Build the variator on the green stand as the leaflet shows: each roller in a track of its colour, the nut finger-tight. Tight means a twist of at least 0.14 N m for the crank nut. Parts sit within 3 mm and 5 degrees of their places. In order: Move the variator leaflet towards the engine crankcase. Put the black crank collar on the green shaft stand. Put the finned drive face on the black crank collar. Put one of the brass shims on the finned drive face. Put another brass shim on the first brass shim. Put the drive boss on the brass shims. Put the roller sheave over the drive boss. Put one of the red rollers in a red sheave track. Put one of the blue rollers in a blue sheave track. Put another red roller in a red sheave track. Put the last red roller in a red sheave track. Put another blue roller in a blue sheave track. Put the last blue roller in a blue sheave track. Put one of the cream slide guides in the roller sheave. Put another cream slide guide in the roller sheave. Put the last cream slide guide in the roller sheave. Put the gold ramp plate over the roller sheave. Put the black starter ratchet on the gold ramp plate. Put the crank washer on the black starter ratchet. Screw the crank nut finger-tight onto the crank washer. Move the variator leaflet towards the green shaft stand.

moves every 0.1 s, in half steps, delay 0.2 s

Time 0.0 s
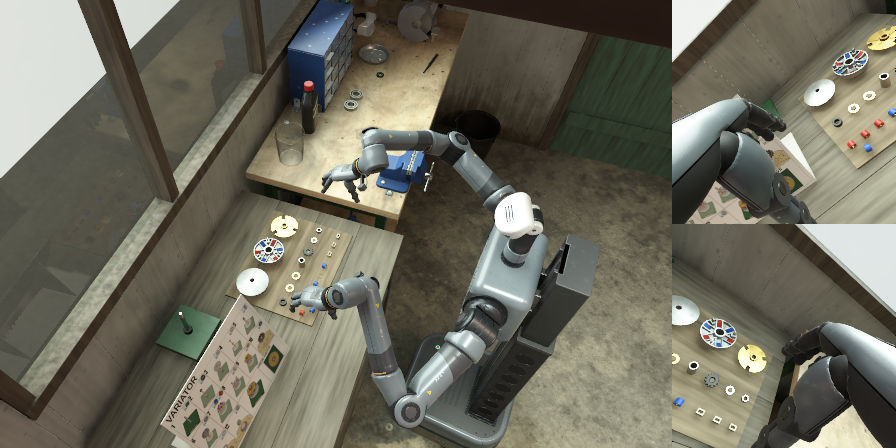C553 R507834532501600500410501543096t517487622i529606624m506607625r482607621e603812566 L489850434500600500590500456096t517513622i529394623m506393625r482393621e551855362

hold
E509501
E532504
E565509
E597513
E621516
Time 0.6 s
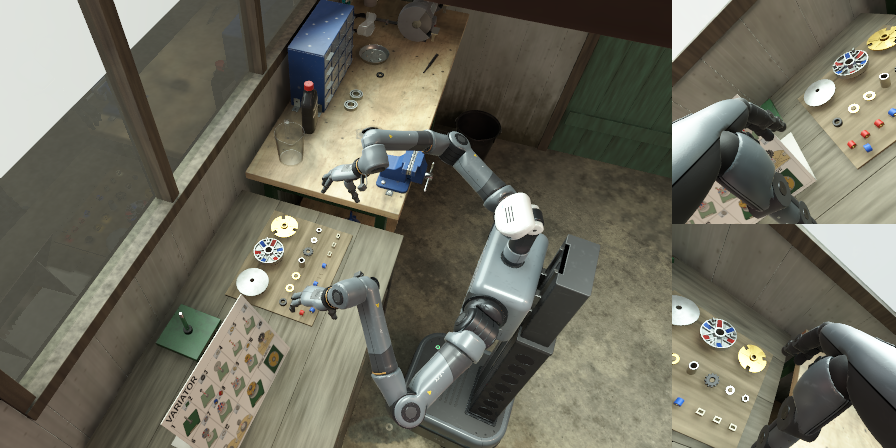C553 R507834532501600500410501543096t517487622i529606624m506607625r482607621e603812566 L489850434500600500590500456096t517513622i529394623m506393625r482393621e551855362

E634518
E632518
E615515
E586511
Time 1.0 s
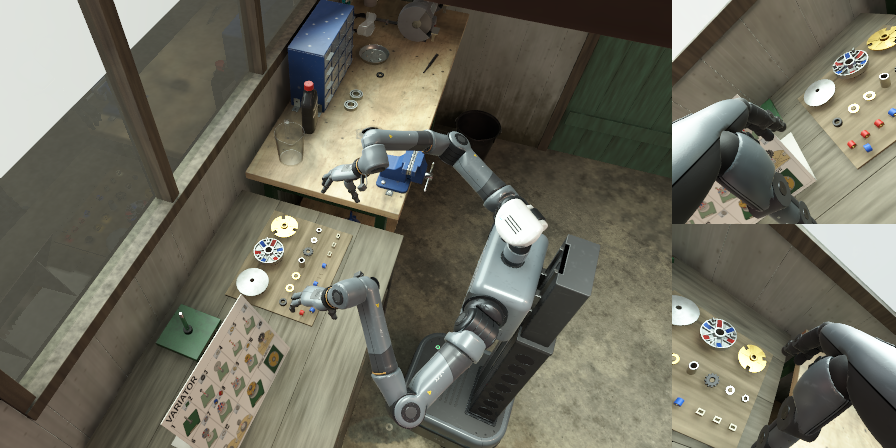C553 R507834532501600500410501543096t517487622i529606624m506607625r482607621e603812566 L489850434500600500590500456096t517513622i529394623m506393625r482393621e551855362

E551507
hold
hold
hold
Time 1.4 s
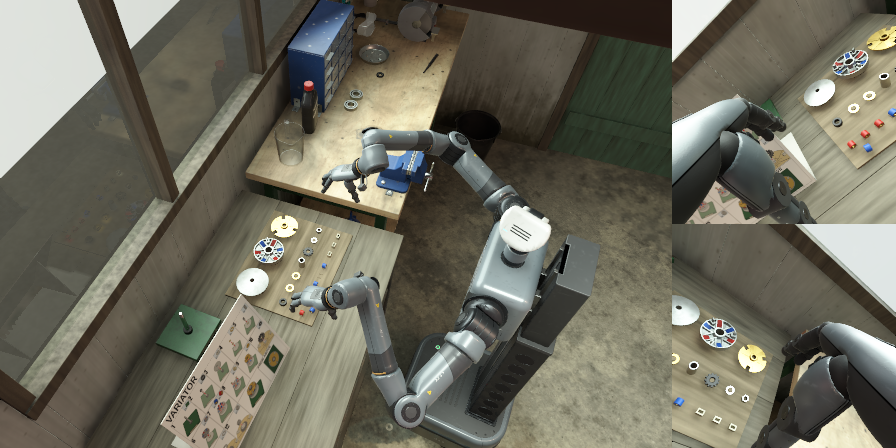C553 R507834532501600500410501543096t517487622i529606624m506607625r482607621e603812566 L489850434500600500590500456096t517513622i529394623m506393625r482393621e551855362

hold
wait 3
R500494500 L500494500
R500486500e500486500 L500486500e500486500
R500478500e500476500 L500478500e502476499
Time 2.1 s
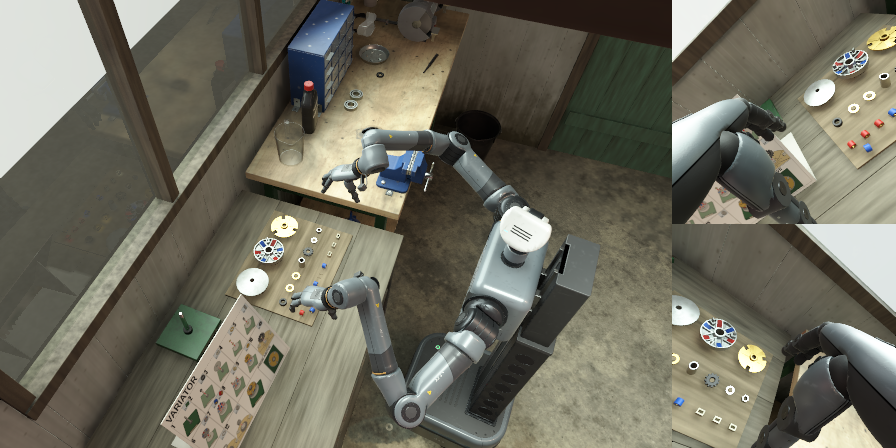C553 R507833532501600500410501543096t517487622i529606624m506607625r482607621e603812566 L489850434500600500590500456096t517513622i529394623m506393625r482393621e551855362

R502470499e501470502 L502470499e502470499
R503464500e500466500 L503464500e500466500
R500456500e500460500 L501456502e498460501
R500450500e499454498 L500450500e497454503
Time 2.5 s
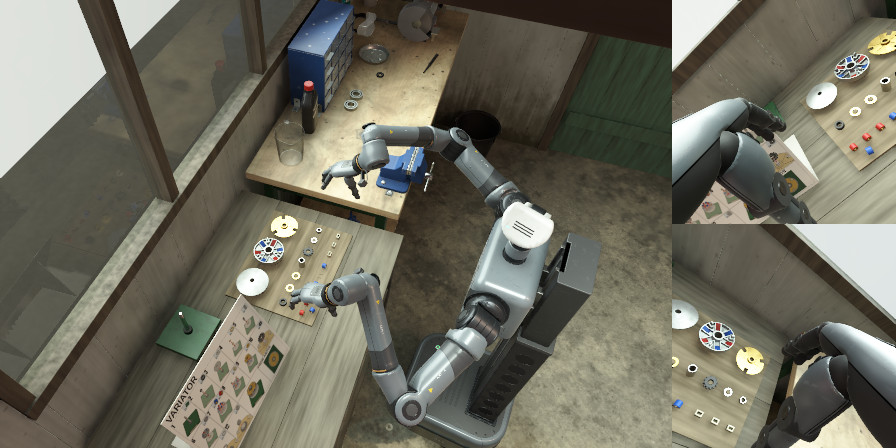C553 R507828532501600500410501543096t517487622i529606624m506607625r482607621e603807566 L489844434500600500590500456096t517513622i529394623m506393625r482393621e551851362

R500448500e499452498 L500448500e497452500
R500454500e500456500 L500454500e500456500
R500458500e500458500 L500458500e500458500
R500458500e500458500 L500458500e500458500
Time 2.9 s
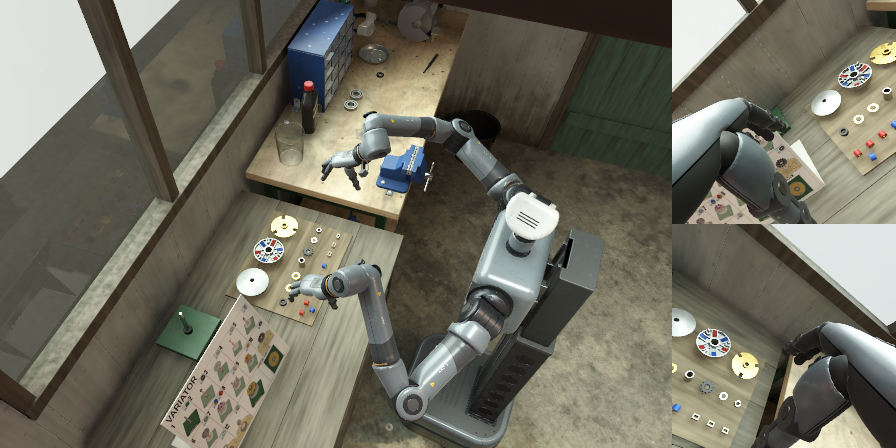C553 R507817532501600500410501543096t517487622i529606624m506607625r482607621e603797566 L489833434500600501590500456096t517513622i529394623m506393625r482393621e550841362

R500458500e500458500 L500458500e500458500
R500458500e501458502 L500458500e500458500
R503456500e501456502 L500456500e500456500
R503456500e501456502 L502456499e500456500
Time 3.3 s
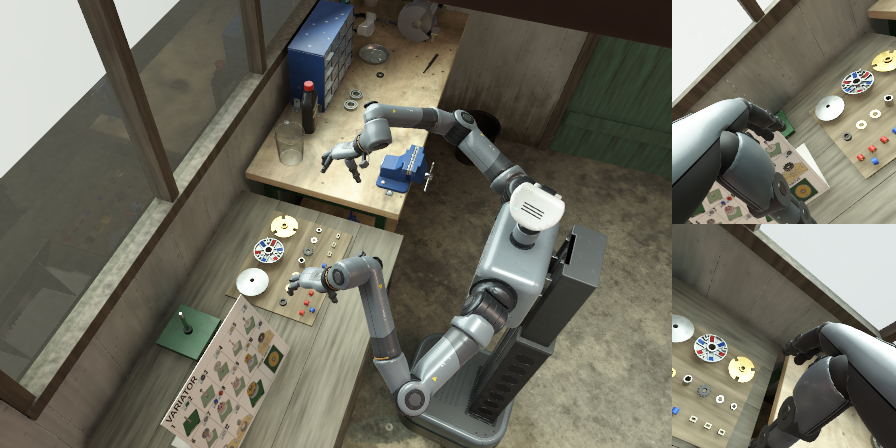C553 R507807532501600500410501543096t517487622i529606624m506607625r482607621e603788566 L489824434500600500590500456096t517513622i529394623m506393625r482393621e550831363

R500460500e500458500 L502458499e502458499
R500460500e500458500 L500458500e500458500
R500460500e500460500 L500460500e500460500
R500458500e500460500 L500458500e500460500
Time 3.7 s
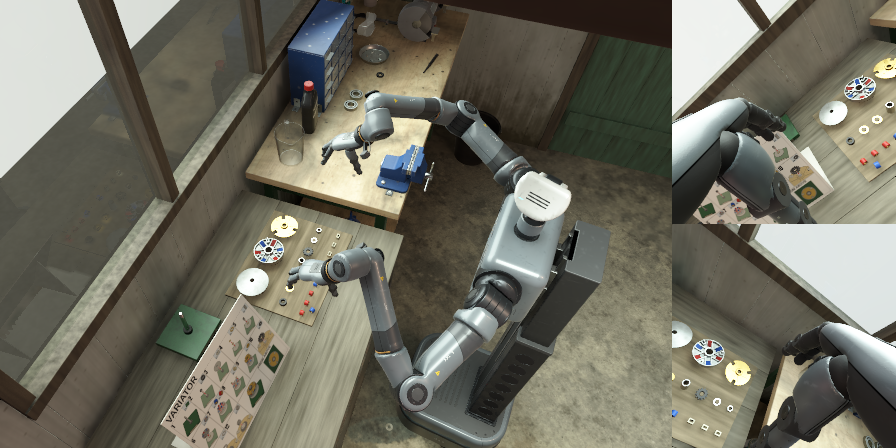C553 R507799532501600500410501543096t517487622i529606624m506607625r482607621e603778566 L489816434500600500590500456096t517513622i529394623m506393625r482393621e550822362

R500460500e500460500 L500460500e500460500
R500458500e500460500 L500460500e500460500
R500460500e500460500 L500462500e502460499
R500460500e500460500 L500460500e502460499
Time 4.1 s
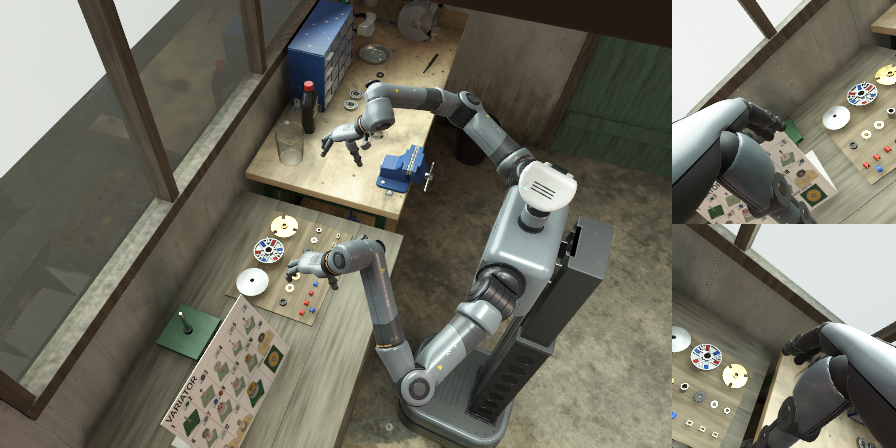C553 R507789532501600500410501543096t517487622i529606624m506607625r482607621e603770566 L489805434500600500590500456096t517513622i529394623m506393625r482393621e550813363

R500462500e501460502 L501460502e500460500
R501458502e500458500 L501458502e500458500
R503456500e500458500 L500458500e500458500
R502458499e500458500 L502458499e500460500
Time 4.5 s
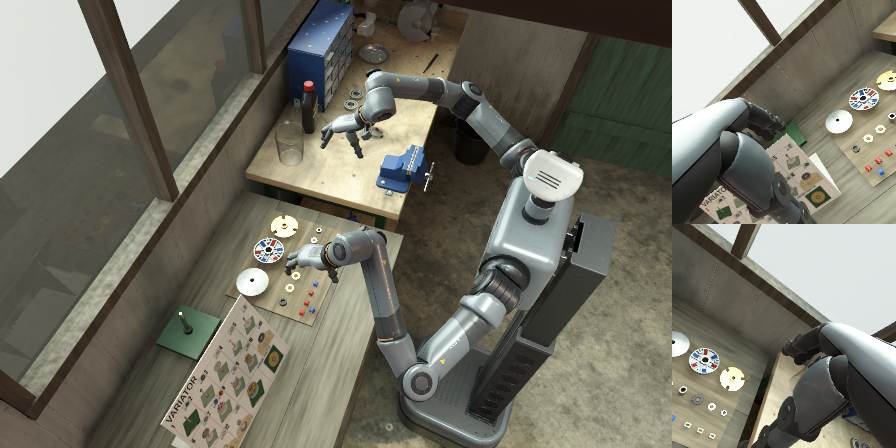C553 R507780532501600500410501543096t517487622i529606624m506607625r482607621e603760566 L489797434500600500590500456096t517513622i529394623m506393625r482393621e550804362

R500460500e500460500 L502458499e500460500
R500460500e500460500 L500460500e500460500
R500460500e500460500 L500460500e500460500
R500462500e500462500 L500462500e502462499
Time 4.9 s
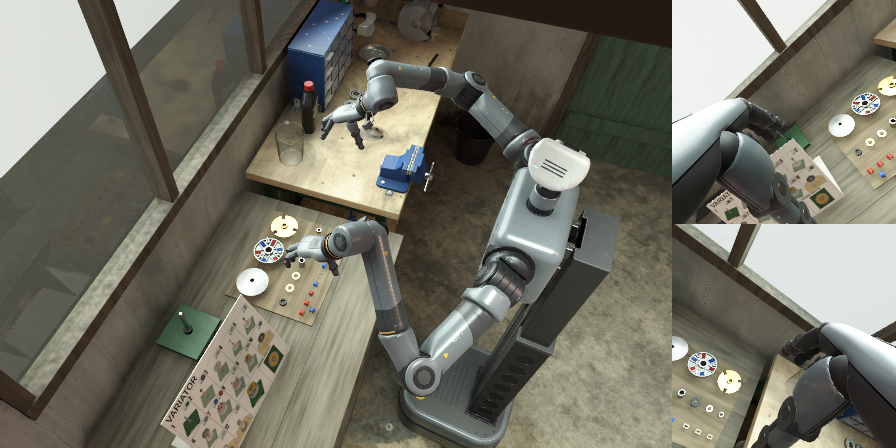C553 R507771532501600500410501543096t517487622i529606624m506607625r482607621e603751566 L489787434500600500590500456096t517513622i529394623m506393625r482393621e550795362

R500470500e501466502 L500470500e504466499
R500478500e503472503 L500478500e504472499
R500486500e501482502 L501486502e502484499
hold
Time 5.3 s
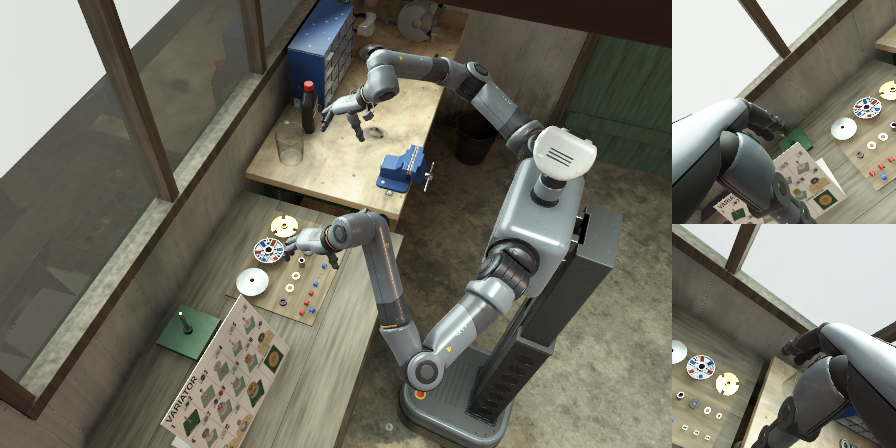C553 R507763532501600500410501543096t517487622i529606624m506607625r482607621e603743566 L489780434500600500590500456096t517513622i529394623m506393625r482393621e551786362

hold
hold
hold
hold
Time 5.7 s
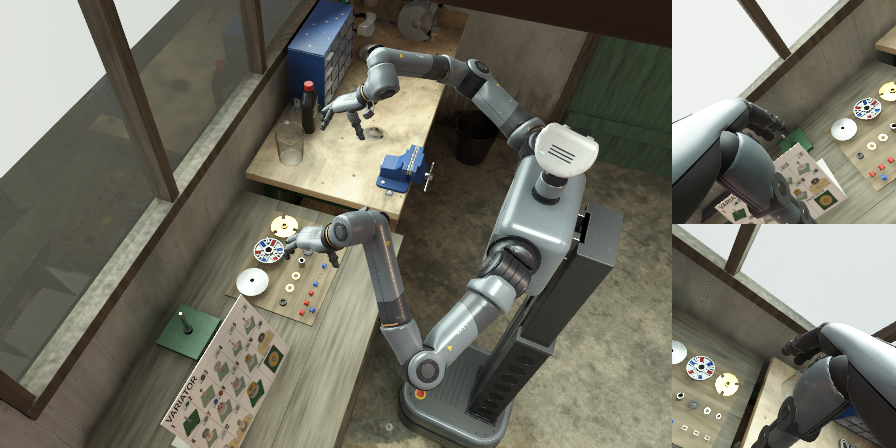C553 R507762532501600500410501543096t517487622i529606624m506607625r482607621e603741566 L489779434500600500590500456096t517513622i529394623m506393625r482393621e551784362

hold
B501500496
B502500490
B503500482
B504500475
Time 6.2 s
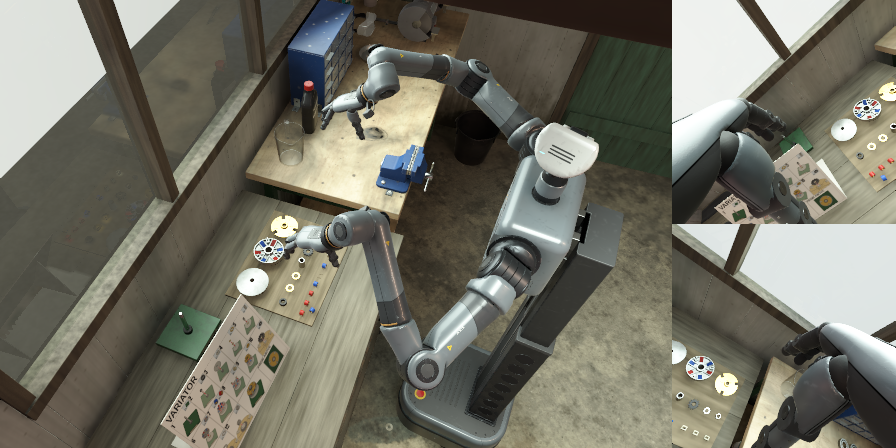C553 R507762532501600500410500543096t517487622i529606624m506607625r482607621e603741566 L489779434500600501590500456096t517513622i529394623m506393625r482393621e551784362

R503500506 B506500468
B507500463
R501500504 B508500457
L500500503 B510500452
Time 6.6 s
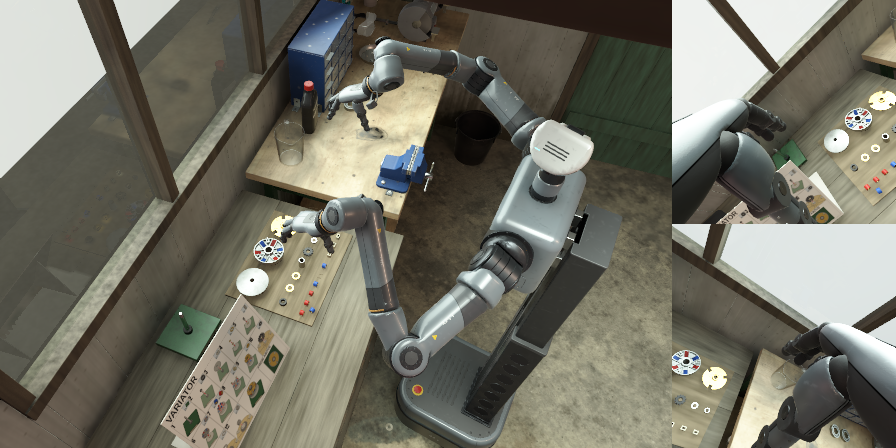C553 R512762542501600500413500549096t517487622i529606624m506607625r482607621e610741570 L486779446500600501587500450096t517513622i529394623m506393625r482393621e543784370

B511499447
R500500503 B511499441
B512499437
L502498504 B513499433
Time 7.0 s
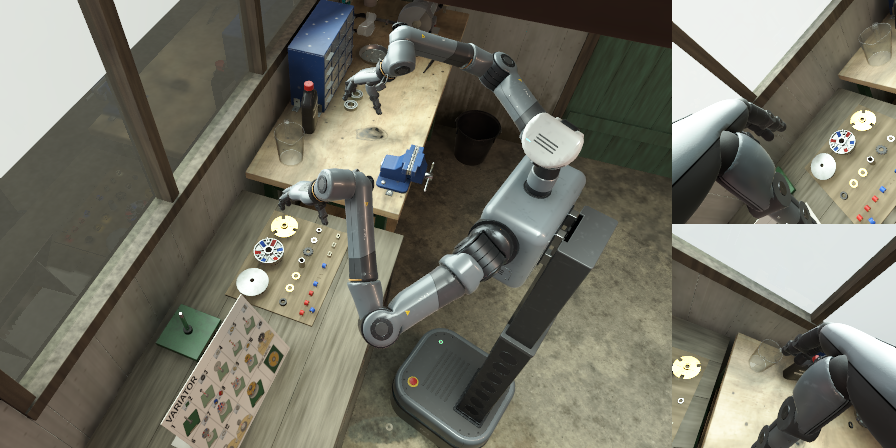C553 R524762566501600500423501563096t517487622i529606624m506607625r482607621e623741575 L483779474500600501577500436096t517513622i529394623m506393625r482393621e528784387

B514499429
B515499425
L502498501 B515499422
R502500501 B515499420
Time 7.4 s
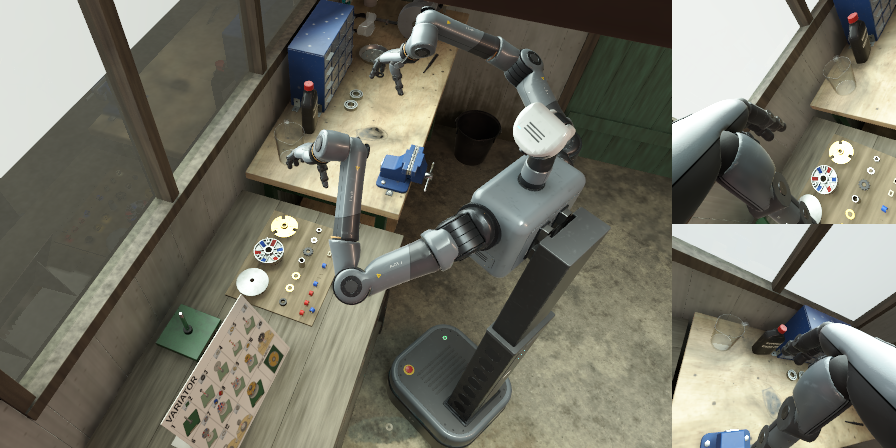C553 R546762591501600500437501578096t517487622i529606624m506607625r482607621e644741580 L487779511500600500562500422096t517513622i529394623m506393625r482393621e513784415

B516499418
B516499417
B516498415
B516498415
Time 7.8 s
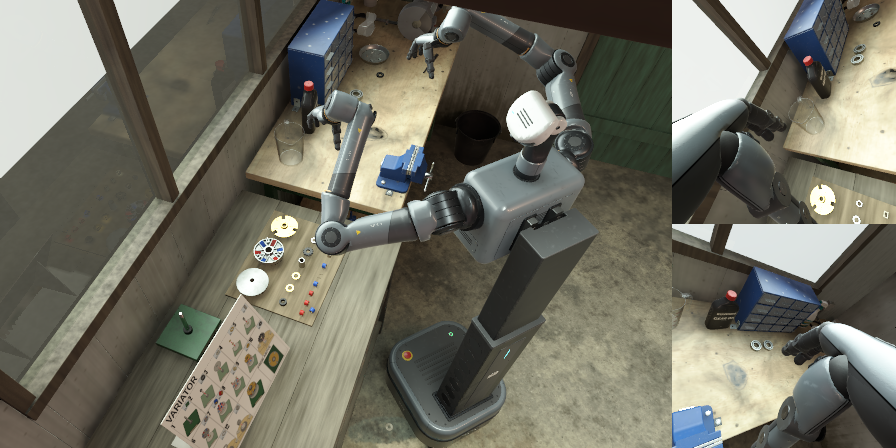C553 R577762614501600500458501591096t517487622i529606623m506607625r482607621e669741579 L500779551501600500541500409096t517513622i529394623m506393625r482393621e502784451

B516498417
B516498419
B516498420
B516498422
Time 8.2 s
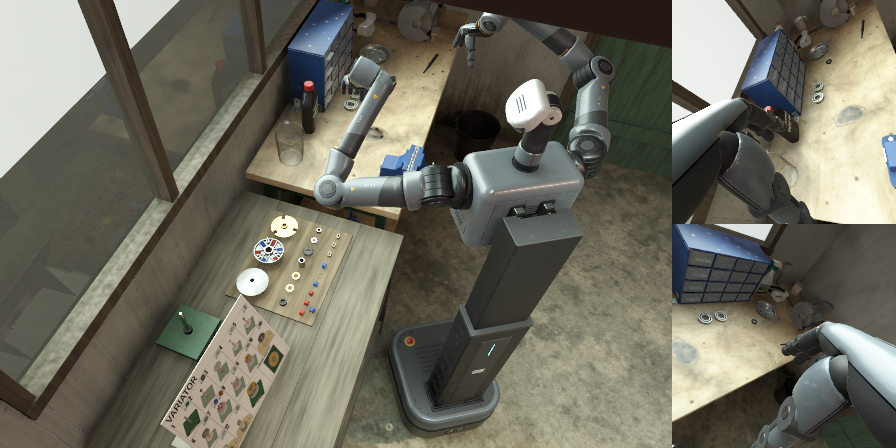C553 R615762630500600499483501599096t517487622i529606624m506607625r482607621e695741572 L525779588501600500516500401096t517513622i529394623m506393625r482393621e501784492

B515499425
B514499428
B513499430
B513499434
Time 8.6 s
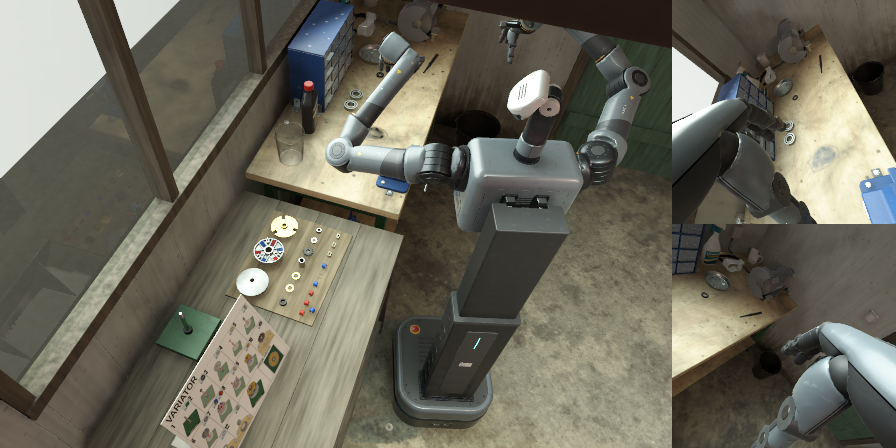C553 R653762635500600499507501600096t517487622i529606624m506607625r482607621e717741560 L554779616500600500492500400096t517513622i529394623m506393625r482393621e509784529

B512499438
B511499444
B510499449
L498500497 B509499455
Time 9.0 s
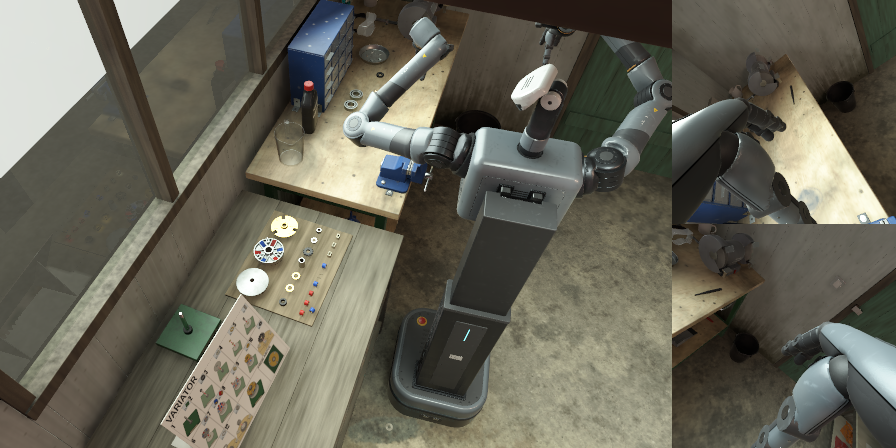C553 R681762633500600499524501597096t517487622i529606624m506607625r482607621e733741546 L581779632500600500475500403096t517513622i529394623m506393625r482393621e522784557

R496498498 B507499460
L496498498 B506499466
R496498498 B505499472
B504499478
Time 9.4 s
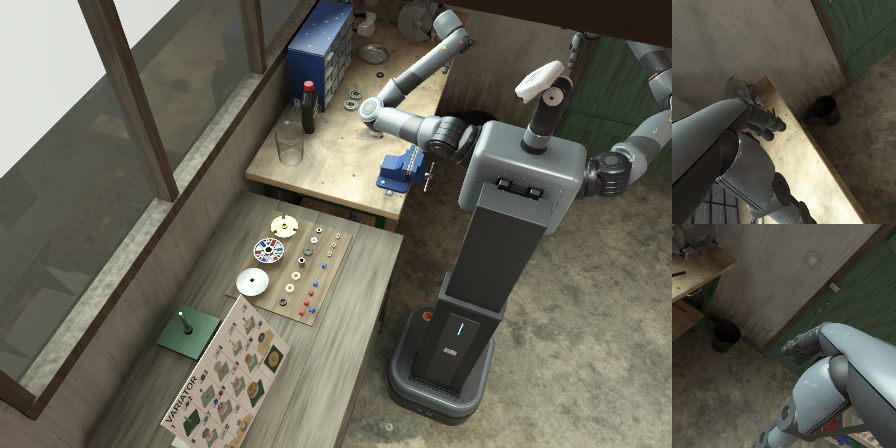C553 R705762627500600499539501592096t517487622i529606624m506607625r482607621e741741534 L606779641500600500460500408096t517513622i529394623m506393625r482393621e535784575

B503499485
R496500501 L497500500 B502499492
B498499498
R497498500 L496500498 B488499500
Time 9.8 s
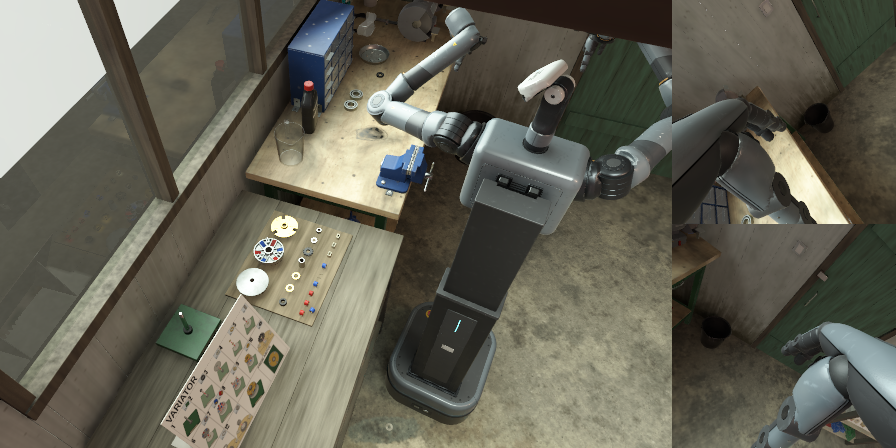C553 R713762624500600499545501589096t517487622i529606624m506607625r482607621e745741528 L616779644500600500455500411096t517513622i529394623m506393625r482393621e542784584

B475499499
B463499496
B452500492
B445500492
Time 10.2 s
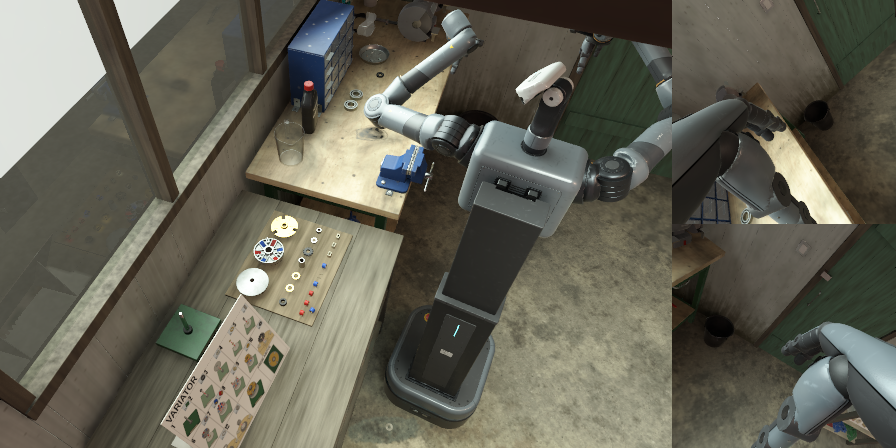C553 R709763621500600499544501590096t517487622i529606623m506607625r482607621e742741525 L611780639500600499456499410096t517513622i529394623m506393625r482393621e539784578

B440501493
B438501494
B440501495
B446501497
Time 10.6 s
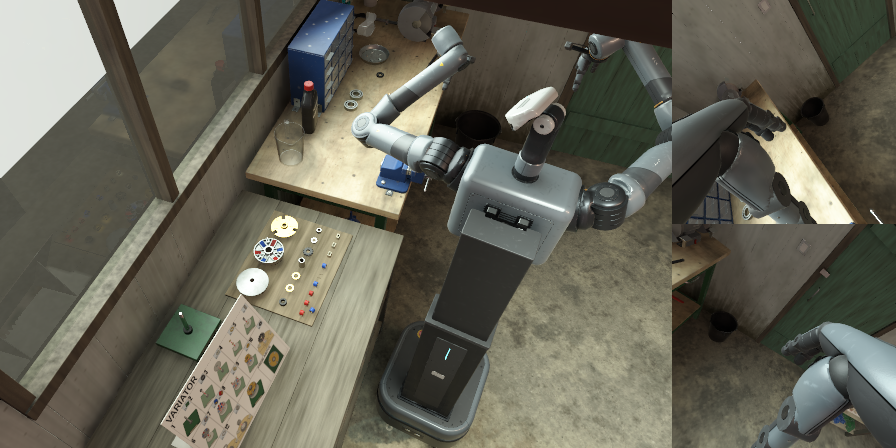C553 R698762595500600500544500590096t517487622i529606623m506607625r482607621e732741503 L600778614500600500455500411096t517513622i529394623m506393625r482393621e529784557

B454501498
B463501498
B476501499
B489501499
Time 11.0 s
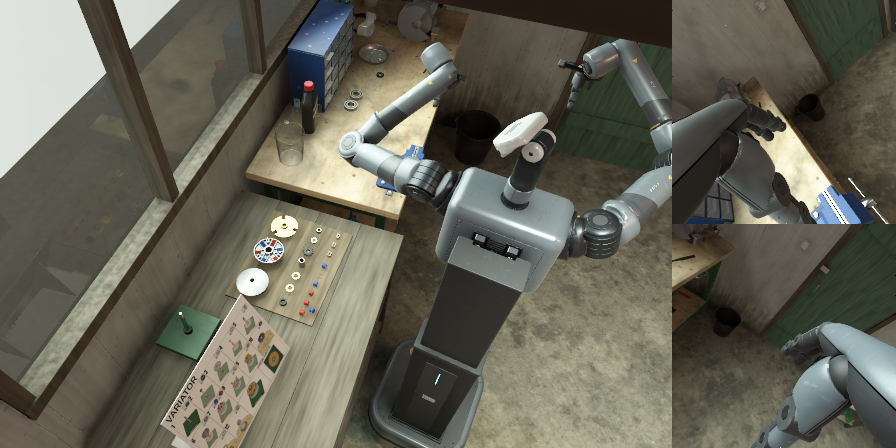C553 R688762574500600500545500590096t517487622i529606623m506607625r482607621e722741481 L590778594501600500455500411096t517513622i529394623m506393625r482393621e519784536

B496501507
B496501523
R500504508 B492501542
L489498496 B488500557
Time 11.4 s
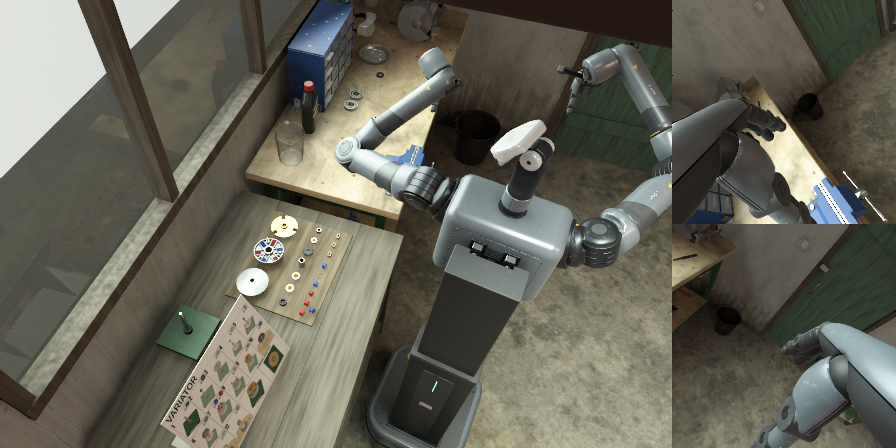C553 R686762571500600500544500590096t517487622i529606623m506607625r482607621e719741474 L588779590500600500455500411096t517513622i529394623m506393625r482393621e516784530

B486500566
R485492489 L485496489 B485500568
B485500564
L508500502 B487500557
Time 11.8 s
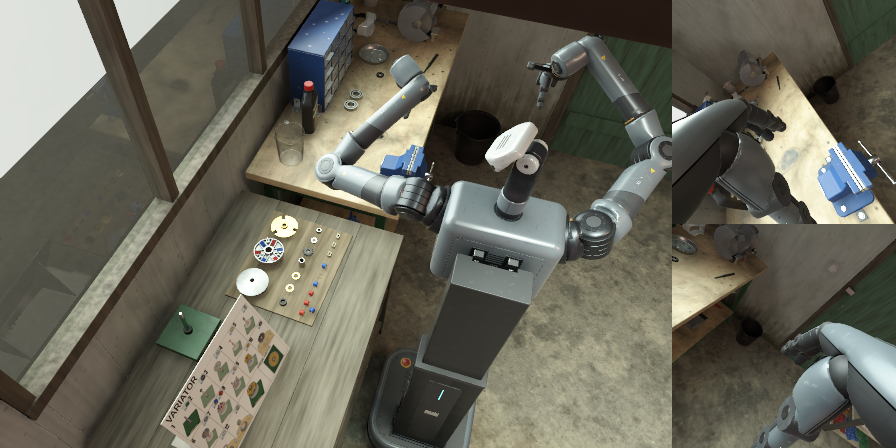C553 R659762578500600499528501596096t517487622i529606623m506607625r482607621e710741487 L559779580501600500471500404096t517513622i529394623m506393625r482393621e501784511

R513504504 B490500545
B494500528
R504500500 L505500502 B497501511
R504500500 L505500502
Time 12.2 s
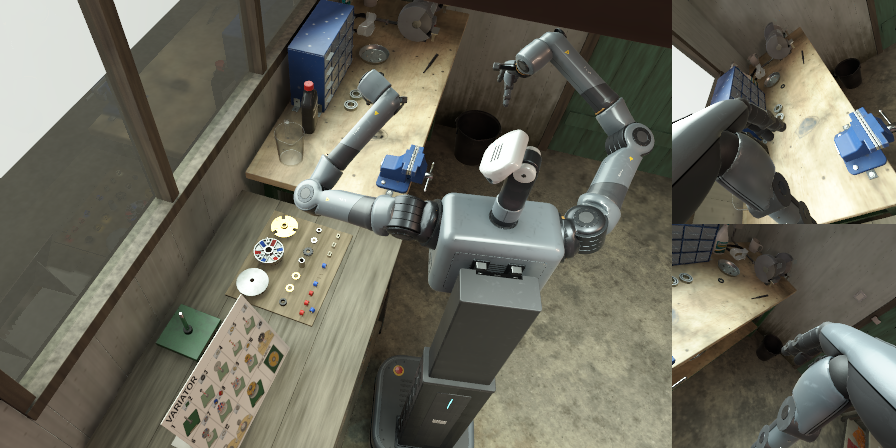C553 R635762580500600499514500599096t517487622i529606623m506607625r482607621e697741500 L536779567501600500486500401096t517513622i529394623m506393625r482393621e487784487

hold
hold
hold
hold
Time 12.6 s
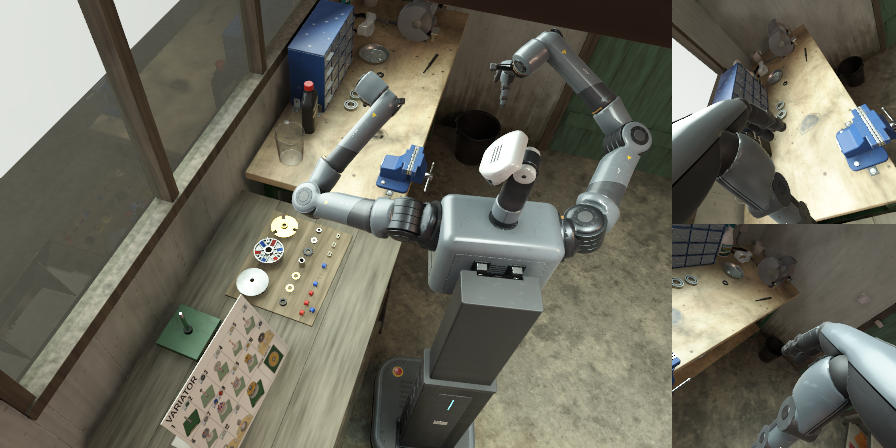C553 R633762580500600499512501599096t517487622i529606623m506607625r482607621e696741501 L534779566501600500488500401096t517513622i529394623m506393625r482393621e486784484

R497498497
hold
hold
hold
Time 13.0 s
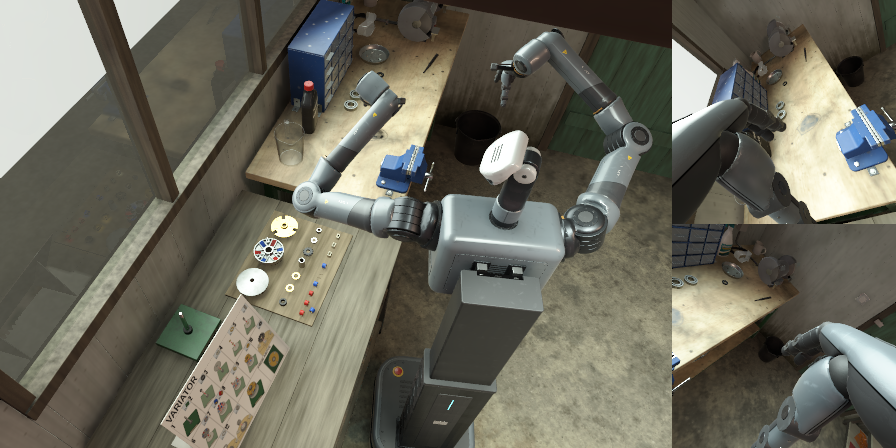C553 R633762580500600499512501599096t517487622i529606623m506607625r482607621e696741500 L534779566501600500488500401096t517513622i529394623m506393625r482393621e486784484

B500500500
Lr500502500
Lr502520501
Lr504551488
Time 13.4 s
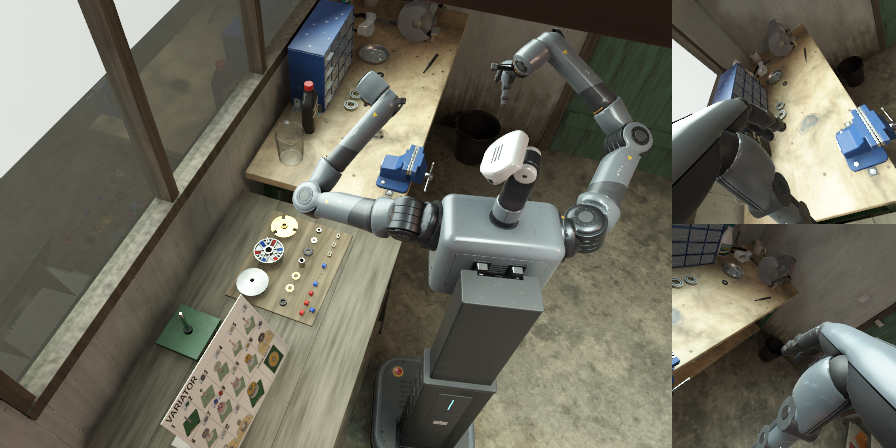C553 R633762580500600499512501599096t517487622i529606623m506607625r482607621e696741500 L534779566500600500488500401096t517513622i529394623m506393625r482393621e486784484

Lr505562459
Lr503544450
hold
Lr500503485
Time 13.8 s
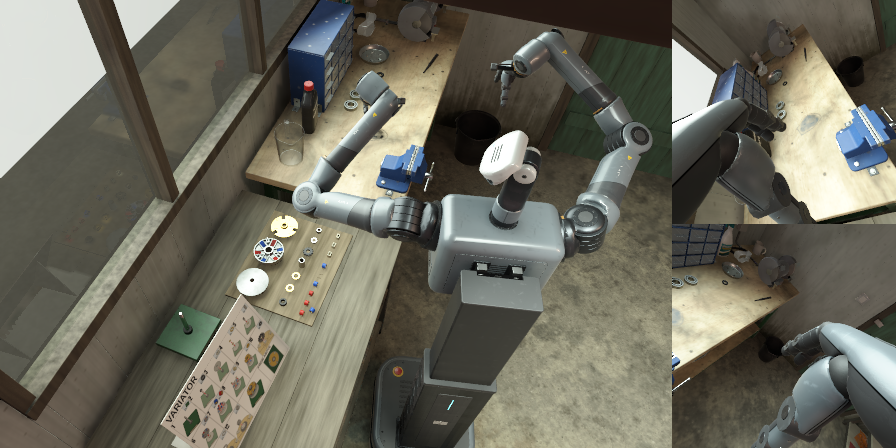C553 R633762580500600499512501599096t517487622i529606623m506607625r482607621e696741500 L534779566501600500488500401096t517513622i529394623m506393625r487454596e486784484

Lr500501494
L497500497t500498501i500502501m500503500r500499495
L481506484498496501500t500492502i499508501m500508500r500499496
L463514467496492502500t500489502i499511501m500512500
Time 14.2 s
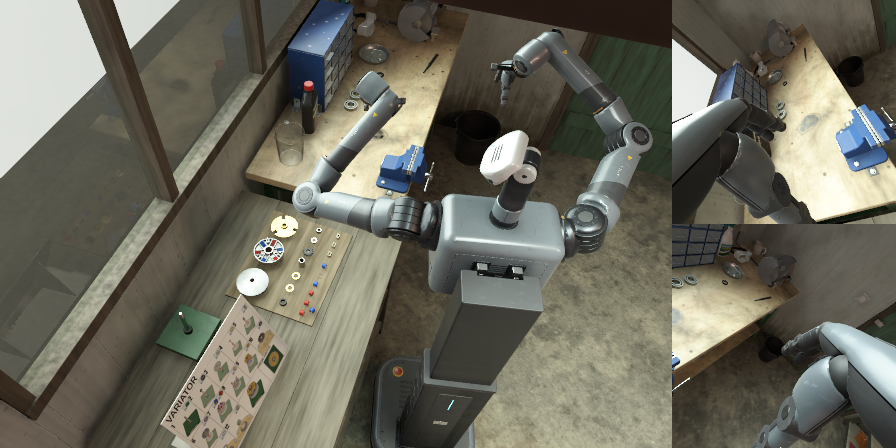C553 R633762580500600499512501599096t517487622i529606623m506607625r482607621e696741500 L534779566500600500488500401096t517513622i529394623m506393625r487461570e486784484

L444520452496488500500t500490501i499512500m500512500
L430526440496484500500t500488500i499511500m500512500e481524426
L424528436494482500500t500490500i499511500m500512500e479516416
L422528435492482501500t500490500i500505500m500505500e482510412
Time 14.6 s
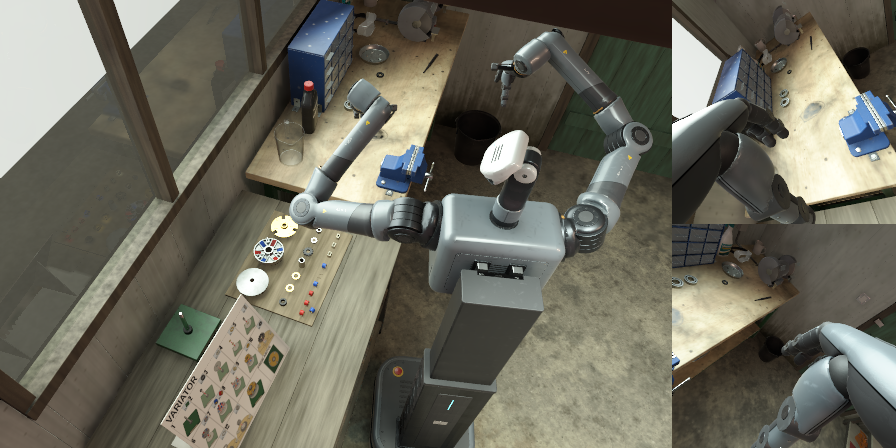C553 R633762580500600499512501599096t517487622i529606623m506607625r482607621e696741500 L525782558501600498495498400078t517501624i528407625m506406625r487460567e484788477

L424528436492482501500t500496500i500505500m500505500e490514416
L424528436492484501500t500497500e495514413
L424530436493484499500i500502500m500502500e502514413
L424530436493482499500t500490499i500506500m500506499r500500498e507514422
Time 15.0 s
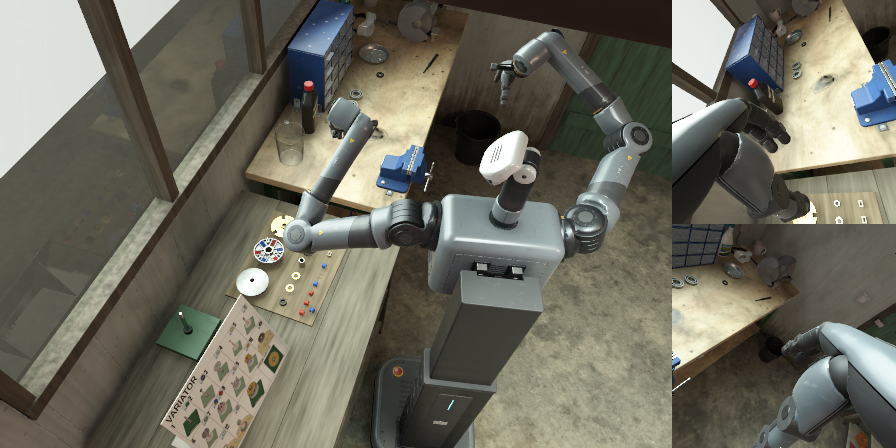C553 R633762580500600499512501599096t517487622i529606623m506607625r482607621e696741500 L507789543501600493509493401060t517491624i527416625m506415625r487460567e481792458

L422528436492482501500t499500500i500501500m500501500r500500499e507504422
L420528435492482501500t500501500i500499500r500500501e511502426
L422528436493482499500r500500501e519516436
L422530436495482498500t500501500e525522445
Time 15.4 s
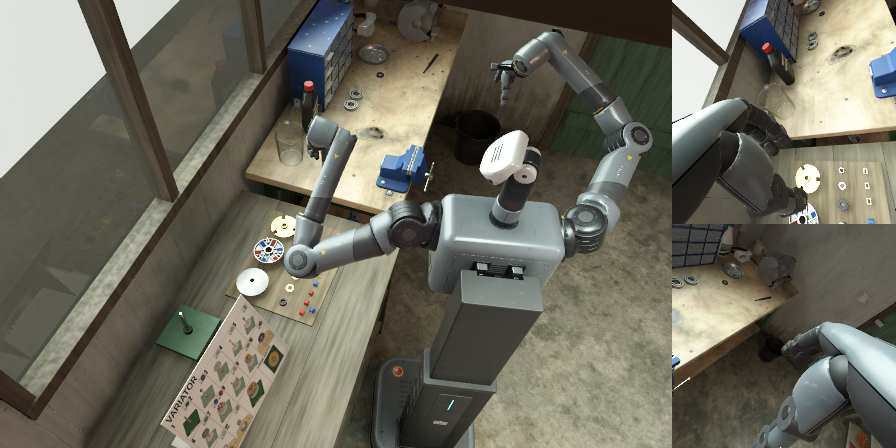C553 R633762580500600499512501599096t517487622i529606623m506607625r482607621e696741500 L490795529503599489522488403052t517487624i527419625m506419624r487460566e482795439

L422530436493482499500
L422528436493484499500
L422528435493484499500
L424528436493482499500
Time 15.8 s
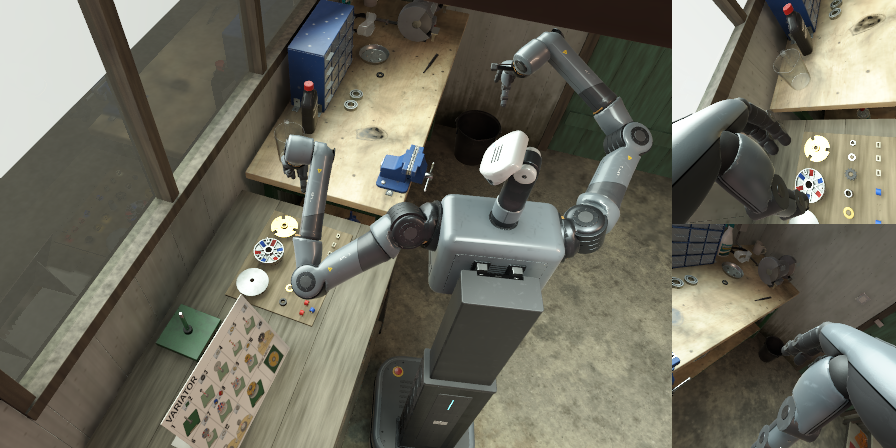C553 R633762580500600499512501599096t517487622i529606623m506607625r482607621e696741500 L473801514507599485535484408056t517490624i527417625m506417625r487460567e487799426

L427530432493482499500
L430530429495482498500
L436528422495482498500
L443528417494482496500
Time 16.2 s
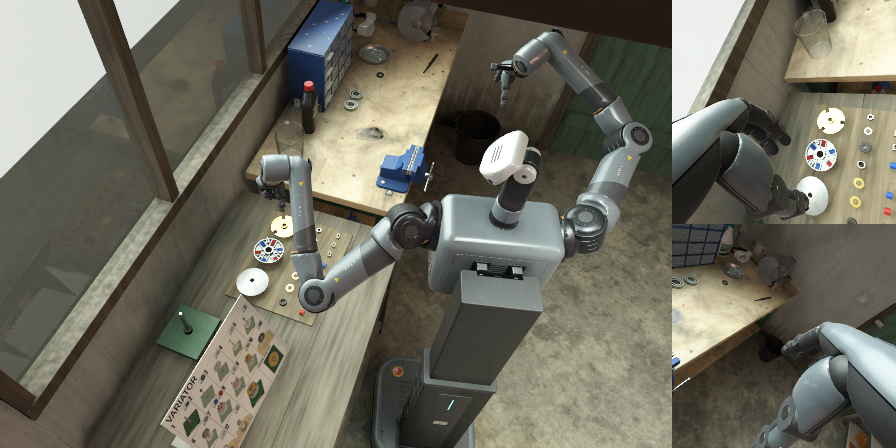C553 R633762580500600499512501599096t517487622i529606623m506607625r482607621e696741500 L456808499510598482547479414056t517490624i527417625m506417625r487460567e492801418

L450530414494484496500
L453530411495484498500
L455528410495482498500
L455528410494482496500
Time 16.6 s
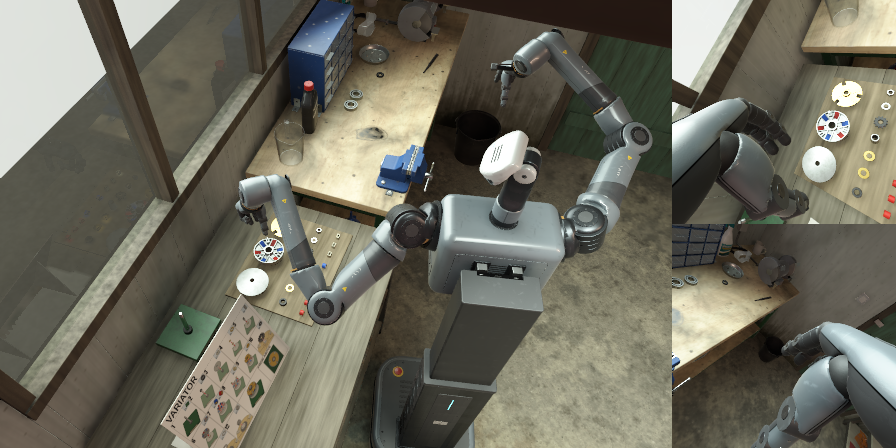C553 R633762580500600499512501599096t517487622i529606623m506607625r482607621e696741500 L444814480516597480557474422056t517490624i527417625m506417625r487460567e498802410

L455530410494482496500e518490471
L455528410494482496500
L454528408494482496500e512500487
L455528410497484497500e509504494
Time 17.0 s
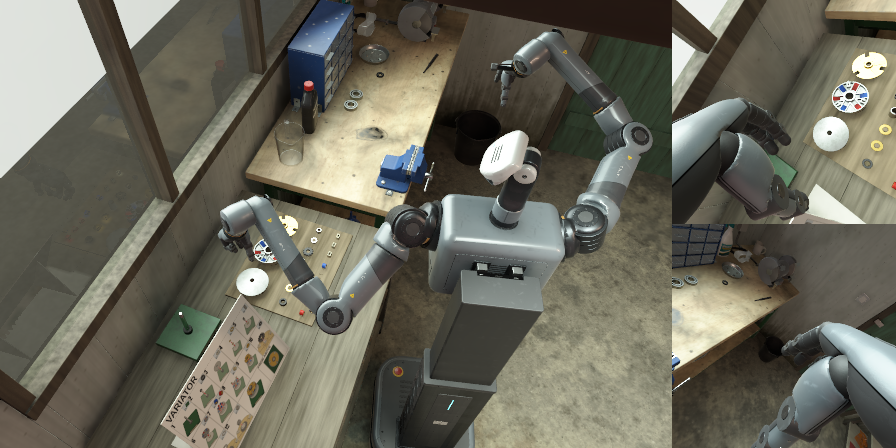C553 R633762580500600499512501599096t517487622i529606623m506607625r482607621e696741500 L434820460522595478566469432056t517490624i527417625m506417625r487460567e503802404

L456530412497484497500
L455530410496482495500
L454528408496482495500
L455528410494482496500
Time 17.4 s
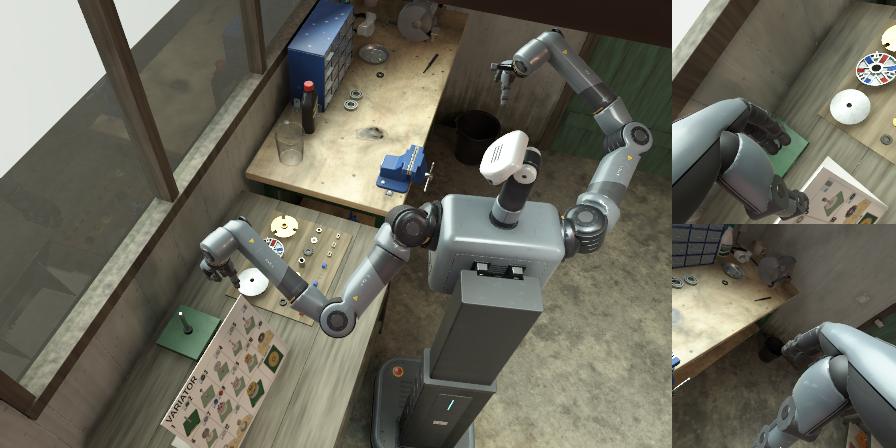C553 R633762580500600499512501599096t517487622i529606623m506607625r482607621e696741500 L425827440528594479573465442056t517490624i527417625m506417625r487460567e505801401

L455528410494482496500
L455528410497484497500
L454528413497484497500
L457528416497484497500
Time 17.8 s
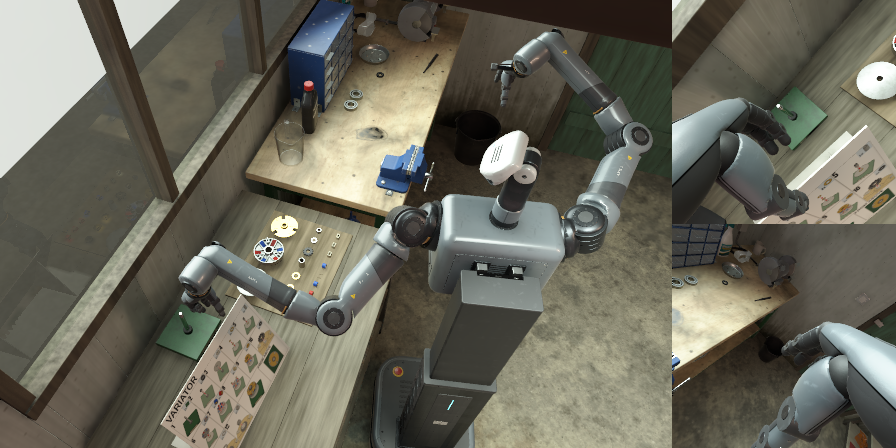C553 R633762580500600499512501599096t517487622i529606623m506607625r482607621e696741500 L415833419535592480579460454056t517490624i527417625m506417625r487460567e502797401

L464522428497486497500
L473516448497490499500
L485508474
L496500495498500501500
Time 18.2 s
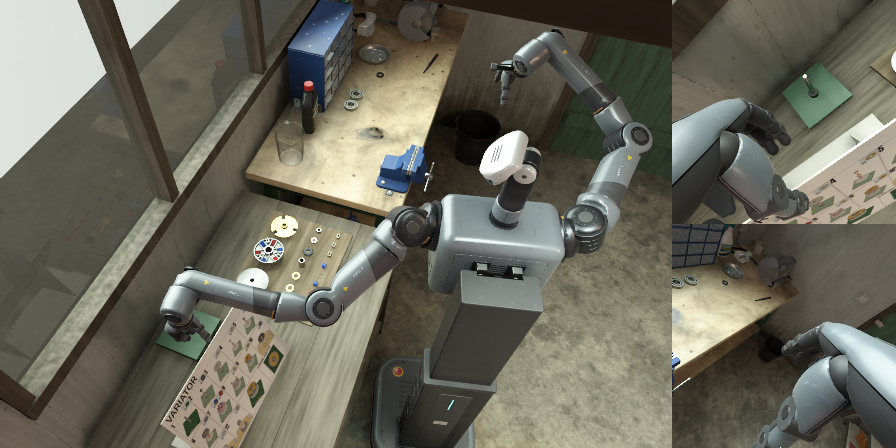C553 R633762580500600499512501599096t517487622i529606623m506607625r482607621e696741500 L407838402540590483582457464056t517490624i527417625m506417625r487460567e495791404

L501498502
hold
L500502500t500497500i500503500m500503500
L505516491t500492500i499508500m500508500
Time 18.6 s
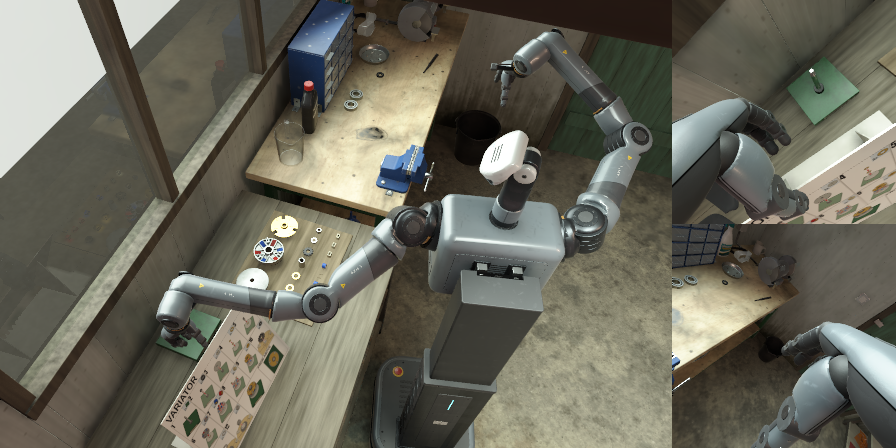C553 R633762580500600499512501599096t517487622i529606623m506607625r482607621e696741500 L406839400540590483583456465056t517490624i527417625m506417625r487460567e493789405

L511530485500498500500t500488500i499512500m500512500
L517536482t500499500i500501500m500501500
L517538484t501490498i500505499m500504499r500500499
L518540486499500503500t500499500i500503500m500503500r500499500
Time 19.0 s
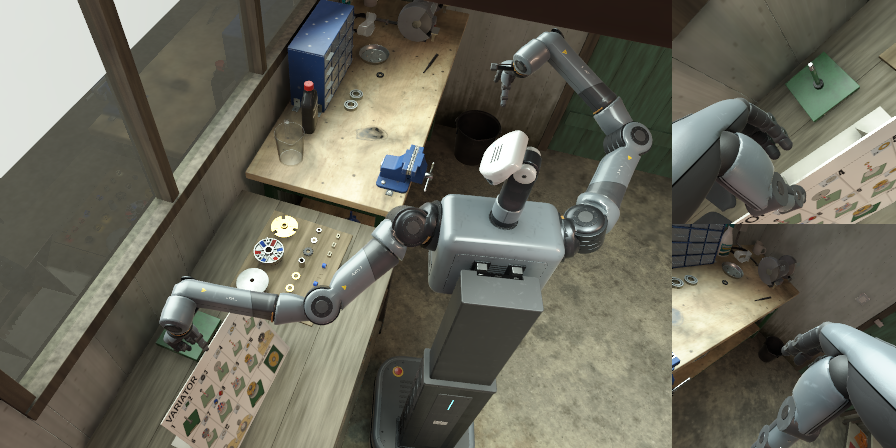C553 R633762580500600499512501599096t517487622i529606623m506607625r482607621e696741500 L407843398540590483583456465038t517481624i526426625m506426625r487460567e494790404

L518540491t500496500r500500501
L517538493t500496500i500502500m500502500r500500501
L515534494t501481495i499509498m500509497r500500497
L509518496t500498500i500502500m500502500r500500499
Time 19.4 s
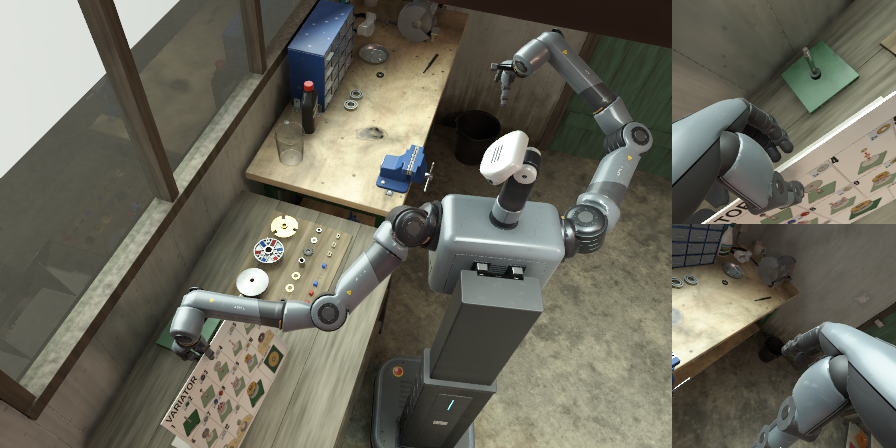C553 R633762580500600499512501599096t517487622i529606623m506607625r482607621e696741500 L411852395539590483584457466033t517478624i526429625m506429625r487460567e499795403

L504506498t500504501i500499501m500499501
Lt499510502i500496501r500500502
Lt500505501r500500501
Lt500498500i500504500m500503500
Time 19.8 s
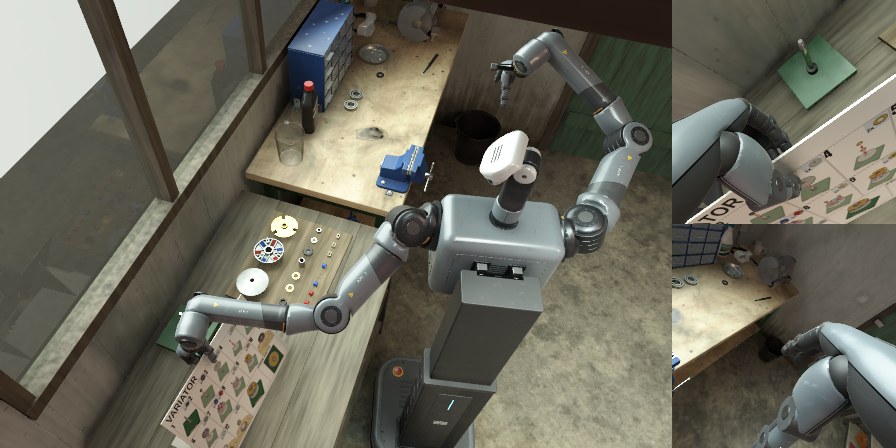C553 R633762580500600499512501599096t517487622i529606623m506607625r482607621e696741500 L413856394539590483584457466026t517474623i526431625m506431624r487460566e501797402

Lt500494500i499505500m500505500
Li499505500m500505500
Lt500495500i499506500m500505500
Lt500496500i499506500m500505500
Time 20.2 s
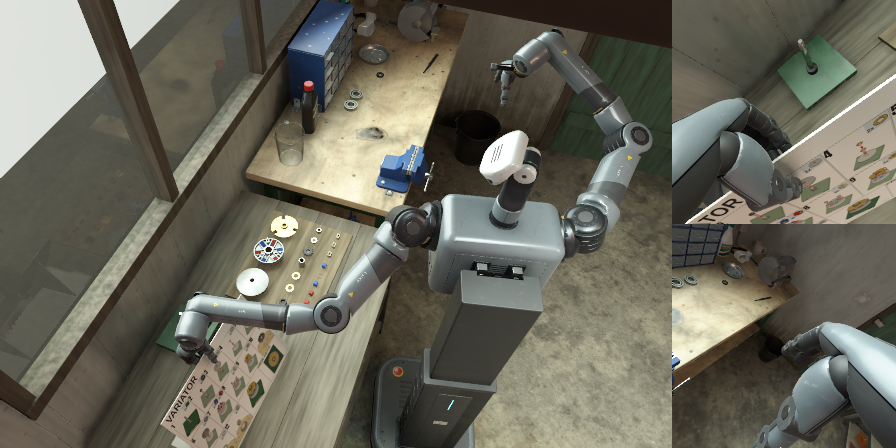C553 R633762580500600499512501599096t517487622i529606623m506607625r482607621e696741500 L413856395539590483584457466022t517473624i525434625m506434625r487460567e501797402

Lt500496500i499506500m500505500
Lt500496500i499506500m500506500
Lt500496500i499506500m500506500
Lt500501500i499506500m500506500
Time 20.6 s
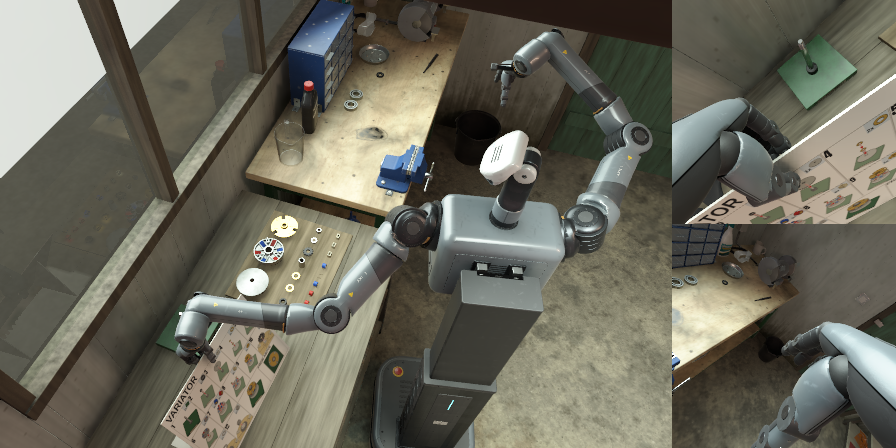C553 R633762580500600499512501599096t517487622i529606623m506607625r482607621e696741500 L413856395539590483584457466011t517468624i525441625m506440625r487460567e501797402

Li500505500m500506500
Lt500496499i500502499m500501499
Lt501487496i500506497m500504497r500500498
Lt502479494i499509496m500507496r500500497
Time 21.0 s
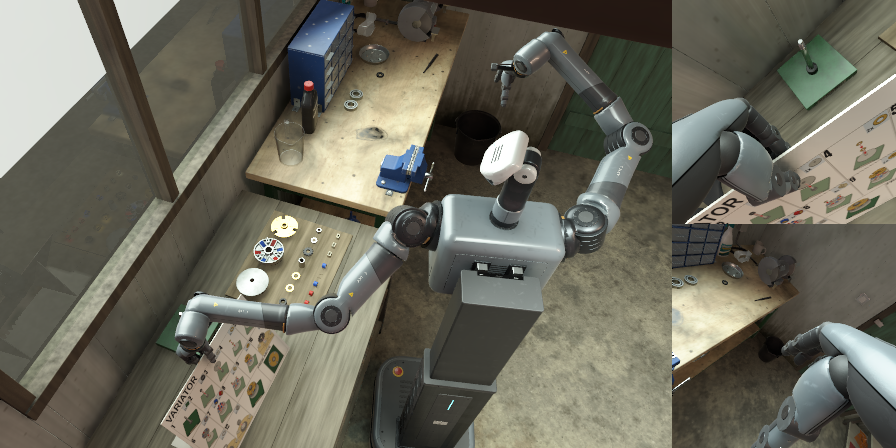C553 R633762580500600499512501599096t517487622i529606623m506607625r482607621e696741500 L413856395539590483584457466005t517468624i524447625m506446625r487460567e501797402

Lt503476491i499510495m500509495r500500497
Li499511495r500500497
Li499512495r500500497
Lr500500497
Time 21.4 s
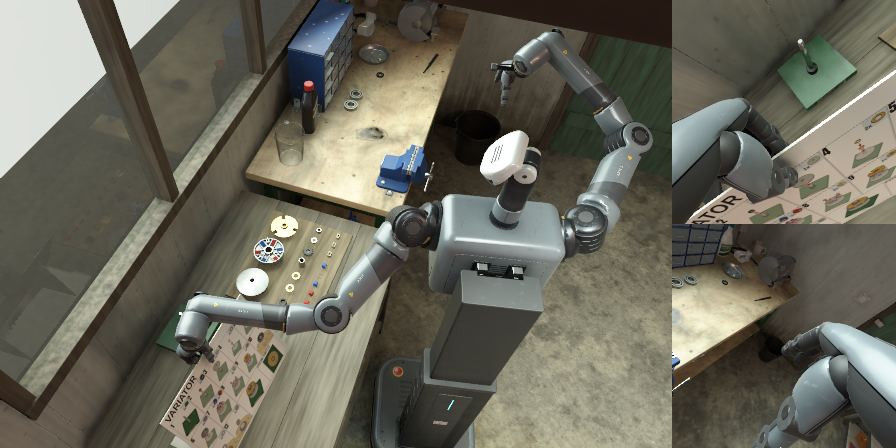C553 R633762580500600499512501599096t517487622i529606623m506607625r482607621e696741500 L413856394539590483584457466000t517463623i524449624m506448623r487460564e501797402

L502498499r500500497
L514492492r500500497
L529482486
L540476482r500499498
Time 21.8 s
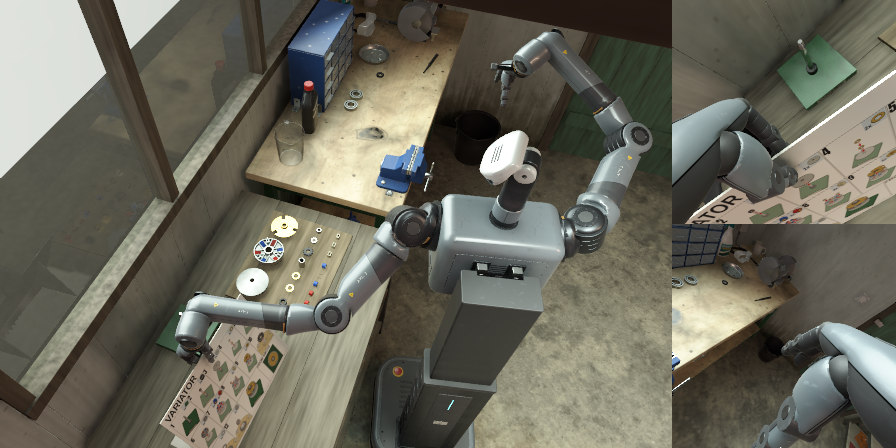C553 R633762580500600499512501599096t517487622i529606623m506607625r482607621e696741500 L413855394539590483584457466000t517463623i524449624m506448623r487460560e501797402

L547472479
L546466479
L539460484t503479492r500499499e532508483
L532454487e524512495
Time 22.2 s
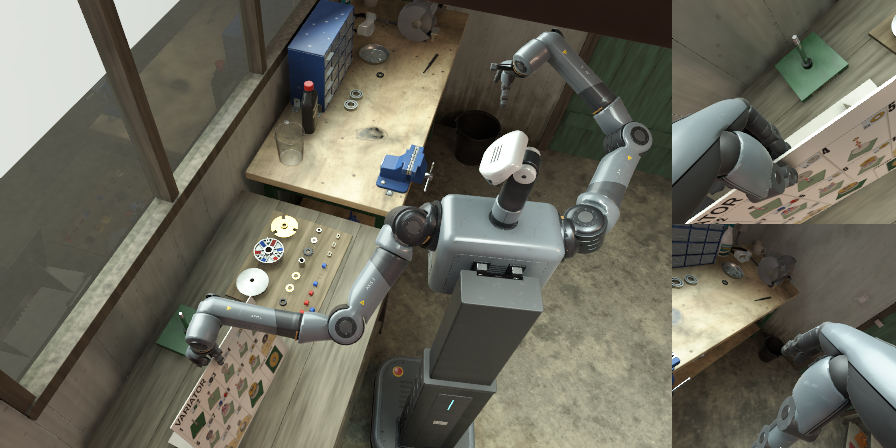C553 R633762580500600499512501599096t517487622i529606623m506607625r482607621e696741500 L422850390539591483584458466000t517463623i524449624m506448623r487459558e509799396

L527454491e519504492
L522454491
L520460490
L511476495
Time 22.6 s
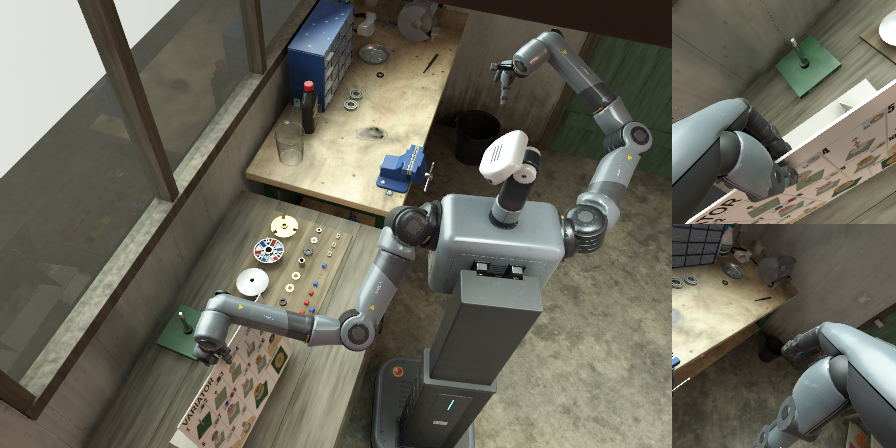C553 R633762580500600499512501599096t517487622i529606623m506607625r482607621e696741500 L428842388538591483584458466000t517463623i524449624m506449623r487458557e516801393

hold
hold
hold
L500498500499500498500
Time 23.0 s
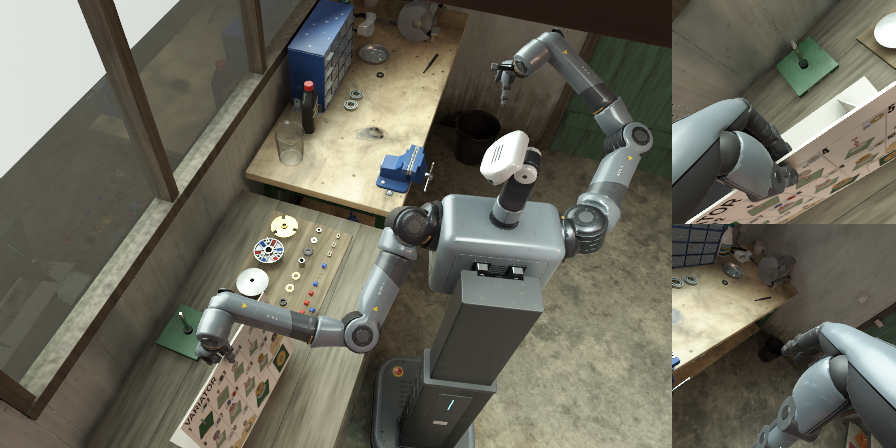C553 R633762580500600499512501599096t517487622i529606623m506607625r482607621e696741500 L431836387539591483584458466000t517463623i524449624m506449623r487458557e518800391

L505498496
L516498481
L530500462
L544500443
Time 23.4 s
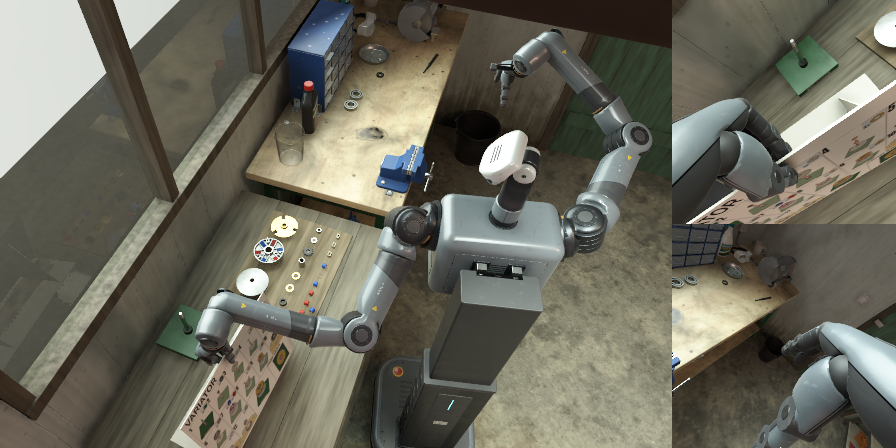C553 R633762580500600499512501599096t517487622i529606623m506607625r482607621e696741500 L431837386540590483583457466000t517463623i524449624m506448623r487458557e517799391

L552500431
L556500425e539510491
L556500425e533520502
L555504428502500499500e525522507
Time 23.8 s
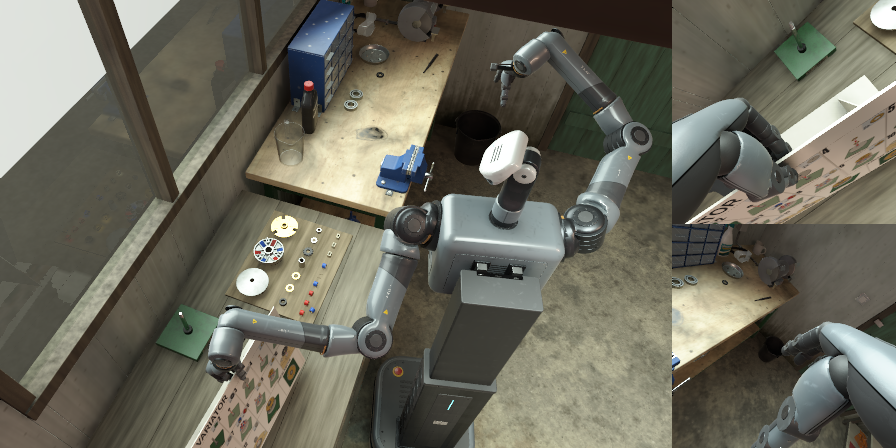C553 R633762580500600499512501599096t517487622i529606623m506607625r482607621e696741500 L441837373539590482584457466000t517463623i524449624m506448623r487458557e525799387

L554504431e524510501
L551510434e527500493
L544516439e520502496
L528530463e505516511
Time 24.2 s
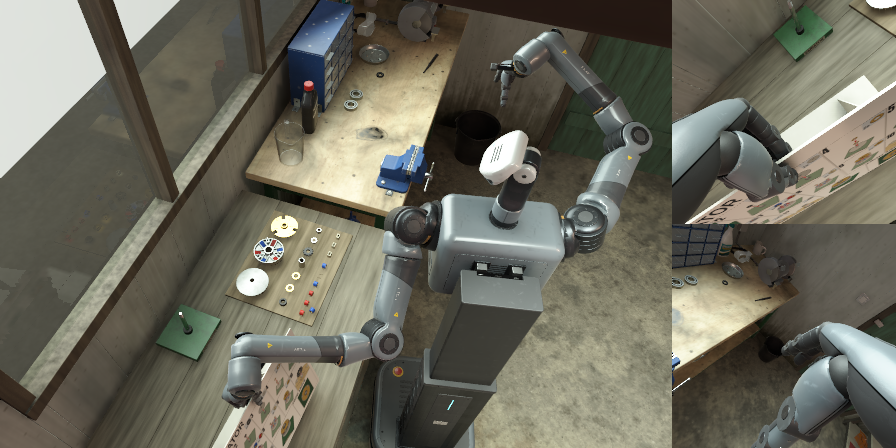C553 R633762580500600499512501599096t517487622i529606623m506607625r482607621e696741500 L453838357539590483584457466000t517463623i524449624m506449623r487458557e532803387

L509538490499500498500e498520516
L499524503
L497506503
hold
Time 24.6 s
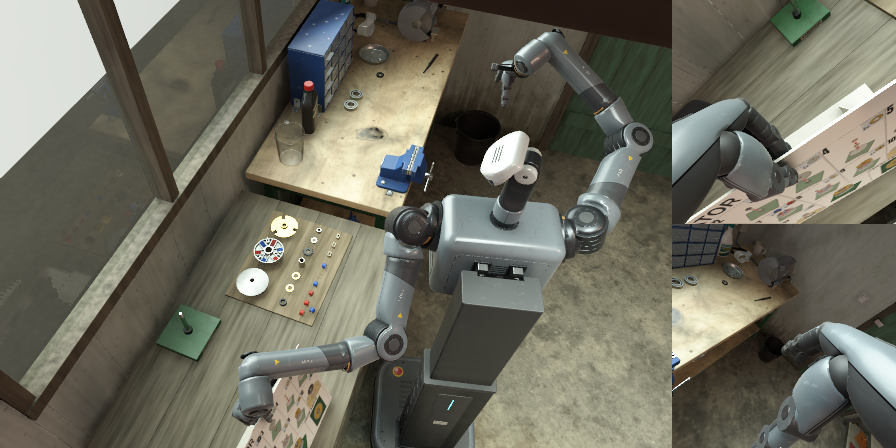C553 R633762580500600500512500599096t517487622i529606623m506607625r482607621e696741500 L459844350540590483583457466000t517463623i524449624m506449623r487458557e534806389

hold
L502498499
hold
L501500502
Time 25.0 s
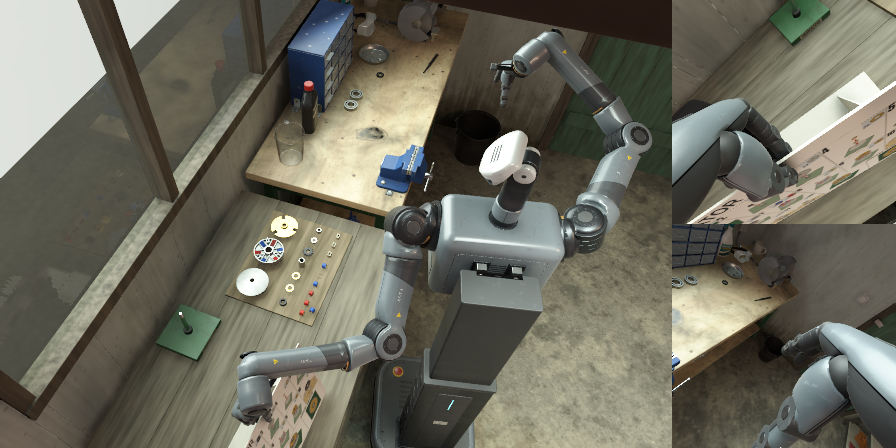C553 R633762580500600499512501599096t517487622i529606623m506607625r482607621e696741500 L458845351540590483583456466000t517463623i524449624m506448623r487458557e534806389

L499504503
L498508501
L500510500
L502508499
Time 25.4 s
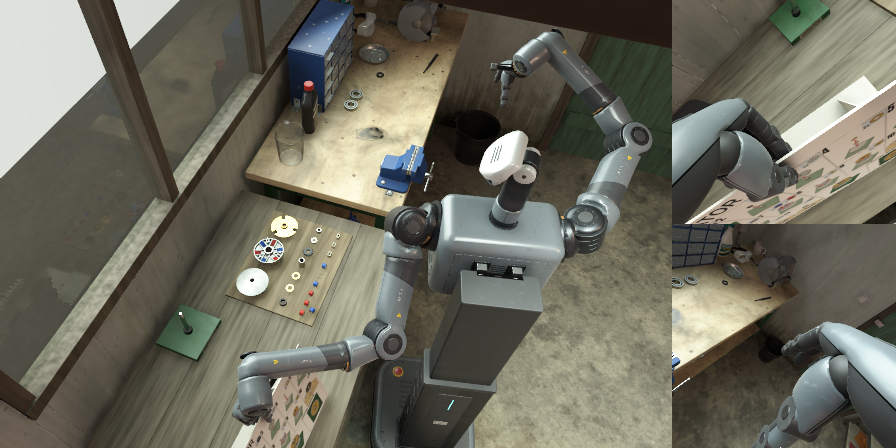C553 R633762580500600499512501599096t517487622i529606623m506607625r482607621e696741500 L458846351540590483583456466000t517463623i524449624m506448623r487458557e534806389

L502508499
L500508500
L501510502i499513494m500507497r500499499
L501508502
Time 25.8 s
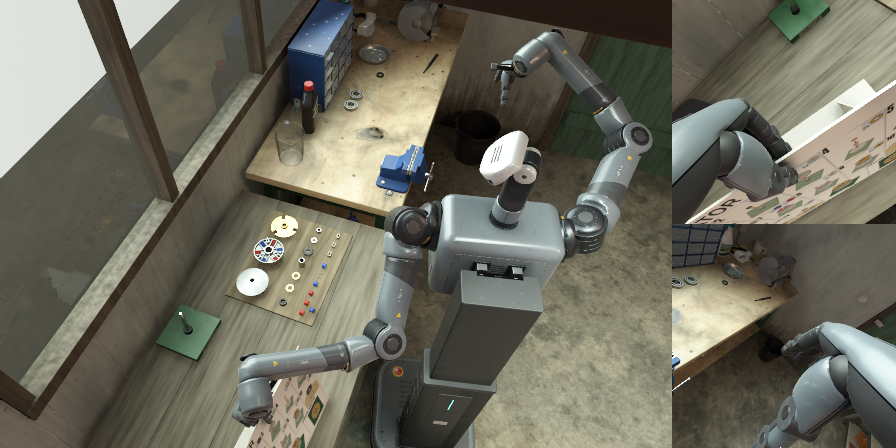C553 R633762580500600499512501599096t517487622i529606623m506607625r482607621e696741500 L458848351540590483583456466000t517463623i524449624m506449623r487458557e534807389

L500508500
L502498499
hold
hold
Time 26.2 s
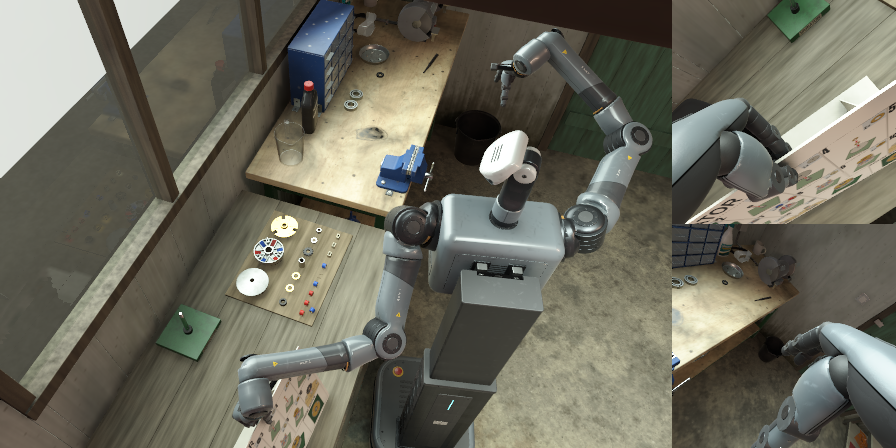C553 R633762580500600499512501599096t517487622i529606623m506607625r482607621e696741500 L458850351540590483583456466000t517463623i524449624m506449623r486457556e534807390

hold
hold
hold
L490500506
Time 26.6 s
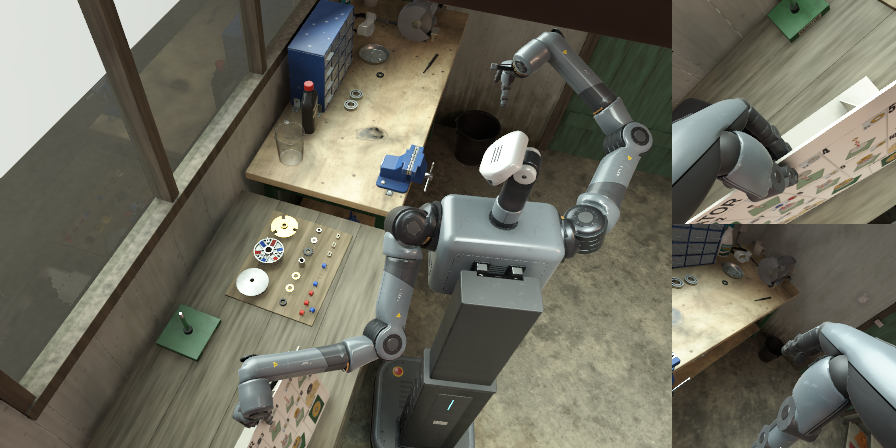C553 R633762580500600499512500599096t517487622i529606623m506607625r482607621e696741500 L458850351540590483583456466000t517463623i524449624m506448623r486457556e534807390

L479504511
L472508511
L472510511
L475510512
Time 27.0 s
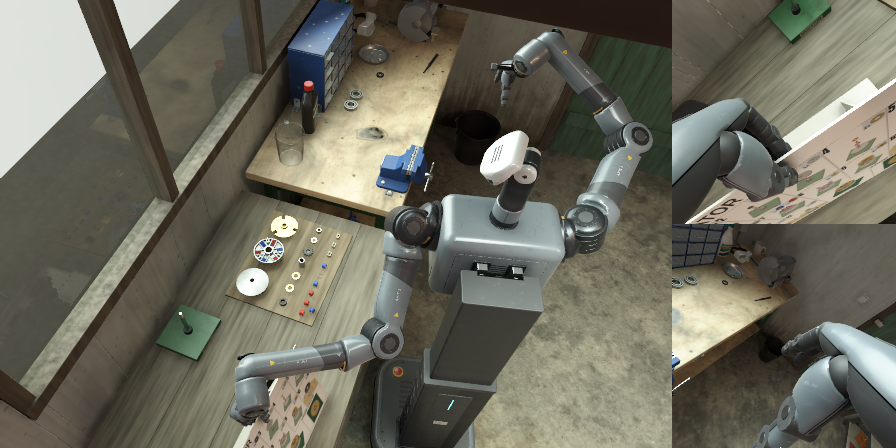C553 R633762580500600499512501599096t517487622i529606623m506607625r482607621e696741500 L455850352540590483583456466000t517463623i524449624m506449623r486457556e532807390

L477510512
L478510509
L480510508
hold
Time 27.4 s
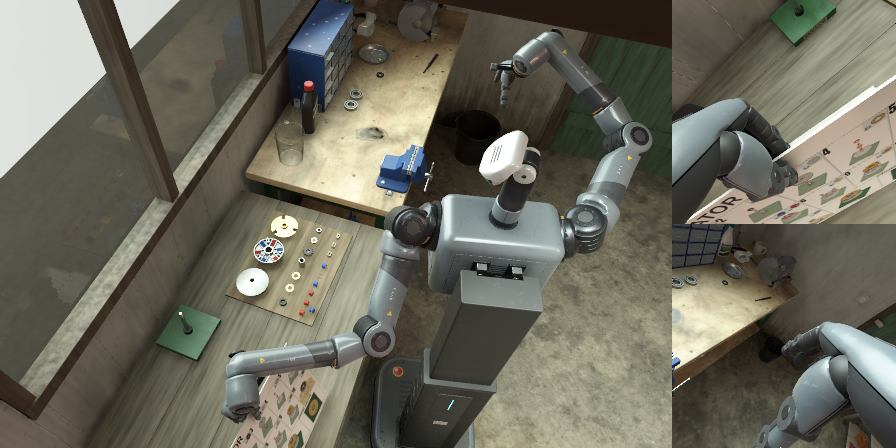C553 R633762580500600499512501599096t517487622i529606623m506607625r482607621e696741500 L450853354540590483583456466000t517463623i524449624m506448623r486457556e528806391

L496502502
hold
hold
L503500501t503484494i499510496m500506497
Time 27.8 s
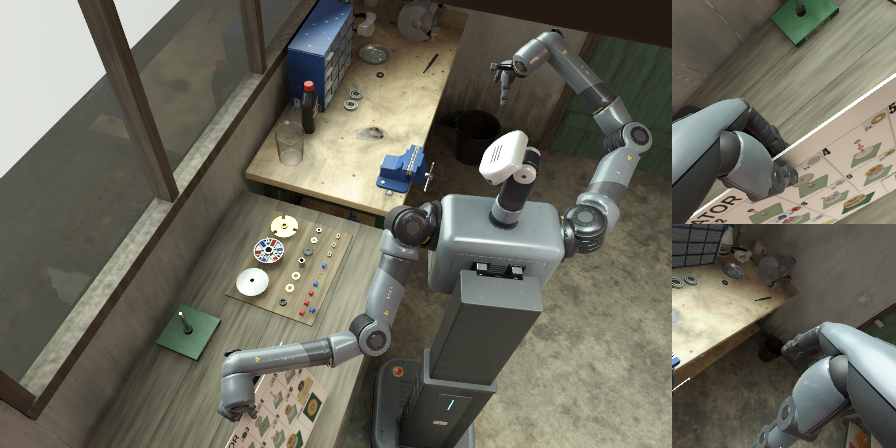C553 R633762580500600499512501599096t517487622i529606623m506607625r482607621e696741500 L447854355540590483583456466000t517463623i524449624m506448624r486457556e525806392

Lt501494498i500503499m500502499
Lt500501500i500499500m500499500
Lt500501500i500499500m500499500
Lt500502500i500498500m500498500
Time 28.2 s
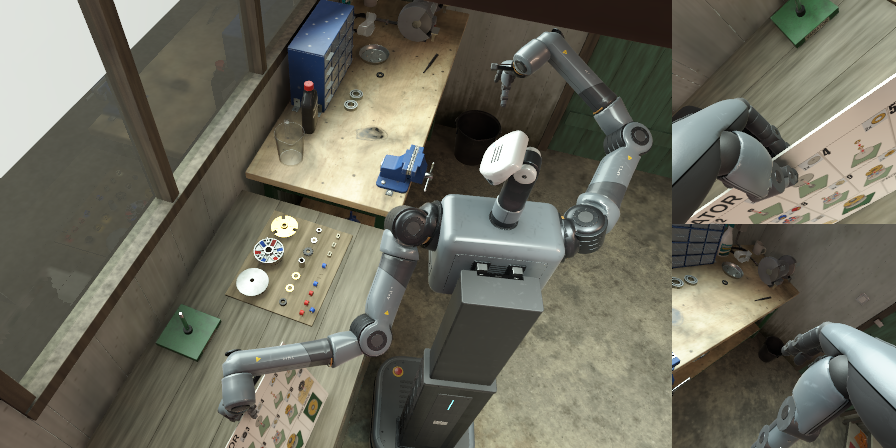C553 R633762580500600499512501599096t517487622i529606623m506607625r482607621e696741500 L447854355540590483583456466000t517464623i524448625m506447624r486457556e525806392

Lt500502500m500498500
Lt500506500i501491500m500493500r500501502
Lt500511500i501485499m500486500r500502506
Lt500511500i502482499m500482499r500502507
Lt500507500i501489499m500488500r500502507
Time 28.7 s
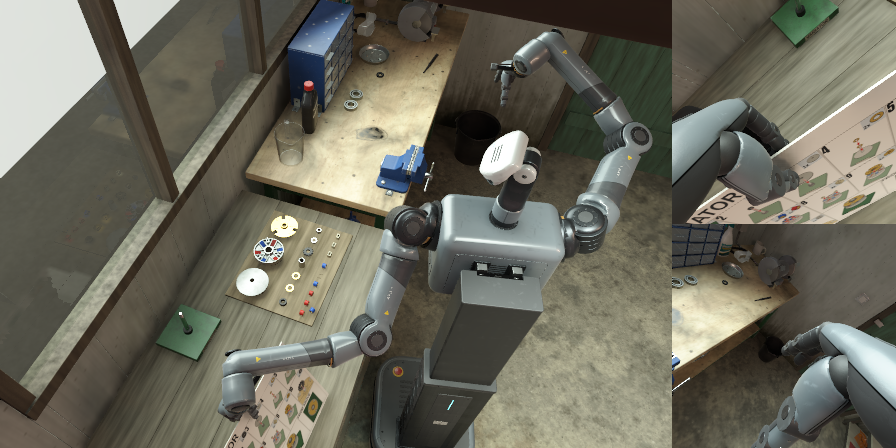C553 R633762580500600499512501599096t517487622i529606623m506607625r482607621e696741500 L447854355540590483583456466010t517468623i525442625m506442624r486457557e525806392

Li500496500m500496500r500501505
Li500501501m500501501
L497496499m500502501r500500502
L491478504
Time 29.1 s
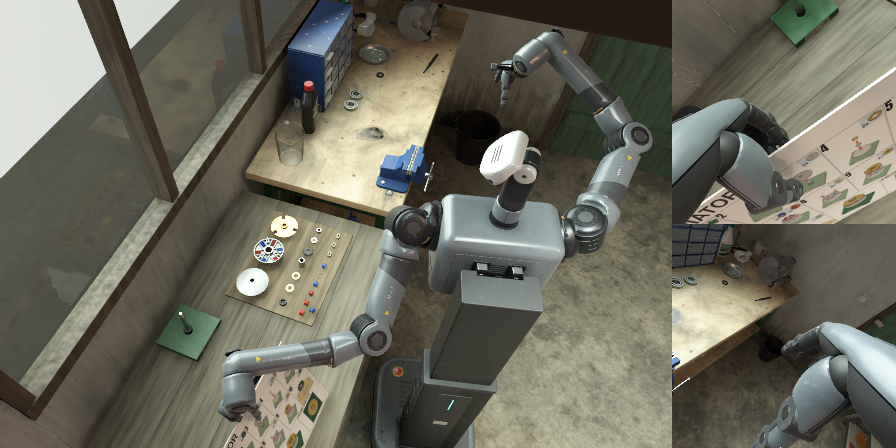C553 R633762580500600499512501599096t517487622i529606623m506607625r482607621e696741500 L448854355540590483583456466032t517477623i526428624m506428624r487460565e525806392

L481454508i500501500
L474430511
L472416511
L478418509
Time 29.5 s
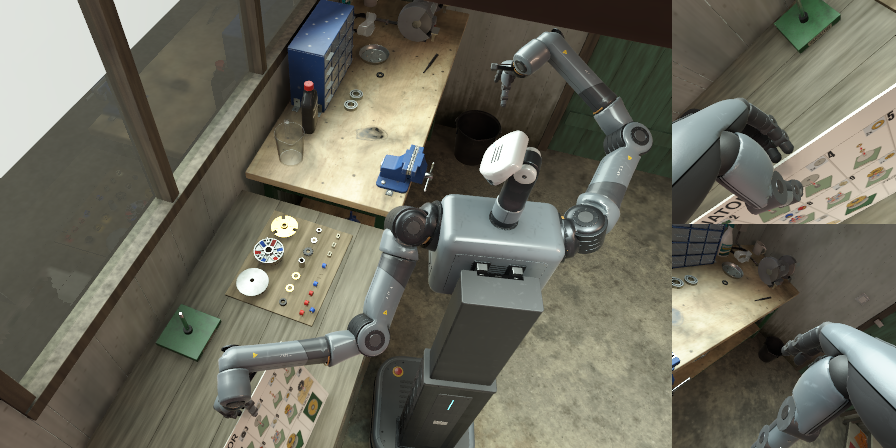C553 R633762580500600499512501599096t517487622i529606623m506607625r482607621e696741500 L445847356540590483583456466031t516477623i526430625m506430625r487460566e524804391

L487434505
L494462502
hold
hold
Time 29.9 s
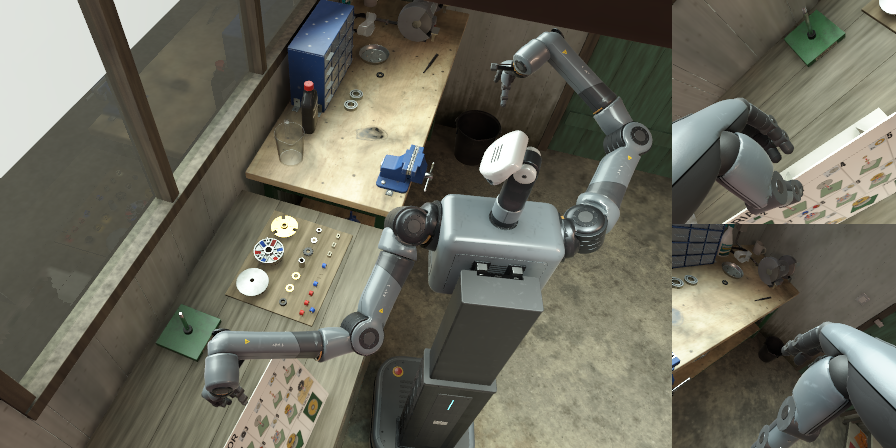C553 R633762580500600499512501599096t517487622i529606623m506607625r482607621e696741500 L441833358540590483583456466031t516477623i526430625m506430625r487460566e519798389

hold
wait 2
Lt500501500i500498500m500501499
Lt500508502i501490502m500509494
Lt500521502i502478502m500521479
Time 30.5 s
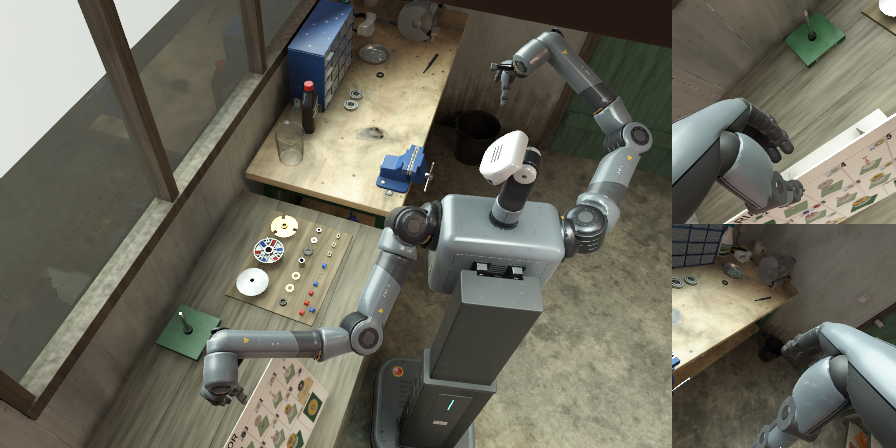C553 R633762580500600499512501599096t517487622i529606623m506607625r482607621e696741500 L440831358540590483583456466031t516477623i526430625m506430625r487460566e519797389

Lt500530499i502473500m500522465
Lt501527497i503475497m500516460
Lm500507475
Lm500501487
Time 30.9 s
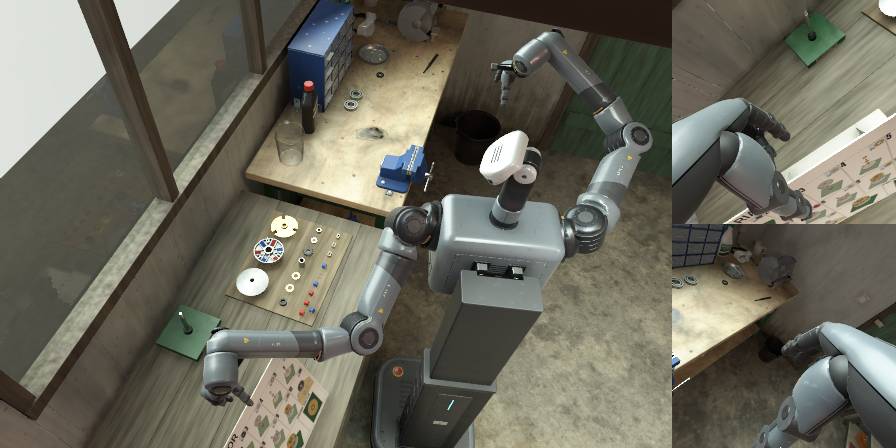C553 R633762580500600499512501599096t517487622i529606623m506607625r482607621e696741500 L440831358540590483583456466055t516500625i528405626m506453596r487460566e519797389

Lt500503499m500500495
hold
L499500503
L492508516499502503500
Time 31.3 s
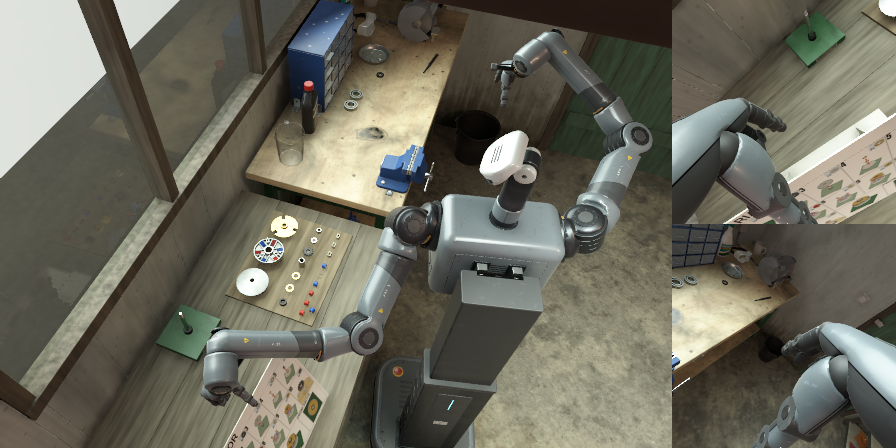C553 R633762580500600499512501599096t517487622i529606623m506607625r482607621e696741500 L440831358540590483583456466071t517512622i529395624m506456577r487460566e519797389

L478522541500508506500e503512507
L465538574501512508500e507514506
L459554612505516511500e511518506
L461572649511520511500e515524509
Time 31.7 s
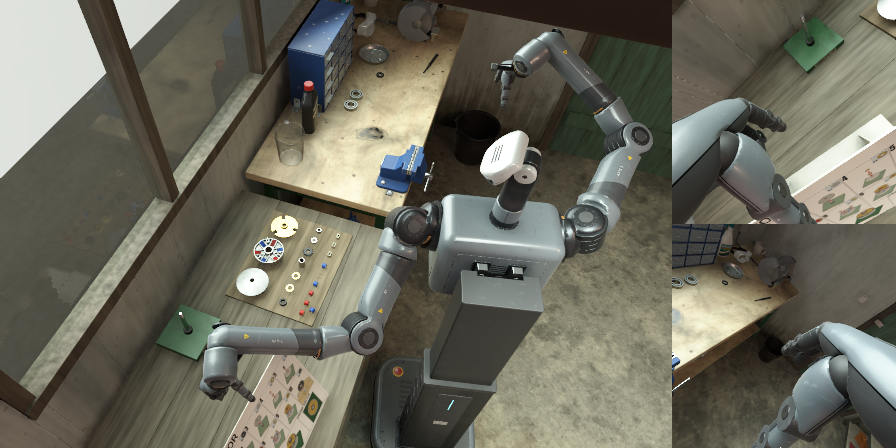C553 R633762580500600499512500599096t517487622i529606623m506607625r482607621e696741500 L437835365537591482583459462072t517513622i529395624m506456576r487460566e519799390

L477584682517524510500e517526510
L501590711525524509500e522528513
L530588729535522505500e525528514
L559576731540522499500e522526513
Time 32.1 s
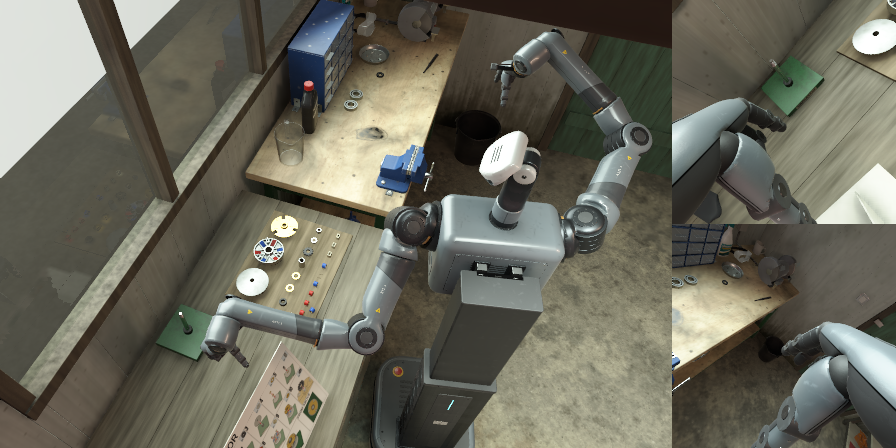C553 R633762580500600499512501599096t517487622i529606623m506607625r482607621e696741500 L430851400527595485578469446072t517513622i529394624m506456576r487460567e521804391

L582562717541518494500e522526513
L590542690540514492500e522522511
L585526651535510490500e518516508
L565512603524506490500e513512506
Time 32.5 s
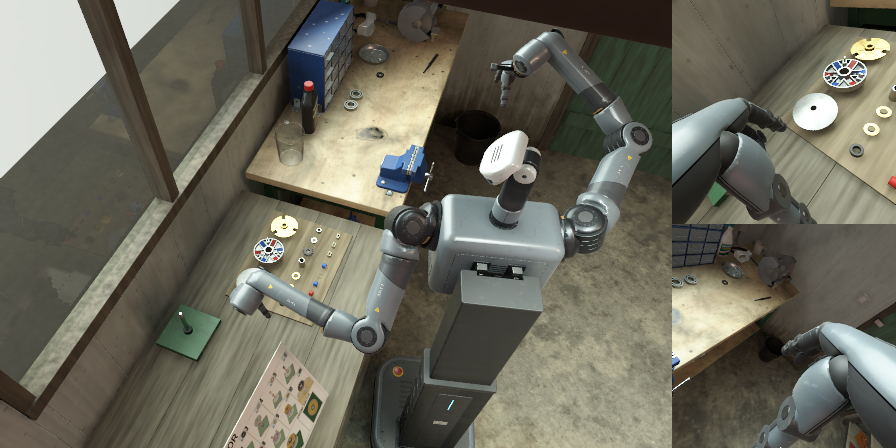C553 R633762580500600499512501599096t517487622i529606623m506607625r482607621e696741500 L443867449528596508568486428072t517513622i529394624m506456576r487460567e526809394

L538506556515502494500e509508505
L515502520
hold
hold
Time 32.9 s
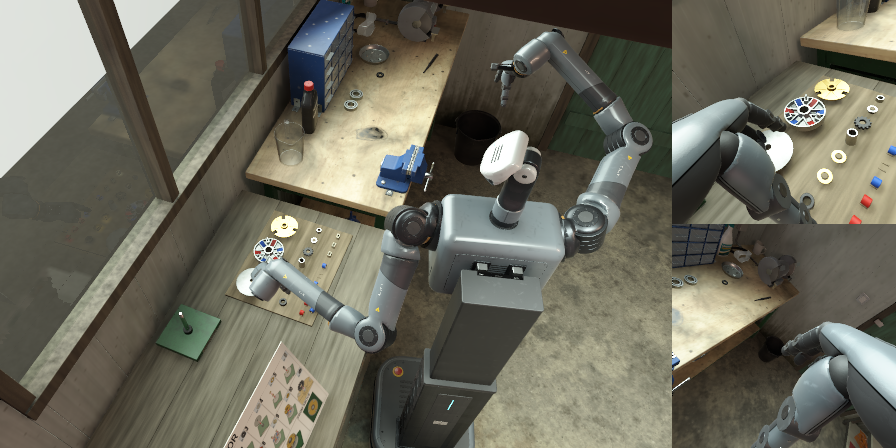C553 R633762580500600499512501599096t517487622i529606623m506607625r482607621e696741500 L455870469534592522565494424072t517513622i529394624m506456576r487460567e529812396

hold
hold
L500500500
R500506500e500508500 L500506500e497506499
R500520500e500520500 L500520500e497520499
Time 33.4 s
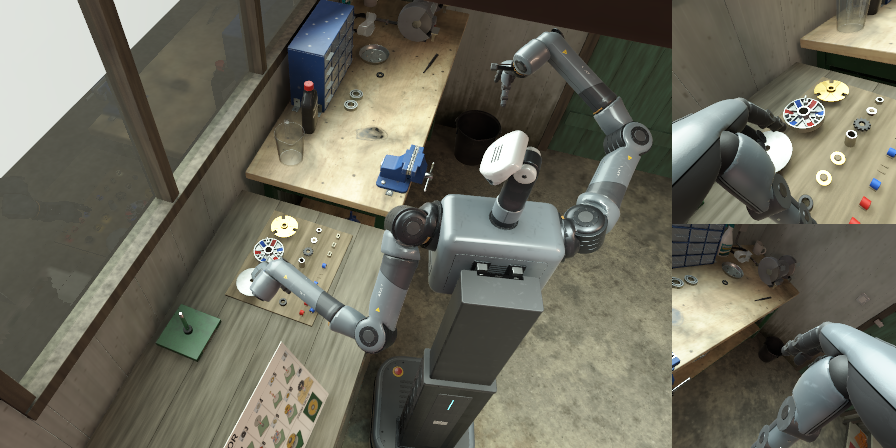C553 R633762580500600499512501599096t517487622i529606623m506607625r482607621e696741500 L455870469534592522565494424072t517513622i529394624m506456576r487460567e529812396

R500534500e500534500 L500532500e500534500
R500542500e502542499 L500544500e501542502
R500552500e502546499 L500552500e500544504
R500548500e502544499 L500548500e499542503
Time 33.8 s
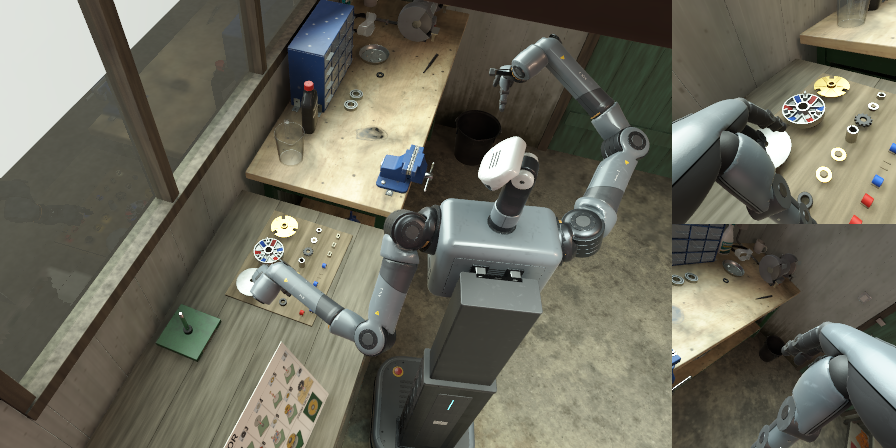C553 R633768580500600499512501599096t517487622i529606623m506607625r482607621e696745500 L455875469534592522565494424072t517513622i529394624m506456576r487460567e529816396

R500542500e500540500 L500540500e500540500
R500538500e500538500 L499538498e500538500
R500538500e500538500 L499538498e500538500
R500538500e500540500 L500538500e500540500
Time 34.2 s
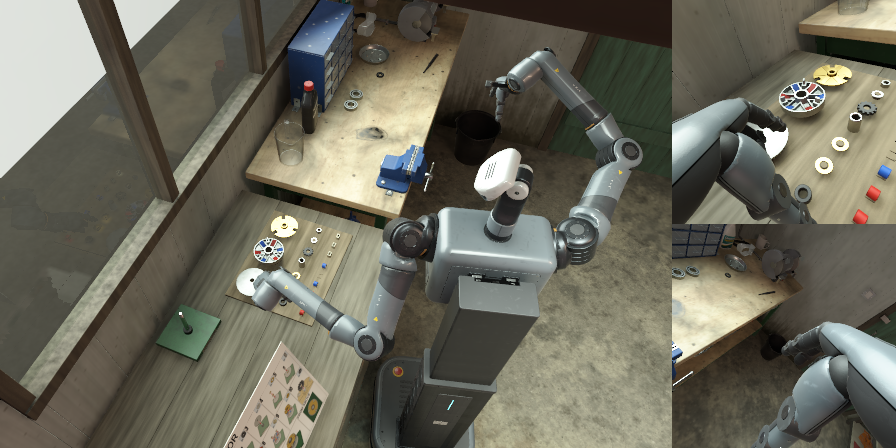C553 R633778580500600499512501599096t517487622i529606623m506607625r482607621e696755500 L455886470534592522565494424072t517513622i529394624m506456576r487460567e529826396

R500538500e500540500 L500538500e499540498
R500540500e500540500 L502540499e500540500
R502540499e500540500 L502540499e500540500
R502538499e500540500 L500540500e498540501
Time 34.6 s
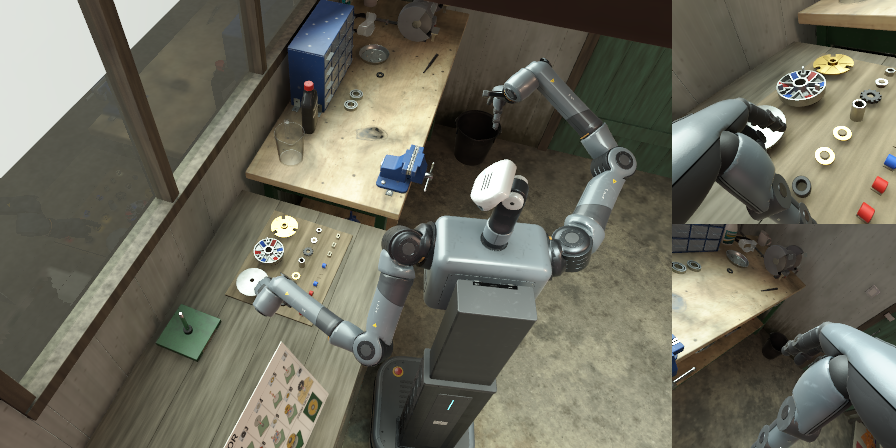C553 R633786580500600499512501599096t517487622i529606623m506607625r482607621e696763500 L455893469534592522565494424072t517513622i529394624m506456576r487460567e529834396

R500534500e498538501 L500534500e497538499
R500524500e496532502 L500524500e498534496
R499510498 Le499520498
R499502498
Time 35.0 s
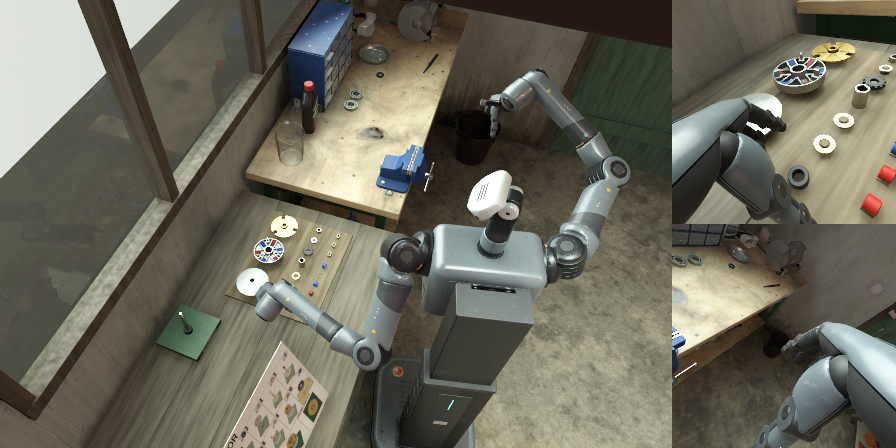C553 R633794580500600499512501599096t517487622i529606623m506607625r482607621e696772500 L455902469534592522565494424072t517513622i529394624m506456576r487460567e529843396

L500500500
hold
hold
hold
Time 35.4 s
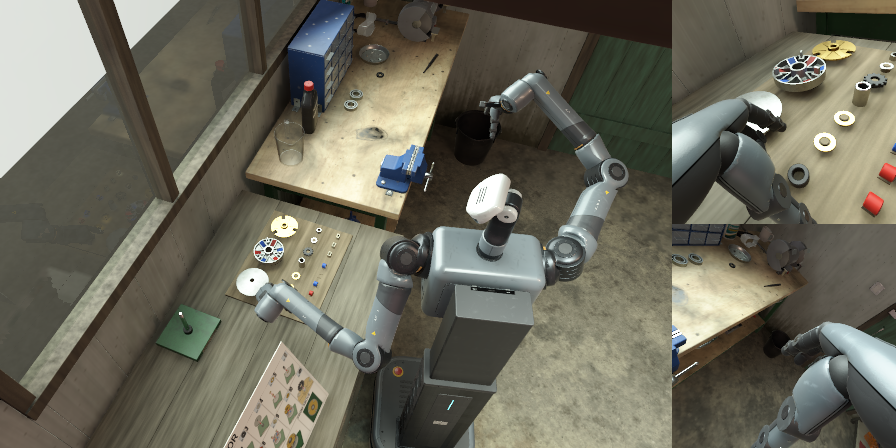C553 R633796580500600499512501599096t517487622i529606623m506607625r482607621e696774500 L455903469534592522565494424072t517513622i529394624m506456576r487460567e529845396

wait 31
Lt500494501i500504501
L500502500t500487502i499511502
L501502502t500483501i499515501
L503502501t500486500i499512500
L503502501502502499500t500488500i499510500
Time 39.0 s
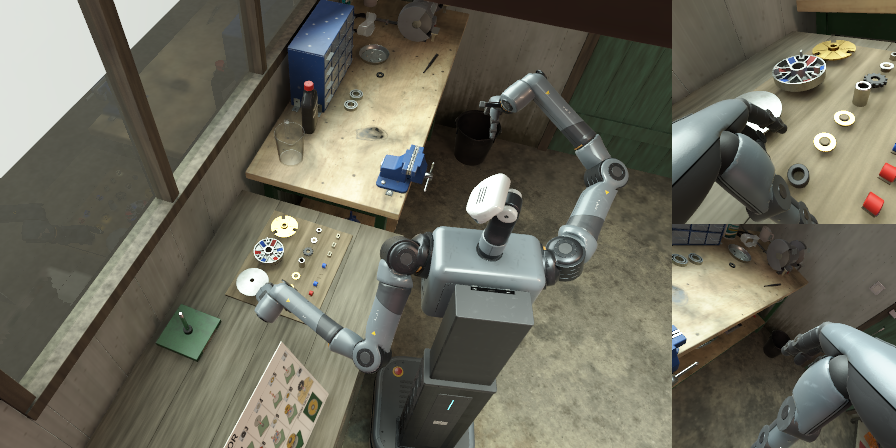C553 R633796580500600499512501599096t517487622i529606623m506607625r482607621e696774500 L455903470534592522565494424063t517507623i529399625m506456576r487460567e529846396

Lt500488500i499511500
Lt500490500i499512500
L500502500i499510500
L501502502t500498500i500505500
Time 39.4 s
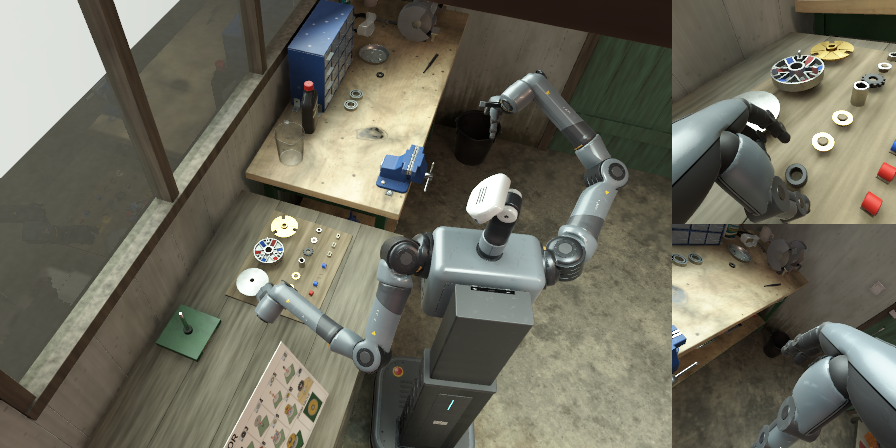C553 R633796580500600499512501599096t517487622i529606623m506607625r482607621e696774500 L456904470534591523565495424038t517490623i527415625m506456576r487460567e529846396

L501502502i500504500
Lt500499500i500503500
L500502500t500497500
L501502502t500498500i500504499m500500499
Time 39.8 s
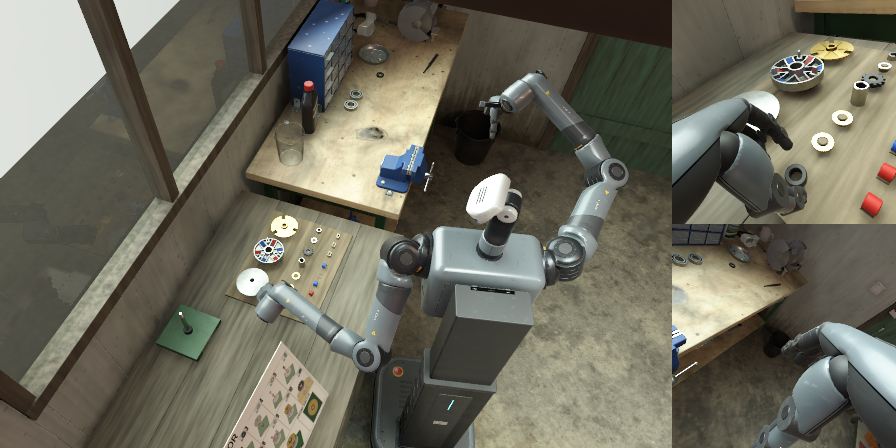C553 R633796580500600499512501599096t517487622i529606623m506607625r482607621e696774500 L456904470534591522565495424027t517484623i526425625m506456576r487460567e529846396

L503502501t500492499i499508498m500500497r500500498
L503502501t499500500i500501500m500500499r500500501
Lt499499500i500497500r500500501
L500502500r500500501
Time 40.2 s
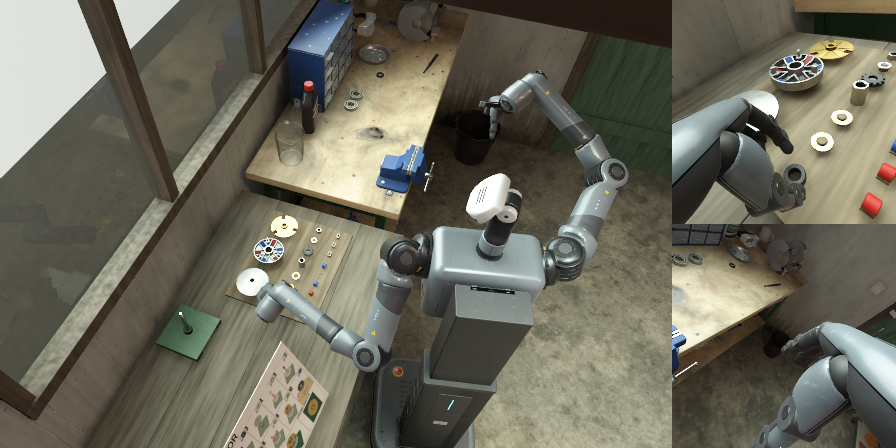C553 R633796580500600499512501599096t517487622i529606623m506607625r482607621e696774500 L456905470534591522565495424019t517479623i525432624m506456574r487460566e529846396

L500502500i500497500m500500501
L501502502500502500500
L501504502
L501514502
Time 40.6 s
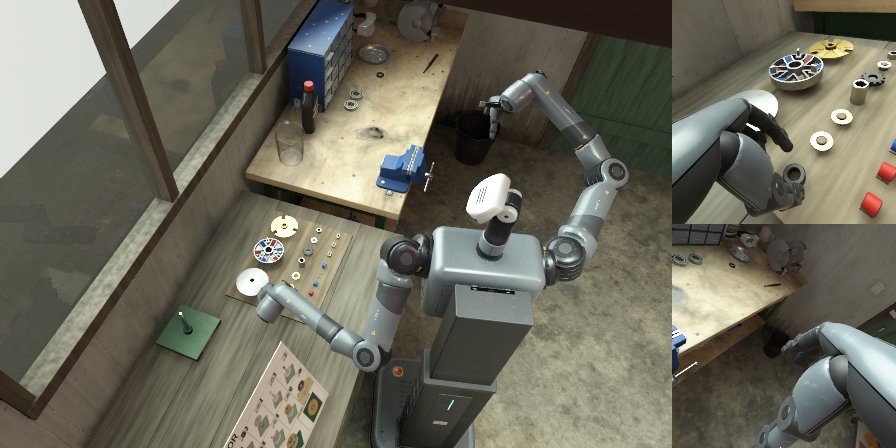C553 R633796580500600499512501599096t517487622i529606623m506607625r482607621e696774500 L456905471534591522564495424023t516480623i526427624m506456575r487460567e529846396

L500524500
L500524500
L500518500
L500510500
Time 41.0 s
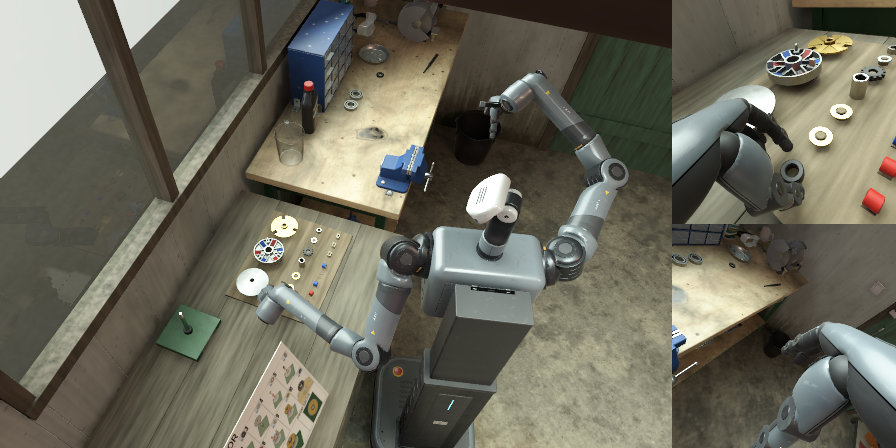C553 R633796580500600499512501599096t517487622i529606623m506607625r482607621e696774500 L456909471534591522564494423023t516480623i526427625m506456575r487460567e529847397

hold
hold
Lt500495500i499504500
L501502497
L500502500
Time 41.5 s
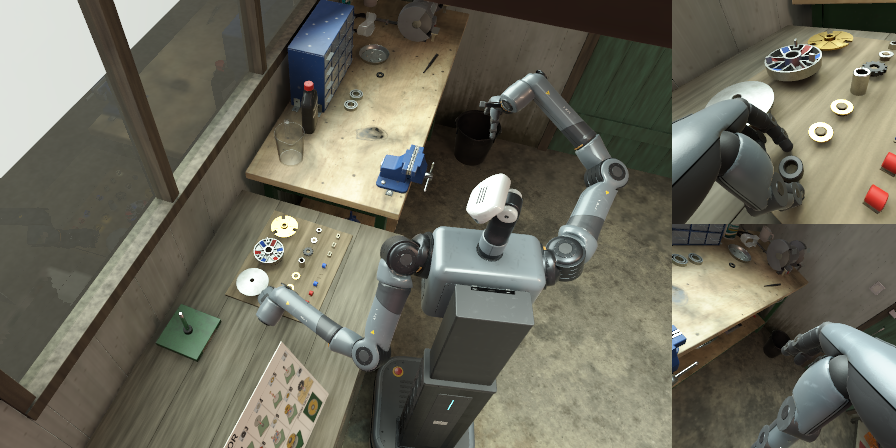C553 R633796580500600499512501599096t517487622i529606623m506607625r482607621e696774500 L456911471534591522564495423022t516480623i526427625m506456575r487460567e529848398

L499502503t500496500i500504500
Lt500496500
Lt500496500i500504500
Lt500495500i500504500
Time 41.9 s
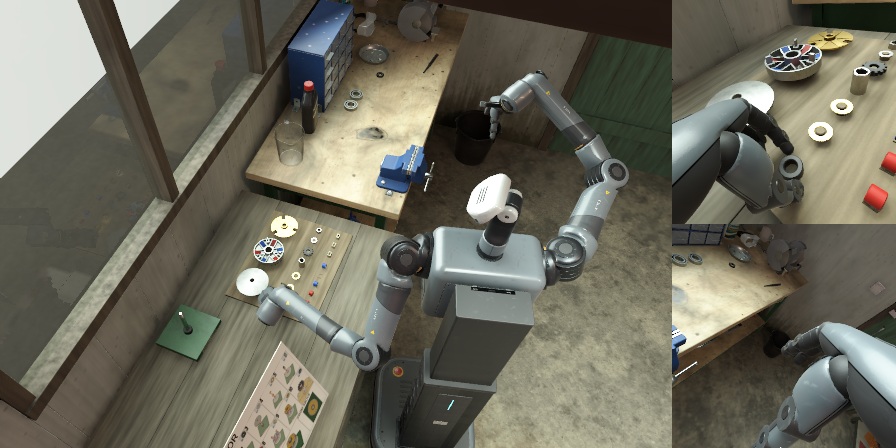C553 R633796580500600499512501599096t517487622i529606623m506607625r482607621e696774500 L456911471534591522564494423017t517477624i526431625m506456575r487460567e529848398

Lt500495500
Lt500498499i500501500
L500502500t500494499i500503499m500500499r500500499
L500498500t500490498i499507498m500500497r500500497
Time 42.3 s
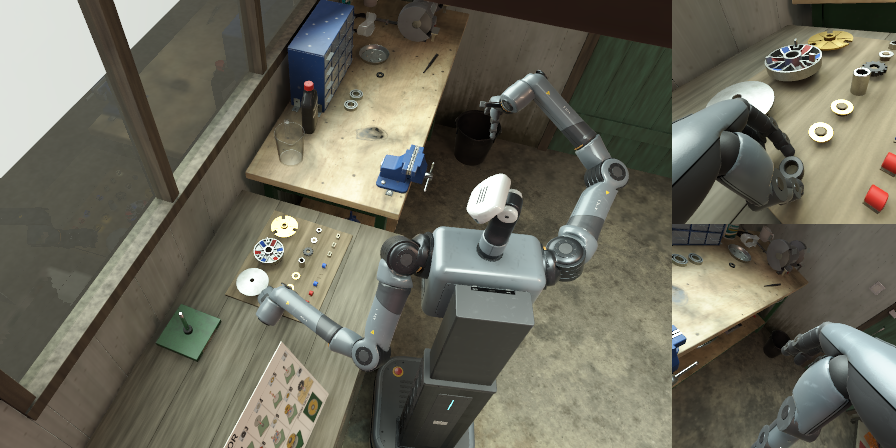C553 R633796580500600499512501599096t517487622i529606623m506607625r482607621e696774500 L456911471534591522564494423014t517476624i525435625m506456575r487460567e529848398

L500488500t500488497i499509497
L500468500t501492498i499508498m500500497r500500497
L497450497500496500500t502495499i500506499m500500497r500500497
L478438489500476500500t503496500i500505499m500500497r500500497
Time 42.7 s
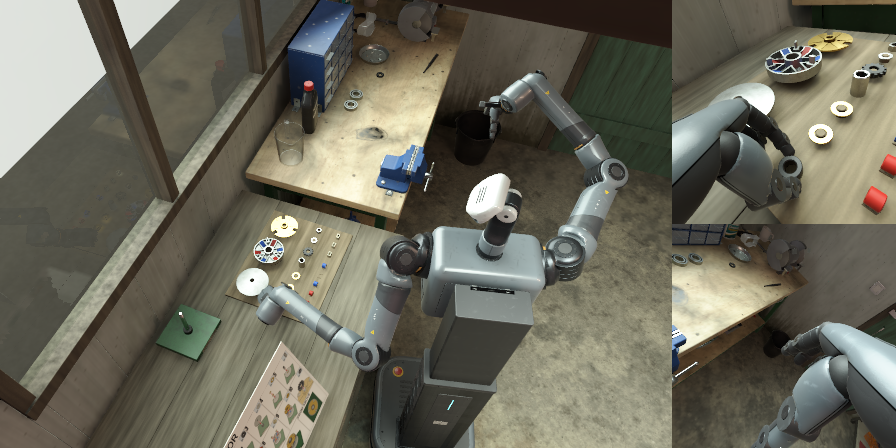C553 R633796580500600499512501599096t517487622i529606623m506607625r482607621e696774500 L456910471534591522564494423012t516473624i525435625m506456573r487460564e529847398

L458436481500454500500m500500497r500500497
L439444473500442500500m500500497r500499498
L427456469500440500500t501493498i500506498
L422462467500438500500t501492498i500507498m500500498r500499499
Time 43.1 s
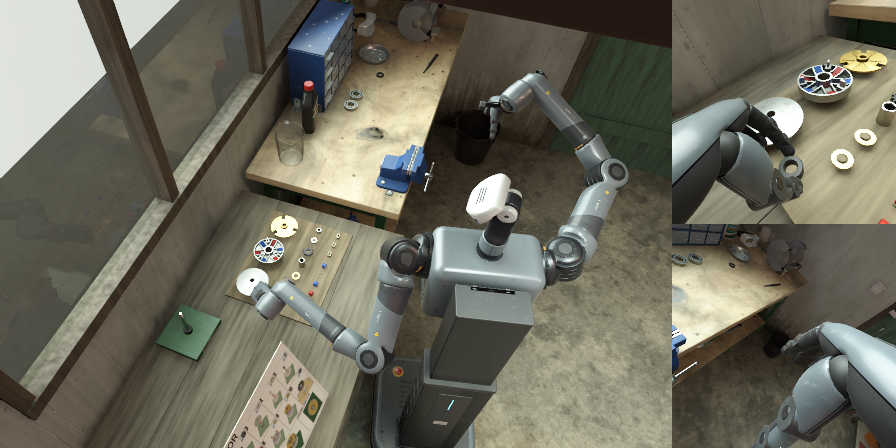C553 R633796580500600499512501599096t517487622i529606623m506607625r482607621e696774500 L449895468528591529580495440013t517474624i525435625m506456569r487460560e531845395

L420466468500438500500t501491498i499508498m500500497r500499498
L420466468500438500500t501490498i499510497
L420466468500436500500i499511497r500499498
L423466469500436500500t502490498m500499499
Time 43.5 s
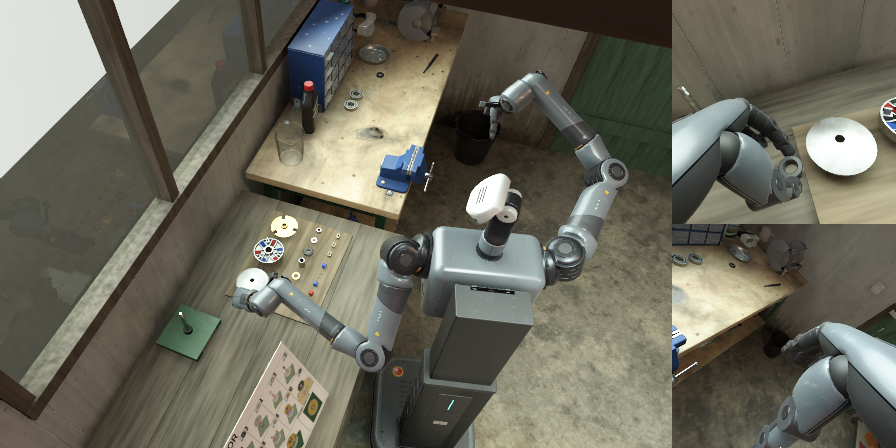C553 R633796580500600499512501599096t517487622i529606623m506607625r482607621e696774500 L432887461512591539598494483012t517473624i525435625m506456565r487458559e531848398

L423466469498438501500r500499499
L421464470498438501500
L419466470498438501500
L419470470498436501500
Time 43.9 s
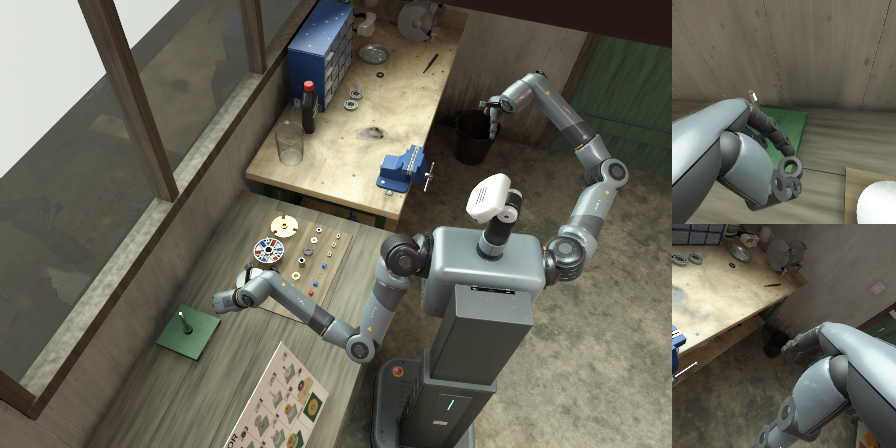C553 R633796580500600499512501599096t517487622i529606623m506607625r482607621e696774500 L414879454493591541595494529012t516473624i525435625m506455564r486457557e524853406

L416476469498436501500
L416486469498438501500
L417494471500438500500
L427502475500446500500
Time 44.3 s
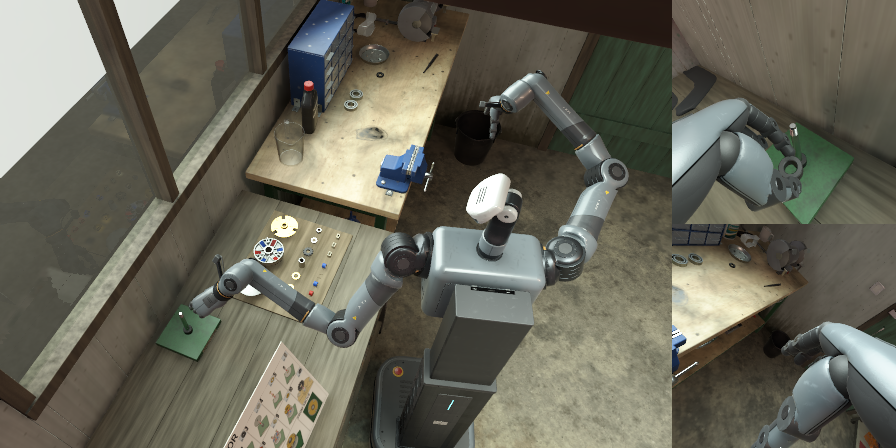C553 R633796580500600499512500599096t517487622i529606623m506607625r482607621e696774500 L398874448477591534575494565012t516473624i525435625m506455564r486457557e510853419

L440508481497456499500
L468506489497476499500
L492500497498492501500t504489498
L502500499t503491498i499509497m500500499
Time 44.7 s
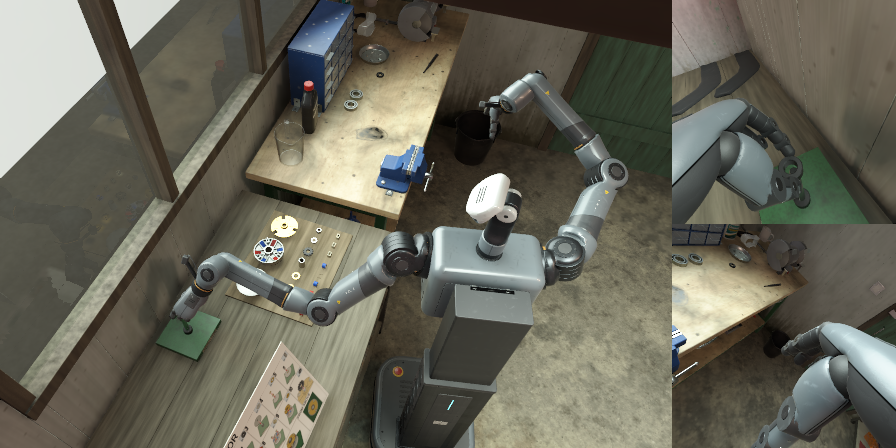C553 R633796580500600499512500599096t517487622i529606623m506607625r482607621e696774500 L381874442466591523544494590012t516473624i525435625m506455564r486457557e495846432

L502500499t503494499i499505499m500501500
L500502500t502495499m500501501r500501501
L501510502504500498500m500501503r500501502
L503516501506500498500
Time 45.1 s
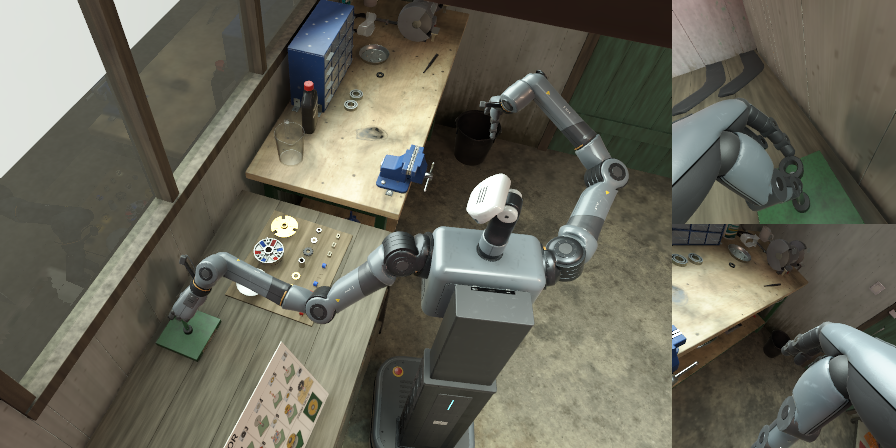C553 R633796580500600499512501599096t517487622i529606623m506607625r482607621e696774500 L380874441465591521541495591012t517474624i525435625m506455564r486457557e494845434

L503518501504500498500m500500502r500501502
L502518499
L502520499
L500520500
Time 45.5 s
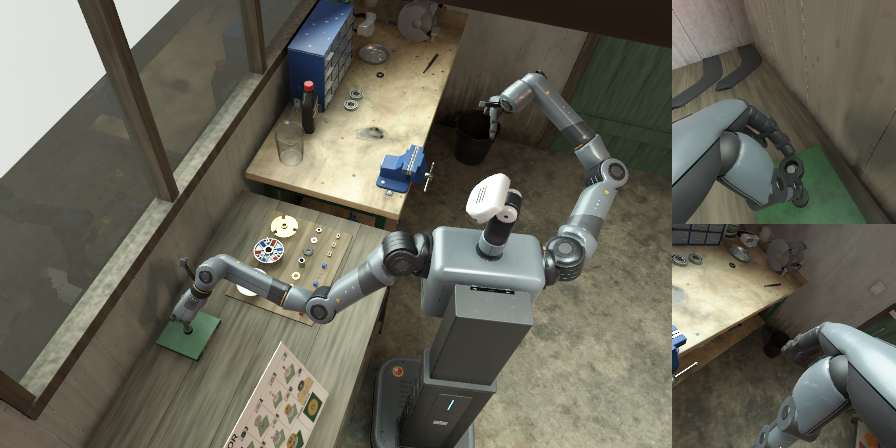C553 R633796580500600499512501599096t517487622i529606623m506607625r482607621e696774500 L381878442466591523540492591012t518474624i525435625m506456566r487458559e495846434

L500520500
L500518500
L500526500
L500534500
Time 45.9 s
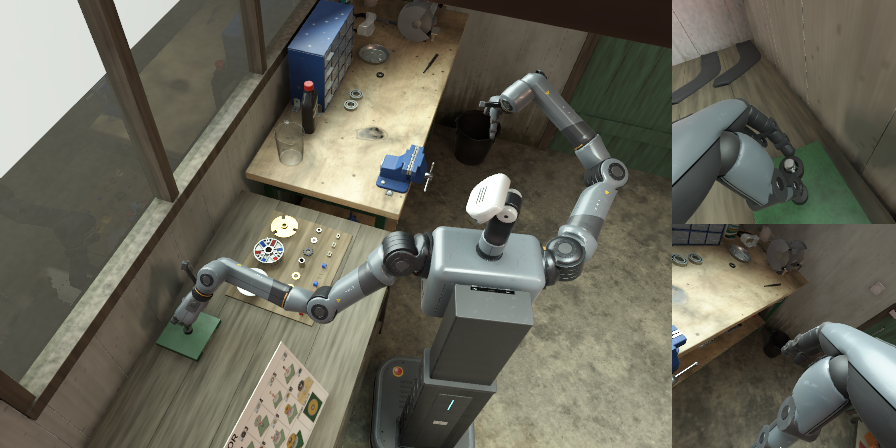C553 R633796580500600499512501599096t517487622i529606623m506607625r482607621e696774500 L381882441466591523541492591012t518474624i525435625m506456567r487459560e495846435

L500544500
L500550500
L502554499
L502552499
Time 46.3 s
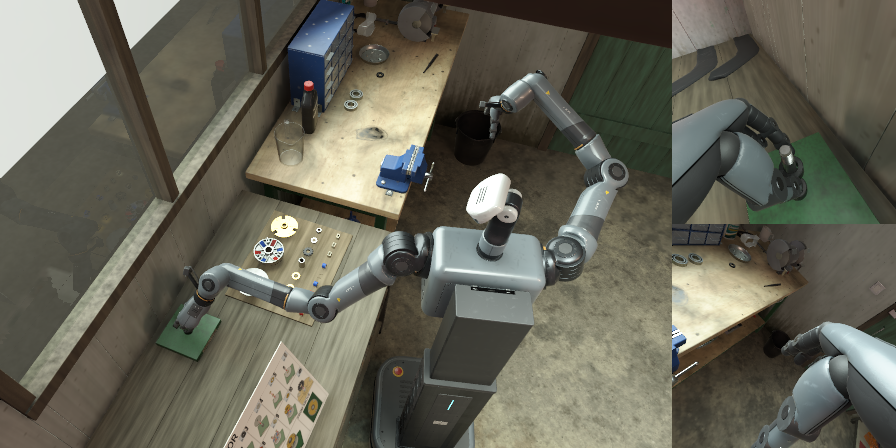C553 R633796580500600499512501599096t517487622i529606623m506607625r482607621e696774500 L381891441466591523541492591012t518474624i525435625m506456567r487459560e496847436

L499544498
L500532500
L500520500
L500514500
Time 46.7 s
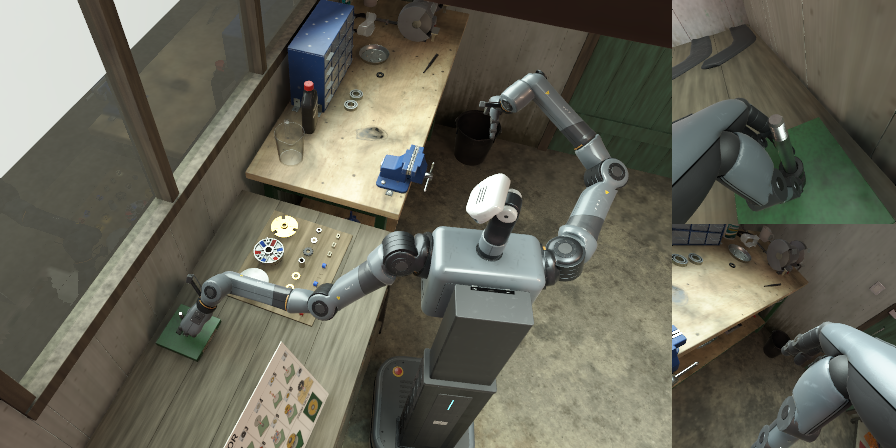C553 R633796580500600499512501599096t517487622i529606623m506607625r482607621e696774500 L381901441466591524541492591013t518474624i525435625m506456567r487459560e496848438

hold
hold
Lt501495499m500500501
hold
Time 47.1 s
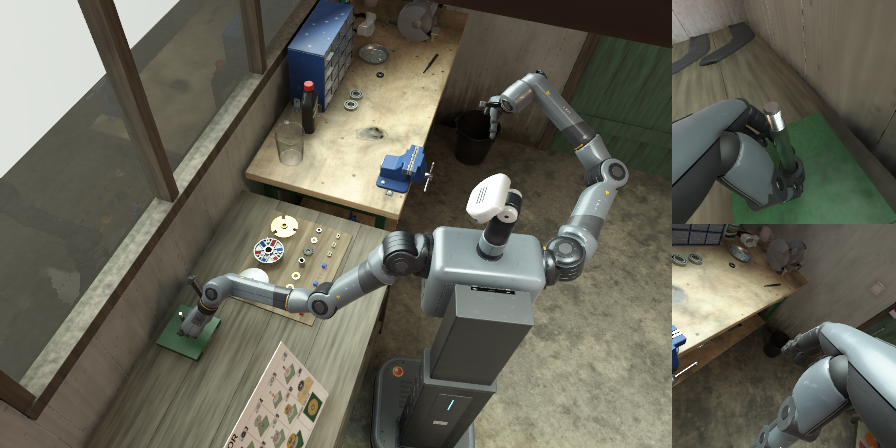C553 R633796580500600499512501599096t517487622i529606623m506607625r482607621e696774500 L381903441466591524541492591012t518474624i525435625m506456567r487459560e496848439

Lt501496500i500504499
Lt500499500i500501500
Lt500501500i500499500m500500499
Li500498500
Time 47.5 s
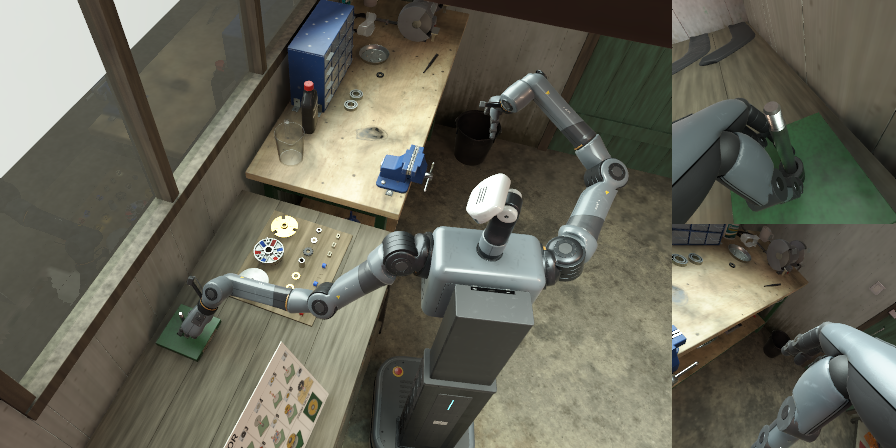C553 R633796580500600499512501599096t517487622i529606623m506607625r482607621e696774500 L381904441466591524541492591013t517475624i525435625m506456567r487459560e496848439

Lt500502500i500498500
Lt500502500i500497500
Lt500505500i500494500m500500501r500500501
Lm500500505r500501504
Lm500500506r500501505
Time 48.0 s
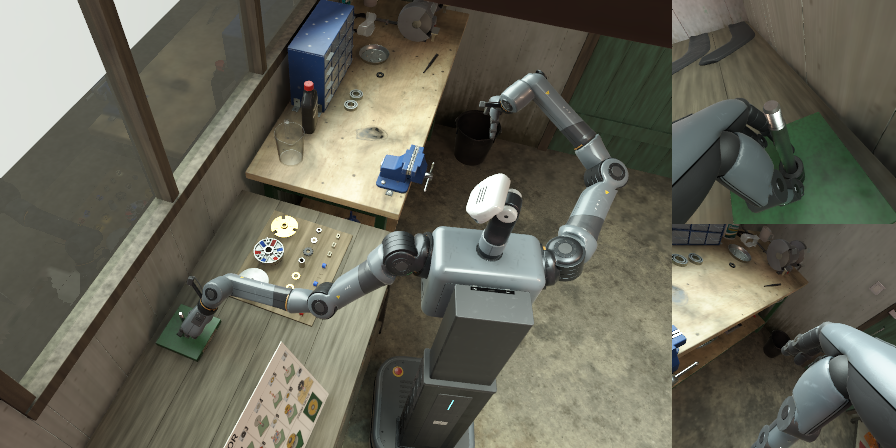C553 R633796580500600499512501599096t517487622i529606623m506607625r482607621e696774500 L381904441466591524541492591017t517477624i525432625m506456567r487459560e496848439

Lm500500505r500501505
Lm500500504
Lr500500502
L502496499
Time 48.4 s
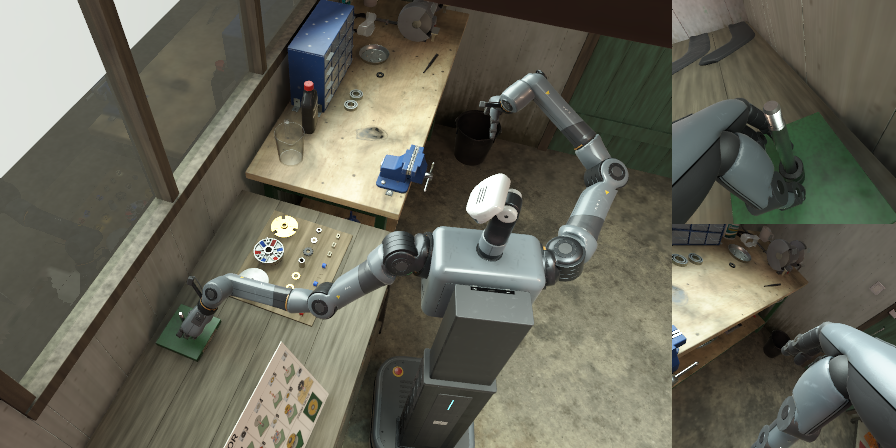C553 R633796580500600499512501599096t517487622i529606623m506607625r482607621e696774500 L381904441466591524541492591023t517481624i526427625m506456573r487460565e496848439

L502472499
L499444498e500496478
L499420498
L502404499
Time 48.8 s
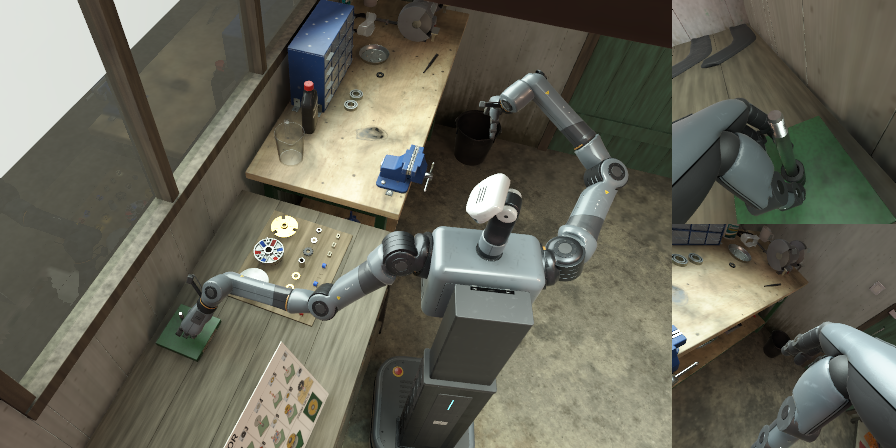C553 R633796580500600499512501599096t517487622i529606623m506607625r482607621e696774500 L381899441465591524541492591023t517481624i526427625m506456575r487460566e496848438

L503398503499502498500
L508404510498506496500
L531430533494512491500
L554462558491518489500
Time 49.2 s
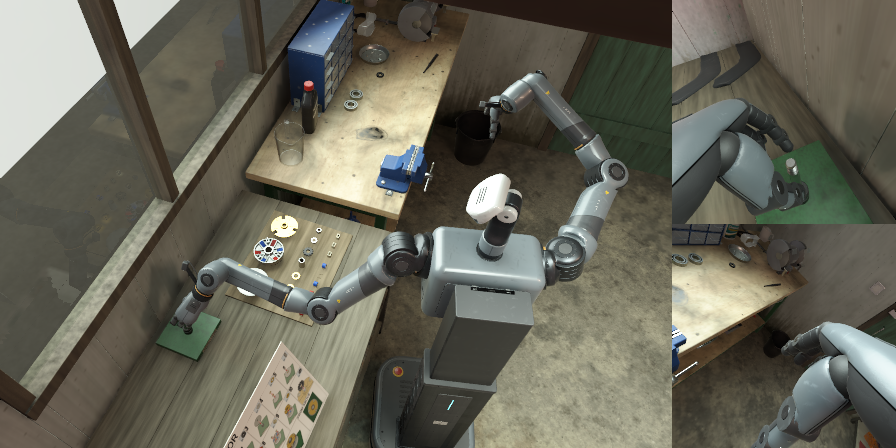C553 R633796580500600499512501599096t517487622i529606623m506607625r482607621e696774500 L381879442466591523541492591023t517481624i526427625m506456575r487460566e496847434

L567492570488522487500e524522495
L570512573488522487500e526522496
L568528572488522487500
L566538573488522487500
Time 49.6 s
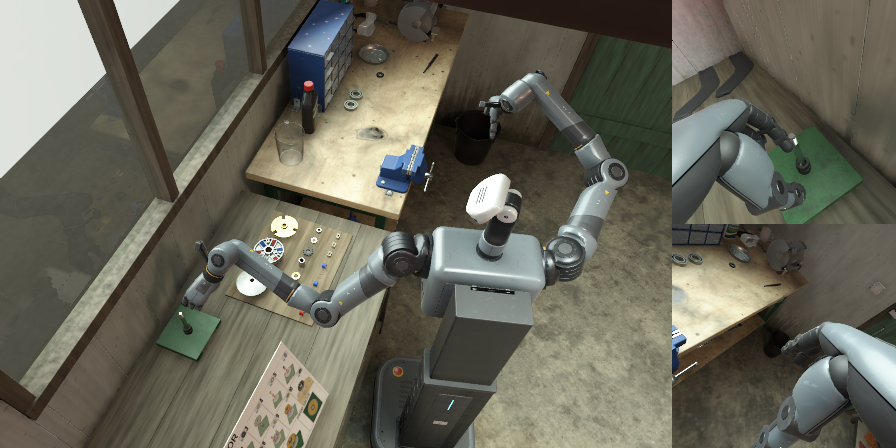C553 R633796580500600499512501599096t517487622i529606623m506607625r482607621e696774500 L393872454476595521553495585023t517481624i526427625m506456575r487460566e498849433

R500500500 L565544571487522488500
L565544569487522488500
L564544567487522490500
L566544566485522491500
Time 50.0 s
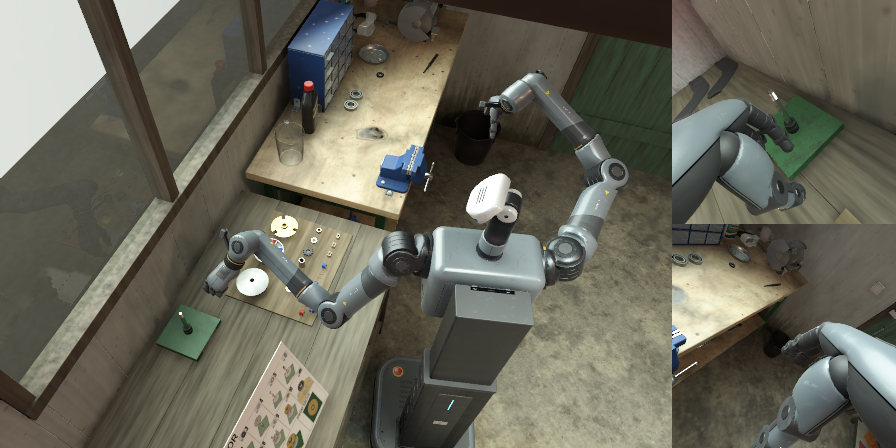C553 R633796580500600499512501599096t517487622i529606623m506607625r482607621e696774500 L407879467486598515564497577023t517481624i526427625m506456575r487460566e504854434

L563546565485522491500e516512508
L560546564486520493500e513510510
L548546550489518494500
L534542536491514495500
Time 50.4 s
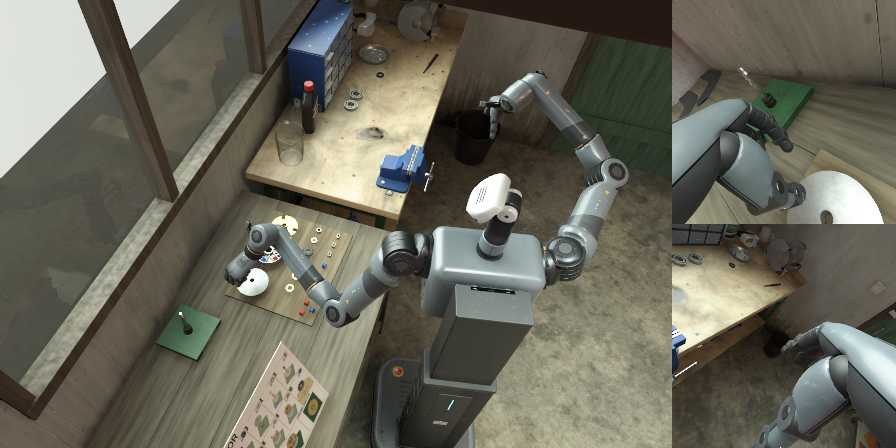C553 R633796580500600499512501599096t517487622i529606623m506607625r482607621e696774500 L423890484496600504577500564023t517481624i526427625m506456575r487460566e509858437

L516526519495508498500
L504508505
hold
hold
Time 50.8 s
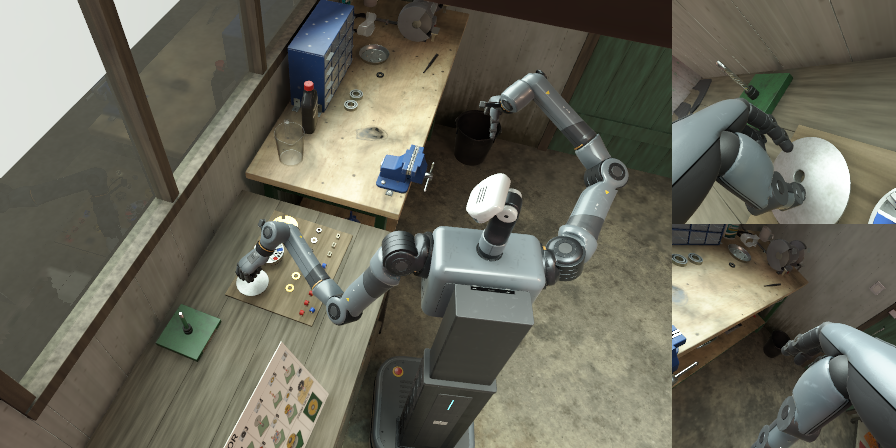C553 R633796580500600499512501599096t517487622i529606623m506607625r482607621e696774500 L429897490498600499582502557023t517481624i526427625m506456575r487460566e511859439

hold
Li500499500
Lt499506501i501490500m500499505r500500501
Lt499524500i503471496m500490522r500499513
Lt499544491i504460490m500455539r499474541
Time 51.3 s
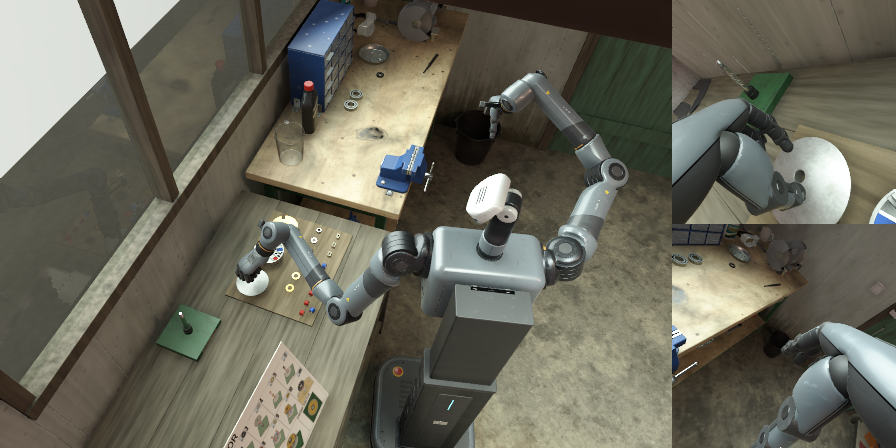C553 R633796580500600499512501599096t517487622i529606623m506607625r482607621e696774500 L429897490499600499582502557023t517481624i526427625m506456575r487460566e511859439

Lt501546484i505457483m500422529r495438546
Lt501533484i503472487m500424509r493412521
Lt501516489i502483490
Li501493495
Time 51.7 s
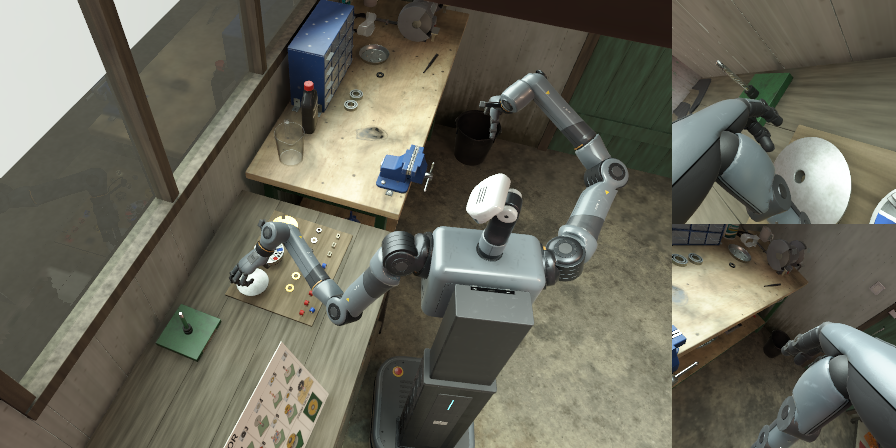C553 R633796580500600499512501599096t517487622i529606623m506607625r482607621e696774500 L429897490499600499582502557096t516520619i530387617m506417615r486439607e511859439

Lt500504495r499490494
hold
hold
L503516501t500498501i500503502m500502502r500503503
L503530503499500498500t500495503i499505504m500504504r501505504
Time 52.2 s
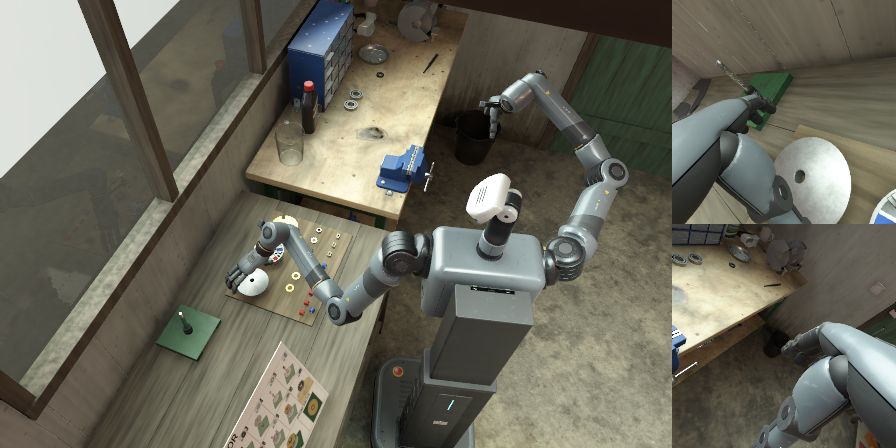C553 R633796580500600499512501599096t517487622i529606623m506607625r482607621e696774500 L429897490499600499582502557096t517537607i532370606m506369608r480370604e511859439

L502538504t500495504m500505504r501505504
L502540504t500496505i500503503m500505504r501505504
L501534502i500503503m500504503
L500524500t500498501i500501501m500501501
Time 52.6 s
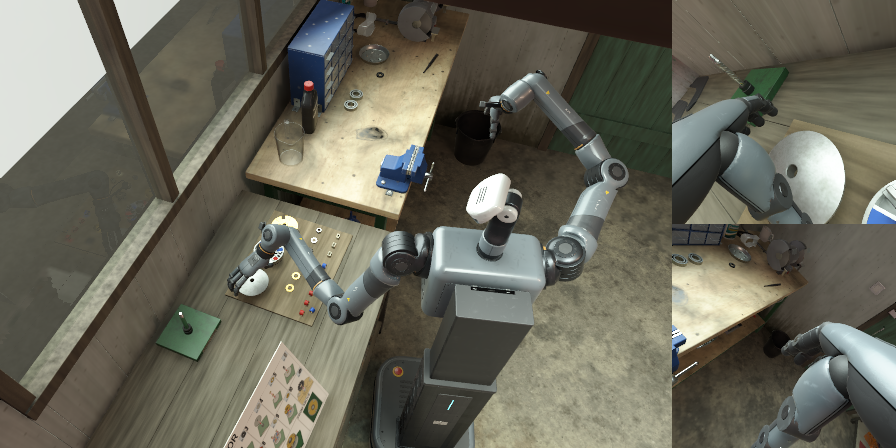C553 R633796580500600499512501599096t517487622i529606623m506607625r482607621e696774500 L430903490499600498582501557096t517533609i531374610m506373611r480374608e512860439

L500512500t499495503i500503502m500501501
Lt500499500i500501500m500499500
Lt500497502i500502501m500501501
Lt500496503i500503502m500502501
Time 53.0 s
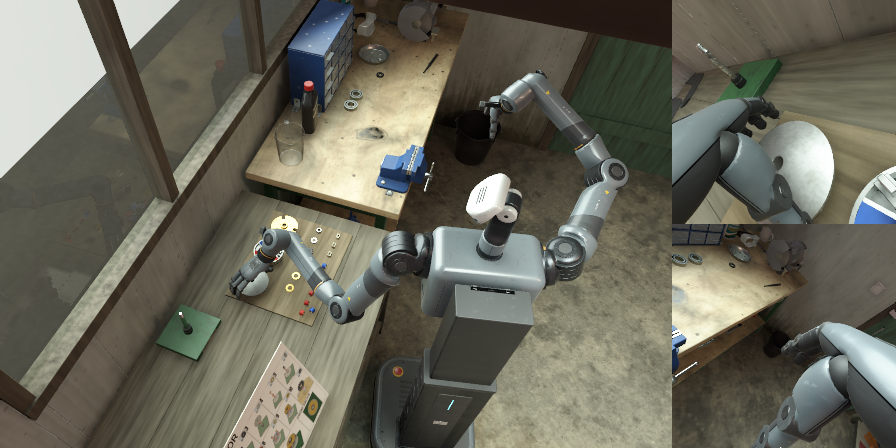C553 R633796580500600499512501599096t517487622i529606623m506607625r482607621e696774500 L430909491500600499582501557096t517529613i531377612m506376613r480377610e513861440

Lt500502500i500500501m500502502r500502502
Lt500498502i500502503m500505504r500504504
Li500503503r501505504
Lt500497501i499506504m500506504r501506504
Lt500498500i499507504m500506503r501506504
Lt500498500i499506504m500505503r501506503
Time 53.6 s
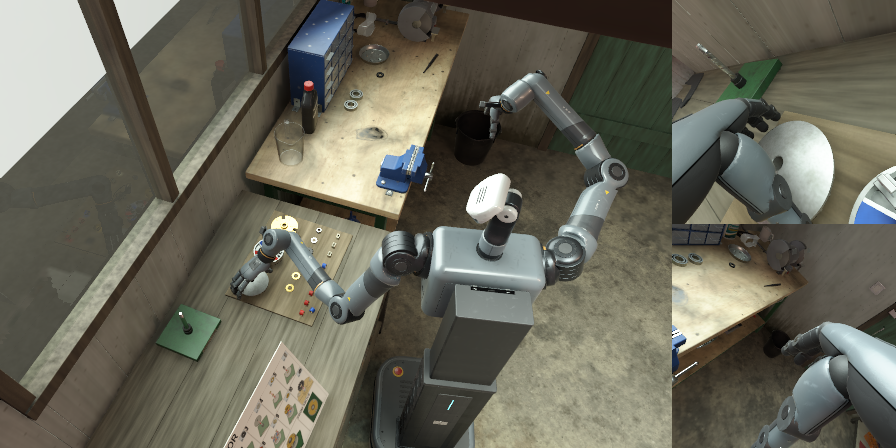C553 R633796580500600499512501599096t517487622i529606623m506607625r482607621e696774500 L430909491499600499582501557096t517526616i531380615m506380617r481380614e513861440

Lt500496501i499505503m500505503r501506503
Lt500495503i499505503m500504503r501505503
Lt500495503i499506504m500505503r500504503
Lm500505503r500504502
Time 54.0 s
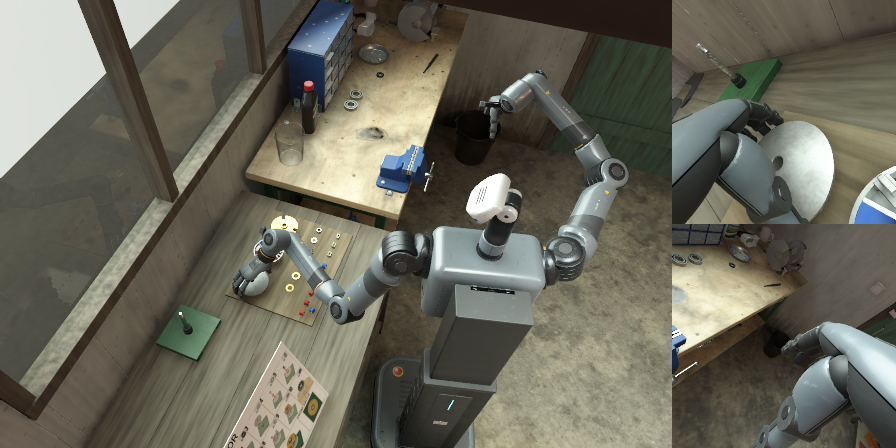C553 R633796580500600499512501599096t517487622i529606623m506607625r482607621e696774500 L430909491499600499582501557096t517523617i530387620m506387621r481388618e513861440

Lt500503498i500500499m500501500r501506501
Lt500502499i500503501m500501500
Lt500496501i500506502m500503500
Lt500491503i499509503m500505500
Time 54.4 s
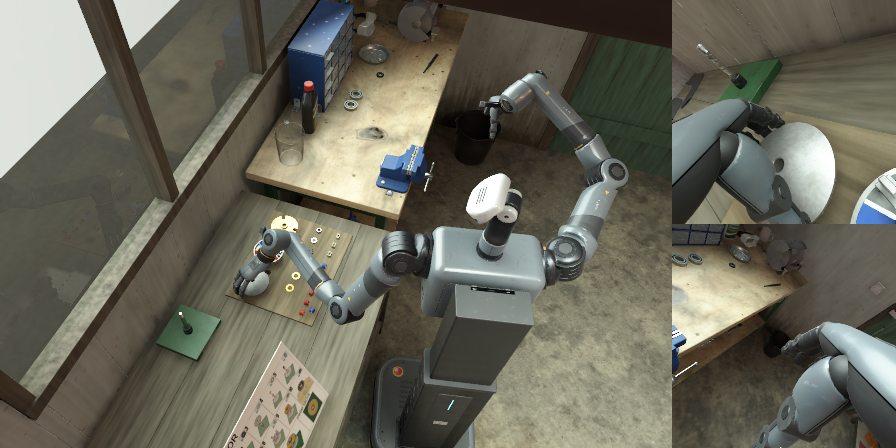C553 R633796580500600499512501599096t517487622i529606623m506607625r482607621e696774500 L430908491499600499582501557096t517520619i529390622m506390624r482393621e513861440

Lm500504501
Lt500490502i499511504m500508502r500503500
Lt499492502
Li499512505
Lr500503501
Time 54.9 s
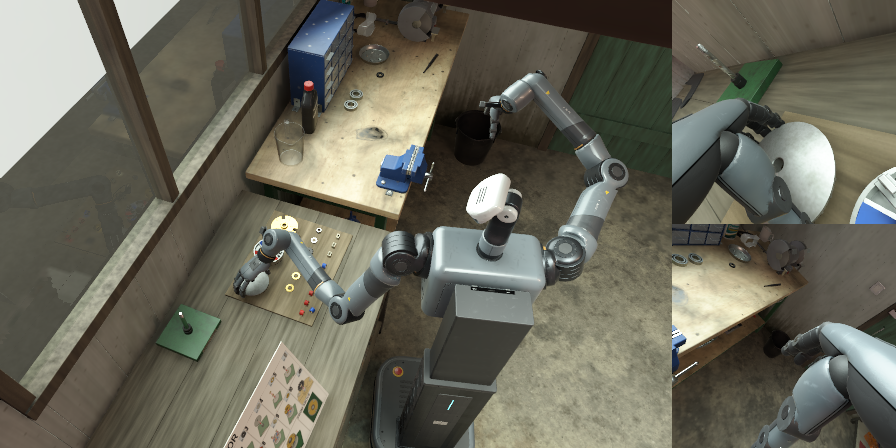C553 R633796580500600499512501599096t517487622i529606623m506607625r482607621e696774500 L430909491499600499582501557096t517517619i529391622m506390623r482397621e513861440

hold
hold
L500494500
L500486500
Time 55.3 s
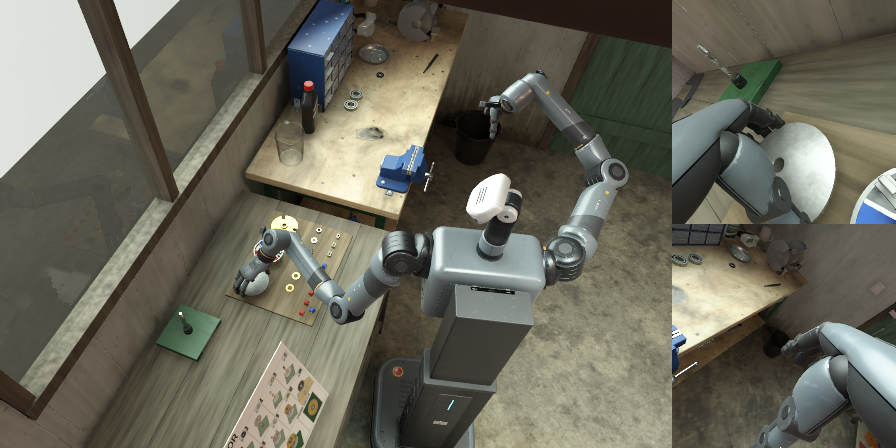C553 R633796580500600499512501599096t517487622i529606623m506607625r482607621e696774500 L430908491499600499582501557096t517517620i529391622m506390624r482398621e513861440

L500464500
L498444496
L481430480500506500500e478484479
L461424462500514500500
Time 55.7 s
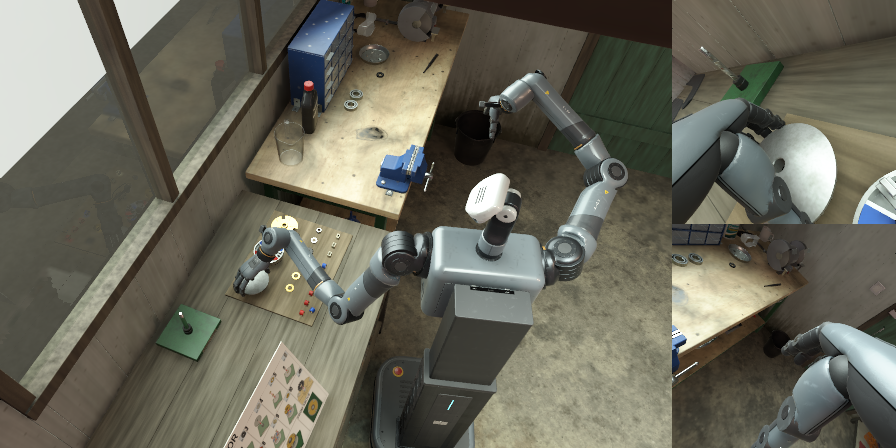C553 R633796580500600499512501599096t517487622i529606623m506607625r482607621e696774500 L430905491500600499582501557096t517517620i529391622m506391624r482398621e512860440

L443430445500518500500
L433440436500518500500
L432446435500516500500
L432448435500516500500
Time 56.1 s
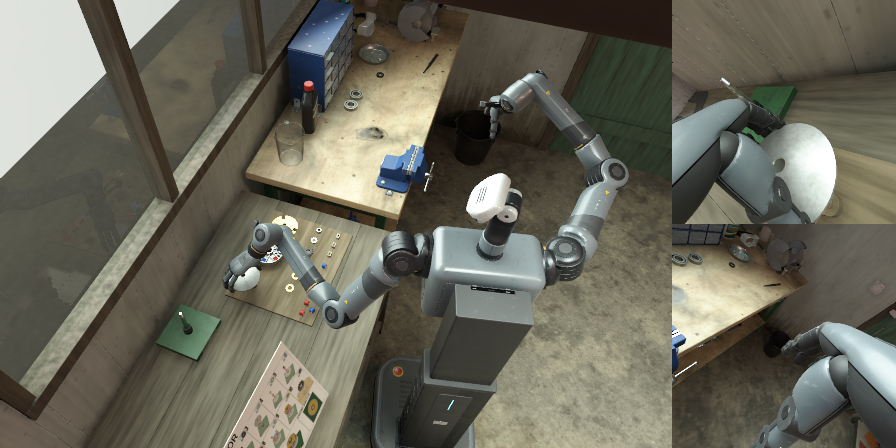C553 R633796580500600499512501599096t517487622i529606623m506607625r482607621e696774500 L424891485499600499586501551096t517517620i529391622m506391624r482398621e507856434

L431448435500516500500e469462465
L429452432500516500500e469458467
L428466428500516500500
L423478428499518503500
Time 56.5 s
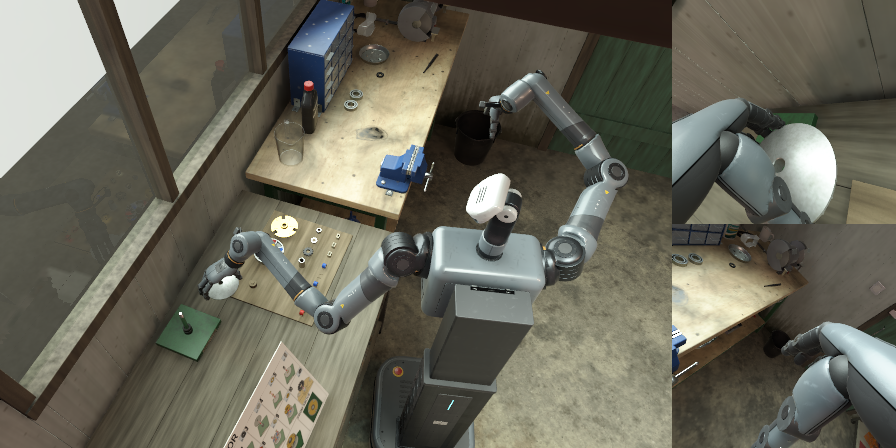C553 R633796580500600499512501599096t517487622i529606623m506607625r482607621e696774500 L408880470500600499592501539096t517517620i529391622m506391624r482398621e501849426

L423492428499518503500
L426502429501516502500
L438508439501512502500
L453508454499508503500
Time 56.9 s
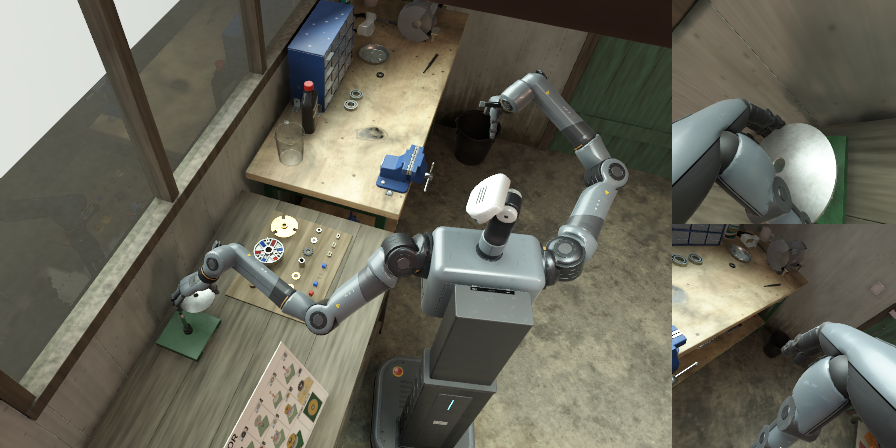C553 R633796580500600499512501599096t517487622i529606623m506607625r482607621e696774500 L389873453500600498597501525096t517517620i529391622m506391624r482398621e494840422

L475506476498504501500
L495502493500502500500
hold
L502498499
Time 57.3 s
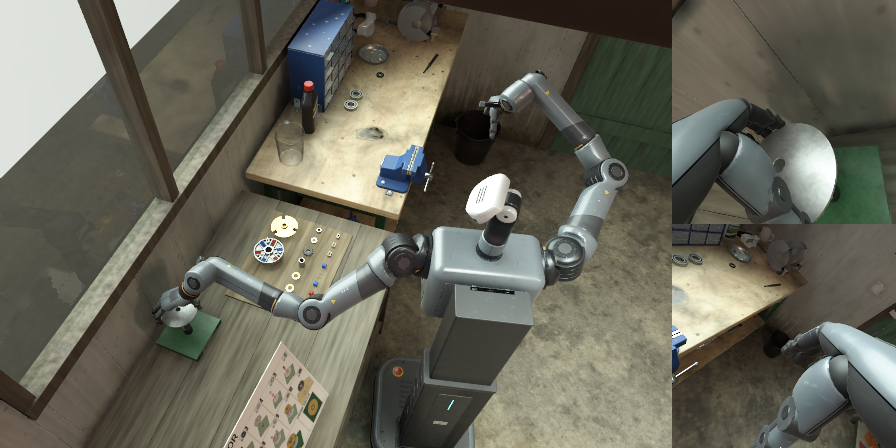C553 R633796580500600499512500599096t517487622i529606623m506607625r482607621e696774500 L379875442500600498598501518096t517517620i529391622m506391624r482398621e490834423

hold
L500500500499500503500
L501506502500500504500
L503514503502500506500
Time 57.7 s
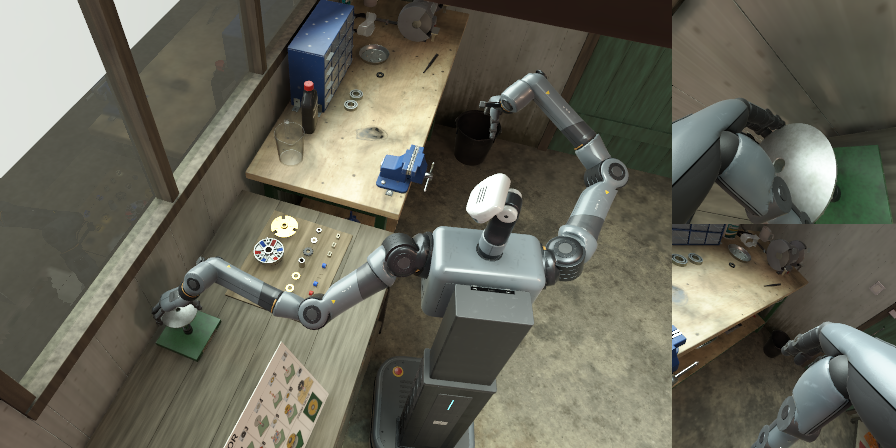C553 R633796580500600499512501599096t517487622i529606623m506607625r482607621e696774500 L379875442499600498598501517096t517517620i529391622m506391624r482398621e490834423

L503516501
L502516499
L500518500
L500520500
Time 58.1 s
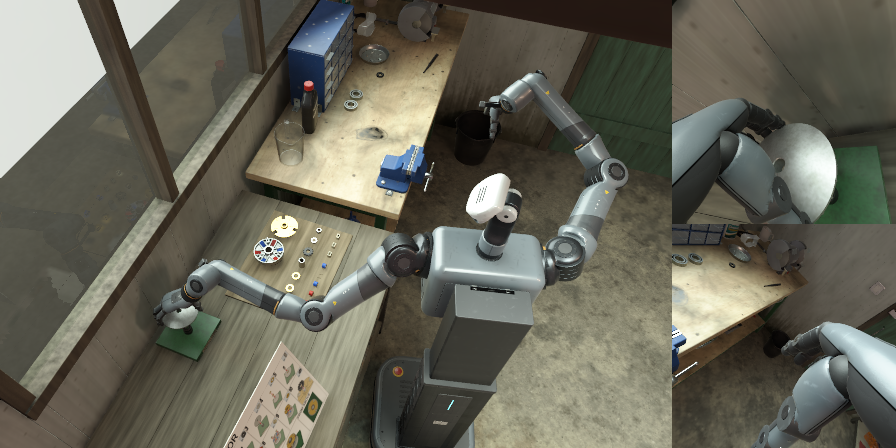C553 R633796580500600499512501599096t517487622i529606623m506607625r482607621e696774500 L379878443496600499598504517096t517517620i529391622m506391624r482398621e491836422

L500516500
L502514499
L502518499
L502526499
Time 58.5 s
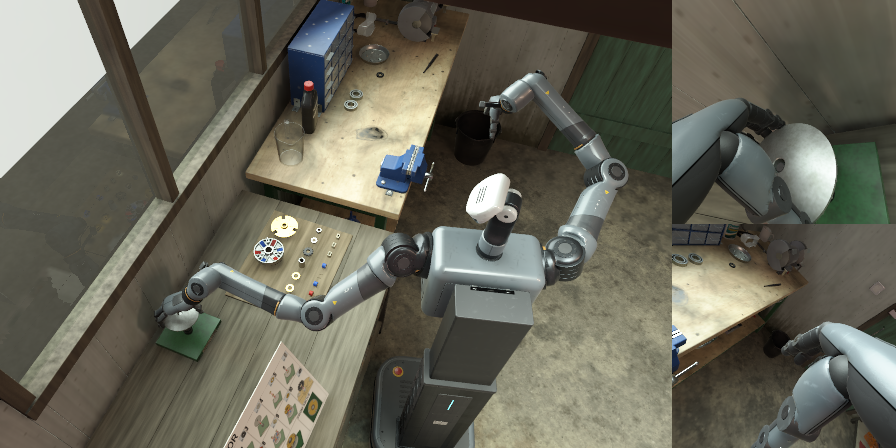C553 R633796580500600499512501599096t517487622i529606623m506607625r482607621e696774500 L379882443496600499598504517096t517517620i529391622m506391624r482398621e492837423

L500534500
L500542500
L500546500
L500544500
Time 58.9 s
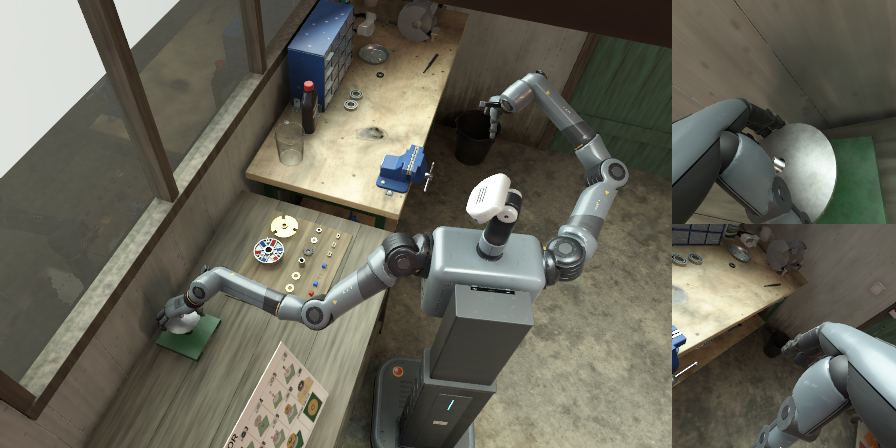C553 R633796580500600499512501599096t517487622i529606623m506607625r482607621e696774500 L379888443496600499598504517096t517517620i529391622m506391624r482398621e492839425

L500536500
L500524500
L502518499
L500512500
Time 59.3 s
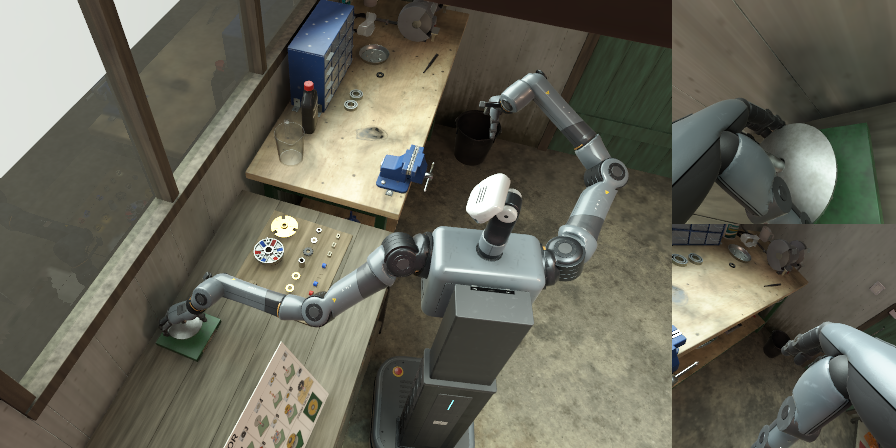C553 R633796580500600499512501599096t517487622i529606623m506607625r482607621e696774500 L379897443496600499598504517096t517517619i529391622m506391624r482398621e492841428

hold
hold
Lt499493501i500511503
hold
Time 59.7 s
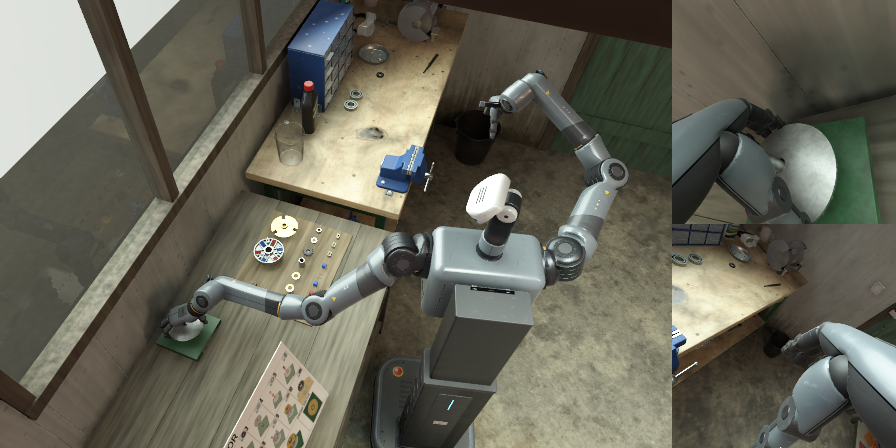C553 R633796580500600499512501599096t517487622i529606623m506607625r482607621e696774500 L379900443496600499598504517096t517517619i529391622m506391624r482398621e492841429

Lt499495501i500508503m500505501
L502500499t500498501i500502501m500502500r500501500
Lt500501500i500499500m500499500r500499500
Li500499499m500498499r500498500
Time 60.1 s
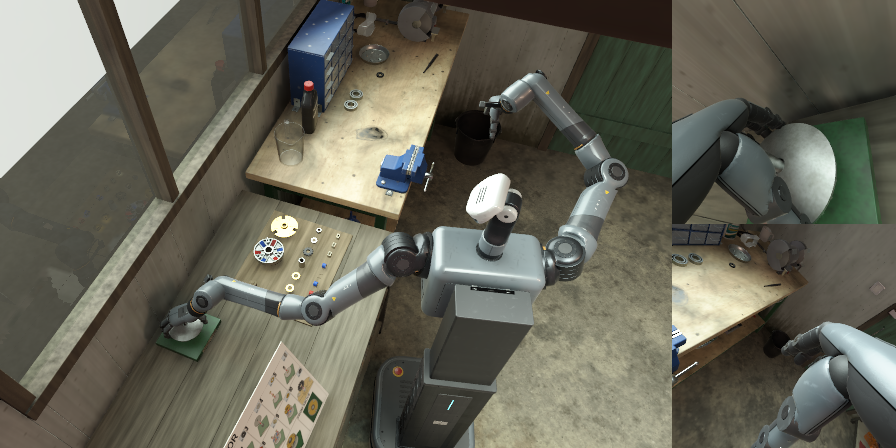C553 R633796580500600499512501599096t517487622i529606623m506607625r482607621e696774500 L379900443496600499598504517096t517518619i529392622m506391624r483398621e492841429

Lt500501499i500497499m500498499r500497500
Lt500502498i500496498m500497498r500497500
Lt500506497i501490494m500493495r499493498
Lt500507498i501488493m500492495r499490495
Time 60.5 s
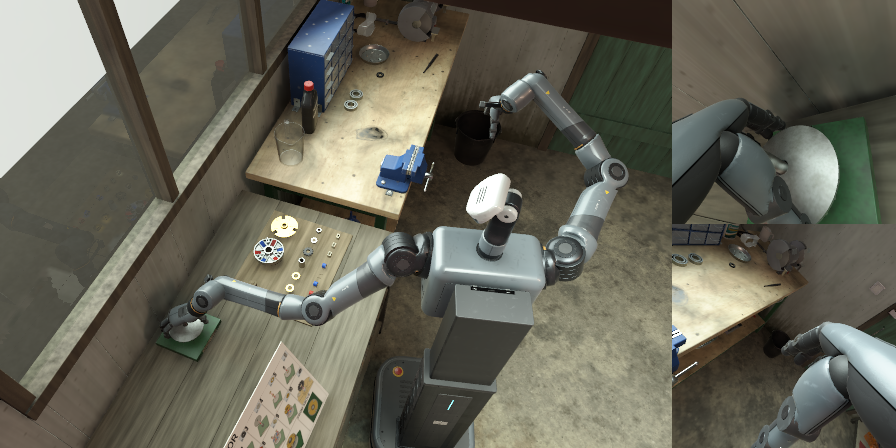C553 R633796580500600499512501599096t517487622i529606623m506607625r482607621e696774500 L379900443496600499598504517096t517519619i529392623m506390623r482397621e492841429

Lt500504499i501492495m500494496r499491495
Li501495496r499491495
Li500497497
Li500497497
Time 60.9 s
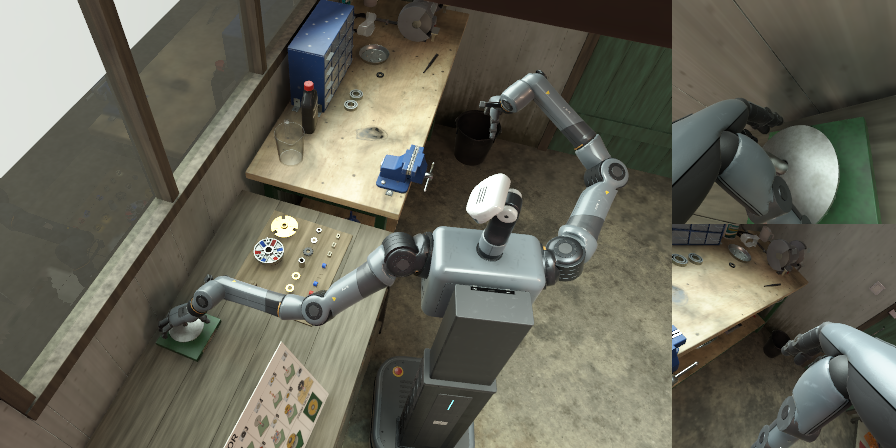C553 R633796580500600499512501599096t517487622i529606623m506607625r482607621e696774500 L379900443496600499598504517096t517524617i530384619m506381618r481387617e492841429

Li500497497r500499499
Li500497497
Li500497497
Li500497497
Li500497497
Li500497497
Li500496497
Li500496496
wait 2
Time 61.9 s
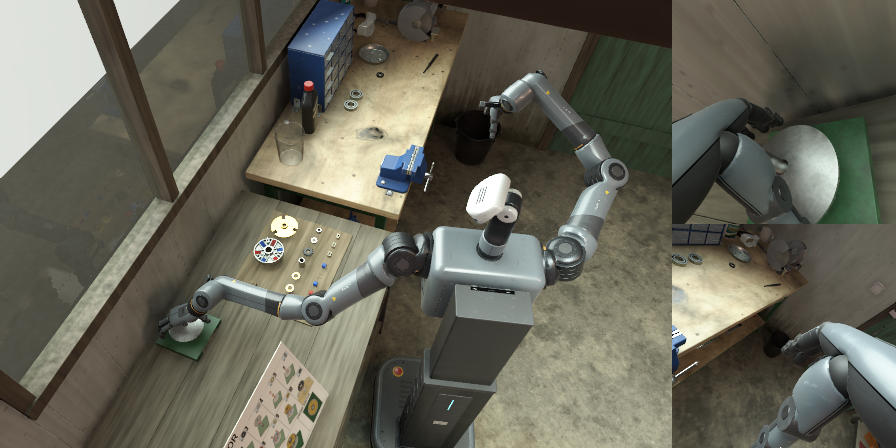C553 R633796580500600499512501599096t517487622i529606623m506607625r482607621e696774500 L379900443496600499598504517096t517525616i530386620m506381617r481381614e492841429

L500496500
L500470500
L500440500
L502414499e499480466
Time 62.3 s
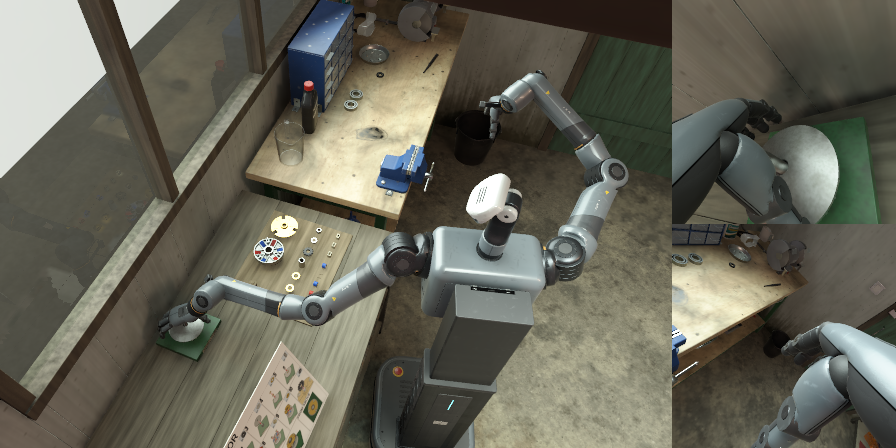C553 R633796580500600499512501599096t517487622i529606623m506607625r482607621e696774500 L379900443496600499598504517096t517525616i530382616m506381617r481381614e492841429

L502398499
L502402499
L500418500
L500452500
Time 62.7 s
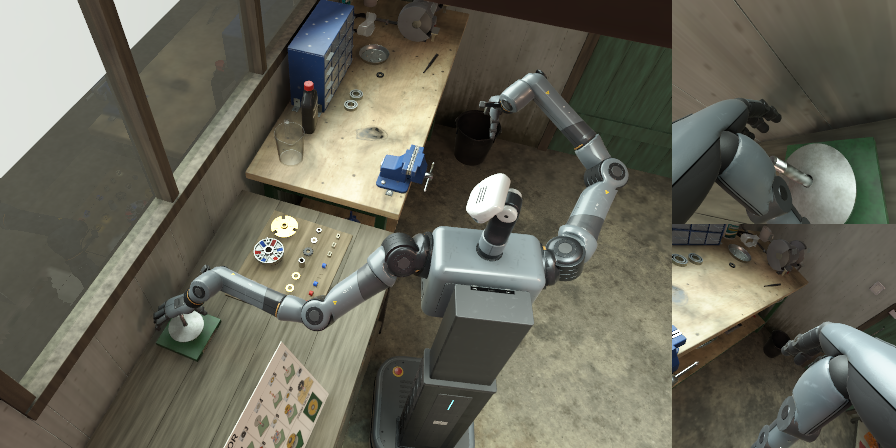C553 R633796580500600499512501599096t517487622i529606623m506607625r482607621e696774500 L379883443496600499598504517096t517525616i530382616m506381617r481381614e492837423

hold
hold
hold
hold
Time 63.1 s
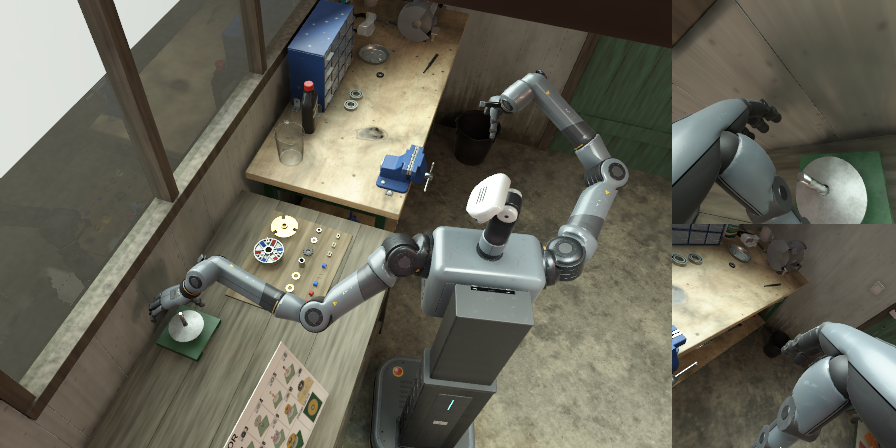C553 R633796580500600499512501599096t517487622i529606623m506607625r482607621e696774500 L379871443496600499598504517096t517525616i530382616m506381617r481381614e491834421

Lt500499501i500502502m500507502r500501500
Lt500495503i499506505m500532501r502518503
Lt500491504i499510506m500565481r505560493
Lt500489505i499511506m500564460r506573466
Li499508504r504555450
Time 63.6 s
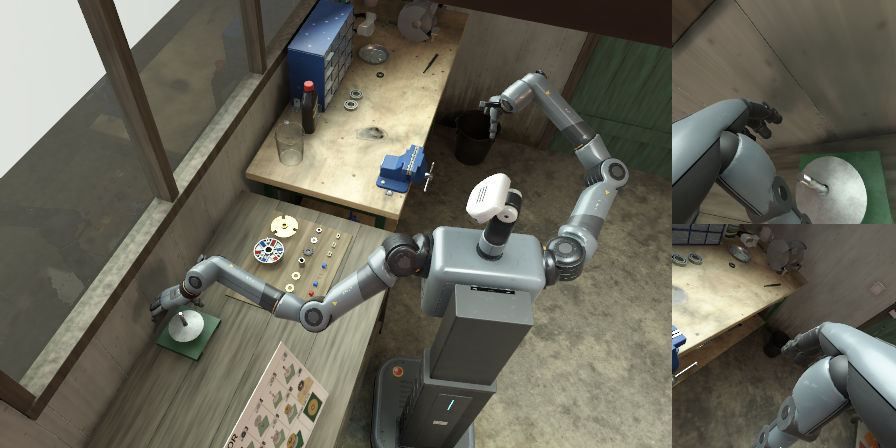C553 R633796580500600499512501599096t517487622i529606623m506607625r482607621e696774500 L379871443496600499598504517096t517523618i530384619m506401620r482393616e491834421

Lm500513475
hold
Lm500502495r500500495
hold
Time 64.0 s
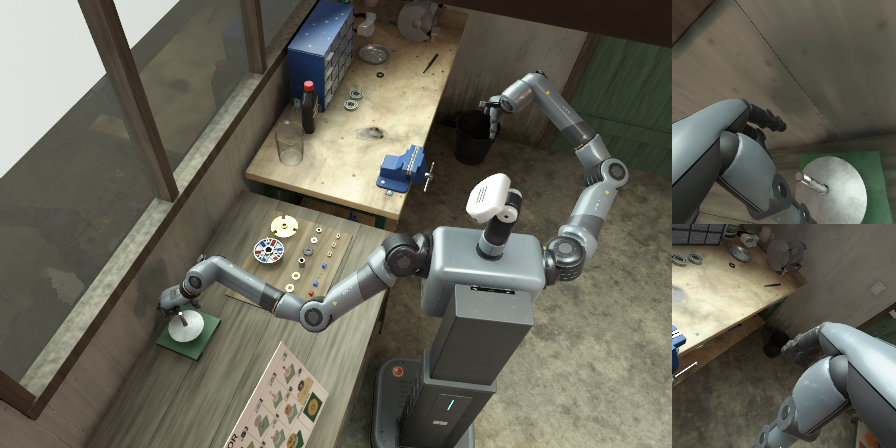C553 R633796580500600499512501599096t517487622i529606623m506607625r482607621e696774500 L379871443496600499598504517072t517513622i529394624m506455578r487460569e491834421

Lt500492502i500506502
L519498510500508500500t500487502i499512502
L546496522502520499500t500484499i499515500
L570498534504530498500t500487495
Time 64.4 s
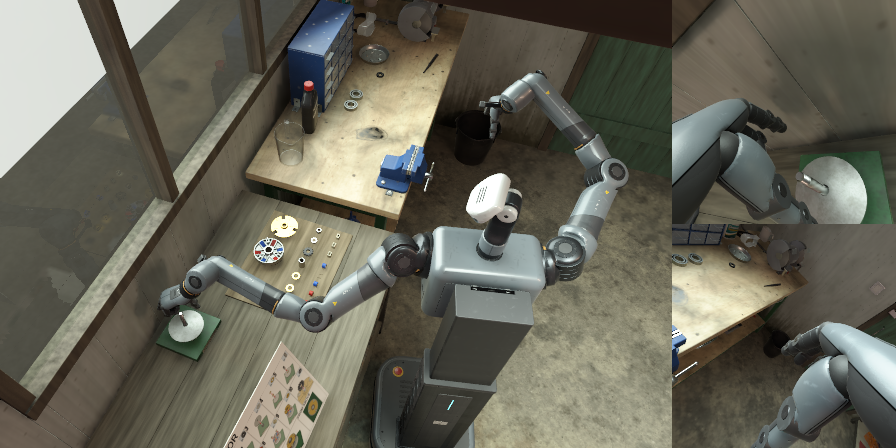C553 R633796580500600499512501599096t517487622i529606623m506607625r482607621e696774500 L380871443496600499599504517066t517509623i529397625m506457575r487460567e491834421

L586504541504534498500t500489490i500508493
L591514543504538498500t500488486i500510487e555524454
L592522545503540497500t500490489i500511486
L590528546502540495500t500496494i500509490
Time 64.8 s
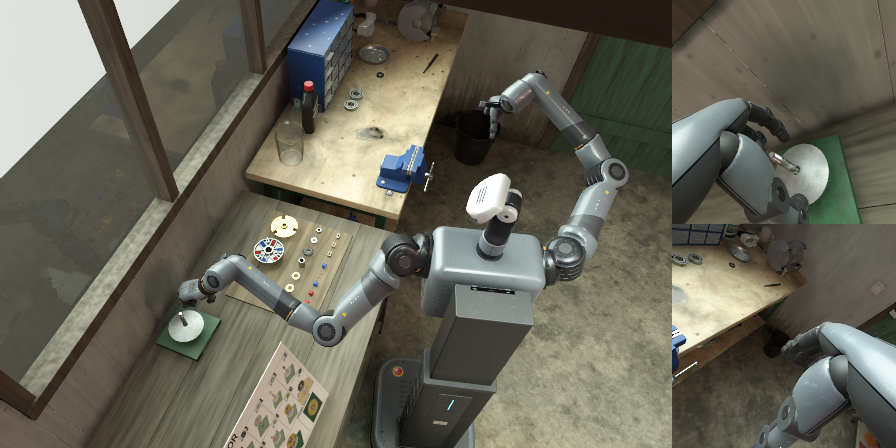C553 R633796580500600499512501599096t517487622i529606623m506607625r482607621e696774500 L396872451496600502600504494040t518491617i527414621m506457575r487460567e500840413

L588532546502540495500t500497498i500503496
L589534544503540497500t500499499i500501499
L590532546503540497500i500501500
L590532546502538495500
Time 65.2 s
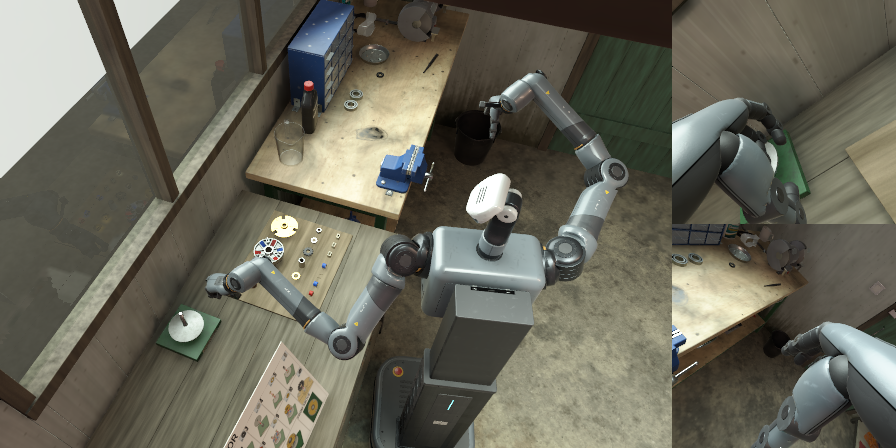C553 R633796580500600499512501599096t517487622i529606623m506607625r482607621e696774500 L413877460499600503595502468027t518484608i527424609m506457575r487460567e512844405

L589532544502538495500
L589534544502540495500
L590534546502540495500
L588534546500540496500
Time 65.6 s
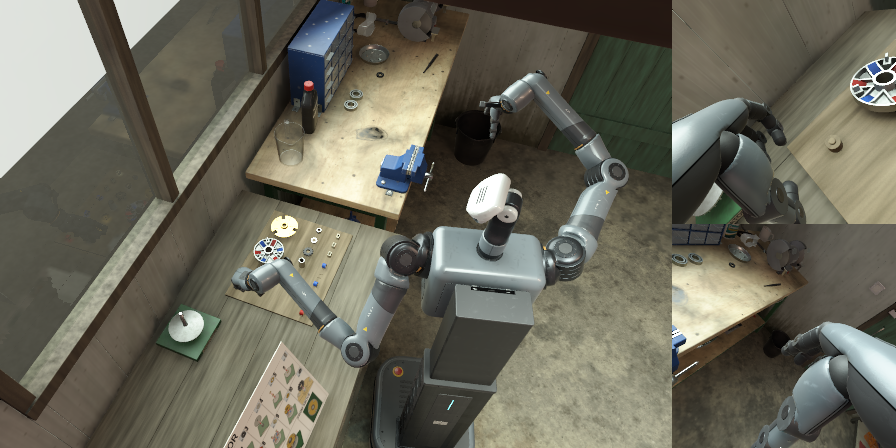C553 R633796580500600499512501599096t517487622i529606623m506607625r482607621e696774500 L432884470502600504582501443026t518483608i527425609m506457575r487460567e521846400

L587534545500540496500
L579546539500538496500
L565560532500534496500
L538566519500522496500
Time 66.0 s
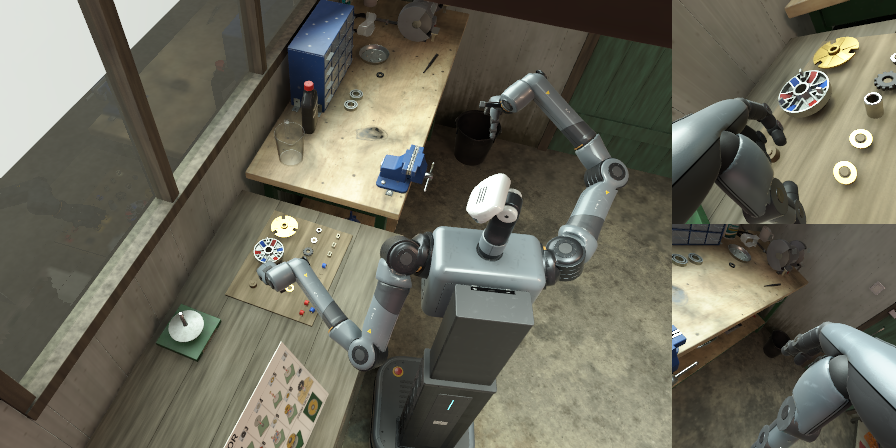C553 R633796580500600499512501599096t517487622i529606623m506607625r482607621e696774500 L452891480506600503561499421026t518483608i527425609m506457575r487460567e526846397

L512564508
L503544501
L500516500
hold
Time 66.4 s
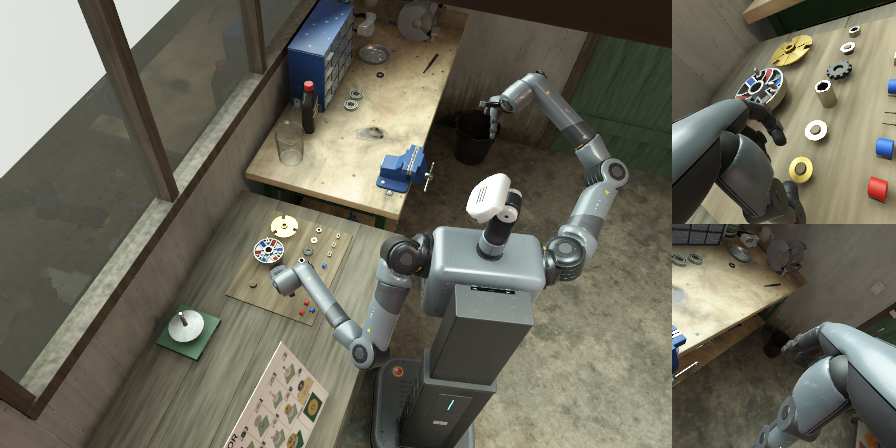C553 R633796580500600499512501599096t517487622i529606623m506607625r482607621e696774500 L461906485510600502547497412026t518483608i527425609m506457575r487460567e528848399

hold
hold
hold
L502514504500502500500
L506526509
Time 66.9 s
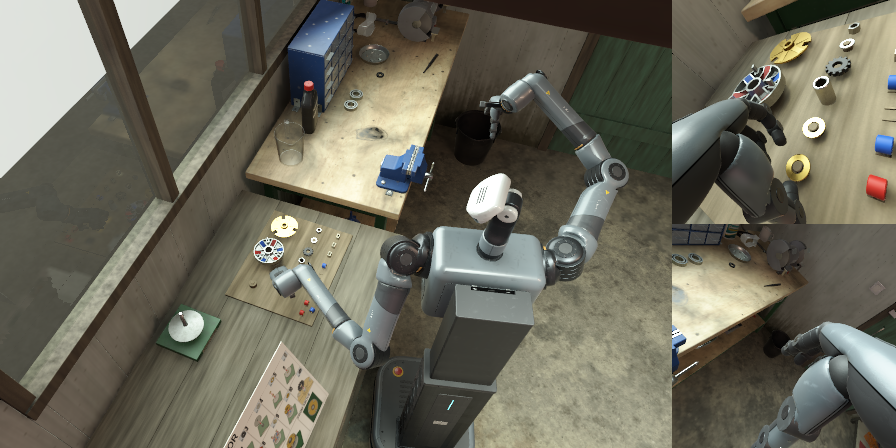C553 R633796580500600499512501599096t517487622i529606623m506607625r482607621e696774500 L461907484509600502547498412026t518483608i527425609m506457575r487460567e528848399

L505526507
L503522501
hold
L500504500
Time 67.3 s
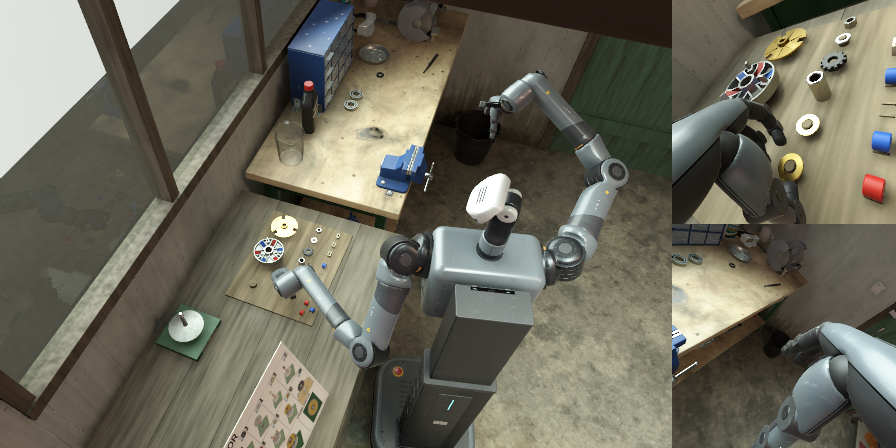C553 R633796580500600499512501599096t517487622i529606623m506607625r482607621e696774500 L462911486509600502546497411026t518483608i527425609m506457575r487460567e528849400

hold
hold
Lt500497500i500503500e495494493
L502498499t500495500i500505500e494490490
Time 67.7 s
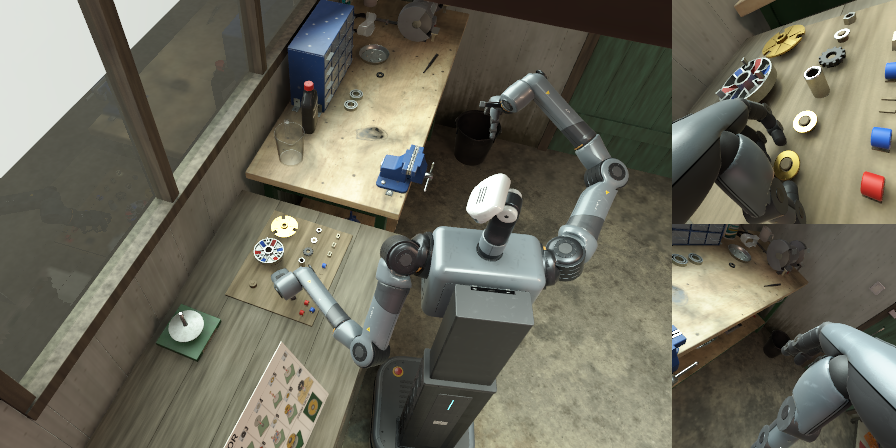C553 R633796580500600499512501599096t517487622i529606623m506607625r482607621e696774500 L462913486509600502546498411026t518483608i527425609m506457575r487460567e528850401

Le497492493
Lt500496500i500505500
Li500505500
Li500505500
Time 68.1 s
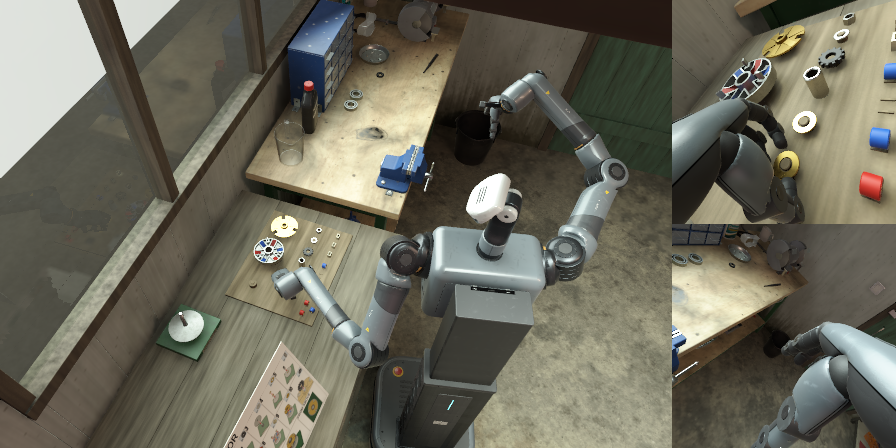C553 R633796580500600499512501599096t517487622i529606623m506607625r482607621e696774500 L462913486509600502546498411019t518479608i526430609m506457575r487460567e527848400

Lt500498500i500505500
Lt499497500i499505500
Lt499500500i500501500
L500494500t500498499i500502499m500500499r500500499
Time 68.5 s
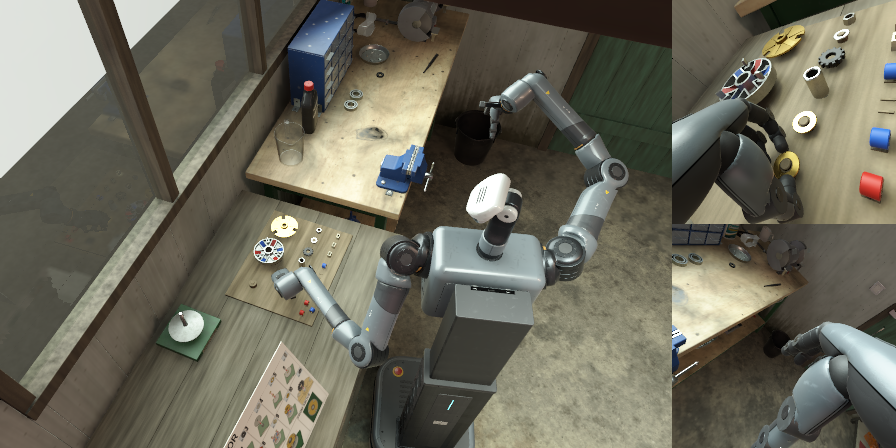C553 R633796580500600499512501599096t517487622i529606623m506607625r482607621e696774500 L462913486509600502546498411014t518476608i526435609m506457575r487460567e527848400

L500490500t501497498i500503498m500500497r500500497
L499482498
L499476498t501496499i500505498m500500497r500500497
L499464498500498500500m500500497r500500497
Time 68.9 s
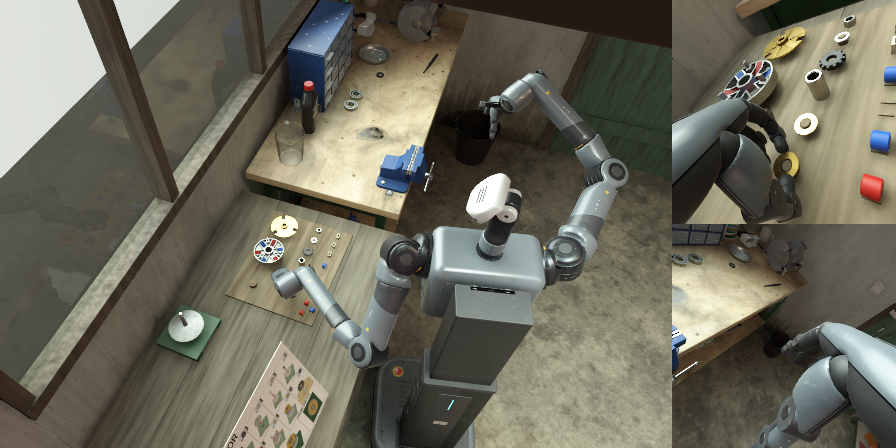C553 R633796580500600499512501599096t517487622i529606623m506607625r482607621e696774500 L462911486509600502546498411013t517476608i526435609m506457574r487460566e527848399

L494452496500492500500m500500497r500500497
L467444483500478500500
L440446468500464500500m500500497r500500497
L423454458500458500500
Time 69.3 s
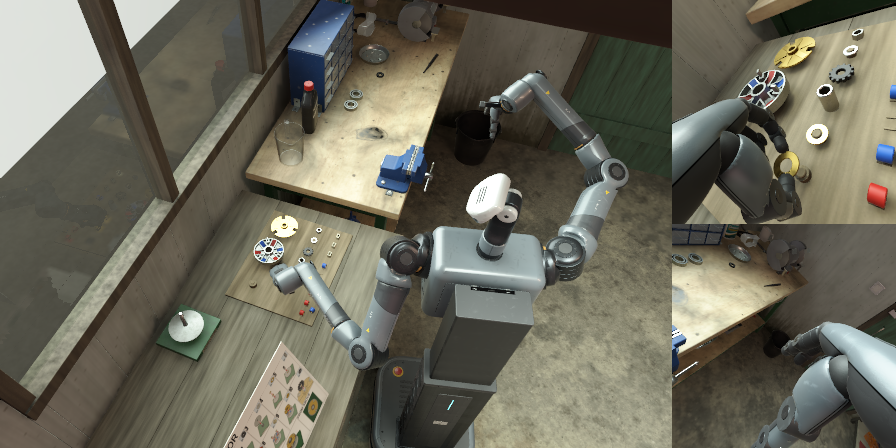C553 R633796580500600499512501599096t517487622i529606623m506607625r482607621e696774500 L461902485509600503550498414013t517475608i526435609m506457570r487460561e527846398

L414464453500458500500
L411468452501456502500m500499498r500499499
L412468454501456502500
L410466454500456500500
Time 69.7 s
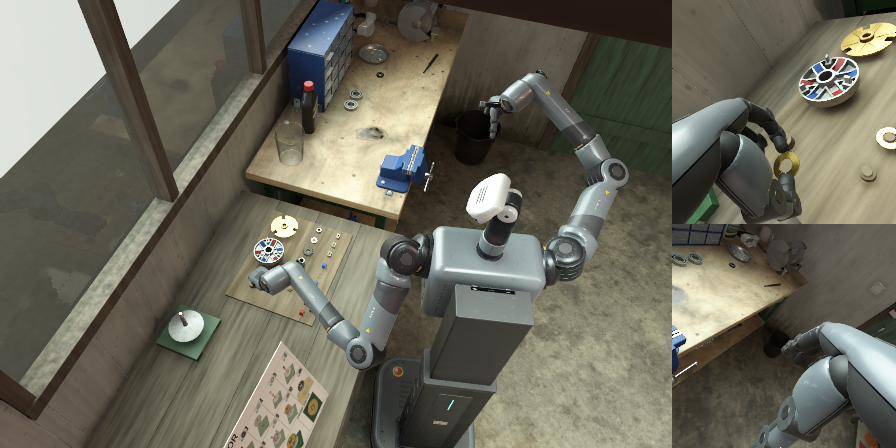C553 R633796580500600499512501599096t517487622i529606623m506607625r482607621e696774500 L446893476508600505572498431013t517475608i526435609m506456567r487460559e525846398

L412466454500456500500
L411468452498456501500
L412468454498456501500
L412468454499456503500
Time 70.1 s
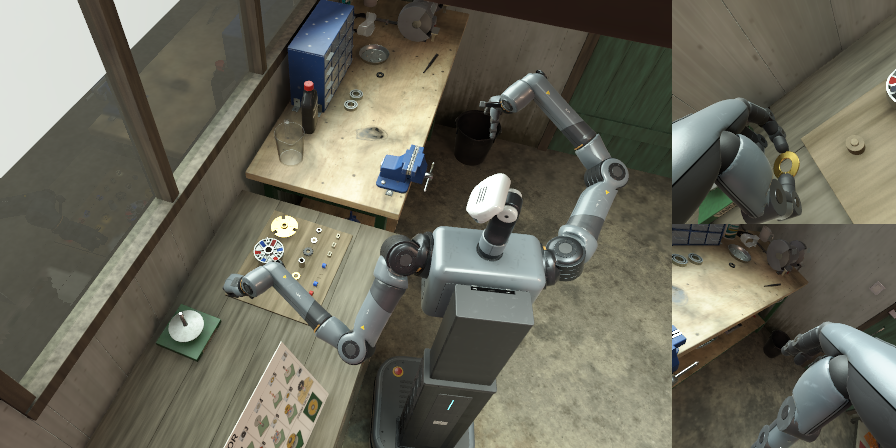C553 R633796580500600499512501599096t517487622i529606623m506607625r482607621e696774500 L426886466506599508591498458013t517475608i526435609m506455566r487459558e519847402

L412468454499456503500
L410472452498456501500
L410478452498456501500
L410488452498456501500
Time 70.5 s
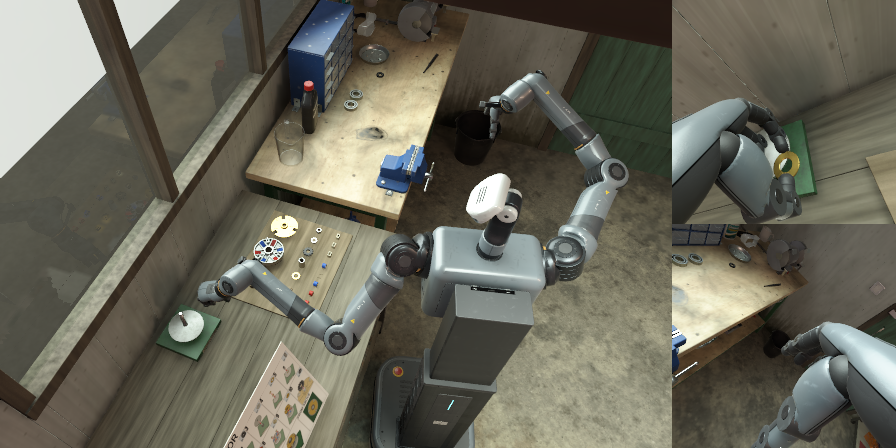C553 R633796580500600499512501599096t517487622i529606623m506607625r482607621e696774500 L404878454503599510600498495013t517475608i526435609m506455566r487459558e508845409

L412498454498458501500
L426504461499466503500
L446506472499474503500
L472504483
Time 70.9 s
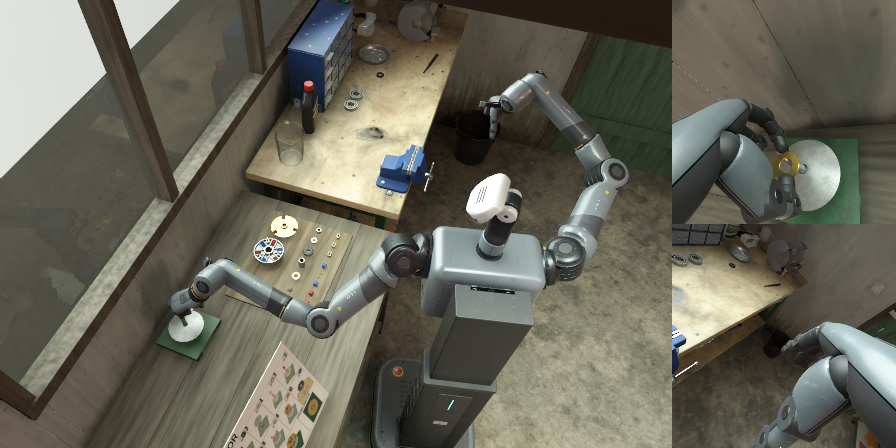C553 R633796580500600499512500599096t517487622i529606623m506607625r482607621e696774500 L384876444500599510596497527013t517475608i526435609m506455566r487459558e495839419

L491502495496496502500
hold
hold
L503510503497500503500
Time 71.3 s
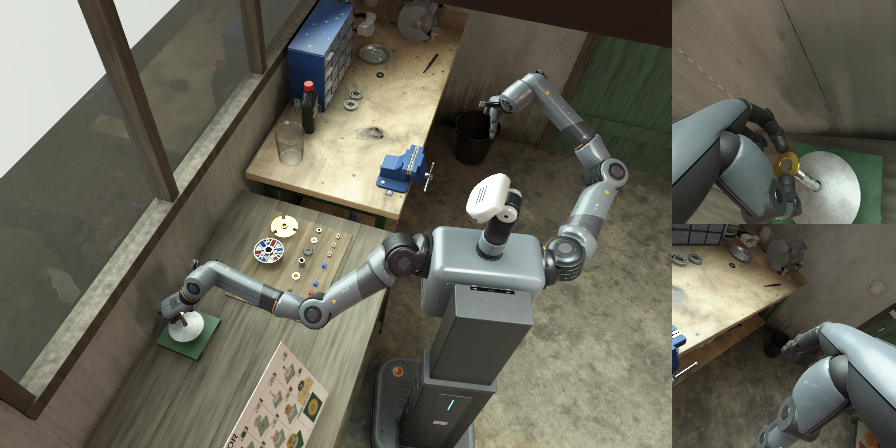C553 R633796580500600499512501599096t517487622i529606623m506607625r482607621e696774500 L379877441499600509593498535013t517475608i526435609m506455566r487459558e490836424

L502518506495500504500
L502522504
L500518500
L502520499
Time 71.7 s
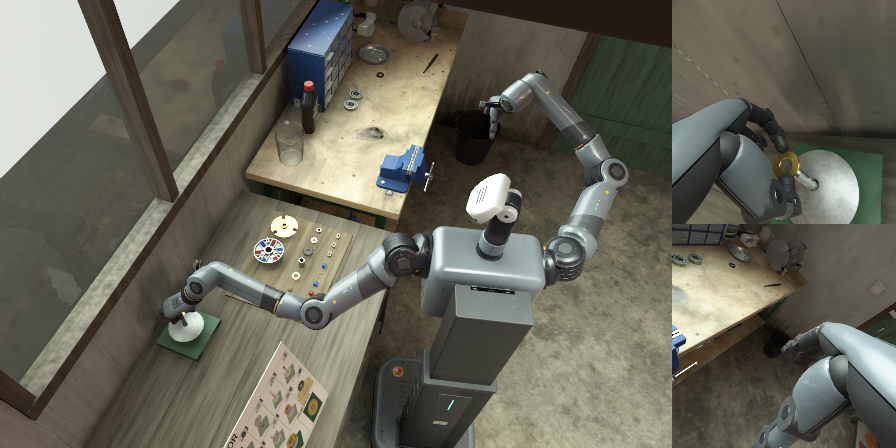C553 R633796580500600499512501599096t517487622i529606623m506607625r482607621e696774500 L379880442497600507594501535013t517475608i526435609m506455566r487459558e491837424

L502520499
L500520500
L500520500
L500522500
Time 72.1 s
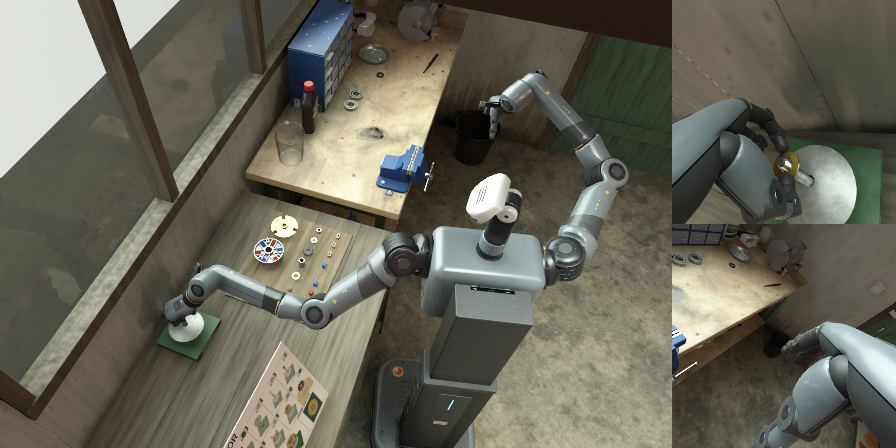C553 R633796580500600499512501599096t517487622i529606623m506607625r482607621e696774500 L379884442497600507594501535013t517475608i526435609m506455566r487459558e492838425

L500530500
L500538500
L500546500
L500542500
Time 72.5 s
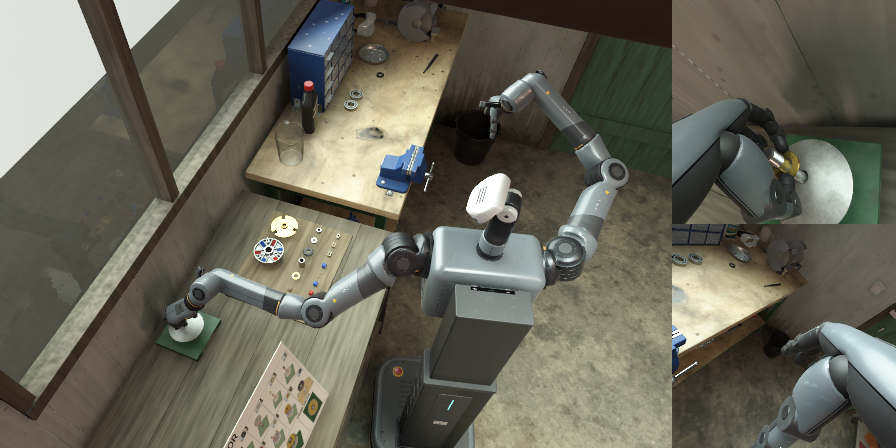C553 R633796580500600499512501599096t517487622i529606623m506607625r482607621e696774500 L379890442497600507594501535013t517475608i526435609m506455566r487459558e492839427

L500532500
L500520500
L500514500
hold
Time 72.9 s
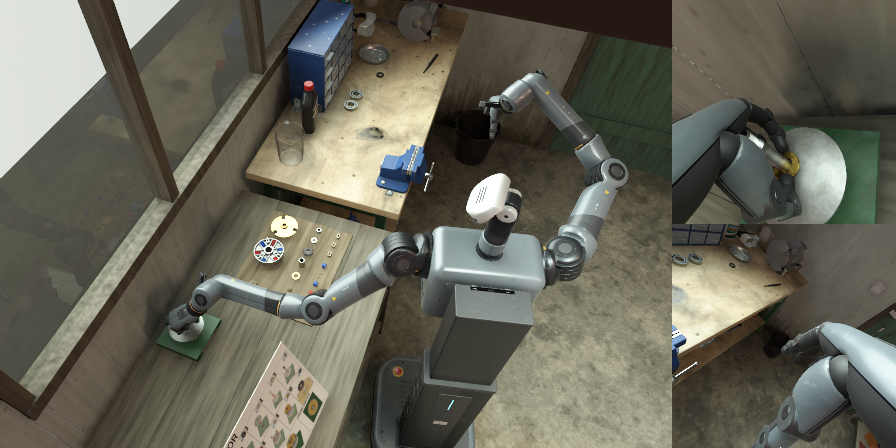C553 R633796580500600499512501599096t517487622i529606623m506607625r482607621e696774500 L379899441497600507594500535013t517475608i526435609m506455566r487459558e492841430

hold
hold
hold
hold
Lt501498499i500503499
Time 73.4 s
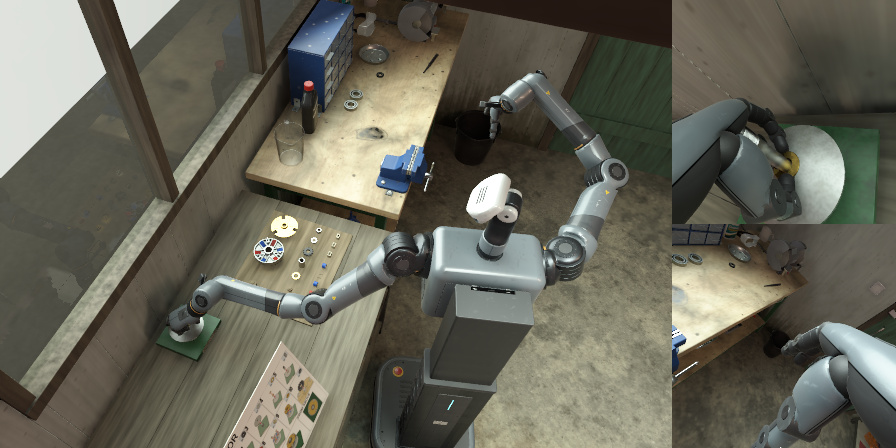C553 R633796580500600499512501599096t517487622i529606623m506607625r482607621e696774500 L379900442497600507594501535013t517475608i526435609m506455566r487459558e492841431

Lt499500500i500501500
Lt500501500i500499500
Lt500502500i500498500
Lt500503500i500497500
Lt500504500i500495500m500500501r500500501
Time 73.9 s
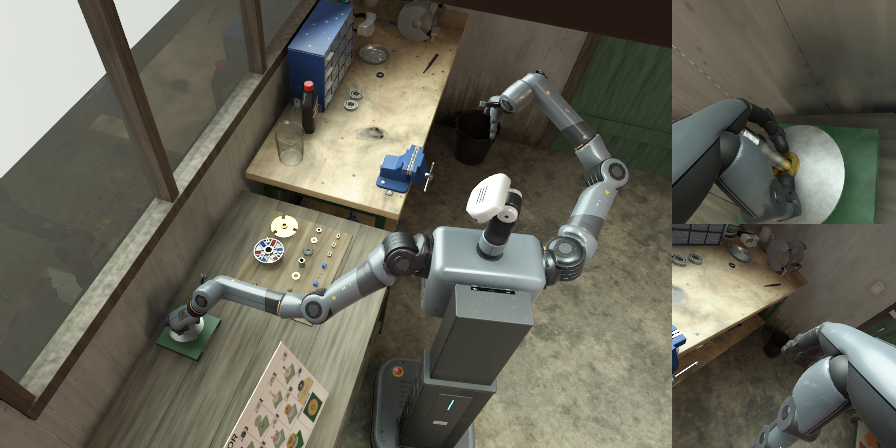C553 R633796580500600499512501599096t517487622i529606623m506607625r482607621e696774500 L379900442497600507594501535014t517475608i526435610m506455566r487459558e492841431

Lt500508501i501491500m500501505r500501504
Lt501505499m500500506r500501506
Lt500503499i500496499m500500506r500501506
Lt500500499m500500504r500500504
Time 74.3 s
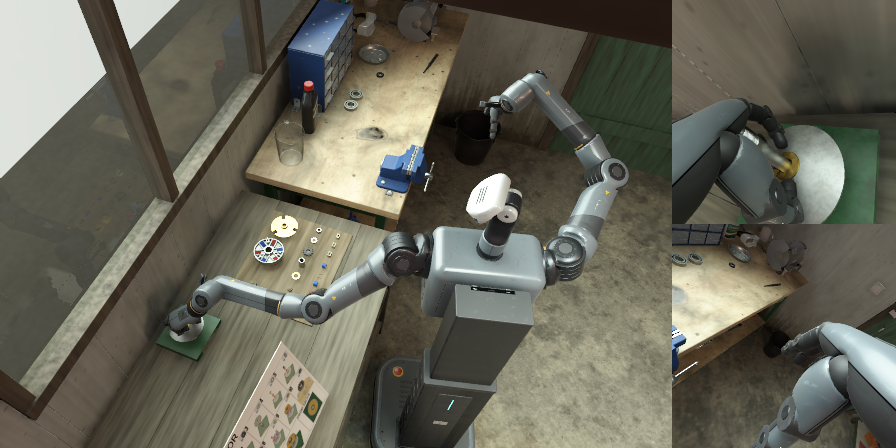C553 R633796580500600499512501599096t517487622i529606623m506607625r482607621e696774500 L379900442497600507594501535024t517482609i526427610m506456569r487459561e492841431

L500486500m500500503
L500458500r500500501
L500428500r500500501
L502406499e495480467
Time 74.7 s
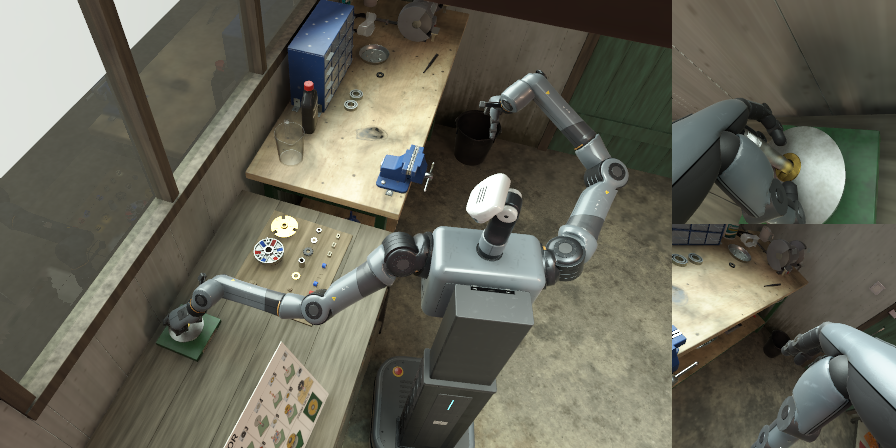C553 R633796580500600499512501599096t517487622i529606623m506607625r482607621e696774500 L379898442497600507594501535026t517483607i527425609m506456574r487460566e492841430

L510402504499506498500
L523406514499514498500
L544432528502520499500
L567468544502528499500
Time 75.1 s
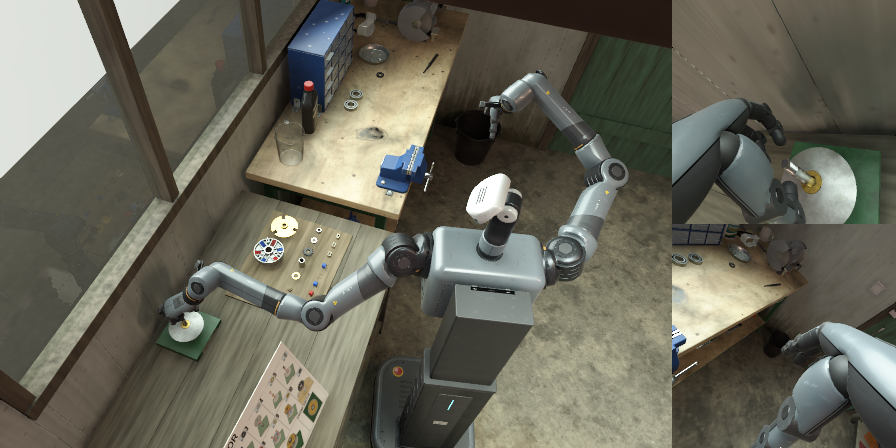C553 R633796580500600499512501599096t517487622i529606623m506607625r482607621e696774500 L381878442497600506595501532026t517483607i527425609m506456575r487460567e492838423

L584496552499534498500
L590510556501536497500
L590520556501536497500
L588528557501534497500e550522469
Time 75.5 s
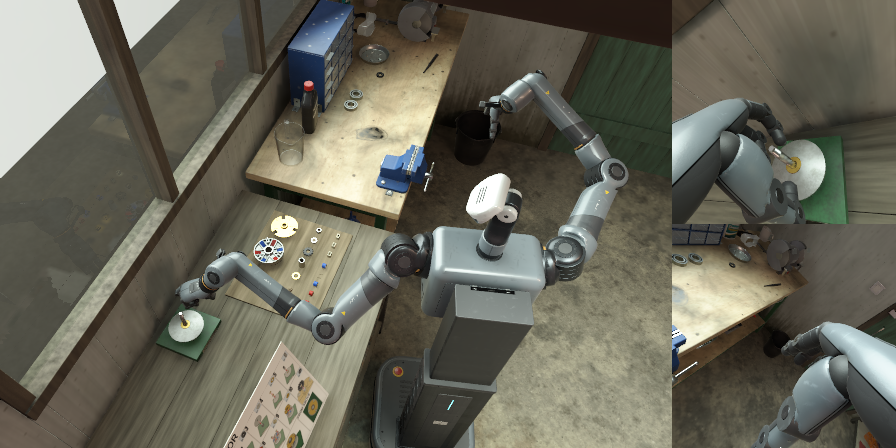C553 R633796580500600499512501599096t517487622i529606623m506607625r482607621e696774500 L393871451498600507599501515026t517483607i527425609m506456575r487460567e499841415

L587530555501534497500
L587532555501536497500
L588532557502536499500
L587532555501534497500
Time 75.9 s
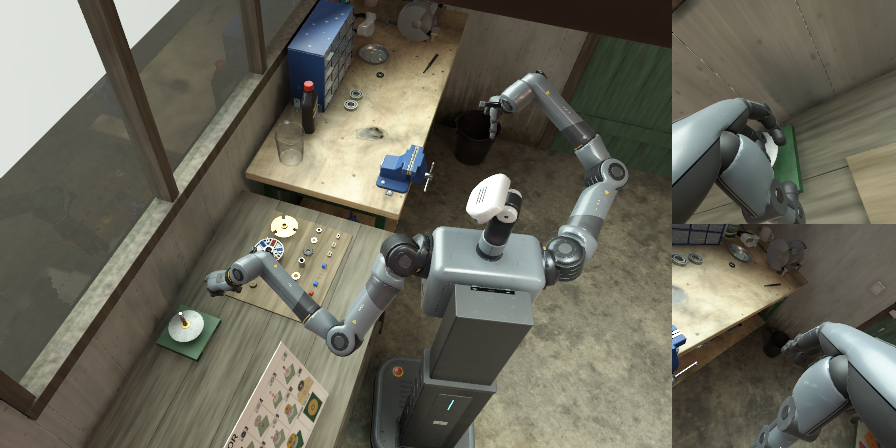C553 R633796580500600499512501599096t517487622i529606623m506607625r482607621e696774500 L415877464501600507599500486026t517483607i527425609m506456575r487460567e510847409

L585530556501534497500
L585530556501536497500
L585530556501536497500
L586530553501534497500
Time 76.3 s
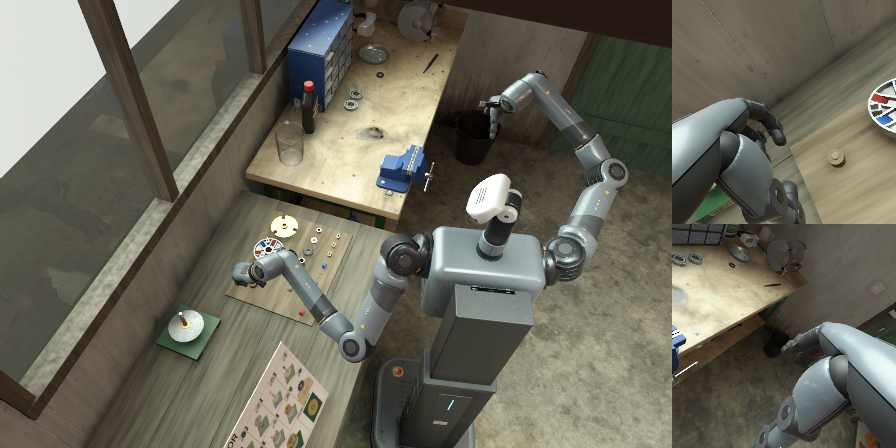C553 R633796580500600499512501599096t517487622i529606623m506607625r482607621e696774500 L434883477504600507592499460026t517483607i527425609m506456575r487460567e520850405

L586530553501534497500
L585530554501534497500
L579540550501532497500
L570554545500532500500e501494493
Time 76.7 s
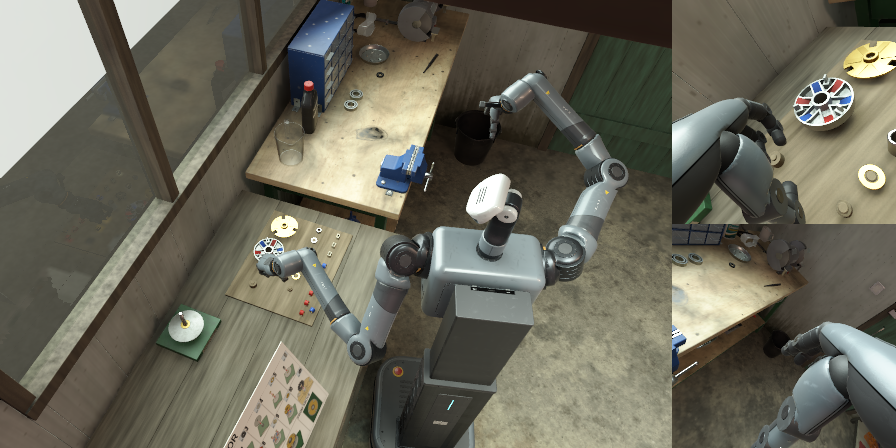C553 R633796580500600499512501599096t517487622i529606623m506607625r482607621e696774500 L454890489507600506578498437026t517483607i527425609m506456575r487460567e526851403

L550564532500526500500e487486488
L520568511e490494497
L503552501
L500524500
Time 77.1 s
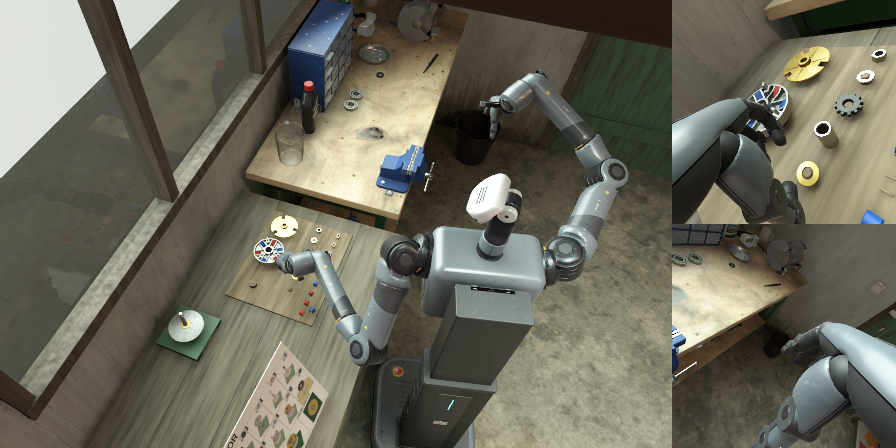C553 R633796580500600499512501599096t517487622i529606623m506607625r482607621e696774500 L467902497508600504563498423026t517483607i527425609m506456575r487460567e527850402

hold
hold
hold
hold
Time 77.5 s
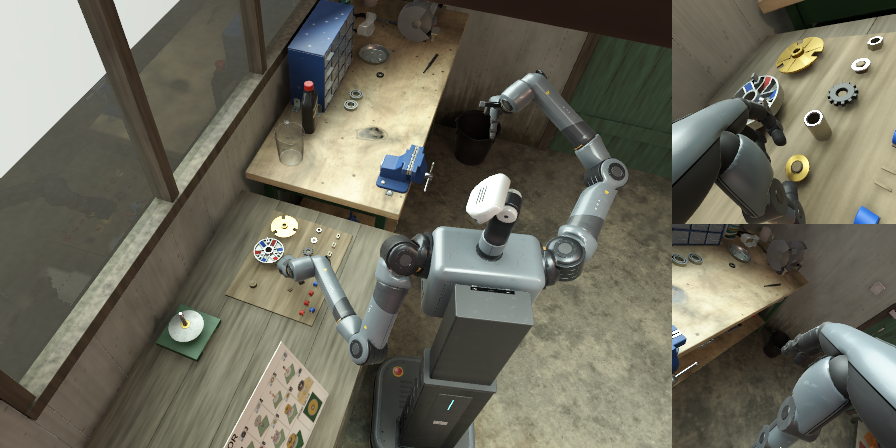C553 R633796580500600499512501599096t517487622i529606623m506607625r482607621e696774500 L467907497508600504563498423026t517483607i527425609m506456575r487460567e527851403

L500514504
L501526508501500497500
L502526506
L501522502
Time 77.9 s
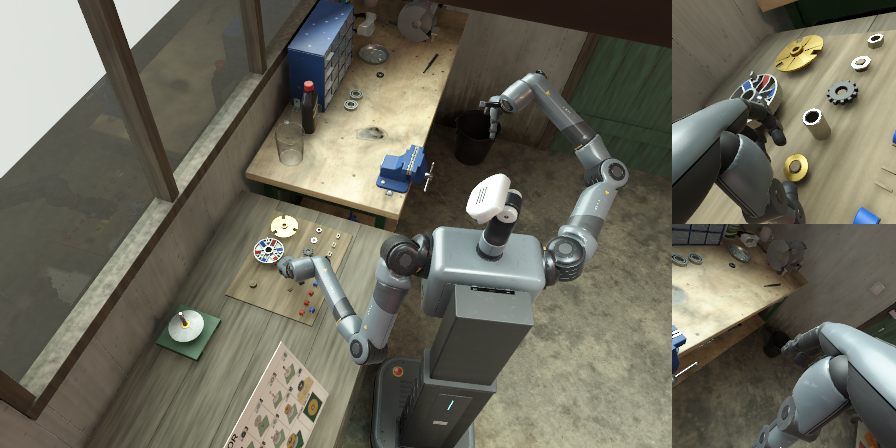C553 R633796580500600499512501599096t517487622i529606623m506607625r482607621e696774500 L467909498509600504564498423026t517483607i527425609m506456575r487460567e527852403

L500512500
hold
hold
L503498501t500497500i500503500
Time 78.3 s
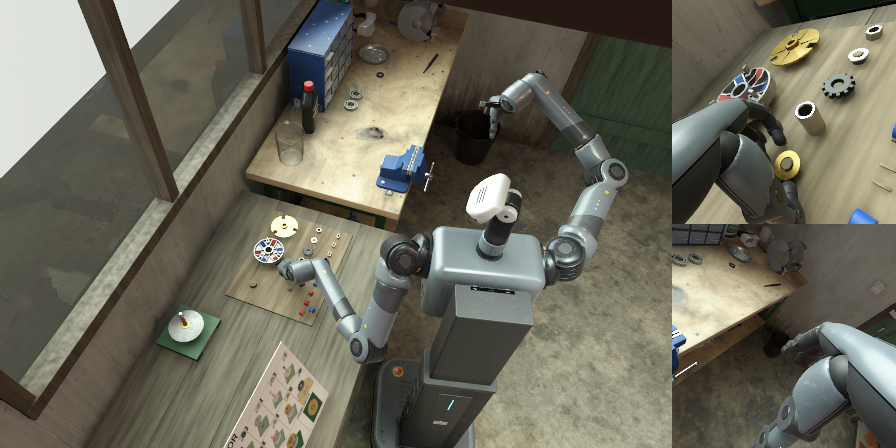C553 R633796580500600499512501599096t517487622i529606623m506607625r482607621e696774500 L467913498509599505563498423026t517483607i527425609m506456575r487460567e527853405

L503498501501500502500t500495500i499505500
hold
Lt500496500i499505500
Li499505500
hold
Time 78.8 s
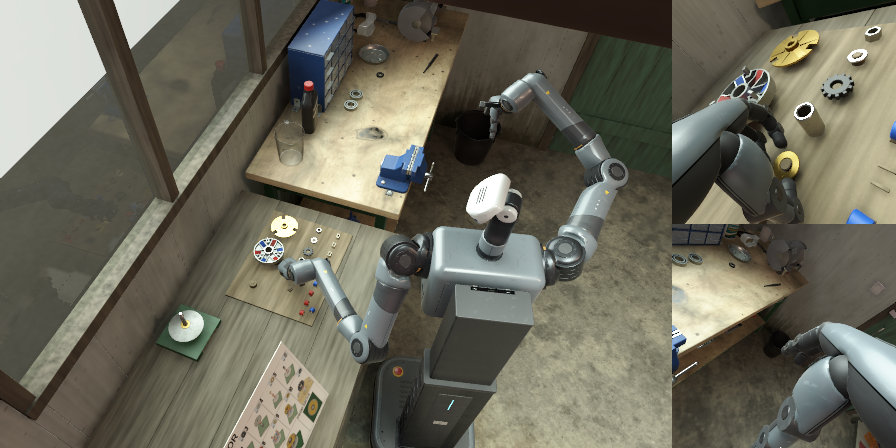C553 R633796580500600499512501599096t517487622i529606623m506607625r482607621e696774500 L467913498509599505564498423021t517480608i526429609m506456575r487460567e528853405

Lt500498500i500505500
Lt500497500i500505500
Lt500498500i500502500
Lt501499499i500501499
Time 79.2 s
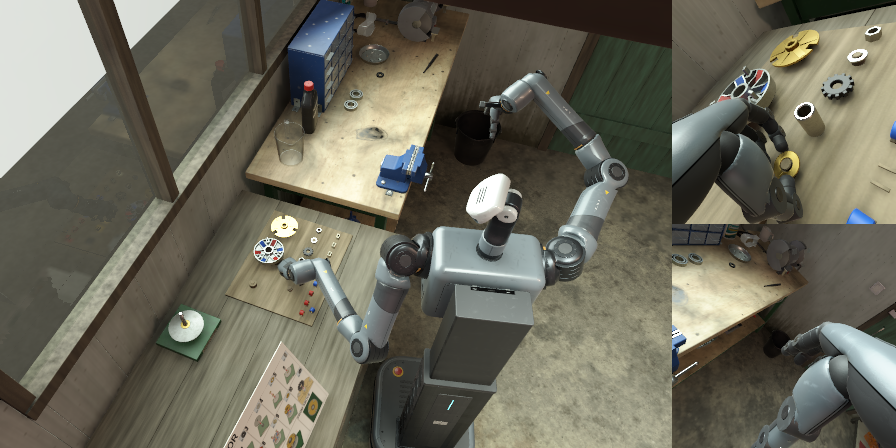C553 R633796580500600499512501599096t517487622i529606623m506607625r482607621e696774500 L467913498509600505564498423015t517476608i526435609m506456575r487460567e528853405

L500496500t501497498i500503498m500500497r500500497
L500490500
L500482500t500496499i499505498m500500497r500500497
L502476499t500497499m500500497r500500497
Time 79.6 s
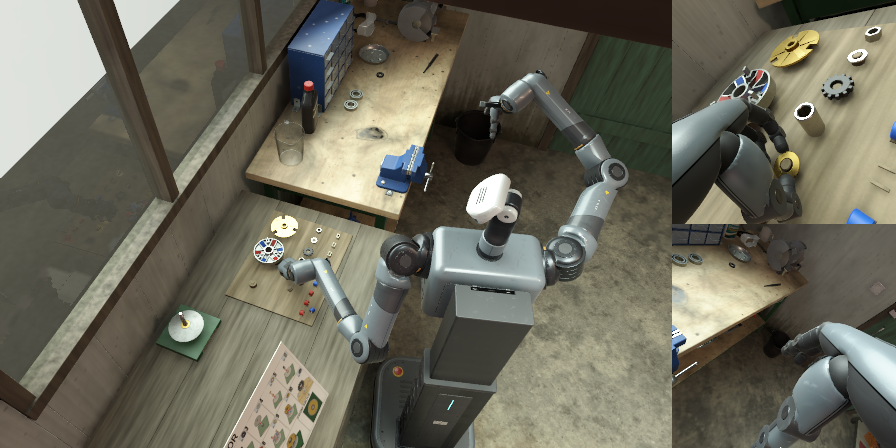C553 R633796580500600499512501599096t517487622i529606623m506607625r482607621e696774500 L467912498509600505564498423014t517476608i526435609m506456574r487460566e528853405

L500462500500498500500
L493452494500494500500m500500497r500500497
L468448479500484500500
L442450463500474500500m500500497r500499497
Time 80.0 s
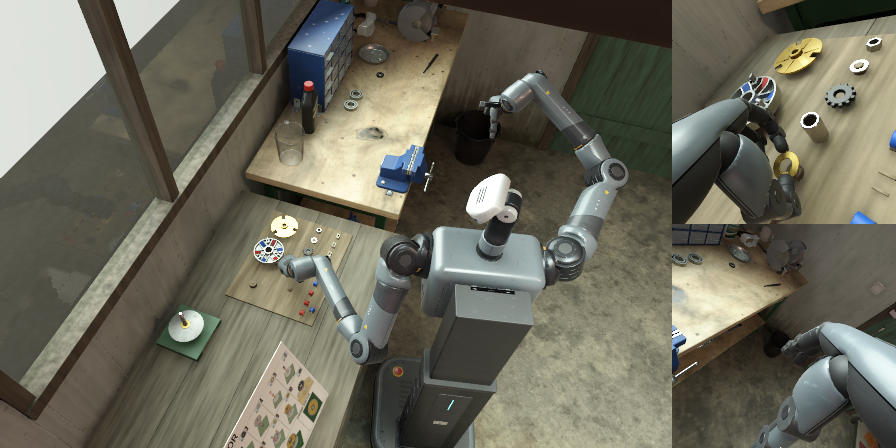C553 R633796580500600499512501599096t517487622i529606623m506607625r482607621e696774500 L467906498508600505564498423013t517475608i526435609m506456570r487460562e527852403

L427458452500468500500
L418466447500466500500
L415470446500466500500
L415472446500466500500
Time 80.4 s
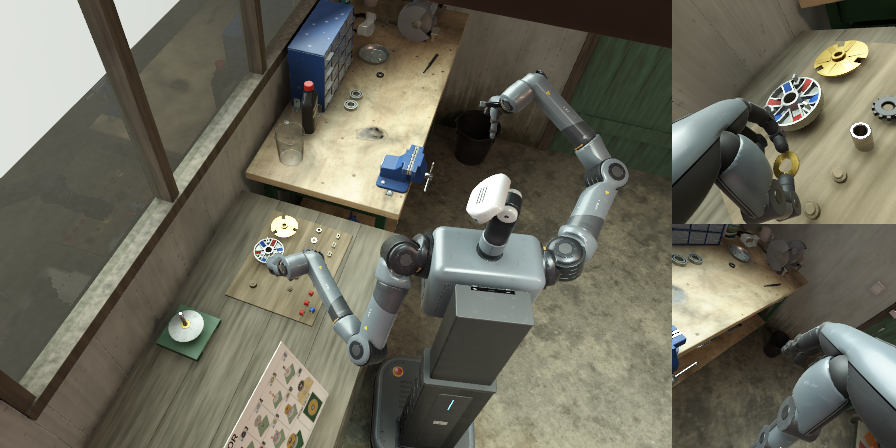C553 R633796580500600499512501599096t517487622i529606623m506607625r482607621e696774500 L456896491507600506576499436013t517475608i526435609m506456567r487459559e526850402

L417472445498466501500
L417472445498466501500
L415470446500466500500
L415470446500466500500
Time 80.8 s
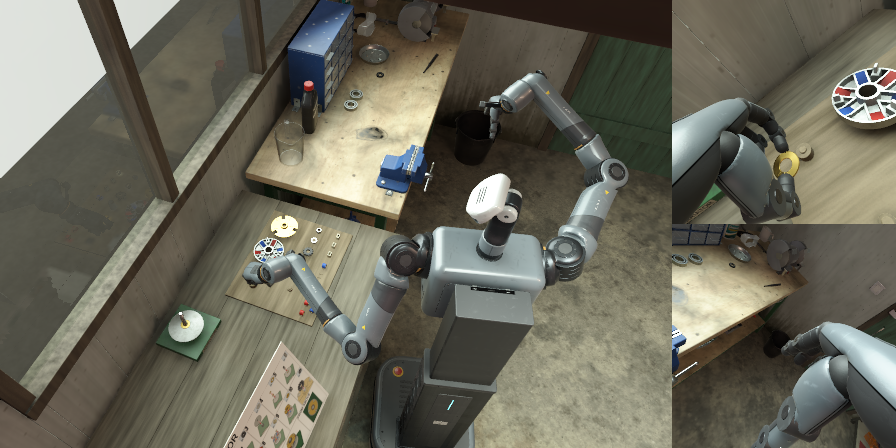C553 R633796580500600499512501599096t517487622i529606623m506607625r482607621e696774500 L437890479506600508590498457013t517475608i526435609m506456566r487459558e521849403

L417472445498466501500
L417472445499466503500
L417472445499466503500
L415472446498468501500
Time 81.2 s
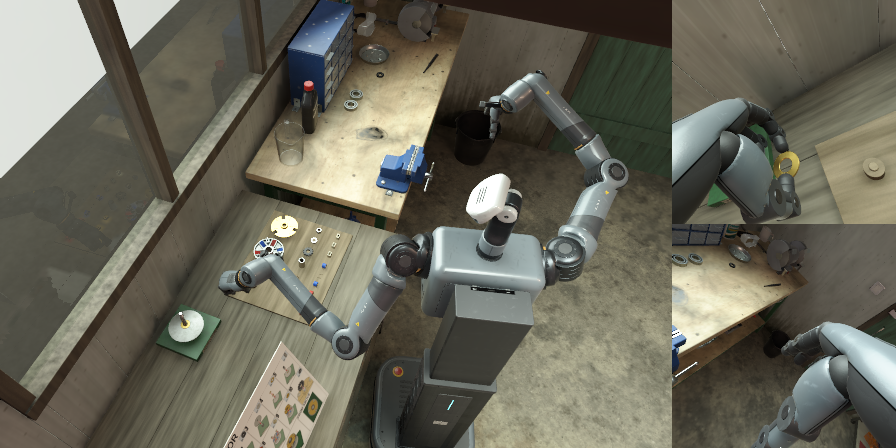C553 R633796580500600499512501599096t517487622i529606623m506607625r482607621e696774500 L421884468505599509598497479013t517475608i526435609m506456566r487459558e514847407

L415476446500468500500e451474522
L415482446501466502500e450472527
L415490444499466503500
L418500447498468501500
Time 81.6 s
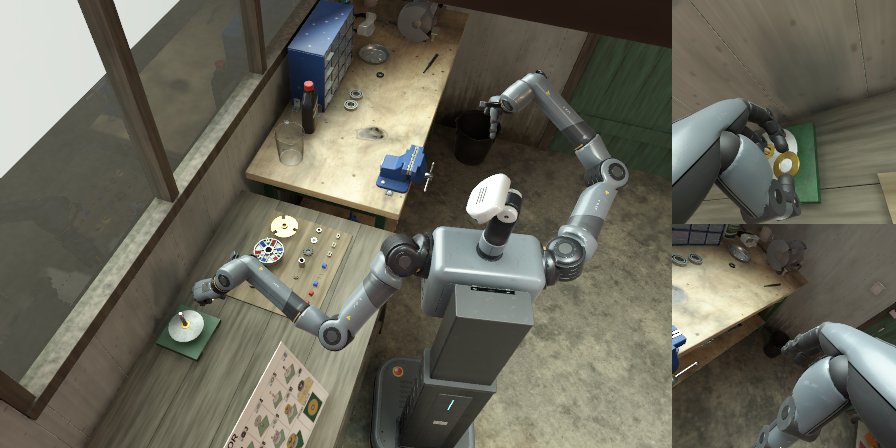C553 R633796580500600499512501599096t517487622i529606623m506607625r482607621e696774500 L400878455502599510600497507013t517475608i526435609m506456566r487459558e503843412

L433506456498472501500
L450508466499480503500
L474506483499490503500
L491502495
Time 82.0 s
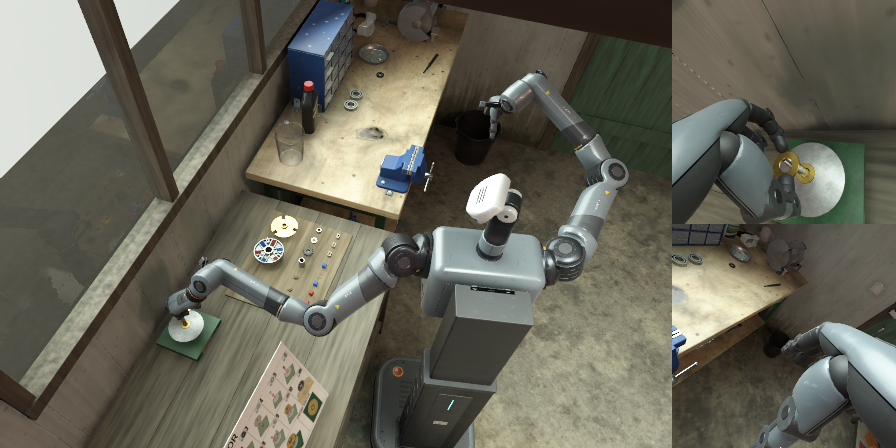C553 R633796580500600499512500599096t517487622i529606623m506607625r482607621e696774500 L383877443500599510595497531013t517475608i526435609m506456566r487459558e493837420

hold
L502500499
L502502499498500501500
L501510502496500502500
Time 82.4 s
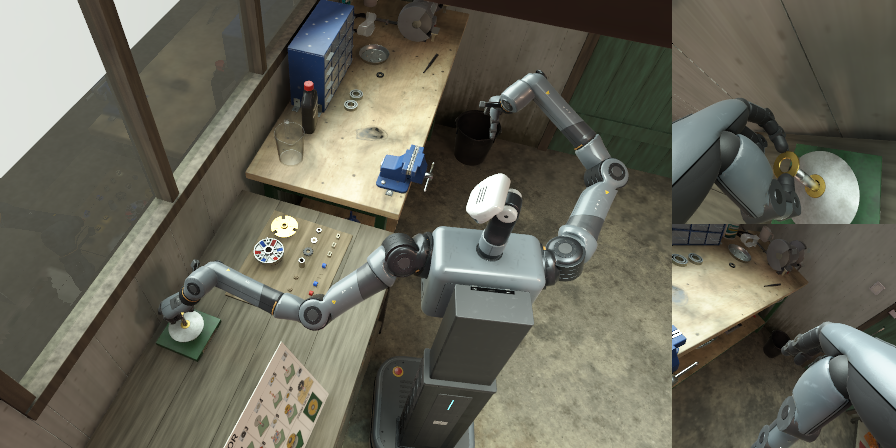C553 R633796580500600499512501599096t517487622i529606623m506607625r482607621e696774500 L379878441499600510594498535013t517475608i526435609m506456566r487459558e490835423

L502516506495500504500
L502518506
L501518502
L501520497
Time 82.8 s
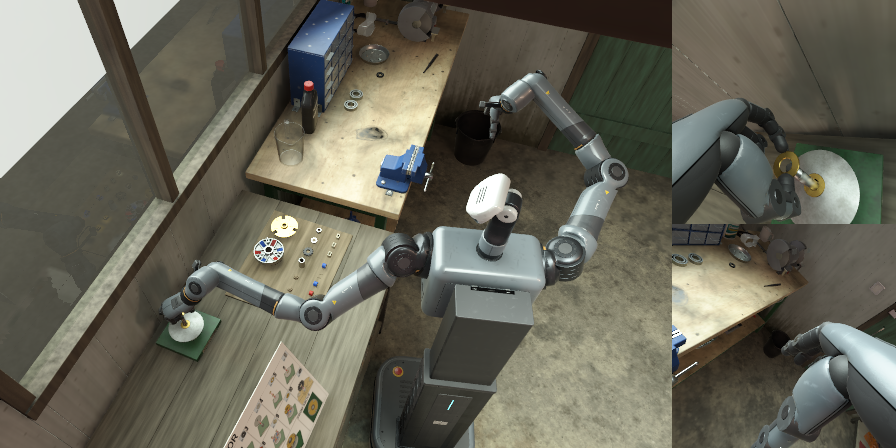C553 R633796580500600499512501599096t517487622i529606623m506607625r482607621e696774500 L379880441497600507594500535013t517475608i526435609m506456566r487459558e491836423

L501520497
L500520500
L501520502
L500522500
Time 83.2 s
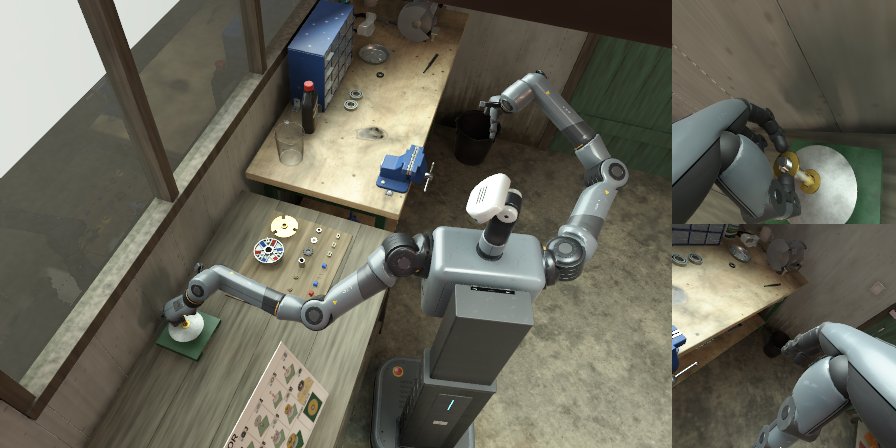C553 R633796580500600499512501599096t517487622i529606623m506607625r482607621e696774500 L380883441497600507594501535013t517475608i526435609m506456566r487459558e492838424

L500526500
L500538500
L500546500
L500540500
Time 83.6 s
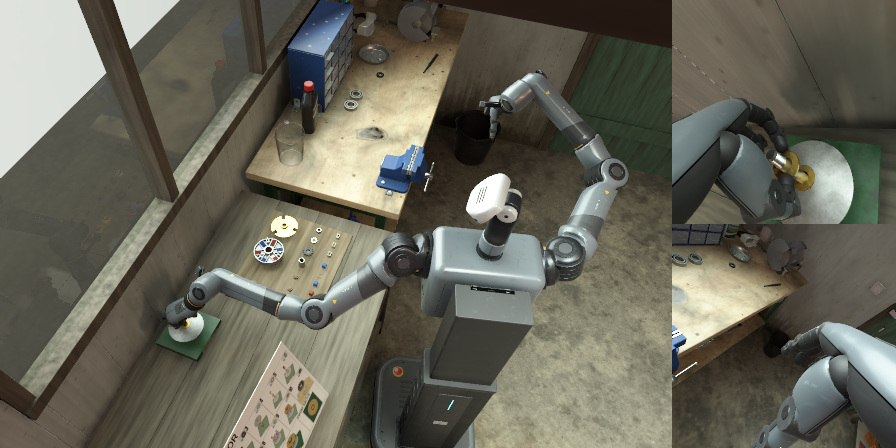C553 R633796580500600499512501599096t517487622i529606623m506607625r482607621e696774500 L379889442497600507594501535013t517475608i526435609m506456566r487459558e492839425

L501530497
L502520499
L500512500
L500506500
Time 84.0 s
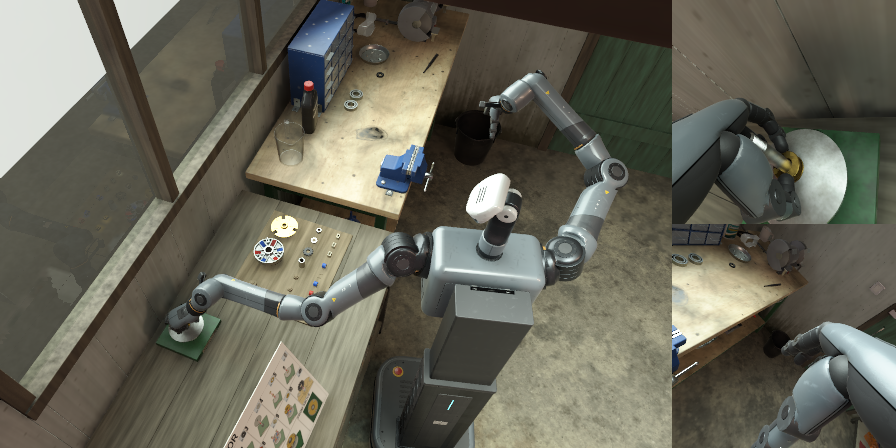C553 R633796580500600499512501599096t517487622i529606623m506607625r482607621e696774500 L379898441497600507594501535013t517475608i526435609m506456566r487459558e492840428

hold
hold
Lt502498499i500504498m500500499r500499500
Lt501499500i500502500r500499500
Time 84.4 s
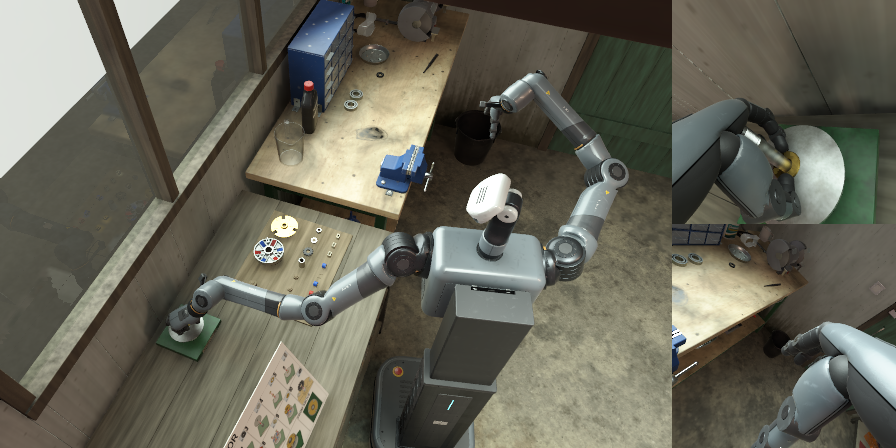C553 R633796580500600499512501599096t517487622i529606623m506607625r482607621e696774500 L380899442496600507594501535013t517475608i526435609m506456566r487459558e492840429

Lt500501500i500499500m500500501r500501500
Lt499502500m500500501r500501500
Lt499503500i500497500
Lt500503500i501497500
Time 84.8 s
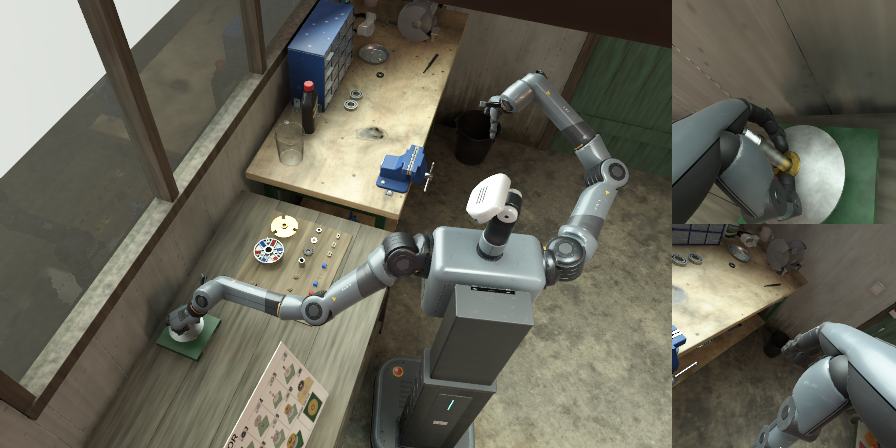C553 R633796580500600499512501599096t517487622i529606623m506607625r482607621e696774500 L380899441497600507594501535014t517475608i526434609m506456566r487459558e492840429

Lt500505500i501492500m500500501r500500501
Lt501505500i501491500m500500504r500501504
Li500494500m500500506r500501506
Lm500500506r500501506
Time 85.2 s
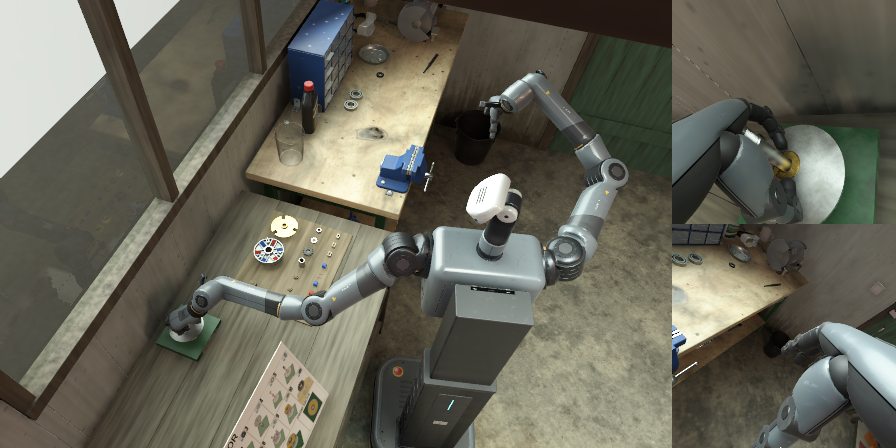C553 R633796580500600499512501599096t517487622i529606623m506607625r482607621e696774500 L380900441497600507594501535021t517480608i526429609m506456567r487459559e492841429

L500494500m500500504r500500504
L500470500
L500442500m500500501r500500501
L500416500m500500501r500500501
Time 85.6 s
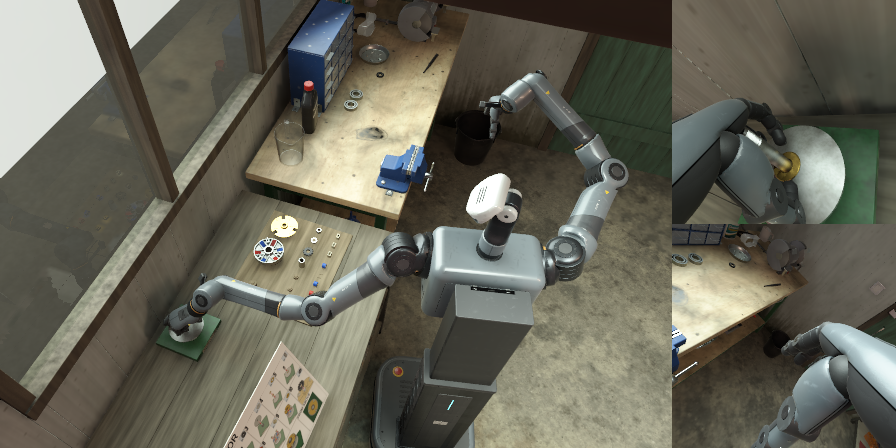C553 R633796580500600499512501599096t517487622i529606623m506607625r482607621e696774500 L380898442497600507594501535026t517482608i527425609m506456574r487460565e492840429

L502402499
L503406501e490474476
L500420500e490474480
L500454500
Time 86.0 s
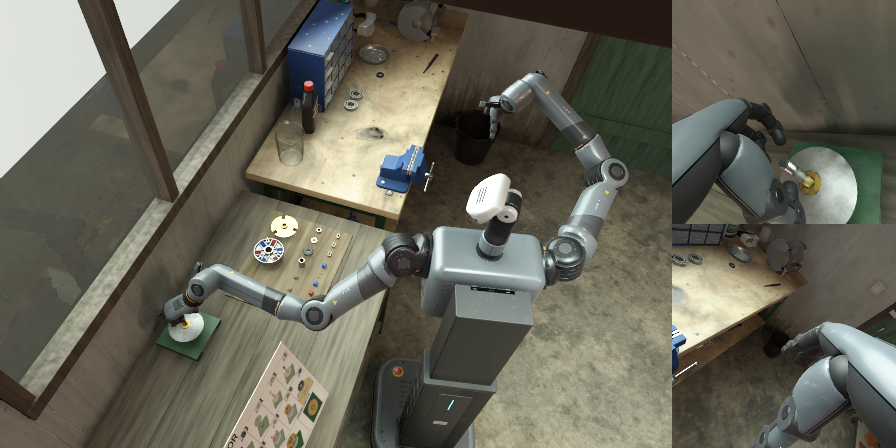C553 R633796580500600499512501599096t517487622i529606623m506607625r482607621e696774500 L380880442496600507594501535026t517483608i527425609m506456575r487460566e492838424

L500486500
hold
hold
L500500500
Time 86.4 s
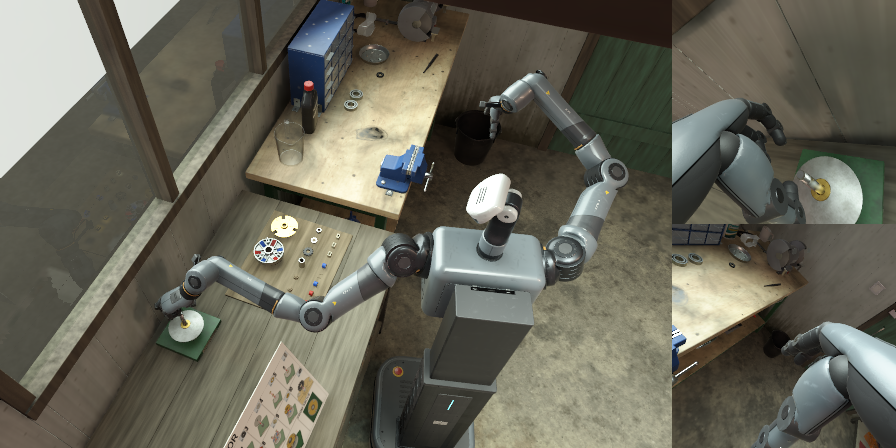C553 R633796580500600499512501599096t517487622i529606623m506607625r482607621e696774500 L380871441496600507594501535026t517483608i527425609m506456575r487460567e491834421

Lt500502503i500497505m500500504
Lt499509511i501487513m500495522
Lt499520515i502476515m500472543
Lt500525510i502474508m500448543
Lt501521503m500447526
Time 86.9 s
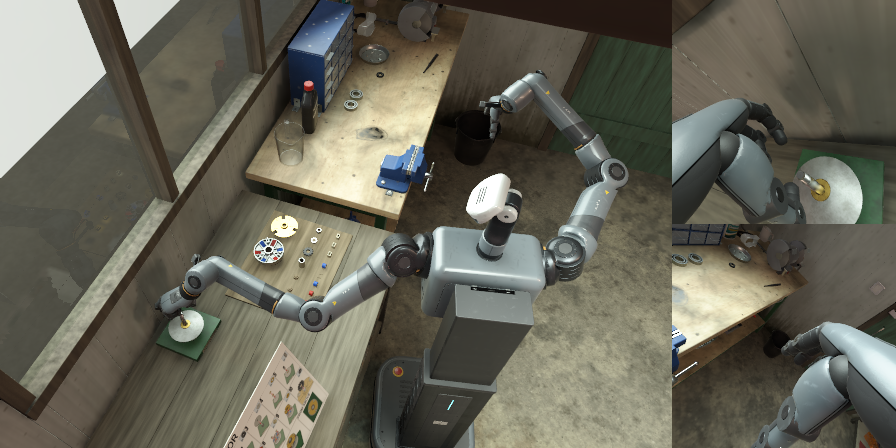C553 R633796580500600499512501599096t517487622i529606623m506607625r482607621e696774500 L380871441496600507594501535031t517485612i527420616m506456582r487460567e490834421

Lm500462507
Lt500505499m500481500
Lm500492500
hold
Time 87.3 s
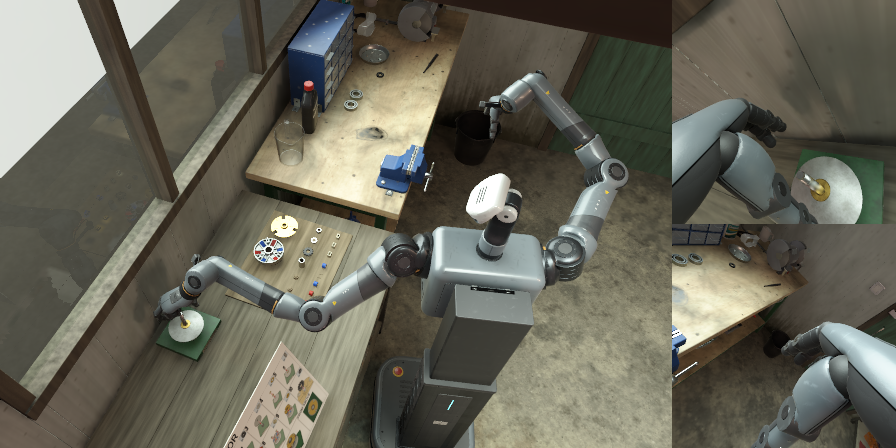C553 R633796580500600499512501599096t517487622i529606623m506607625r482607621e696774500 L380872442496600507594501535094t517510622i529394624m506405625r487460567e490834421

Lt500496501i500501500m500501500
L516498513500508500500t500487502i499506501m500508500
L540498529498520501500t500482502i499511501m500512500
L561500544497530499500i499514501m500512500
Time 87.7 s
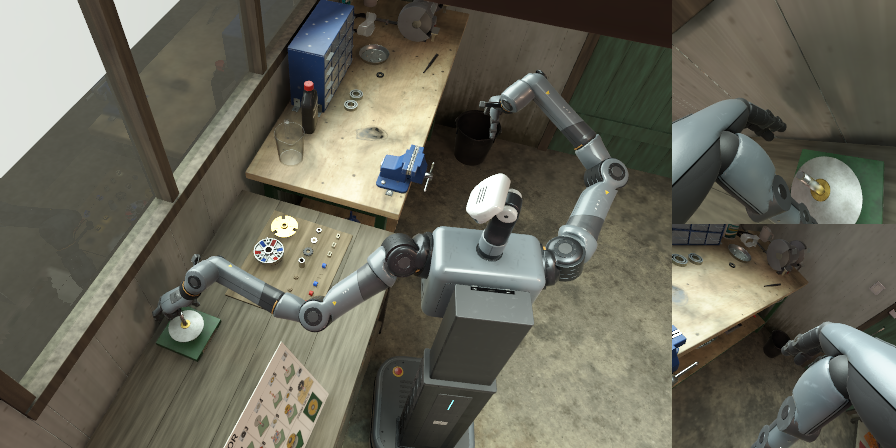C553 R633796580500600499512501599096t517487622i529606623m506607625r482607621e696774500 L380871442497600507594501534096t517510622i529395624m506394625r487460567e490834421

L576502555497538499500t500489500i499513500m500512500
L580506560498542501500t500489500i499512500m500512500
L583512561498544501500t500486500i499511500m500512500
L581518562499542498500t500493500i499512500m500512500e540512466
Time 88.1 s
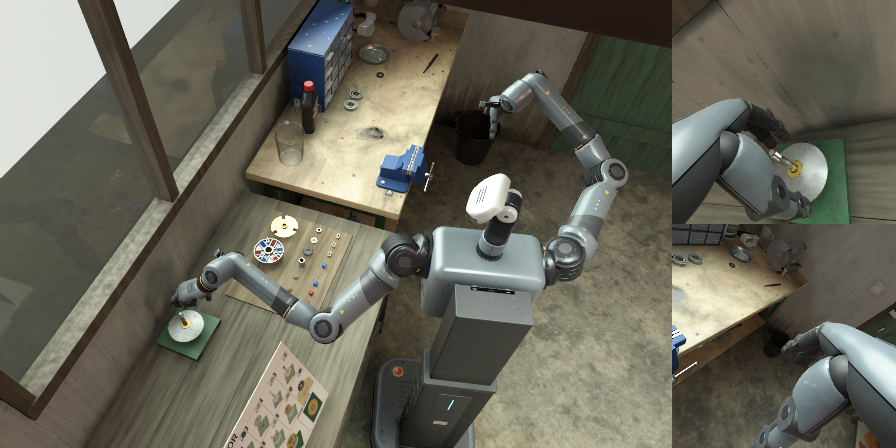C553 R633796580500600499512501599096t517487622i529606623m506607625r482607621e696774500 L392872451498600506599501515069t517494624i528410625m506407625r487460567e498840415

L582522564499542498500i499510500m500512500
L583526561497544499500t500498500i500505500m500505500
L583526561498544501500i500503500m500504500
L580526560500542500500t500497500m500502500
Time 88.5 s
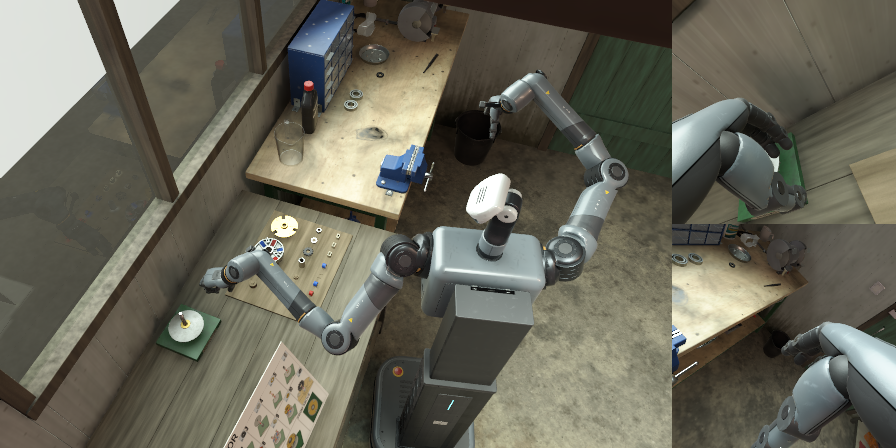C553 R633796580500600499512501599096t517487622i529606623m506607625r482607621e696774500 L412876466499600505598502479043t517484624i526425625m506424625r487460567e507843408

L583526561500544500500t500499500i500502500
L580526560498544501500i500501500
L580526560498542501500t500498500
L583526561500542500500
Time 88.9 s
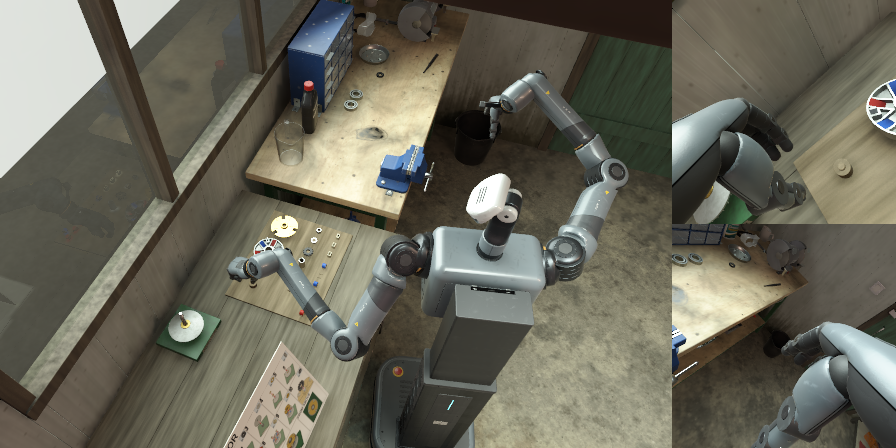C553 R633796580500600499512501599096t517487622i529606623m506607625r482607621e696774500 L430881479499600503586502448038t517481624i526427625m506427625r487460567e514845404

L583524561500542500500
L580524560500542500500
L580524560500544500500
L580524558498542501500
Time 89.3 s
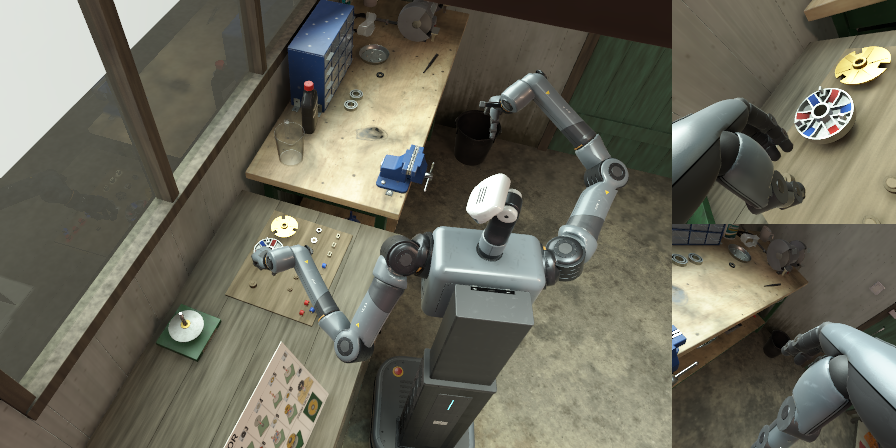C553 R633796580500600499512501599096t517487622i529606623m506607625r482607621e696774500 L448887493499600503565502424036t517480624i526427625m506427625r487460567e517845402

L580526560501542502500
L569526552501538502500
L556526542500530500500
L534518525500518500500
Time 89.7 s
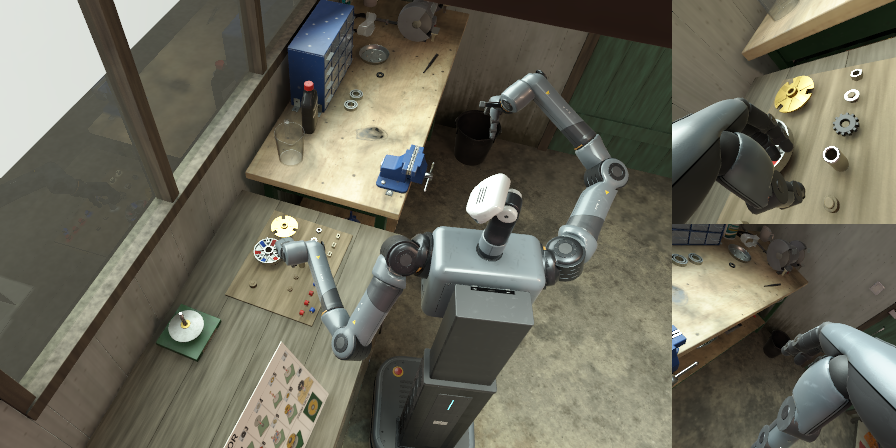C553 R633796580500600499512501599096t517487622i529606623m506607625r482607621e696774500 L466893506499600503537503407036t517479624i526427625m506427625r487460567e515845403

L513508510
L502502499502502499500
L499500498
hold
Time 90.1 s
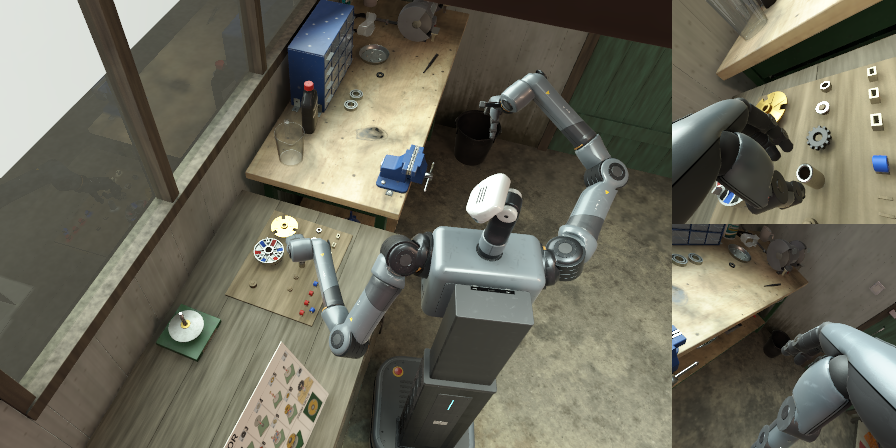C553 R633796580500600499512501599096t517487622i529606623m506607625r482607621e696774500 L472896511499600502526503403036t517479624i526427625m506427625r487460567e513846405

hold
L503508503
L508520503
L508528503
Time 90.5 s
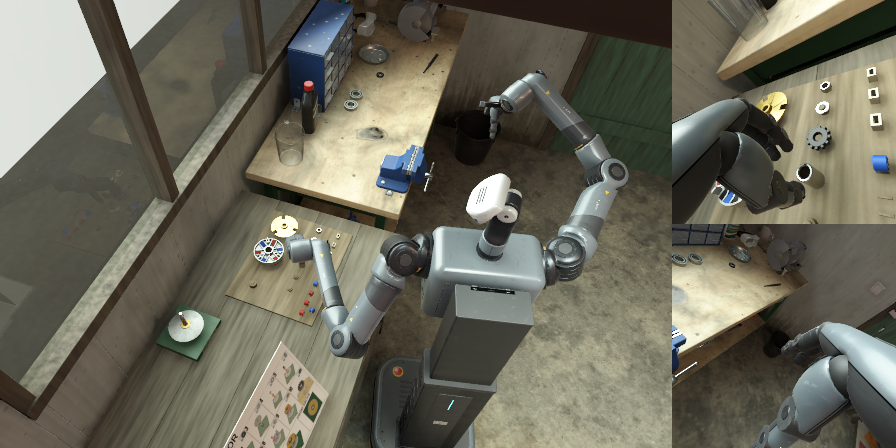C553 R633796580500600499512501599096t517487622i529606623m506607625r482607621e696774500 L472896511499600503526503403036t517479624i526427625m506427625r487460567e513846405

L503530503
L501528502
L500522500
L500514500
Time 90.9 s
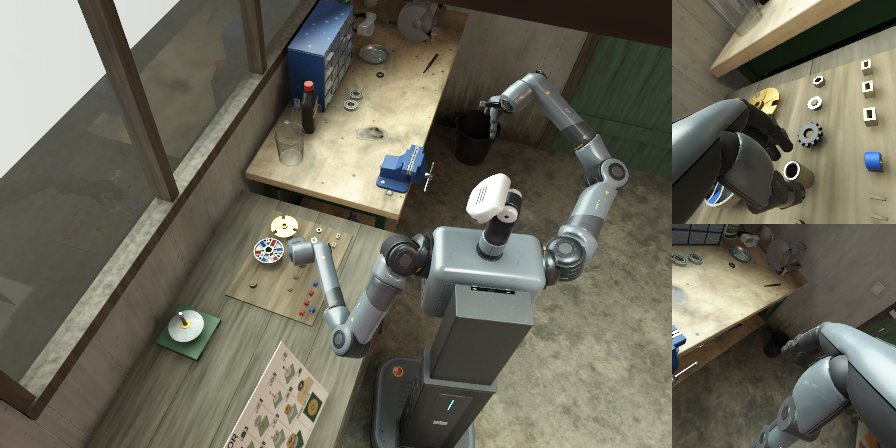C553 R633796580500600499512501599096t517487622i529606623m506607625r482607621e696774500 L473902512499600503526503403036t517479624i526427625m506427625r487460567e514848406

hold
hold
Lt500498500i500502500m500501500
L501500497t500494500i499505500m500505500
Li499505500
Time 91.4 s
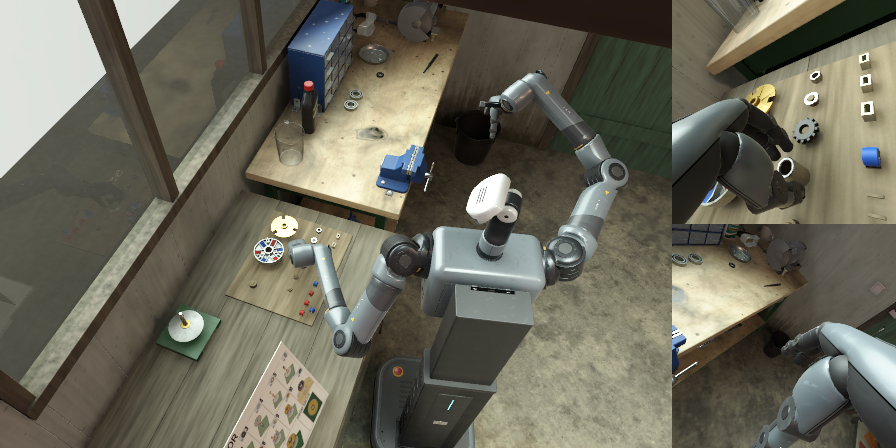C553 R633796580500600499512501599096t517487622i529606623m506607625r482607621e696774500 L473905512499600503526503403036t517479624i526427625m506427625r487460567e515848407

Lt499494500i499506500m500505500
Lt499495500i499506500m500505500
Lt500495500i499506500m500505500
L500500500t500494500i499506500m500505500
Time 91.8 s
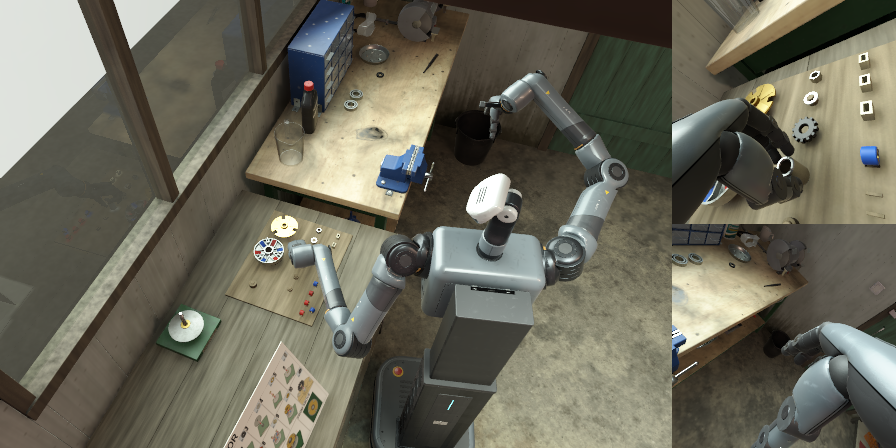C553 R633796580500600499512501599096t517487622i529606623m506607625r482607621e696774500 L473905512499600503526503403024t517473624i525433625m506432625r487460567e515848407

Lt500499500i500501500m500505500
Lm500505500
Lt501493498i500505499m500501499
Lt501488497i499507498m500502498r500500498
Lr500500497
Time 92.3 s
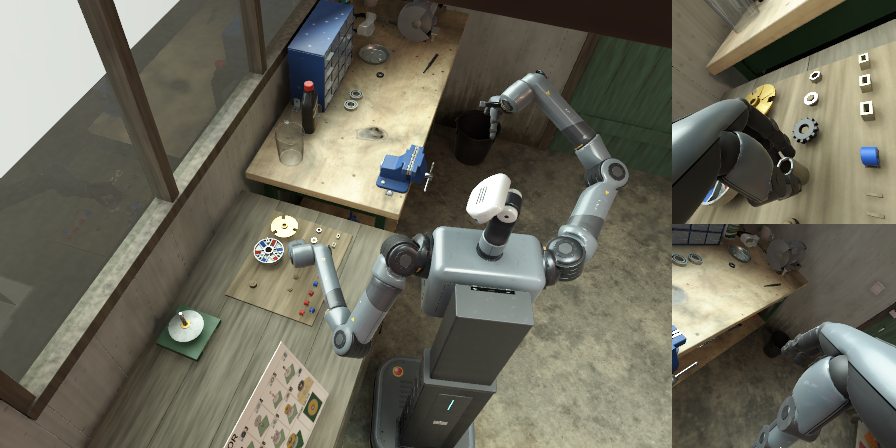C553 R633796580500600499512501599096t517487622i529606623m506607625r482607621e696774500 L473905512499600503526503403019t516472625i525436625m506438625r487460567e515848407

L500496500
L502488499m500503499r500500497
L502468499r500500497
L496450495499498498500
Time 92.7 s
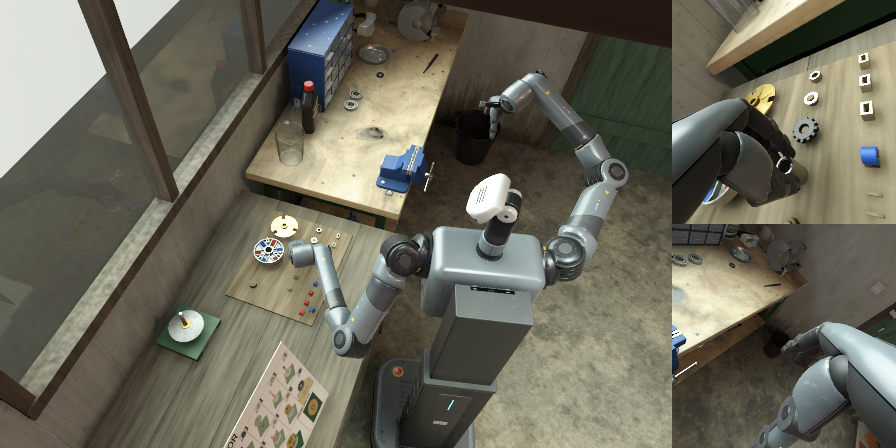C553 R633796580500600499512501599096t517487622i529606623m506607625r482607621e696774500 L473904511499600503526503403017t516470624i525437625m506437624r487460564e515848407

L475438482499484498500t502489497i499507498r500500497
L454436467500470500500t502488497m500504499
L436448453500462500500t503487497i499508498r500499497
L423462443500458500500m500505498
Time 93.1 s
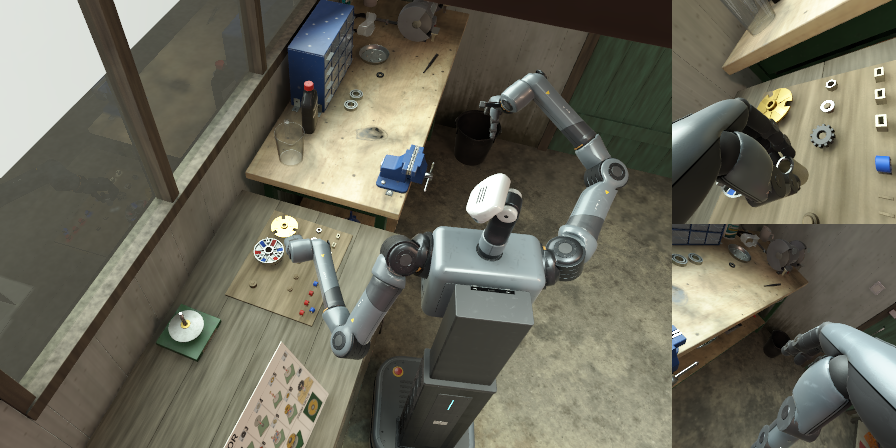C553 R633796580500600499512501599096t517487622i529606623m506607625r482607621e696774500 L470893509499600503534503406017t516470624i525437625m506437624r487460560e514846405

L417472439500458500500r500499498
L417474439499458503500r500499499
L418472441499456503500
L418472441500456500500
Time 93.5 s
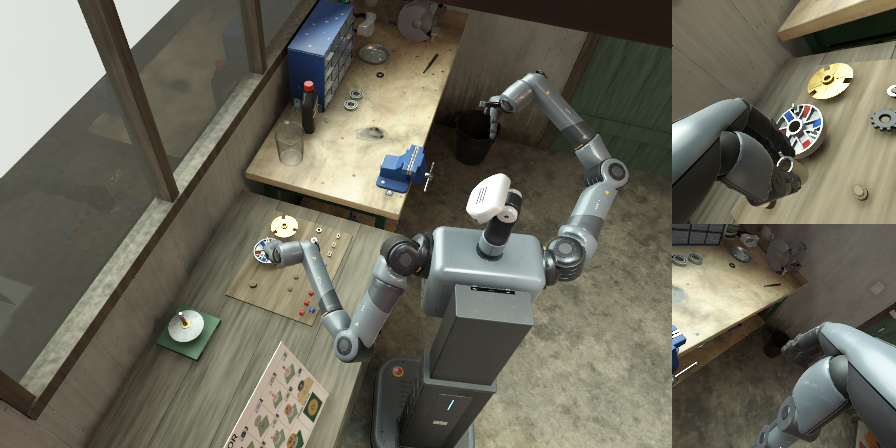C553 R633796580500600499512501599096t517487622i529606623m506607625r482607621e696774500 L452885496499600502561503421016t517470624i525437625m506438624r487459558e517845402

L417472439500456500500t501487496r500499499
L418472441499458503500
L418472441499458503500
L415472439498458501500
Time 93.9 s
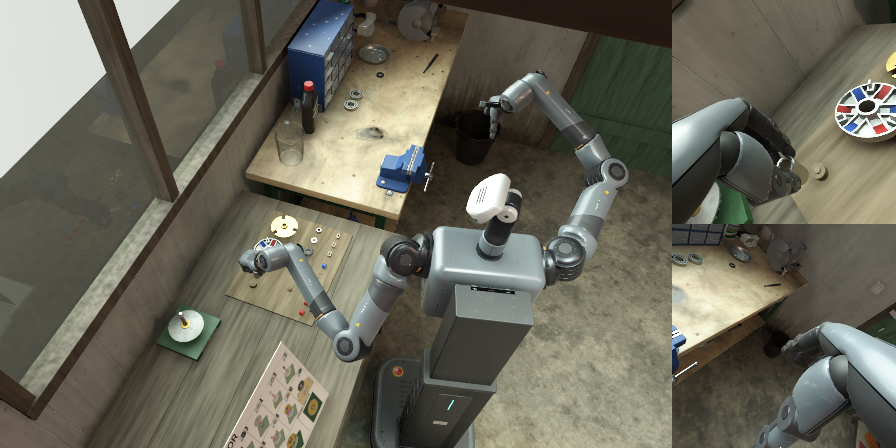C553 R633796580500600499512501599096t517487622i529606623m506607625r482607621e696774500 L434879483498600502584503446016t517470624i525437625m506438624r486458557e516846403

L418472441498458501500
L418470441499456503500
L418472441499456503500
L418472442499458503500e456480524
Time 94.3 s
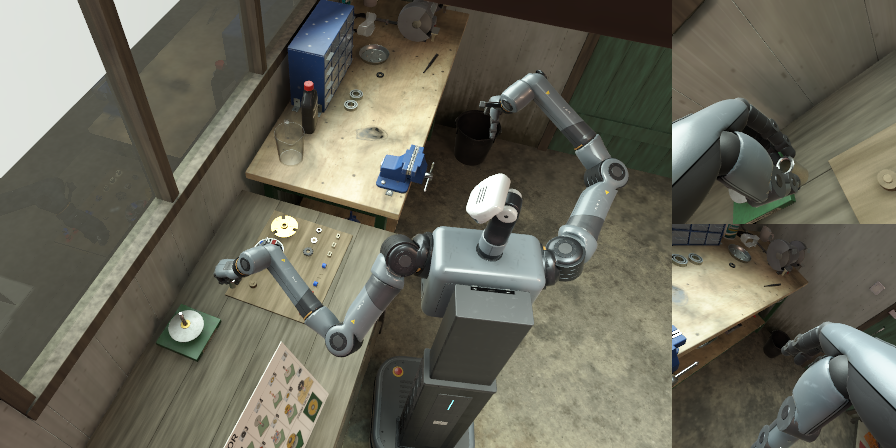C553 R633796580500600499512501599096t517487622i529606623m506607625r482607621e696774500 L416873469497600500597503475016t516470624i525437625m506438624r486457556e510845407

L418474441498458501500e454474525
L415480439498458501500e453474532
L415490439499458503500e453474538
L420498442499458503500e454472542
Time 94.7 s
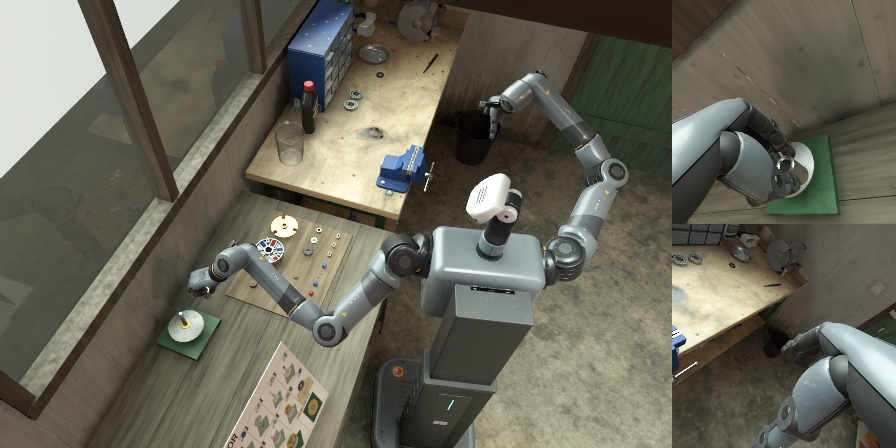C553 R633796580500600499512501599096t517487622i529606623m506607625r482607621e696774500 L400868457497600499600503504016t516470624i525437625m506438624r486457556e501841413

L433504452498466501500e460470540
L448506463498474501500
L473504481499486503500
L491500495
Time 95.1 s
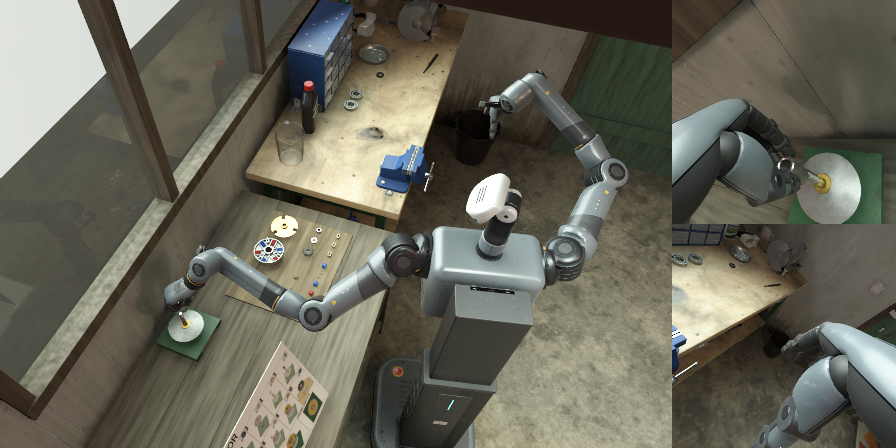C553 R633796580500600499512500599096t517487622i529606623m506607625r482607621e696774500 L381867444498600498593503535016t516470624i525437625m506438624r486457556e491835422

hold
hold
hold
hold
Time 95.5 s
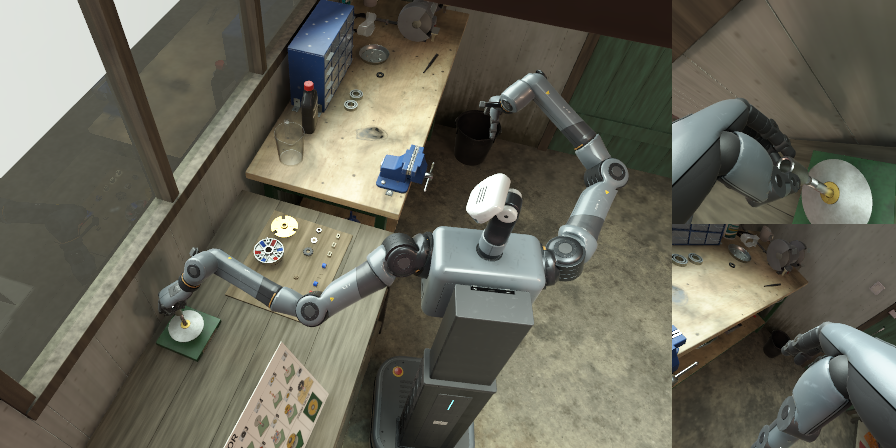C553 R633796580500600499512501599096t517487622i529606623m506607625r482607621e696774500 L379868442497600498592504539016t516470624i525437625m506438624r486457556e488833424

L503510501502500504500
L505518502503500507500
L505518502
L503516501t503488497i499509497
L500520500
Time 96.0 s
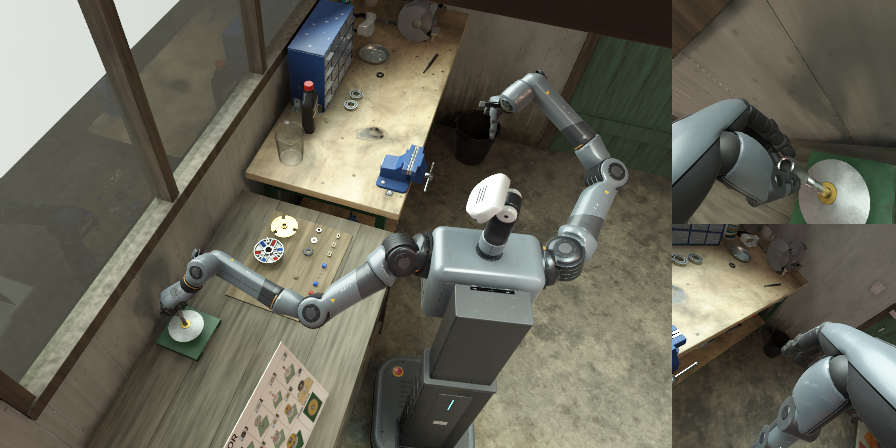C553 R633796580500600499512501599096t517487622i529606623m506607625r482607621e696774500 L379870442494600498592506539016t516470624i525437625m506438624r486457556e490835423

L499522498
L499518498
L502516499
L502520499
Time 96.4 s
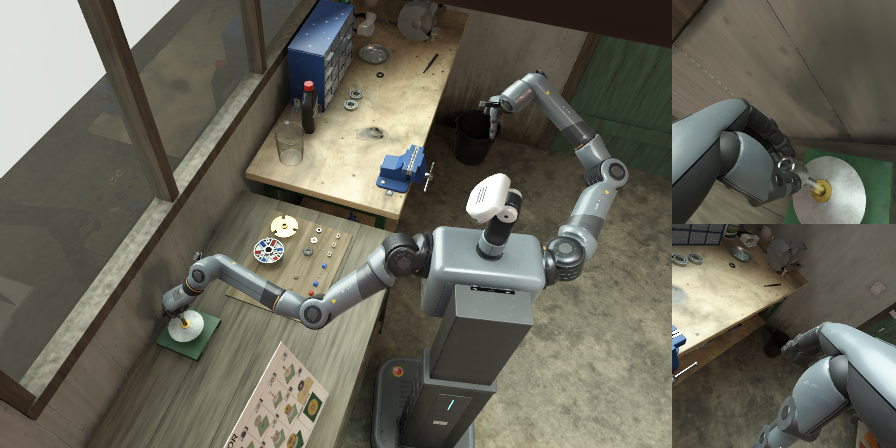C553 R633796580500600499512501599096t517487622i529606623m506607625r482607621e696774500 L379874443493600499592507539016t517470624i525437625m506438624r486457556e491836424

L500528500
L498536501
L500542500
L500538500
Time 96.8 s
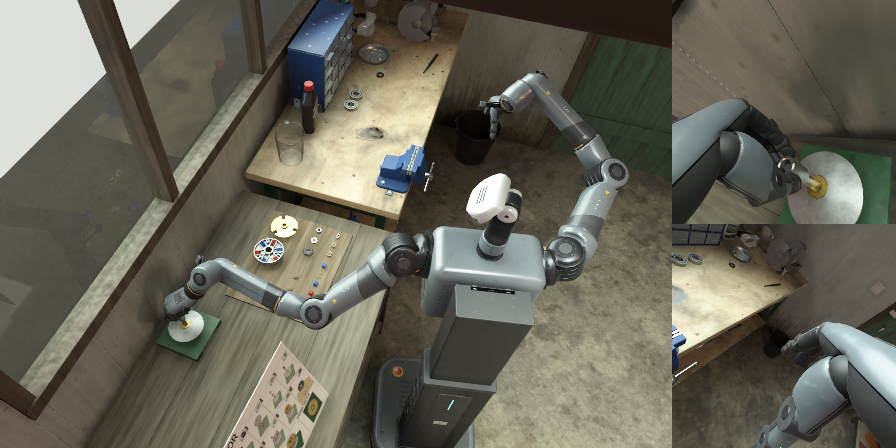C553 R633796580500600499512501599096t517487622i529606623m506607625r482607621e696774500 L380879442493600499592507539016t517470624i525437625m506438624r486457556e491838425

L500530500
L500520500
L500514500
hold
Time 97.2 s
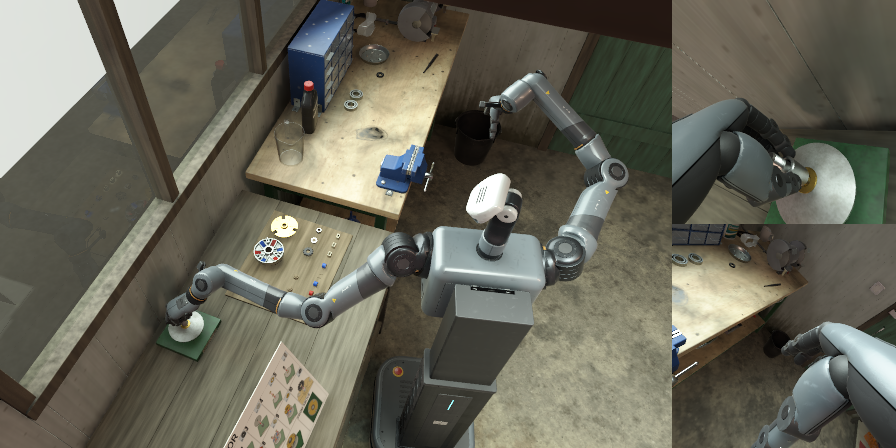C553 R633796580500600499512501599096t517487622i529606623m506607625r482607621e696774500 L380887442494600499592506539016t517470624i525437625m506438624r486457556e492839427

Lt501487497m500503499
hold
hold
Lt501494498i500504499m500502499
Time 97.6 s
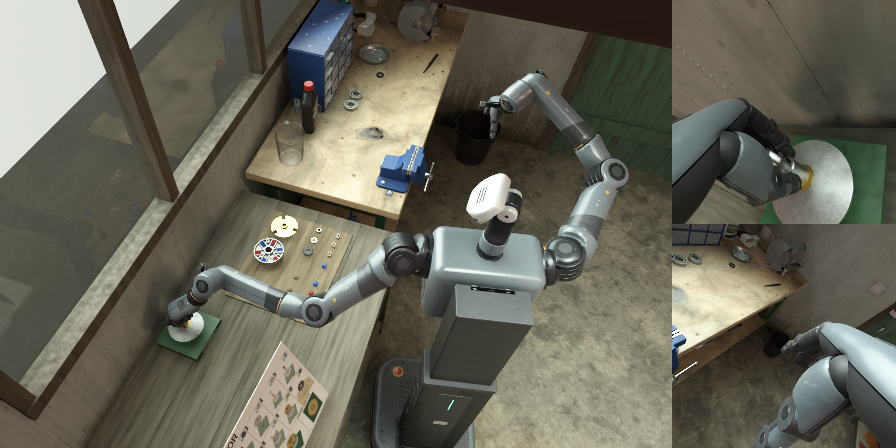C553 R633796580500600499512501599096t517487622i529606623m506607625r482607621e696774500 L380889443493600499592507539016t517470624i525437625m506438624r486457556e492840427

Lt501500500i500501500m500501500
Lt501501500i500499500m500499500
Lt500501500i500498500m500498500
L500502500t500502500i500498500m500497500
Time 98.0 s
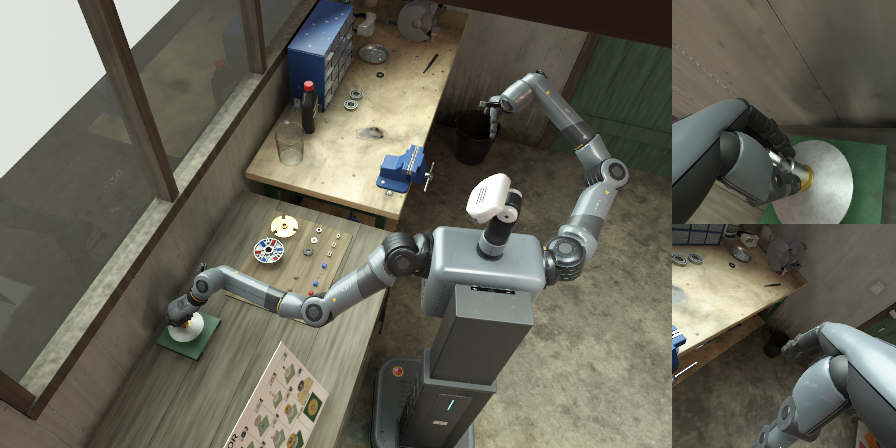C553 R633796580500600499512501599096t517487622i529606623m506607625r482607621e696774500 L380889443493600499592507539017t517471624i525437625m506438624r486457556e492840427

Lt500503500i500497500m500497500
Lt500508500i501492500m500492500r500501504
Lt500507499i501492499r500501505
Lm500494500r500501505
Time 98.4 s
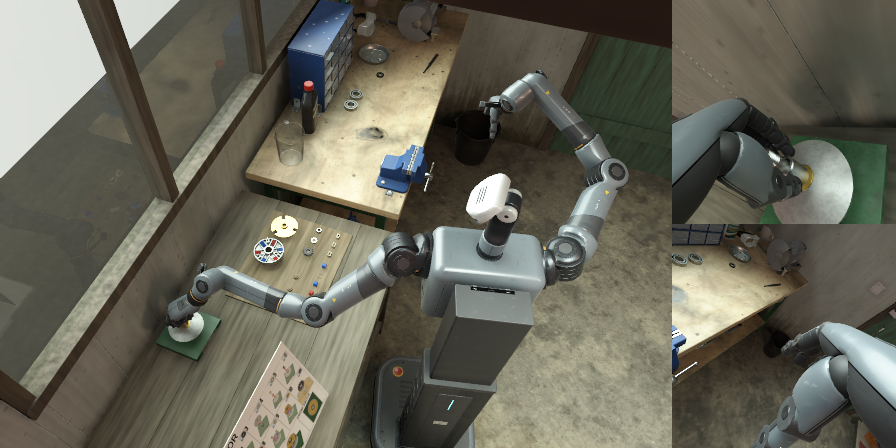C553 R633796580500600499512501599096t517487622i529606623m506607625r482607621e696774500 L380889442493600499592507539022t517473624i525434625m506435625r486457556e492840427

Li500498499r500501505
Lr500501505
Lr500501504
L500490500
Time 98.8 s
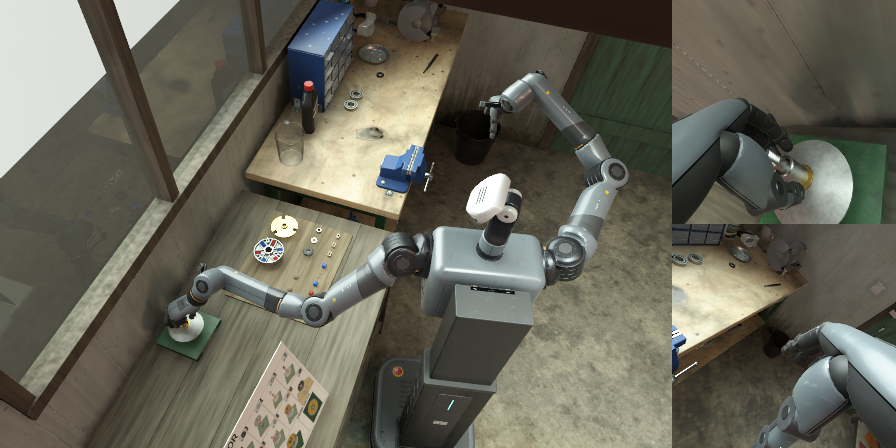C553 R633796580500600499512501599096t517487622i529606623m506607625r482607621e696774500 L380889443493600499592507539037t517480623i526427624m506427625r487459562e492840427

L502472499r500500501
L502454499r500500501
L502442499
L500438500
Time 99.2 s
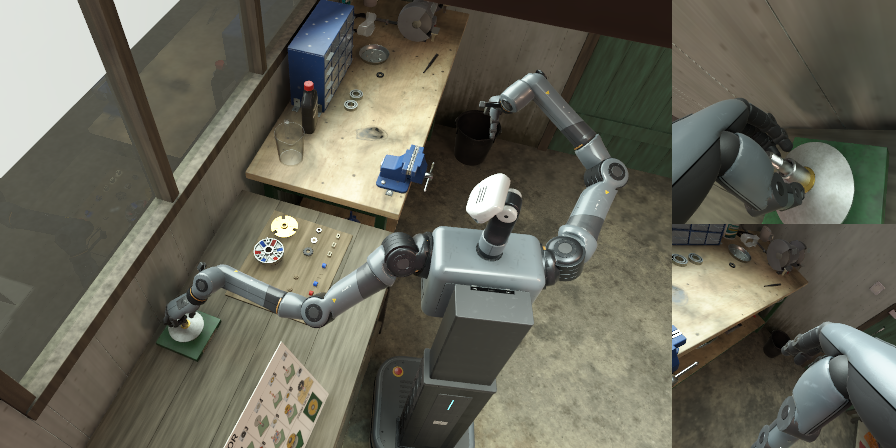C553 R633796580500600499512501599096t517487622i529606623m506607625r482607621e696774500 L380887443493600499592507539037t517480623i526427624m506427625r487460566e492839426

L500444500
L500460500e493484488
L500482500
hold
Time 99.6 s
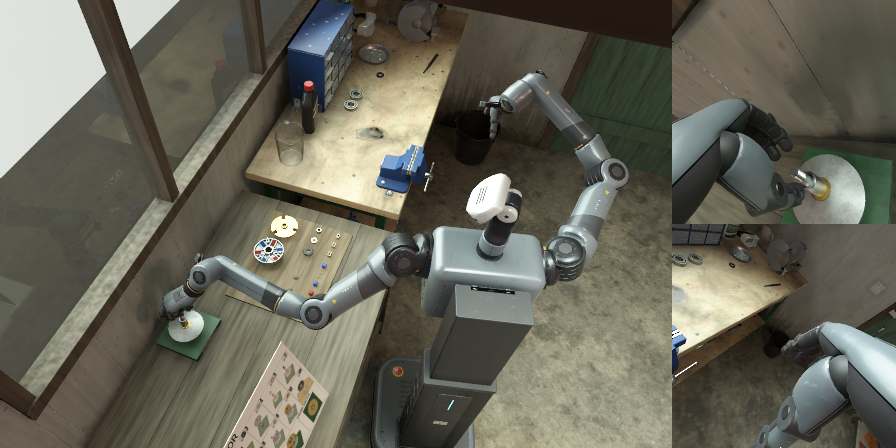C553 R633796580500600499512501599096t517487622i529606623m506607625r482607621e696774500 L380874442493600499592507539037t517480623i526427624m506427625r487460567e491837424

L500500500
hold
Li500499501m500501500
Lt500507502i501491503m500508497
Lt500519502i502481502m500522480
Lt500526500i502473499m500528460
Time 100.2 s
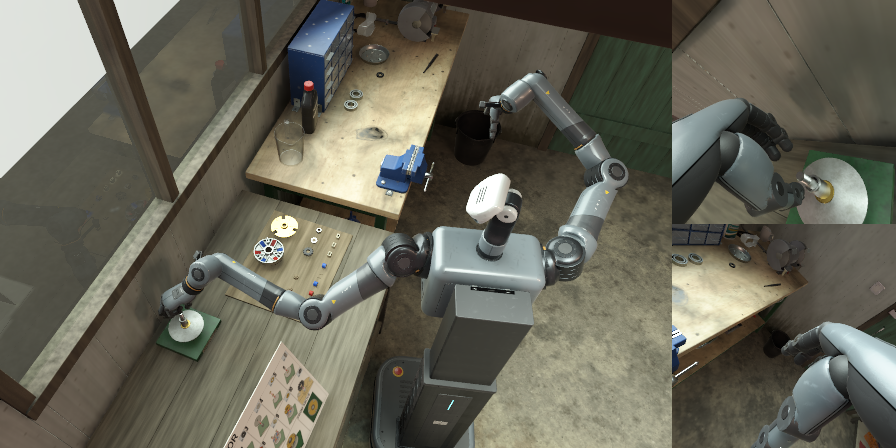C553 R633796580500600499512501599096t517487622i529606623m506607625r482607621e696774500 L380872442493600499592507539037t517480623i526427624m506427625r487460567e490835423

Lt500525497i502477497m500520460
hold
Lm500500488
Lm500499494
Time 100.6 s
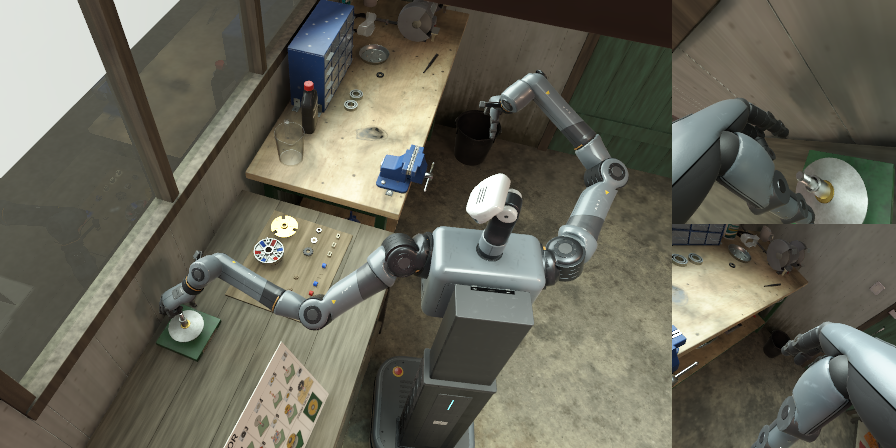C553 R633796580500600499512501599096t517487622i529606623m506607625r482607621e696774500 L380872442493600499592507539061t516505624i529399625m506456588r487460567e490835423

hold
L509498511t500495502i499505501
L525498531t500490502i499511501
L543498552500502500500t500489501i499510500
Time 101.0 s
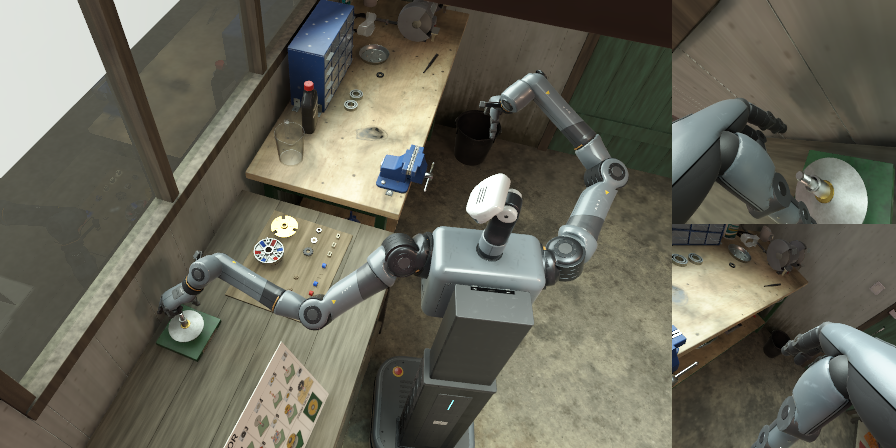C553 R633796580500600499512501599096t517487622i529606623m506607625r482607621e696774500 L380872442493600499592507539070t516512622i529396624m506456576r487460567e490835423

L555500566499502498500t500489500i499508499
L562506574499502498500i499507499
L564512578499502498500i499511500
L561518577499502498500t500496499i499511500
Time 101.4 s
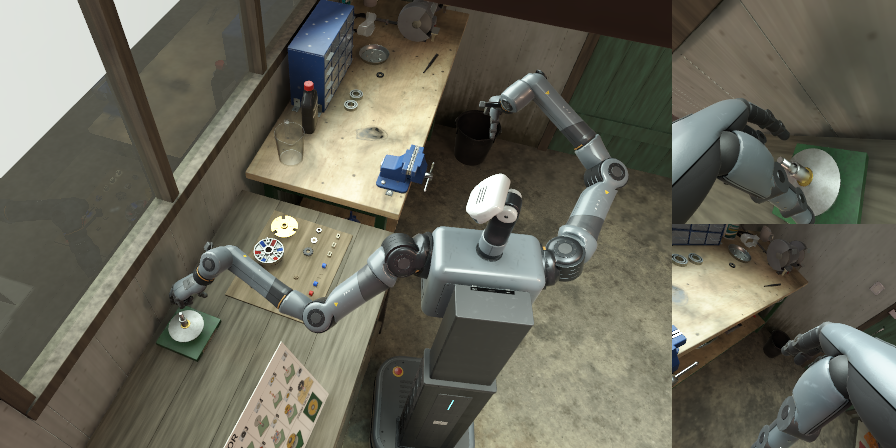C553 R633796580500600499512501599096t517487622i529606623m506607625r482607621e696774500 L388871453493600499592507538053t516501625i528409625m506456575r487460567e494840423

L560522575t500491500i499510500e515524516
L560524575501502497500t500489500i499505500e515522516
L561526577t500491500i500503500
L560526573499502498500t500502500i500503500
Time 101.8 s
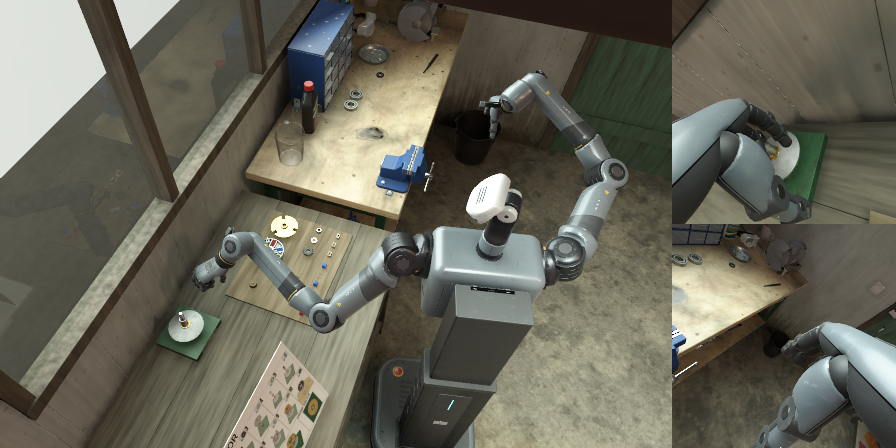C553 R633796580500600499512501599096t517487622i529606623m506607625r482607621e696774500 L402875470494600498593506537039t517494624i526421625m506456575r487460567e498846426

L560526575499502498500t500499500i499507499m500501498r500500498
L562528574501502497500i500499500m500501500r500501500
L560526575501502497500t500496500i500498500r500500501
L560526575499502498500t500497500m500500501r500500501e509514533
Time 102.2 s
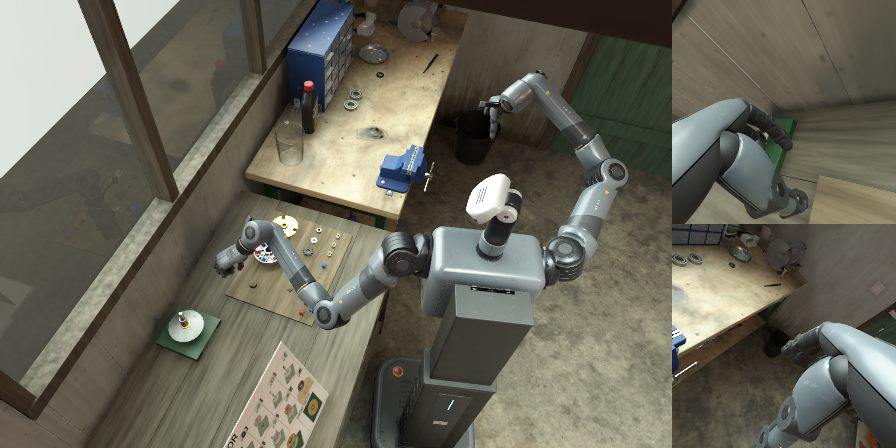C553 R633796580500600499512501599096t517487622i529606623m506607625r482607621e696774500 L415881487495600499593505536031t517488624i526426625m506456575r487460566e502852432

L560526575499502498500
L560526573501502497500
L560526573501502497500
L555522566499502498500
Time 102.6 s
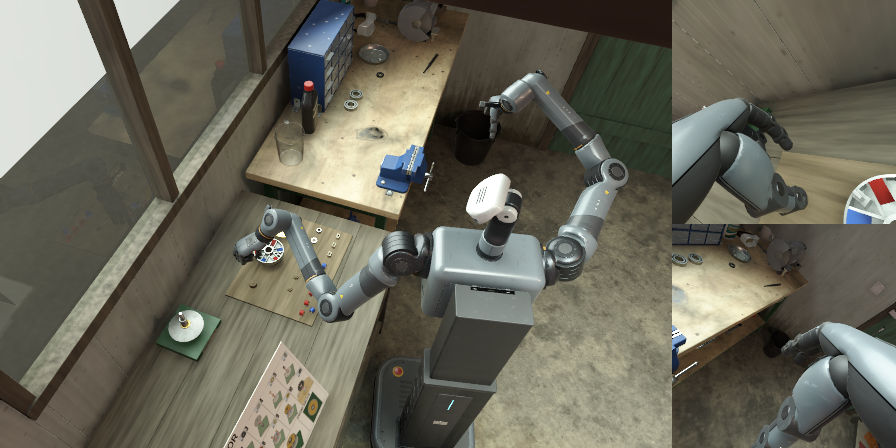C553 R633796580500600499512501599096t517487622i529606623m506607625r482607621e696774500 L429887503496600499594504534028t517485624i526424625m506457575r487460567e505856439

L547520557499502498500
L531514539
L513504516
hold
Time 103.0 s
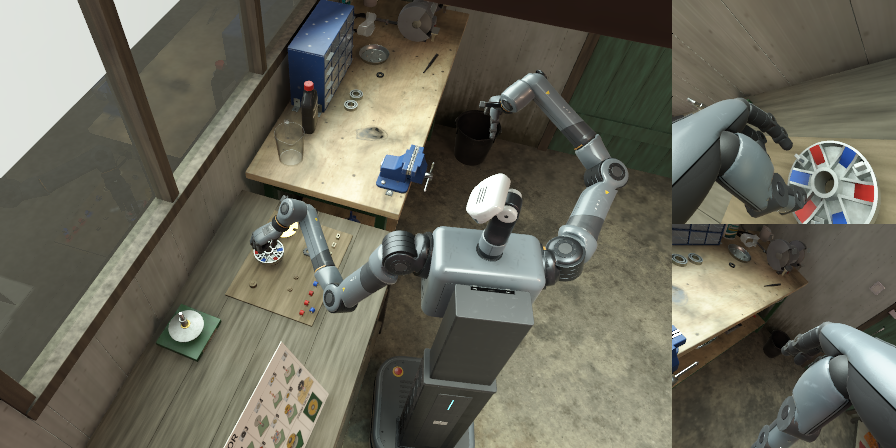C553 R633796580500600499512501599096t517487622i529606623m506607625r482607621e696774500 L440892517497600499594503533028t517484624i526424625m506457575r487460567e508859448

L499500498
hold
hold
L497516503
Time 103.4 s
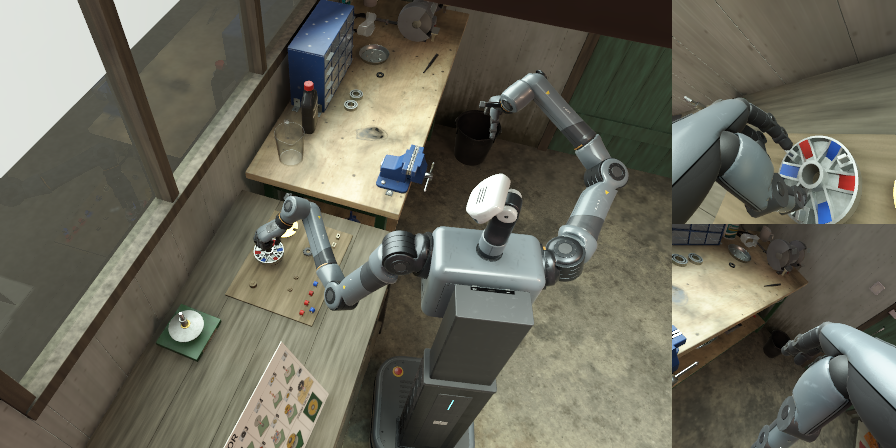C553 R633796580500600499512501599096t517487622i529606623m506607625r482607621e696774500 L443893520498600499594503533028t517484624i526424625m506457575r487460567e509859450

L497530508
L499538507e500500500
L499540503
L499534498
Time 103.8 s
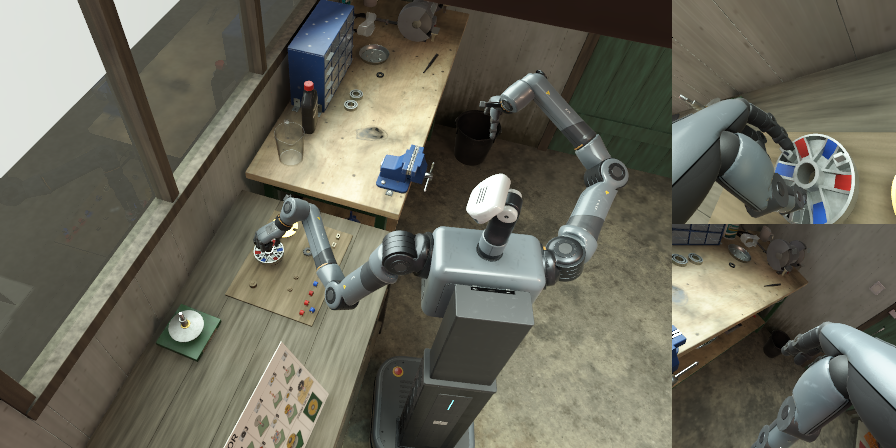C553 R633796580500600499512501599096t517487622i529606623m506607625r482607621e696774500 L442896521498600499594502533028t517484624i526424625m506457575r487460567e509859451

L500526500502502499500
L500514500
Lt500499500
hold
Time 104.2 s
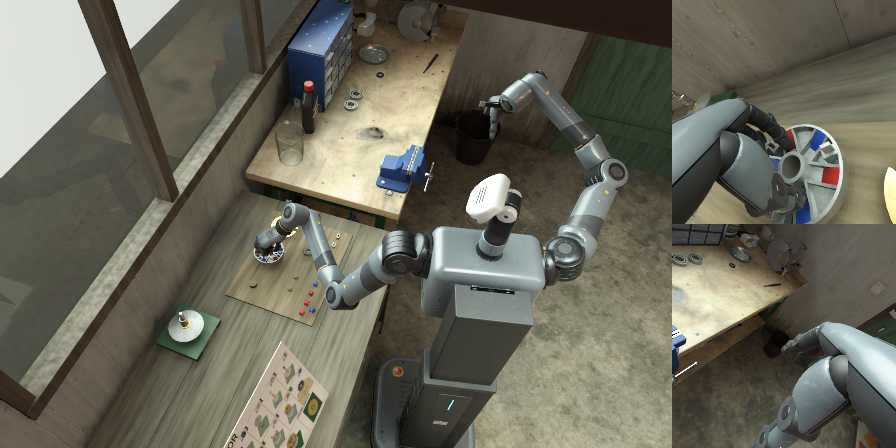C553 R633796580500600499512501599096t517487622i529606623m506607625r482607621e696774500 L442904521498600499595502532028t517484624i526424625m506457575r487460567e510860450

hold
Lt500495500i499505500
Lt500495500
Lt500495500i499505500
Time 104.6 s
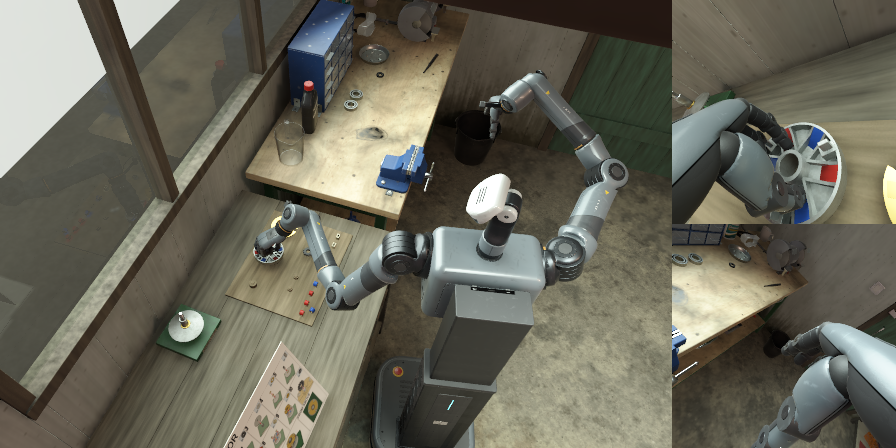C553 R633796580500600499512501599096t517487622i529606623m506607625r482607621e696774500 L442904521498600500595502532027t517483624i526424625m506457575r487460567e510860450

Lt500495500i499505500
Lt500495500i499505500
Lt500498500i500501500
Lt501492498i499509498m500500499r500500499
Lt502483495i499517494m500500497r500500497
Lt502476493i498524492
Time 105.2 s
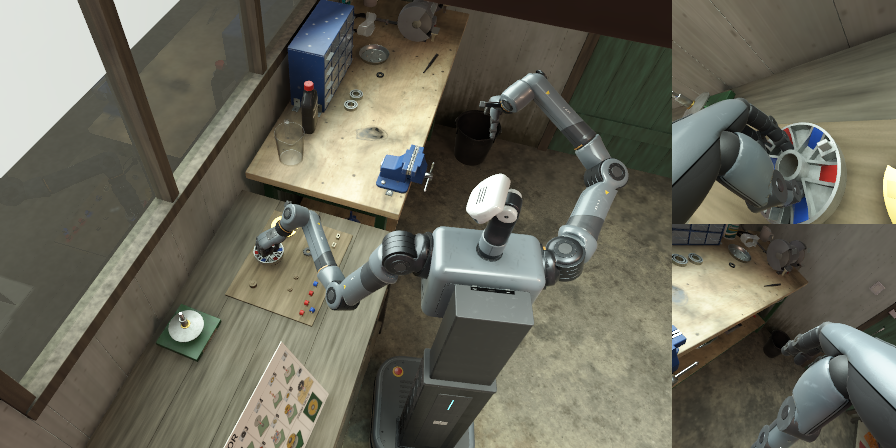C553 R633796580500600499512501599096t517487622i529606623m506607625r482607621e696774500 L442904521498600500595502532018t517478624i526430625m506456575r487460567e510860450

Lm500500497r500500497
Lt504476493m500500497r500500497
Li498522492m500500497r500500497
Lm500500497r500500497
hold
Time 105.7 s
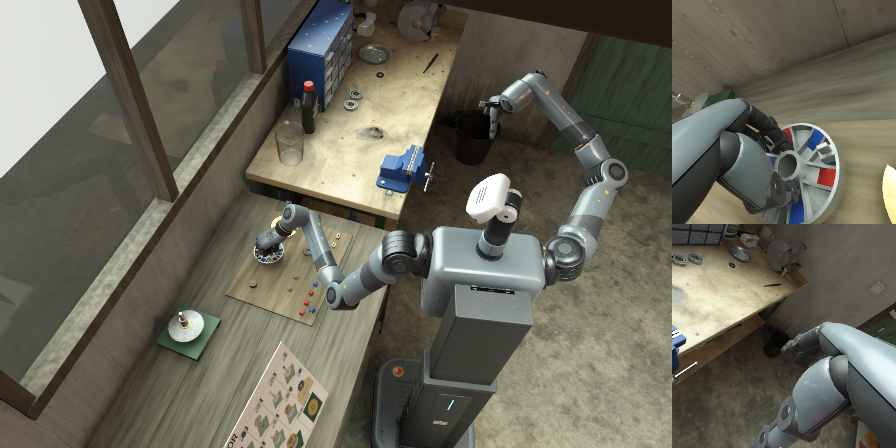C553 R633796580500600499512501599096t517487622i529606623m506607625r482607621e696774500 L442905521498600500595502532016t514476623i525432625m506456571r487460563e510860450

Lm500500497r500500497
hold
Lt506477493m500500497r500499498
hold
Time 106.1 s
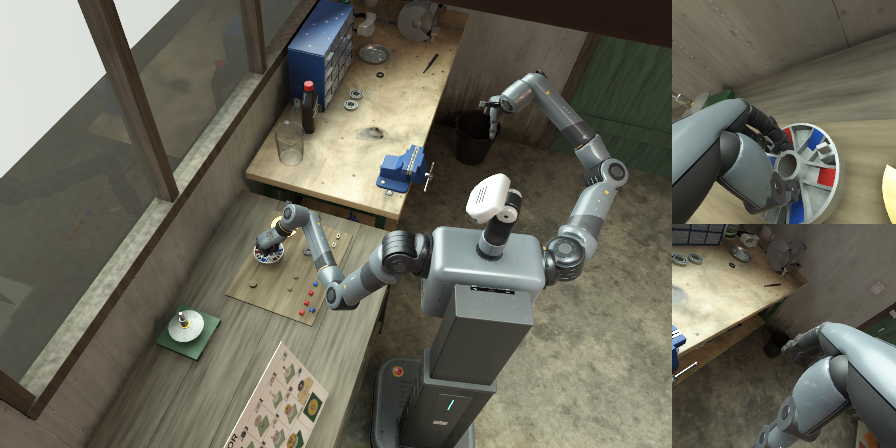C553 R633796580500600499512501599096t517487622i529606623m506607625r482607621e696774500 L442905521498600500595502532015t514476623i525432625m506456567r487460559e510860450

hold
L500490500i498523492m500499498r500499499
L502482499
L500464500
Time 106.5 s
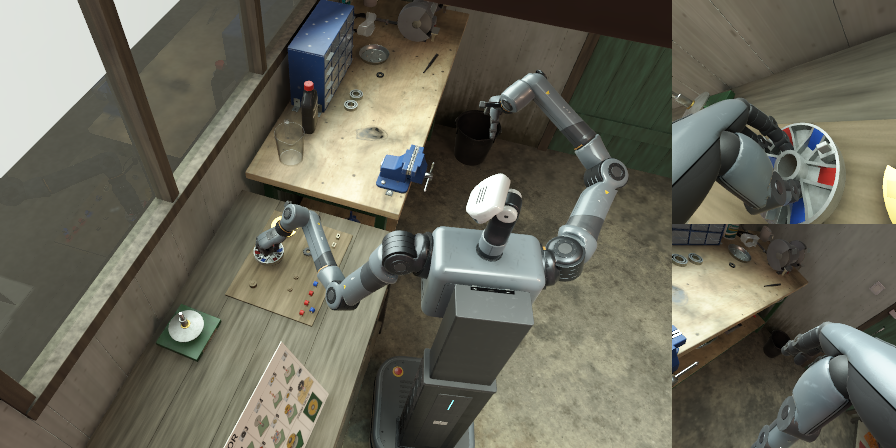C553 R633796580500600499512501599096t517487622i529606623m506607625r482607621e696774500 L442904521498600500595502532016t515476623i525432625m506456565r487459558e510860450

L498448496500498500500
L484434476500494500500
L467432455500490500500
L453442437500488500500
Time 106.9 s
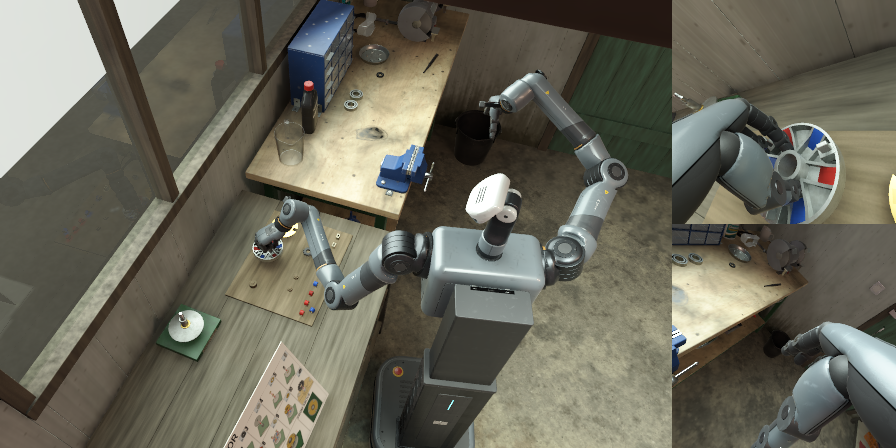C553 R633796580500600499512501599096t517487622i529606623m506607625r482607621e696774500 L442896520498600500594502533016t515476623i525432625m506455564r487458557e509859450

L445456427500486500500e477482470
L441462424500486500500
L439462423500486500500t506477494r500499499
L440464421498486501500
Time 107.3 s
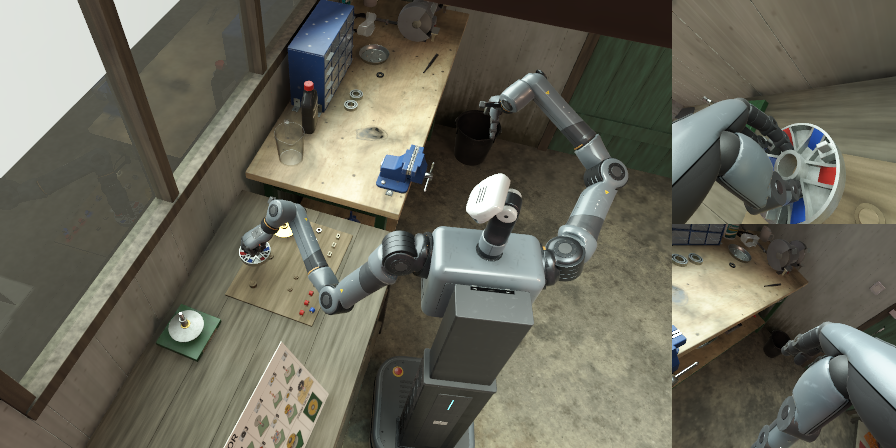C553 R633796580500600499512501599096t517487622i529606623m506607625r482607621e696774500 L432886508498600500591502541016t515476623i525432625m506455564r487458557e505856445

L442462422498486501500
L441462423500486500500
L441464423500486500500e476474477
L441464423499486503500e474472478
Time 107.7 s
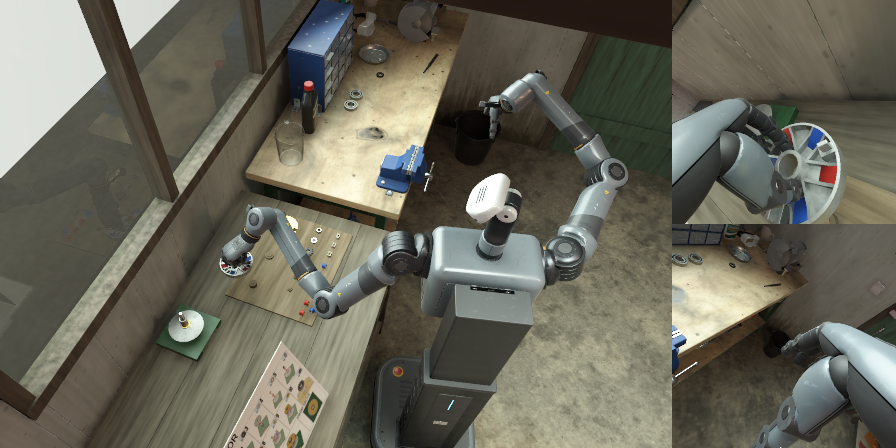C553 R633796580500600499512501599096t517487622i529606623m506607625r482607621e696774500 L417877489499600499586502551016t516476623i525432625m506455564r486457556e501853440

L441462423499486503500e474472485
L441466423500486500500e476470488
L441470423500486500500e474468489
L440480421499486503500e475468491
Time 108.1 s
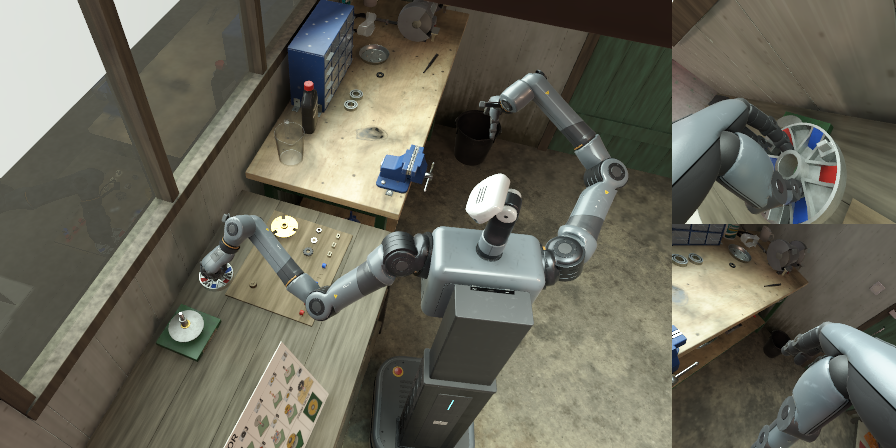C553 R633796580500600499512501599096t517487622i529606623m506607625r482607621e696774500 L404870472498600499580502560016t516476623i525432625m506455564r486457556e495847436

L437488420499486503500e475466493
L439496419500486500500
L441504423500486500500
L450506436499488503500
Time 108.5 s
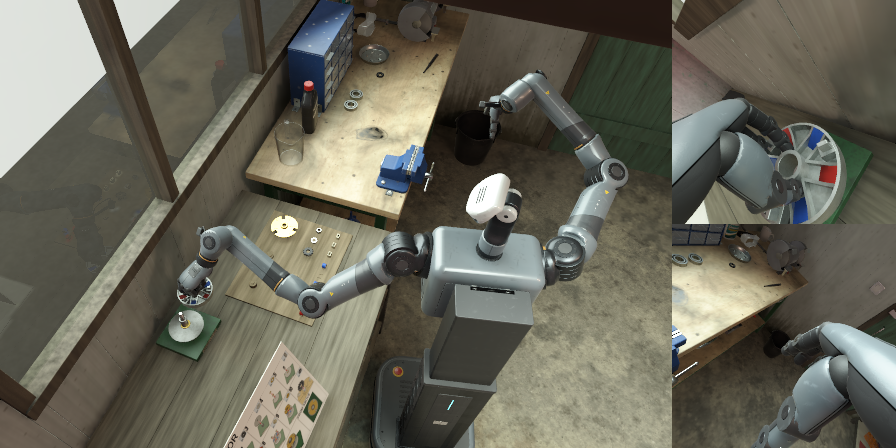C553 R633796580500600499512501599096t517487622i529606623m506607625r482607621e696774500 L390866454499600498573502569016t517476624i525432625m506455564r486457556e489839435

L463506452499492503500
L481502475499496503500
L497498493
L502496499
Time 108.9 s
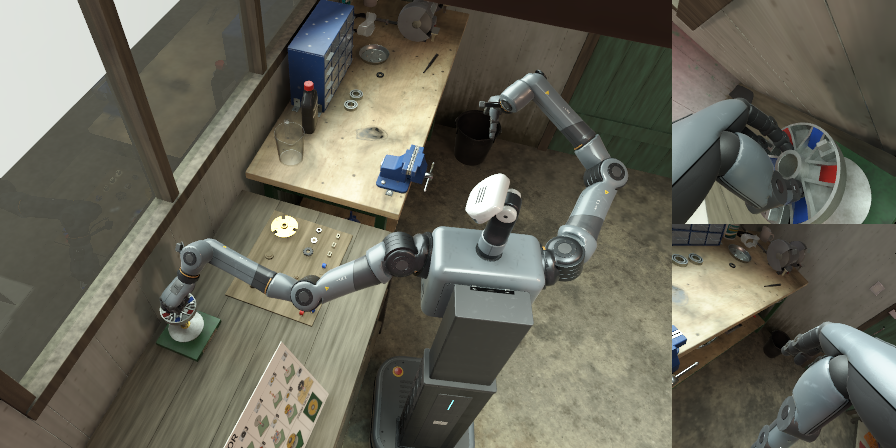C553 R633796580500600499512501599096t517487622i529606623m506607625r482607621e696774500 L380868441499600498567502574016t517476624i525432625m506455564r486457556e484832436

hold
L501500502
L502508504
L502516504499500498500
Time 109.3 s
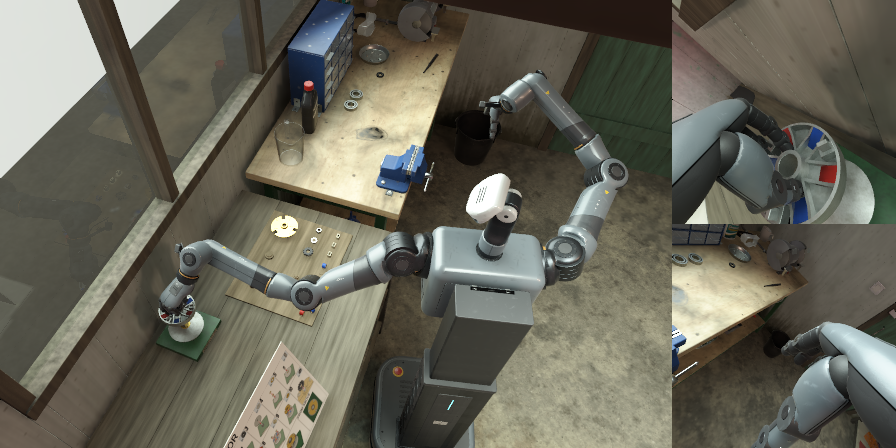C553 R633796580500600499512501599096t517487622i529606623m506607625r482607621e696774500 L380868441498600498567503574016t517476624i525432625m506455564r486457556e484832436

L502516504
L501514502
L502516499
L502516499
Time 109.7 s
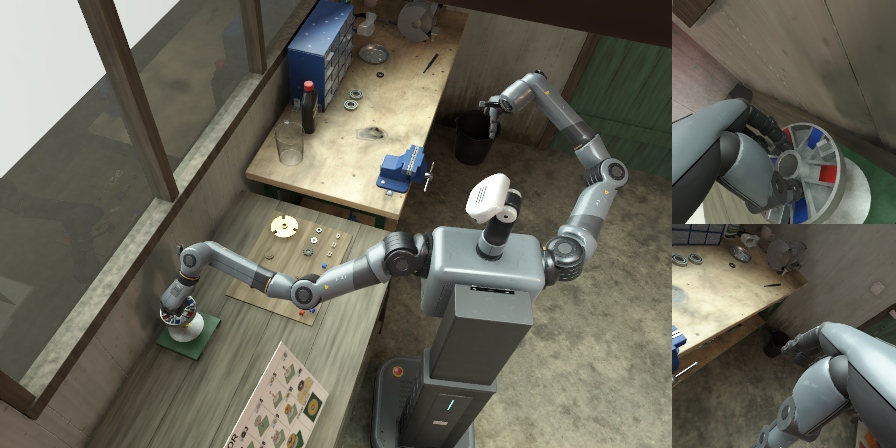C553 R633796580500600499512501599096t517487622i529606623m506607625r482607621e696774500 L380871442499600497567503574016t517476624i525432625m506455564r486457556e484832438

L503516501
L500514500
L500514500
L502514499
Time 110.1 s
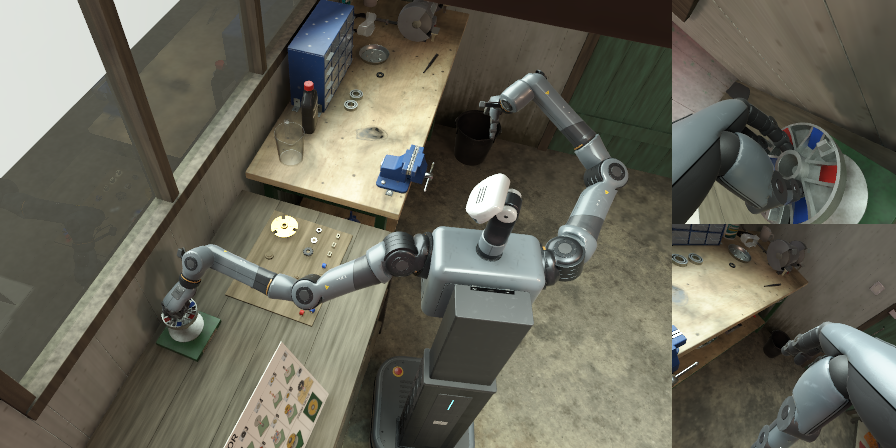C553 R633796580500600499512501599096t517487622i529606623m506607625r482607621e696774500 L380876442499600497567502574016t517476624i525432625m506455564r486457556e485833438

L502514499
L502514499
L502514499
L500516500
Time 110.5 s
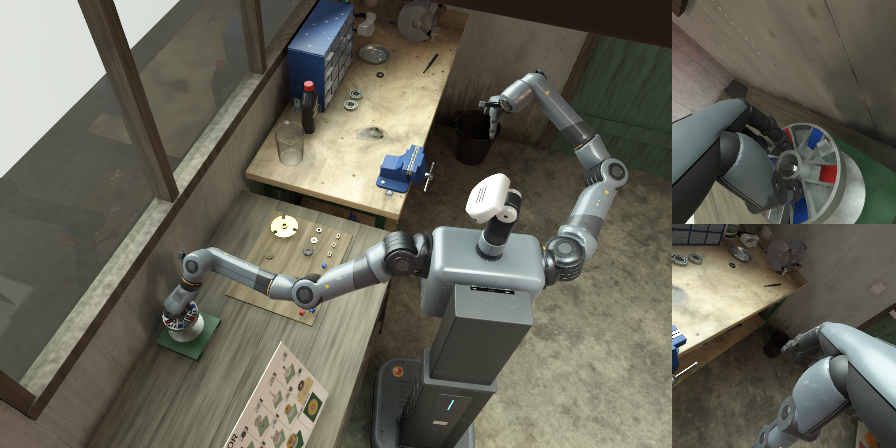C553 R633796580500600499512501599096t517487622i529606623m506607625r482607621e696774500 L380880442499600497567502574016t517476624i525432625m506455564r486457556e485834439

L500522500
L502528499
L502526499
L502522499
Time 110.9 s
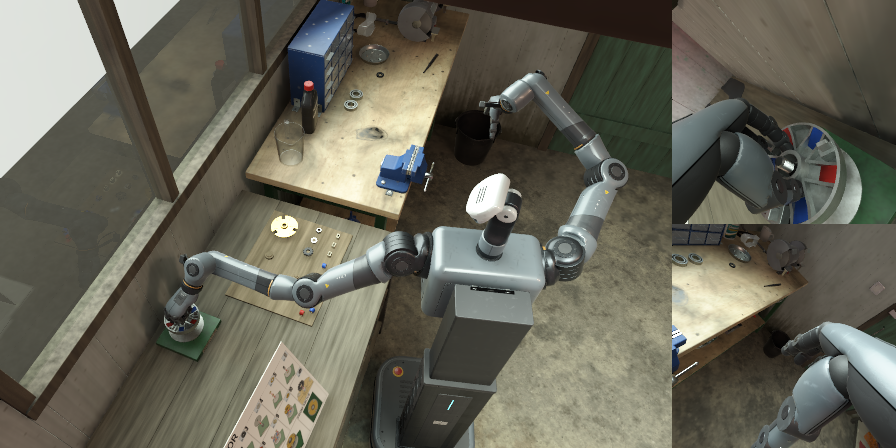C553 R633796580500600499512501599096t517487622i529606623m506607625r482607621e696774500 L380885442499600497567502574016t517476624i525432625m506455564r486457556e485835440

L500514500
L500510500
hold
hold
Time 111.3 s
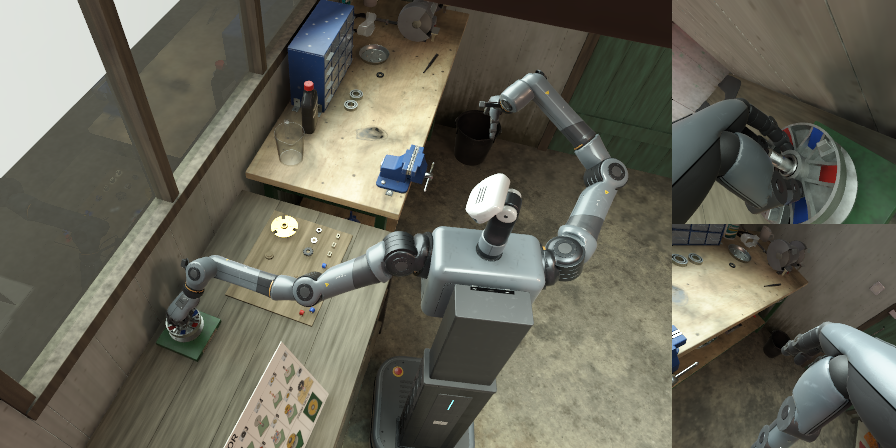C553 R633796580500600499512501599096t517487622i529606623m506607625r482607621e696774500 L380890442499600497567502574016t517476624i525432625m506455563r486457556e486835442

L502498499
hold
hold
hold
hold
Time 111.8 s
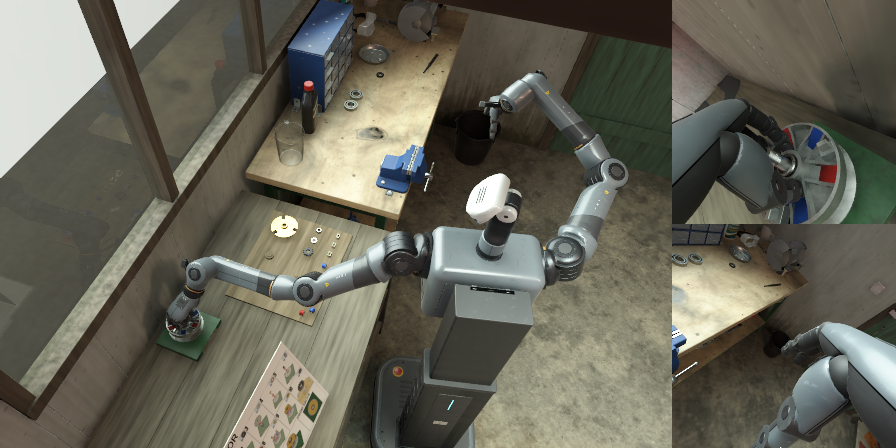C553 R633796580500600499512501599096t517487622i529606623m506607625r482607621e696774500 L380890442499600497567502574016t517476624i525432625m506455563r486457556e486835442

hold
L503500501
hold
hold
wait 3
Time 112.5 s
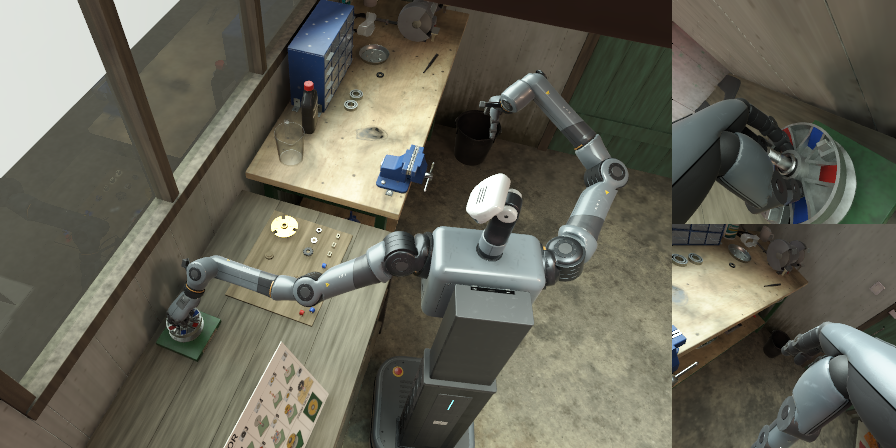C553 R633796580500600499512501599096t517487622i529606623m506607625r482607621e696774500 L380890442499600497567503574016t517476624i525432625m506455563r486457556e486836442

L500500500t503482495i498518494
Lt501494499i499506499
Lt500501500i500499500
Lt500501500i500499500
Lt500502500i500498500
Lt500502500i500498500
Lt501506500i501495500m500500502r500501502
Lt501507500i501493500m500501506r500501505
Li501495500m500500506r500501505
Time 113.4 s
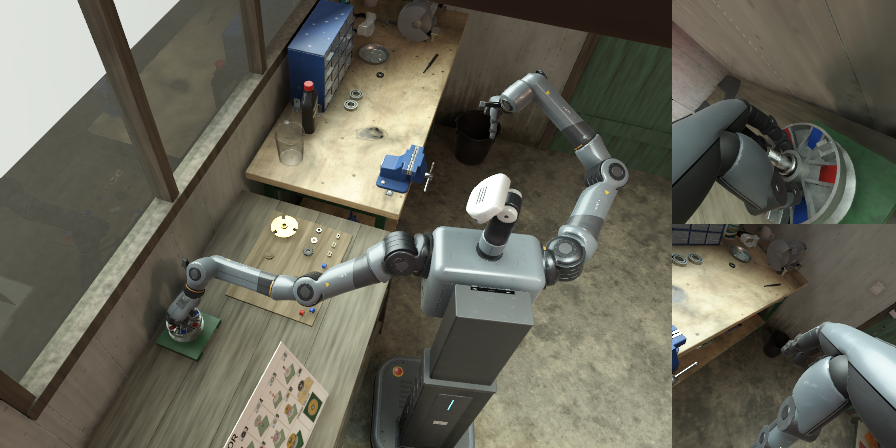C553 R633796580500600499512501599096t517487622i529606623m506607625r482607621e696774500 L380890442499600497567502574021t516479624i526429625m506455563r486457556e486836442

Lt501504500i500498500m500500506r500501505
L500496500m500500506r500501505
L500472500r500501505
L503442501t500501500
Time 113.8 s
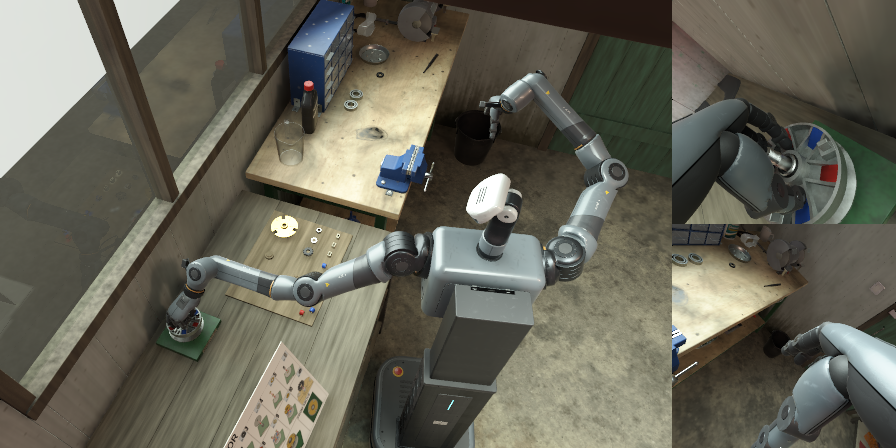C553 R633796580500600499512501599096t517487622i529606623m506607625r482607621e696774500 L380890442499600497567502574028t517484623i526423625m506456570r487459561e486836442

L510420503497504499500t500498500m500500501
L525414507497510497500m500500501r500500501e506500461
L556442521494516496500e525522449
L584478533490522496500
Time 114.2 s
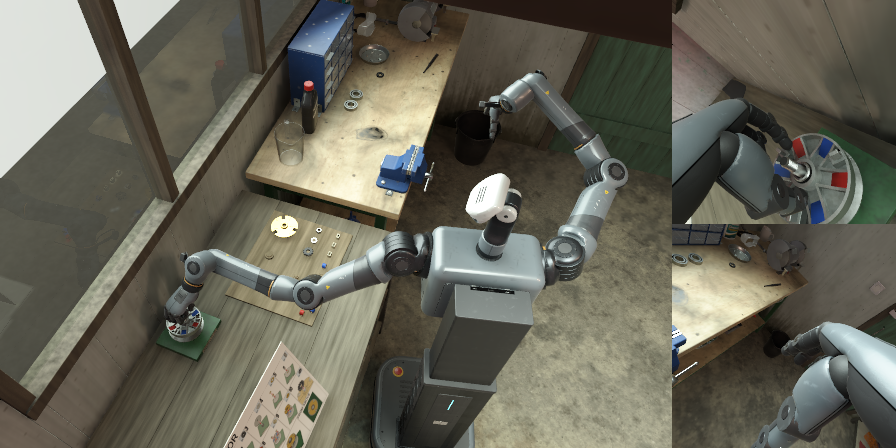C553 R633796580500600499512501599096t517487622i529606623m506607625r482607621e696774500 L381879442499600497568503573030t517486624i526423625m506456574r487460566e486835438

L599502536489524494500
L601514537489524494500
L599520537490524496500
L599526537490524496500e554530463
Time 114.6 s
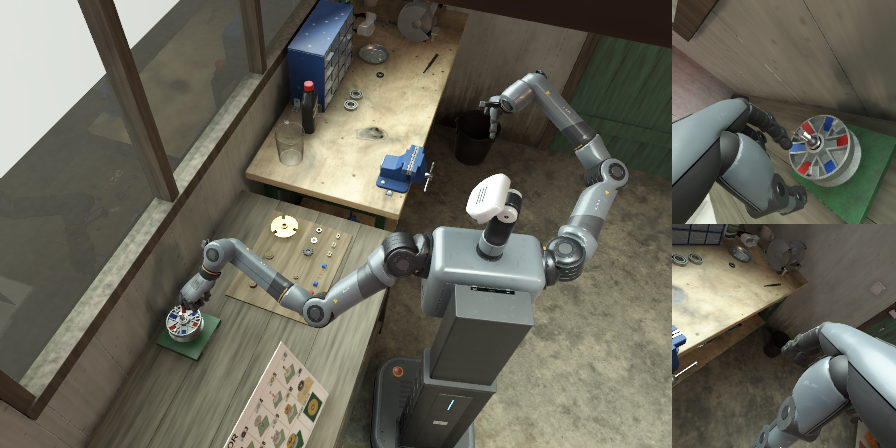C553 R633796580500600499512501599096t517487622i529606623m506607625r482607621e696774500 L397872448501600490578505562028t517484624i526423625m506456575r487460567e495843427

L599530536489524494500e552524464
L599530536490526496500e552522468
L599530537488526496500e551518471
L600530539488524496500e547512472
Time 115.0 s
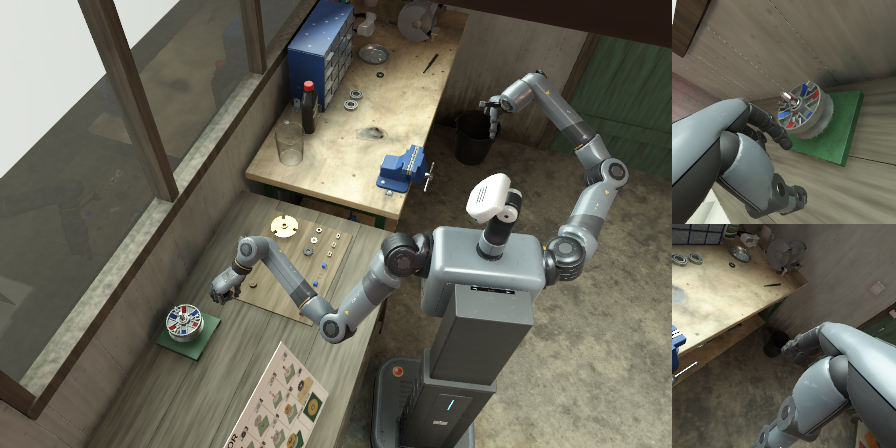C553 R633796580500600499512501599096t517487622i529606623m506607625r482607621e696774500 L416875455500599483587508548028t517484624i526423625m506456575r487460567e507850419

L600530539488524498500e543510474
L599530537488524498500e541508475
L600532535488524498500e539504478
L599532537489524500500e536502481
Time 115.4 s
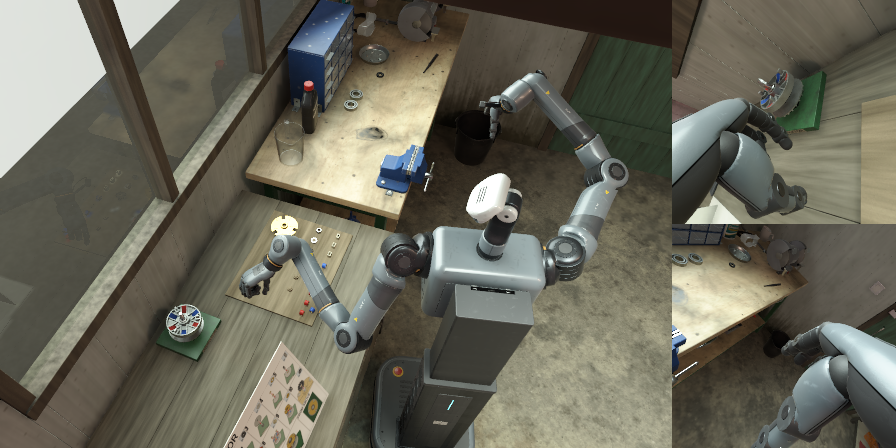C553 R633796580500600499512501599096t517487622i529606623m506607625r482607621e696774500 L440882464497596473596511528028t517484624i526423625m506456575r487460567e518853412

L599530537489524500500e530502484
L599530537489524500500e523502488
L599532536487524501500e520502490
L593536532488524503500e516502496
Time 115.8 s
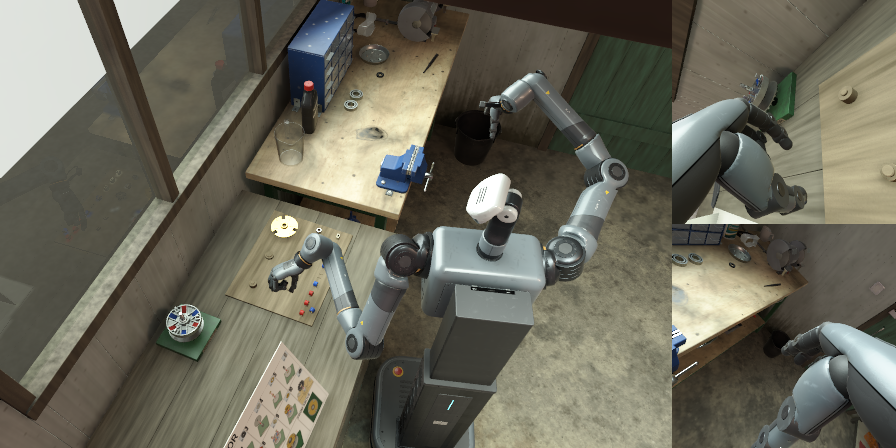C553 R633796580500600499512501599096t517487622i529606623m506607625r482607621e696774500 L462888471491594466599513509028t517484624i526423625m506456575r487460567e525854408

L571546525492520501500e510502498
L543548515496514500500
L518532508497508499500
hold
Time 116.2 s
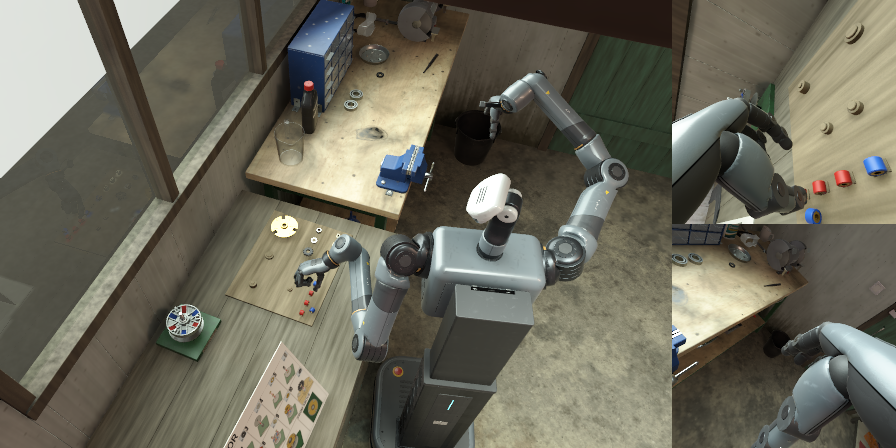C553 R633796580500600499512501599096t517487622i529606623m506607625r482607621e696774500 L481896478483590461598515491028t517484624i526423625m506456575r487460567e529854406

L500502500
hold
Lt500497500i500503500
L498504501t499492500i499509500
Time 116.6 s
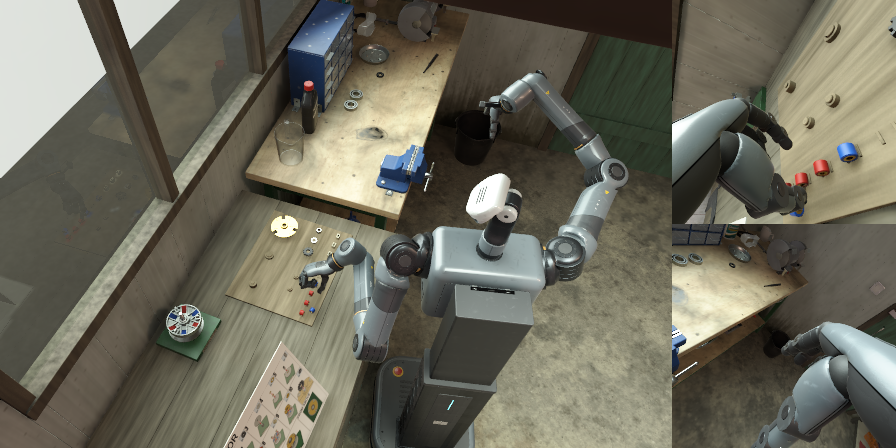C553 R633796580500600499512501599096t517487622i529606623m506607625r482607621e696774500 L483900479482590461598514487028t517484624i526423625m506456575r487460567e529854406

L499508503t500499500i500503500
L498510505t500493499i499507498m500500499r500500499
L498510505t500499500i500503500m500501500r500501500
L500510504t500496500i500504500m500500501r500501500
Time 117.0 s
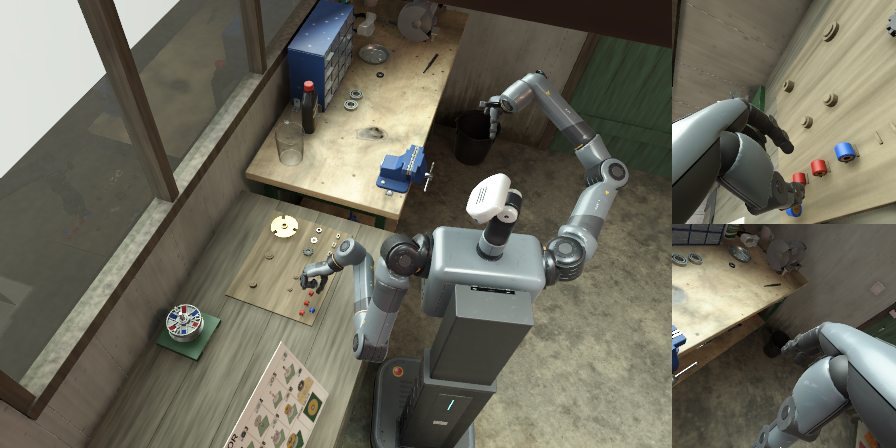C553 R633796580500600499512501599096t517487622i529606623m506607625r482607621e696774500 L483901479482590461598514487021t517480624i526429625m506456575r487460567e529855407

L500510504t500497501i500502501m500500501r500500501
L499518503t500496500i500502500
L500526500i500504499m500500499r500499500
L499526498t501489497i499512496m500500497r500500498
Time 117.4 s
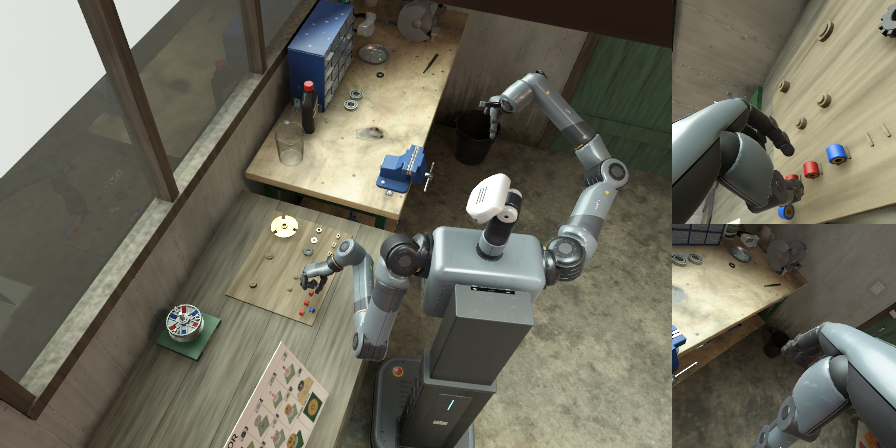C553 R633796580500600499512501599096t517487622i529606623m506607625r482607621e696774500 L483904480482590461598514487015t517476624i525433625m506456575r487460567e529855408

L500520500t500498500i500502500m500500499r500500499
L500512500t500494499i500504499m500500498r500500498
Lt499504501i500493502m500500501r500500501
L500500500501498502500
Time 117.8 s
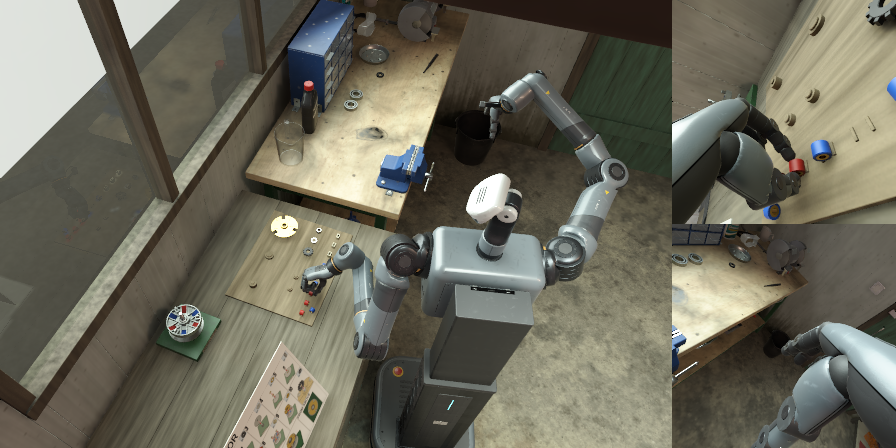C553 R633796580500600499512501599096t517487622i529606623m506607625r482607621e696774500 L483908480482590460598514487004t518469622i525441623m506456573r487460566e530856409

Lm500500502
L502500499500500500500
Lt500497500i500502500
L498500501t500495500i499504500
Li499505500
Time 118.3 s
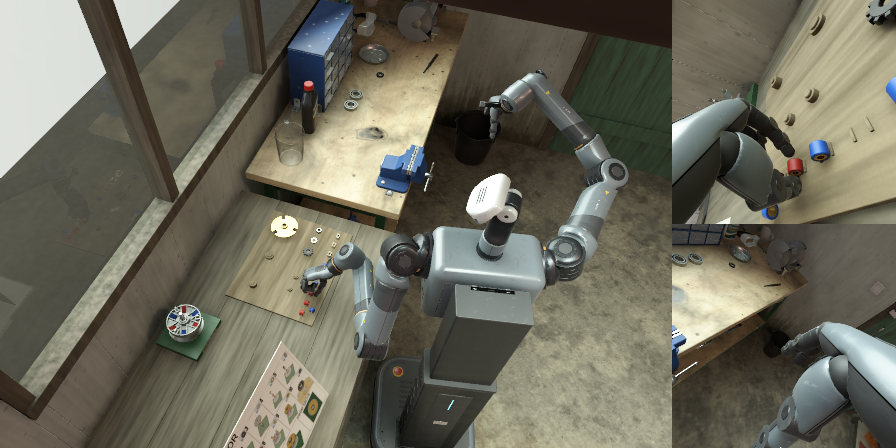C553 R633796580500600499512501599096t517487622i529606623m506607625r482607621e696774500 L483909480482590461598515488011t517473623i525434625m506456575r487460567e530856409

Lt500496500i499505500
Lt500496500i499505500
Li499505500
Lt501499499i500502499
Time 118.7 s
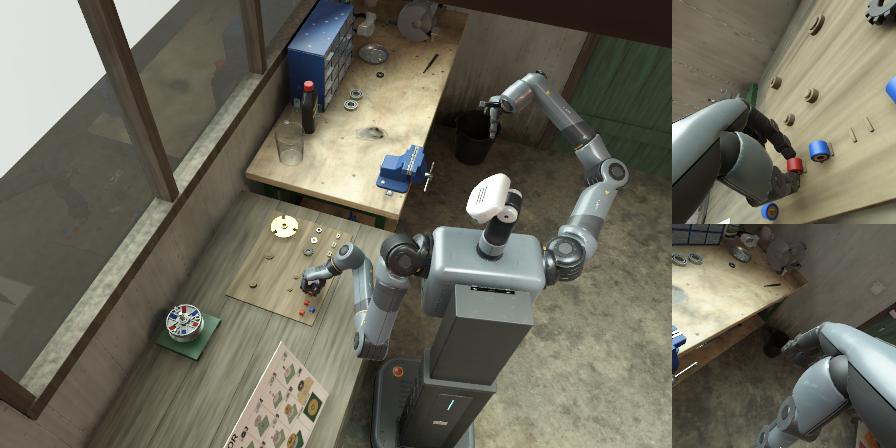C553 R633796580500600499512501599096t517487622i529606623m506607625r482607621e696774500 L483909481482590461598514488004t517468623i525439625m506456575r487460567e530856409

Lt501496499i500505498m500500498r500500498
L502500499t501493498i499507497m500500497r500500497
L502496499
L502486499t501492498i499507498m500500497r500500497
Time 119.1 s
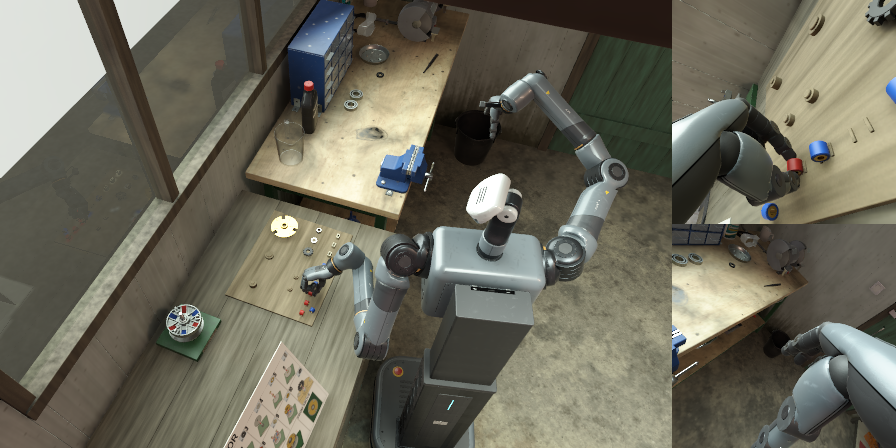C553 R633796580500600499512501599096t517487622i529606623m506607625r482607621e696774500 L483909481482590461598515488002t517467623i525441625m506456575r487460566e530856409

L499464498m500500497r500500497
L495444498m500500497e489492494
L468438489501494502500t502493498m500500497r500500497e481492495
L436440481502488506500e480492497
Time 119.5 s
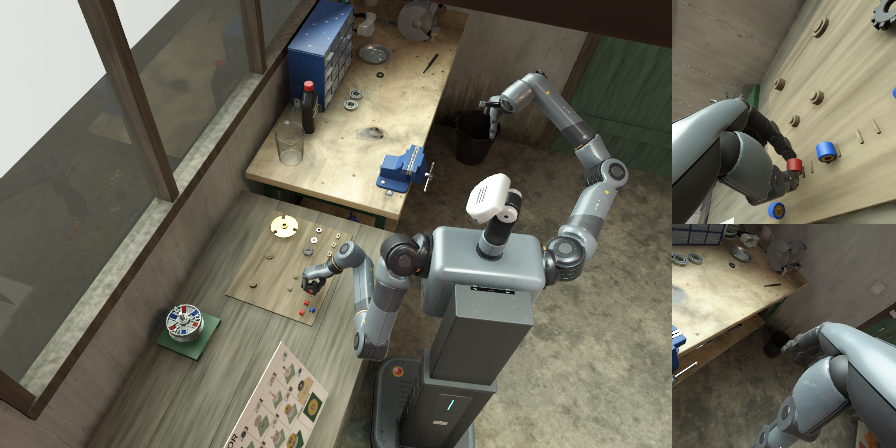C553 R633796580500600499512501599096t517487622i529606623m506607625r482607621e696774500 L483907480482590461598514488001t516466623i525442625m506456571r487460563e530856408

L415452476503486507500m500500497r500499497e478492500
L407464473503486507500e475492502
L403468473503486507500i499508497m500500497r500499498e472492505
L405470474503486507500e471492508
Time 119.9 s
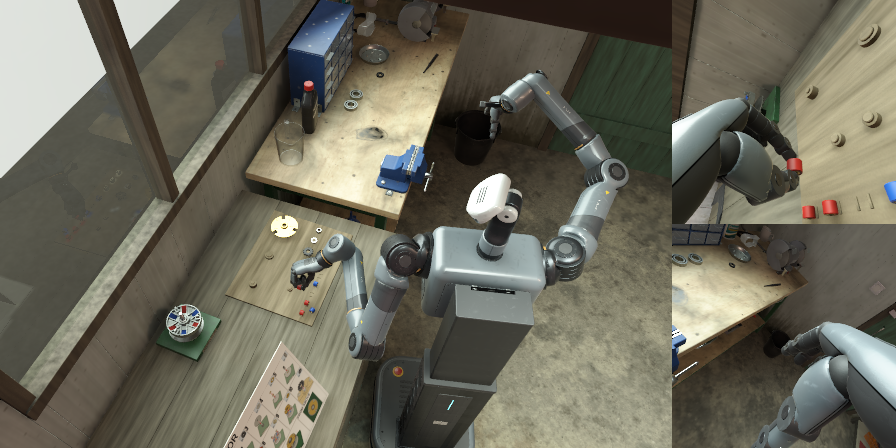C553 R633796580500600499512501599096t517487622i529606623m506607625r482607621e696774500 L471893477482590461598518495001t516466623i525441625m506456568r487459559e526854407

L405470474504486509500e467490509
L404470472502486510500m500499498r500499499
L404468472501486508500
L404468472501488508500
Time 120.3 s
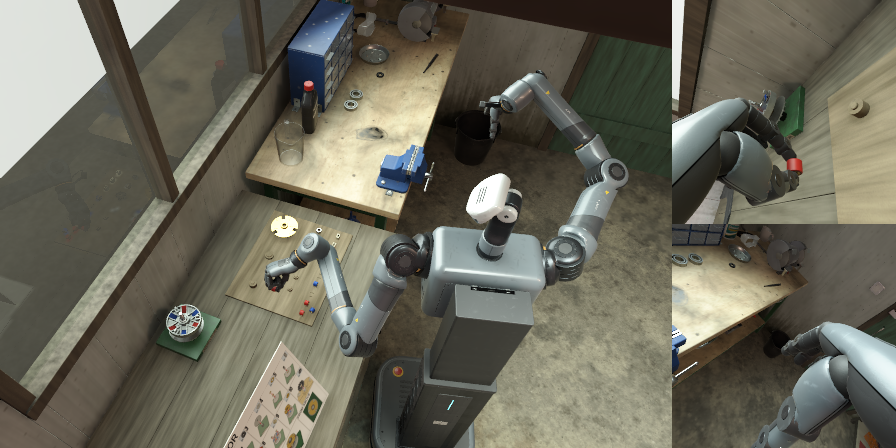C553 R633796580500600499512501599096t517487622i529606623m506607625r482607621e696774500 L449886471481590461597523506001t516466623i524442625m506456565r487459557e519852409

L404470472501488508500e459484517
L404470472502486510500e456482520
L404470472502486510500e456482524
L404472472501486508500e457480528
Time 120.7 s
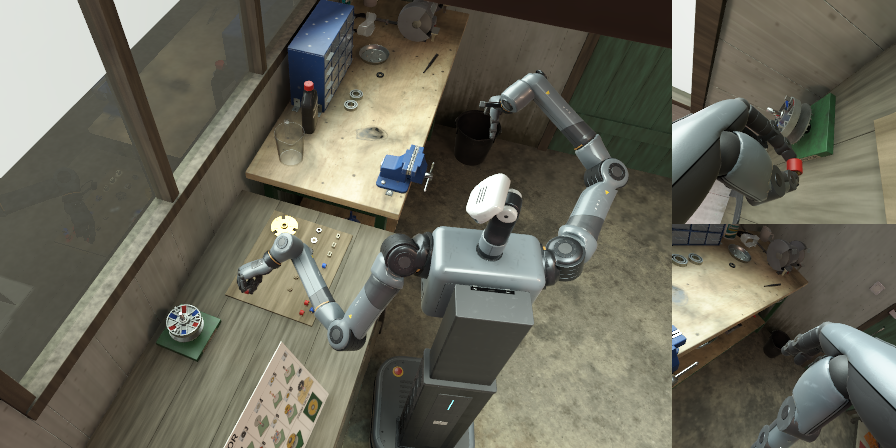C553 R633796580500600499512501599096t517487622i529606623m506607625r482607621e696774500 L428879464480589459595528516002t516466623i524442625m506455563r486458557e511850413

L403476473499488509500e454478531
L401484473500488511500e456478535
L402494471500486511500e456476541
L402504471499486509500
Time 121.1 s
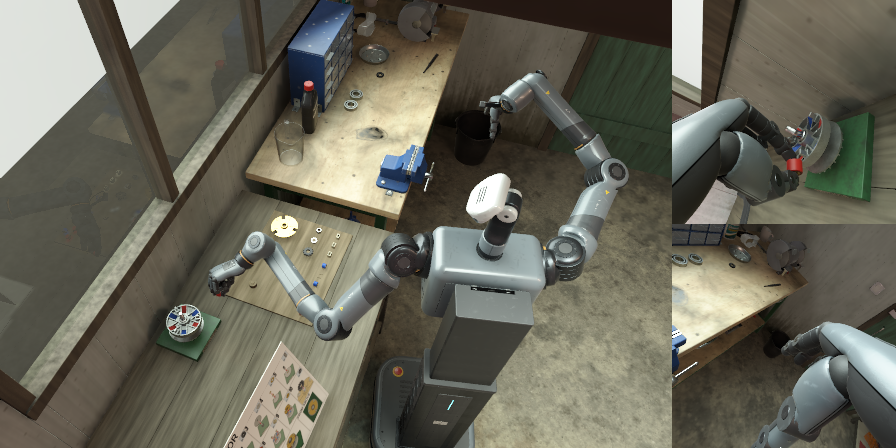C553 R633796580500600500512500599096t517487622i529606623m506607625r482607621e696774500 L407873458479588458590534526002t516466623i524442625m506455563r486458557e501845420

L408522475499488509500
L423540480499488509500
L454548486
L485548495500498504500
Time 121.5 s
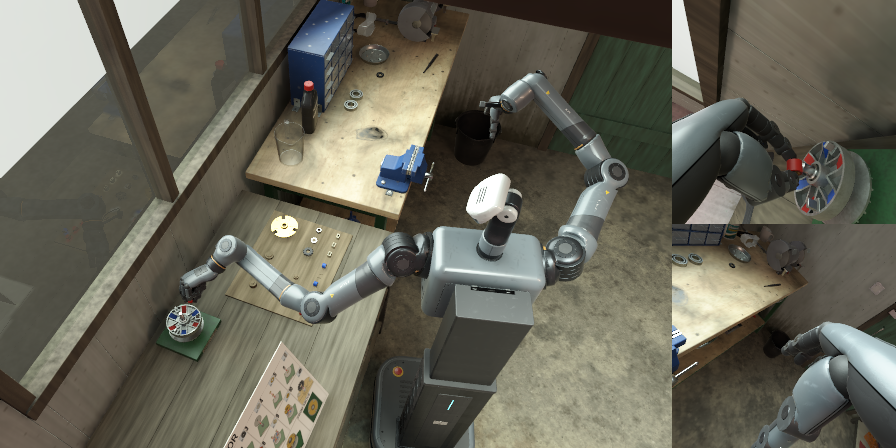C553 R633796580500600500512500599096t517487622i529606623m506607625r482607621e696774500 L388874452479587456586538535002t516466623i524442625m506455563r486458557e491840431

L499532498
hold
hold
hold
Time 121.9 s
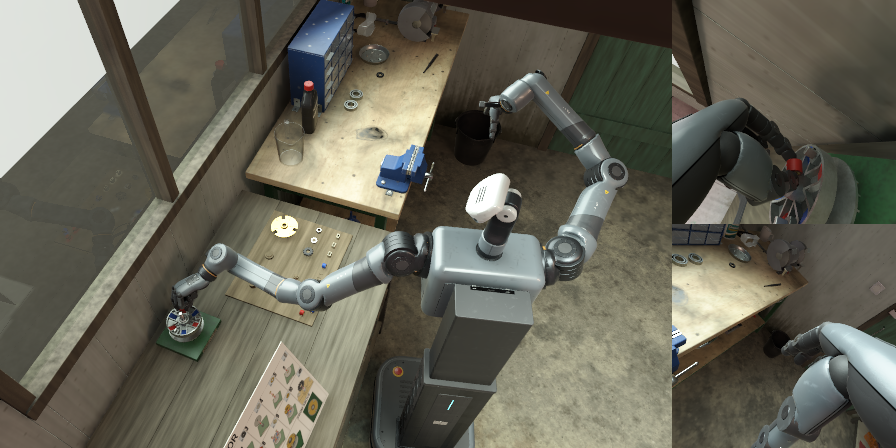C553 R633796580500600499512501599096t517487622i529606623m506607625r482607621e696774500 L379884450478587455582541539002t516466623i524442625m506455563r486458557e489840439

L502508504500496500500
L502514504500494500500
L502514504500496500500
L501512502
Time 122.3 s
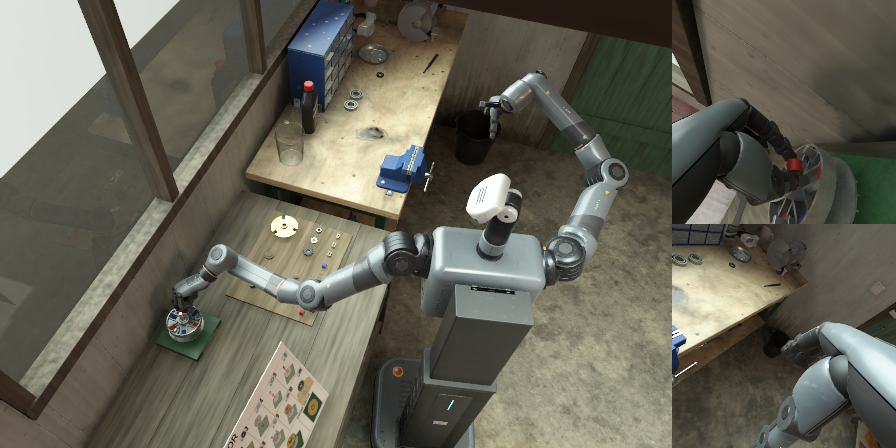C553 R633796580500600499512501599096t517487622i529606623m506607625r482607621e696774500 L379885450478587455582541540002t516466623i524442625m506455563r486458557e489840440

L503508501
L503504501
L504502500500504500500
L506502500499508498500
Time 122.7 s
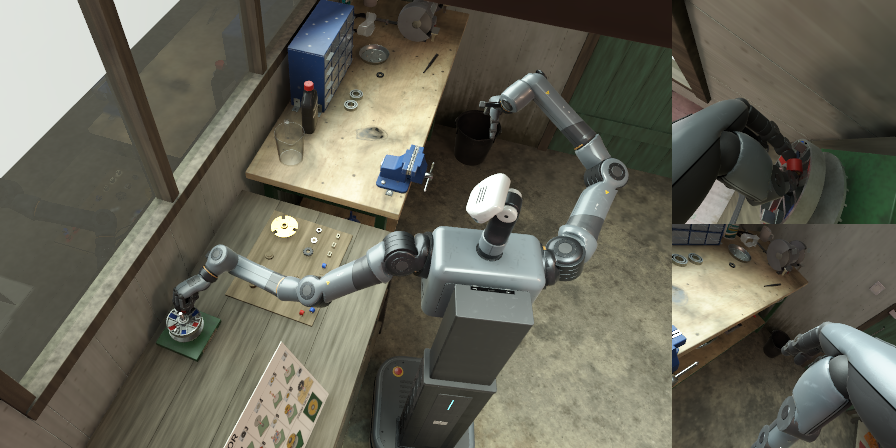C553 R633796580500600499512501599096t517487622i529606623m506607625r482607621e696774500 L380888451479587454581541541002t516466623i524442625m506455563r486458557e489840442

L506502498499510498500
L503502497500510496500
L499502498502506488500
L495504498503502480500
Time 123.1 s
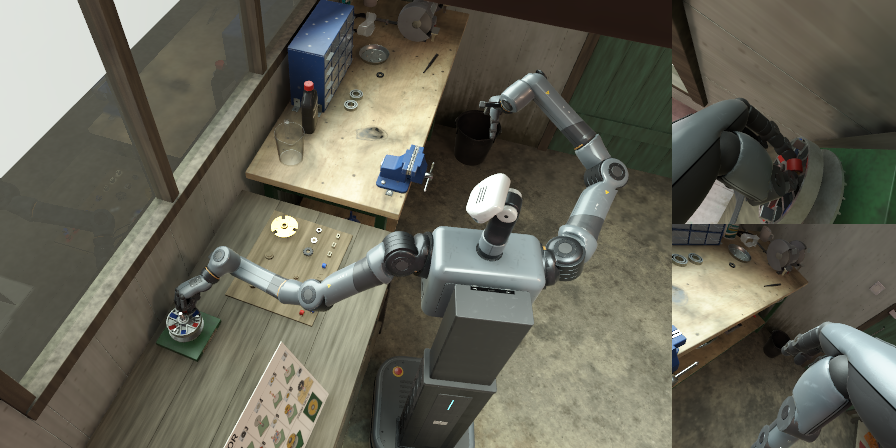C553 R633796580500600499512501599096t517487622i529606623m506607625r482607621e696774500 L381888451478586455584541537002t516466623i524442625m506455563r486458557e490841439

L493504499503500475500
L492504497501498476500
L495502498500498485500
L499502498
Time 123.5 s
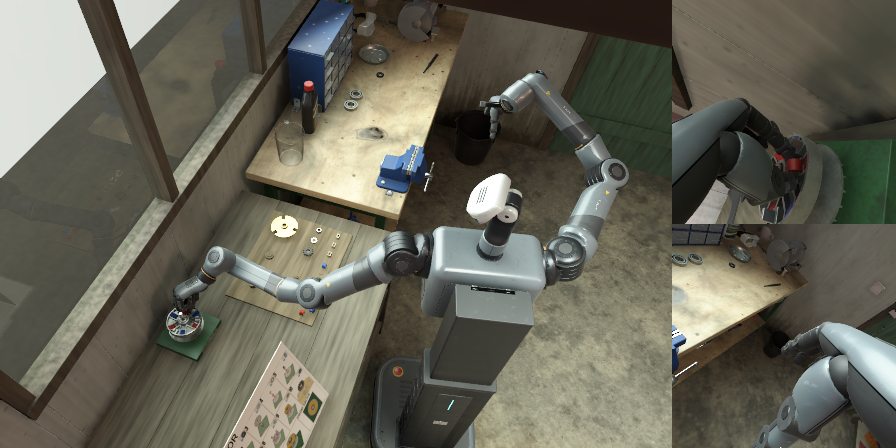C553 R633796580500600499512501599096t517487622i529606623m506607625r482607621e696774500 L380889450488589457589529535001t516466623i524442625m506455563r486458557e488839441

hold
hold
hold
hold
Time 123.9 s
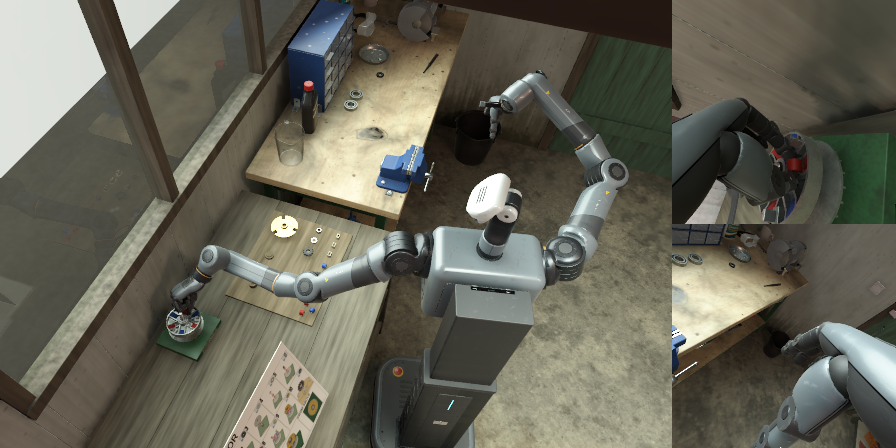C553 R633796580500600499512501599096t517487622i529606623m506607625r482607621e696774500 L380889450495590457591523536001t516466623i524442625m506455563r486458557e487837444

L498496501
L499490498501500502500
L501486497497502514500
L504486498496504527500
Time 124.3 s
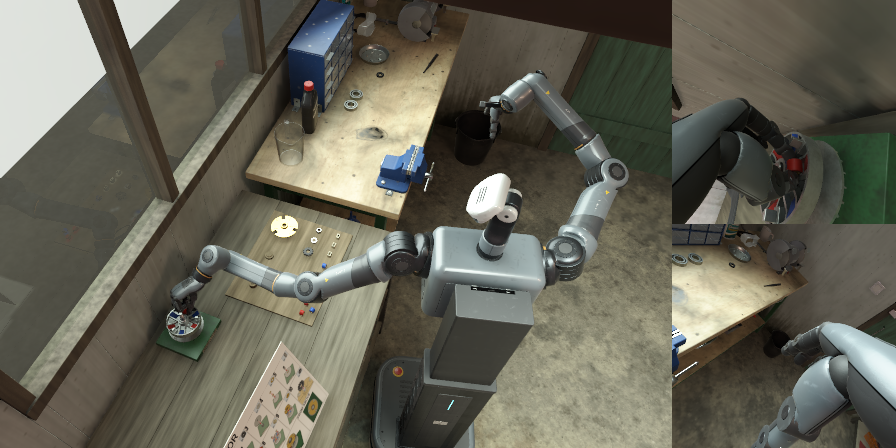C553 R633796580500600499512501599096t517487622i529606623m506607625r482607621e696774500 L380889450495590457590523536001t516466623i524442625m506455563r486458557e487837444

L504488498496504532500
L504488498496504532500
L504494498497502520500
L502500499
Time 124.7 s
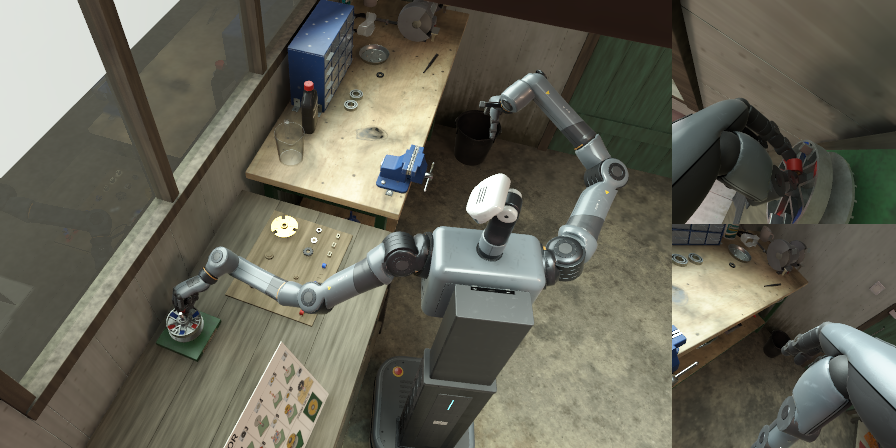C553 R633796580500600499512501599096t517487622i529606623m506607625r482607621e696774500 L380885449476586455585541533002t516466623i524442625m506455563r486458557e490840437

hold
hold
L503502503501508497500
L506506504500516496500
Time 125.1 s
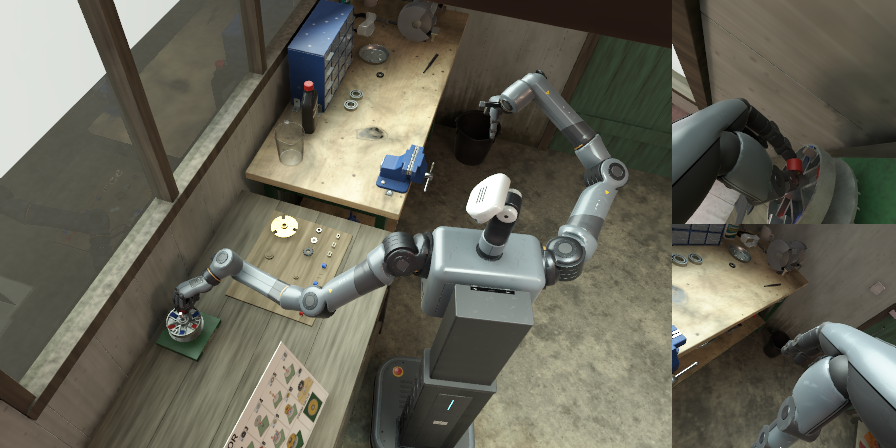C553 R633796580500600499512501599096t517487622i529606623m506607625r482607621e696774500 L380885449471584455583546532002t516466623i524442625m506455563r486458557e491841434

L505510502500512496500
L501512502
L501510502
hold
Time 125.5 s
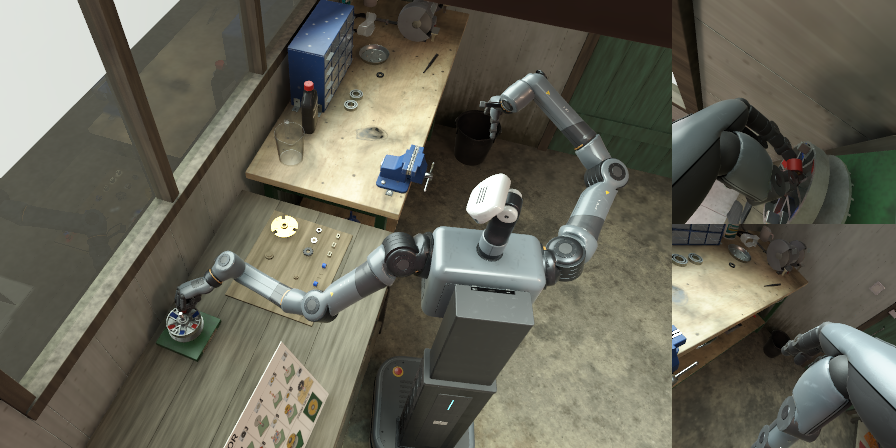C553 R633796580500600499512501599096t517487622i529606623m506607625r482607621e696774500 L381886450470585457586544526002t516466623i524442625m506455563r486458557e492842431

L504502500500504500500
L506500498500508500500e504496477
L505500496499510498500
L504502498500510496500
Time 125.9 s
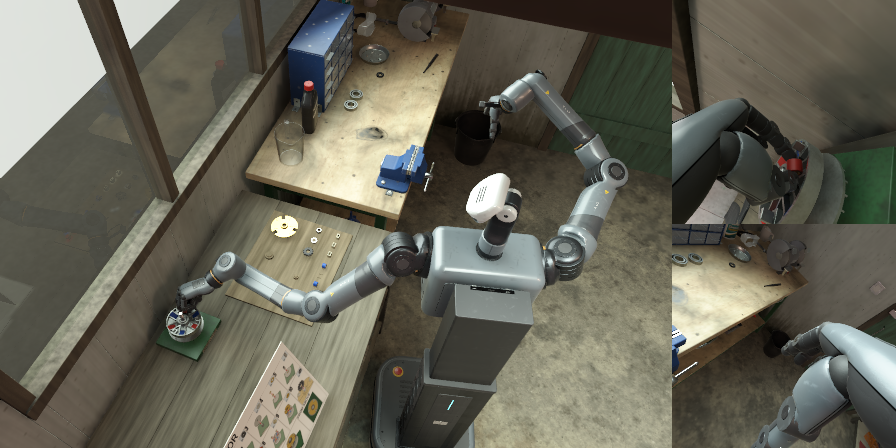C553 R633796580500600499512501599096t517487622i529606623m506607625r482607621e696774500 L381888450469585458587544524002t516466623i524442625m506455563r486458557e493842431

L499504498501506487500
L495504498500502478500
L493504499499500477500
L493504499499500477500
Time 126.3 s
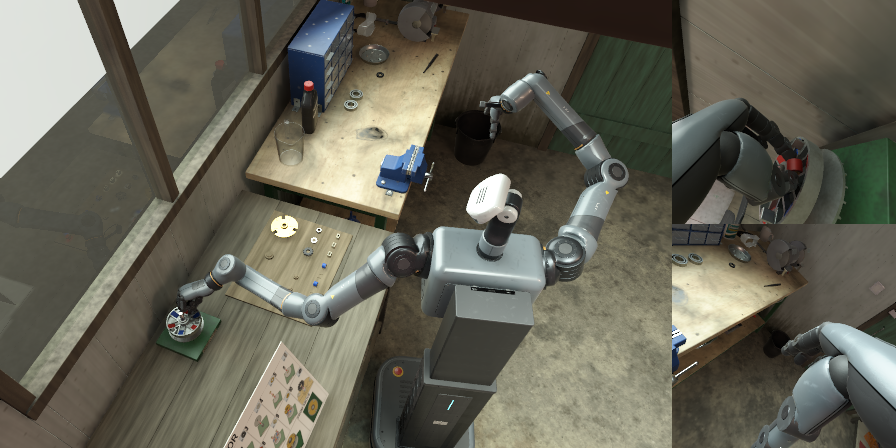C553 R633796580500600499512501599096t517487622i529606623m506607625r482607621e696774500 L381888450473587459591537519001t516466623i525442625m506455563r486458557e493841427

L495502498500500483500
L497502499
hold
hold
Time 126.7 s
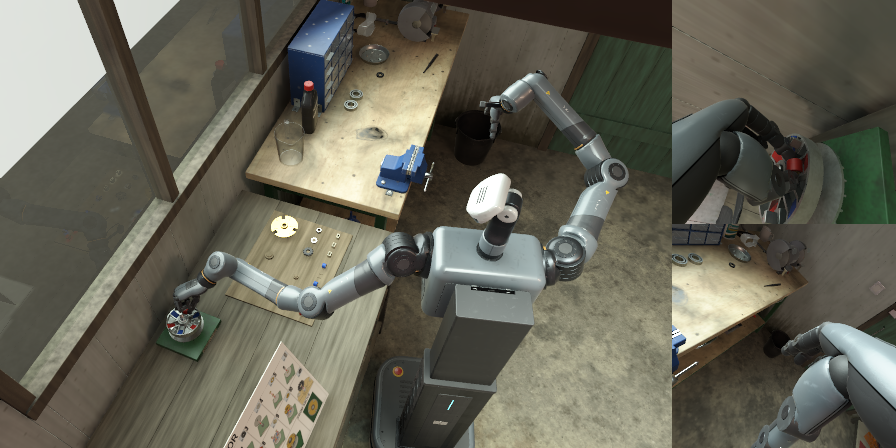C553 R633796580500600499512501599096t517487622i529606623m506607625r482607621e696774500 L381889450485590459595524519001t516466623i524442625m506455563r486458557e490839432

Lt502495499i499505498
Lt501498500i500502500
Lt500501500i500499500
Lt500502500i500499500
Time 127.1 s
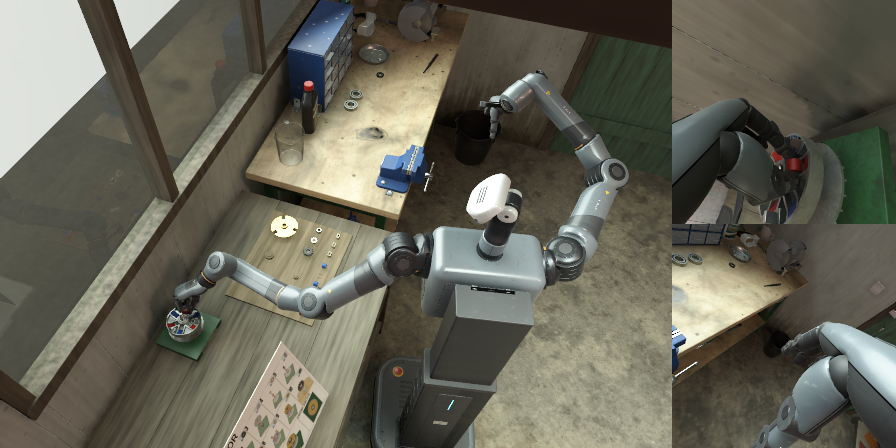C553 R633796580500600499512501599096t517487622i529606623m506607625r482607621e696774500 L381889450485590459595524519002t516466623i525442625m506455563r486458557e490839432

Lt500503500i500498500
Lt500503500i500498500
Lt500504500i500497500
Lt500505500
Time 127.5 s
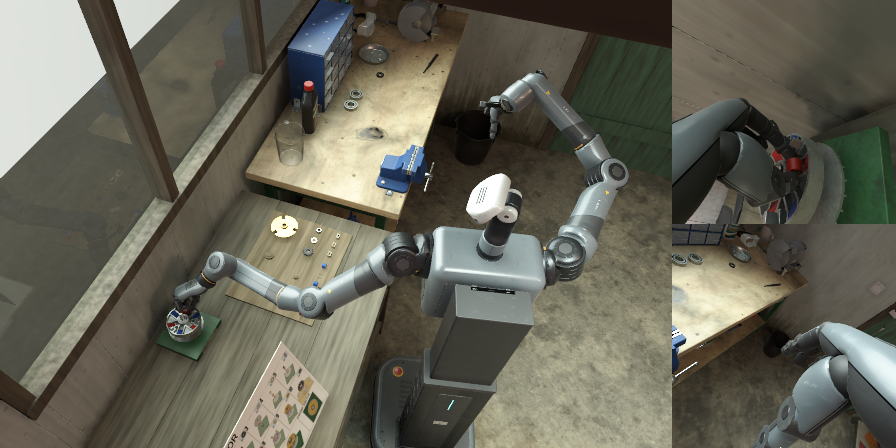C553 R633796580500600499512501599096t517487622i529606623m506607625r482607621e696774500 L381889450485590459595524519004t516467623i525440625m506455563r486458557e490839432

Li500497500
Lt500505501
L500496500
L500472500
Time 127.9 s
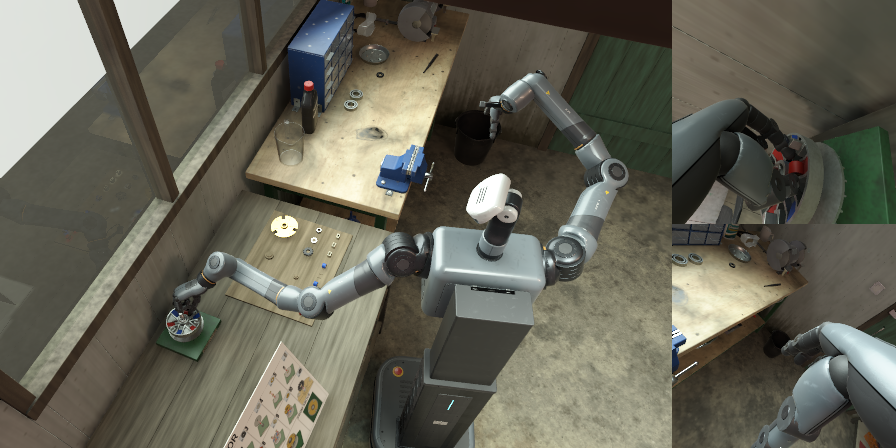C553 R633796580500600499512501599096t517487622i529606623m506607625r482607621e696774500 L381889449485590459595524519007t516470622i525437625m506455563r486458557e490839432

L503444501t500501501i500501500
L517428506t500498500i500500499m500501504r500501504
L540432514502504499500i500500499m500500506r500502506
L568464524503506497500i500499500m500499507r500502507e528510452
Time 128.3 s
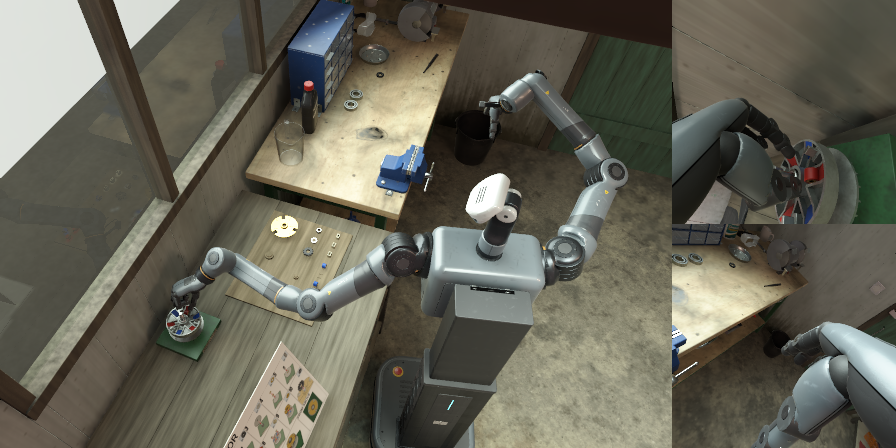C553 R633796580500600499512501599096t517487622i529606623m506607625r482607621e696774500 L381883450485590459595524519011t516473624i525436625m506455563r486458557e489837430

L590500530505508496500m500500506r500501506e539522452
L600518535505508496500m500500505e547530457
L599522537505508496500m500501504e549530465
L599524537507508495500r500500501e547528472
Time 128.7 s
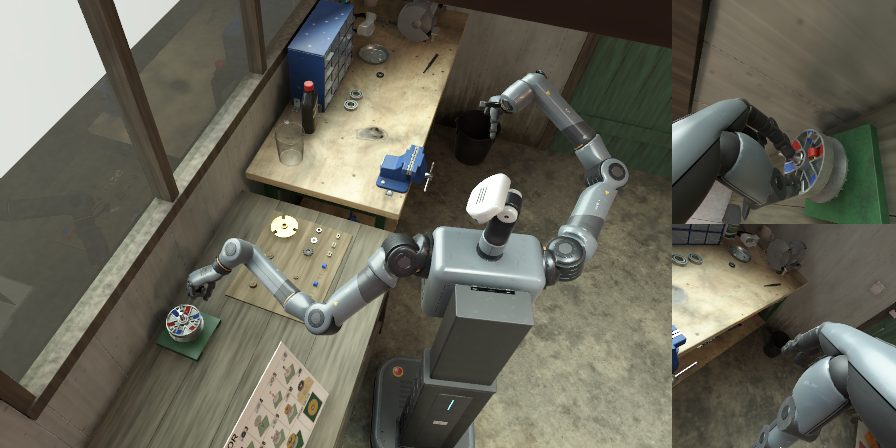C553 R633796580500600499512501599096t517487622i529606623m506607625r482607621e696774500 L397875456484591463596523515009t516471623i525436625m506456571r487460565e495839420

L601524537507510495500r500500501e548526474
L601524537504510494500m500500501e547524477
L600524535504508494500e544522482
L599524537507508495500e543520485
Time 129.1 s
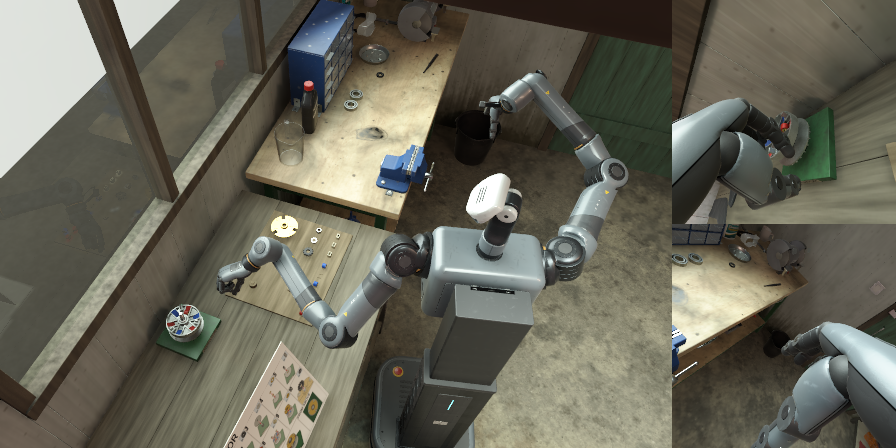C553 R633796580500600499512501599096t517487622i529606623m506607625r482607621e696774500 L419879464484593468598520509009t516471623i525436625m506456574r487460566e506846412

L599524537507508495500e542518487
L599524537504508494500
L599524537504508494500
L599524537504510494500
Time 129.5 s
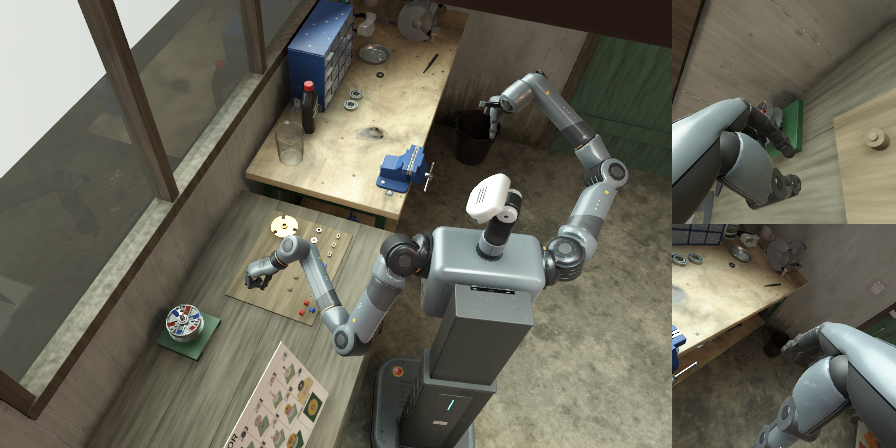C553 R633796580500600499512501599096t517487622i529606623m506607625r482607621e696774500 L441884472485595473599517503009t516471623i525436625m506456575r487460567e516850408

L599522536504510494500e536510492
L600522535507508495500e532508494
L599522536507508495500
L597526536504510494500e527510502
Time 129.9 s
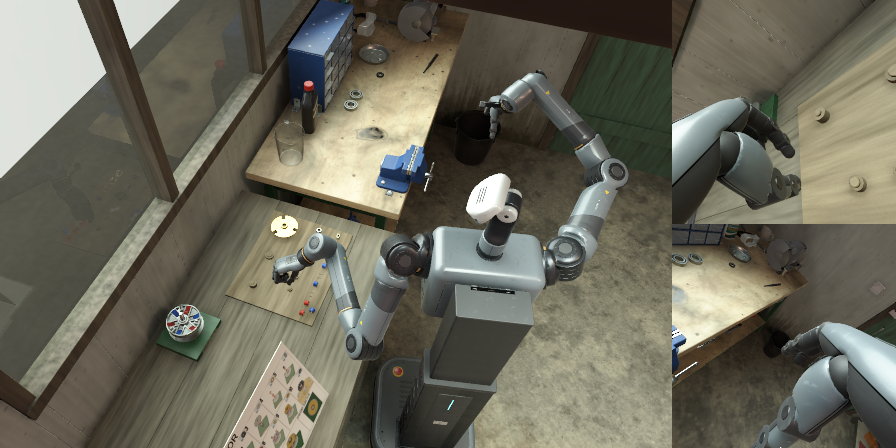C553 R633796580500600499512501599096t517487622i529606623m506607625r482607621e696774500 L463889480487596477599513497009t516471623i525436625m506456575r487460567e524853407

L590532535504508494500e509502501
L568542524502506495500e495496498
L540548514503506497500e497498497
L517532506e501500497
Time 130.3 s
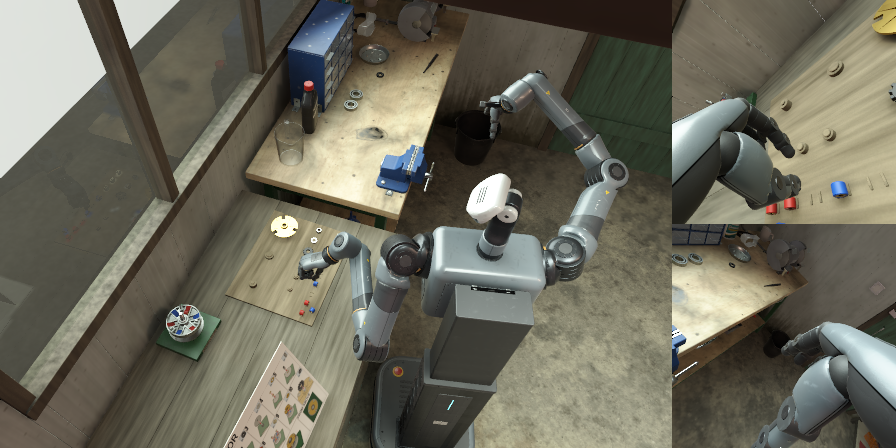C553 R633796580500600499512501599096t517487622i529606623m506607625r482607621e696774500 L481894487488598481599510492009t516471623i525436625m506456575r487460567e529855407

Le502500499
L500500500499500498500
hold
L498502501t500502500i500499500
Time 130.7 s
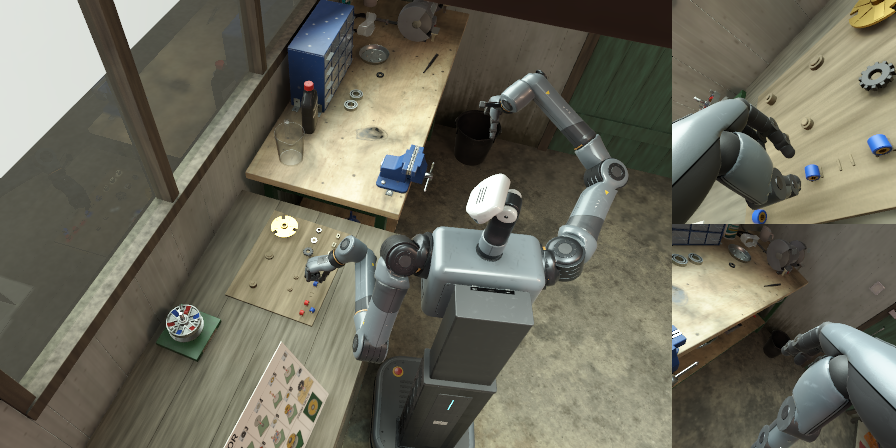C553 R633796580500600499512501599096t517487622i529606623m506607625r482607621e696774500 L487901489489598483599509489009t516471623i525436625m506456575r487460567e529854406

L497510503
L499520507
L500528506
L499530503502500499500
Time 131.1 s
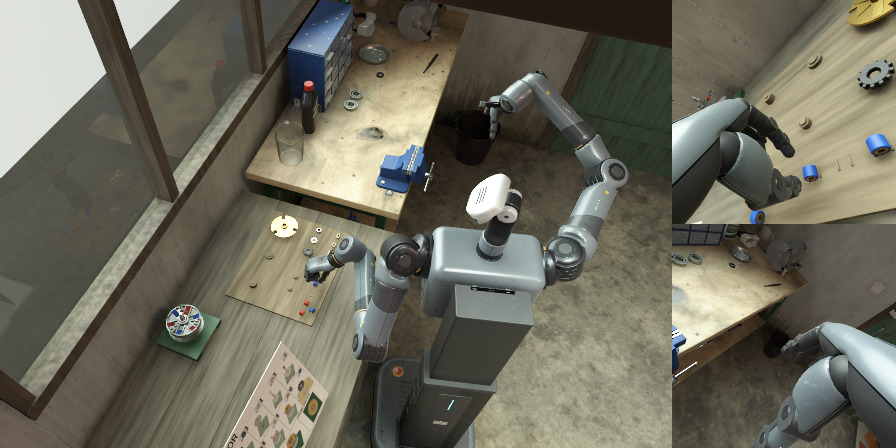C553 R633796580500600499512501599096t517487622i529606623m506607625r482607621e696774500 L486902490490598482599509489011t516473623i525435625m506456575r487460567e529855407

L498524501
L499518498
L502510499
hold
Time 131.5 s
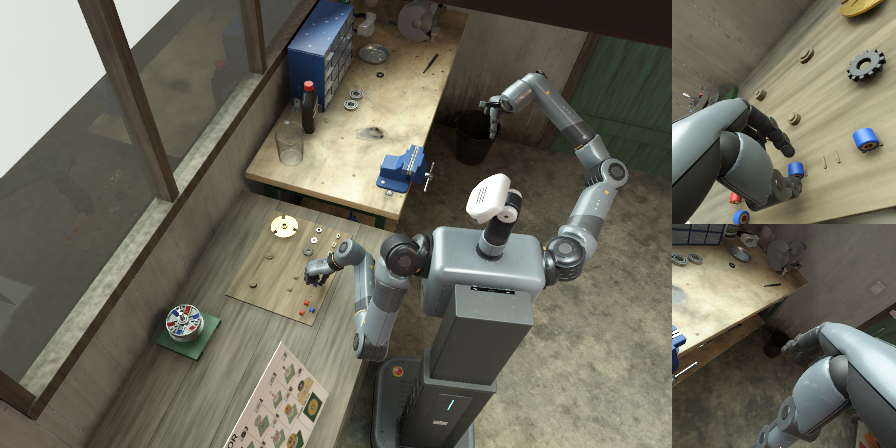C553 R633796580500600499512501599096t517487622i529606623m506607625r482607621e696774500 L486908491490598483599508489011t516473623i525435625m506456575r487460567e530856408

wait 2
Lt501495500i500504500
hold
Lt500495500i499504500
L498500501t500496500i500505500
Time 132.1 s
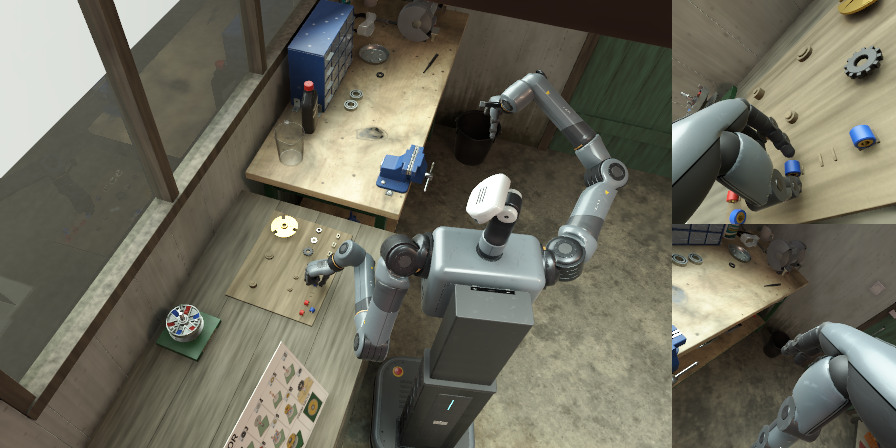C553 R633796580500600499512501599096t517487622i529606623m506607625r482607621e696774500 L487909491490598483599508489010t516472623i525435625m506456575r487460567e530856408

Lt500496500
Lt500496500i499505500
Lt501498499i500502499
Lt501494498i500506497m500500498r500500498
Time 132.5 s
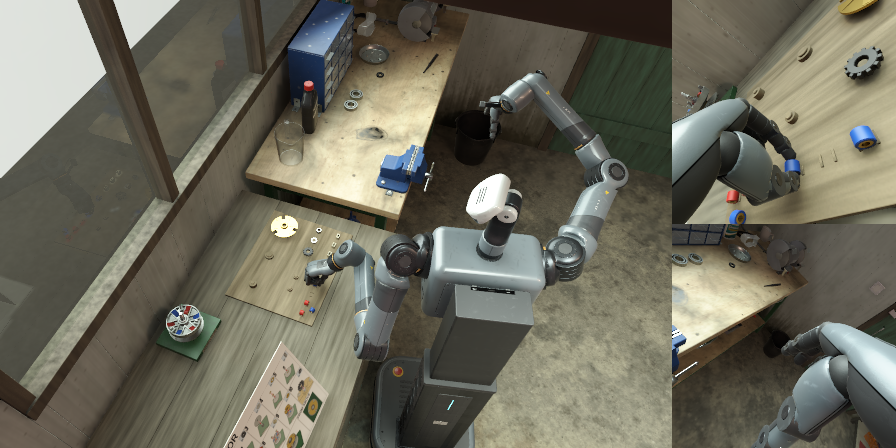C553 R633796580500600499512501599096t517487622i529606623m506607625r482607621e696774500 L486909491490598483599508489003t517467624i525440625m506456575r487460567e530856408

Lt501493498i499507497m500500497r500500497
Lt501492498
L502494499m500500497r500500497
L502486499i499507498m500500497r500500497
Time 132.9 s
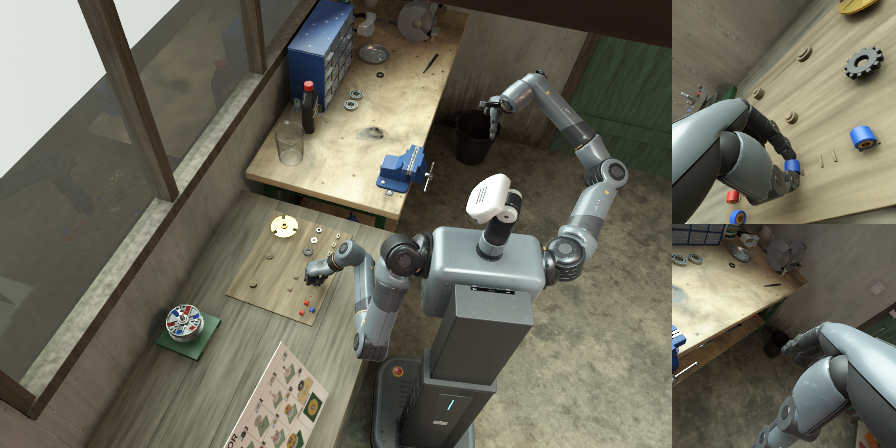C553 R633796580500600499512501599096t517487622i529606623m506607625r482607621e696774500 L486909491490598483599508489002t516467623i525441624m506456573r487460565e530856408

L500462500m500500497
L493440499m500500497r500500497e488494498
L465434493e477490496
L430440487m500500497r500499497e470488499
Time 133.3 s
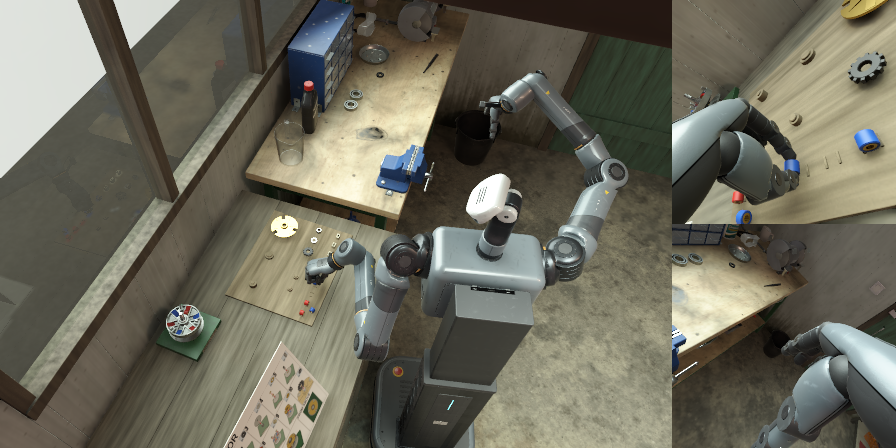C553 R633796580500600499512501599096t517487622i529606623m506607625r482607621e696774500 L486905491490598483599508489001t516466623i525441625m506456570r487460561e530855407

L408452486499500498500e466486501
L399462485m500500497r500499498e464484502
L396468484e463484504
L398468483e461484505
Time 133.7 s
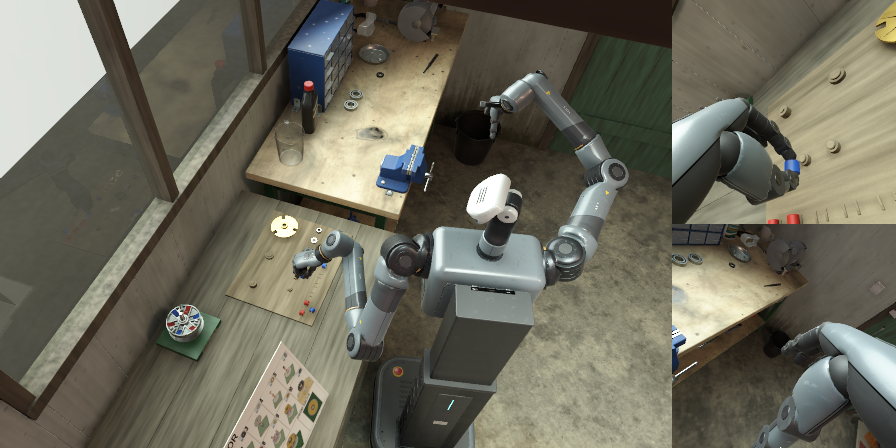C553 R633796580500600499512501599096t517487622i529606623m506607625r482607621e696774500 L473892488491598483599508489001t516466623i525441625m506456566r487459558e524853407

L397468481m500499498r500499499e460484508
L396468482e459482510
L397470481e460482512
L398470477502498504500e463480511
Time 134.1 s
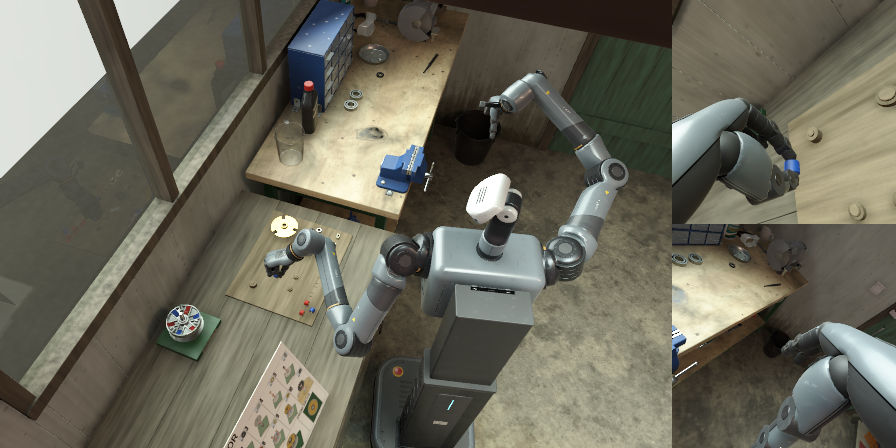C553 R633796580500600499512501599096t517487622i529606623m506607625r482607621e696774500 L450885484491598483599507489001t516466623i525441625m506456564r487458557e515849408

L400472467507492506500e472482505
L407474456510488509500
L413476440513486510500
L419478429513486510500
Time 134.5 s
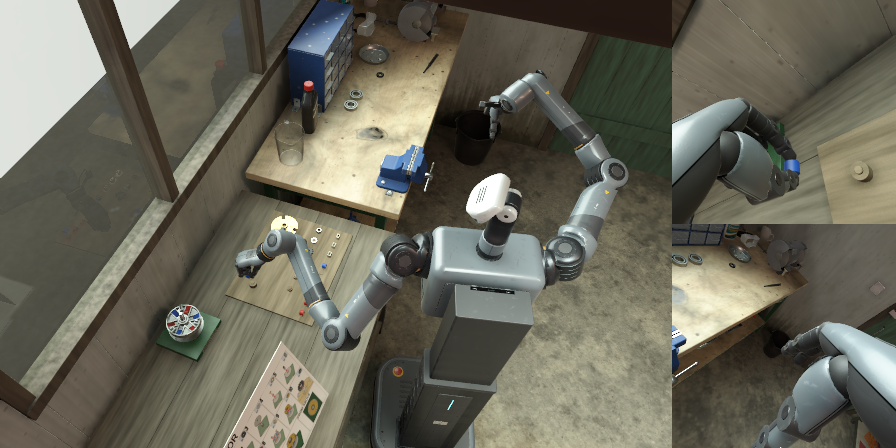C553 R633796580500600499512501599096t517487622i529606623m506607625r482607621e696774500 L427879479490598484599509492002t516466623i525441625m506455563r486458556e507845411

L425482422511486511500
L426484420511486511500e500488485
L426488420511486511500e497486488
L426492420510486513500e495490493
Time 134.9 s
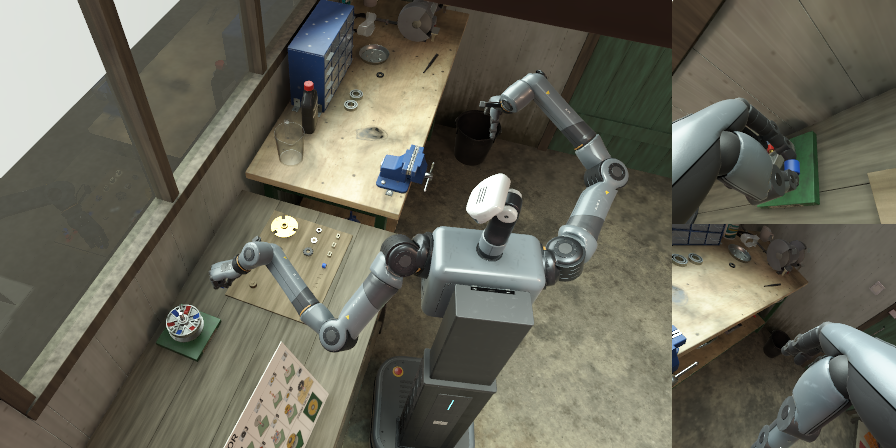C553 R633796580500600499512501599096t517487622i529606623m506607625r482607621e696774500 L409874465485598492599516504002t516466623i525441625m506455563r486458556e506843409

L426498420510486513500e491494499
L427508422509486511500e488496507
L431524426509484511500e489500515
L440540436507486512500
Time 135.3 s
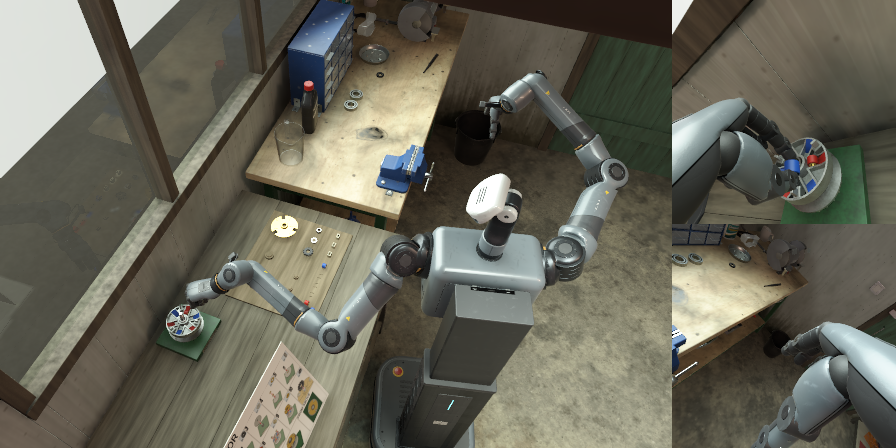C553 R633796580500600499512501599096t517487622i529606623m506607625r482607621e696774500 L392872447477597497596523515002t516466623i525441625m506455563r486458556e504841407

L465552462504492509500
L490554487502496506500
L502534499
L503512503
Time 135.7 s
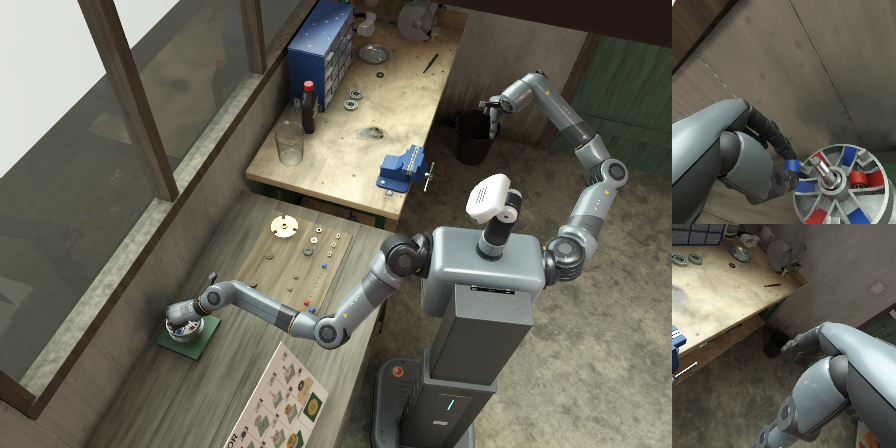C553 R633796580500600499512500599096t517487622i529606623m506607625r482607621e696774500 L380879434470596500592529525002t516466623i525441625m506455563r486458556e502841411

hold
L500500500
L500500500500502500500
L498506501500512506500
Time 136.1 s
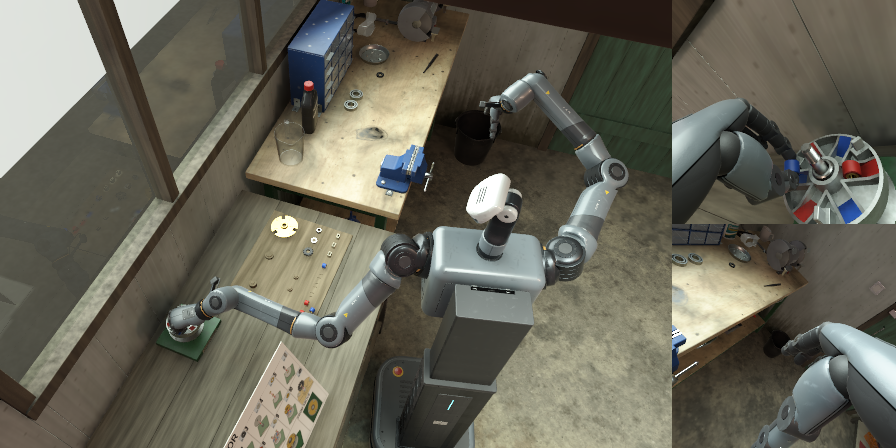C553 R633796580500600499512501599096t517487622i529606623m506607625r482607621e696774500 L380884434469595501592529526002t516466623i525441625m506455563r486458556e503843413

L498512501500522511500
L500514500501516508500
L502512499502506504500
L503510501
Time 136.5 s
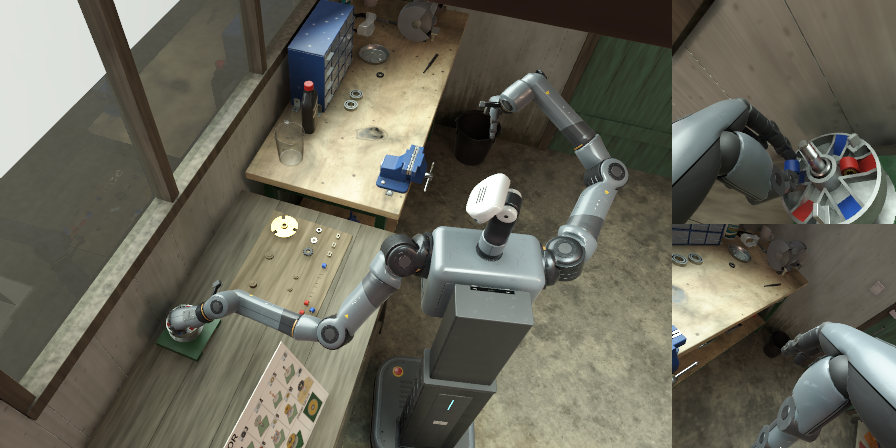C553 R633796580500600499512501599096t517487622i529606623m506607625r482607621e696774500 L379885434467594503592532520002t516466623i525441625m506455563r486458556e504843411

L503506501t503493498
L504502500500496500500
L506500498500492500500
L504502498499490498500
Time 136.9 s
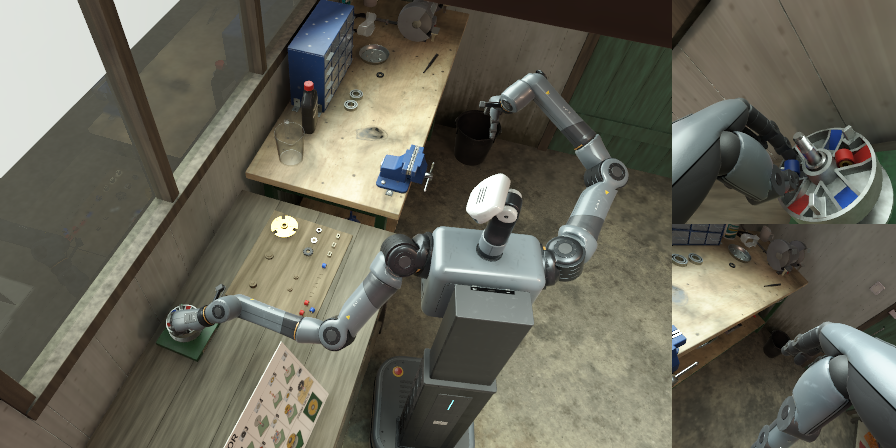C553 R633796580500600499512501599096t517487622i529606623m506607625r482607621e696774500 L380887434464593505593534516002t516466623i525441625m506455563r486458556e505844411

L503502501498490496500
L499504503499494487500
L494504502498498479500
L491502504497500476500
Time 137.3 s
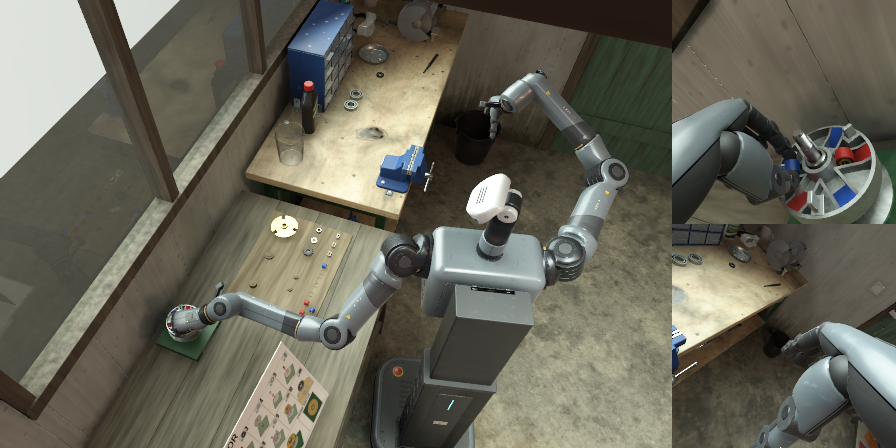C553 R633796580500600499512501599096t517487622i529606623m506607625r482607621e696774500 L381888434465594502592533522002t517466623i525441625m506455563r486458556e505846413

L493502505497498476500
L499500503498486484500
L503500503499472492500
L508500503500466496500
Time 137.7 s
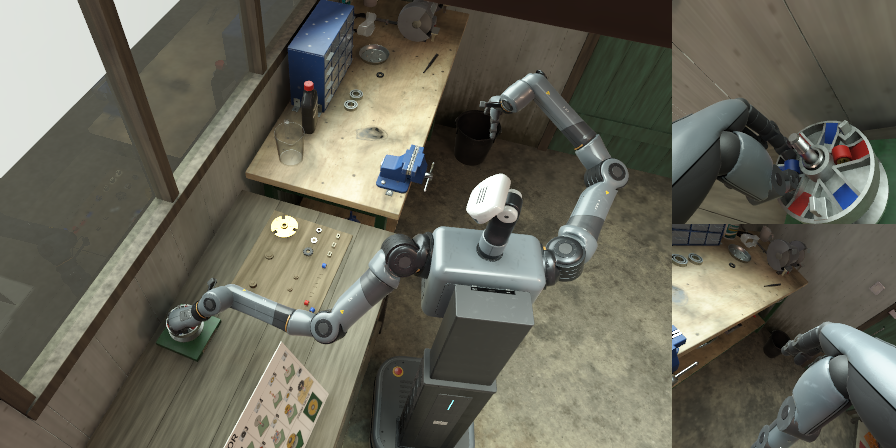C553 R633796580500600499512500599096t517487622i529606623m506607625r482607621e696774500 L380888434482598500596518523001t517466623i525441625m506455563r486458556e498840415

L509500501499464498500
L509500501500464500500
L508500503500464500500
L509500505500464500500e488498529
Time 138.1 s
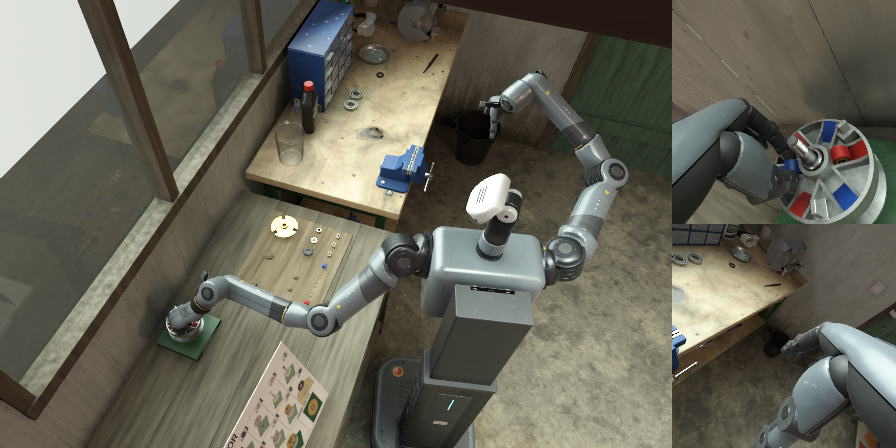C553 R633796580500600499512501599096t517487622i529606623m506607625r482607621e696774500 L381888435486599497590514542001t517466623i525441625m506455563r486458556e496841421

L509500505498466501500
L508500503498466501500
L509500505500464500500
L507500506500464500500
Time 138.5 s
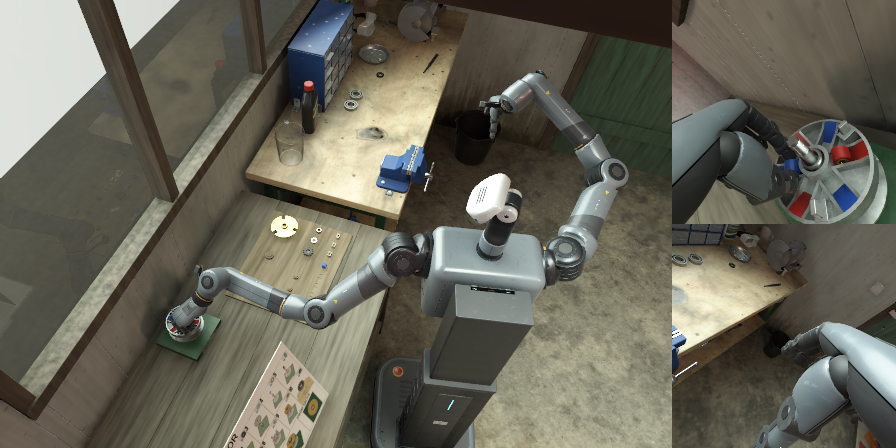C553 R633796580500600499512501599096t517487622i529606623m506607625r482607621e696774500 L383888436487599492573515567001t517466623i525441625m506455563r486458556e493842428

L507500506499466498500
L505500507500466500500
L506500509500464500500
L506500509500464500500
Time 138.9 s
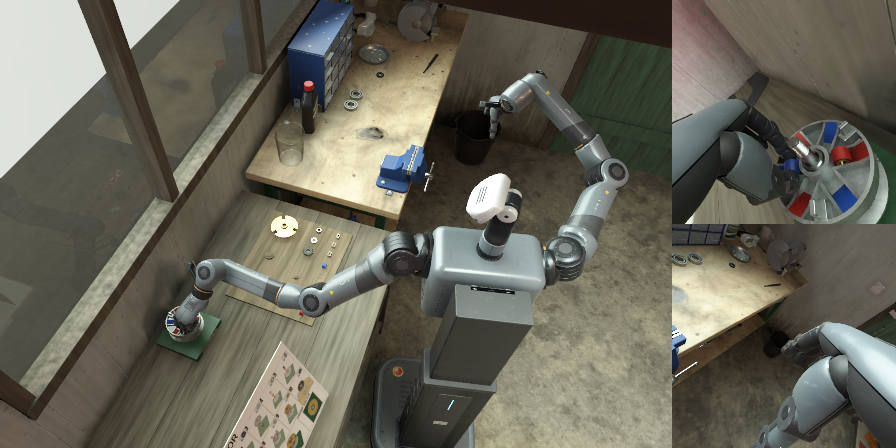C553 R633796580500600499512501599096t517487622i529606623m506607625r482607621e696774500 L385889437490599489553515584001t517466623i525441625m506455563r486458556e490840437

L505500507500468500500
L503500503500480500500
L501500502
L500500500
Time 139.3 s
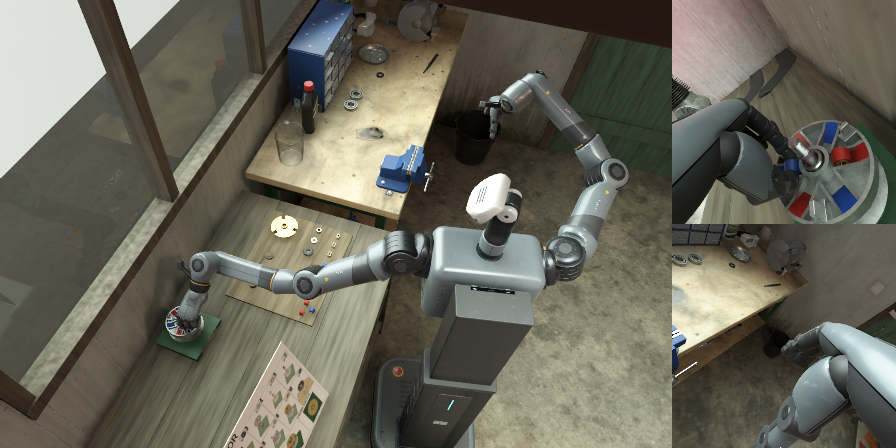C553 R633796580500600499512500599096t517487622i529606623m506607625r482607621e696774500 L386889438492599487531515594001t517466623i525441625m506455563r486458556e485835449

hold
Lt501495499i499506498
Lt501498500i500502500
Lt500501500i500499500
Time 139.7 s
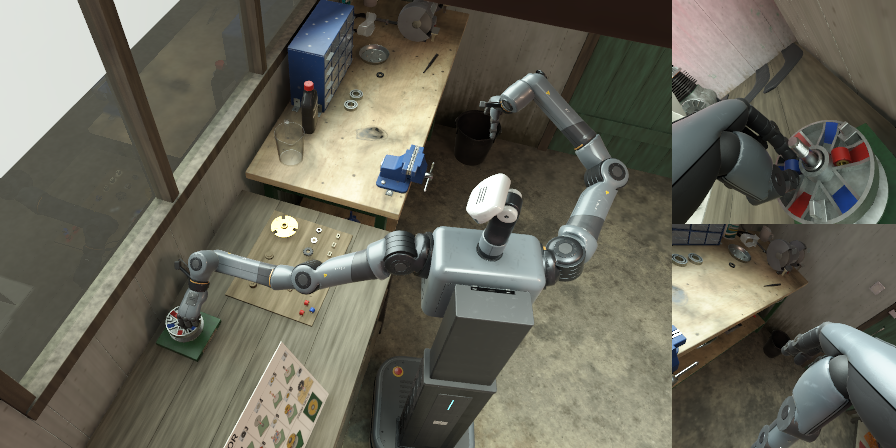C553 R633796580500600499512501599096t517487622i529606623m506607625r482607621e696774500 L386889439493599487526515596001t517466623i525441625m506455563r486458556e484833451

Lt500501500i500499500
Lt500502500i500498500
Lt500503500i500497500
Lt501504500i501496500
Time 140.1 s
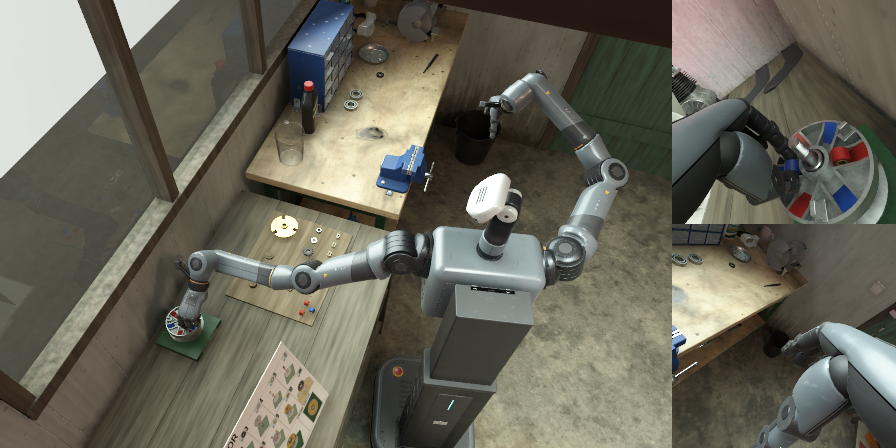C553 R633796580500600499512501599096t517487622i529606623m506607625r482607621e696774500 L386889439493599487526515595002t516467623i525440625m506455563r486458556e484834451

Lt501505500i501495500
Lt501505500
Li501495501
L500496500t500504501
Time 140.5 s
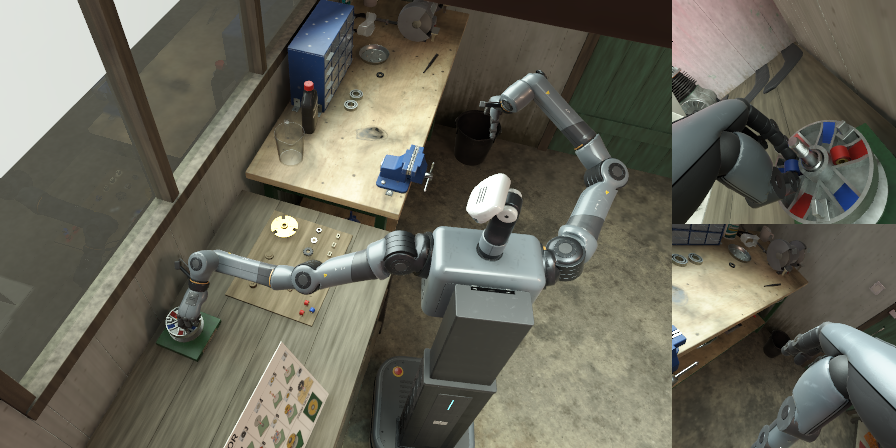C553 R633796580500600499512501599096t517487622i529606623m506607625r482607621e696774500 L386889439493599487526515595004t516468623i525439624m506455563r486458556e484834451

L500472500i500496501
L502446499499502498500
L516430507498510496500t500499500i500501500m500501504r500501504
L538432513498518494500t500498500m500502507r500502506
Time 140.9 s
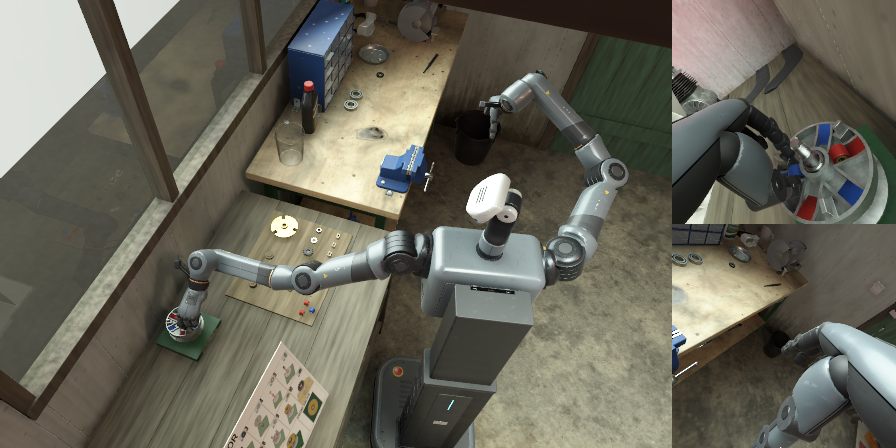C553 R633796580500600499512501599096t517487622i529606623m506607625r482607621e696774500 L386886439493599487526515595012t517473623i525434625m506455563r486458556e484834450

L565464521496528491500m500502508r500502507
L587498529495536489500m500500507r500501506
L597520532493540488500m500499505r500500504e567558432
L598526534493540488500e567544436
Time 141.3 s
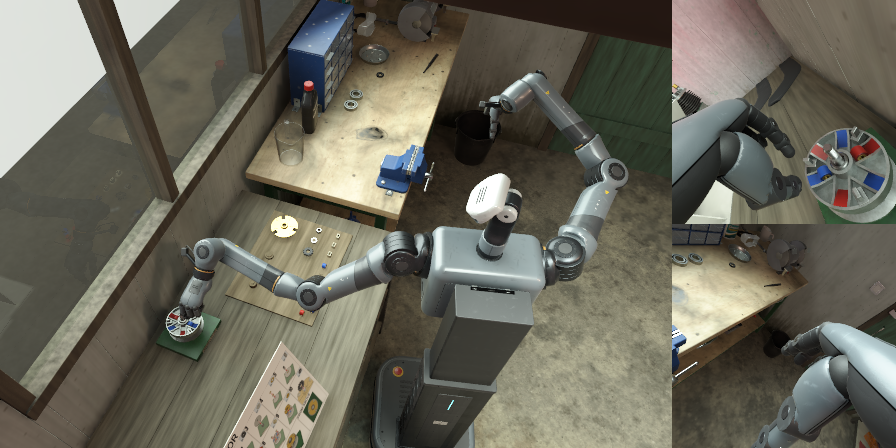C553 R633796580500600499512501599096t517487622i529606623m506607625r482607621e696774500 L394874441495599486539515591010t517472624i525435625m506457569r487460562e490841439

L600526535493540488500r500500501
L600526535491540489500m500500501r500500501
L599528536489540489500
L599526536489540489500e556512451
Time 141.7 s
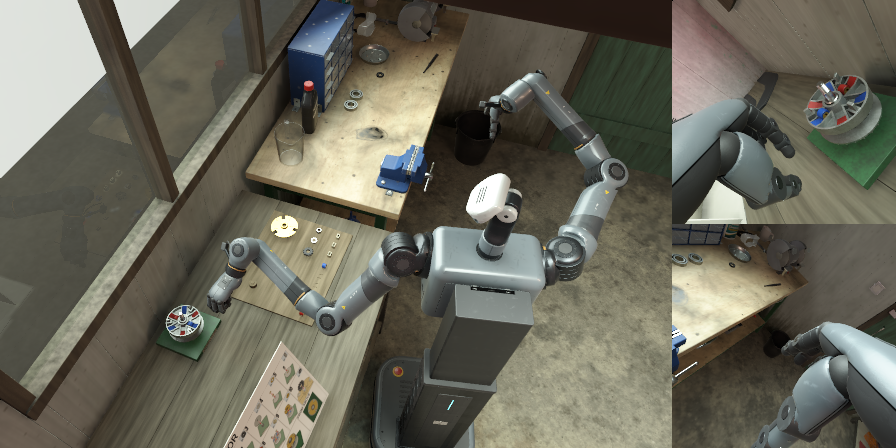C553 R633796580500600499512501599096t517487622i529606623m506607625r482607621e696774500 L413877448497598482562515577010t517472624i525435625m506456574r487460566e505851425

L599528536489542489500
L599528536488540492500
L600528535488540492500
L600526535489540494500e543490457
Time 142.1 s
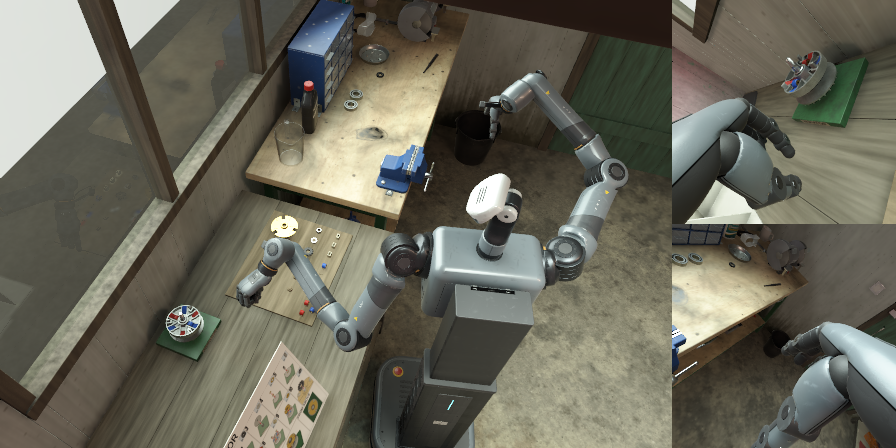C553 R633796580500600499512501599096t517487622i529606623m506607625r482607621e696774500 L437883456497597474586516549010t517472624i525435625m506456575r487460567e518855414

L601528537487540494500e535484458
L600528535487540494500e529482465
L598532534488540496500
L593538532488540498500
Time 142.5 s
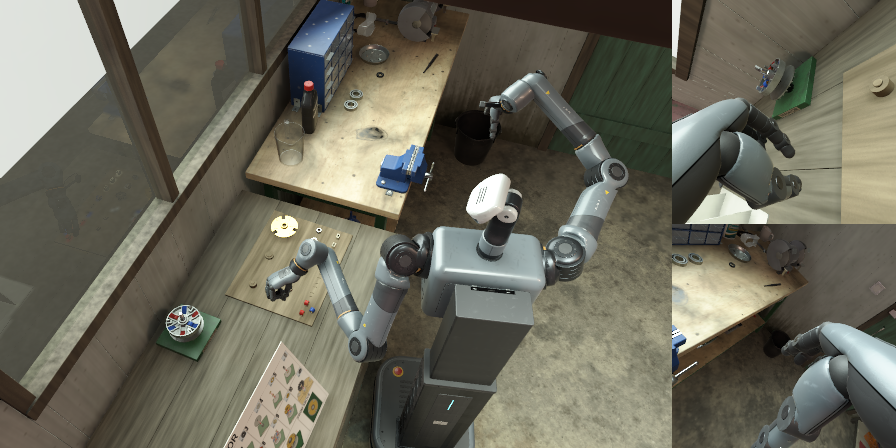C553 R633796580500600499512501599096t517487622i529606623m506607625r482607621e696774500 L456887462493594467596516524010t517472624i525435625m506456575r487460567e527853405

L570546523488532498500
L543548515493522499500
L520534507497512499500
hold
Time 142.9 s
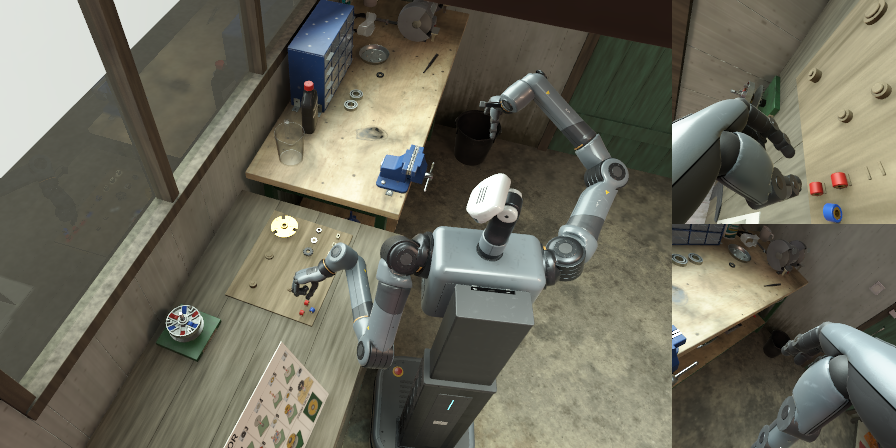C553 R633796580500600499512501599096t517487622i529606623m506607625r482607621e696774500 L477896469483590461598515491010t517472624i525435625m506456575r487460567e532850399

hold
hold
L498512505t500501500i500499500
L497526510e491508510
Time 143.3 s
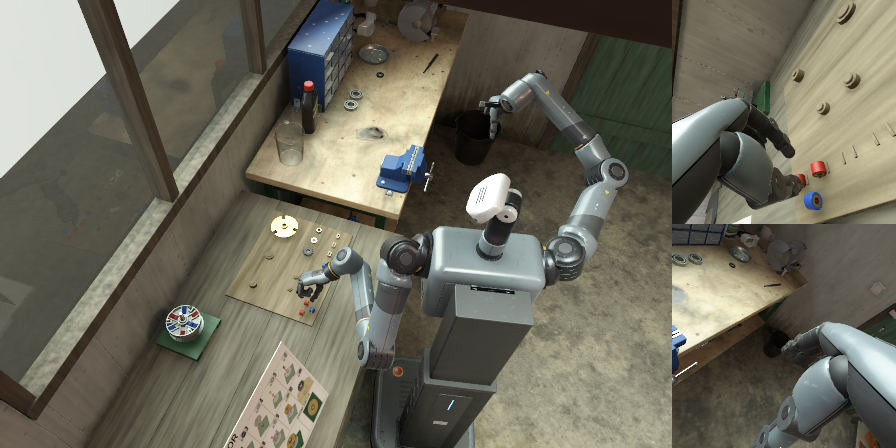C553 R633796580500600499512501599096t517487622i529606623m506607625r482607621e696774500 L480900470481590461598514486010t517472624i525435625m506456575r487460567e532849399

L497532508
L497532503
L499528503
L500520500
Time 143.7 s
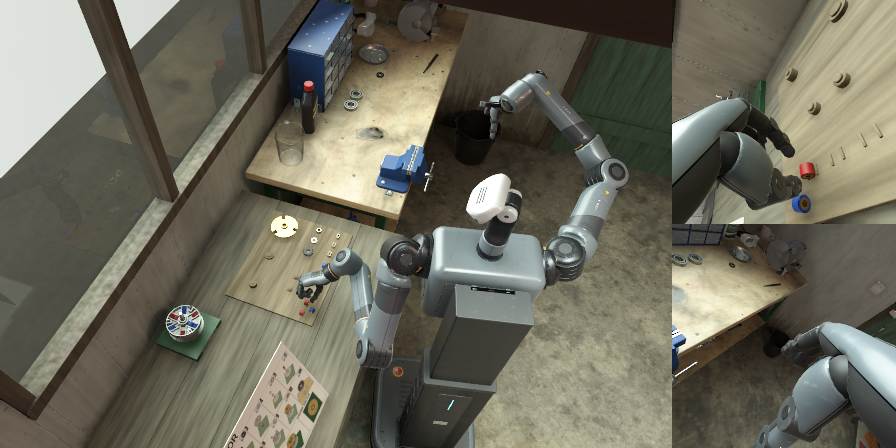C553 R633796580500600499512501599096t517487622i529606623m506607625r482607621e696774500 L479905472481590461598514486011t517473624i525435625m506456575r487460567e531851400

L502510499
hold
L500500500
hold
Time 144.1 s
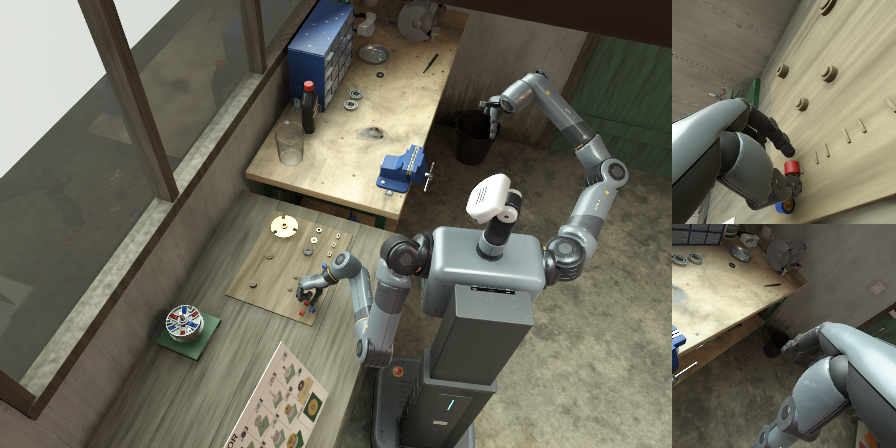C553 R633796580500600499512501599096t517487622i529606623m506607625r482607621e696774500 L479909472481590461598514486011t517473624i525434625m506456575r487460567e532851401

hold
L500500500
Lt500494500i499506500
L502500499
Li499506500
L498500501t500495500i499507500
Lt500495500i500503500
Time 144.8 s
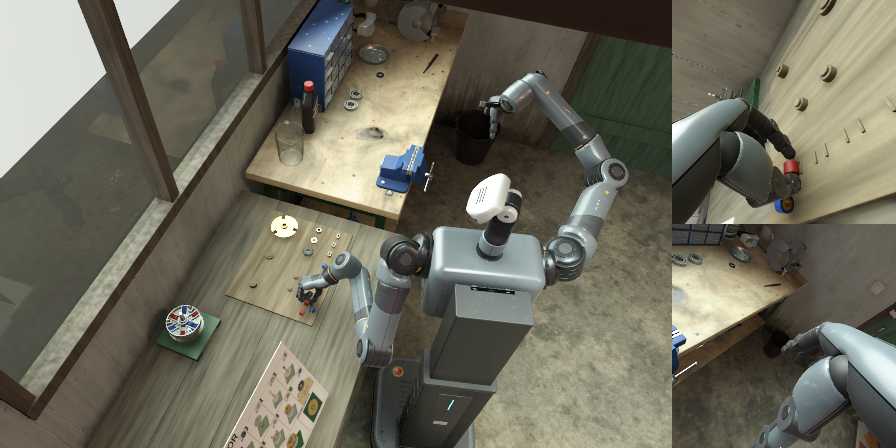C553 R633796580500600499512501599096t517487622i529606623m506607625r482607621e696774500 L480909472481590461598514486005t517469624i525438625m506456575r487460567e532851401

Lt501496499i500504498
Lt501493497i499507496m500500497r500500497
Lt501493497i499509496
Lt501491497i499509497m500500497r500500497
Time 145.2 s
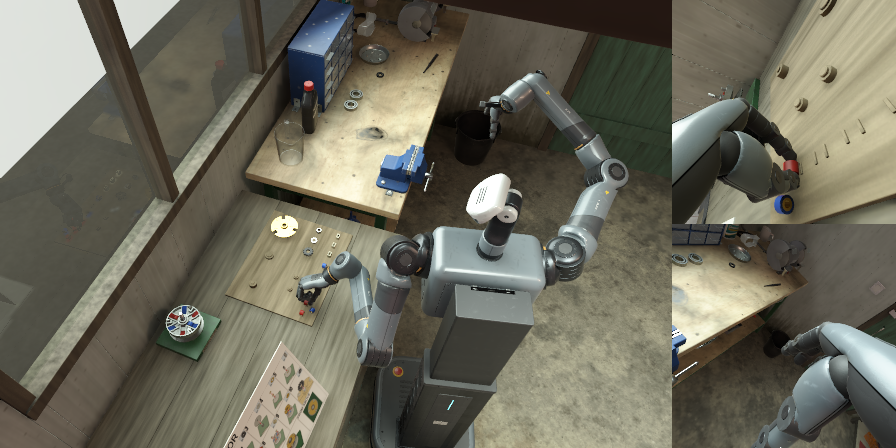C553 R633796580500600499512501599096t517487622i529606623m506607625r482607621e696774500 L479909472481590461598514486002t516467624i525441626m506456575r487460567e532852401

Lt502491498m500500497r500500497
L502496499m500500497r500500497
L502492499m500500497r500500497
L500476500
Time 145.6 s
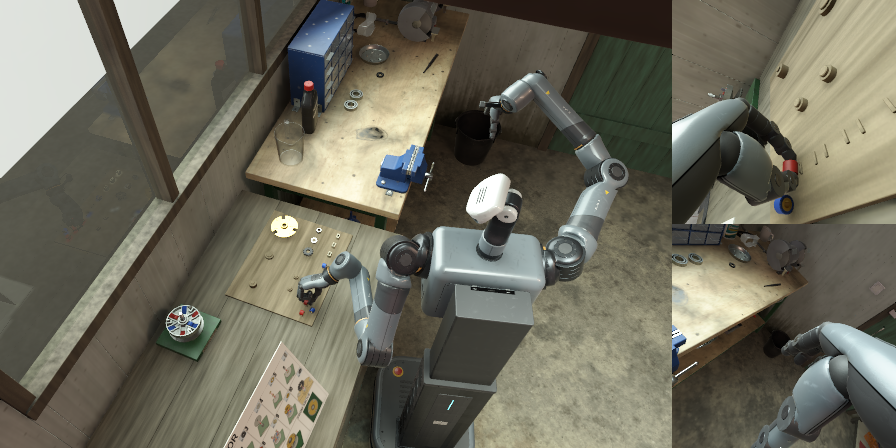C553 R633796580500600499512501599096t517487622i529606623m506607625r482607621e696774500 L479909472481590461598514486001t515466623i524442625m506456571r487460563e532852401

L500452500t503492498m500500497r500500497
L482438492503498497500e491488489
L451438479508492493500e486482486
L424446472511490489500m500500497r500499498e485484489
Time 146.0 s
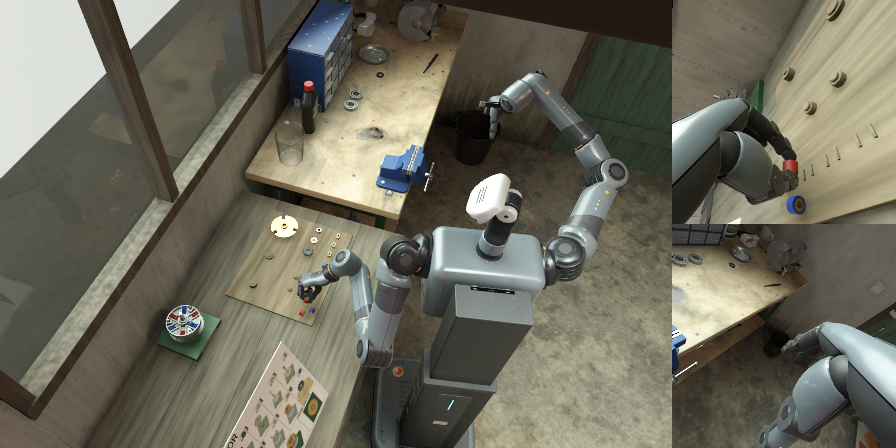C553 R633796580500600499512501599096t517487622i529606623m506607625r482607621e696774500 L479903472481590461598514486001t516466623i524442625m506456568r487460560e532851401

L409456468511490489500e482486492
L403466464511488489500e477488496
L403468464513488490500m500499499r500498499e474490500
L404468465513490490500e469492504
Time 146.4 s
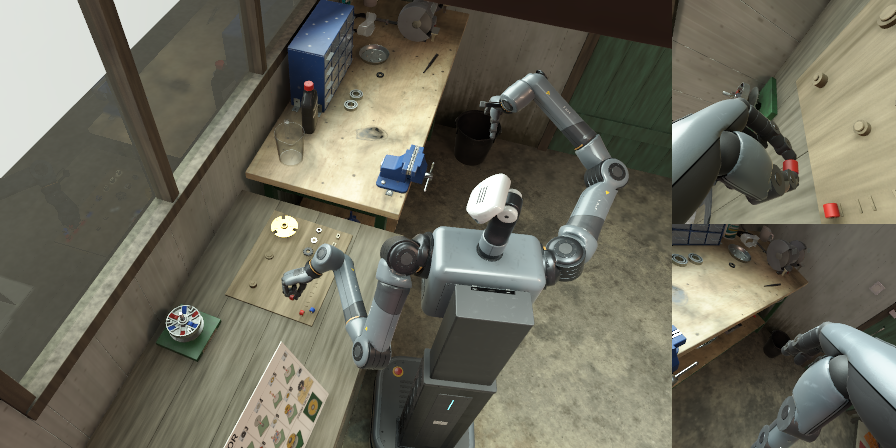C553 R633796580500600499512501599096t517487622i529606623m506607625r482607621e696774500 L467893468489593466599509492001t516466623i524442625m506456565r487459557e528847398

L403468464511490491500e464490508
L403468464511488491500e460488512
L403468464514488492500e456486514
L405468463514490492500
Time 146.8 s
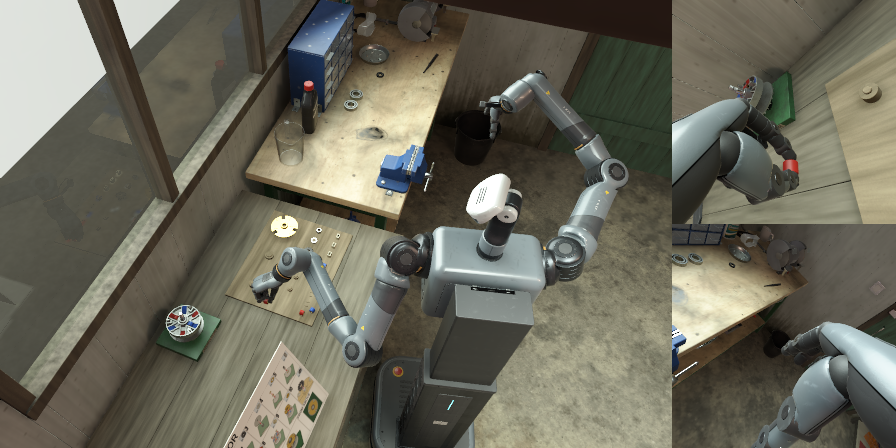C553 R633796580500600499512501599096t517487622i529606623m506607625r482607621e696774500 L444885459501597475600500502001t516466623i524442625m506455563r486457556e521845399

L405468463512490493500
L403468464512488493500
L405470463514488492500
L404474461514490492500
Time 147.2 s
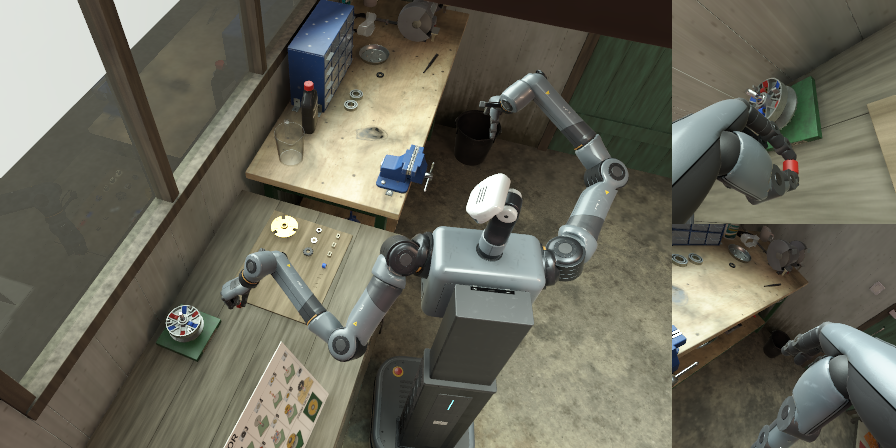C553 R633796580500600499512501599096t517487622i529606623m506607625r482607621e696774500 L425879452509598484599493509001t516466623i524442625m506455563r486457556e511842403

L403480462513490495500
L401488463513488495500
L401498463513488495500
L413512466511490495500
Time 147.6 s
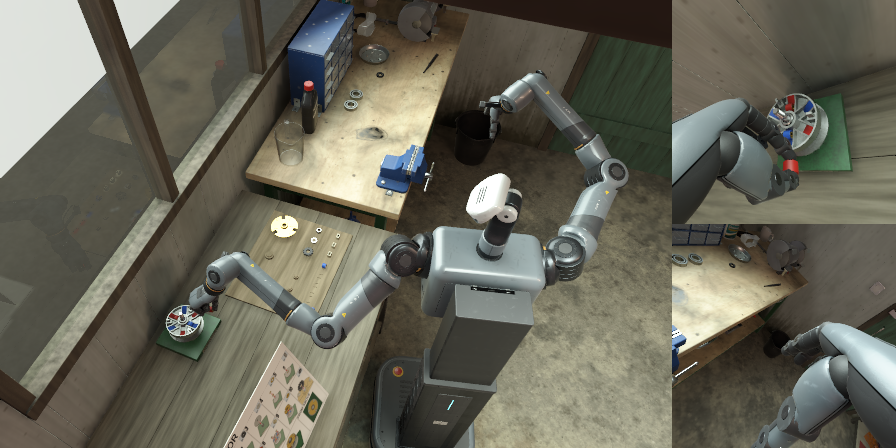C553 R633796580500600499512501599096t517487622i529606623m506607625r482607621e696774500 L404873444516599496597484516001t516466623i524442625m506455563r486457556e498836410

L433524473509492496500e453450549
L449530480507494497500e459448549
L459532480506494500500e463452558
L478540487e478474548
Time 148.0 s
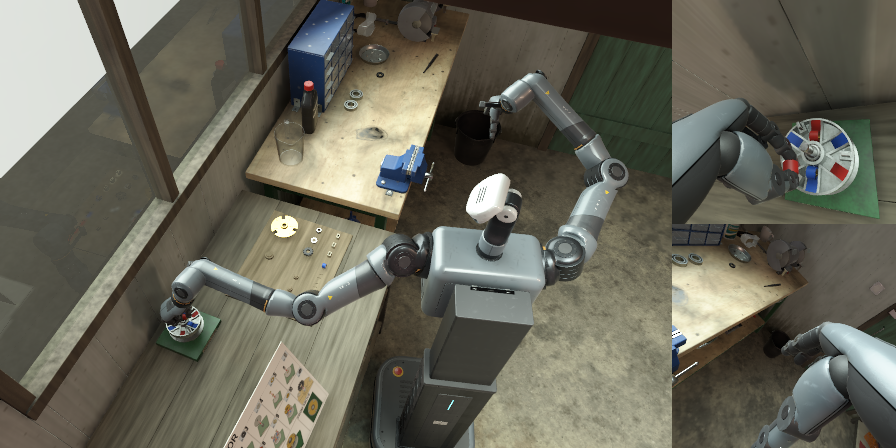C553 R633796580500600499512500599096t517487622i529606623m506607625r482607621e696774500 L383875436522597509595476522001t516466623i524442625m506455563r486457556e485825423

L493542492e490494534
L498528496498498501500e497502520
hold
hold
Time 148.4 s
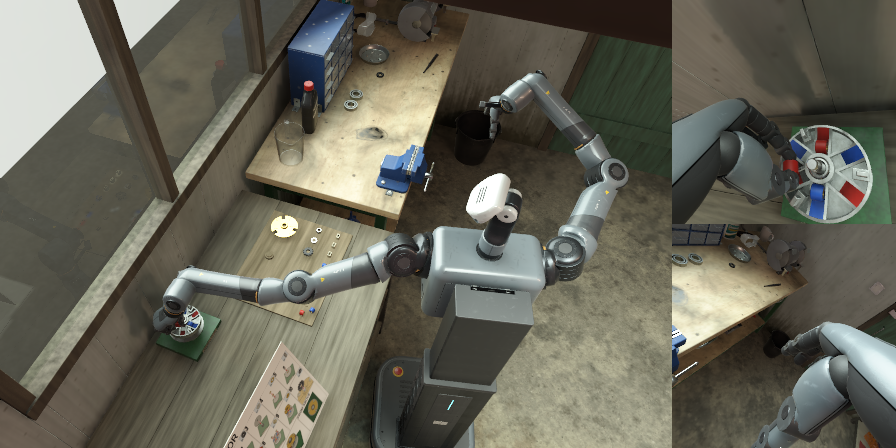C553 R633796580500600499512500599096t517487622i529606623m506607625r482607621e696774500 L378882434523596513594475524001t516466623i524442625m506455563r486457556e479818434

L501498497498500501500
hold
hold
L504504500500488500500
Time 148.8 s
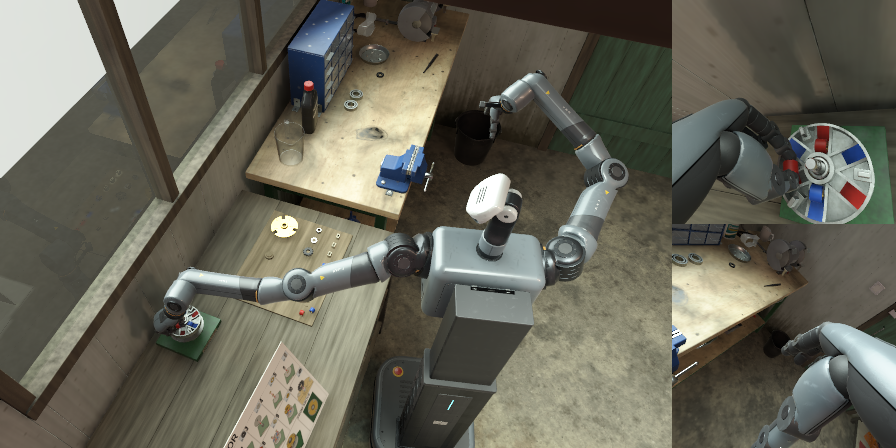C553 R633796580500600499512501599096t517487622i529606623m506607625r482607621e696774500 L377884434523597512594475525001t516466623i524442625m506455563r486457556e479819434

L508506499498474501500
L511506495496470502500
L512506497498472501500
L508510499500482500500
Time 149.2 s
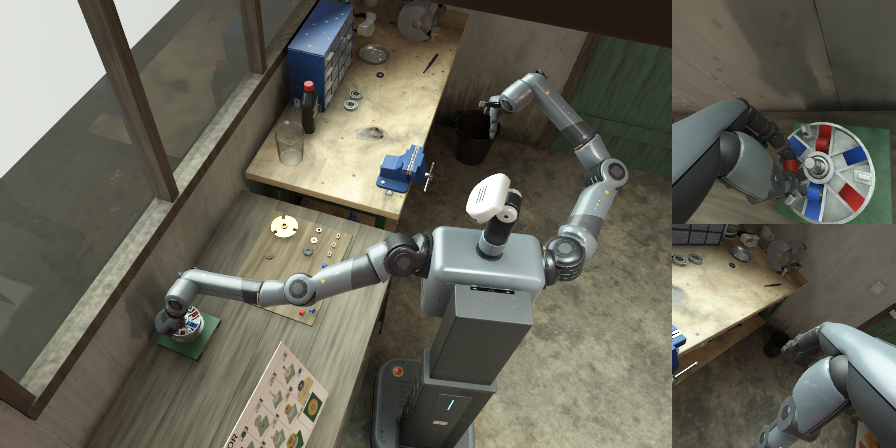C553 R633796580500600499512501599096t517487622i529606623m506607625r482607621e696774500 L378885434521597513591475534001t516466623i524442625m506455563r486457556e480821431

L502512499
L500510500
L498504501
L496502500500504500500
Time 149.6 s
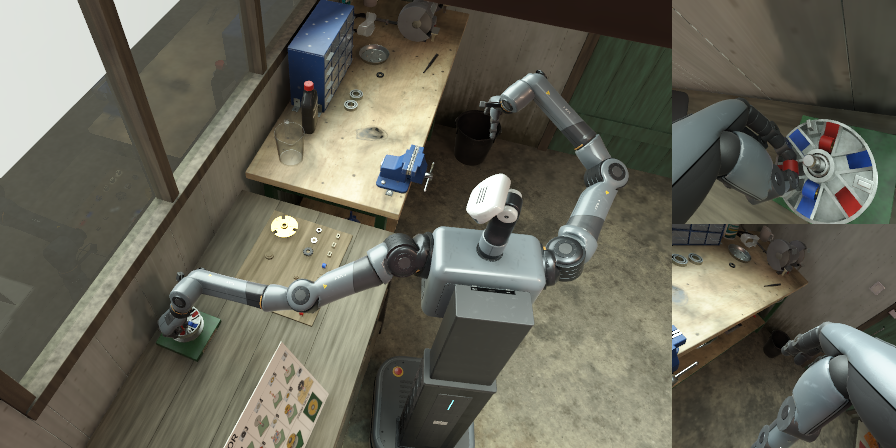C553 R633796580500600499512501599096t517487622i529606623m506607625r482607621e696774500 L380887433519597516586476546001t516466623i524442625m506455563r486457556e482824429

L495500498501508502500
L496500500499510503500
L498502501500510504500
L501504502501506513500
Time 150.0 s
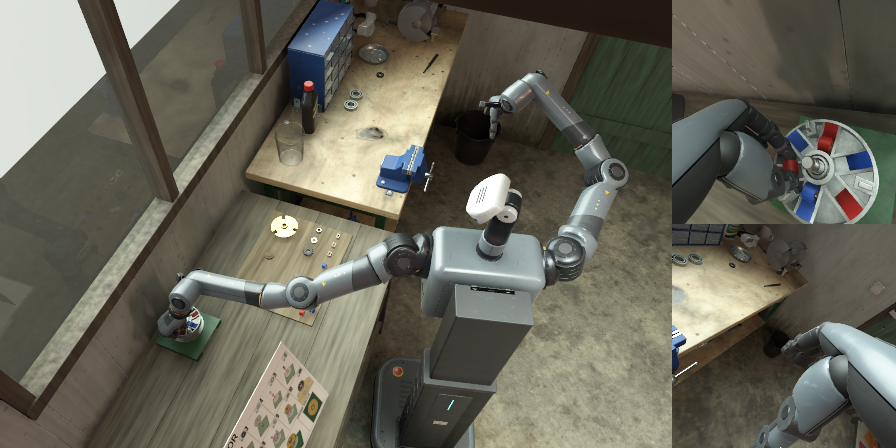C553 R633796580500600499512501599096t517487622i529606623m506607625r482607621e696774500 L379888433519597515587476543001t516466624i524442625m506455563r486457556e481823431

L505506502499502520500
L509504501499500524500
L510502503502496525500
L512500502501484519500t503491498
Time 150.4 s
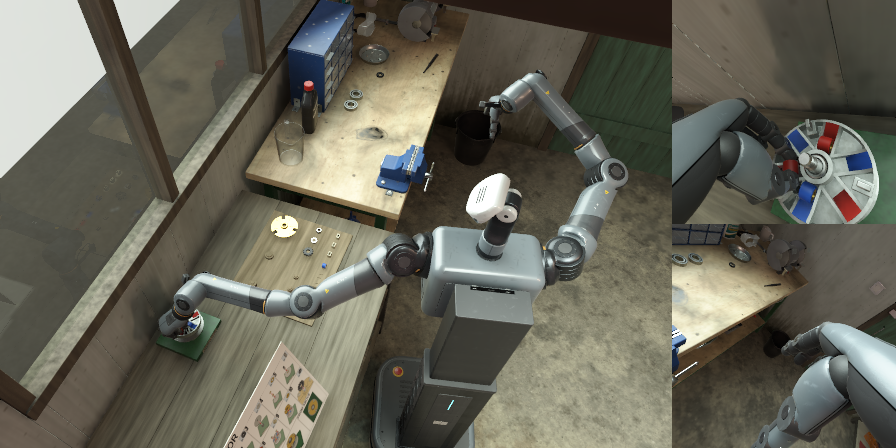C553 R633796580500600499512501599096t517487622i529606623m506607625r482607621e696774500 L379889434511598514591484539001t516466624i524442625m506455563r486457556e485827424

L512500502500472511500
L512502504502466504500
L510502504500464500500
L510500504499464498500
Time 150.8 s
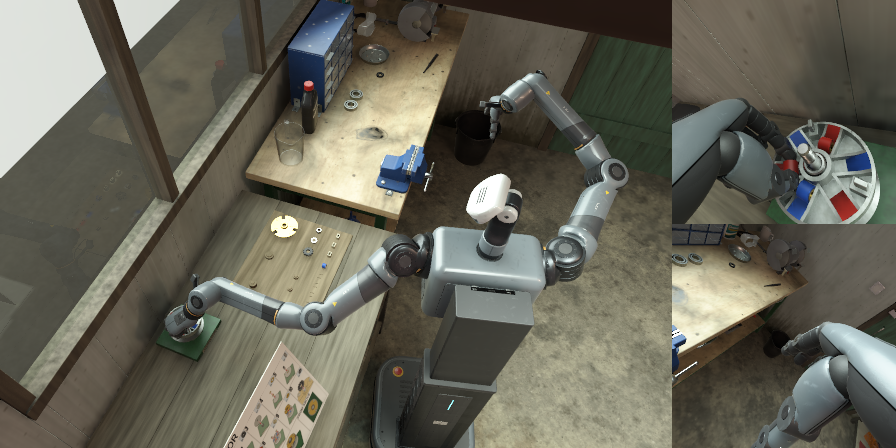C553 R633796580500600499512501599096t517487622i529606623m506607625r482607621e696774500 L380888434496599514589497546001t516466624i524442625m506455563r486457556e492833417

L510500504499464498500
L509502505500466500500
L509502505500466500500
L509500507500464500500
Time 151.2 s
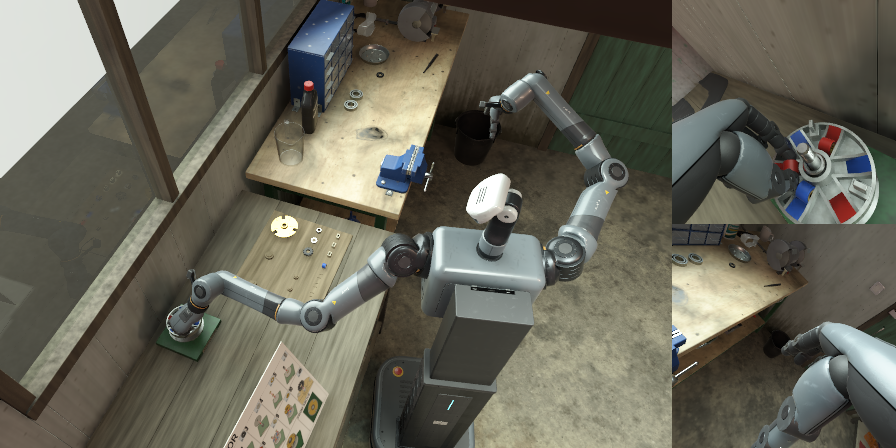C553 R633796580500600499512501599096t517487622i529606623m506607625r482607621e696774500 L383888435492599512570497571001t516466624i525442625m506455563r486457556e492836421

L507500508500464500500
L507502508499466498500
L507500508499466498500
L507500508500464500500
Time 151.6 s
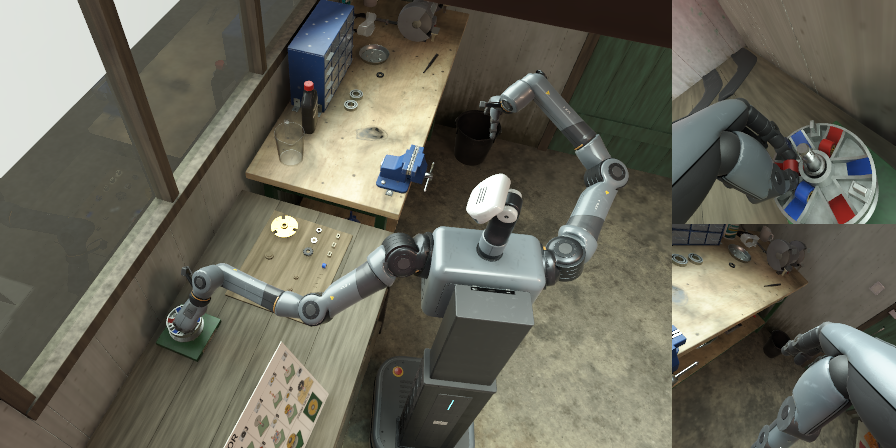C553 R633796580500600499512501599096t517487622i529606623m506607625r482607621e696774500 L384889436488599510551497586001t516466624i525442625m506455563r486457556e490837427

L506500509498466501500
L502500506498480501500
hold
hold
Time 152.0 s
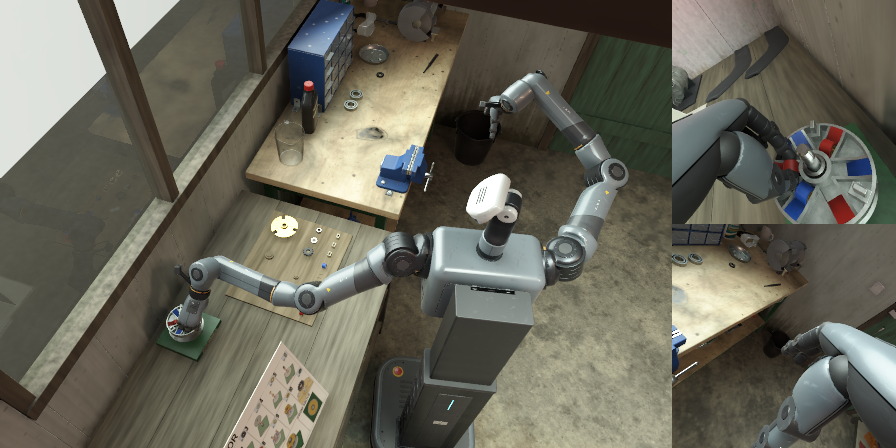C553 R633796580500600499512501599096t517487622i529606623m506607625r482607621e696774500 L386889438486599507527497596001t516466624i525442625m506455563r486457556e487836436

hold
hold
hold
L500502500
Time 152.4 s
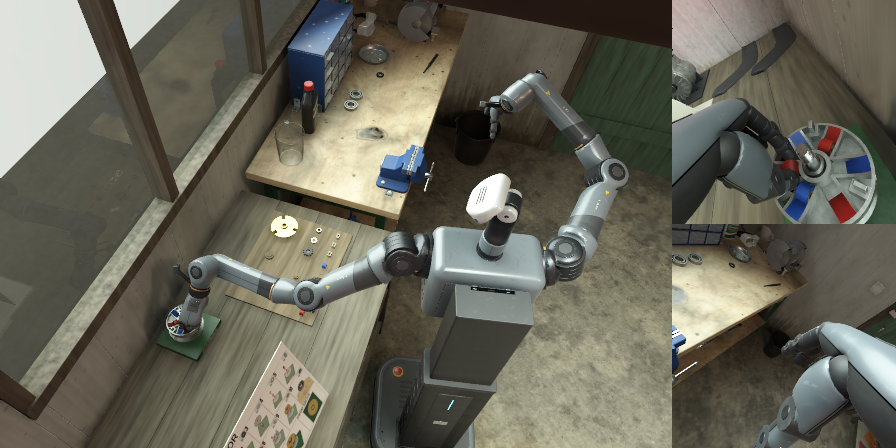C553 R633796580500600499512501599096t517487622i529606623m506607625r482607621e696774500 L386889438485599506522498598001t517466624i525442625m506455563r486457556e486835437

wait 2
L498502501t502496499i500505499
Lt499500500i500501500
Lt500501500i500499500
Lt500502500i500499499
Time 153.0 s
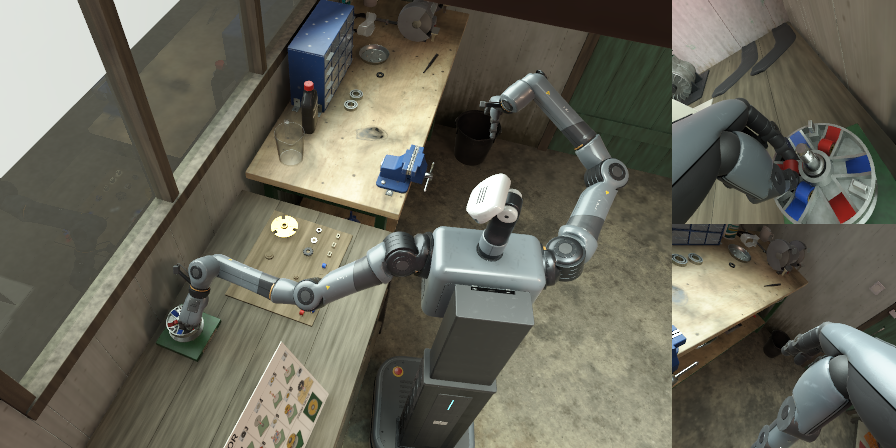C553 R633796580500600499512501599096t517487622i529606623m506607625r482607621e696774500 L386889438485599506522498598002t517466624i525441625m506455563r486457556e486835438

Lt500503500i500498499
Lt500504500i500497500
Lt501506500i501496500m500501504r500502504
L500502500t501506500m500500506r500503506
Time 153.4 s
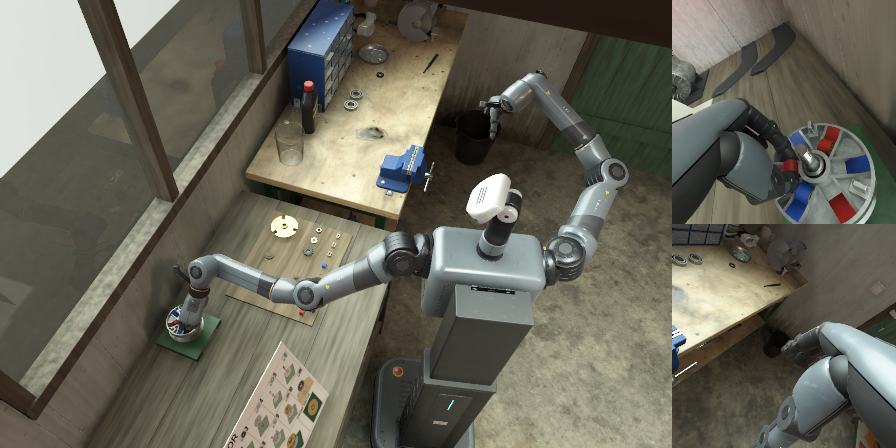C553 R633796580500600499512501599096t517487622i529606623m506607625r482607621e696774500 L386889438485599506522498598004t516467624i525439625m506455563r486457556e486835438

Lm500500506r500502507
Lt501504500m500500506r500501506
L500486500m500500505r500500505
L500460500t500503501m500501504
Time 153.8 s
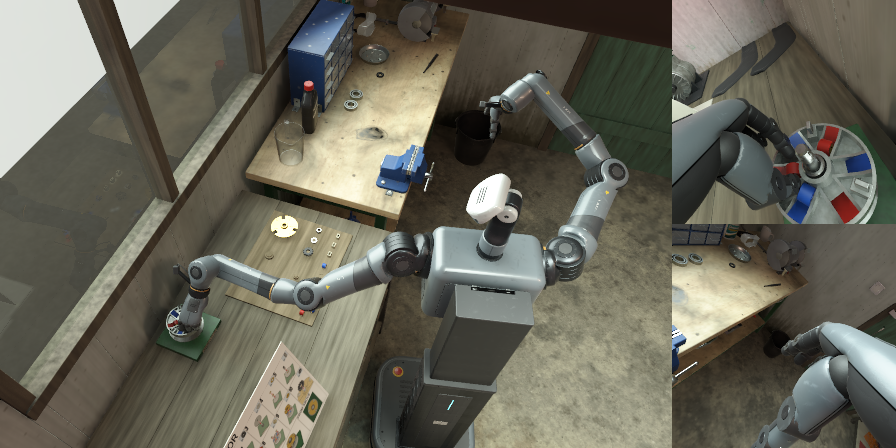C553 R633796580500600499512501599096t517487622i529606623m506607625r482607621e696774500 L386889438485599506522498598009t517471623i525436625m506455569r487460561e486835437

L506436500499504498500t500498500i500502500e500488468
L522424495498512496500t500492499i499506499m500500499r500500498
L548442491498524494500t500491498i499507498m500500497r500500497
L577482488495534493500t499500500i500498500m500500501r500500501
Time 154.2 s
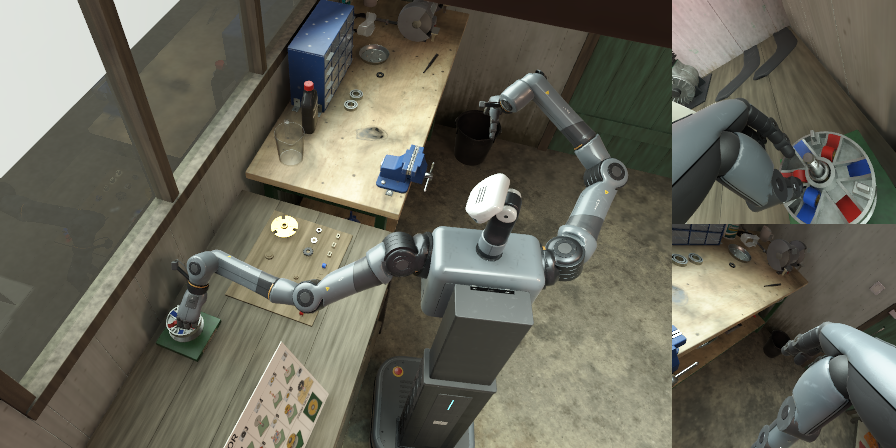C553 R633796580500600499512501599096t517487622i529606623m506607625r482607621e696774500 L386881438486599506523498597012t517474624i525436625m506456574r487460566e486834434

L595510485493540492500
L602522485493544492500e584530410
L602526485493544492500t500502501e586516413
L602528485493542492500e589508421
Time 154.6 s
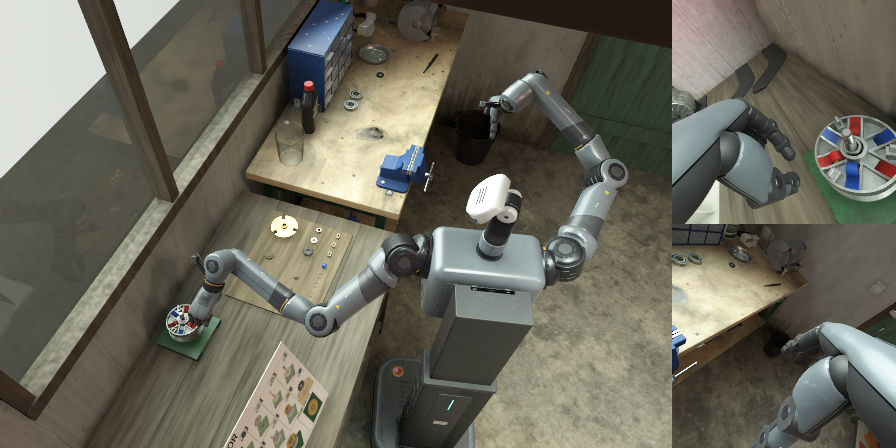C553 R633796580500600499512501599096t517487622i529606623m506607625r482607621e696774500 L401875436491599505545500589006t517470623i525438624m506456574r487460566e497840417

L602528491491542493500
L600528503491544493500
L599528516491544493500e587502458
L596528530491542495500e578500468
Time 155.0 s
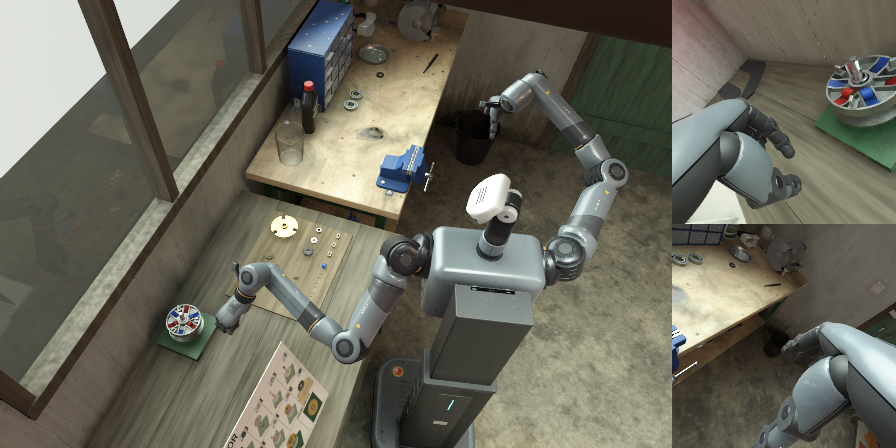C553 R633796580500600499512501599096t517487622i529606623m506607625r482607621e696774500 L421879433496600501568502573009t516472624i525436625m506456575r487460567e517843399

L593528542490542497500e566492471
L587526551490542497500e552486475
L587526555490544497500
L585524556491544499500
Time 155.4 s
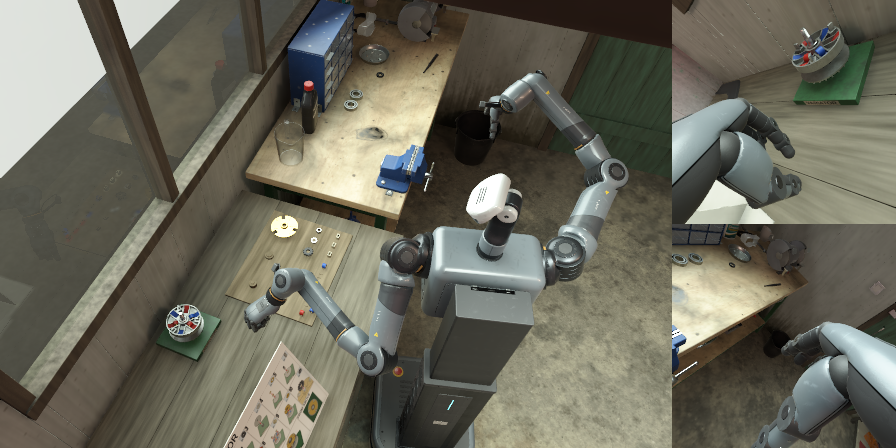C553 R633796580500600499512501599096t517487622i529606623m506607625r482607621e696774500 L443884438498600494588505547009t517472624i525436625m506456575r487460567e534842391

L583526557492542501500
L583532555490542502500e523484487
L570540545492536501500e513486488
L546548529494528500500
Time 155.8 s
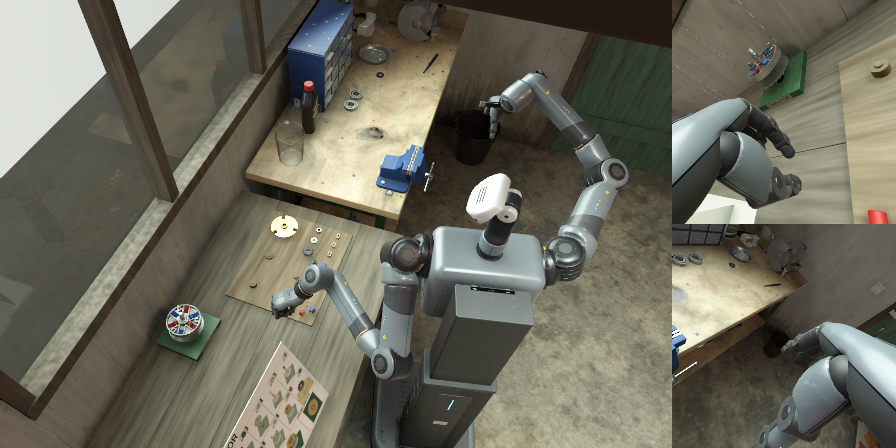C553 R633796580500600499512501599096t517487622i529606623m506607625r482607621e696774500 L464890451494599486599508512009t517472624i525436625m506456575r487460567e543839387

L521542515497518499500
L507520506
hold
hold
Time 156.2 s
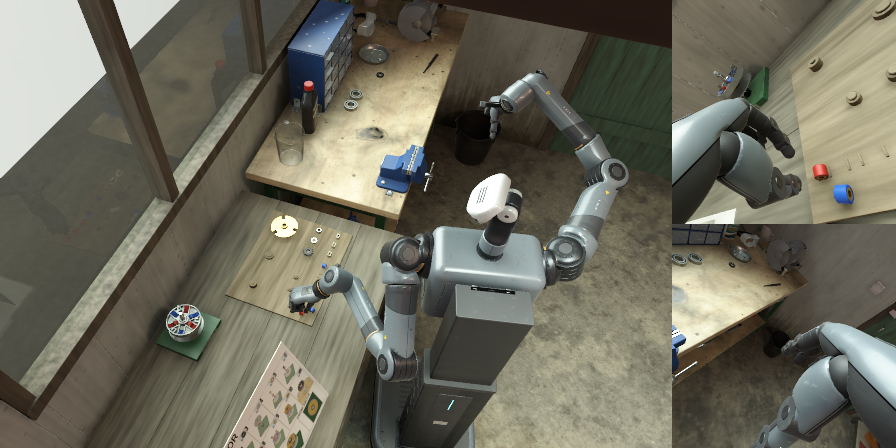C553 R633796580500600499512501599096t517487622i529606623m506607625r482607621e696774500 L475898458490598483599509490009t517472624i525436625m506456575r487460567e545837386

hold
hold
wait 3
L499512503t500501500i500498501
L499524507499498503500
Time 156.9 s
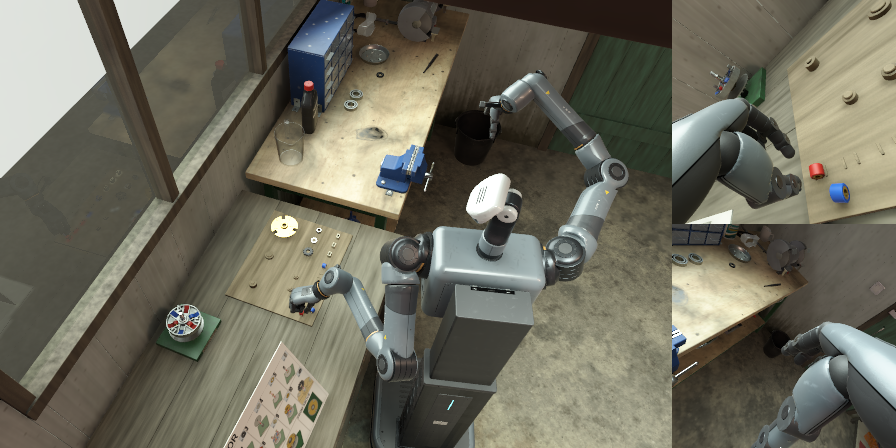C553 R633796580500600499512501599096t517487622i529606623m506607625r482607621e696774500 L475900459490598483599508489009t517472624i525436625m506456575r487460567e545837386

L499530509i500499500
L500530504t500501500
L501528502500498500500e488504503
L500520500e482498499
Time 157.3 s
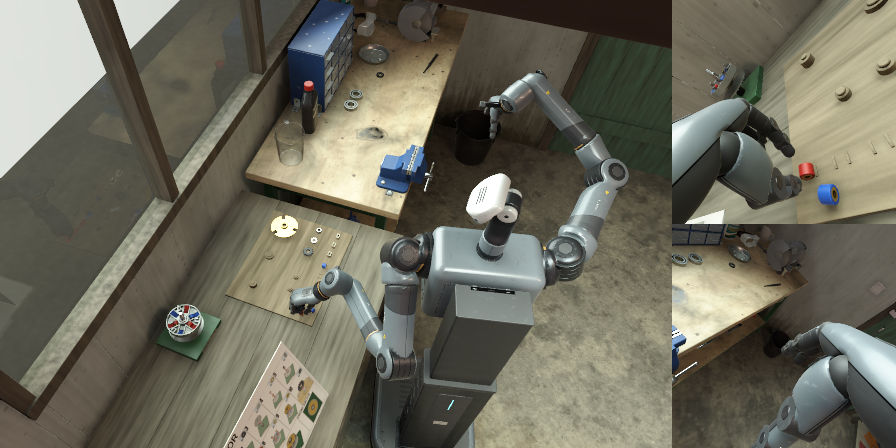C553 R633796580500600499512501599096t517487622i529606623m506607625r482607621e696774500 L475904460489598483599509490011t517472624i525434625m506456575r487460567e545840388

L499510498e488496498
hold
hold
hold
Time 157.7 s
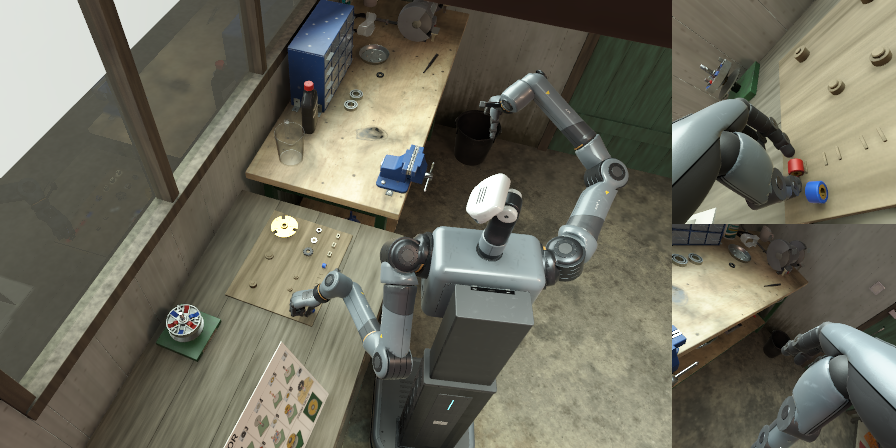C553 R633796580500600499512501599096t517487622i529606623m506607625r482607621e696774500 L475909460489598483599509491011t516473624i525435625m506456575r487460567e542840388

Lt500494500i499504500e492496497
Le485492495
Lt500494500i499505500e481490495
L498500501t500495500i499505500e479490496
Lt500495500i499505500e479490496
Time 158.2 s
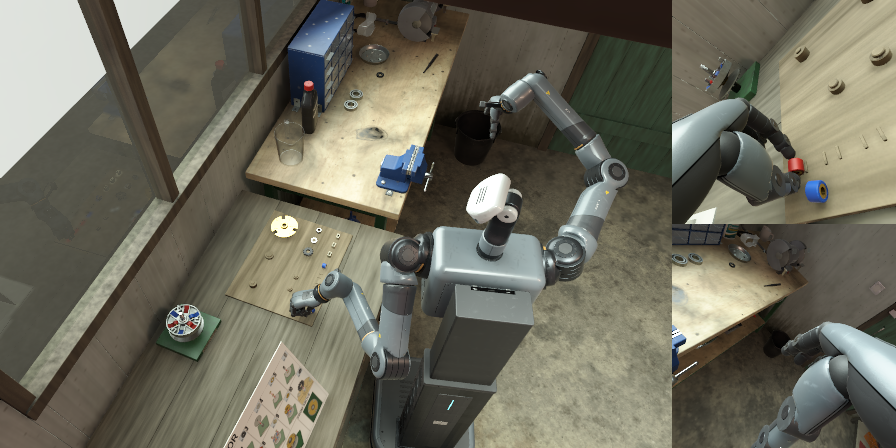C553 R633796580500600499512501599096t517487622i529606623m506607625r482607621e696774500 L475909460489598482599509491006t516469624i525437625m506456575r487460567e541839387

Lt501498499i500502499e481488495
Lt501494498i499505498m500500499r500500498e481488495
L499500498t502492497i500507497m500500497r500500497
Le490494497
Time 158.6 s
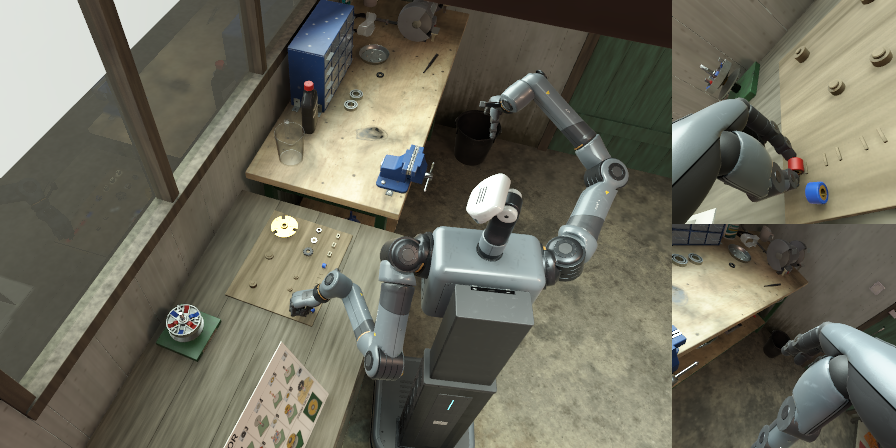C553 R633796580500600499512501599096t517487622i529606623m506607625r482607621e696774500 L475909460489598483599509491002t516466624i525440625m506456575r487460567e536837386

L500498500t501492498i499508498m500500497r500500497
L503494501m500500497r500500497
L500486500m500500497
L500466500i499508497m500500497r500500497
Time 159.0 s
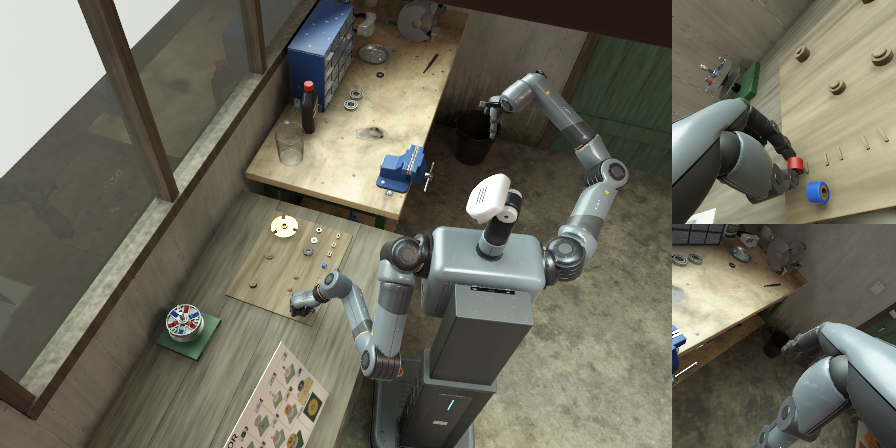C553 R633796580500600499512501599096t517487622i529606623m506607625r482607621e696774500 L475908460490598483599509491000t516465623i525440625m506456571r487460563e534835386

L497446503
L473438518500498504500t502492498m500500497r500500497
L447440534499494507500e472534531
L429452548497492508500e472562554
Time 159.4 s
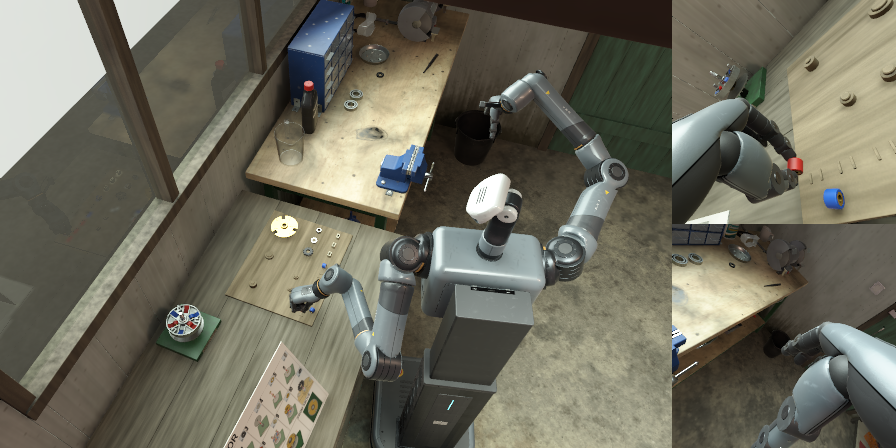C553 R633796580500600499512501599096t517487622i529606623m506607625r482607621e696774500 L474900461489598483599509491000t515465624i525441625m506456568r487460560e534833385

L420462552497492508500t503492498m500500497r500499498e460562566
L418468553497494508500e441544567
L418468553497494508500e432530566
L418468553497492510500m500499499r500498499e433520568
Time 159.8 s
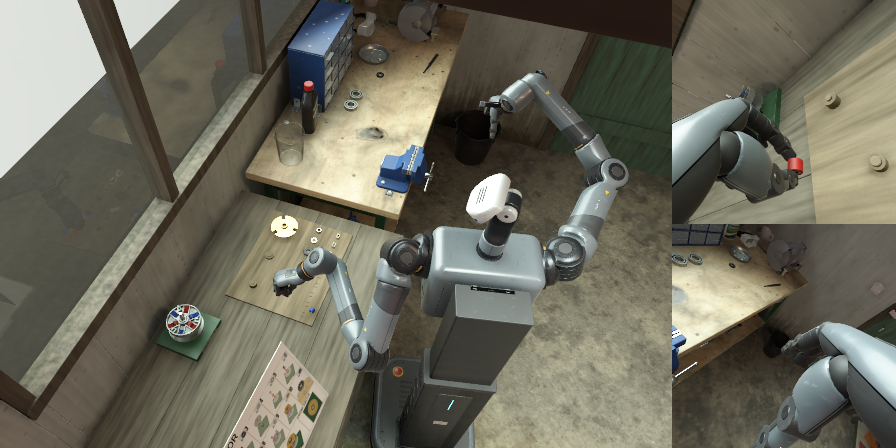C553 R633796580500600499512501599096t517487622i529606623m506607625r482607621e696774500 L457890471485597480599515496000t516465624i525441625m506456565r487459557e527844395

L418468553497492510500e433512570
L416470549497494508500e437506569
L414470543497494508500e442498565
L411468525497494510500e450490553
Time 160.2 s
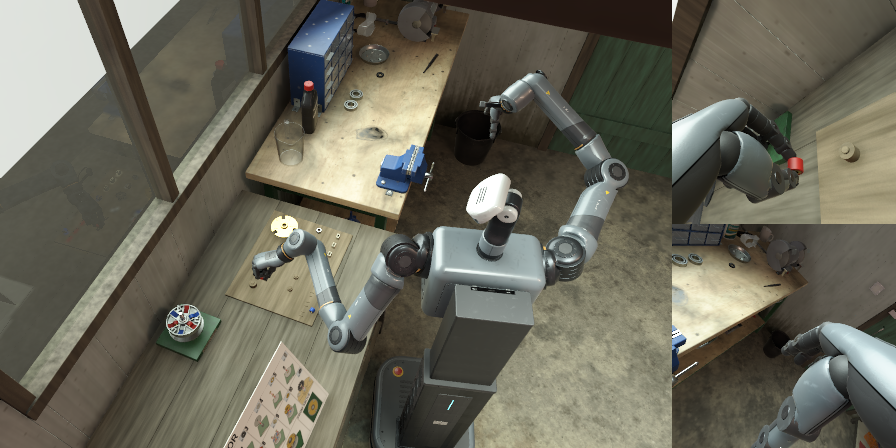C553 R633796580500600500512500599096t517487622i529606623m506607625r482607621e696774500 L439883482480595477598520501001t516465624i525441625m506455563r486457556e512848410

L410468502497494510500e460482534
L414472470497494510500e470478512
L420478446497494508500e482478492
L425482433497494508500e489478483
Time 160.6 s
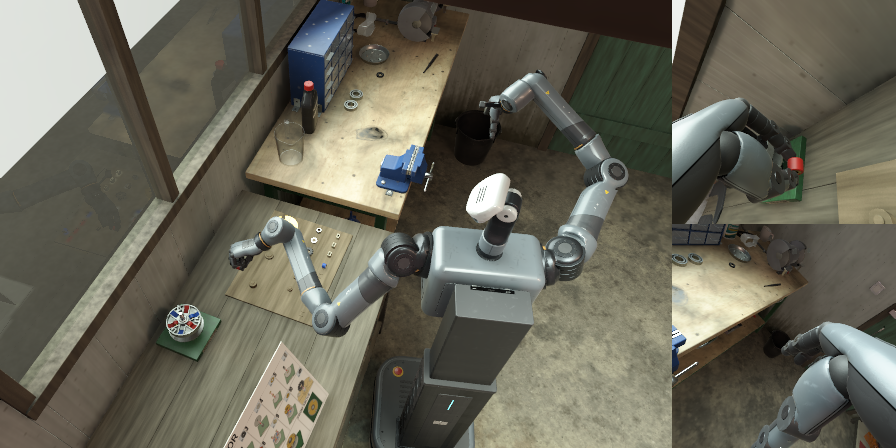C553 R633796580500600499512501599096t517487622i529606623m506607625r482607621e696774500 L419877486476593473596526505001t516465624i525441625m506455563r486457556e501847422

L428484430497494510500e490478480
L430488429497492510500e491480482
L430492429495492509500e489482489
L430500427495494509500e489482494
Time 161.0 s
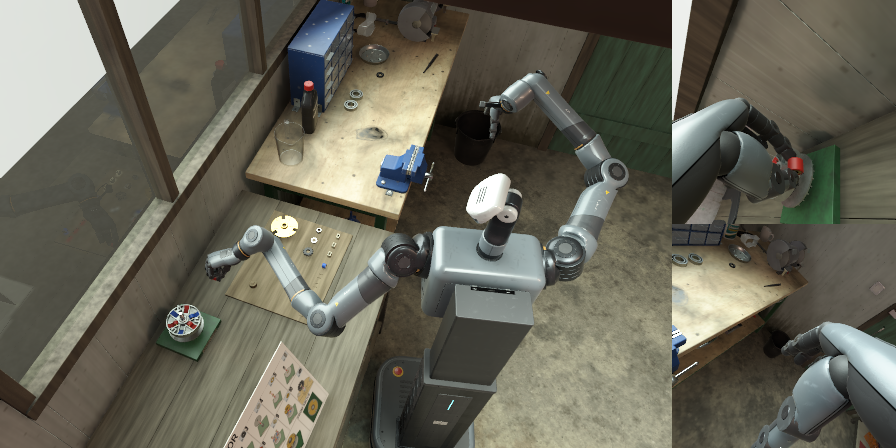C553 R633796580500600499512501599096t517487622i529606623m506607625r482607621e696774500 L402873471472591469594532509001t516465624i525441625m506455563r486457556e497842420

L430508429497494508500e488484498
L435524436497494508500e488490507
L444540443497494508500
L468548468498496505500
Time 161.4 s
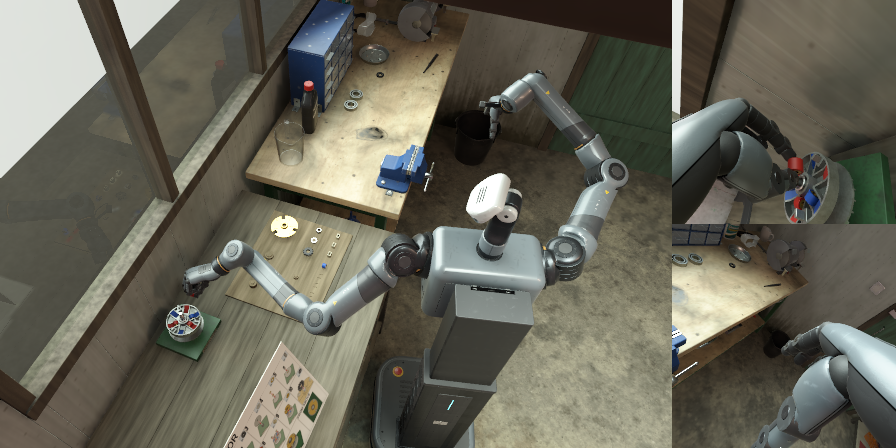C553 R633796580500600499512501599096t517487622i529606623m506607625r482607621e696774500 L387873455469588465592537513001t516465624i525441625m506455563r486457556e494838418

L490548491
L500530500499500503500
L503510501
hold
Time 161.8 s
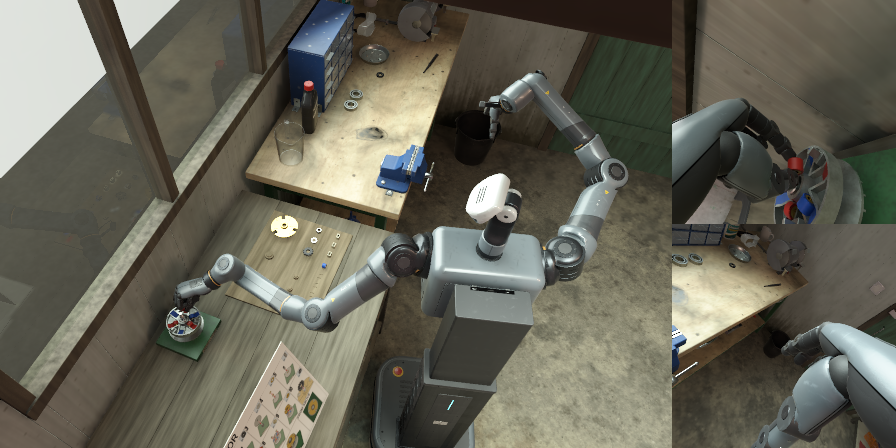C553 R633796580500600499512501599096t517487622i529606623m506607625r482607621e696774500 L381883449468587462591539515001t516465624i525441625m506455563r486457556e493839422

L502500499
hold
hold
L503508503500494506500
L506516504500490511500
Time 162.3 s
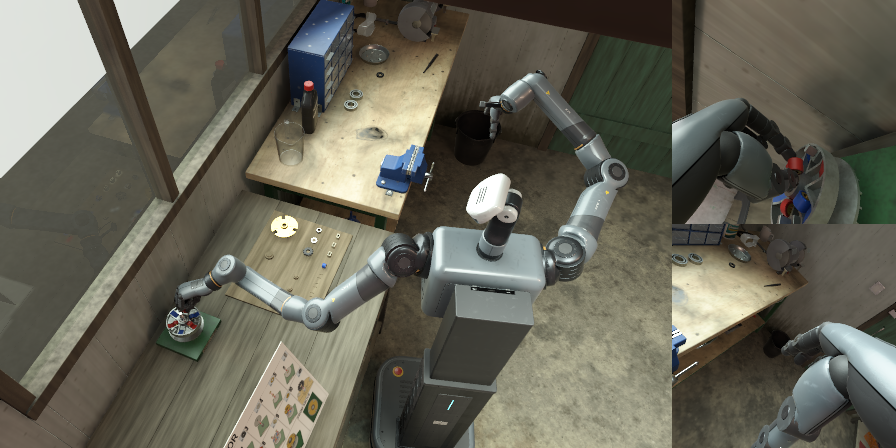C553 R633796580500600499512501599096t517487622i529606623m506607625r482607621e696774500 L381884449468587462590540515001t516465624i525441625m506455563r486457556e493839422

L504516505499492509500
L501512502
L501508502
L502506499
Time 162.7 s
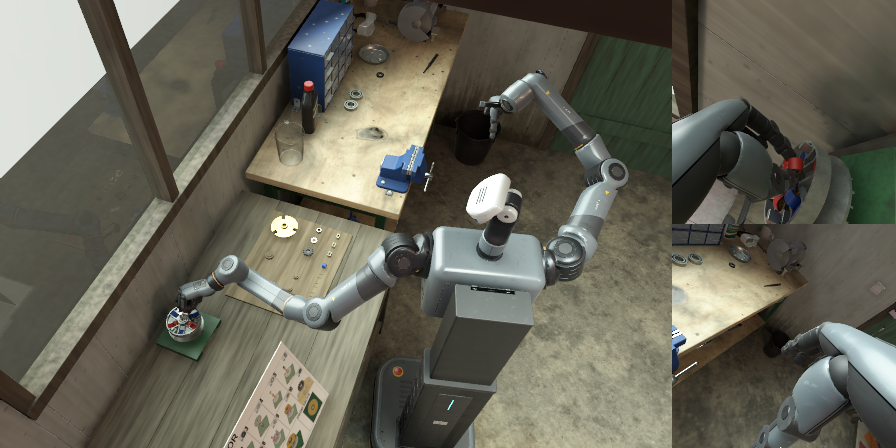C553 R633796580500600499512501599096t517487622i529606623m506607625r482607621e696774500 L382886450465585461588545519001t516465624i525441625m506455563r486457556e494841425

L504502498500504500500
L506500500500508500500
L506500498501510497500
L503502497500510496500
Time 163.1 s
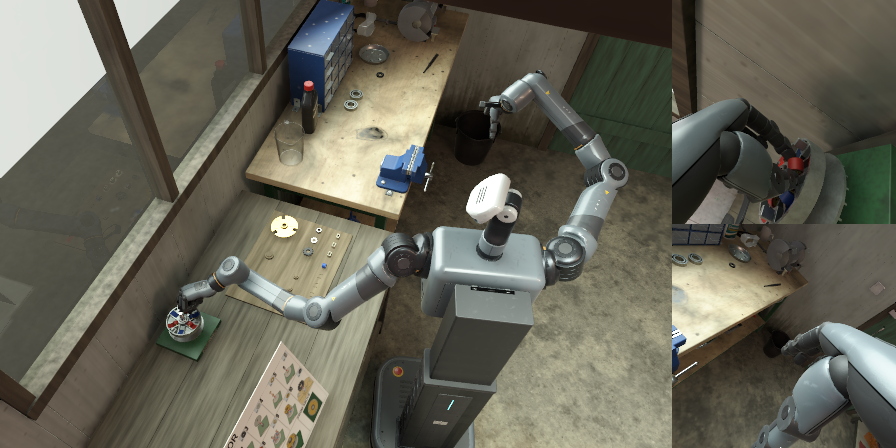C553 R633796580500600499512501599096t517487622i529606623m506607625r482607621e696774500 L382888450464585461587545518001t516465624i525441625m506455563r486457556e494842424

L498504496499506487500
L495504498496502480500
L491504499495500476500
L488506498497496476500
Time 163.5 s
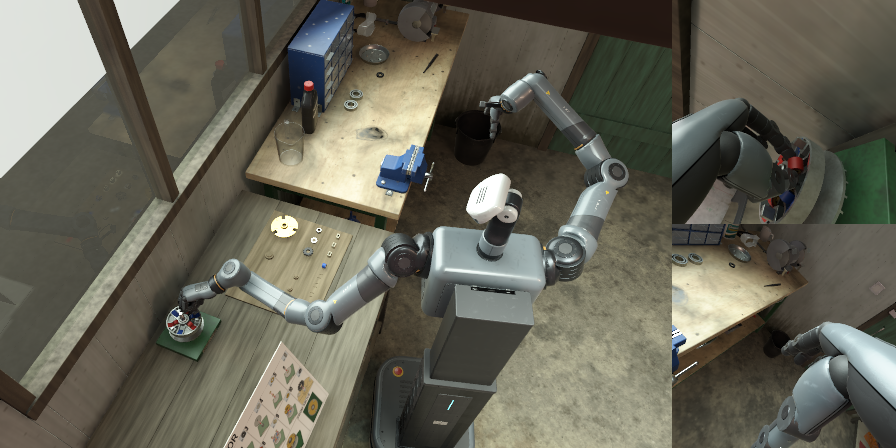C553 R633796580500600499512501599096t517487622i529606623m506607625r482607621e696774500 L382888450466586463590541513001t516465624i525440625m506455563r486457556e495841422

L488504498499486481500
L488502498499476492500
L489502500499470498500
L489502500500470500500
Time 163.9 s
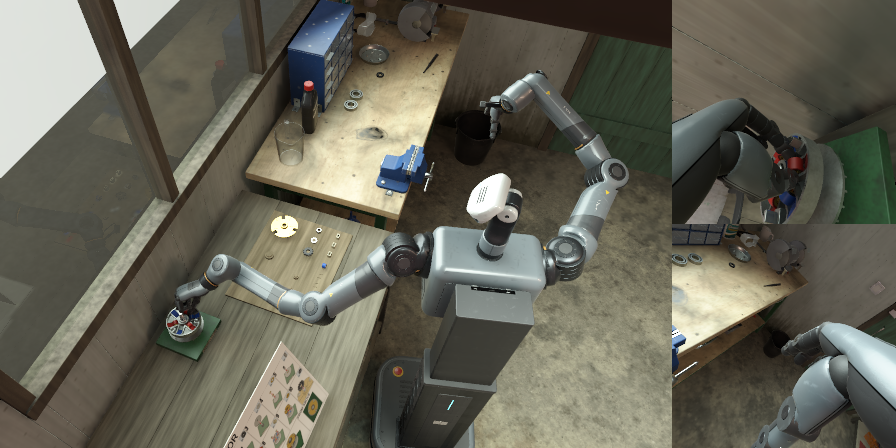C553 R633796580500600499512501599096t517487622i529606623m506607625r482607621e696774500 L381889449482590460595526516000t516465624i525441625m506455563r486457556e490838429

L491502499500470500500
L491502499500472500500
L495500498498484501500
hold
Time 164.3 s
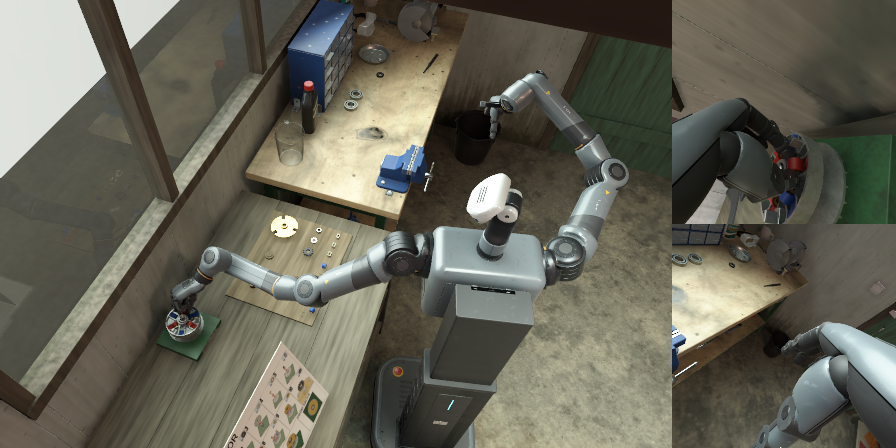C553 R633796580500600499512501599096t517487622i529606623m506607625r482607621e696774500 L379889449493590457589525537000t516465624i525441625m506455563r486457556e486836443

L499500498500500500500
hold
hold
Lt502494498i499506498
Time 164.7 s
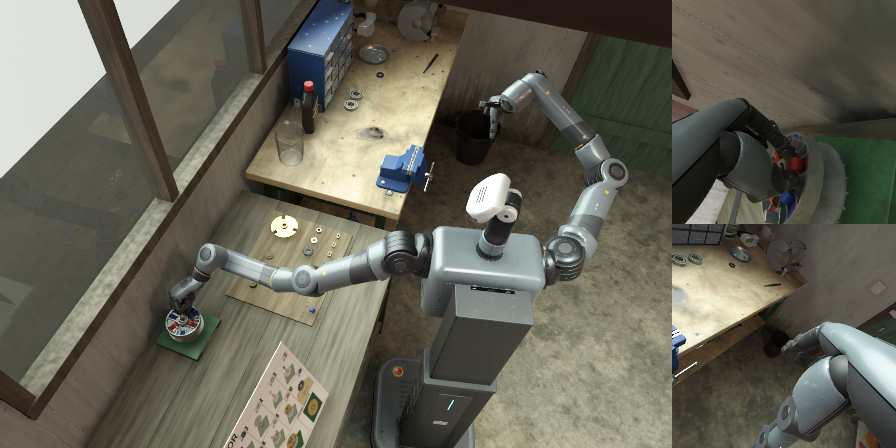C553 R633796580500600499512501599096t517487622i529606623m506607625r482607621e696774500 L379889449496590456586525543000t516465624i525441625m506455563r486457556e485835448

Lt501498499i500502499
Lt500501500i500499500
Lt500501500i500499500
Lt500502500i500498500
Lt500503500i500498500
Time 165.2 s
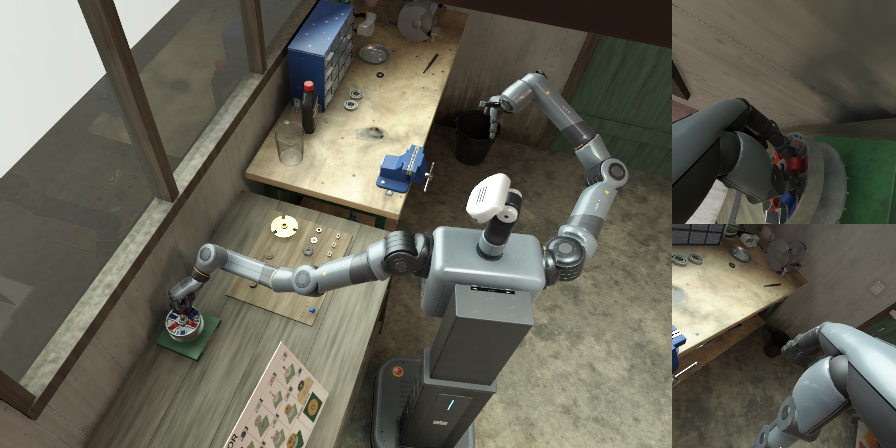C553 R633796580500600499512501599096t517487622i529606623m506607625r482607621e696774500 L379889449496590456586525543002t516466623i525440625m506455563r486457556e485834448

Lt500505500i500496500
Lt500505500
Lt500505501i500499500
Lt501505501
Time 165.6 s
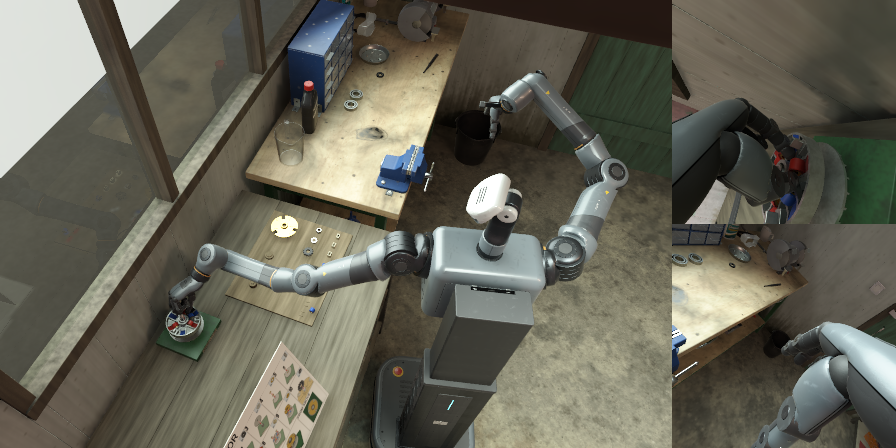C553 R633796580500600499512501599096t517487622i529606623m506607625r482607621e696774500 L379889449496590456586525543005t516467623i525437625m506455563r486457556e485834448

L500496500
L500472500
L503444501
L522430511502504499500t499500500m500501505r500502504e502496441
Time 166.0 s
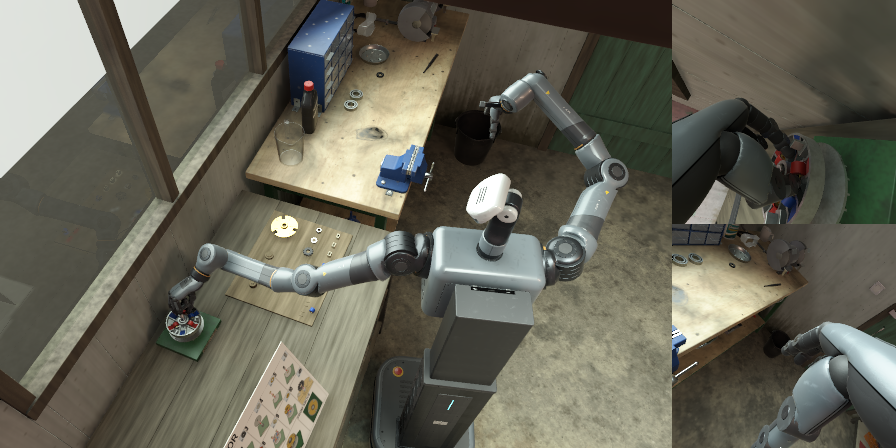C553 R633796580500600499512501599096t517487622i529606623m506607625r482607621e696774500 L379888449496590456586525543009t517471624i525436625m506455563r486457556e485834448

L543434521506508500500t500499500m500500506r500503506
L569464532508512499500m500499507r500502507
L591496543508514499500m500500506r500501506
L599514548510514498500m500500505r500500505
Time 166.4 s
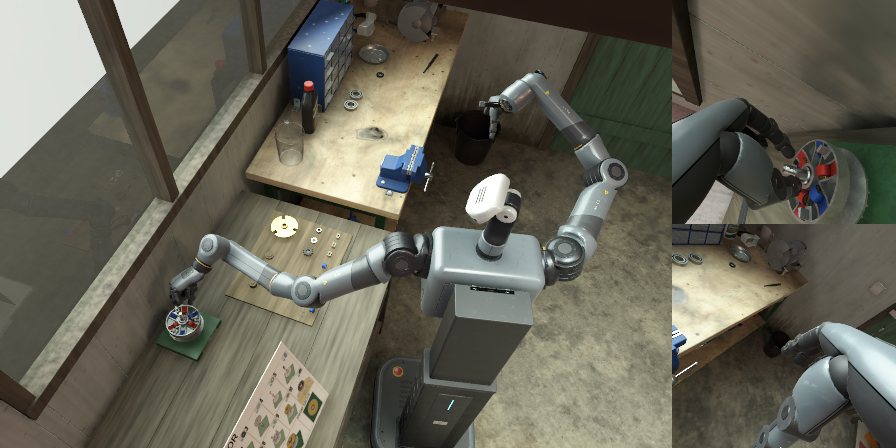C553 R633796580500600499512501599096t517487622i529606623m506607625r482607621e696774500 L382877451495590457587525542011t516473624i525436625m506456566r487458558e486834436

L598520549510514498500m500501504
L598522549509514496500e547532466
L599520548511514495500e546528469
L599522548511516495500
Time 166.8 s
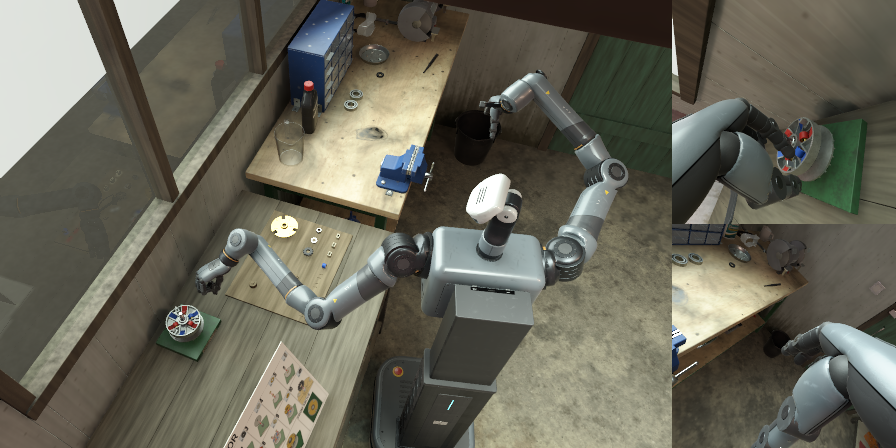C553 R633796580500600499512501599096t517487622i529606623m506607625r482607621e696774500 L401875460491593465591522534010t517472624i525436625m506456573r487460566e496844425

L598522549509516496500
L598522551509514496500
L598522551511514495500e542520485
L598522551510516494500
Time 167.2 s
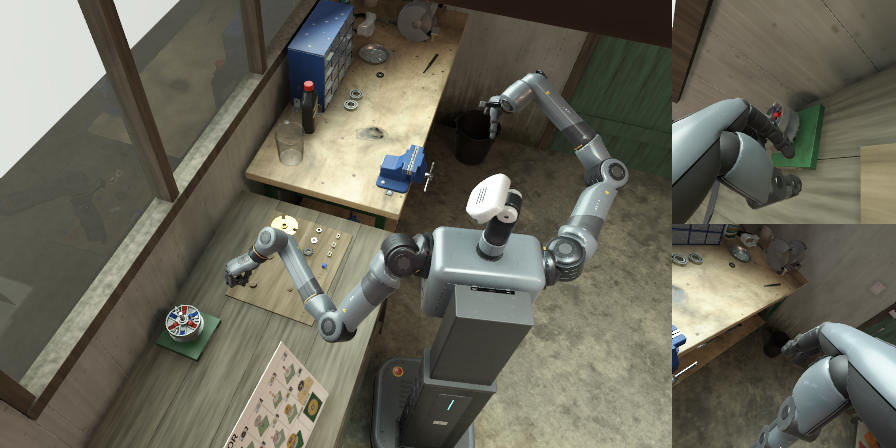C553 R633796580500600499512501599096t517487622i529606623m506607625r482607621e696774500 L422880471489596473595518525009t517472624i525436625m506456575r487460566e507850419

L598520549510516494500
L598520549510516494500
L598522551509516494500e534514493
L598522551509514496500e530512494
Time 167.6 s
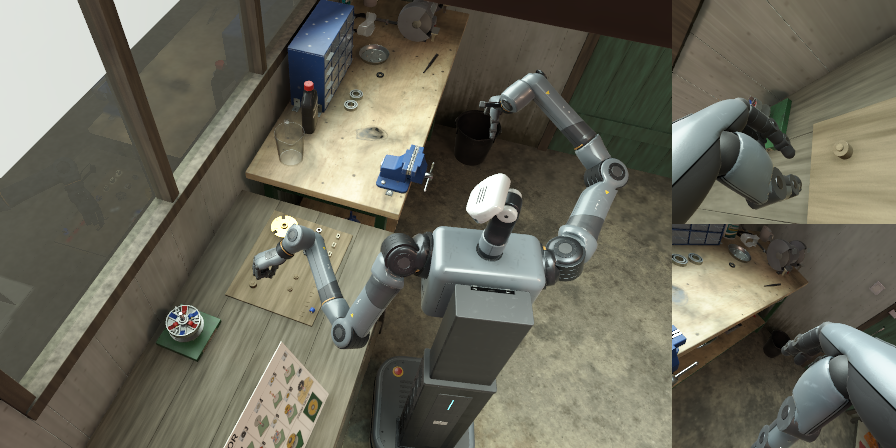C553 R633796580500600499512501599096t517487622i529606623m506607625r482607621e696774500 L446884483489598483598513514009t517472624i525436625m506456575r487460566e516854416

L597520547509514494500e530512499
L597520547510516494500e530512501
L595520548510516494500e527512504
L595524548508516493500e526512507
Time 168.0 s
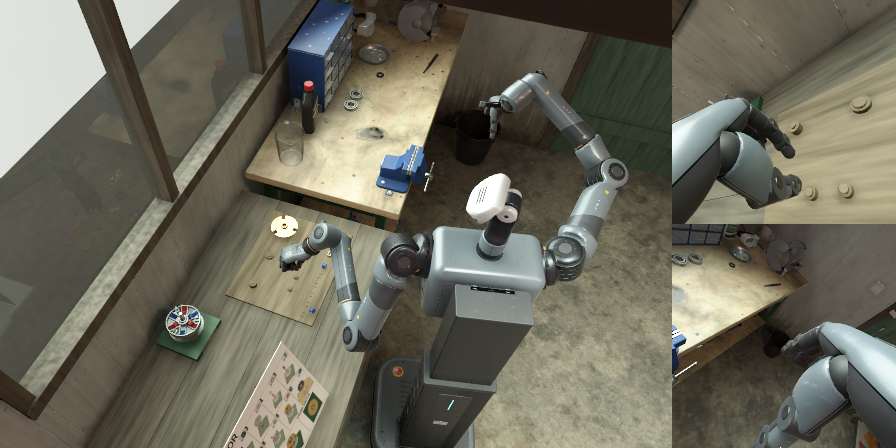C553 R633796580500600499512501599096t517487622i529606623m506607625r482607621e696774500 L465888493490599490599510505009t517472624i525436625m506456575r487460566e523857415

L589530544508514493500e525510507
L565540532507512495500e518506501
L541548520505508496500e512504497
L516532508503504497500
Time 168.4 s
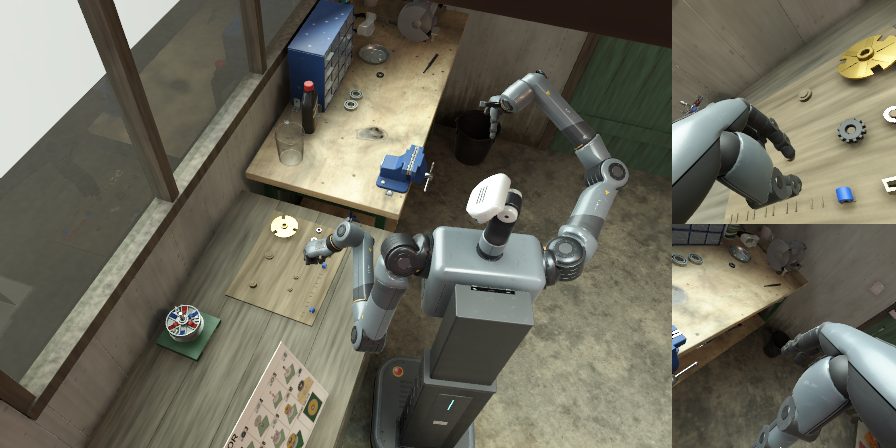C553 R633796580500600499512501599096t517487622i529606623m506607625r482607621e696774500 L486893504494600498600506493009t517472624i525436625m506456575r487460566e529860416

L503510501
hold
L500500500
L501502502t500501500i500498500
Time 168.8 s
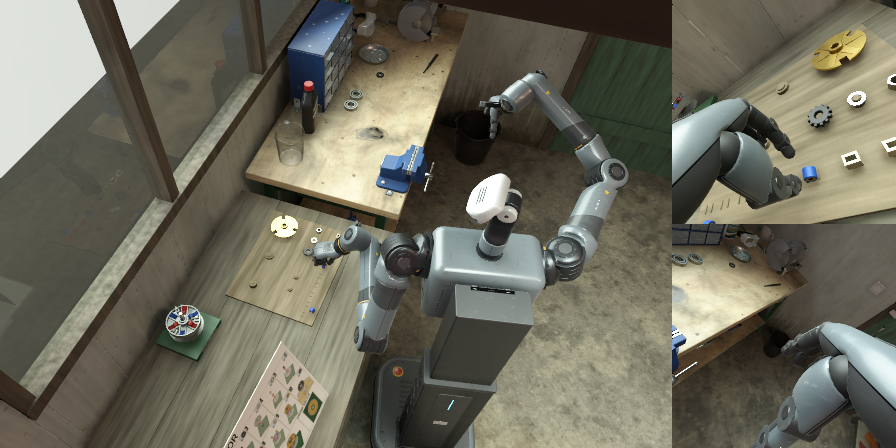C553 R633796580500600499512501599096t517487622i529606623m506607625r482607621e696774500 L494901508497600501599504488009t517472624i525436625m506456575r487460566e530860415

L500510506
L499520509
L499528507
L500530504502500499500
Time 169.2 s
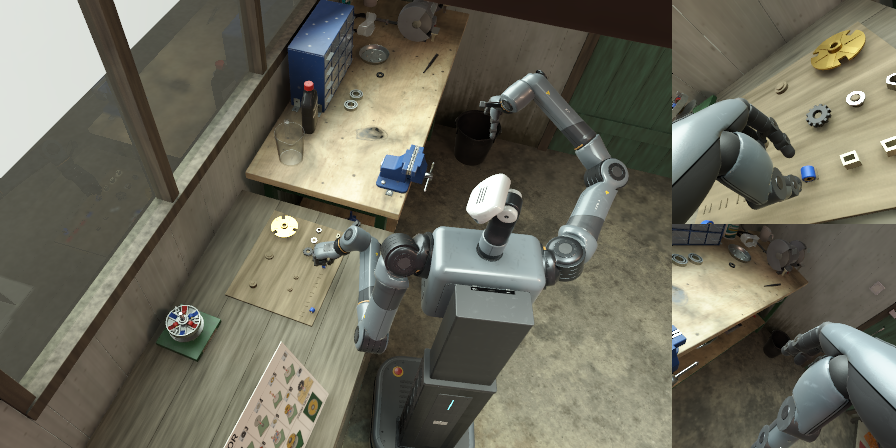C553 R633796580500600499512501599096t517487622i529606623m506607625r482607621e696774500 L494902509497600501599503488011t517472624i525435625m506456575r487460566e530860416

L500526500e493496499
L499518498e484494498
L499510498e489496500
hold
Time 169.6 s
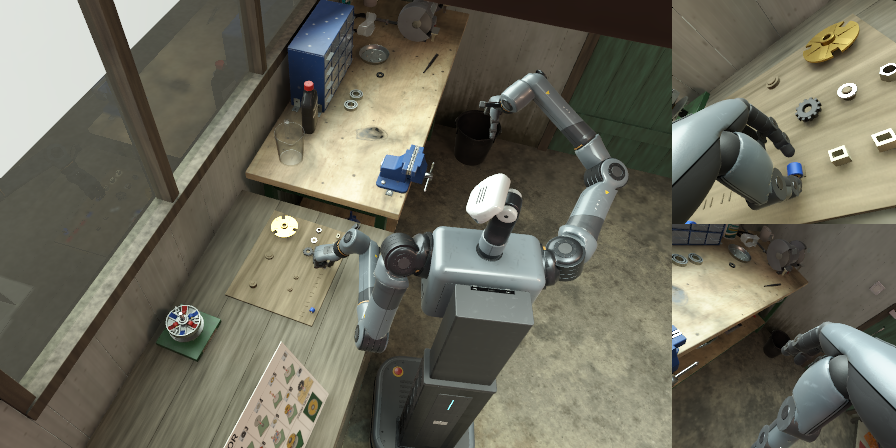C553 R633796580500600499512501599096t517487622i529606623m506607625r482607621e696774500 L494907510497600502599503488011t517473624i525434625m506456575r487460566e530861417

L500500500
hold
Lt500496500i500503500
Lt500494500i499505500
L502500499t500494500
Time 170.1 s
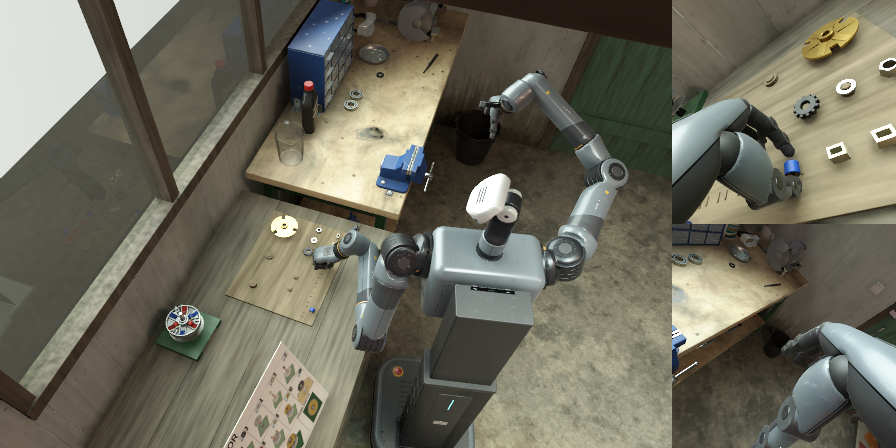C553 R633796580500600499512501599096t517487622i529606623m506607625r482607621e696774500 L494909510497600502599503488011t517473624i525434625m506456575r487460566e529860416

L500500500t500494500i499505500
L498500501t500495500i499505500
Lt500499500
Lt501496498i500504498
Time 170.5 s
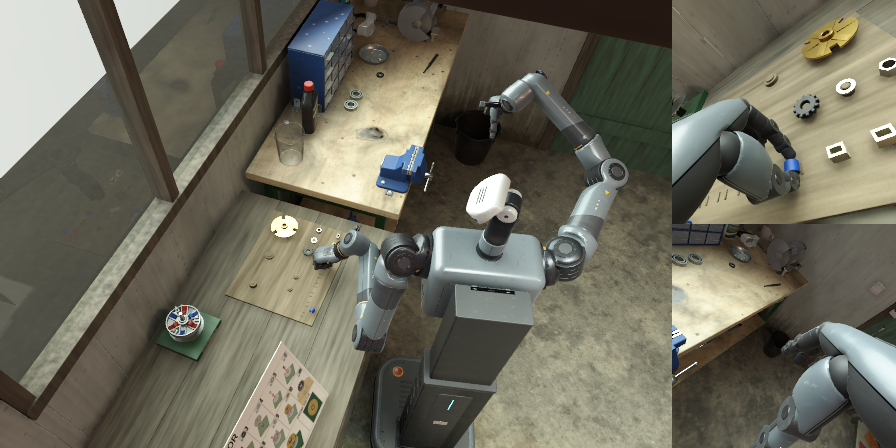C553 R633796580500600499512501599096t517487622i529606623m506607625r482607621e696774500 L494909510497600502599503488003t517467624i525439625m506456575r487460566e529860416

Lt501491497i499507497m500500497r500500497
hold
Li499507498m500500497r500500497
Lt502492498m500500497r500500497
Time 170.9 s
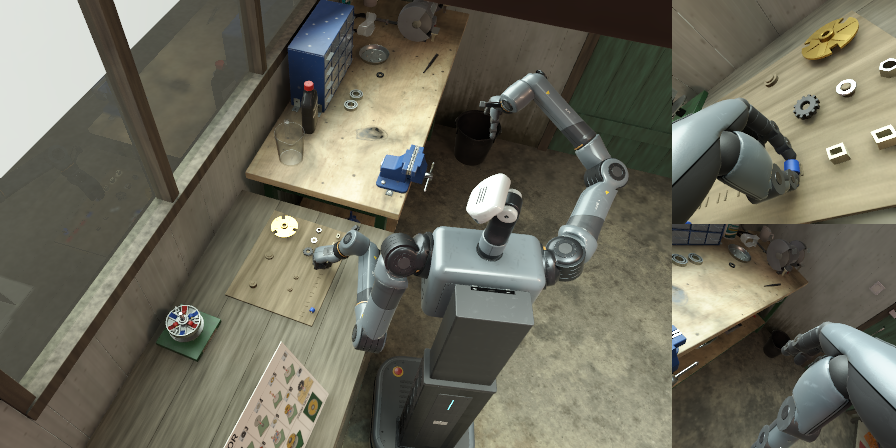C553 R633796580500600499512501599096t517487622i529606623m506607625r482607621e696774500 L494909510497600502599503488001t516466624i525441625m506456574r487460566e529860416

L500494500m500500497r500500497
L500486500i499508497m500500497r500500497
L502464499
L496442495500498500500m500500497r500499497
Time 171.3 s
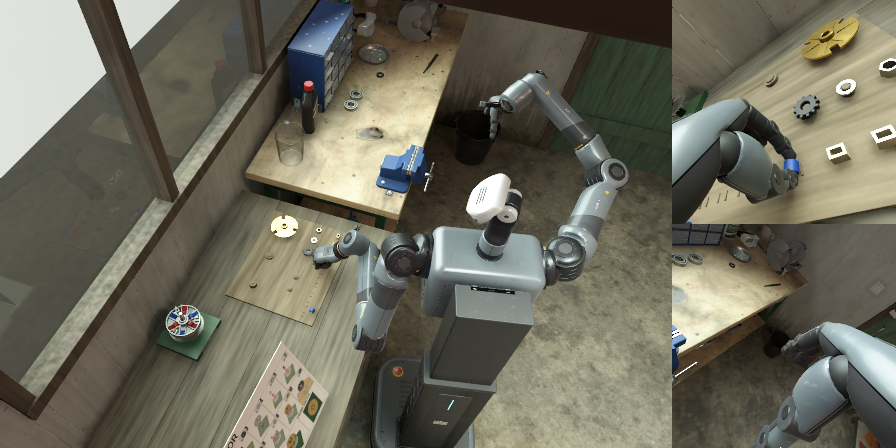C553 R633796580500600499512501599096t517487622i529606623m506607625r482607621e696774500 L494909510497600502599503488000t516465623i525441625m506456570r487459562e529860416

L469436478501494502500
L443444461502490506500e486484476
L425458448502486506500t503492498m500500497r500499498e485478467
L417470443500486506500e489476468
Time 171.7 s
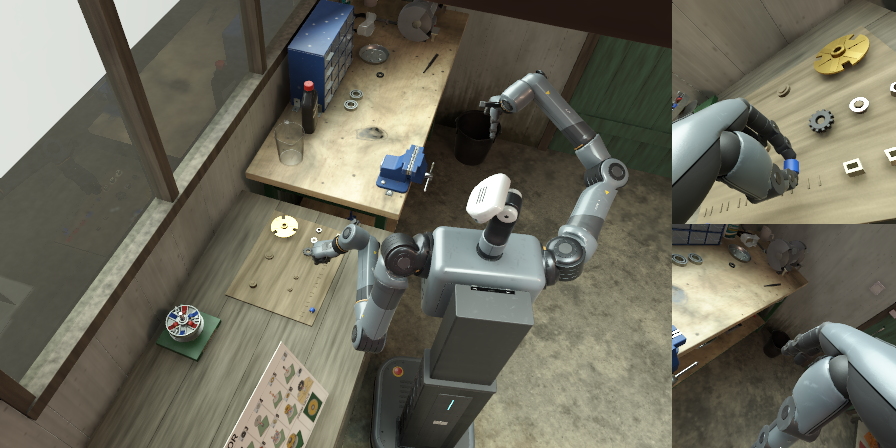C553 R633796580500600499512501599096t517487622i529606623m506607625r482607621e696774500 L491898508497600502599504490000t516465623i525441625m506456567r487459558e529860415

L414474442500488506500e494476468
L414476442501488508500e492478471
L414476442501486508500e492480475
L414476442502486506500e492482480
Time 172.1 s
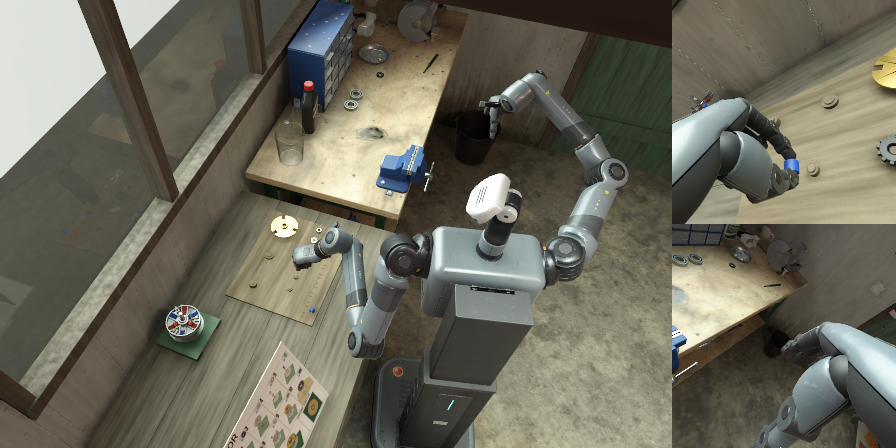C553 R633796580500600499512501599096t517487622i529606623m506607625r482607621e696774500 L473890496492600503600508500000t516465624i525441625m506456564r486458557e526854408

L414476442502486506500e491482482
L414476442501486508500e487482484
L417476443499486509500e484484487
L417476443501488508500e484486492
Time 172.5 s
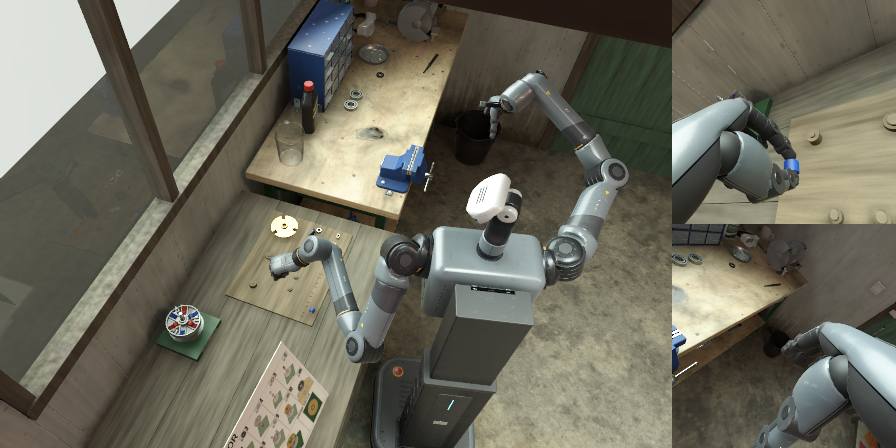C553 R633796580500600499512501599096t517487622i529606623m506607625r482607621e696774500 L454885483487599503599513511000t516465624i525441625m506456564r486458556e524850403

L416476441500488506500e483484494
L414476442500486506500e478484498
L414476442501486508500e474484500
L414476442499486509500e473486502
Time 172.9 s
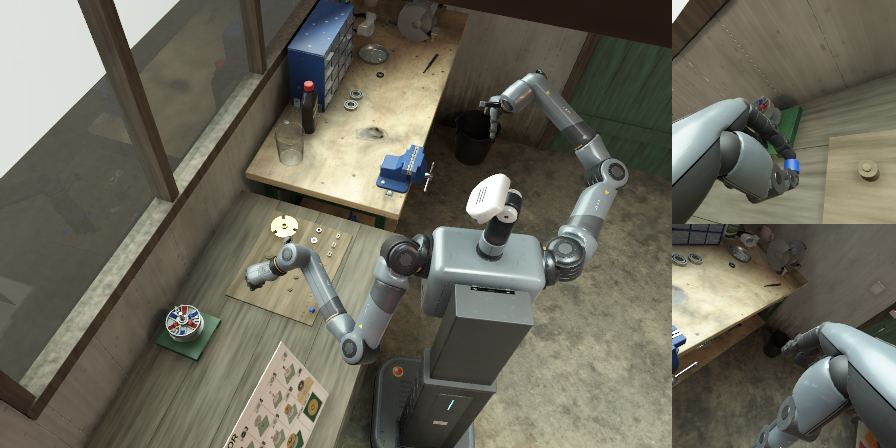C553 R633796580500600499512501599096t517487622i529606623m506607625r482607621e696774500 L435880470482598502596518520000t516465624i525441625m506456564r486458556e520847401

L415476444499486507500e470486506
L415478444499488507500e469484508
L415482444499488509500e467484509
L414486442499486509500
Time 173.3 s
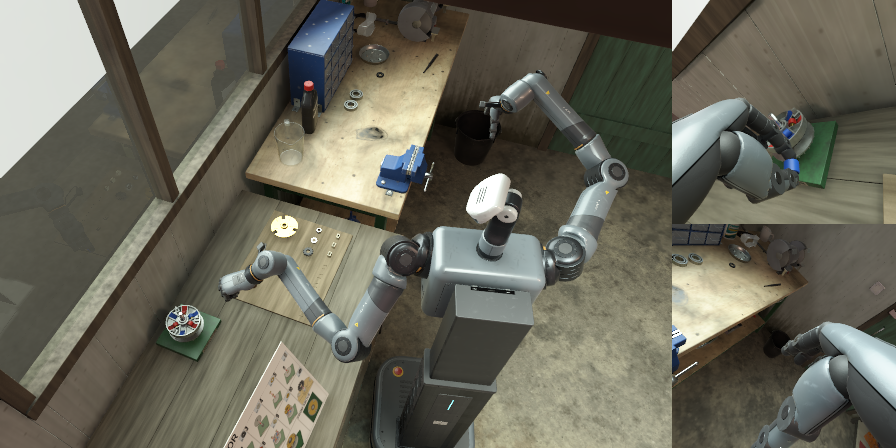C553 R633796580500600499512501599096t517487622i529606623m506607625r482607621e696774500 L416874457477597499593522530000t516465624i525441625m506456564r486458556e514843402

L414496442499486507500
L412506443499488507500
L418526447499488509500
L432542454499488507500
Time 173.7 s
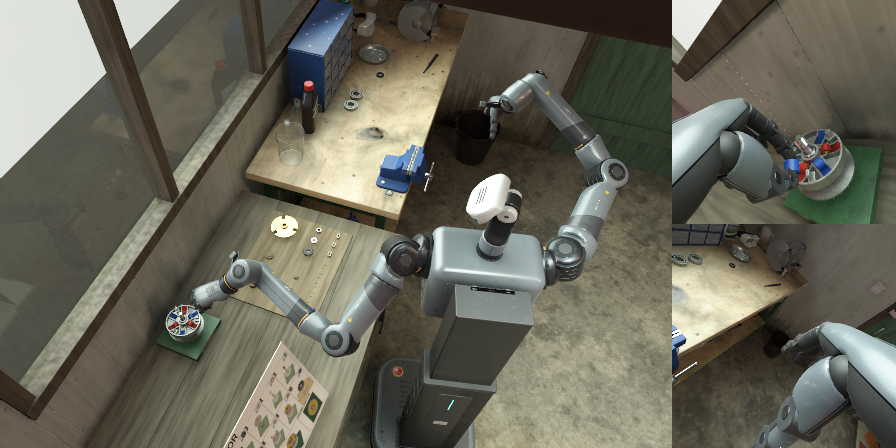C553 R633796580500600499512501599096t517487622i529606623m506607625r482607621e696774500 L396872444472596496588527539000t516465624i525441625m506456564r486458556e506840405

L461552473498492505500e483504526
L486552493e496508517
L501532502
hold
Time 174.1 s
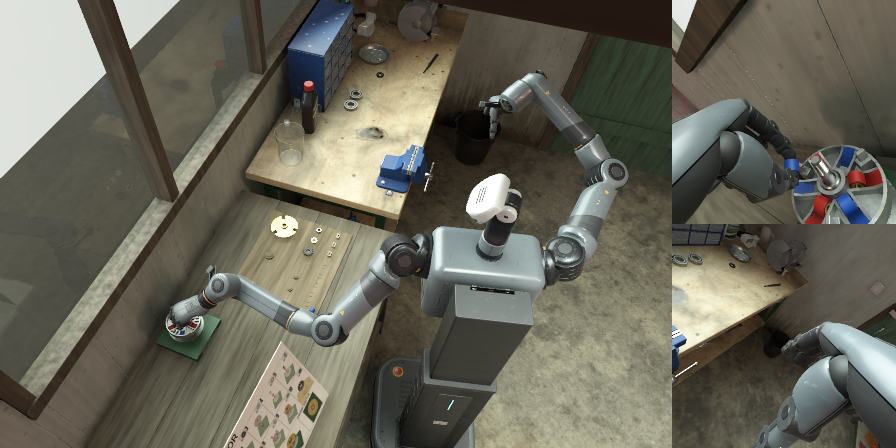C553 R633796580500600499512501599096t517487622i529606623m506607625r482607621e696774500 L382880434469595493583531546000t516465624i525441625m506456564r486458556e500840412

L502502499
hold
hold
L500506500501508502500
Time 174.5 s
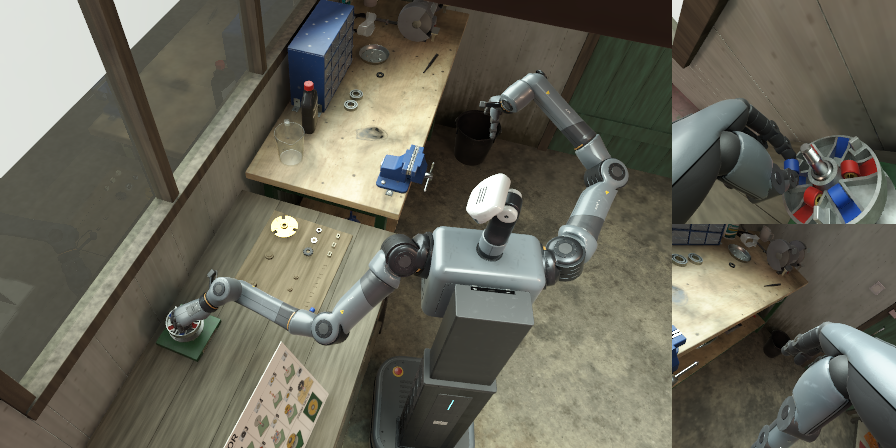C553 R633796580500600499512501599096t517487622i529606623m506607625r482607621e696774500 L382884434468594493583532546000t516465624i525441625m506456564r486458556e500841413

L501512502501514502500
L502514499501512502500
L501514497
L502510499
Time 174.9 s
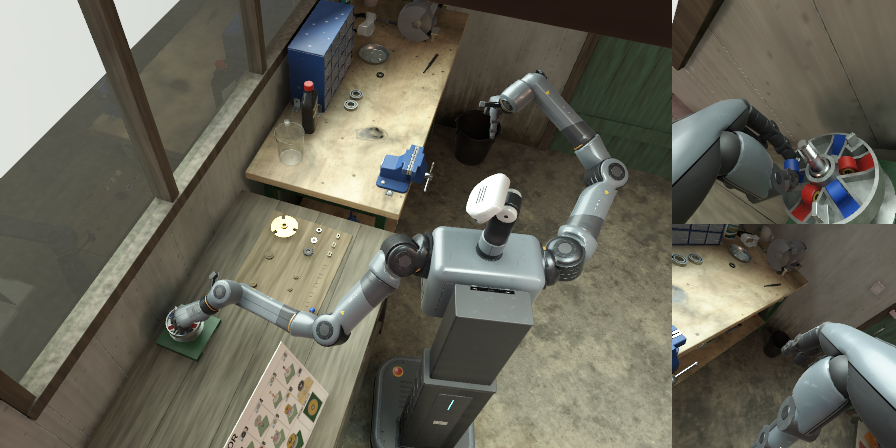C553 R633796580500600499512501599096t517487622i529606623m506607625r482607621e696774500 L382885435467594495585532541000t516465624i525441625m506456564r486458556e501841412

hold
L503502501500496500500
L507502501500492500500
L505502502499490498500
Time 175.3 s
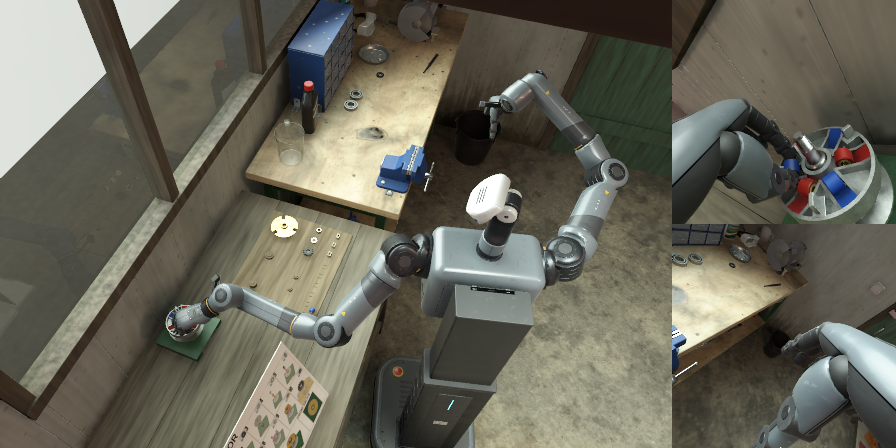C553 R633796580500600499512501599096t517487622i529606623m506607625r482607621e696774500 L382887434466594496586532539000t516465624i525441625m506456564r486458556e502841411

L501502502500490496500
L496502502501492487500
L494504502503496480500
L492504501504500477500
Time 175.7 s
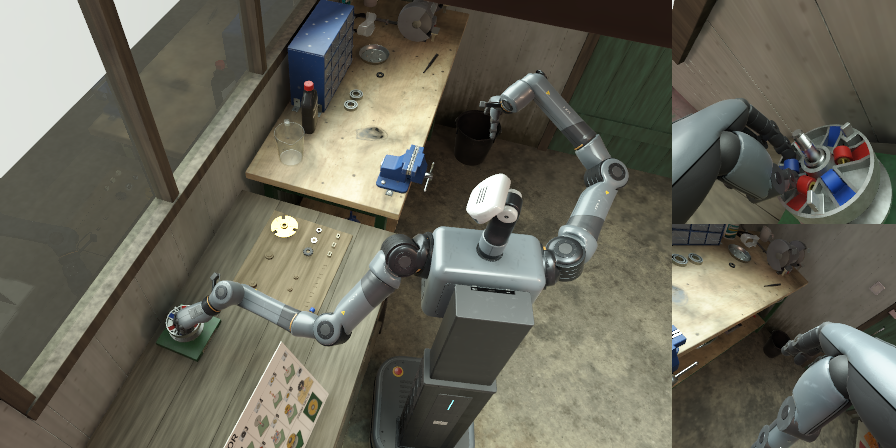C553 R633796580500600499512501599096t517487622i529606623m506607625r482607621e696774500 L383888435468595494584531545000t516465624i525441625m506456564r486458556e501842414

L492502501505500474500
L499500503503486481500
L504500505501472491500
L506500504501464497500
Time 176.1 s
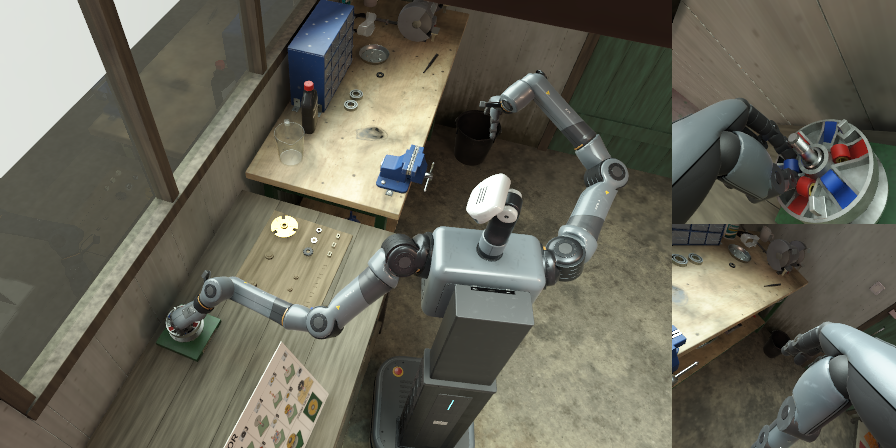C553 R633796580500600499512501599096t517487622i529606623m506607625r482607621e696774500 L382889435482598495586518547000t516465623i525441625m506456564r486458556e495839418

L509500505500464500500
L509500505498464501500
L507500506500464500500
L507500506500464500500
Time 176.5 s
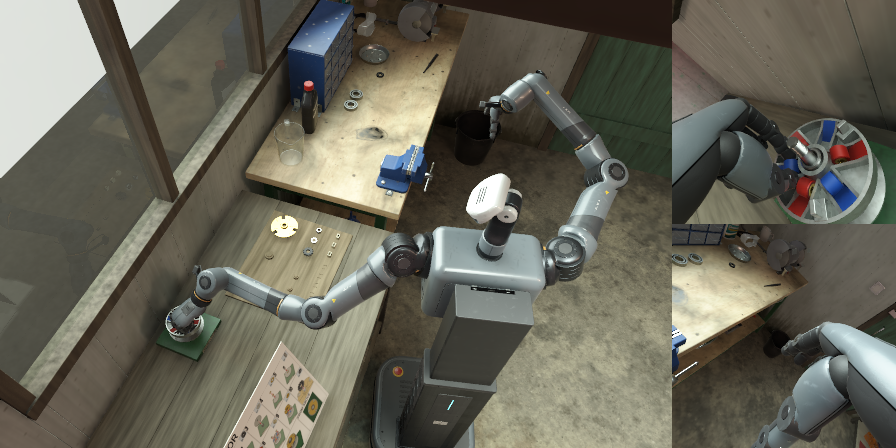C553 R633796580500600499512501599096t517487622i529606623m506607625r482607621e696774500 L383889436490599494573512567000t516465623i525441625m506456564r486458556e492839425

L507500506500464500500
L506502509500464500500
L506500509499464498500
L506500509499464498500
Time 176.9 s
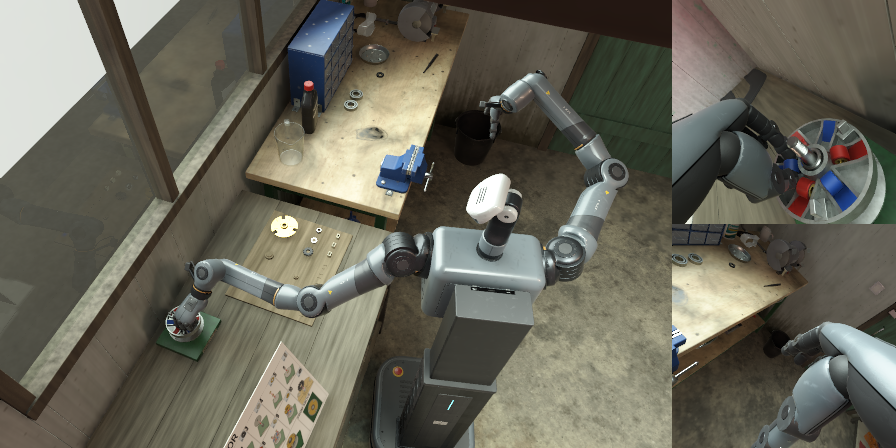C553 R633796580500600499512500599096t517487622i529606623m506607625r482607621e696774500 L385889437491599492552512584000t516465623i525441625m506456564r486458556e488838435

L503500507500468500500
L502500506500480500500
hold
hold
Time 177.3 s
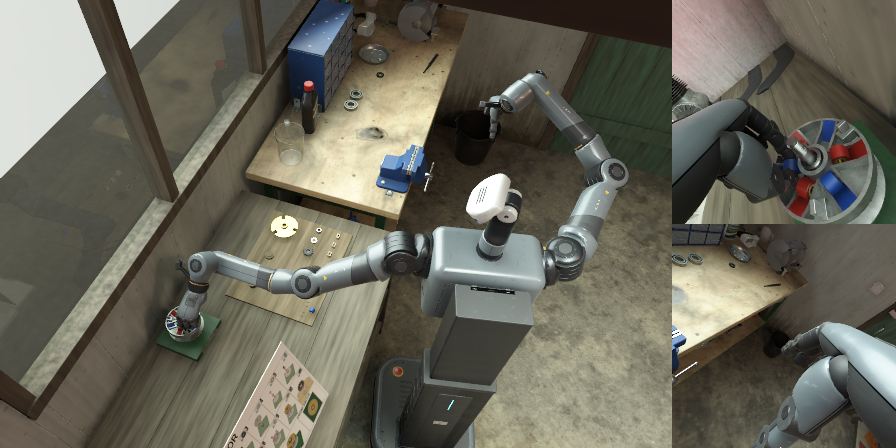C553 R633796580500600499512500599096t517487622i529606623m506607625r482607621e696774500 L386889439494599490528512595000t516465623i525441625m506456564r486458556e484833448

hold
Lt502496499i500504499
Lt499500500i500500501
Lt500501500i500499500
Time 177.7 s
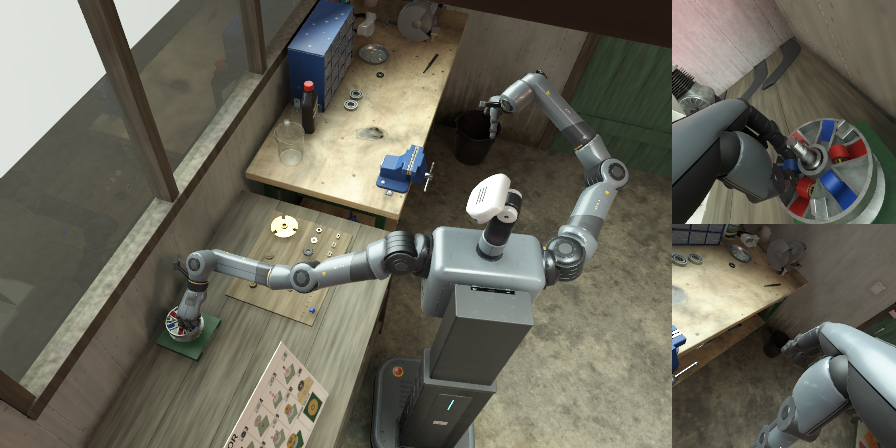C553 R633796580500600499512501599096t517487622i529606623m506607625r482607621e696774500 L386889439495599489525512596000t516465624i525441625m506456564r486458556e483832450

Lt500502500i500499500
Lt501503500i500498499
Li500497500
Lt501505500i501495500
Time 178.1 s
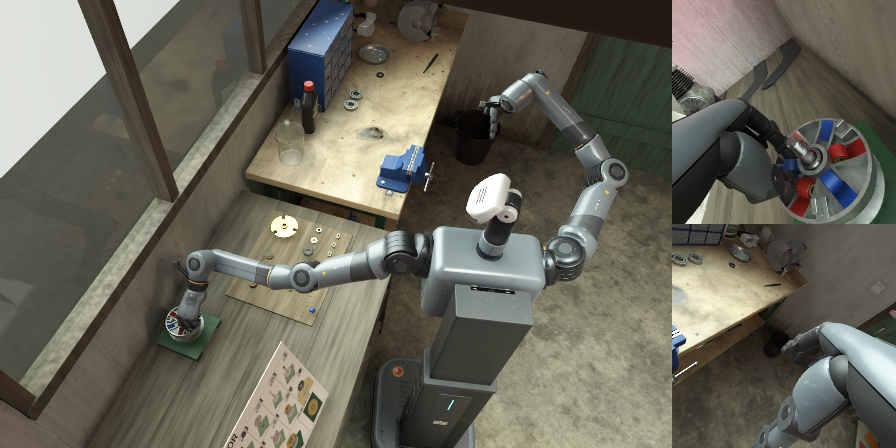C553 R633796580500600499512501599096t517487622i529606623m506607625r482607621e696774500 L386889439495599489526512596002t515466624i525440625m506456564r486458556e483832450

Li501494500
Lt501505500
Lt500505501i500495501
L500490500
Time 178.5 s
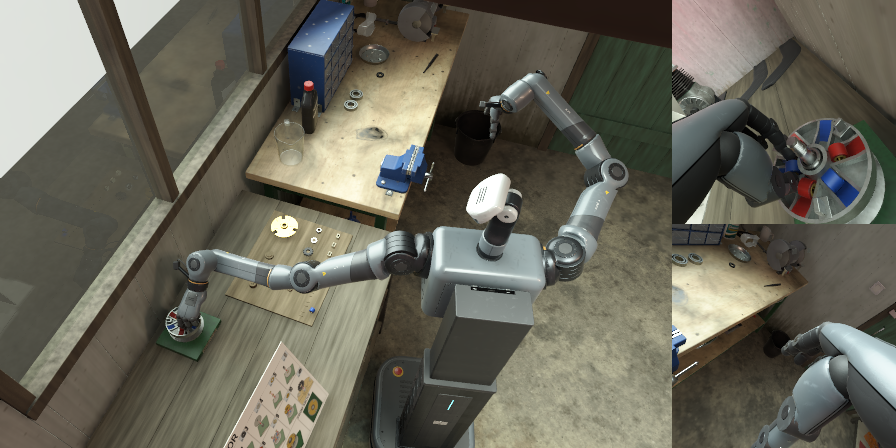C553 R633796580500600499512501599096t517487622i529606623m506607625r482607621e696774500 L386889439495599489526512596005t516468623i525437624m506456564r486458556e483832450

L500472500t501502501m500500511r500502510
L501452497t502495499i500504499m500500510r500502509
L502438499t501499500i500503500m500500506r500501506
L502436499m500499503r500500503e494488474
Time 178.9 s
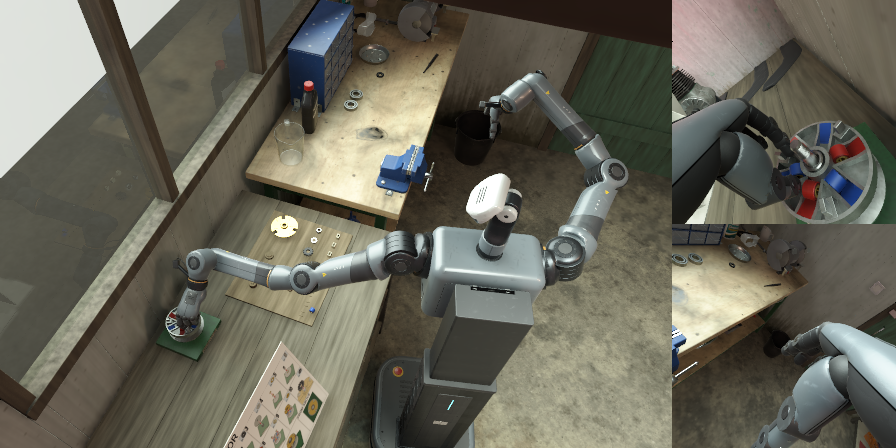C553 R633796580500600499512501599096t517487622i529606623m506607625r482607621e696774500 L386887439495599489526512596011t516472624i525434625m506456564r487458557e483832449

L500446500m500500502
L500464500
L500484500
hold
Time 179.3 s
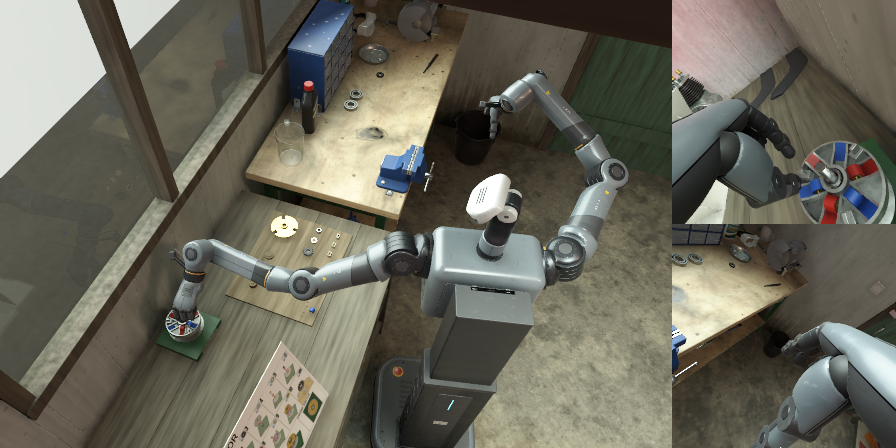C553 R633796580500600499512501599096t517487622i529606623m506607625r482607621e696774500 L386873439494599489526512596008t517471624i525436625m506456574r487460566e482830443

hold
hold
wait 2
L501500502
hold
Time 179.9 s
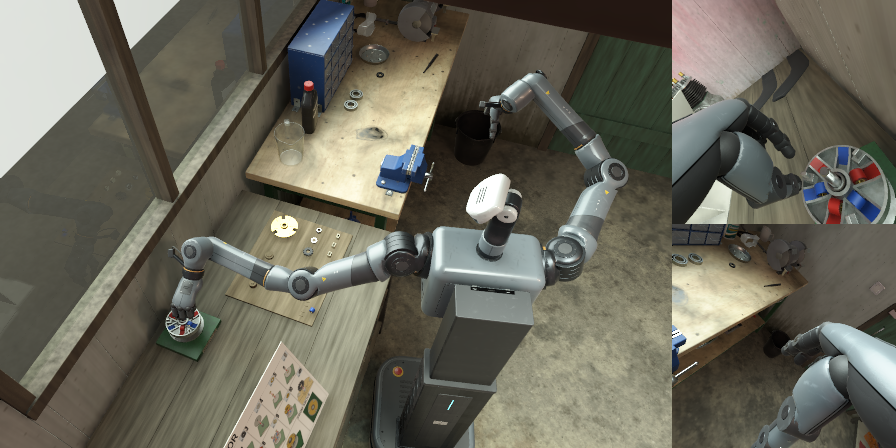C553 R633796580500600499512501599096t517487622i529606623m506607625r482607621e696774500 L386871439495599489525512596009t517471624i525436625m506456575r487460566e482829443

L502500499
hold
hold
L500500500
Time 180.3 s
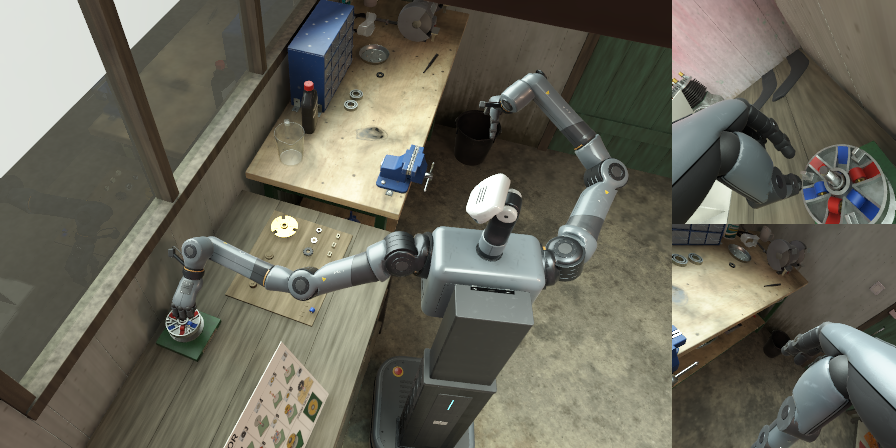C553 R633796580500600499512501599096t517487622i529606623m506607625r482607621e696774500 L386871439495599489525512596009t517471624i525436625m506456575r487460566e482830443

Le502504510
Le504510520
Le506512526
hold
hold
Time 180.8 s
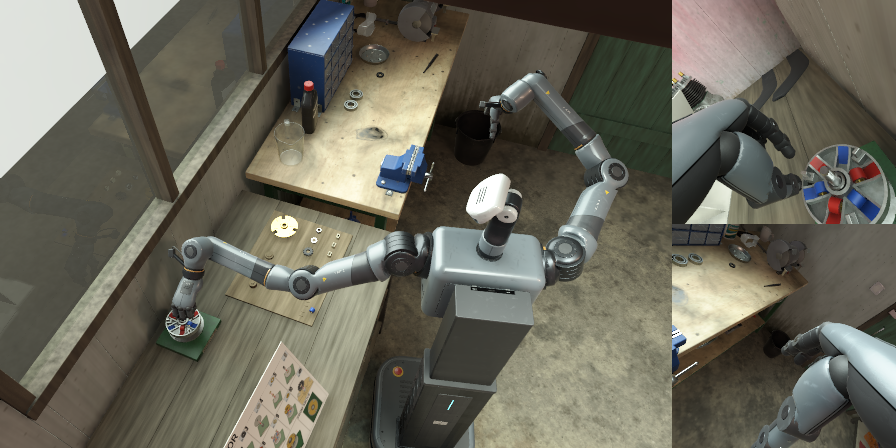C553 R633796580500600499512501599096t517487622i529606623m506607625r482607621e696774500 L386871439495599489525512596009t517471624i525436625m506456575r487460566e483831445

hold
L513500510501526502500e529548482
L527500519503552503500e556580451
L535500518503558503500
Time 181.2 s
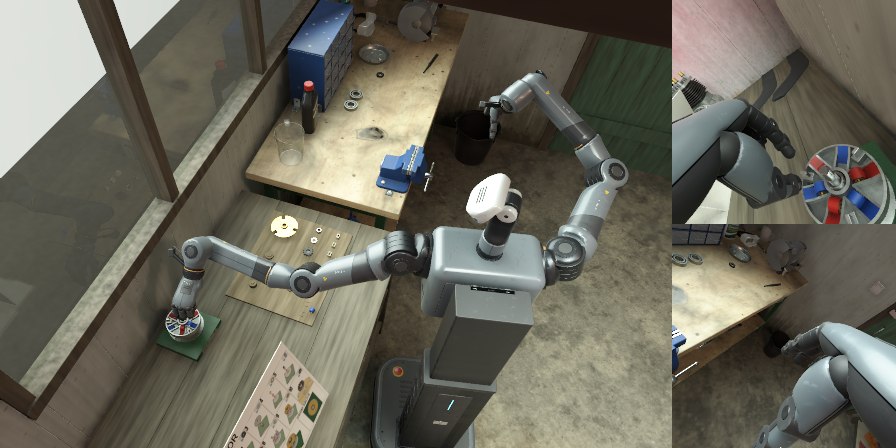C553 R633796580500600499512501599096t517487622i529606623m506607625r482607621e696774500 L386871439495599489526512596009t517471624i525436625m506456575r487460566e483832447

L534498519505560502500
L532502520507560501500
L531504522505558502500
L531504522504558500500
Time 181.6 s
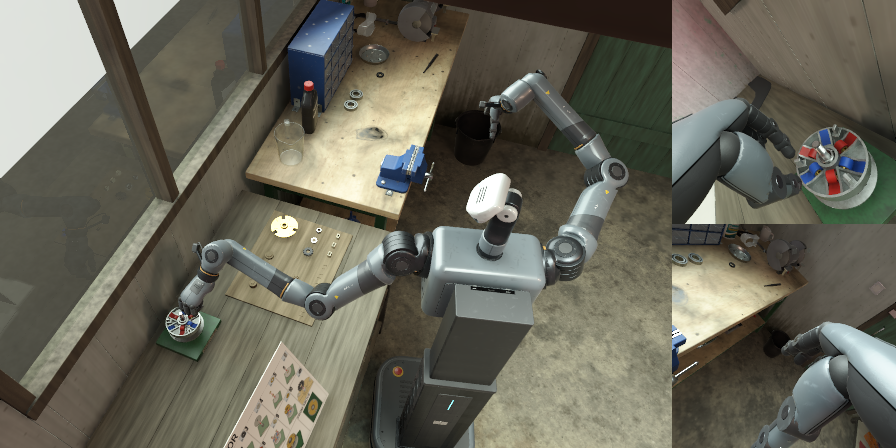C553 R633796580500600499512501599096t517487622i529606623m506607625r482607621e696774500 L393871444490599495562510577009t517471624i525436625m506456575r487460566e496847435

L531504522506560498500e541514447
L530506520506560498500e537506446
L530508520506560498500e532500452
L530508520506560498500e527494455
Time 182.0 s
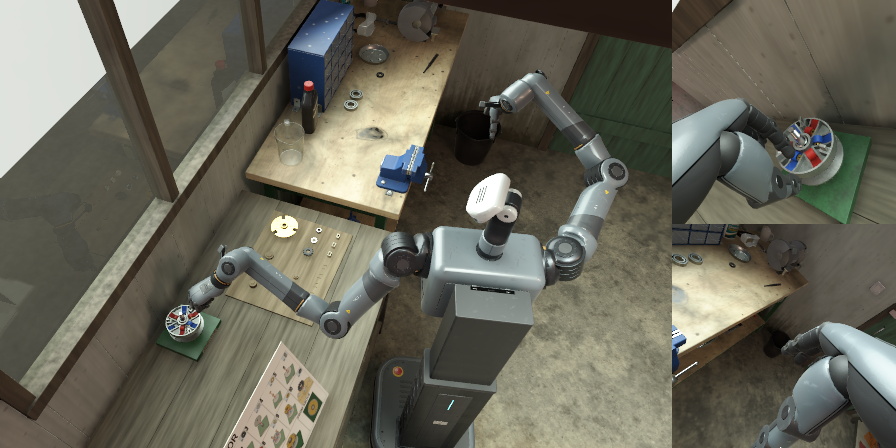C553 R633796580500600499512501599096t517487622i529606623m506607625r482607621e696774500 L398872448489599503587509548009t517471624i525436625m506456575r487460566e506852424

L528510521507558497500
L528512521507560495500
L527512524505560496500
L526512522505560496500
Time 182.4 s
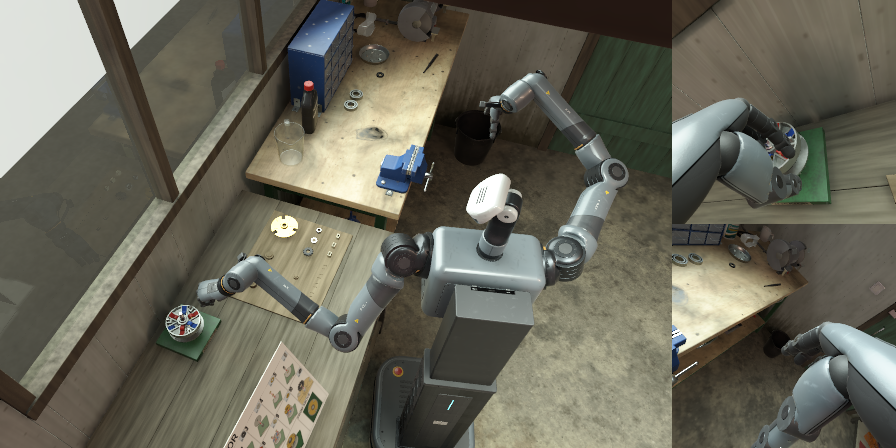C553 R633796580500600499512501599096t517487622i529606623m506607625r482607621e696774500 L406874454494599511600506499009t517471624i525436625m506456575r487460566e512851414

L528512521504560494500
L528512521504560494500
L526512522502560495500
L527512524501560493500
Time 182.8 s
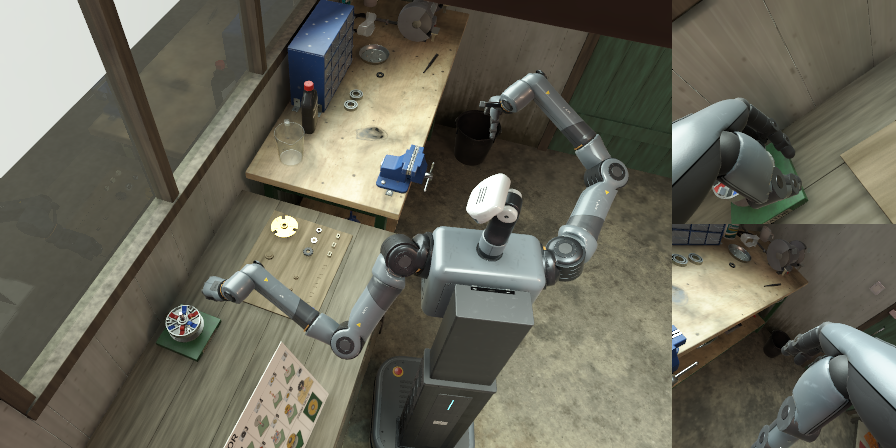C553 R633796580500600499512501599096t517487622i529606623m506607625r482607621e696774500 L412876459503599514589504455009t517471624i525436625m506456575r487460566e513847407

L529512523501560493500
L528510521501560493500
L529510518500558494500
L531510518500560496500
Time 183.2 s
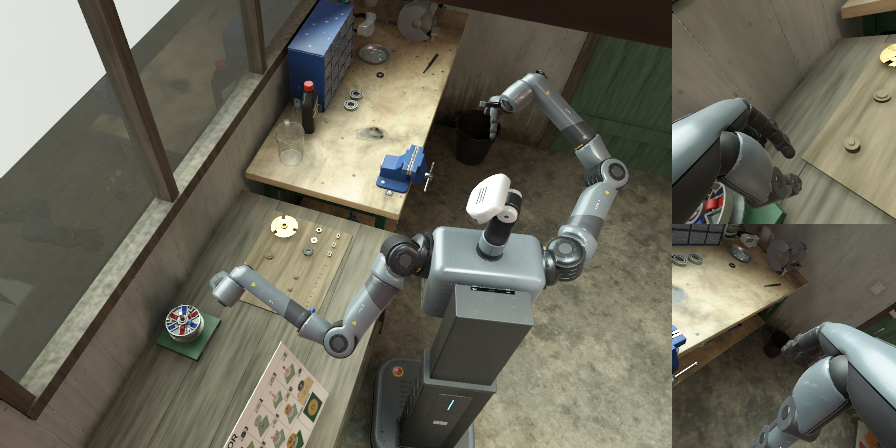C553 R633796580500600499512501599096t517487622i529606623m506607625r482607621e696774500 L419879463513599511560501420009t517471624i525436625m506456575r487460566e507841405

L533510517500560496500
L534510514498560494500
L535510512496560495500
L536510509497560497500e468476522
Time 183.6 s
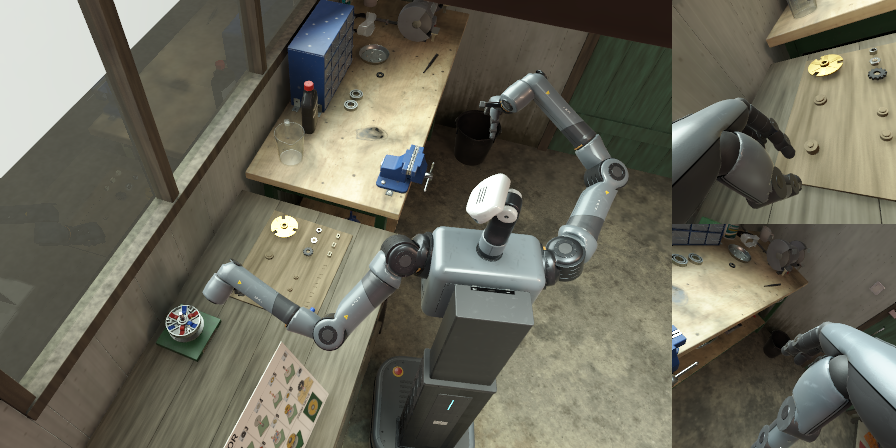C553 R633796580500600499512501599096t517487622i529606623m506607625r482607621e696774500 L426881467520598503519499402009t517471624i525436625m506456575r487460566e500837410

L539510506497554497500e477480513
L561514501497536497500e508500488
L583520497499518498500
L597522489499506498500
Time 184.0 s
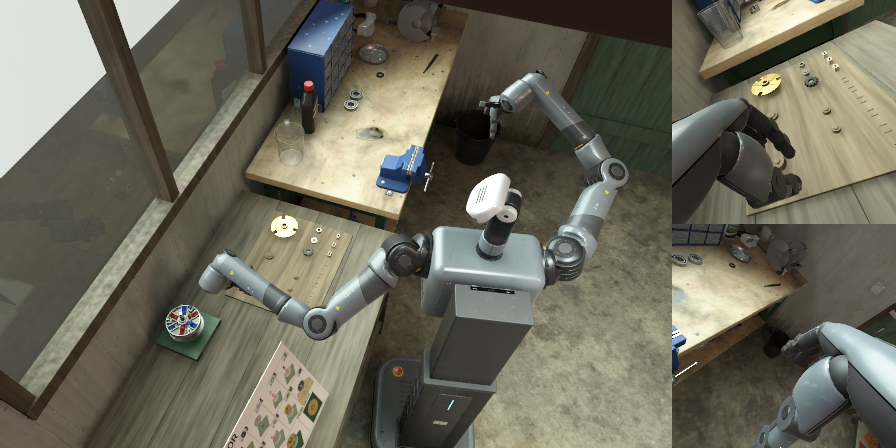C553 R633796580500600499512501599096t517487622i529606623m506607625r482607621e696774500 L434884469522597491475497403009t517471624i525436625m506456575r487460566e493833414

L602520487e575534450
L604522486e580532452
L601524487
L598530486
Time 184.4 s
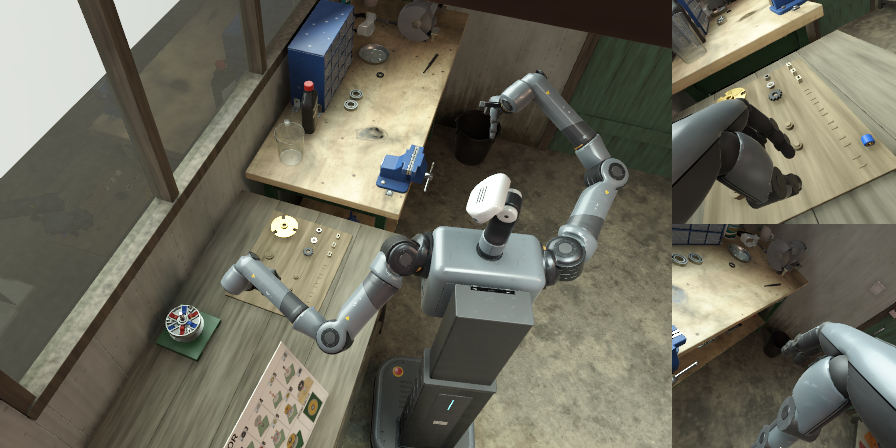C553 R633796580500600499512501599096t517487622i529606623m506607625r482607621e696774500 L454888467522597488467496406009t517471624i525436625m506456575r487460566e506838404

L594534486
L565544491
L535548497
L513532499
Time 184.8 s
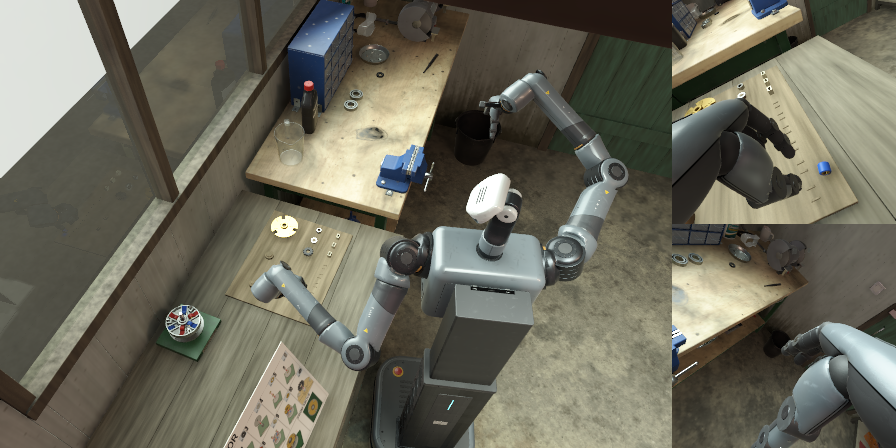C553 R633796580500600499512501599096t517487622i529606623m506607625r482607621e696774500 L476894465522597489467496406009t517471624i525436625m506456575r487460566e523842395

L502512499
hold
hold
hold
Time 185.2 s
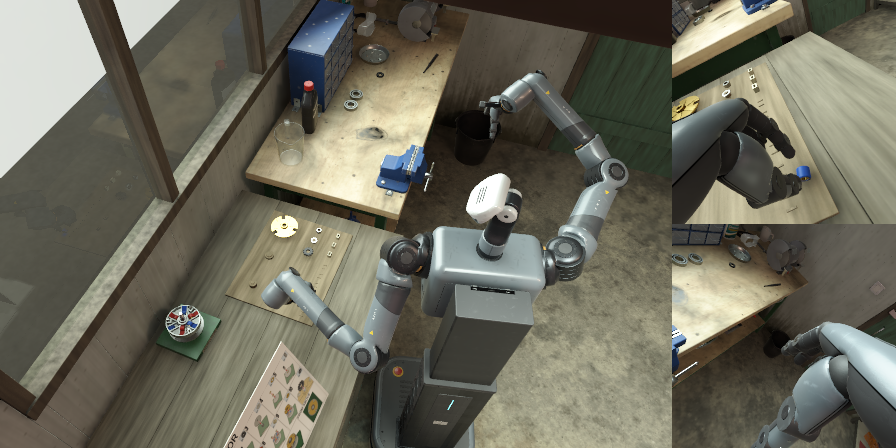C553 R633796580500600499512501599096t517487622i529606623m506607625r482607621e696774500 L481901464522597489467496406009t517471624i525436625m506456575r487460566e527843394

hold
L505512502t500502500i500498500
L510522503500502500500
L508528503
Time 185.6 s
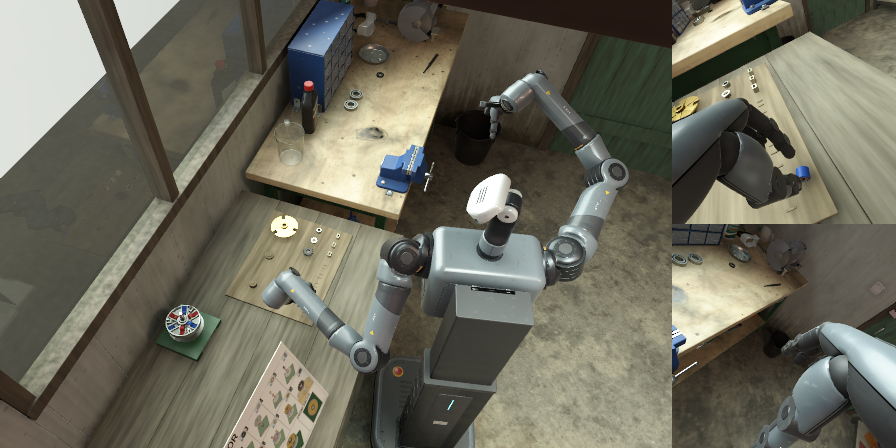C553 R633796580500600499512501599096t517487622i529606623m506607625r482607621e696774500 L481901464522597489467496406009t517471624i525436625m506456575r487460566e527843394

L503528501
L502524499
L500518500
L500510500
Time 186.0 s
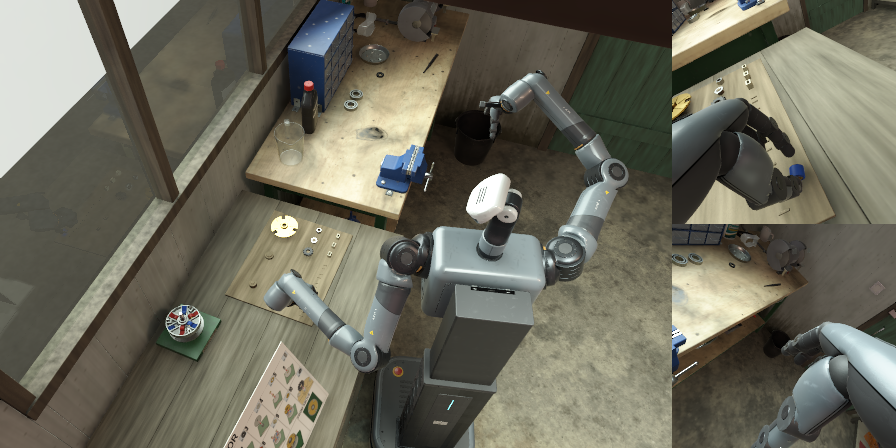C553 R633796580500600499512501599096t517487622i529606623m506607625r482607621e696774500 L482907464522597488467496406011t517473624i525434625m506456575r487460566e528845395

hold
hold
Lt500496500i500503500
L499500498t500494500i500506500
L500500500t500494500
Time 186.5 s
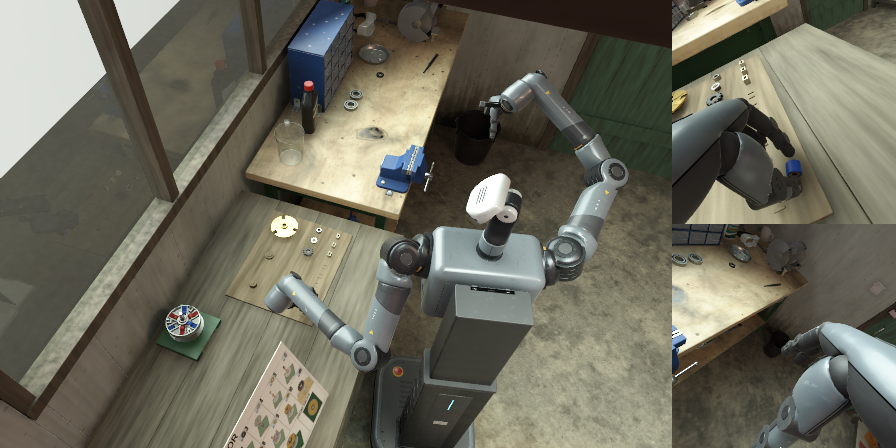C553 R633796580500600499512501599096t517487622i529606623m506607625r482607621e696774500 L483909464522597488467496406012t517473624i525434625m506456575r487460566e528845396

L501500502t500494500i500506500
Lt500495500i500506500
Lt500499499i500502499
Lt501495498i500505498m500500499r500500499
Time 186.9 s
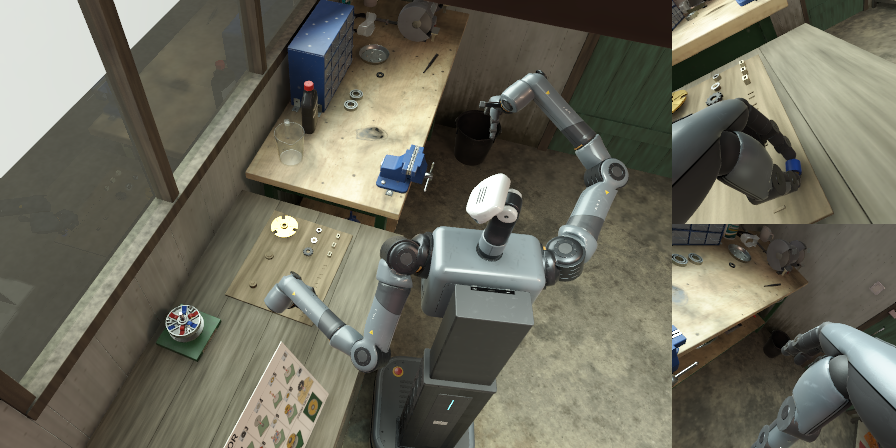C553 R633796580500600499512501599096t517487622i529606623m506607625r482607621e696774500 L483909465522597488467496406003t517467624i525440625m506456575r487460566e528845396

Lt501491497i499508497m500500497r500500497
hold
Lm500500497r500500497
L499494498m500500497r500500497
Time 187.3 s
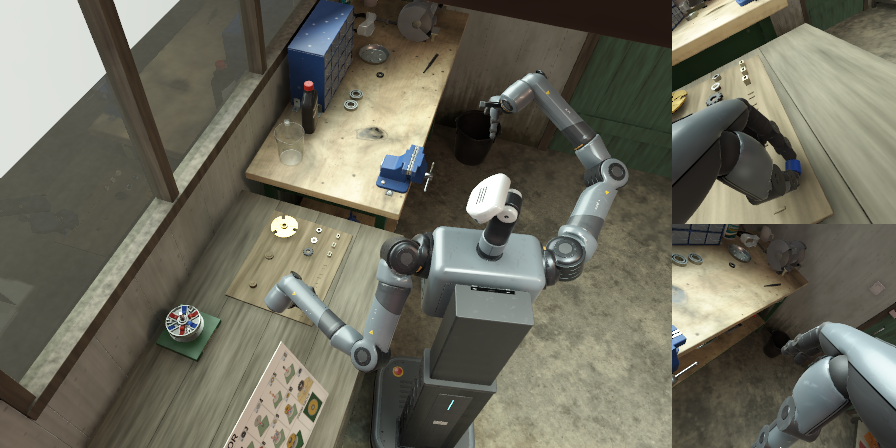C553 R633796580500600499512501599096t517487622i529606623m506607625r482607621e696774500 L483909465522597488467496406001t517466623i525441625m506456574r487460565e528845396

L499486498t502492498m500500497r500500497
L500468500m500500497r500500497
L496448500
L475438502503494501500i499508497m500500497r500499497
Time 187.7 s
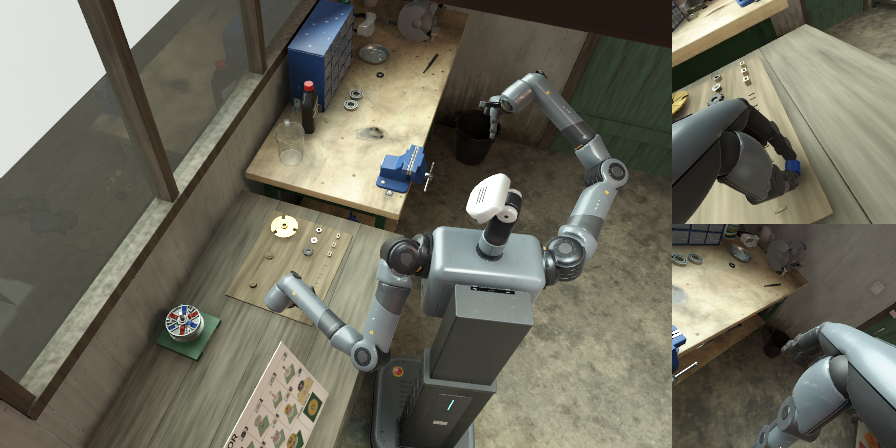C553 R633796580500600499512501599096t517487622i529606623m506607625r482607621e696774500 L482908464522597488467496406001t516466623i525441625m506456570r487460561e528845396

L448438504505486502500
L426450504508482503500
L410464506508482503500t503492498m500500497r500499499
L406472508508482503500
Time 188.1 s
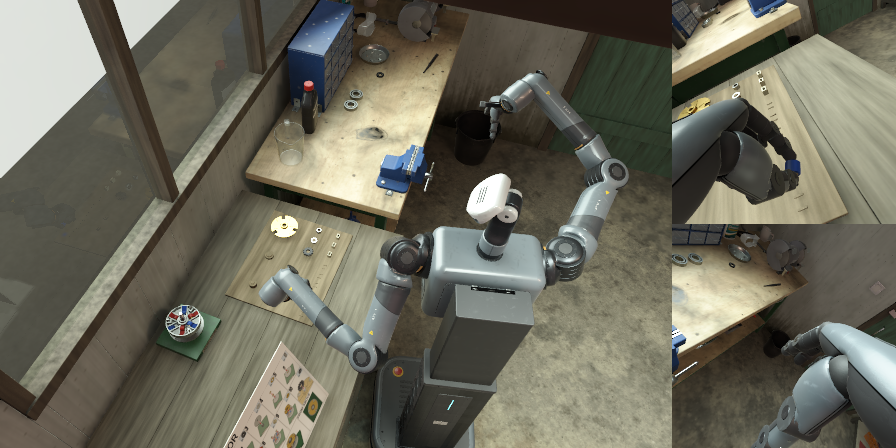C553 R633796580500600499512501599096t517487622i529606623m506607625r482607621e696774500 L477895465521597491471498404000t516466623i525442625m506456566r487459558e525842394

L406474508509480505500
L406474508507480506500m500499499r500499499
L406472508507480506500
L406474508507480508500
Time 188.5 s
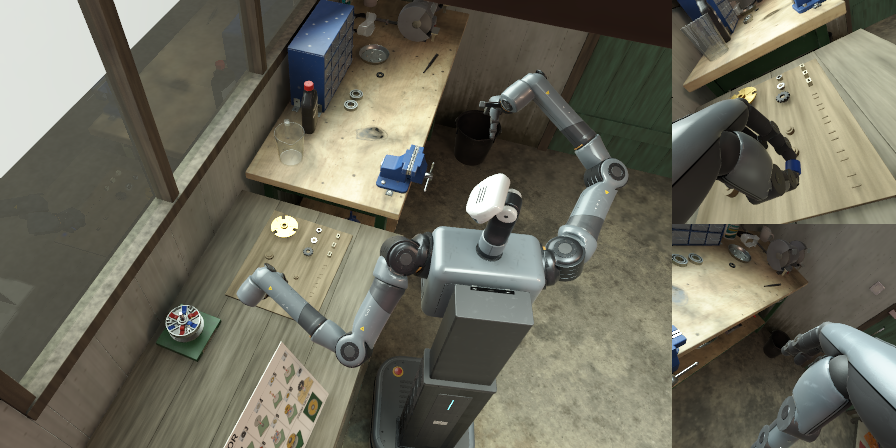C553 R633796580500600499512501599096t517487622i529606623m506607625r482607621e696774500 L456889467519598500485503401001t516466624i525441625m506456564r487458557e516842399

L406474508507482508500
L408474507507482508500
L406474508506480509500
L409474509505480507500
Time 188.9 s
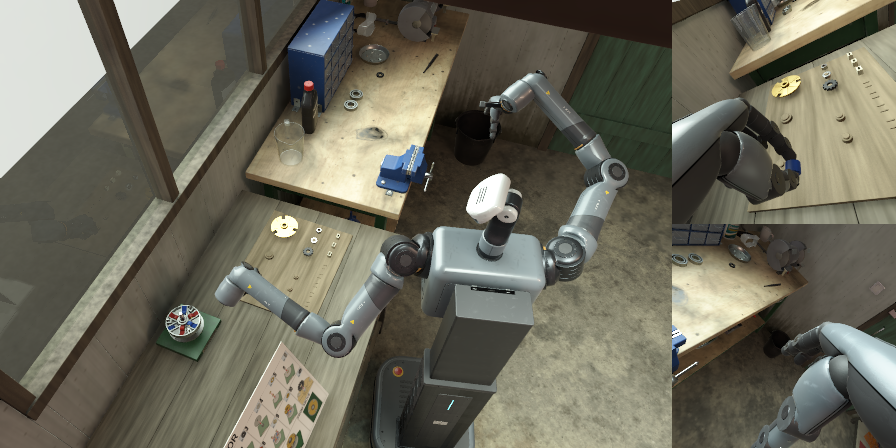C553 R633796580500600499512501599096t517487622i529606623m506607625r482607621e696774500 L438884468515599507498507400001t517466624i525441625m506455563r486457556e505840406

L411474508505480507500
L422478506505484507500
L439484503503488507500
L466492501
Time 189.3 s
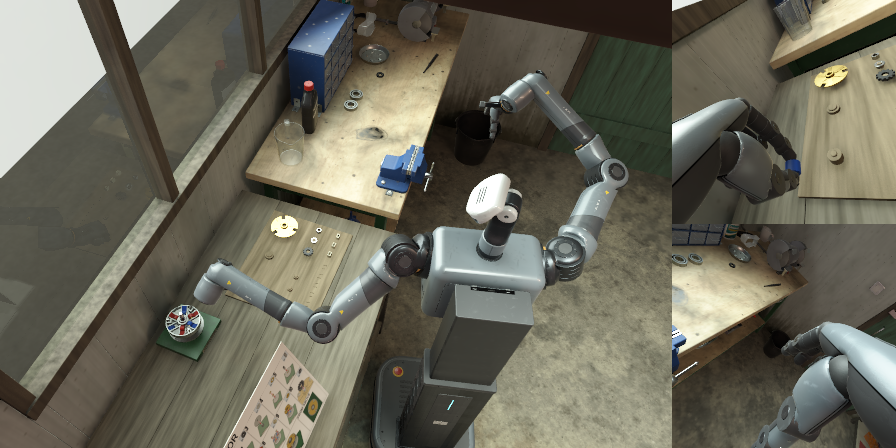C553 R633796580500600499512501599096t517487622i529606623m506607625r482607621e696774500 L415877471509599514514513402001t517466624i525441625m506455563r486457556e495835415

hold
hold
L502500499501498502500
hold
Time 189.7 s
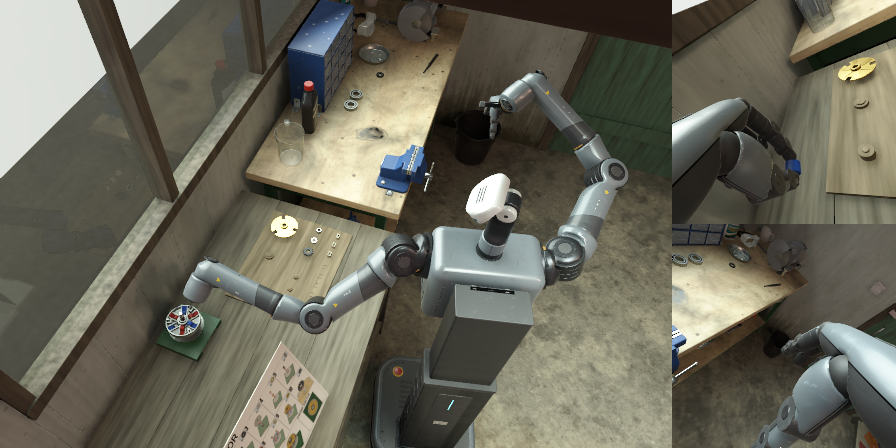C553 R633796580500600499512501599096t517487622i529606623m506607625r482607621e696774500 L406875471505599516518515403001t517466624i525441625m506455563r486457556e490833419

hold
hold
L500498500e493478483
Le488456470
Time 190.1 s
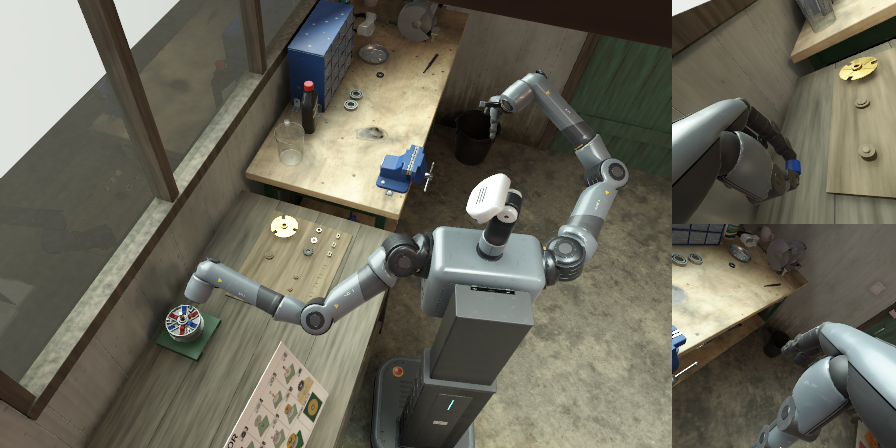C553 R633796580500600499512501599096t517487622i529606623m506607625r482607621e696774500 L406875471504599516519515403001t517466624i525441625m506455563r486457556e491833419

Le487448468
L500500500500500500500e488448475
Le485446480
Le488454487
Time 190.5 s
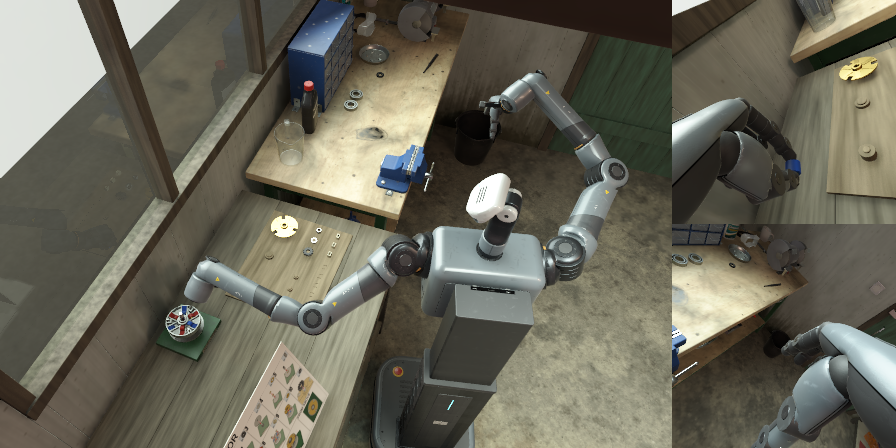C553 R633796580500600499512501599096t517487622i529606623m506607625r482607621e696774500 L406875471504599516519515403001t517466624i525441625m506455563r486457556e489826414

L502500499
hold
hold
hold
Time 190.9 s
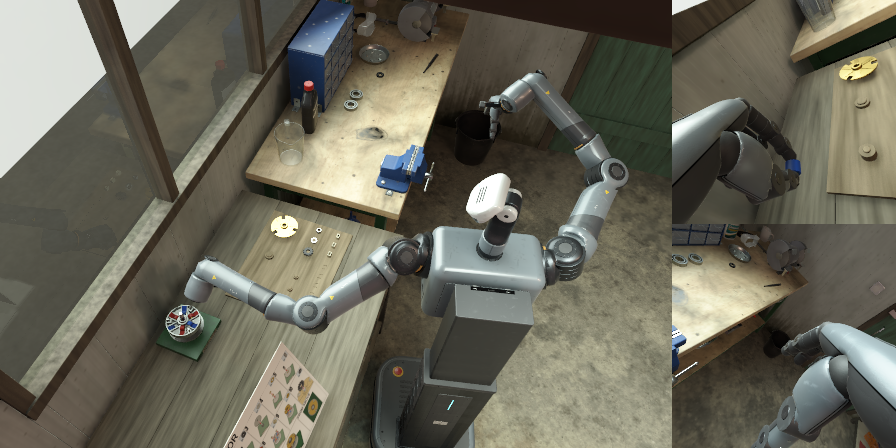C553 R633796580500600499512501599096t517487622i529606623m506607625r482607621e696774500 L406875471504599516519515403001t517466624i525441625m506455563r486457556e487817411

hold
L482496482503490503500
L463490461506480509500e511516489
L449488443507470512500e515516483
L439486434508464514500e515510483
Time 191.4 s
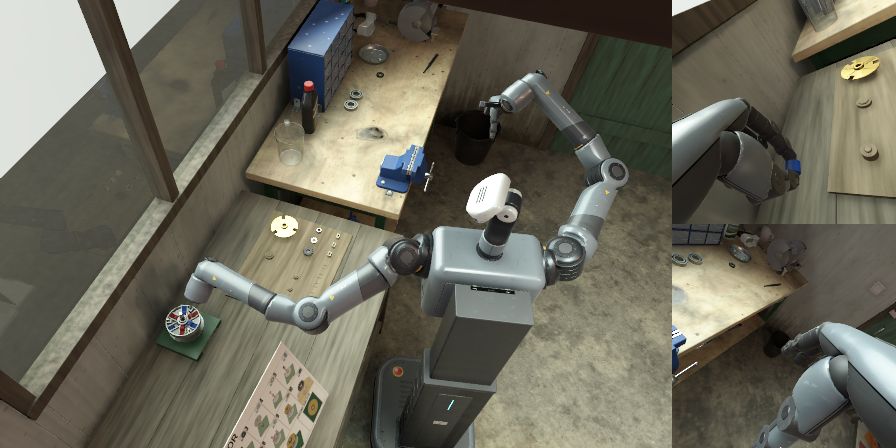C553 R633796580500600499512501599096t517487622i529606623m506607625r482607621e696774500 L405875470503598517522516404001t517466624i525441625m506455563r486457556e488817410

L435488429506462515500
L433496430505462517500
L434502432503462518500
L434512432503460518500
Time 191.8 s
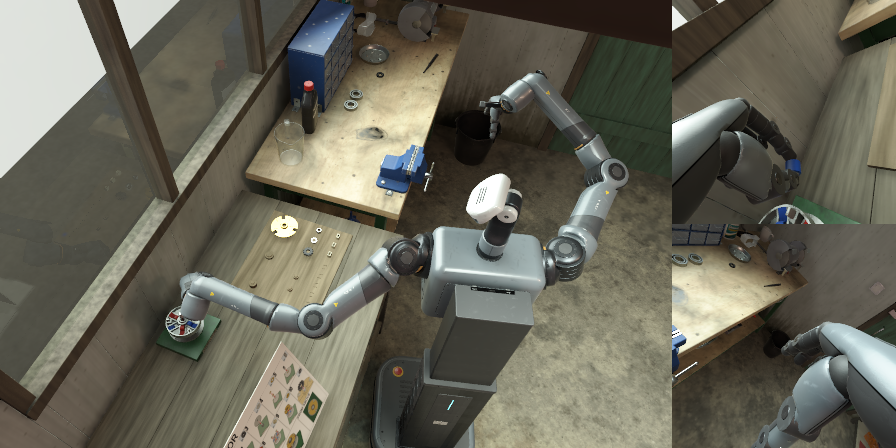C553 R633796580500600499512500599096t517487622i529606623m506607625r482607621e696774500 L391872456488597521543524413001t517466624i525441625m506455563r486457556e490820407

L440528438500462517500
L449544449500466517500
L469550472500478511500
L491548493500492504500
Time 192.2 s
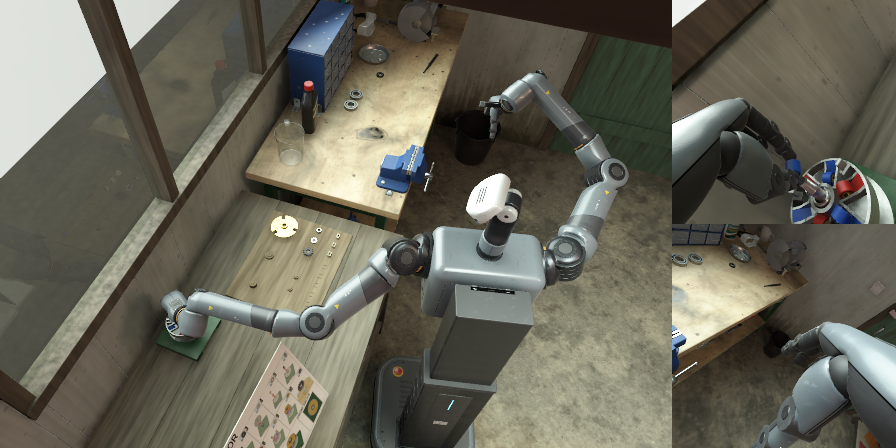C553 R633796580500600499512501599096t517487622i529606623m506607625r482607621e696774500 L377874441470594517562533429001t517466624i525441625m506455563r486457556e491822408

L499528503499498503500
hold
hold
L502500499
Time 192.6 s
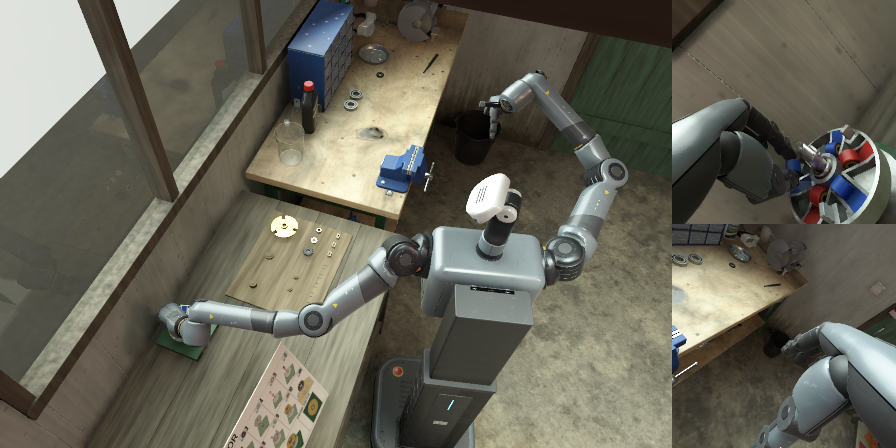C553 R633796580500600499512501599096t517487622i529606623m506607625r482607621e696774500 L373883437464592514567536435001t517466624i525441625m506455563r486457556e490827413

L502502499500498500500
L502508495501486502500
L507512491504478505500e524502464
L508512493504486505500
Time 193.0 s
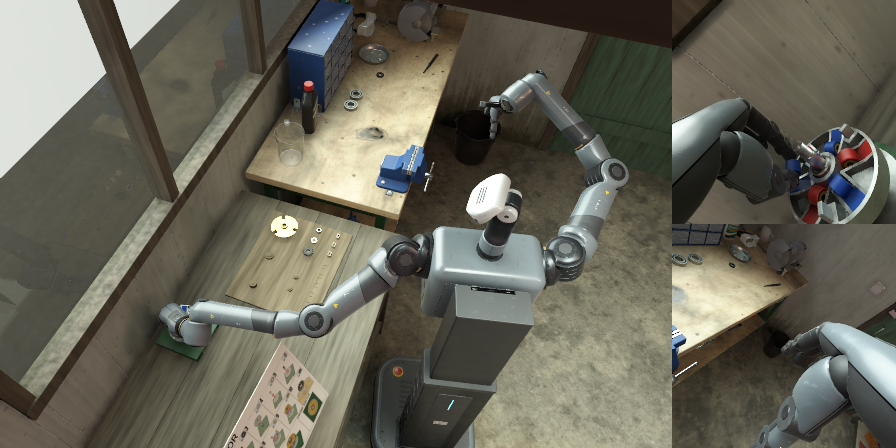C553 R633796580500600499512501599096t517487622i529606623m506607625r482607621e696774500 L373884437463592513567536436001t517466624i525441625m506455563r486457556e491827412

L503512497
L500510500
L500506500500498500500
L501502497499494498500
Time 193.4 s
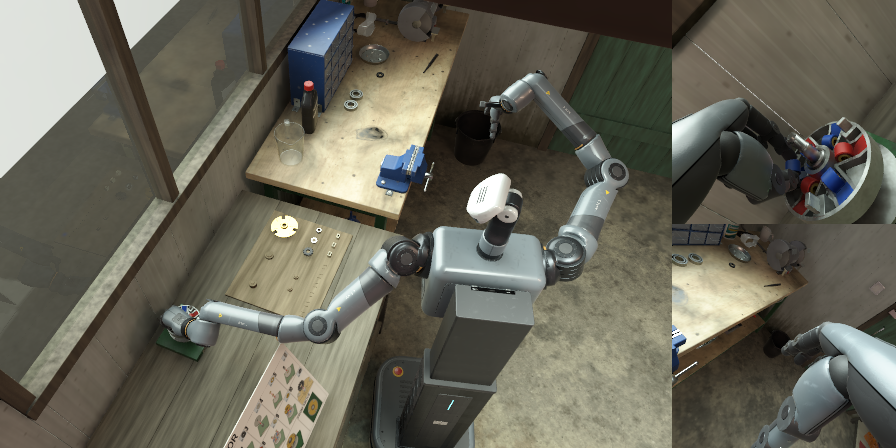C553 R633796580500600499512501599096t517487622i529606623m506607625r482607621e696774500 L374886436460591511573539444001t517466624i525441625m506455563r486457556e494828408

L505500496499492498500
L505502496497492499500
L504502498497490497500e506504493
L500502506491494493500
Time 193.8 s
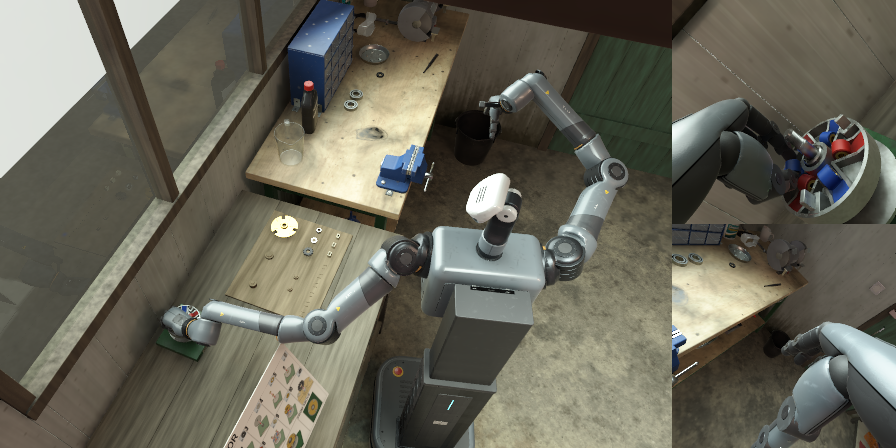C553 R633796580500600499512501599096t517487622i529606623m506607625r482607621e696774500 L374887435460591510575539446001t517466624i525441625m506455563r486457556e495827407

L499504509485498489500
L497504508481500486500
L496504506481502484500
L498502505
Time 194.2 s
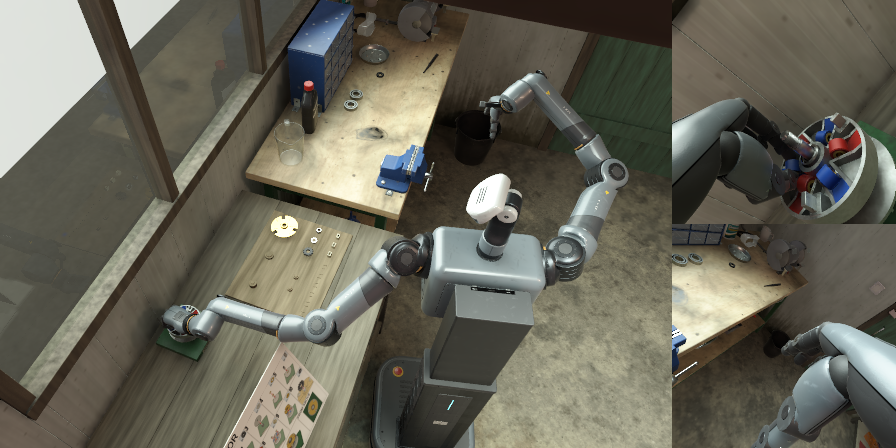C553 R633796580500600499512501599096t517487622i529606623m506607625r482607621e696774500 L375888436464593502579531447001t516466623i525441625m506455563r486457556e494827407

L501500502497500497500
hold
L500500500
hold
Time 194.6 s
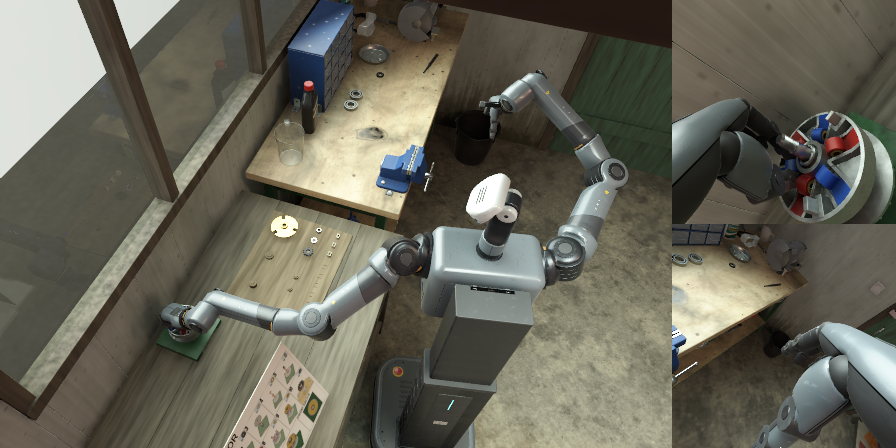C553 R633796580500600499512501599096t517487622i529606623m506607625r482607621e696774500 L374888436471596494580520444001t516466623i525441625m506455563r486457556e491824410

hold
hold
Lt502496499i500505498
Lt500499500i500501500
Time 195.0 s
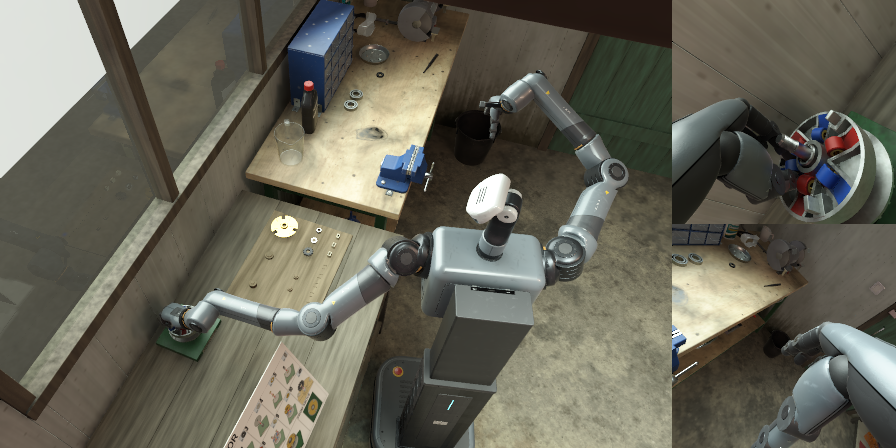C553 R633796580500600499512501599096t517487622i529606623m506607625r482607621e696774500 L374888436472596494580520444001t516466623i525441625m506455563r486457556e491824410

Lt500501500i500499500
Lt500501500i500498500
Lt500502500i500497500
Lt500503500i500497500
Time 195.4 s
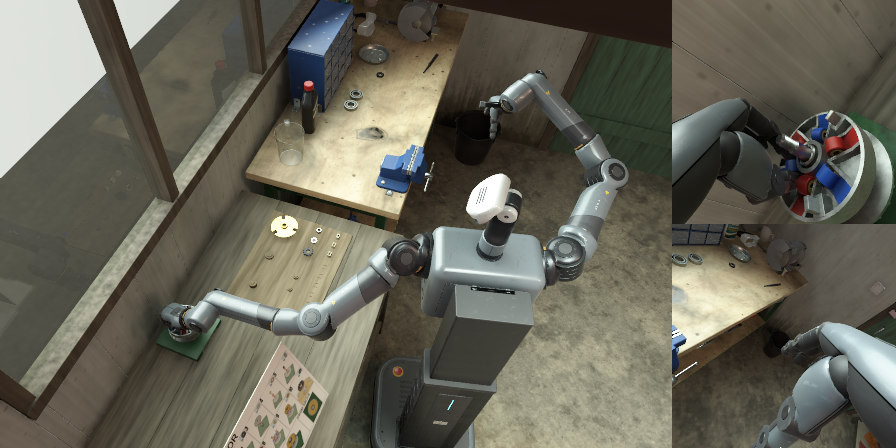C553 R633796580500600499512501599096t517487622i529606623m506607625r482607621e696774500 L374888437471596494580520444002t516467624i525441625m506455563r486457556e491824410

Lt501505500i501495500
Lt501505500i500494501
Lt502505500i501494501
Lt501504500i500494501
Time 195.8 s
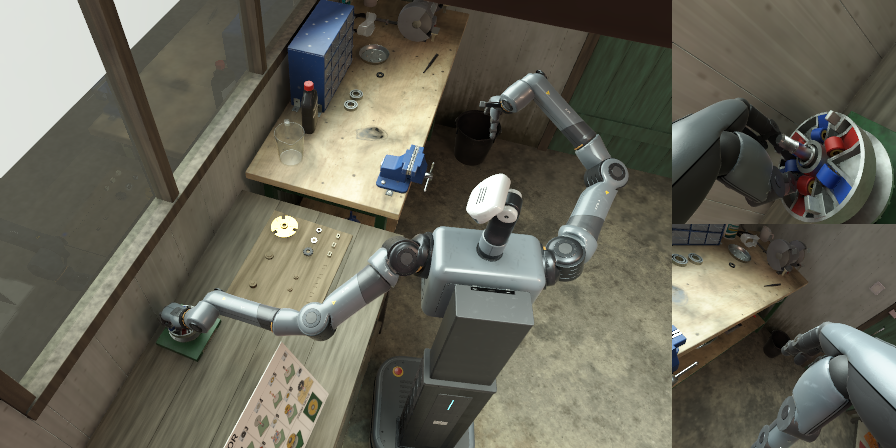C553 R633796580500600499512501599096t517487622i529606623m506607625r482607621e696774500 L374888437471596494580520444005t515468623i525440624m506455563r486457556e491824410

L500490500
L500464500e504492488
L502438506t500501500i500499500m500500501e506484478
L513426523501498497500t500499500i500502500m500501505r500502504e513494478
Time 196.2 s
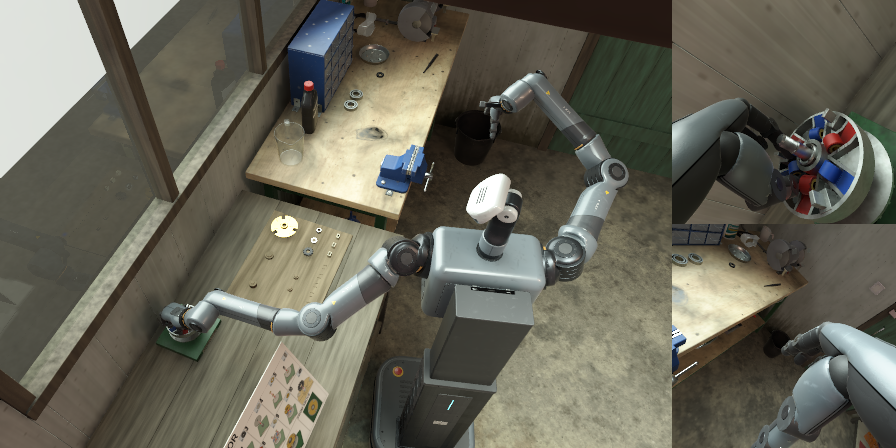C553 R633796580500600499512501599096t517487622i529606623m506607625r482607621e696774500 L374887437471596494580520444011t517472623i525435625m506455563r486457556e491824409

L527432545502494495500i500503500m500500506r500501505e519524492
L537456569502492495500m500500506r500500506e519540505
L543482586502492495500m500500506r500501506e515538509
L547500595501492493500t500499501m500500505
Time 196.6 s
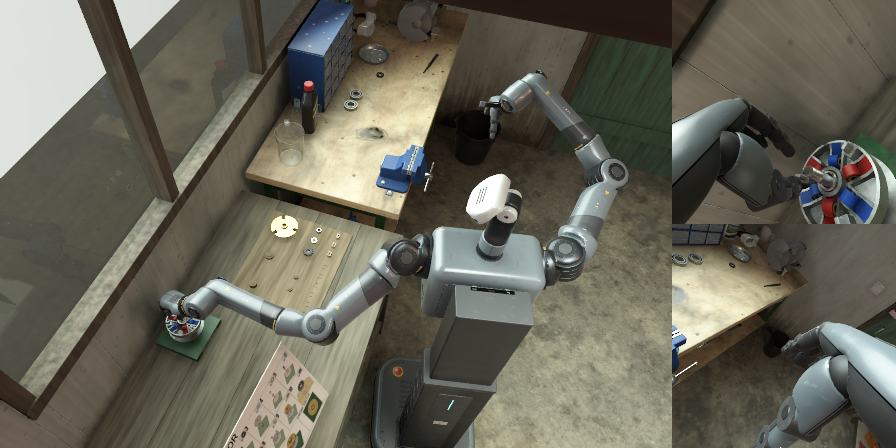C553 R633796580500600499512501599096t517487622i529606623m506607625r482607621e696774500 L376875440473596494581520445012t517473623i525434625m506456566r487458558e494825406

L550506596503492492500m500500504r500501504
L549510594504492494500t500499500
L550514592504492494500r500500501
L548518593504492494500
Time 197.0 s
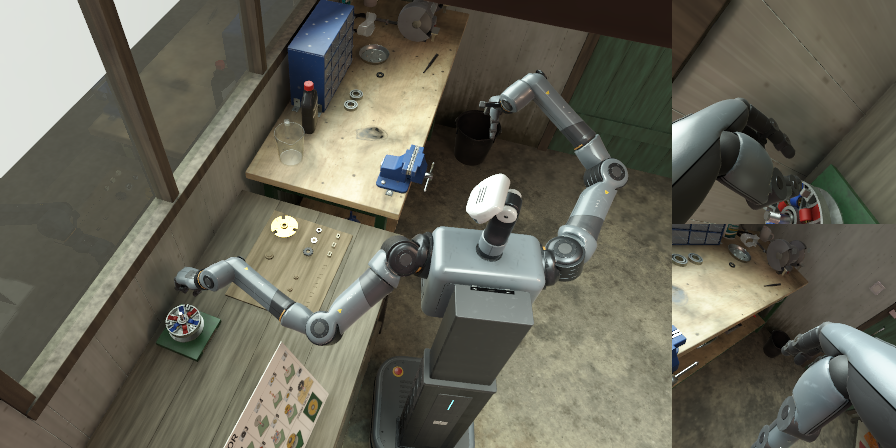C553 R633796580500600499512501599096t517487622i529606623m506607625r482607621e696774500 L388871462478597495586517452010t517472624i525436625m506456574r487460566e496832409

L548520593504494494500
L548518593504494494500
L548518593504492494500
L548518593504492494500
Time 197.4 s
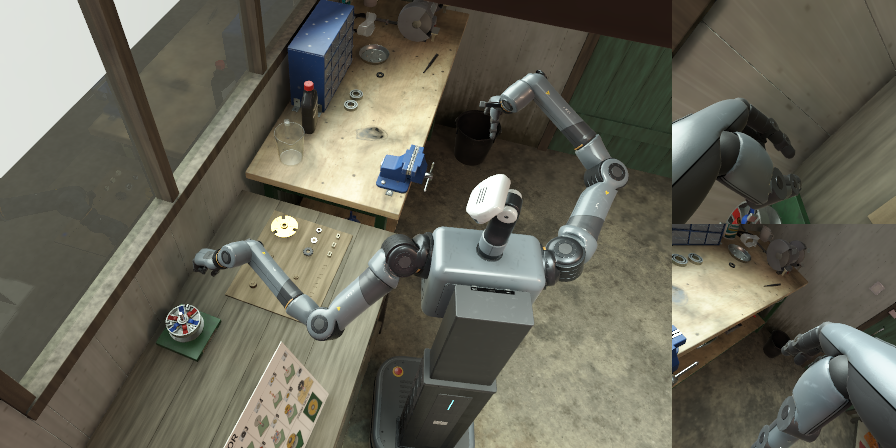C553 R633796580500600499512501599096t517487622i529606623m506607625r482607621e696774500 L399875483482598497589514457009t517471623i525436625m506456574r487460567e497840417

L549518590504492494500
L553518589504492494500
L561520581504492494500
L572518570504492494500e514522533
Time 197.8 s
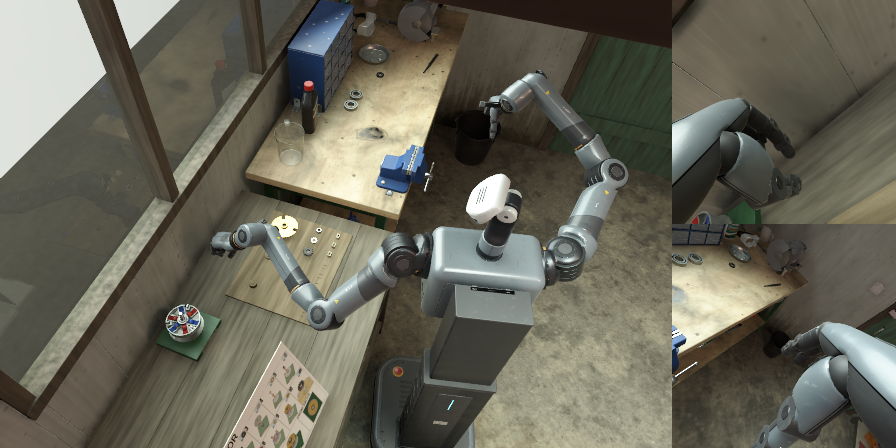C553 R633796580500600499512501599096t517487622i529606623m506607625r482607621e696774500 L410879503487599499592512463009t517471623i525436625m506456574r487460567e497846428

L584516559504492494500
L593514542505494496500
L600514533505494496500
L602514528504492494500
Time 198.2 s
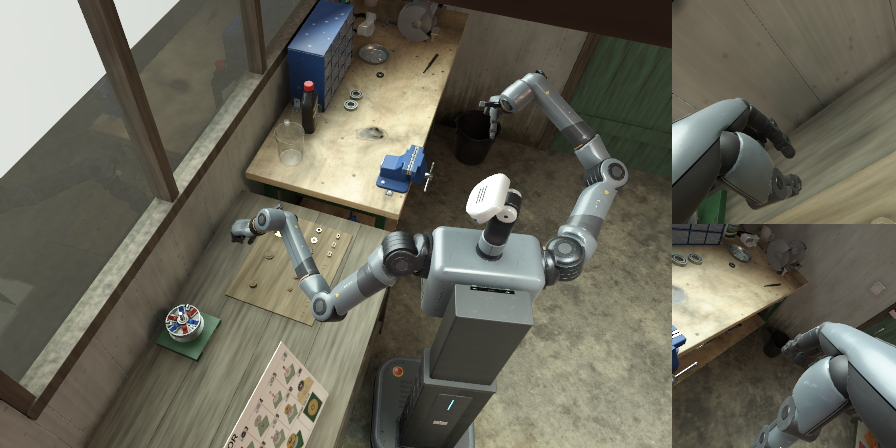C553 R633796580500600499512501599096t517487622i529606623m506607625r482607621e696774500 L423883518491600501595509469009t517471623i525436625m506456574r487460567e500852436

L601512526504492494500
L601514526504492494500e538522504
L601514526504492494500e536520505
L603514525504494494500
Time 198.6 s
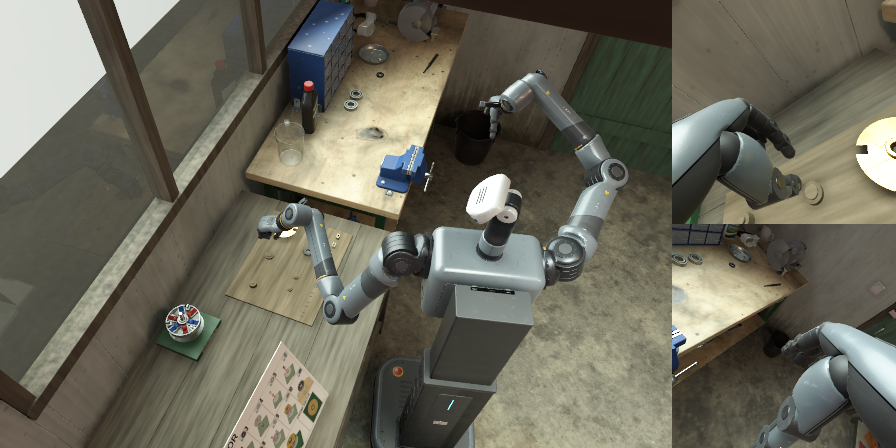C553 R633796580500600499512501599096t517487622i529606623m506607625r482607621e696774500 L448886527494600505597507476009t517471623i525436625m506456574r487460567e509859437

L603514525504494494500
L601514526505492496500
L604514527505492496500
L601514526506492493500e539516517
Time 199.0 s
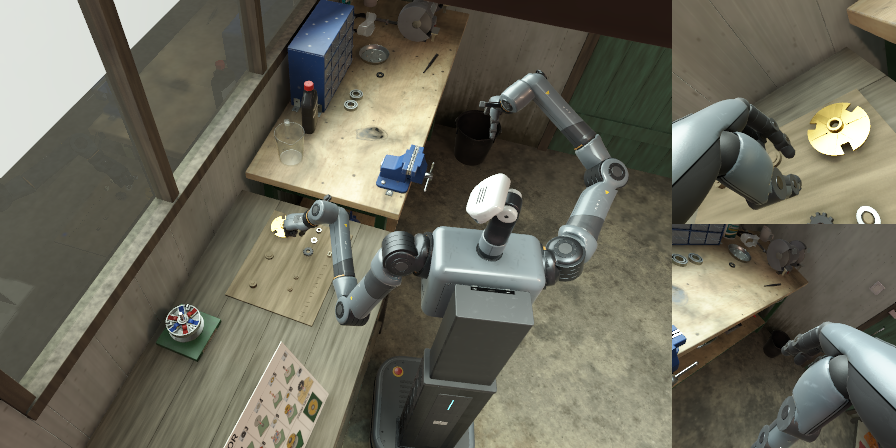C553 R633796580500600499512501599096t517487622i529606623m506607625r482607621e696774500 L468889532497600508598504480009t517471623i525436625m506456574r487460567e518863439

L601516526506492493500e536512515
L599520525505492496500e530510516
L586532521503494497500e527508513
L555546514503496497500e519506503
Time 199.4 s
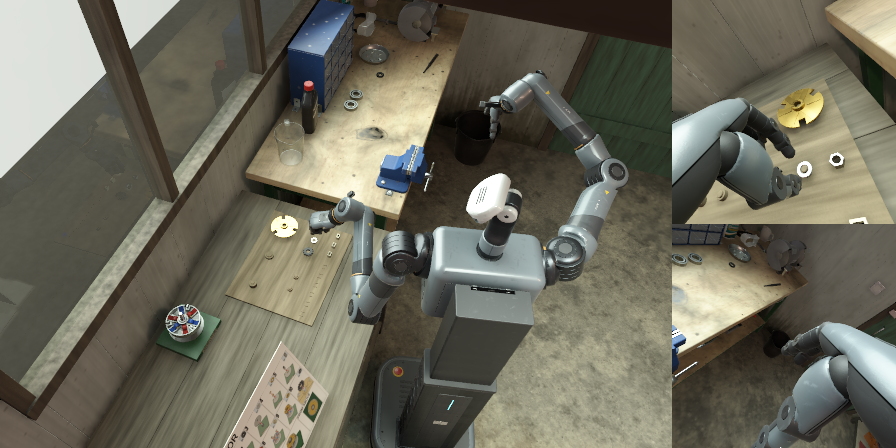C553 R633796580500600499512501599096t517487622i529606623m506607625r482607621e696774500 L493892539501599513599501488009t517471623i525436625m506456574r487460567e528867443

L529546508e503500497
L510526503e494498496
L500506500502500499500e495498498
L499500498
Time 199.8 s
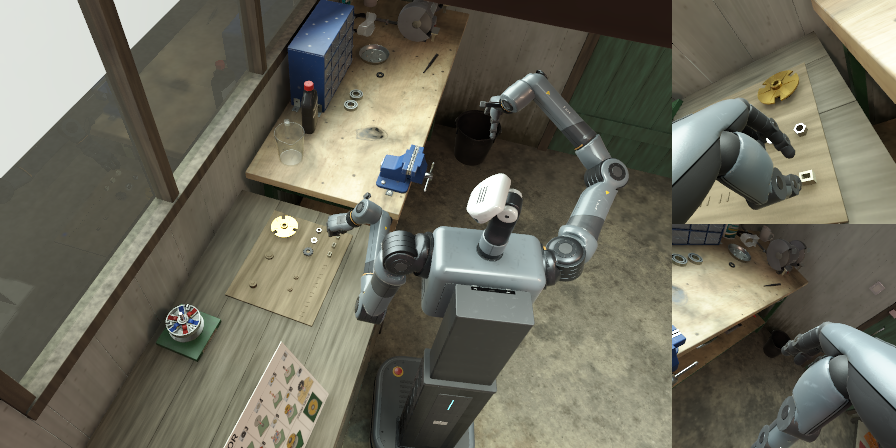C553 R633796580500600499512501599096t517487622i529606623m506607625r482607621e696774500 L507900542502599515600499491009t517471623i525436625m506456574r487460567e531868444

hold
L500504500t500501500i500499500
L498516505
L498526505
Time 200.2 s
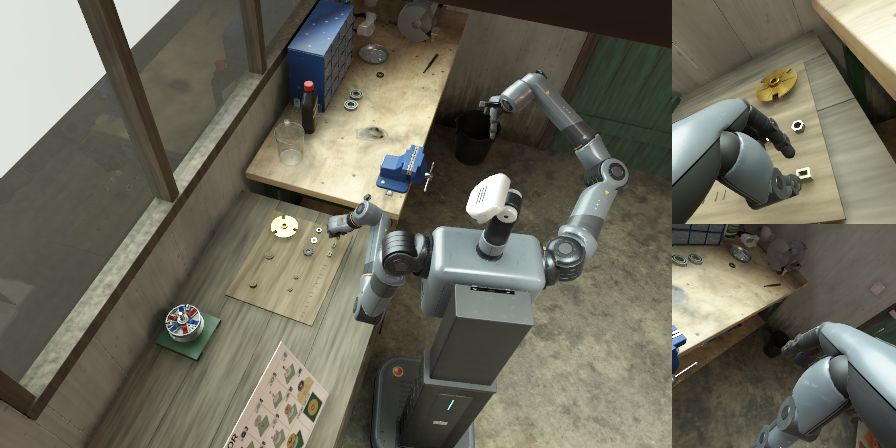C553 R633796580500600499512501599096t517487622i529606623m506607625r482607621e696774500 L507902542502599516600499491009t517471623i525436625m506456574r487460567e531868443

L497530503
L498528501
L500522500
L500516500
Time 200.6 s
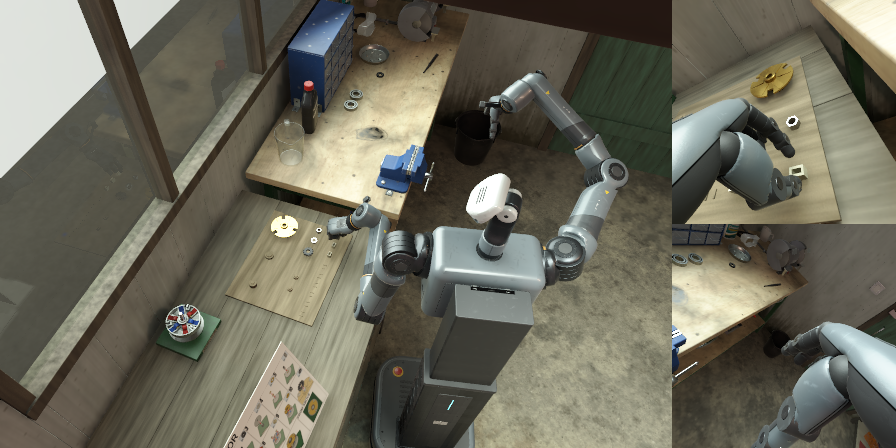C553 R633796580500600499512501599096t517487622i529606623m506607625r482607621e696774500 L507907543502599516600499491011t517472623i525435625m506456574r487460567e531868444

L500508500
hold
hold
L502500499t500498500i500503500
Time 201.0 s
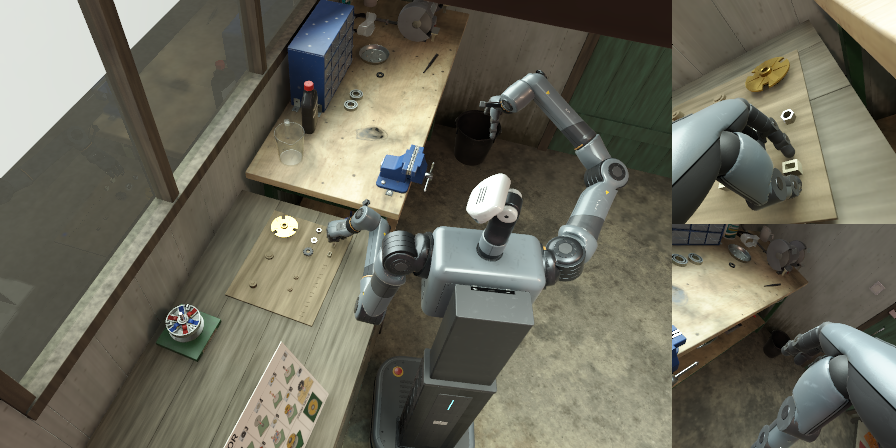C553 R633796580500600499512501599096t517487622i529606623m506607625r482607621e696774500 L507910543502599516600499491011t517472623i525435625m506456574r487460567e531868443

Lt500495500i499506500
L500498500
L496498502t500496500i499506500
Lt500496500i499506500
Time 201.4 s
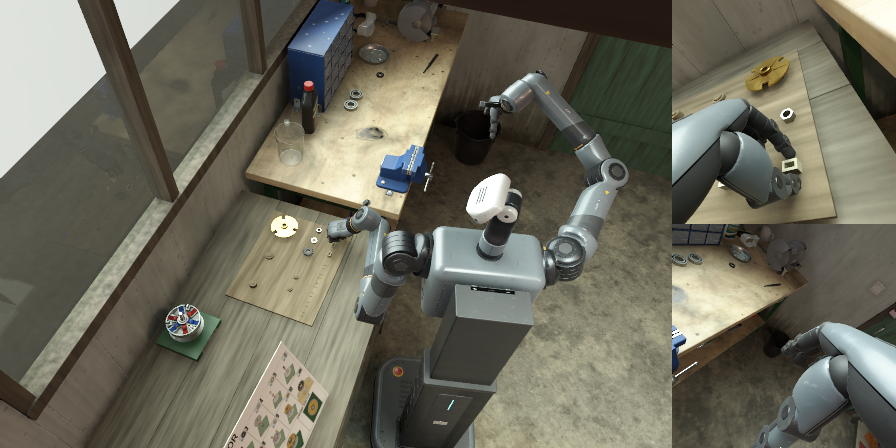C553 R633796580500600499512501599096t517487622i529606623m506607625r482607621e696774500 L507910543502599516600499491006t517469624i525439625m506456574r487460567e532868443

L500500500t500496500i499507499
Lt500498499i499504498
L499502498t501494498i500507497m500500498r500500498
L499502498t501492497i499508496m500500497r500500497
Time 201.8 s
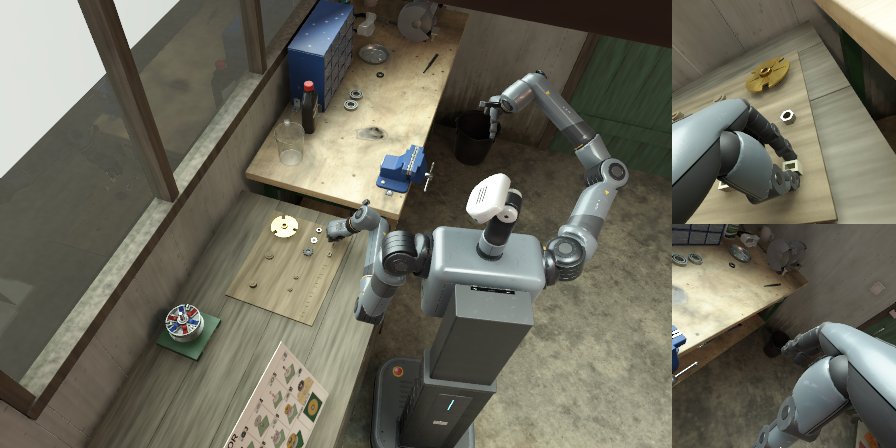C553 R633796580500600499512501599096t517487622i529606623m506607625r482607621e696774500 L507910543502599516600499491001t516467624i524443626m506456574r487460567e531868444

L502498499i499507497
L502494499t502492498m500500497r500500497
L500486500i499507498m500500497r500500497
L500464500m500500497
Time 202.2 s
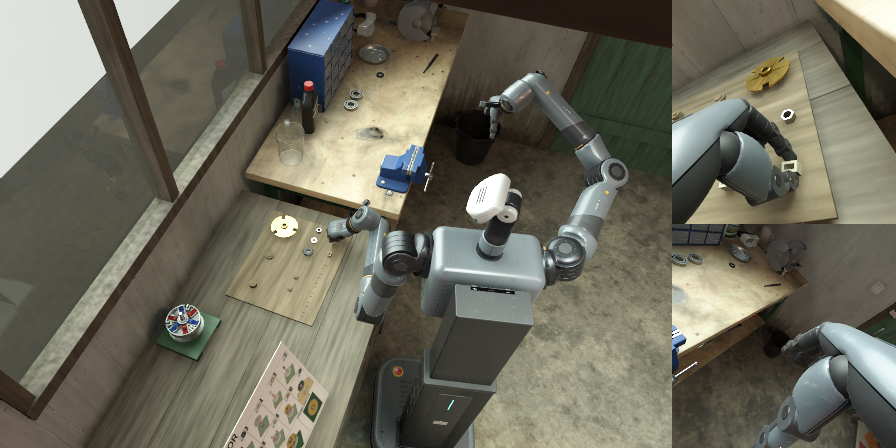C553 R633796580500600499512501599096t517487622i529606623m506607625r482607621e696774500 L507910543502599516600499491000t516467623i524444625m506456572r487460564e532868443

L497442497499498498500m500500497r500500497e492498507
L472438474499490498500e489496494
L447446450500484500500i499508497m500500497r500499497e488496477
L432460435500480500500e489494463
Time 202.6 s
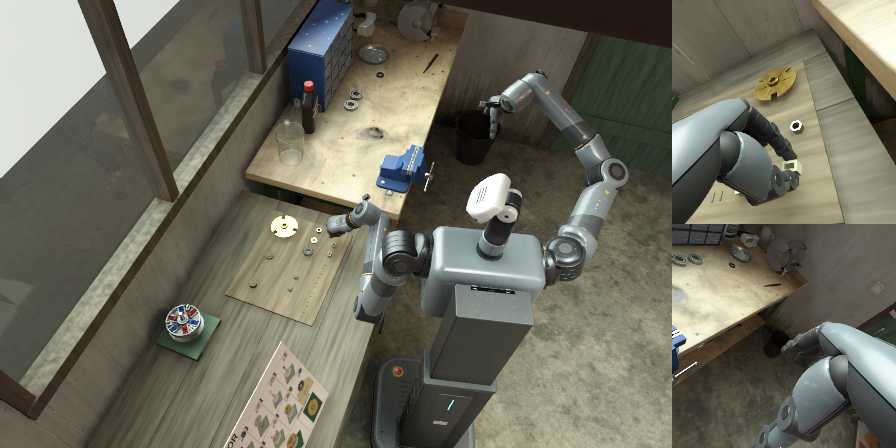C553 R633796580500600499512501599096t517487622i529606623m506607625r482607621e696774500 L506901542503599516600498493000t516466623i524443625m506456568r487459560e531868444

L426474429498480501500m500500497r500499498
L423478428498480501500
L424480429500480500500
L424480429500480500500m500499499r500499499
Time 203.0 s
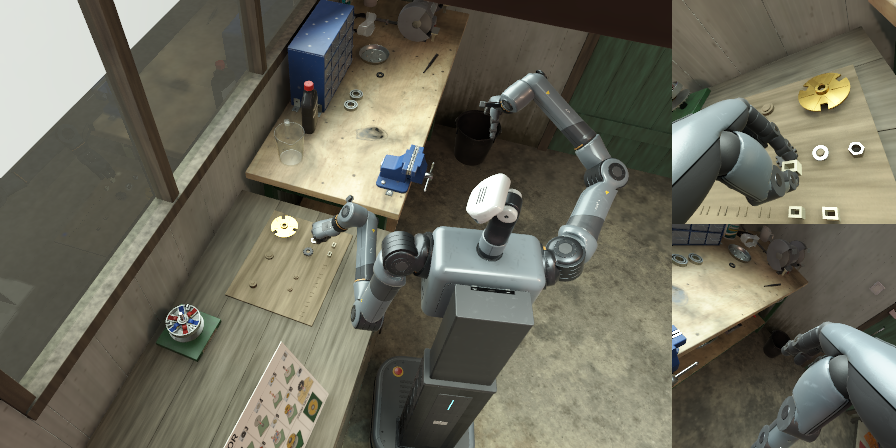C553 R633796580500600499512501599096t517487622i529606623m506607625r482607621e696774500 L490893528500599516600499508000t516467623i524444625m506456565r487458558e529866437

L423480428498480501500e488488466
L423480428498480501500e485488469
L424480429500480500500e489488474
L424480429500480500500e488488477
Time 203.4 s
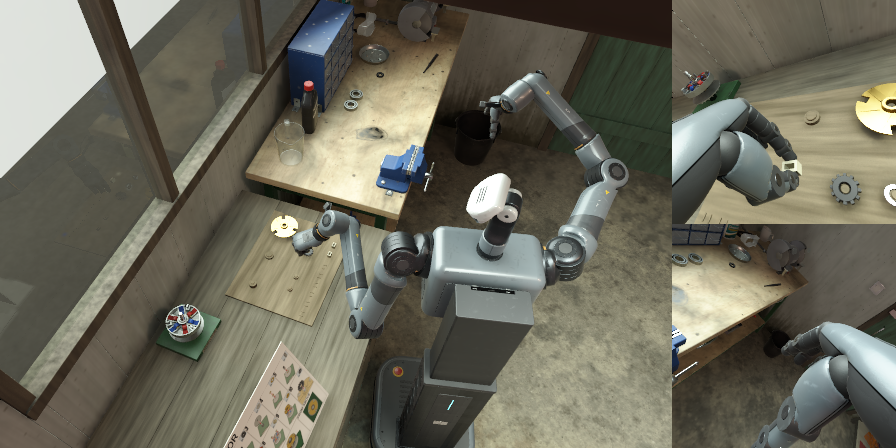C553 R633796580500600499512501599096t517487622i529606623m506607625r482607621e696774500 L473888512498599515597498523001t516467623i524444625m506455564r486457557e527864429

L424480429500480500500e485488480
L421480428498480501500
L421480428498480501500
L423480428500478500500
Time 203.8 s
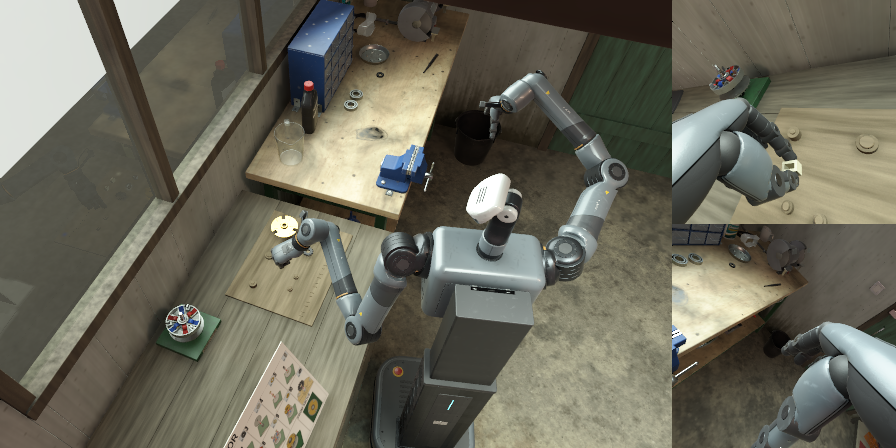C553 R633796580500600499512501599096t517487622i529606623m506607625r482607621e696774500 L456884496496599515593498537001t516467623i524444625m506455563r486457557e525862423

L424478429501478502500e477486490
L424478429499480503500
L424480429498480501500
L423480428500480500500
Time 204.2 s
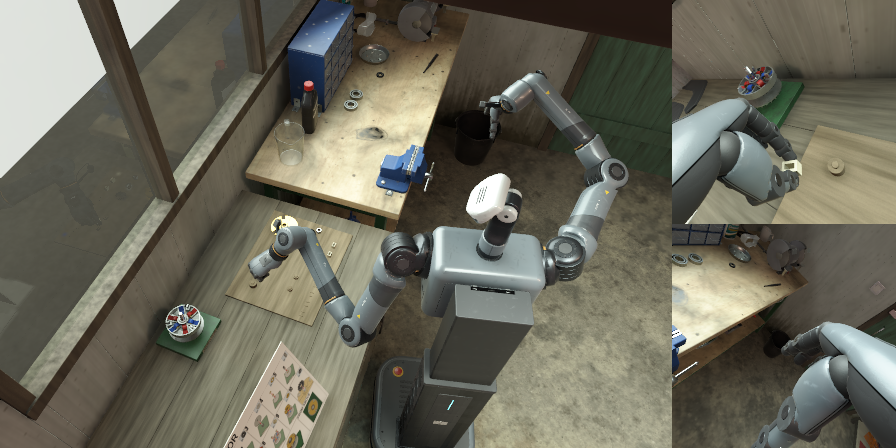C553 R633796580500600499512501599096t517487622i529606623m506607625r482607621e696774500 L441880482494599514587498550001t516467623i524444625m506455563r486457557e520859421

L424480429500480500500e466480496
L421480428499480503500e462476496
L421480428499480503500e461476499
L423482428500480500500e460474503
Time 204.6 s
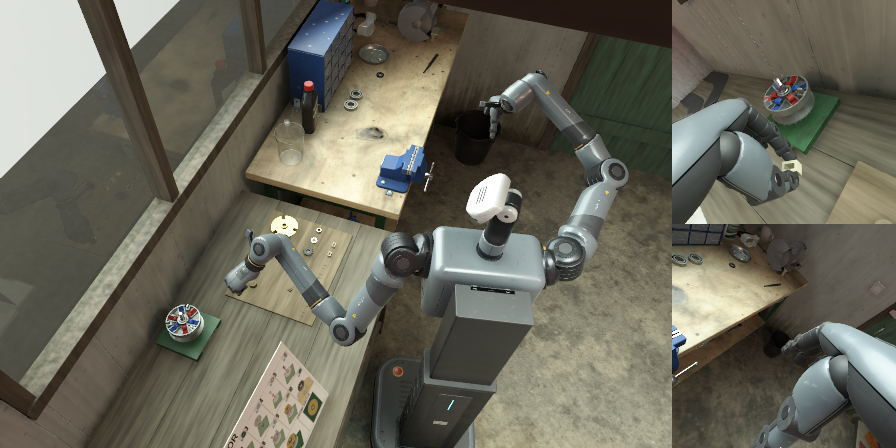C553 R633796580500600499512501599096t517487622i529606623m506607625r482607621e696774500 L422875464492599512577498564001t516467623i524444625m506455563r486457556e513855421

L424486429500480500500e459470506
L424494429499480503500e459468506
L424504429499480503500
L425518431498480501500
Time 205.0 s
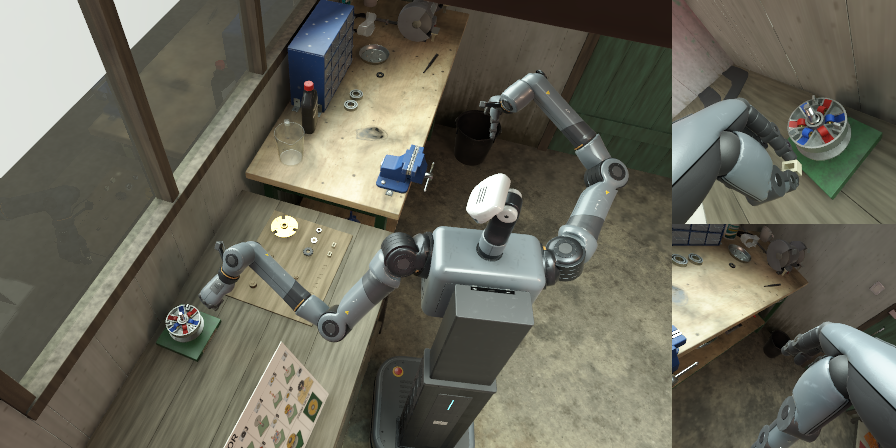C553 R633796580500600499512501599096t517487622i529606623m506607625r482607621e696774500 L404872448490599511566498575001t516467623i524444625m506455563r486457556e504849421

L432530439500482500500
L458542461501486502500
L482546483499492503500
L496530495
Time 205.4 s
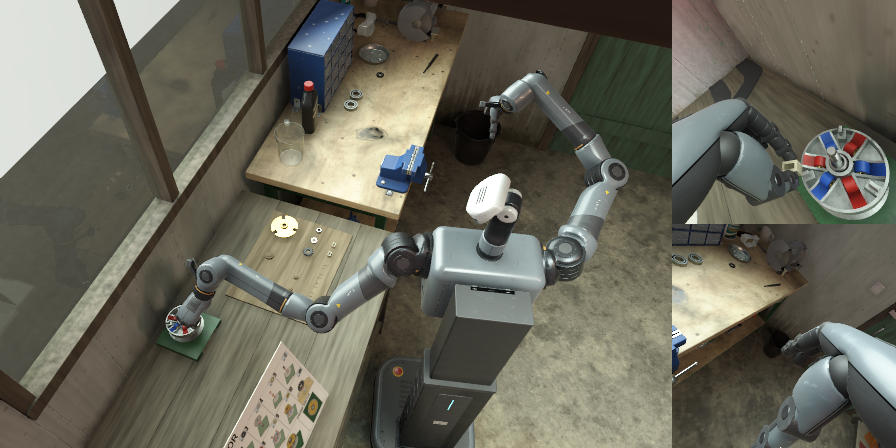C553 R633796580500600499512500599096t517487622i529606623m506607625r482607621e696774500 L389876433489599510555498584001t516467623i524444625m506455563r486457556e495842425

hold
Lt503492498
hold
L501502502500498500500
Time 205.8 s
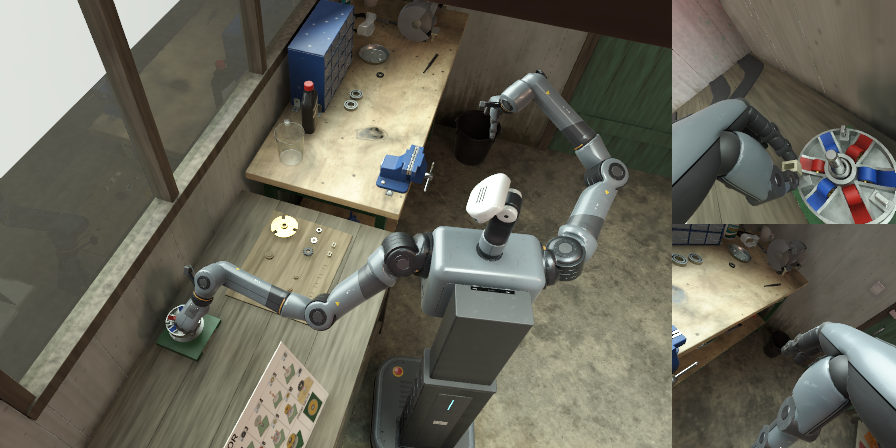C553 R633796580500600499512501599096t517487622i529606623m506607625r482607621e696774500 L388881432488599509553499585001t516467623i524444625m506455563r486457556e494842427

L502502506500486500500
L504504509500474500500
L506504509500470500500
L506504509502472499500
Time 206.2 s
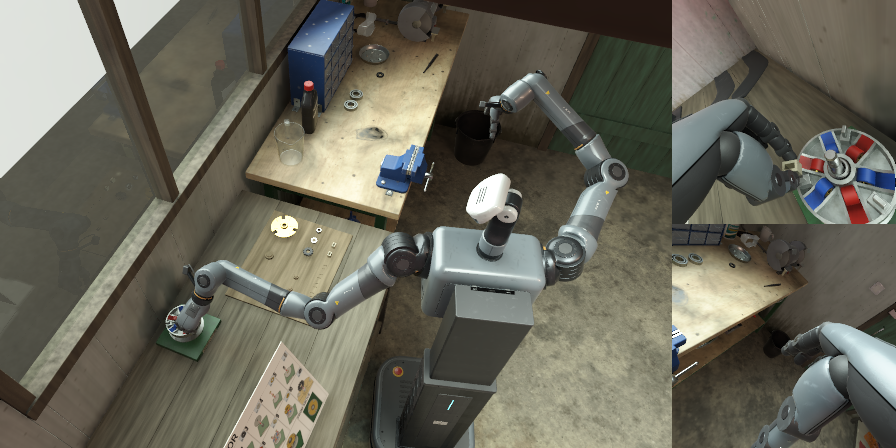C553 R633796580500600499512500599096t517487622i529606623m506607625r482607621e696774500 L388882433487599508547499588001t517467623i524444625m506455563r486457556e494842428

L502504506502482499500
L501506502
L502508499
L502508499
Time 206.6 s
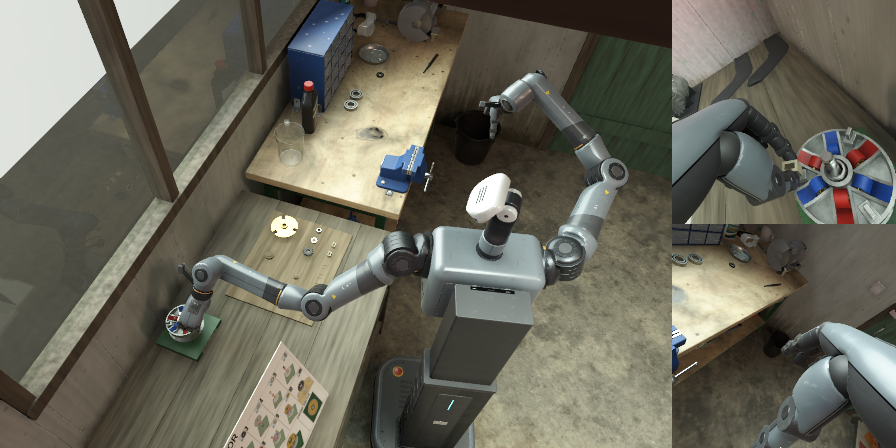C553 R633796580500600499512501599096t517487622i529606623m506607625r482607621e696774500 L389883434486599507532498595001t517467623i524444625m506455563r486457556e491841434

L500510500
L500512500
L500510500
L500510500
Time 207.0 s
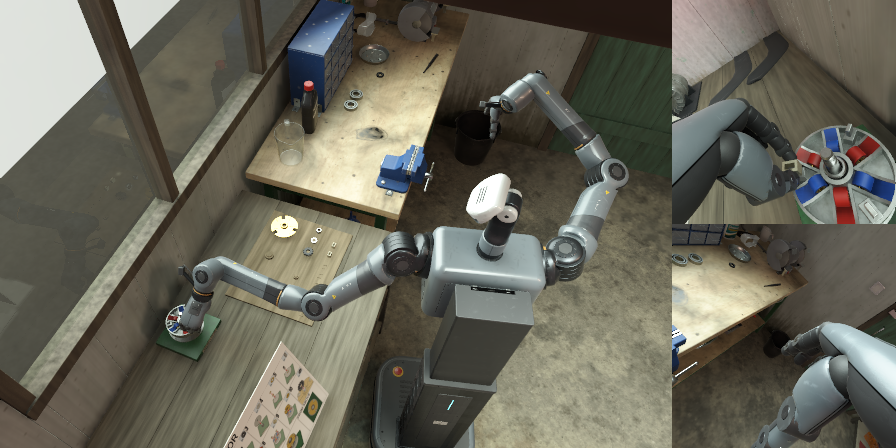C553 R633796580500600499512501599096t517487622i529606623m506607625r482607621e696774500 L389885434486599507531498595001t517467623i524444625m506455563r486457556e492842434

L500506500
hold
hold
Lt501496499i499504499
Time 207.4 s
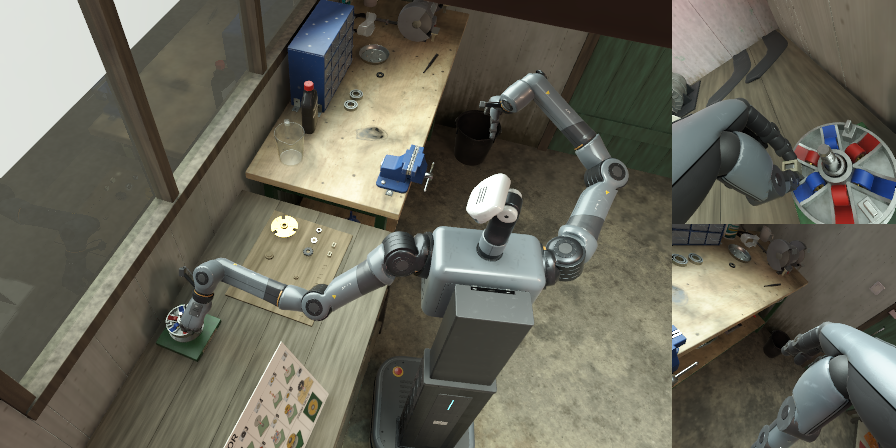C553 R633796580500600499512501599096t517487622i529606623m506607625r482607621e696774500 L389887434486599507532498595001t517467623i524444625m506455563r486457556e492842435

Lt500501500i500501500
Li500499500
Lt500502500i500499500
Lt500502500i500498500
Lt500503500i500497500
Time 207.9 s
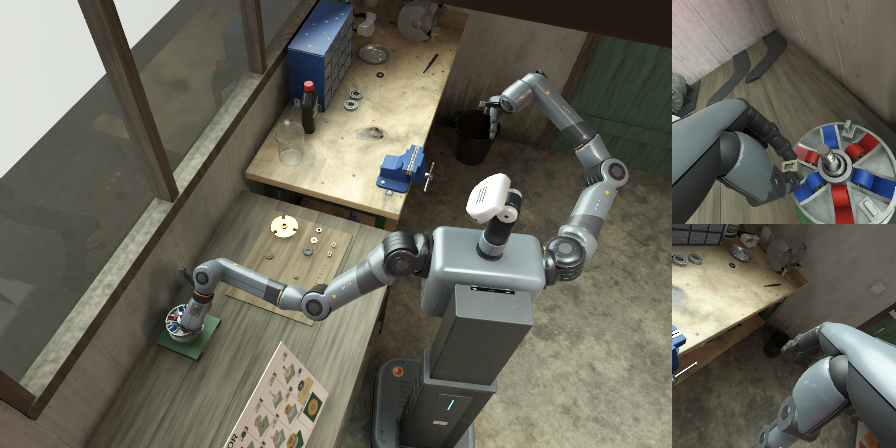C553 R633796580500600499512501599096t517487622i529606623m506607625r482607621e696774500 L389887434486599507532498595003t516468623i524442625m506455563r486457556e492842435

Lt501505500i501493499m500501504r500501504
Lt501503500m500502507r500502506
Lm500502507r500503507
Lm500500506r500501505
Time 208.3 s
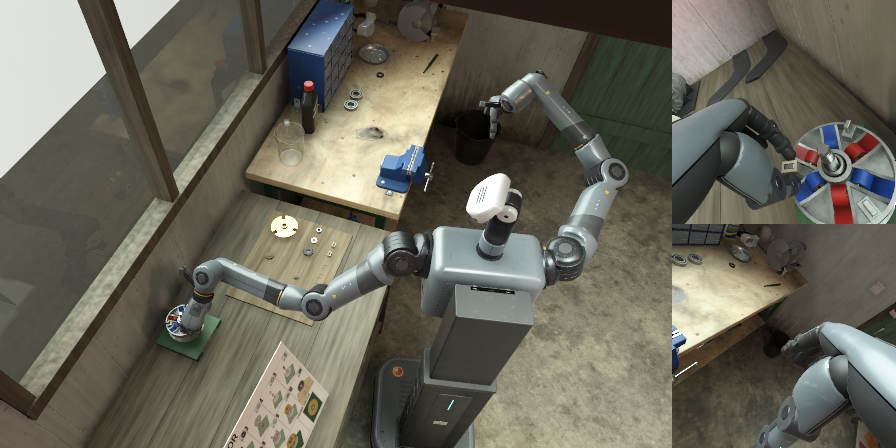C553 R633796580500600499512501599096t517487622i529606623m506607625r482607621e696774500 L389887434486599507532498595009t517472623i525438625m506456565r487458558e492842435

L500484500m500499505r500500504
L502458499
L513440506497508499500m500500502r500500502e503498475
L534438514497520497500e518508460
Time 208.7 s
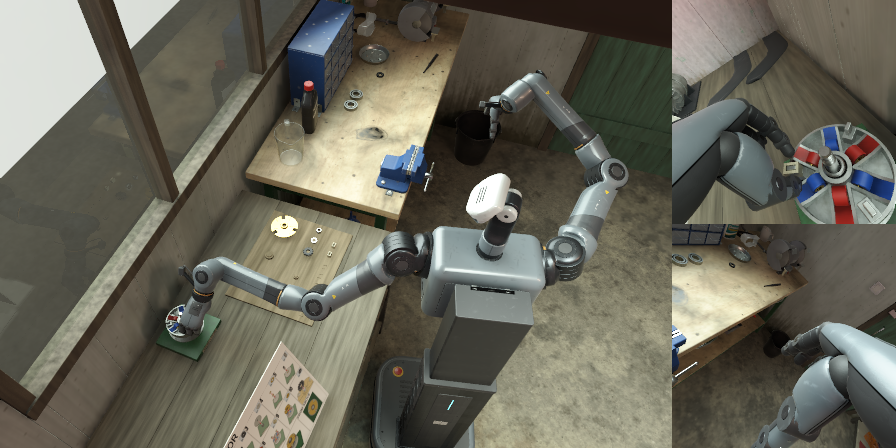C553 R633796580500600499512501599096t517487622i529606623m506607625r482607621e696774500 L389884434486599507532498595011t517473623i525435624m506456573r487460565e492842434

L559456524495534493500
L580484532492544490500
L591508539490548491500
L595516542488548492500
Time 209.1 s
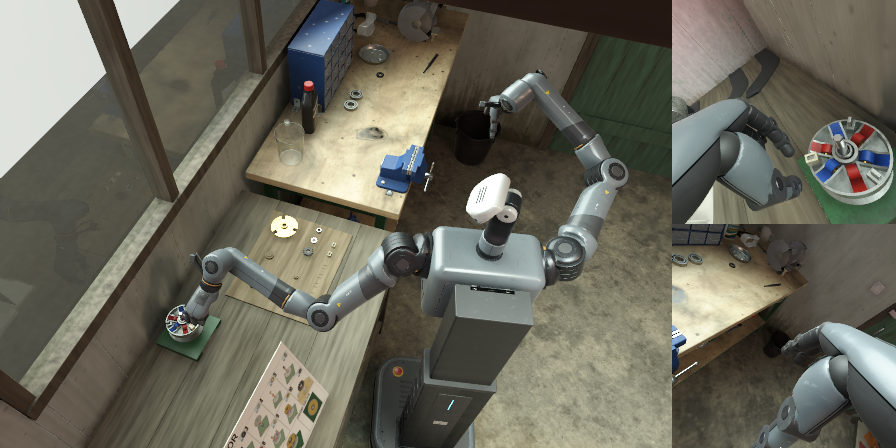C553 R633796580500600499512501599096t517487622i529606623m506607625r482607621e696774500 L398873438490599506549500587011t517473623i525434624m506456575r487460567e496844427

L596520541486548493500e565522448
L596520541486550493500e564512446
L596518541489550494500e564506450
L595518542488548496500e561502454
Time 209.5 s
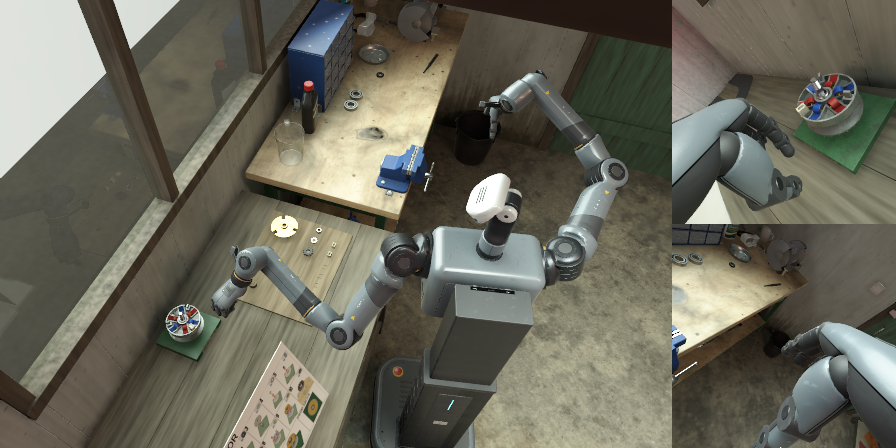C553 R633796580500600499512501599096t517487622i529606623m506607625r482607621e696774500 L419876447496600498577504564011t517473623i525434624m506456575r487460567e510851416

L596520541486548497500e557496455
L596520541486550497500e556490456
L594520546488550498500e548484459
L591520554487550501500
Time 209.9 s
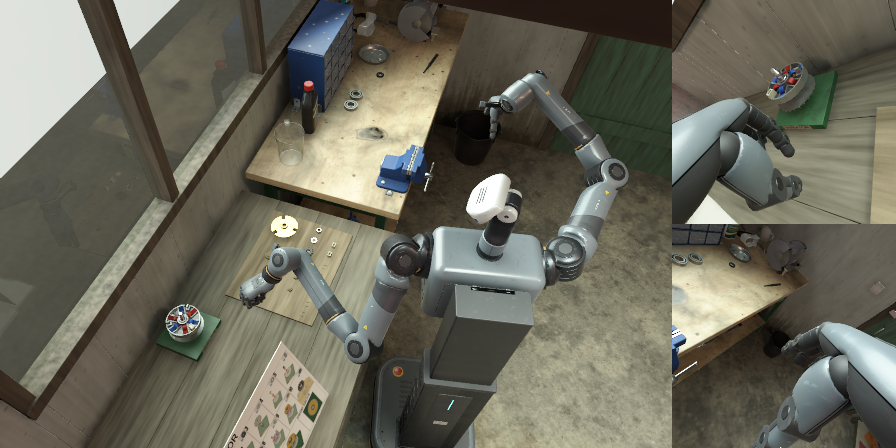C553 R633796580500600499512501599096t517487622i529606623m506607625r482607621e696774500 L438879455496599490593507536011t517473623i525434624m506456575r487460567e524852405

L584518563488544503500
L579518572492534501500e503498497
L570518577496522500500e482506514
L563518580e476524538
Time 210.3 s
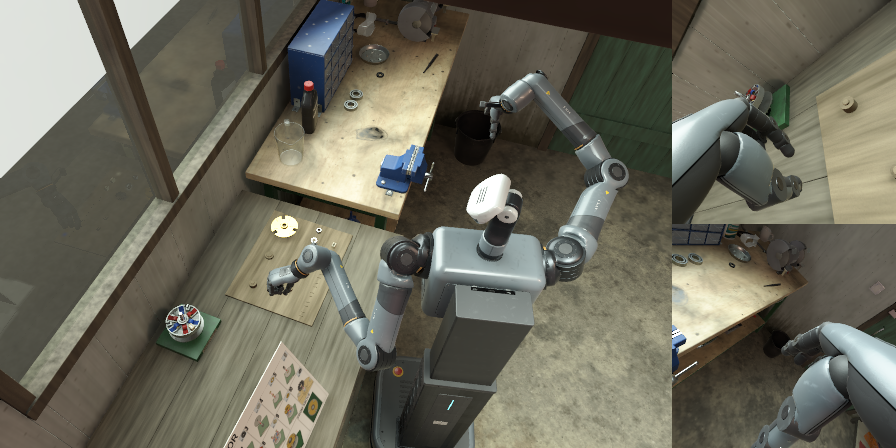C553 R633796580500600499512501599096t517487622i529606623m506607625r482607621e696774500 L459883468490598482599510497011t517473623i525434624m506456575r487460567e532849398

L560518584e482538557
L560516584e486542566
L559514582e490540571
L559516582e494538576
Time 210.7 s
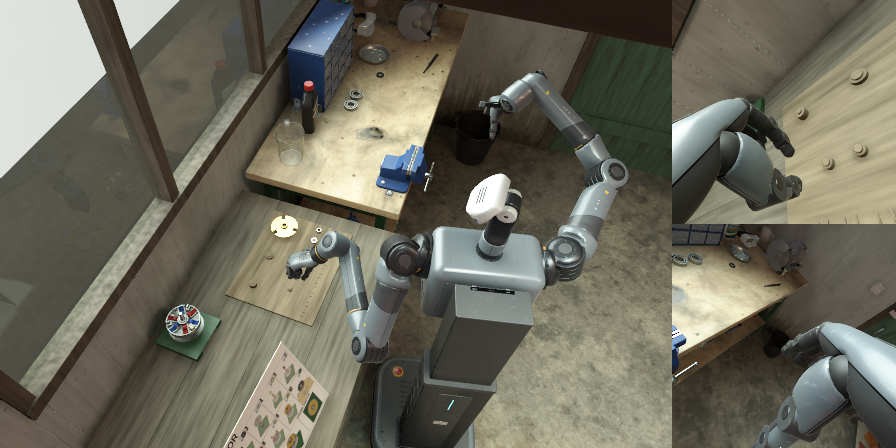C553 R633796580500600499512500599096t517487622i529606623m506607625r482607621e696774500 L473888486488598481599510490011t517473623i525434624m506456575r487460567e529853405

L560516584500500500500e497536579
L559514582e503532581
L559518582e509528581
L559524582e513522579
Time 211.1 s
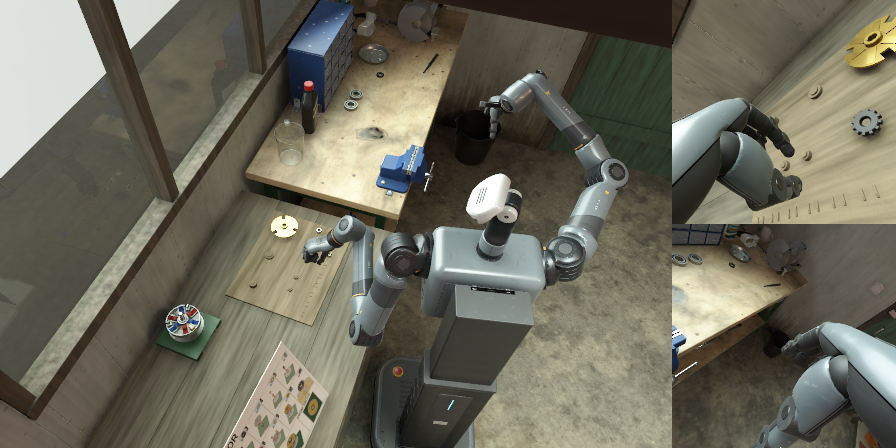C553 R633796580500600499512500599096t517487622i529606623m506607625r482607621e696774500 L487891504488598481599510490011t517473623i525434624m506456575r487460567e527862421

L547532567
L530544542
L514540518
L504520505
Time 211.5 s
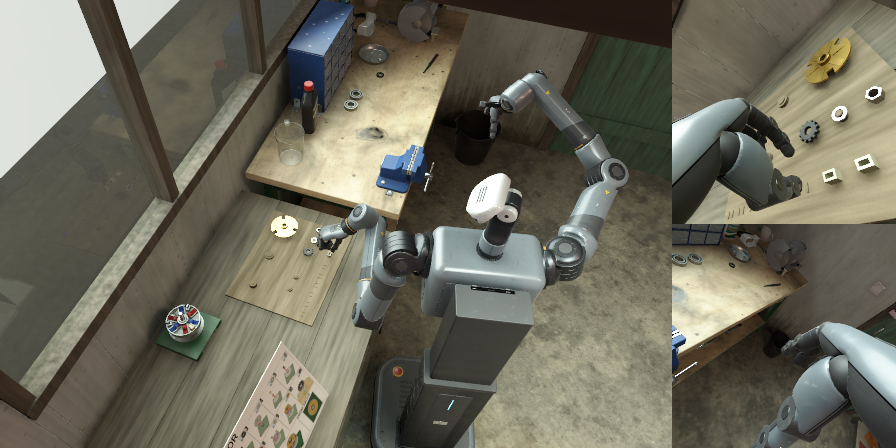C553 R633796580500600499512501599096t517487622i529606623m506607625r482607621e696774500 L498897520488597481599510490011t517473623i525434624m506456575r487460567e529867438

hold
hold
hold
L500512504
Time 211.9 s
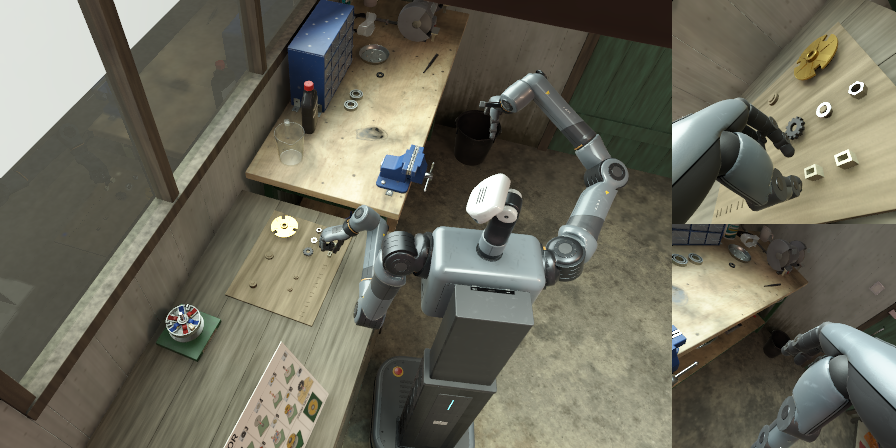C553 R633796580500600499512501599096t517487622i529606623m506607625r482607621e696774500 L499901522489598481599510490011t517473623i525434624m506456575r487460567e531867440

L499524507
L500530504
L501528502
L500524500
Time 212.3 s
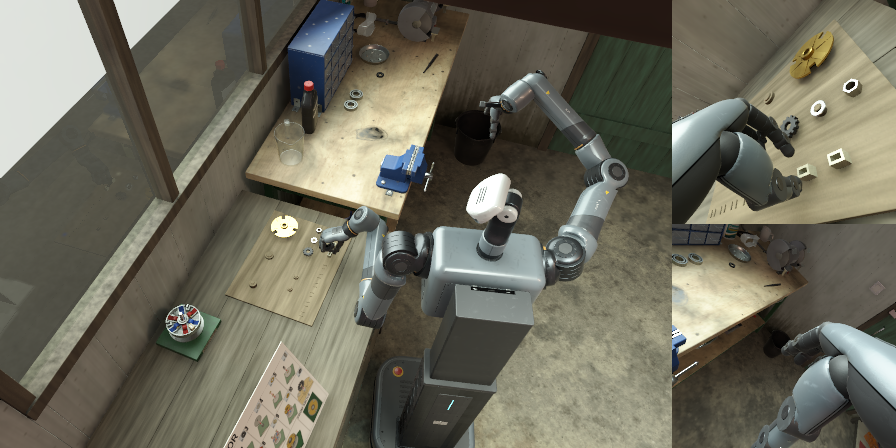C553 R633796580500600499512501599096t517487622i529606623m506607625r482607621e696774500 L499905523489598481599509490011t517473623i525434624m506456575r487460567e531868440

L500518500
L499510498
hold
L500500500
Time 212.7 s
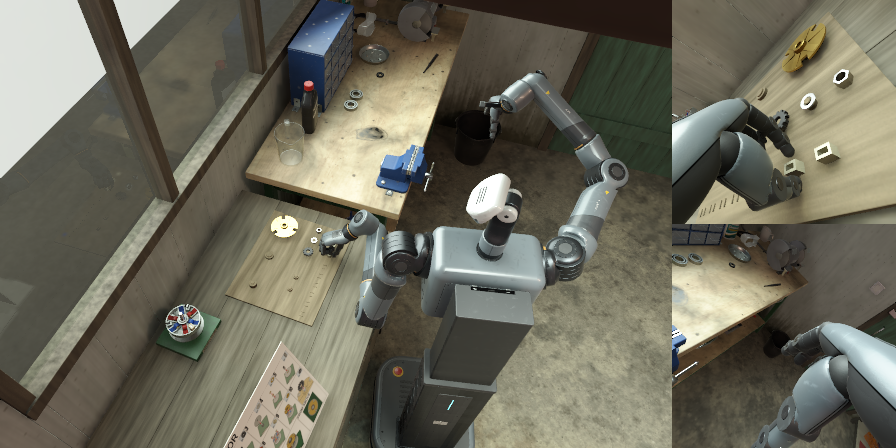C553 R633796580500600499512501599096t517487622i529606623m506607625r482607621e696774500 L499910523489598481599509490011t517473623i525434624m506456575r487460567e532868440

hold
Lt500498500i500501500
Lt500496500i500503500
L502500499
L500500500t500496500i500503500
L497500499t500496500i500503500
Li500503500
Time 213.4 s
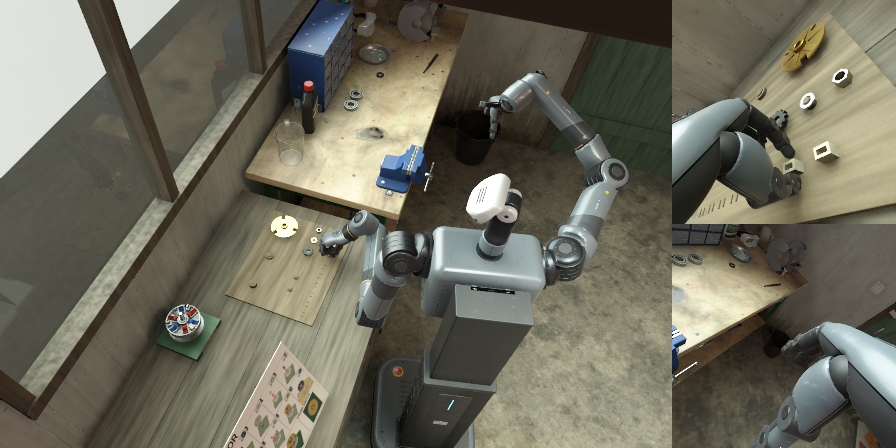C553 R633796580500600499512501599096t517487622i529606623m506607625r482607621e696774500 L499910523489598481599509490007t517470623i525437624m506456575r487460567e532868440

L500500500t500496500i500504500
Lt500496500i500504500
L498500501t499500500i500499500
L500500500t500497499i500503499m500500499r500500499
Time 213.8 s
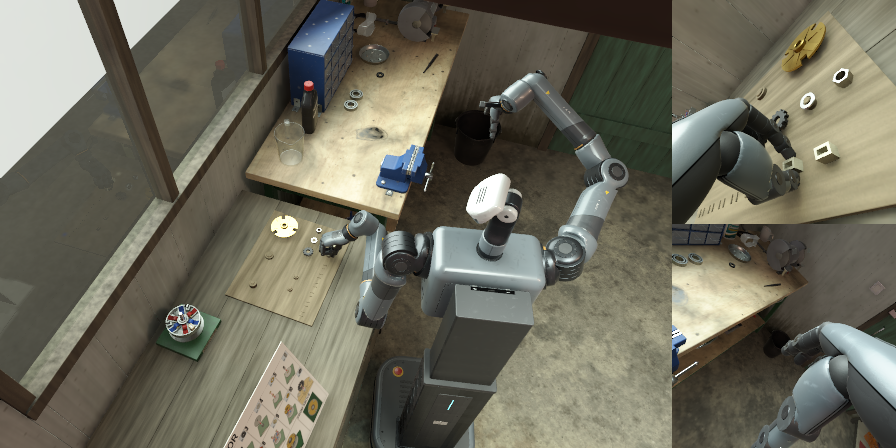C553 R633796580500600499512501599096t517487622i529606623m506607625r482607621e696774500 L499910523489598481599509490002t517466624i525440625m506456575r487460567e532868440

Lt501493497i500507497m500500497r500500497
L502494499t501493498
L502486499t501493498i499507498m500500497r500500497
L500464500m500500497r500500497
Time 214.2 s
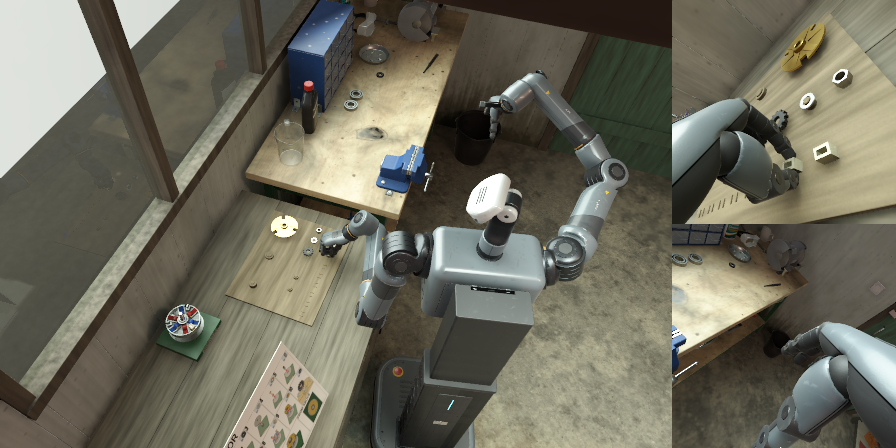C553 R633796580500600499512501599096t517487622i529606623m506607625r482607621e696774500 L499910523489598481599509490000t517465623i525441625m506456574r487460565e532868440

L494442496m500500497r500500497e486498503
L468438480500498500500m500500497r500500497e477494492
L438444465499496498500e474490478
L420458452499496498500m500500497r500499497e472486468
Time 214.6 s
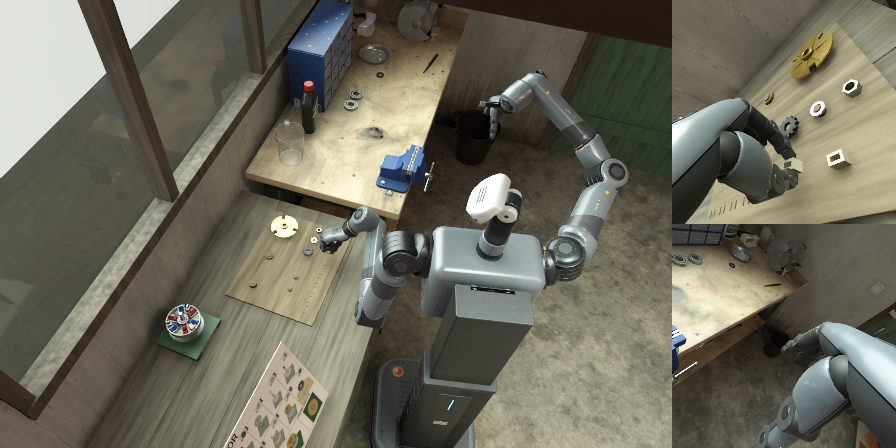C553 R633796580500600499512501599096t517487622i529606623m506607625r482607621e696774500 L499902522489598481599509490000t516464623i525441625m506456570r487460562e531868440

L412470449e472484462
L412474447498496501500e472482464
L412476447t502493498m500500497r500499498e474482467
L412476447500496500500e476482467
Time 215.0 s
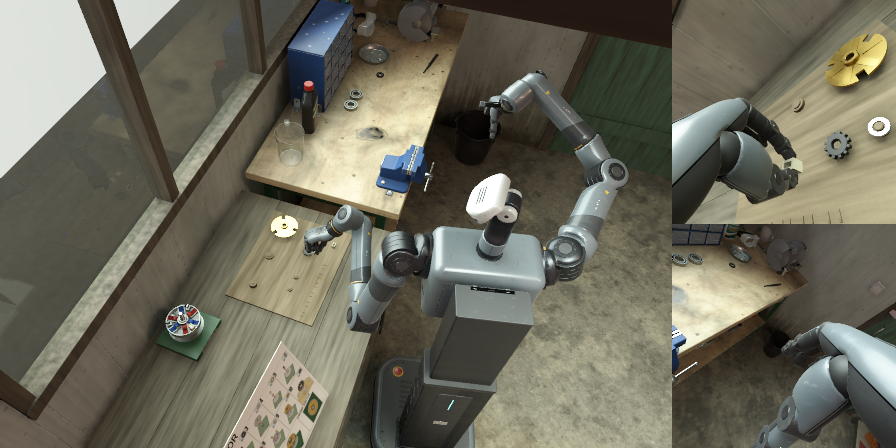C553 R633796580500600499512501599096t517487622i529606623m506607625r482607621e696774500 L482893513490598481599509493000t516464623i525441625m506456566r487459558e525865433

L410476448500496500500e475482471
L412476447500496500500e477480475
L412476447500496500500e476480477
L410476448500496500500e475480480
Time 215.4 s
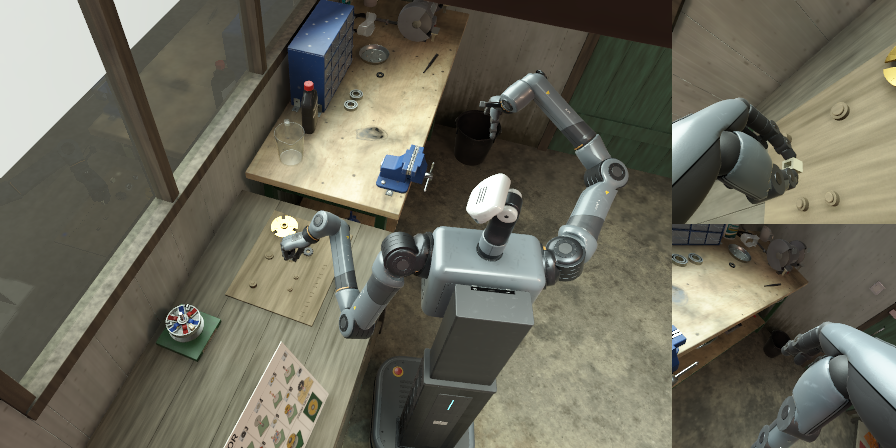C553 R633796580500600499512501599096t517487622i529606623m506607625r482607621e696774500 L465888503491598480600508495000t516464623i525441625m506456564r487458556e519861426

L410476448501496502500e474480483
L412476447499496503500e472478485
L412474447498496501500e472478490
L412474447500496500500e471476492
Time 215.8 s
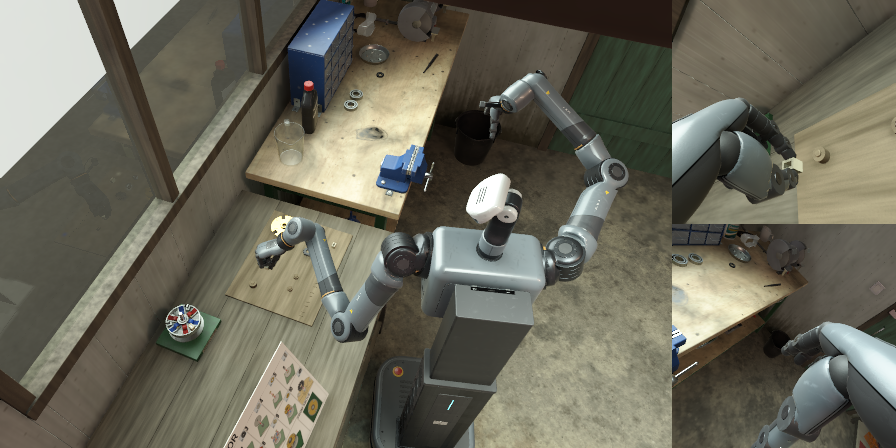C553 R633796580500600499512501599096t517487622i529606623m506607625r482607621e696774500 L443882490492598480600508499000t516464623i525441625m506456563r487458556e513856422

L412476447e469476493
L412476447501496502500e468474496
L412476447t503494498m500499500r500499500
L410478448500496500500
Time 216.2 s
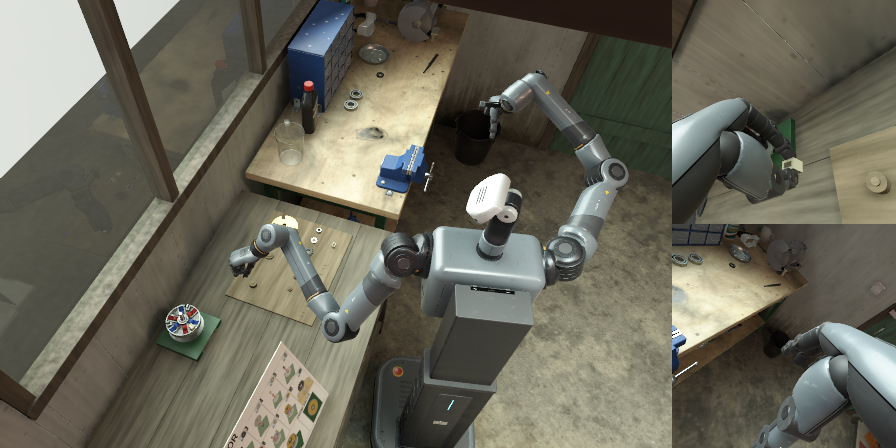C553 R633796580500600499512501599096t517487622i529606623m506607625r482607621e696774500 L423877478493597479600508501000t516464623i525441625m506456563r487458556e507851420

L410484448500496500500
L410492448499496503500
L410502448499496503500
L413516449
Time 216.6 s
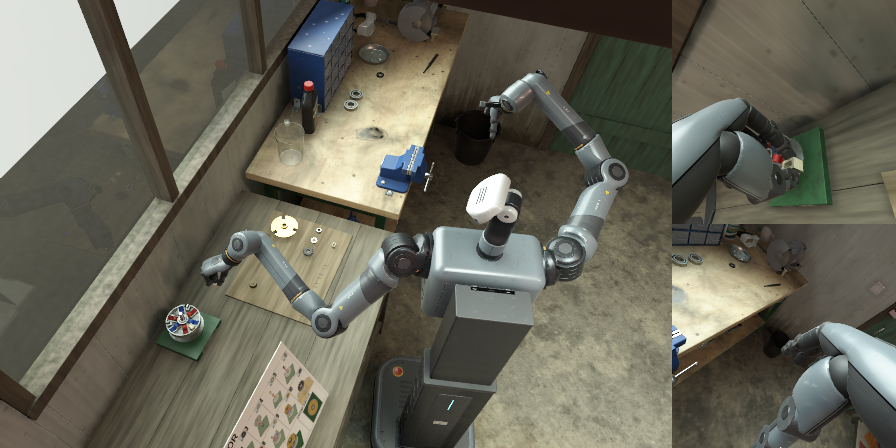C553 R633796580500600499512501599096t517487622i529606623m506607625r482607621e696774500 L406872467494598479600507504000t517465623i525441625m506455563r486457556e499845422

L421528454501496502500
L449540469
L478544487
L494530496498500501500
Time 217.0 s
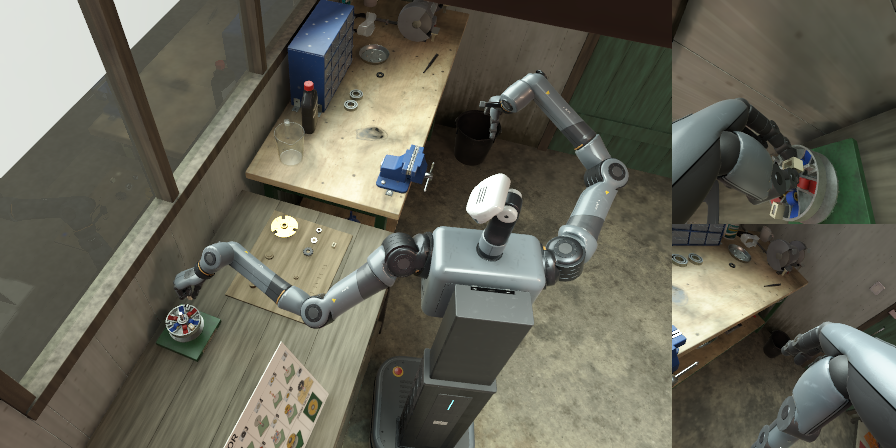C553 R633796580500600499512500599096t517487622i529606623m506607625r482607621e696774500 L384875455495598479599507507000t518465623i525441625m506455563r486457556e491838427

hold
hold
hold
L502502499501500502500
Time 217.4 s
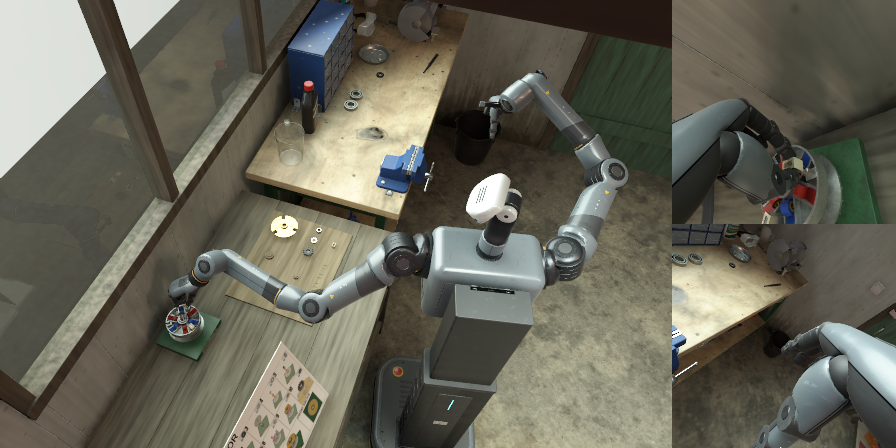C553 R633796580500600499512501599096t517487622i529606623m506607625r482607621e696774500 L381881453495597478599507508000t518465623i525441625m506455563r486457556e490838429

L505504502500498506500e508504488
L508506503502496510500
L508508503503496512500
L504506500
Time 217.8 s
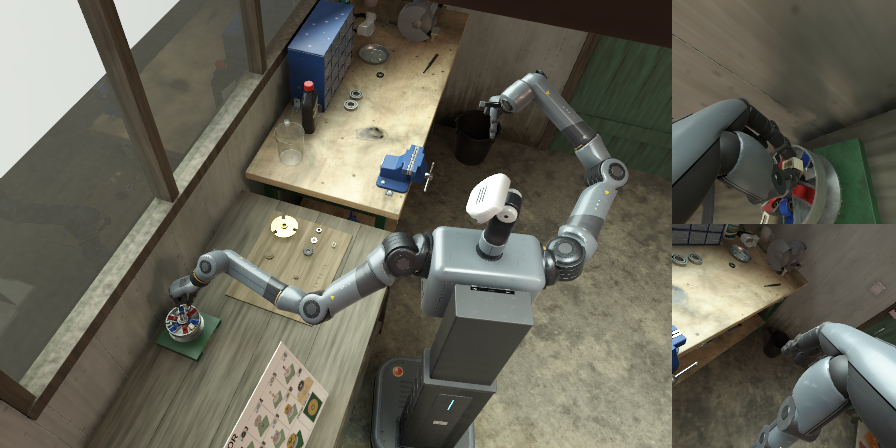C553 R633796580500600499512501599096t517487622i529606623m506607625r482607621e696774500 L381881453493597478599509508000t518465623i525441625m506455563r486457556e491839428

L502508499
L500508500
L500508500
L500510500
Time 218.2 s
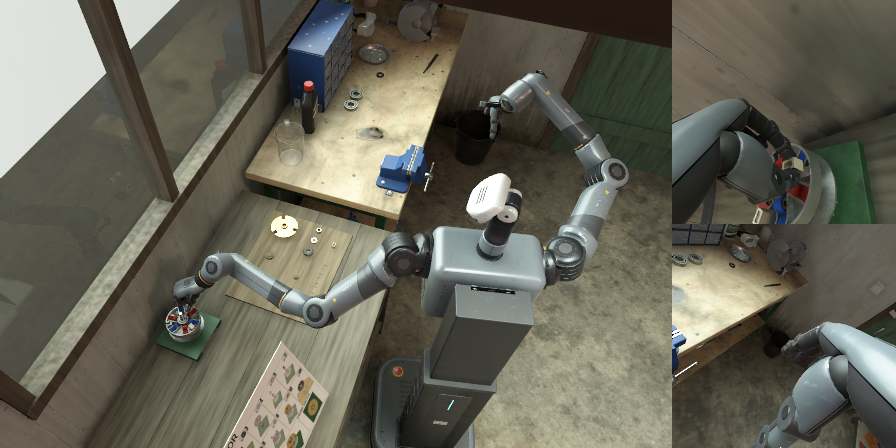C553 R633796580500600499512501599096t517487622i529606623m506607625r482607621e696774500 L382883453488597479598515510000t518465623i525441625m506455563r486457556e493841427

L500510500
L500510500
L500510500
hold
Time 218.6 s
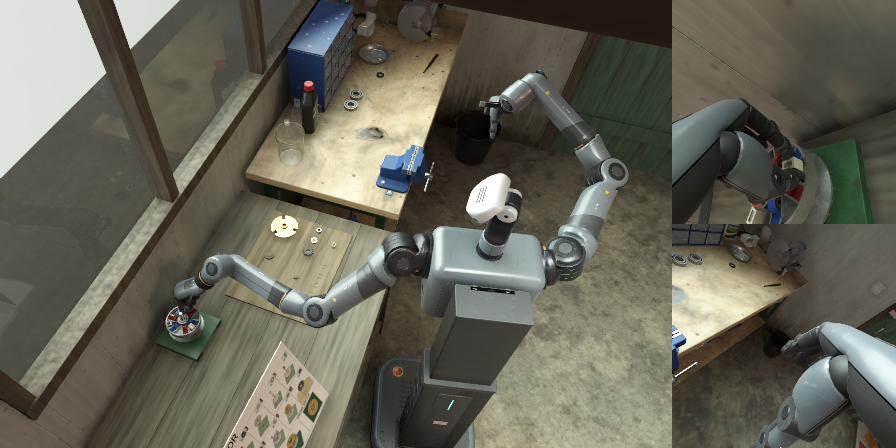C553 R633796580500600499512501599096t517487622i529606623m506607625r482607621e696774500 L382885454488597479598515510000t518465623i525441625m506455563r486457556e493841427

hold
L500500500500496500500
L496498500501484502500
L490498502500472504500t500494499i499507498
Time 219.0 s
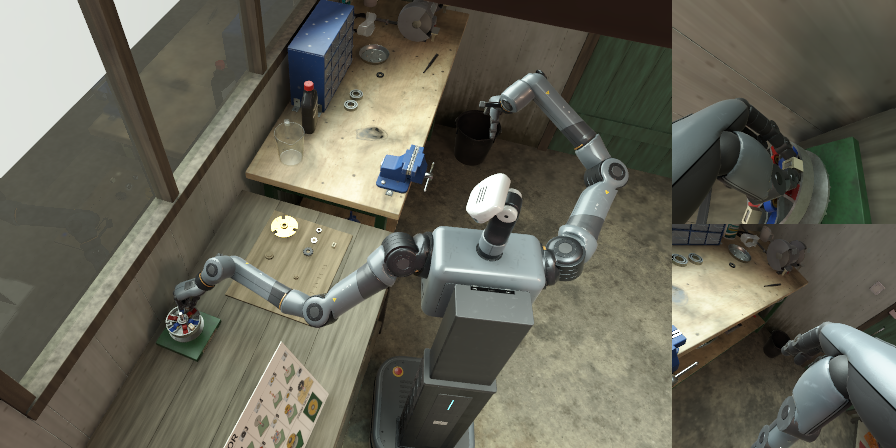C553 R633796580500600499512501599096t517487622i529606623m506607625r482607621e696774500 L382887454488597479598515510000t518465623i525441625m506455563r486457556e493842428

L486498502499468503500
L487500501498468501500
L487500499500466500500
L488498496500468500500t502493498
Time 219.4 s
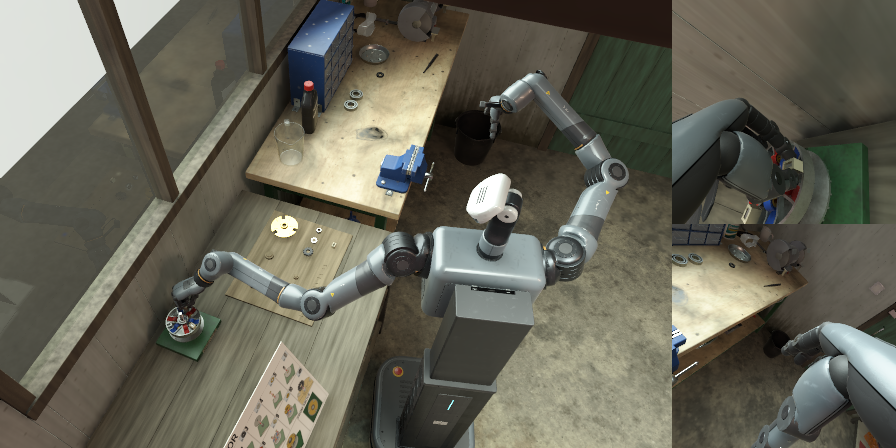C553 R633796580500600499512500599096t517487622i529606623m506607625r482607621e696774500 L380887454490597477595516527000t516465623i525442625m506455563r486457556e491841435

L493498499500482500500
L497500499500494500500
hold
hold
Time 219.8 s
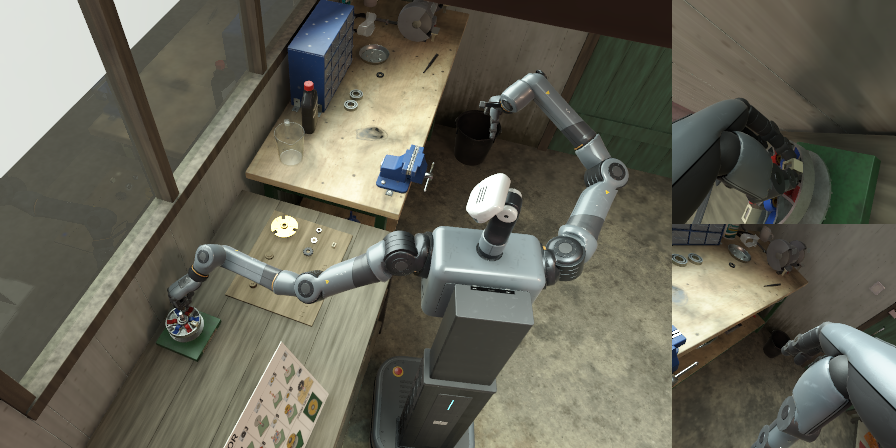C553 R633796580500600499512501599096t517487622i529606623m506607625r482607621e696774500 L378887454495597476587516546000t516465623i525442625m506455563r486457556e487837445

Lt502495499i500505498
Lt501498499i500502499
Lt500501500i500499500
Lt500501500i500499500
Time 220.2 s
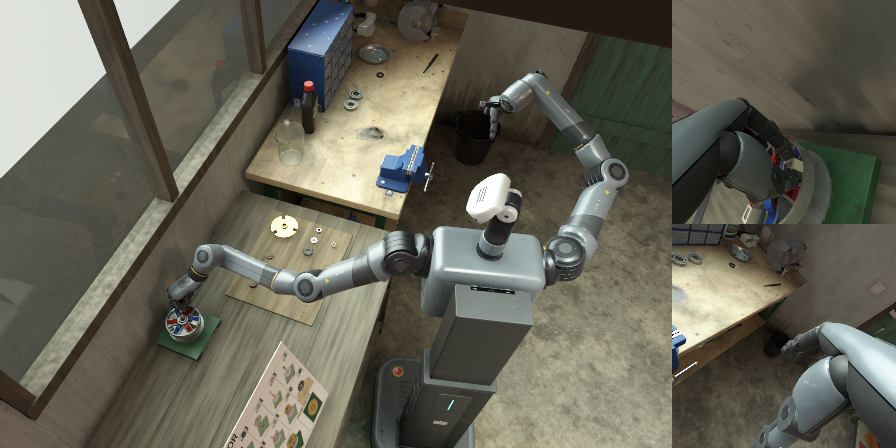C553 R633796580500600499512501599096t517487622i529606623m506607625r482607621e696774500 L378887453495597476587516547000t517465623i525442625m506455563r486457556e486837445

Lt500502500i500498500
Lt500502500i500497500
Lt500506500i500495500m500500502r500501502
Lt500505500m500501506r500501505
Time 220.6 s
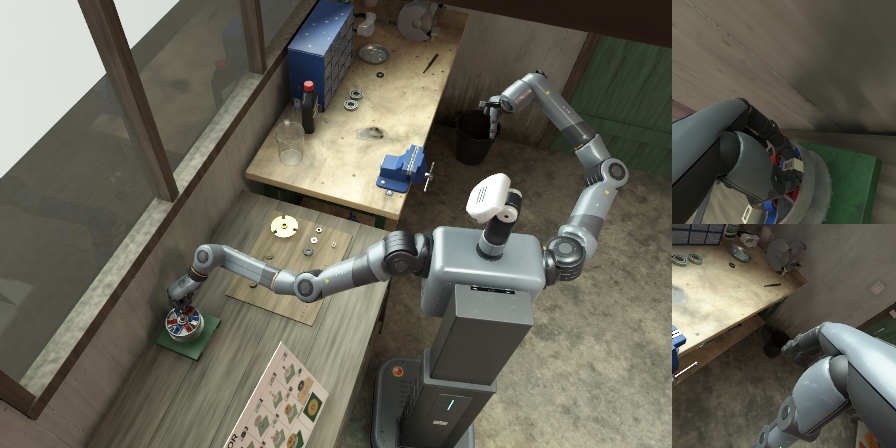C553 R633796580500600499512501599096t517487622i529606623m506607625r482607621e696774500 L378887453495597476587516547003t516467624i525440625m506455563r486457556e486837445

Lm500502507r500501505
Lm500501507r500501505
L501494502t501502500m500500506r500501505
L501470502r500501505
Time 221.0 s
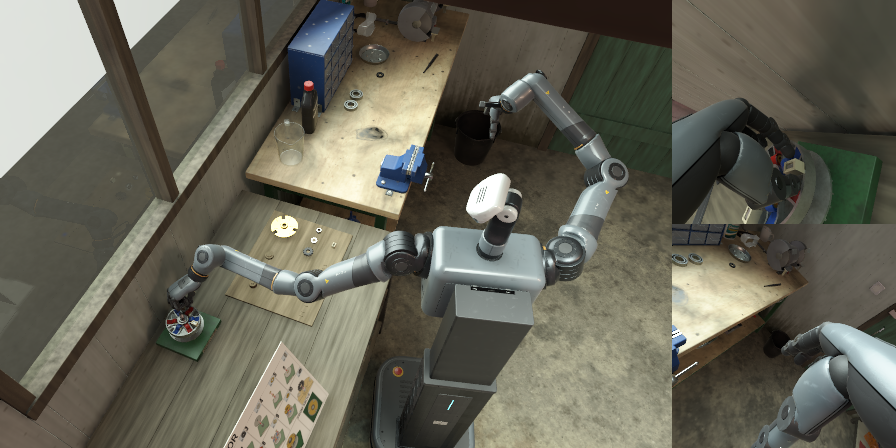C553 R633796580500600499512501599096t517487622i529606623m506607625r482607621e696774500 L378887453495597476587516547009t516471623i525435625m506456569r487458560e486837445

L506444500
L529438501500504500500
L558448505500508500500
L584474505499510498500t500499500
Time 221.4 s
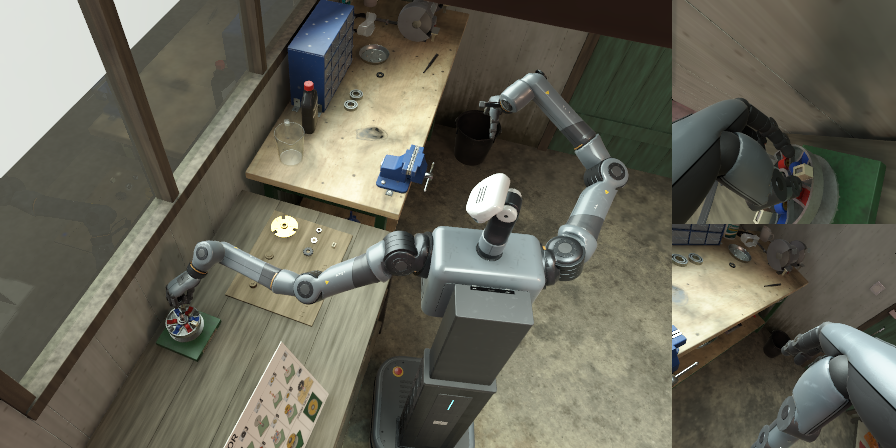C553 R633796580500600499512501599096t517487622i529606623m506607625r482607621e696774500 L378880454495597476587516547011t517473623i525435625m506457574r487459566e486837443

L602500506499510498500e558550435
L607514508499510498500e566546439
L607518508500510496500e568540449
L608518510500510496500
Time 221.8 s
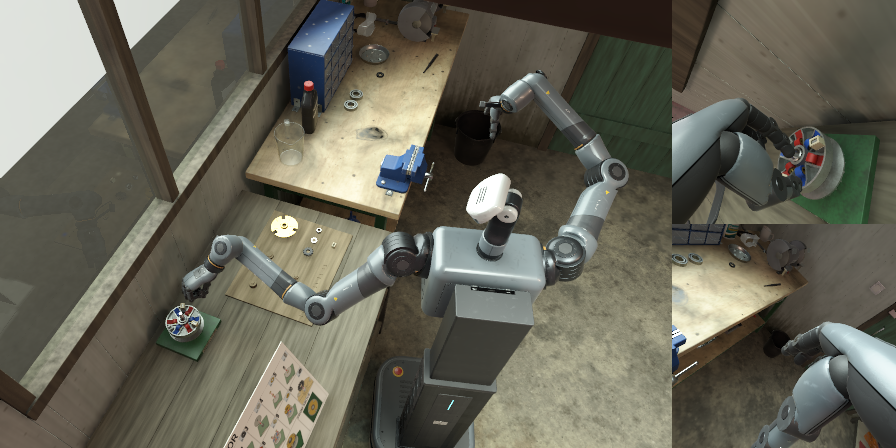C553 R633796580500600499512501599096t517487622i529606623m506607625r482607621e696774500 L395874455493597476590517540010t517473623i525435625m506456574r487459567e496846429

L610518510498510496500
L607518508498512496500
L608520510501512497500e572518460
L608518510501510497500e569508457
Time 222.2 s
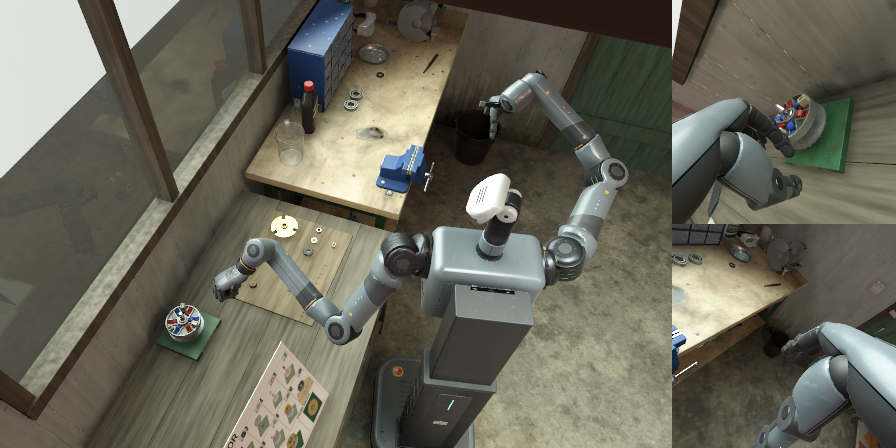C553 R633796580500600499512501599096t517487622i529606623m506607625r482607621e696774500 L419877457492597477593516533010t517472623i525435625m506456574r487459567e512854419

L608518510498510496500e555488443
L607518515498512496500e535470436
L606520522500512496500e534476452
L598520540501510497500e518486475
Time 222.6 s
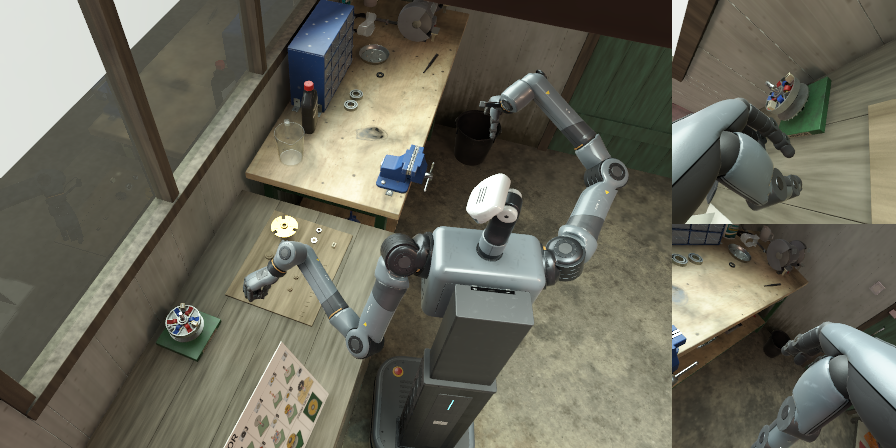C553 R633796580500600499512501599096t517487622i529606623m506607625r482607621e696774500 L442880459491597477596515525010t517472623i525435625m506456574r487459567e526855409

L587520560501510497500e495494493
L574520576498512496500e483510522
L565518586498512496500e482528546
L558516591501510497500e493540563
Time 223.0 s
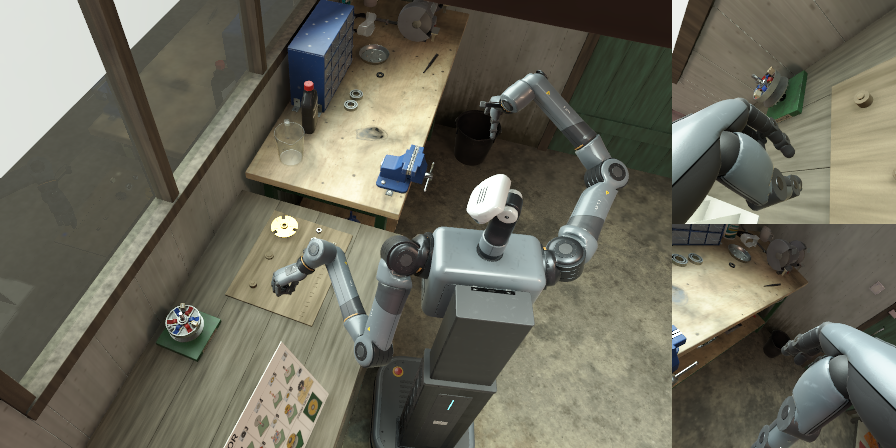C553 R633796580500600499512501599096t517487622i529606623m506607625r482607621e696774500 L461883466490597479597514518010t517472623i525435625m506456574r487459567e530851401

L556516591501510497500e498542570
L556516591499512498500e494534571
L556514591499512498500e493530572
L554514590501510497500e495526573
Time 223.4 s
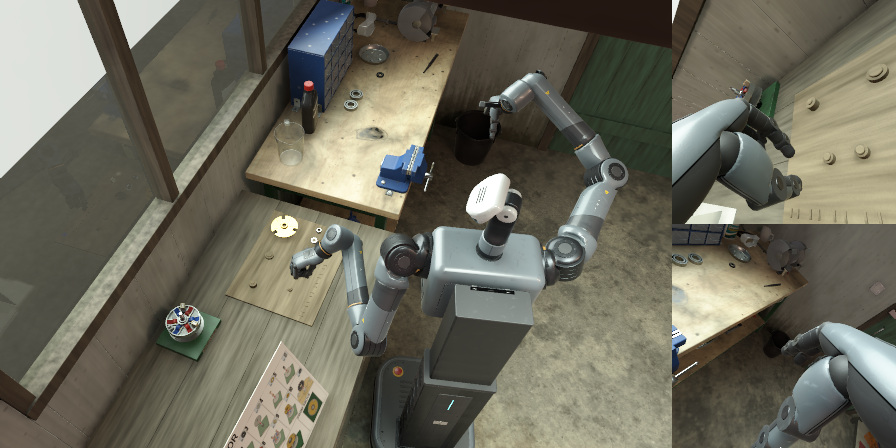C553 R633796580500600499512501599096t517487622i529606623m506607625r482607621e696774500 L476887487490597479599512509010t517472623i525435625m506456574r487459567e528859414

L554514590501510497500e509528576
L555514592501512497500e516524578
L556516591499512498500e512518577
L553518589500510500500
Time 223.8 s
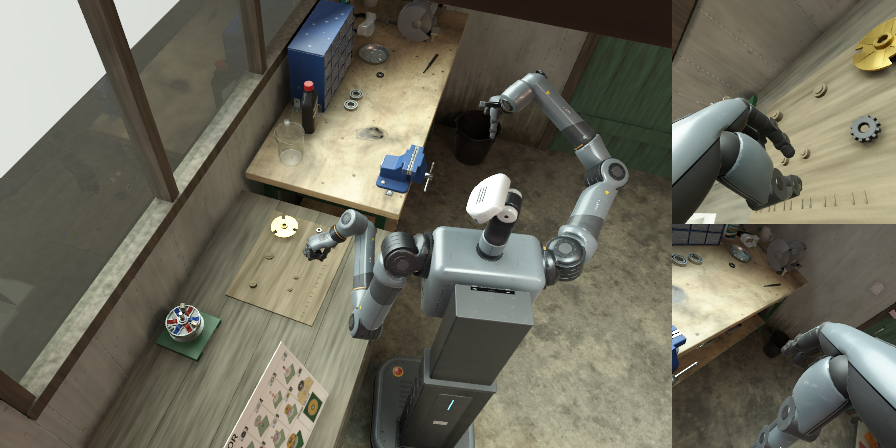C553 R633796580500600499512500599096t517487622i529606623m506607625r482607621e696774500 L489890507489597480599511501010t517472623i525435625m506456574r487459567e528865430

L549524584502510499500
L535538559501508497500
L521546535501506497500
L510530513
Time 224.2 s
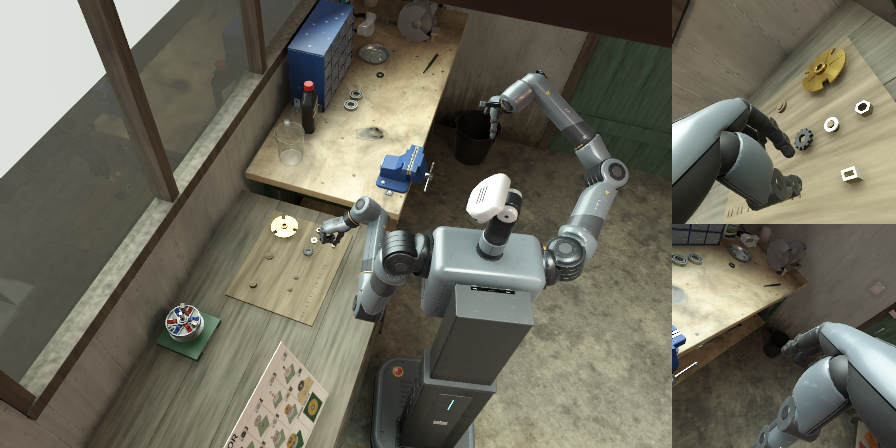C553 R633796580500600499512501599096t517487622i529606623m506607625r482607621e696774500 L500895527488597480599511492010t517472623i525435625m506456574r487459567e531868447

L503510503
hold
L499500498
hold
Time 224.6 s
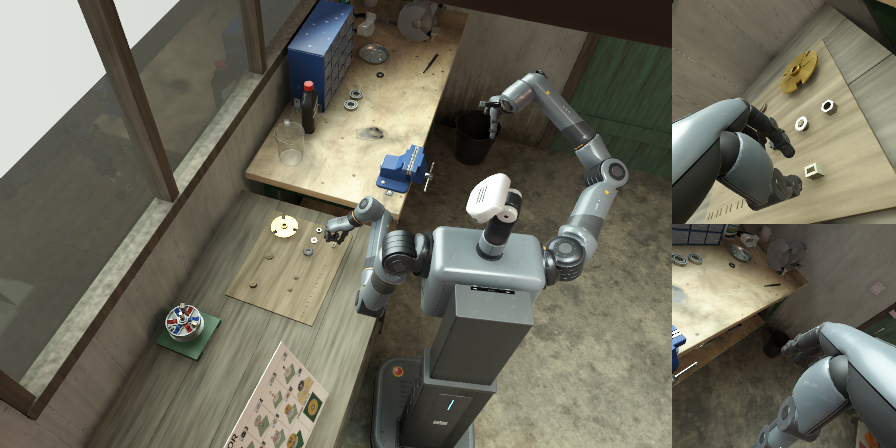C553 R633796580500600499512501599096t517487622i529606623m506607625r482607621e696774500 L504902532489598481599510490010t517472623i525435625m506456574r487459567e532868450

hold
L497512503
L497524508
L499528507500502500500
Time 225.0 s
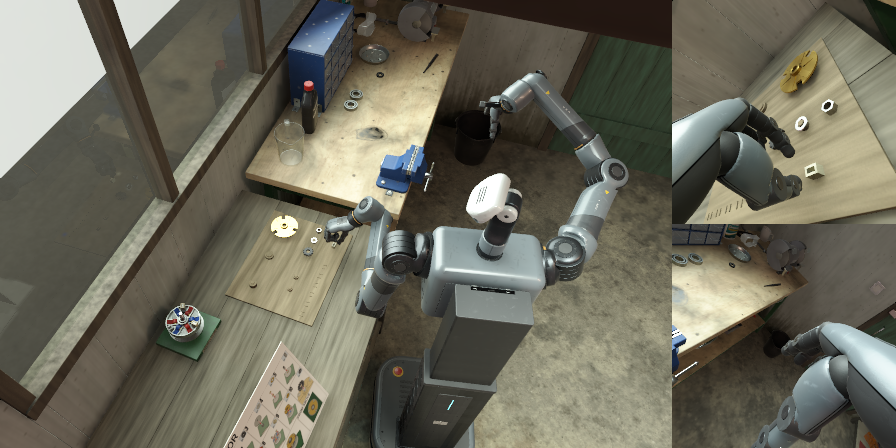C553 R633796580500600499512501599096t517487622i529606623m506607625r482607621e696774500 L503902532489598481599509490010t517472623i525435625m506456574r487459567e532868450

L500530504
L500526500
L500518500
L500510500
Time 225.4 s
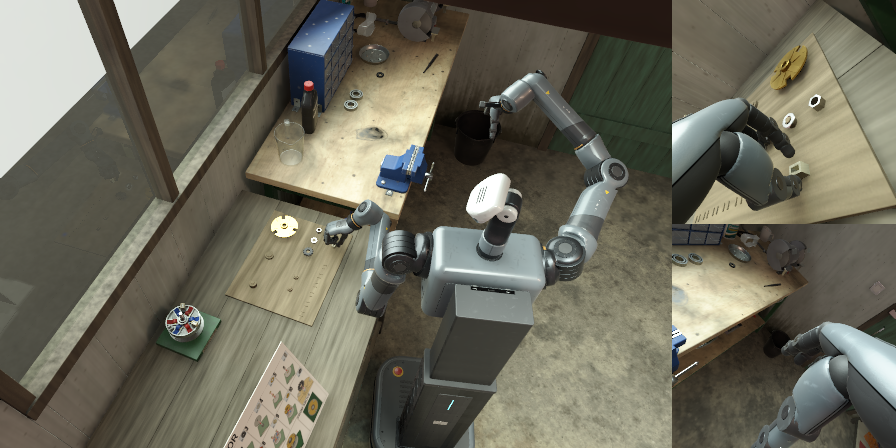C553 R633796580500600499512501599096t517487622i529606623m506607625r482607621e696774500 L503908533489598481599509489010t517472623i525435625m506456574r487459567e533868450

hold
hold
Lt500496500i500504500
hold
Lt500496500i500504500
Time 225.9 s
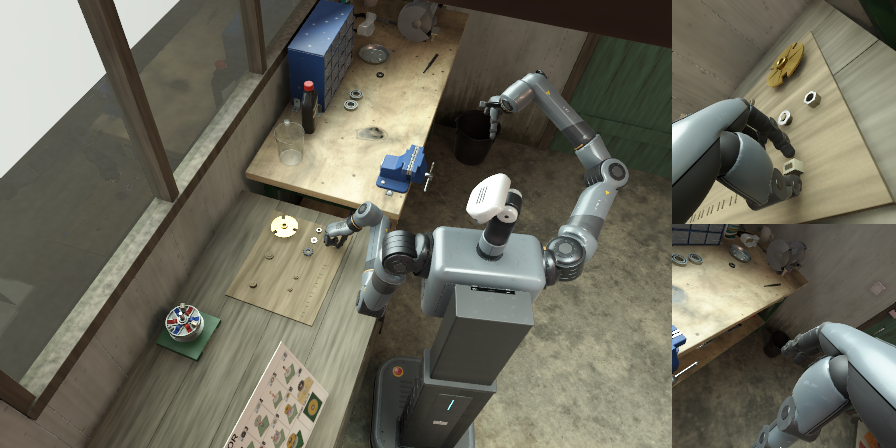C553 R633796580500600499512501599096t517487622i529606623m506607625r482607621e696774500 L503910533489598481599509489010t517472623i525435625m506456574r487459567e533869450

L497500499t500496500i500505500
Lt500496500
Lt500496500i500505500
Lt500499500i500502500
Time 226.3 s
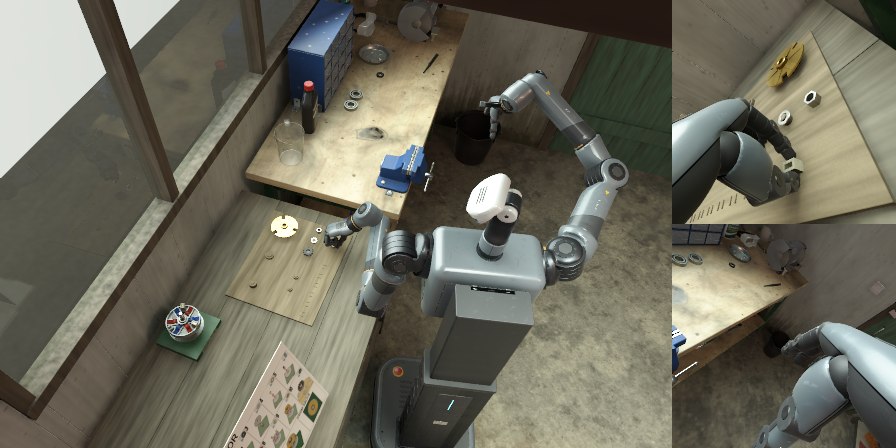C553 R633796580500600499512501599096t517487622i529606623m506607625r482607621e696774500 L503910533489598481599509489002t517467623i525441625m506456574r487459567e533869450

Lt501496499i500505498m500500499r500500499
Lt501493498i499508497m500500497r500500497
Li499507497
L500496500t501491497i499508497m500500497r500500497
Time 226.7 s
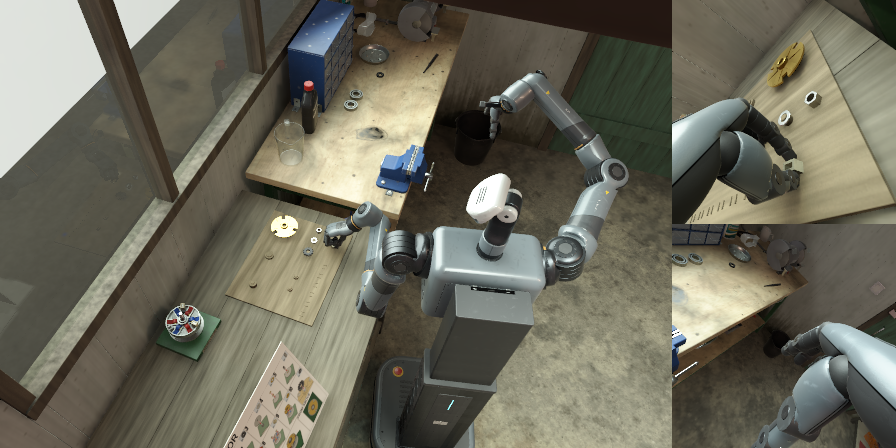C553 R633796580500600499512501599096t517487622i529606623m506607625r482607621e696774500 L503910533489598481599509489001t517466624i524442625m506456574r487459566e533869450

L502486499m500500497r500500497
L502462499t502492498m500500497e491498504
L494442496m500500497r500500497e486496502
L469438476500504500500e477494481
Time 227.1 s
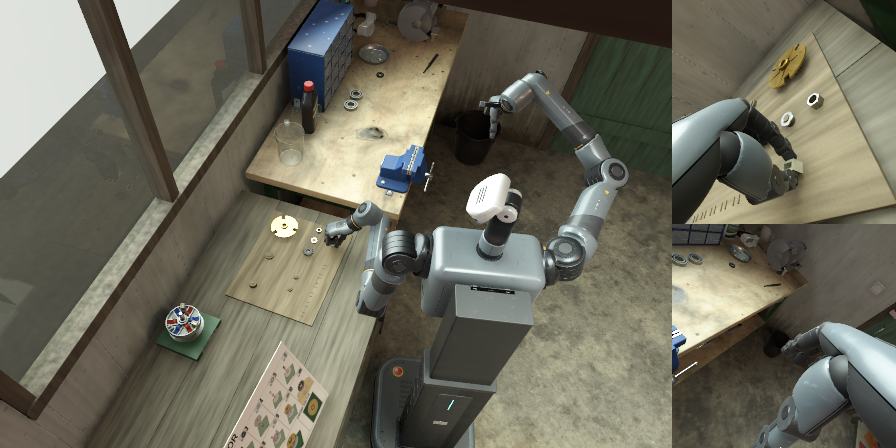C553 R633796580500600499512501599096t517487622i529606623m506607625r482607621e696774500 L503908533489598481599509489000t516465623i524443625m506456570r487459562e533869450

L441448455499508498500m500500497r500500497e467492455
L422462441499510498500e463486440
L416472437500510500500e464480433
L414480436498510501500m500499498r500499498
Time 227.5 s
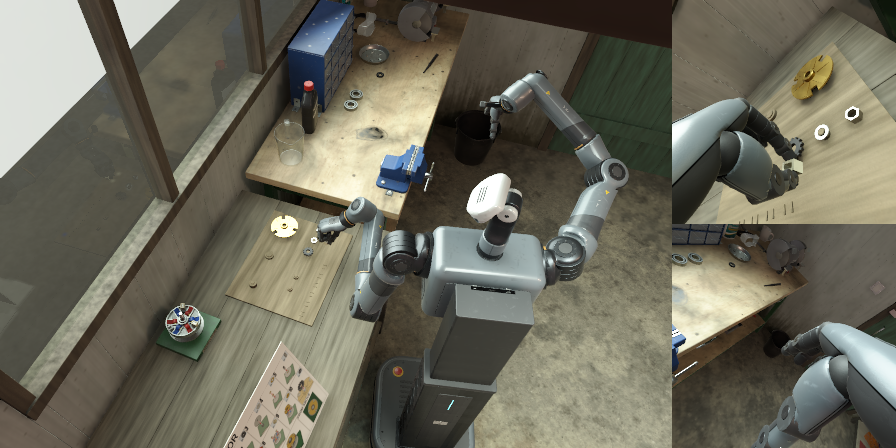C553 R633796580500600499512501599096t517487622i529606623m506607625r482607621e696774500 L494895527489598482598509485000t516466623i524443625m506456567r487459559e528867445

L414480436498510501500
L414480438500510500500
L414480438500510500500t503492498m500499499r500498499
L414480436500508500500
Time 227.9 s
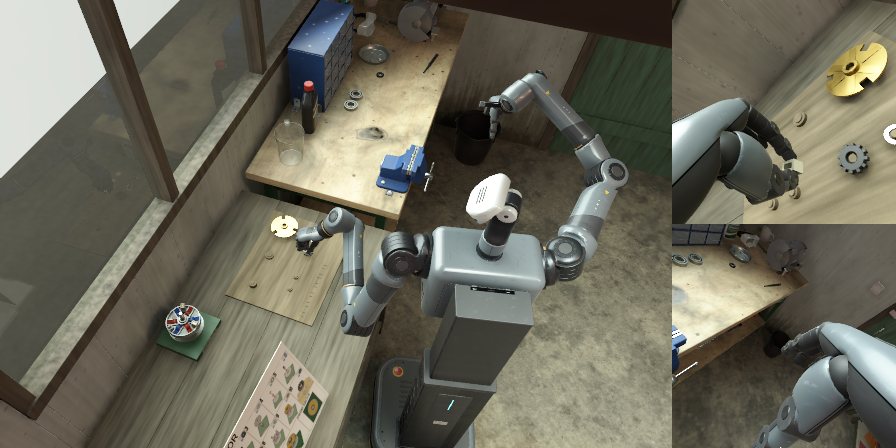C553 R633796580500600499512501599096t517487622i529606623m506607625r482607621e696774500 L475891512487598482597509478000t516466623i524443625m506455564r487458557e521862430

L415480435498508501500e479466444
L414480436498510501500e480462445
L414480438500510500500e485464452
L414480436500510500500e487464458
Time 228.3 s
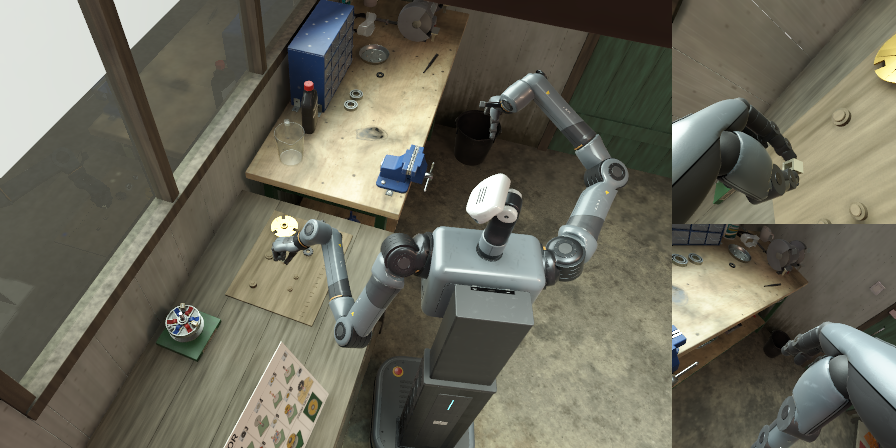C553 R633796580500600499512501599096t517487622i529606623m506607625r482607621e696774500 L458887500486597482596508472001t516466623i524443625m506455564r486457556e516856417

L414480436500510500500e486464460
L416480437500508500500e484466466
L414480436500510500500e484466470
L414480436500510500500e481464475
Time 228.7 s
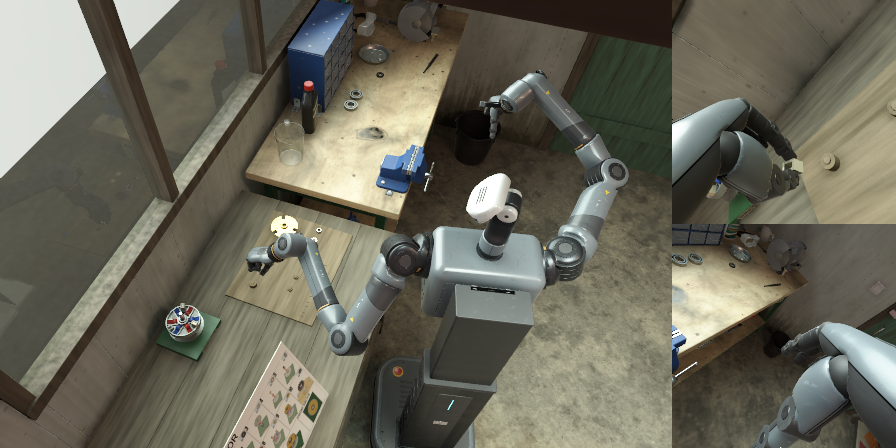C553 R633796580500600499512501599096t517487622i529606623m506607625r482607621e696774500 L436882484485597483593507463001t516466623i524443625m506454564r486457556e513847408

L414480436501510502500e479462480
L414480438501510502500
L414480436498508501500
L416480437498508501500
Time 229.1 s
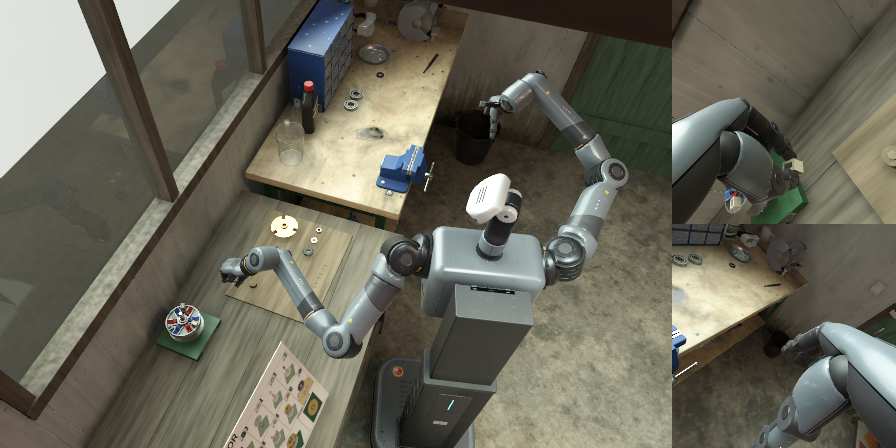C553 R633796580500600499512501599096t517487622i529606623m506607625r482607621e696774500 L417877470484597484590507456001t516466623i524443625m506454564r486457556e508839402

L414480438500510500500e472474505
L414482436500510500500e470484516
L414486436501510502500
L414494438501510502500
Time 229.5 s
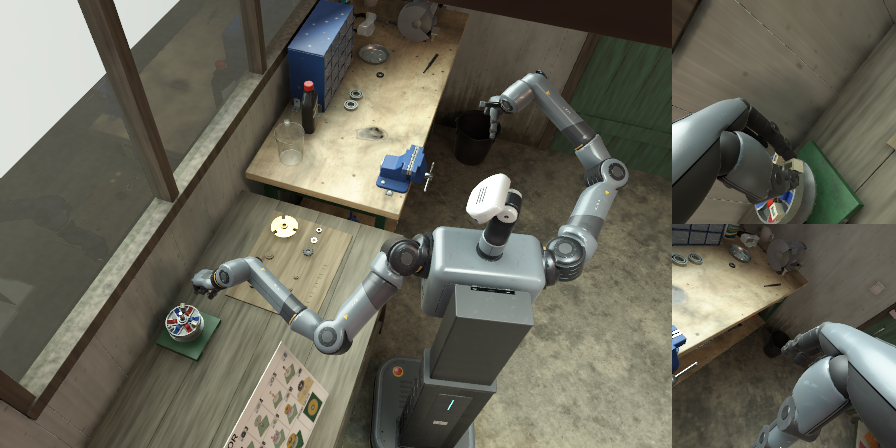C553 R633796580500600499512501599096t517487622i529606623m506607625r482607621e696774500 L398873455483597484586507450001t517466623i524443625m506454564r486457556e502832402

L414502438498510501500
L418514441498508501500
L424524446501508502500
L450536462499506503500
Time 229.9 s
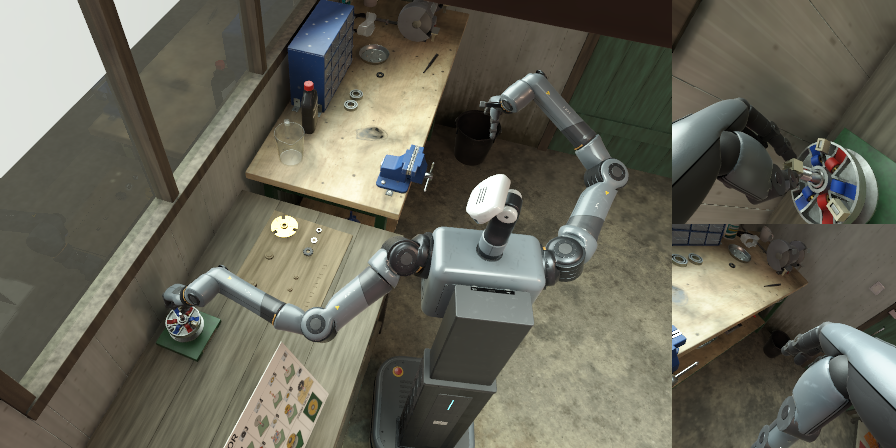C553 R633796580500600500512500599096t517487622i529606623m506607625r482607621e696774500 L379872441482597485582506443001t516466623i524443625m506454564r486457556e493825408

L477544481498504501500
L493532494
hold
hold
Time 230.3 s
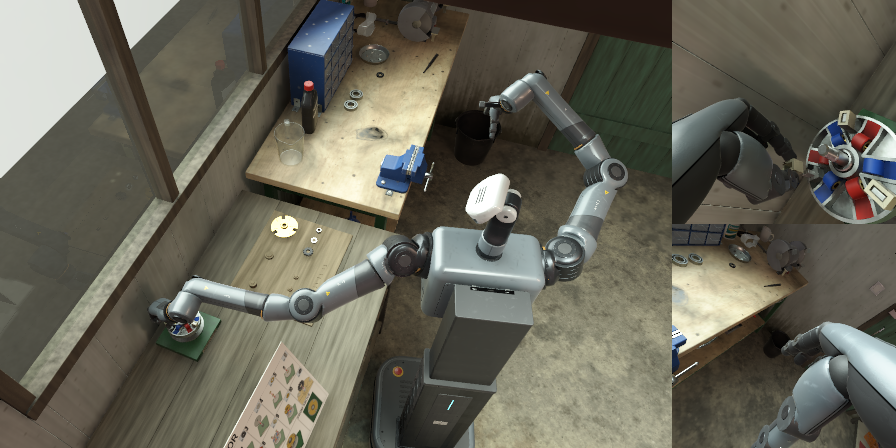C553 R633796580500600499512500599096t517487622i529606623m506607625r482607621e696774500 L369880434481597486580507440001t517466623i524443625m506454564r486457556e484822420

hold
hold
L501506497501498502500
L503510497504496505500
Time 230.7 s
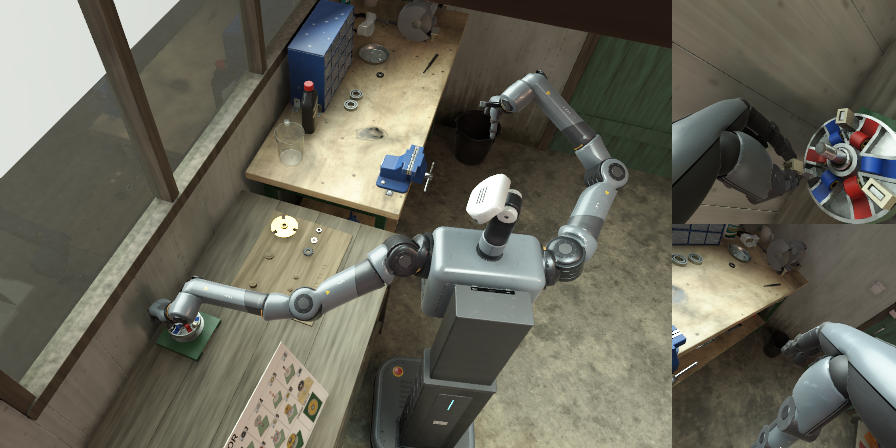C553 R633796580500600499512501599096t517487622i529606623m506607625r482607621e696774500 L369881434481597486580507440001t517466623i524443625m506454564r486457556e484822422

L504508498
L502506499
L500506500
L500508500
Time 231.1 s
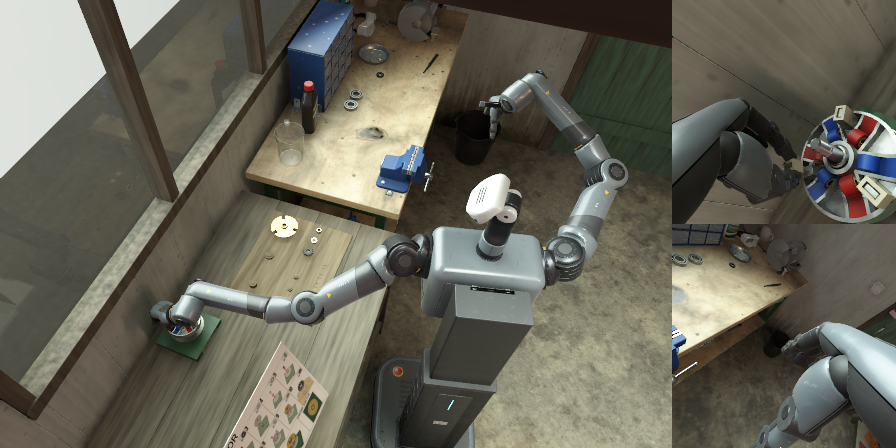C553 R633796580500600499512501599096t517487622i529606623m506607625r482607621e696774500 L370883434479597487581509442001t517466623i524443625m506454564r486457556e485824420

L501510502
L502512499
L502510499
L500510500
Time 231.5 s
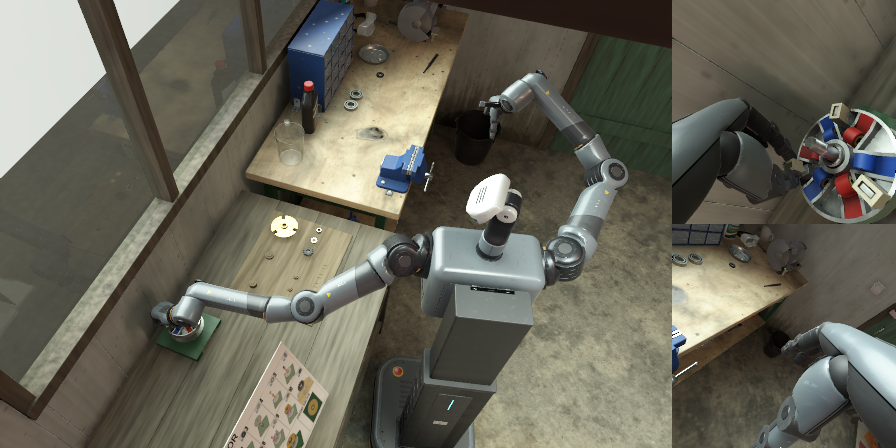C553 R633796580500600499512501599096t517487622i529606623m506607625r482607621e696774500 L370885434479597487581509442001t517466623i524443625m506454564r486457556e485824421

hold
L500502500
hold
hold
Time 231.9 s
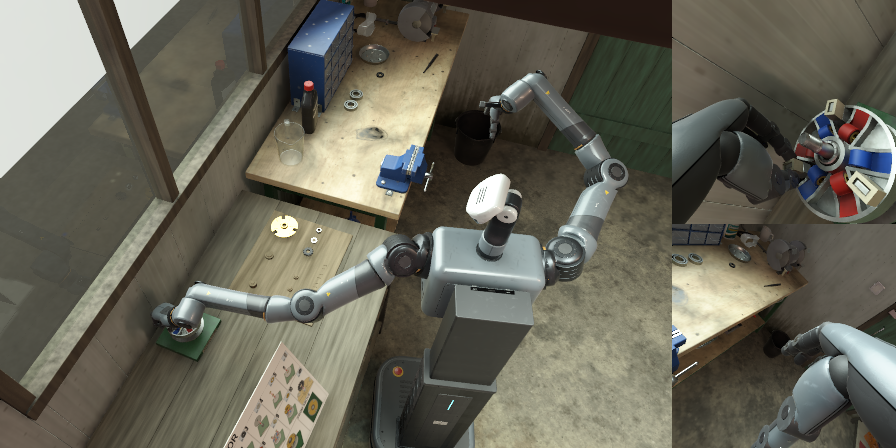C553 R633796580500600499512501599096t517487622i529606623m506607625r482607621e696774500 L370886434479597487581509442001t517466623i524443625m506454564r486457556e485825422

Li499507498
Lt501497499i500503499
Lt500501500i500500499
Li500499500
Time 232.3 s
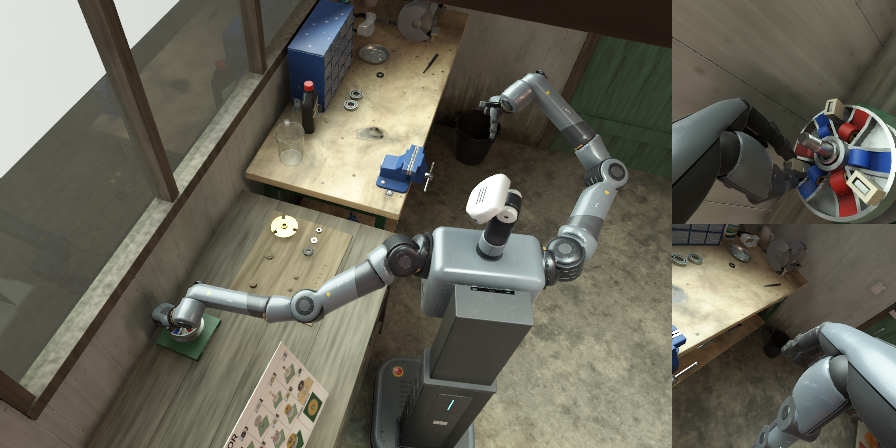C553 R633796580500600499512501599096t517487622i529606623m506607625r482607621e696774500 L370886434479597487581509442001t517466623i524443625m506454564r486457556e485825422

Lt500502500i500498500
Lt500502500i500498500
Lt500504500i500496500
Lt500504500i500495500m500501505r500502504
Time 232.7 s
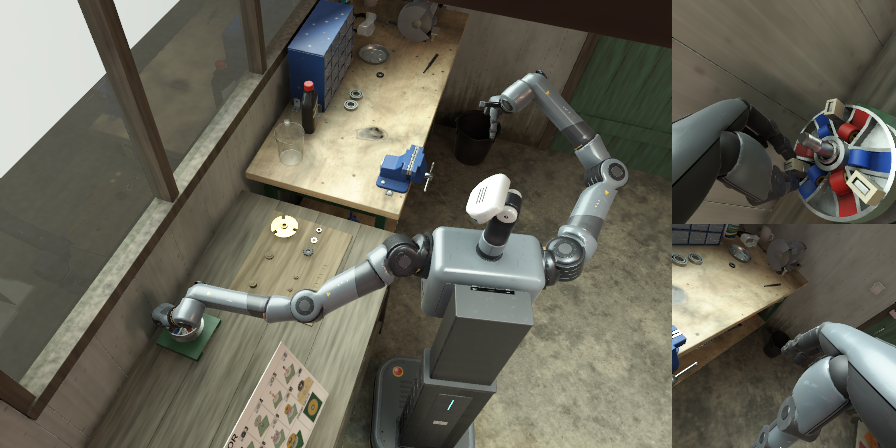C553 R633796580500600499512501599096t517487622i529606623m506607625r482607621e696774500 L370886434479597487581509442004t516468624i525440625m506454564r486457556e485825422

Lm500502507r500501505
Lm500502507r500503507
L500498500i500499500m500500506r500502507
L500480500m500500504r500501505
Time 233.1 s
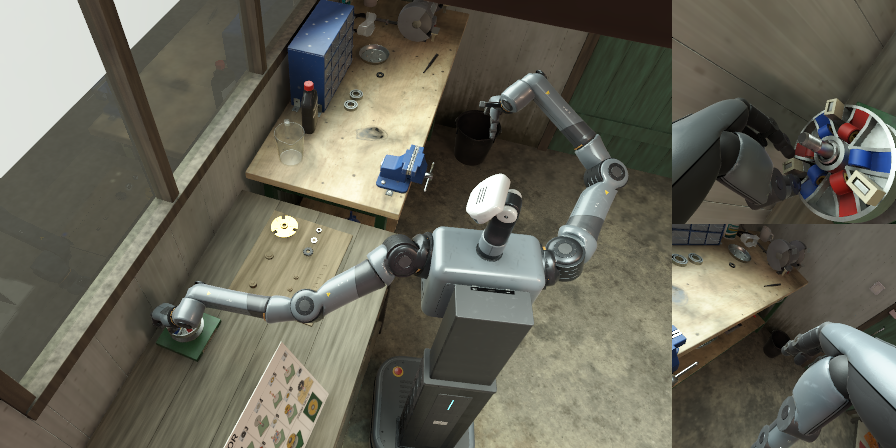C553 R633796580500600499512501599096t517487622i529606623m506607625r482607621e696774500 L370886434479597487581509442009t516472624i525436625m506456569r487458560e485825422

L500454500m500500503r500500503
L502436499
L502430499r500500501
L502450499
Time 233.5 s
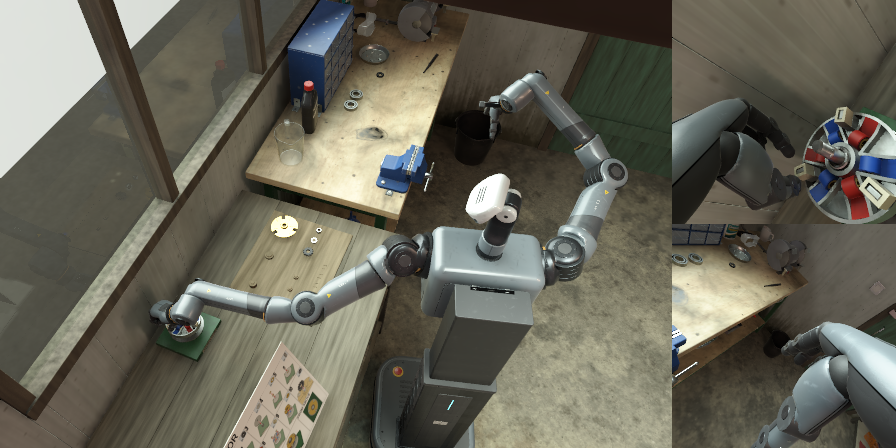C553 R633796580500600499512501599096t517487622i529606623m506607625r482607621e696774500 L370880434479597487581509442010t516472623i525435625m506457574r487460566e485824419

L500478500
hold
hold
hold
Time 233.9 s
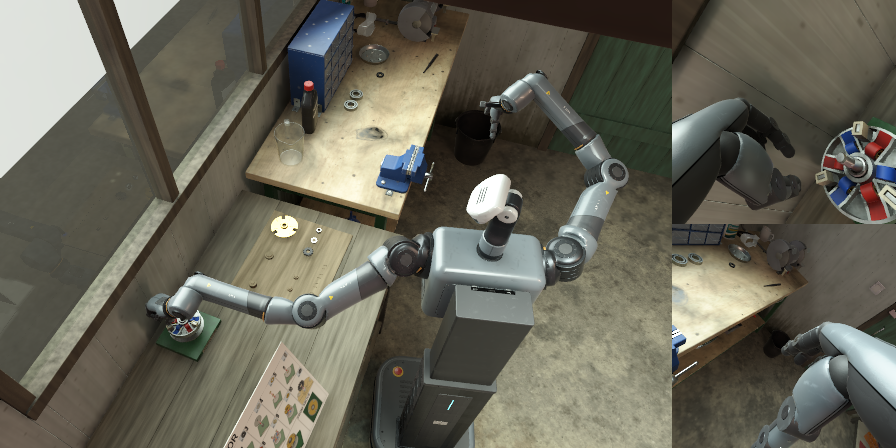C553 R633796580500600499512501599096t517487622i529606623m506607625r482607621e696774500 L370871434479597487581509442010t516472624i525435625m506457574r487460567e486820415

Lt500503501i500496501
Lt500513502i501485503
Lt500527502i502472502
Lt501533499i503469499
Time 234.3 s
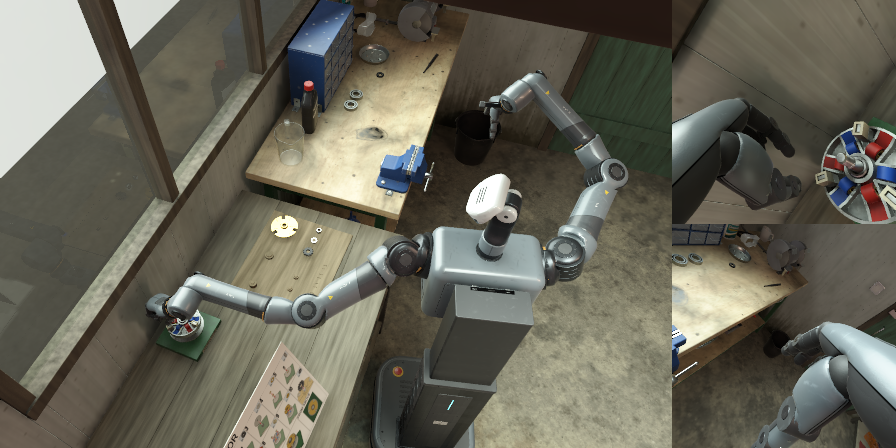C553 R633796580500600499512501599096t517487622i529606623m506607625r482607621e696774500 L370871434479597487581509442012t516474624i525433625m506457574r487460567e486820415

Lt501529496i503475496
hold
hold
hold
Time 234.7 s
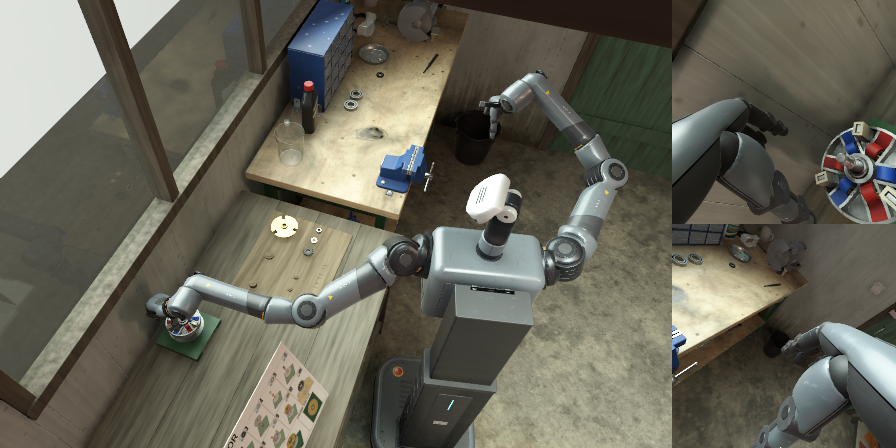C553 R633796580500600499512501599096t517487622i529606623m506607625r482607621e696774500 L370871434479597487581509442064t517508623i529399625m506457574r487460567e486820415

hold
L516498524502506499500t500499500i500499500
L535498549501514497500t500494502i500505501
L549496567500518496500t500489502i499511501
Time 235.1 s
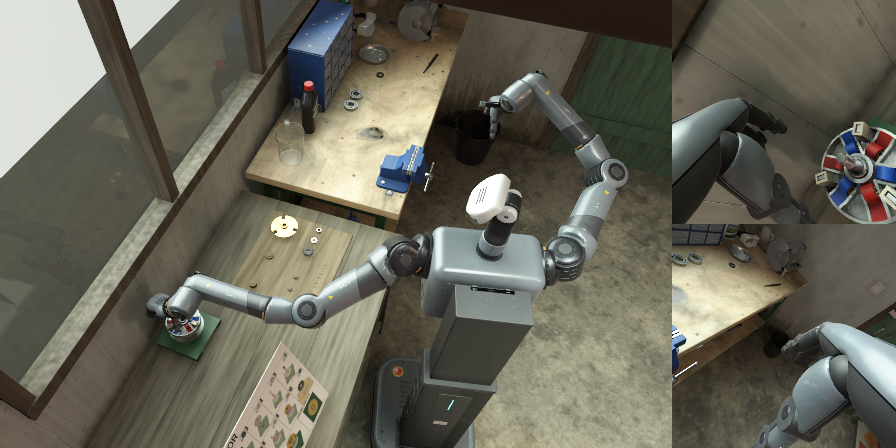C553 R633796580500600499512501599096t517487622i529606623m506607625r482607621e696774500 L370871435479597487580509441069t517513622i529397625m506457574r487460567e486820415

L558496578502520495500t500485500i499512499
L560500584504522494500t500487497i499509497
L561506586502524495500t500490492i500509490
L559512586502522495500t500489486i499512485
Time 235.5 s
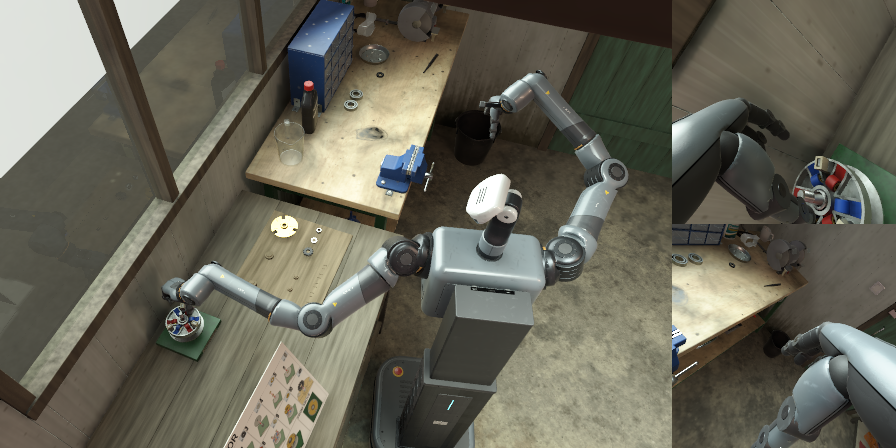C553 R633796580500600499512501599096t517487622i529606623m506607625r482607621e696774500 L381871450481598491572508431050t517499624i528410625m506457574r487460567e490823410

L558516584502522495500t500489487i499511487e504508500
L558518584502524495500t500489491i499509493
L558518584502524495500t500499500i500500499
L558520584501522493500t500495498i500505498m500500498r500500498
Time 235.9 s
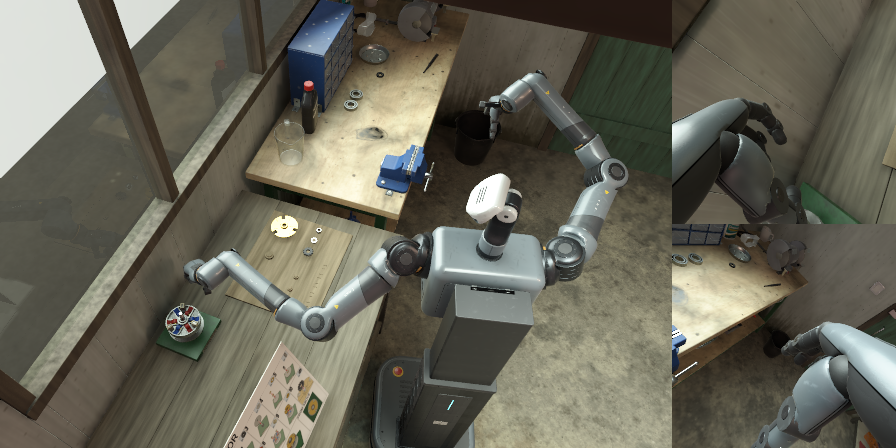C553 R633796580500600499512501599096t517487622i529606623m506607625r482607621e696774500 L392873467482598495561507421031t517487611i527423611m506457574r487460567e492826409

L558520584500522494500t500500499i500501499m500500501r500500501
L558520584500522496500t500497498i500504499m500499500r500500499
L557520583500522496500i500500501m500500501r500500501
L557520583500522496500i500501500
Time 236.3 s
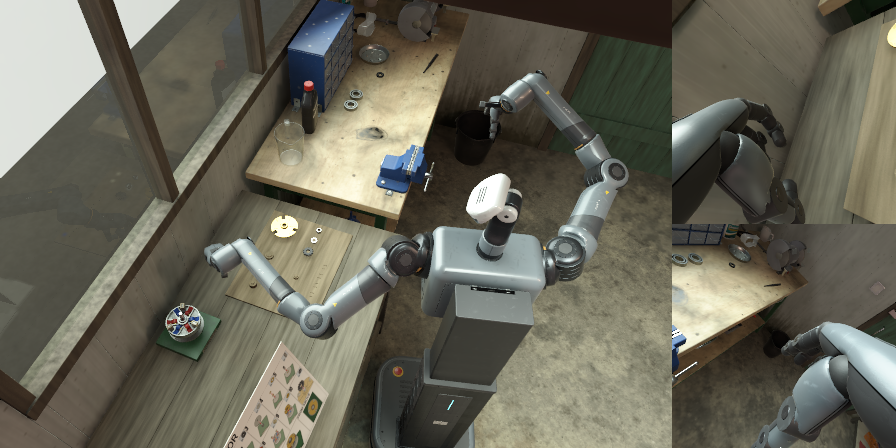C553 R633796580500600499512501599096t517487622i529606623m506607625r482607621e696774500 L405878486486599498546505411023t517481608i526427608m506457574r487460566e492829412

L558520584500524496500t500497499i500503499m500500498r500500498
L556518585500524494500t500499500i500500501m500500501r500500501
L556518585500522494500i500499501m500500501r500500501
L558520584500522496500
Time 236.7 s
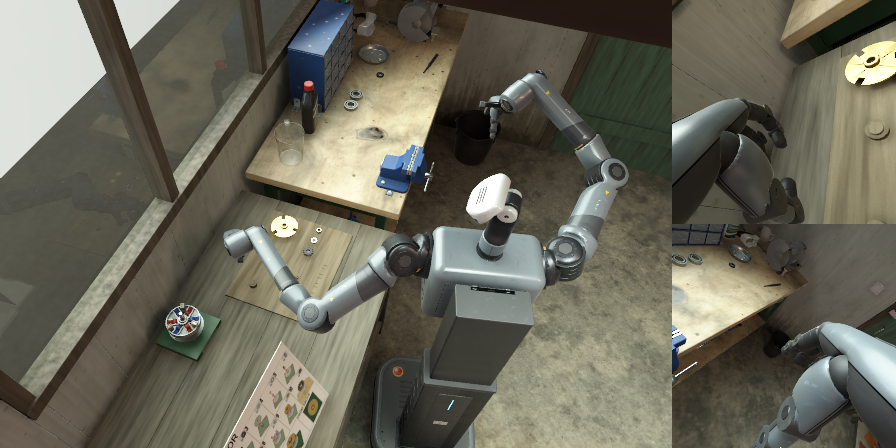C553 R633796580500600499512500599096t517487622i529606623m506607625r482607621e696774500 L420883507490599501528503404020t517479607i526430608m506456574r487460566e490832418

L558520584500522496500
L557520583500522494500
L555520583500522494500
L555518583498522496500
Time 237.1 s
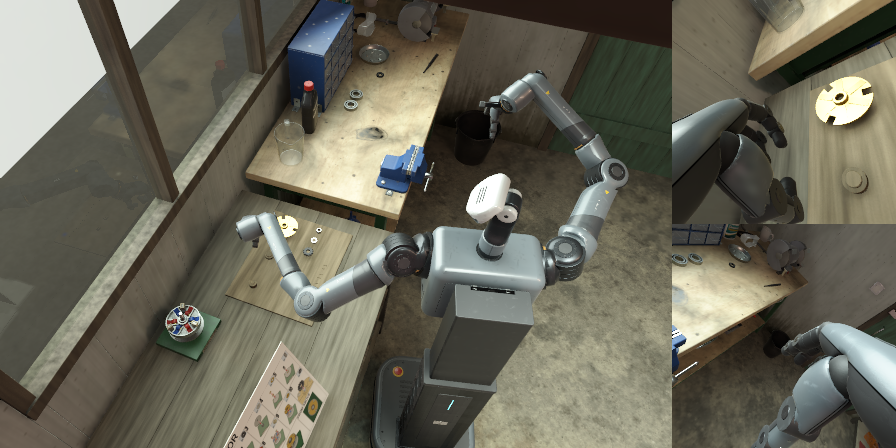C553 R633796580500600499512500599096t517487622i529606623m506607625r482607621e696774500 L433888526494600501511502401020t517479607i526428609m506456575r487460567e488834428

L557520583498522496500
L555526581498522496500
L550534577498522496500
L534546551499516498500
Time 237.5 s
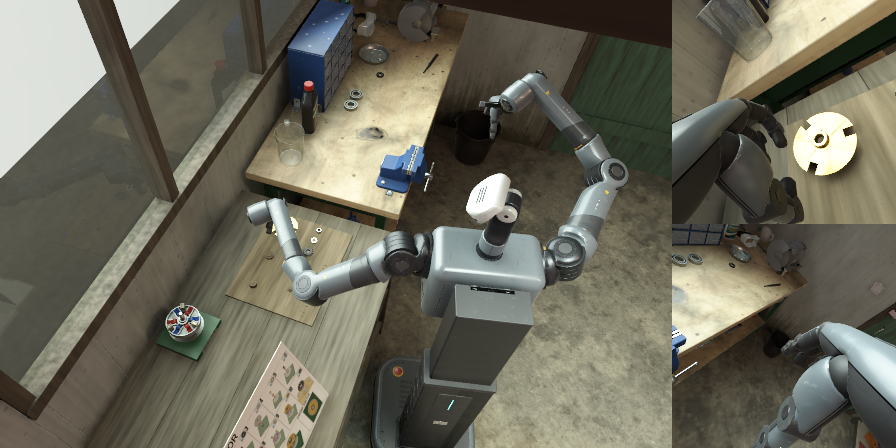C553 R633796580500600499512500599096t517487622i529606623m506607625r482607621e696774500 L445893545498600500494500400021t517479607i526428609m506456575r487460567e486836443

L516552524499508498500
L505534507
L500510500
hold
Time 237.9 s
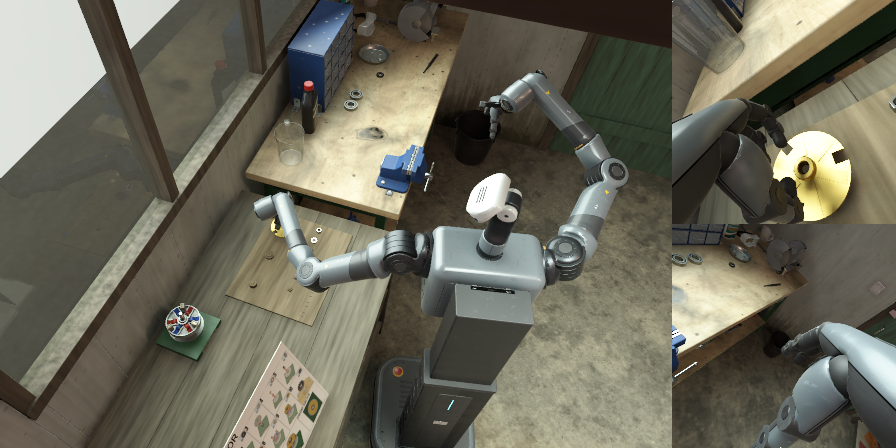C553 R633796580500600499512501599096t517487622i529606623m506607625r482607621e696774500 L452902555500600499484499401021t517479607i526428609m506456575r487460567e488839456

hold
L504512500
L510524503
L510530503
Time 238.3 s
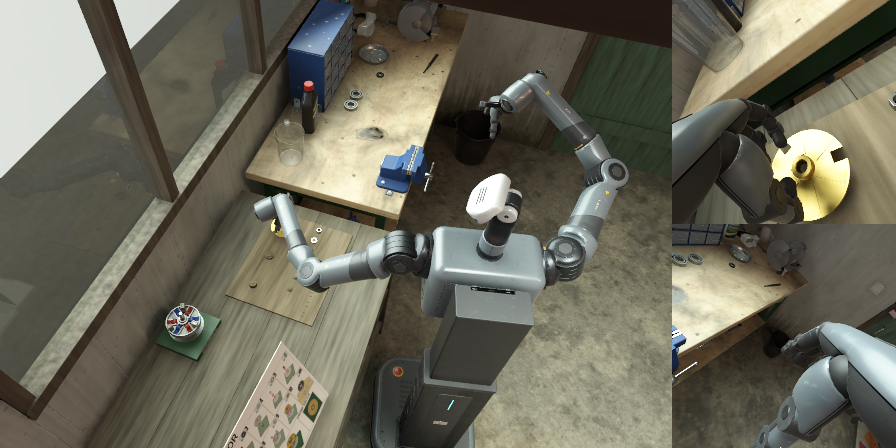C553 R633796580500600499512501599096t517487622i529606623m506607625r482607621e696774500 L452903555500600499484499401021t517479607i526428609m506456575r487460567e488839456

L504530500503500501500
L502526499
L500518500500500500500
L500510500
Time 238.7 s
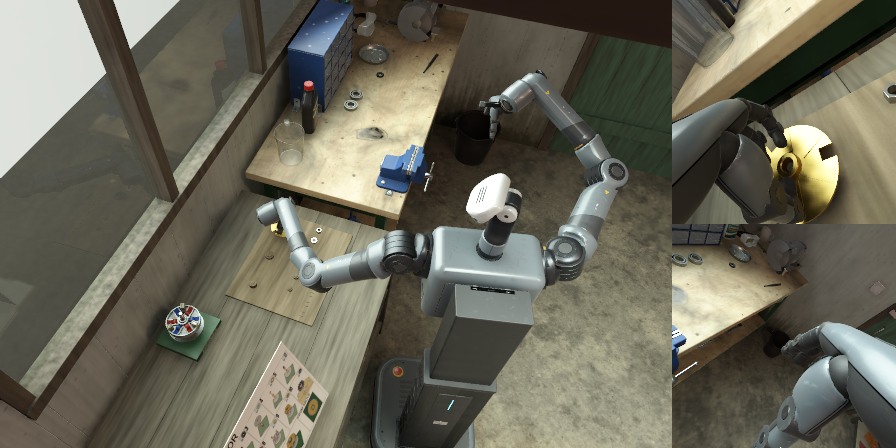C553 R633796580500600499512501599096t517487622i529606623m506607625r482607621e696774500 L454909555500600500484500401021t517479607i526428609m506456575r487460567e490841457

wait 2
Lt500501500
Lt500498500i500502500
Lt500495500i500505500
hold
L501506497i500504500
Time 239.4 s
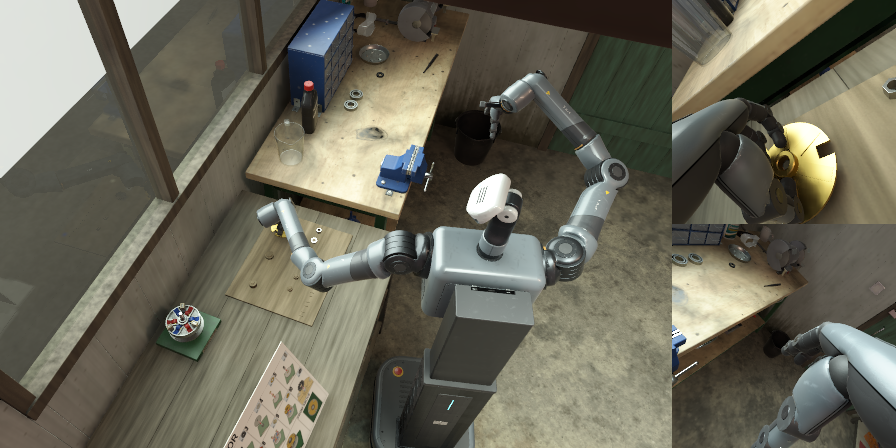C553 R633796580500600499512501599096t517487622i529606623m506607625r482607621e696774500 L454911555500600500484500401020t517479607i526429609m506456575r487460567e491842458

Lt500503500i500504500
Li500502501
Lt501497500i500504499m500500499r500500499
Lt501490498i499508497m500500497r500500497
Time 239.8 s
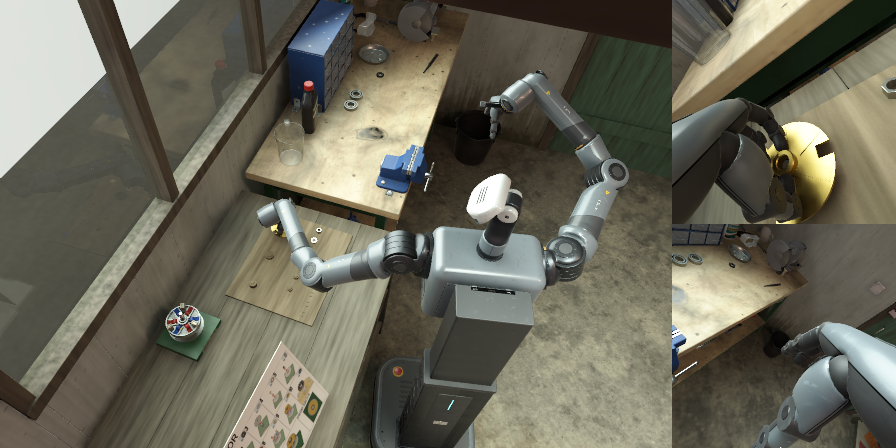C553 R633796580500600499512501599096t517487622i529606623m506607625r482607621e696774500 L454911555500600500484500401014t517476607i526434608m506456575r487460567e491842458

Lt501485496i499511494
Li499511494m500500497r500500497
Lt502486495i499514493m500500497r500500497
Lm500500497r500500497
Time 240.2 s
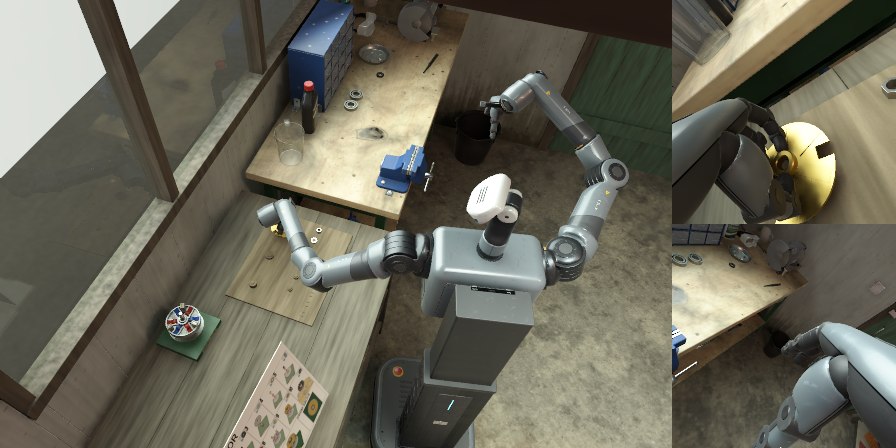C553 R633796580500600499512501599096t517487622i529606623m506607625r482607621e696774500 L454912555500600500484500401012t517474607i526436608m506456572r487460564e491842458

Lm500500497r500500497
L500500500m500500497r500500497
L500496500
L500492500i499515493m500500497r500499497
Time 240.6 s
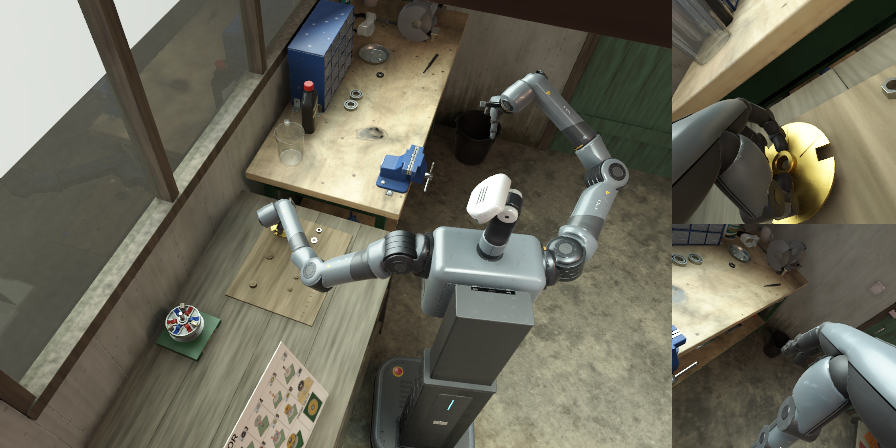C553 R633796580500600499512501599096t517487622i529606623m506607625r482607621e696774500 L454911555500600500484500401011t516473607i526436608m506456569r487460561e491842458

L500484500
L499472498
L498458496500496500500t504487495i499515492m500499498r500499499
L494446490500490500500
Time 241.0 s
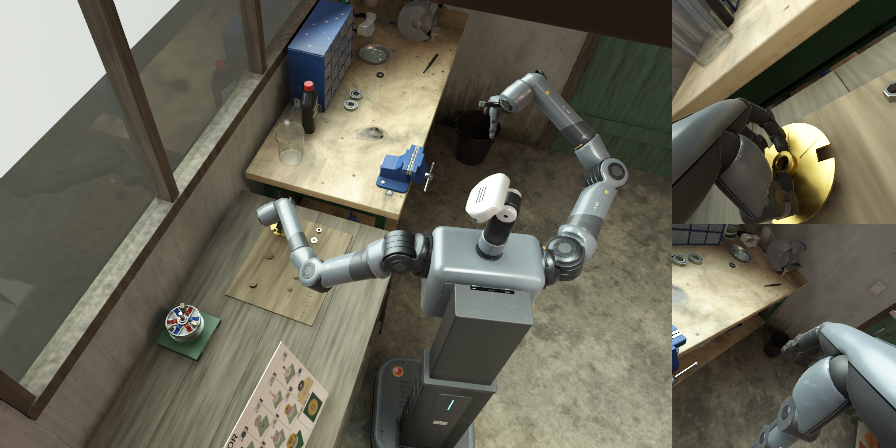C553 R633796580500600499512501599096t517487622i529606623m506607625r482607621e696774500 L454909555500600500484500401011t516473607i526436609m506456566r487459558e490842457

L476446462500476500500
L458454433500464500500
L447464418500456500500
L445472412500454500500
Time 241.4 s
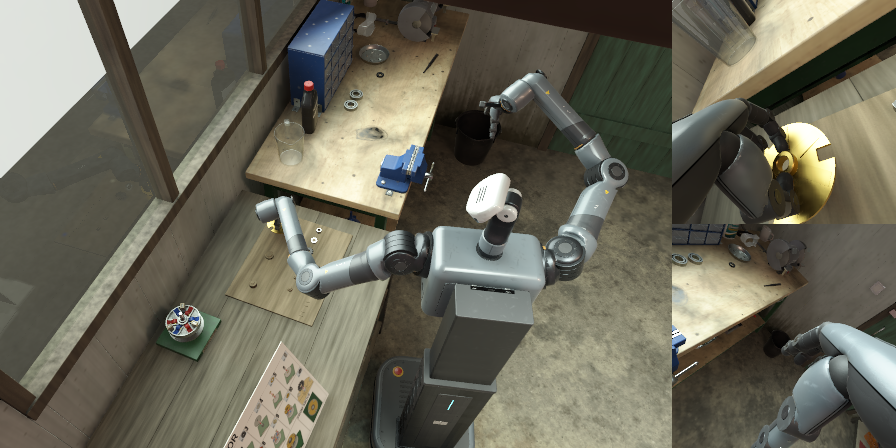C553 R633796580500600499512501599096t517487622i529606623m506607625r482607621e696774500 L450899549500600500497500400011t516473608i526436609m506455564r487458557e488839450

L442476411500454500500
L442476411500454500500
L443476413500454500500
L443476413500454500500
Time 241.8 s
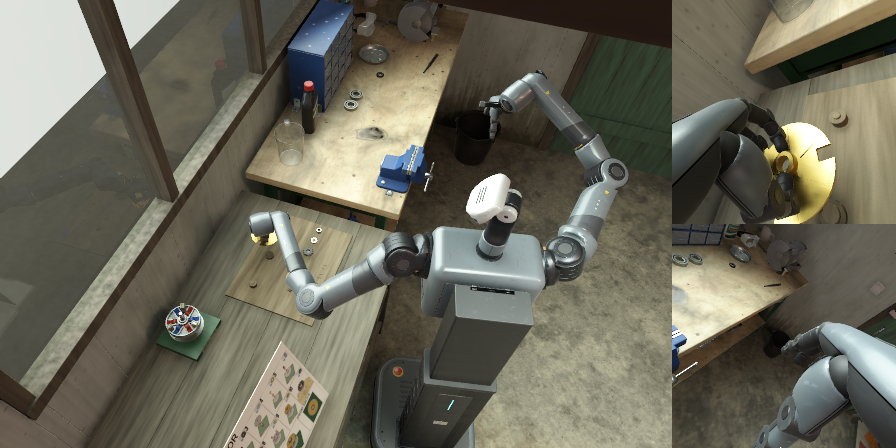C553 R633796580500600499512501599096t517487622i529606623m506607625r482607621e696774500 L439893532500600500528500404011t516473608i526436609m506455564r487458557e489838433

L442476411500454500500
L442476411498454501500
L442476411497454499500
L443476413500454500500
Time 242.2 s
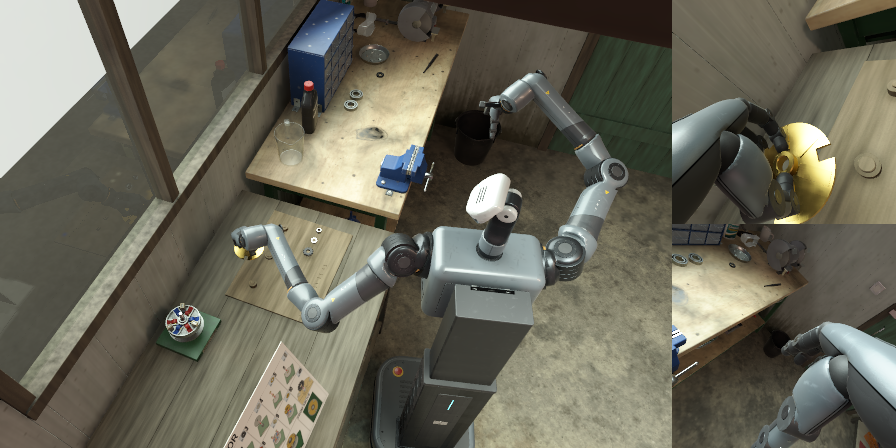C553 R633796580500600499512501599096t517487622i529606623m506607625r482607621e696774500 L426888513500600500559501420011t516473608i526436609m506455564r487458557e493838422

L442478411500454500500
L441476412498454501500
L441476414498454501500
L442476411498452501500
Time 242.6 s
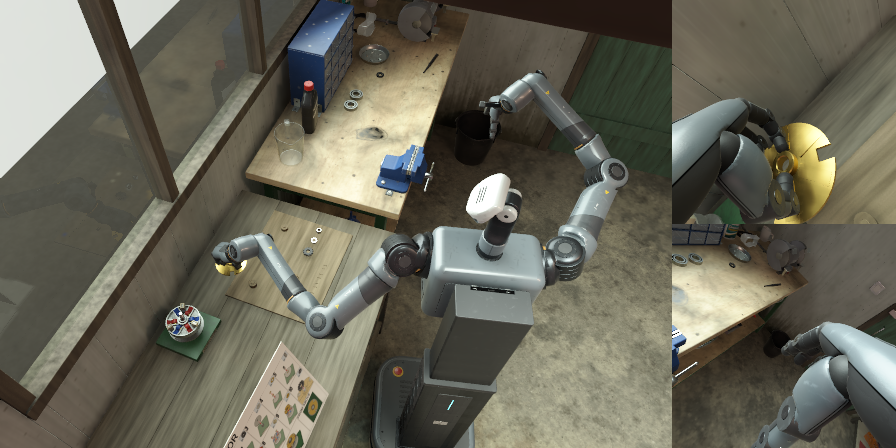C553 R633796580500600499512501599096t517487622i529606623m506607625r482607621e696774500 L413882493500600500584500445011t516473608i526436609m506455564r487458557e496838416

L442476411498454501500
L442478411500454500500
L441484412500454500500
L441492412498454501500
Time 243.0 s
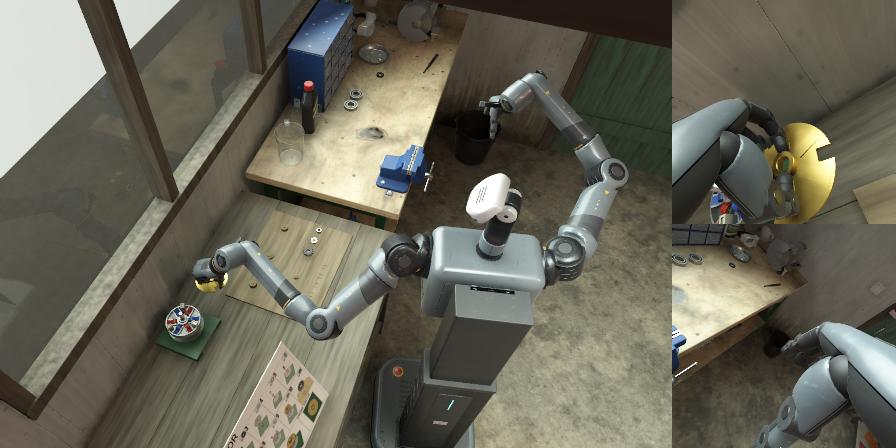C553 R633796580500600499512501599096t517487622i529606623m506607625r482607621e696774500 L398877471500600500598500483011t516473608i526436609m506455564r487458557e496838415

L441500414498454501500
L444506415498456501500
L452508429498464501500
L464506448498472501500
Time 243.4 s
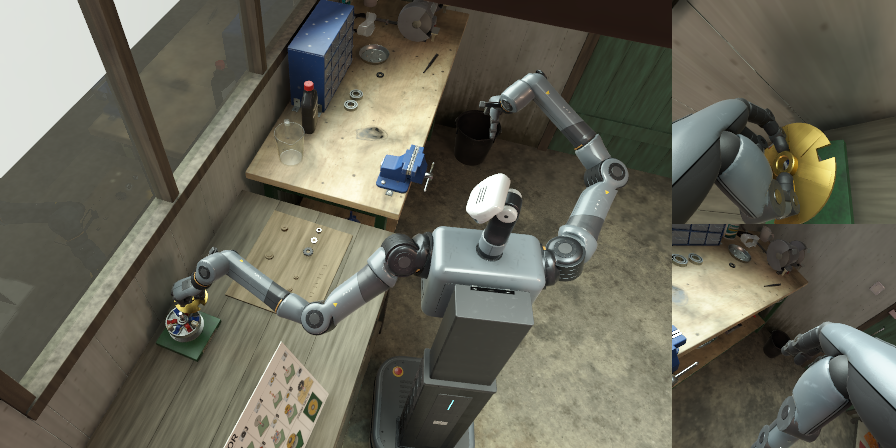C553 R633796580500600499512501599096t517487622i529606623m506607625r482607621e696774500 L387876453500600499599500514011t516473608i526436609m506455564r487458557e492835419

L480502471
L495500493499496503500
hold
L503498501
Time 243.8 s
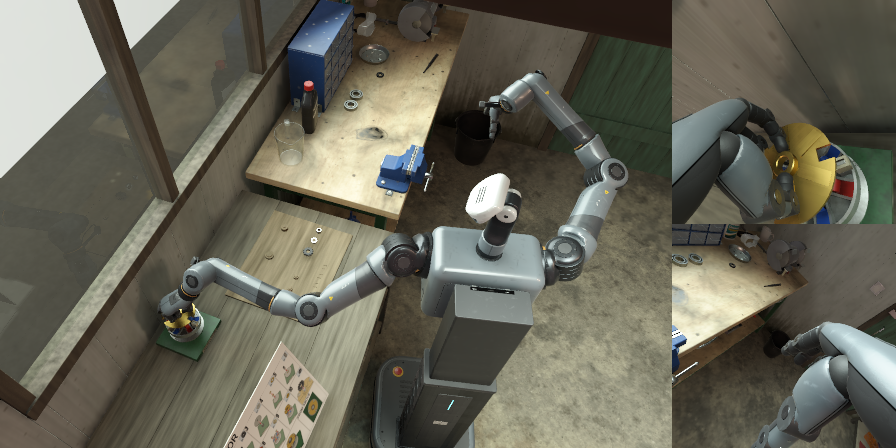C553 R633796580500600499512501599096t517487622i529606623m506607625r482607621e696774500 L378877441501600499594500535011t516473608i526436609m506455564r487458557e488832424

hold
L500498500
L501498502499496498500t505486494r500499499
L503500503497488497500
L505502502495488498500
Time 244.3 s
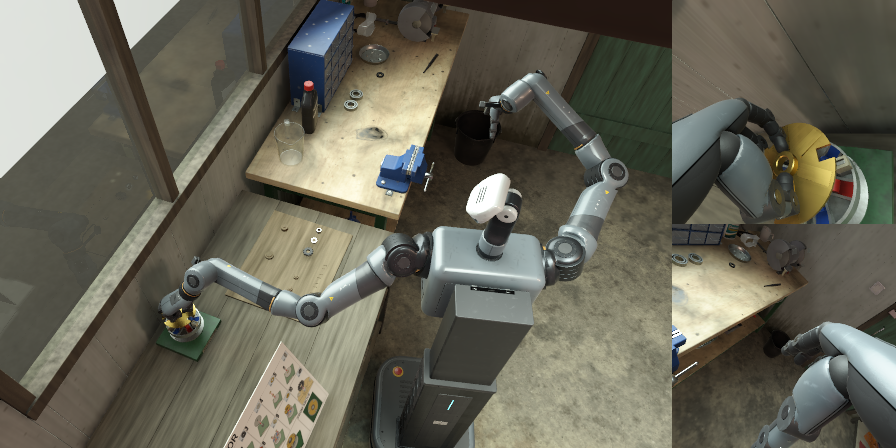C553 R633796580500600499512501599096t517487622i529606623m506607625r482607621e696774500 L379878441500600499594501535011t516473608i526436609m506455564r487458557e488833423

L503506503497494499500
L503510501
L502514499
L502516499
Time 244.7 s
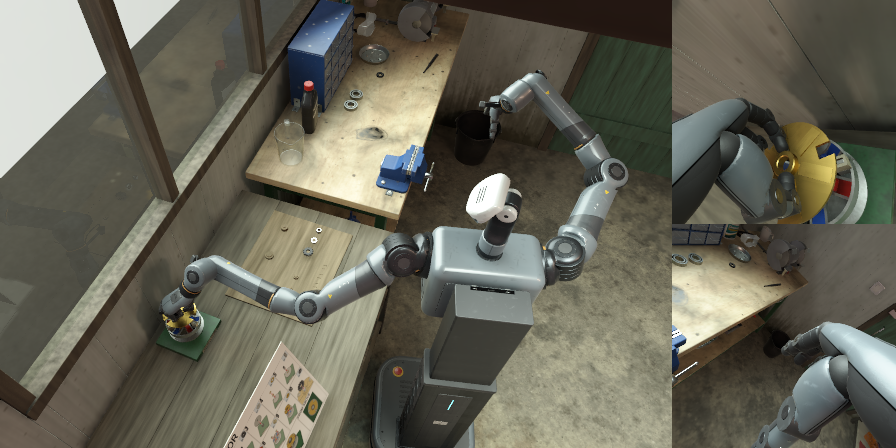C553 R633796580500600499512501599096t517487622i529606623m506607625r482607621e696774500 L379879441502600496591500541012t518473608i526436609m506455564r486457556e488832426

L500516500e500498500
L500516500
L500514500
L502512499
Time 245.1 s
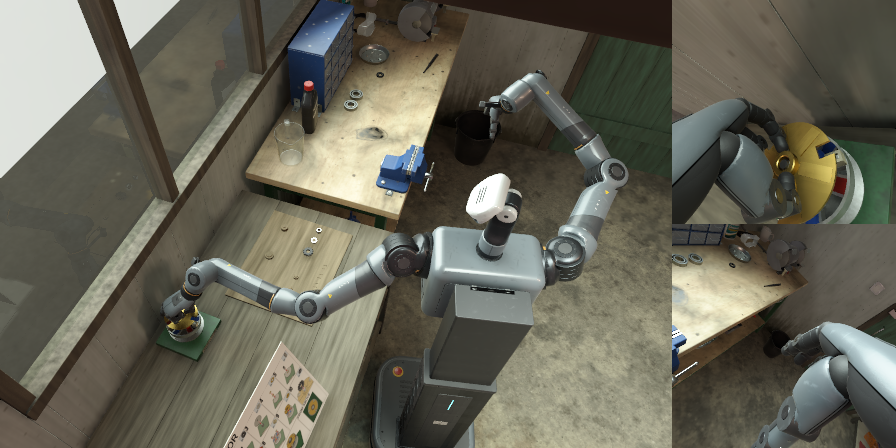C553 R633796580500600499512501599096t517487622i529606623m506607625r482607621e696774500 L379882441502600497591500541012t518473608i526436609m506455564r486457556e488833426

L502510499
L500510500
hold
L500498500
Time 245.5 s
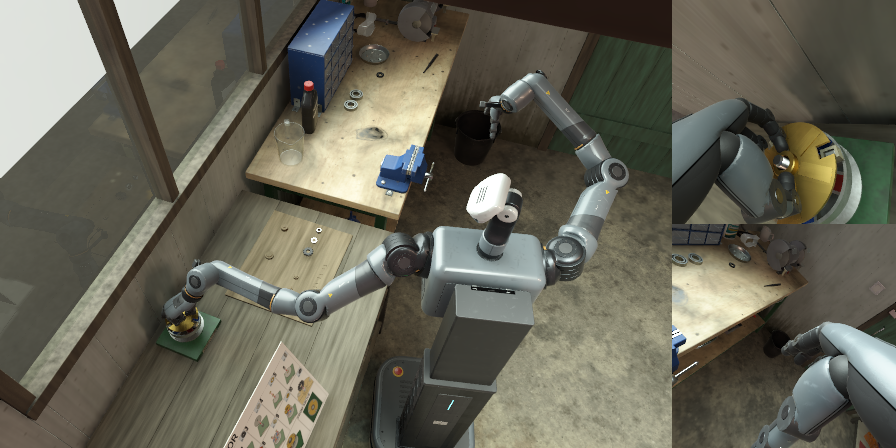C553 R633796580500600499512501599096t517487622i529606623m506607625r482607621e696774500 L380885441502600496591500541012t518473608i526436609m506455564r486457556e488834427

hold
hold
L500500500
L500504500500496500500
L502502499500476500500
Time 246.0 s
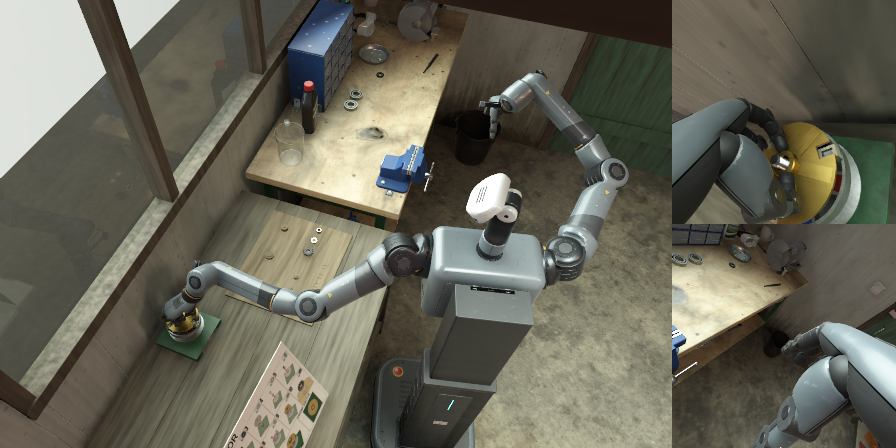C553 R633796580500600499512501599096t517487622i529606623m506607625r482607621e696774500 L379886441502600497591500541012t518473608i526436609m506455564r486457556e488834427

L502500499500468500500
L499502503500516500500
L498502501500562500500
L500502500500514500500
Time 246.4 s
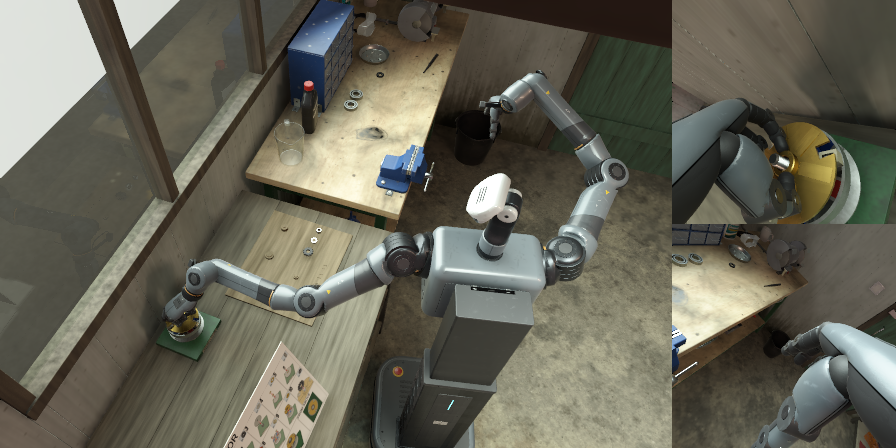C553 R633796580500600499512501599096t517487622i529606623m506607625r482607621e696774500 L380887441502600497586500551012t517473608i526436609m506455564r486457556e487834431

L501502497500450500500
L498504501500490500500
L499504503500550500500
L500504500500510500500
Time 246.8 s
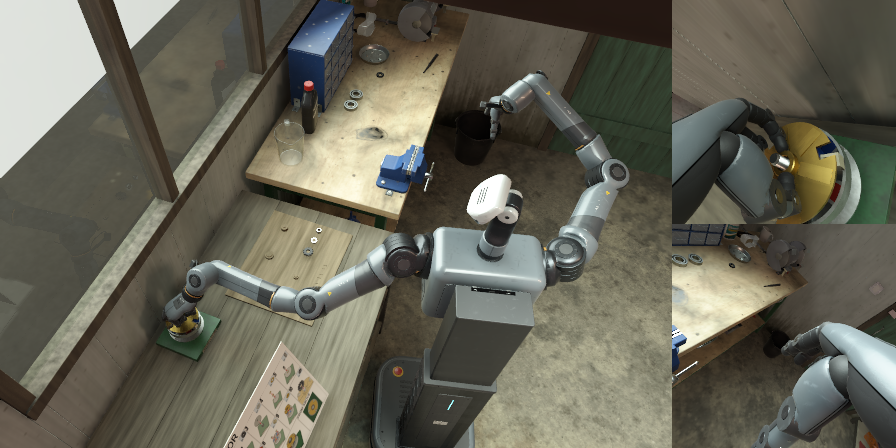C553 R633796580500600500512500599096t517487622i529606623m506607625r482607621e696774500 L379887441502600497587500549012t517473608i526436609m506455564r486457556e487834430

L501504497500448500500
L498506501499478498500e493494514
L499508503499534498500
L500508500500520500500
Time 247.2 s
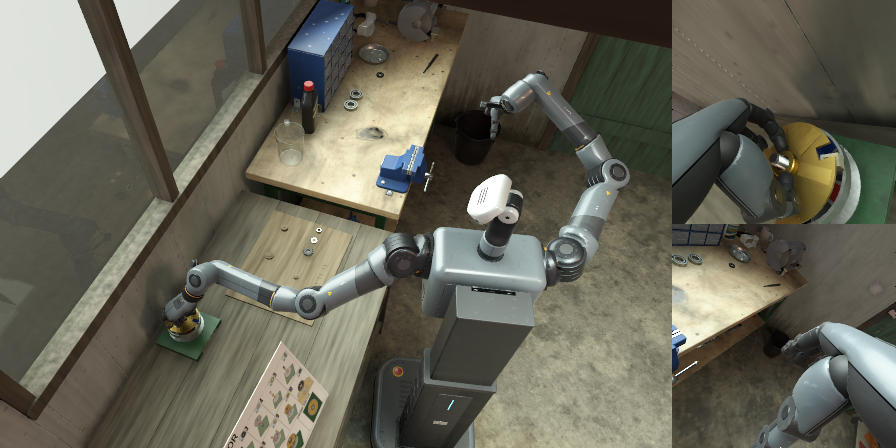C553 R633795579500600500512500599096t517487622i529606623m506607625r482607621e696774500 L380887442502600497586500551012t517473608i526436609m506455564r486457556e487835431

L499510498500480500500
L499510498500476500500
L500510500499490498500
hold
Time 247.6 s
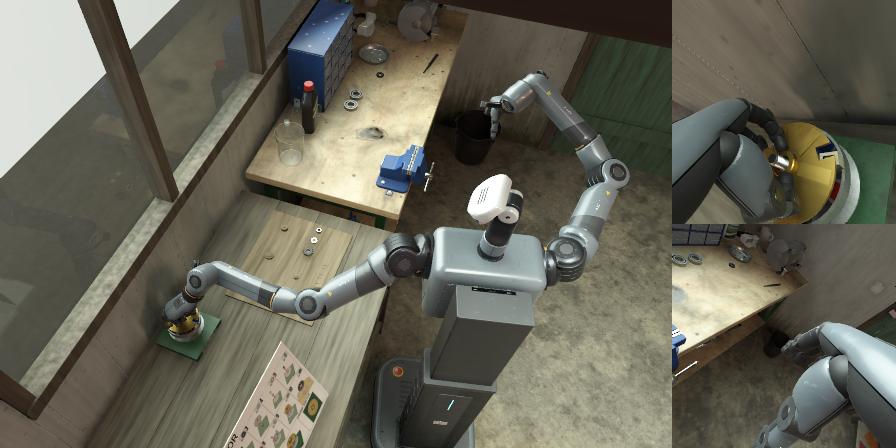C553 R634796579500600500512500599096t517487622i529606623m506607625r482607621e696774500 L379887441501600497588500547011t517473608i526436609m506455564r486457556e487834429

hold
hold
L501510497500506500500
L501510497500508500500
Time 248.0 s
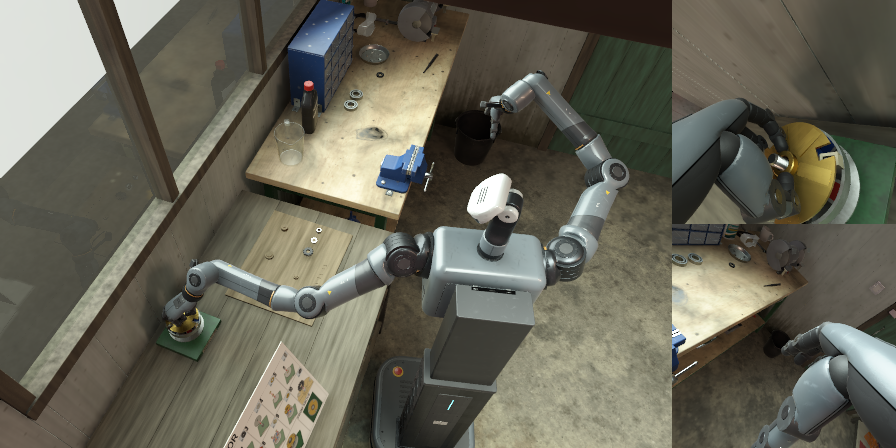C553 R634796580500600499512501599096t517487622i529606623m506607625r482607621e696774500 L380887441502600497587500549012t517473608i526436609m506455564r486457556e487834430

L501510497499486498500
L501510497499470498500
L499512498499516498500
L499514498499562498500
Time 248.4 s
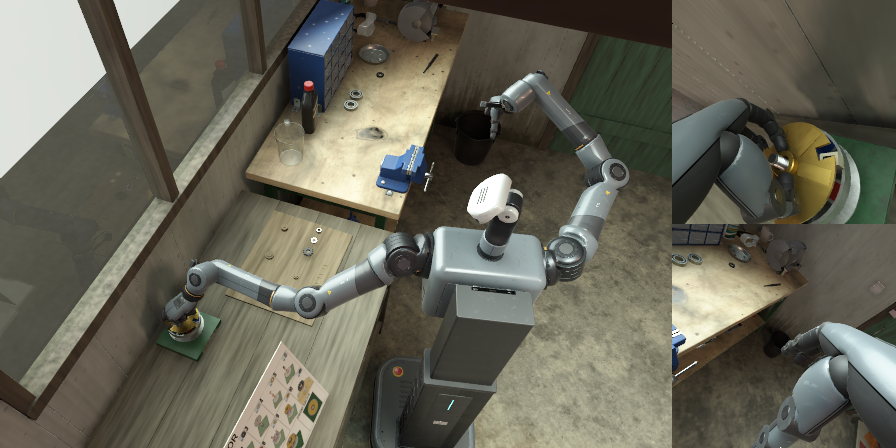C553 R634796580500600499512501599096t517487622i529606623m506607625r482607621e696774500 L380887441501600497584500554012t517473607i526436609m506455564r486457556e487834430

L501514497501514497500
L500514496501446497500
L499516498499462498500
L500518500497514499500
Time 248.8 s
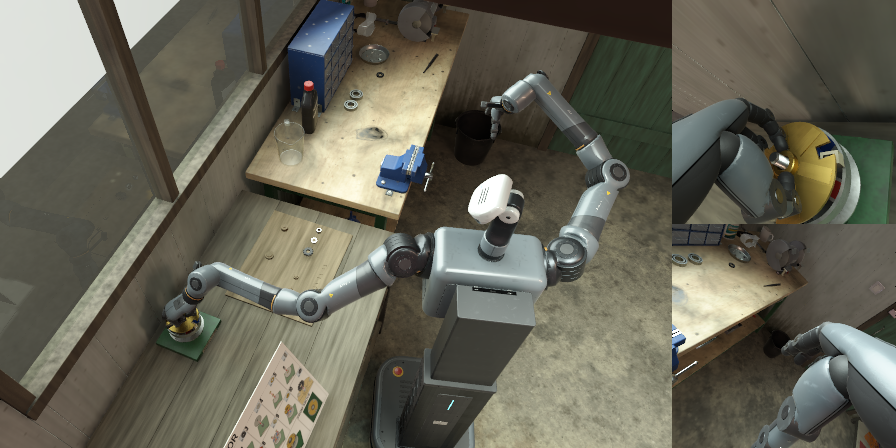C553 R634796579500600500512500599096t517487622i529606623m506607625r482607621e696774500 L380887441502600498589500546012t517473607i526436609m506455564r486457556e488834428

L499520498500540500500
L498522496501546497500
L499522496501548497500t503486495
L497522499499540498500
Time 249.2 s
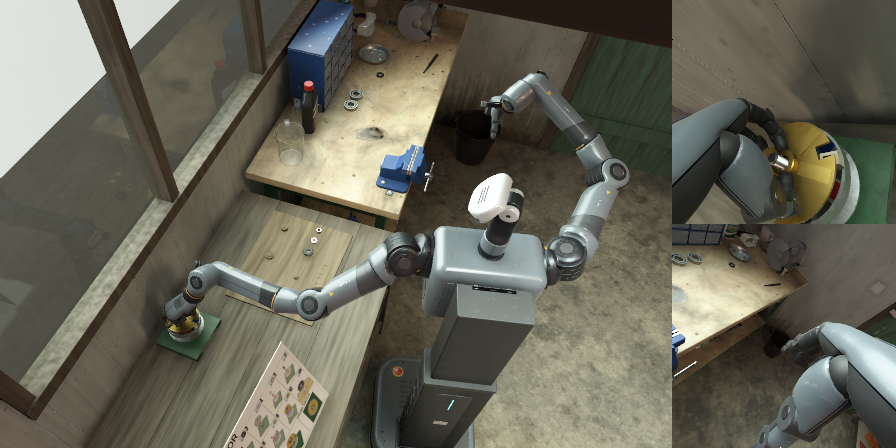C553 R634796580500600499512501599096t517487622i529606623m506607625r482607621e696774500 L380887441500600497592501539012t518473607i526435609m506455564r486457556e488835429

L499522498499500498500
L501522497499458498500
L501522497498440496500
L502520495498438496500
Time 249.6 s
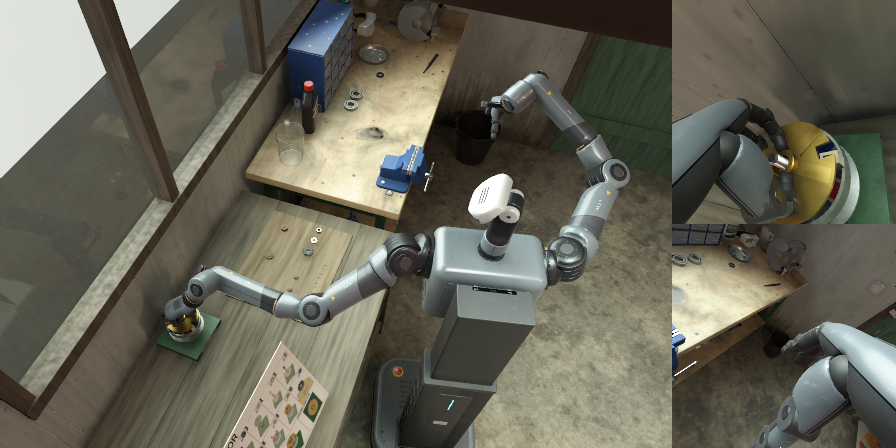C553 R634796580500600499512501599096t517487622i529606623m506607625r482607621e696774500 L379887441500600497596501528012t517473607i526436608m506455564r486457556e489835425

L502520495498446496500
L502520495498460496500
L501520497499494498500
L500520496499528498500e512508465
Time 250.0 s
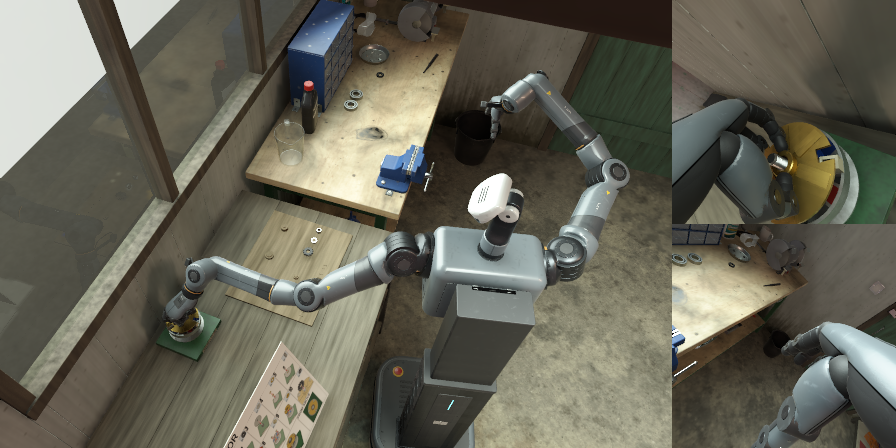C553 R634796580500600499512501599096t517487622i529606623m506607625r482607621e696774500 L380887442502600497577500564011t516473607i526436608m506455564r486457556e486834436

L498520496501536497500e514508460
L498522496501530497500e511508469
L499522498499528498500
L499522498498526496500
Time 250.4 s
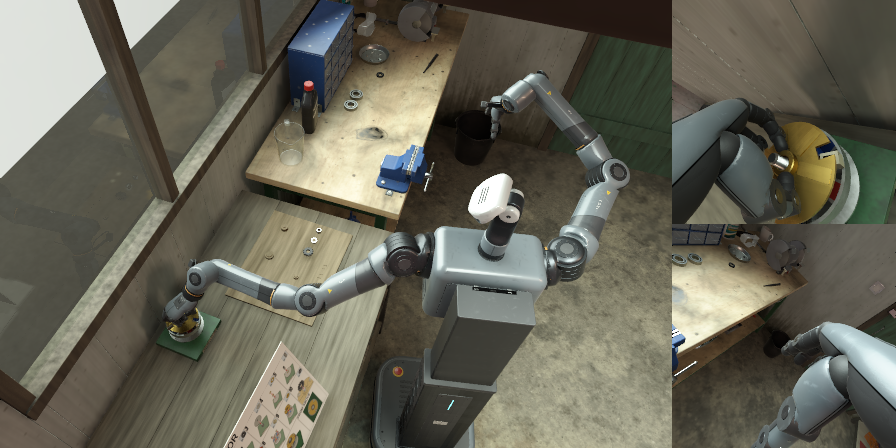C553 R634796580500600500512501599096t517487622i529606623m506607625r482607621e696774500 L380887441501600498586501552012t517473607i526436608m506455564r486457556e487834432

L498522496498516496500
hold
hold
hold
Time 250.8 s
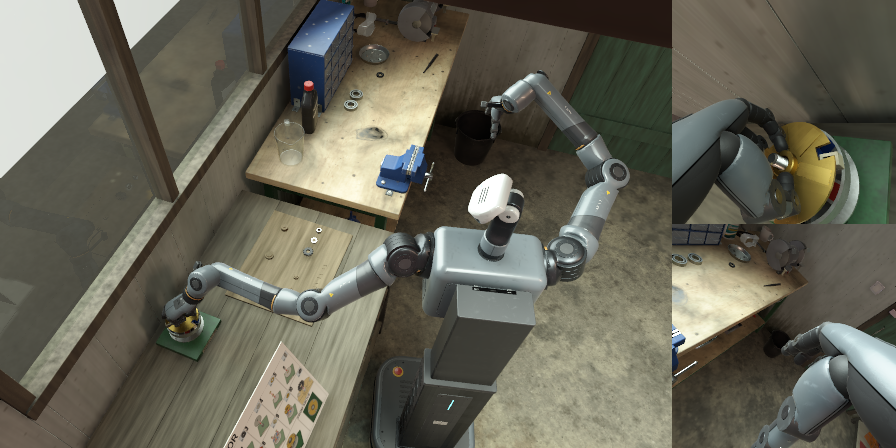C553 R634796580500600499512501599096t517487622i529606623m506607625r482607621e696774500 L379887441501600497592501539012t517473607i526436608m506455564r486457556e488835428

hold
hold
L496504500500500500500
hold
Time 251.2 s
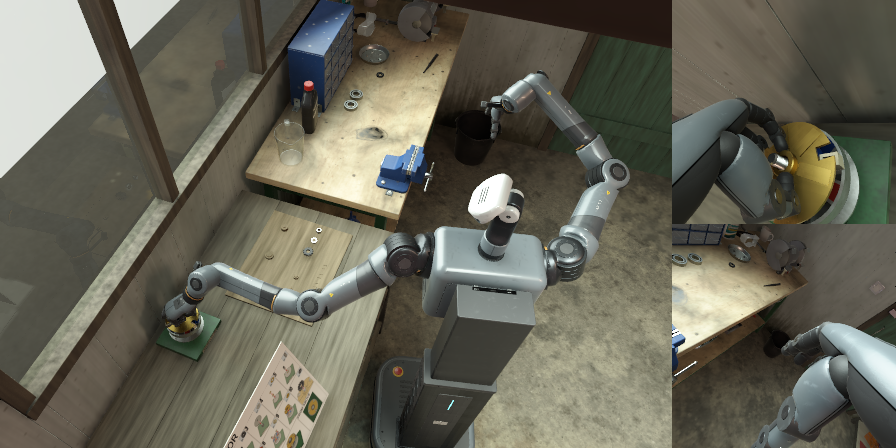C553 R634796580500600499512501599096t517487622i529606623m506607625r482607621e696774500 L379887441500600497592501539012t517473607i526436608m506455564r486457556e488835428

hold
hold
L498500501
hold
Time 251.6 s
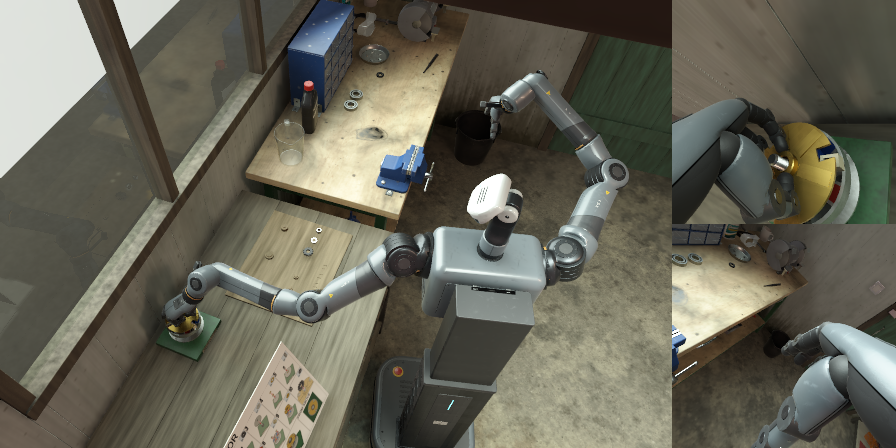C553 R634796580500600499512501599096t517487622i529606623m506607625r482607621e696774500 L379887441500600497592501539012t517474608i526436609m506455564r486457556e488835427

hold
hold
L500500500
hold
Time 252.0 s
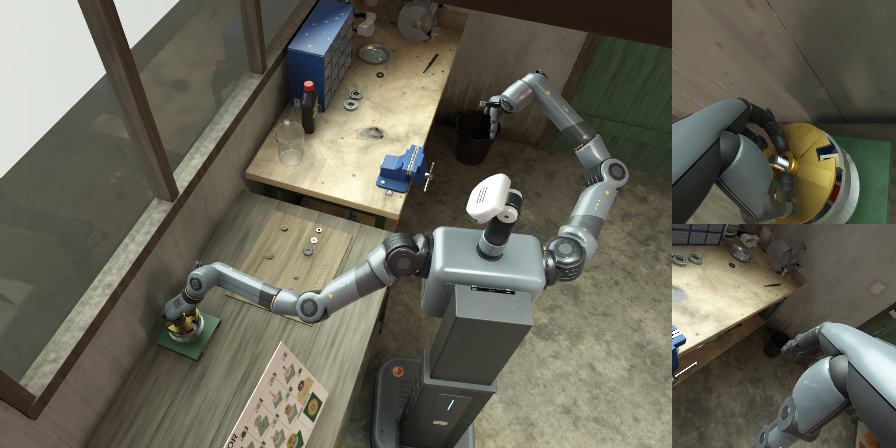C553 R633796580500600499512501599096t517487622i529606623m506607625r482607621e696774500 L379887441501600497592501539012t517474608i525436609m506455564r486457556e488835427

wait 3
Lt502492497i499509496
Lt500499500i500501500
Lt500501500i500499500
Lt500502500i500498500
Lt500503500i500498499
Lt500503500i500498499
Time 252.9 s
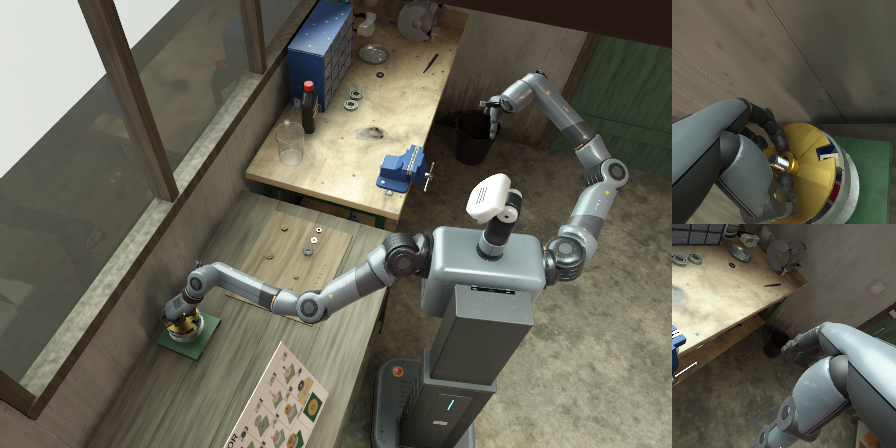C553 R633796580500600499512501599096t517487622i529606623m506607625r482607621e696774500 L379887442500600497592501539013t516474608i526435610m506455564r486457556e489835427

Lt501508501i501492500m500501504r500501503
Lt502511500i501489500m500500506r500501505
Lt502512500m500500506r500501505
Lt501510500m500500506r500501505
Lt500504500m500500505r500501505
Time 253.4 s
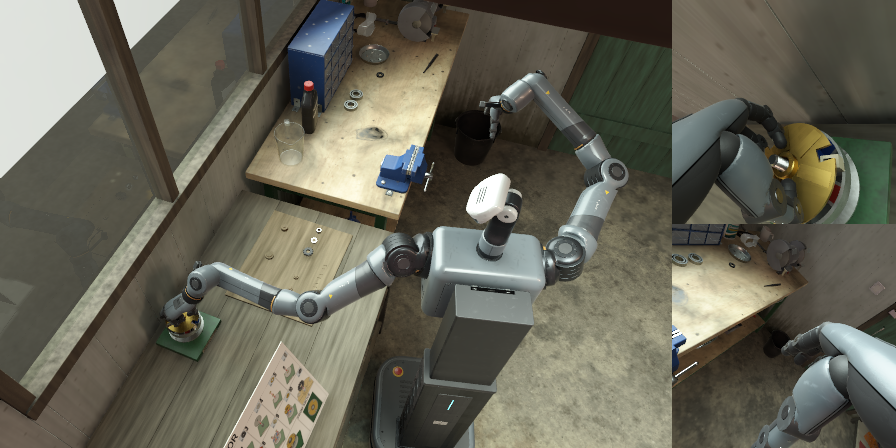C553 R633796580500600499512501599096t517487622i529606623m506607625r482607621e696774500 L379887441500600497592501539024t517482608i526427609m506456567r487458559e488835427

L500502500t499501500r500501505
L500496500499500498500m500500502
L501482497t499499500
L500460496t500497499
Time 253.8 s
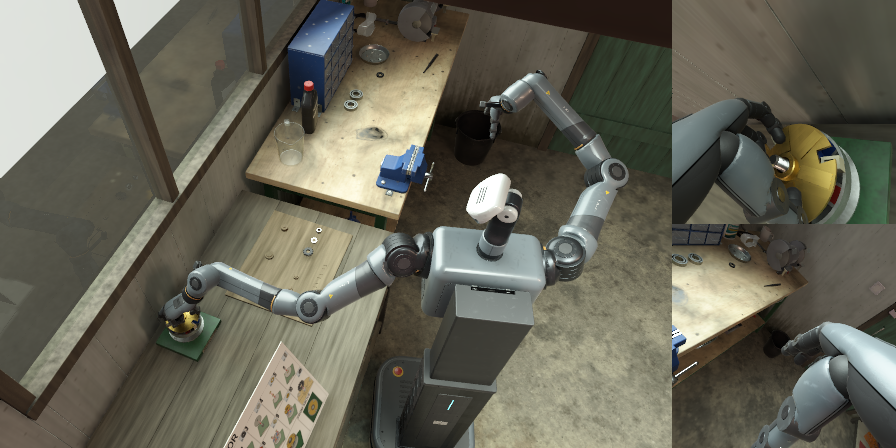C553 R633796580500600499512501599096t517487622i529606623m506607625r482607621e696774500 L379886442501600497592501539033t518489609i527422609m506456574r487459565e488835427

L501438497
L502440499t500497499
L502468499
hold
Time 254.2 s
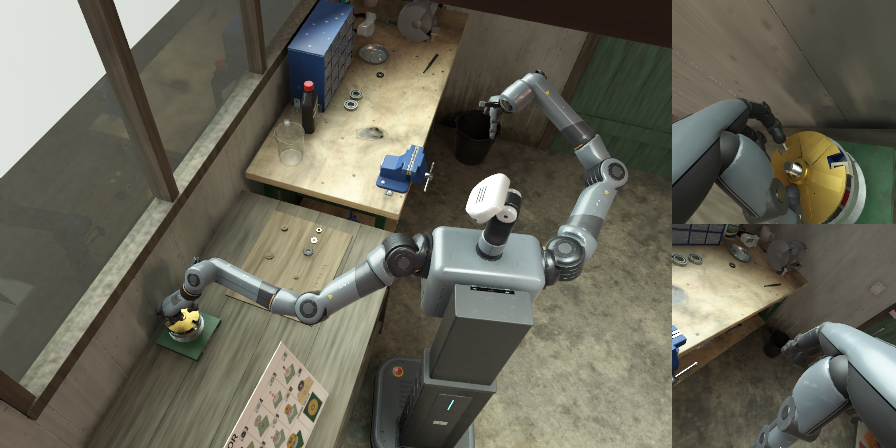C553 R633796580500600499512501599096t517487622i529606623m506607625r482607621e696774500 L379878441501600497592500539031t517486608i527422609m506456574r487459566e488833425

hold
hold
hold
L500518500502504499500t500495500i500505500
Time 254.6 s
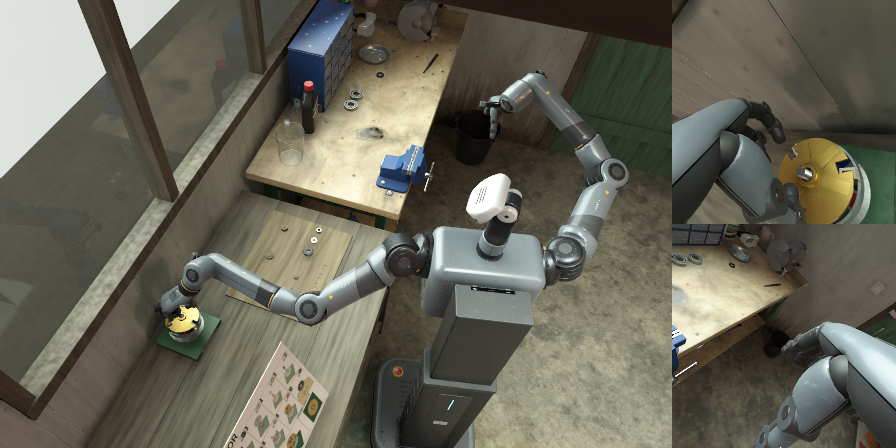C553 R633796580500600499512501599096t517487622i529606623m506607625r482607621e696774500 L379874441501600497592500539029t517485608i527422609m506456574r487459566e488832424

L501536502503508501500
L501546502503510501500i500505500
L501548502504510500500t500497499i500503499
L500542500t500501500i500501500
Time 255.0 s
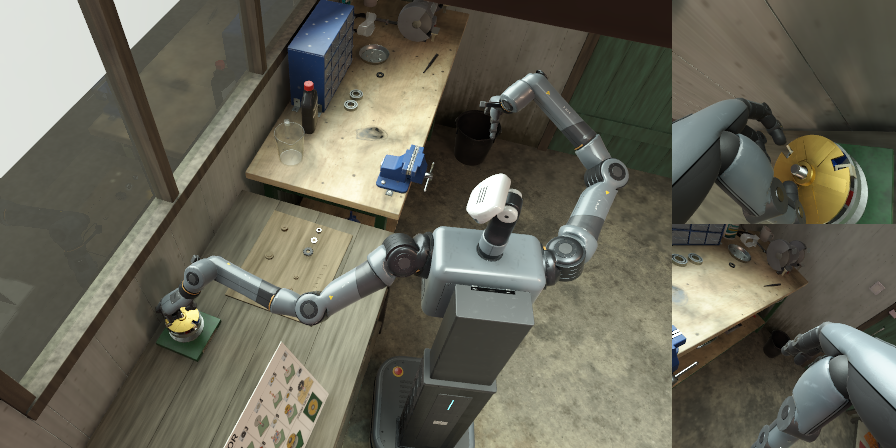C553 R633796580500600499512501599096t517487622i529606623m506607625r482607621e696774500 L379878441501600497593500536024t517482608i526426609m506456574r487459566e488833424

L502530499t500500499i500503500
L502514499501500502500t500495499i499507498m500500497r500500498
Lt500499500i500501500m500500501r500501500
Li500497502m500500501
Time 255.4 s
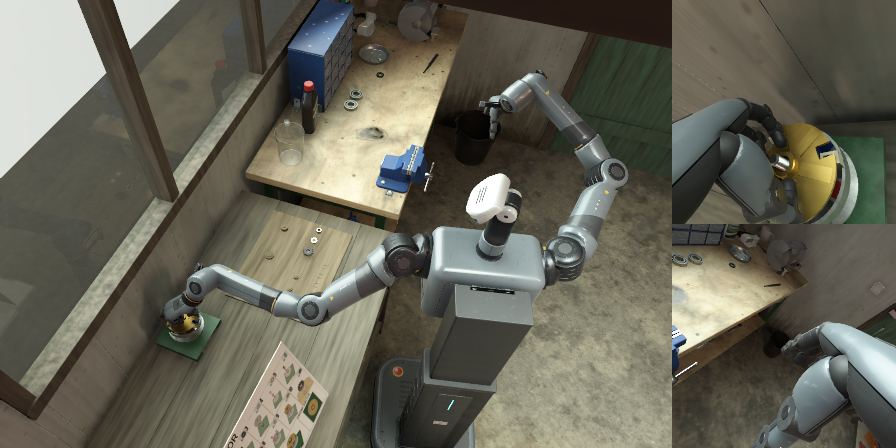C553 R633796580500600499512501599096t517487622i529606623m506607625r482607621e696774500 L379887441501600499595499532022t517480607i526429608m506456574r487459566e489835425

Lt500503501r500500501
Lt500503501i501495502
hold
Lt500496501i500504501
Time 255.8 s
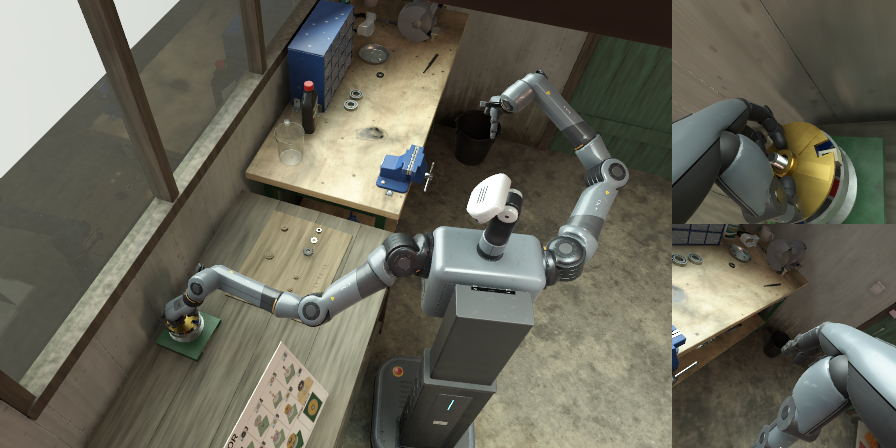C553 R633796580500600499512501599096t517487622i529606623m506607625r482607621e696774500 L380887442500600500595500531019t517478607i526430608m506456575r487460566e490836425

hold
L499506498t500496500
Lt500497500i500505500
Lt500497500i500505500
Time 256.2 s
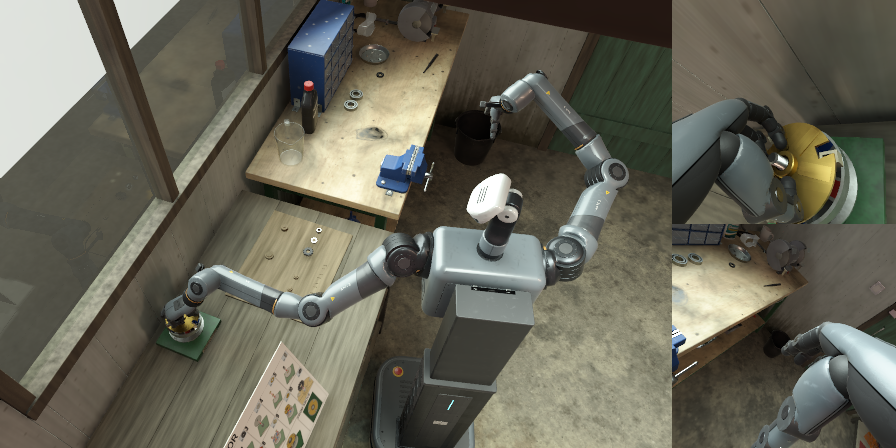C553 R633796580500600499512501599096t517487622i529606623m506607625r482607621e696774500 L380887442500600500595500531017t517477608i526432609m506456575r487460566e490836425

Lt501500500i500500501
Lt501496499i500504498m500500499r500500499
Lt501491496i499509495m500500497r500500497
Lt502486495i499513493
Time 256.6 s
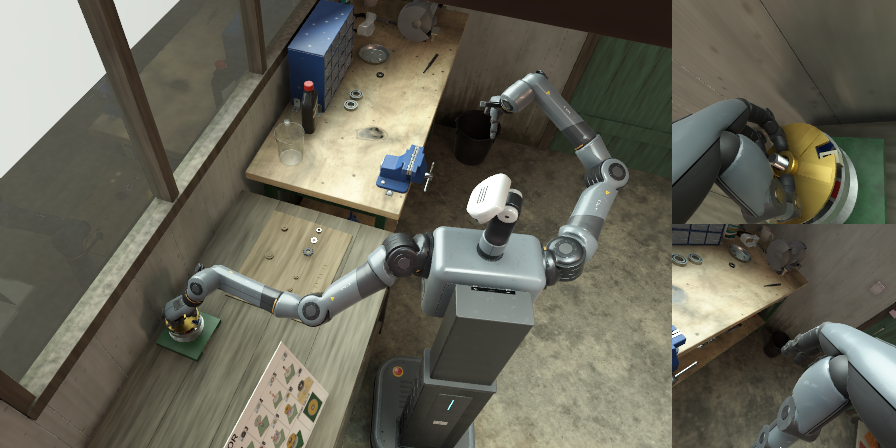C553 R633796580500600499512501599096t517487622i529606623m506607625r482607621e696774500 L379887441500600500595500531014t517475608i526435609m506456575r487460566e490836425

L500504500m500500497r500500497
Lt502486496i499515494m500500497r500500497
Lm500500497
Lt502486495i499515493m500500497r500500497
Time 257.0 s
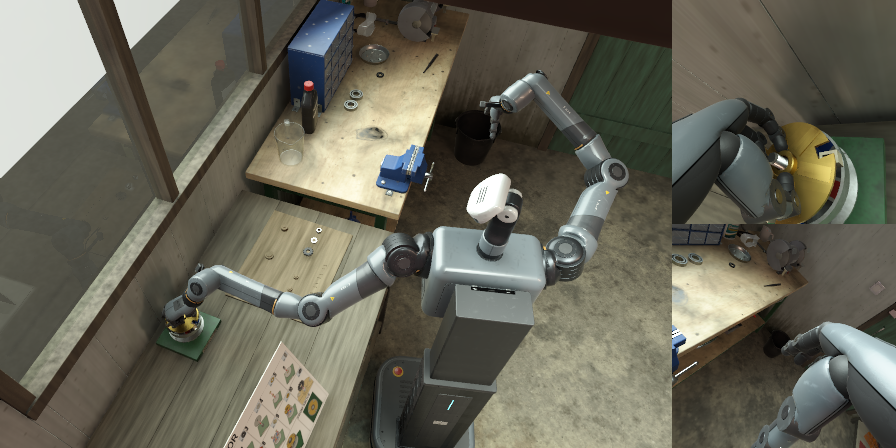C553 R633796580500600499512501599096t517487622i529606623m506607625r482607621e696774500 L379887441500600500595500531012t517474607i526435608m506456572r487460563e490836425

hold
Lm500500497r500499497
L500500500
hold
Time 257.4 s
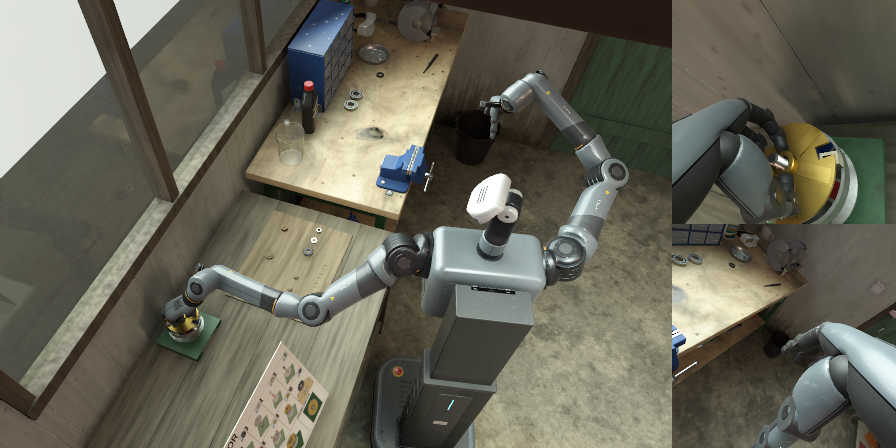C553 R633796580500600499512501599096t517487622i529606623m506607625r482607621e696774500 L379887442500600500595500532011t517474607i526436609m506456568r487459560e490836425

L499498498500504500500m500500497r500499498
L501496497500508500500
L500496500500516500500
L498496501500526500500
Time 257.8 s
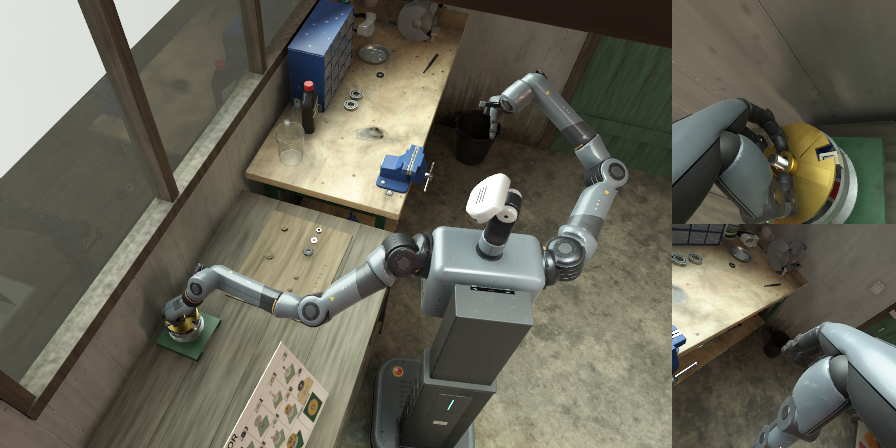C553 R633796580500600499512501599096t517487622i529606623m506607625r482607621e696774500 L379887441500600500595500530011t516473608i526436609m506456565r487458557e490836425

L500496500500522500500
L500496500500510500500
hold
hold
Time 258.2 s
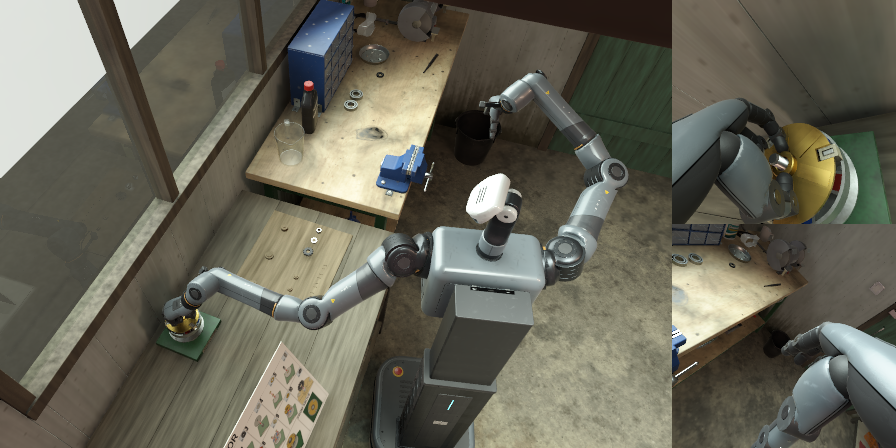C553 R633796580500600499512501599096t517487622i529606623m506607625r482607621e696774500 L379886441500600499599500516011t516473608i526436609m506456564r486458556e490835422

hold
L502500499500498500500
L502500499500496500500
L502500499500492500500
L500500500500492500500
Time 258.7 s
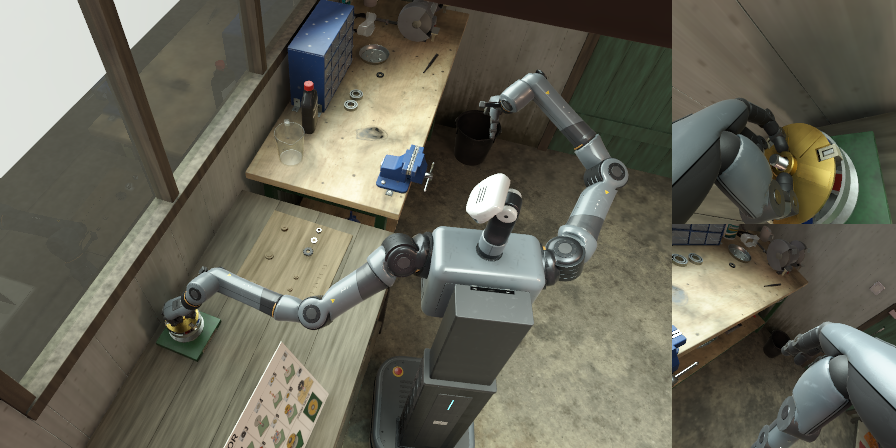C553 R633796580500600499512501599096t517487622i529606623m506607625r482607621e696774500 L379886441500600499599500516011t516473608i526436609m506456564r486458556e490835422

L500502500500504500500
L501500502500514500500
L502500499500498500500
L501500497500482500500
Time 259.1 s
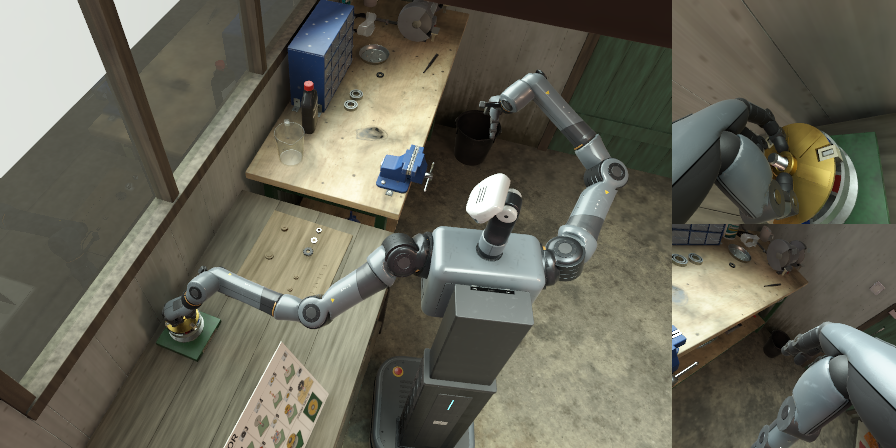C553 R633796580500600499512501599096t517487622i529606623m506607625r482607621e696774500 L379887441501600499598500519011t516473608i526436609m506456564r486458556e490835423

L500500500500500500500
L501500502501522502500
L500502500501510502500
L501502497500488500500
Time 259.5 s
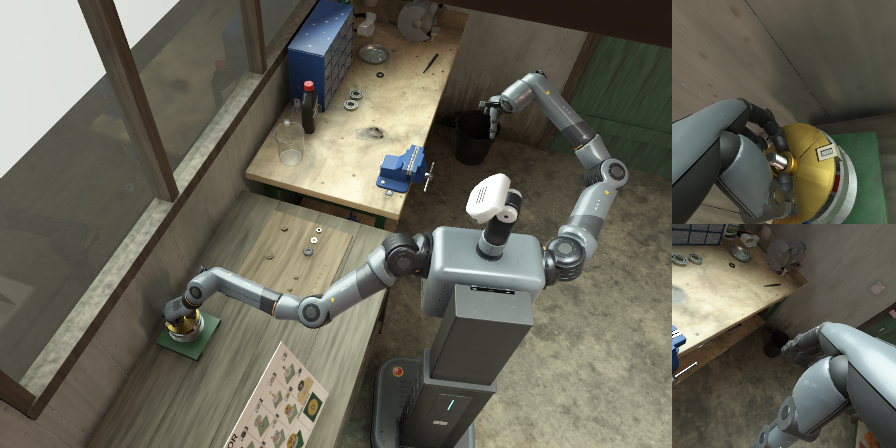C553 R633796580500600499512501599096t517487622i529606623m506607625r482607621e696774500 L379888442501600499598499519011t516473608i526436609m506456564r486458556e490835423

L502500499500486500500
L501498502500494500500
hold
hold
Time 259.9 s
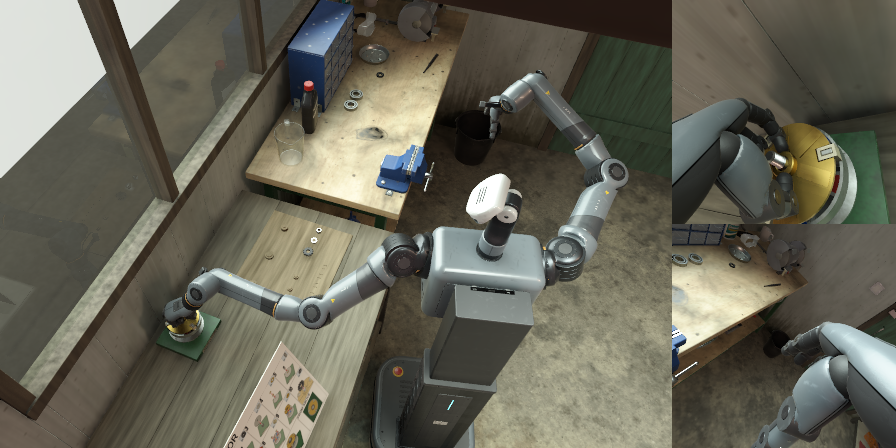C553 R633796580500600499512501599096t517487622i529606623m506607625r482607621e696774500 L379888441500600499598500520011t516473608i526436609m506456564r486458556e490836423

L502498499500492500500t505486494m500499500r500499500
L502500499500482500500
L502500499500480500500
L502498499500480500500
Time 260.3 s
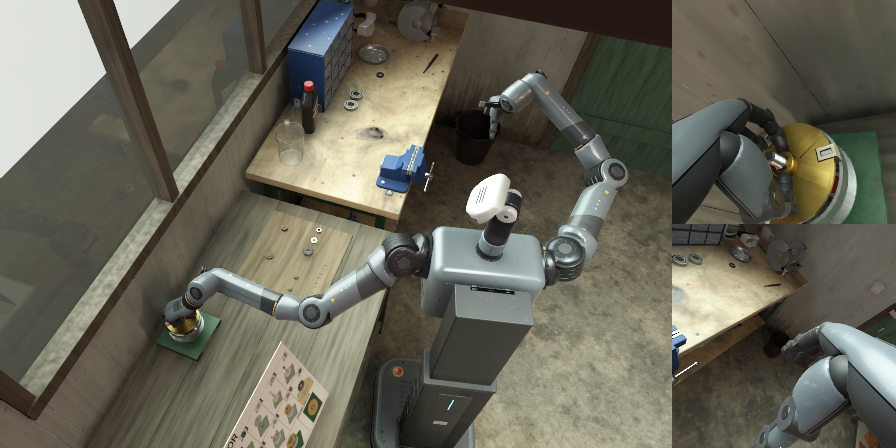C553 R633796580500600499512501599096t517487622i529606623m506607625r482607621e696774500 L379888441500600499597500523011t516473608i526436609m506456564r486458556e490836424

L500498500500478500500
L500498500500478500500
L502498499500480500500
L502498499500482500500
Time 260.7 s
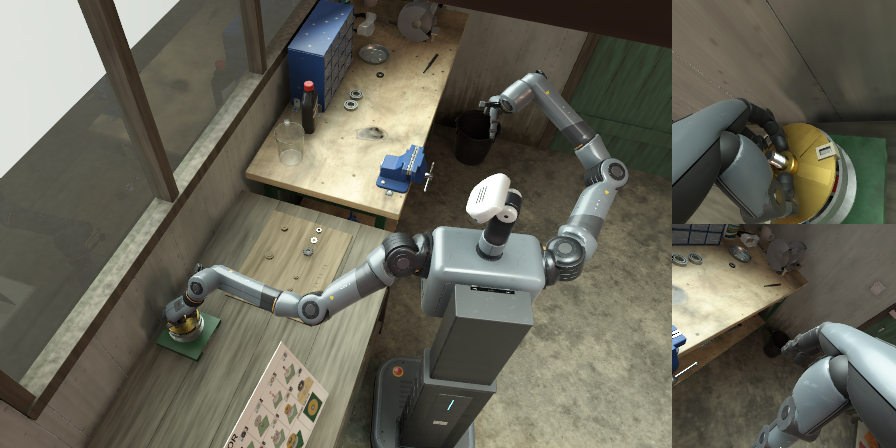C553 R633796580500600499512501599096t517487622i529606623m506607625r482607621e696774500 L380888441500600500593500538012t517473608i526436609m506455564r486457556e489836427

L502498499500488500500
hold
hold
L500498500500508500500
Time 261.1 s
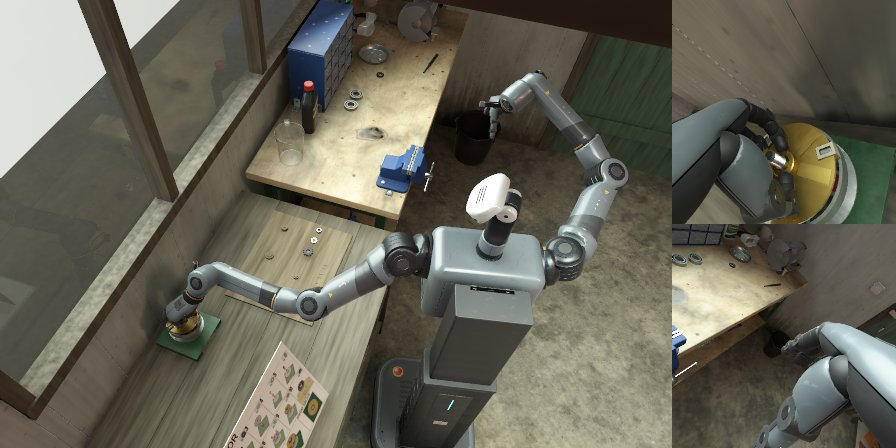C553 R633796580500600499512501599096t517487622i529606623m506607625r482607621e696774500 L380888441500600500587500549012t517473608i526436609m506455564r486457556e489836430

L500498500500516500500
L500498500500518500500
L500498500500518500500
L500498500500518500500
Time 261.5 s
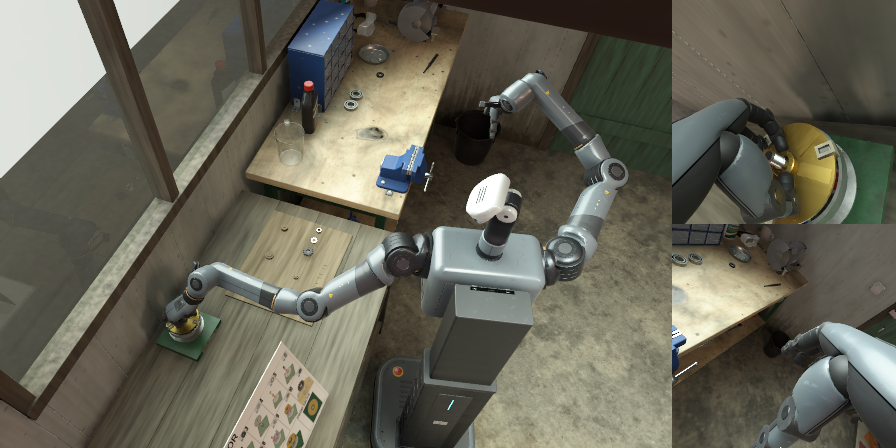C553 R633796580500600499512501599096t517487622i529606623m506607625r482607621e696774500 L380888442500600500590500544012t517473608i526436609m506455564r486457556e489836429

L500498500500516500500
hold
hold
hold
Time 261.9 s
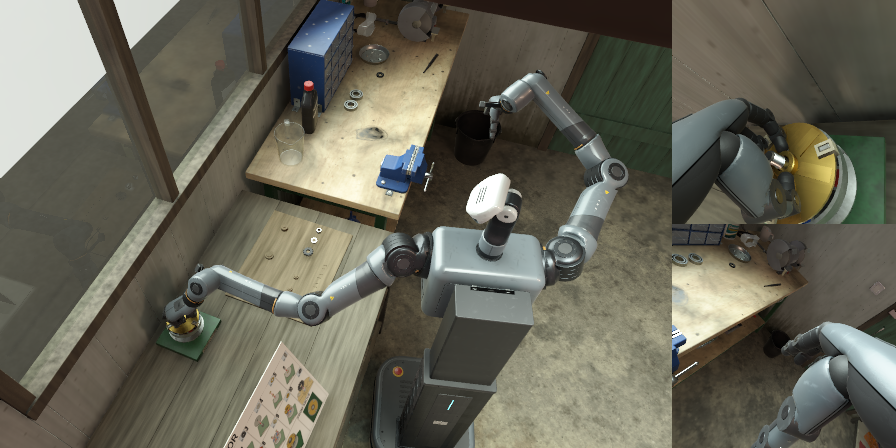C553 R633796580500600499512501599096t517487622i529606623m506607625r482607621e696774500 L379888441501600499594500534012t517473608i526436609m506455564r486457556e490836426

hold
L502498499500496500500
L502498499500490500500
L502498499500486500500
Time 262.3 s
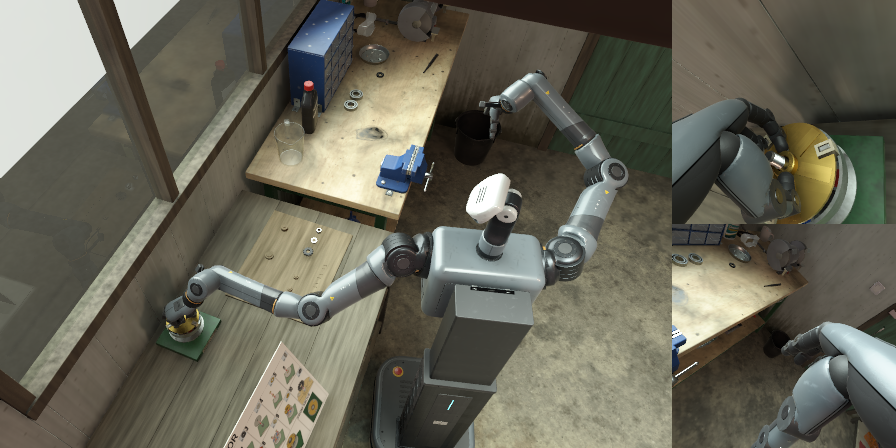C553 R633796580500600499512501599096t517487622i529606623m506607625r482607621e696774500 L379888441501600499595500532012t517473608i526436609m506455564r486457556e490836426

L500498500500486500500
hold
hold
hold
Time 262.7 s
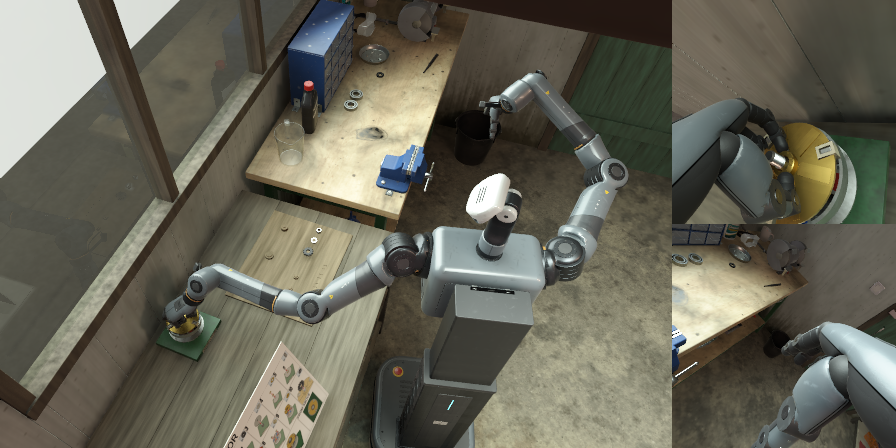C553 R633796580500600499512501599096t517487622i529606623m506607625r482607621e696774500 L380888441501600500592500540012t517473608i526436609m506455564r486457556e489836428

hold
hold
Lt502490496i499511494
Lt501497499i500504499
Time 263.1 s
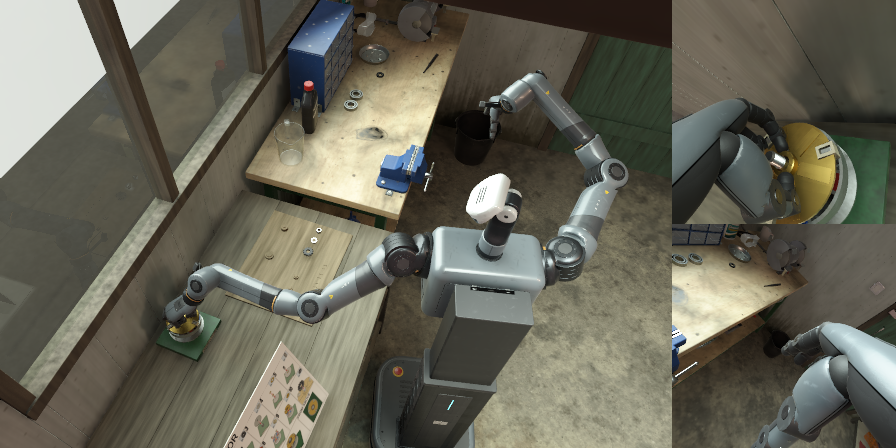C553 R633796580500600499512501599096t517487622i529606623m506607625r482607621e696774500 L379888441501600499591500541012t517473608i526436609m506455564r486457556e489836428

Lt500501500i500499500
Lt500502500
Lt500503500i500498500
Lt500503500i500498499
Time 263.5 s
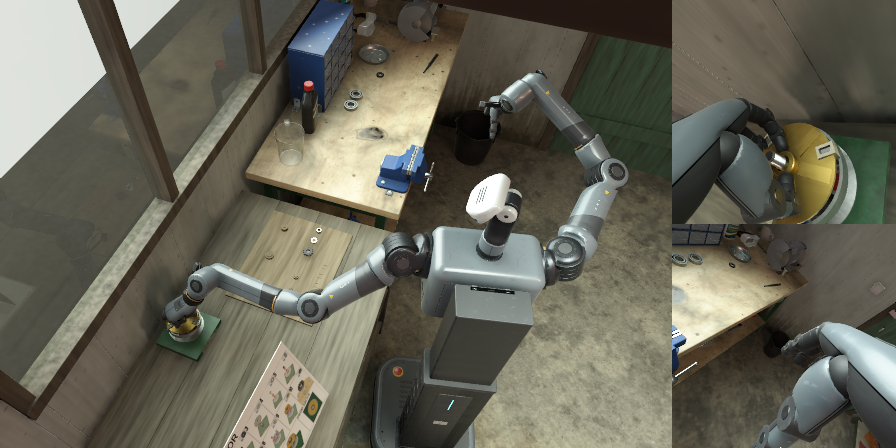C553 R633796580500600499512501599096t517487622i529606623m506607625r482607621e696774500 L380888441501600499591500541013t517474608i526434610m506455564r486457556e489836428

Lt501506500i501493500m500501502r500501502
Lt500510501i501489500m500500506r500502506
Lt500507500i501491500m500500506r500503507
Lm500500506r500502506
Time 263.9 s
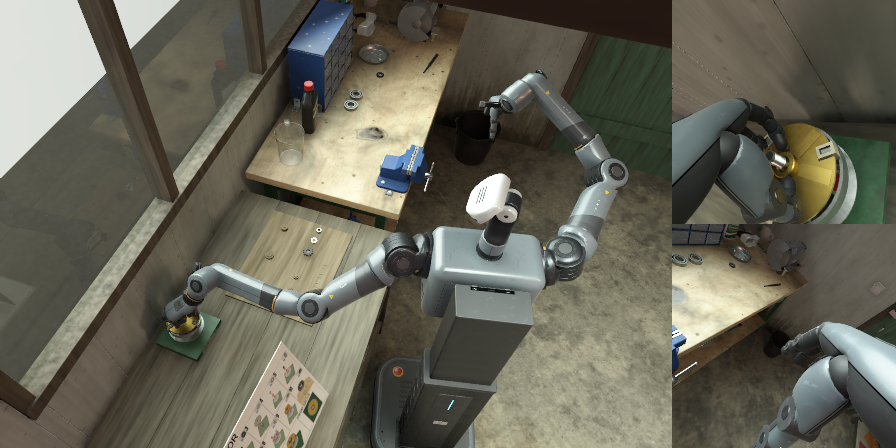C553 R633796580500600499512501599096t517487622i529606623m506607625r482607621e696774500 L380888441501600499591500541020t517479608i526430609m506456565r486457557e489836428

Lm500500505r500501504
Lm500501505r500500503
L500494500
L502470499
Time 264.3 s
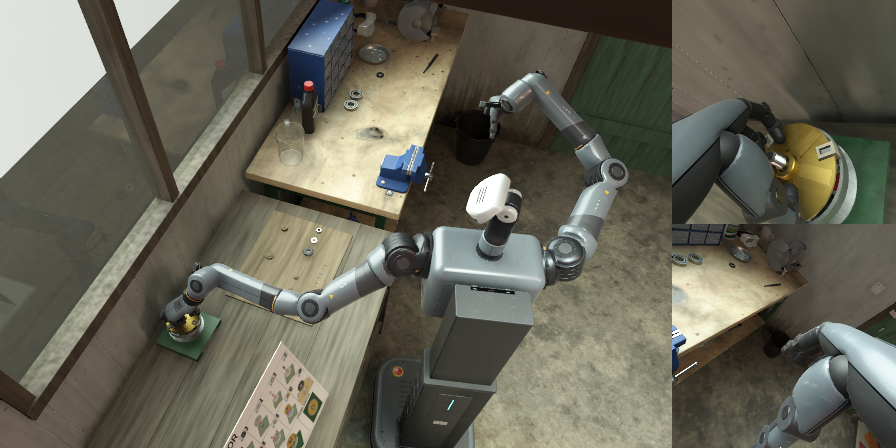C553 R633796580500600499512501599096t517487622i529606623m506607625r482607621e696774500 L380888441501600499591500541029t517485608i527423609m506456572r487460565e489836428

L505444502r500500501
L519430514500504500500e504490472
L535436527500508500500e512498467
L557466546500510500500e526518468
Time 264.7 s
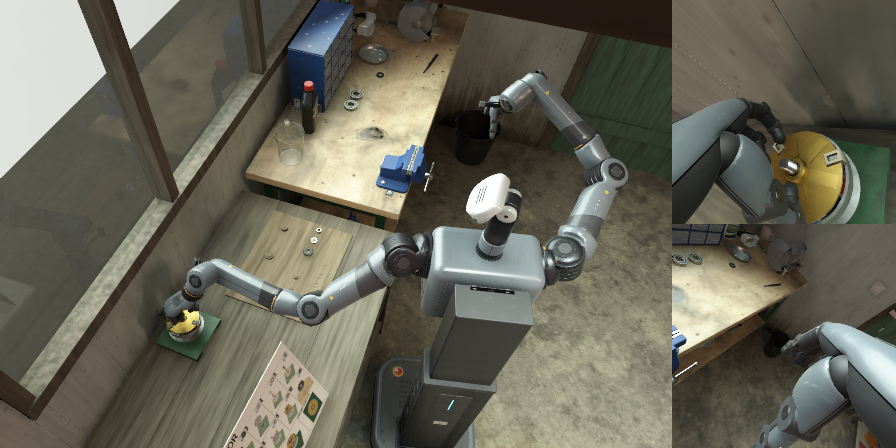C553 R633796580500600499512501599096t517487622i529606623m506607625r482607621e696774500 L380880442500600500591500540029t517485608i527423609m506456575r487460567e489835426

L573500559499512498500
L578516565499514498500
L579520567500514500500
L581520567502514499500
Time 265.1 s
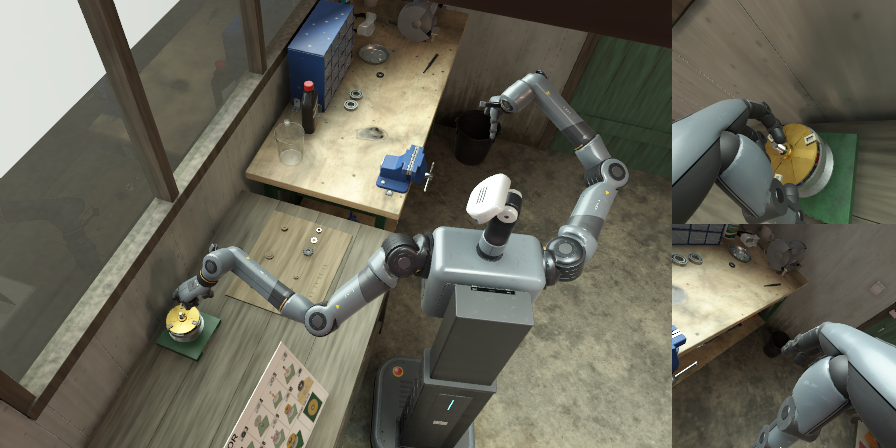C553 R633796580500600499512501599096t517487622i529606623m506607625r482607621e696774500 L393874453500600499594500533029t517485608i527423609m506456575r487460567e495839419

L581520567501514497500
L582520568499516498500
L581520567499516498500e528520495
L581520567501514497500e524518497
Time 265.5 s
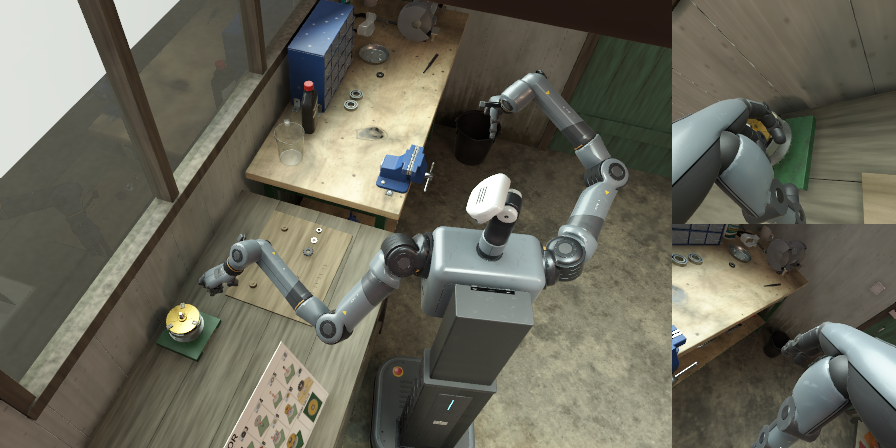C553 R633796580500600499512501599096t517487622i529606623m506607625r482607621e696774500 L411878467500600499597500523029t517485608i527423609m506456575r487460567e503846417

L580520565501514497500
L578520565500514500500
L578518565500514500500
L581518567501514497500
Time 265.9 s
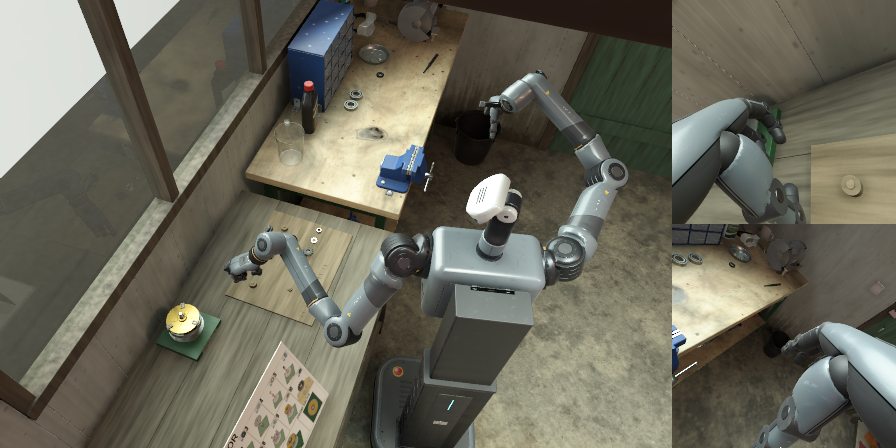C553 R633796580500600499512501599096t517487622i529606623m506607625r482607621e696774500 L429883482500600499599500511029t517485608i527423609m506456575r487460567e509851417

L578518565501514497500
L578520565500514500500e512512514
L580518565500514500500e509512516
L578518564499514498500e511514521
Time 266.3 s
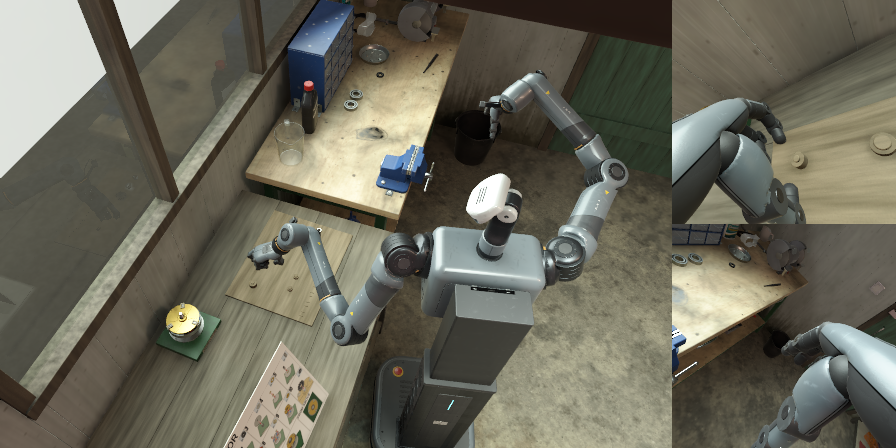C553 R633796580500600499512501599096t517487622i529606623m506607625r482607621e696774500 L446887497500600500600500501029t517485608i527423609m506456575r487460567e514855419

L578518565501514497500e511516526
L580520565502514499500
L578524564500514500500
L572534559500514500500
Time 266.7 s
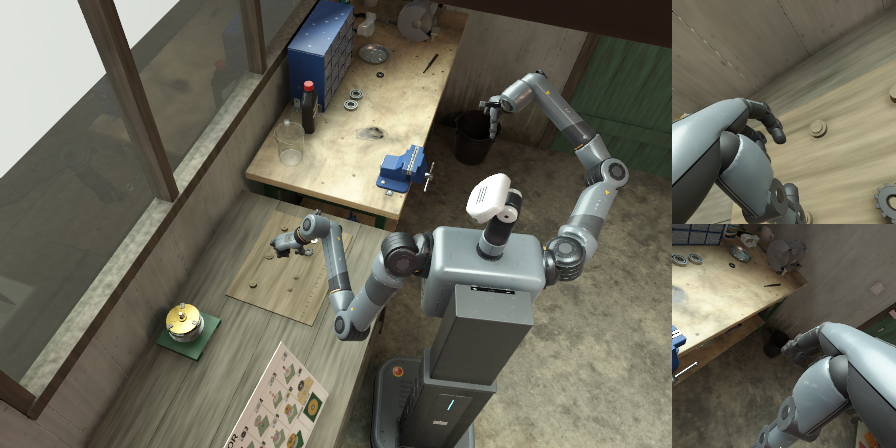C553 R633796580500600499512501599096t517487622i529606623m506607625r482607621e696774500 L464891511501600500600499490029t517485608i527423609m506456575r487460567e516858424

L558548548500512500500
L533560528502508499500
L507558508e506502498
L499536498
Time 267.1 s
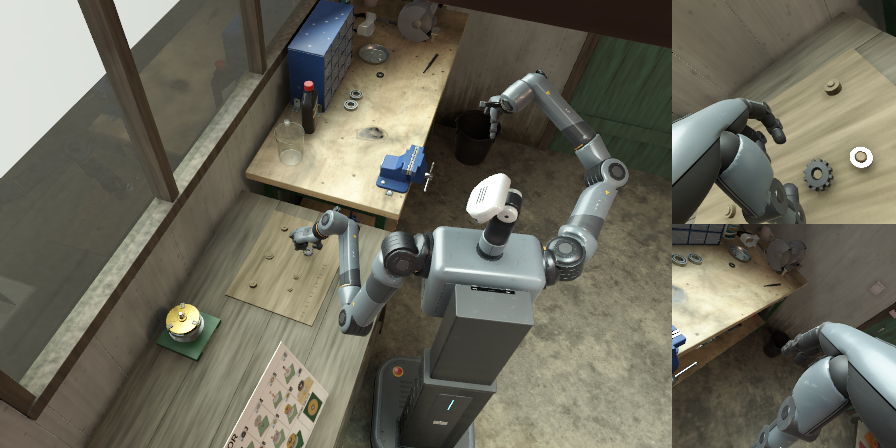C553 R633796580500600499512501599096t517487622i529606623m506607625r482607621e696774500 L478900523500600500598500481029t517485608i527423609m506456575r487460567e519862430

hold
hold
hold
L498516505
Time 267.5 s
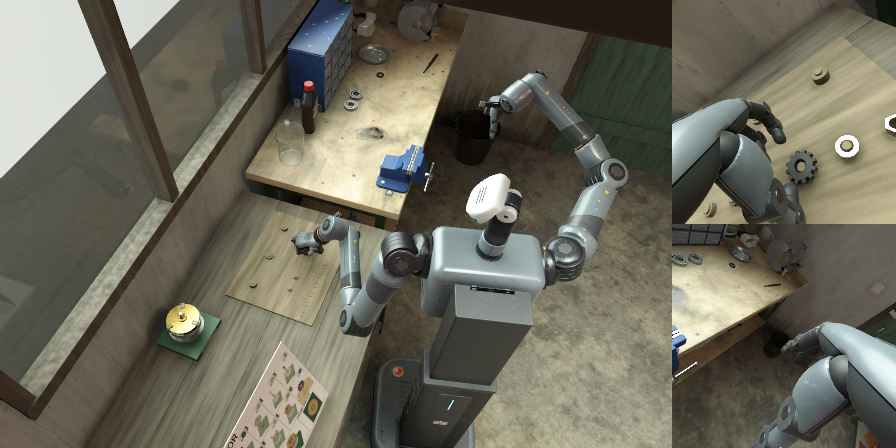C553 R633796580500600499512501599096t517487622i529606623m506607625r482607621e696774500 L478906523501600500598499480029t517485608i527423609m506456575r487460567e520862430

L497532510
L497534508498498501500
L499528503
L500516500500500500500
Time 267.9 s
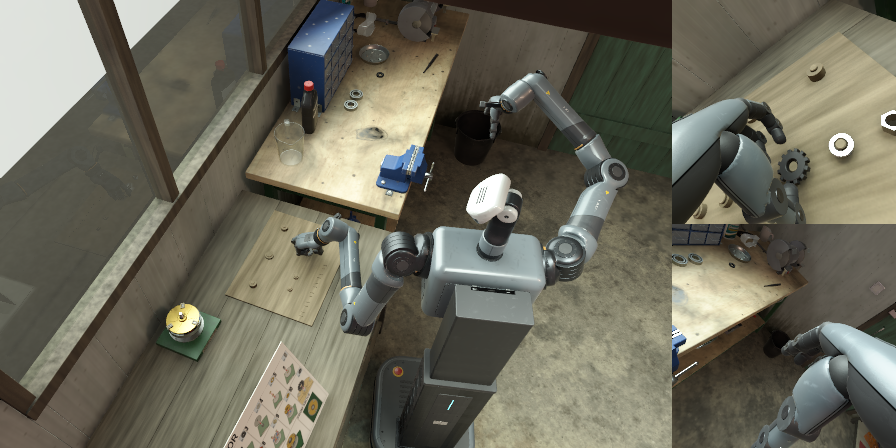C553 R633796580500600499512501599096t517487622i529606623m506607625r482607621e696774500 L478910524501600500598499480029t517485608i527423609m506456575r487460567e521863431

hold
hold
hold
L500500500t501497500i500503500
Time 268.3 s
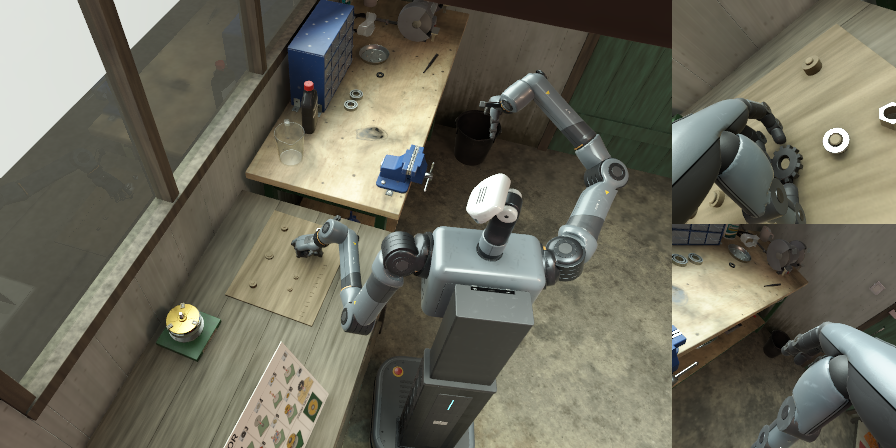C553 R633796580500600499512501599096t517487622i529606623m506607625r482607621e696774500 L478913525501600500598499481029t517485608i527423609m506456575r487460567e521863432

Lt500495500i499505500
hold
Lt500496500i500505500
Li499505500
Lt500502500i500501500
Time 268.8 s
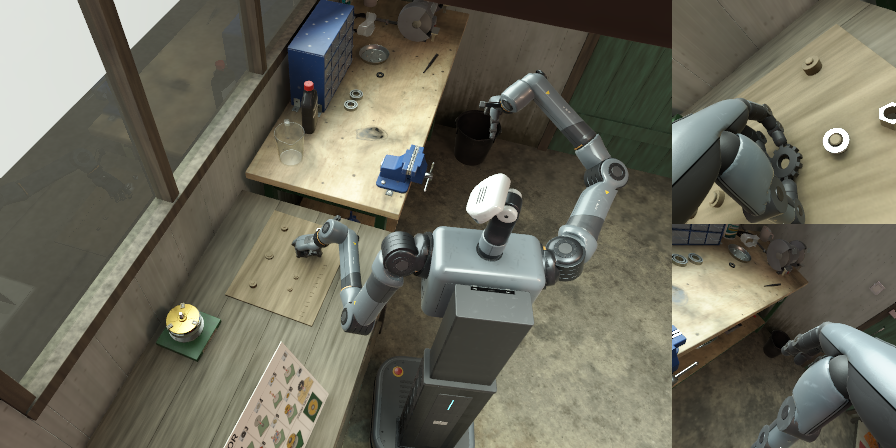C553 R633796580500600499512501599096t517487622i529606623m506607625r482607621e696774500 L478913525501600500598499481023t517481608i526427609m506456575r487460567e521863432

Lt500500499i500502499m500500499r500500499
Lt501496499i500504498m500500497r500500497
Lt501494499i500505498
Lm500500497r500500497
Lt500493498i499506498m500500497r500500497
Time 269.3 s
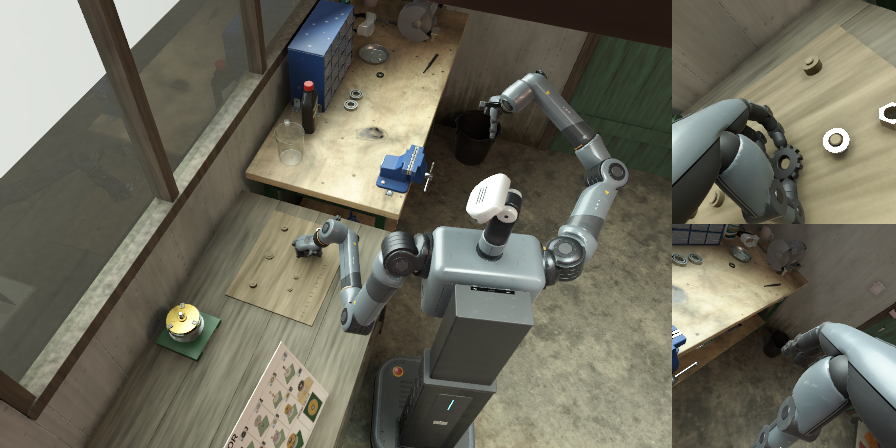C553 R633796580500600499512501599096t517487622i529606623m506607625r482607621e696774500 L478913525501600500598499481022t517481608i526429609m506456574r487460566e521863432

Lm500500497r500500497
Lm500500497r500500497
Li499507498m500500497r500500497
L500494500
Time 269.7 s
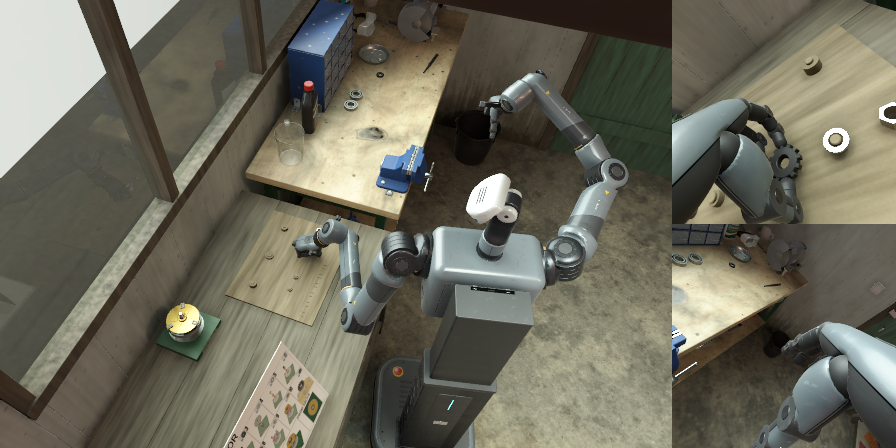C553 R633796580500600499512501599096t517487622i529606623m506607625r482607621e696774500 L478914525501600500598499481020t516479607i526430609m506456570r487460562e521863432

L500486500t502495499m500500497r500499497
L500482500
L500476500
L499462498m500499498r500499499
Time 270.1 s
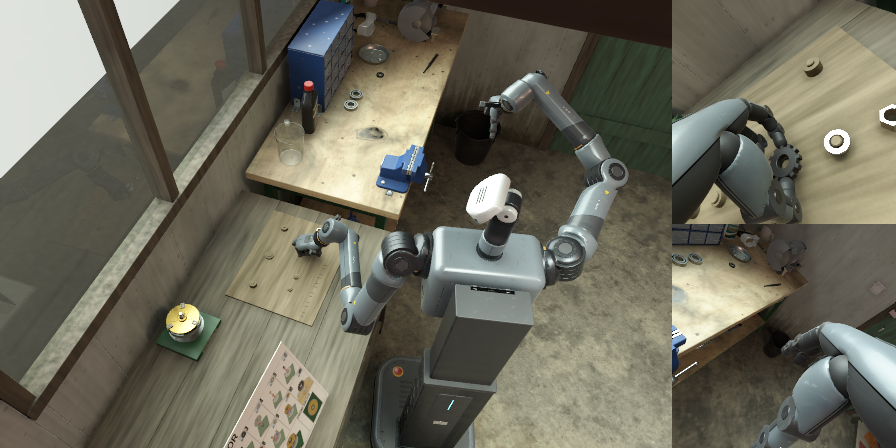C553 R633796580500600499512501599096t517487622i529606623m506607625r482607621e696774500 L478913525501600500598499481019t516479607i526429609m506456567r487460559e521863432

L493452494499498498500e488494496
L470448473500494500500
L446452453500492500500
L430462440500490500500
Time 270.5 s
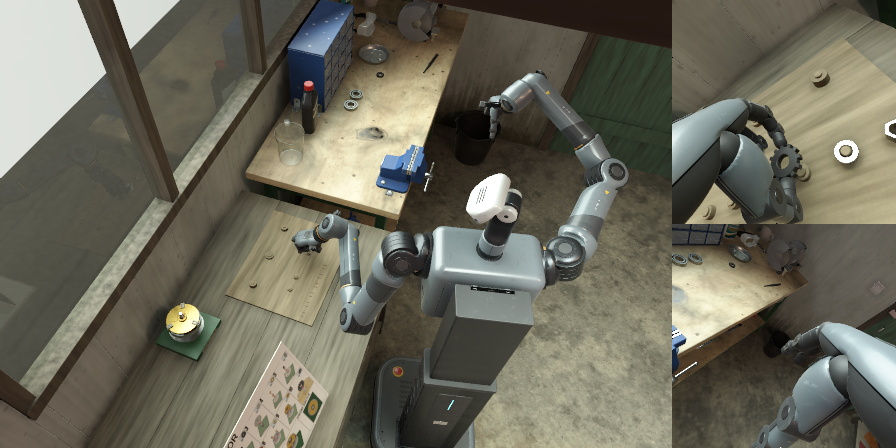C553 R633796580500600499512501599096t517487622i529606623m506607625r482607621e696774500 L478906524501600500598499481020t517479608i526429609m506456564r487458557e520862432

L424472436500488500500
L422476435500488500500e485480467
L422476435500490500500e481478469
L422476435498488501500e485480474
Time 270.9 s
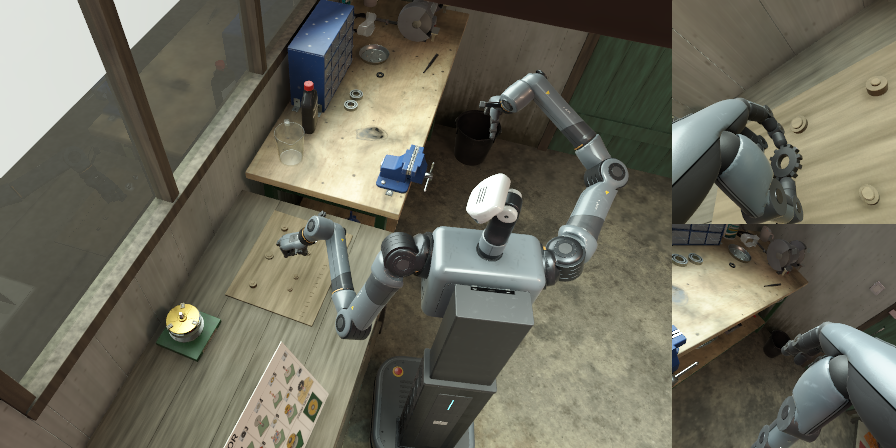C553 R633796580500600499512501599096t517487622i529606623m506607625r482607621e696774500 L463896512501600500599499489020t517479608i526429609m506455564r487458557e517859425

L422476435498488501500e485482478
L424476436500488500500e485482480
L424478434500488500500e484482483
L422476435500490500500e482480483
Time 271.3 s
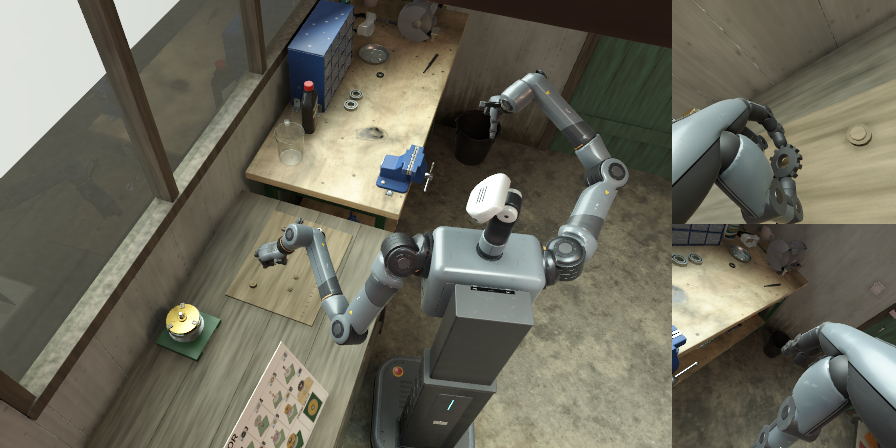C553 R633796580500600499512501599096t517487622i529606623m506607625r482607621e696774500 L446891497501600499600499498020t517479608i526429609m506455564r487458557e513855419

L422476435501490502500e480480487
L422476435499488503500e479480491
L421476433498488501500e476478495
L422476435500488500500e474476495
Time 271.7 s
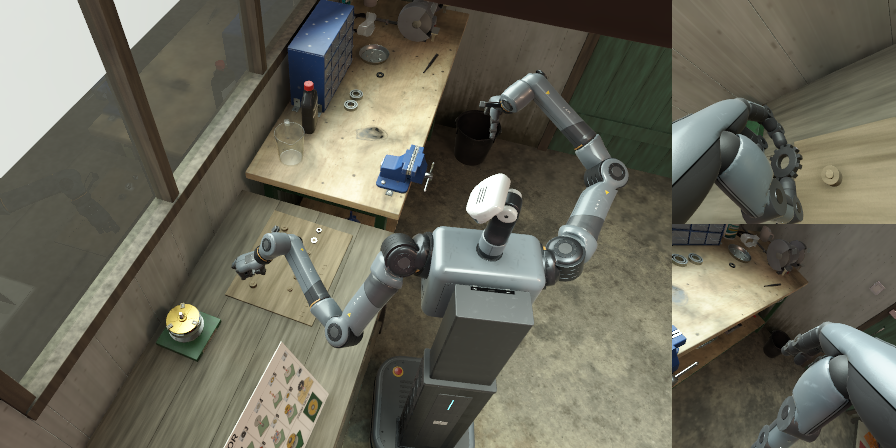C553 R633796580500600499512501599096t517487622i529606623m506607625r482607621e696774500 L428886483501600500600499506020t517479608i526429609m506455564r487458557e509850415

L422476435501488502500
L424476436498488501500
L424476436498488501500
L422480435501488502500
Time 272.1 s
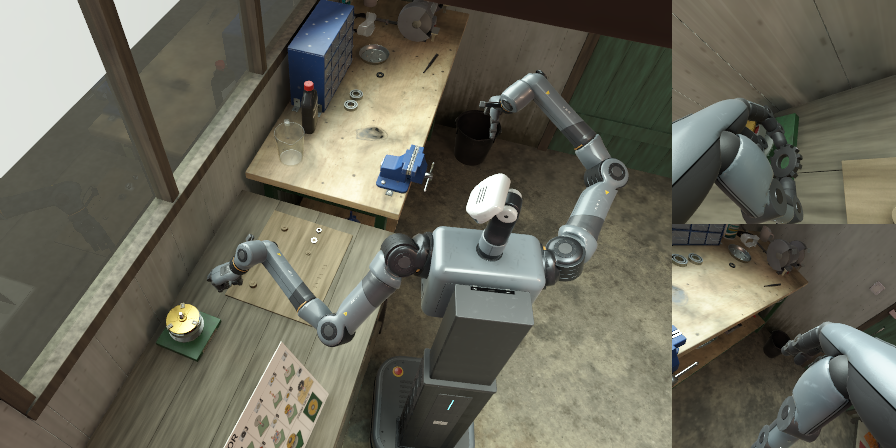C553 R633796580500600499512501599096t517487622i529606623m506607625r482607621e696774500 L411881468501600500599499515020t517479608i526429609m506455564r487458557e504845415

L421488433501490502500
L421496433498490501500
L424502436498488501500
L438506448499490503500
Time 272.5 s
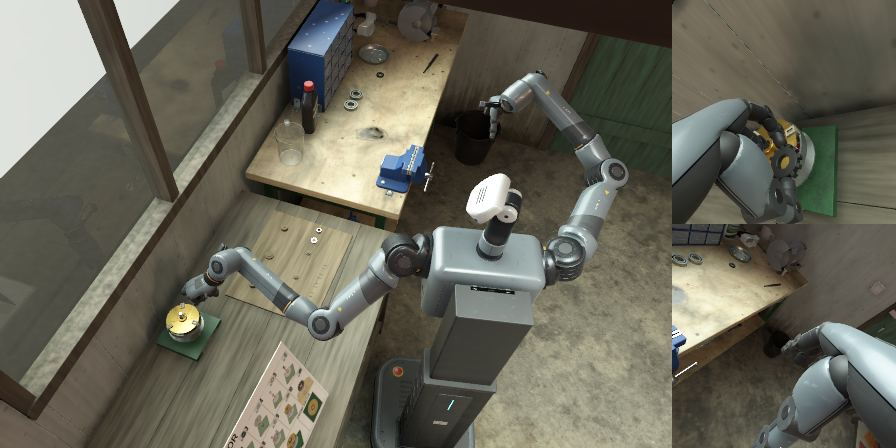C553 R633796580500600499512501599096t517487622i529606623m506607625r482607621e696774500 L394877453501600499597499523020t517479608i526430609m506455564r487458557e496839417

L455508462499494503500
L477506479499496503500
hold
hold
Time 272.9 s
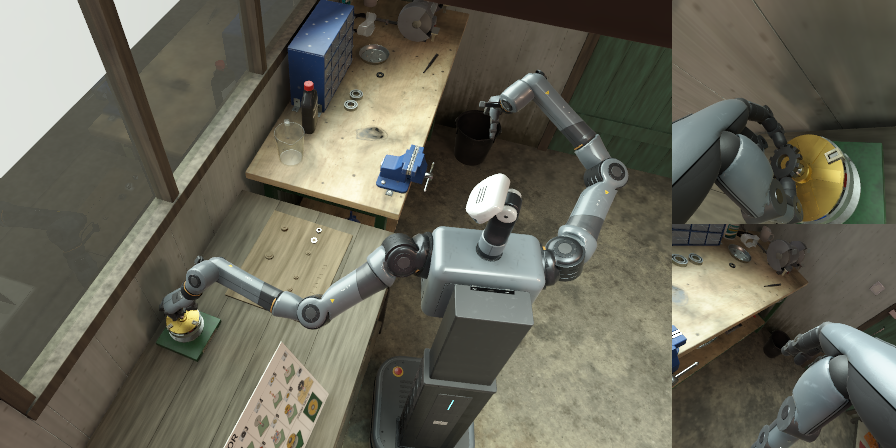C553 R633796580500600499512501599096t517487622i529606623m506607625r482607621e696774500 L380878442502600499595499530020t517479608i526430609m506455564r487458557e489833423

hold
L504502500503494501500
L507504501503490503500
L507508501503492503500
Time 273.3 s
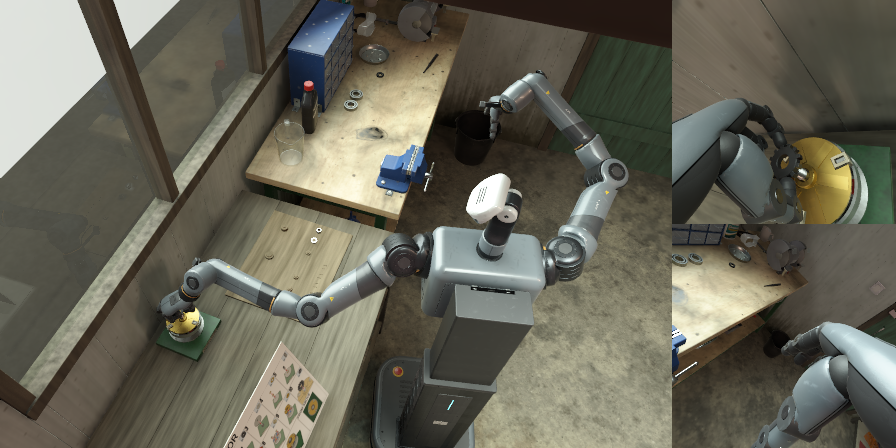C553 R633796580500600499512501599096t517487622i529606623m506607625r482607621e696774500 L379878441501600499595500531020t517479608i526430609m506455564r487458557e489833424

L504512500
L500514500
L500516500
L501518502
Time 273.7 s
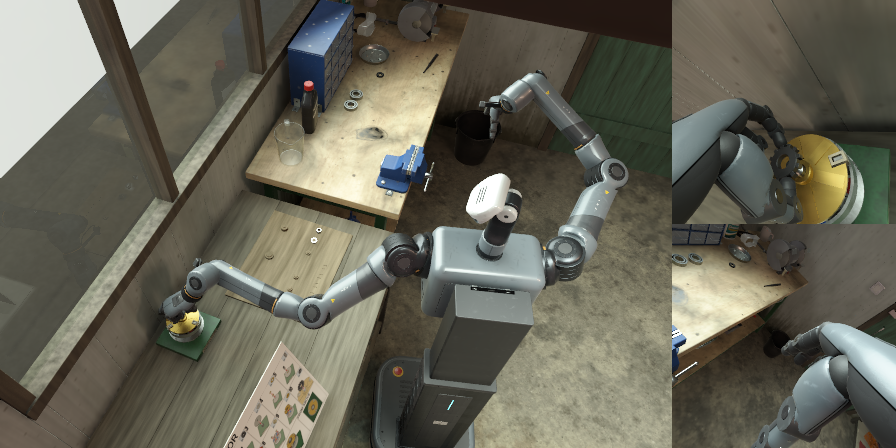C553 R633796580500600499512501599096t517487622i529606623m506607625r482607621e696774500 L380880441499600501593501536020t517479608i526430609m506455564r487458557e490835423

L500518500
L499516498
L500514500
L502512499e499498498
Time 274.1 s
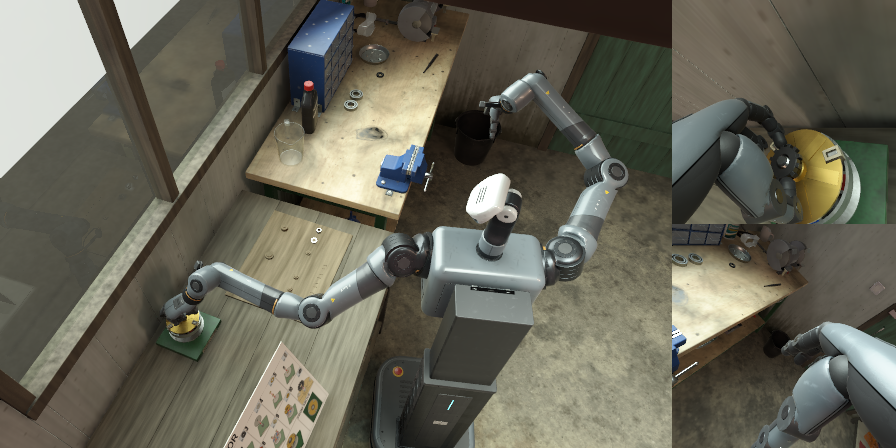C553 R633796580500600499512501599096t517487622i529606623m506607625r482607621e696774500 L380884441499600501593500536020t517479608i526430609m506455564r487458557e490836424

L502510499
hold
L500502500
hold
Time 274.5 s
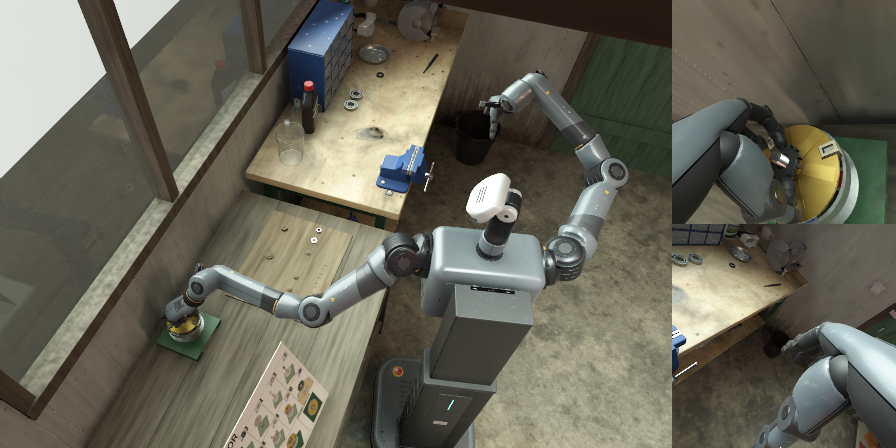C553 R633796580500600499512501599096t517487622i529606623m506607625r482607621e696774500 L380887441499600501593501536020t517479608i526430609m506455564r487458557e490836424

hold
Lt501496499i500506498r500499500
Lt500499500i500502500
Lt500501500i500499500r500501500
Lt500502500i500499500r500501500
Lt500502500i500498500
Lt500503500i500498500
Lt500505501i500494500m500500502r500500502
Lt500504500i500495500m500501505r500501505
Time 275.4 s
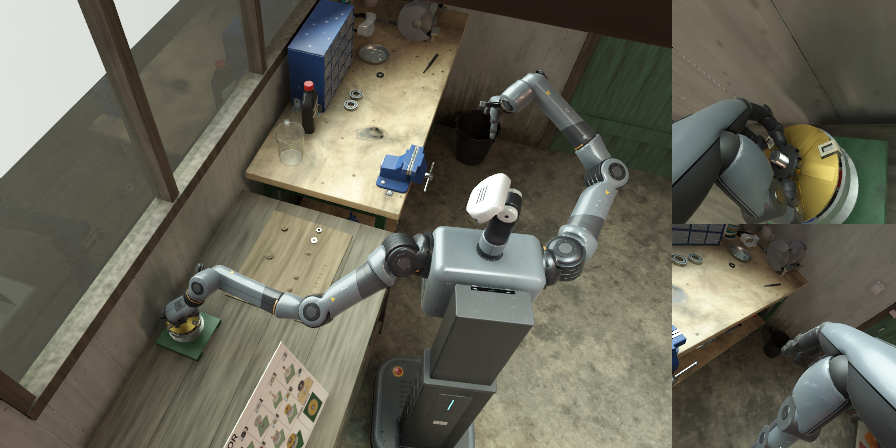C553 R633796580500600499512501599096t517487622i529606623m506607625r482607621e696774500 L380887441499600501593501536023t517481608i526428609m506455564r487458557e490836425

Li500497500m500500506r500500506
Lt501500500m500500506r500501506
L500494500t501500500m500500506r500501505
L500470500
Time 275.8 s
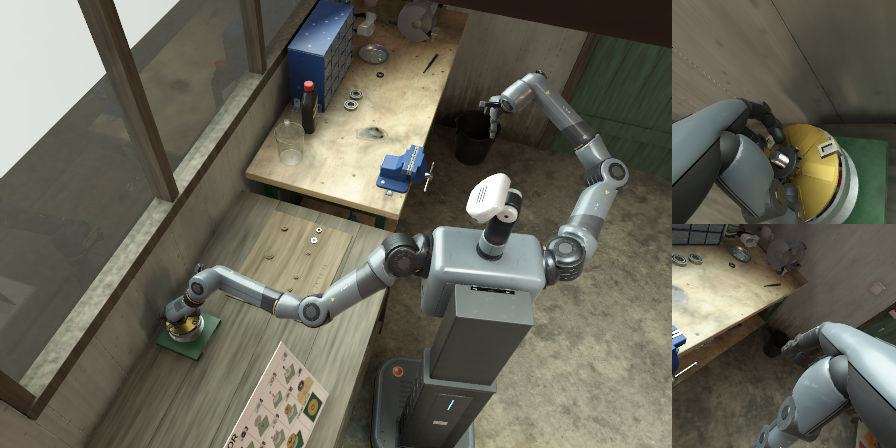C553 R633796580500600499512501599096t517487622i529606623m506607625r482607621e696774500 L380887441499600501593501536029t516485608i527422609m506456568r487459561e490836425

L503446503500502500500m500500503r500500502
L519438516499510498500
L538442534499520498500m500500501r500500501
L557470550500528500500
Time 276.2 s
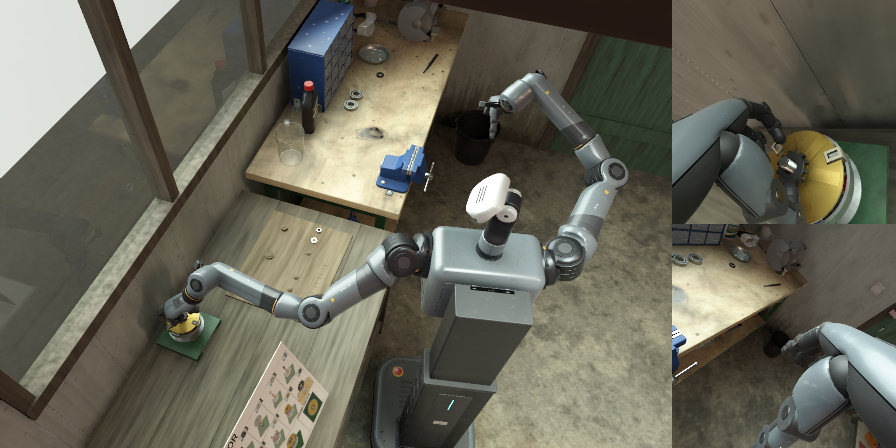C553 R633796580500600499512501599096t517487622i529606623m506607625r482607621e696774500 L380881441499600501594501535029t517485608i527422609m506456574r487460566e490835423

L569498565500532500500
L576514571499534498500e537524470
L575518573501534497500e534520473
L577520572501536497500e532518478
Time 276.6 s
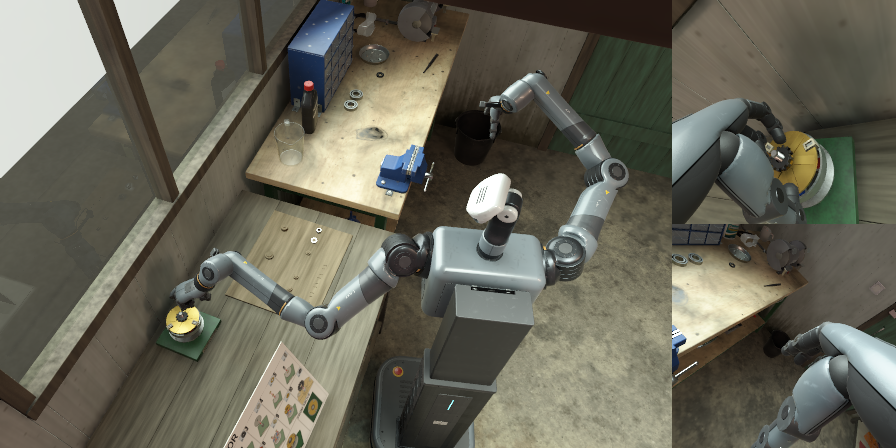C553 R633796580500600499512501599096t517487622i529606623m506607625r482607621e696774500 L391874452499600500599501517029t517485608i527422609m506456575r487460567e496838416

L577520572502536499500e529516482
L576518571500534500500
L576518571499534498500
L575518573501534497500
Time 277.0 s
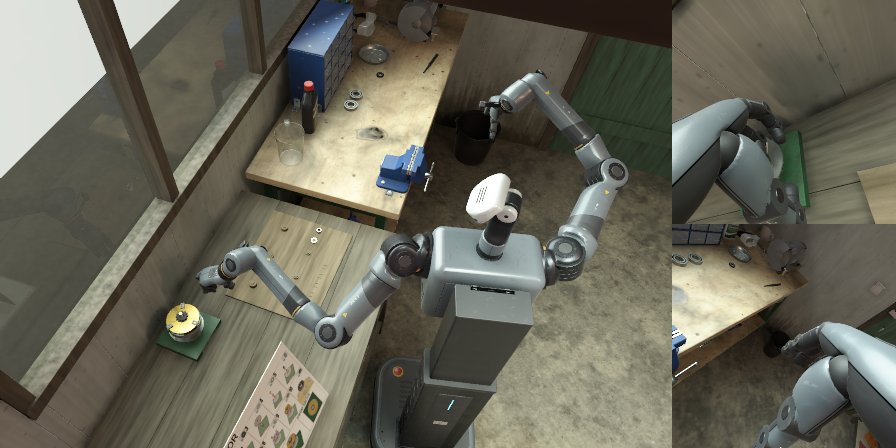C553 R633796580500600499512501599096t517487622i529606623m506607625r482607621e696774500 L408877468499600501600501491029t517485608i527422609m506456575r487460567e503842411

L574518571501534497500
L576516571500534500500
L576516571500536500500
L573516570502534499500
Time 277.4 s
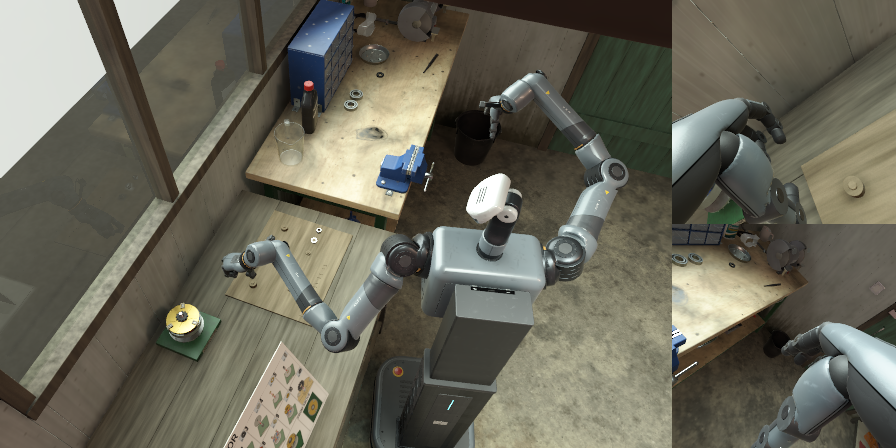C553 R633796580500600499512501599096t517487622i529606623m506607625r482607621e696774500 L422881482500600500595500469029t517485608i527422609m506456575r487460567e507845409

L573516570501534497500
L574516571499534498500e493500509
L574516571500534500500e490500513
L574516571500534500500
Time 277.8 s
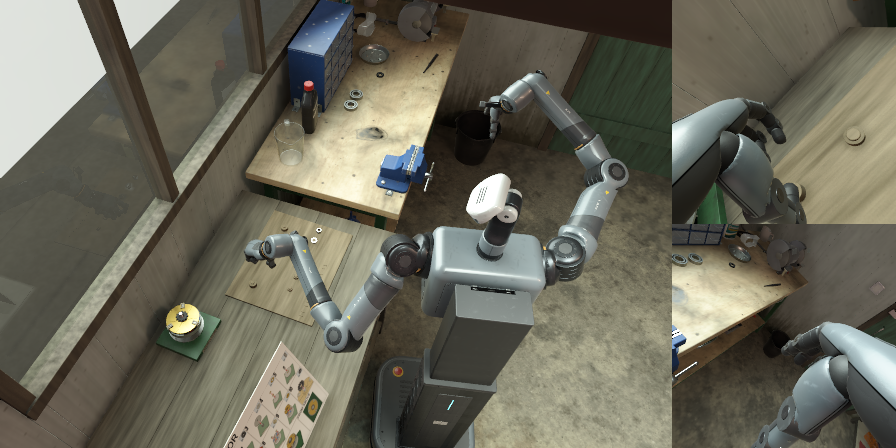C553 R633796580500600499512501599096t517487622i529606623m506607625r482607621e696774500 L441885499500600500582500442029t517485608i527422609m506456575r487460567e509846410

L573516570502534499500
L573516570502534499500
L576516571500534500500
L574516571499534498500
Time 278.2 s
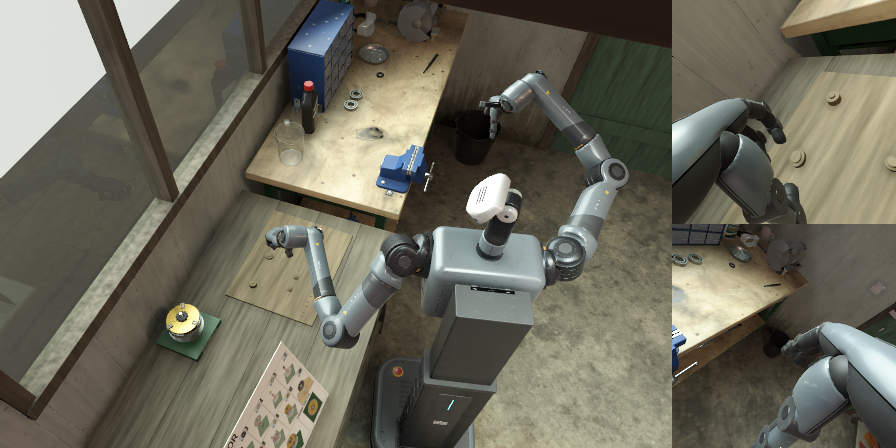C553 R633796580500600499512501599096t517487622i529606623m506607625r482607621e696774500 L458888515500600500564500423029t517485608i527422609m506456575r487460567e507847414

L573520570499534498500
L566534562500532500500
L553548552502530499500
L531558528502518499500
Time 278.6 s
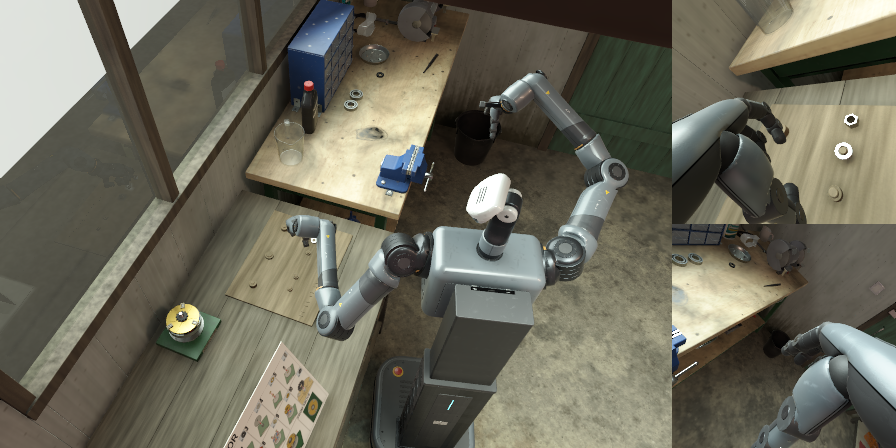C553 R633796580500600499512501599096t517487622i529606623m506607625r482607621e696774500 L474893531501600499542499409029t517485608i527422609m506456575r487460567e503849422

L510560509
L500538500
L499512498
hold
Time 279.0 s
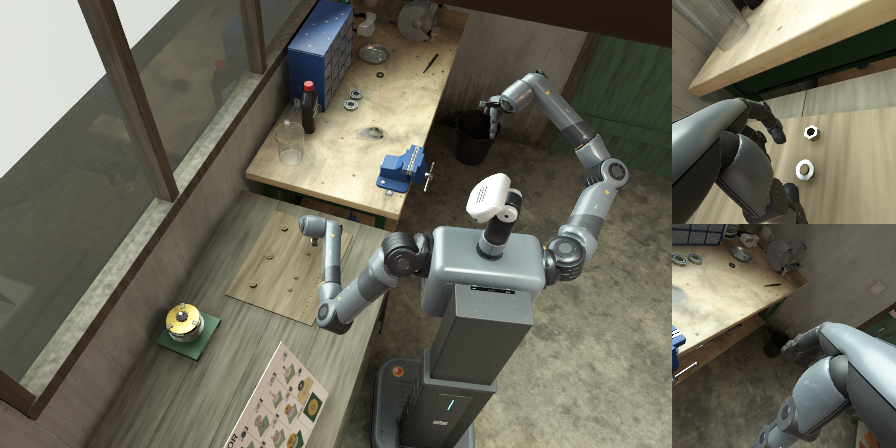C553 R633796580500600499512501599096t517487622i529606623m506607625r482607621e696774500 L482903538501600500528499404029t517485608i527422609m506456575r487460567e504852428

hold
L503514503t500497500i500502500
L505528507t500495500i500504500
L502530506i500505500
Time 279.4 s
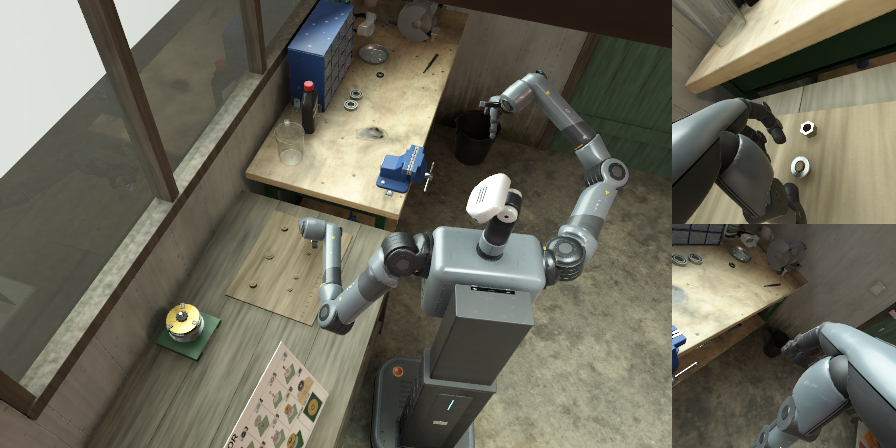C553 R633796580500600499512501599096t517487622i529606623m506607625r482607621e696774500 L482906538501600500528500404029t517485608i527422609m506456575r487460567e504852428

L502524504t500499499i500502499
L502514499t500497499i500504498m500500498r500500498
L502504499t500501500i500501500m500500501r500499500
Lt500499500i500502500m500501500
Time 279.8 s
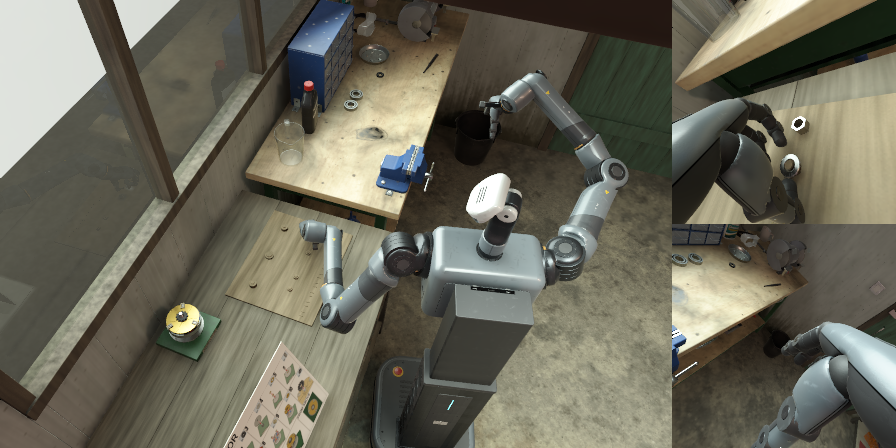C553 R633796580500600499512501599096t517487622i529606623m506607625r482607621e696774500 L483912539501600500528500404023t517481608i526427609m506456575r487460567e506854429

Li500500501m500500501r500500501
Lt500498500i500502500
Lt500496500i500505500
Lt500496500
Lt500496500i500505500
Li500505500
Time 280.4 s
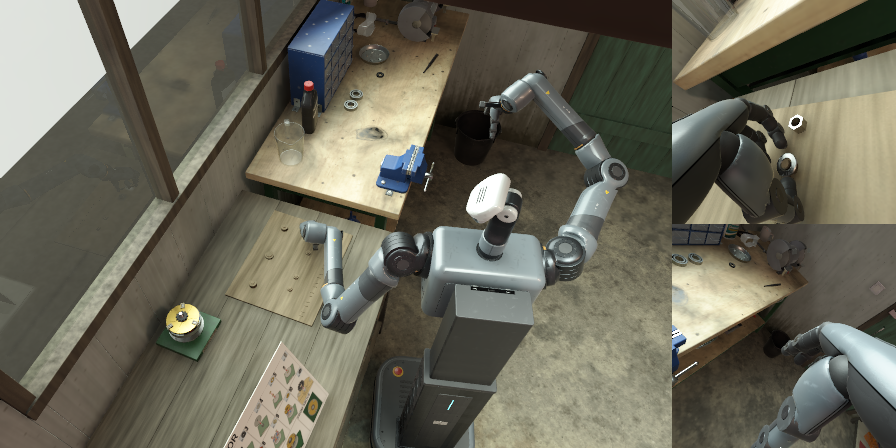C553 R633796580500600499512501599096t517487622i529606623m506607625r482607621e696774500 L483913539501600500528500404019t518478607i526430609m506456575r487460567e506854429

Lt500498500i500505500
Lt500498500i500505500
Lt500497500i500505500
Lt500501500i500501500
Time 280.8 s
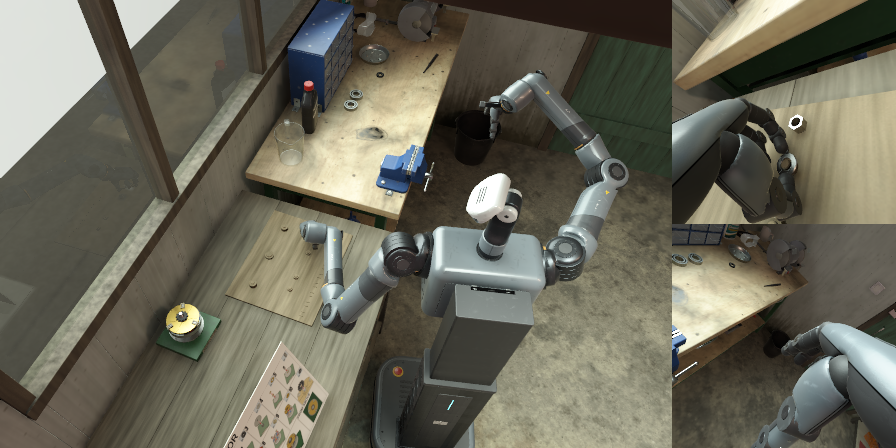C553 R633796580500600499512501599096t517487622i529606623m506607625r482607621e696774500 L483913539501600500528500404012t518474607i526436609m506456575r487460567e506854429

Lt500498499i500502498m500500498r500500498
Lt500497499i500503498m500500497r500500497
Lt500496499i500504498
Lm500500497r500500497
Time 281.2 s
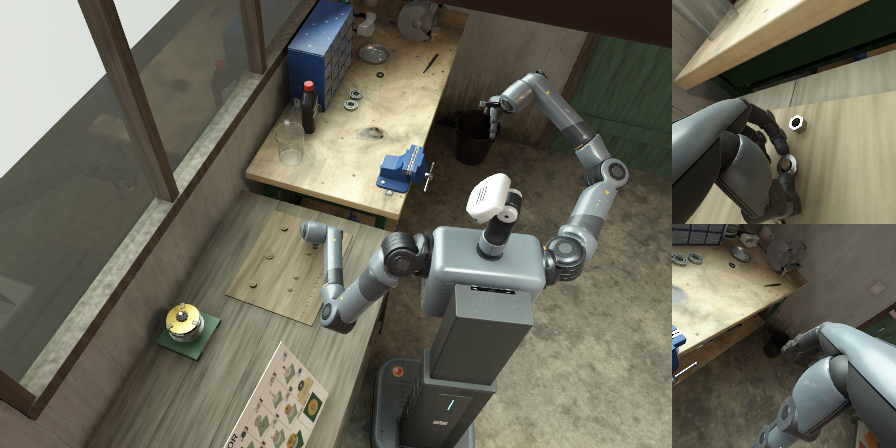C553 R633796580500600499512501599096t517487622i529606623m506607625r482607621e696774500 L483913539501600500528500404011t517474608i525438609m506456574r487460566e506854429

Lm500500497r500500497
Lm500500497
Lm500500497r500500497
L500494500
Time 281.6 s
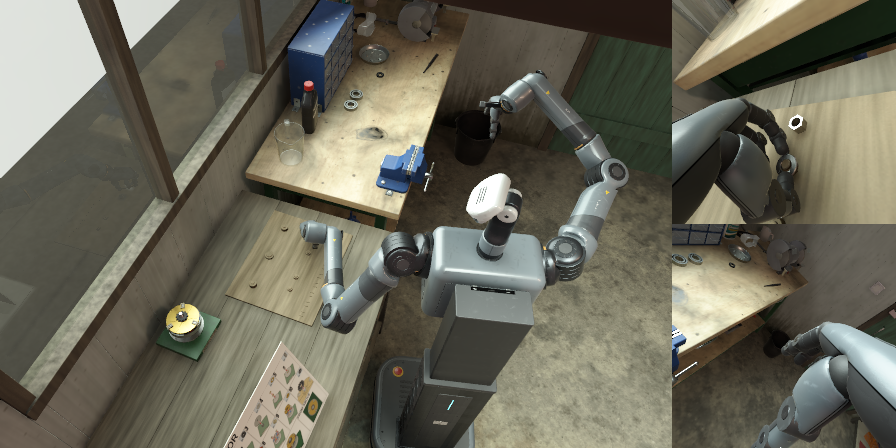C553 R633796580500600499512501599096t517487622i529606623m506607625r482607621e696774500 L483913539501600500528500404010t517473608i525438609m506456571r487460562e506854429

L500488500m500500497r500499498
L500482500
L499476498
L499464498m500500499r500499499
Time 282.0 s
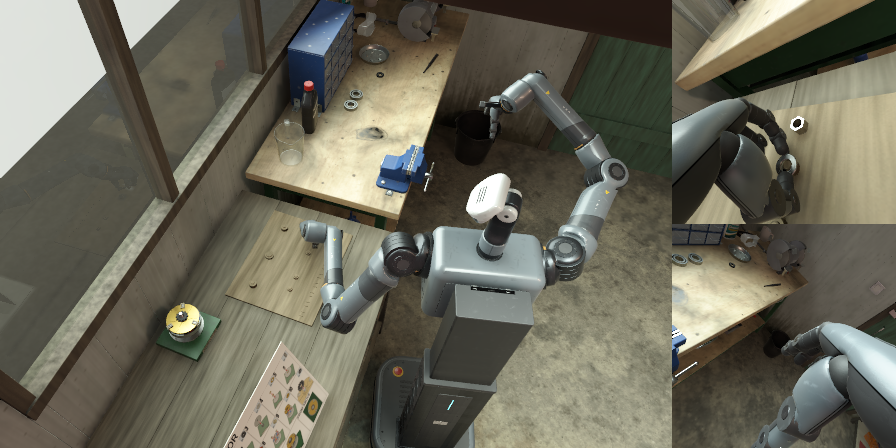C553 R633796580500600499512501599096t517487622i529606623m506607625r482607621e696774500 L483912539501600500528500404009t517473608i525438609m506456568r487460560e506854429

L493452494500496500500
L470450473498486501500
L446454451498476501500
L432464435500472500500
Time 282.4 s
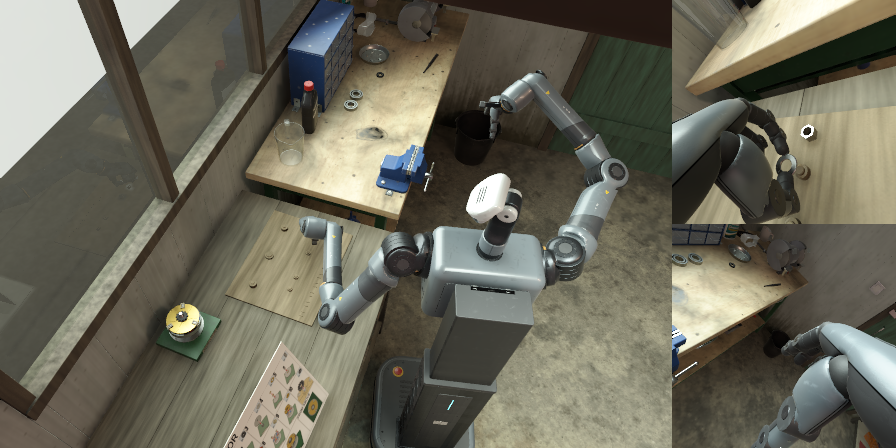C553 R633796580500600499512501599096t517487622i529606623m506607625r482607621e696774500 L483905539501600500529500404009t517473608i525438609m506456566r487458559e504852428

L427474431500472500500
L426480429500472500500
L426480429500470500500
L424480429500470500500
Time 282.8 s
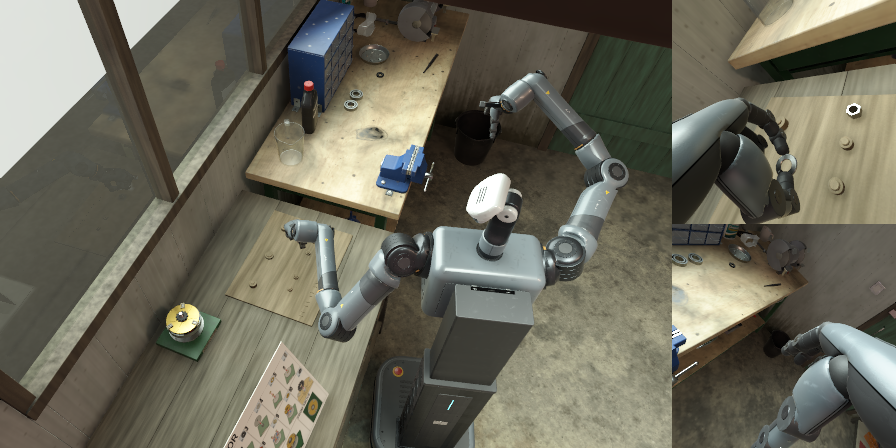C553 R633796580500600499512501599096t517487622i529606623m506607625r482607621e696774500 L468896526500600500548500412009t517473608i525438609m506456565r487458558e505849419

L425480431498472501500
L424480429498472501500e500484474
L426480429501470502500e499484477
L424478429501470502500e501488482
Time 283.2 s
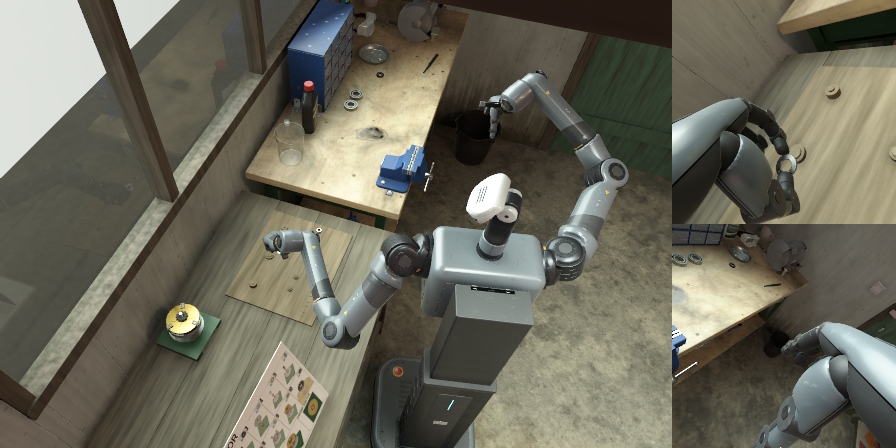C553 R633796580500600499512501599096t517487622i529606623m506607625r482607621e696774500 L453892512501600500564500423009t517473608i525438609m506456565r487458558e507846412

L425480431498472501500
L427480430498472501500
L427480430498472501500
L424480429500470500500
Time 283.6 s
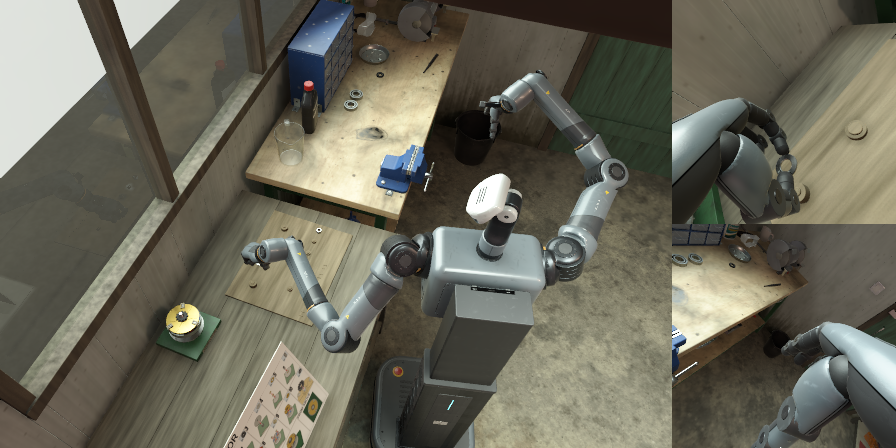C553 R633796580500600499512501599096t517487622i529606623m506607625r482607621e696774500 L435886494500600500581500441009t517473608i525438609m506456565r487458558e507843408

L425478431501470502500
L425478431499472503500t502497498
L424480429498472501500
L427480430498472501500
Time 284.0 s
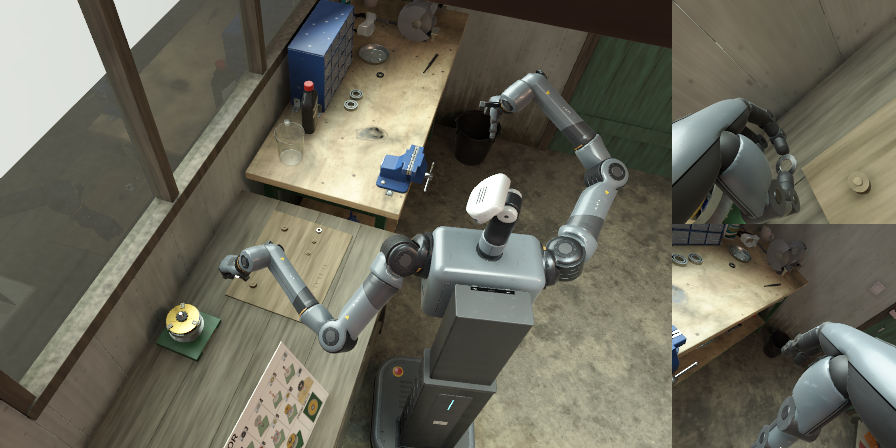C553 R633796580500600499512501599096t517487622i529606623m506607625r482607621e696774500 L418882479500600500592500461009t517473608i525438609m506456565r487458558e505841408

L425478431498470501500
L424482429500470500500e470476512
L426488429501472502500
L424494429499472503500
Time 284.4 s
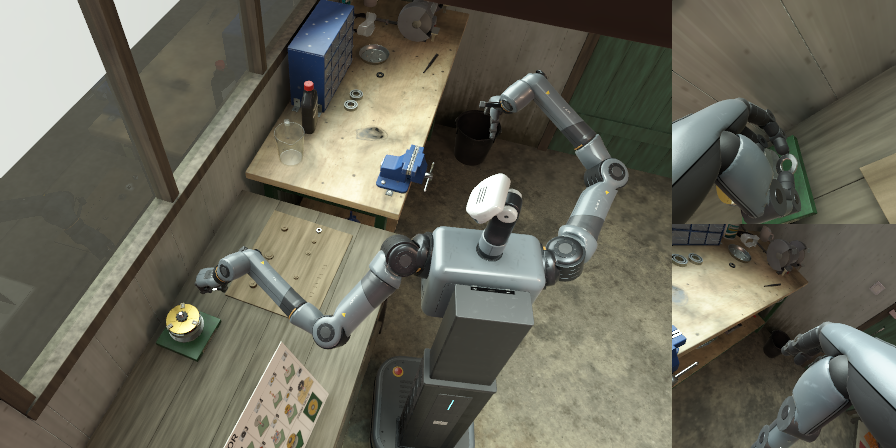C553 R633796580500600499512501599096t517487622i529606623m506607625r482607621e696774500 L401877463500600499598500482009t518472608i525438609m506456565r487458558e500838410

L425502433498472501500
L439508445498476501500
L456508460499482503500
L476504477
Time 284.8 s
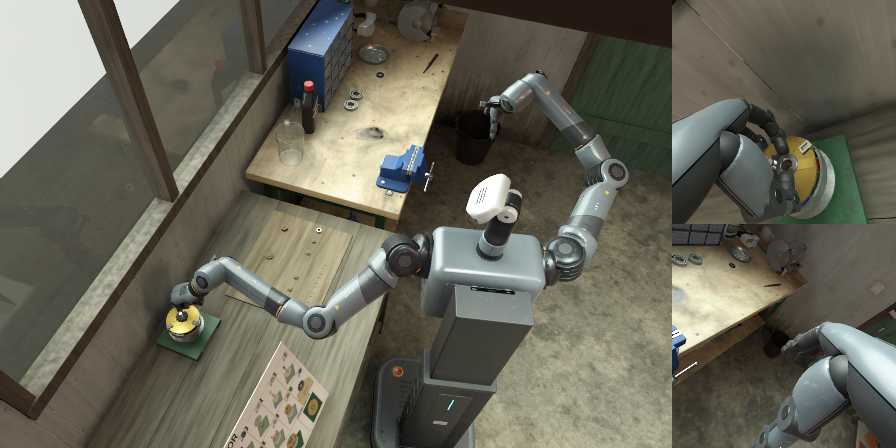C553 R633796580500600499512500599096t517487622i529606623m506607625r482607621e696774500 L384876447501600499600499504009t518472608i525438609m506456565r487458558e492833415

hold
L502500499
hold
L500502500
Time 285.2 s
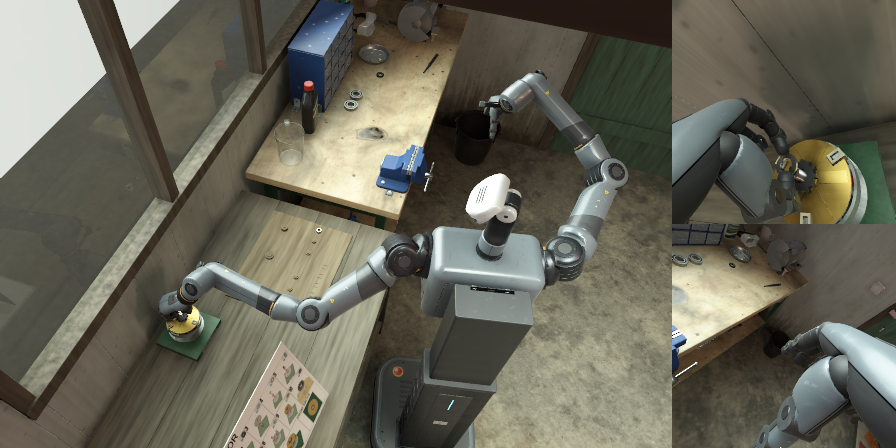C553 R633796580500600499512501599096t517487622i529606623m506607625r482607621e696774500 L378877441500600499599500512009t518472608i525438609m506456565r487458558e489831419

L502510499502500499500
L506516500506500498500
L506518498
L502516499
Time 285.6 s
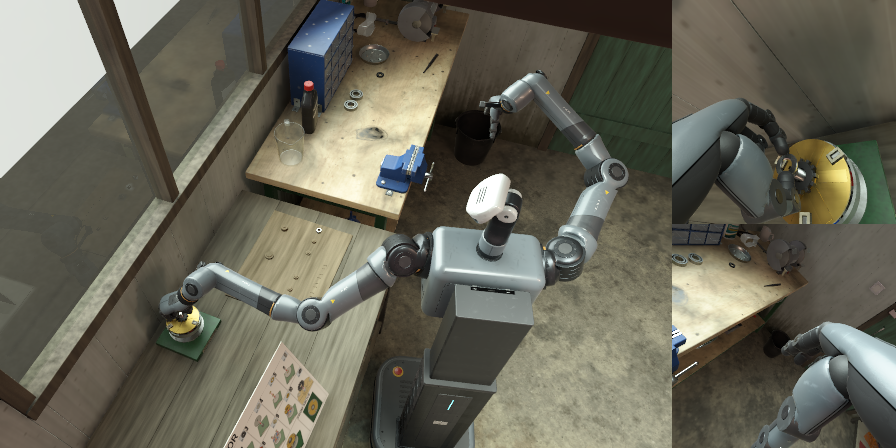C553 R633796580500600499512501599096t517487622i529606623m506607625r482607621e696774500 L378878441500600499599500511009t518472608i525438609m506456565r487458558e489831419

L500516500
L500516500
L500514500
L500512500
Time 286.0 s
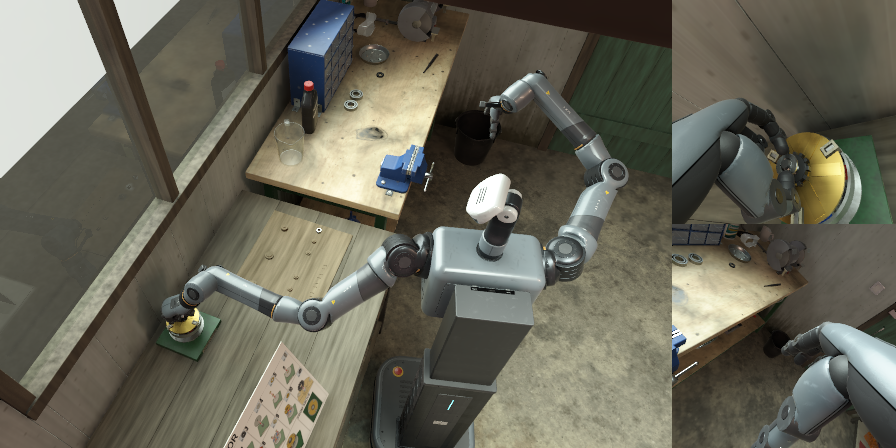C553 R633796580500600499512501599096t517487622i529606623m506607625r482607621e696774500 L379882441501600501599499511009t518472608i525438609m506456565r487458558e490833420

hold
hold
hold
hold
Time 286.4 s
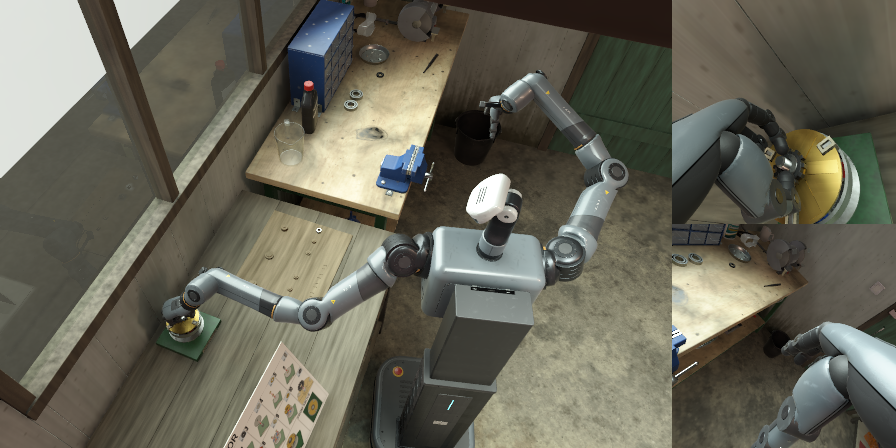C553 R633796580500600499512501599096t517487622i529606623m506607625r482607621e696774500 L379884441501600501599499511009t518472608i525438609m506456565r487458558e490833420

Lt500499499i500502499
Lt501500500i500501500
Lt500501500i500499500
Lt500502500i500498500
Lt500503500i501497500
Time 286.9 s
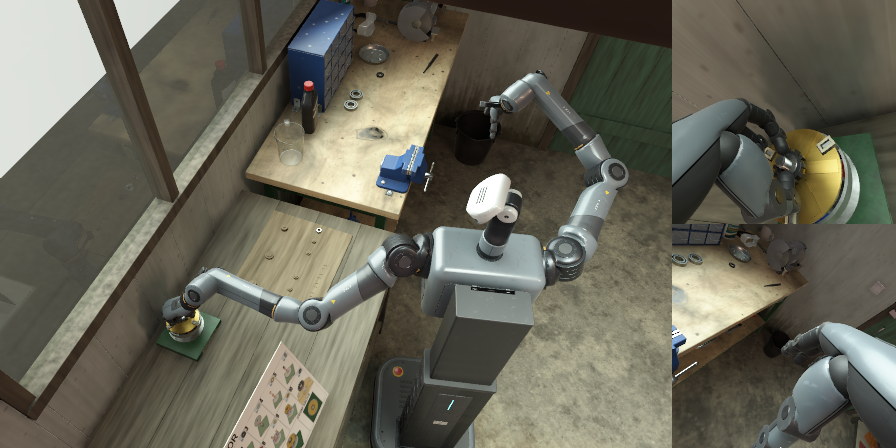C553 R633796580500600499512501599096t517487622i529606623m506607625r482607621e696774500 L379884441501600501599499511010t518473608i525437609m506456565r487458558e490833420

Lt500504500i500496500
Lt500508500i501490500m500500504r500501503
Lt499508500i501489500m500500506r500501505
Lt500505500i501491500m500500507r500501505
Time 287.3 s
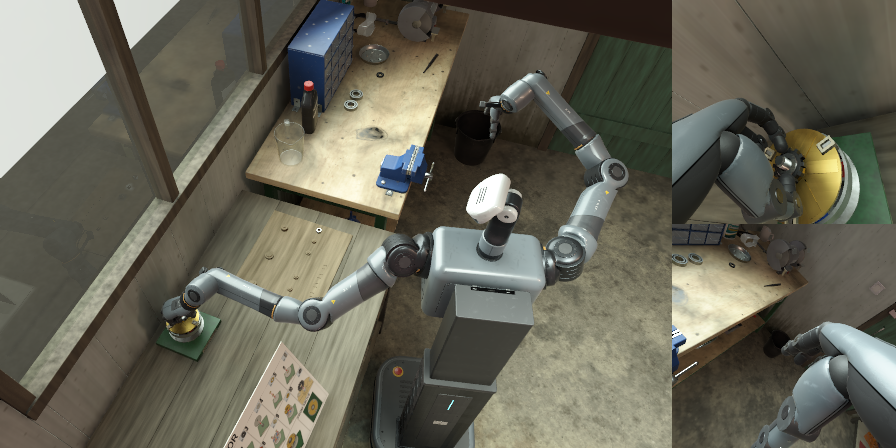C553 R633796580500600499512501599096t517487622i529606623m506607625r482607621e696774500 L379884441501600501599499511013t518475608i526435609m506456565r487458558e490833420

Lt500499500m500500505r500501505
L500482500i500502500m500500503r500501504
L500454500m500500502
L515442516500506500500
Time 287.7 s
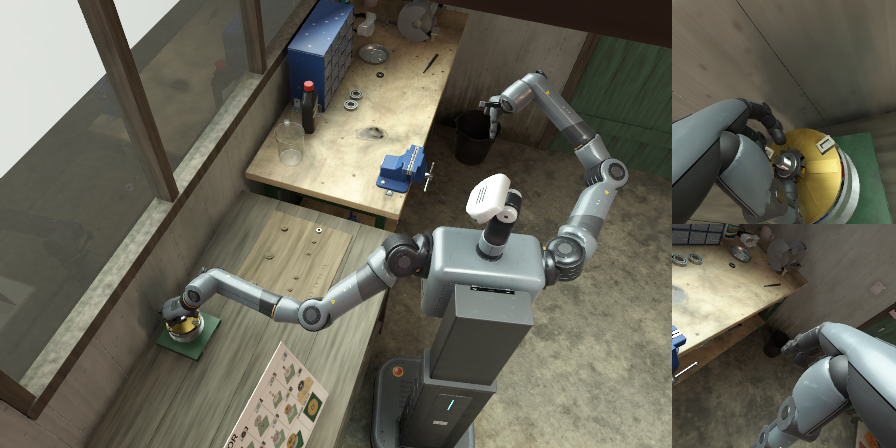C553 R633796580500600499512501599096t517487622i529606623m506607625r482607621e696774500 L379884441501600501599499511025t518481608i527424609m506456573r487460565e490833420

L543454543500516500500
L564478562499522498500
L574500571499526498500e531518470
L576512577500526500500
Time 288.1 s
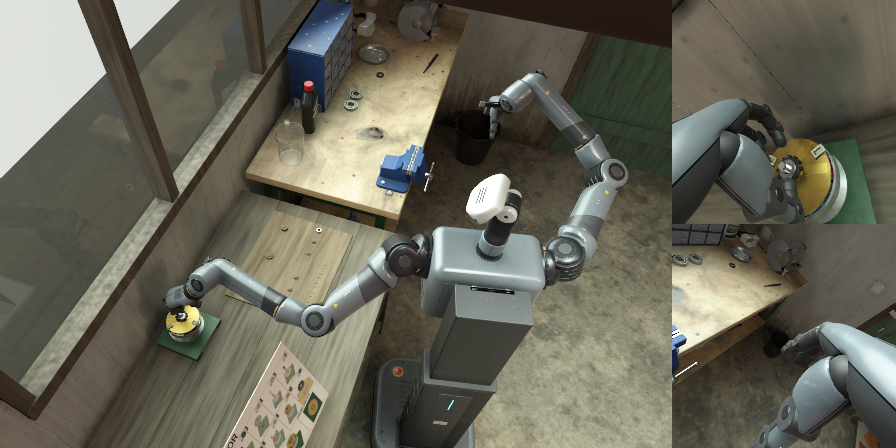C553 R633796580500600499512501599096t517487622i529606623m506607625r482607621e696774500 L385874447500600501600500504022t518480608i526427609m506456574r487460566e492833416

L576518577500526500500
L577518579501526497500
L577518579501526497500
L577518579500528500500
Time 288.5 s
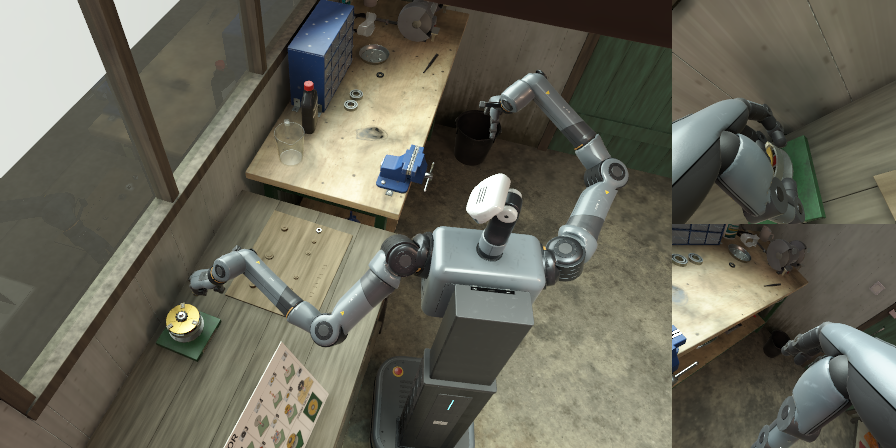C553 R633796580500600499512501599096t517487622i529606623m506607625r482607621e696774500 L400876462500600500599500487022t518480608i526427609m506456574r487460566e499838411

L578516576500526500500
L576516577499526498500
L575516578499526498500e507508501
L576516577502526499500
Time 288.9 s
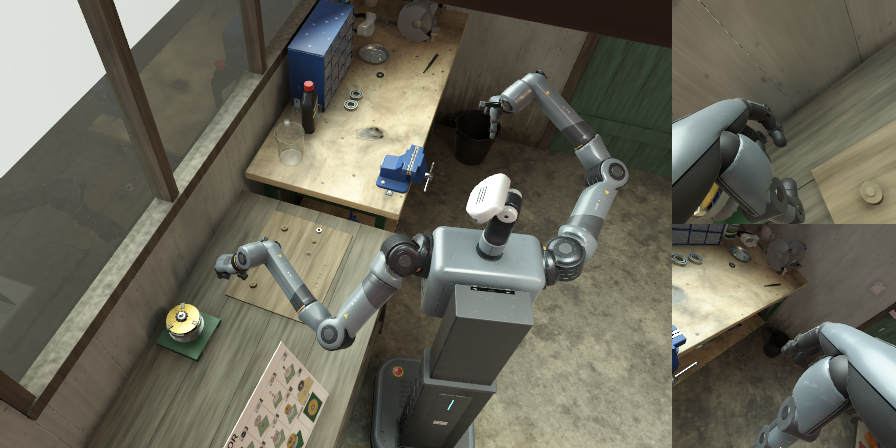C553 R633796580500600499512501599096t517487622i529606623m506607625r482607621e696774500 L419880482501600500594500465022t518480608i526427609m506456574r487460566e504842410

L576516577502526499500
L576516577500526500500
L576516577500526500500
L576516577502526499500
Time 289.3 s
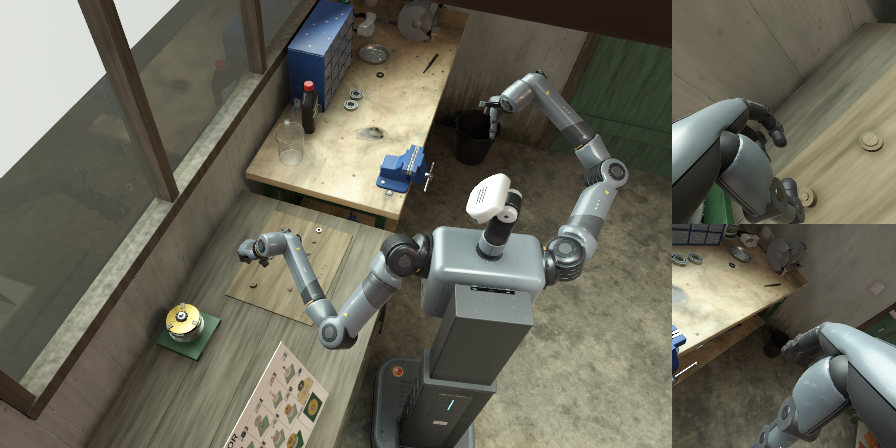C553 R633796580500600499512501599096t517487622i529606623m506607625r482607621e696774500 L436884499501600500585499447022t518480608i526427609m506456574r487460566e506845411

L574514576500526500500
L574514576500526500500
L576516577500526500500
L576516577499526498500e487508538
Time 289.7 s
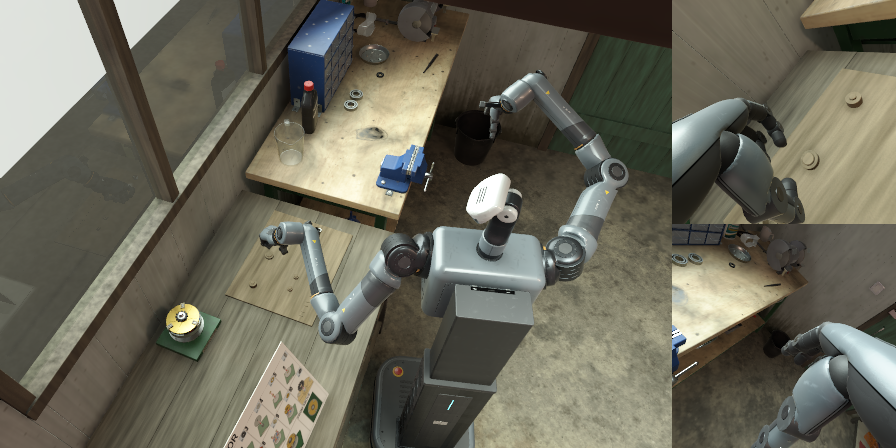C553 R633796580500600499512501599096t517487622i529606623m506607625r482607621e696774500 L453887516500600500573499431022t518480608i526427609m506456574r487460566e505848416

L575514578502526499500e487508542
L574516576502526499500e491512547
L576516577500526500500e493514552
L573524574500524500500e496512553
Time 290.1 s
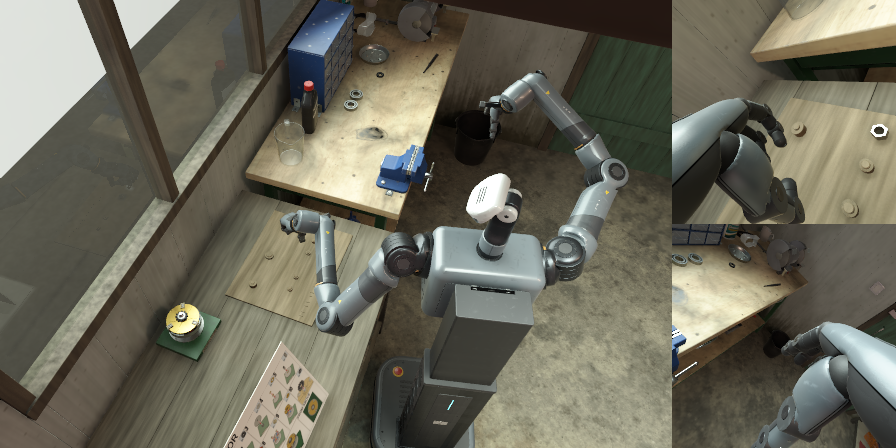C553 R633796580500600499512501599096t517487622i529606623m506607625r482607621e696774500 L469891533501600500558500418022t518480608i526427609m506456574r487460566e503850425

L567538570500524500500
L549550551502520499500
L522562523502510499500
L505554502
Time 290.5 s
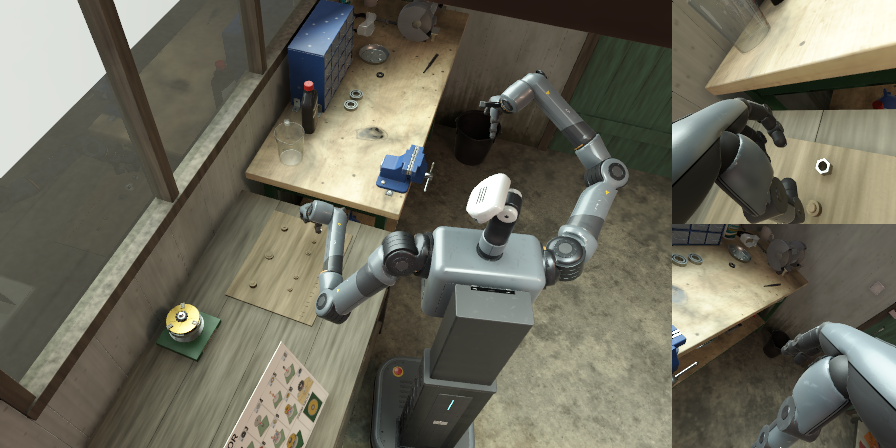C553 R633796580500600499512501599096t517487622i529606623m506607625r482607621e696774500 L483896548501600499543499410022t518480608i526427609m506456574r487460566e502853437

L498526496
hold
hold
hold
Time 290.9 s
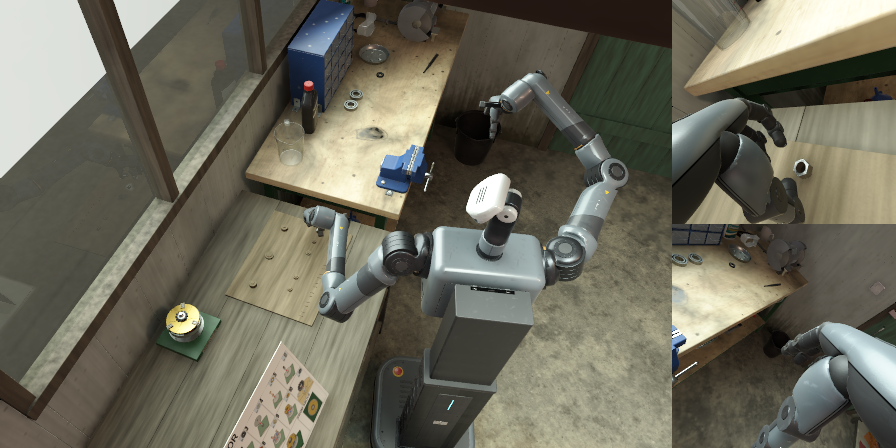C553 R633796580500600499512501599096t517487622i529606623m506607625r482607621e696774500 L486907551501600500539499408022t518480608i526427609m506456574r487460566e505855440

L503510503t500499500
L509522505i500502500m500500499r500500499
L506530504m500500501r500500501
L503530501i500501500r500500501
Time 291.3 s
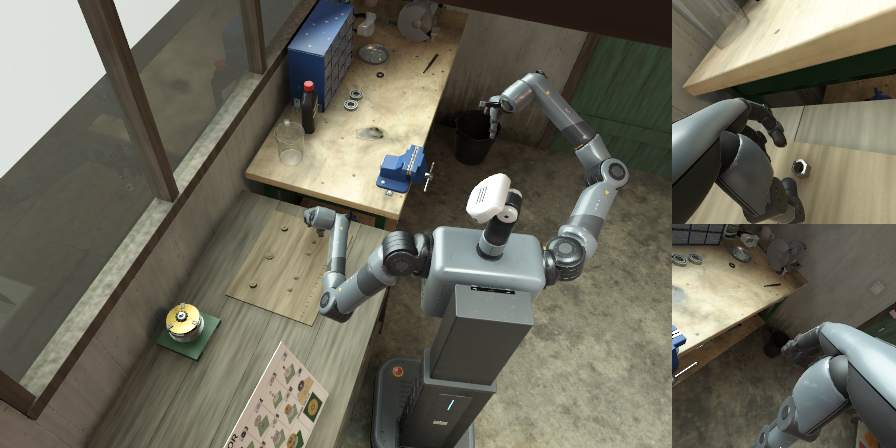C553 R633796580500600499512501599096t517487622i529606623m506607625r482607621e696774500 L487908551501600500539499408021t518479608i526427609m506456574r487460566e505856440

L500524500500502500500t500497499i500503499m500500499r500500499
L500518500t499500500i500501500m500500499r500499500
L500510500t500498500i500503500m500500498r500500498
Lt500500501i500499501m500500501r500500501
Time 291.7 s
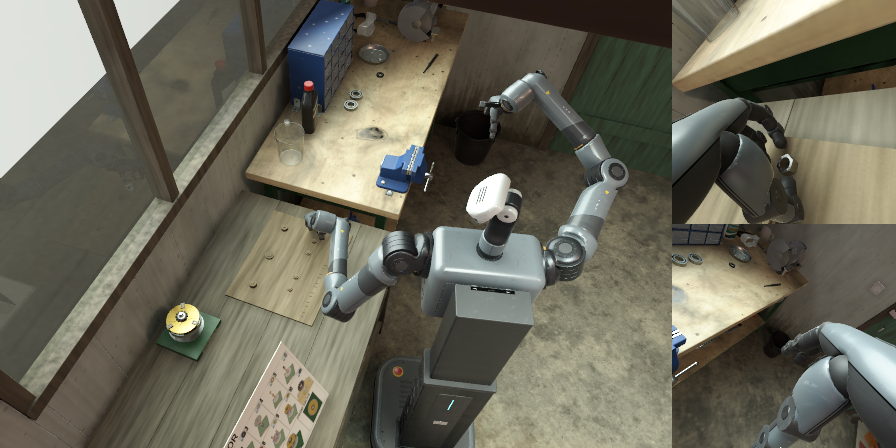C553 R633796580500600499512501599096t517487622i529606623m506607625r482607621e696774500 L488914551501600500538499408018t518478607i526430608m506456574r487460566e507857441

hold
hold
L501500497t500498500i500503500
Lt500495500i500505500
L500500500
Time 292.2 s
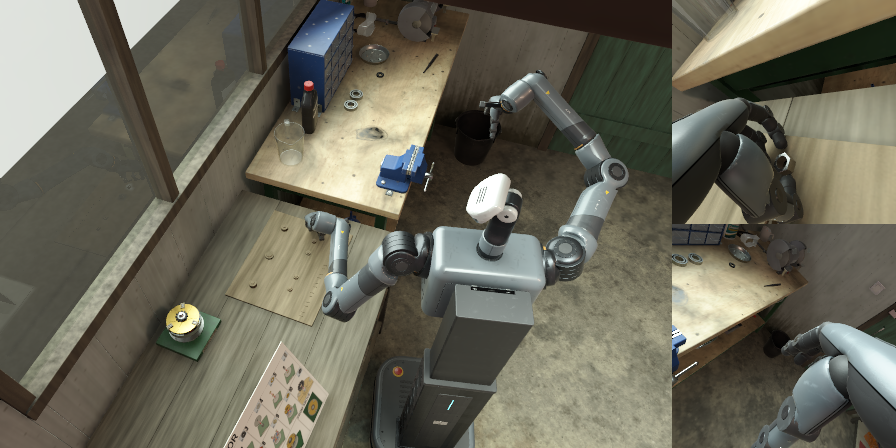C553 R633796580500600499512501599096t517487622i529606623m506607625r482607621e696774500 L488915551501600500538499408018t518477608i526430609m506456575r487460567e507857441

L499500503i500505500
Li500505500
Lt500499500i500505500
Lt500498500i500505500
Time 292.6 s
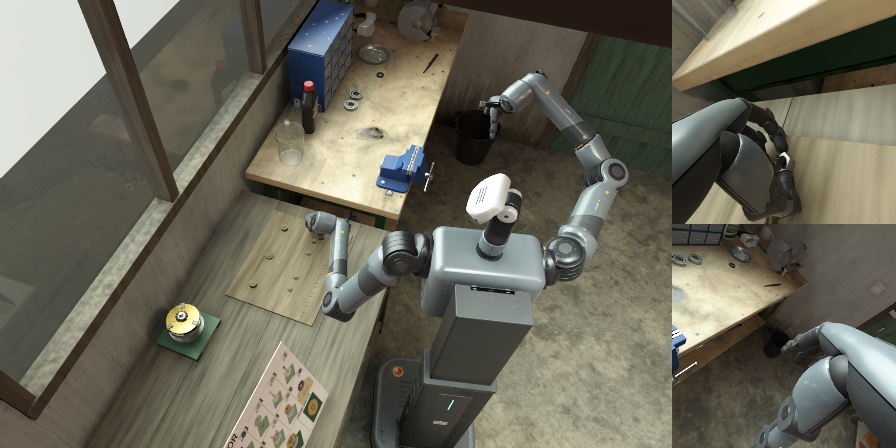C553 R633796580500600499512501599096t517487622i529606623m506607625r482607621e696774500 L488915551501600500538499408010t518472608i526436609m506456575r487460567e507857441

Lt500497500i500505500
Lt500500499i500501499
L499500498t500498498i500502498m500500498r500500498
L499496498t501495497i500504496m500500497r500500497
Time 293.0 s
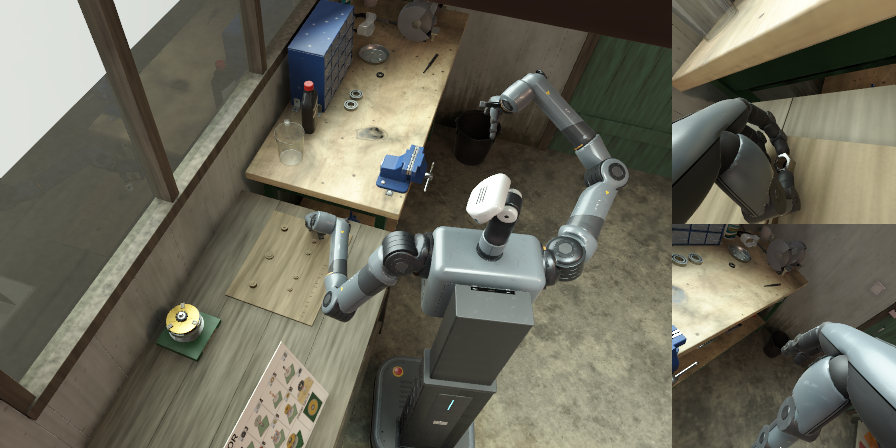C553 R633796580500600499512501599096t517487622i529606623m506607625r482607621e696774500 L488915552501600500538499408007t517471608i525440610m506456575r487460567e507857441

L500486500
L502468499t501494499i500506498m500500497r500500497
L498450496500498500500m500500497r500500497
L478442479500488500500m500500497r500500497
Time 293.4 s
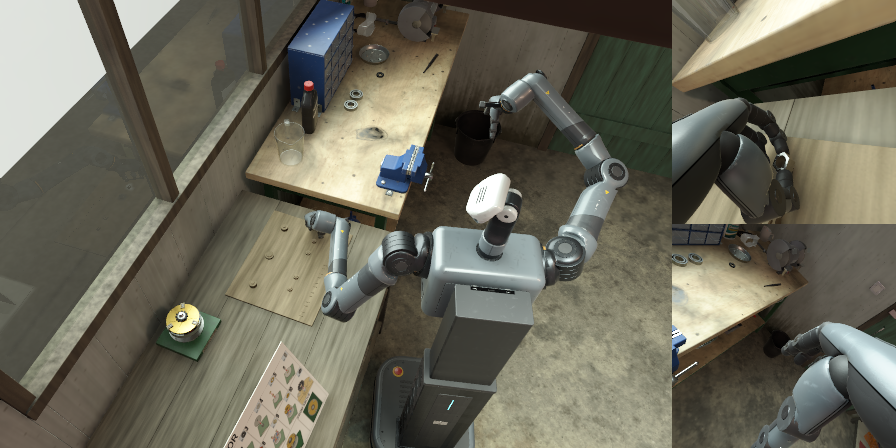C553 R633796580500600499512501599096t517487622i529606623m506607625r482607621e696774500 L488913551501600500538499408006t518470607i525440608m506456572r487460564e507857441

L457442457500478500500m500500497r500500497
L440456438500472500500
L431470426500470500500t501495498m500500497r500499497
L428478423500468500500
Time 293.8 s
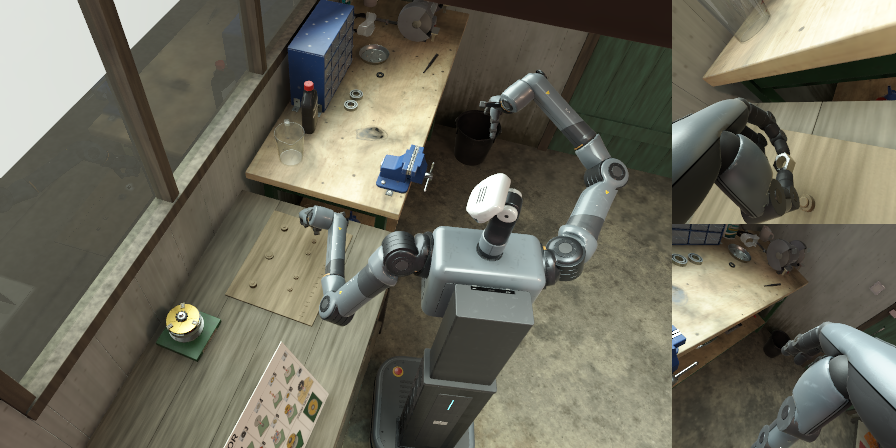C553 R633796580500600499512501599096t517487622i529606623m506607625r482607621e696774500 L483902547501600500546500411006t517470608i525440609m506456569r487460561e505855436

L427480426498468501500m500500497r500499498
L427480426498470501500
L427480426500470500500m500499498r500499499
L426480424500470500500e503486464
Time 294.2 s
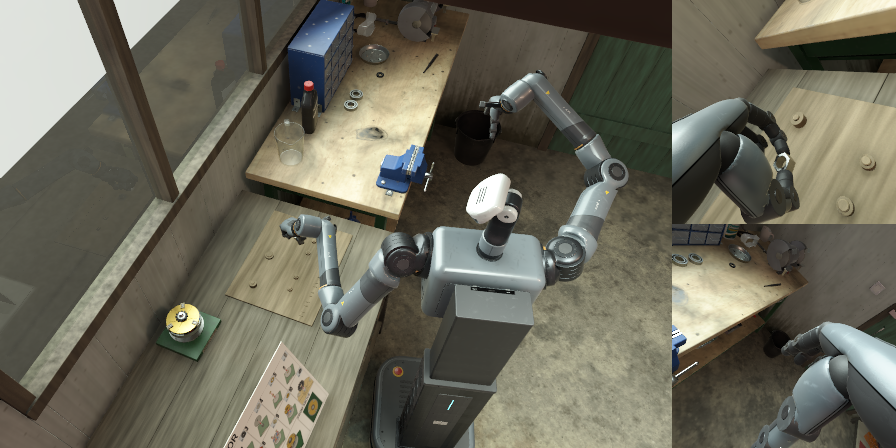C553 R633796580500600499512501599096t517487622i529606623m506607625r482607621e696774500 L465895528501600500568500427006t517470607i525440609m506456565r487459558e507853425

L426478424498470501500e501486470
L427478426498470501500e503488475
L427480426500468500500e503490480
L427480426499468503500e500490483
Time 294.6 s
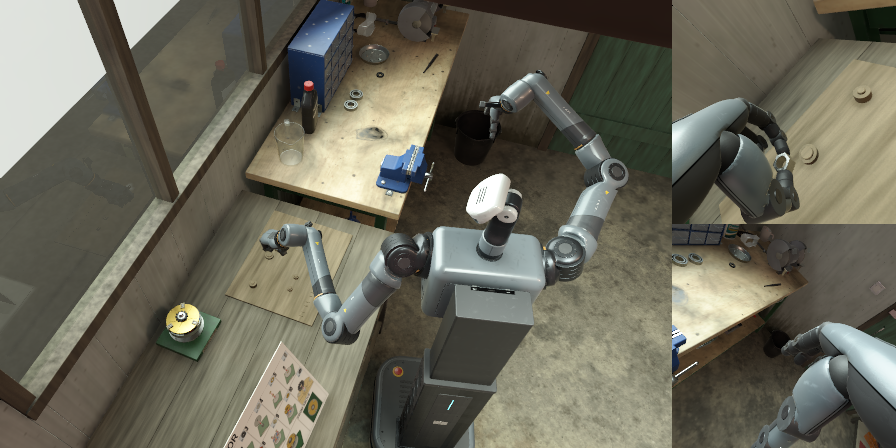C553 R633796580500600499512501599096t517487622i529606623m506607625r482607621e696774500 L448891511501600500583500444006t517470607i525440609m506455564r487458557e508850418

L427480426499470503500
L427480426500470500500
L427480426500470500500
L427478426498470501500
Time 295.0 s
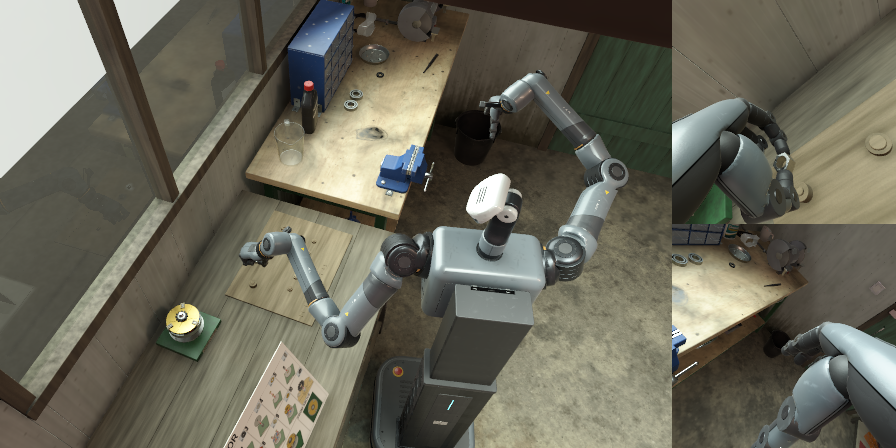C553 R633796580500600499512501599096t517487622i529606623m506607625r482607621e696774500 L434887497500600500593500463006t517470607i525440609m506455564r487458557e508848414

L427478426498468501500
L427478426500468500500
L427478426501470502500e477482503
L427480426499470503500i500507496r500499499e474478504
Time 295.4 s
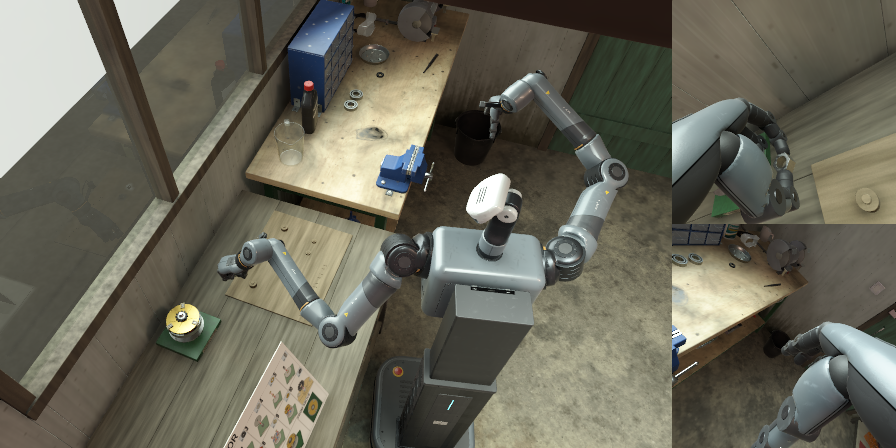C553 R633796580500600499512501599096t517487622i529606623m506607625r482607621e696774500 L416882478500600500599500489006t517470607i525440609m506455564r487458557e505846414

L427478426498470501500
L426480424498468501500
L427486426498468501500
L427494426498470501500
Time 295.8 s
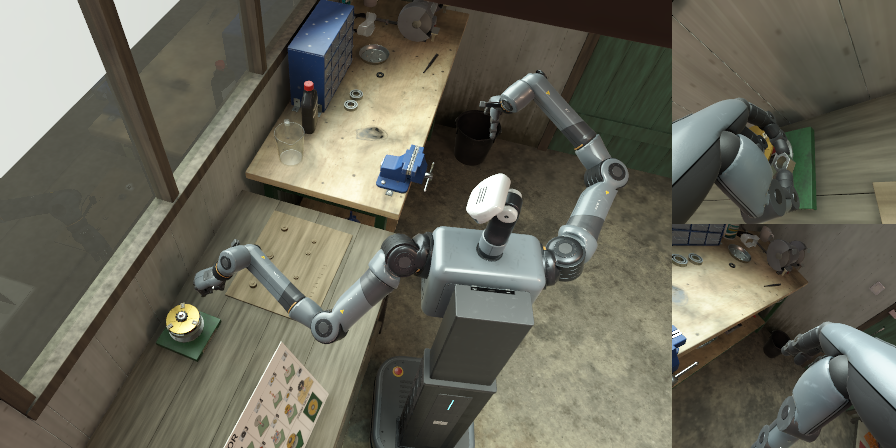C553 R633796580500600499512501599096t517487622i529606623m506607625r482607621e696774500 L399877461500600500599500512007t517471607i525441609m506455564r486457556e500842415

L428502430499472503500
L439506440501476502500
L456510455499480503500
L477506475
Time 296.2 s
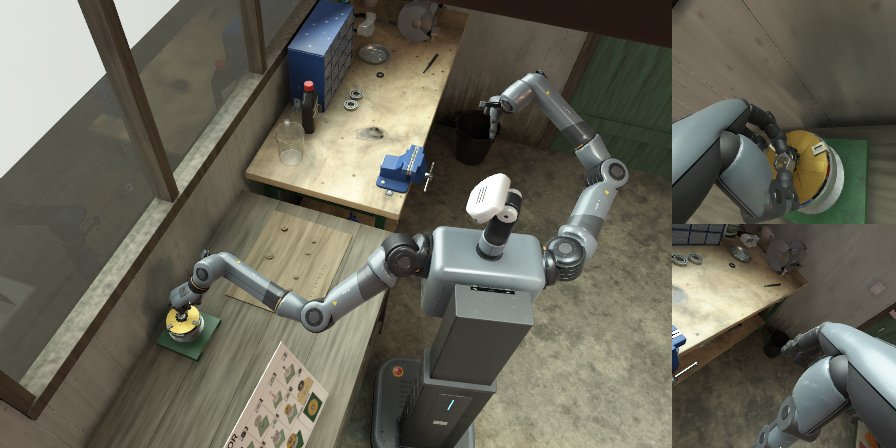C553 R633796580500600499512501599096t517487622i529606623m506607625r482607621e696774500 L384876445500600500594500534007t517471607i525441609m506455564r486457556e492836421

L493502494498498501500
hold
hold
L503506501502500504500
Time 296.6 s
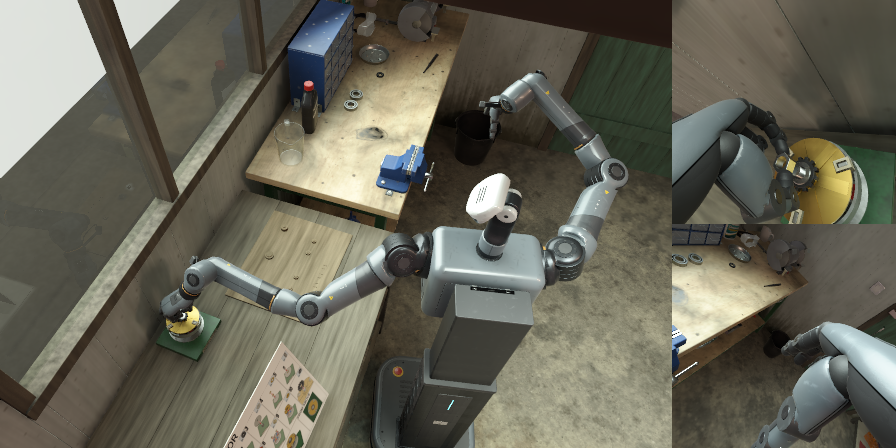C553 R633796580500600499512501599096t517487622i529606623m506607625r482607621e696774500 L379878441500600499592500540007t517471607i525441609m506455564r486457556e488833425

L503512503503500503500
L503512501503500501500
L501510502
L500510500
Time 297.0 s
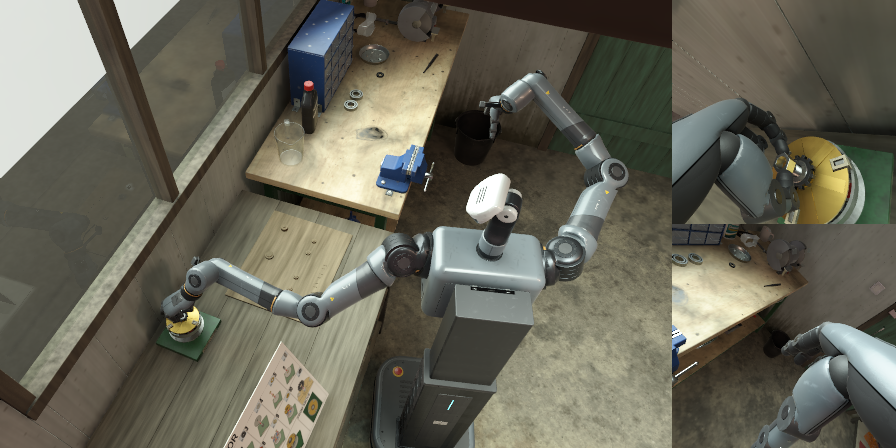C553 R633796580500600499512501599096t517487622i529606623m506607625r482607621e696774500 L379879441499600501592501540007t517471607i525441609m506455564r486457556e489834425

L500510500
L500508500
L500506500
L500504500
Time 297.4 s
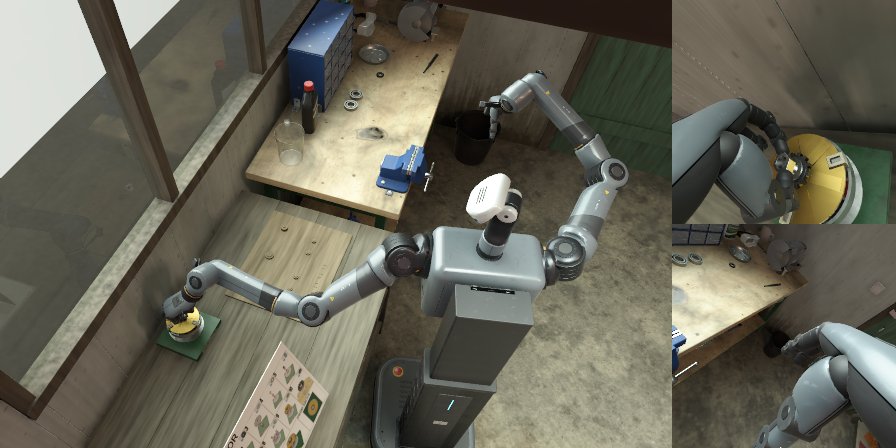C553 R633796580500600499512501599096t517487622i529606623m506607625r482607621e696774500 L379881441499600501592501540007t517471607i525441609m506455564r486457556e489835425

L500504500500502500500
L500502500500516500500
L500500500500530500500
L500500500500536500500e506492472
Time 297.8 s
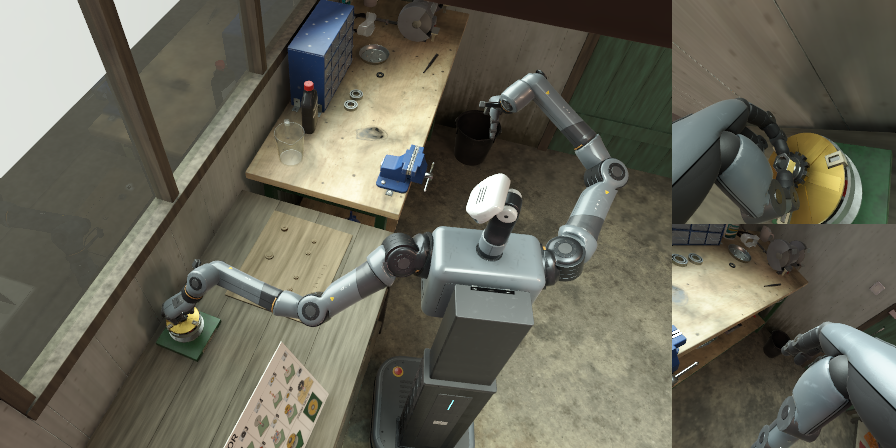C553 R633796580500600499512501599096t517487622i529606623m506607625r482607621e696774500 L379882441499600501592501538007t517471607i525441609m506455564r486457556e489835425

L500500500501534502500
L500500500501520502500
hold
hold
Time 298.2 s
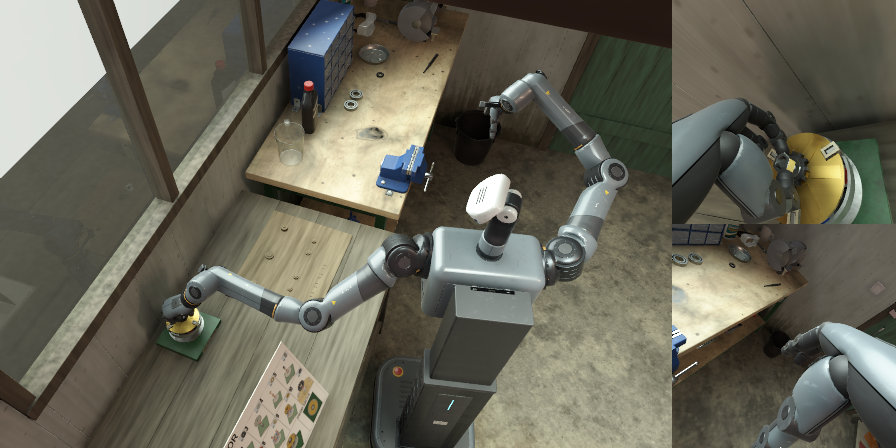C553 R633796580500600499512501599096t517487622i529606623m506607625r482607621e696774500 L379882441498600501599501516007t518471607i525441609m506455564r486457556e491834420

Lt500496499i499505497
Lt500499500i500502499
Lt500501500i500499500
Lt500502500
Li500498500
hold
L502500499499500498500
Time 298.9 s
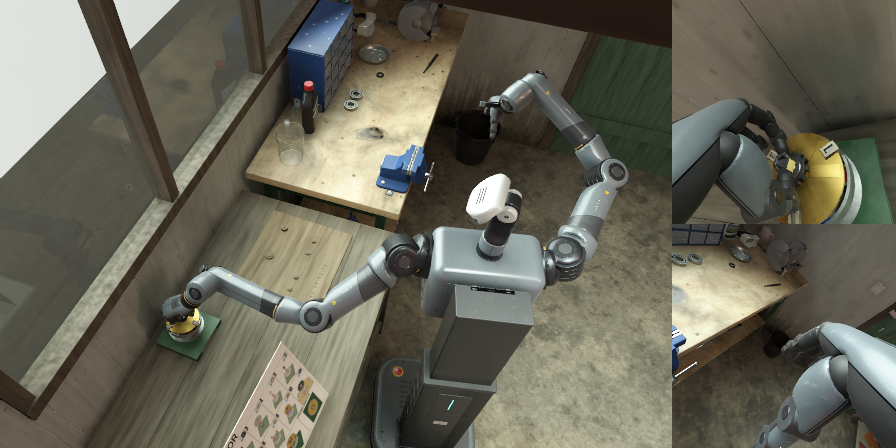C553 R633796580500600499512501599096t517487622i529606623m506607625r482607621e696774500 L379882441498600501599502514009t517472608i525439609m506455564r486457556e491834420

L502500488498494496500
L504500479496488495500t500499500i500498500m500501502r500501502
L512500482497484497500
L519500492497484499500
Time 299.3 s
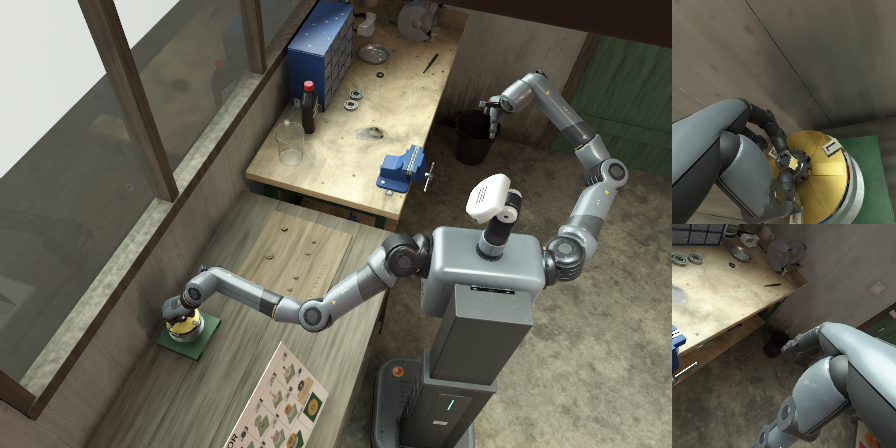C553 R633796580500600499512501599096t517487622i529606623m506607625r482607621e696774500 L379883440500600500599500517010t517473608i525438609m506455564r486457556e491834420

L511500511500484500500m500500501
L500500526500484500500
L497500536500486500500
L497500540500486500500i500503499
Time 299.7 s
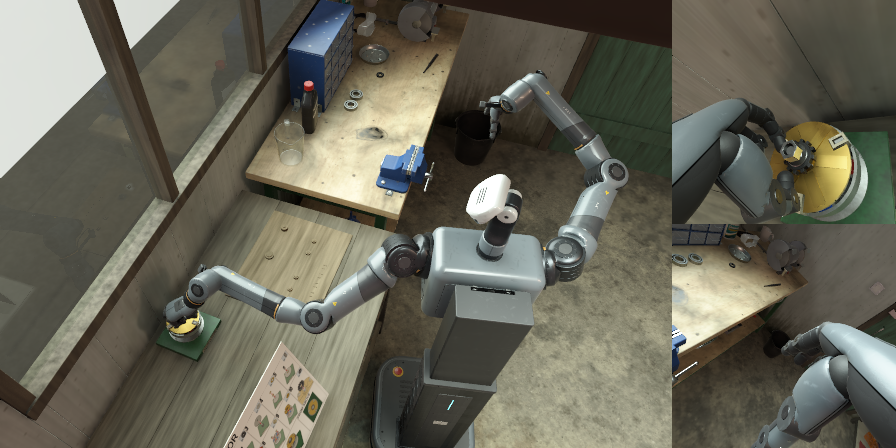C553 R633796580500600500512500599096t517487622i529606623m506607625r482607621e696774500 L382883439501600499596499529010t517472608i526435609m506456566r487458558e492835420

R503502503 L484500526500486500500
L474498506500486500500i499505498
L487496484498484501500i500502500m500500503r500501503
R497498499 L502498469498484501500t500499500i500499500m500500505r500501505
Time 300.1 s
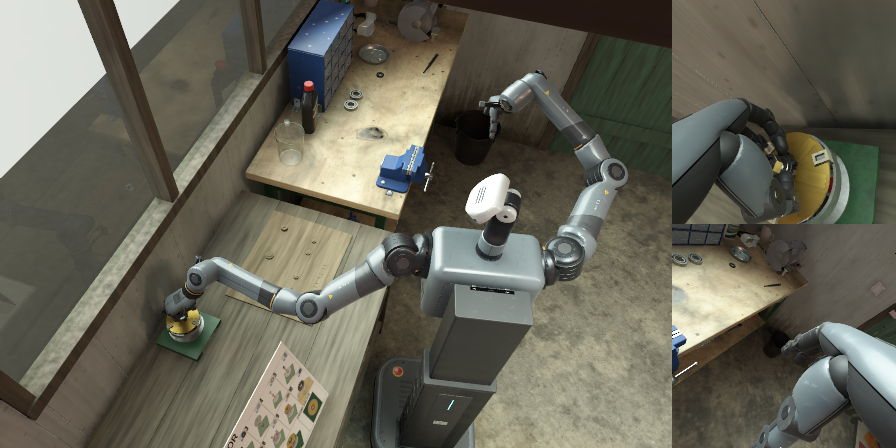C553 R633796580500600499512501599096t517487622i529606623m506607625r482607621e696774500 L379883445501600499592499540009t517472608i525437609m506456566r487458558e488835427

R497498497 L509502464500484500500m500500506r500502506
R497498499 L509502464500484500500
L518500480500484500500t499497499
R497500499 L527500502500484500500m500500501r500500501
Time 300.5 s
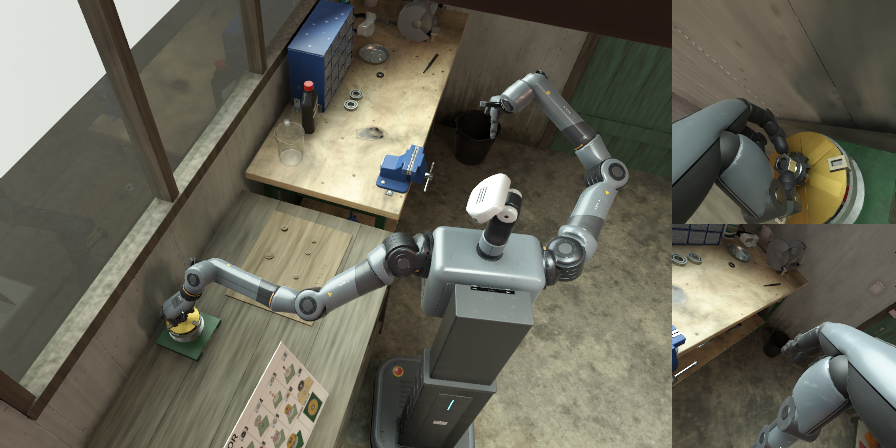C553 R634796580500600499512501599096t517487622i529606623m506607625r482607621e696774500 L379883440501600499586500550011t518473608i525436608m506456571r487460563e487834429

L514500518500486500500m500500501r500500501
L494500528500486500500m500500502r500500502
R503500501 L488498535500484500500t500501500
R503500501 L486500536500486500500
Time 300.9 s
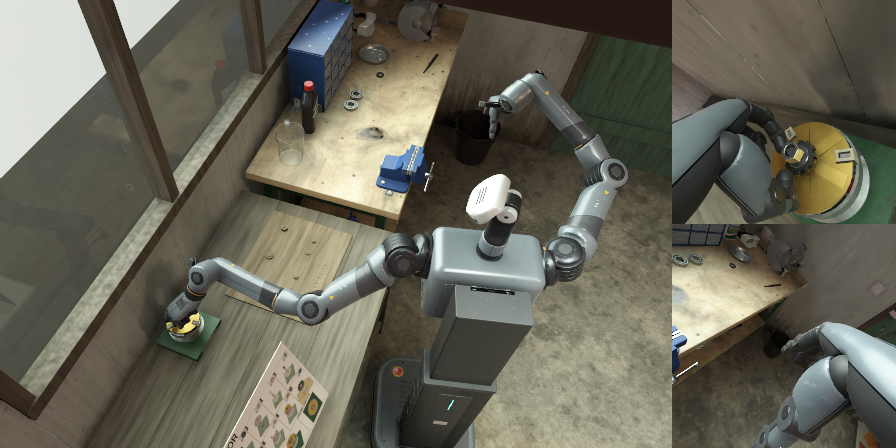C553 R633796580500600500512500599096t517487622i529606623m506607625r482607621e696774501 L382883440501600499580500560008t517470607i526436609m506456573r487460565e489836427

L479500517500490500500i500504499
R503502501 L474498495500492500500
L491498482
L511498474i500500501
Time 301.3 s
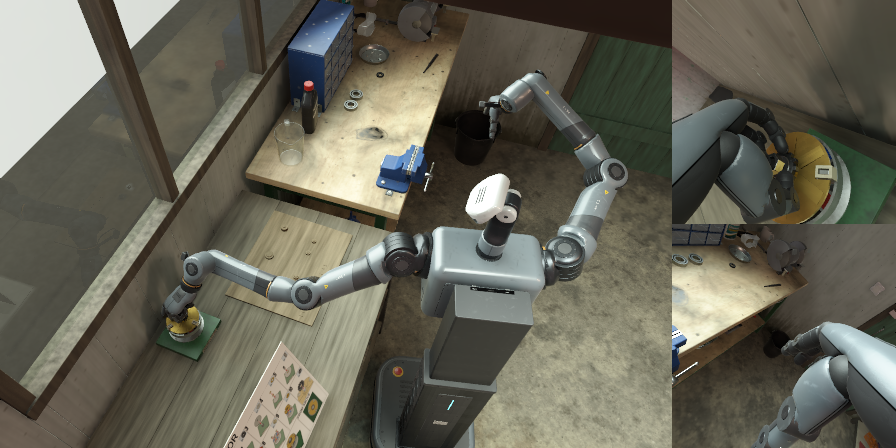C553 R633796580500600499512501599096t517487622i529606623m506607625r482607621e696774500 L378883444501600499573500568009t517471607i526436609m506456574r487460566e485833437

L517500467
R499498498 L516500465t499498500i500499500
R497498499 L521500483
L525500503500498500500
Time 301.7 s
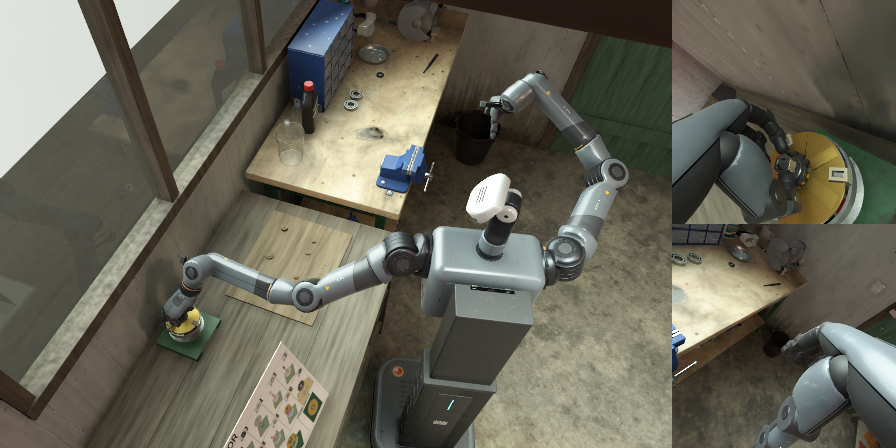C553 R634796580500600499512501599096t517487622i529606623m506607625r482607621e696774500 L380883440501600500573500568010t518473608i525437609m506456574r487460566e485833435

L509500518
R503500501 L490500528
L483500533
L485500532500502500500
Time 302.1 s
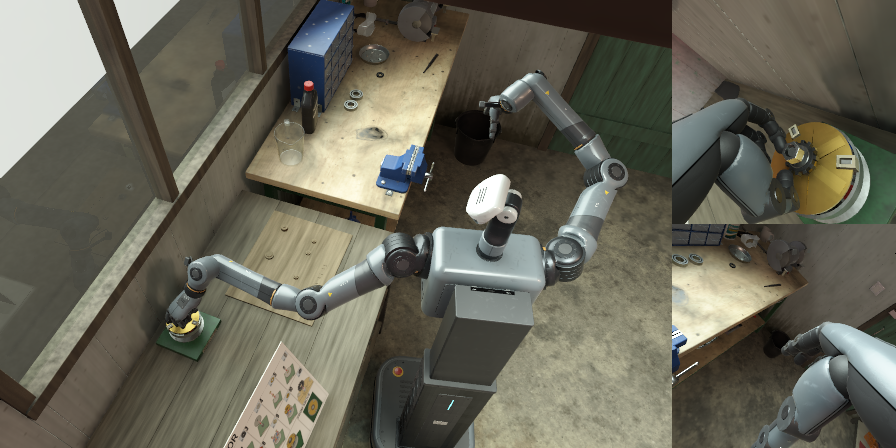C553 R633796580500600499512500599096t517487622i529606623m506607625r482607621e696774500 L383883440501600500572500569008t517471608i526436609m506456574r487460566e488836431

R501502502 L480500515i500503500
R503502501 L474500495i500504499
L491498482i500502500
R499498498 L511498474t500501500
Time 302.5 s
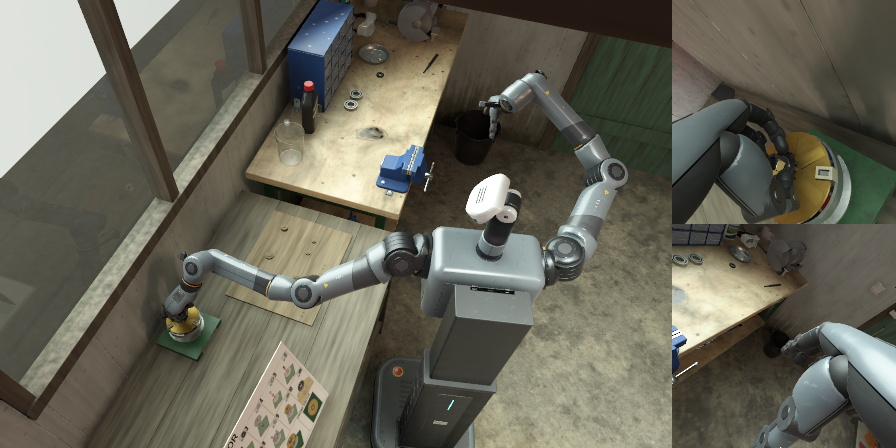C553 R633796580500600499512501599096t517487622i529606623m506607625r482607621e696774500 L378883444501600499572500569008t517471608i526436609m506456574r487460566e484833438

L518500465i500499500
L516500465t499499499i500499500
R499498498 L521500483e514510466
R497500499 L525500503t499497499
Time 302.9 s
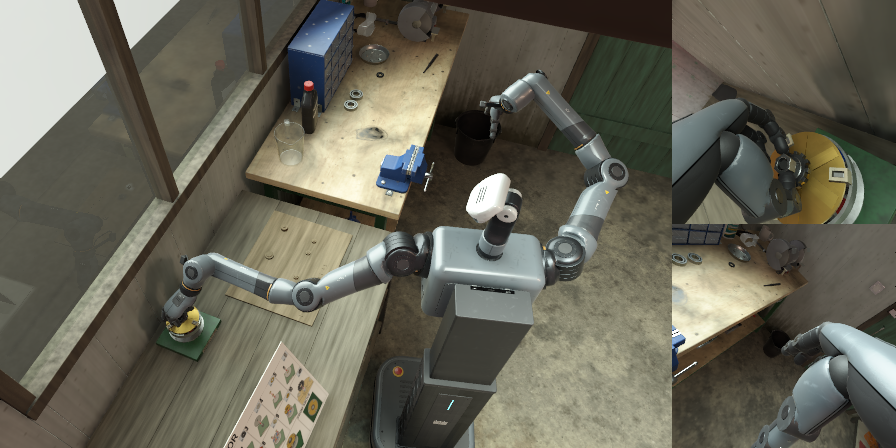C553 R633796580500600499512501599096t517487622i529606623m506607625r482607621e696774500 L379883441501600499573500569010t518473608i525437609m506456574r487460566e485833435

L509500518t500499500
L491500525
R503500501 L485500532
L485500532
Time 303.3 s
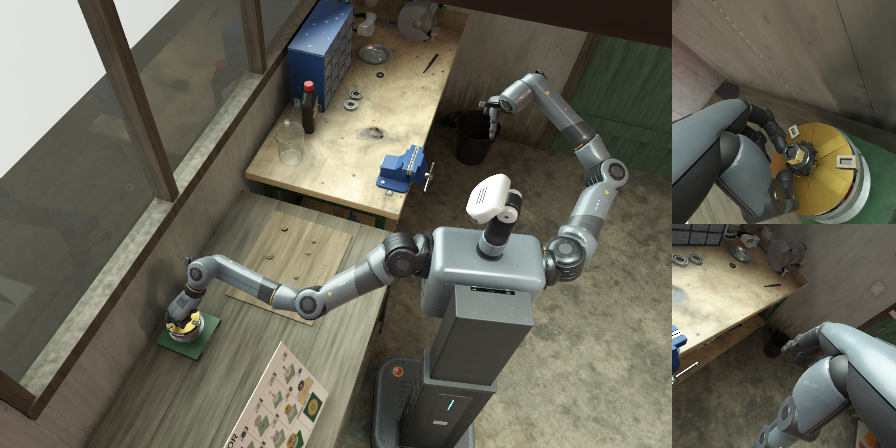C553 R633796580500600500512500599096t517487622i529606623m506607625r482607621e696774500 L383883439501600499572500569008t517471607i525436609m506456574r487460566e488835431

R503500501 L479500517i500503499
L475498497i500504499
L491498482
L511498474i500501500
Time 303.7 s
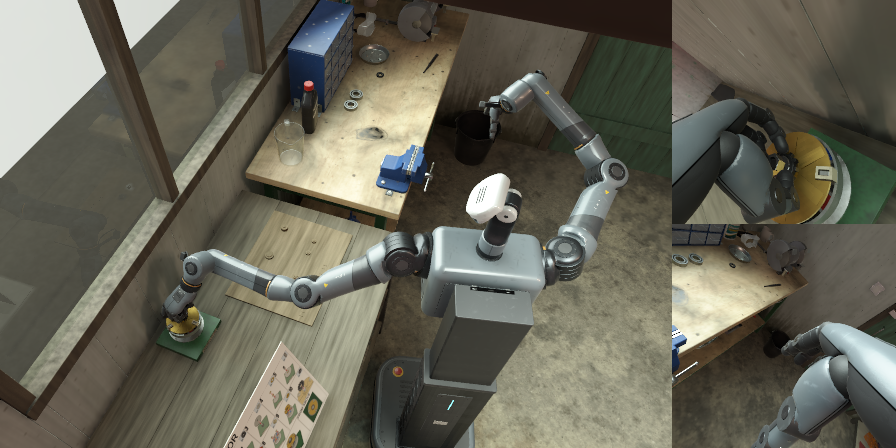C553 R633796580500600499512501599096t517487622i529606623m506607625r482607621e696774500 L378883444501600499572500569009t517471608i526436609m506456574r487460566e484832438

R499498498 L516500465i500499500
L515500464i500499500
R497498497 L521500483t499497499
L525500503
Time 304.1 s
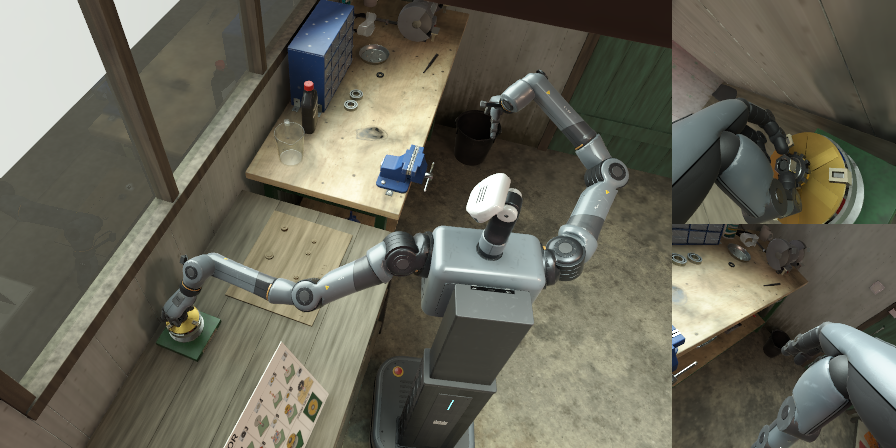C553 R634796580500600499512501599096t517487622i529606623m506607625r482607621e696774500 L380883440501600499573500569011t518473609i525437609m506456574r487460566e485832435

L509500518
L491500525
R503502503 L485500532
L488500535
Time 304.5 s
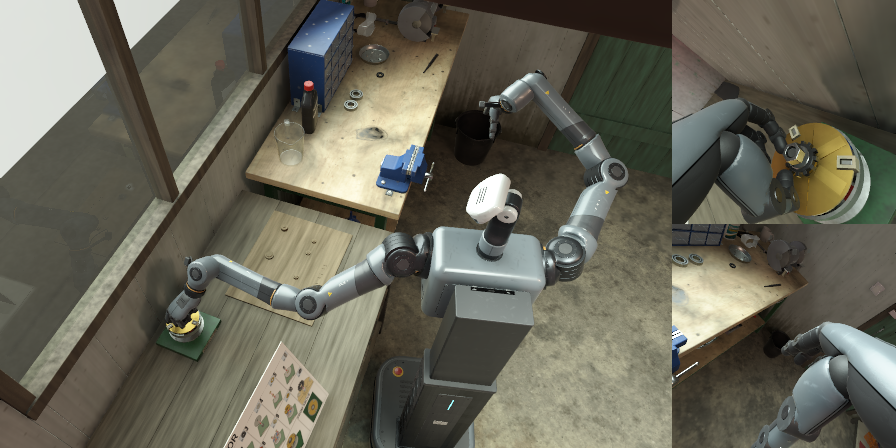C553 R633796580500600499512500599096t517487622i529606623m506607625r482607621e696774500 L383883440501600499572500569008t517471608i526436609m506456574r487460566e488835431

R503500501 L493500526t500501500i500503499
Li500504499
L503498503i500504499
Li500501500
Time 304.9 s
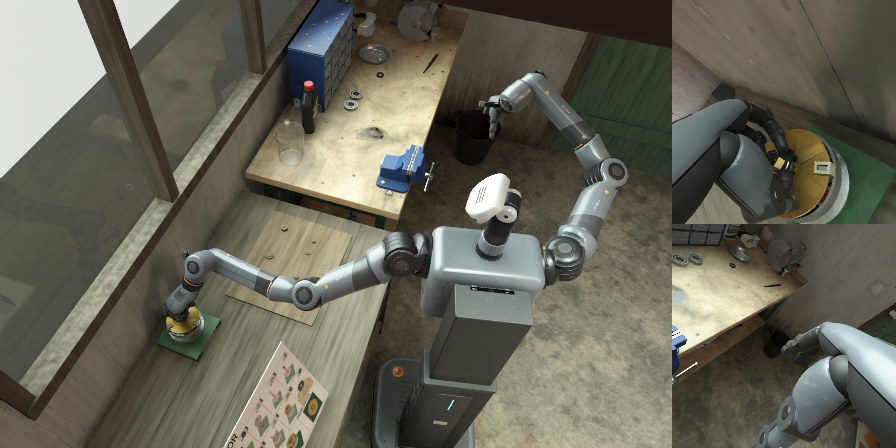C553 R633796580500600499512501599096t517487622i529606623m506607625r482607621e696774500 L380883446501600499572500569009t517471607i526435609m506456574r487460566e485833437

R499500498 L497498493
L483500485i500499500
L476500479499500503500
L491500478
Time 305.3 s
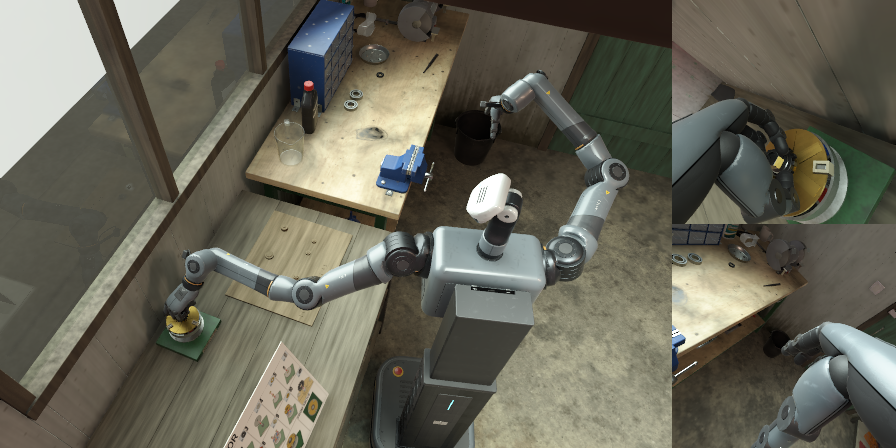C553 R634796580500600499512501599096t517487622i529606623m506607625r482607621e696774500 L380883446501600499573500569008t517471608i525437609m506456574r487460566e485833437

R500500500 L511500474
L518500465t499499500
L517500463t498498499
R498496494 L520500481
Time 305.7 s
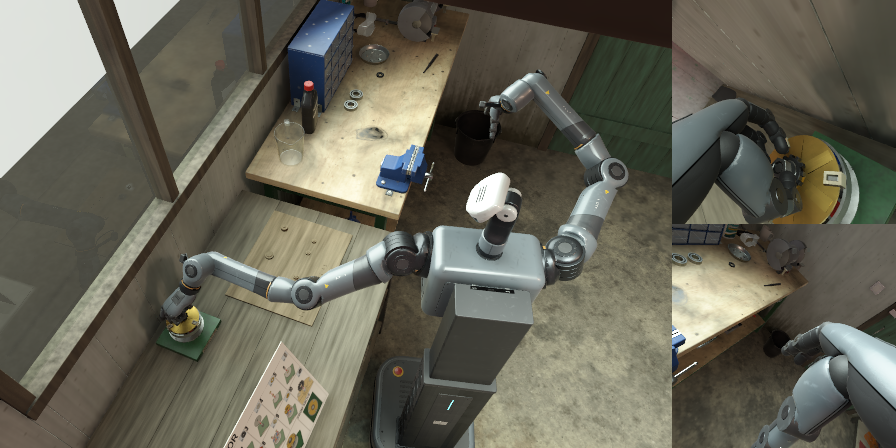C553 R633796581500600499512501599096t517487622i529606623m506607625r482607621e696774500 L379883441500600499573501569011t519473608i525436609m506456574r487460566e485832436

L524500505t499496498
R498500501 L509500522t500499500
R503502503 L490500530
L486498534
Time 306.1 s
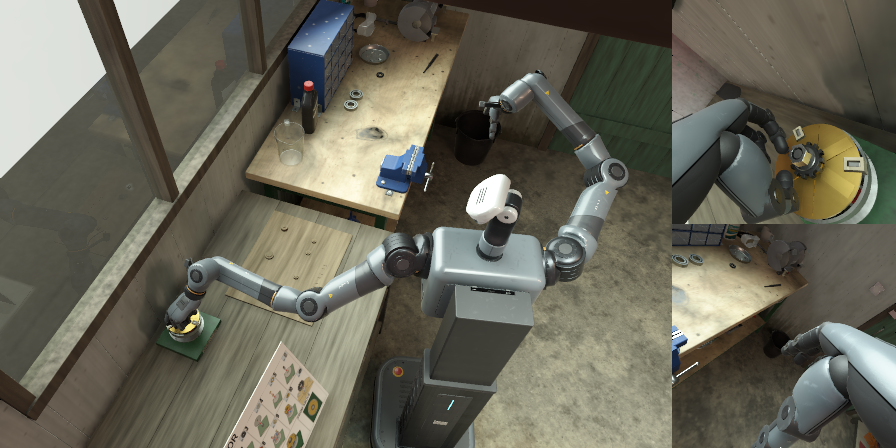C553 R632795580500600500512500599096t517487622i529606623m506607625r482607621e696774500 L383883438500600499572501569008t517470607i525436609m506456574r487460566e488836430

R503500501 L487500533
R502500499 L478500515i500503499
L474500495i500504499
L493500481
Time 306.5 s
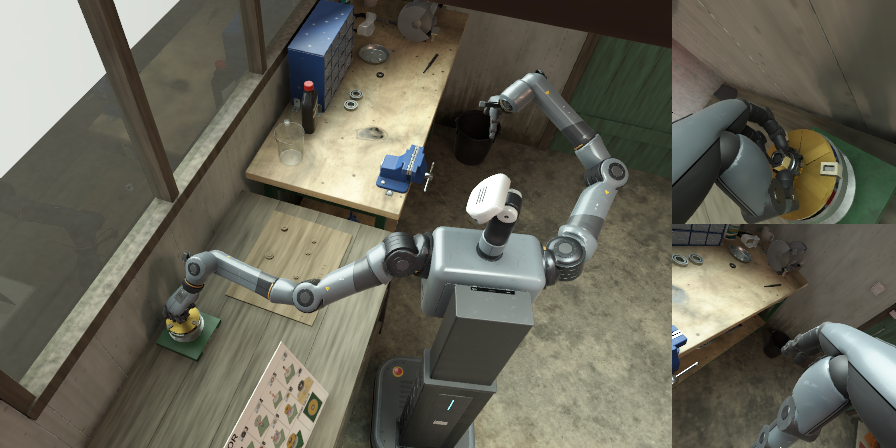C553 R633796580500600500512500599096t517487622i529606623m506607625r482607621e696774500 L380883444500600499572501569009t517471608i526434610m506456574r487460566e486834436

L511500474i500501500
R499498498 L517498463i500499500
L517500463i500499500
R497498497 L520500481
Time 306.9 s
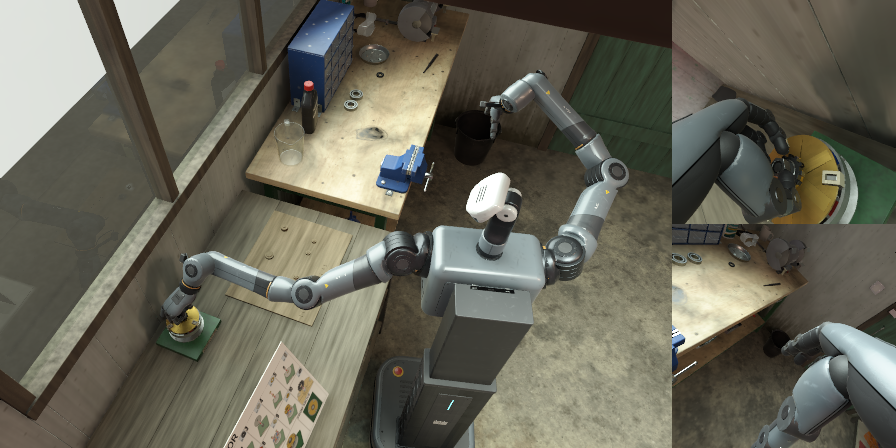C553 R634796580500600499512501599096t517487622i529606623m506607625r482607621e697774500 L378883442500600499573501569009t518472608i525437609m506456574r487460566e485832437

L526500505t500497498e517514472
L510500520t500499499
R503502503 L492500527
L485498532
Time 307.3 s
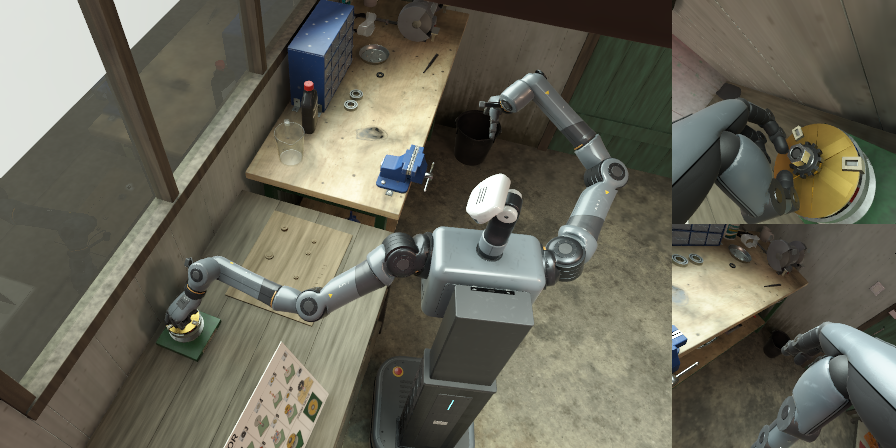C553 R633796580500600499512500599096t517487622i529606623m506607625r482607621e696774500 L383882438499600499573501569009t517471608i525436609m506456574r487460566e488836430

L485500532
R502500499 L479502517i500503499
L474500495i500504499
L493498481i500502500
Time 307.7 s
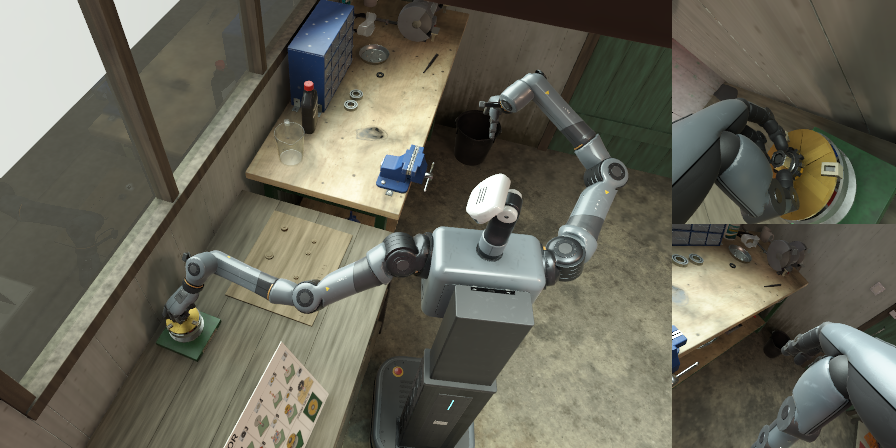C553 R633796580500600500512500599096t517487622i529606623m506607625r482607621e696774501 L380883444500600499572501569009t517471607i526434609m506456574r487460566e486834435

L511498474
R499498498 L515500464i500499500
L515500464
R497498497 L522500480
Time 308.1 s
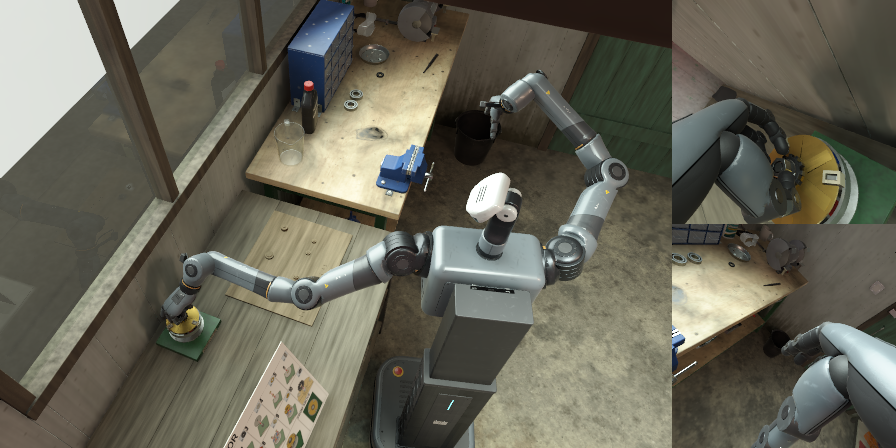C553 R634796580500600499512501599096t517487622i529606623m506607625r482607621e697774500 L379883442500600499573501569010t518473608i525437609m506456574r487460566e485832436

L525500503
L509502518t500499500
L491500525
R503500503 L485498532
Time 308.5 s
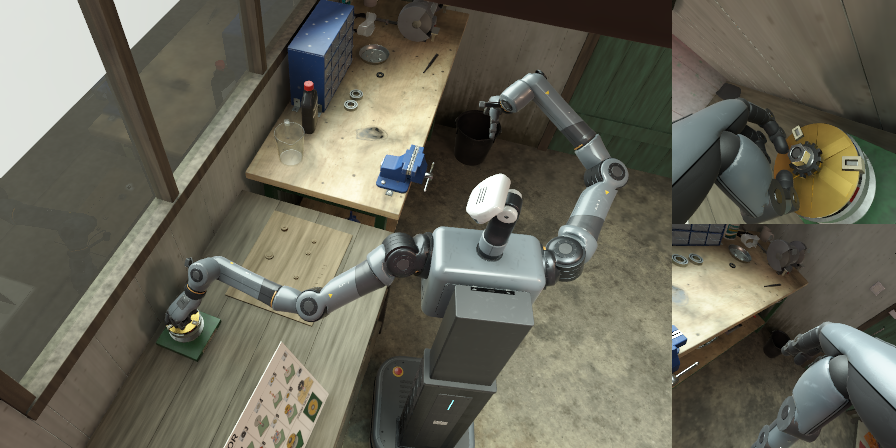C553 R633796580500600500512500599096t517487622i529606623m506607625r482607621e696774500 L383883439500600499573501569009t517471607i526436609m506456574r487460566e488836430

R503500501 L487500531
R502500499 L479500517t500501500i500503499
L475500497i500504499
L491498482
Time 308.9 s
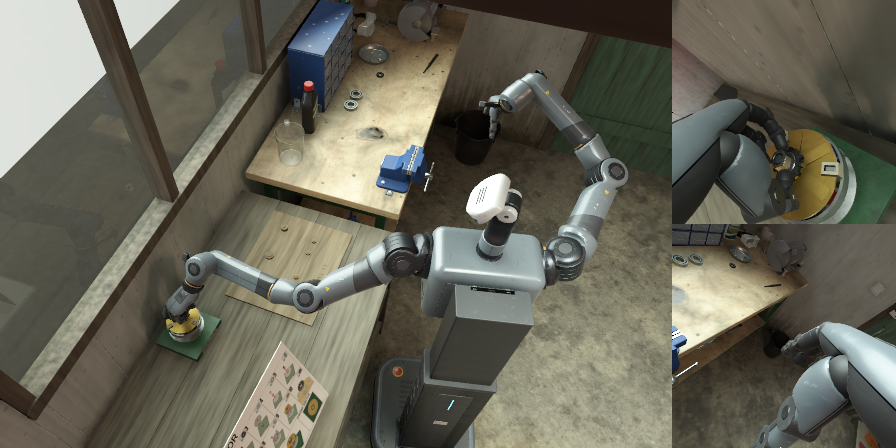C553 R633796580500600500512500599096t517487622i529606623m506607625r482607621e696774500 L380883444500600499572501569009t517470607i526434609m506456574r487460566e486834435

R502500499 L511500474i500500501
L517500463i500499500
R501498497 L517500463t499498500
R497498497 L522500480
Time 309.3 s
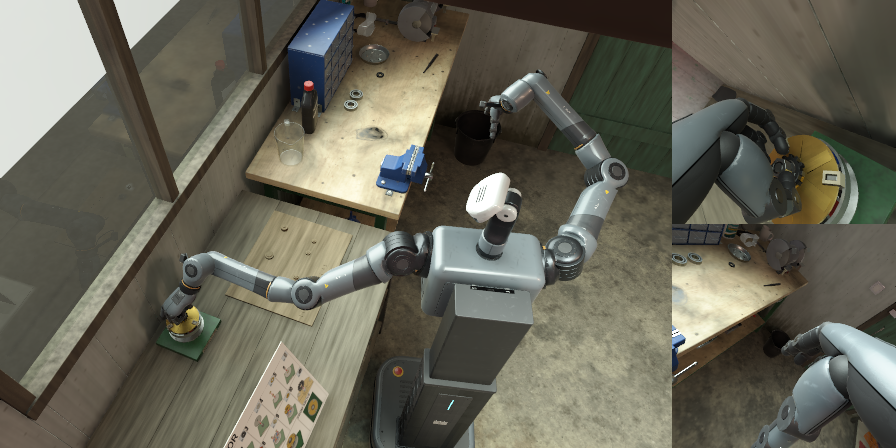C553 R634796580500600499512501599096t517487622i529606623m506607625r482607621e696774500 L379883441500600499573501569010t518473608i525437609m506456574r487460566e485832436

L525500503
L508500519
R503502503 L490500528
L486498534
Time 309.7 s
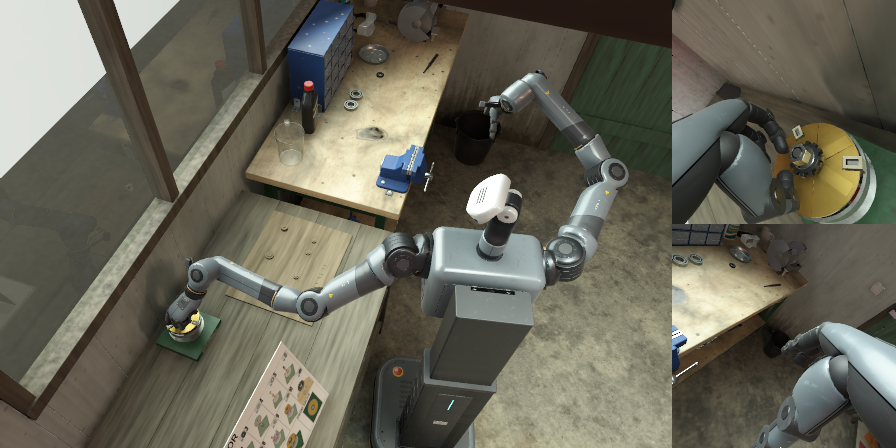C553 R633796580500600499512500599096t517487622i529606623m506607625r482607621e696774500 L383883438500600499572501569009t517471608i526436609m506456574r487460566e489836430

L489500532
L494500524i500503500
R502500499 Li500504499
Li500505499
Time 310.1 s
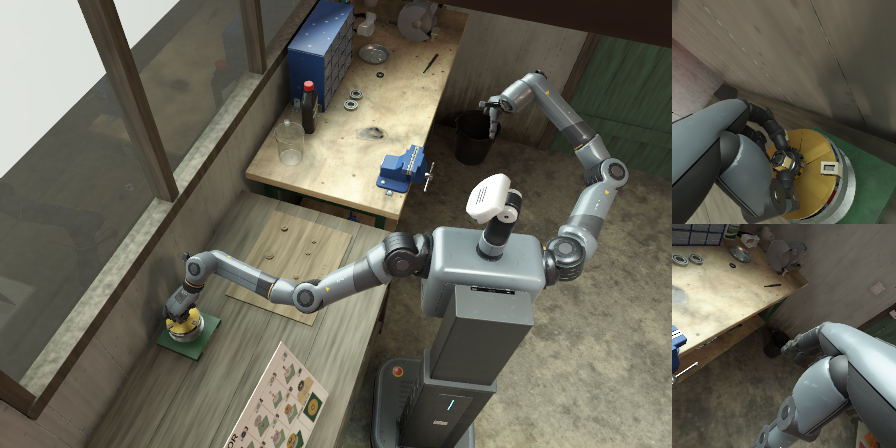C553 R633796580500600499512500599096t517487622i529606623m506607625r482607621e696774500 L380883444500600499572501569010t517471608i526433610m506456574r487460566e486834435

hold
Li500505498
R501500502 Li500506498
hold
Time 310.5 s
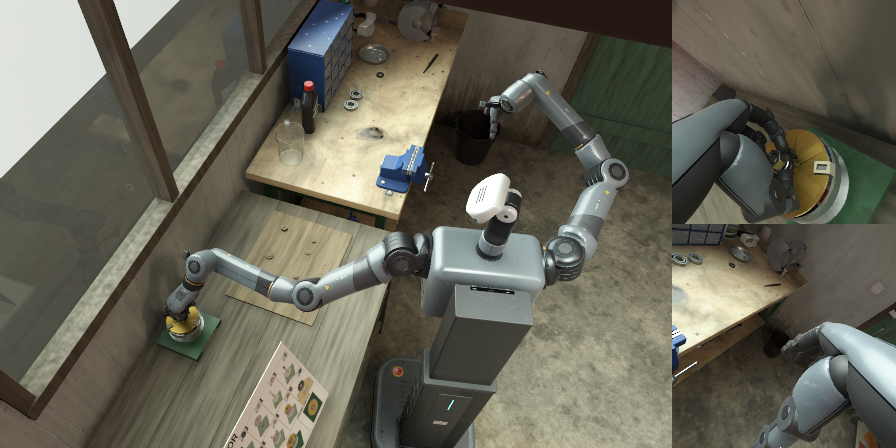C553 R633796580500600499512501599096t517487622i529606623m506607625r482607621e696774500 L380883445500600499573501569009t517471608i526434610m506456574r487460566e486834436

L496500495i500505497
R502500499 L481500486
L480500478
L497500476i500498501
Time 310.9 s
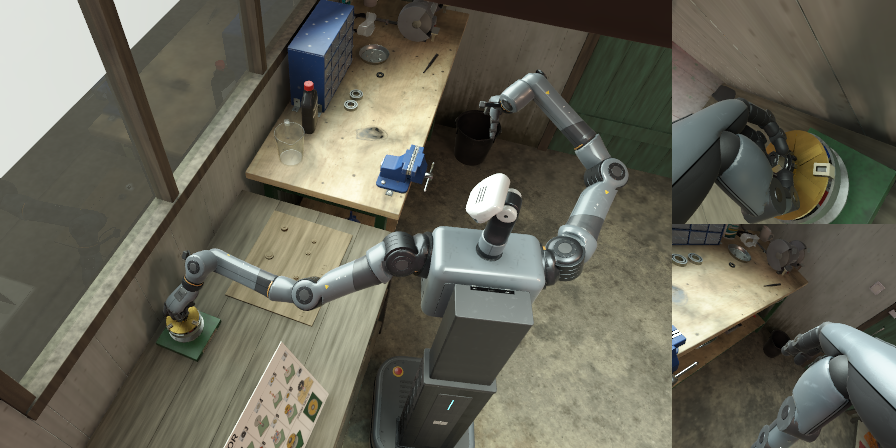C553 R633796580500600499512501599096t517487622i529606623m506607625r482607621e696774500 L380883445500600499573501569007t517471608i525438609m506456574r487460566e485834437

L512500471500500500500i500497502
L515500464i500497502
R498498496 L516500465i500498501
L524500484t499497498
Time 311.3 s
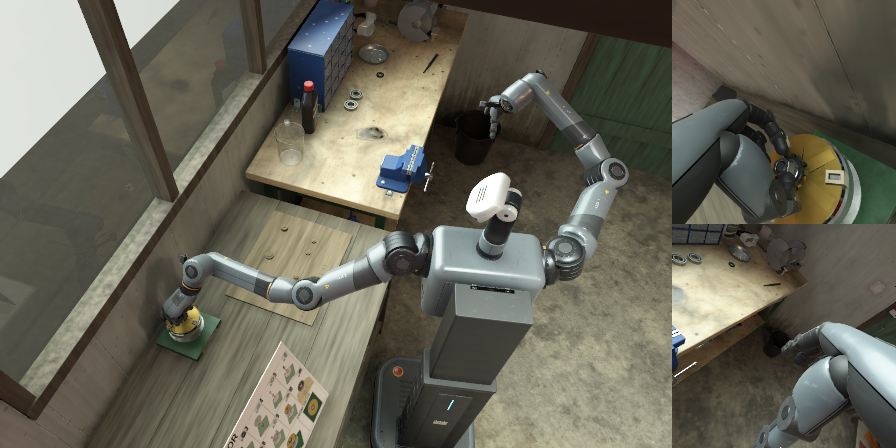C553 R633796580500600499512501599096t517487622i529606623m506607625r482607621e696774500 L379883441500600499573501568010t518473609i525438609m506456574r487460566e485833436

L522502511t500497498
L503502524t500499500
R503502503 L487498531
L485498532t500501501
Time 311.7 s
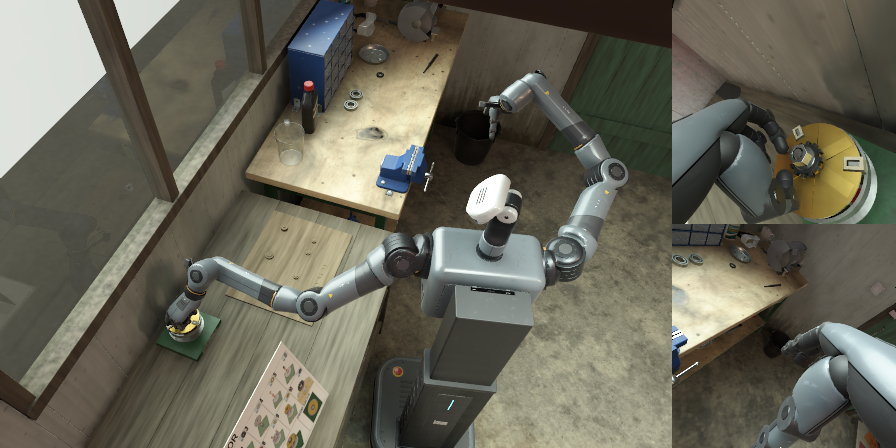C553 R632796580500600500512500599096t517487622i529606623m506607625r482607621e696774501 L383883438500600499572501569008t517470607i525436609m506456574r487460566e488836430

R504500499 L485500528t500501500
L478500509
L478498489i500503499
L498498479
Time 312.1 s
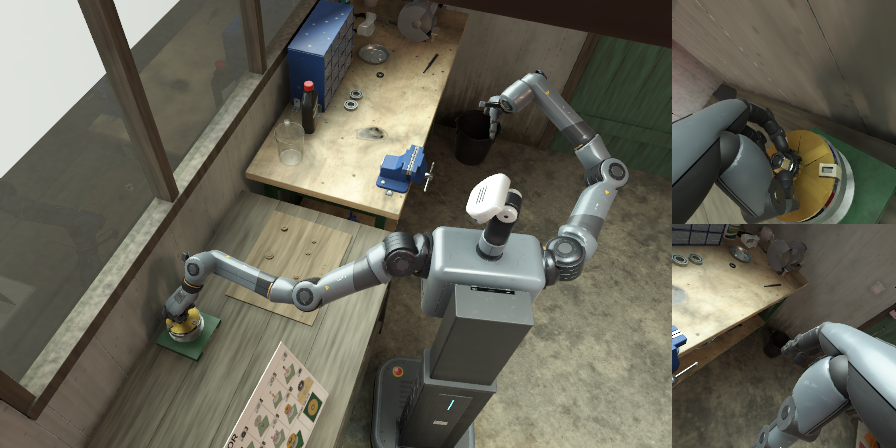C553 R633796580500600500512500599096t517487622i529606623m506607625r482607621e696774500 L379883444500600499572501569009t517471608i526435610m506456574r487460566e485834436

R498498501 L514500471i500500499
L515500462e513510458
R498498496 L516500465t499497499i500499500
L524500486
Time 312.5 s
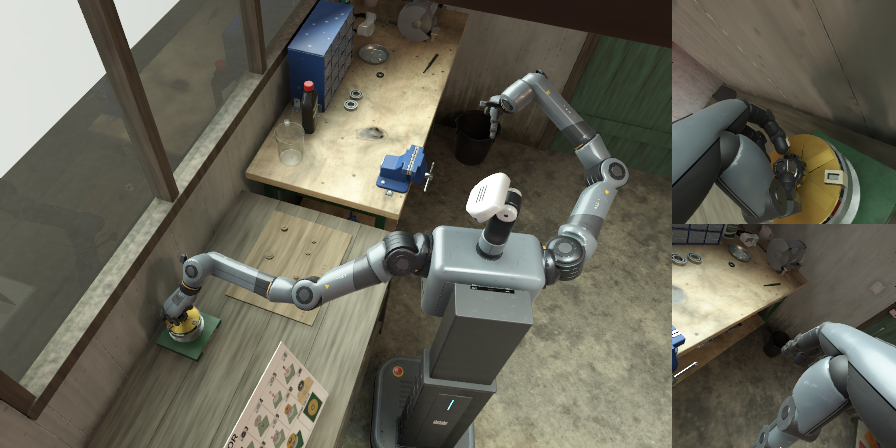C553 R633796581500600499512501599096t517487622i529606623m506607625r482607621e696774500 L379883441500600499573501569011t518473608i525437608m506456574r487460566e485833436

L523500508t500497499
L503502523t500499500
R503502501 L489500530t500501500
L486498534t500501500
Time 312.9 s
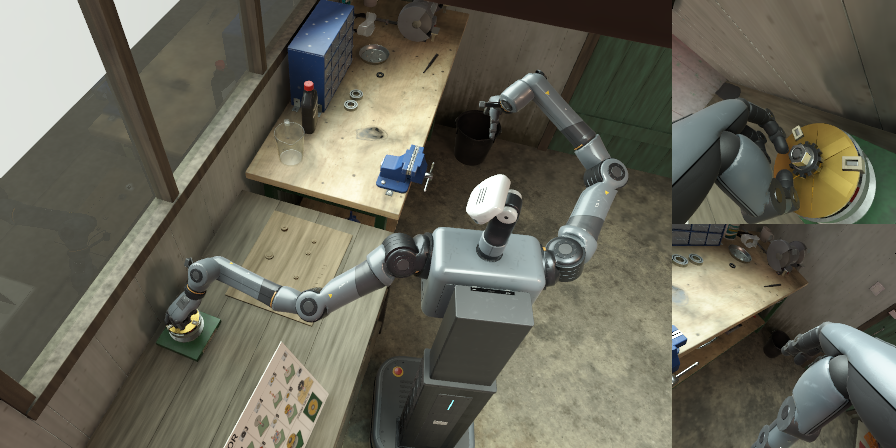C553 R633796580500600500512500599096t517487622i529606623m506607625r482607621e696774500 L383883439500600499572501569008t517470607i526436609m506456574r487460566e488836429

L484500526i500502500
R503498501 L476500510
R503500501 L479500491i500503499
L498498479
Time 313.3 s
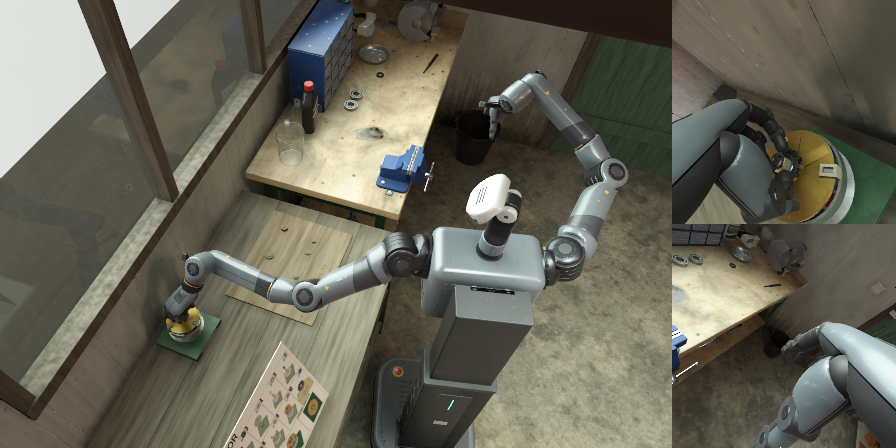C553 R633796580500600499512500599096t517487622i529606623m506607625r482607621e696774500 L379883444500600499572501569009t517471607i526435609m506456574r487460566e485833436

R499500498 L513500469i500500499
L517500461t499498500i500499500
L518500469
R497498497 L523502486
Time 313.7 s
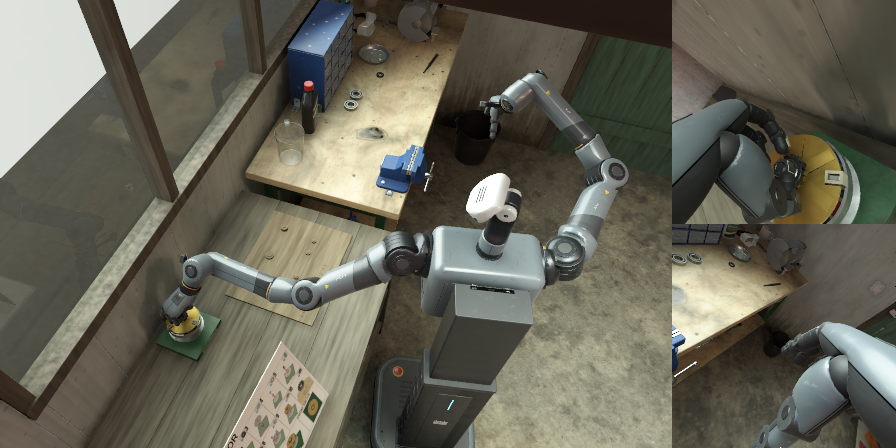C553 R634796580500600499512501599096t517487622i529606623m506607625r482607621e696774500 L379883441500600499573501569011t518473608i525437608m506456574r487460566e485832436

L520502507t500497499
L502500521t500500499
R503502503 L489498530
L487498533t500501500
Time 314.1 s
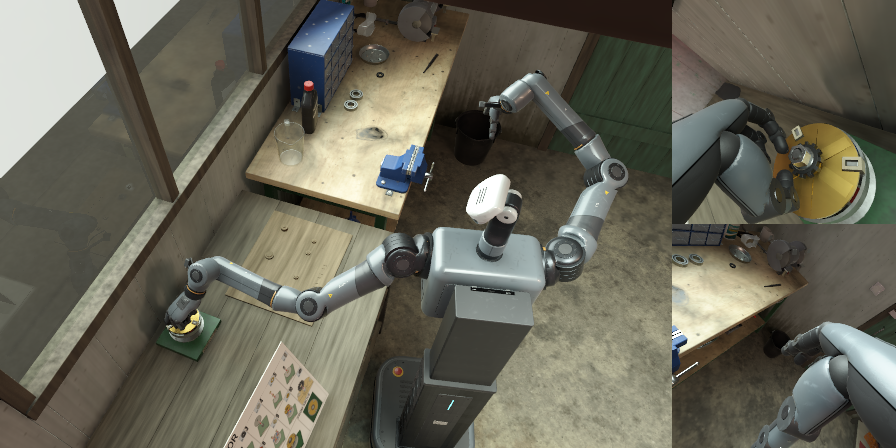C553 R633796580500600500512500599096t517487622i529606623m506607625r482607621e696774500 L383883439500600499572501569008t517470608i526436609m506456574r487460566e488836430

L484500526i500502500
R502498499 L476500510
L477500492i500503499
L498498479i500501500
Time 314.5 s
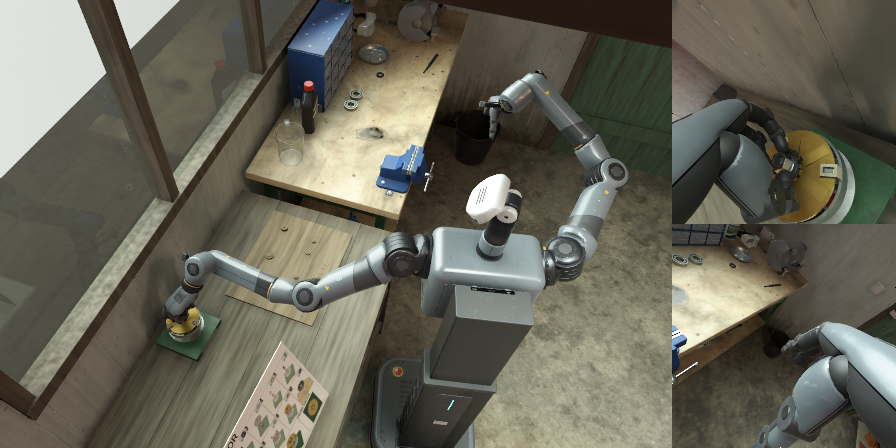C553 R633796580500600499512500599096t517487622i529606623m506607625r482607621e696774500 L380883443500600499572501569010t517471607i526434609m506456574r487460566e485834436

R499500498 L514498471
L517500461i500499500
L517500467t499497499
R497498499 L524502486
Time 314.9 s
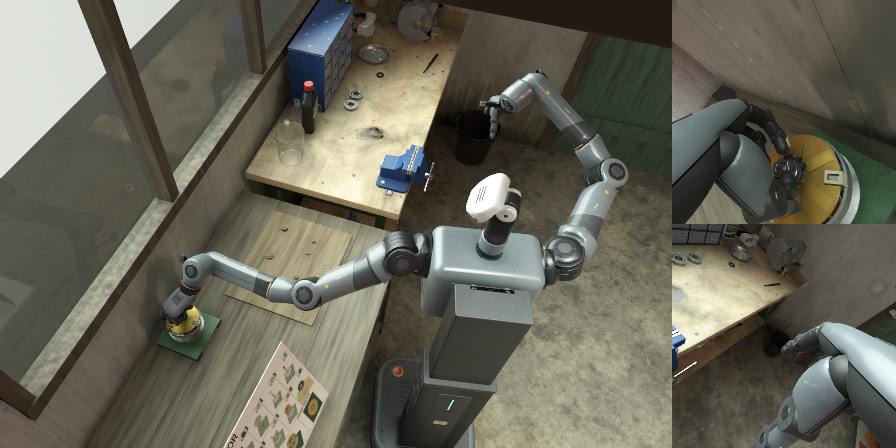C553 R633796580500600499512501599096t517487622i529606623m506607625r482607621e696774500 L379883441500600499573501569010t518473608i525437609m506456574r487460566e485833436

L522502506t499497499
L502502521t500499500
R503502501 L489500530t500501500
L487498533t500501500
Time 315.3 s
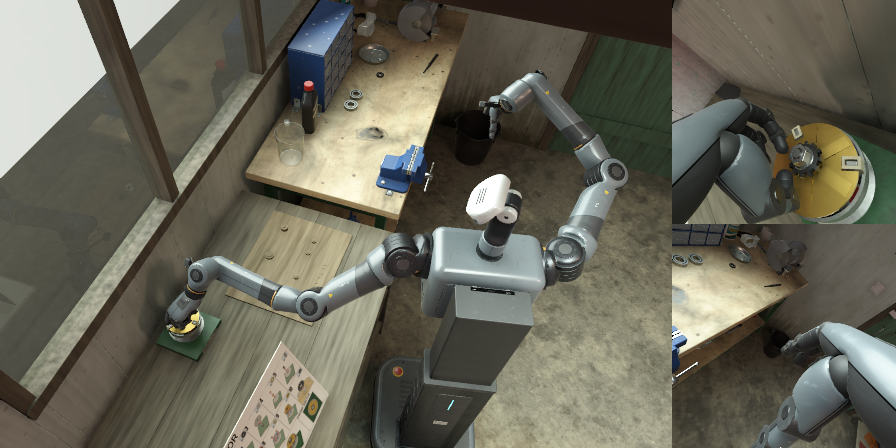C553 R633796580500600499512500599096t517487622i529606623m506607625r482607621e696774500 L383883438500600499572501569008t517470607i526436609m506456574r487460566e488836430

L488498529
R504500499 L486500512i500504499
L490498497
L503498481
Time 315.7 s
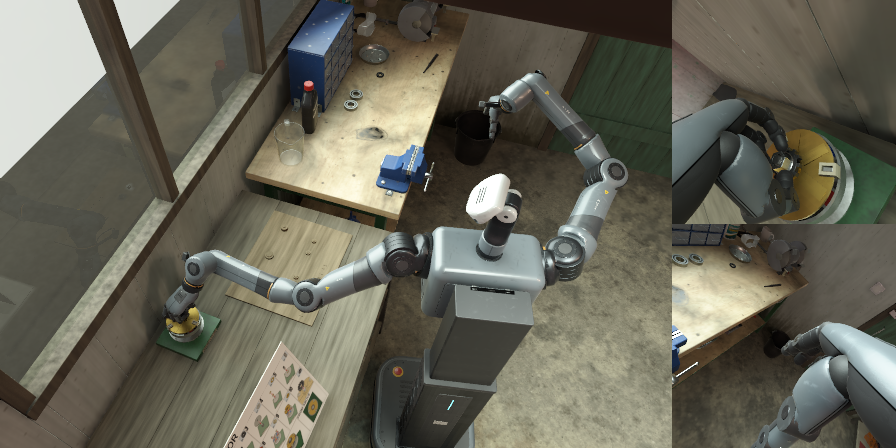C553 R633796580500600499512500599096t517487622i529606623m506607625r482607621e696774500 L380883444500600499572501569010t517471607i526434609m506456574r487460566e486834436

R498498501 L509498475i500499500
L508500482i500499500
hold
hold
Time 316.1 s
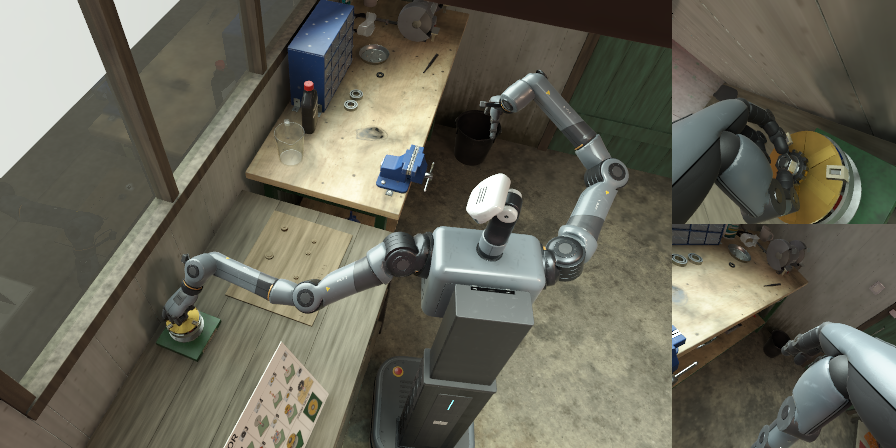C553 R633796580500600499512501599096t517487622i529606623m506607625r482607621e696774500 L380883441500600499573501569009t517471607i525437609m506456574r487460566e486834435

hold
L499502503500508500500t500496500i499504500
L499504503500516500500e504498483
R501500497 L498504501500512500500t500496500i499505500
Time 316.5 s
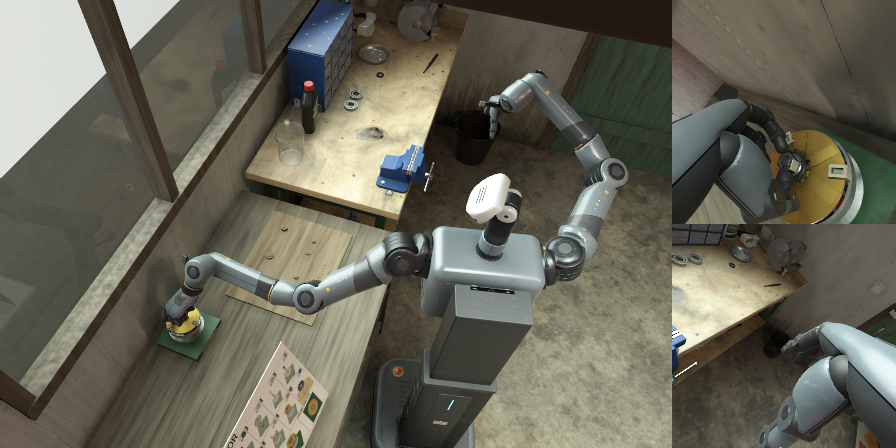C553 R633796580500600499512501599096t517487622i529606623m506607625r482607621e696774500 L380883441500600499573501568009t517471607i525436609m506456574r487460566e486834434

Lt501498499i500503498
Lt502491496i500509495m500500498r500500498
Lt503484492i499514491m500500497r500500497
Lt503483491i499516490
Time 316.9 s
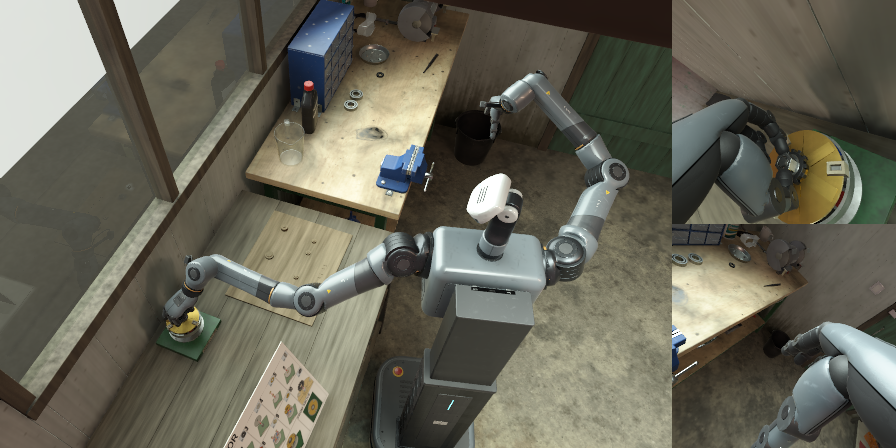C553 R633796580500600499512500599096t517487622i529606623m506607625r482607621e696774500 L380883441500600499578501563006t517469607i525439609m506456574r487460566e486834432

Lt503482491i499517490m500500497r500500497
Lm500500497r500500497
Lm500500497
L500502500502504499500m500500497r500500497
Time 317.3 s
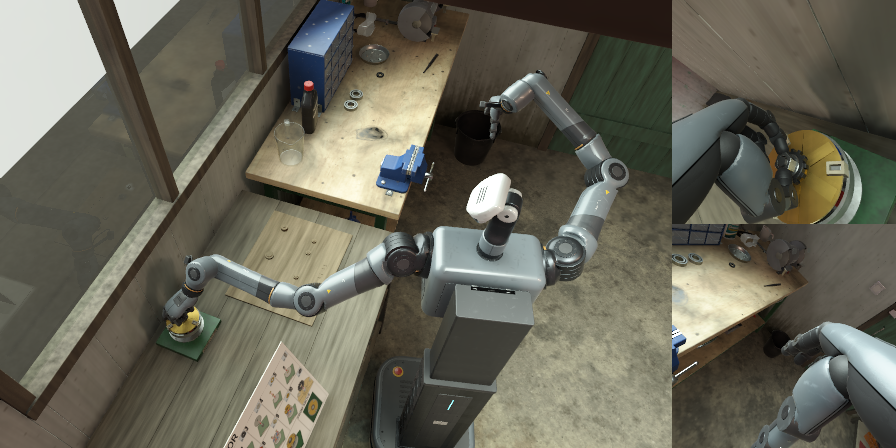C553 R633796580500600499512501599096t517487622i529606623m506607625r482607621e696774500 L380883441500600499578501563005t517468607i525439609m506456571r487460563e487834432

L500502500502514499500
L500500500500524500500m500500497r500499497
L500500500499530498500
L499502498499532498500m500500497r500499498
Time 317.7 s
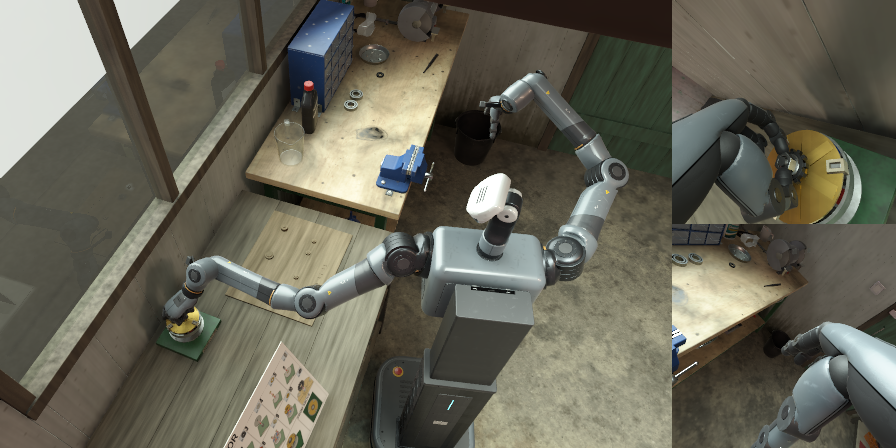C553 R633796580500600499512501599096t517487622i529606623m506607625r482607621e696774500 L380883441500600499582501558005t517468607i525439609m506456567r487460559e487834431

L500502500500532500500
L500502500500532500500
L498502501502532499500m500499499r500499499
L498502501502532499500
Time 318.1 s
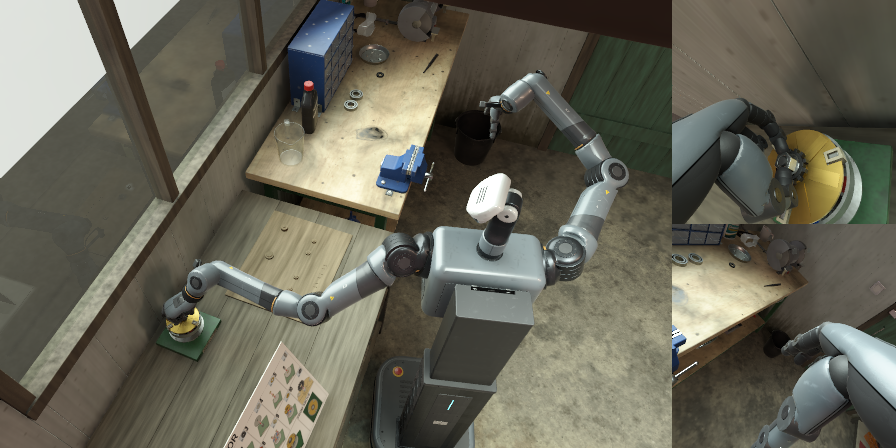C553 R633796580500600499512501599096t517487622i529606623m506607625r482607621e696774500 L380883441500600499592501539005t517468607i525439609m506456564r487459557e489835425

L498502501500532500500
L498502501500532500500
L498502501500530500500
L498502501499530498500
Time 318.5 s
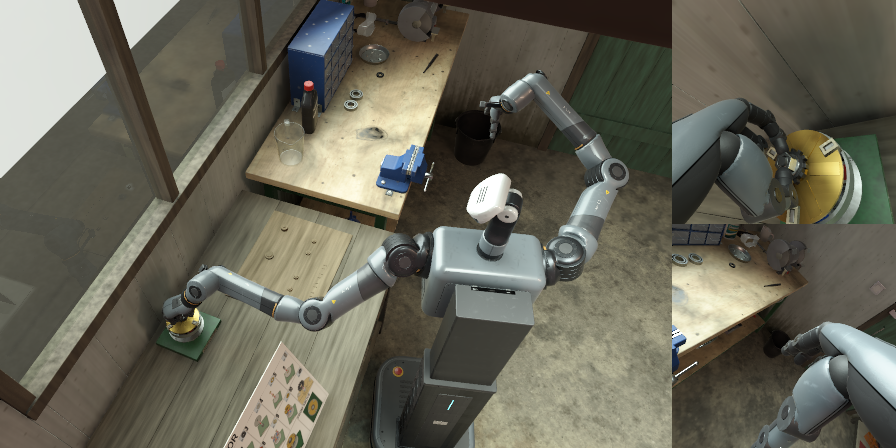C553 R633796580500600499512501599096t517487622i529606623m506607625r482607621e696774500 L379883441499600499599501513005t517468607i525439609m506455563r486458556e490834421

L498502501499532498500
L498502501500532500500
L498500501502532499500
L498500501502532499500
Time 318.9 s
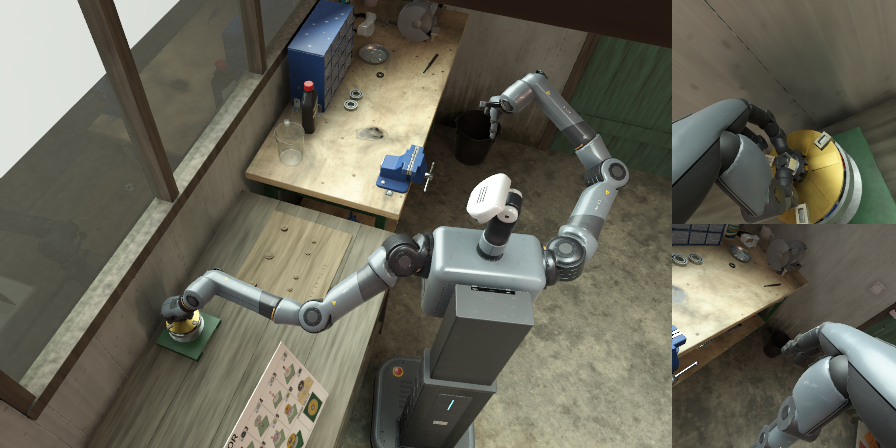C553 R633796580500600499512501599096t517487622i529606623m506607625r482607621e696774500 L379883441500600499599500489005t517468607i525439609m506455563r486458556e490832418

L499500503500532500500
L499500503500532500500
L499502503499532498500
L499502503499530498500
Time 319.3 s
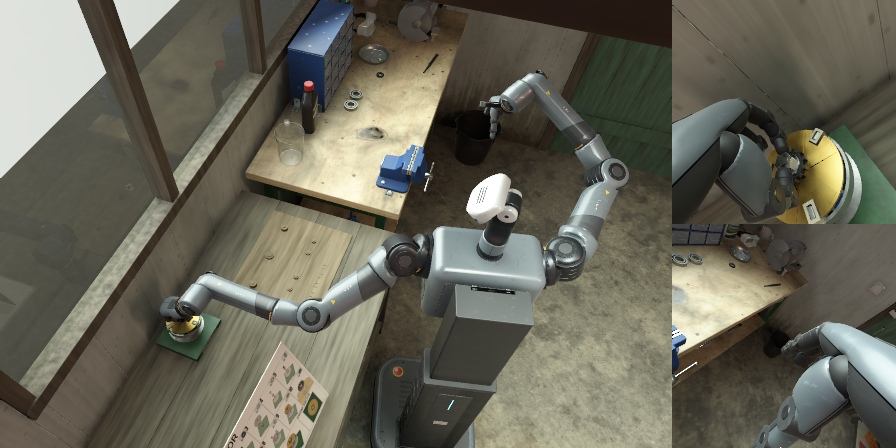C553 R633796580500600499512501599096t517487622i529606623m506607625r482607621e696774500 L379883441499600499594500466005t518468607i525439609m506455563r486458556e489829418

L499502503500522500500
L501502502500516500500
L501502502500512500500
L500500500500498500500
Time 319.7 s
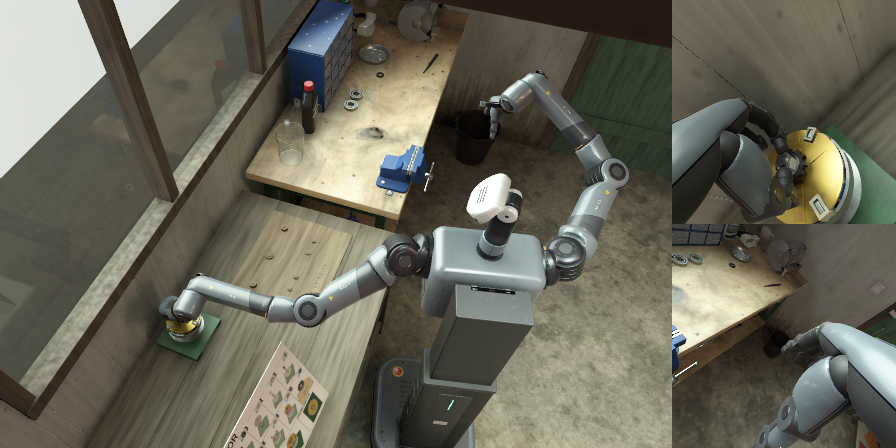C553 R633796580500600499512500599096t517487622i529606623m506607625r482607621e696774500 L379883441500600499587500450005t518468607i525439609m506455563r486458556e486826420

hold
hold
hold
hold
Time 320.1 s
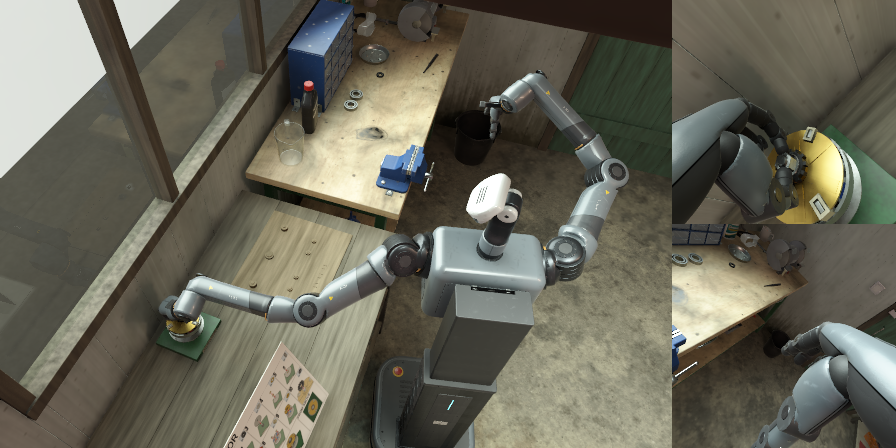C553 R633796580500600499512501599096t517487622i529606623m506607625r482607621e696774500 L379883441499600499586500449005t517468607i525439609m506455563r486458556e486826420

Lt502486494i499514492
Lt501494498i500506497
Lt500501500i500499500
hold
Lt500502500i500498500
Lt500502500i500498500
Lt500505500i501495500m500500501r500500501
Lt500505501m500501505r500501505
L500500500t500503500m500502507
L500500500m500501508r500501505
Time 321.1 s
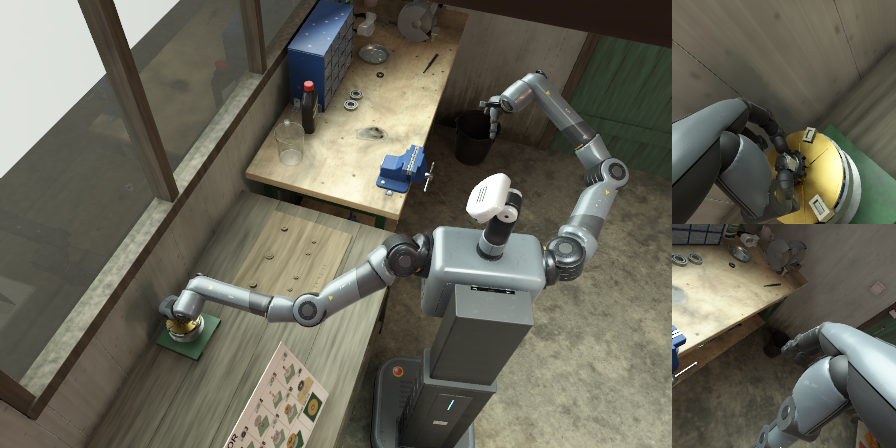C553 R633796580500600499512501599096t517487622i529606623m506607625r482607621e696774500 L379883441500600499586500449009t517471607i525436609m506455563r486458556e486826420

L500496500m500500506r500501505
L500472500m500500504r500501505
L500442500
L502424499m500500501
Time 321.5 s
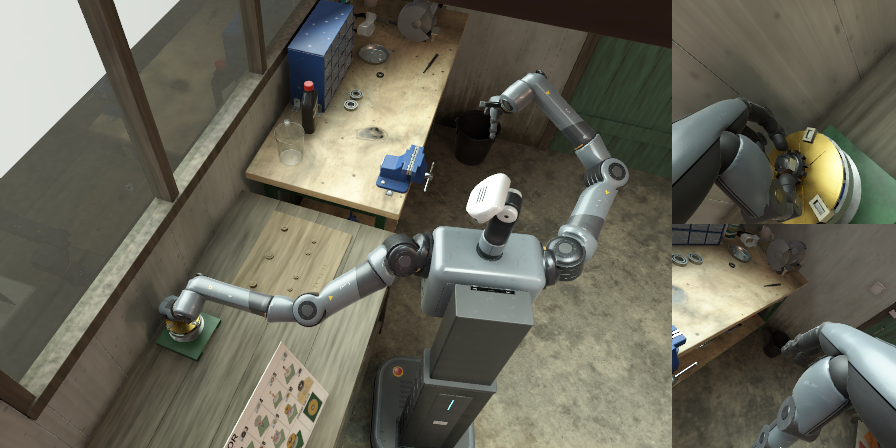C553 R633796580500600499512501599096t517487622i529606623m506607625r482607621e696774500 L379883441500600499586500449014t517475607i526432609m506457571r487459562e486826420

L502422499r500500501
L502448499
L500482500m500500501
hold
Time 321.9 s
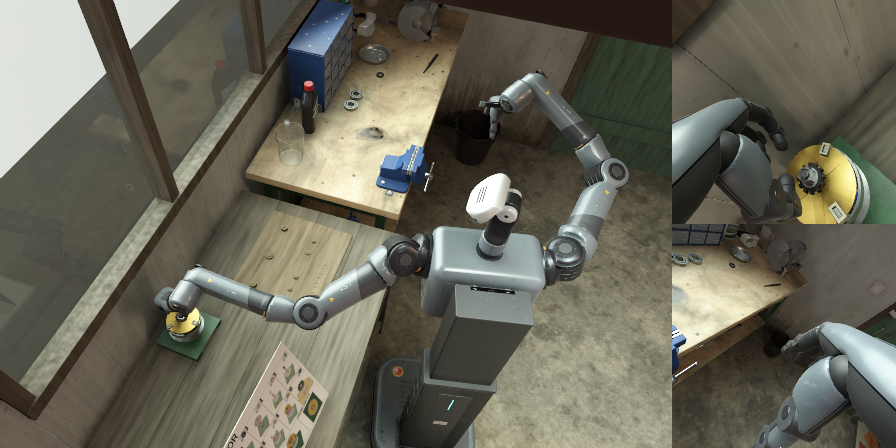C553 R633796580500600499512501599096t517487622i529606623m506607625r482607621e696774500 L379868441499600499586500449014t517475607i526432609m506457574r487460566e486821415

hold
hold
hold
R502498499 L502496499
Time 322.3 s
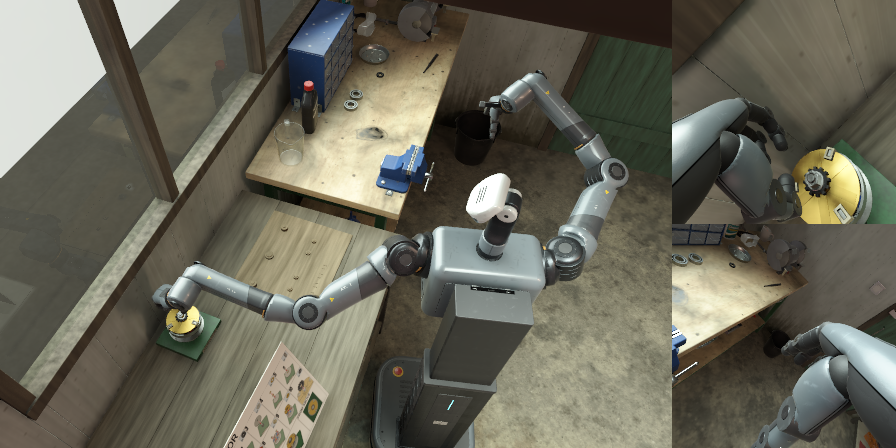C553 R633796580500600499512501599096t517487622i529606623m506607625r482607621e696774500 L378866441500600499586500449014t517475607i526432609m506457575r487460567e486821415

R500488500e500488500 L500488500e500486500
R500472500e500472500 L500474500e500470500
R500460500e500460500 L500460500e500458500
R502452499e500454500 L502450499e499454498
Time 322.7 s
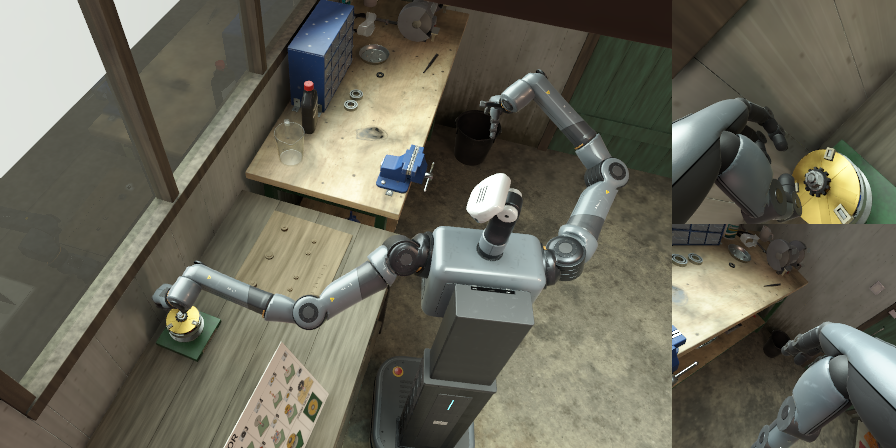C553 R633795580500600499512501599096t517487622i529606623m506607625r482607621e696773500 L379865441500600499586500449014t517475607i526432609m506457575r487460567e486819415

R502444499e497450499 L502444499e499452498
R500448500e498452501 L500448500e500454500
R500456500e500456500 L500454500e498456501
R500460500e502460499 L500460500e500458500
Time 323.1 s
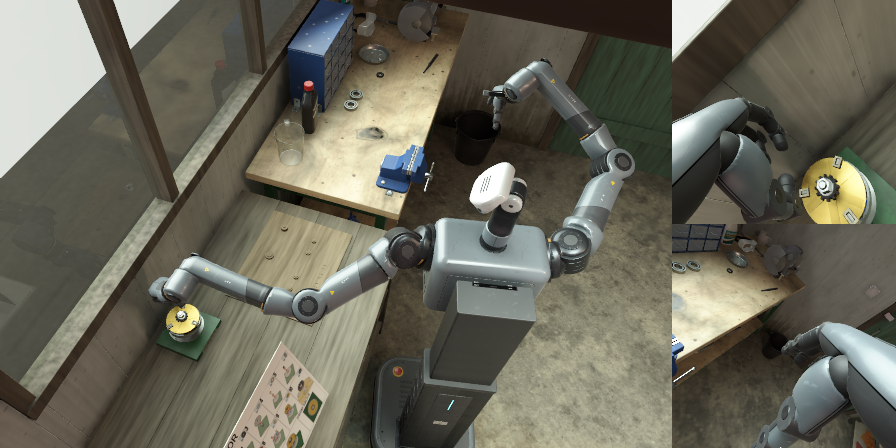C553 R633784580500600499512501599096t517487622i529606623m506607625r482607621e696763500 L379854441499600499586500449014t517475607i526432609m506457575r487460567e486809415

R500460500e500460500 L500462500e500458500
R500460500e500458500 L500460500e500458500
R502458499e500458500 L500458500e500458500
R502462499e502460499 L502460499e500460500
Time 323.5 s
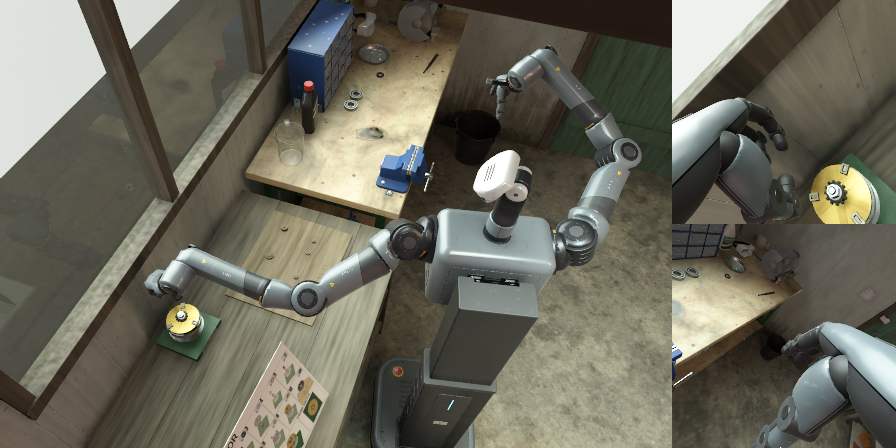C553 R633774580500600499512501599096t517487622i529606623m506607625r482607621e696754500 L378844441500600499586500449014t517475607i526432609m506457575r487460567e486800415

R500472500e504464498 L502470499e501464502
R500486500 L500486500
hold
hold
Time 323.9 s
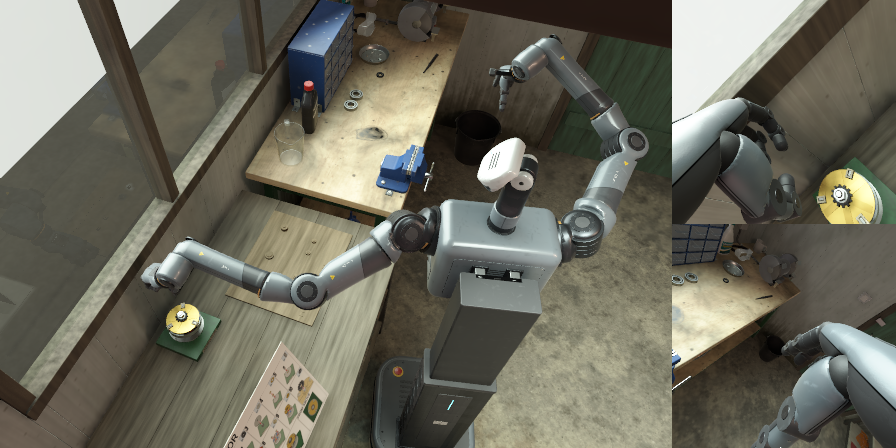C553 R633766580500600499512500599096t517487622i529606623m506607625r482607621e696745500 L379836441500600499586500449014t517475607i526432609m506457575r487460567e486791415

hold
hold
hold
Lt500501502i500498503m500500501
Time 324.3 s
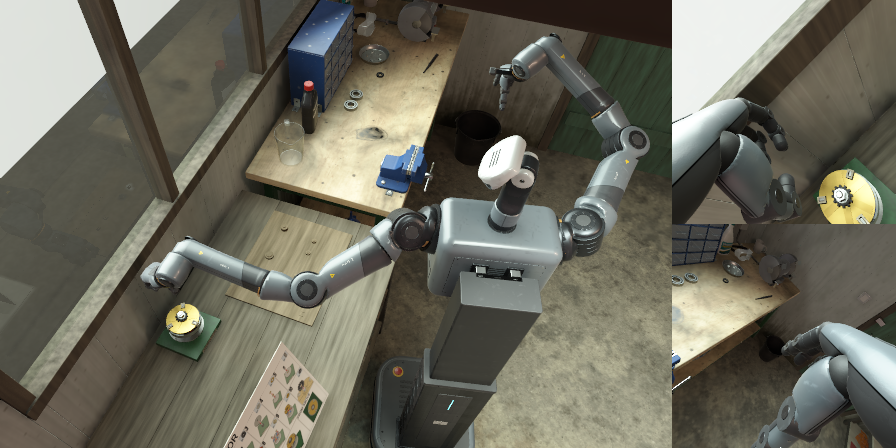C553 R633766580500600499512501599096t517487622i529606623m506607625r482607621e696744500 L378836441500600499586500449014t517475607i526432609m506457575r487460567e486791415

Lt499508510i501488512m500497515
R500500500 Lt499521516i502474516m500485536
Lt500531513i502470511m500454546
Lt501528505i502477503m500442533
Lt501517499m500453513
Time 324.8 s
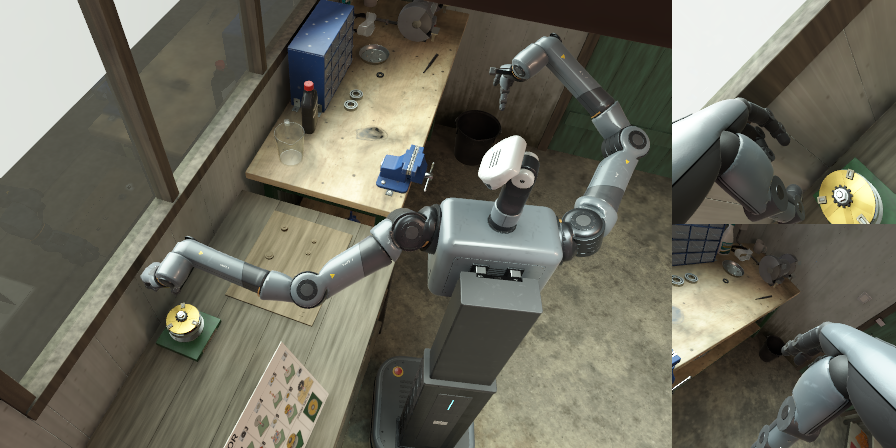C553 R633766580500600499512501599096t517487622i529606623m506607625r482607621e696744500 L379836441500600499586500449030t516483617i527419622m506454592r487460567e486791415

Lt500508498i501494498m500475501
Li500497499
hold
hold
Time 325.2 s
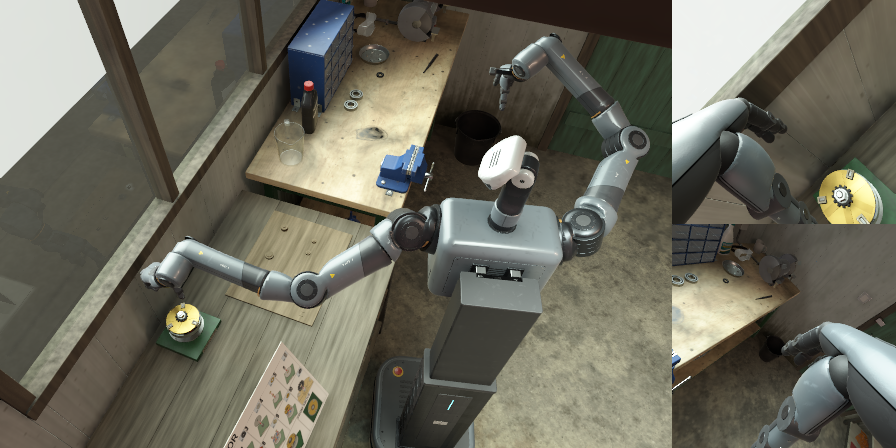C553 R633766580500600499512501599096t517487622i529606623m506607625r482607621e696744500 L379836441500600499586500449096t517512622i529397624m506395625r487460567e486791415

Le500512511
Le499526524
Le498532533
L500500500e499532539
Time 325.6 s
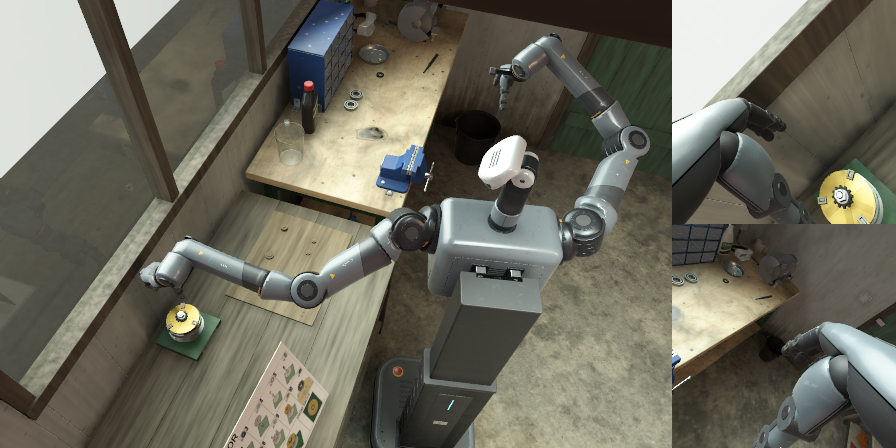C553 R633766580500600499512501599096t517487622i529606623m506607625r482607621e696744500 L379836441500600500586500449096t517513622i529394624m506393625r487460567e486792416

Le498528542
Le497520536
hold
hold
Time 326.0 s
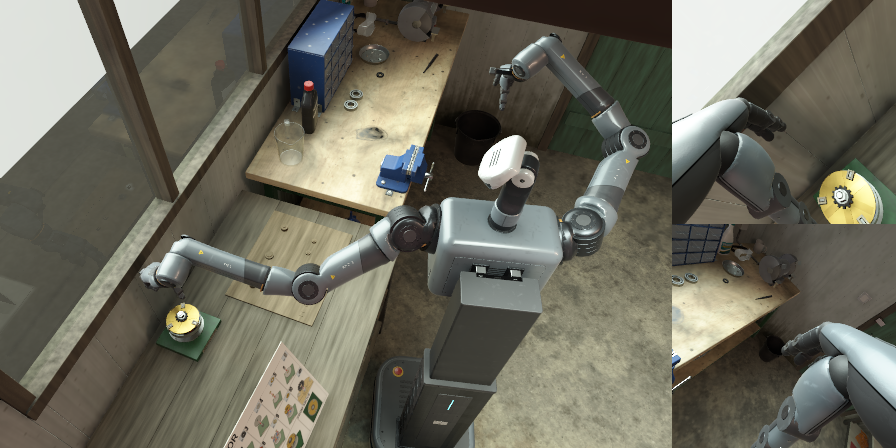C553 R633766580500600499512501599096t517487622i529606623m506607625r482607621e696744500 L378836441499600500586500449096t517513622i529394624m506393625r487460567e486798424

hold
L515500479496498495500t500495502i499505502m500505500
L528500458494498490500t500489502i499511501m500511500
L542502440491496484500t500489502i499511501m500511500
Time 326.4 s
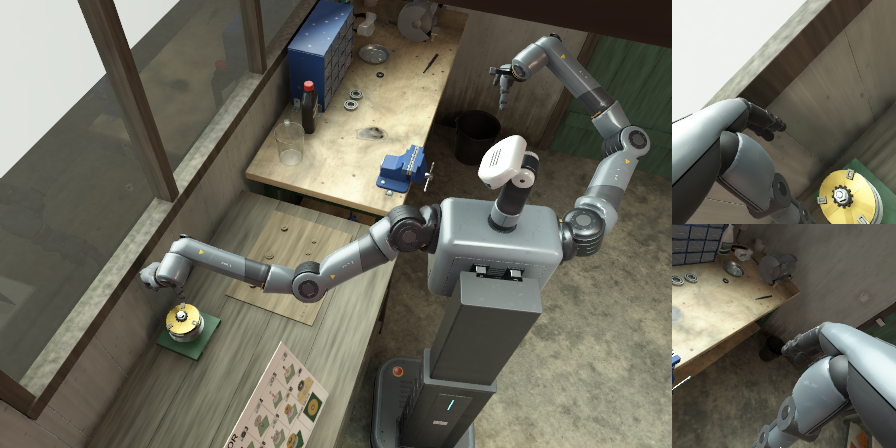C553 R633766580500600499512501599096t517487622i529606623m506607625r482607621e696744500 L379836441500600499586499449096t517513622i529394624m506393625r487460567e486799426

L552500427491494482500t500489501i499511500m500511500
L558502418489492479500i499510500m500512500
L558502418487492479500i499510500m500512500
L558504418487494479500i500503500m500505500
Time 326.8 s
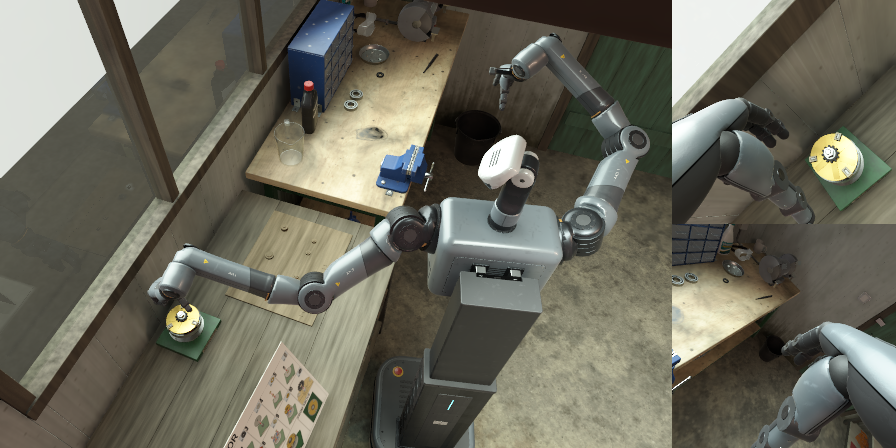C553 R633766580500600499512501599096t517487622i529606623m506607625r482607621e696744500 L388836429510599493587488452080t517502624i528407625m506405625r487460567e489801419

L556504419488494477500t500497498i500503500m500504500
L555502417488494477500t500494499
L557504417489494479500t500501500i500501500
L558502418493494483500t500490500i499507499m500507499r500500498
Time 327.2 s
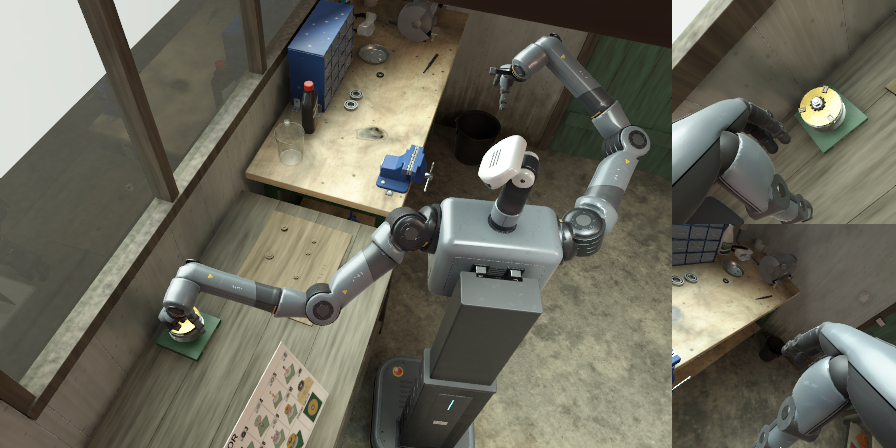C553 R633766580500600499512501599096t517487622i529606623m506607625r482607621e696744500 L402837408529595485586468460064t517496624i527415625m506416625r487460567e494801410

L559502418495496489500t500497500i500501500m500500499r500499500
L559502416498498494500t500498500m500499500r500500501
L559502416t500500499r500500501
L561502417499500498500
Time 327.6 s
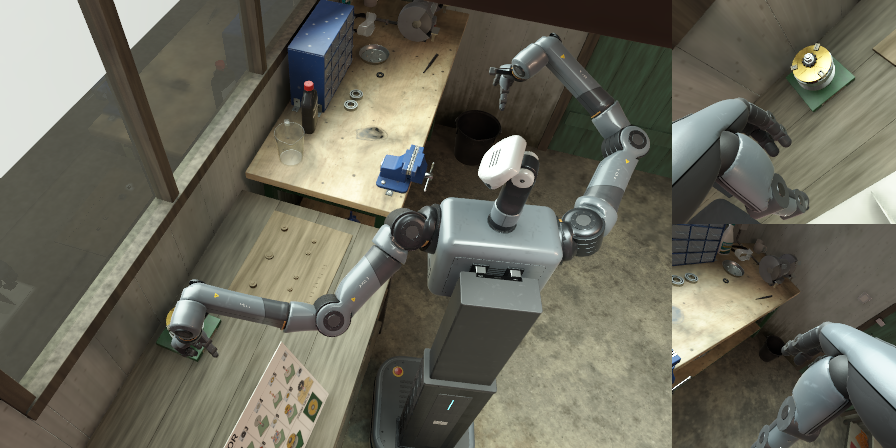C553 R633766580500600499512501599096t517487622i529606623m506607625r482607621e696744500 L416837390539590481583457465054t517489624i527419625m506419624r487459566e500800402

L559504418
L558504418
L555502424
L545502436
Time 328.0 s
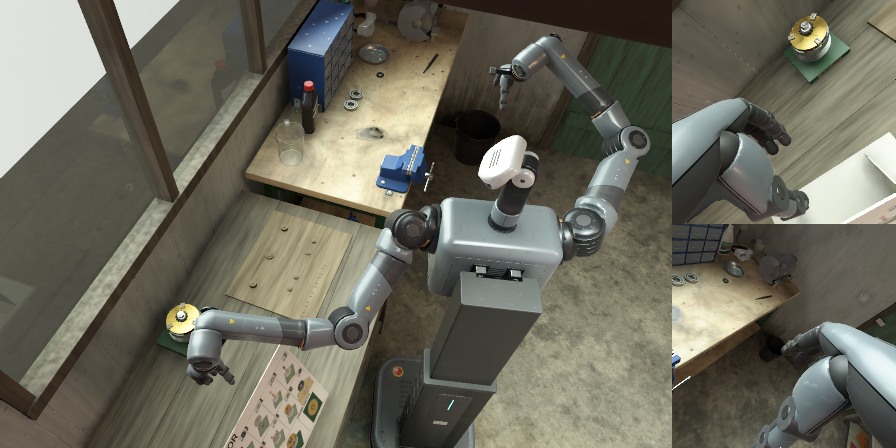C553 R633766580500600499512501599096t517487622i529606623m506607625r482607621e696744500 L429837371540590481583456465056t517489623i527417625m506417625r487460567e510801394

L533502454
L518500475
hold
hold
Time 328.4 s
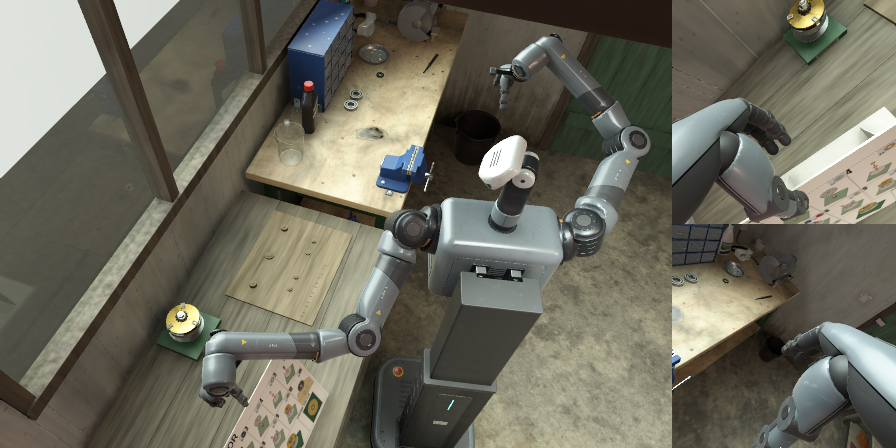C553 R633766580500600499512501599096t517487622i529606623m506607625r482607621e696744500 L439838359540590481583456465056t517489623i527417625m506417625r487460567e518801389

hold
L508516499t500496501i500502500m500503500e505514507
L516532496t500490501i499507500m500509500
L519540494t500488500i499511500m500512500
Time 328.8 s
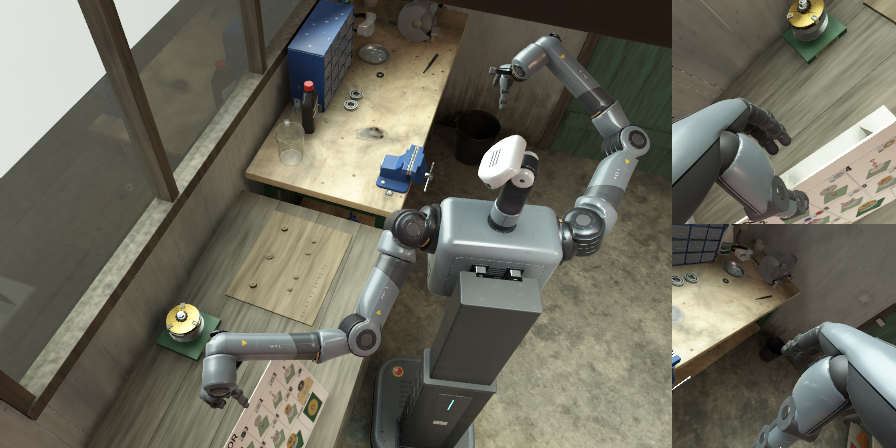C553 R633766580500600499512501599096t517487622i529606623m506607625r482607621e696744500 L439838359540590481583456465055t517489623i527417625m506417625r487460567e518801389

L519540494t500498500i500501500m500501500
L519542494503500501500t500487497i499507498m500506498r500500498
L517542493t500498500i500505500m500503500r500501500
L517538493t500497500r500500501
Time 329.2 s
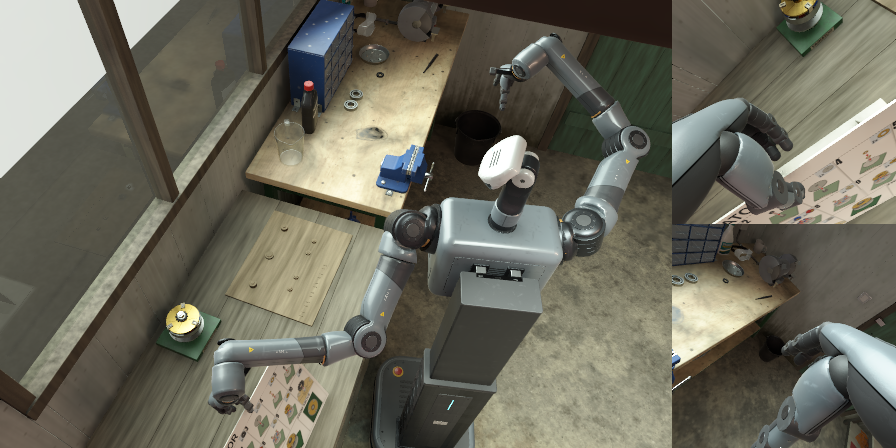C553 R633766580500600499512501599096t517487622i529606623m506607625r482607621e696744500 L443847357540590481583456465039t517480624i526424625m506425625r487460567e521805390

L515532494t501493499i500505500m500504500r500500499
L509520496t500501500i500501500m500501500r500499500
Li500499500
Lr500500501
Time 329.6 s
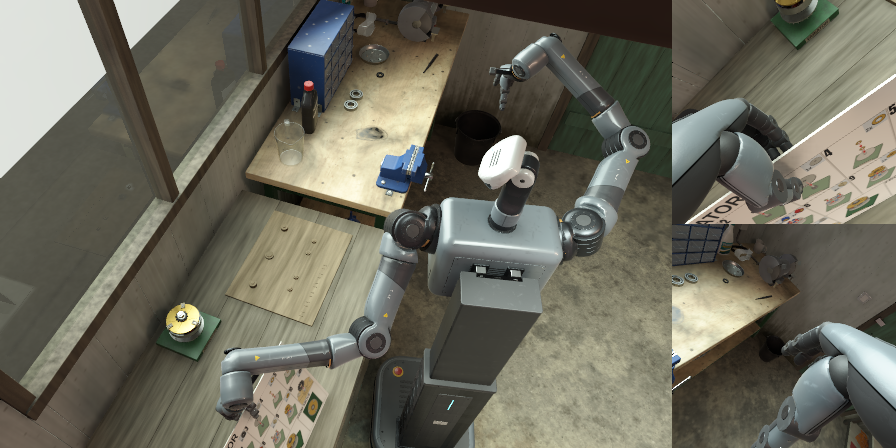C553 R633766580500600499512501599096t517487622i529606623m506607625r482607621e696744500 L446854356540590482583457465025t518473623i525432625m506431624r487460566e525808391

Li500499500
Lt500499500i500504500m500502500
Lt500496500i499506500m500505500
hold
Lt500496500i499506499m500505500
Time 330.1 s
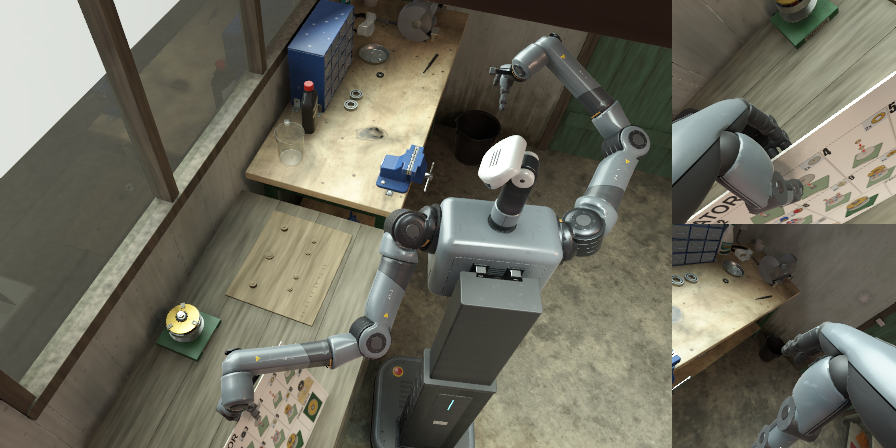C553 R633766580500600499512501599096t517487622i529606623m506607625r482607621e696744500 L446855356539590482583457465029t517476623i526431625m506431624r487460567e525808391

Lt500497500i499506499m500505500
Lt500497500i499505500m500505500
Lt500497500i500504500m500505500
Lt500497500i500504500m500505500
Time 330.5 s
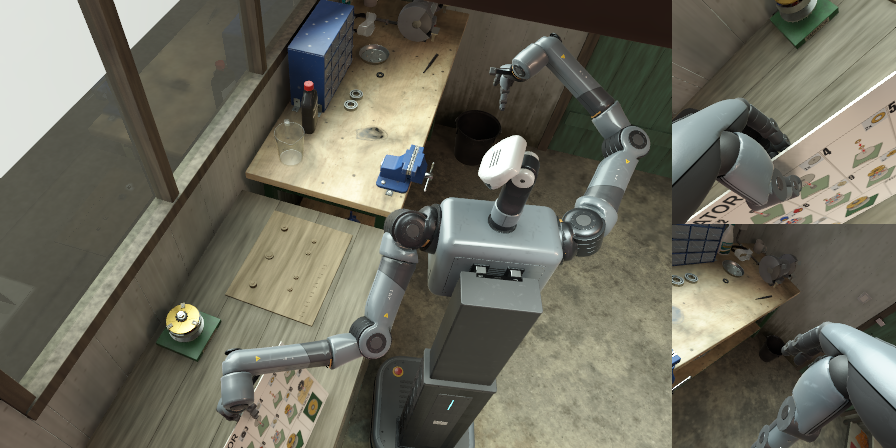C553 R633766580500600499512501599096t517487622i529606623m506607625r482607621e696744500 L446855356539590482583457465018t517472623i525438624m506437624r487460567e525808391

Lt500496500i500505500m500505500
Lt500496500m500505500
Lt500496500i500505500m500505500
Lt500496500m500504500
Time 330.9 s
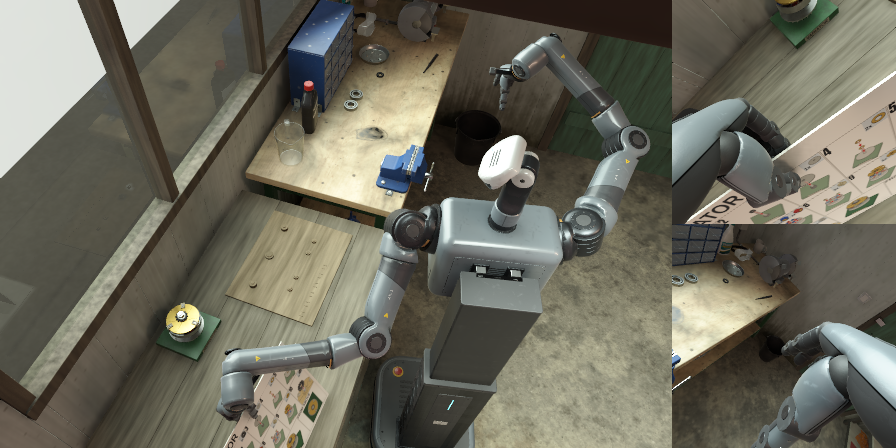C553 R633766580500600499512501599096t517487622i529606623m506607625r482607621e696744500 L446855356539590482583457465008t517468623i524444625m506443625r487460567e525808391

Lt500496500
Lt499500500i500501500
Lt501492497i500505498m500505497r500500499
Lt502483494i499509496m500509495r500500497
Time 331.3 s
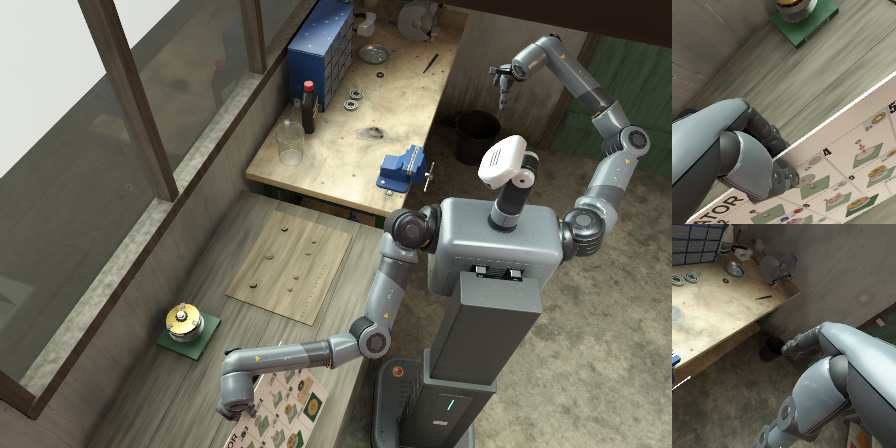C553 R633766580500600499512501599096t517487622i529606623m506607625r482607621e696744500 L446855356539590482583457465001t517465624i524447625m506447625r487460567e525808391

Lt503478491i499512495m500511494
Lr500500497
Lm500511494r500500497
Lr500500497
Li499512495r500500497
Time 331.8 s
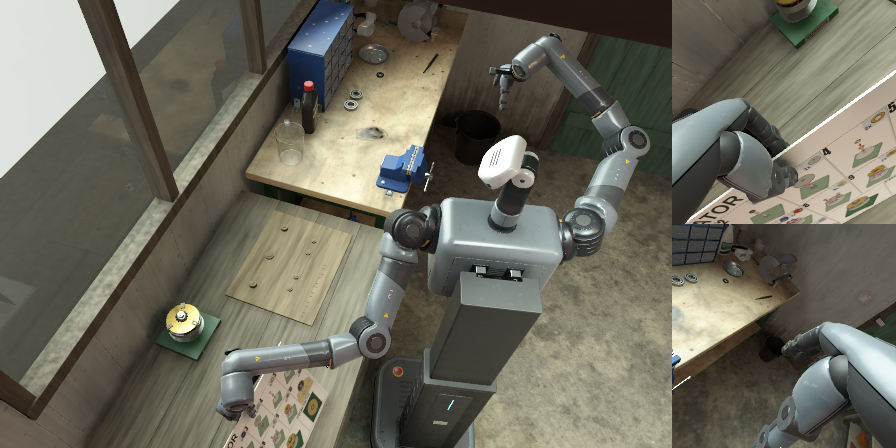C553 R633766580500600499512501599096t517487622i529606623m506607625r482607621e696744500 L446855356539590482583457465000t517462623i524449624m506448624r487460563e525808391

L504498498r500500497
L516490491
L529482486r500499497
L540476482
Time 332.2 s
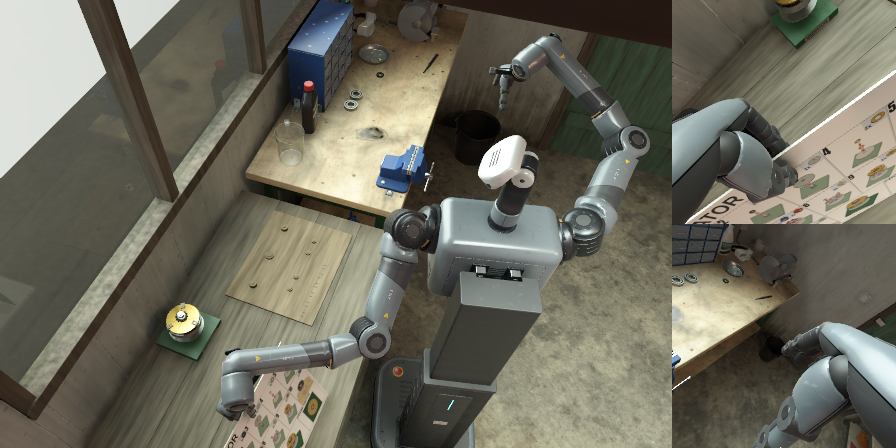C553 R633766580500600499512501599096t517487622i529606623m506607625r482607621e696744500 L447854356540590482583457465000t517463623i524449625m506449624r487460559e525808391

L546472479
L544466480r500499499
L538460482
L532454487
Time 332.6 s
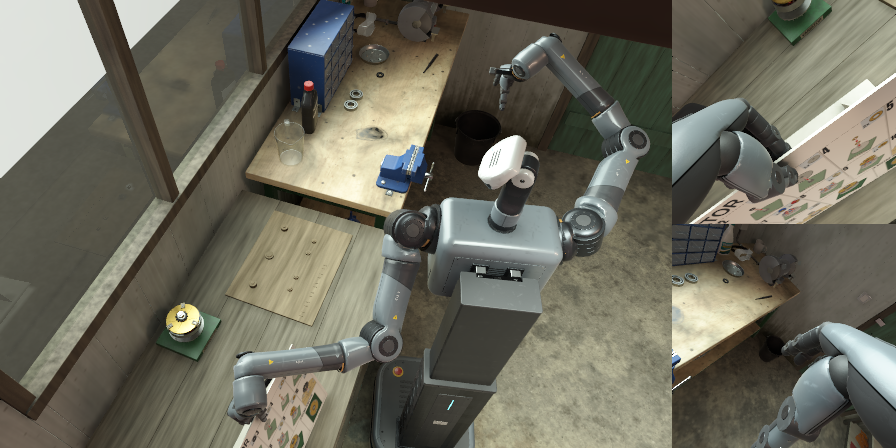C553 R633766580500600499512501599096t517487622i529606623m506607625r482607621e696744500 L454850352539590482583457465000t517463623i524449625m506449624r487459557e532809389

L528450489
L523454488
L519462492
L511476495
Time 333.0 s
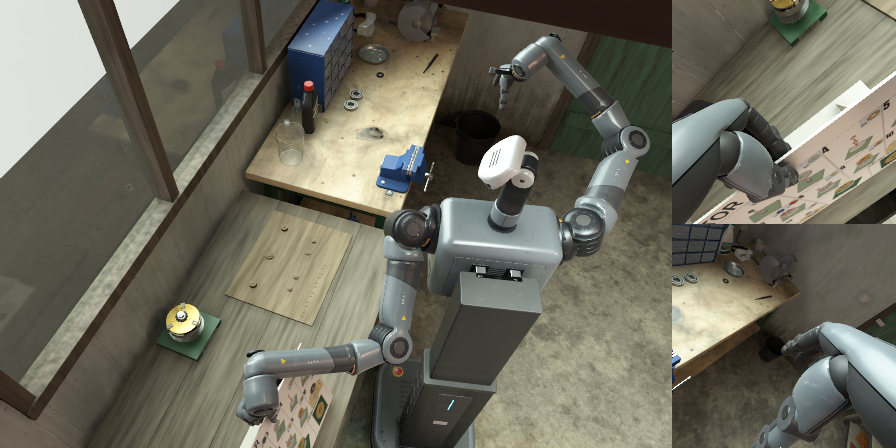C553 R633766580500600499512500599096t517487622i529606623m506607625r482607621e696744500 L462841349539590482583457465000t517463623i524449625m506449624r487458557e537807386

hold
hold
hold
L482500520
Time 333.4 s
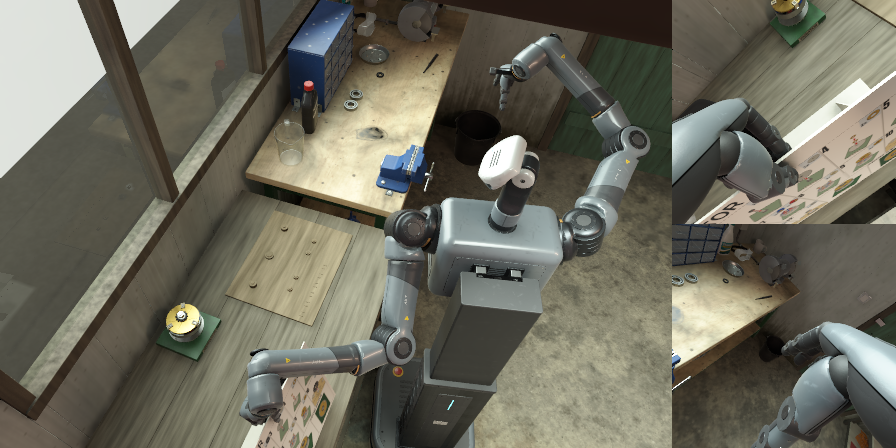C553 R633766580500600499512501599096t517487622i529606623m506607625r482607621e696744500 L464835348539590482583457465000t517463623i524449625m506449624r487458557e539805385

L464500538t503478491m500509495r500499500e475510512
L449500555
L440498565497500499500
L435498569
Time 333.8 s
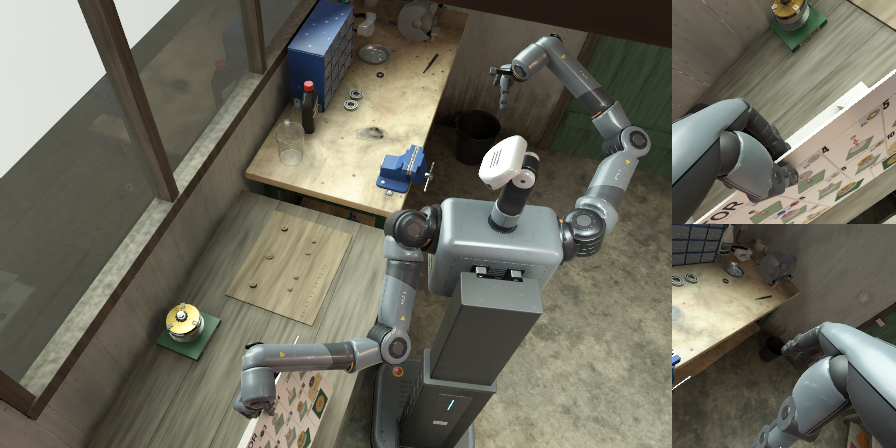C553 R633766580500600500512500599096t517487622i529606623m506607625r482607621e696744500 L461836352539590482583457465000t517463623i524449625m506449624r486458556e536806386

L435500569
L437500569
L439498568
L437500569
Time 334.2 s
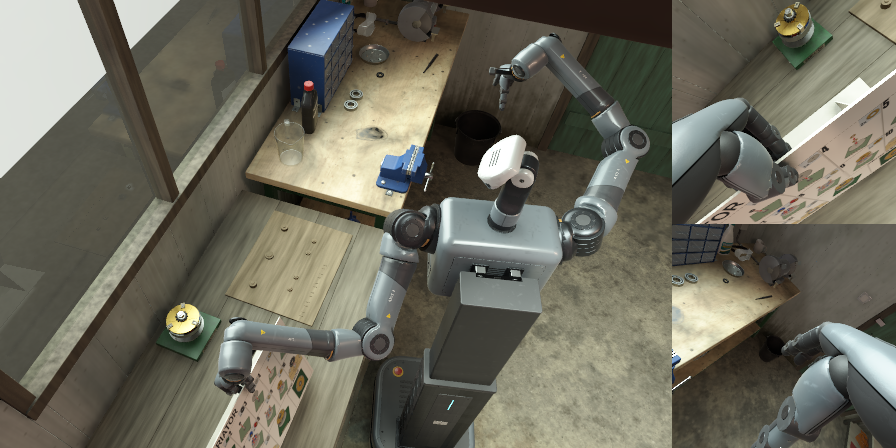C553 R633766580500600499512501599096t517487622i529606623m506607625r482607621e696744500 L445836369540590481583456465000t517463623i524449625m506449624r486457556e527807390

L437502569498498501500
L438506566
L446514559
L469528534
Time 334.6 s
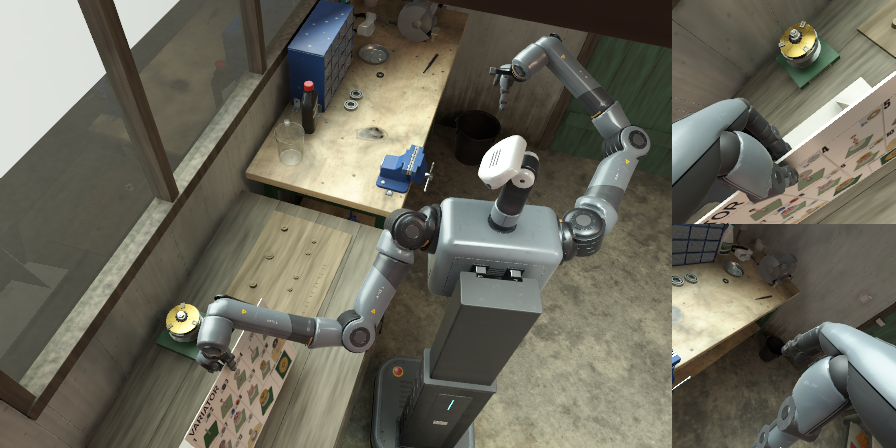C553 R633766580500600499512501599096t517487622i529606623m506607625r482607621e696744500 L431837383540590481583456466000t517463623i524449625m506449624r486457556e516807395

L492536512
L502526499
hold
hold
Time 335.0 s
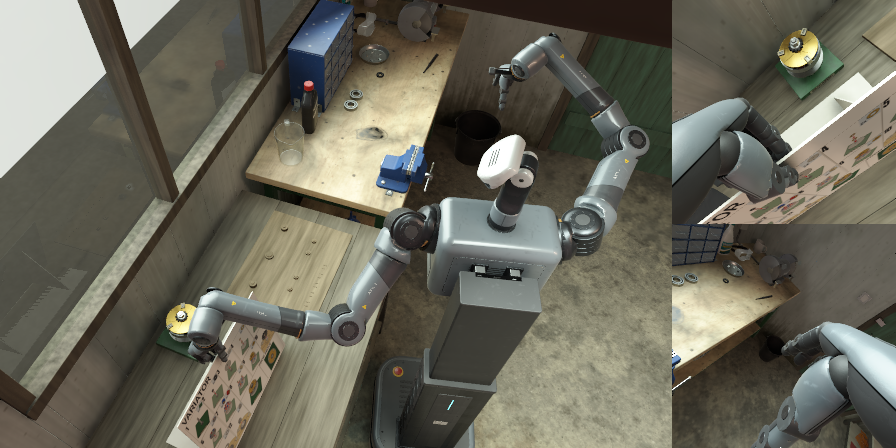C553 R633766580500600499512501599096t517487622i529606623m506607625r482607621e696744500 L425844390540590481583456466000t517463623i524449625m506449624r486457557e510807399

hold
hold
L501502502
L502506499
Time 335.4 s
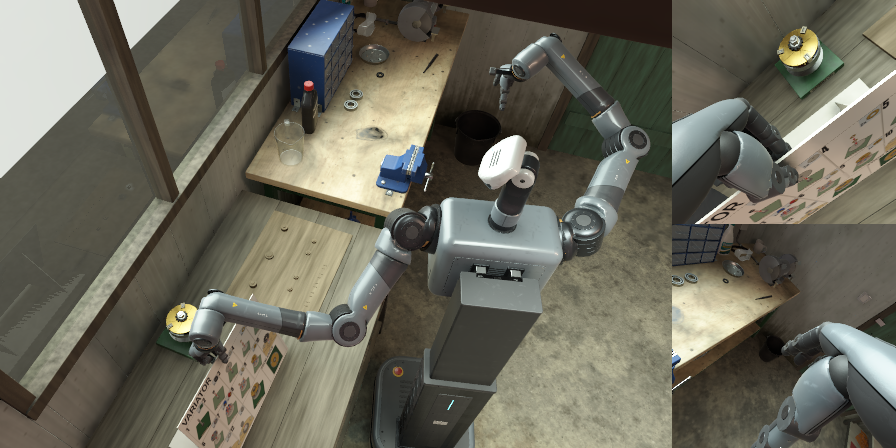C553 R633766580500600499512500599096t517487622i529606623m506607625r482607621e696744500 L425844389540590481583456466000t517463623i524449625m506449624r486457557e510808399

L502508499
L502508499
L500508500
L500508500
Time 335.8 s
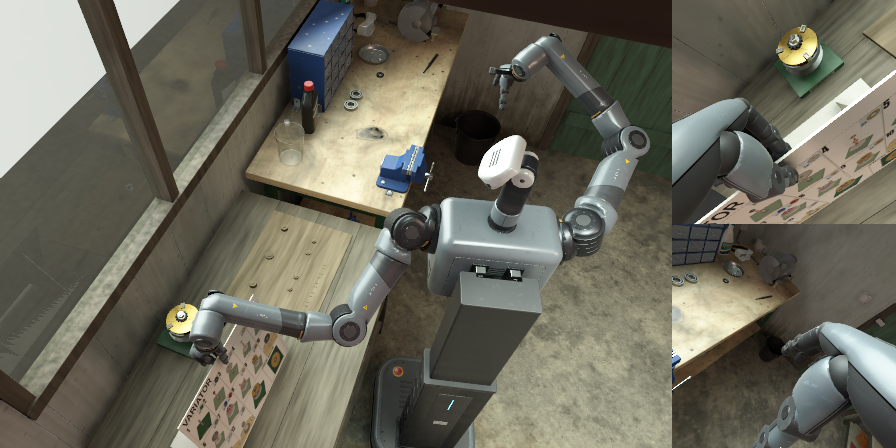C553 R633766580500600499512501599096t517487622i529606623m506607625r482607621e696744500 L425846390540590481583456466000t517463623i524449625m506449624r486457556e511808399

L501508502
L501508502
L500508500
L502508499
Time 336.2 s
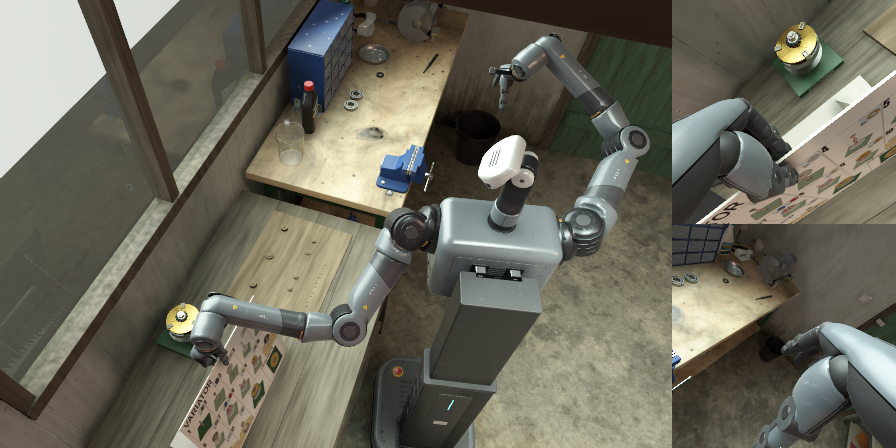C553 R633766580500600499512501599096t517487622i529606623m506607625r482607621e696744500 L425849390540590481583456466000t517463623i524449625m506449624r486457557e511809400

L502508499
L500508500
L500498500
hold
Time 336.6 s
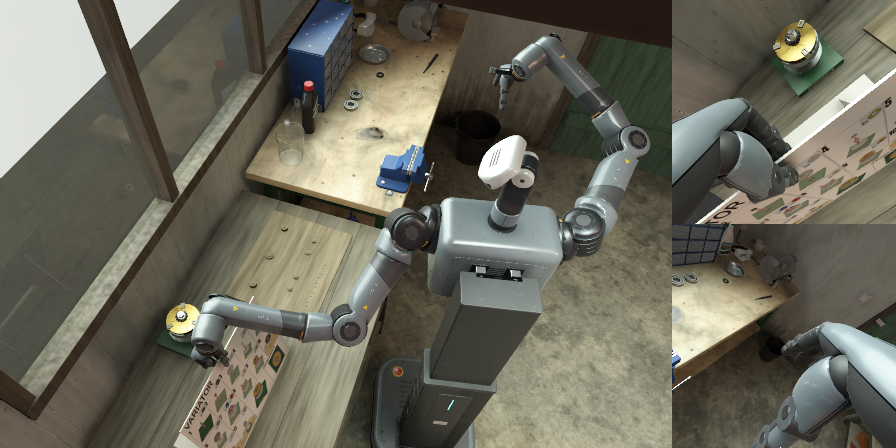C553 R633766580500600499512501599096t517487622i529606623m506607625r482607621e696744500 L425850390540590481583456466000t517463623i524449624m506449624r486457557e511809400

hold
hold
hold
hold
L491500504
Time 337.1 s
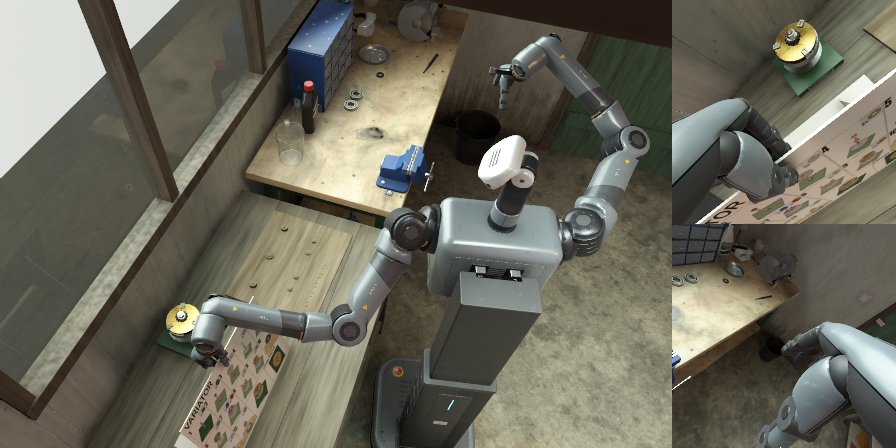C553 R633766580500600499512501599096t517487622i529606623m506607625r482607621e696744500 L425850389540590481583456466000t517463623i524449625m506449624r486457557e511809400

L480504510m500508496
L475508512
L473510513
L473510513
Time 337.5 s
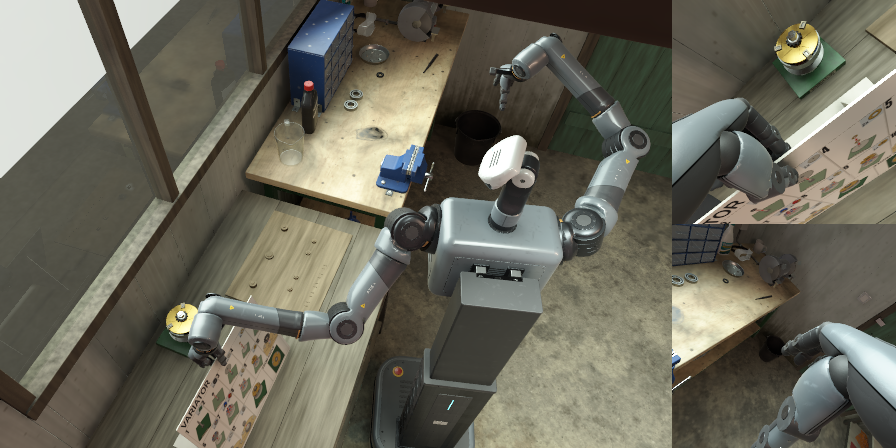C553 R633766580500600499512501599096t517487622i529606623m506607625r482607621e696744500 L422851391540590481583456466000t517463623i524449625m506449624r486457557e509808401

L475510512
L478510509
L481510508
L489506505
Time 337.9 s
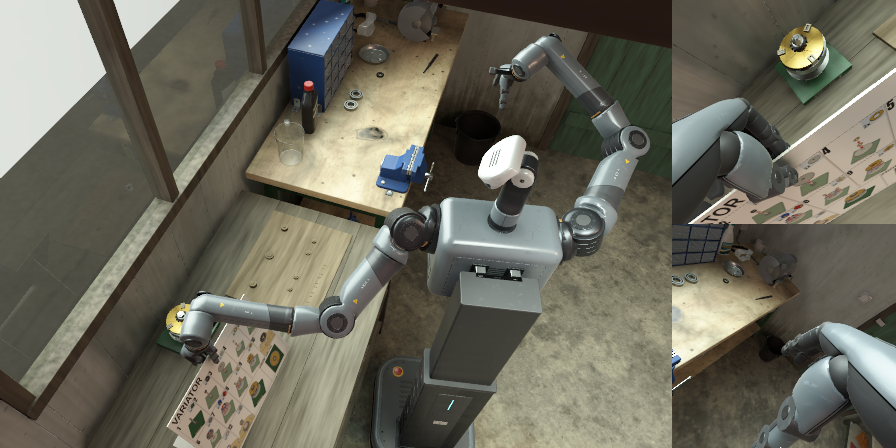C553 R633766580500600499512501599096t517487622i529606623m506607625r482607621e696744500 L416854393540590481583456466000t517463623i524449625m506449625r486457556e503806404

hold
hold
hold
hold
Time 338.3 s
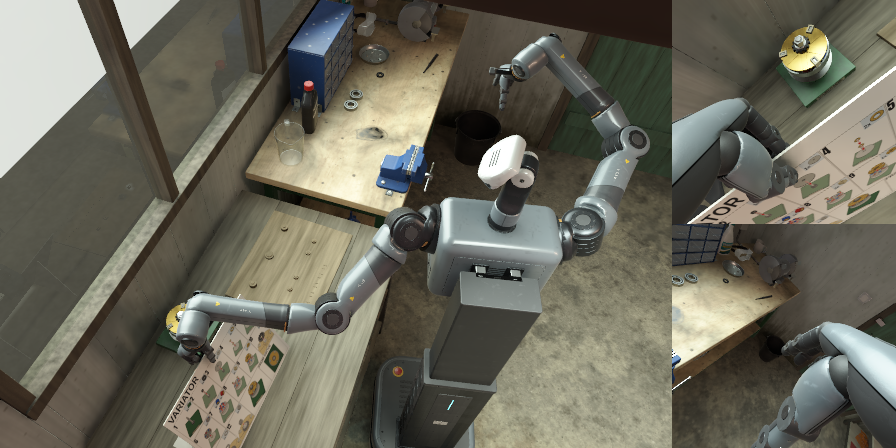C553 R633766580500600499512501599096t517487622i529606623m506607625r482607621e696744500 L414855394540590481583456466000t517463623i524449625m506449625r486457556e501805406

Lt502484494i499509496m500507496
Lt501494499i500503499m500502499
Lt500501500i500499500m500499500
Lt500501500i500499500m500499500
Lt500502500i500498500m500498500
Lt500502500i500498500m500498500
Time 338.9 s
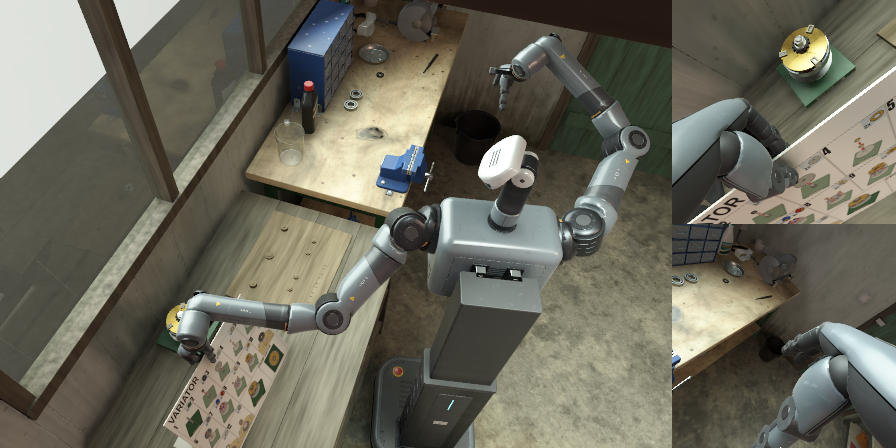C553 R633766580500600499512501599096t517487622i529606623m506607625r482607621e696744500 L414855394540590481583456466000t517464623i524448625m506448625r486457557e501805406

Lt500506500i501493500m500493500r500501502
Lt500511500i501487500m500487500r500501505
Lt500512500i501485500m500485500r500501505
Lt500507500r500501505
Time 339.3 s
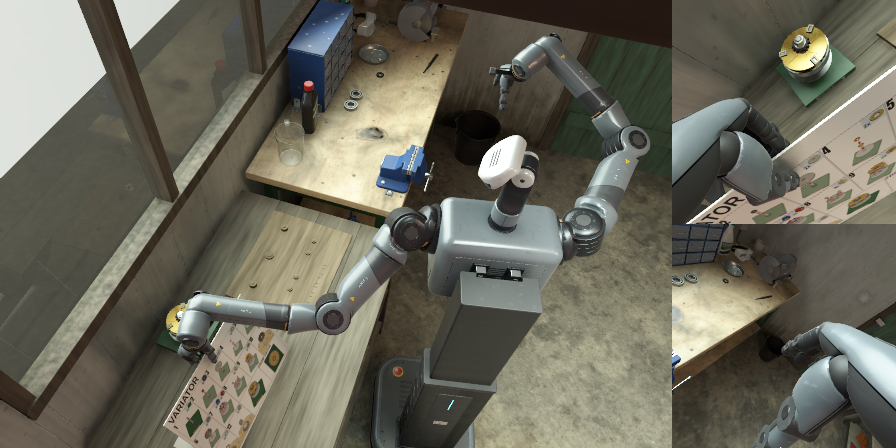C553 R633766580500600499512501599096t517487622i529606623m506607625r482607621e696744500 L414855394540590481583456466009t517468623i524443625m506443625r486457558e501805406

Lt500502500m500495500r500501505
Lr500501504
L498496501r500501503
L491478506
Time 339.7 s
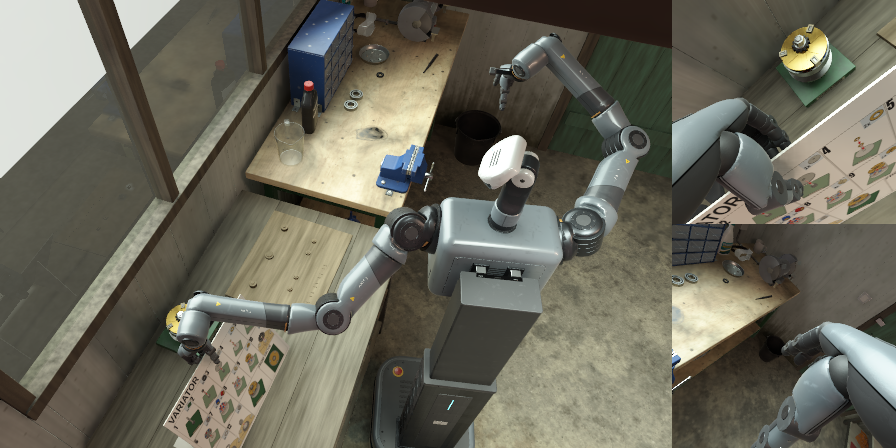C553 R633766580500600499512501599096t517487622i529606623m506607625r482607621e696744500 L414855394540590481583456466031t517477623i526430625m506430625r487459564e501805406

L482456509
L475432512
L471416514
L479418511
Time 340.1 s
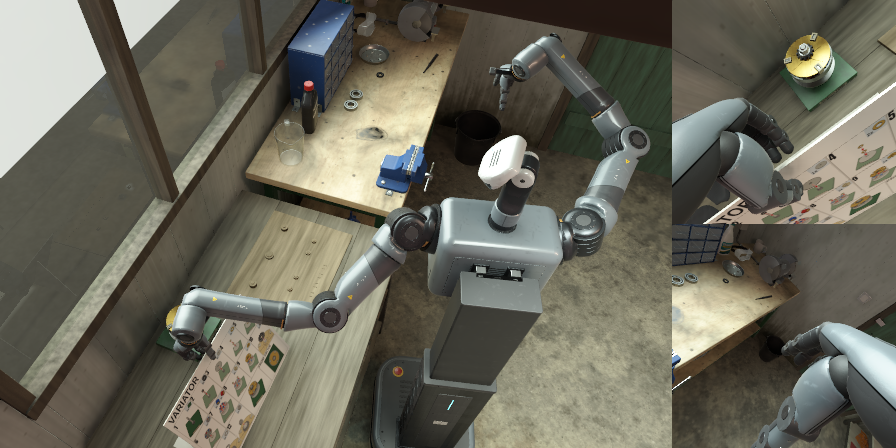C553 R633766580500600499512501599096t517487622i529606623m506607625r482607621e696744500 L411848395540590481583456466030t517476623i526430625m506430625r487460566e499803406

L489434505
L496462502
hold
L499500498
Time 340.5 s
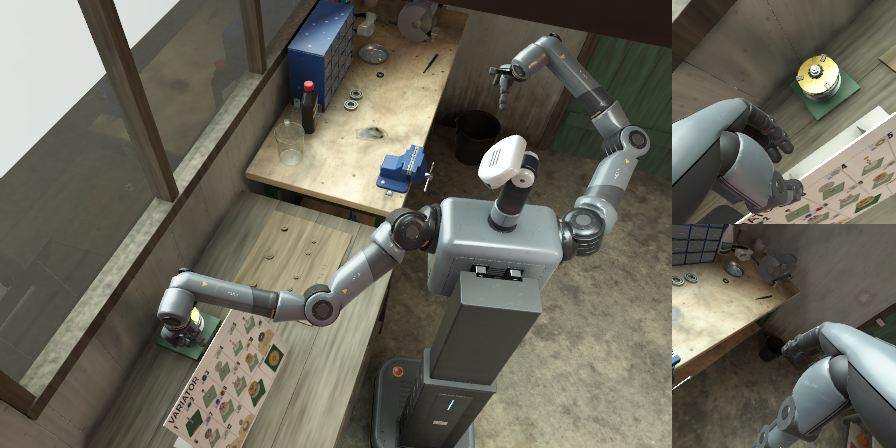C553 R633766580500600499512501599096t517487622i529606623m506607625r482607621e696744500 L407834397540590481583456466030t517476623i526430625m506430625r487460566e493795407

hold
L500500500
hold
hold
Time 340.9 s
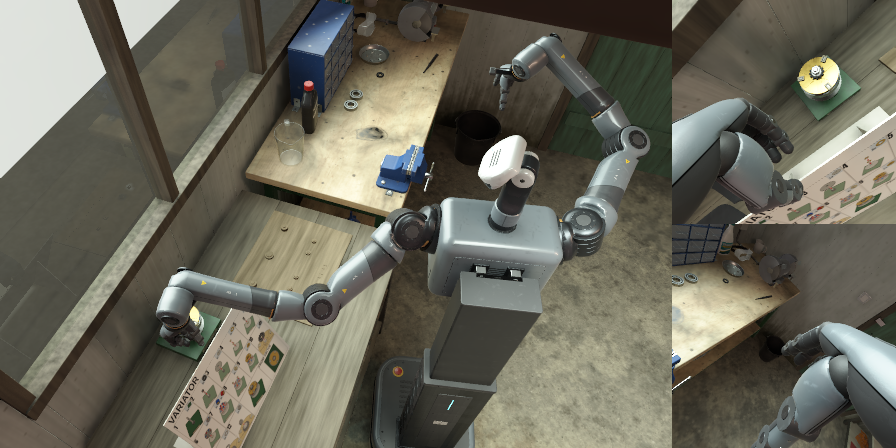C553 R633766580500600499512501599096t517487622i529606623m506607625r482607621e696744500 L407832397540590481583456466030t517476623i526430625m506430625r487460566e493794407

hold
hold
hold
hold
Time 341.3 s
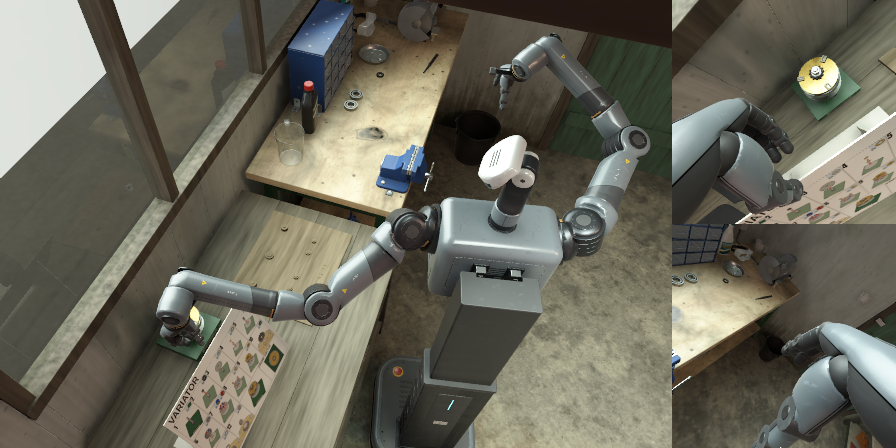C553 R633766580500600499512501599096t517487622i529606623m506607625r482607621e696744500 L407832397540590481583456466030t517476623i526430625m506430625r487460566e493794407

hold
hold
hold
hold
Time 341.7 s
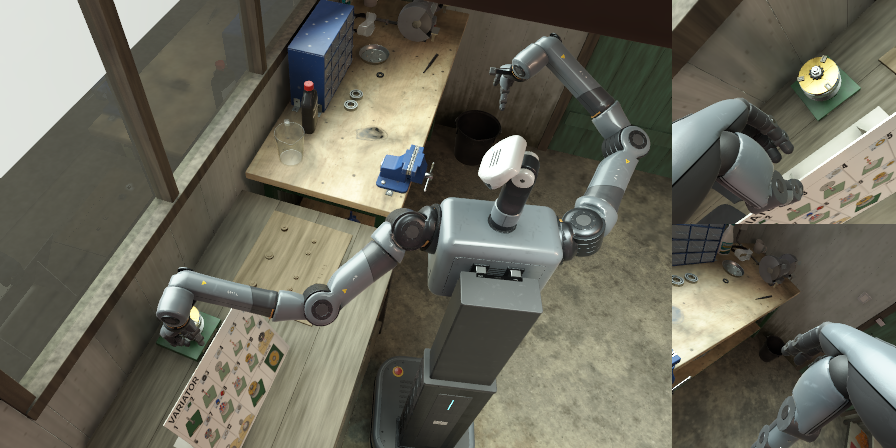C553 R633766580500600499512501599096t517487622i529606623m506607625r482607621e696744500 L407832397540590481583456466030t517476623i526430625m506430625r487460566e493794407

done
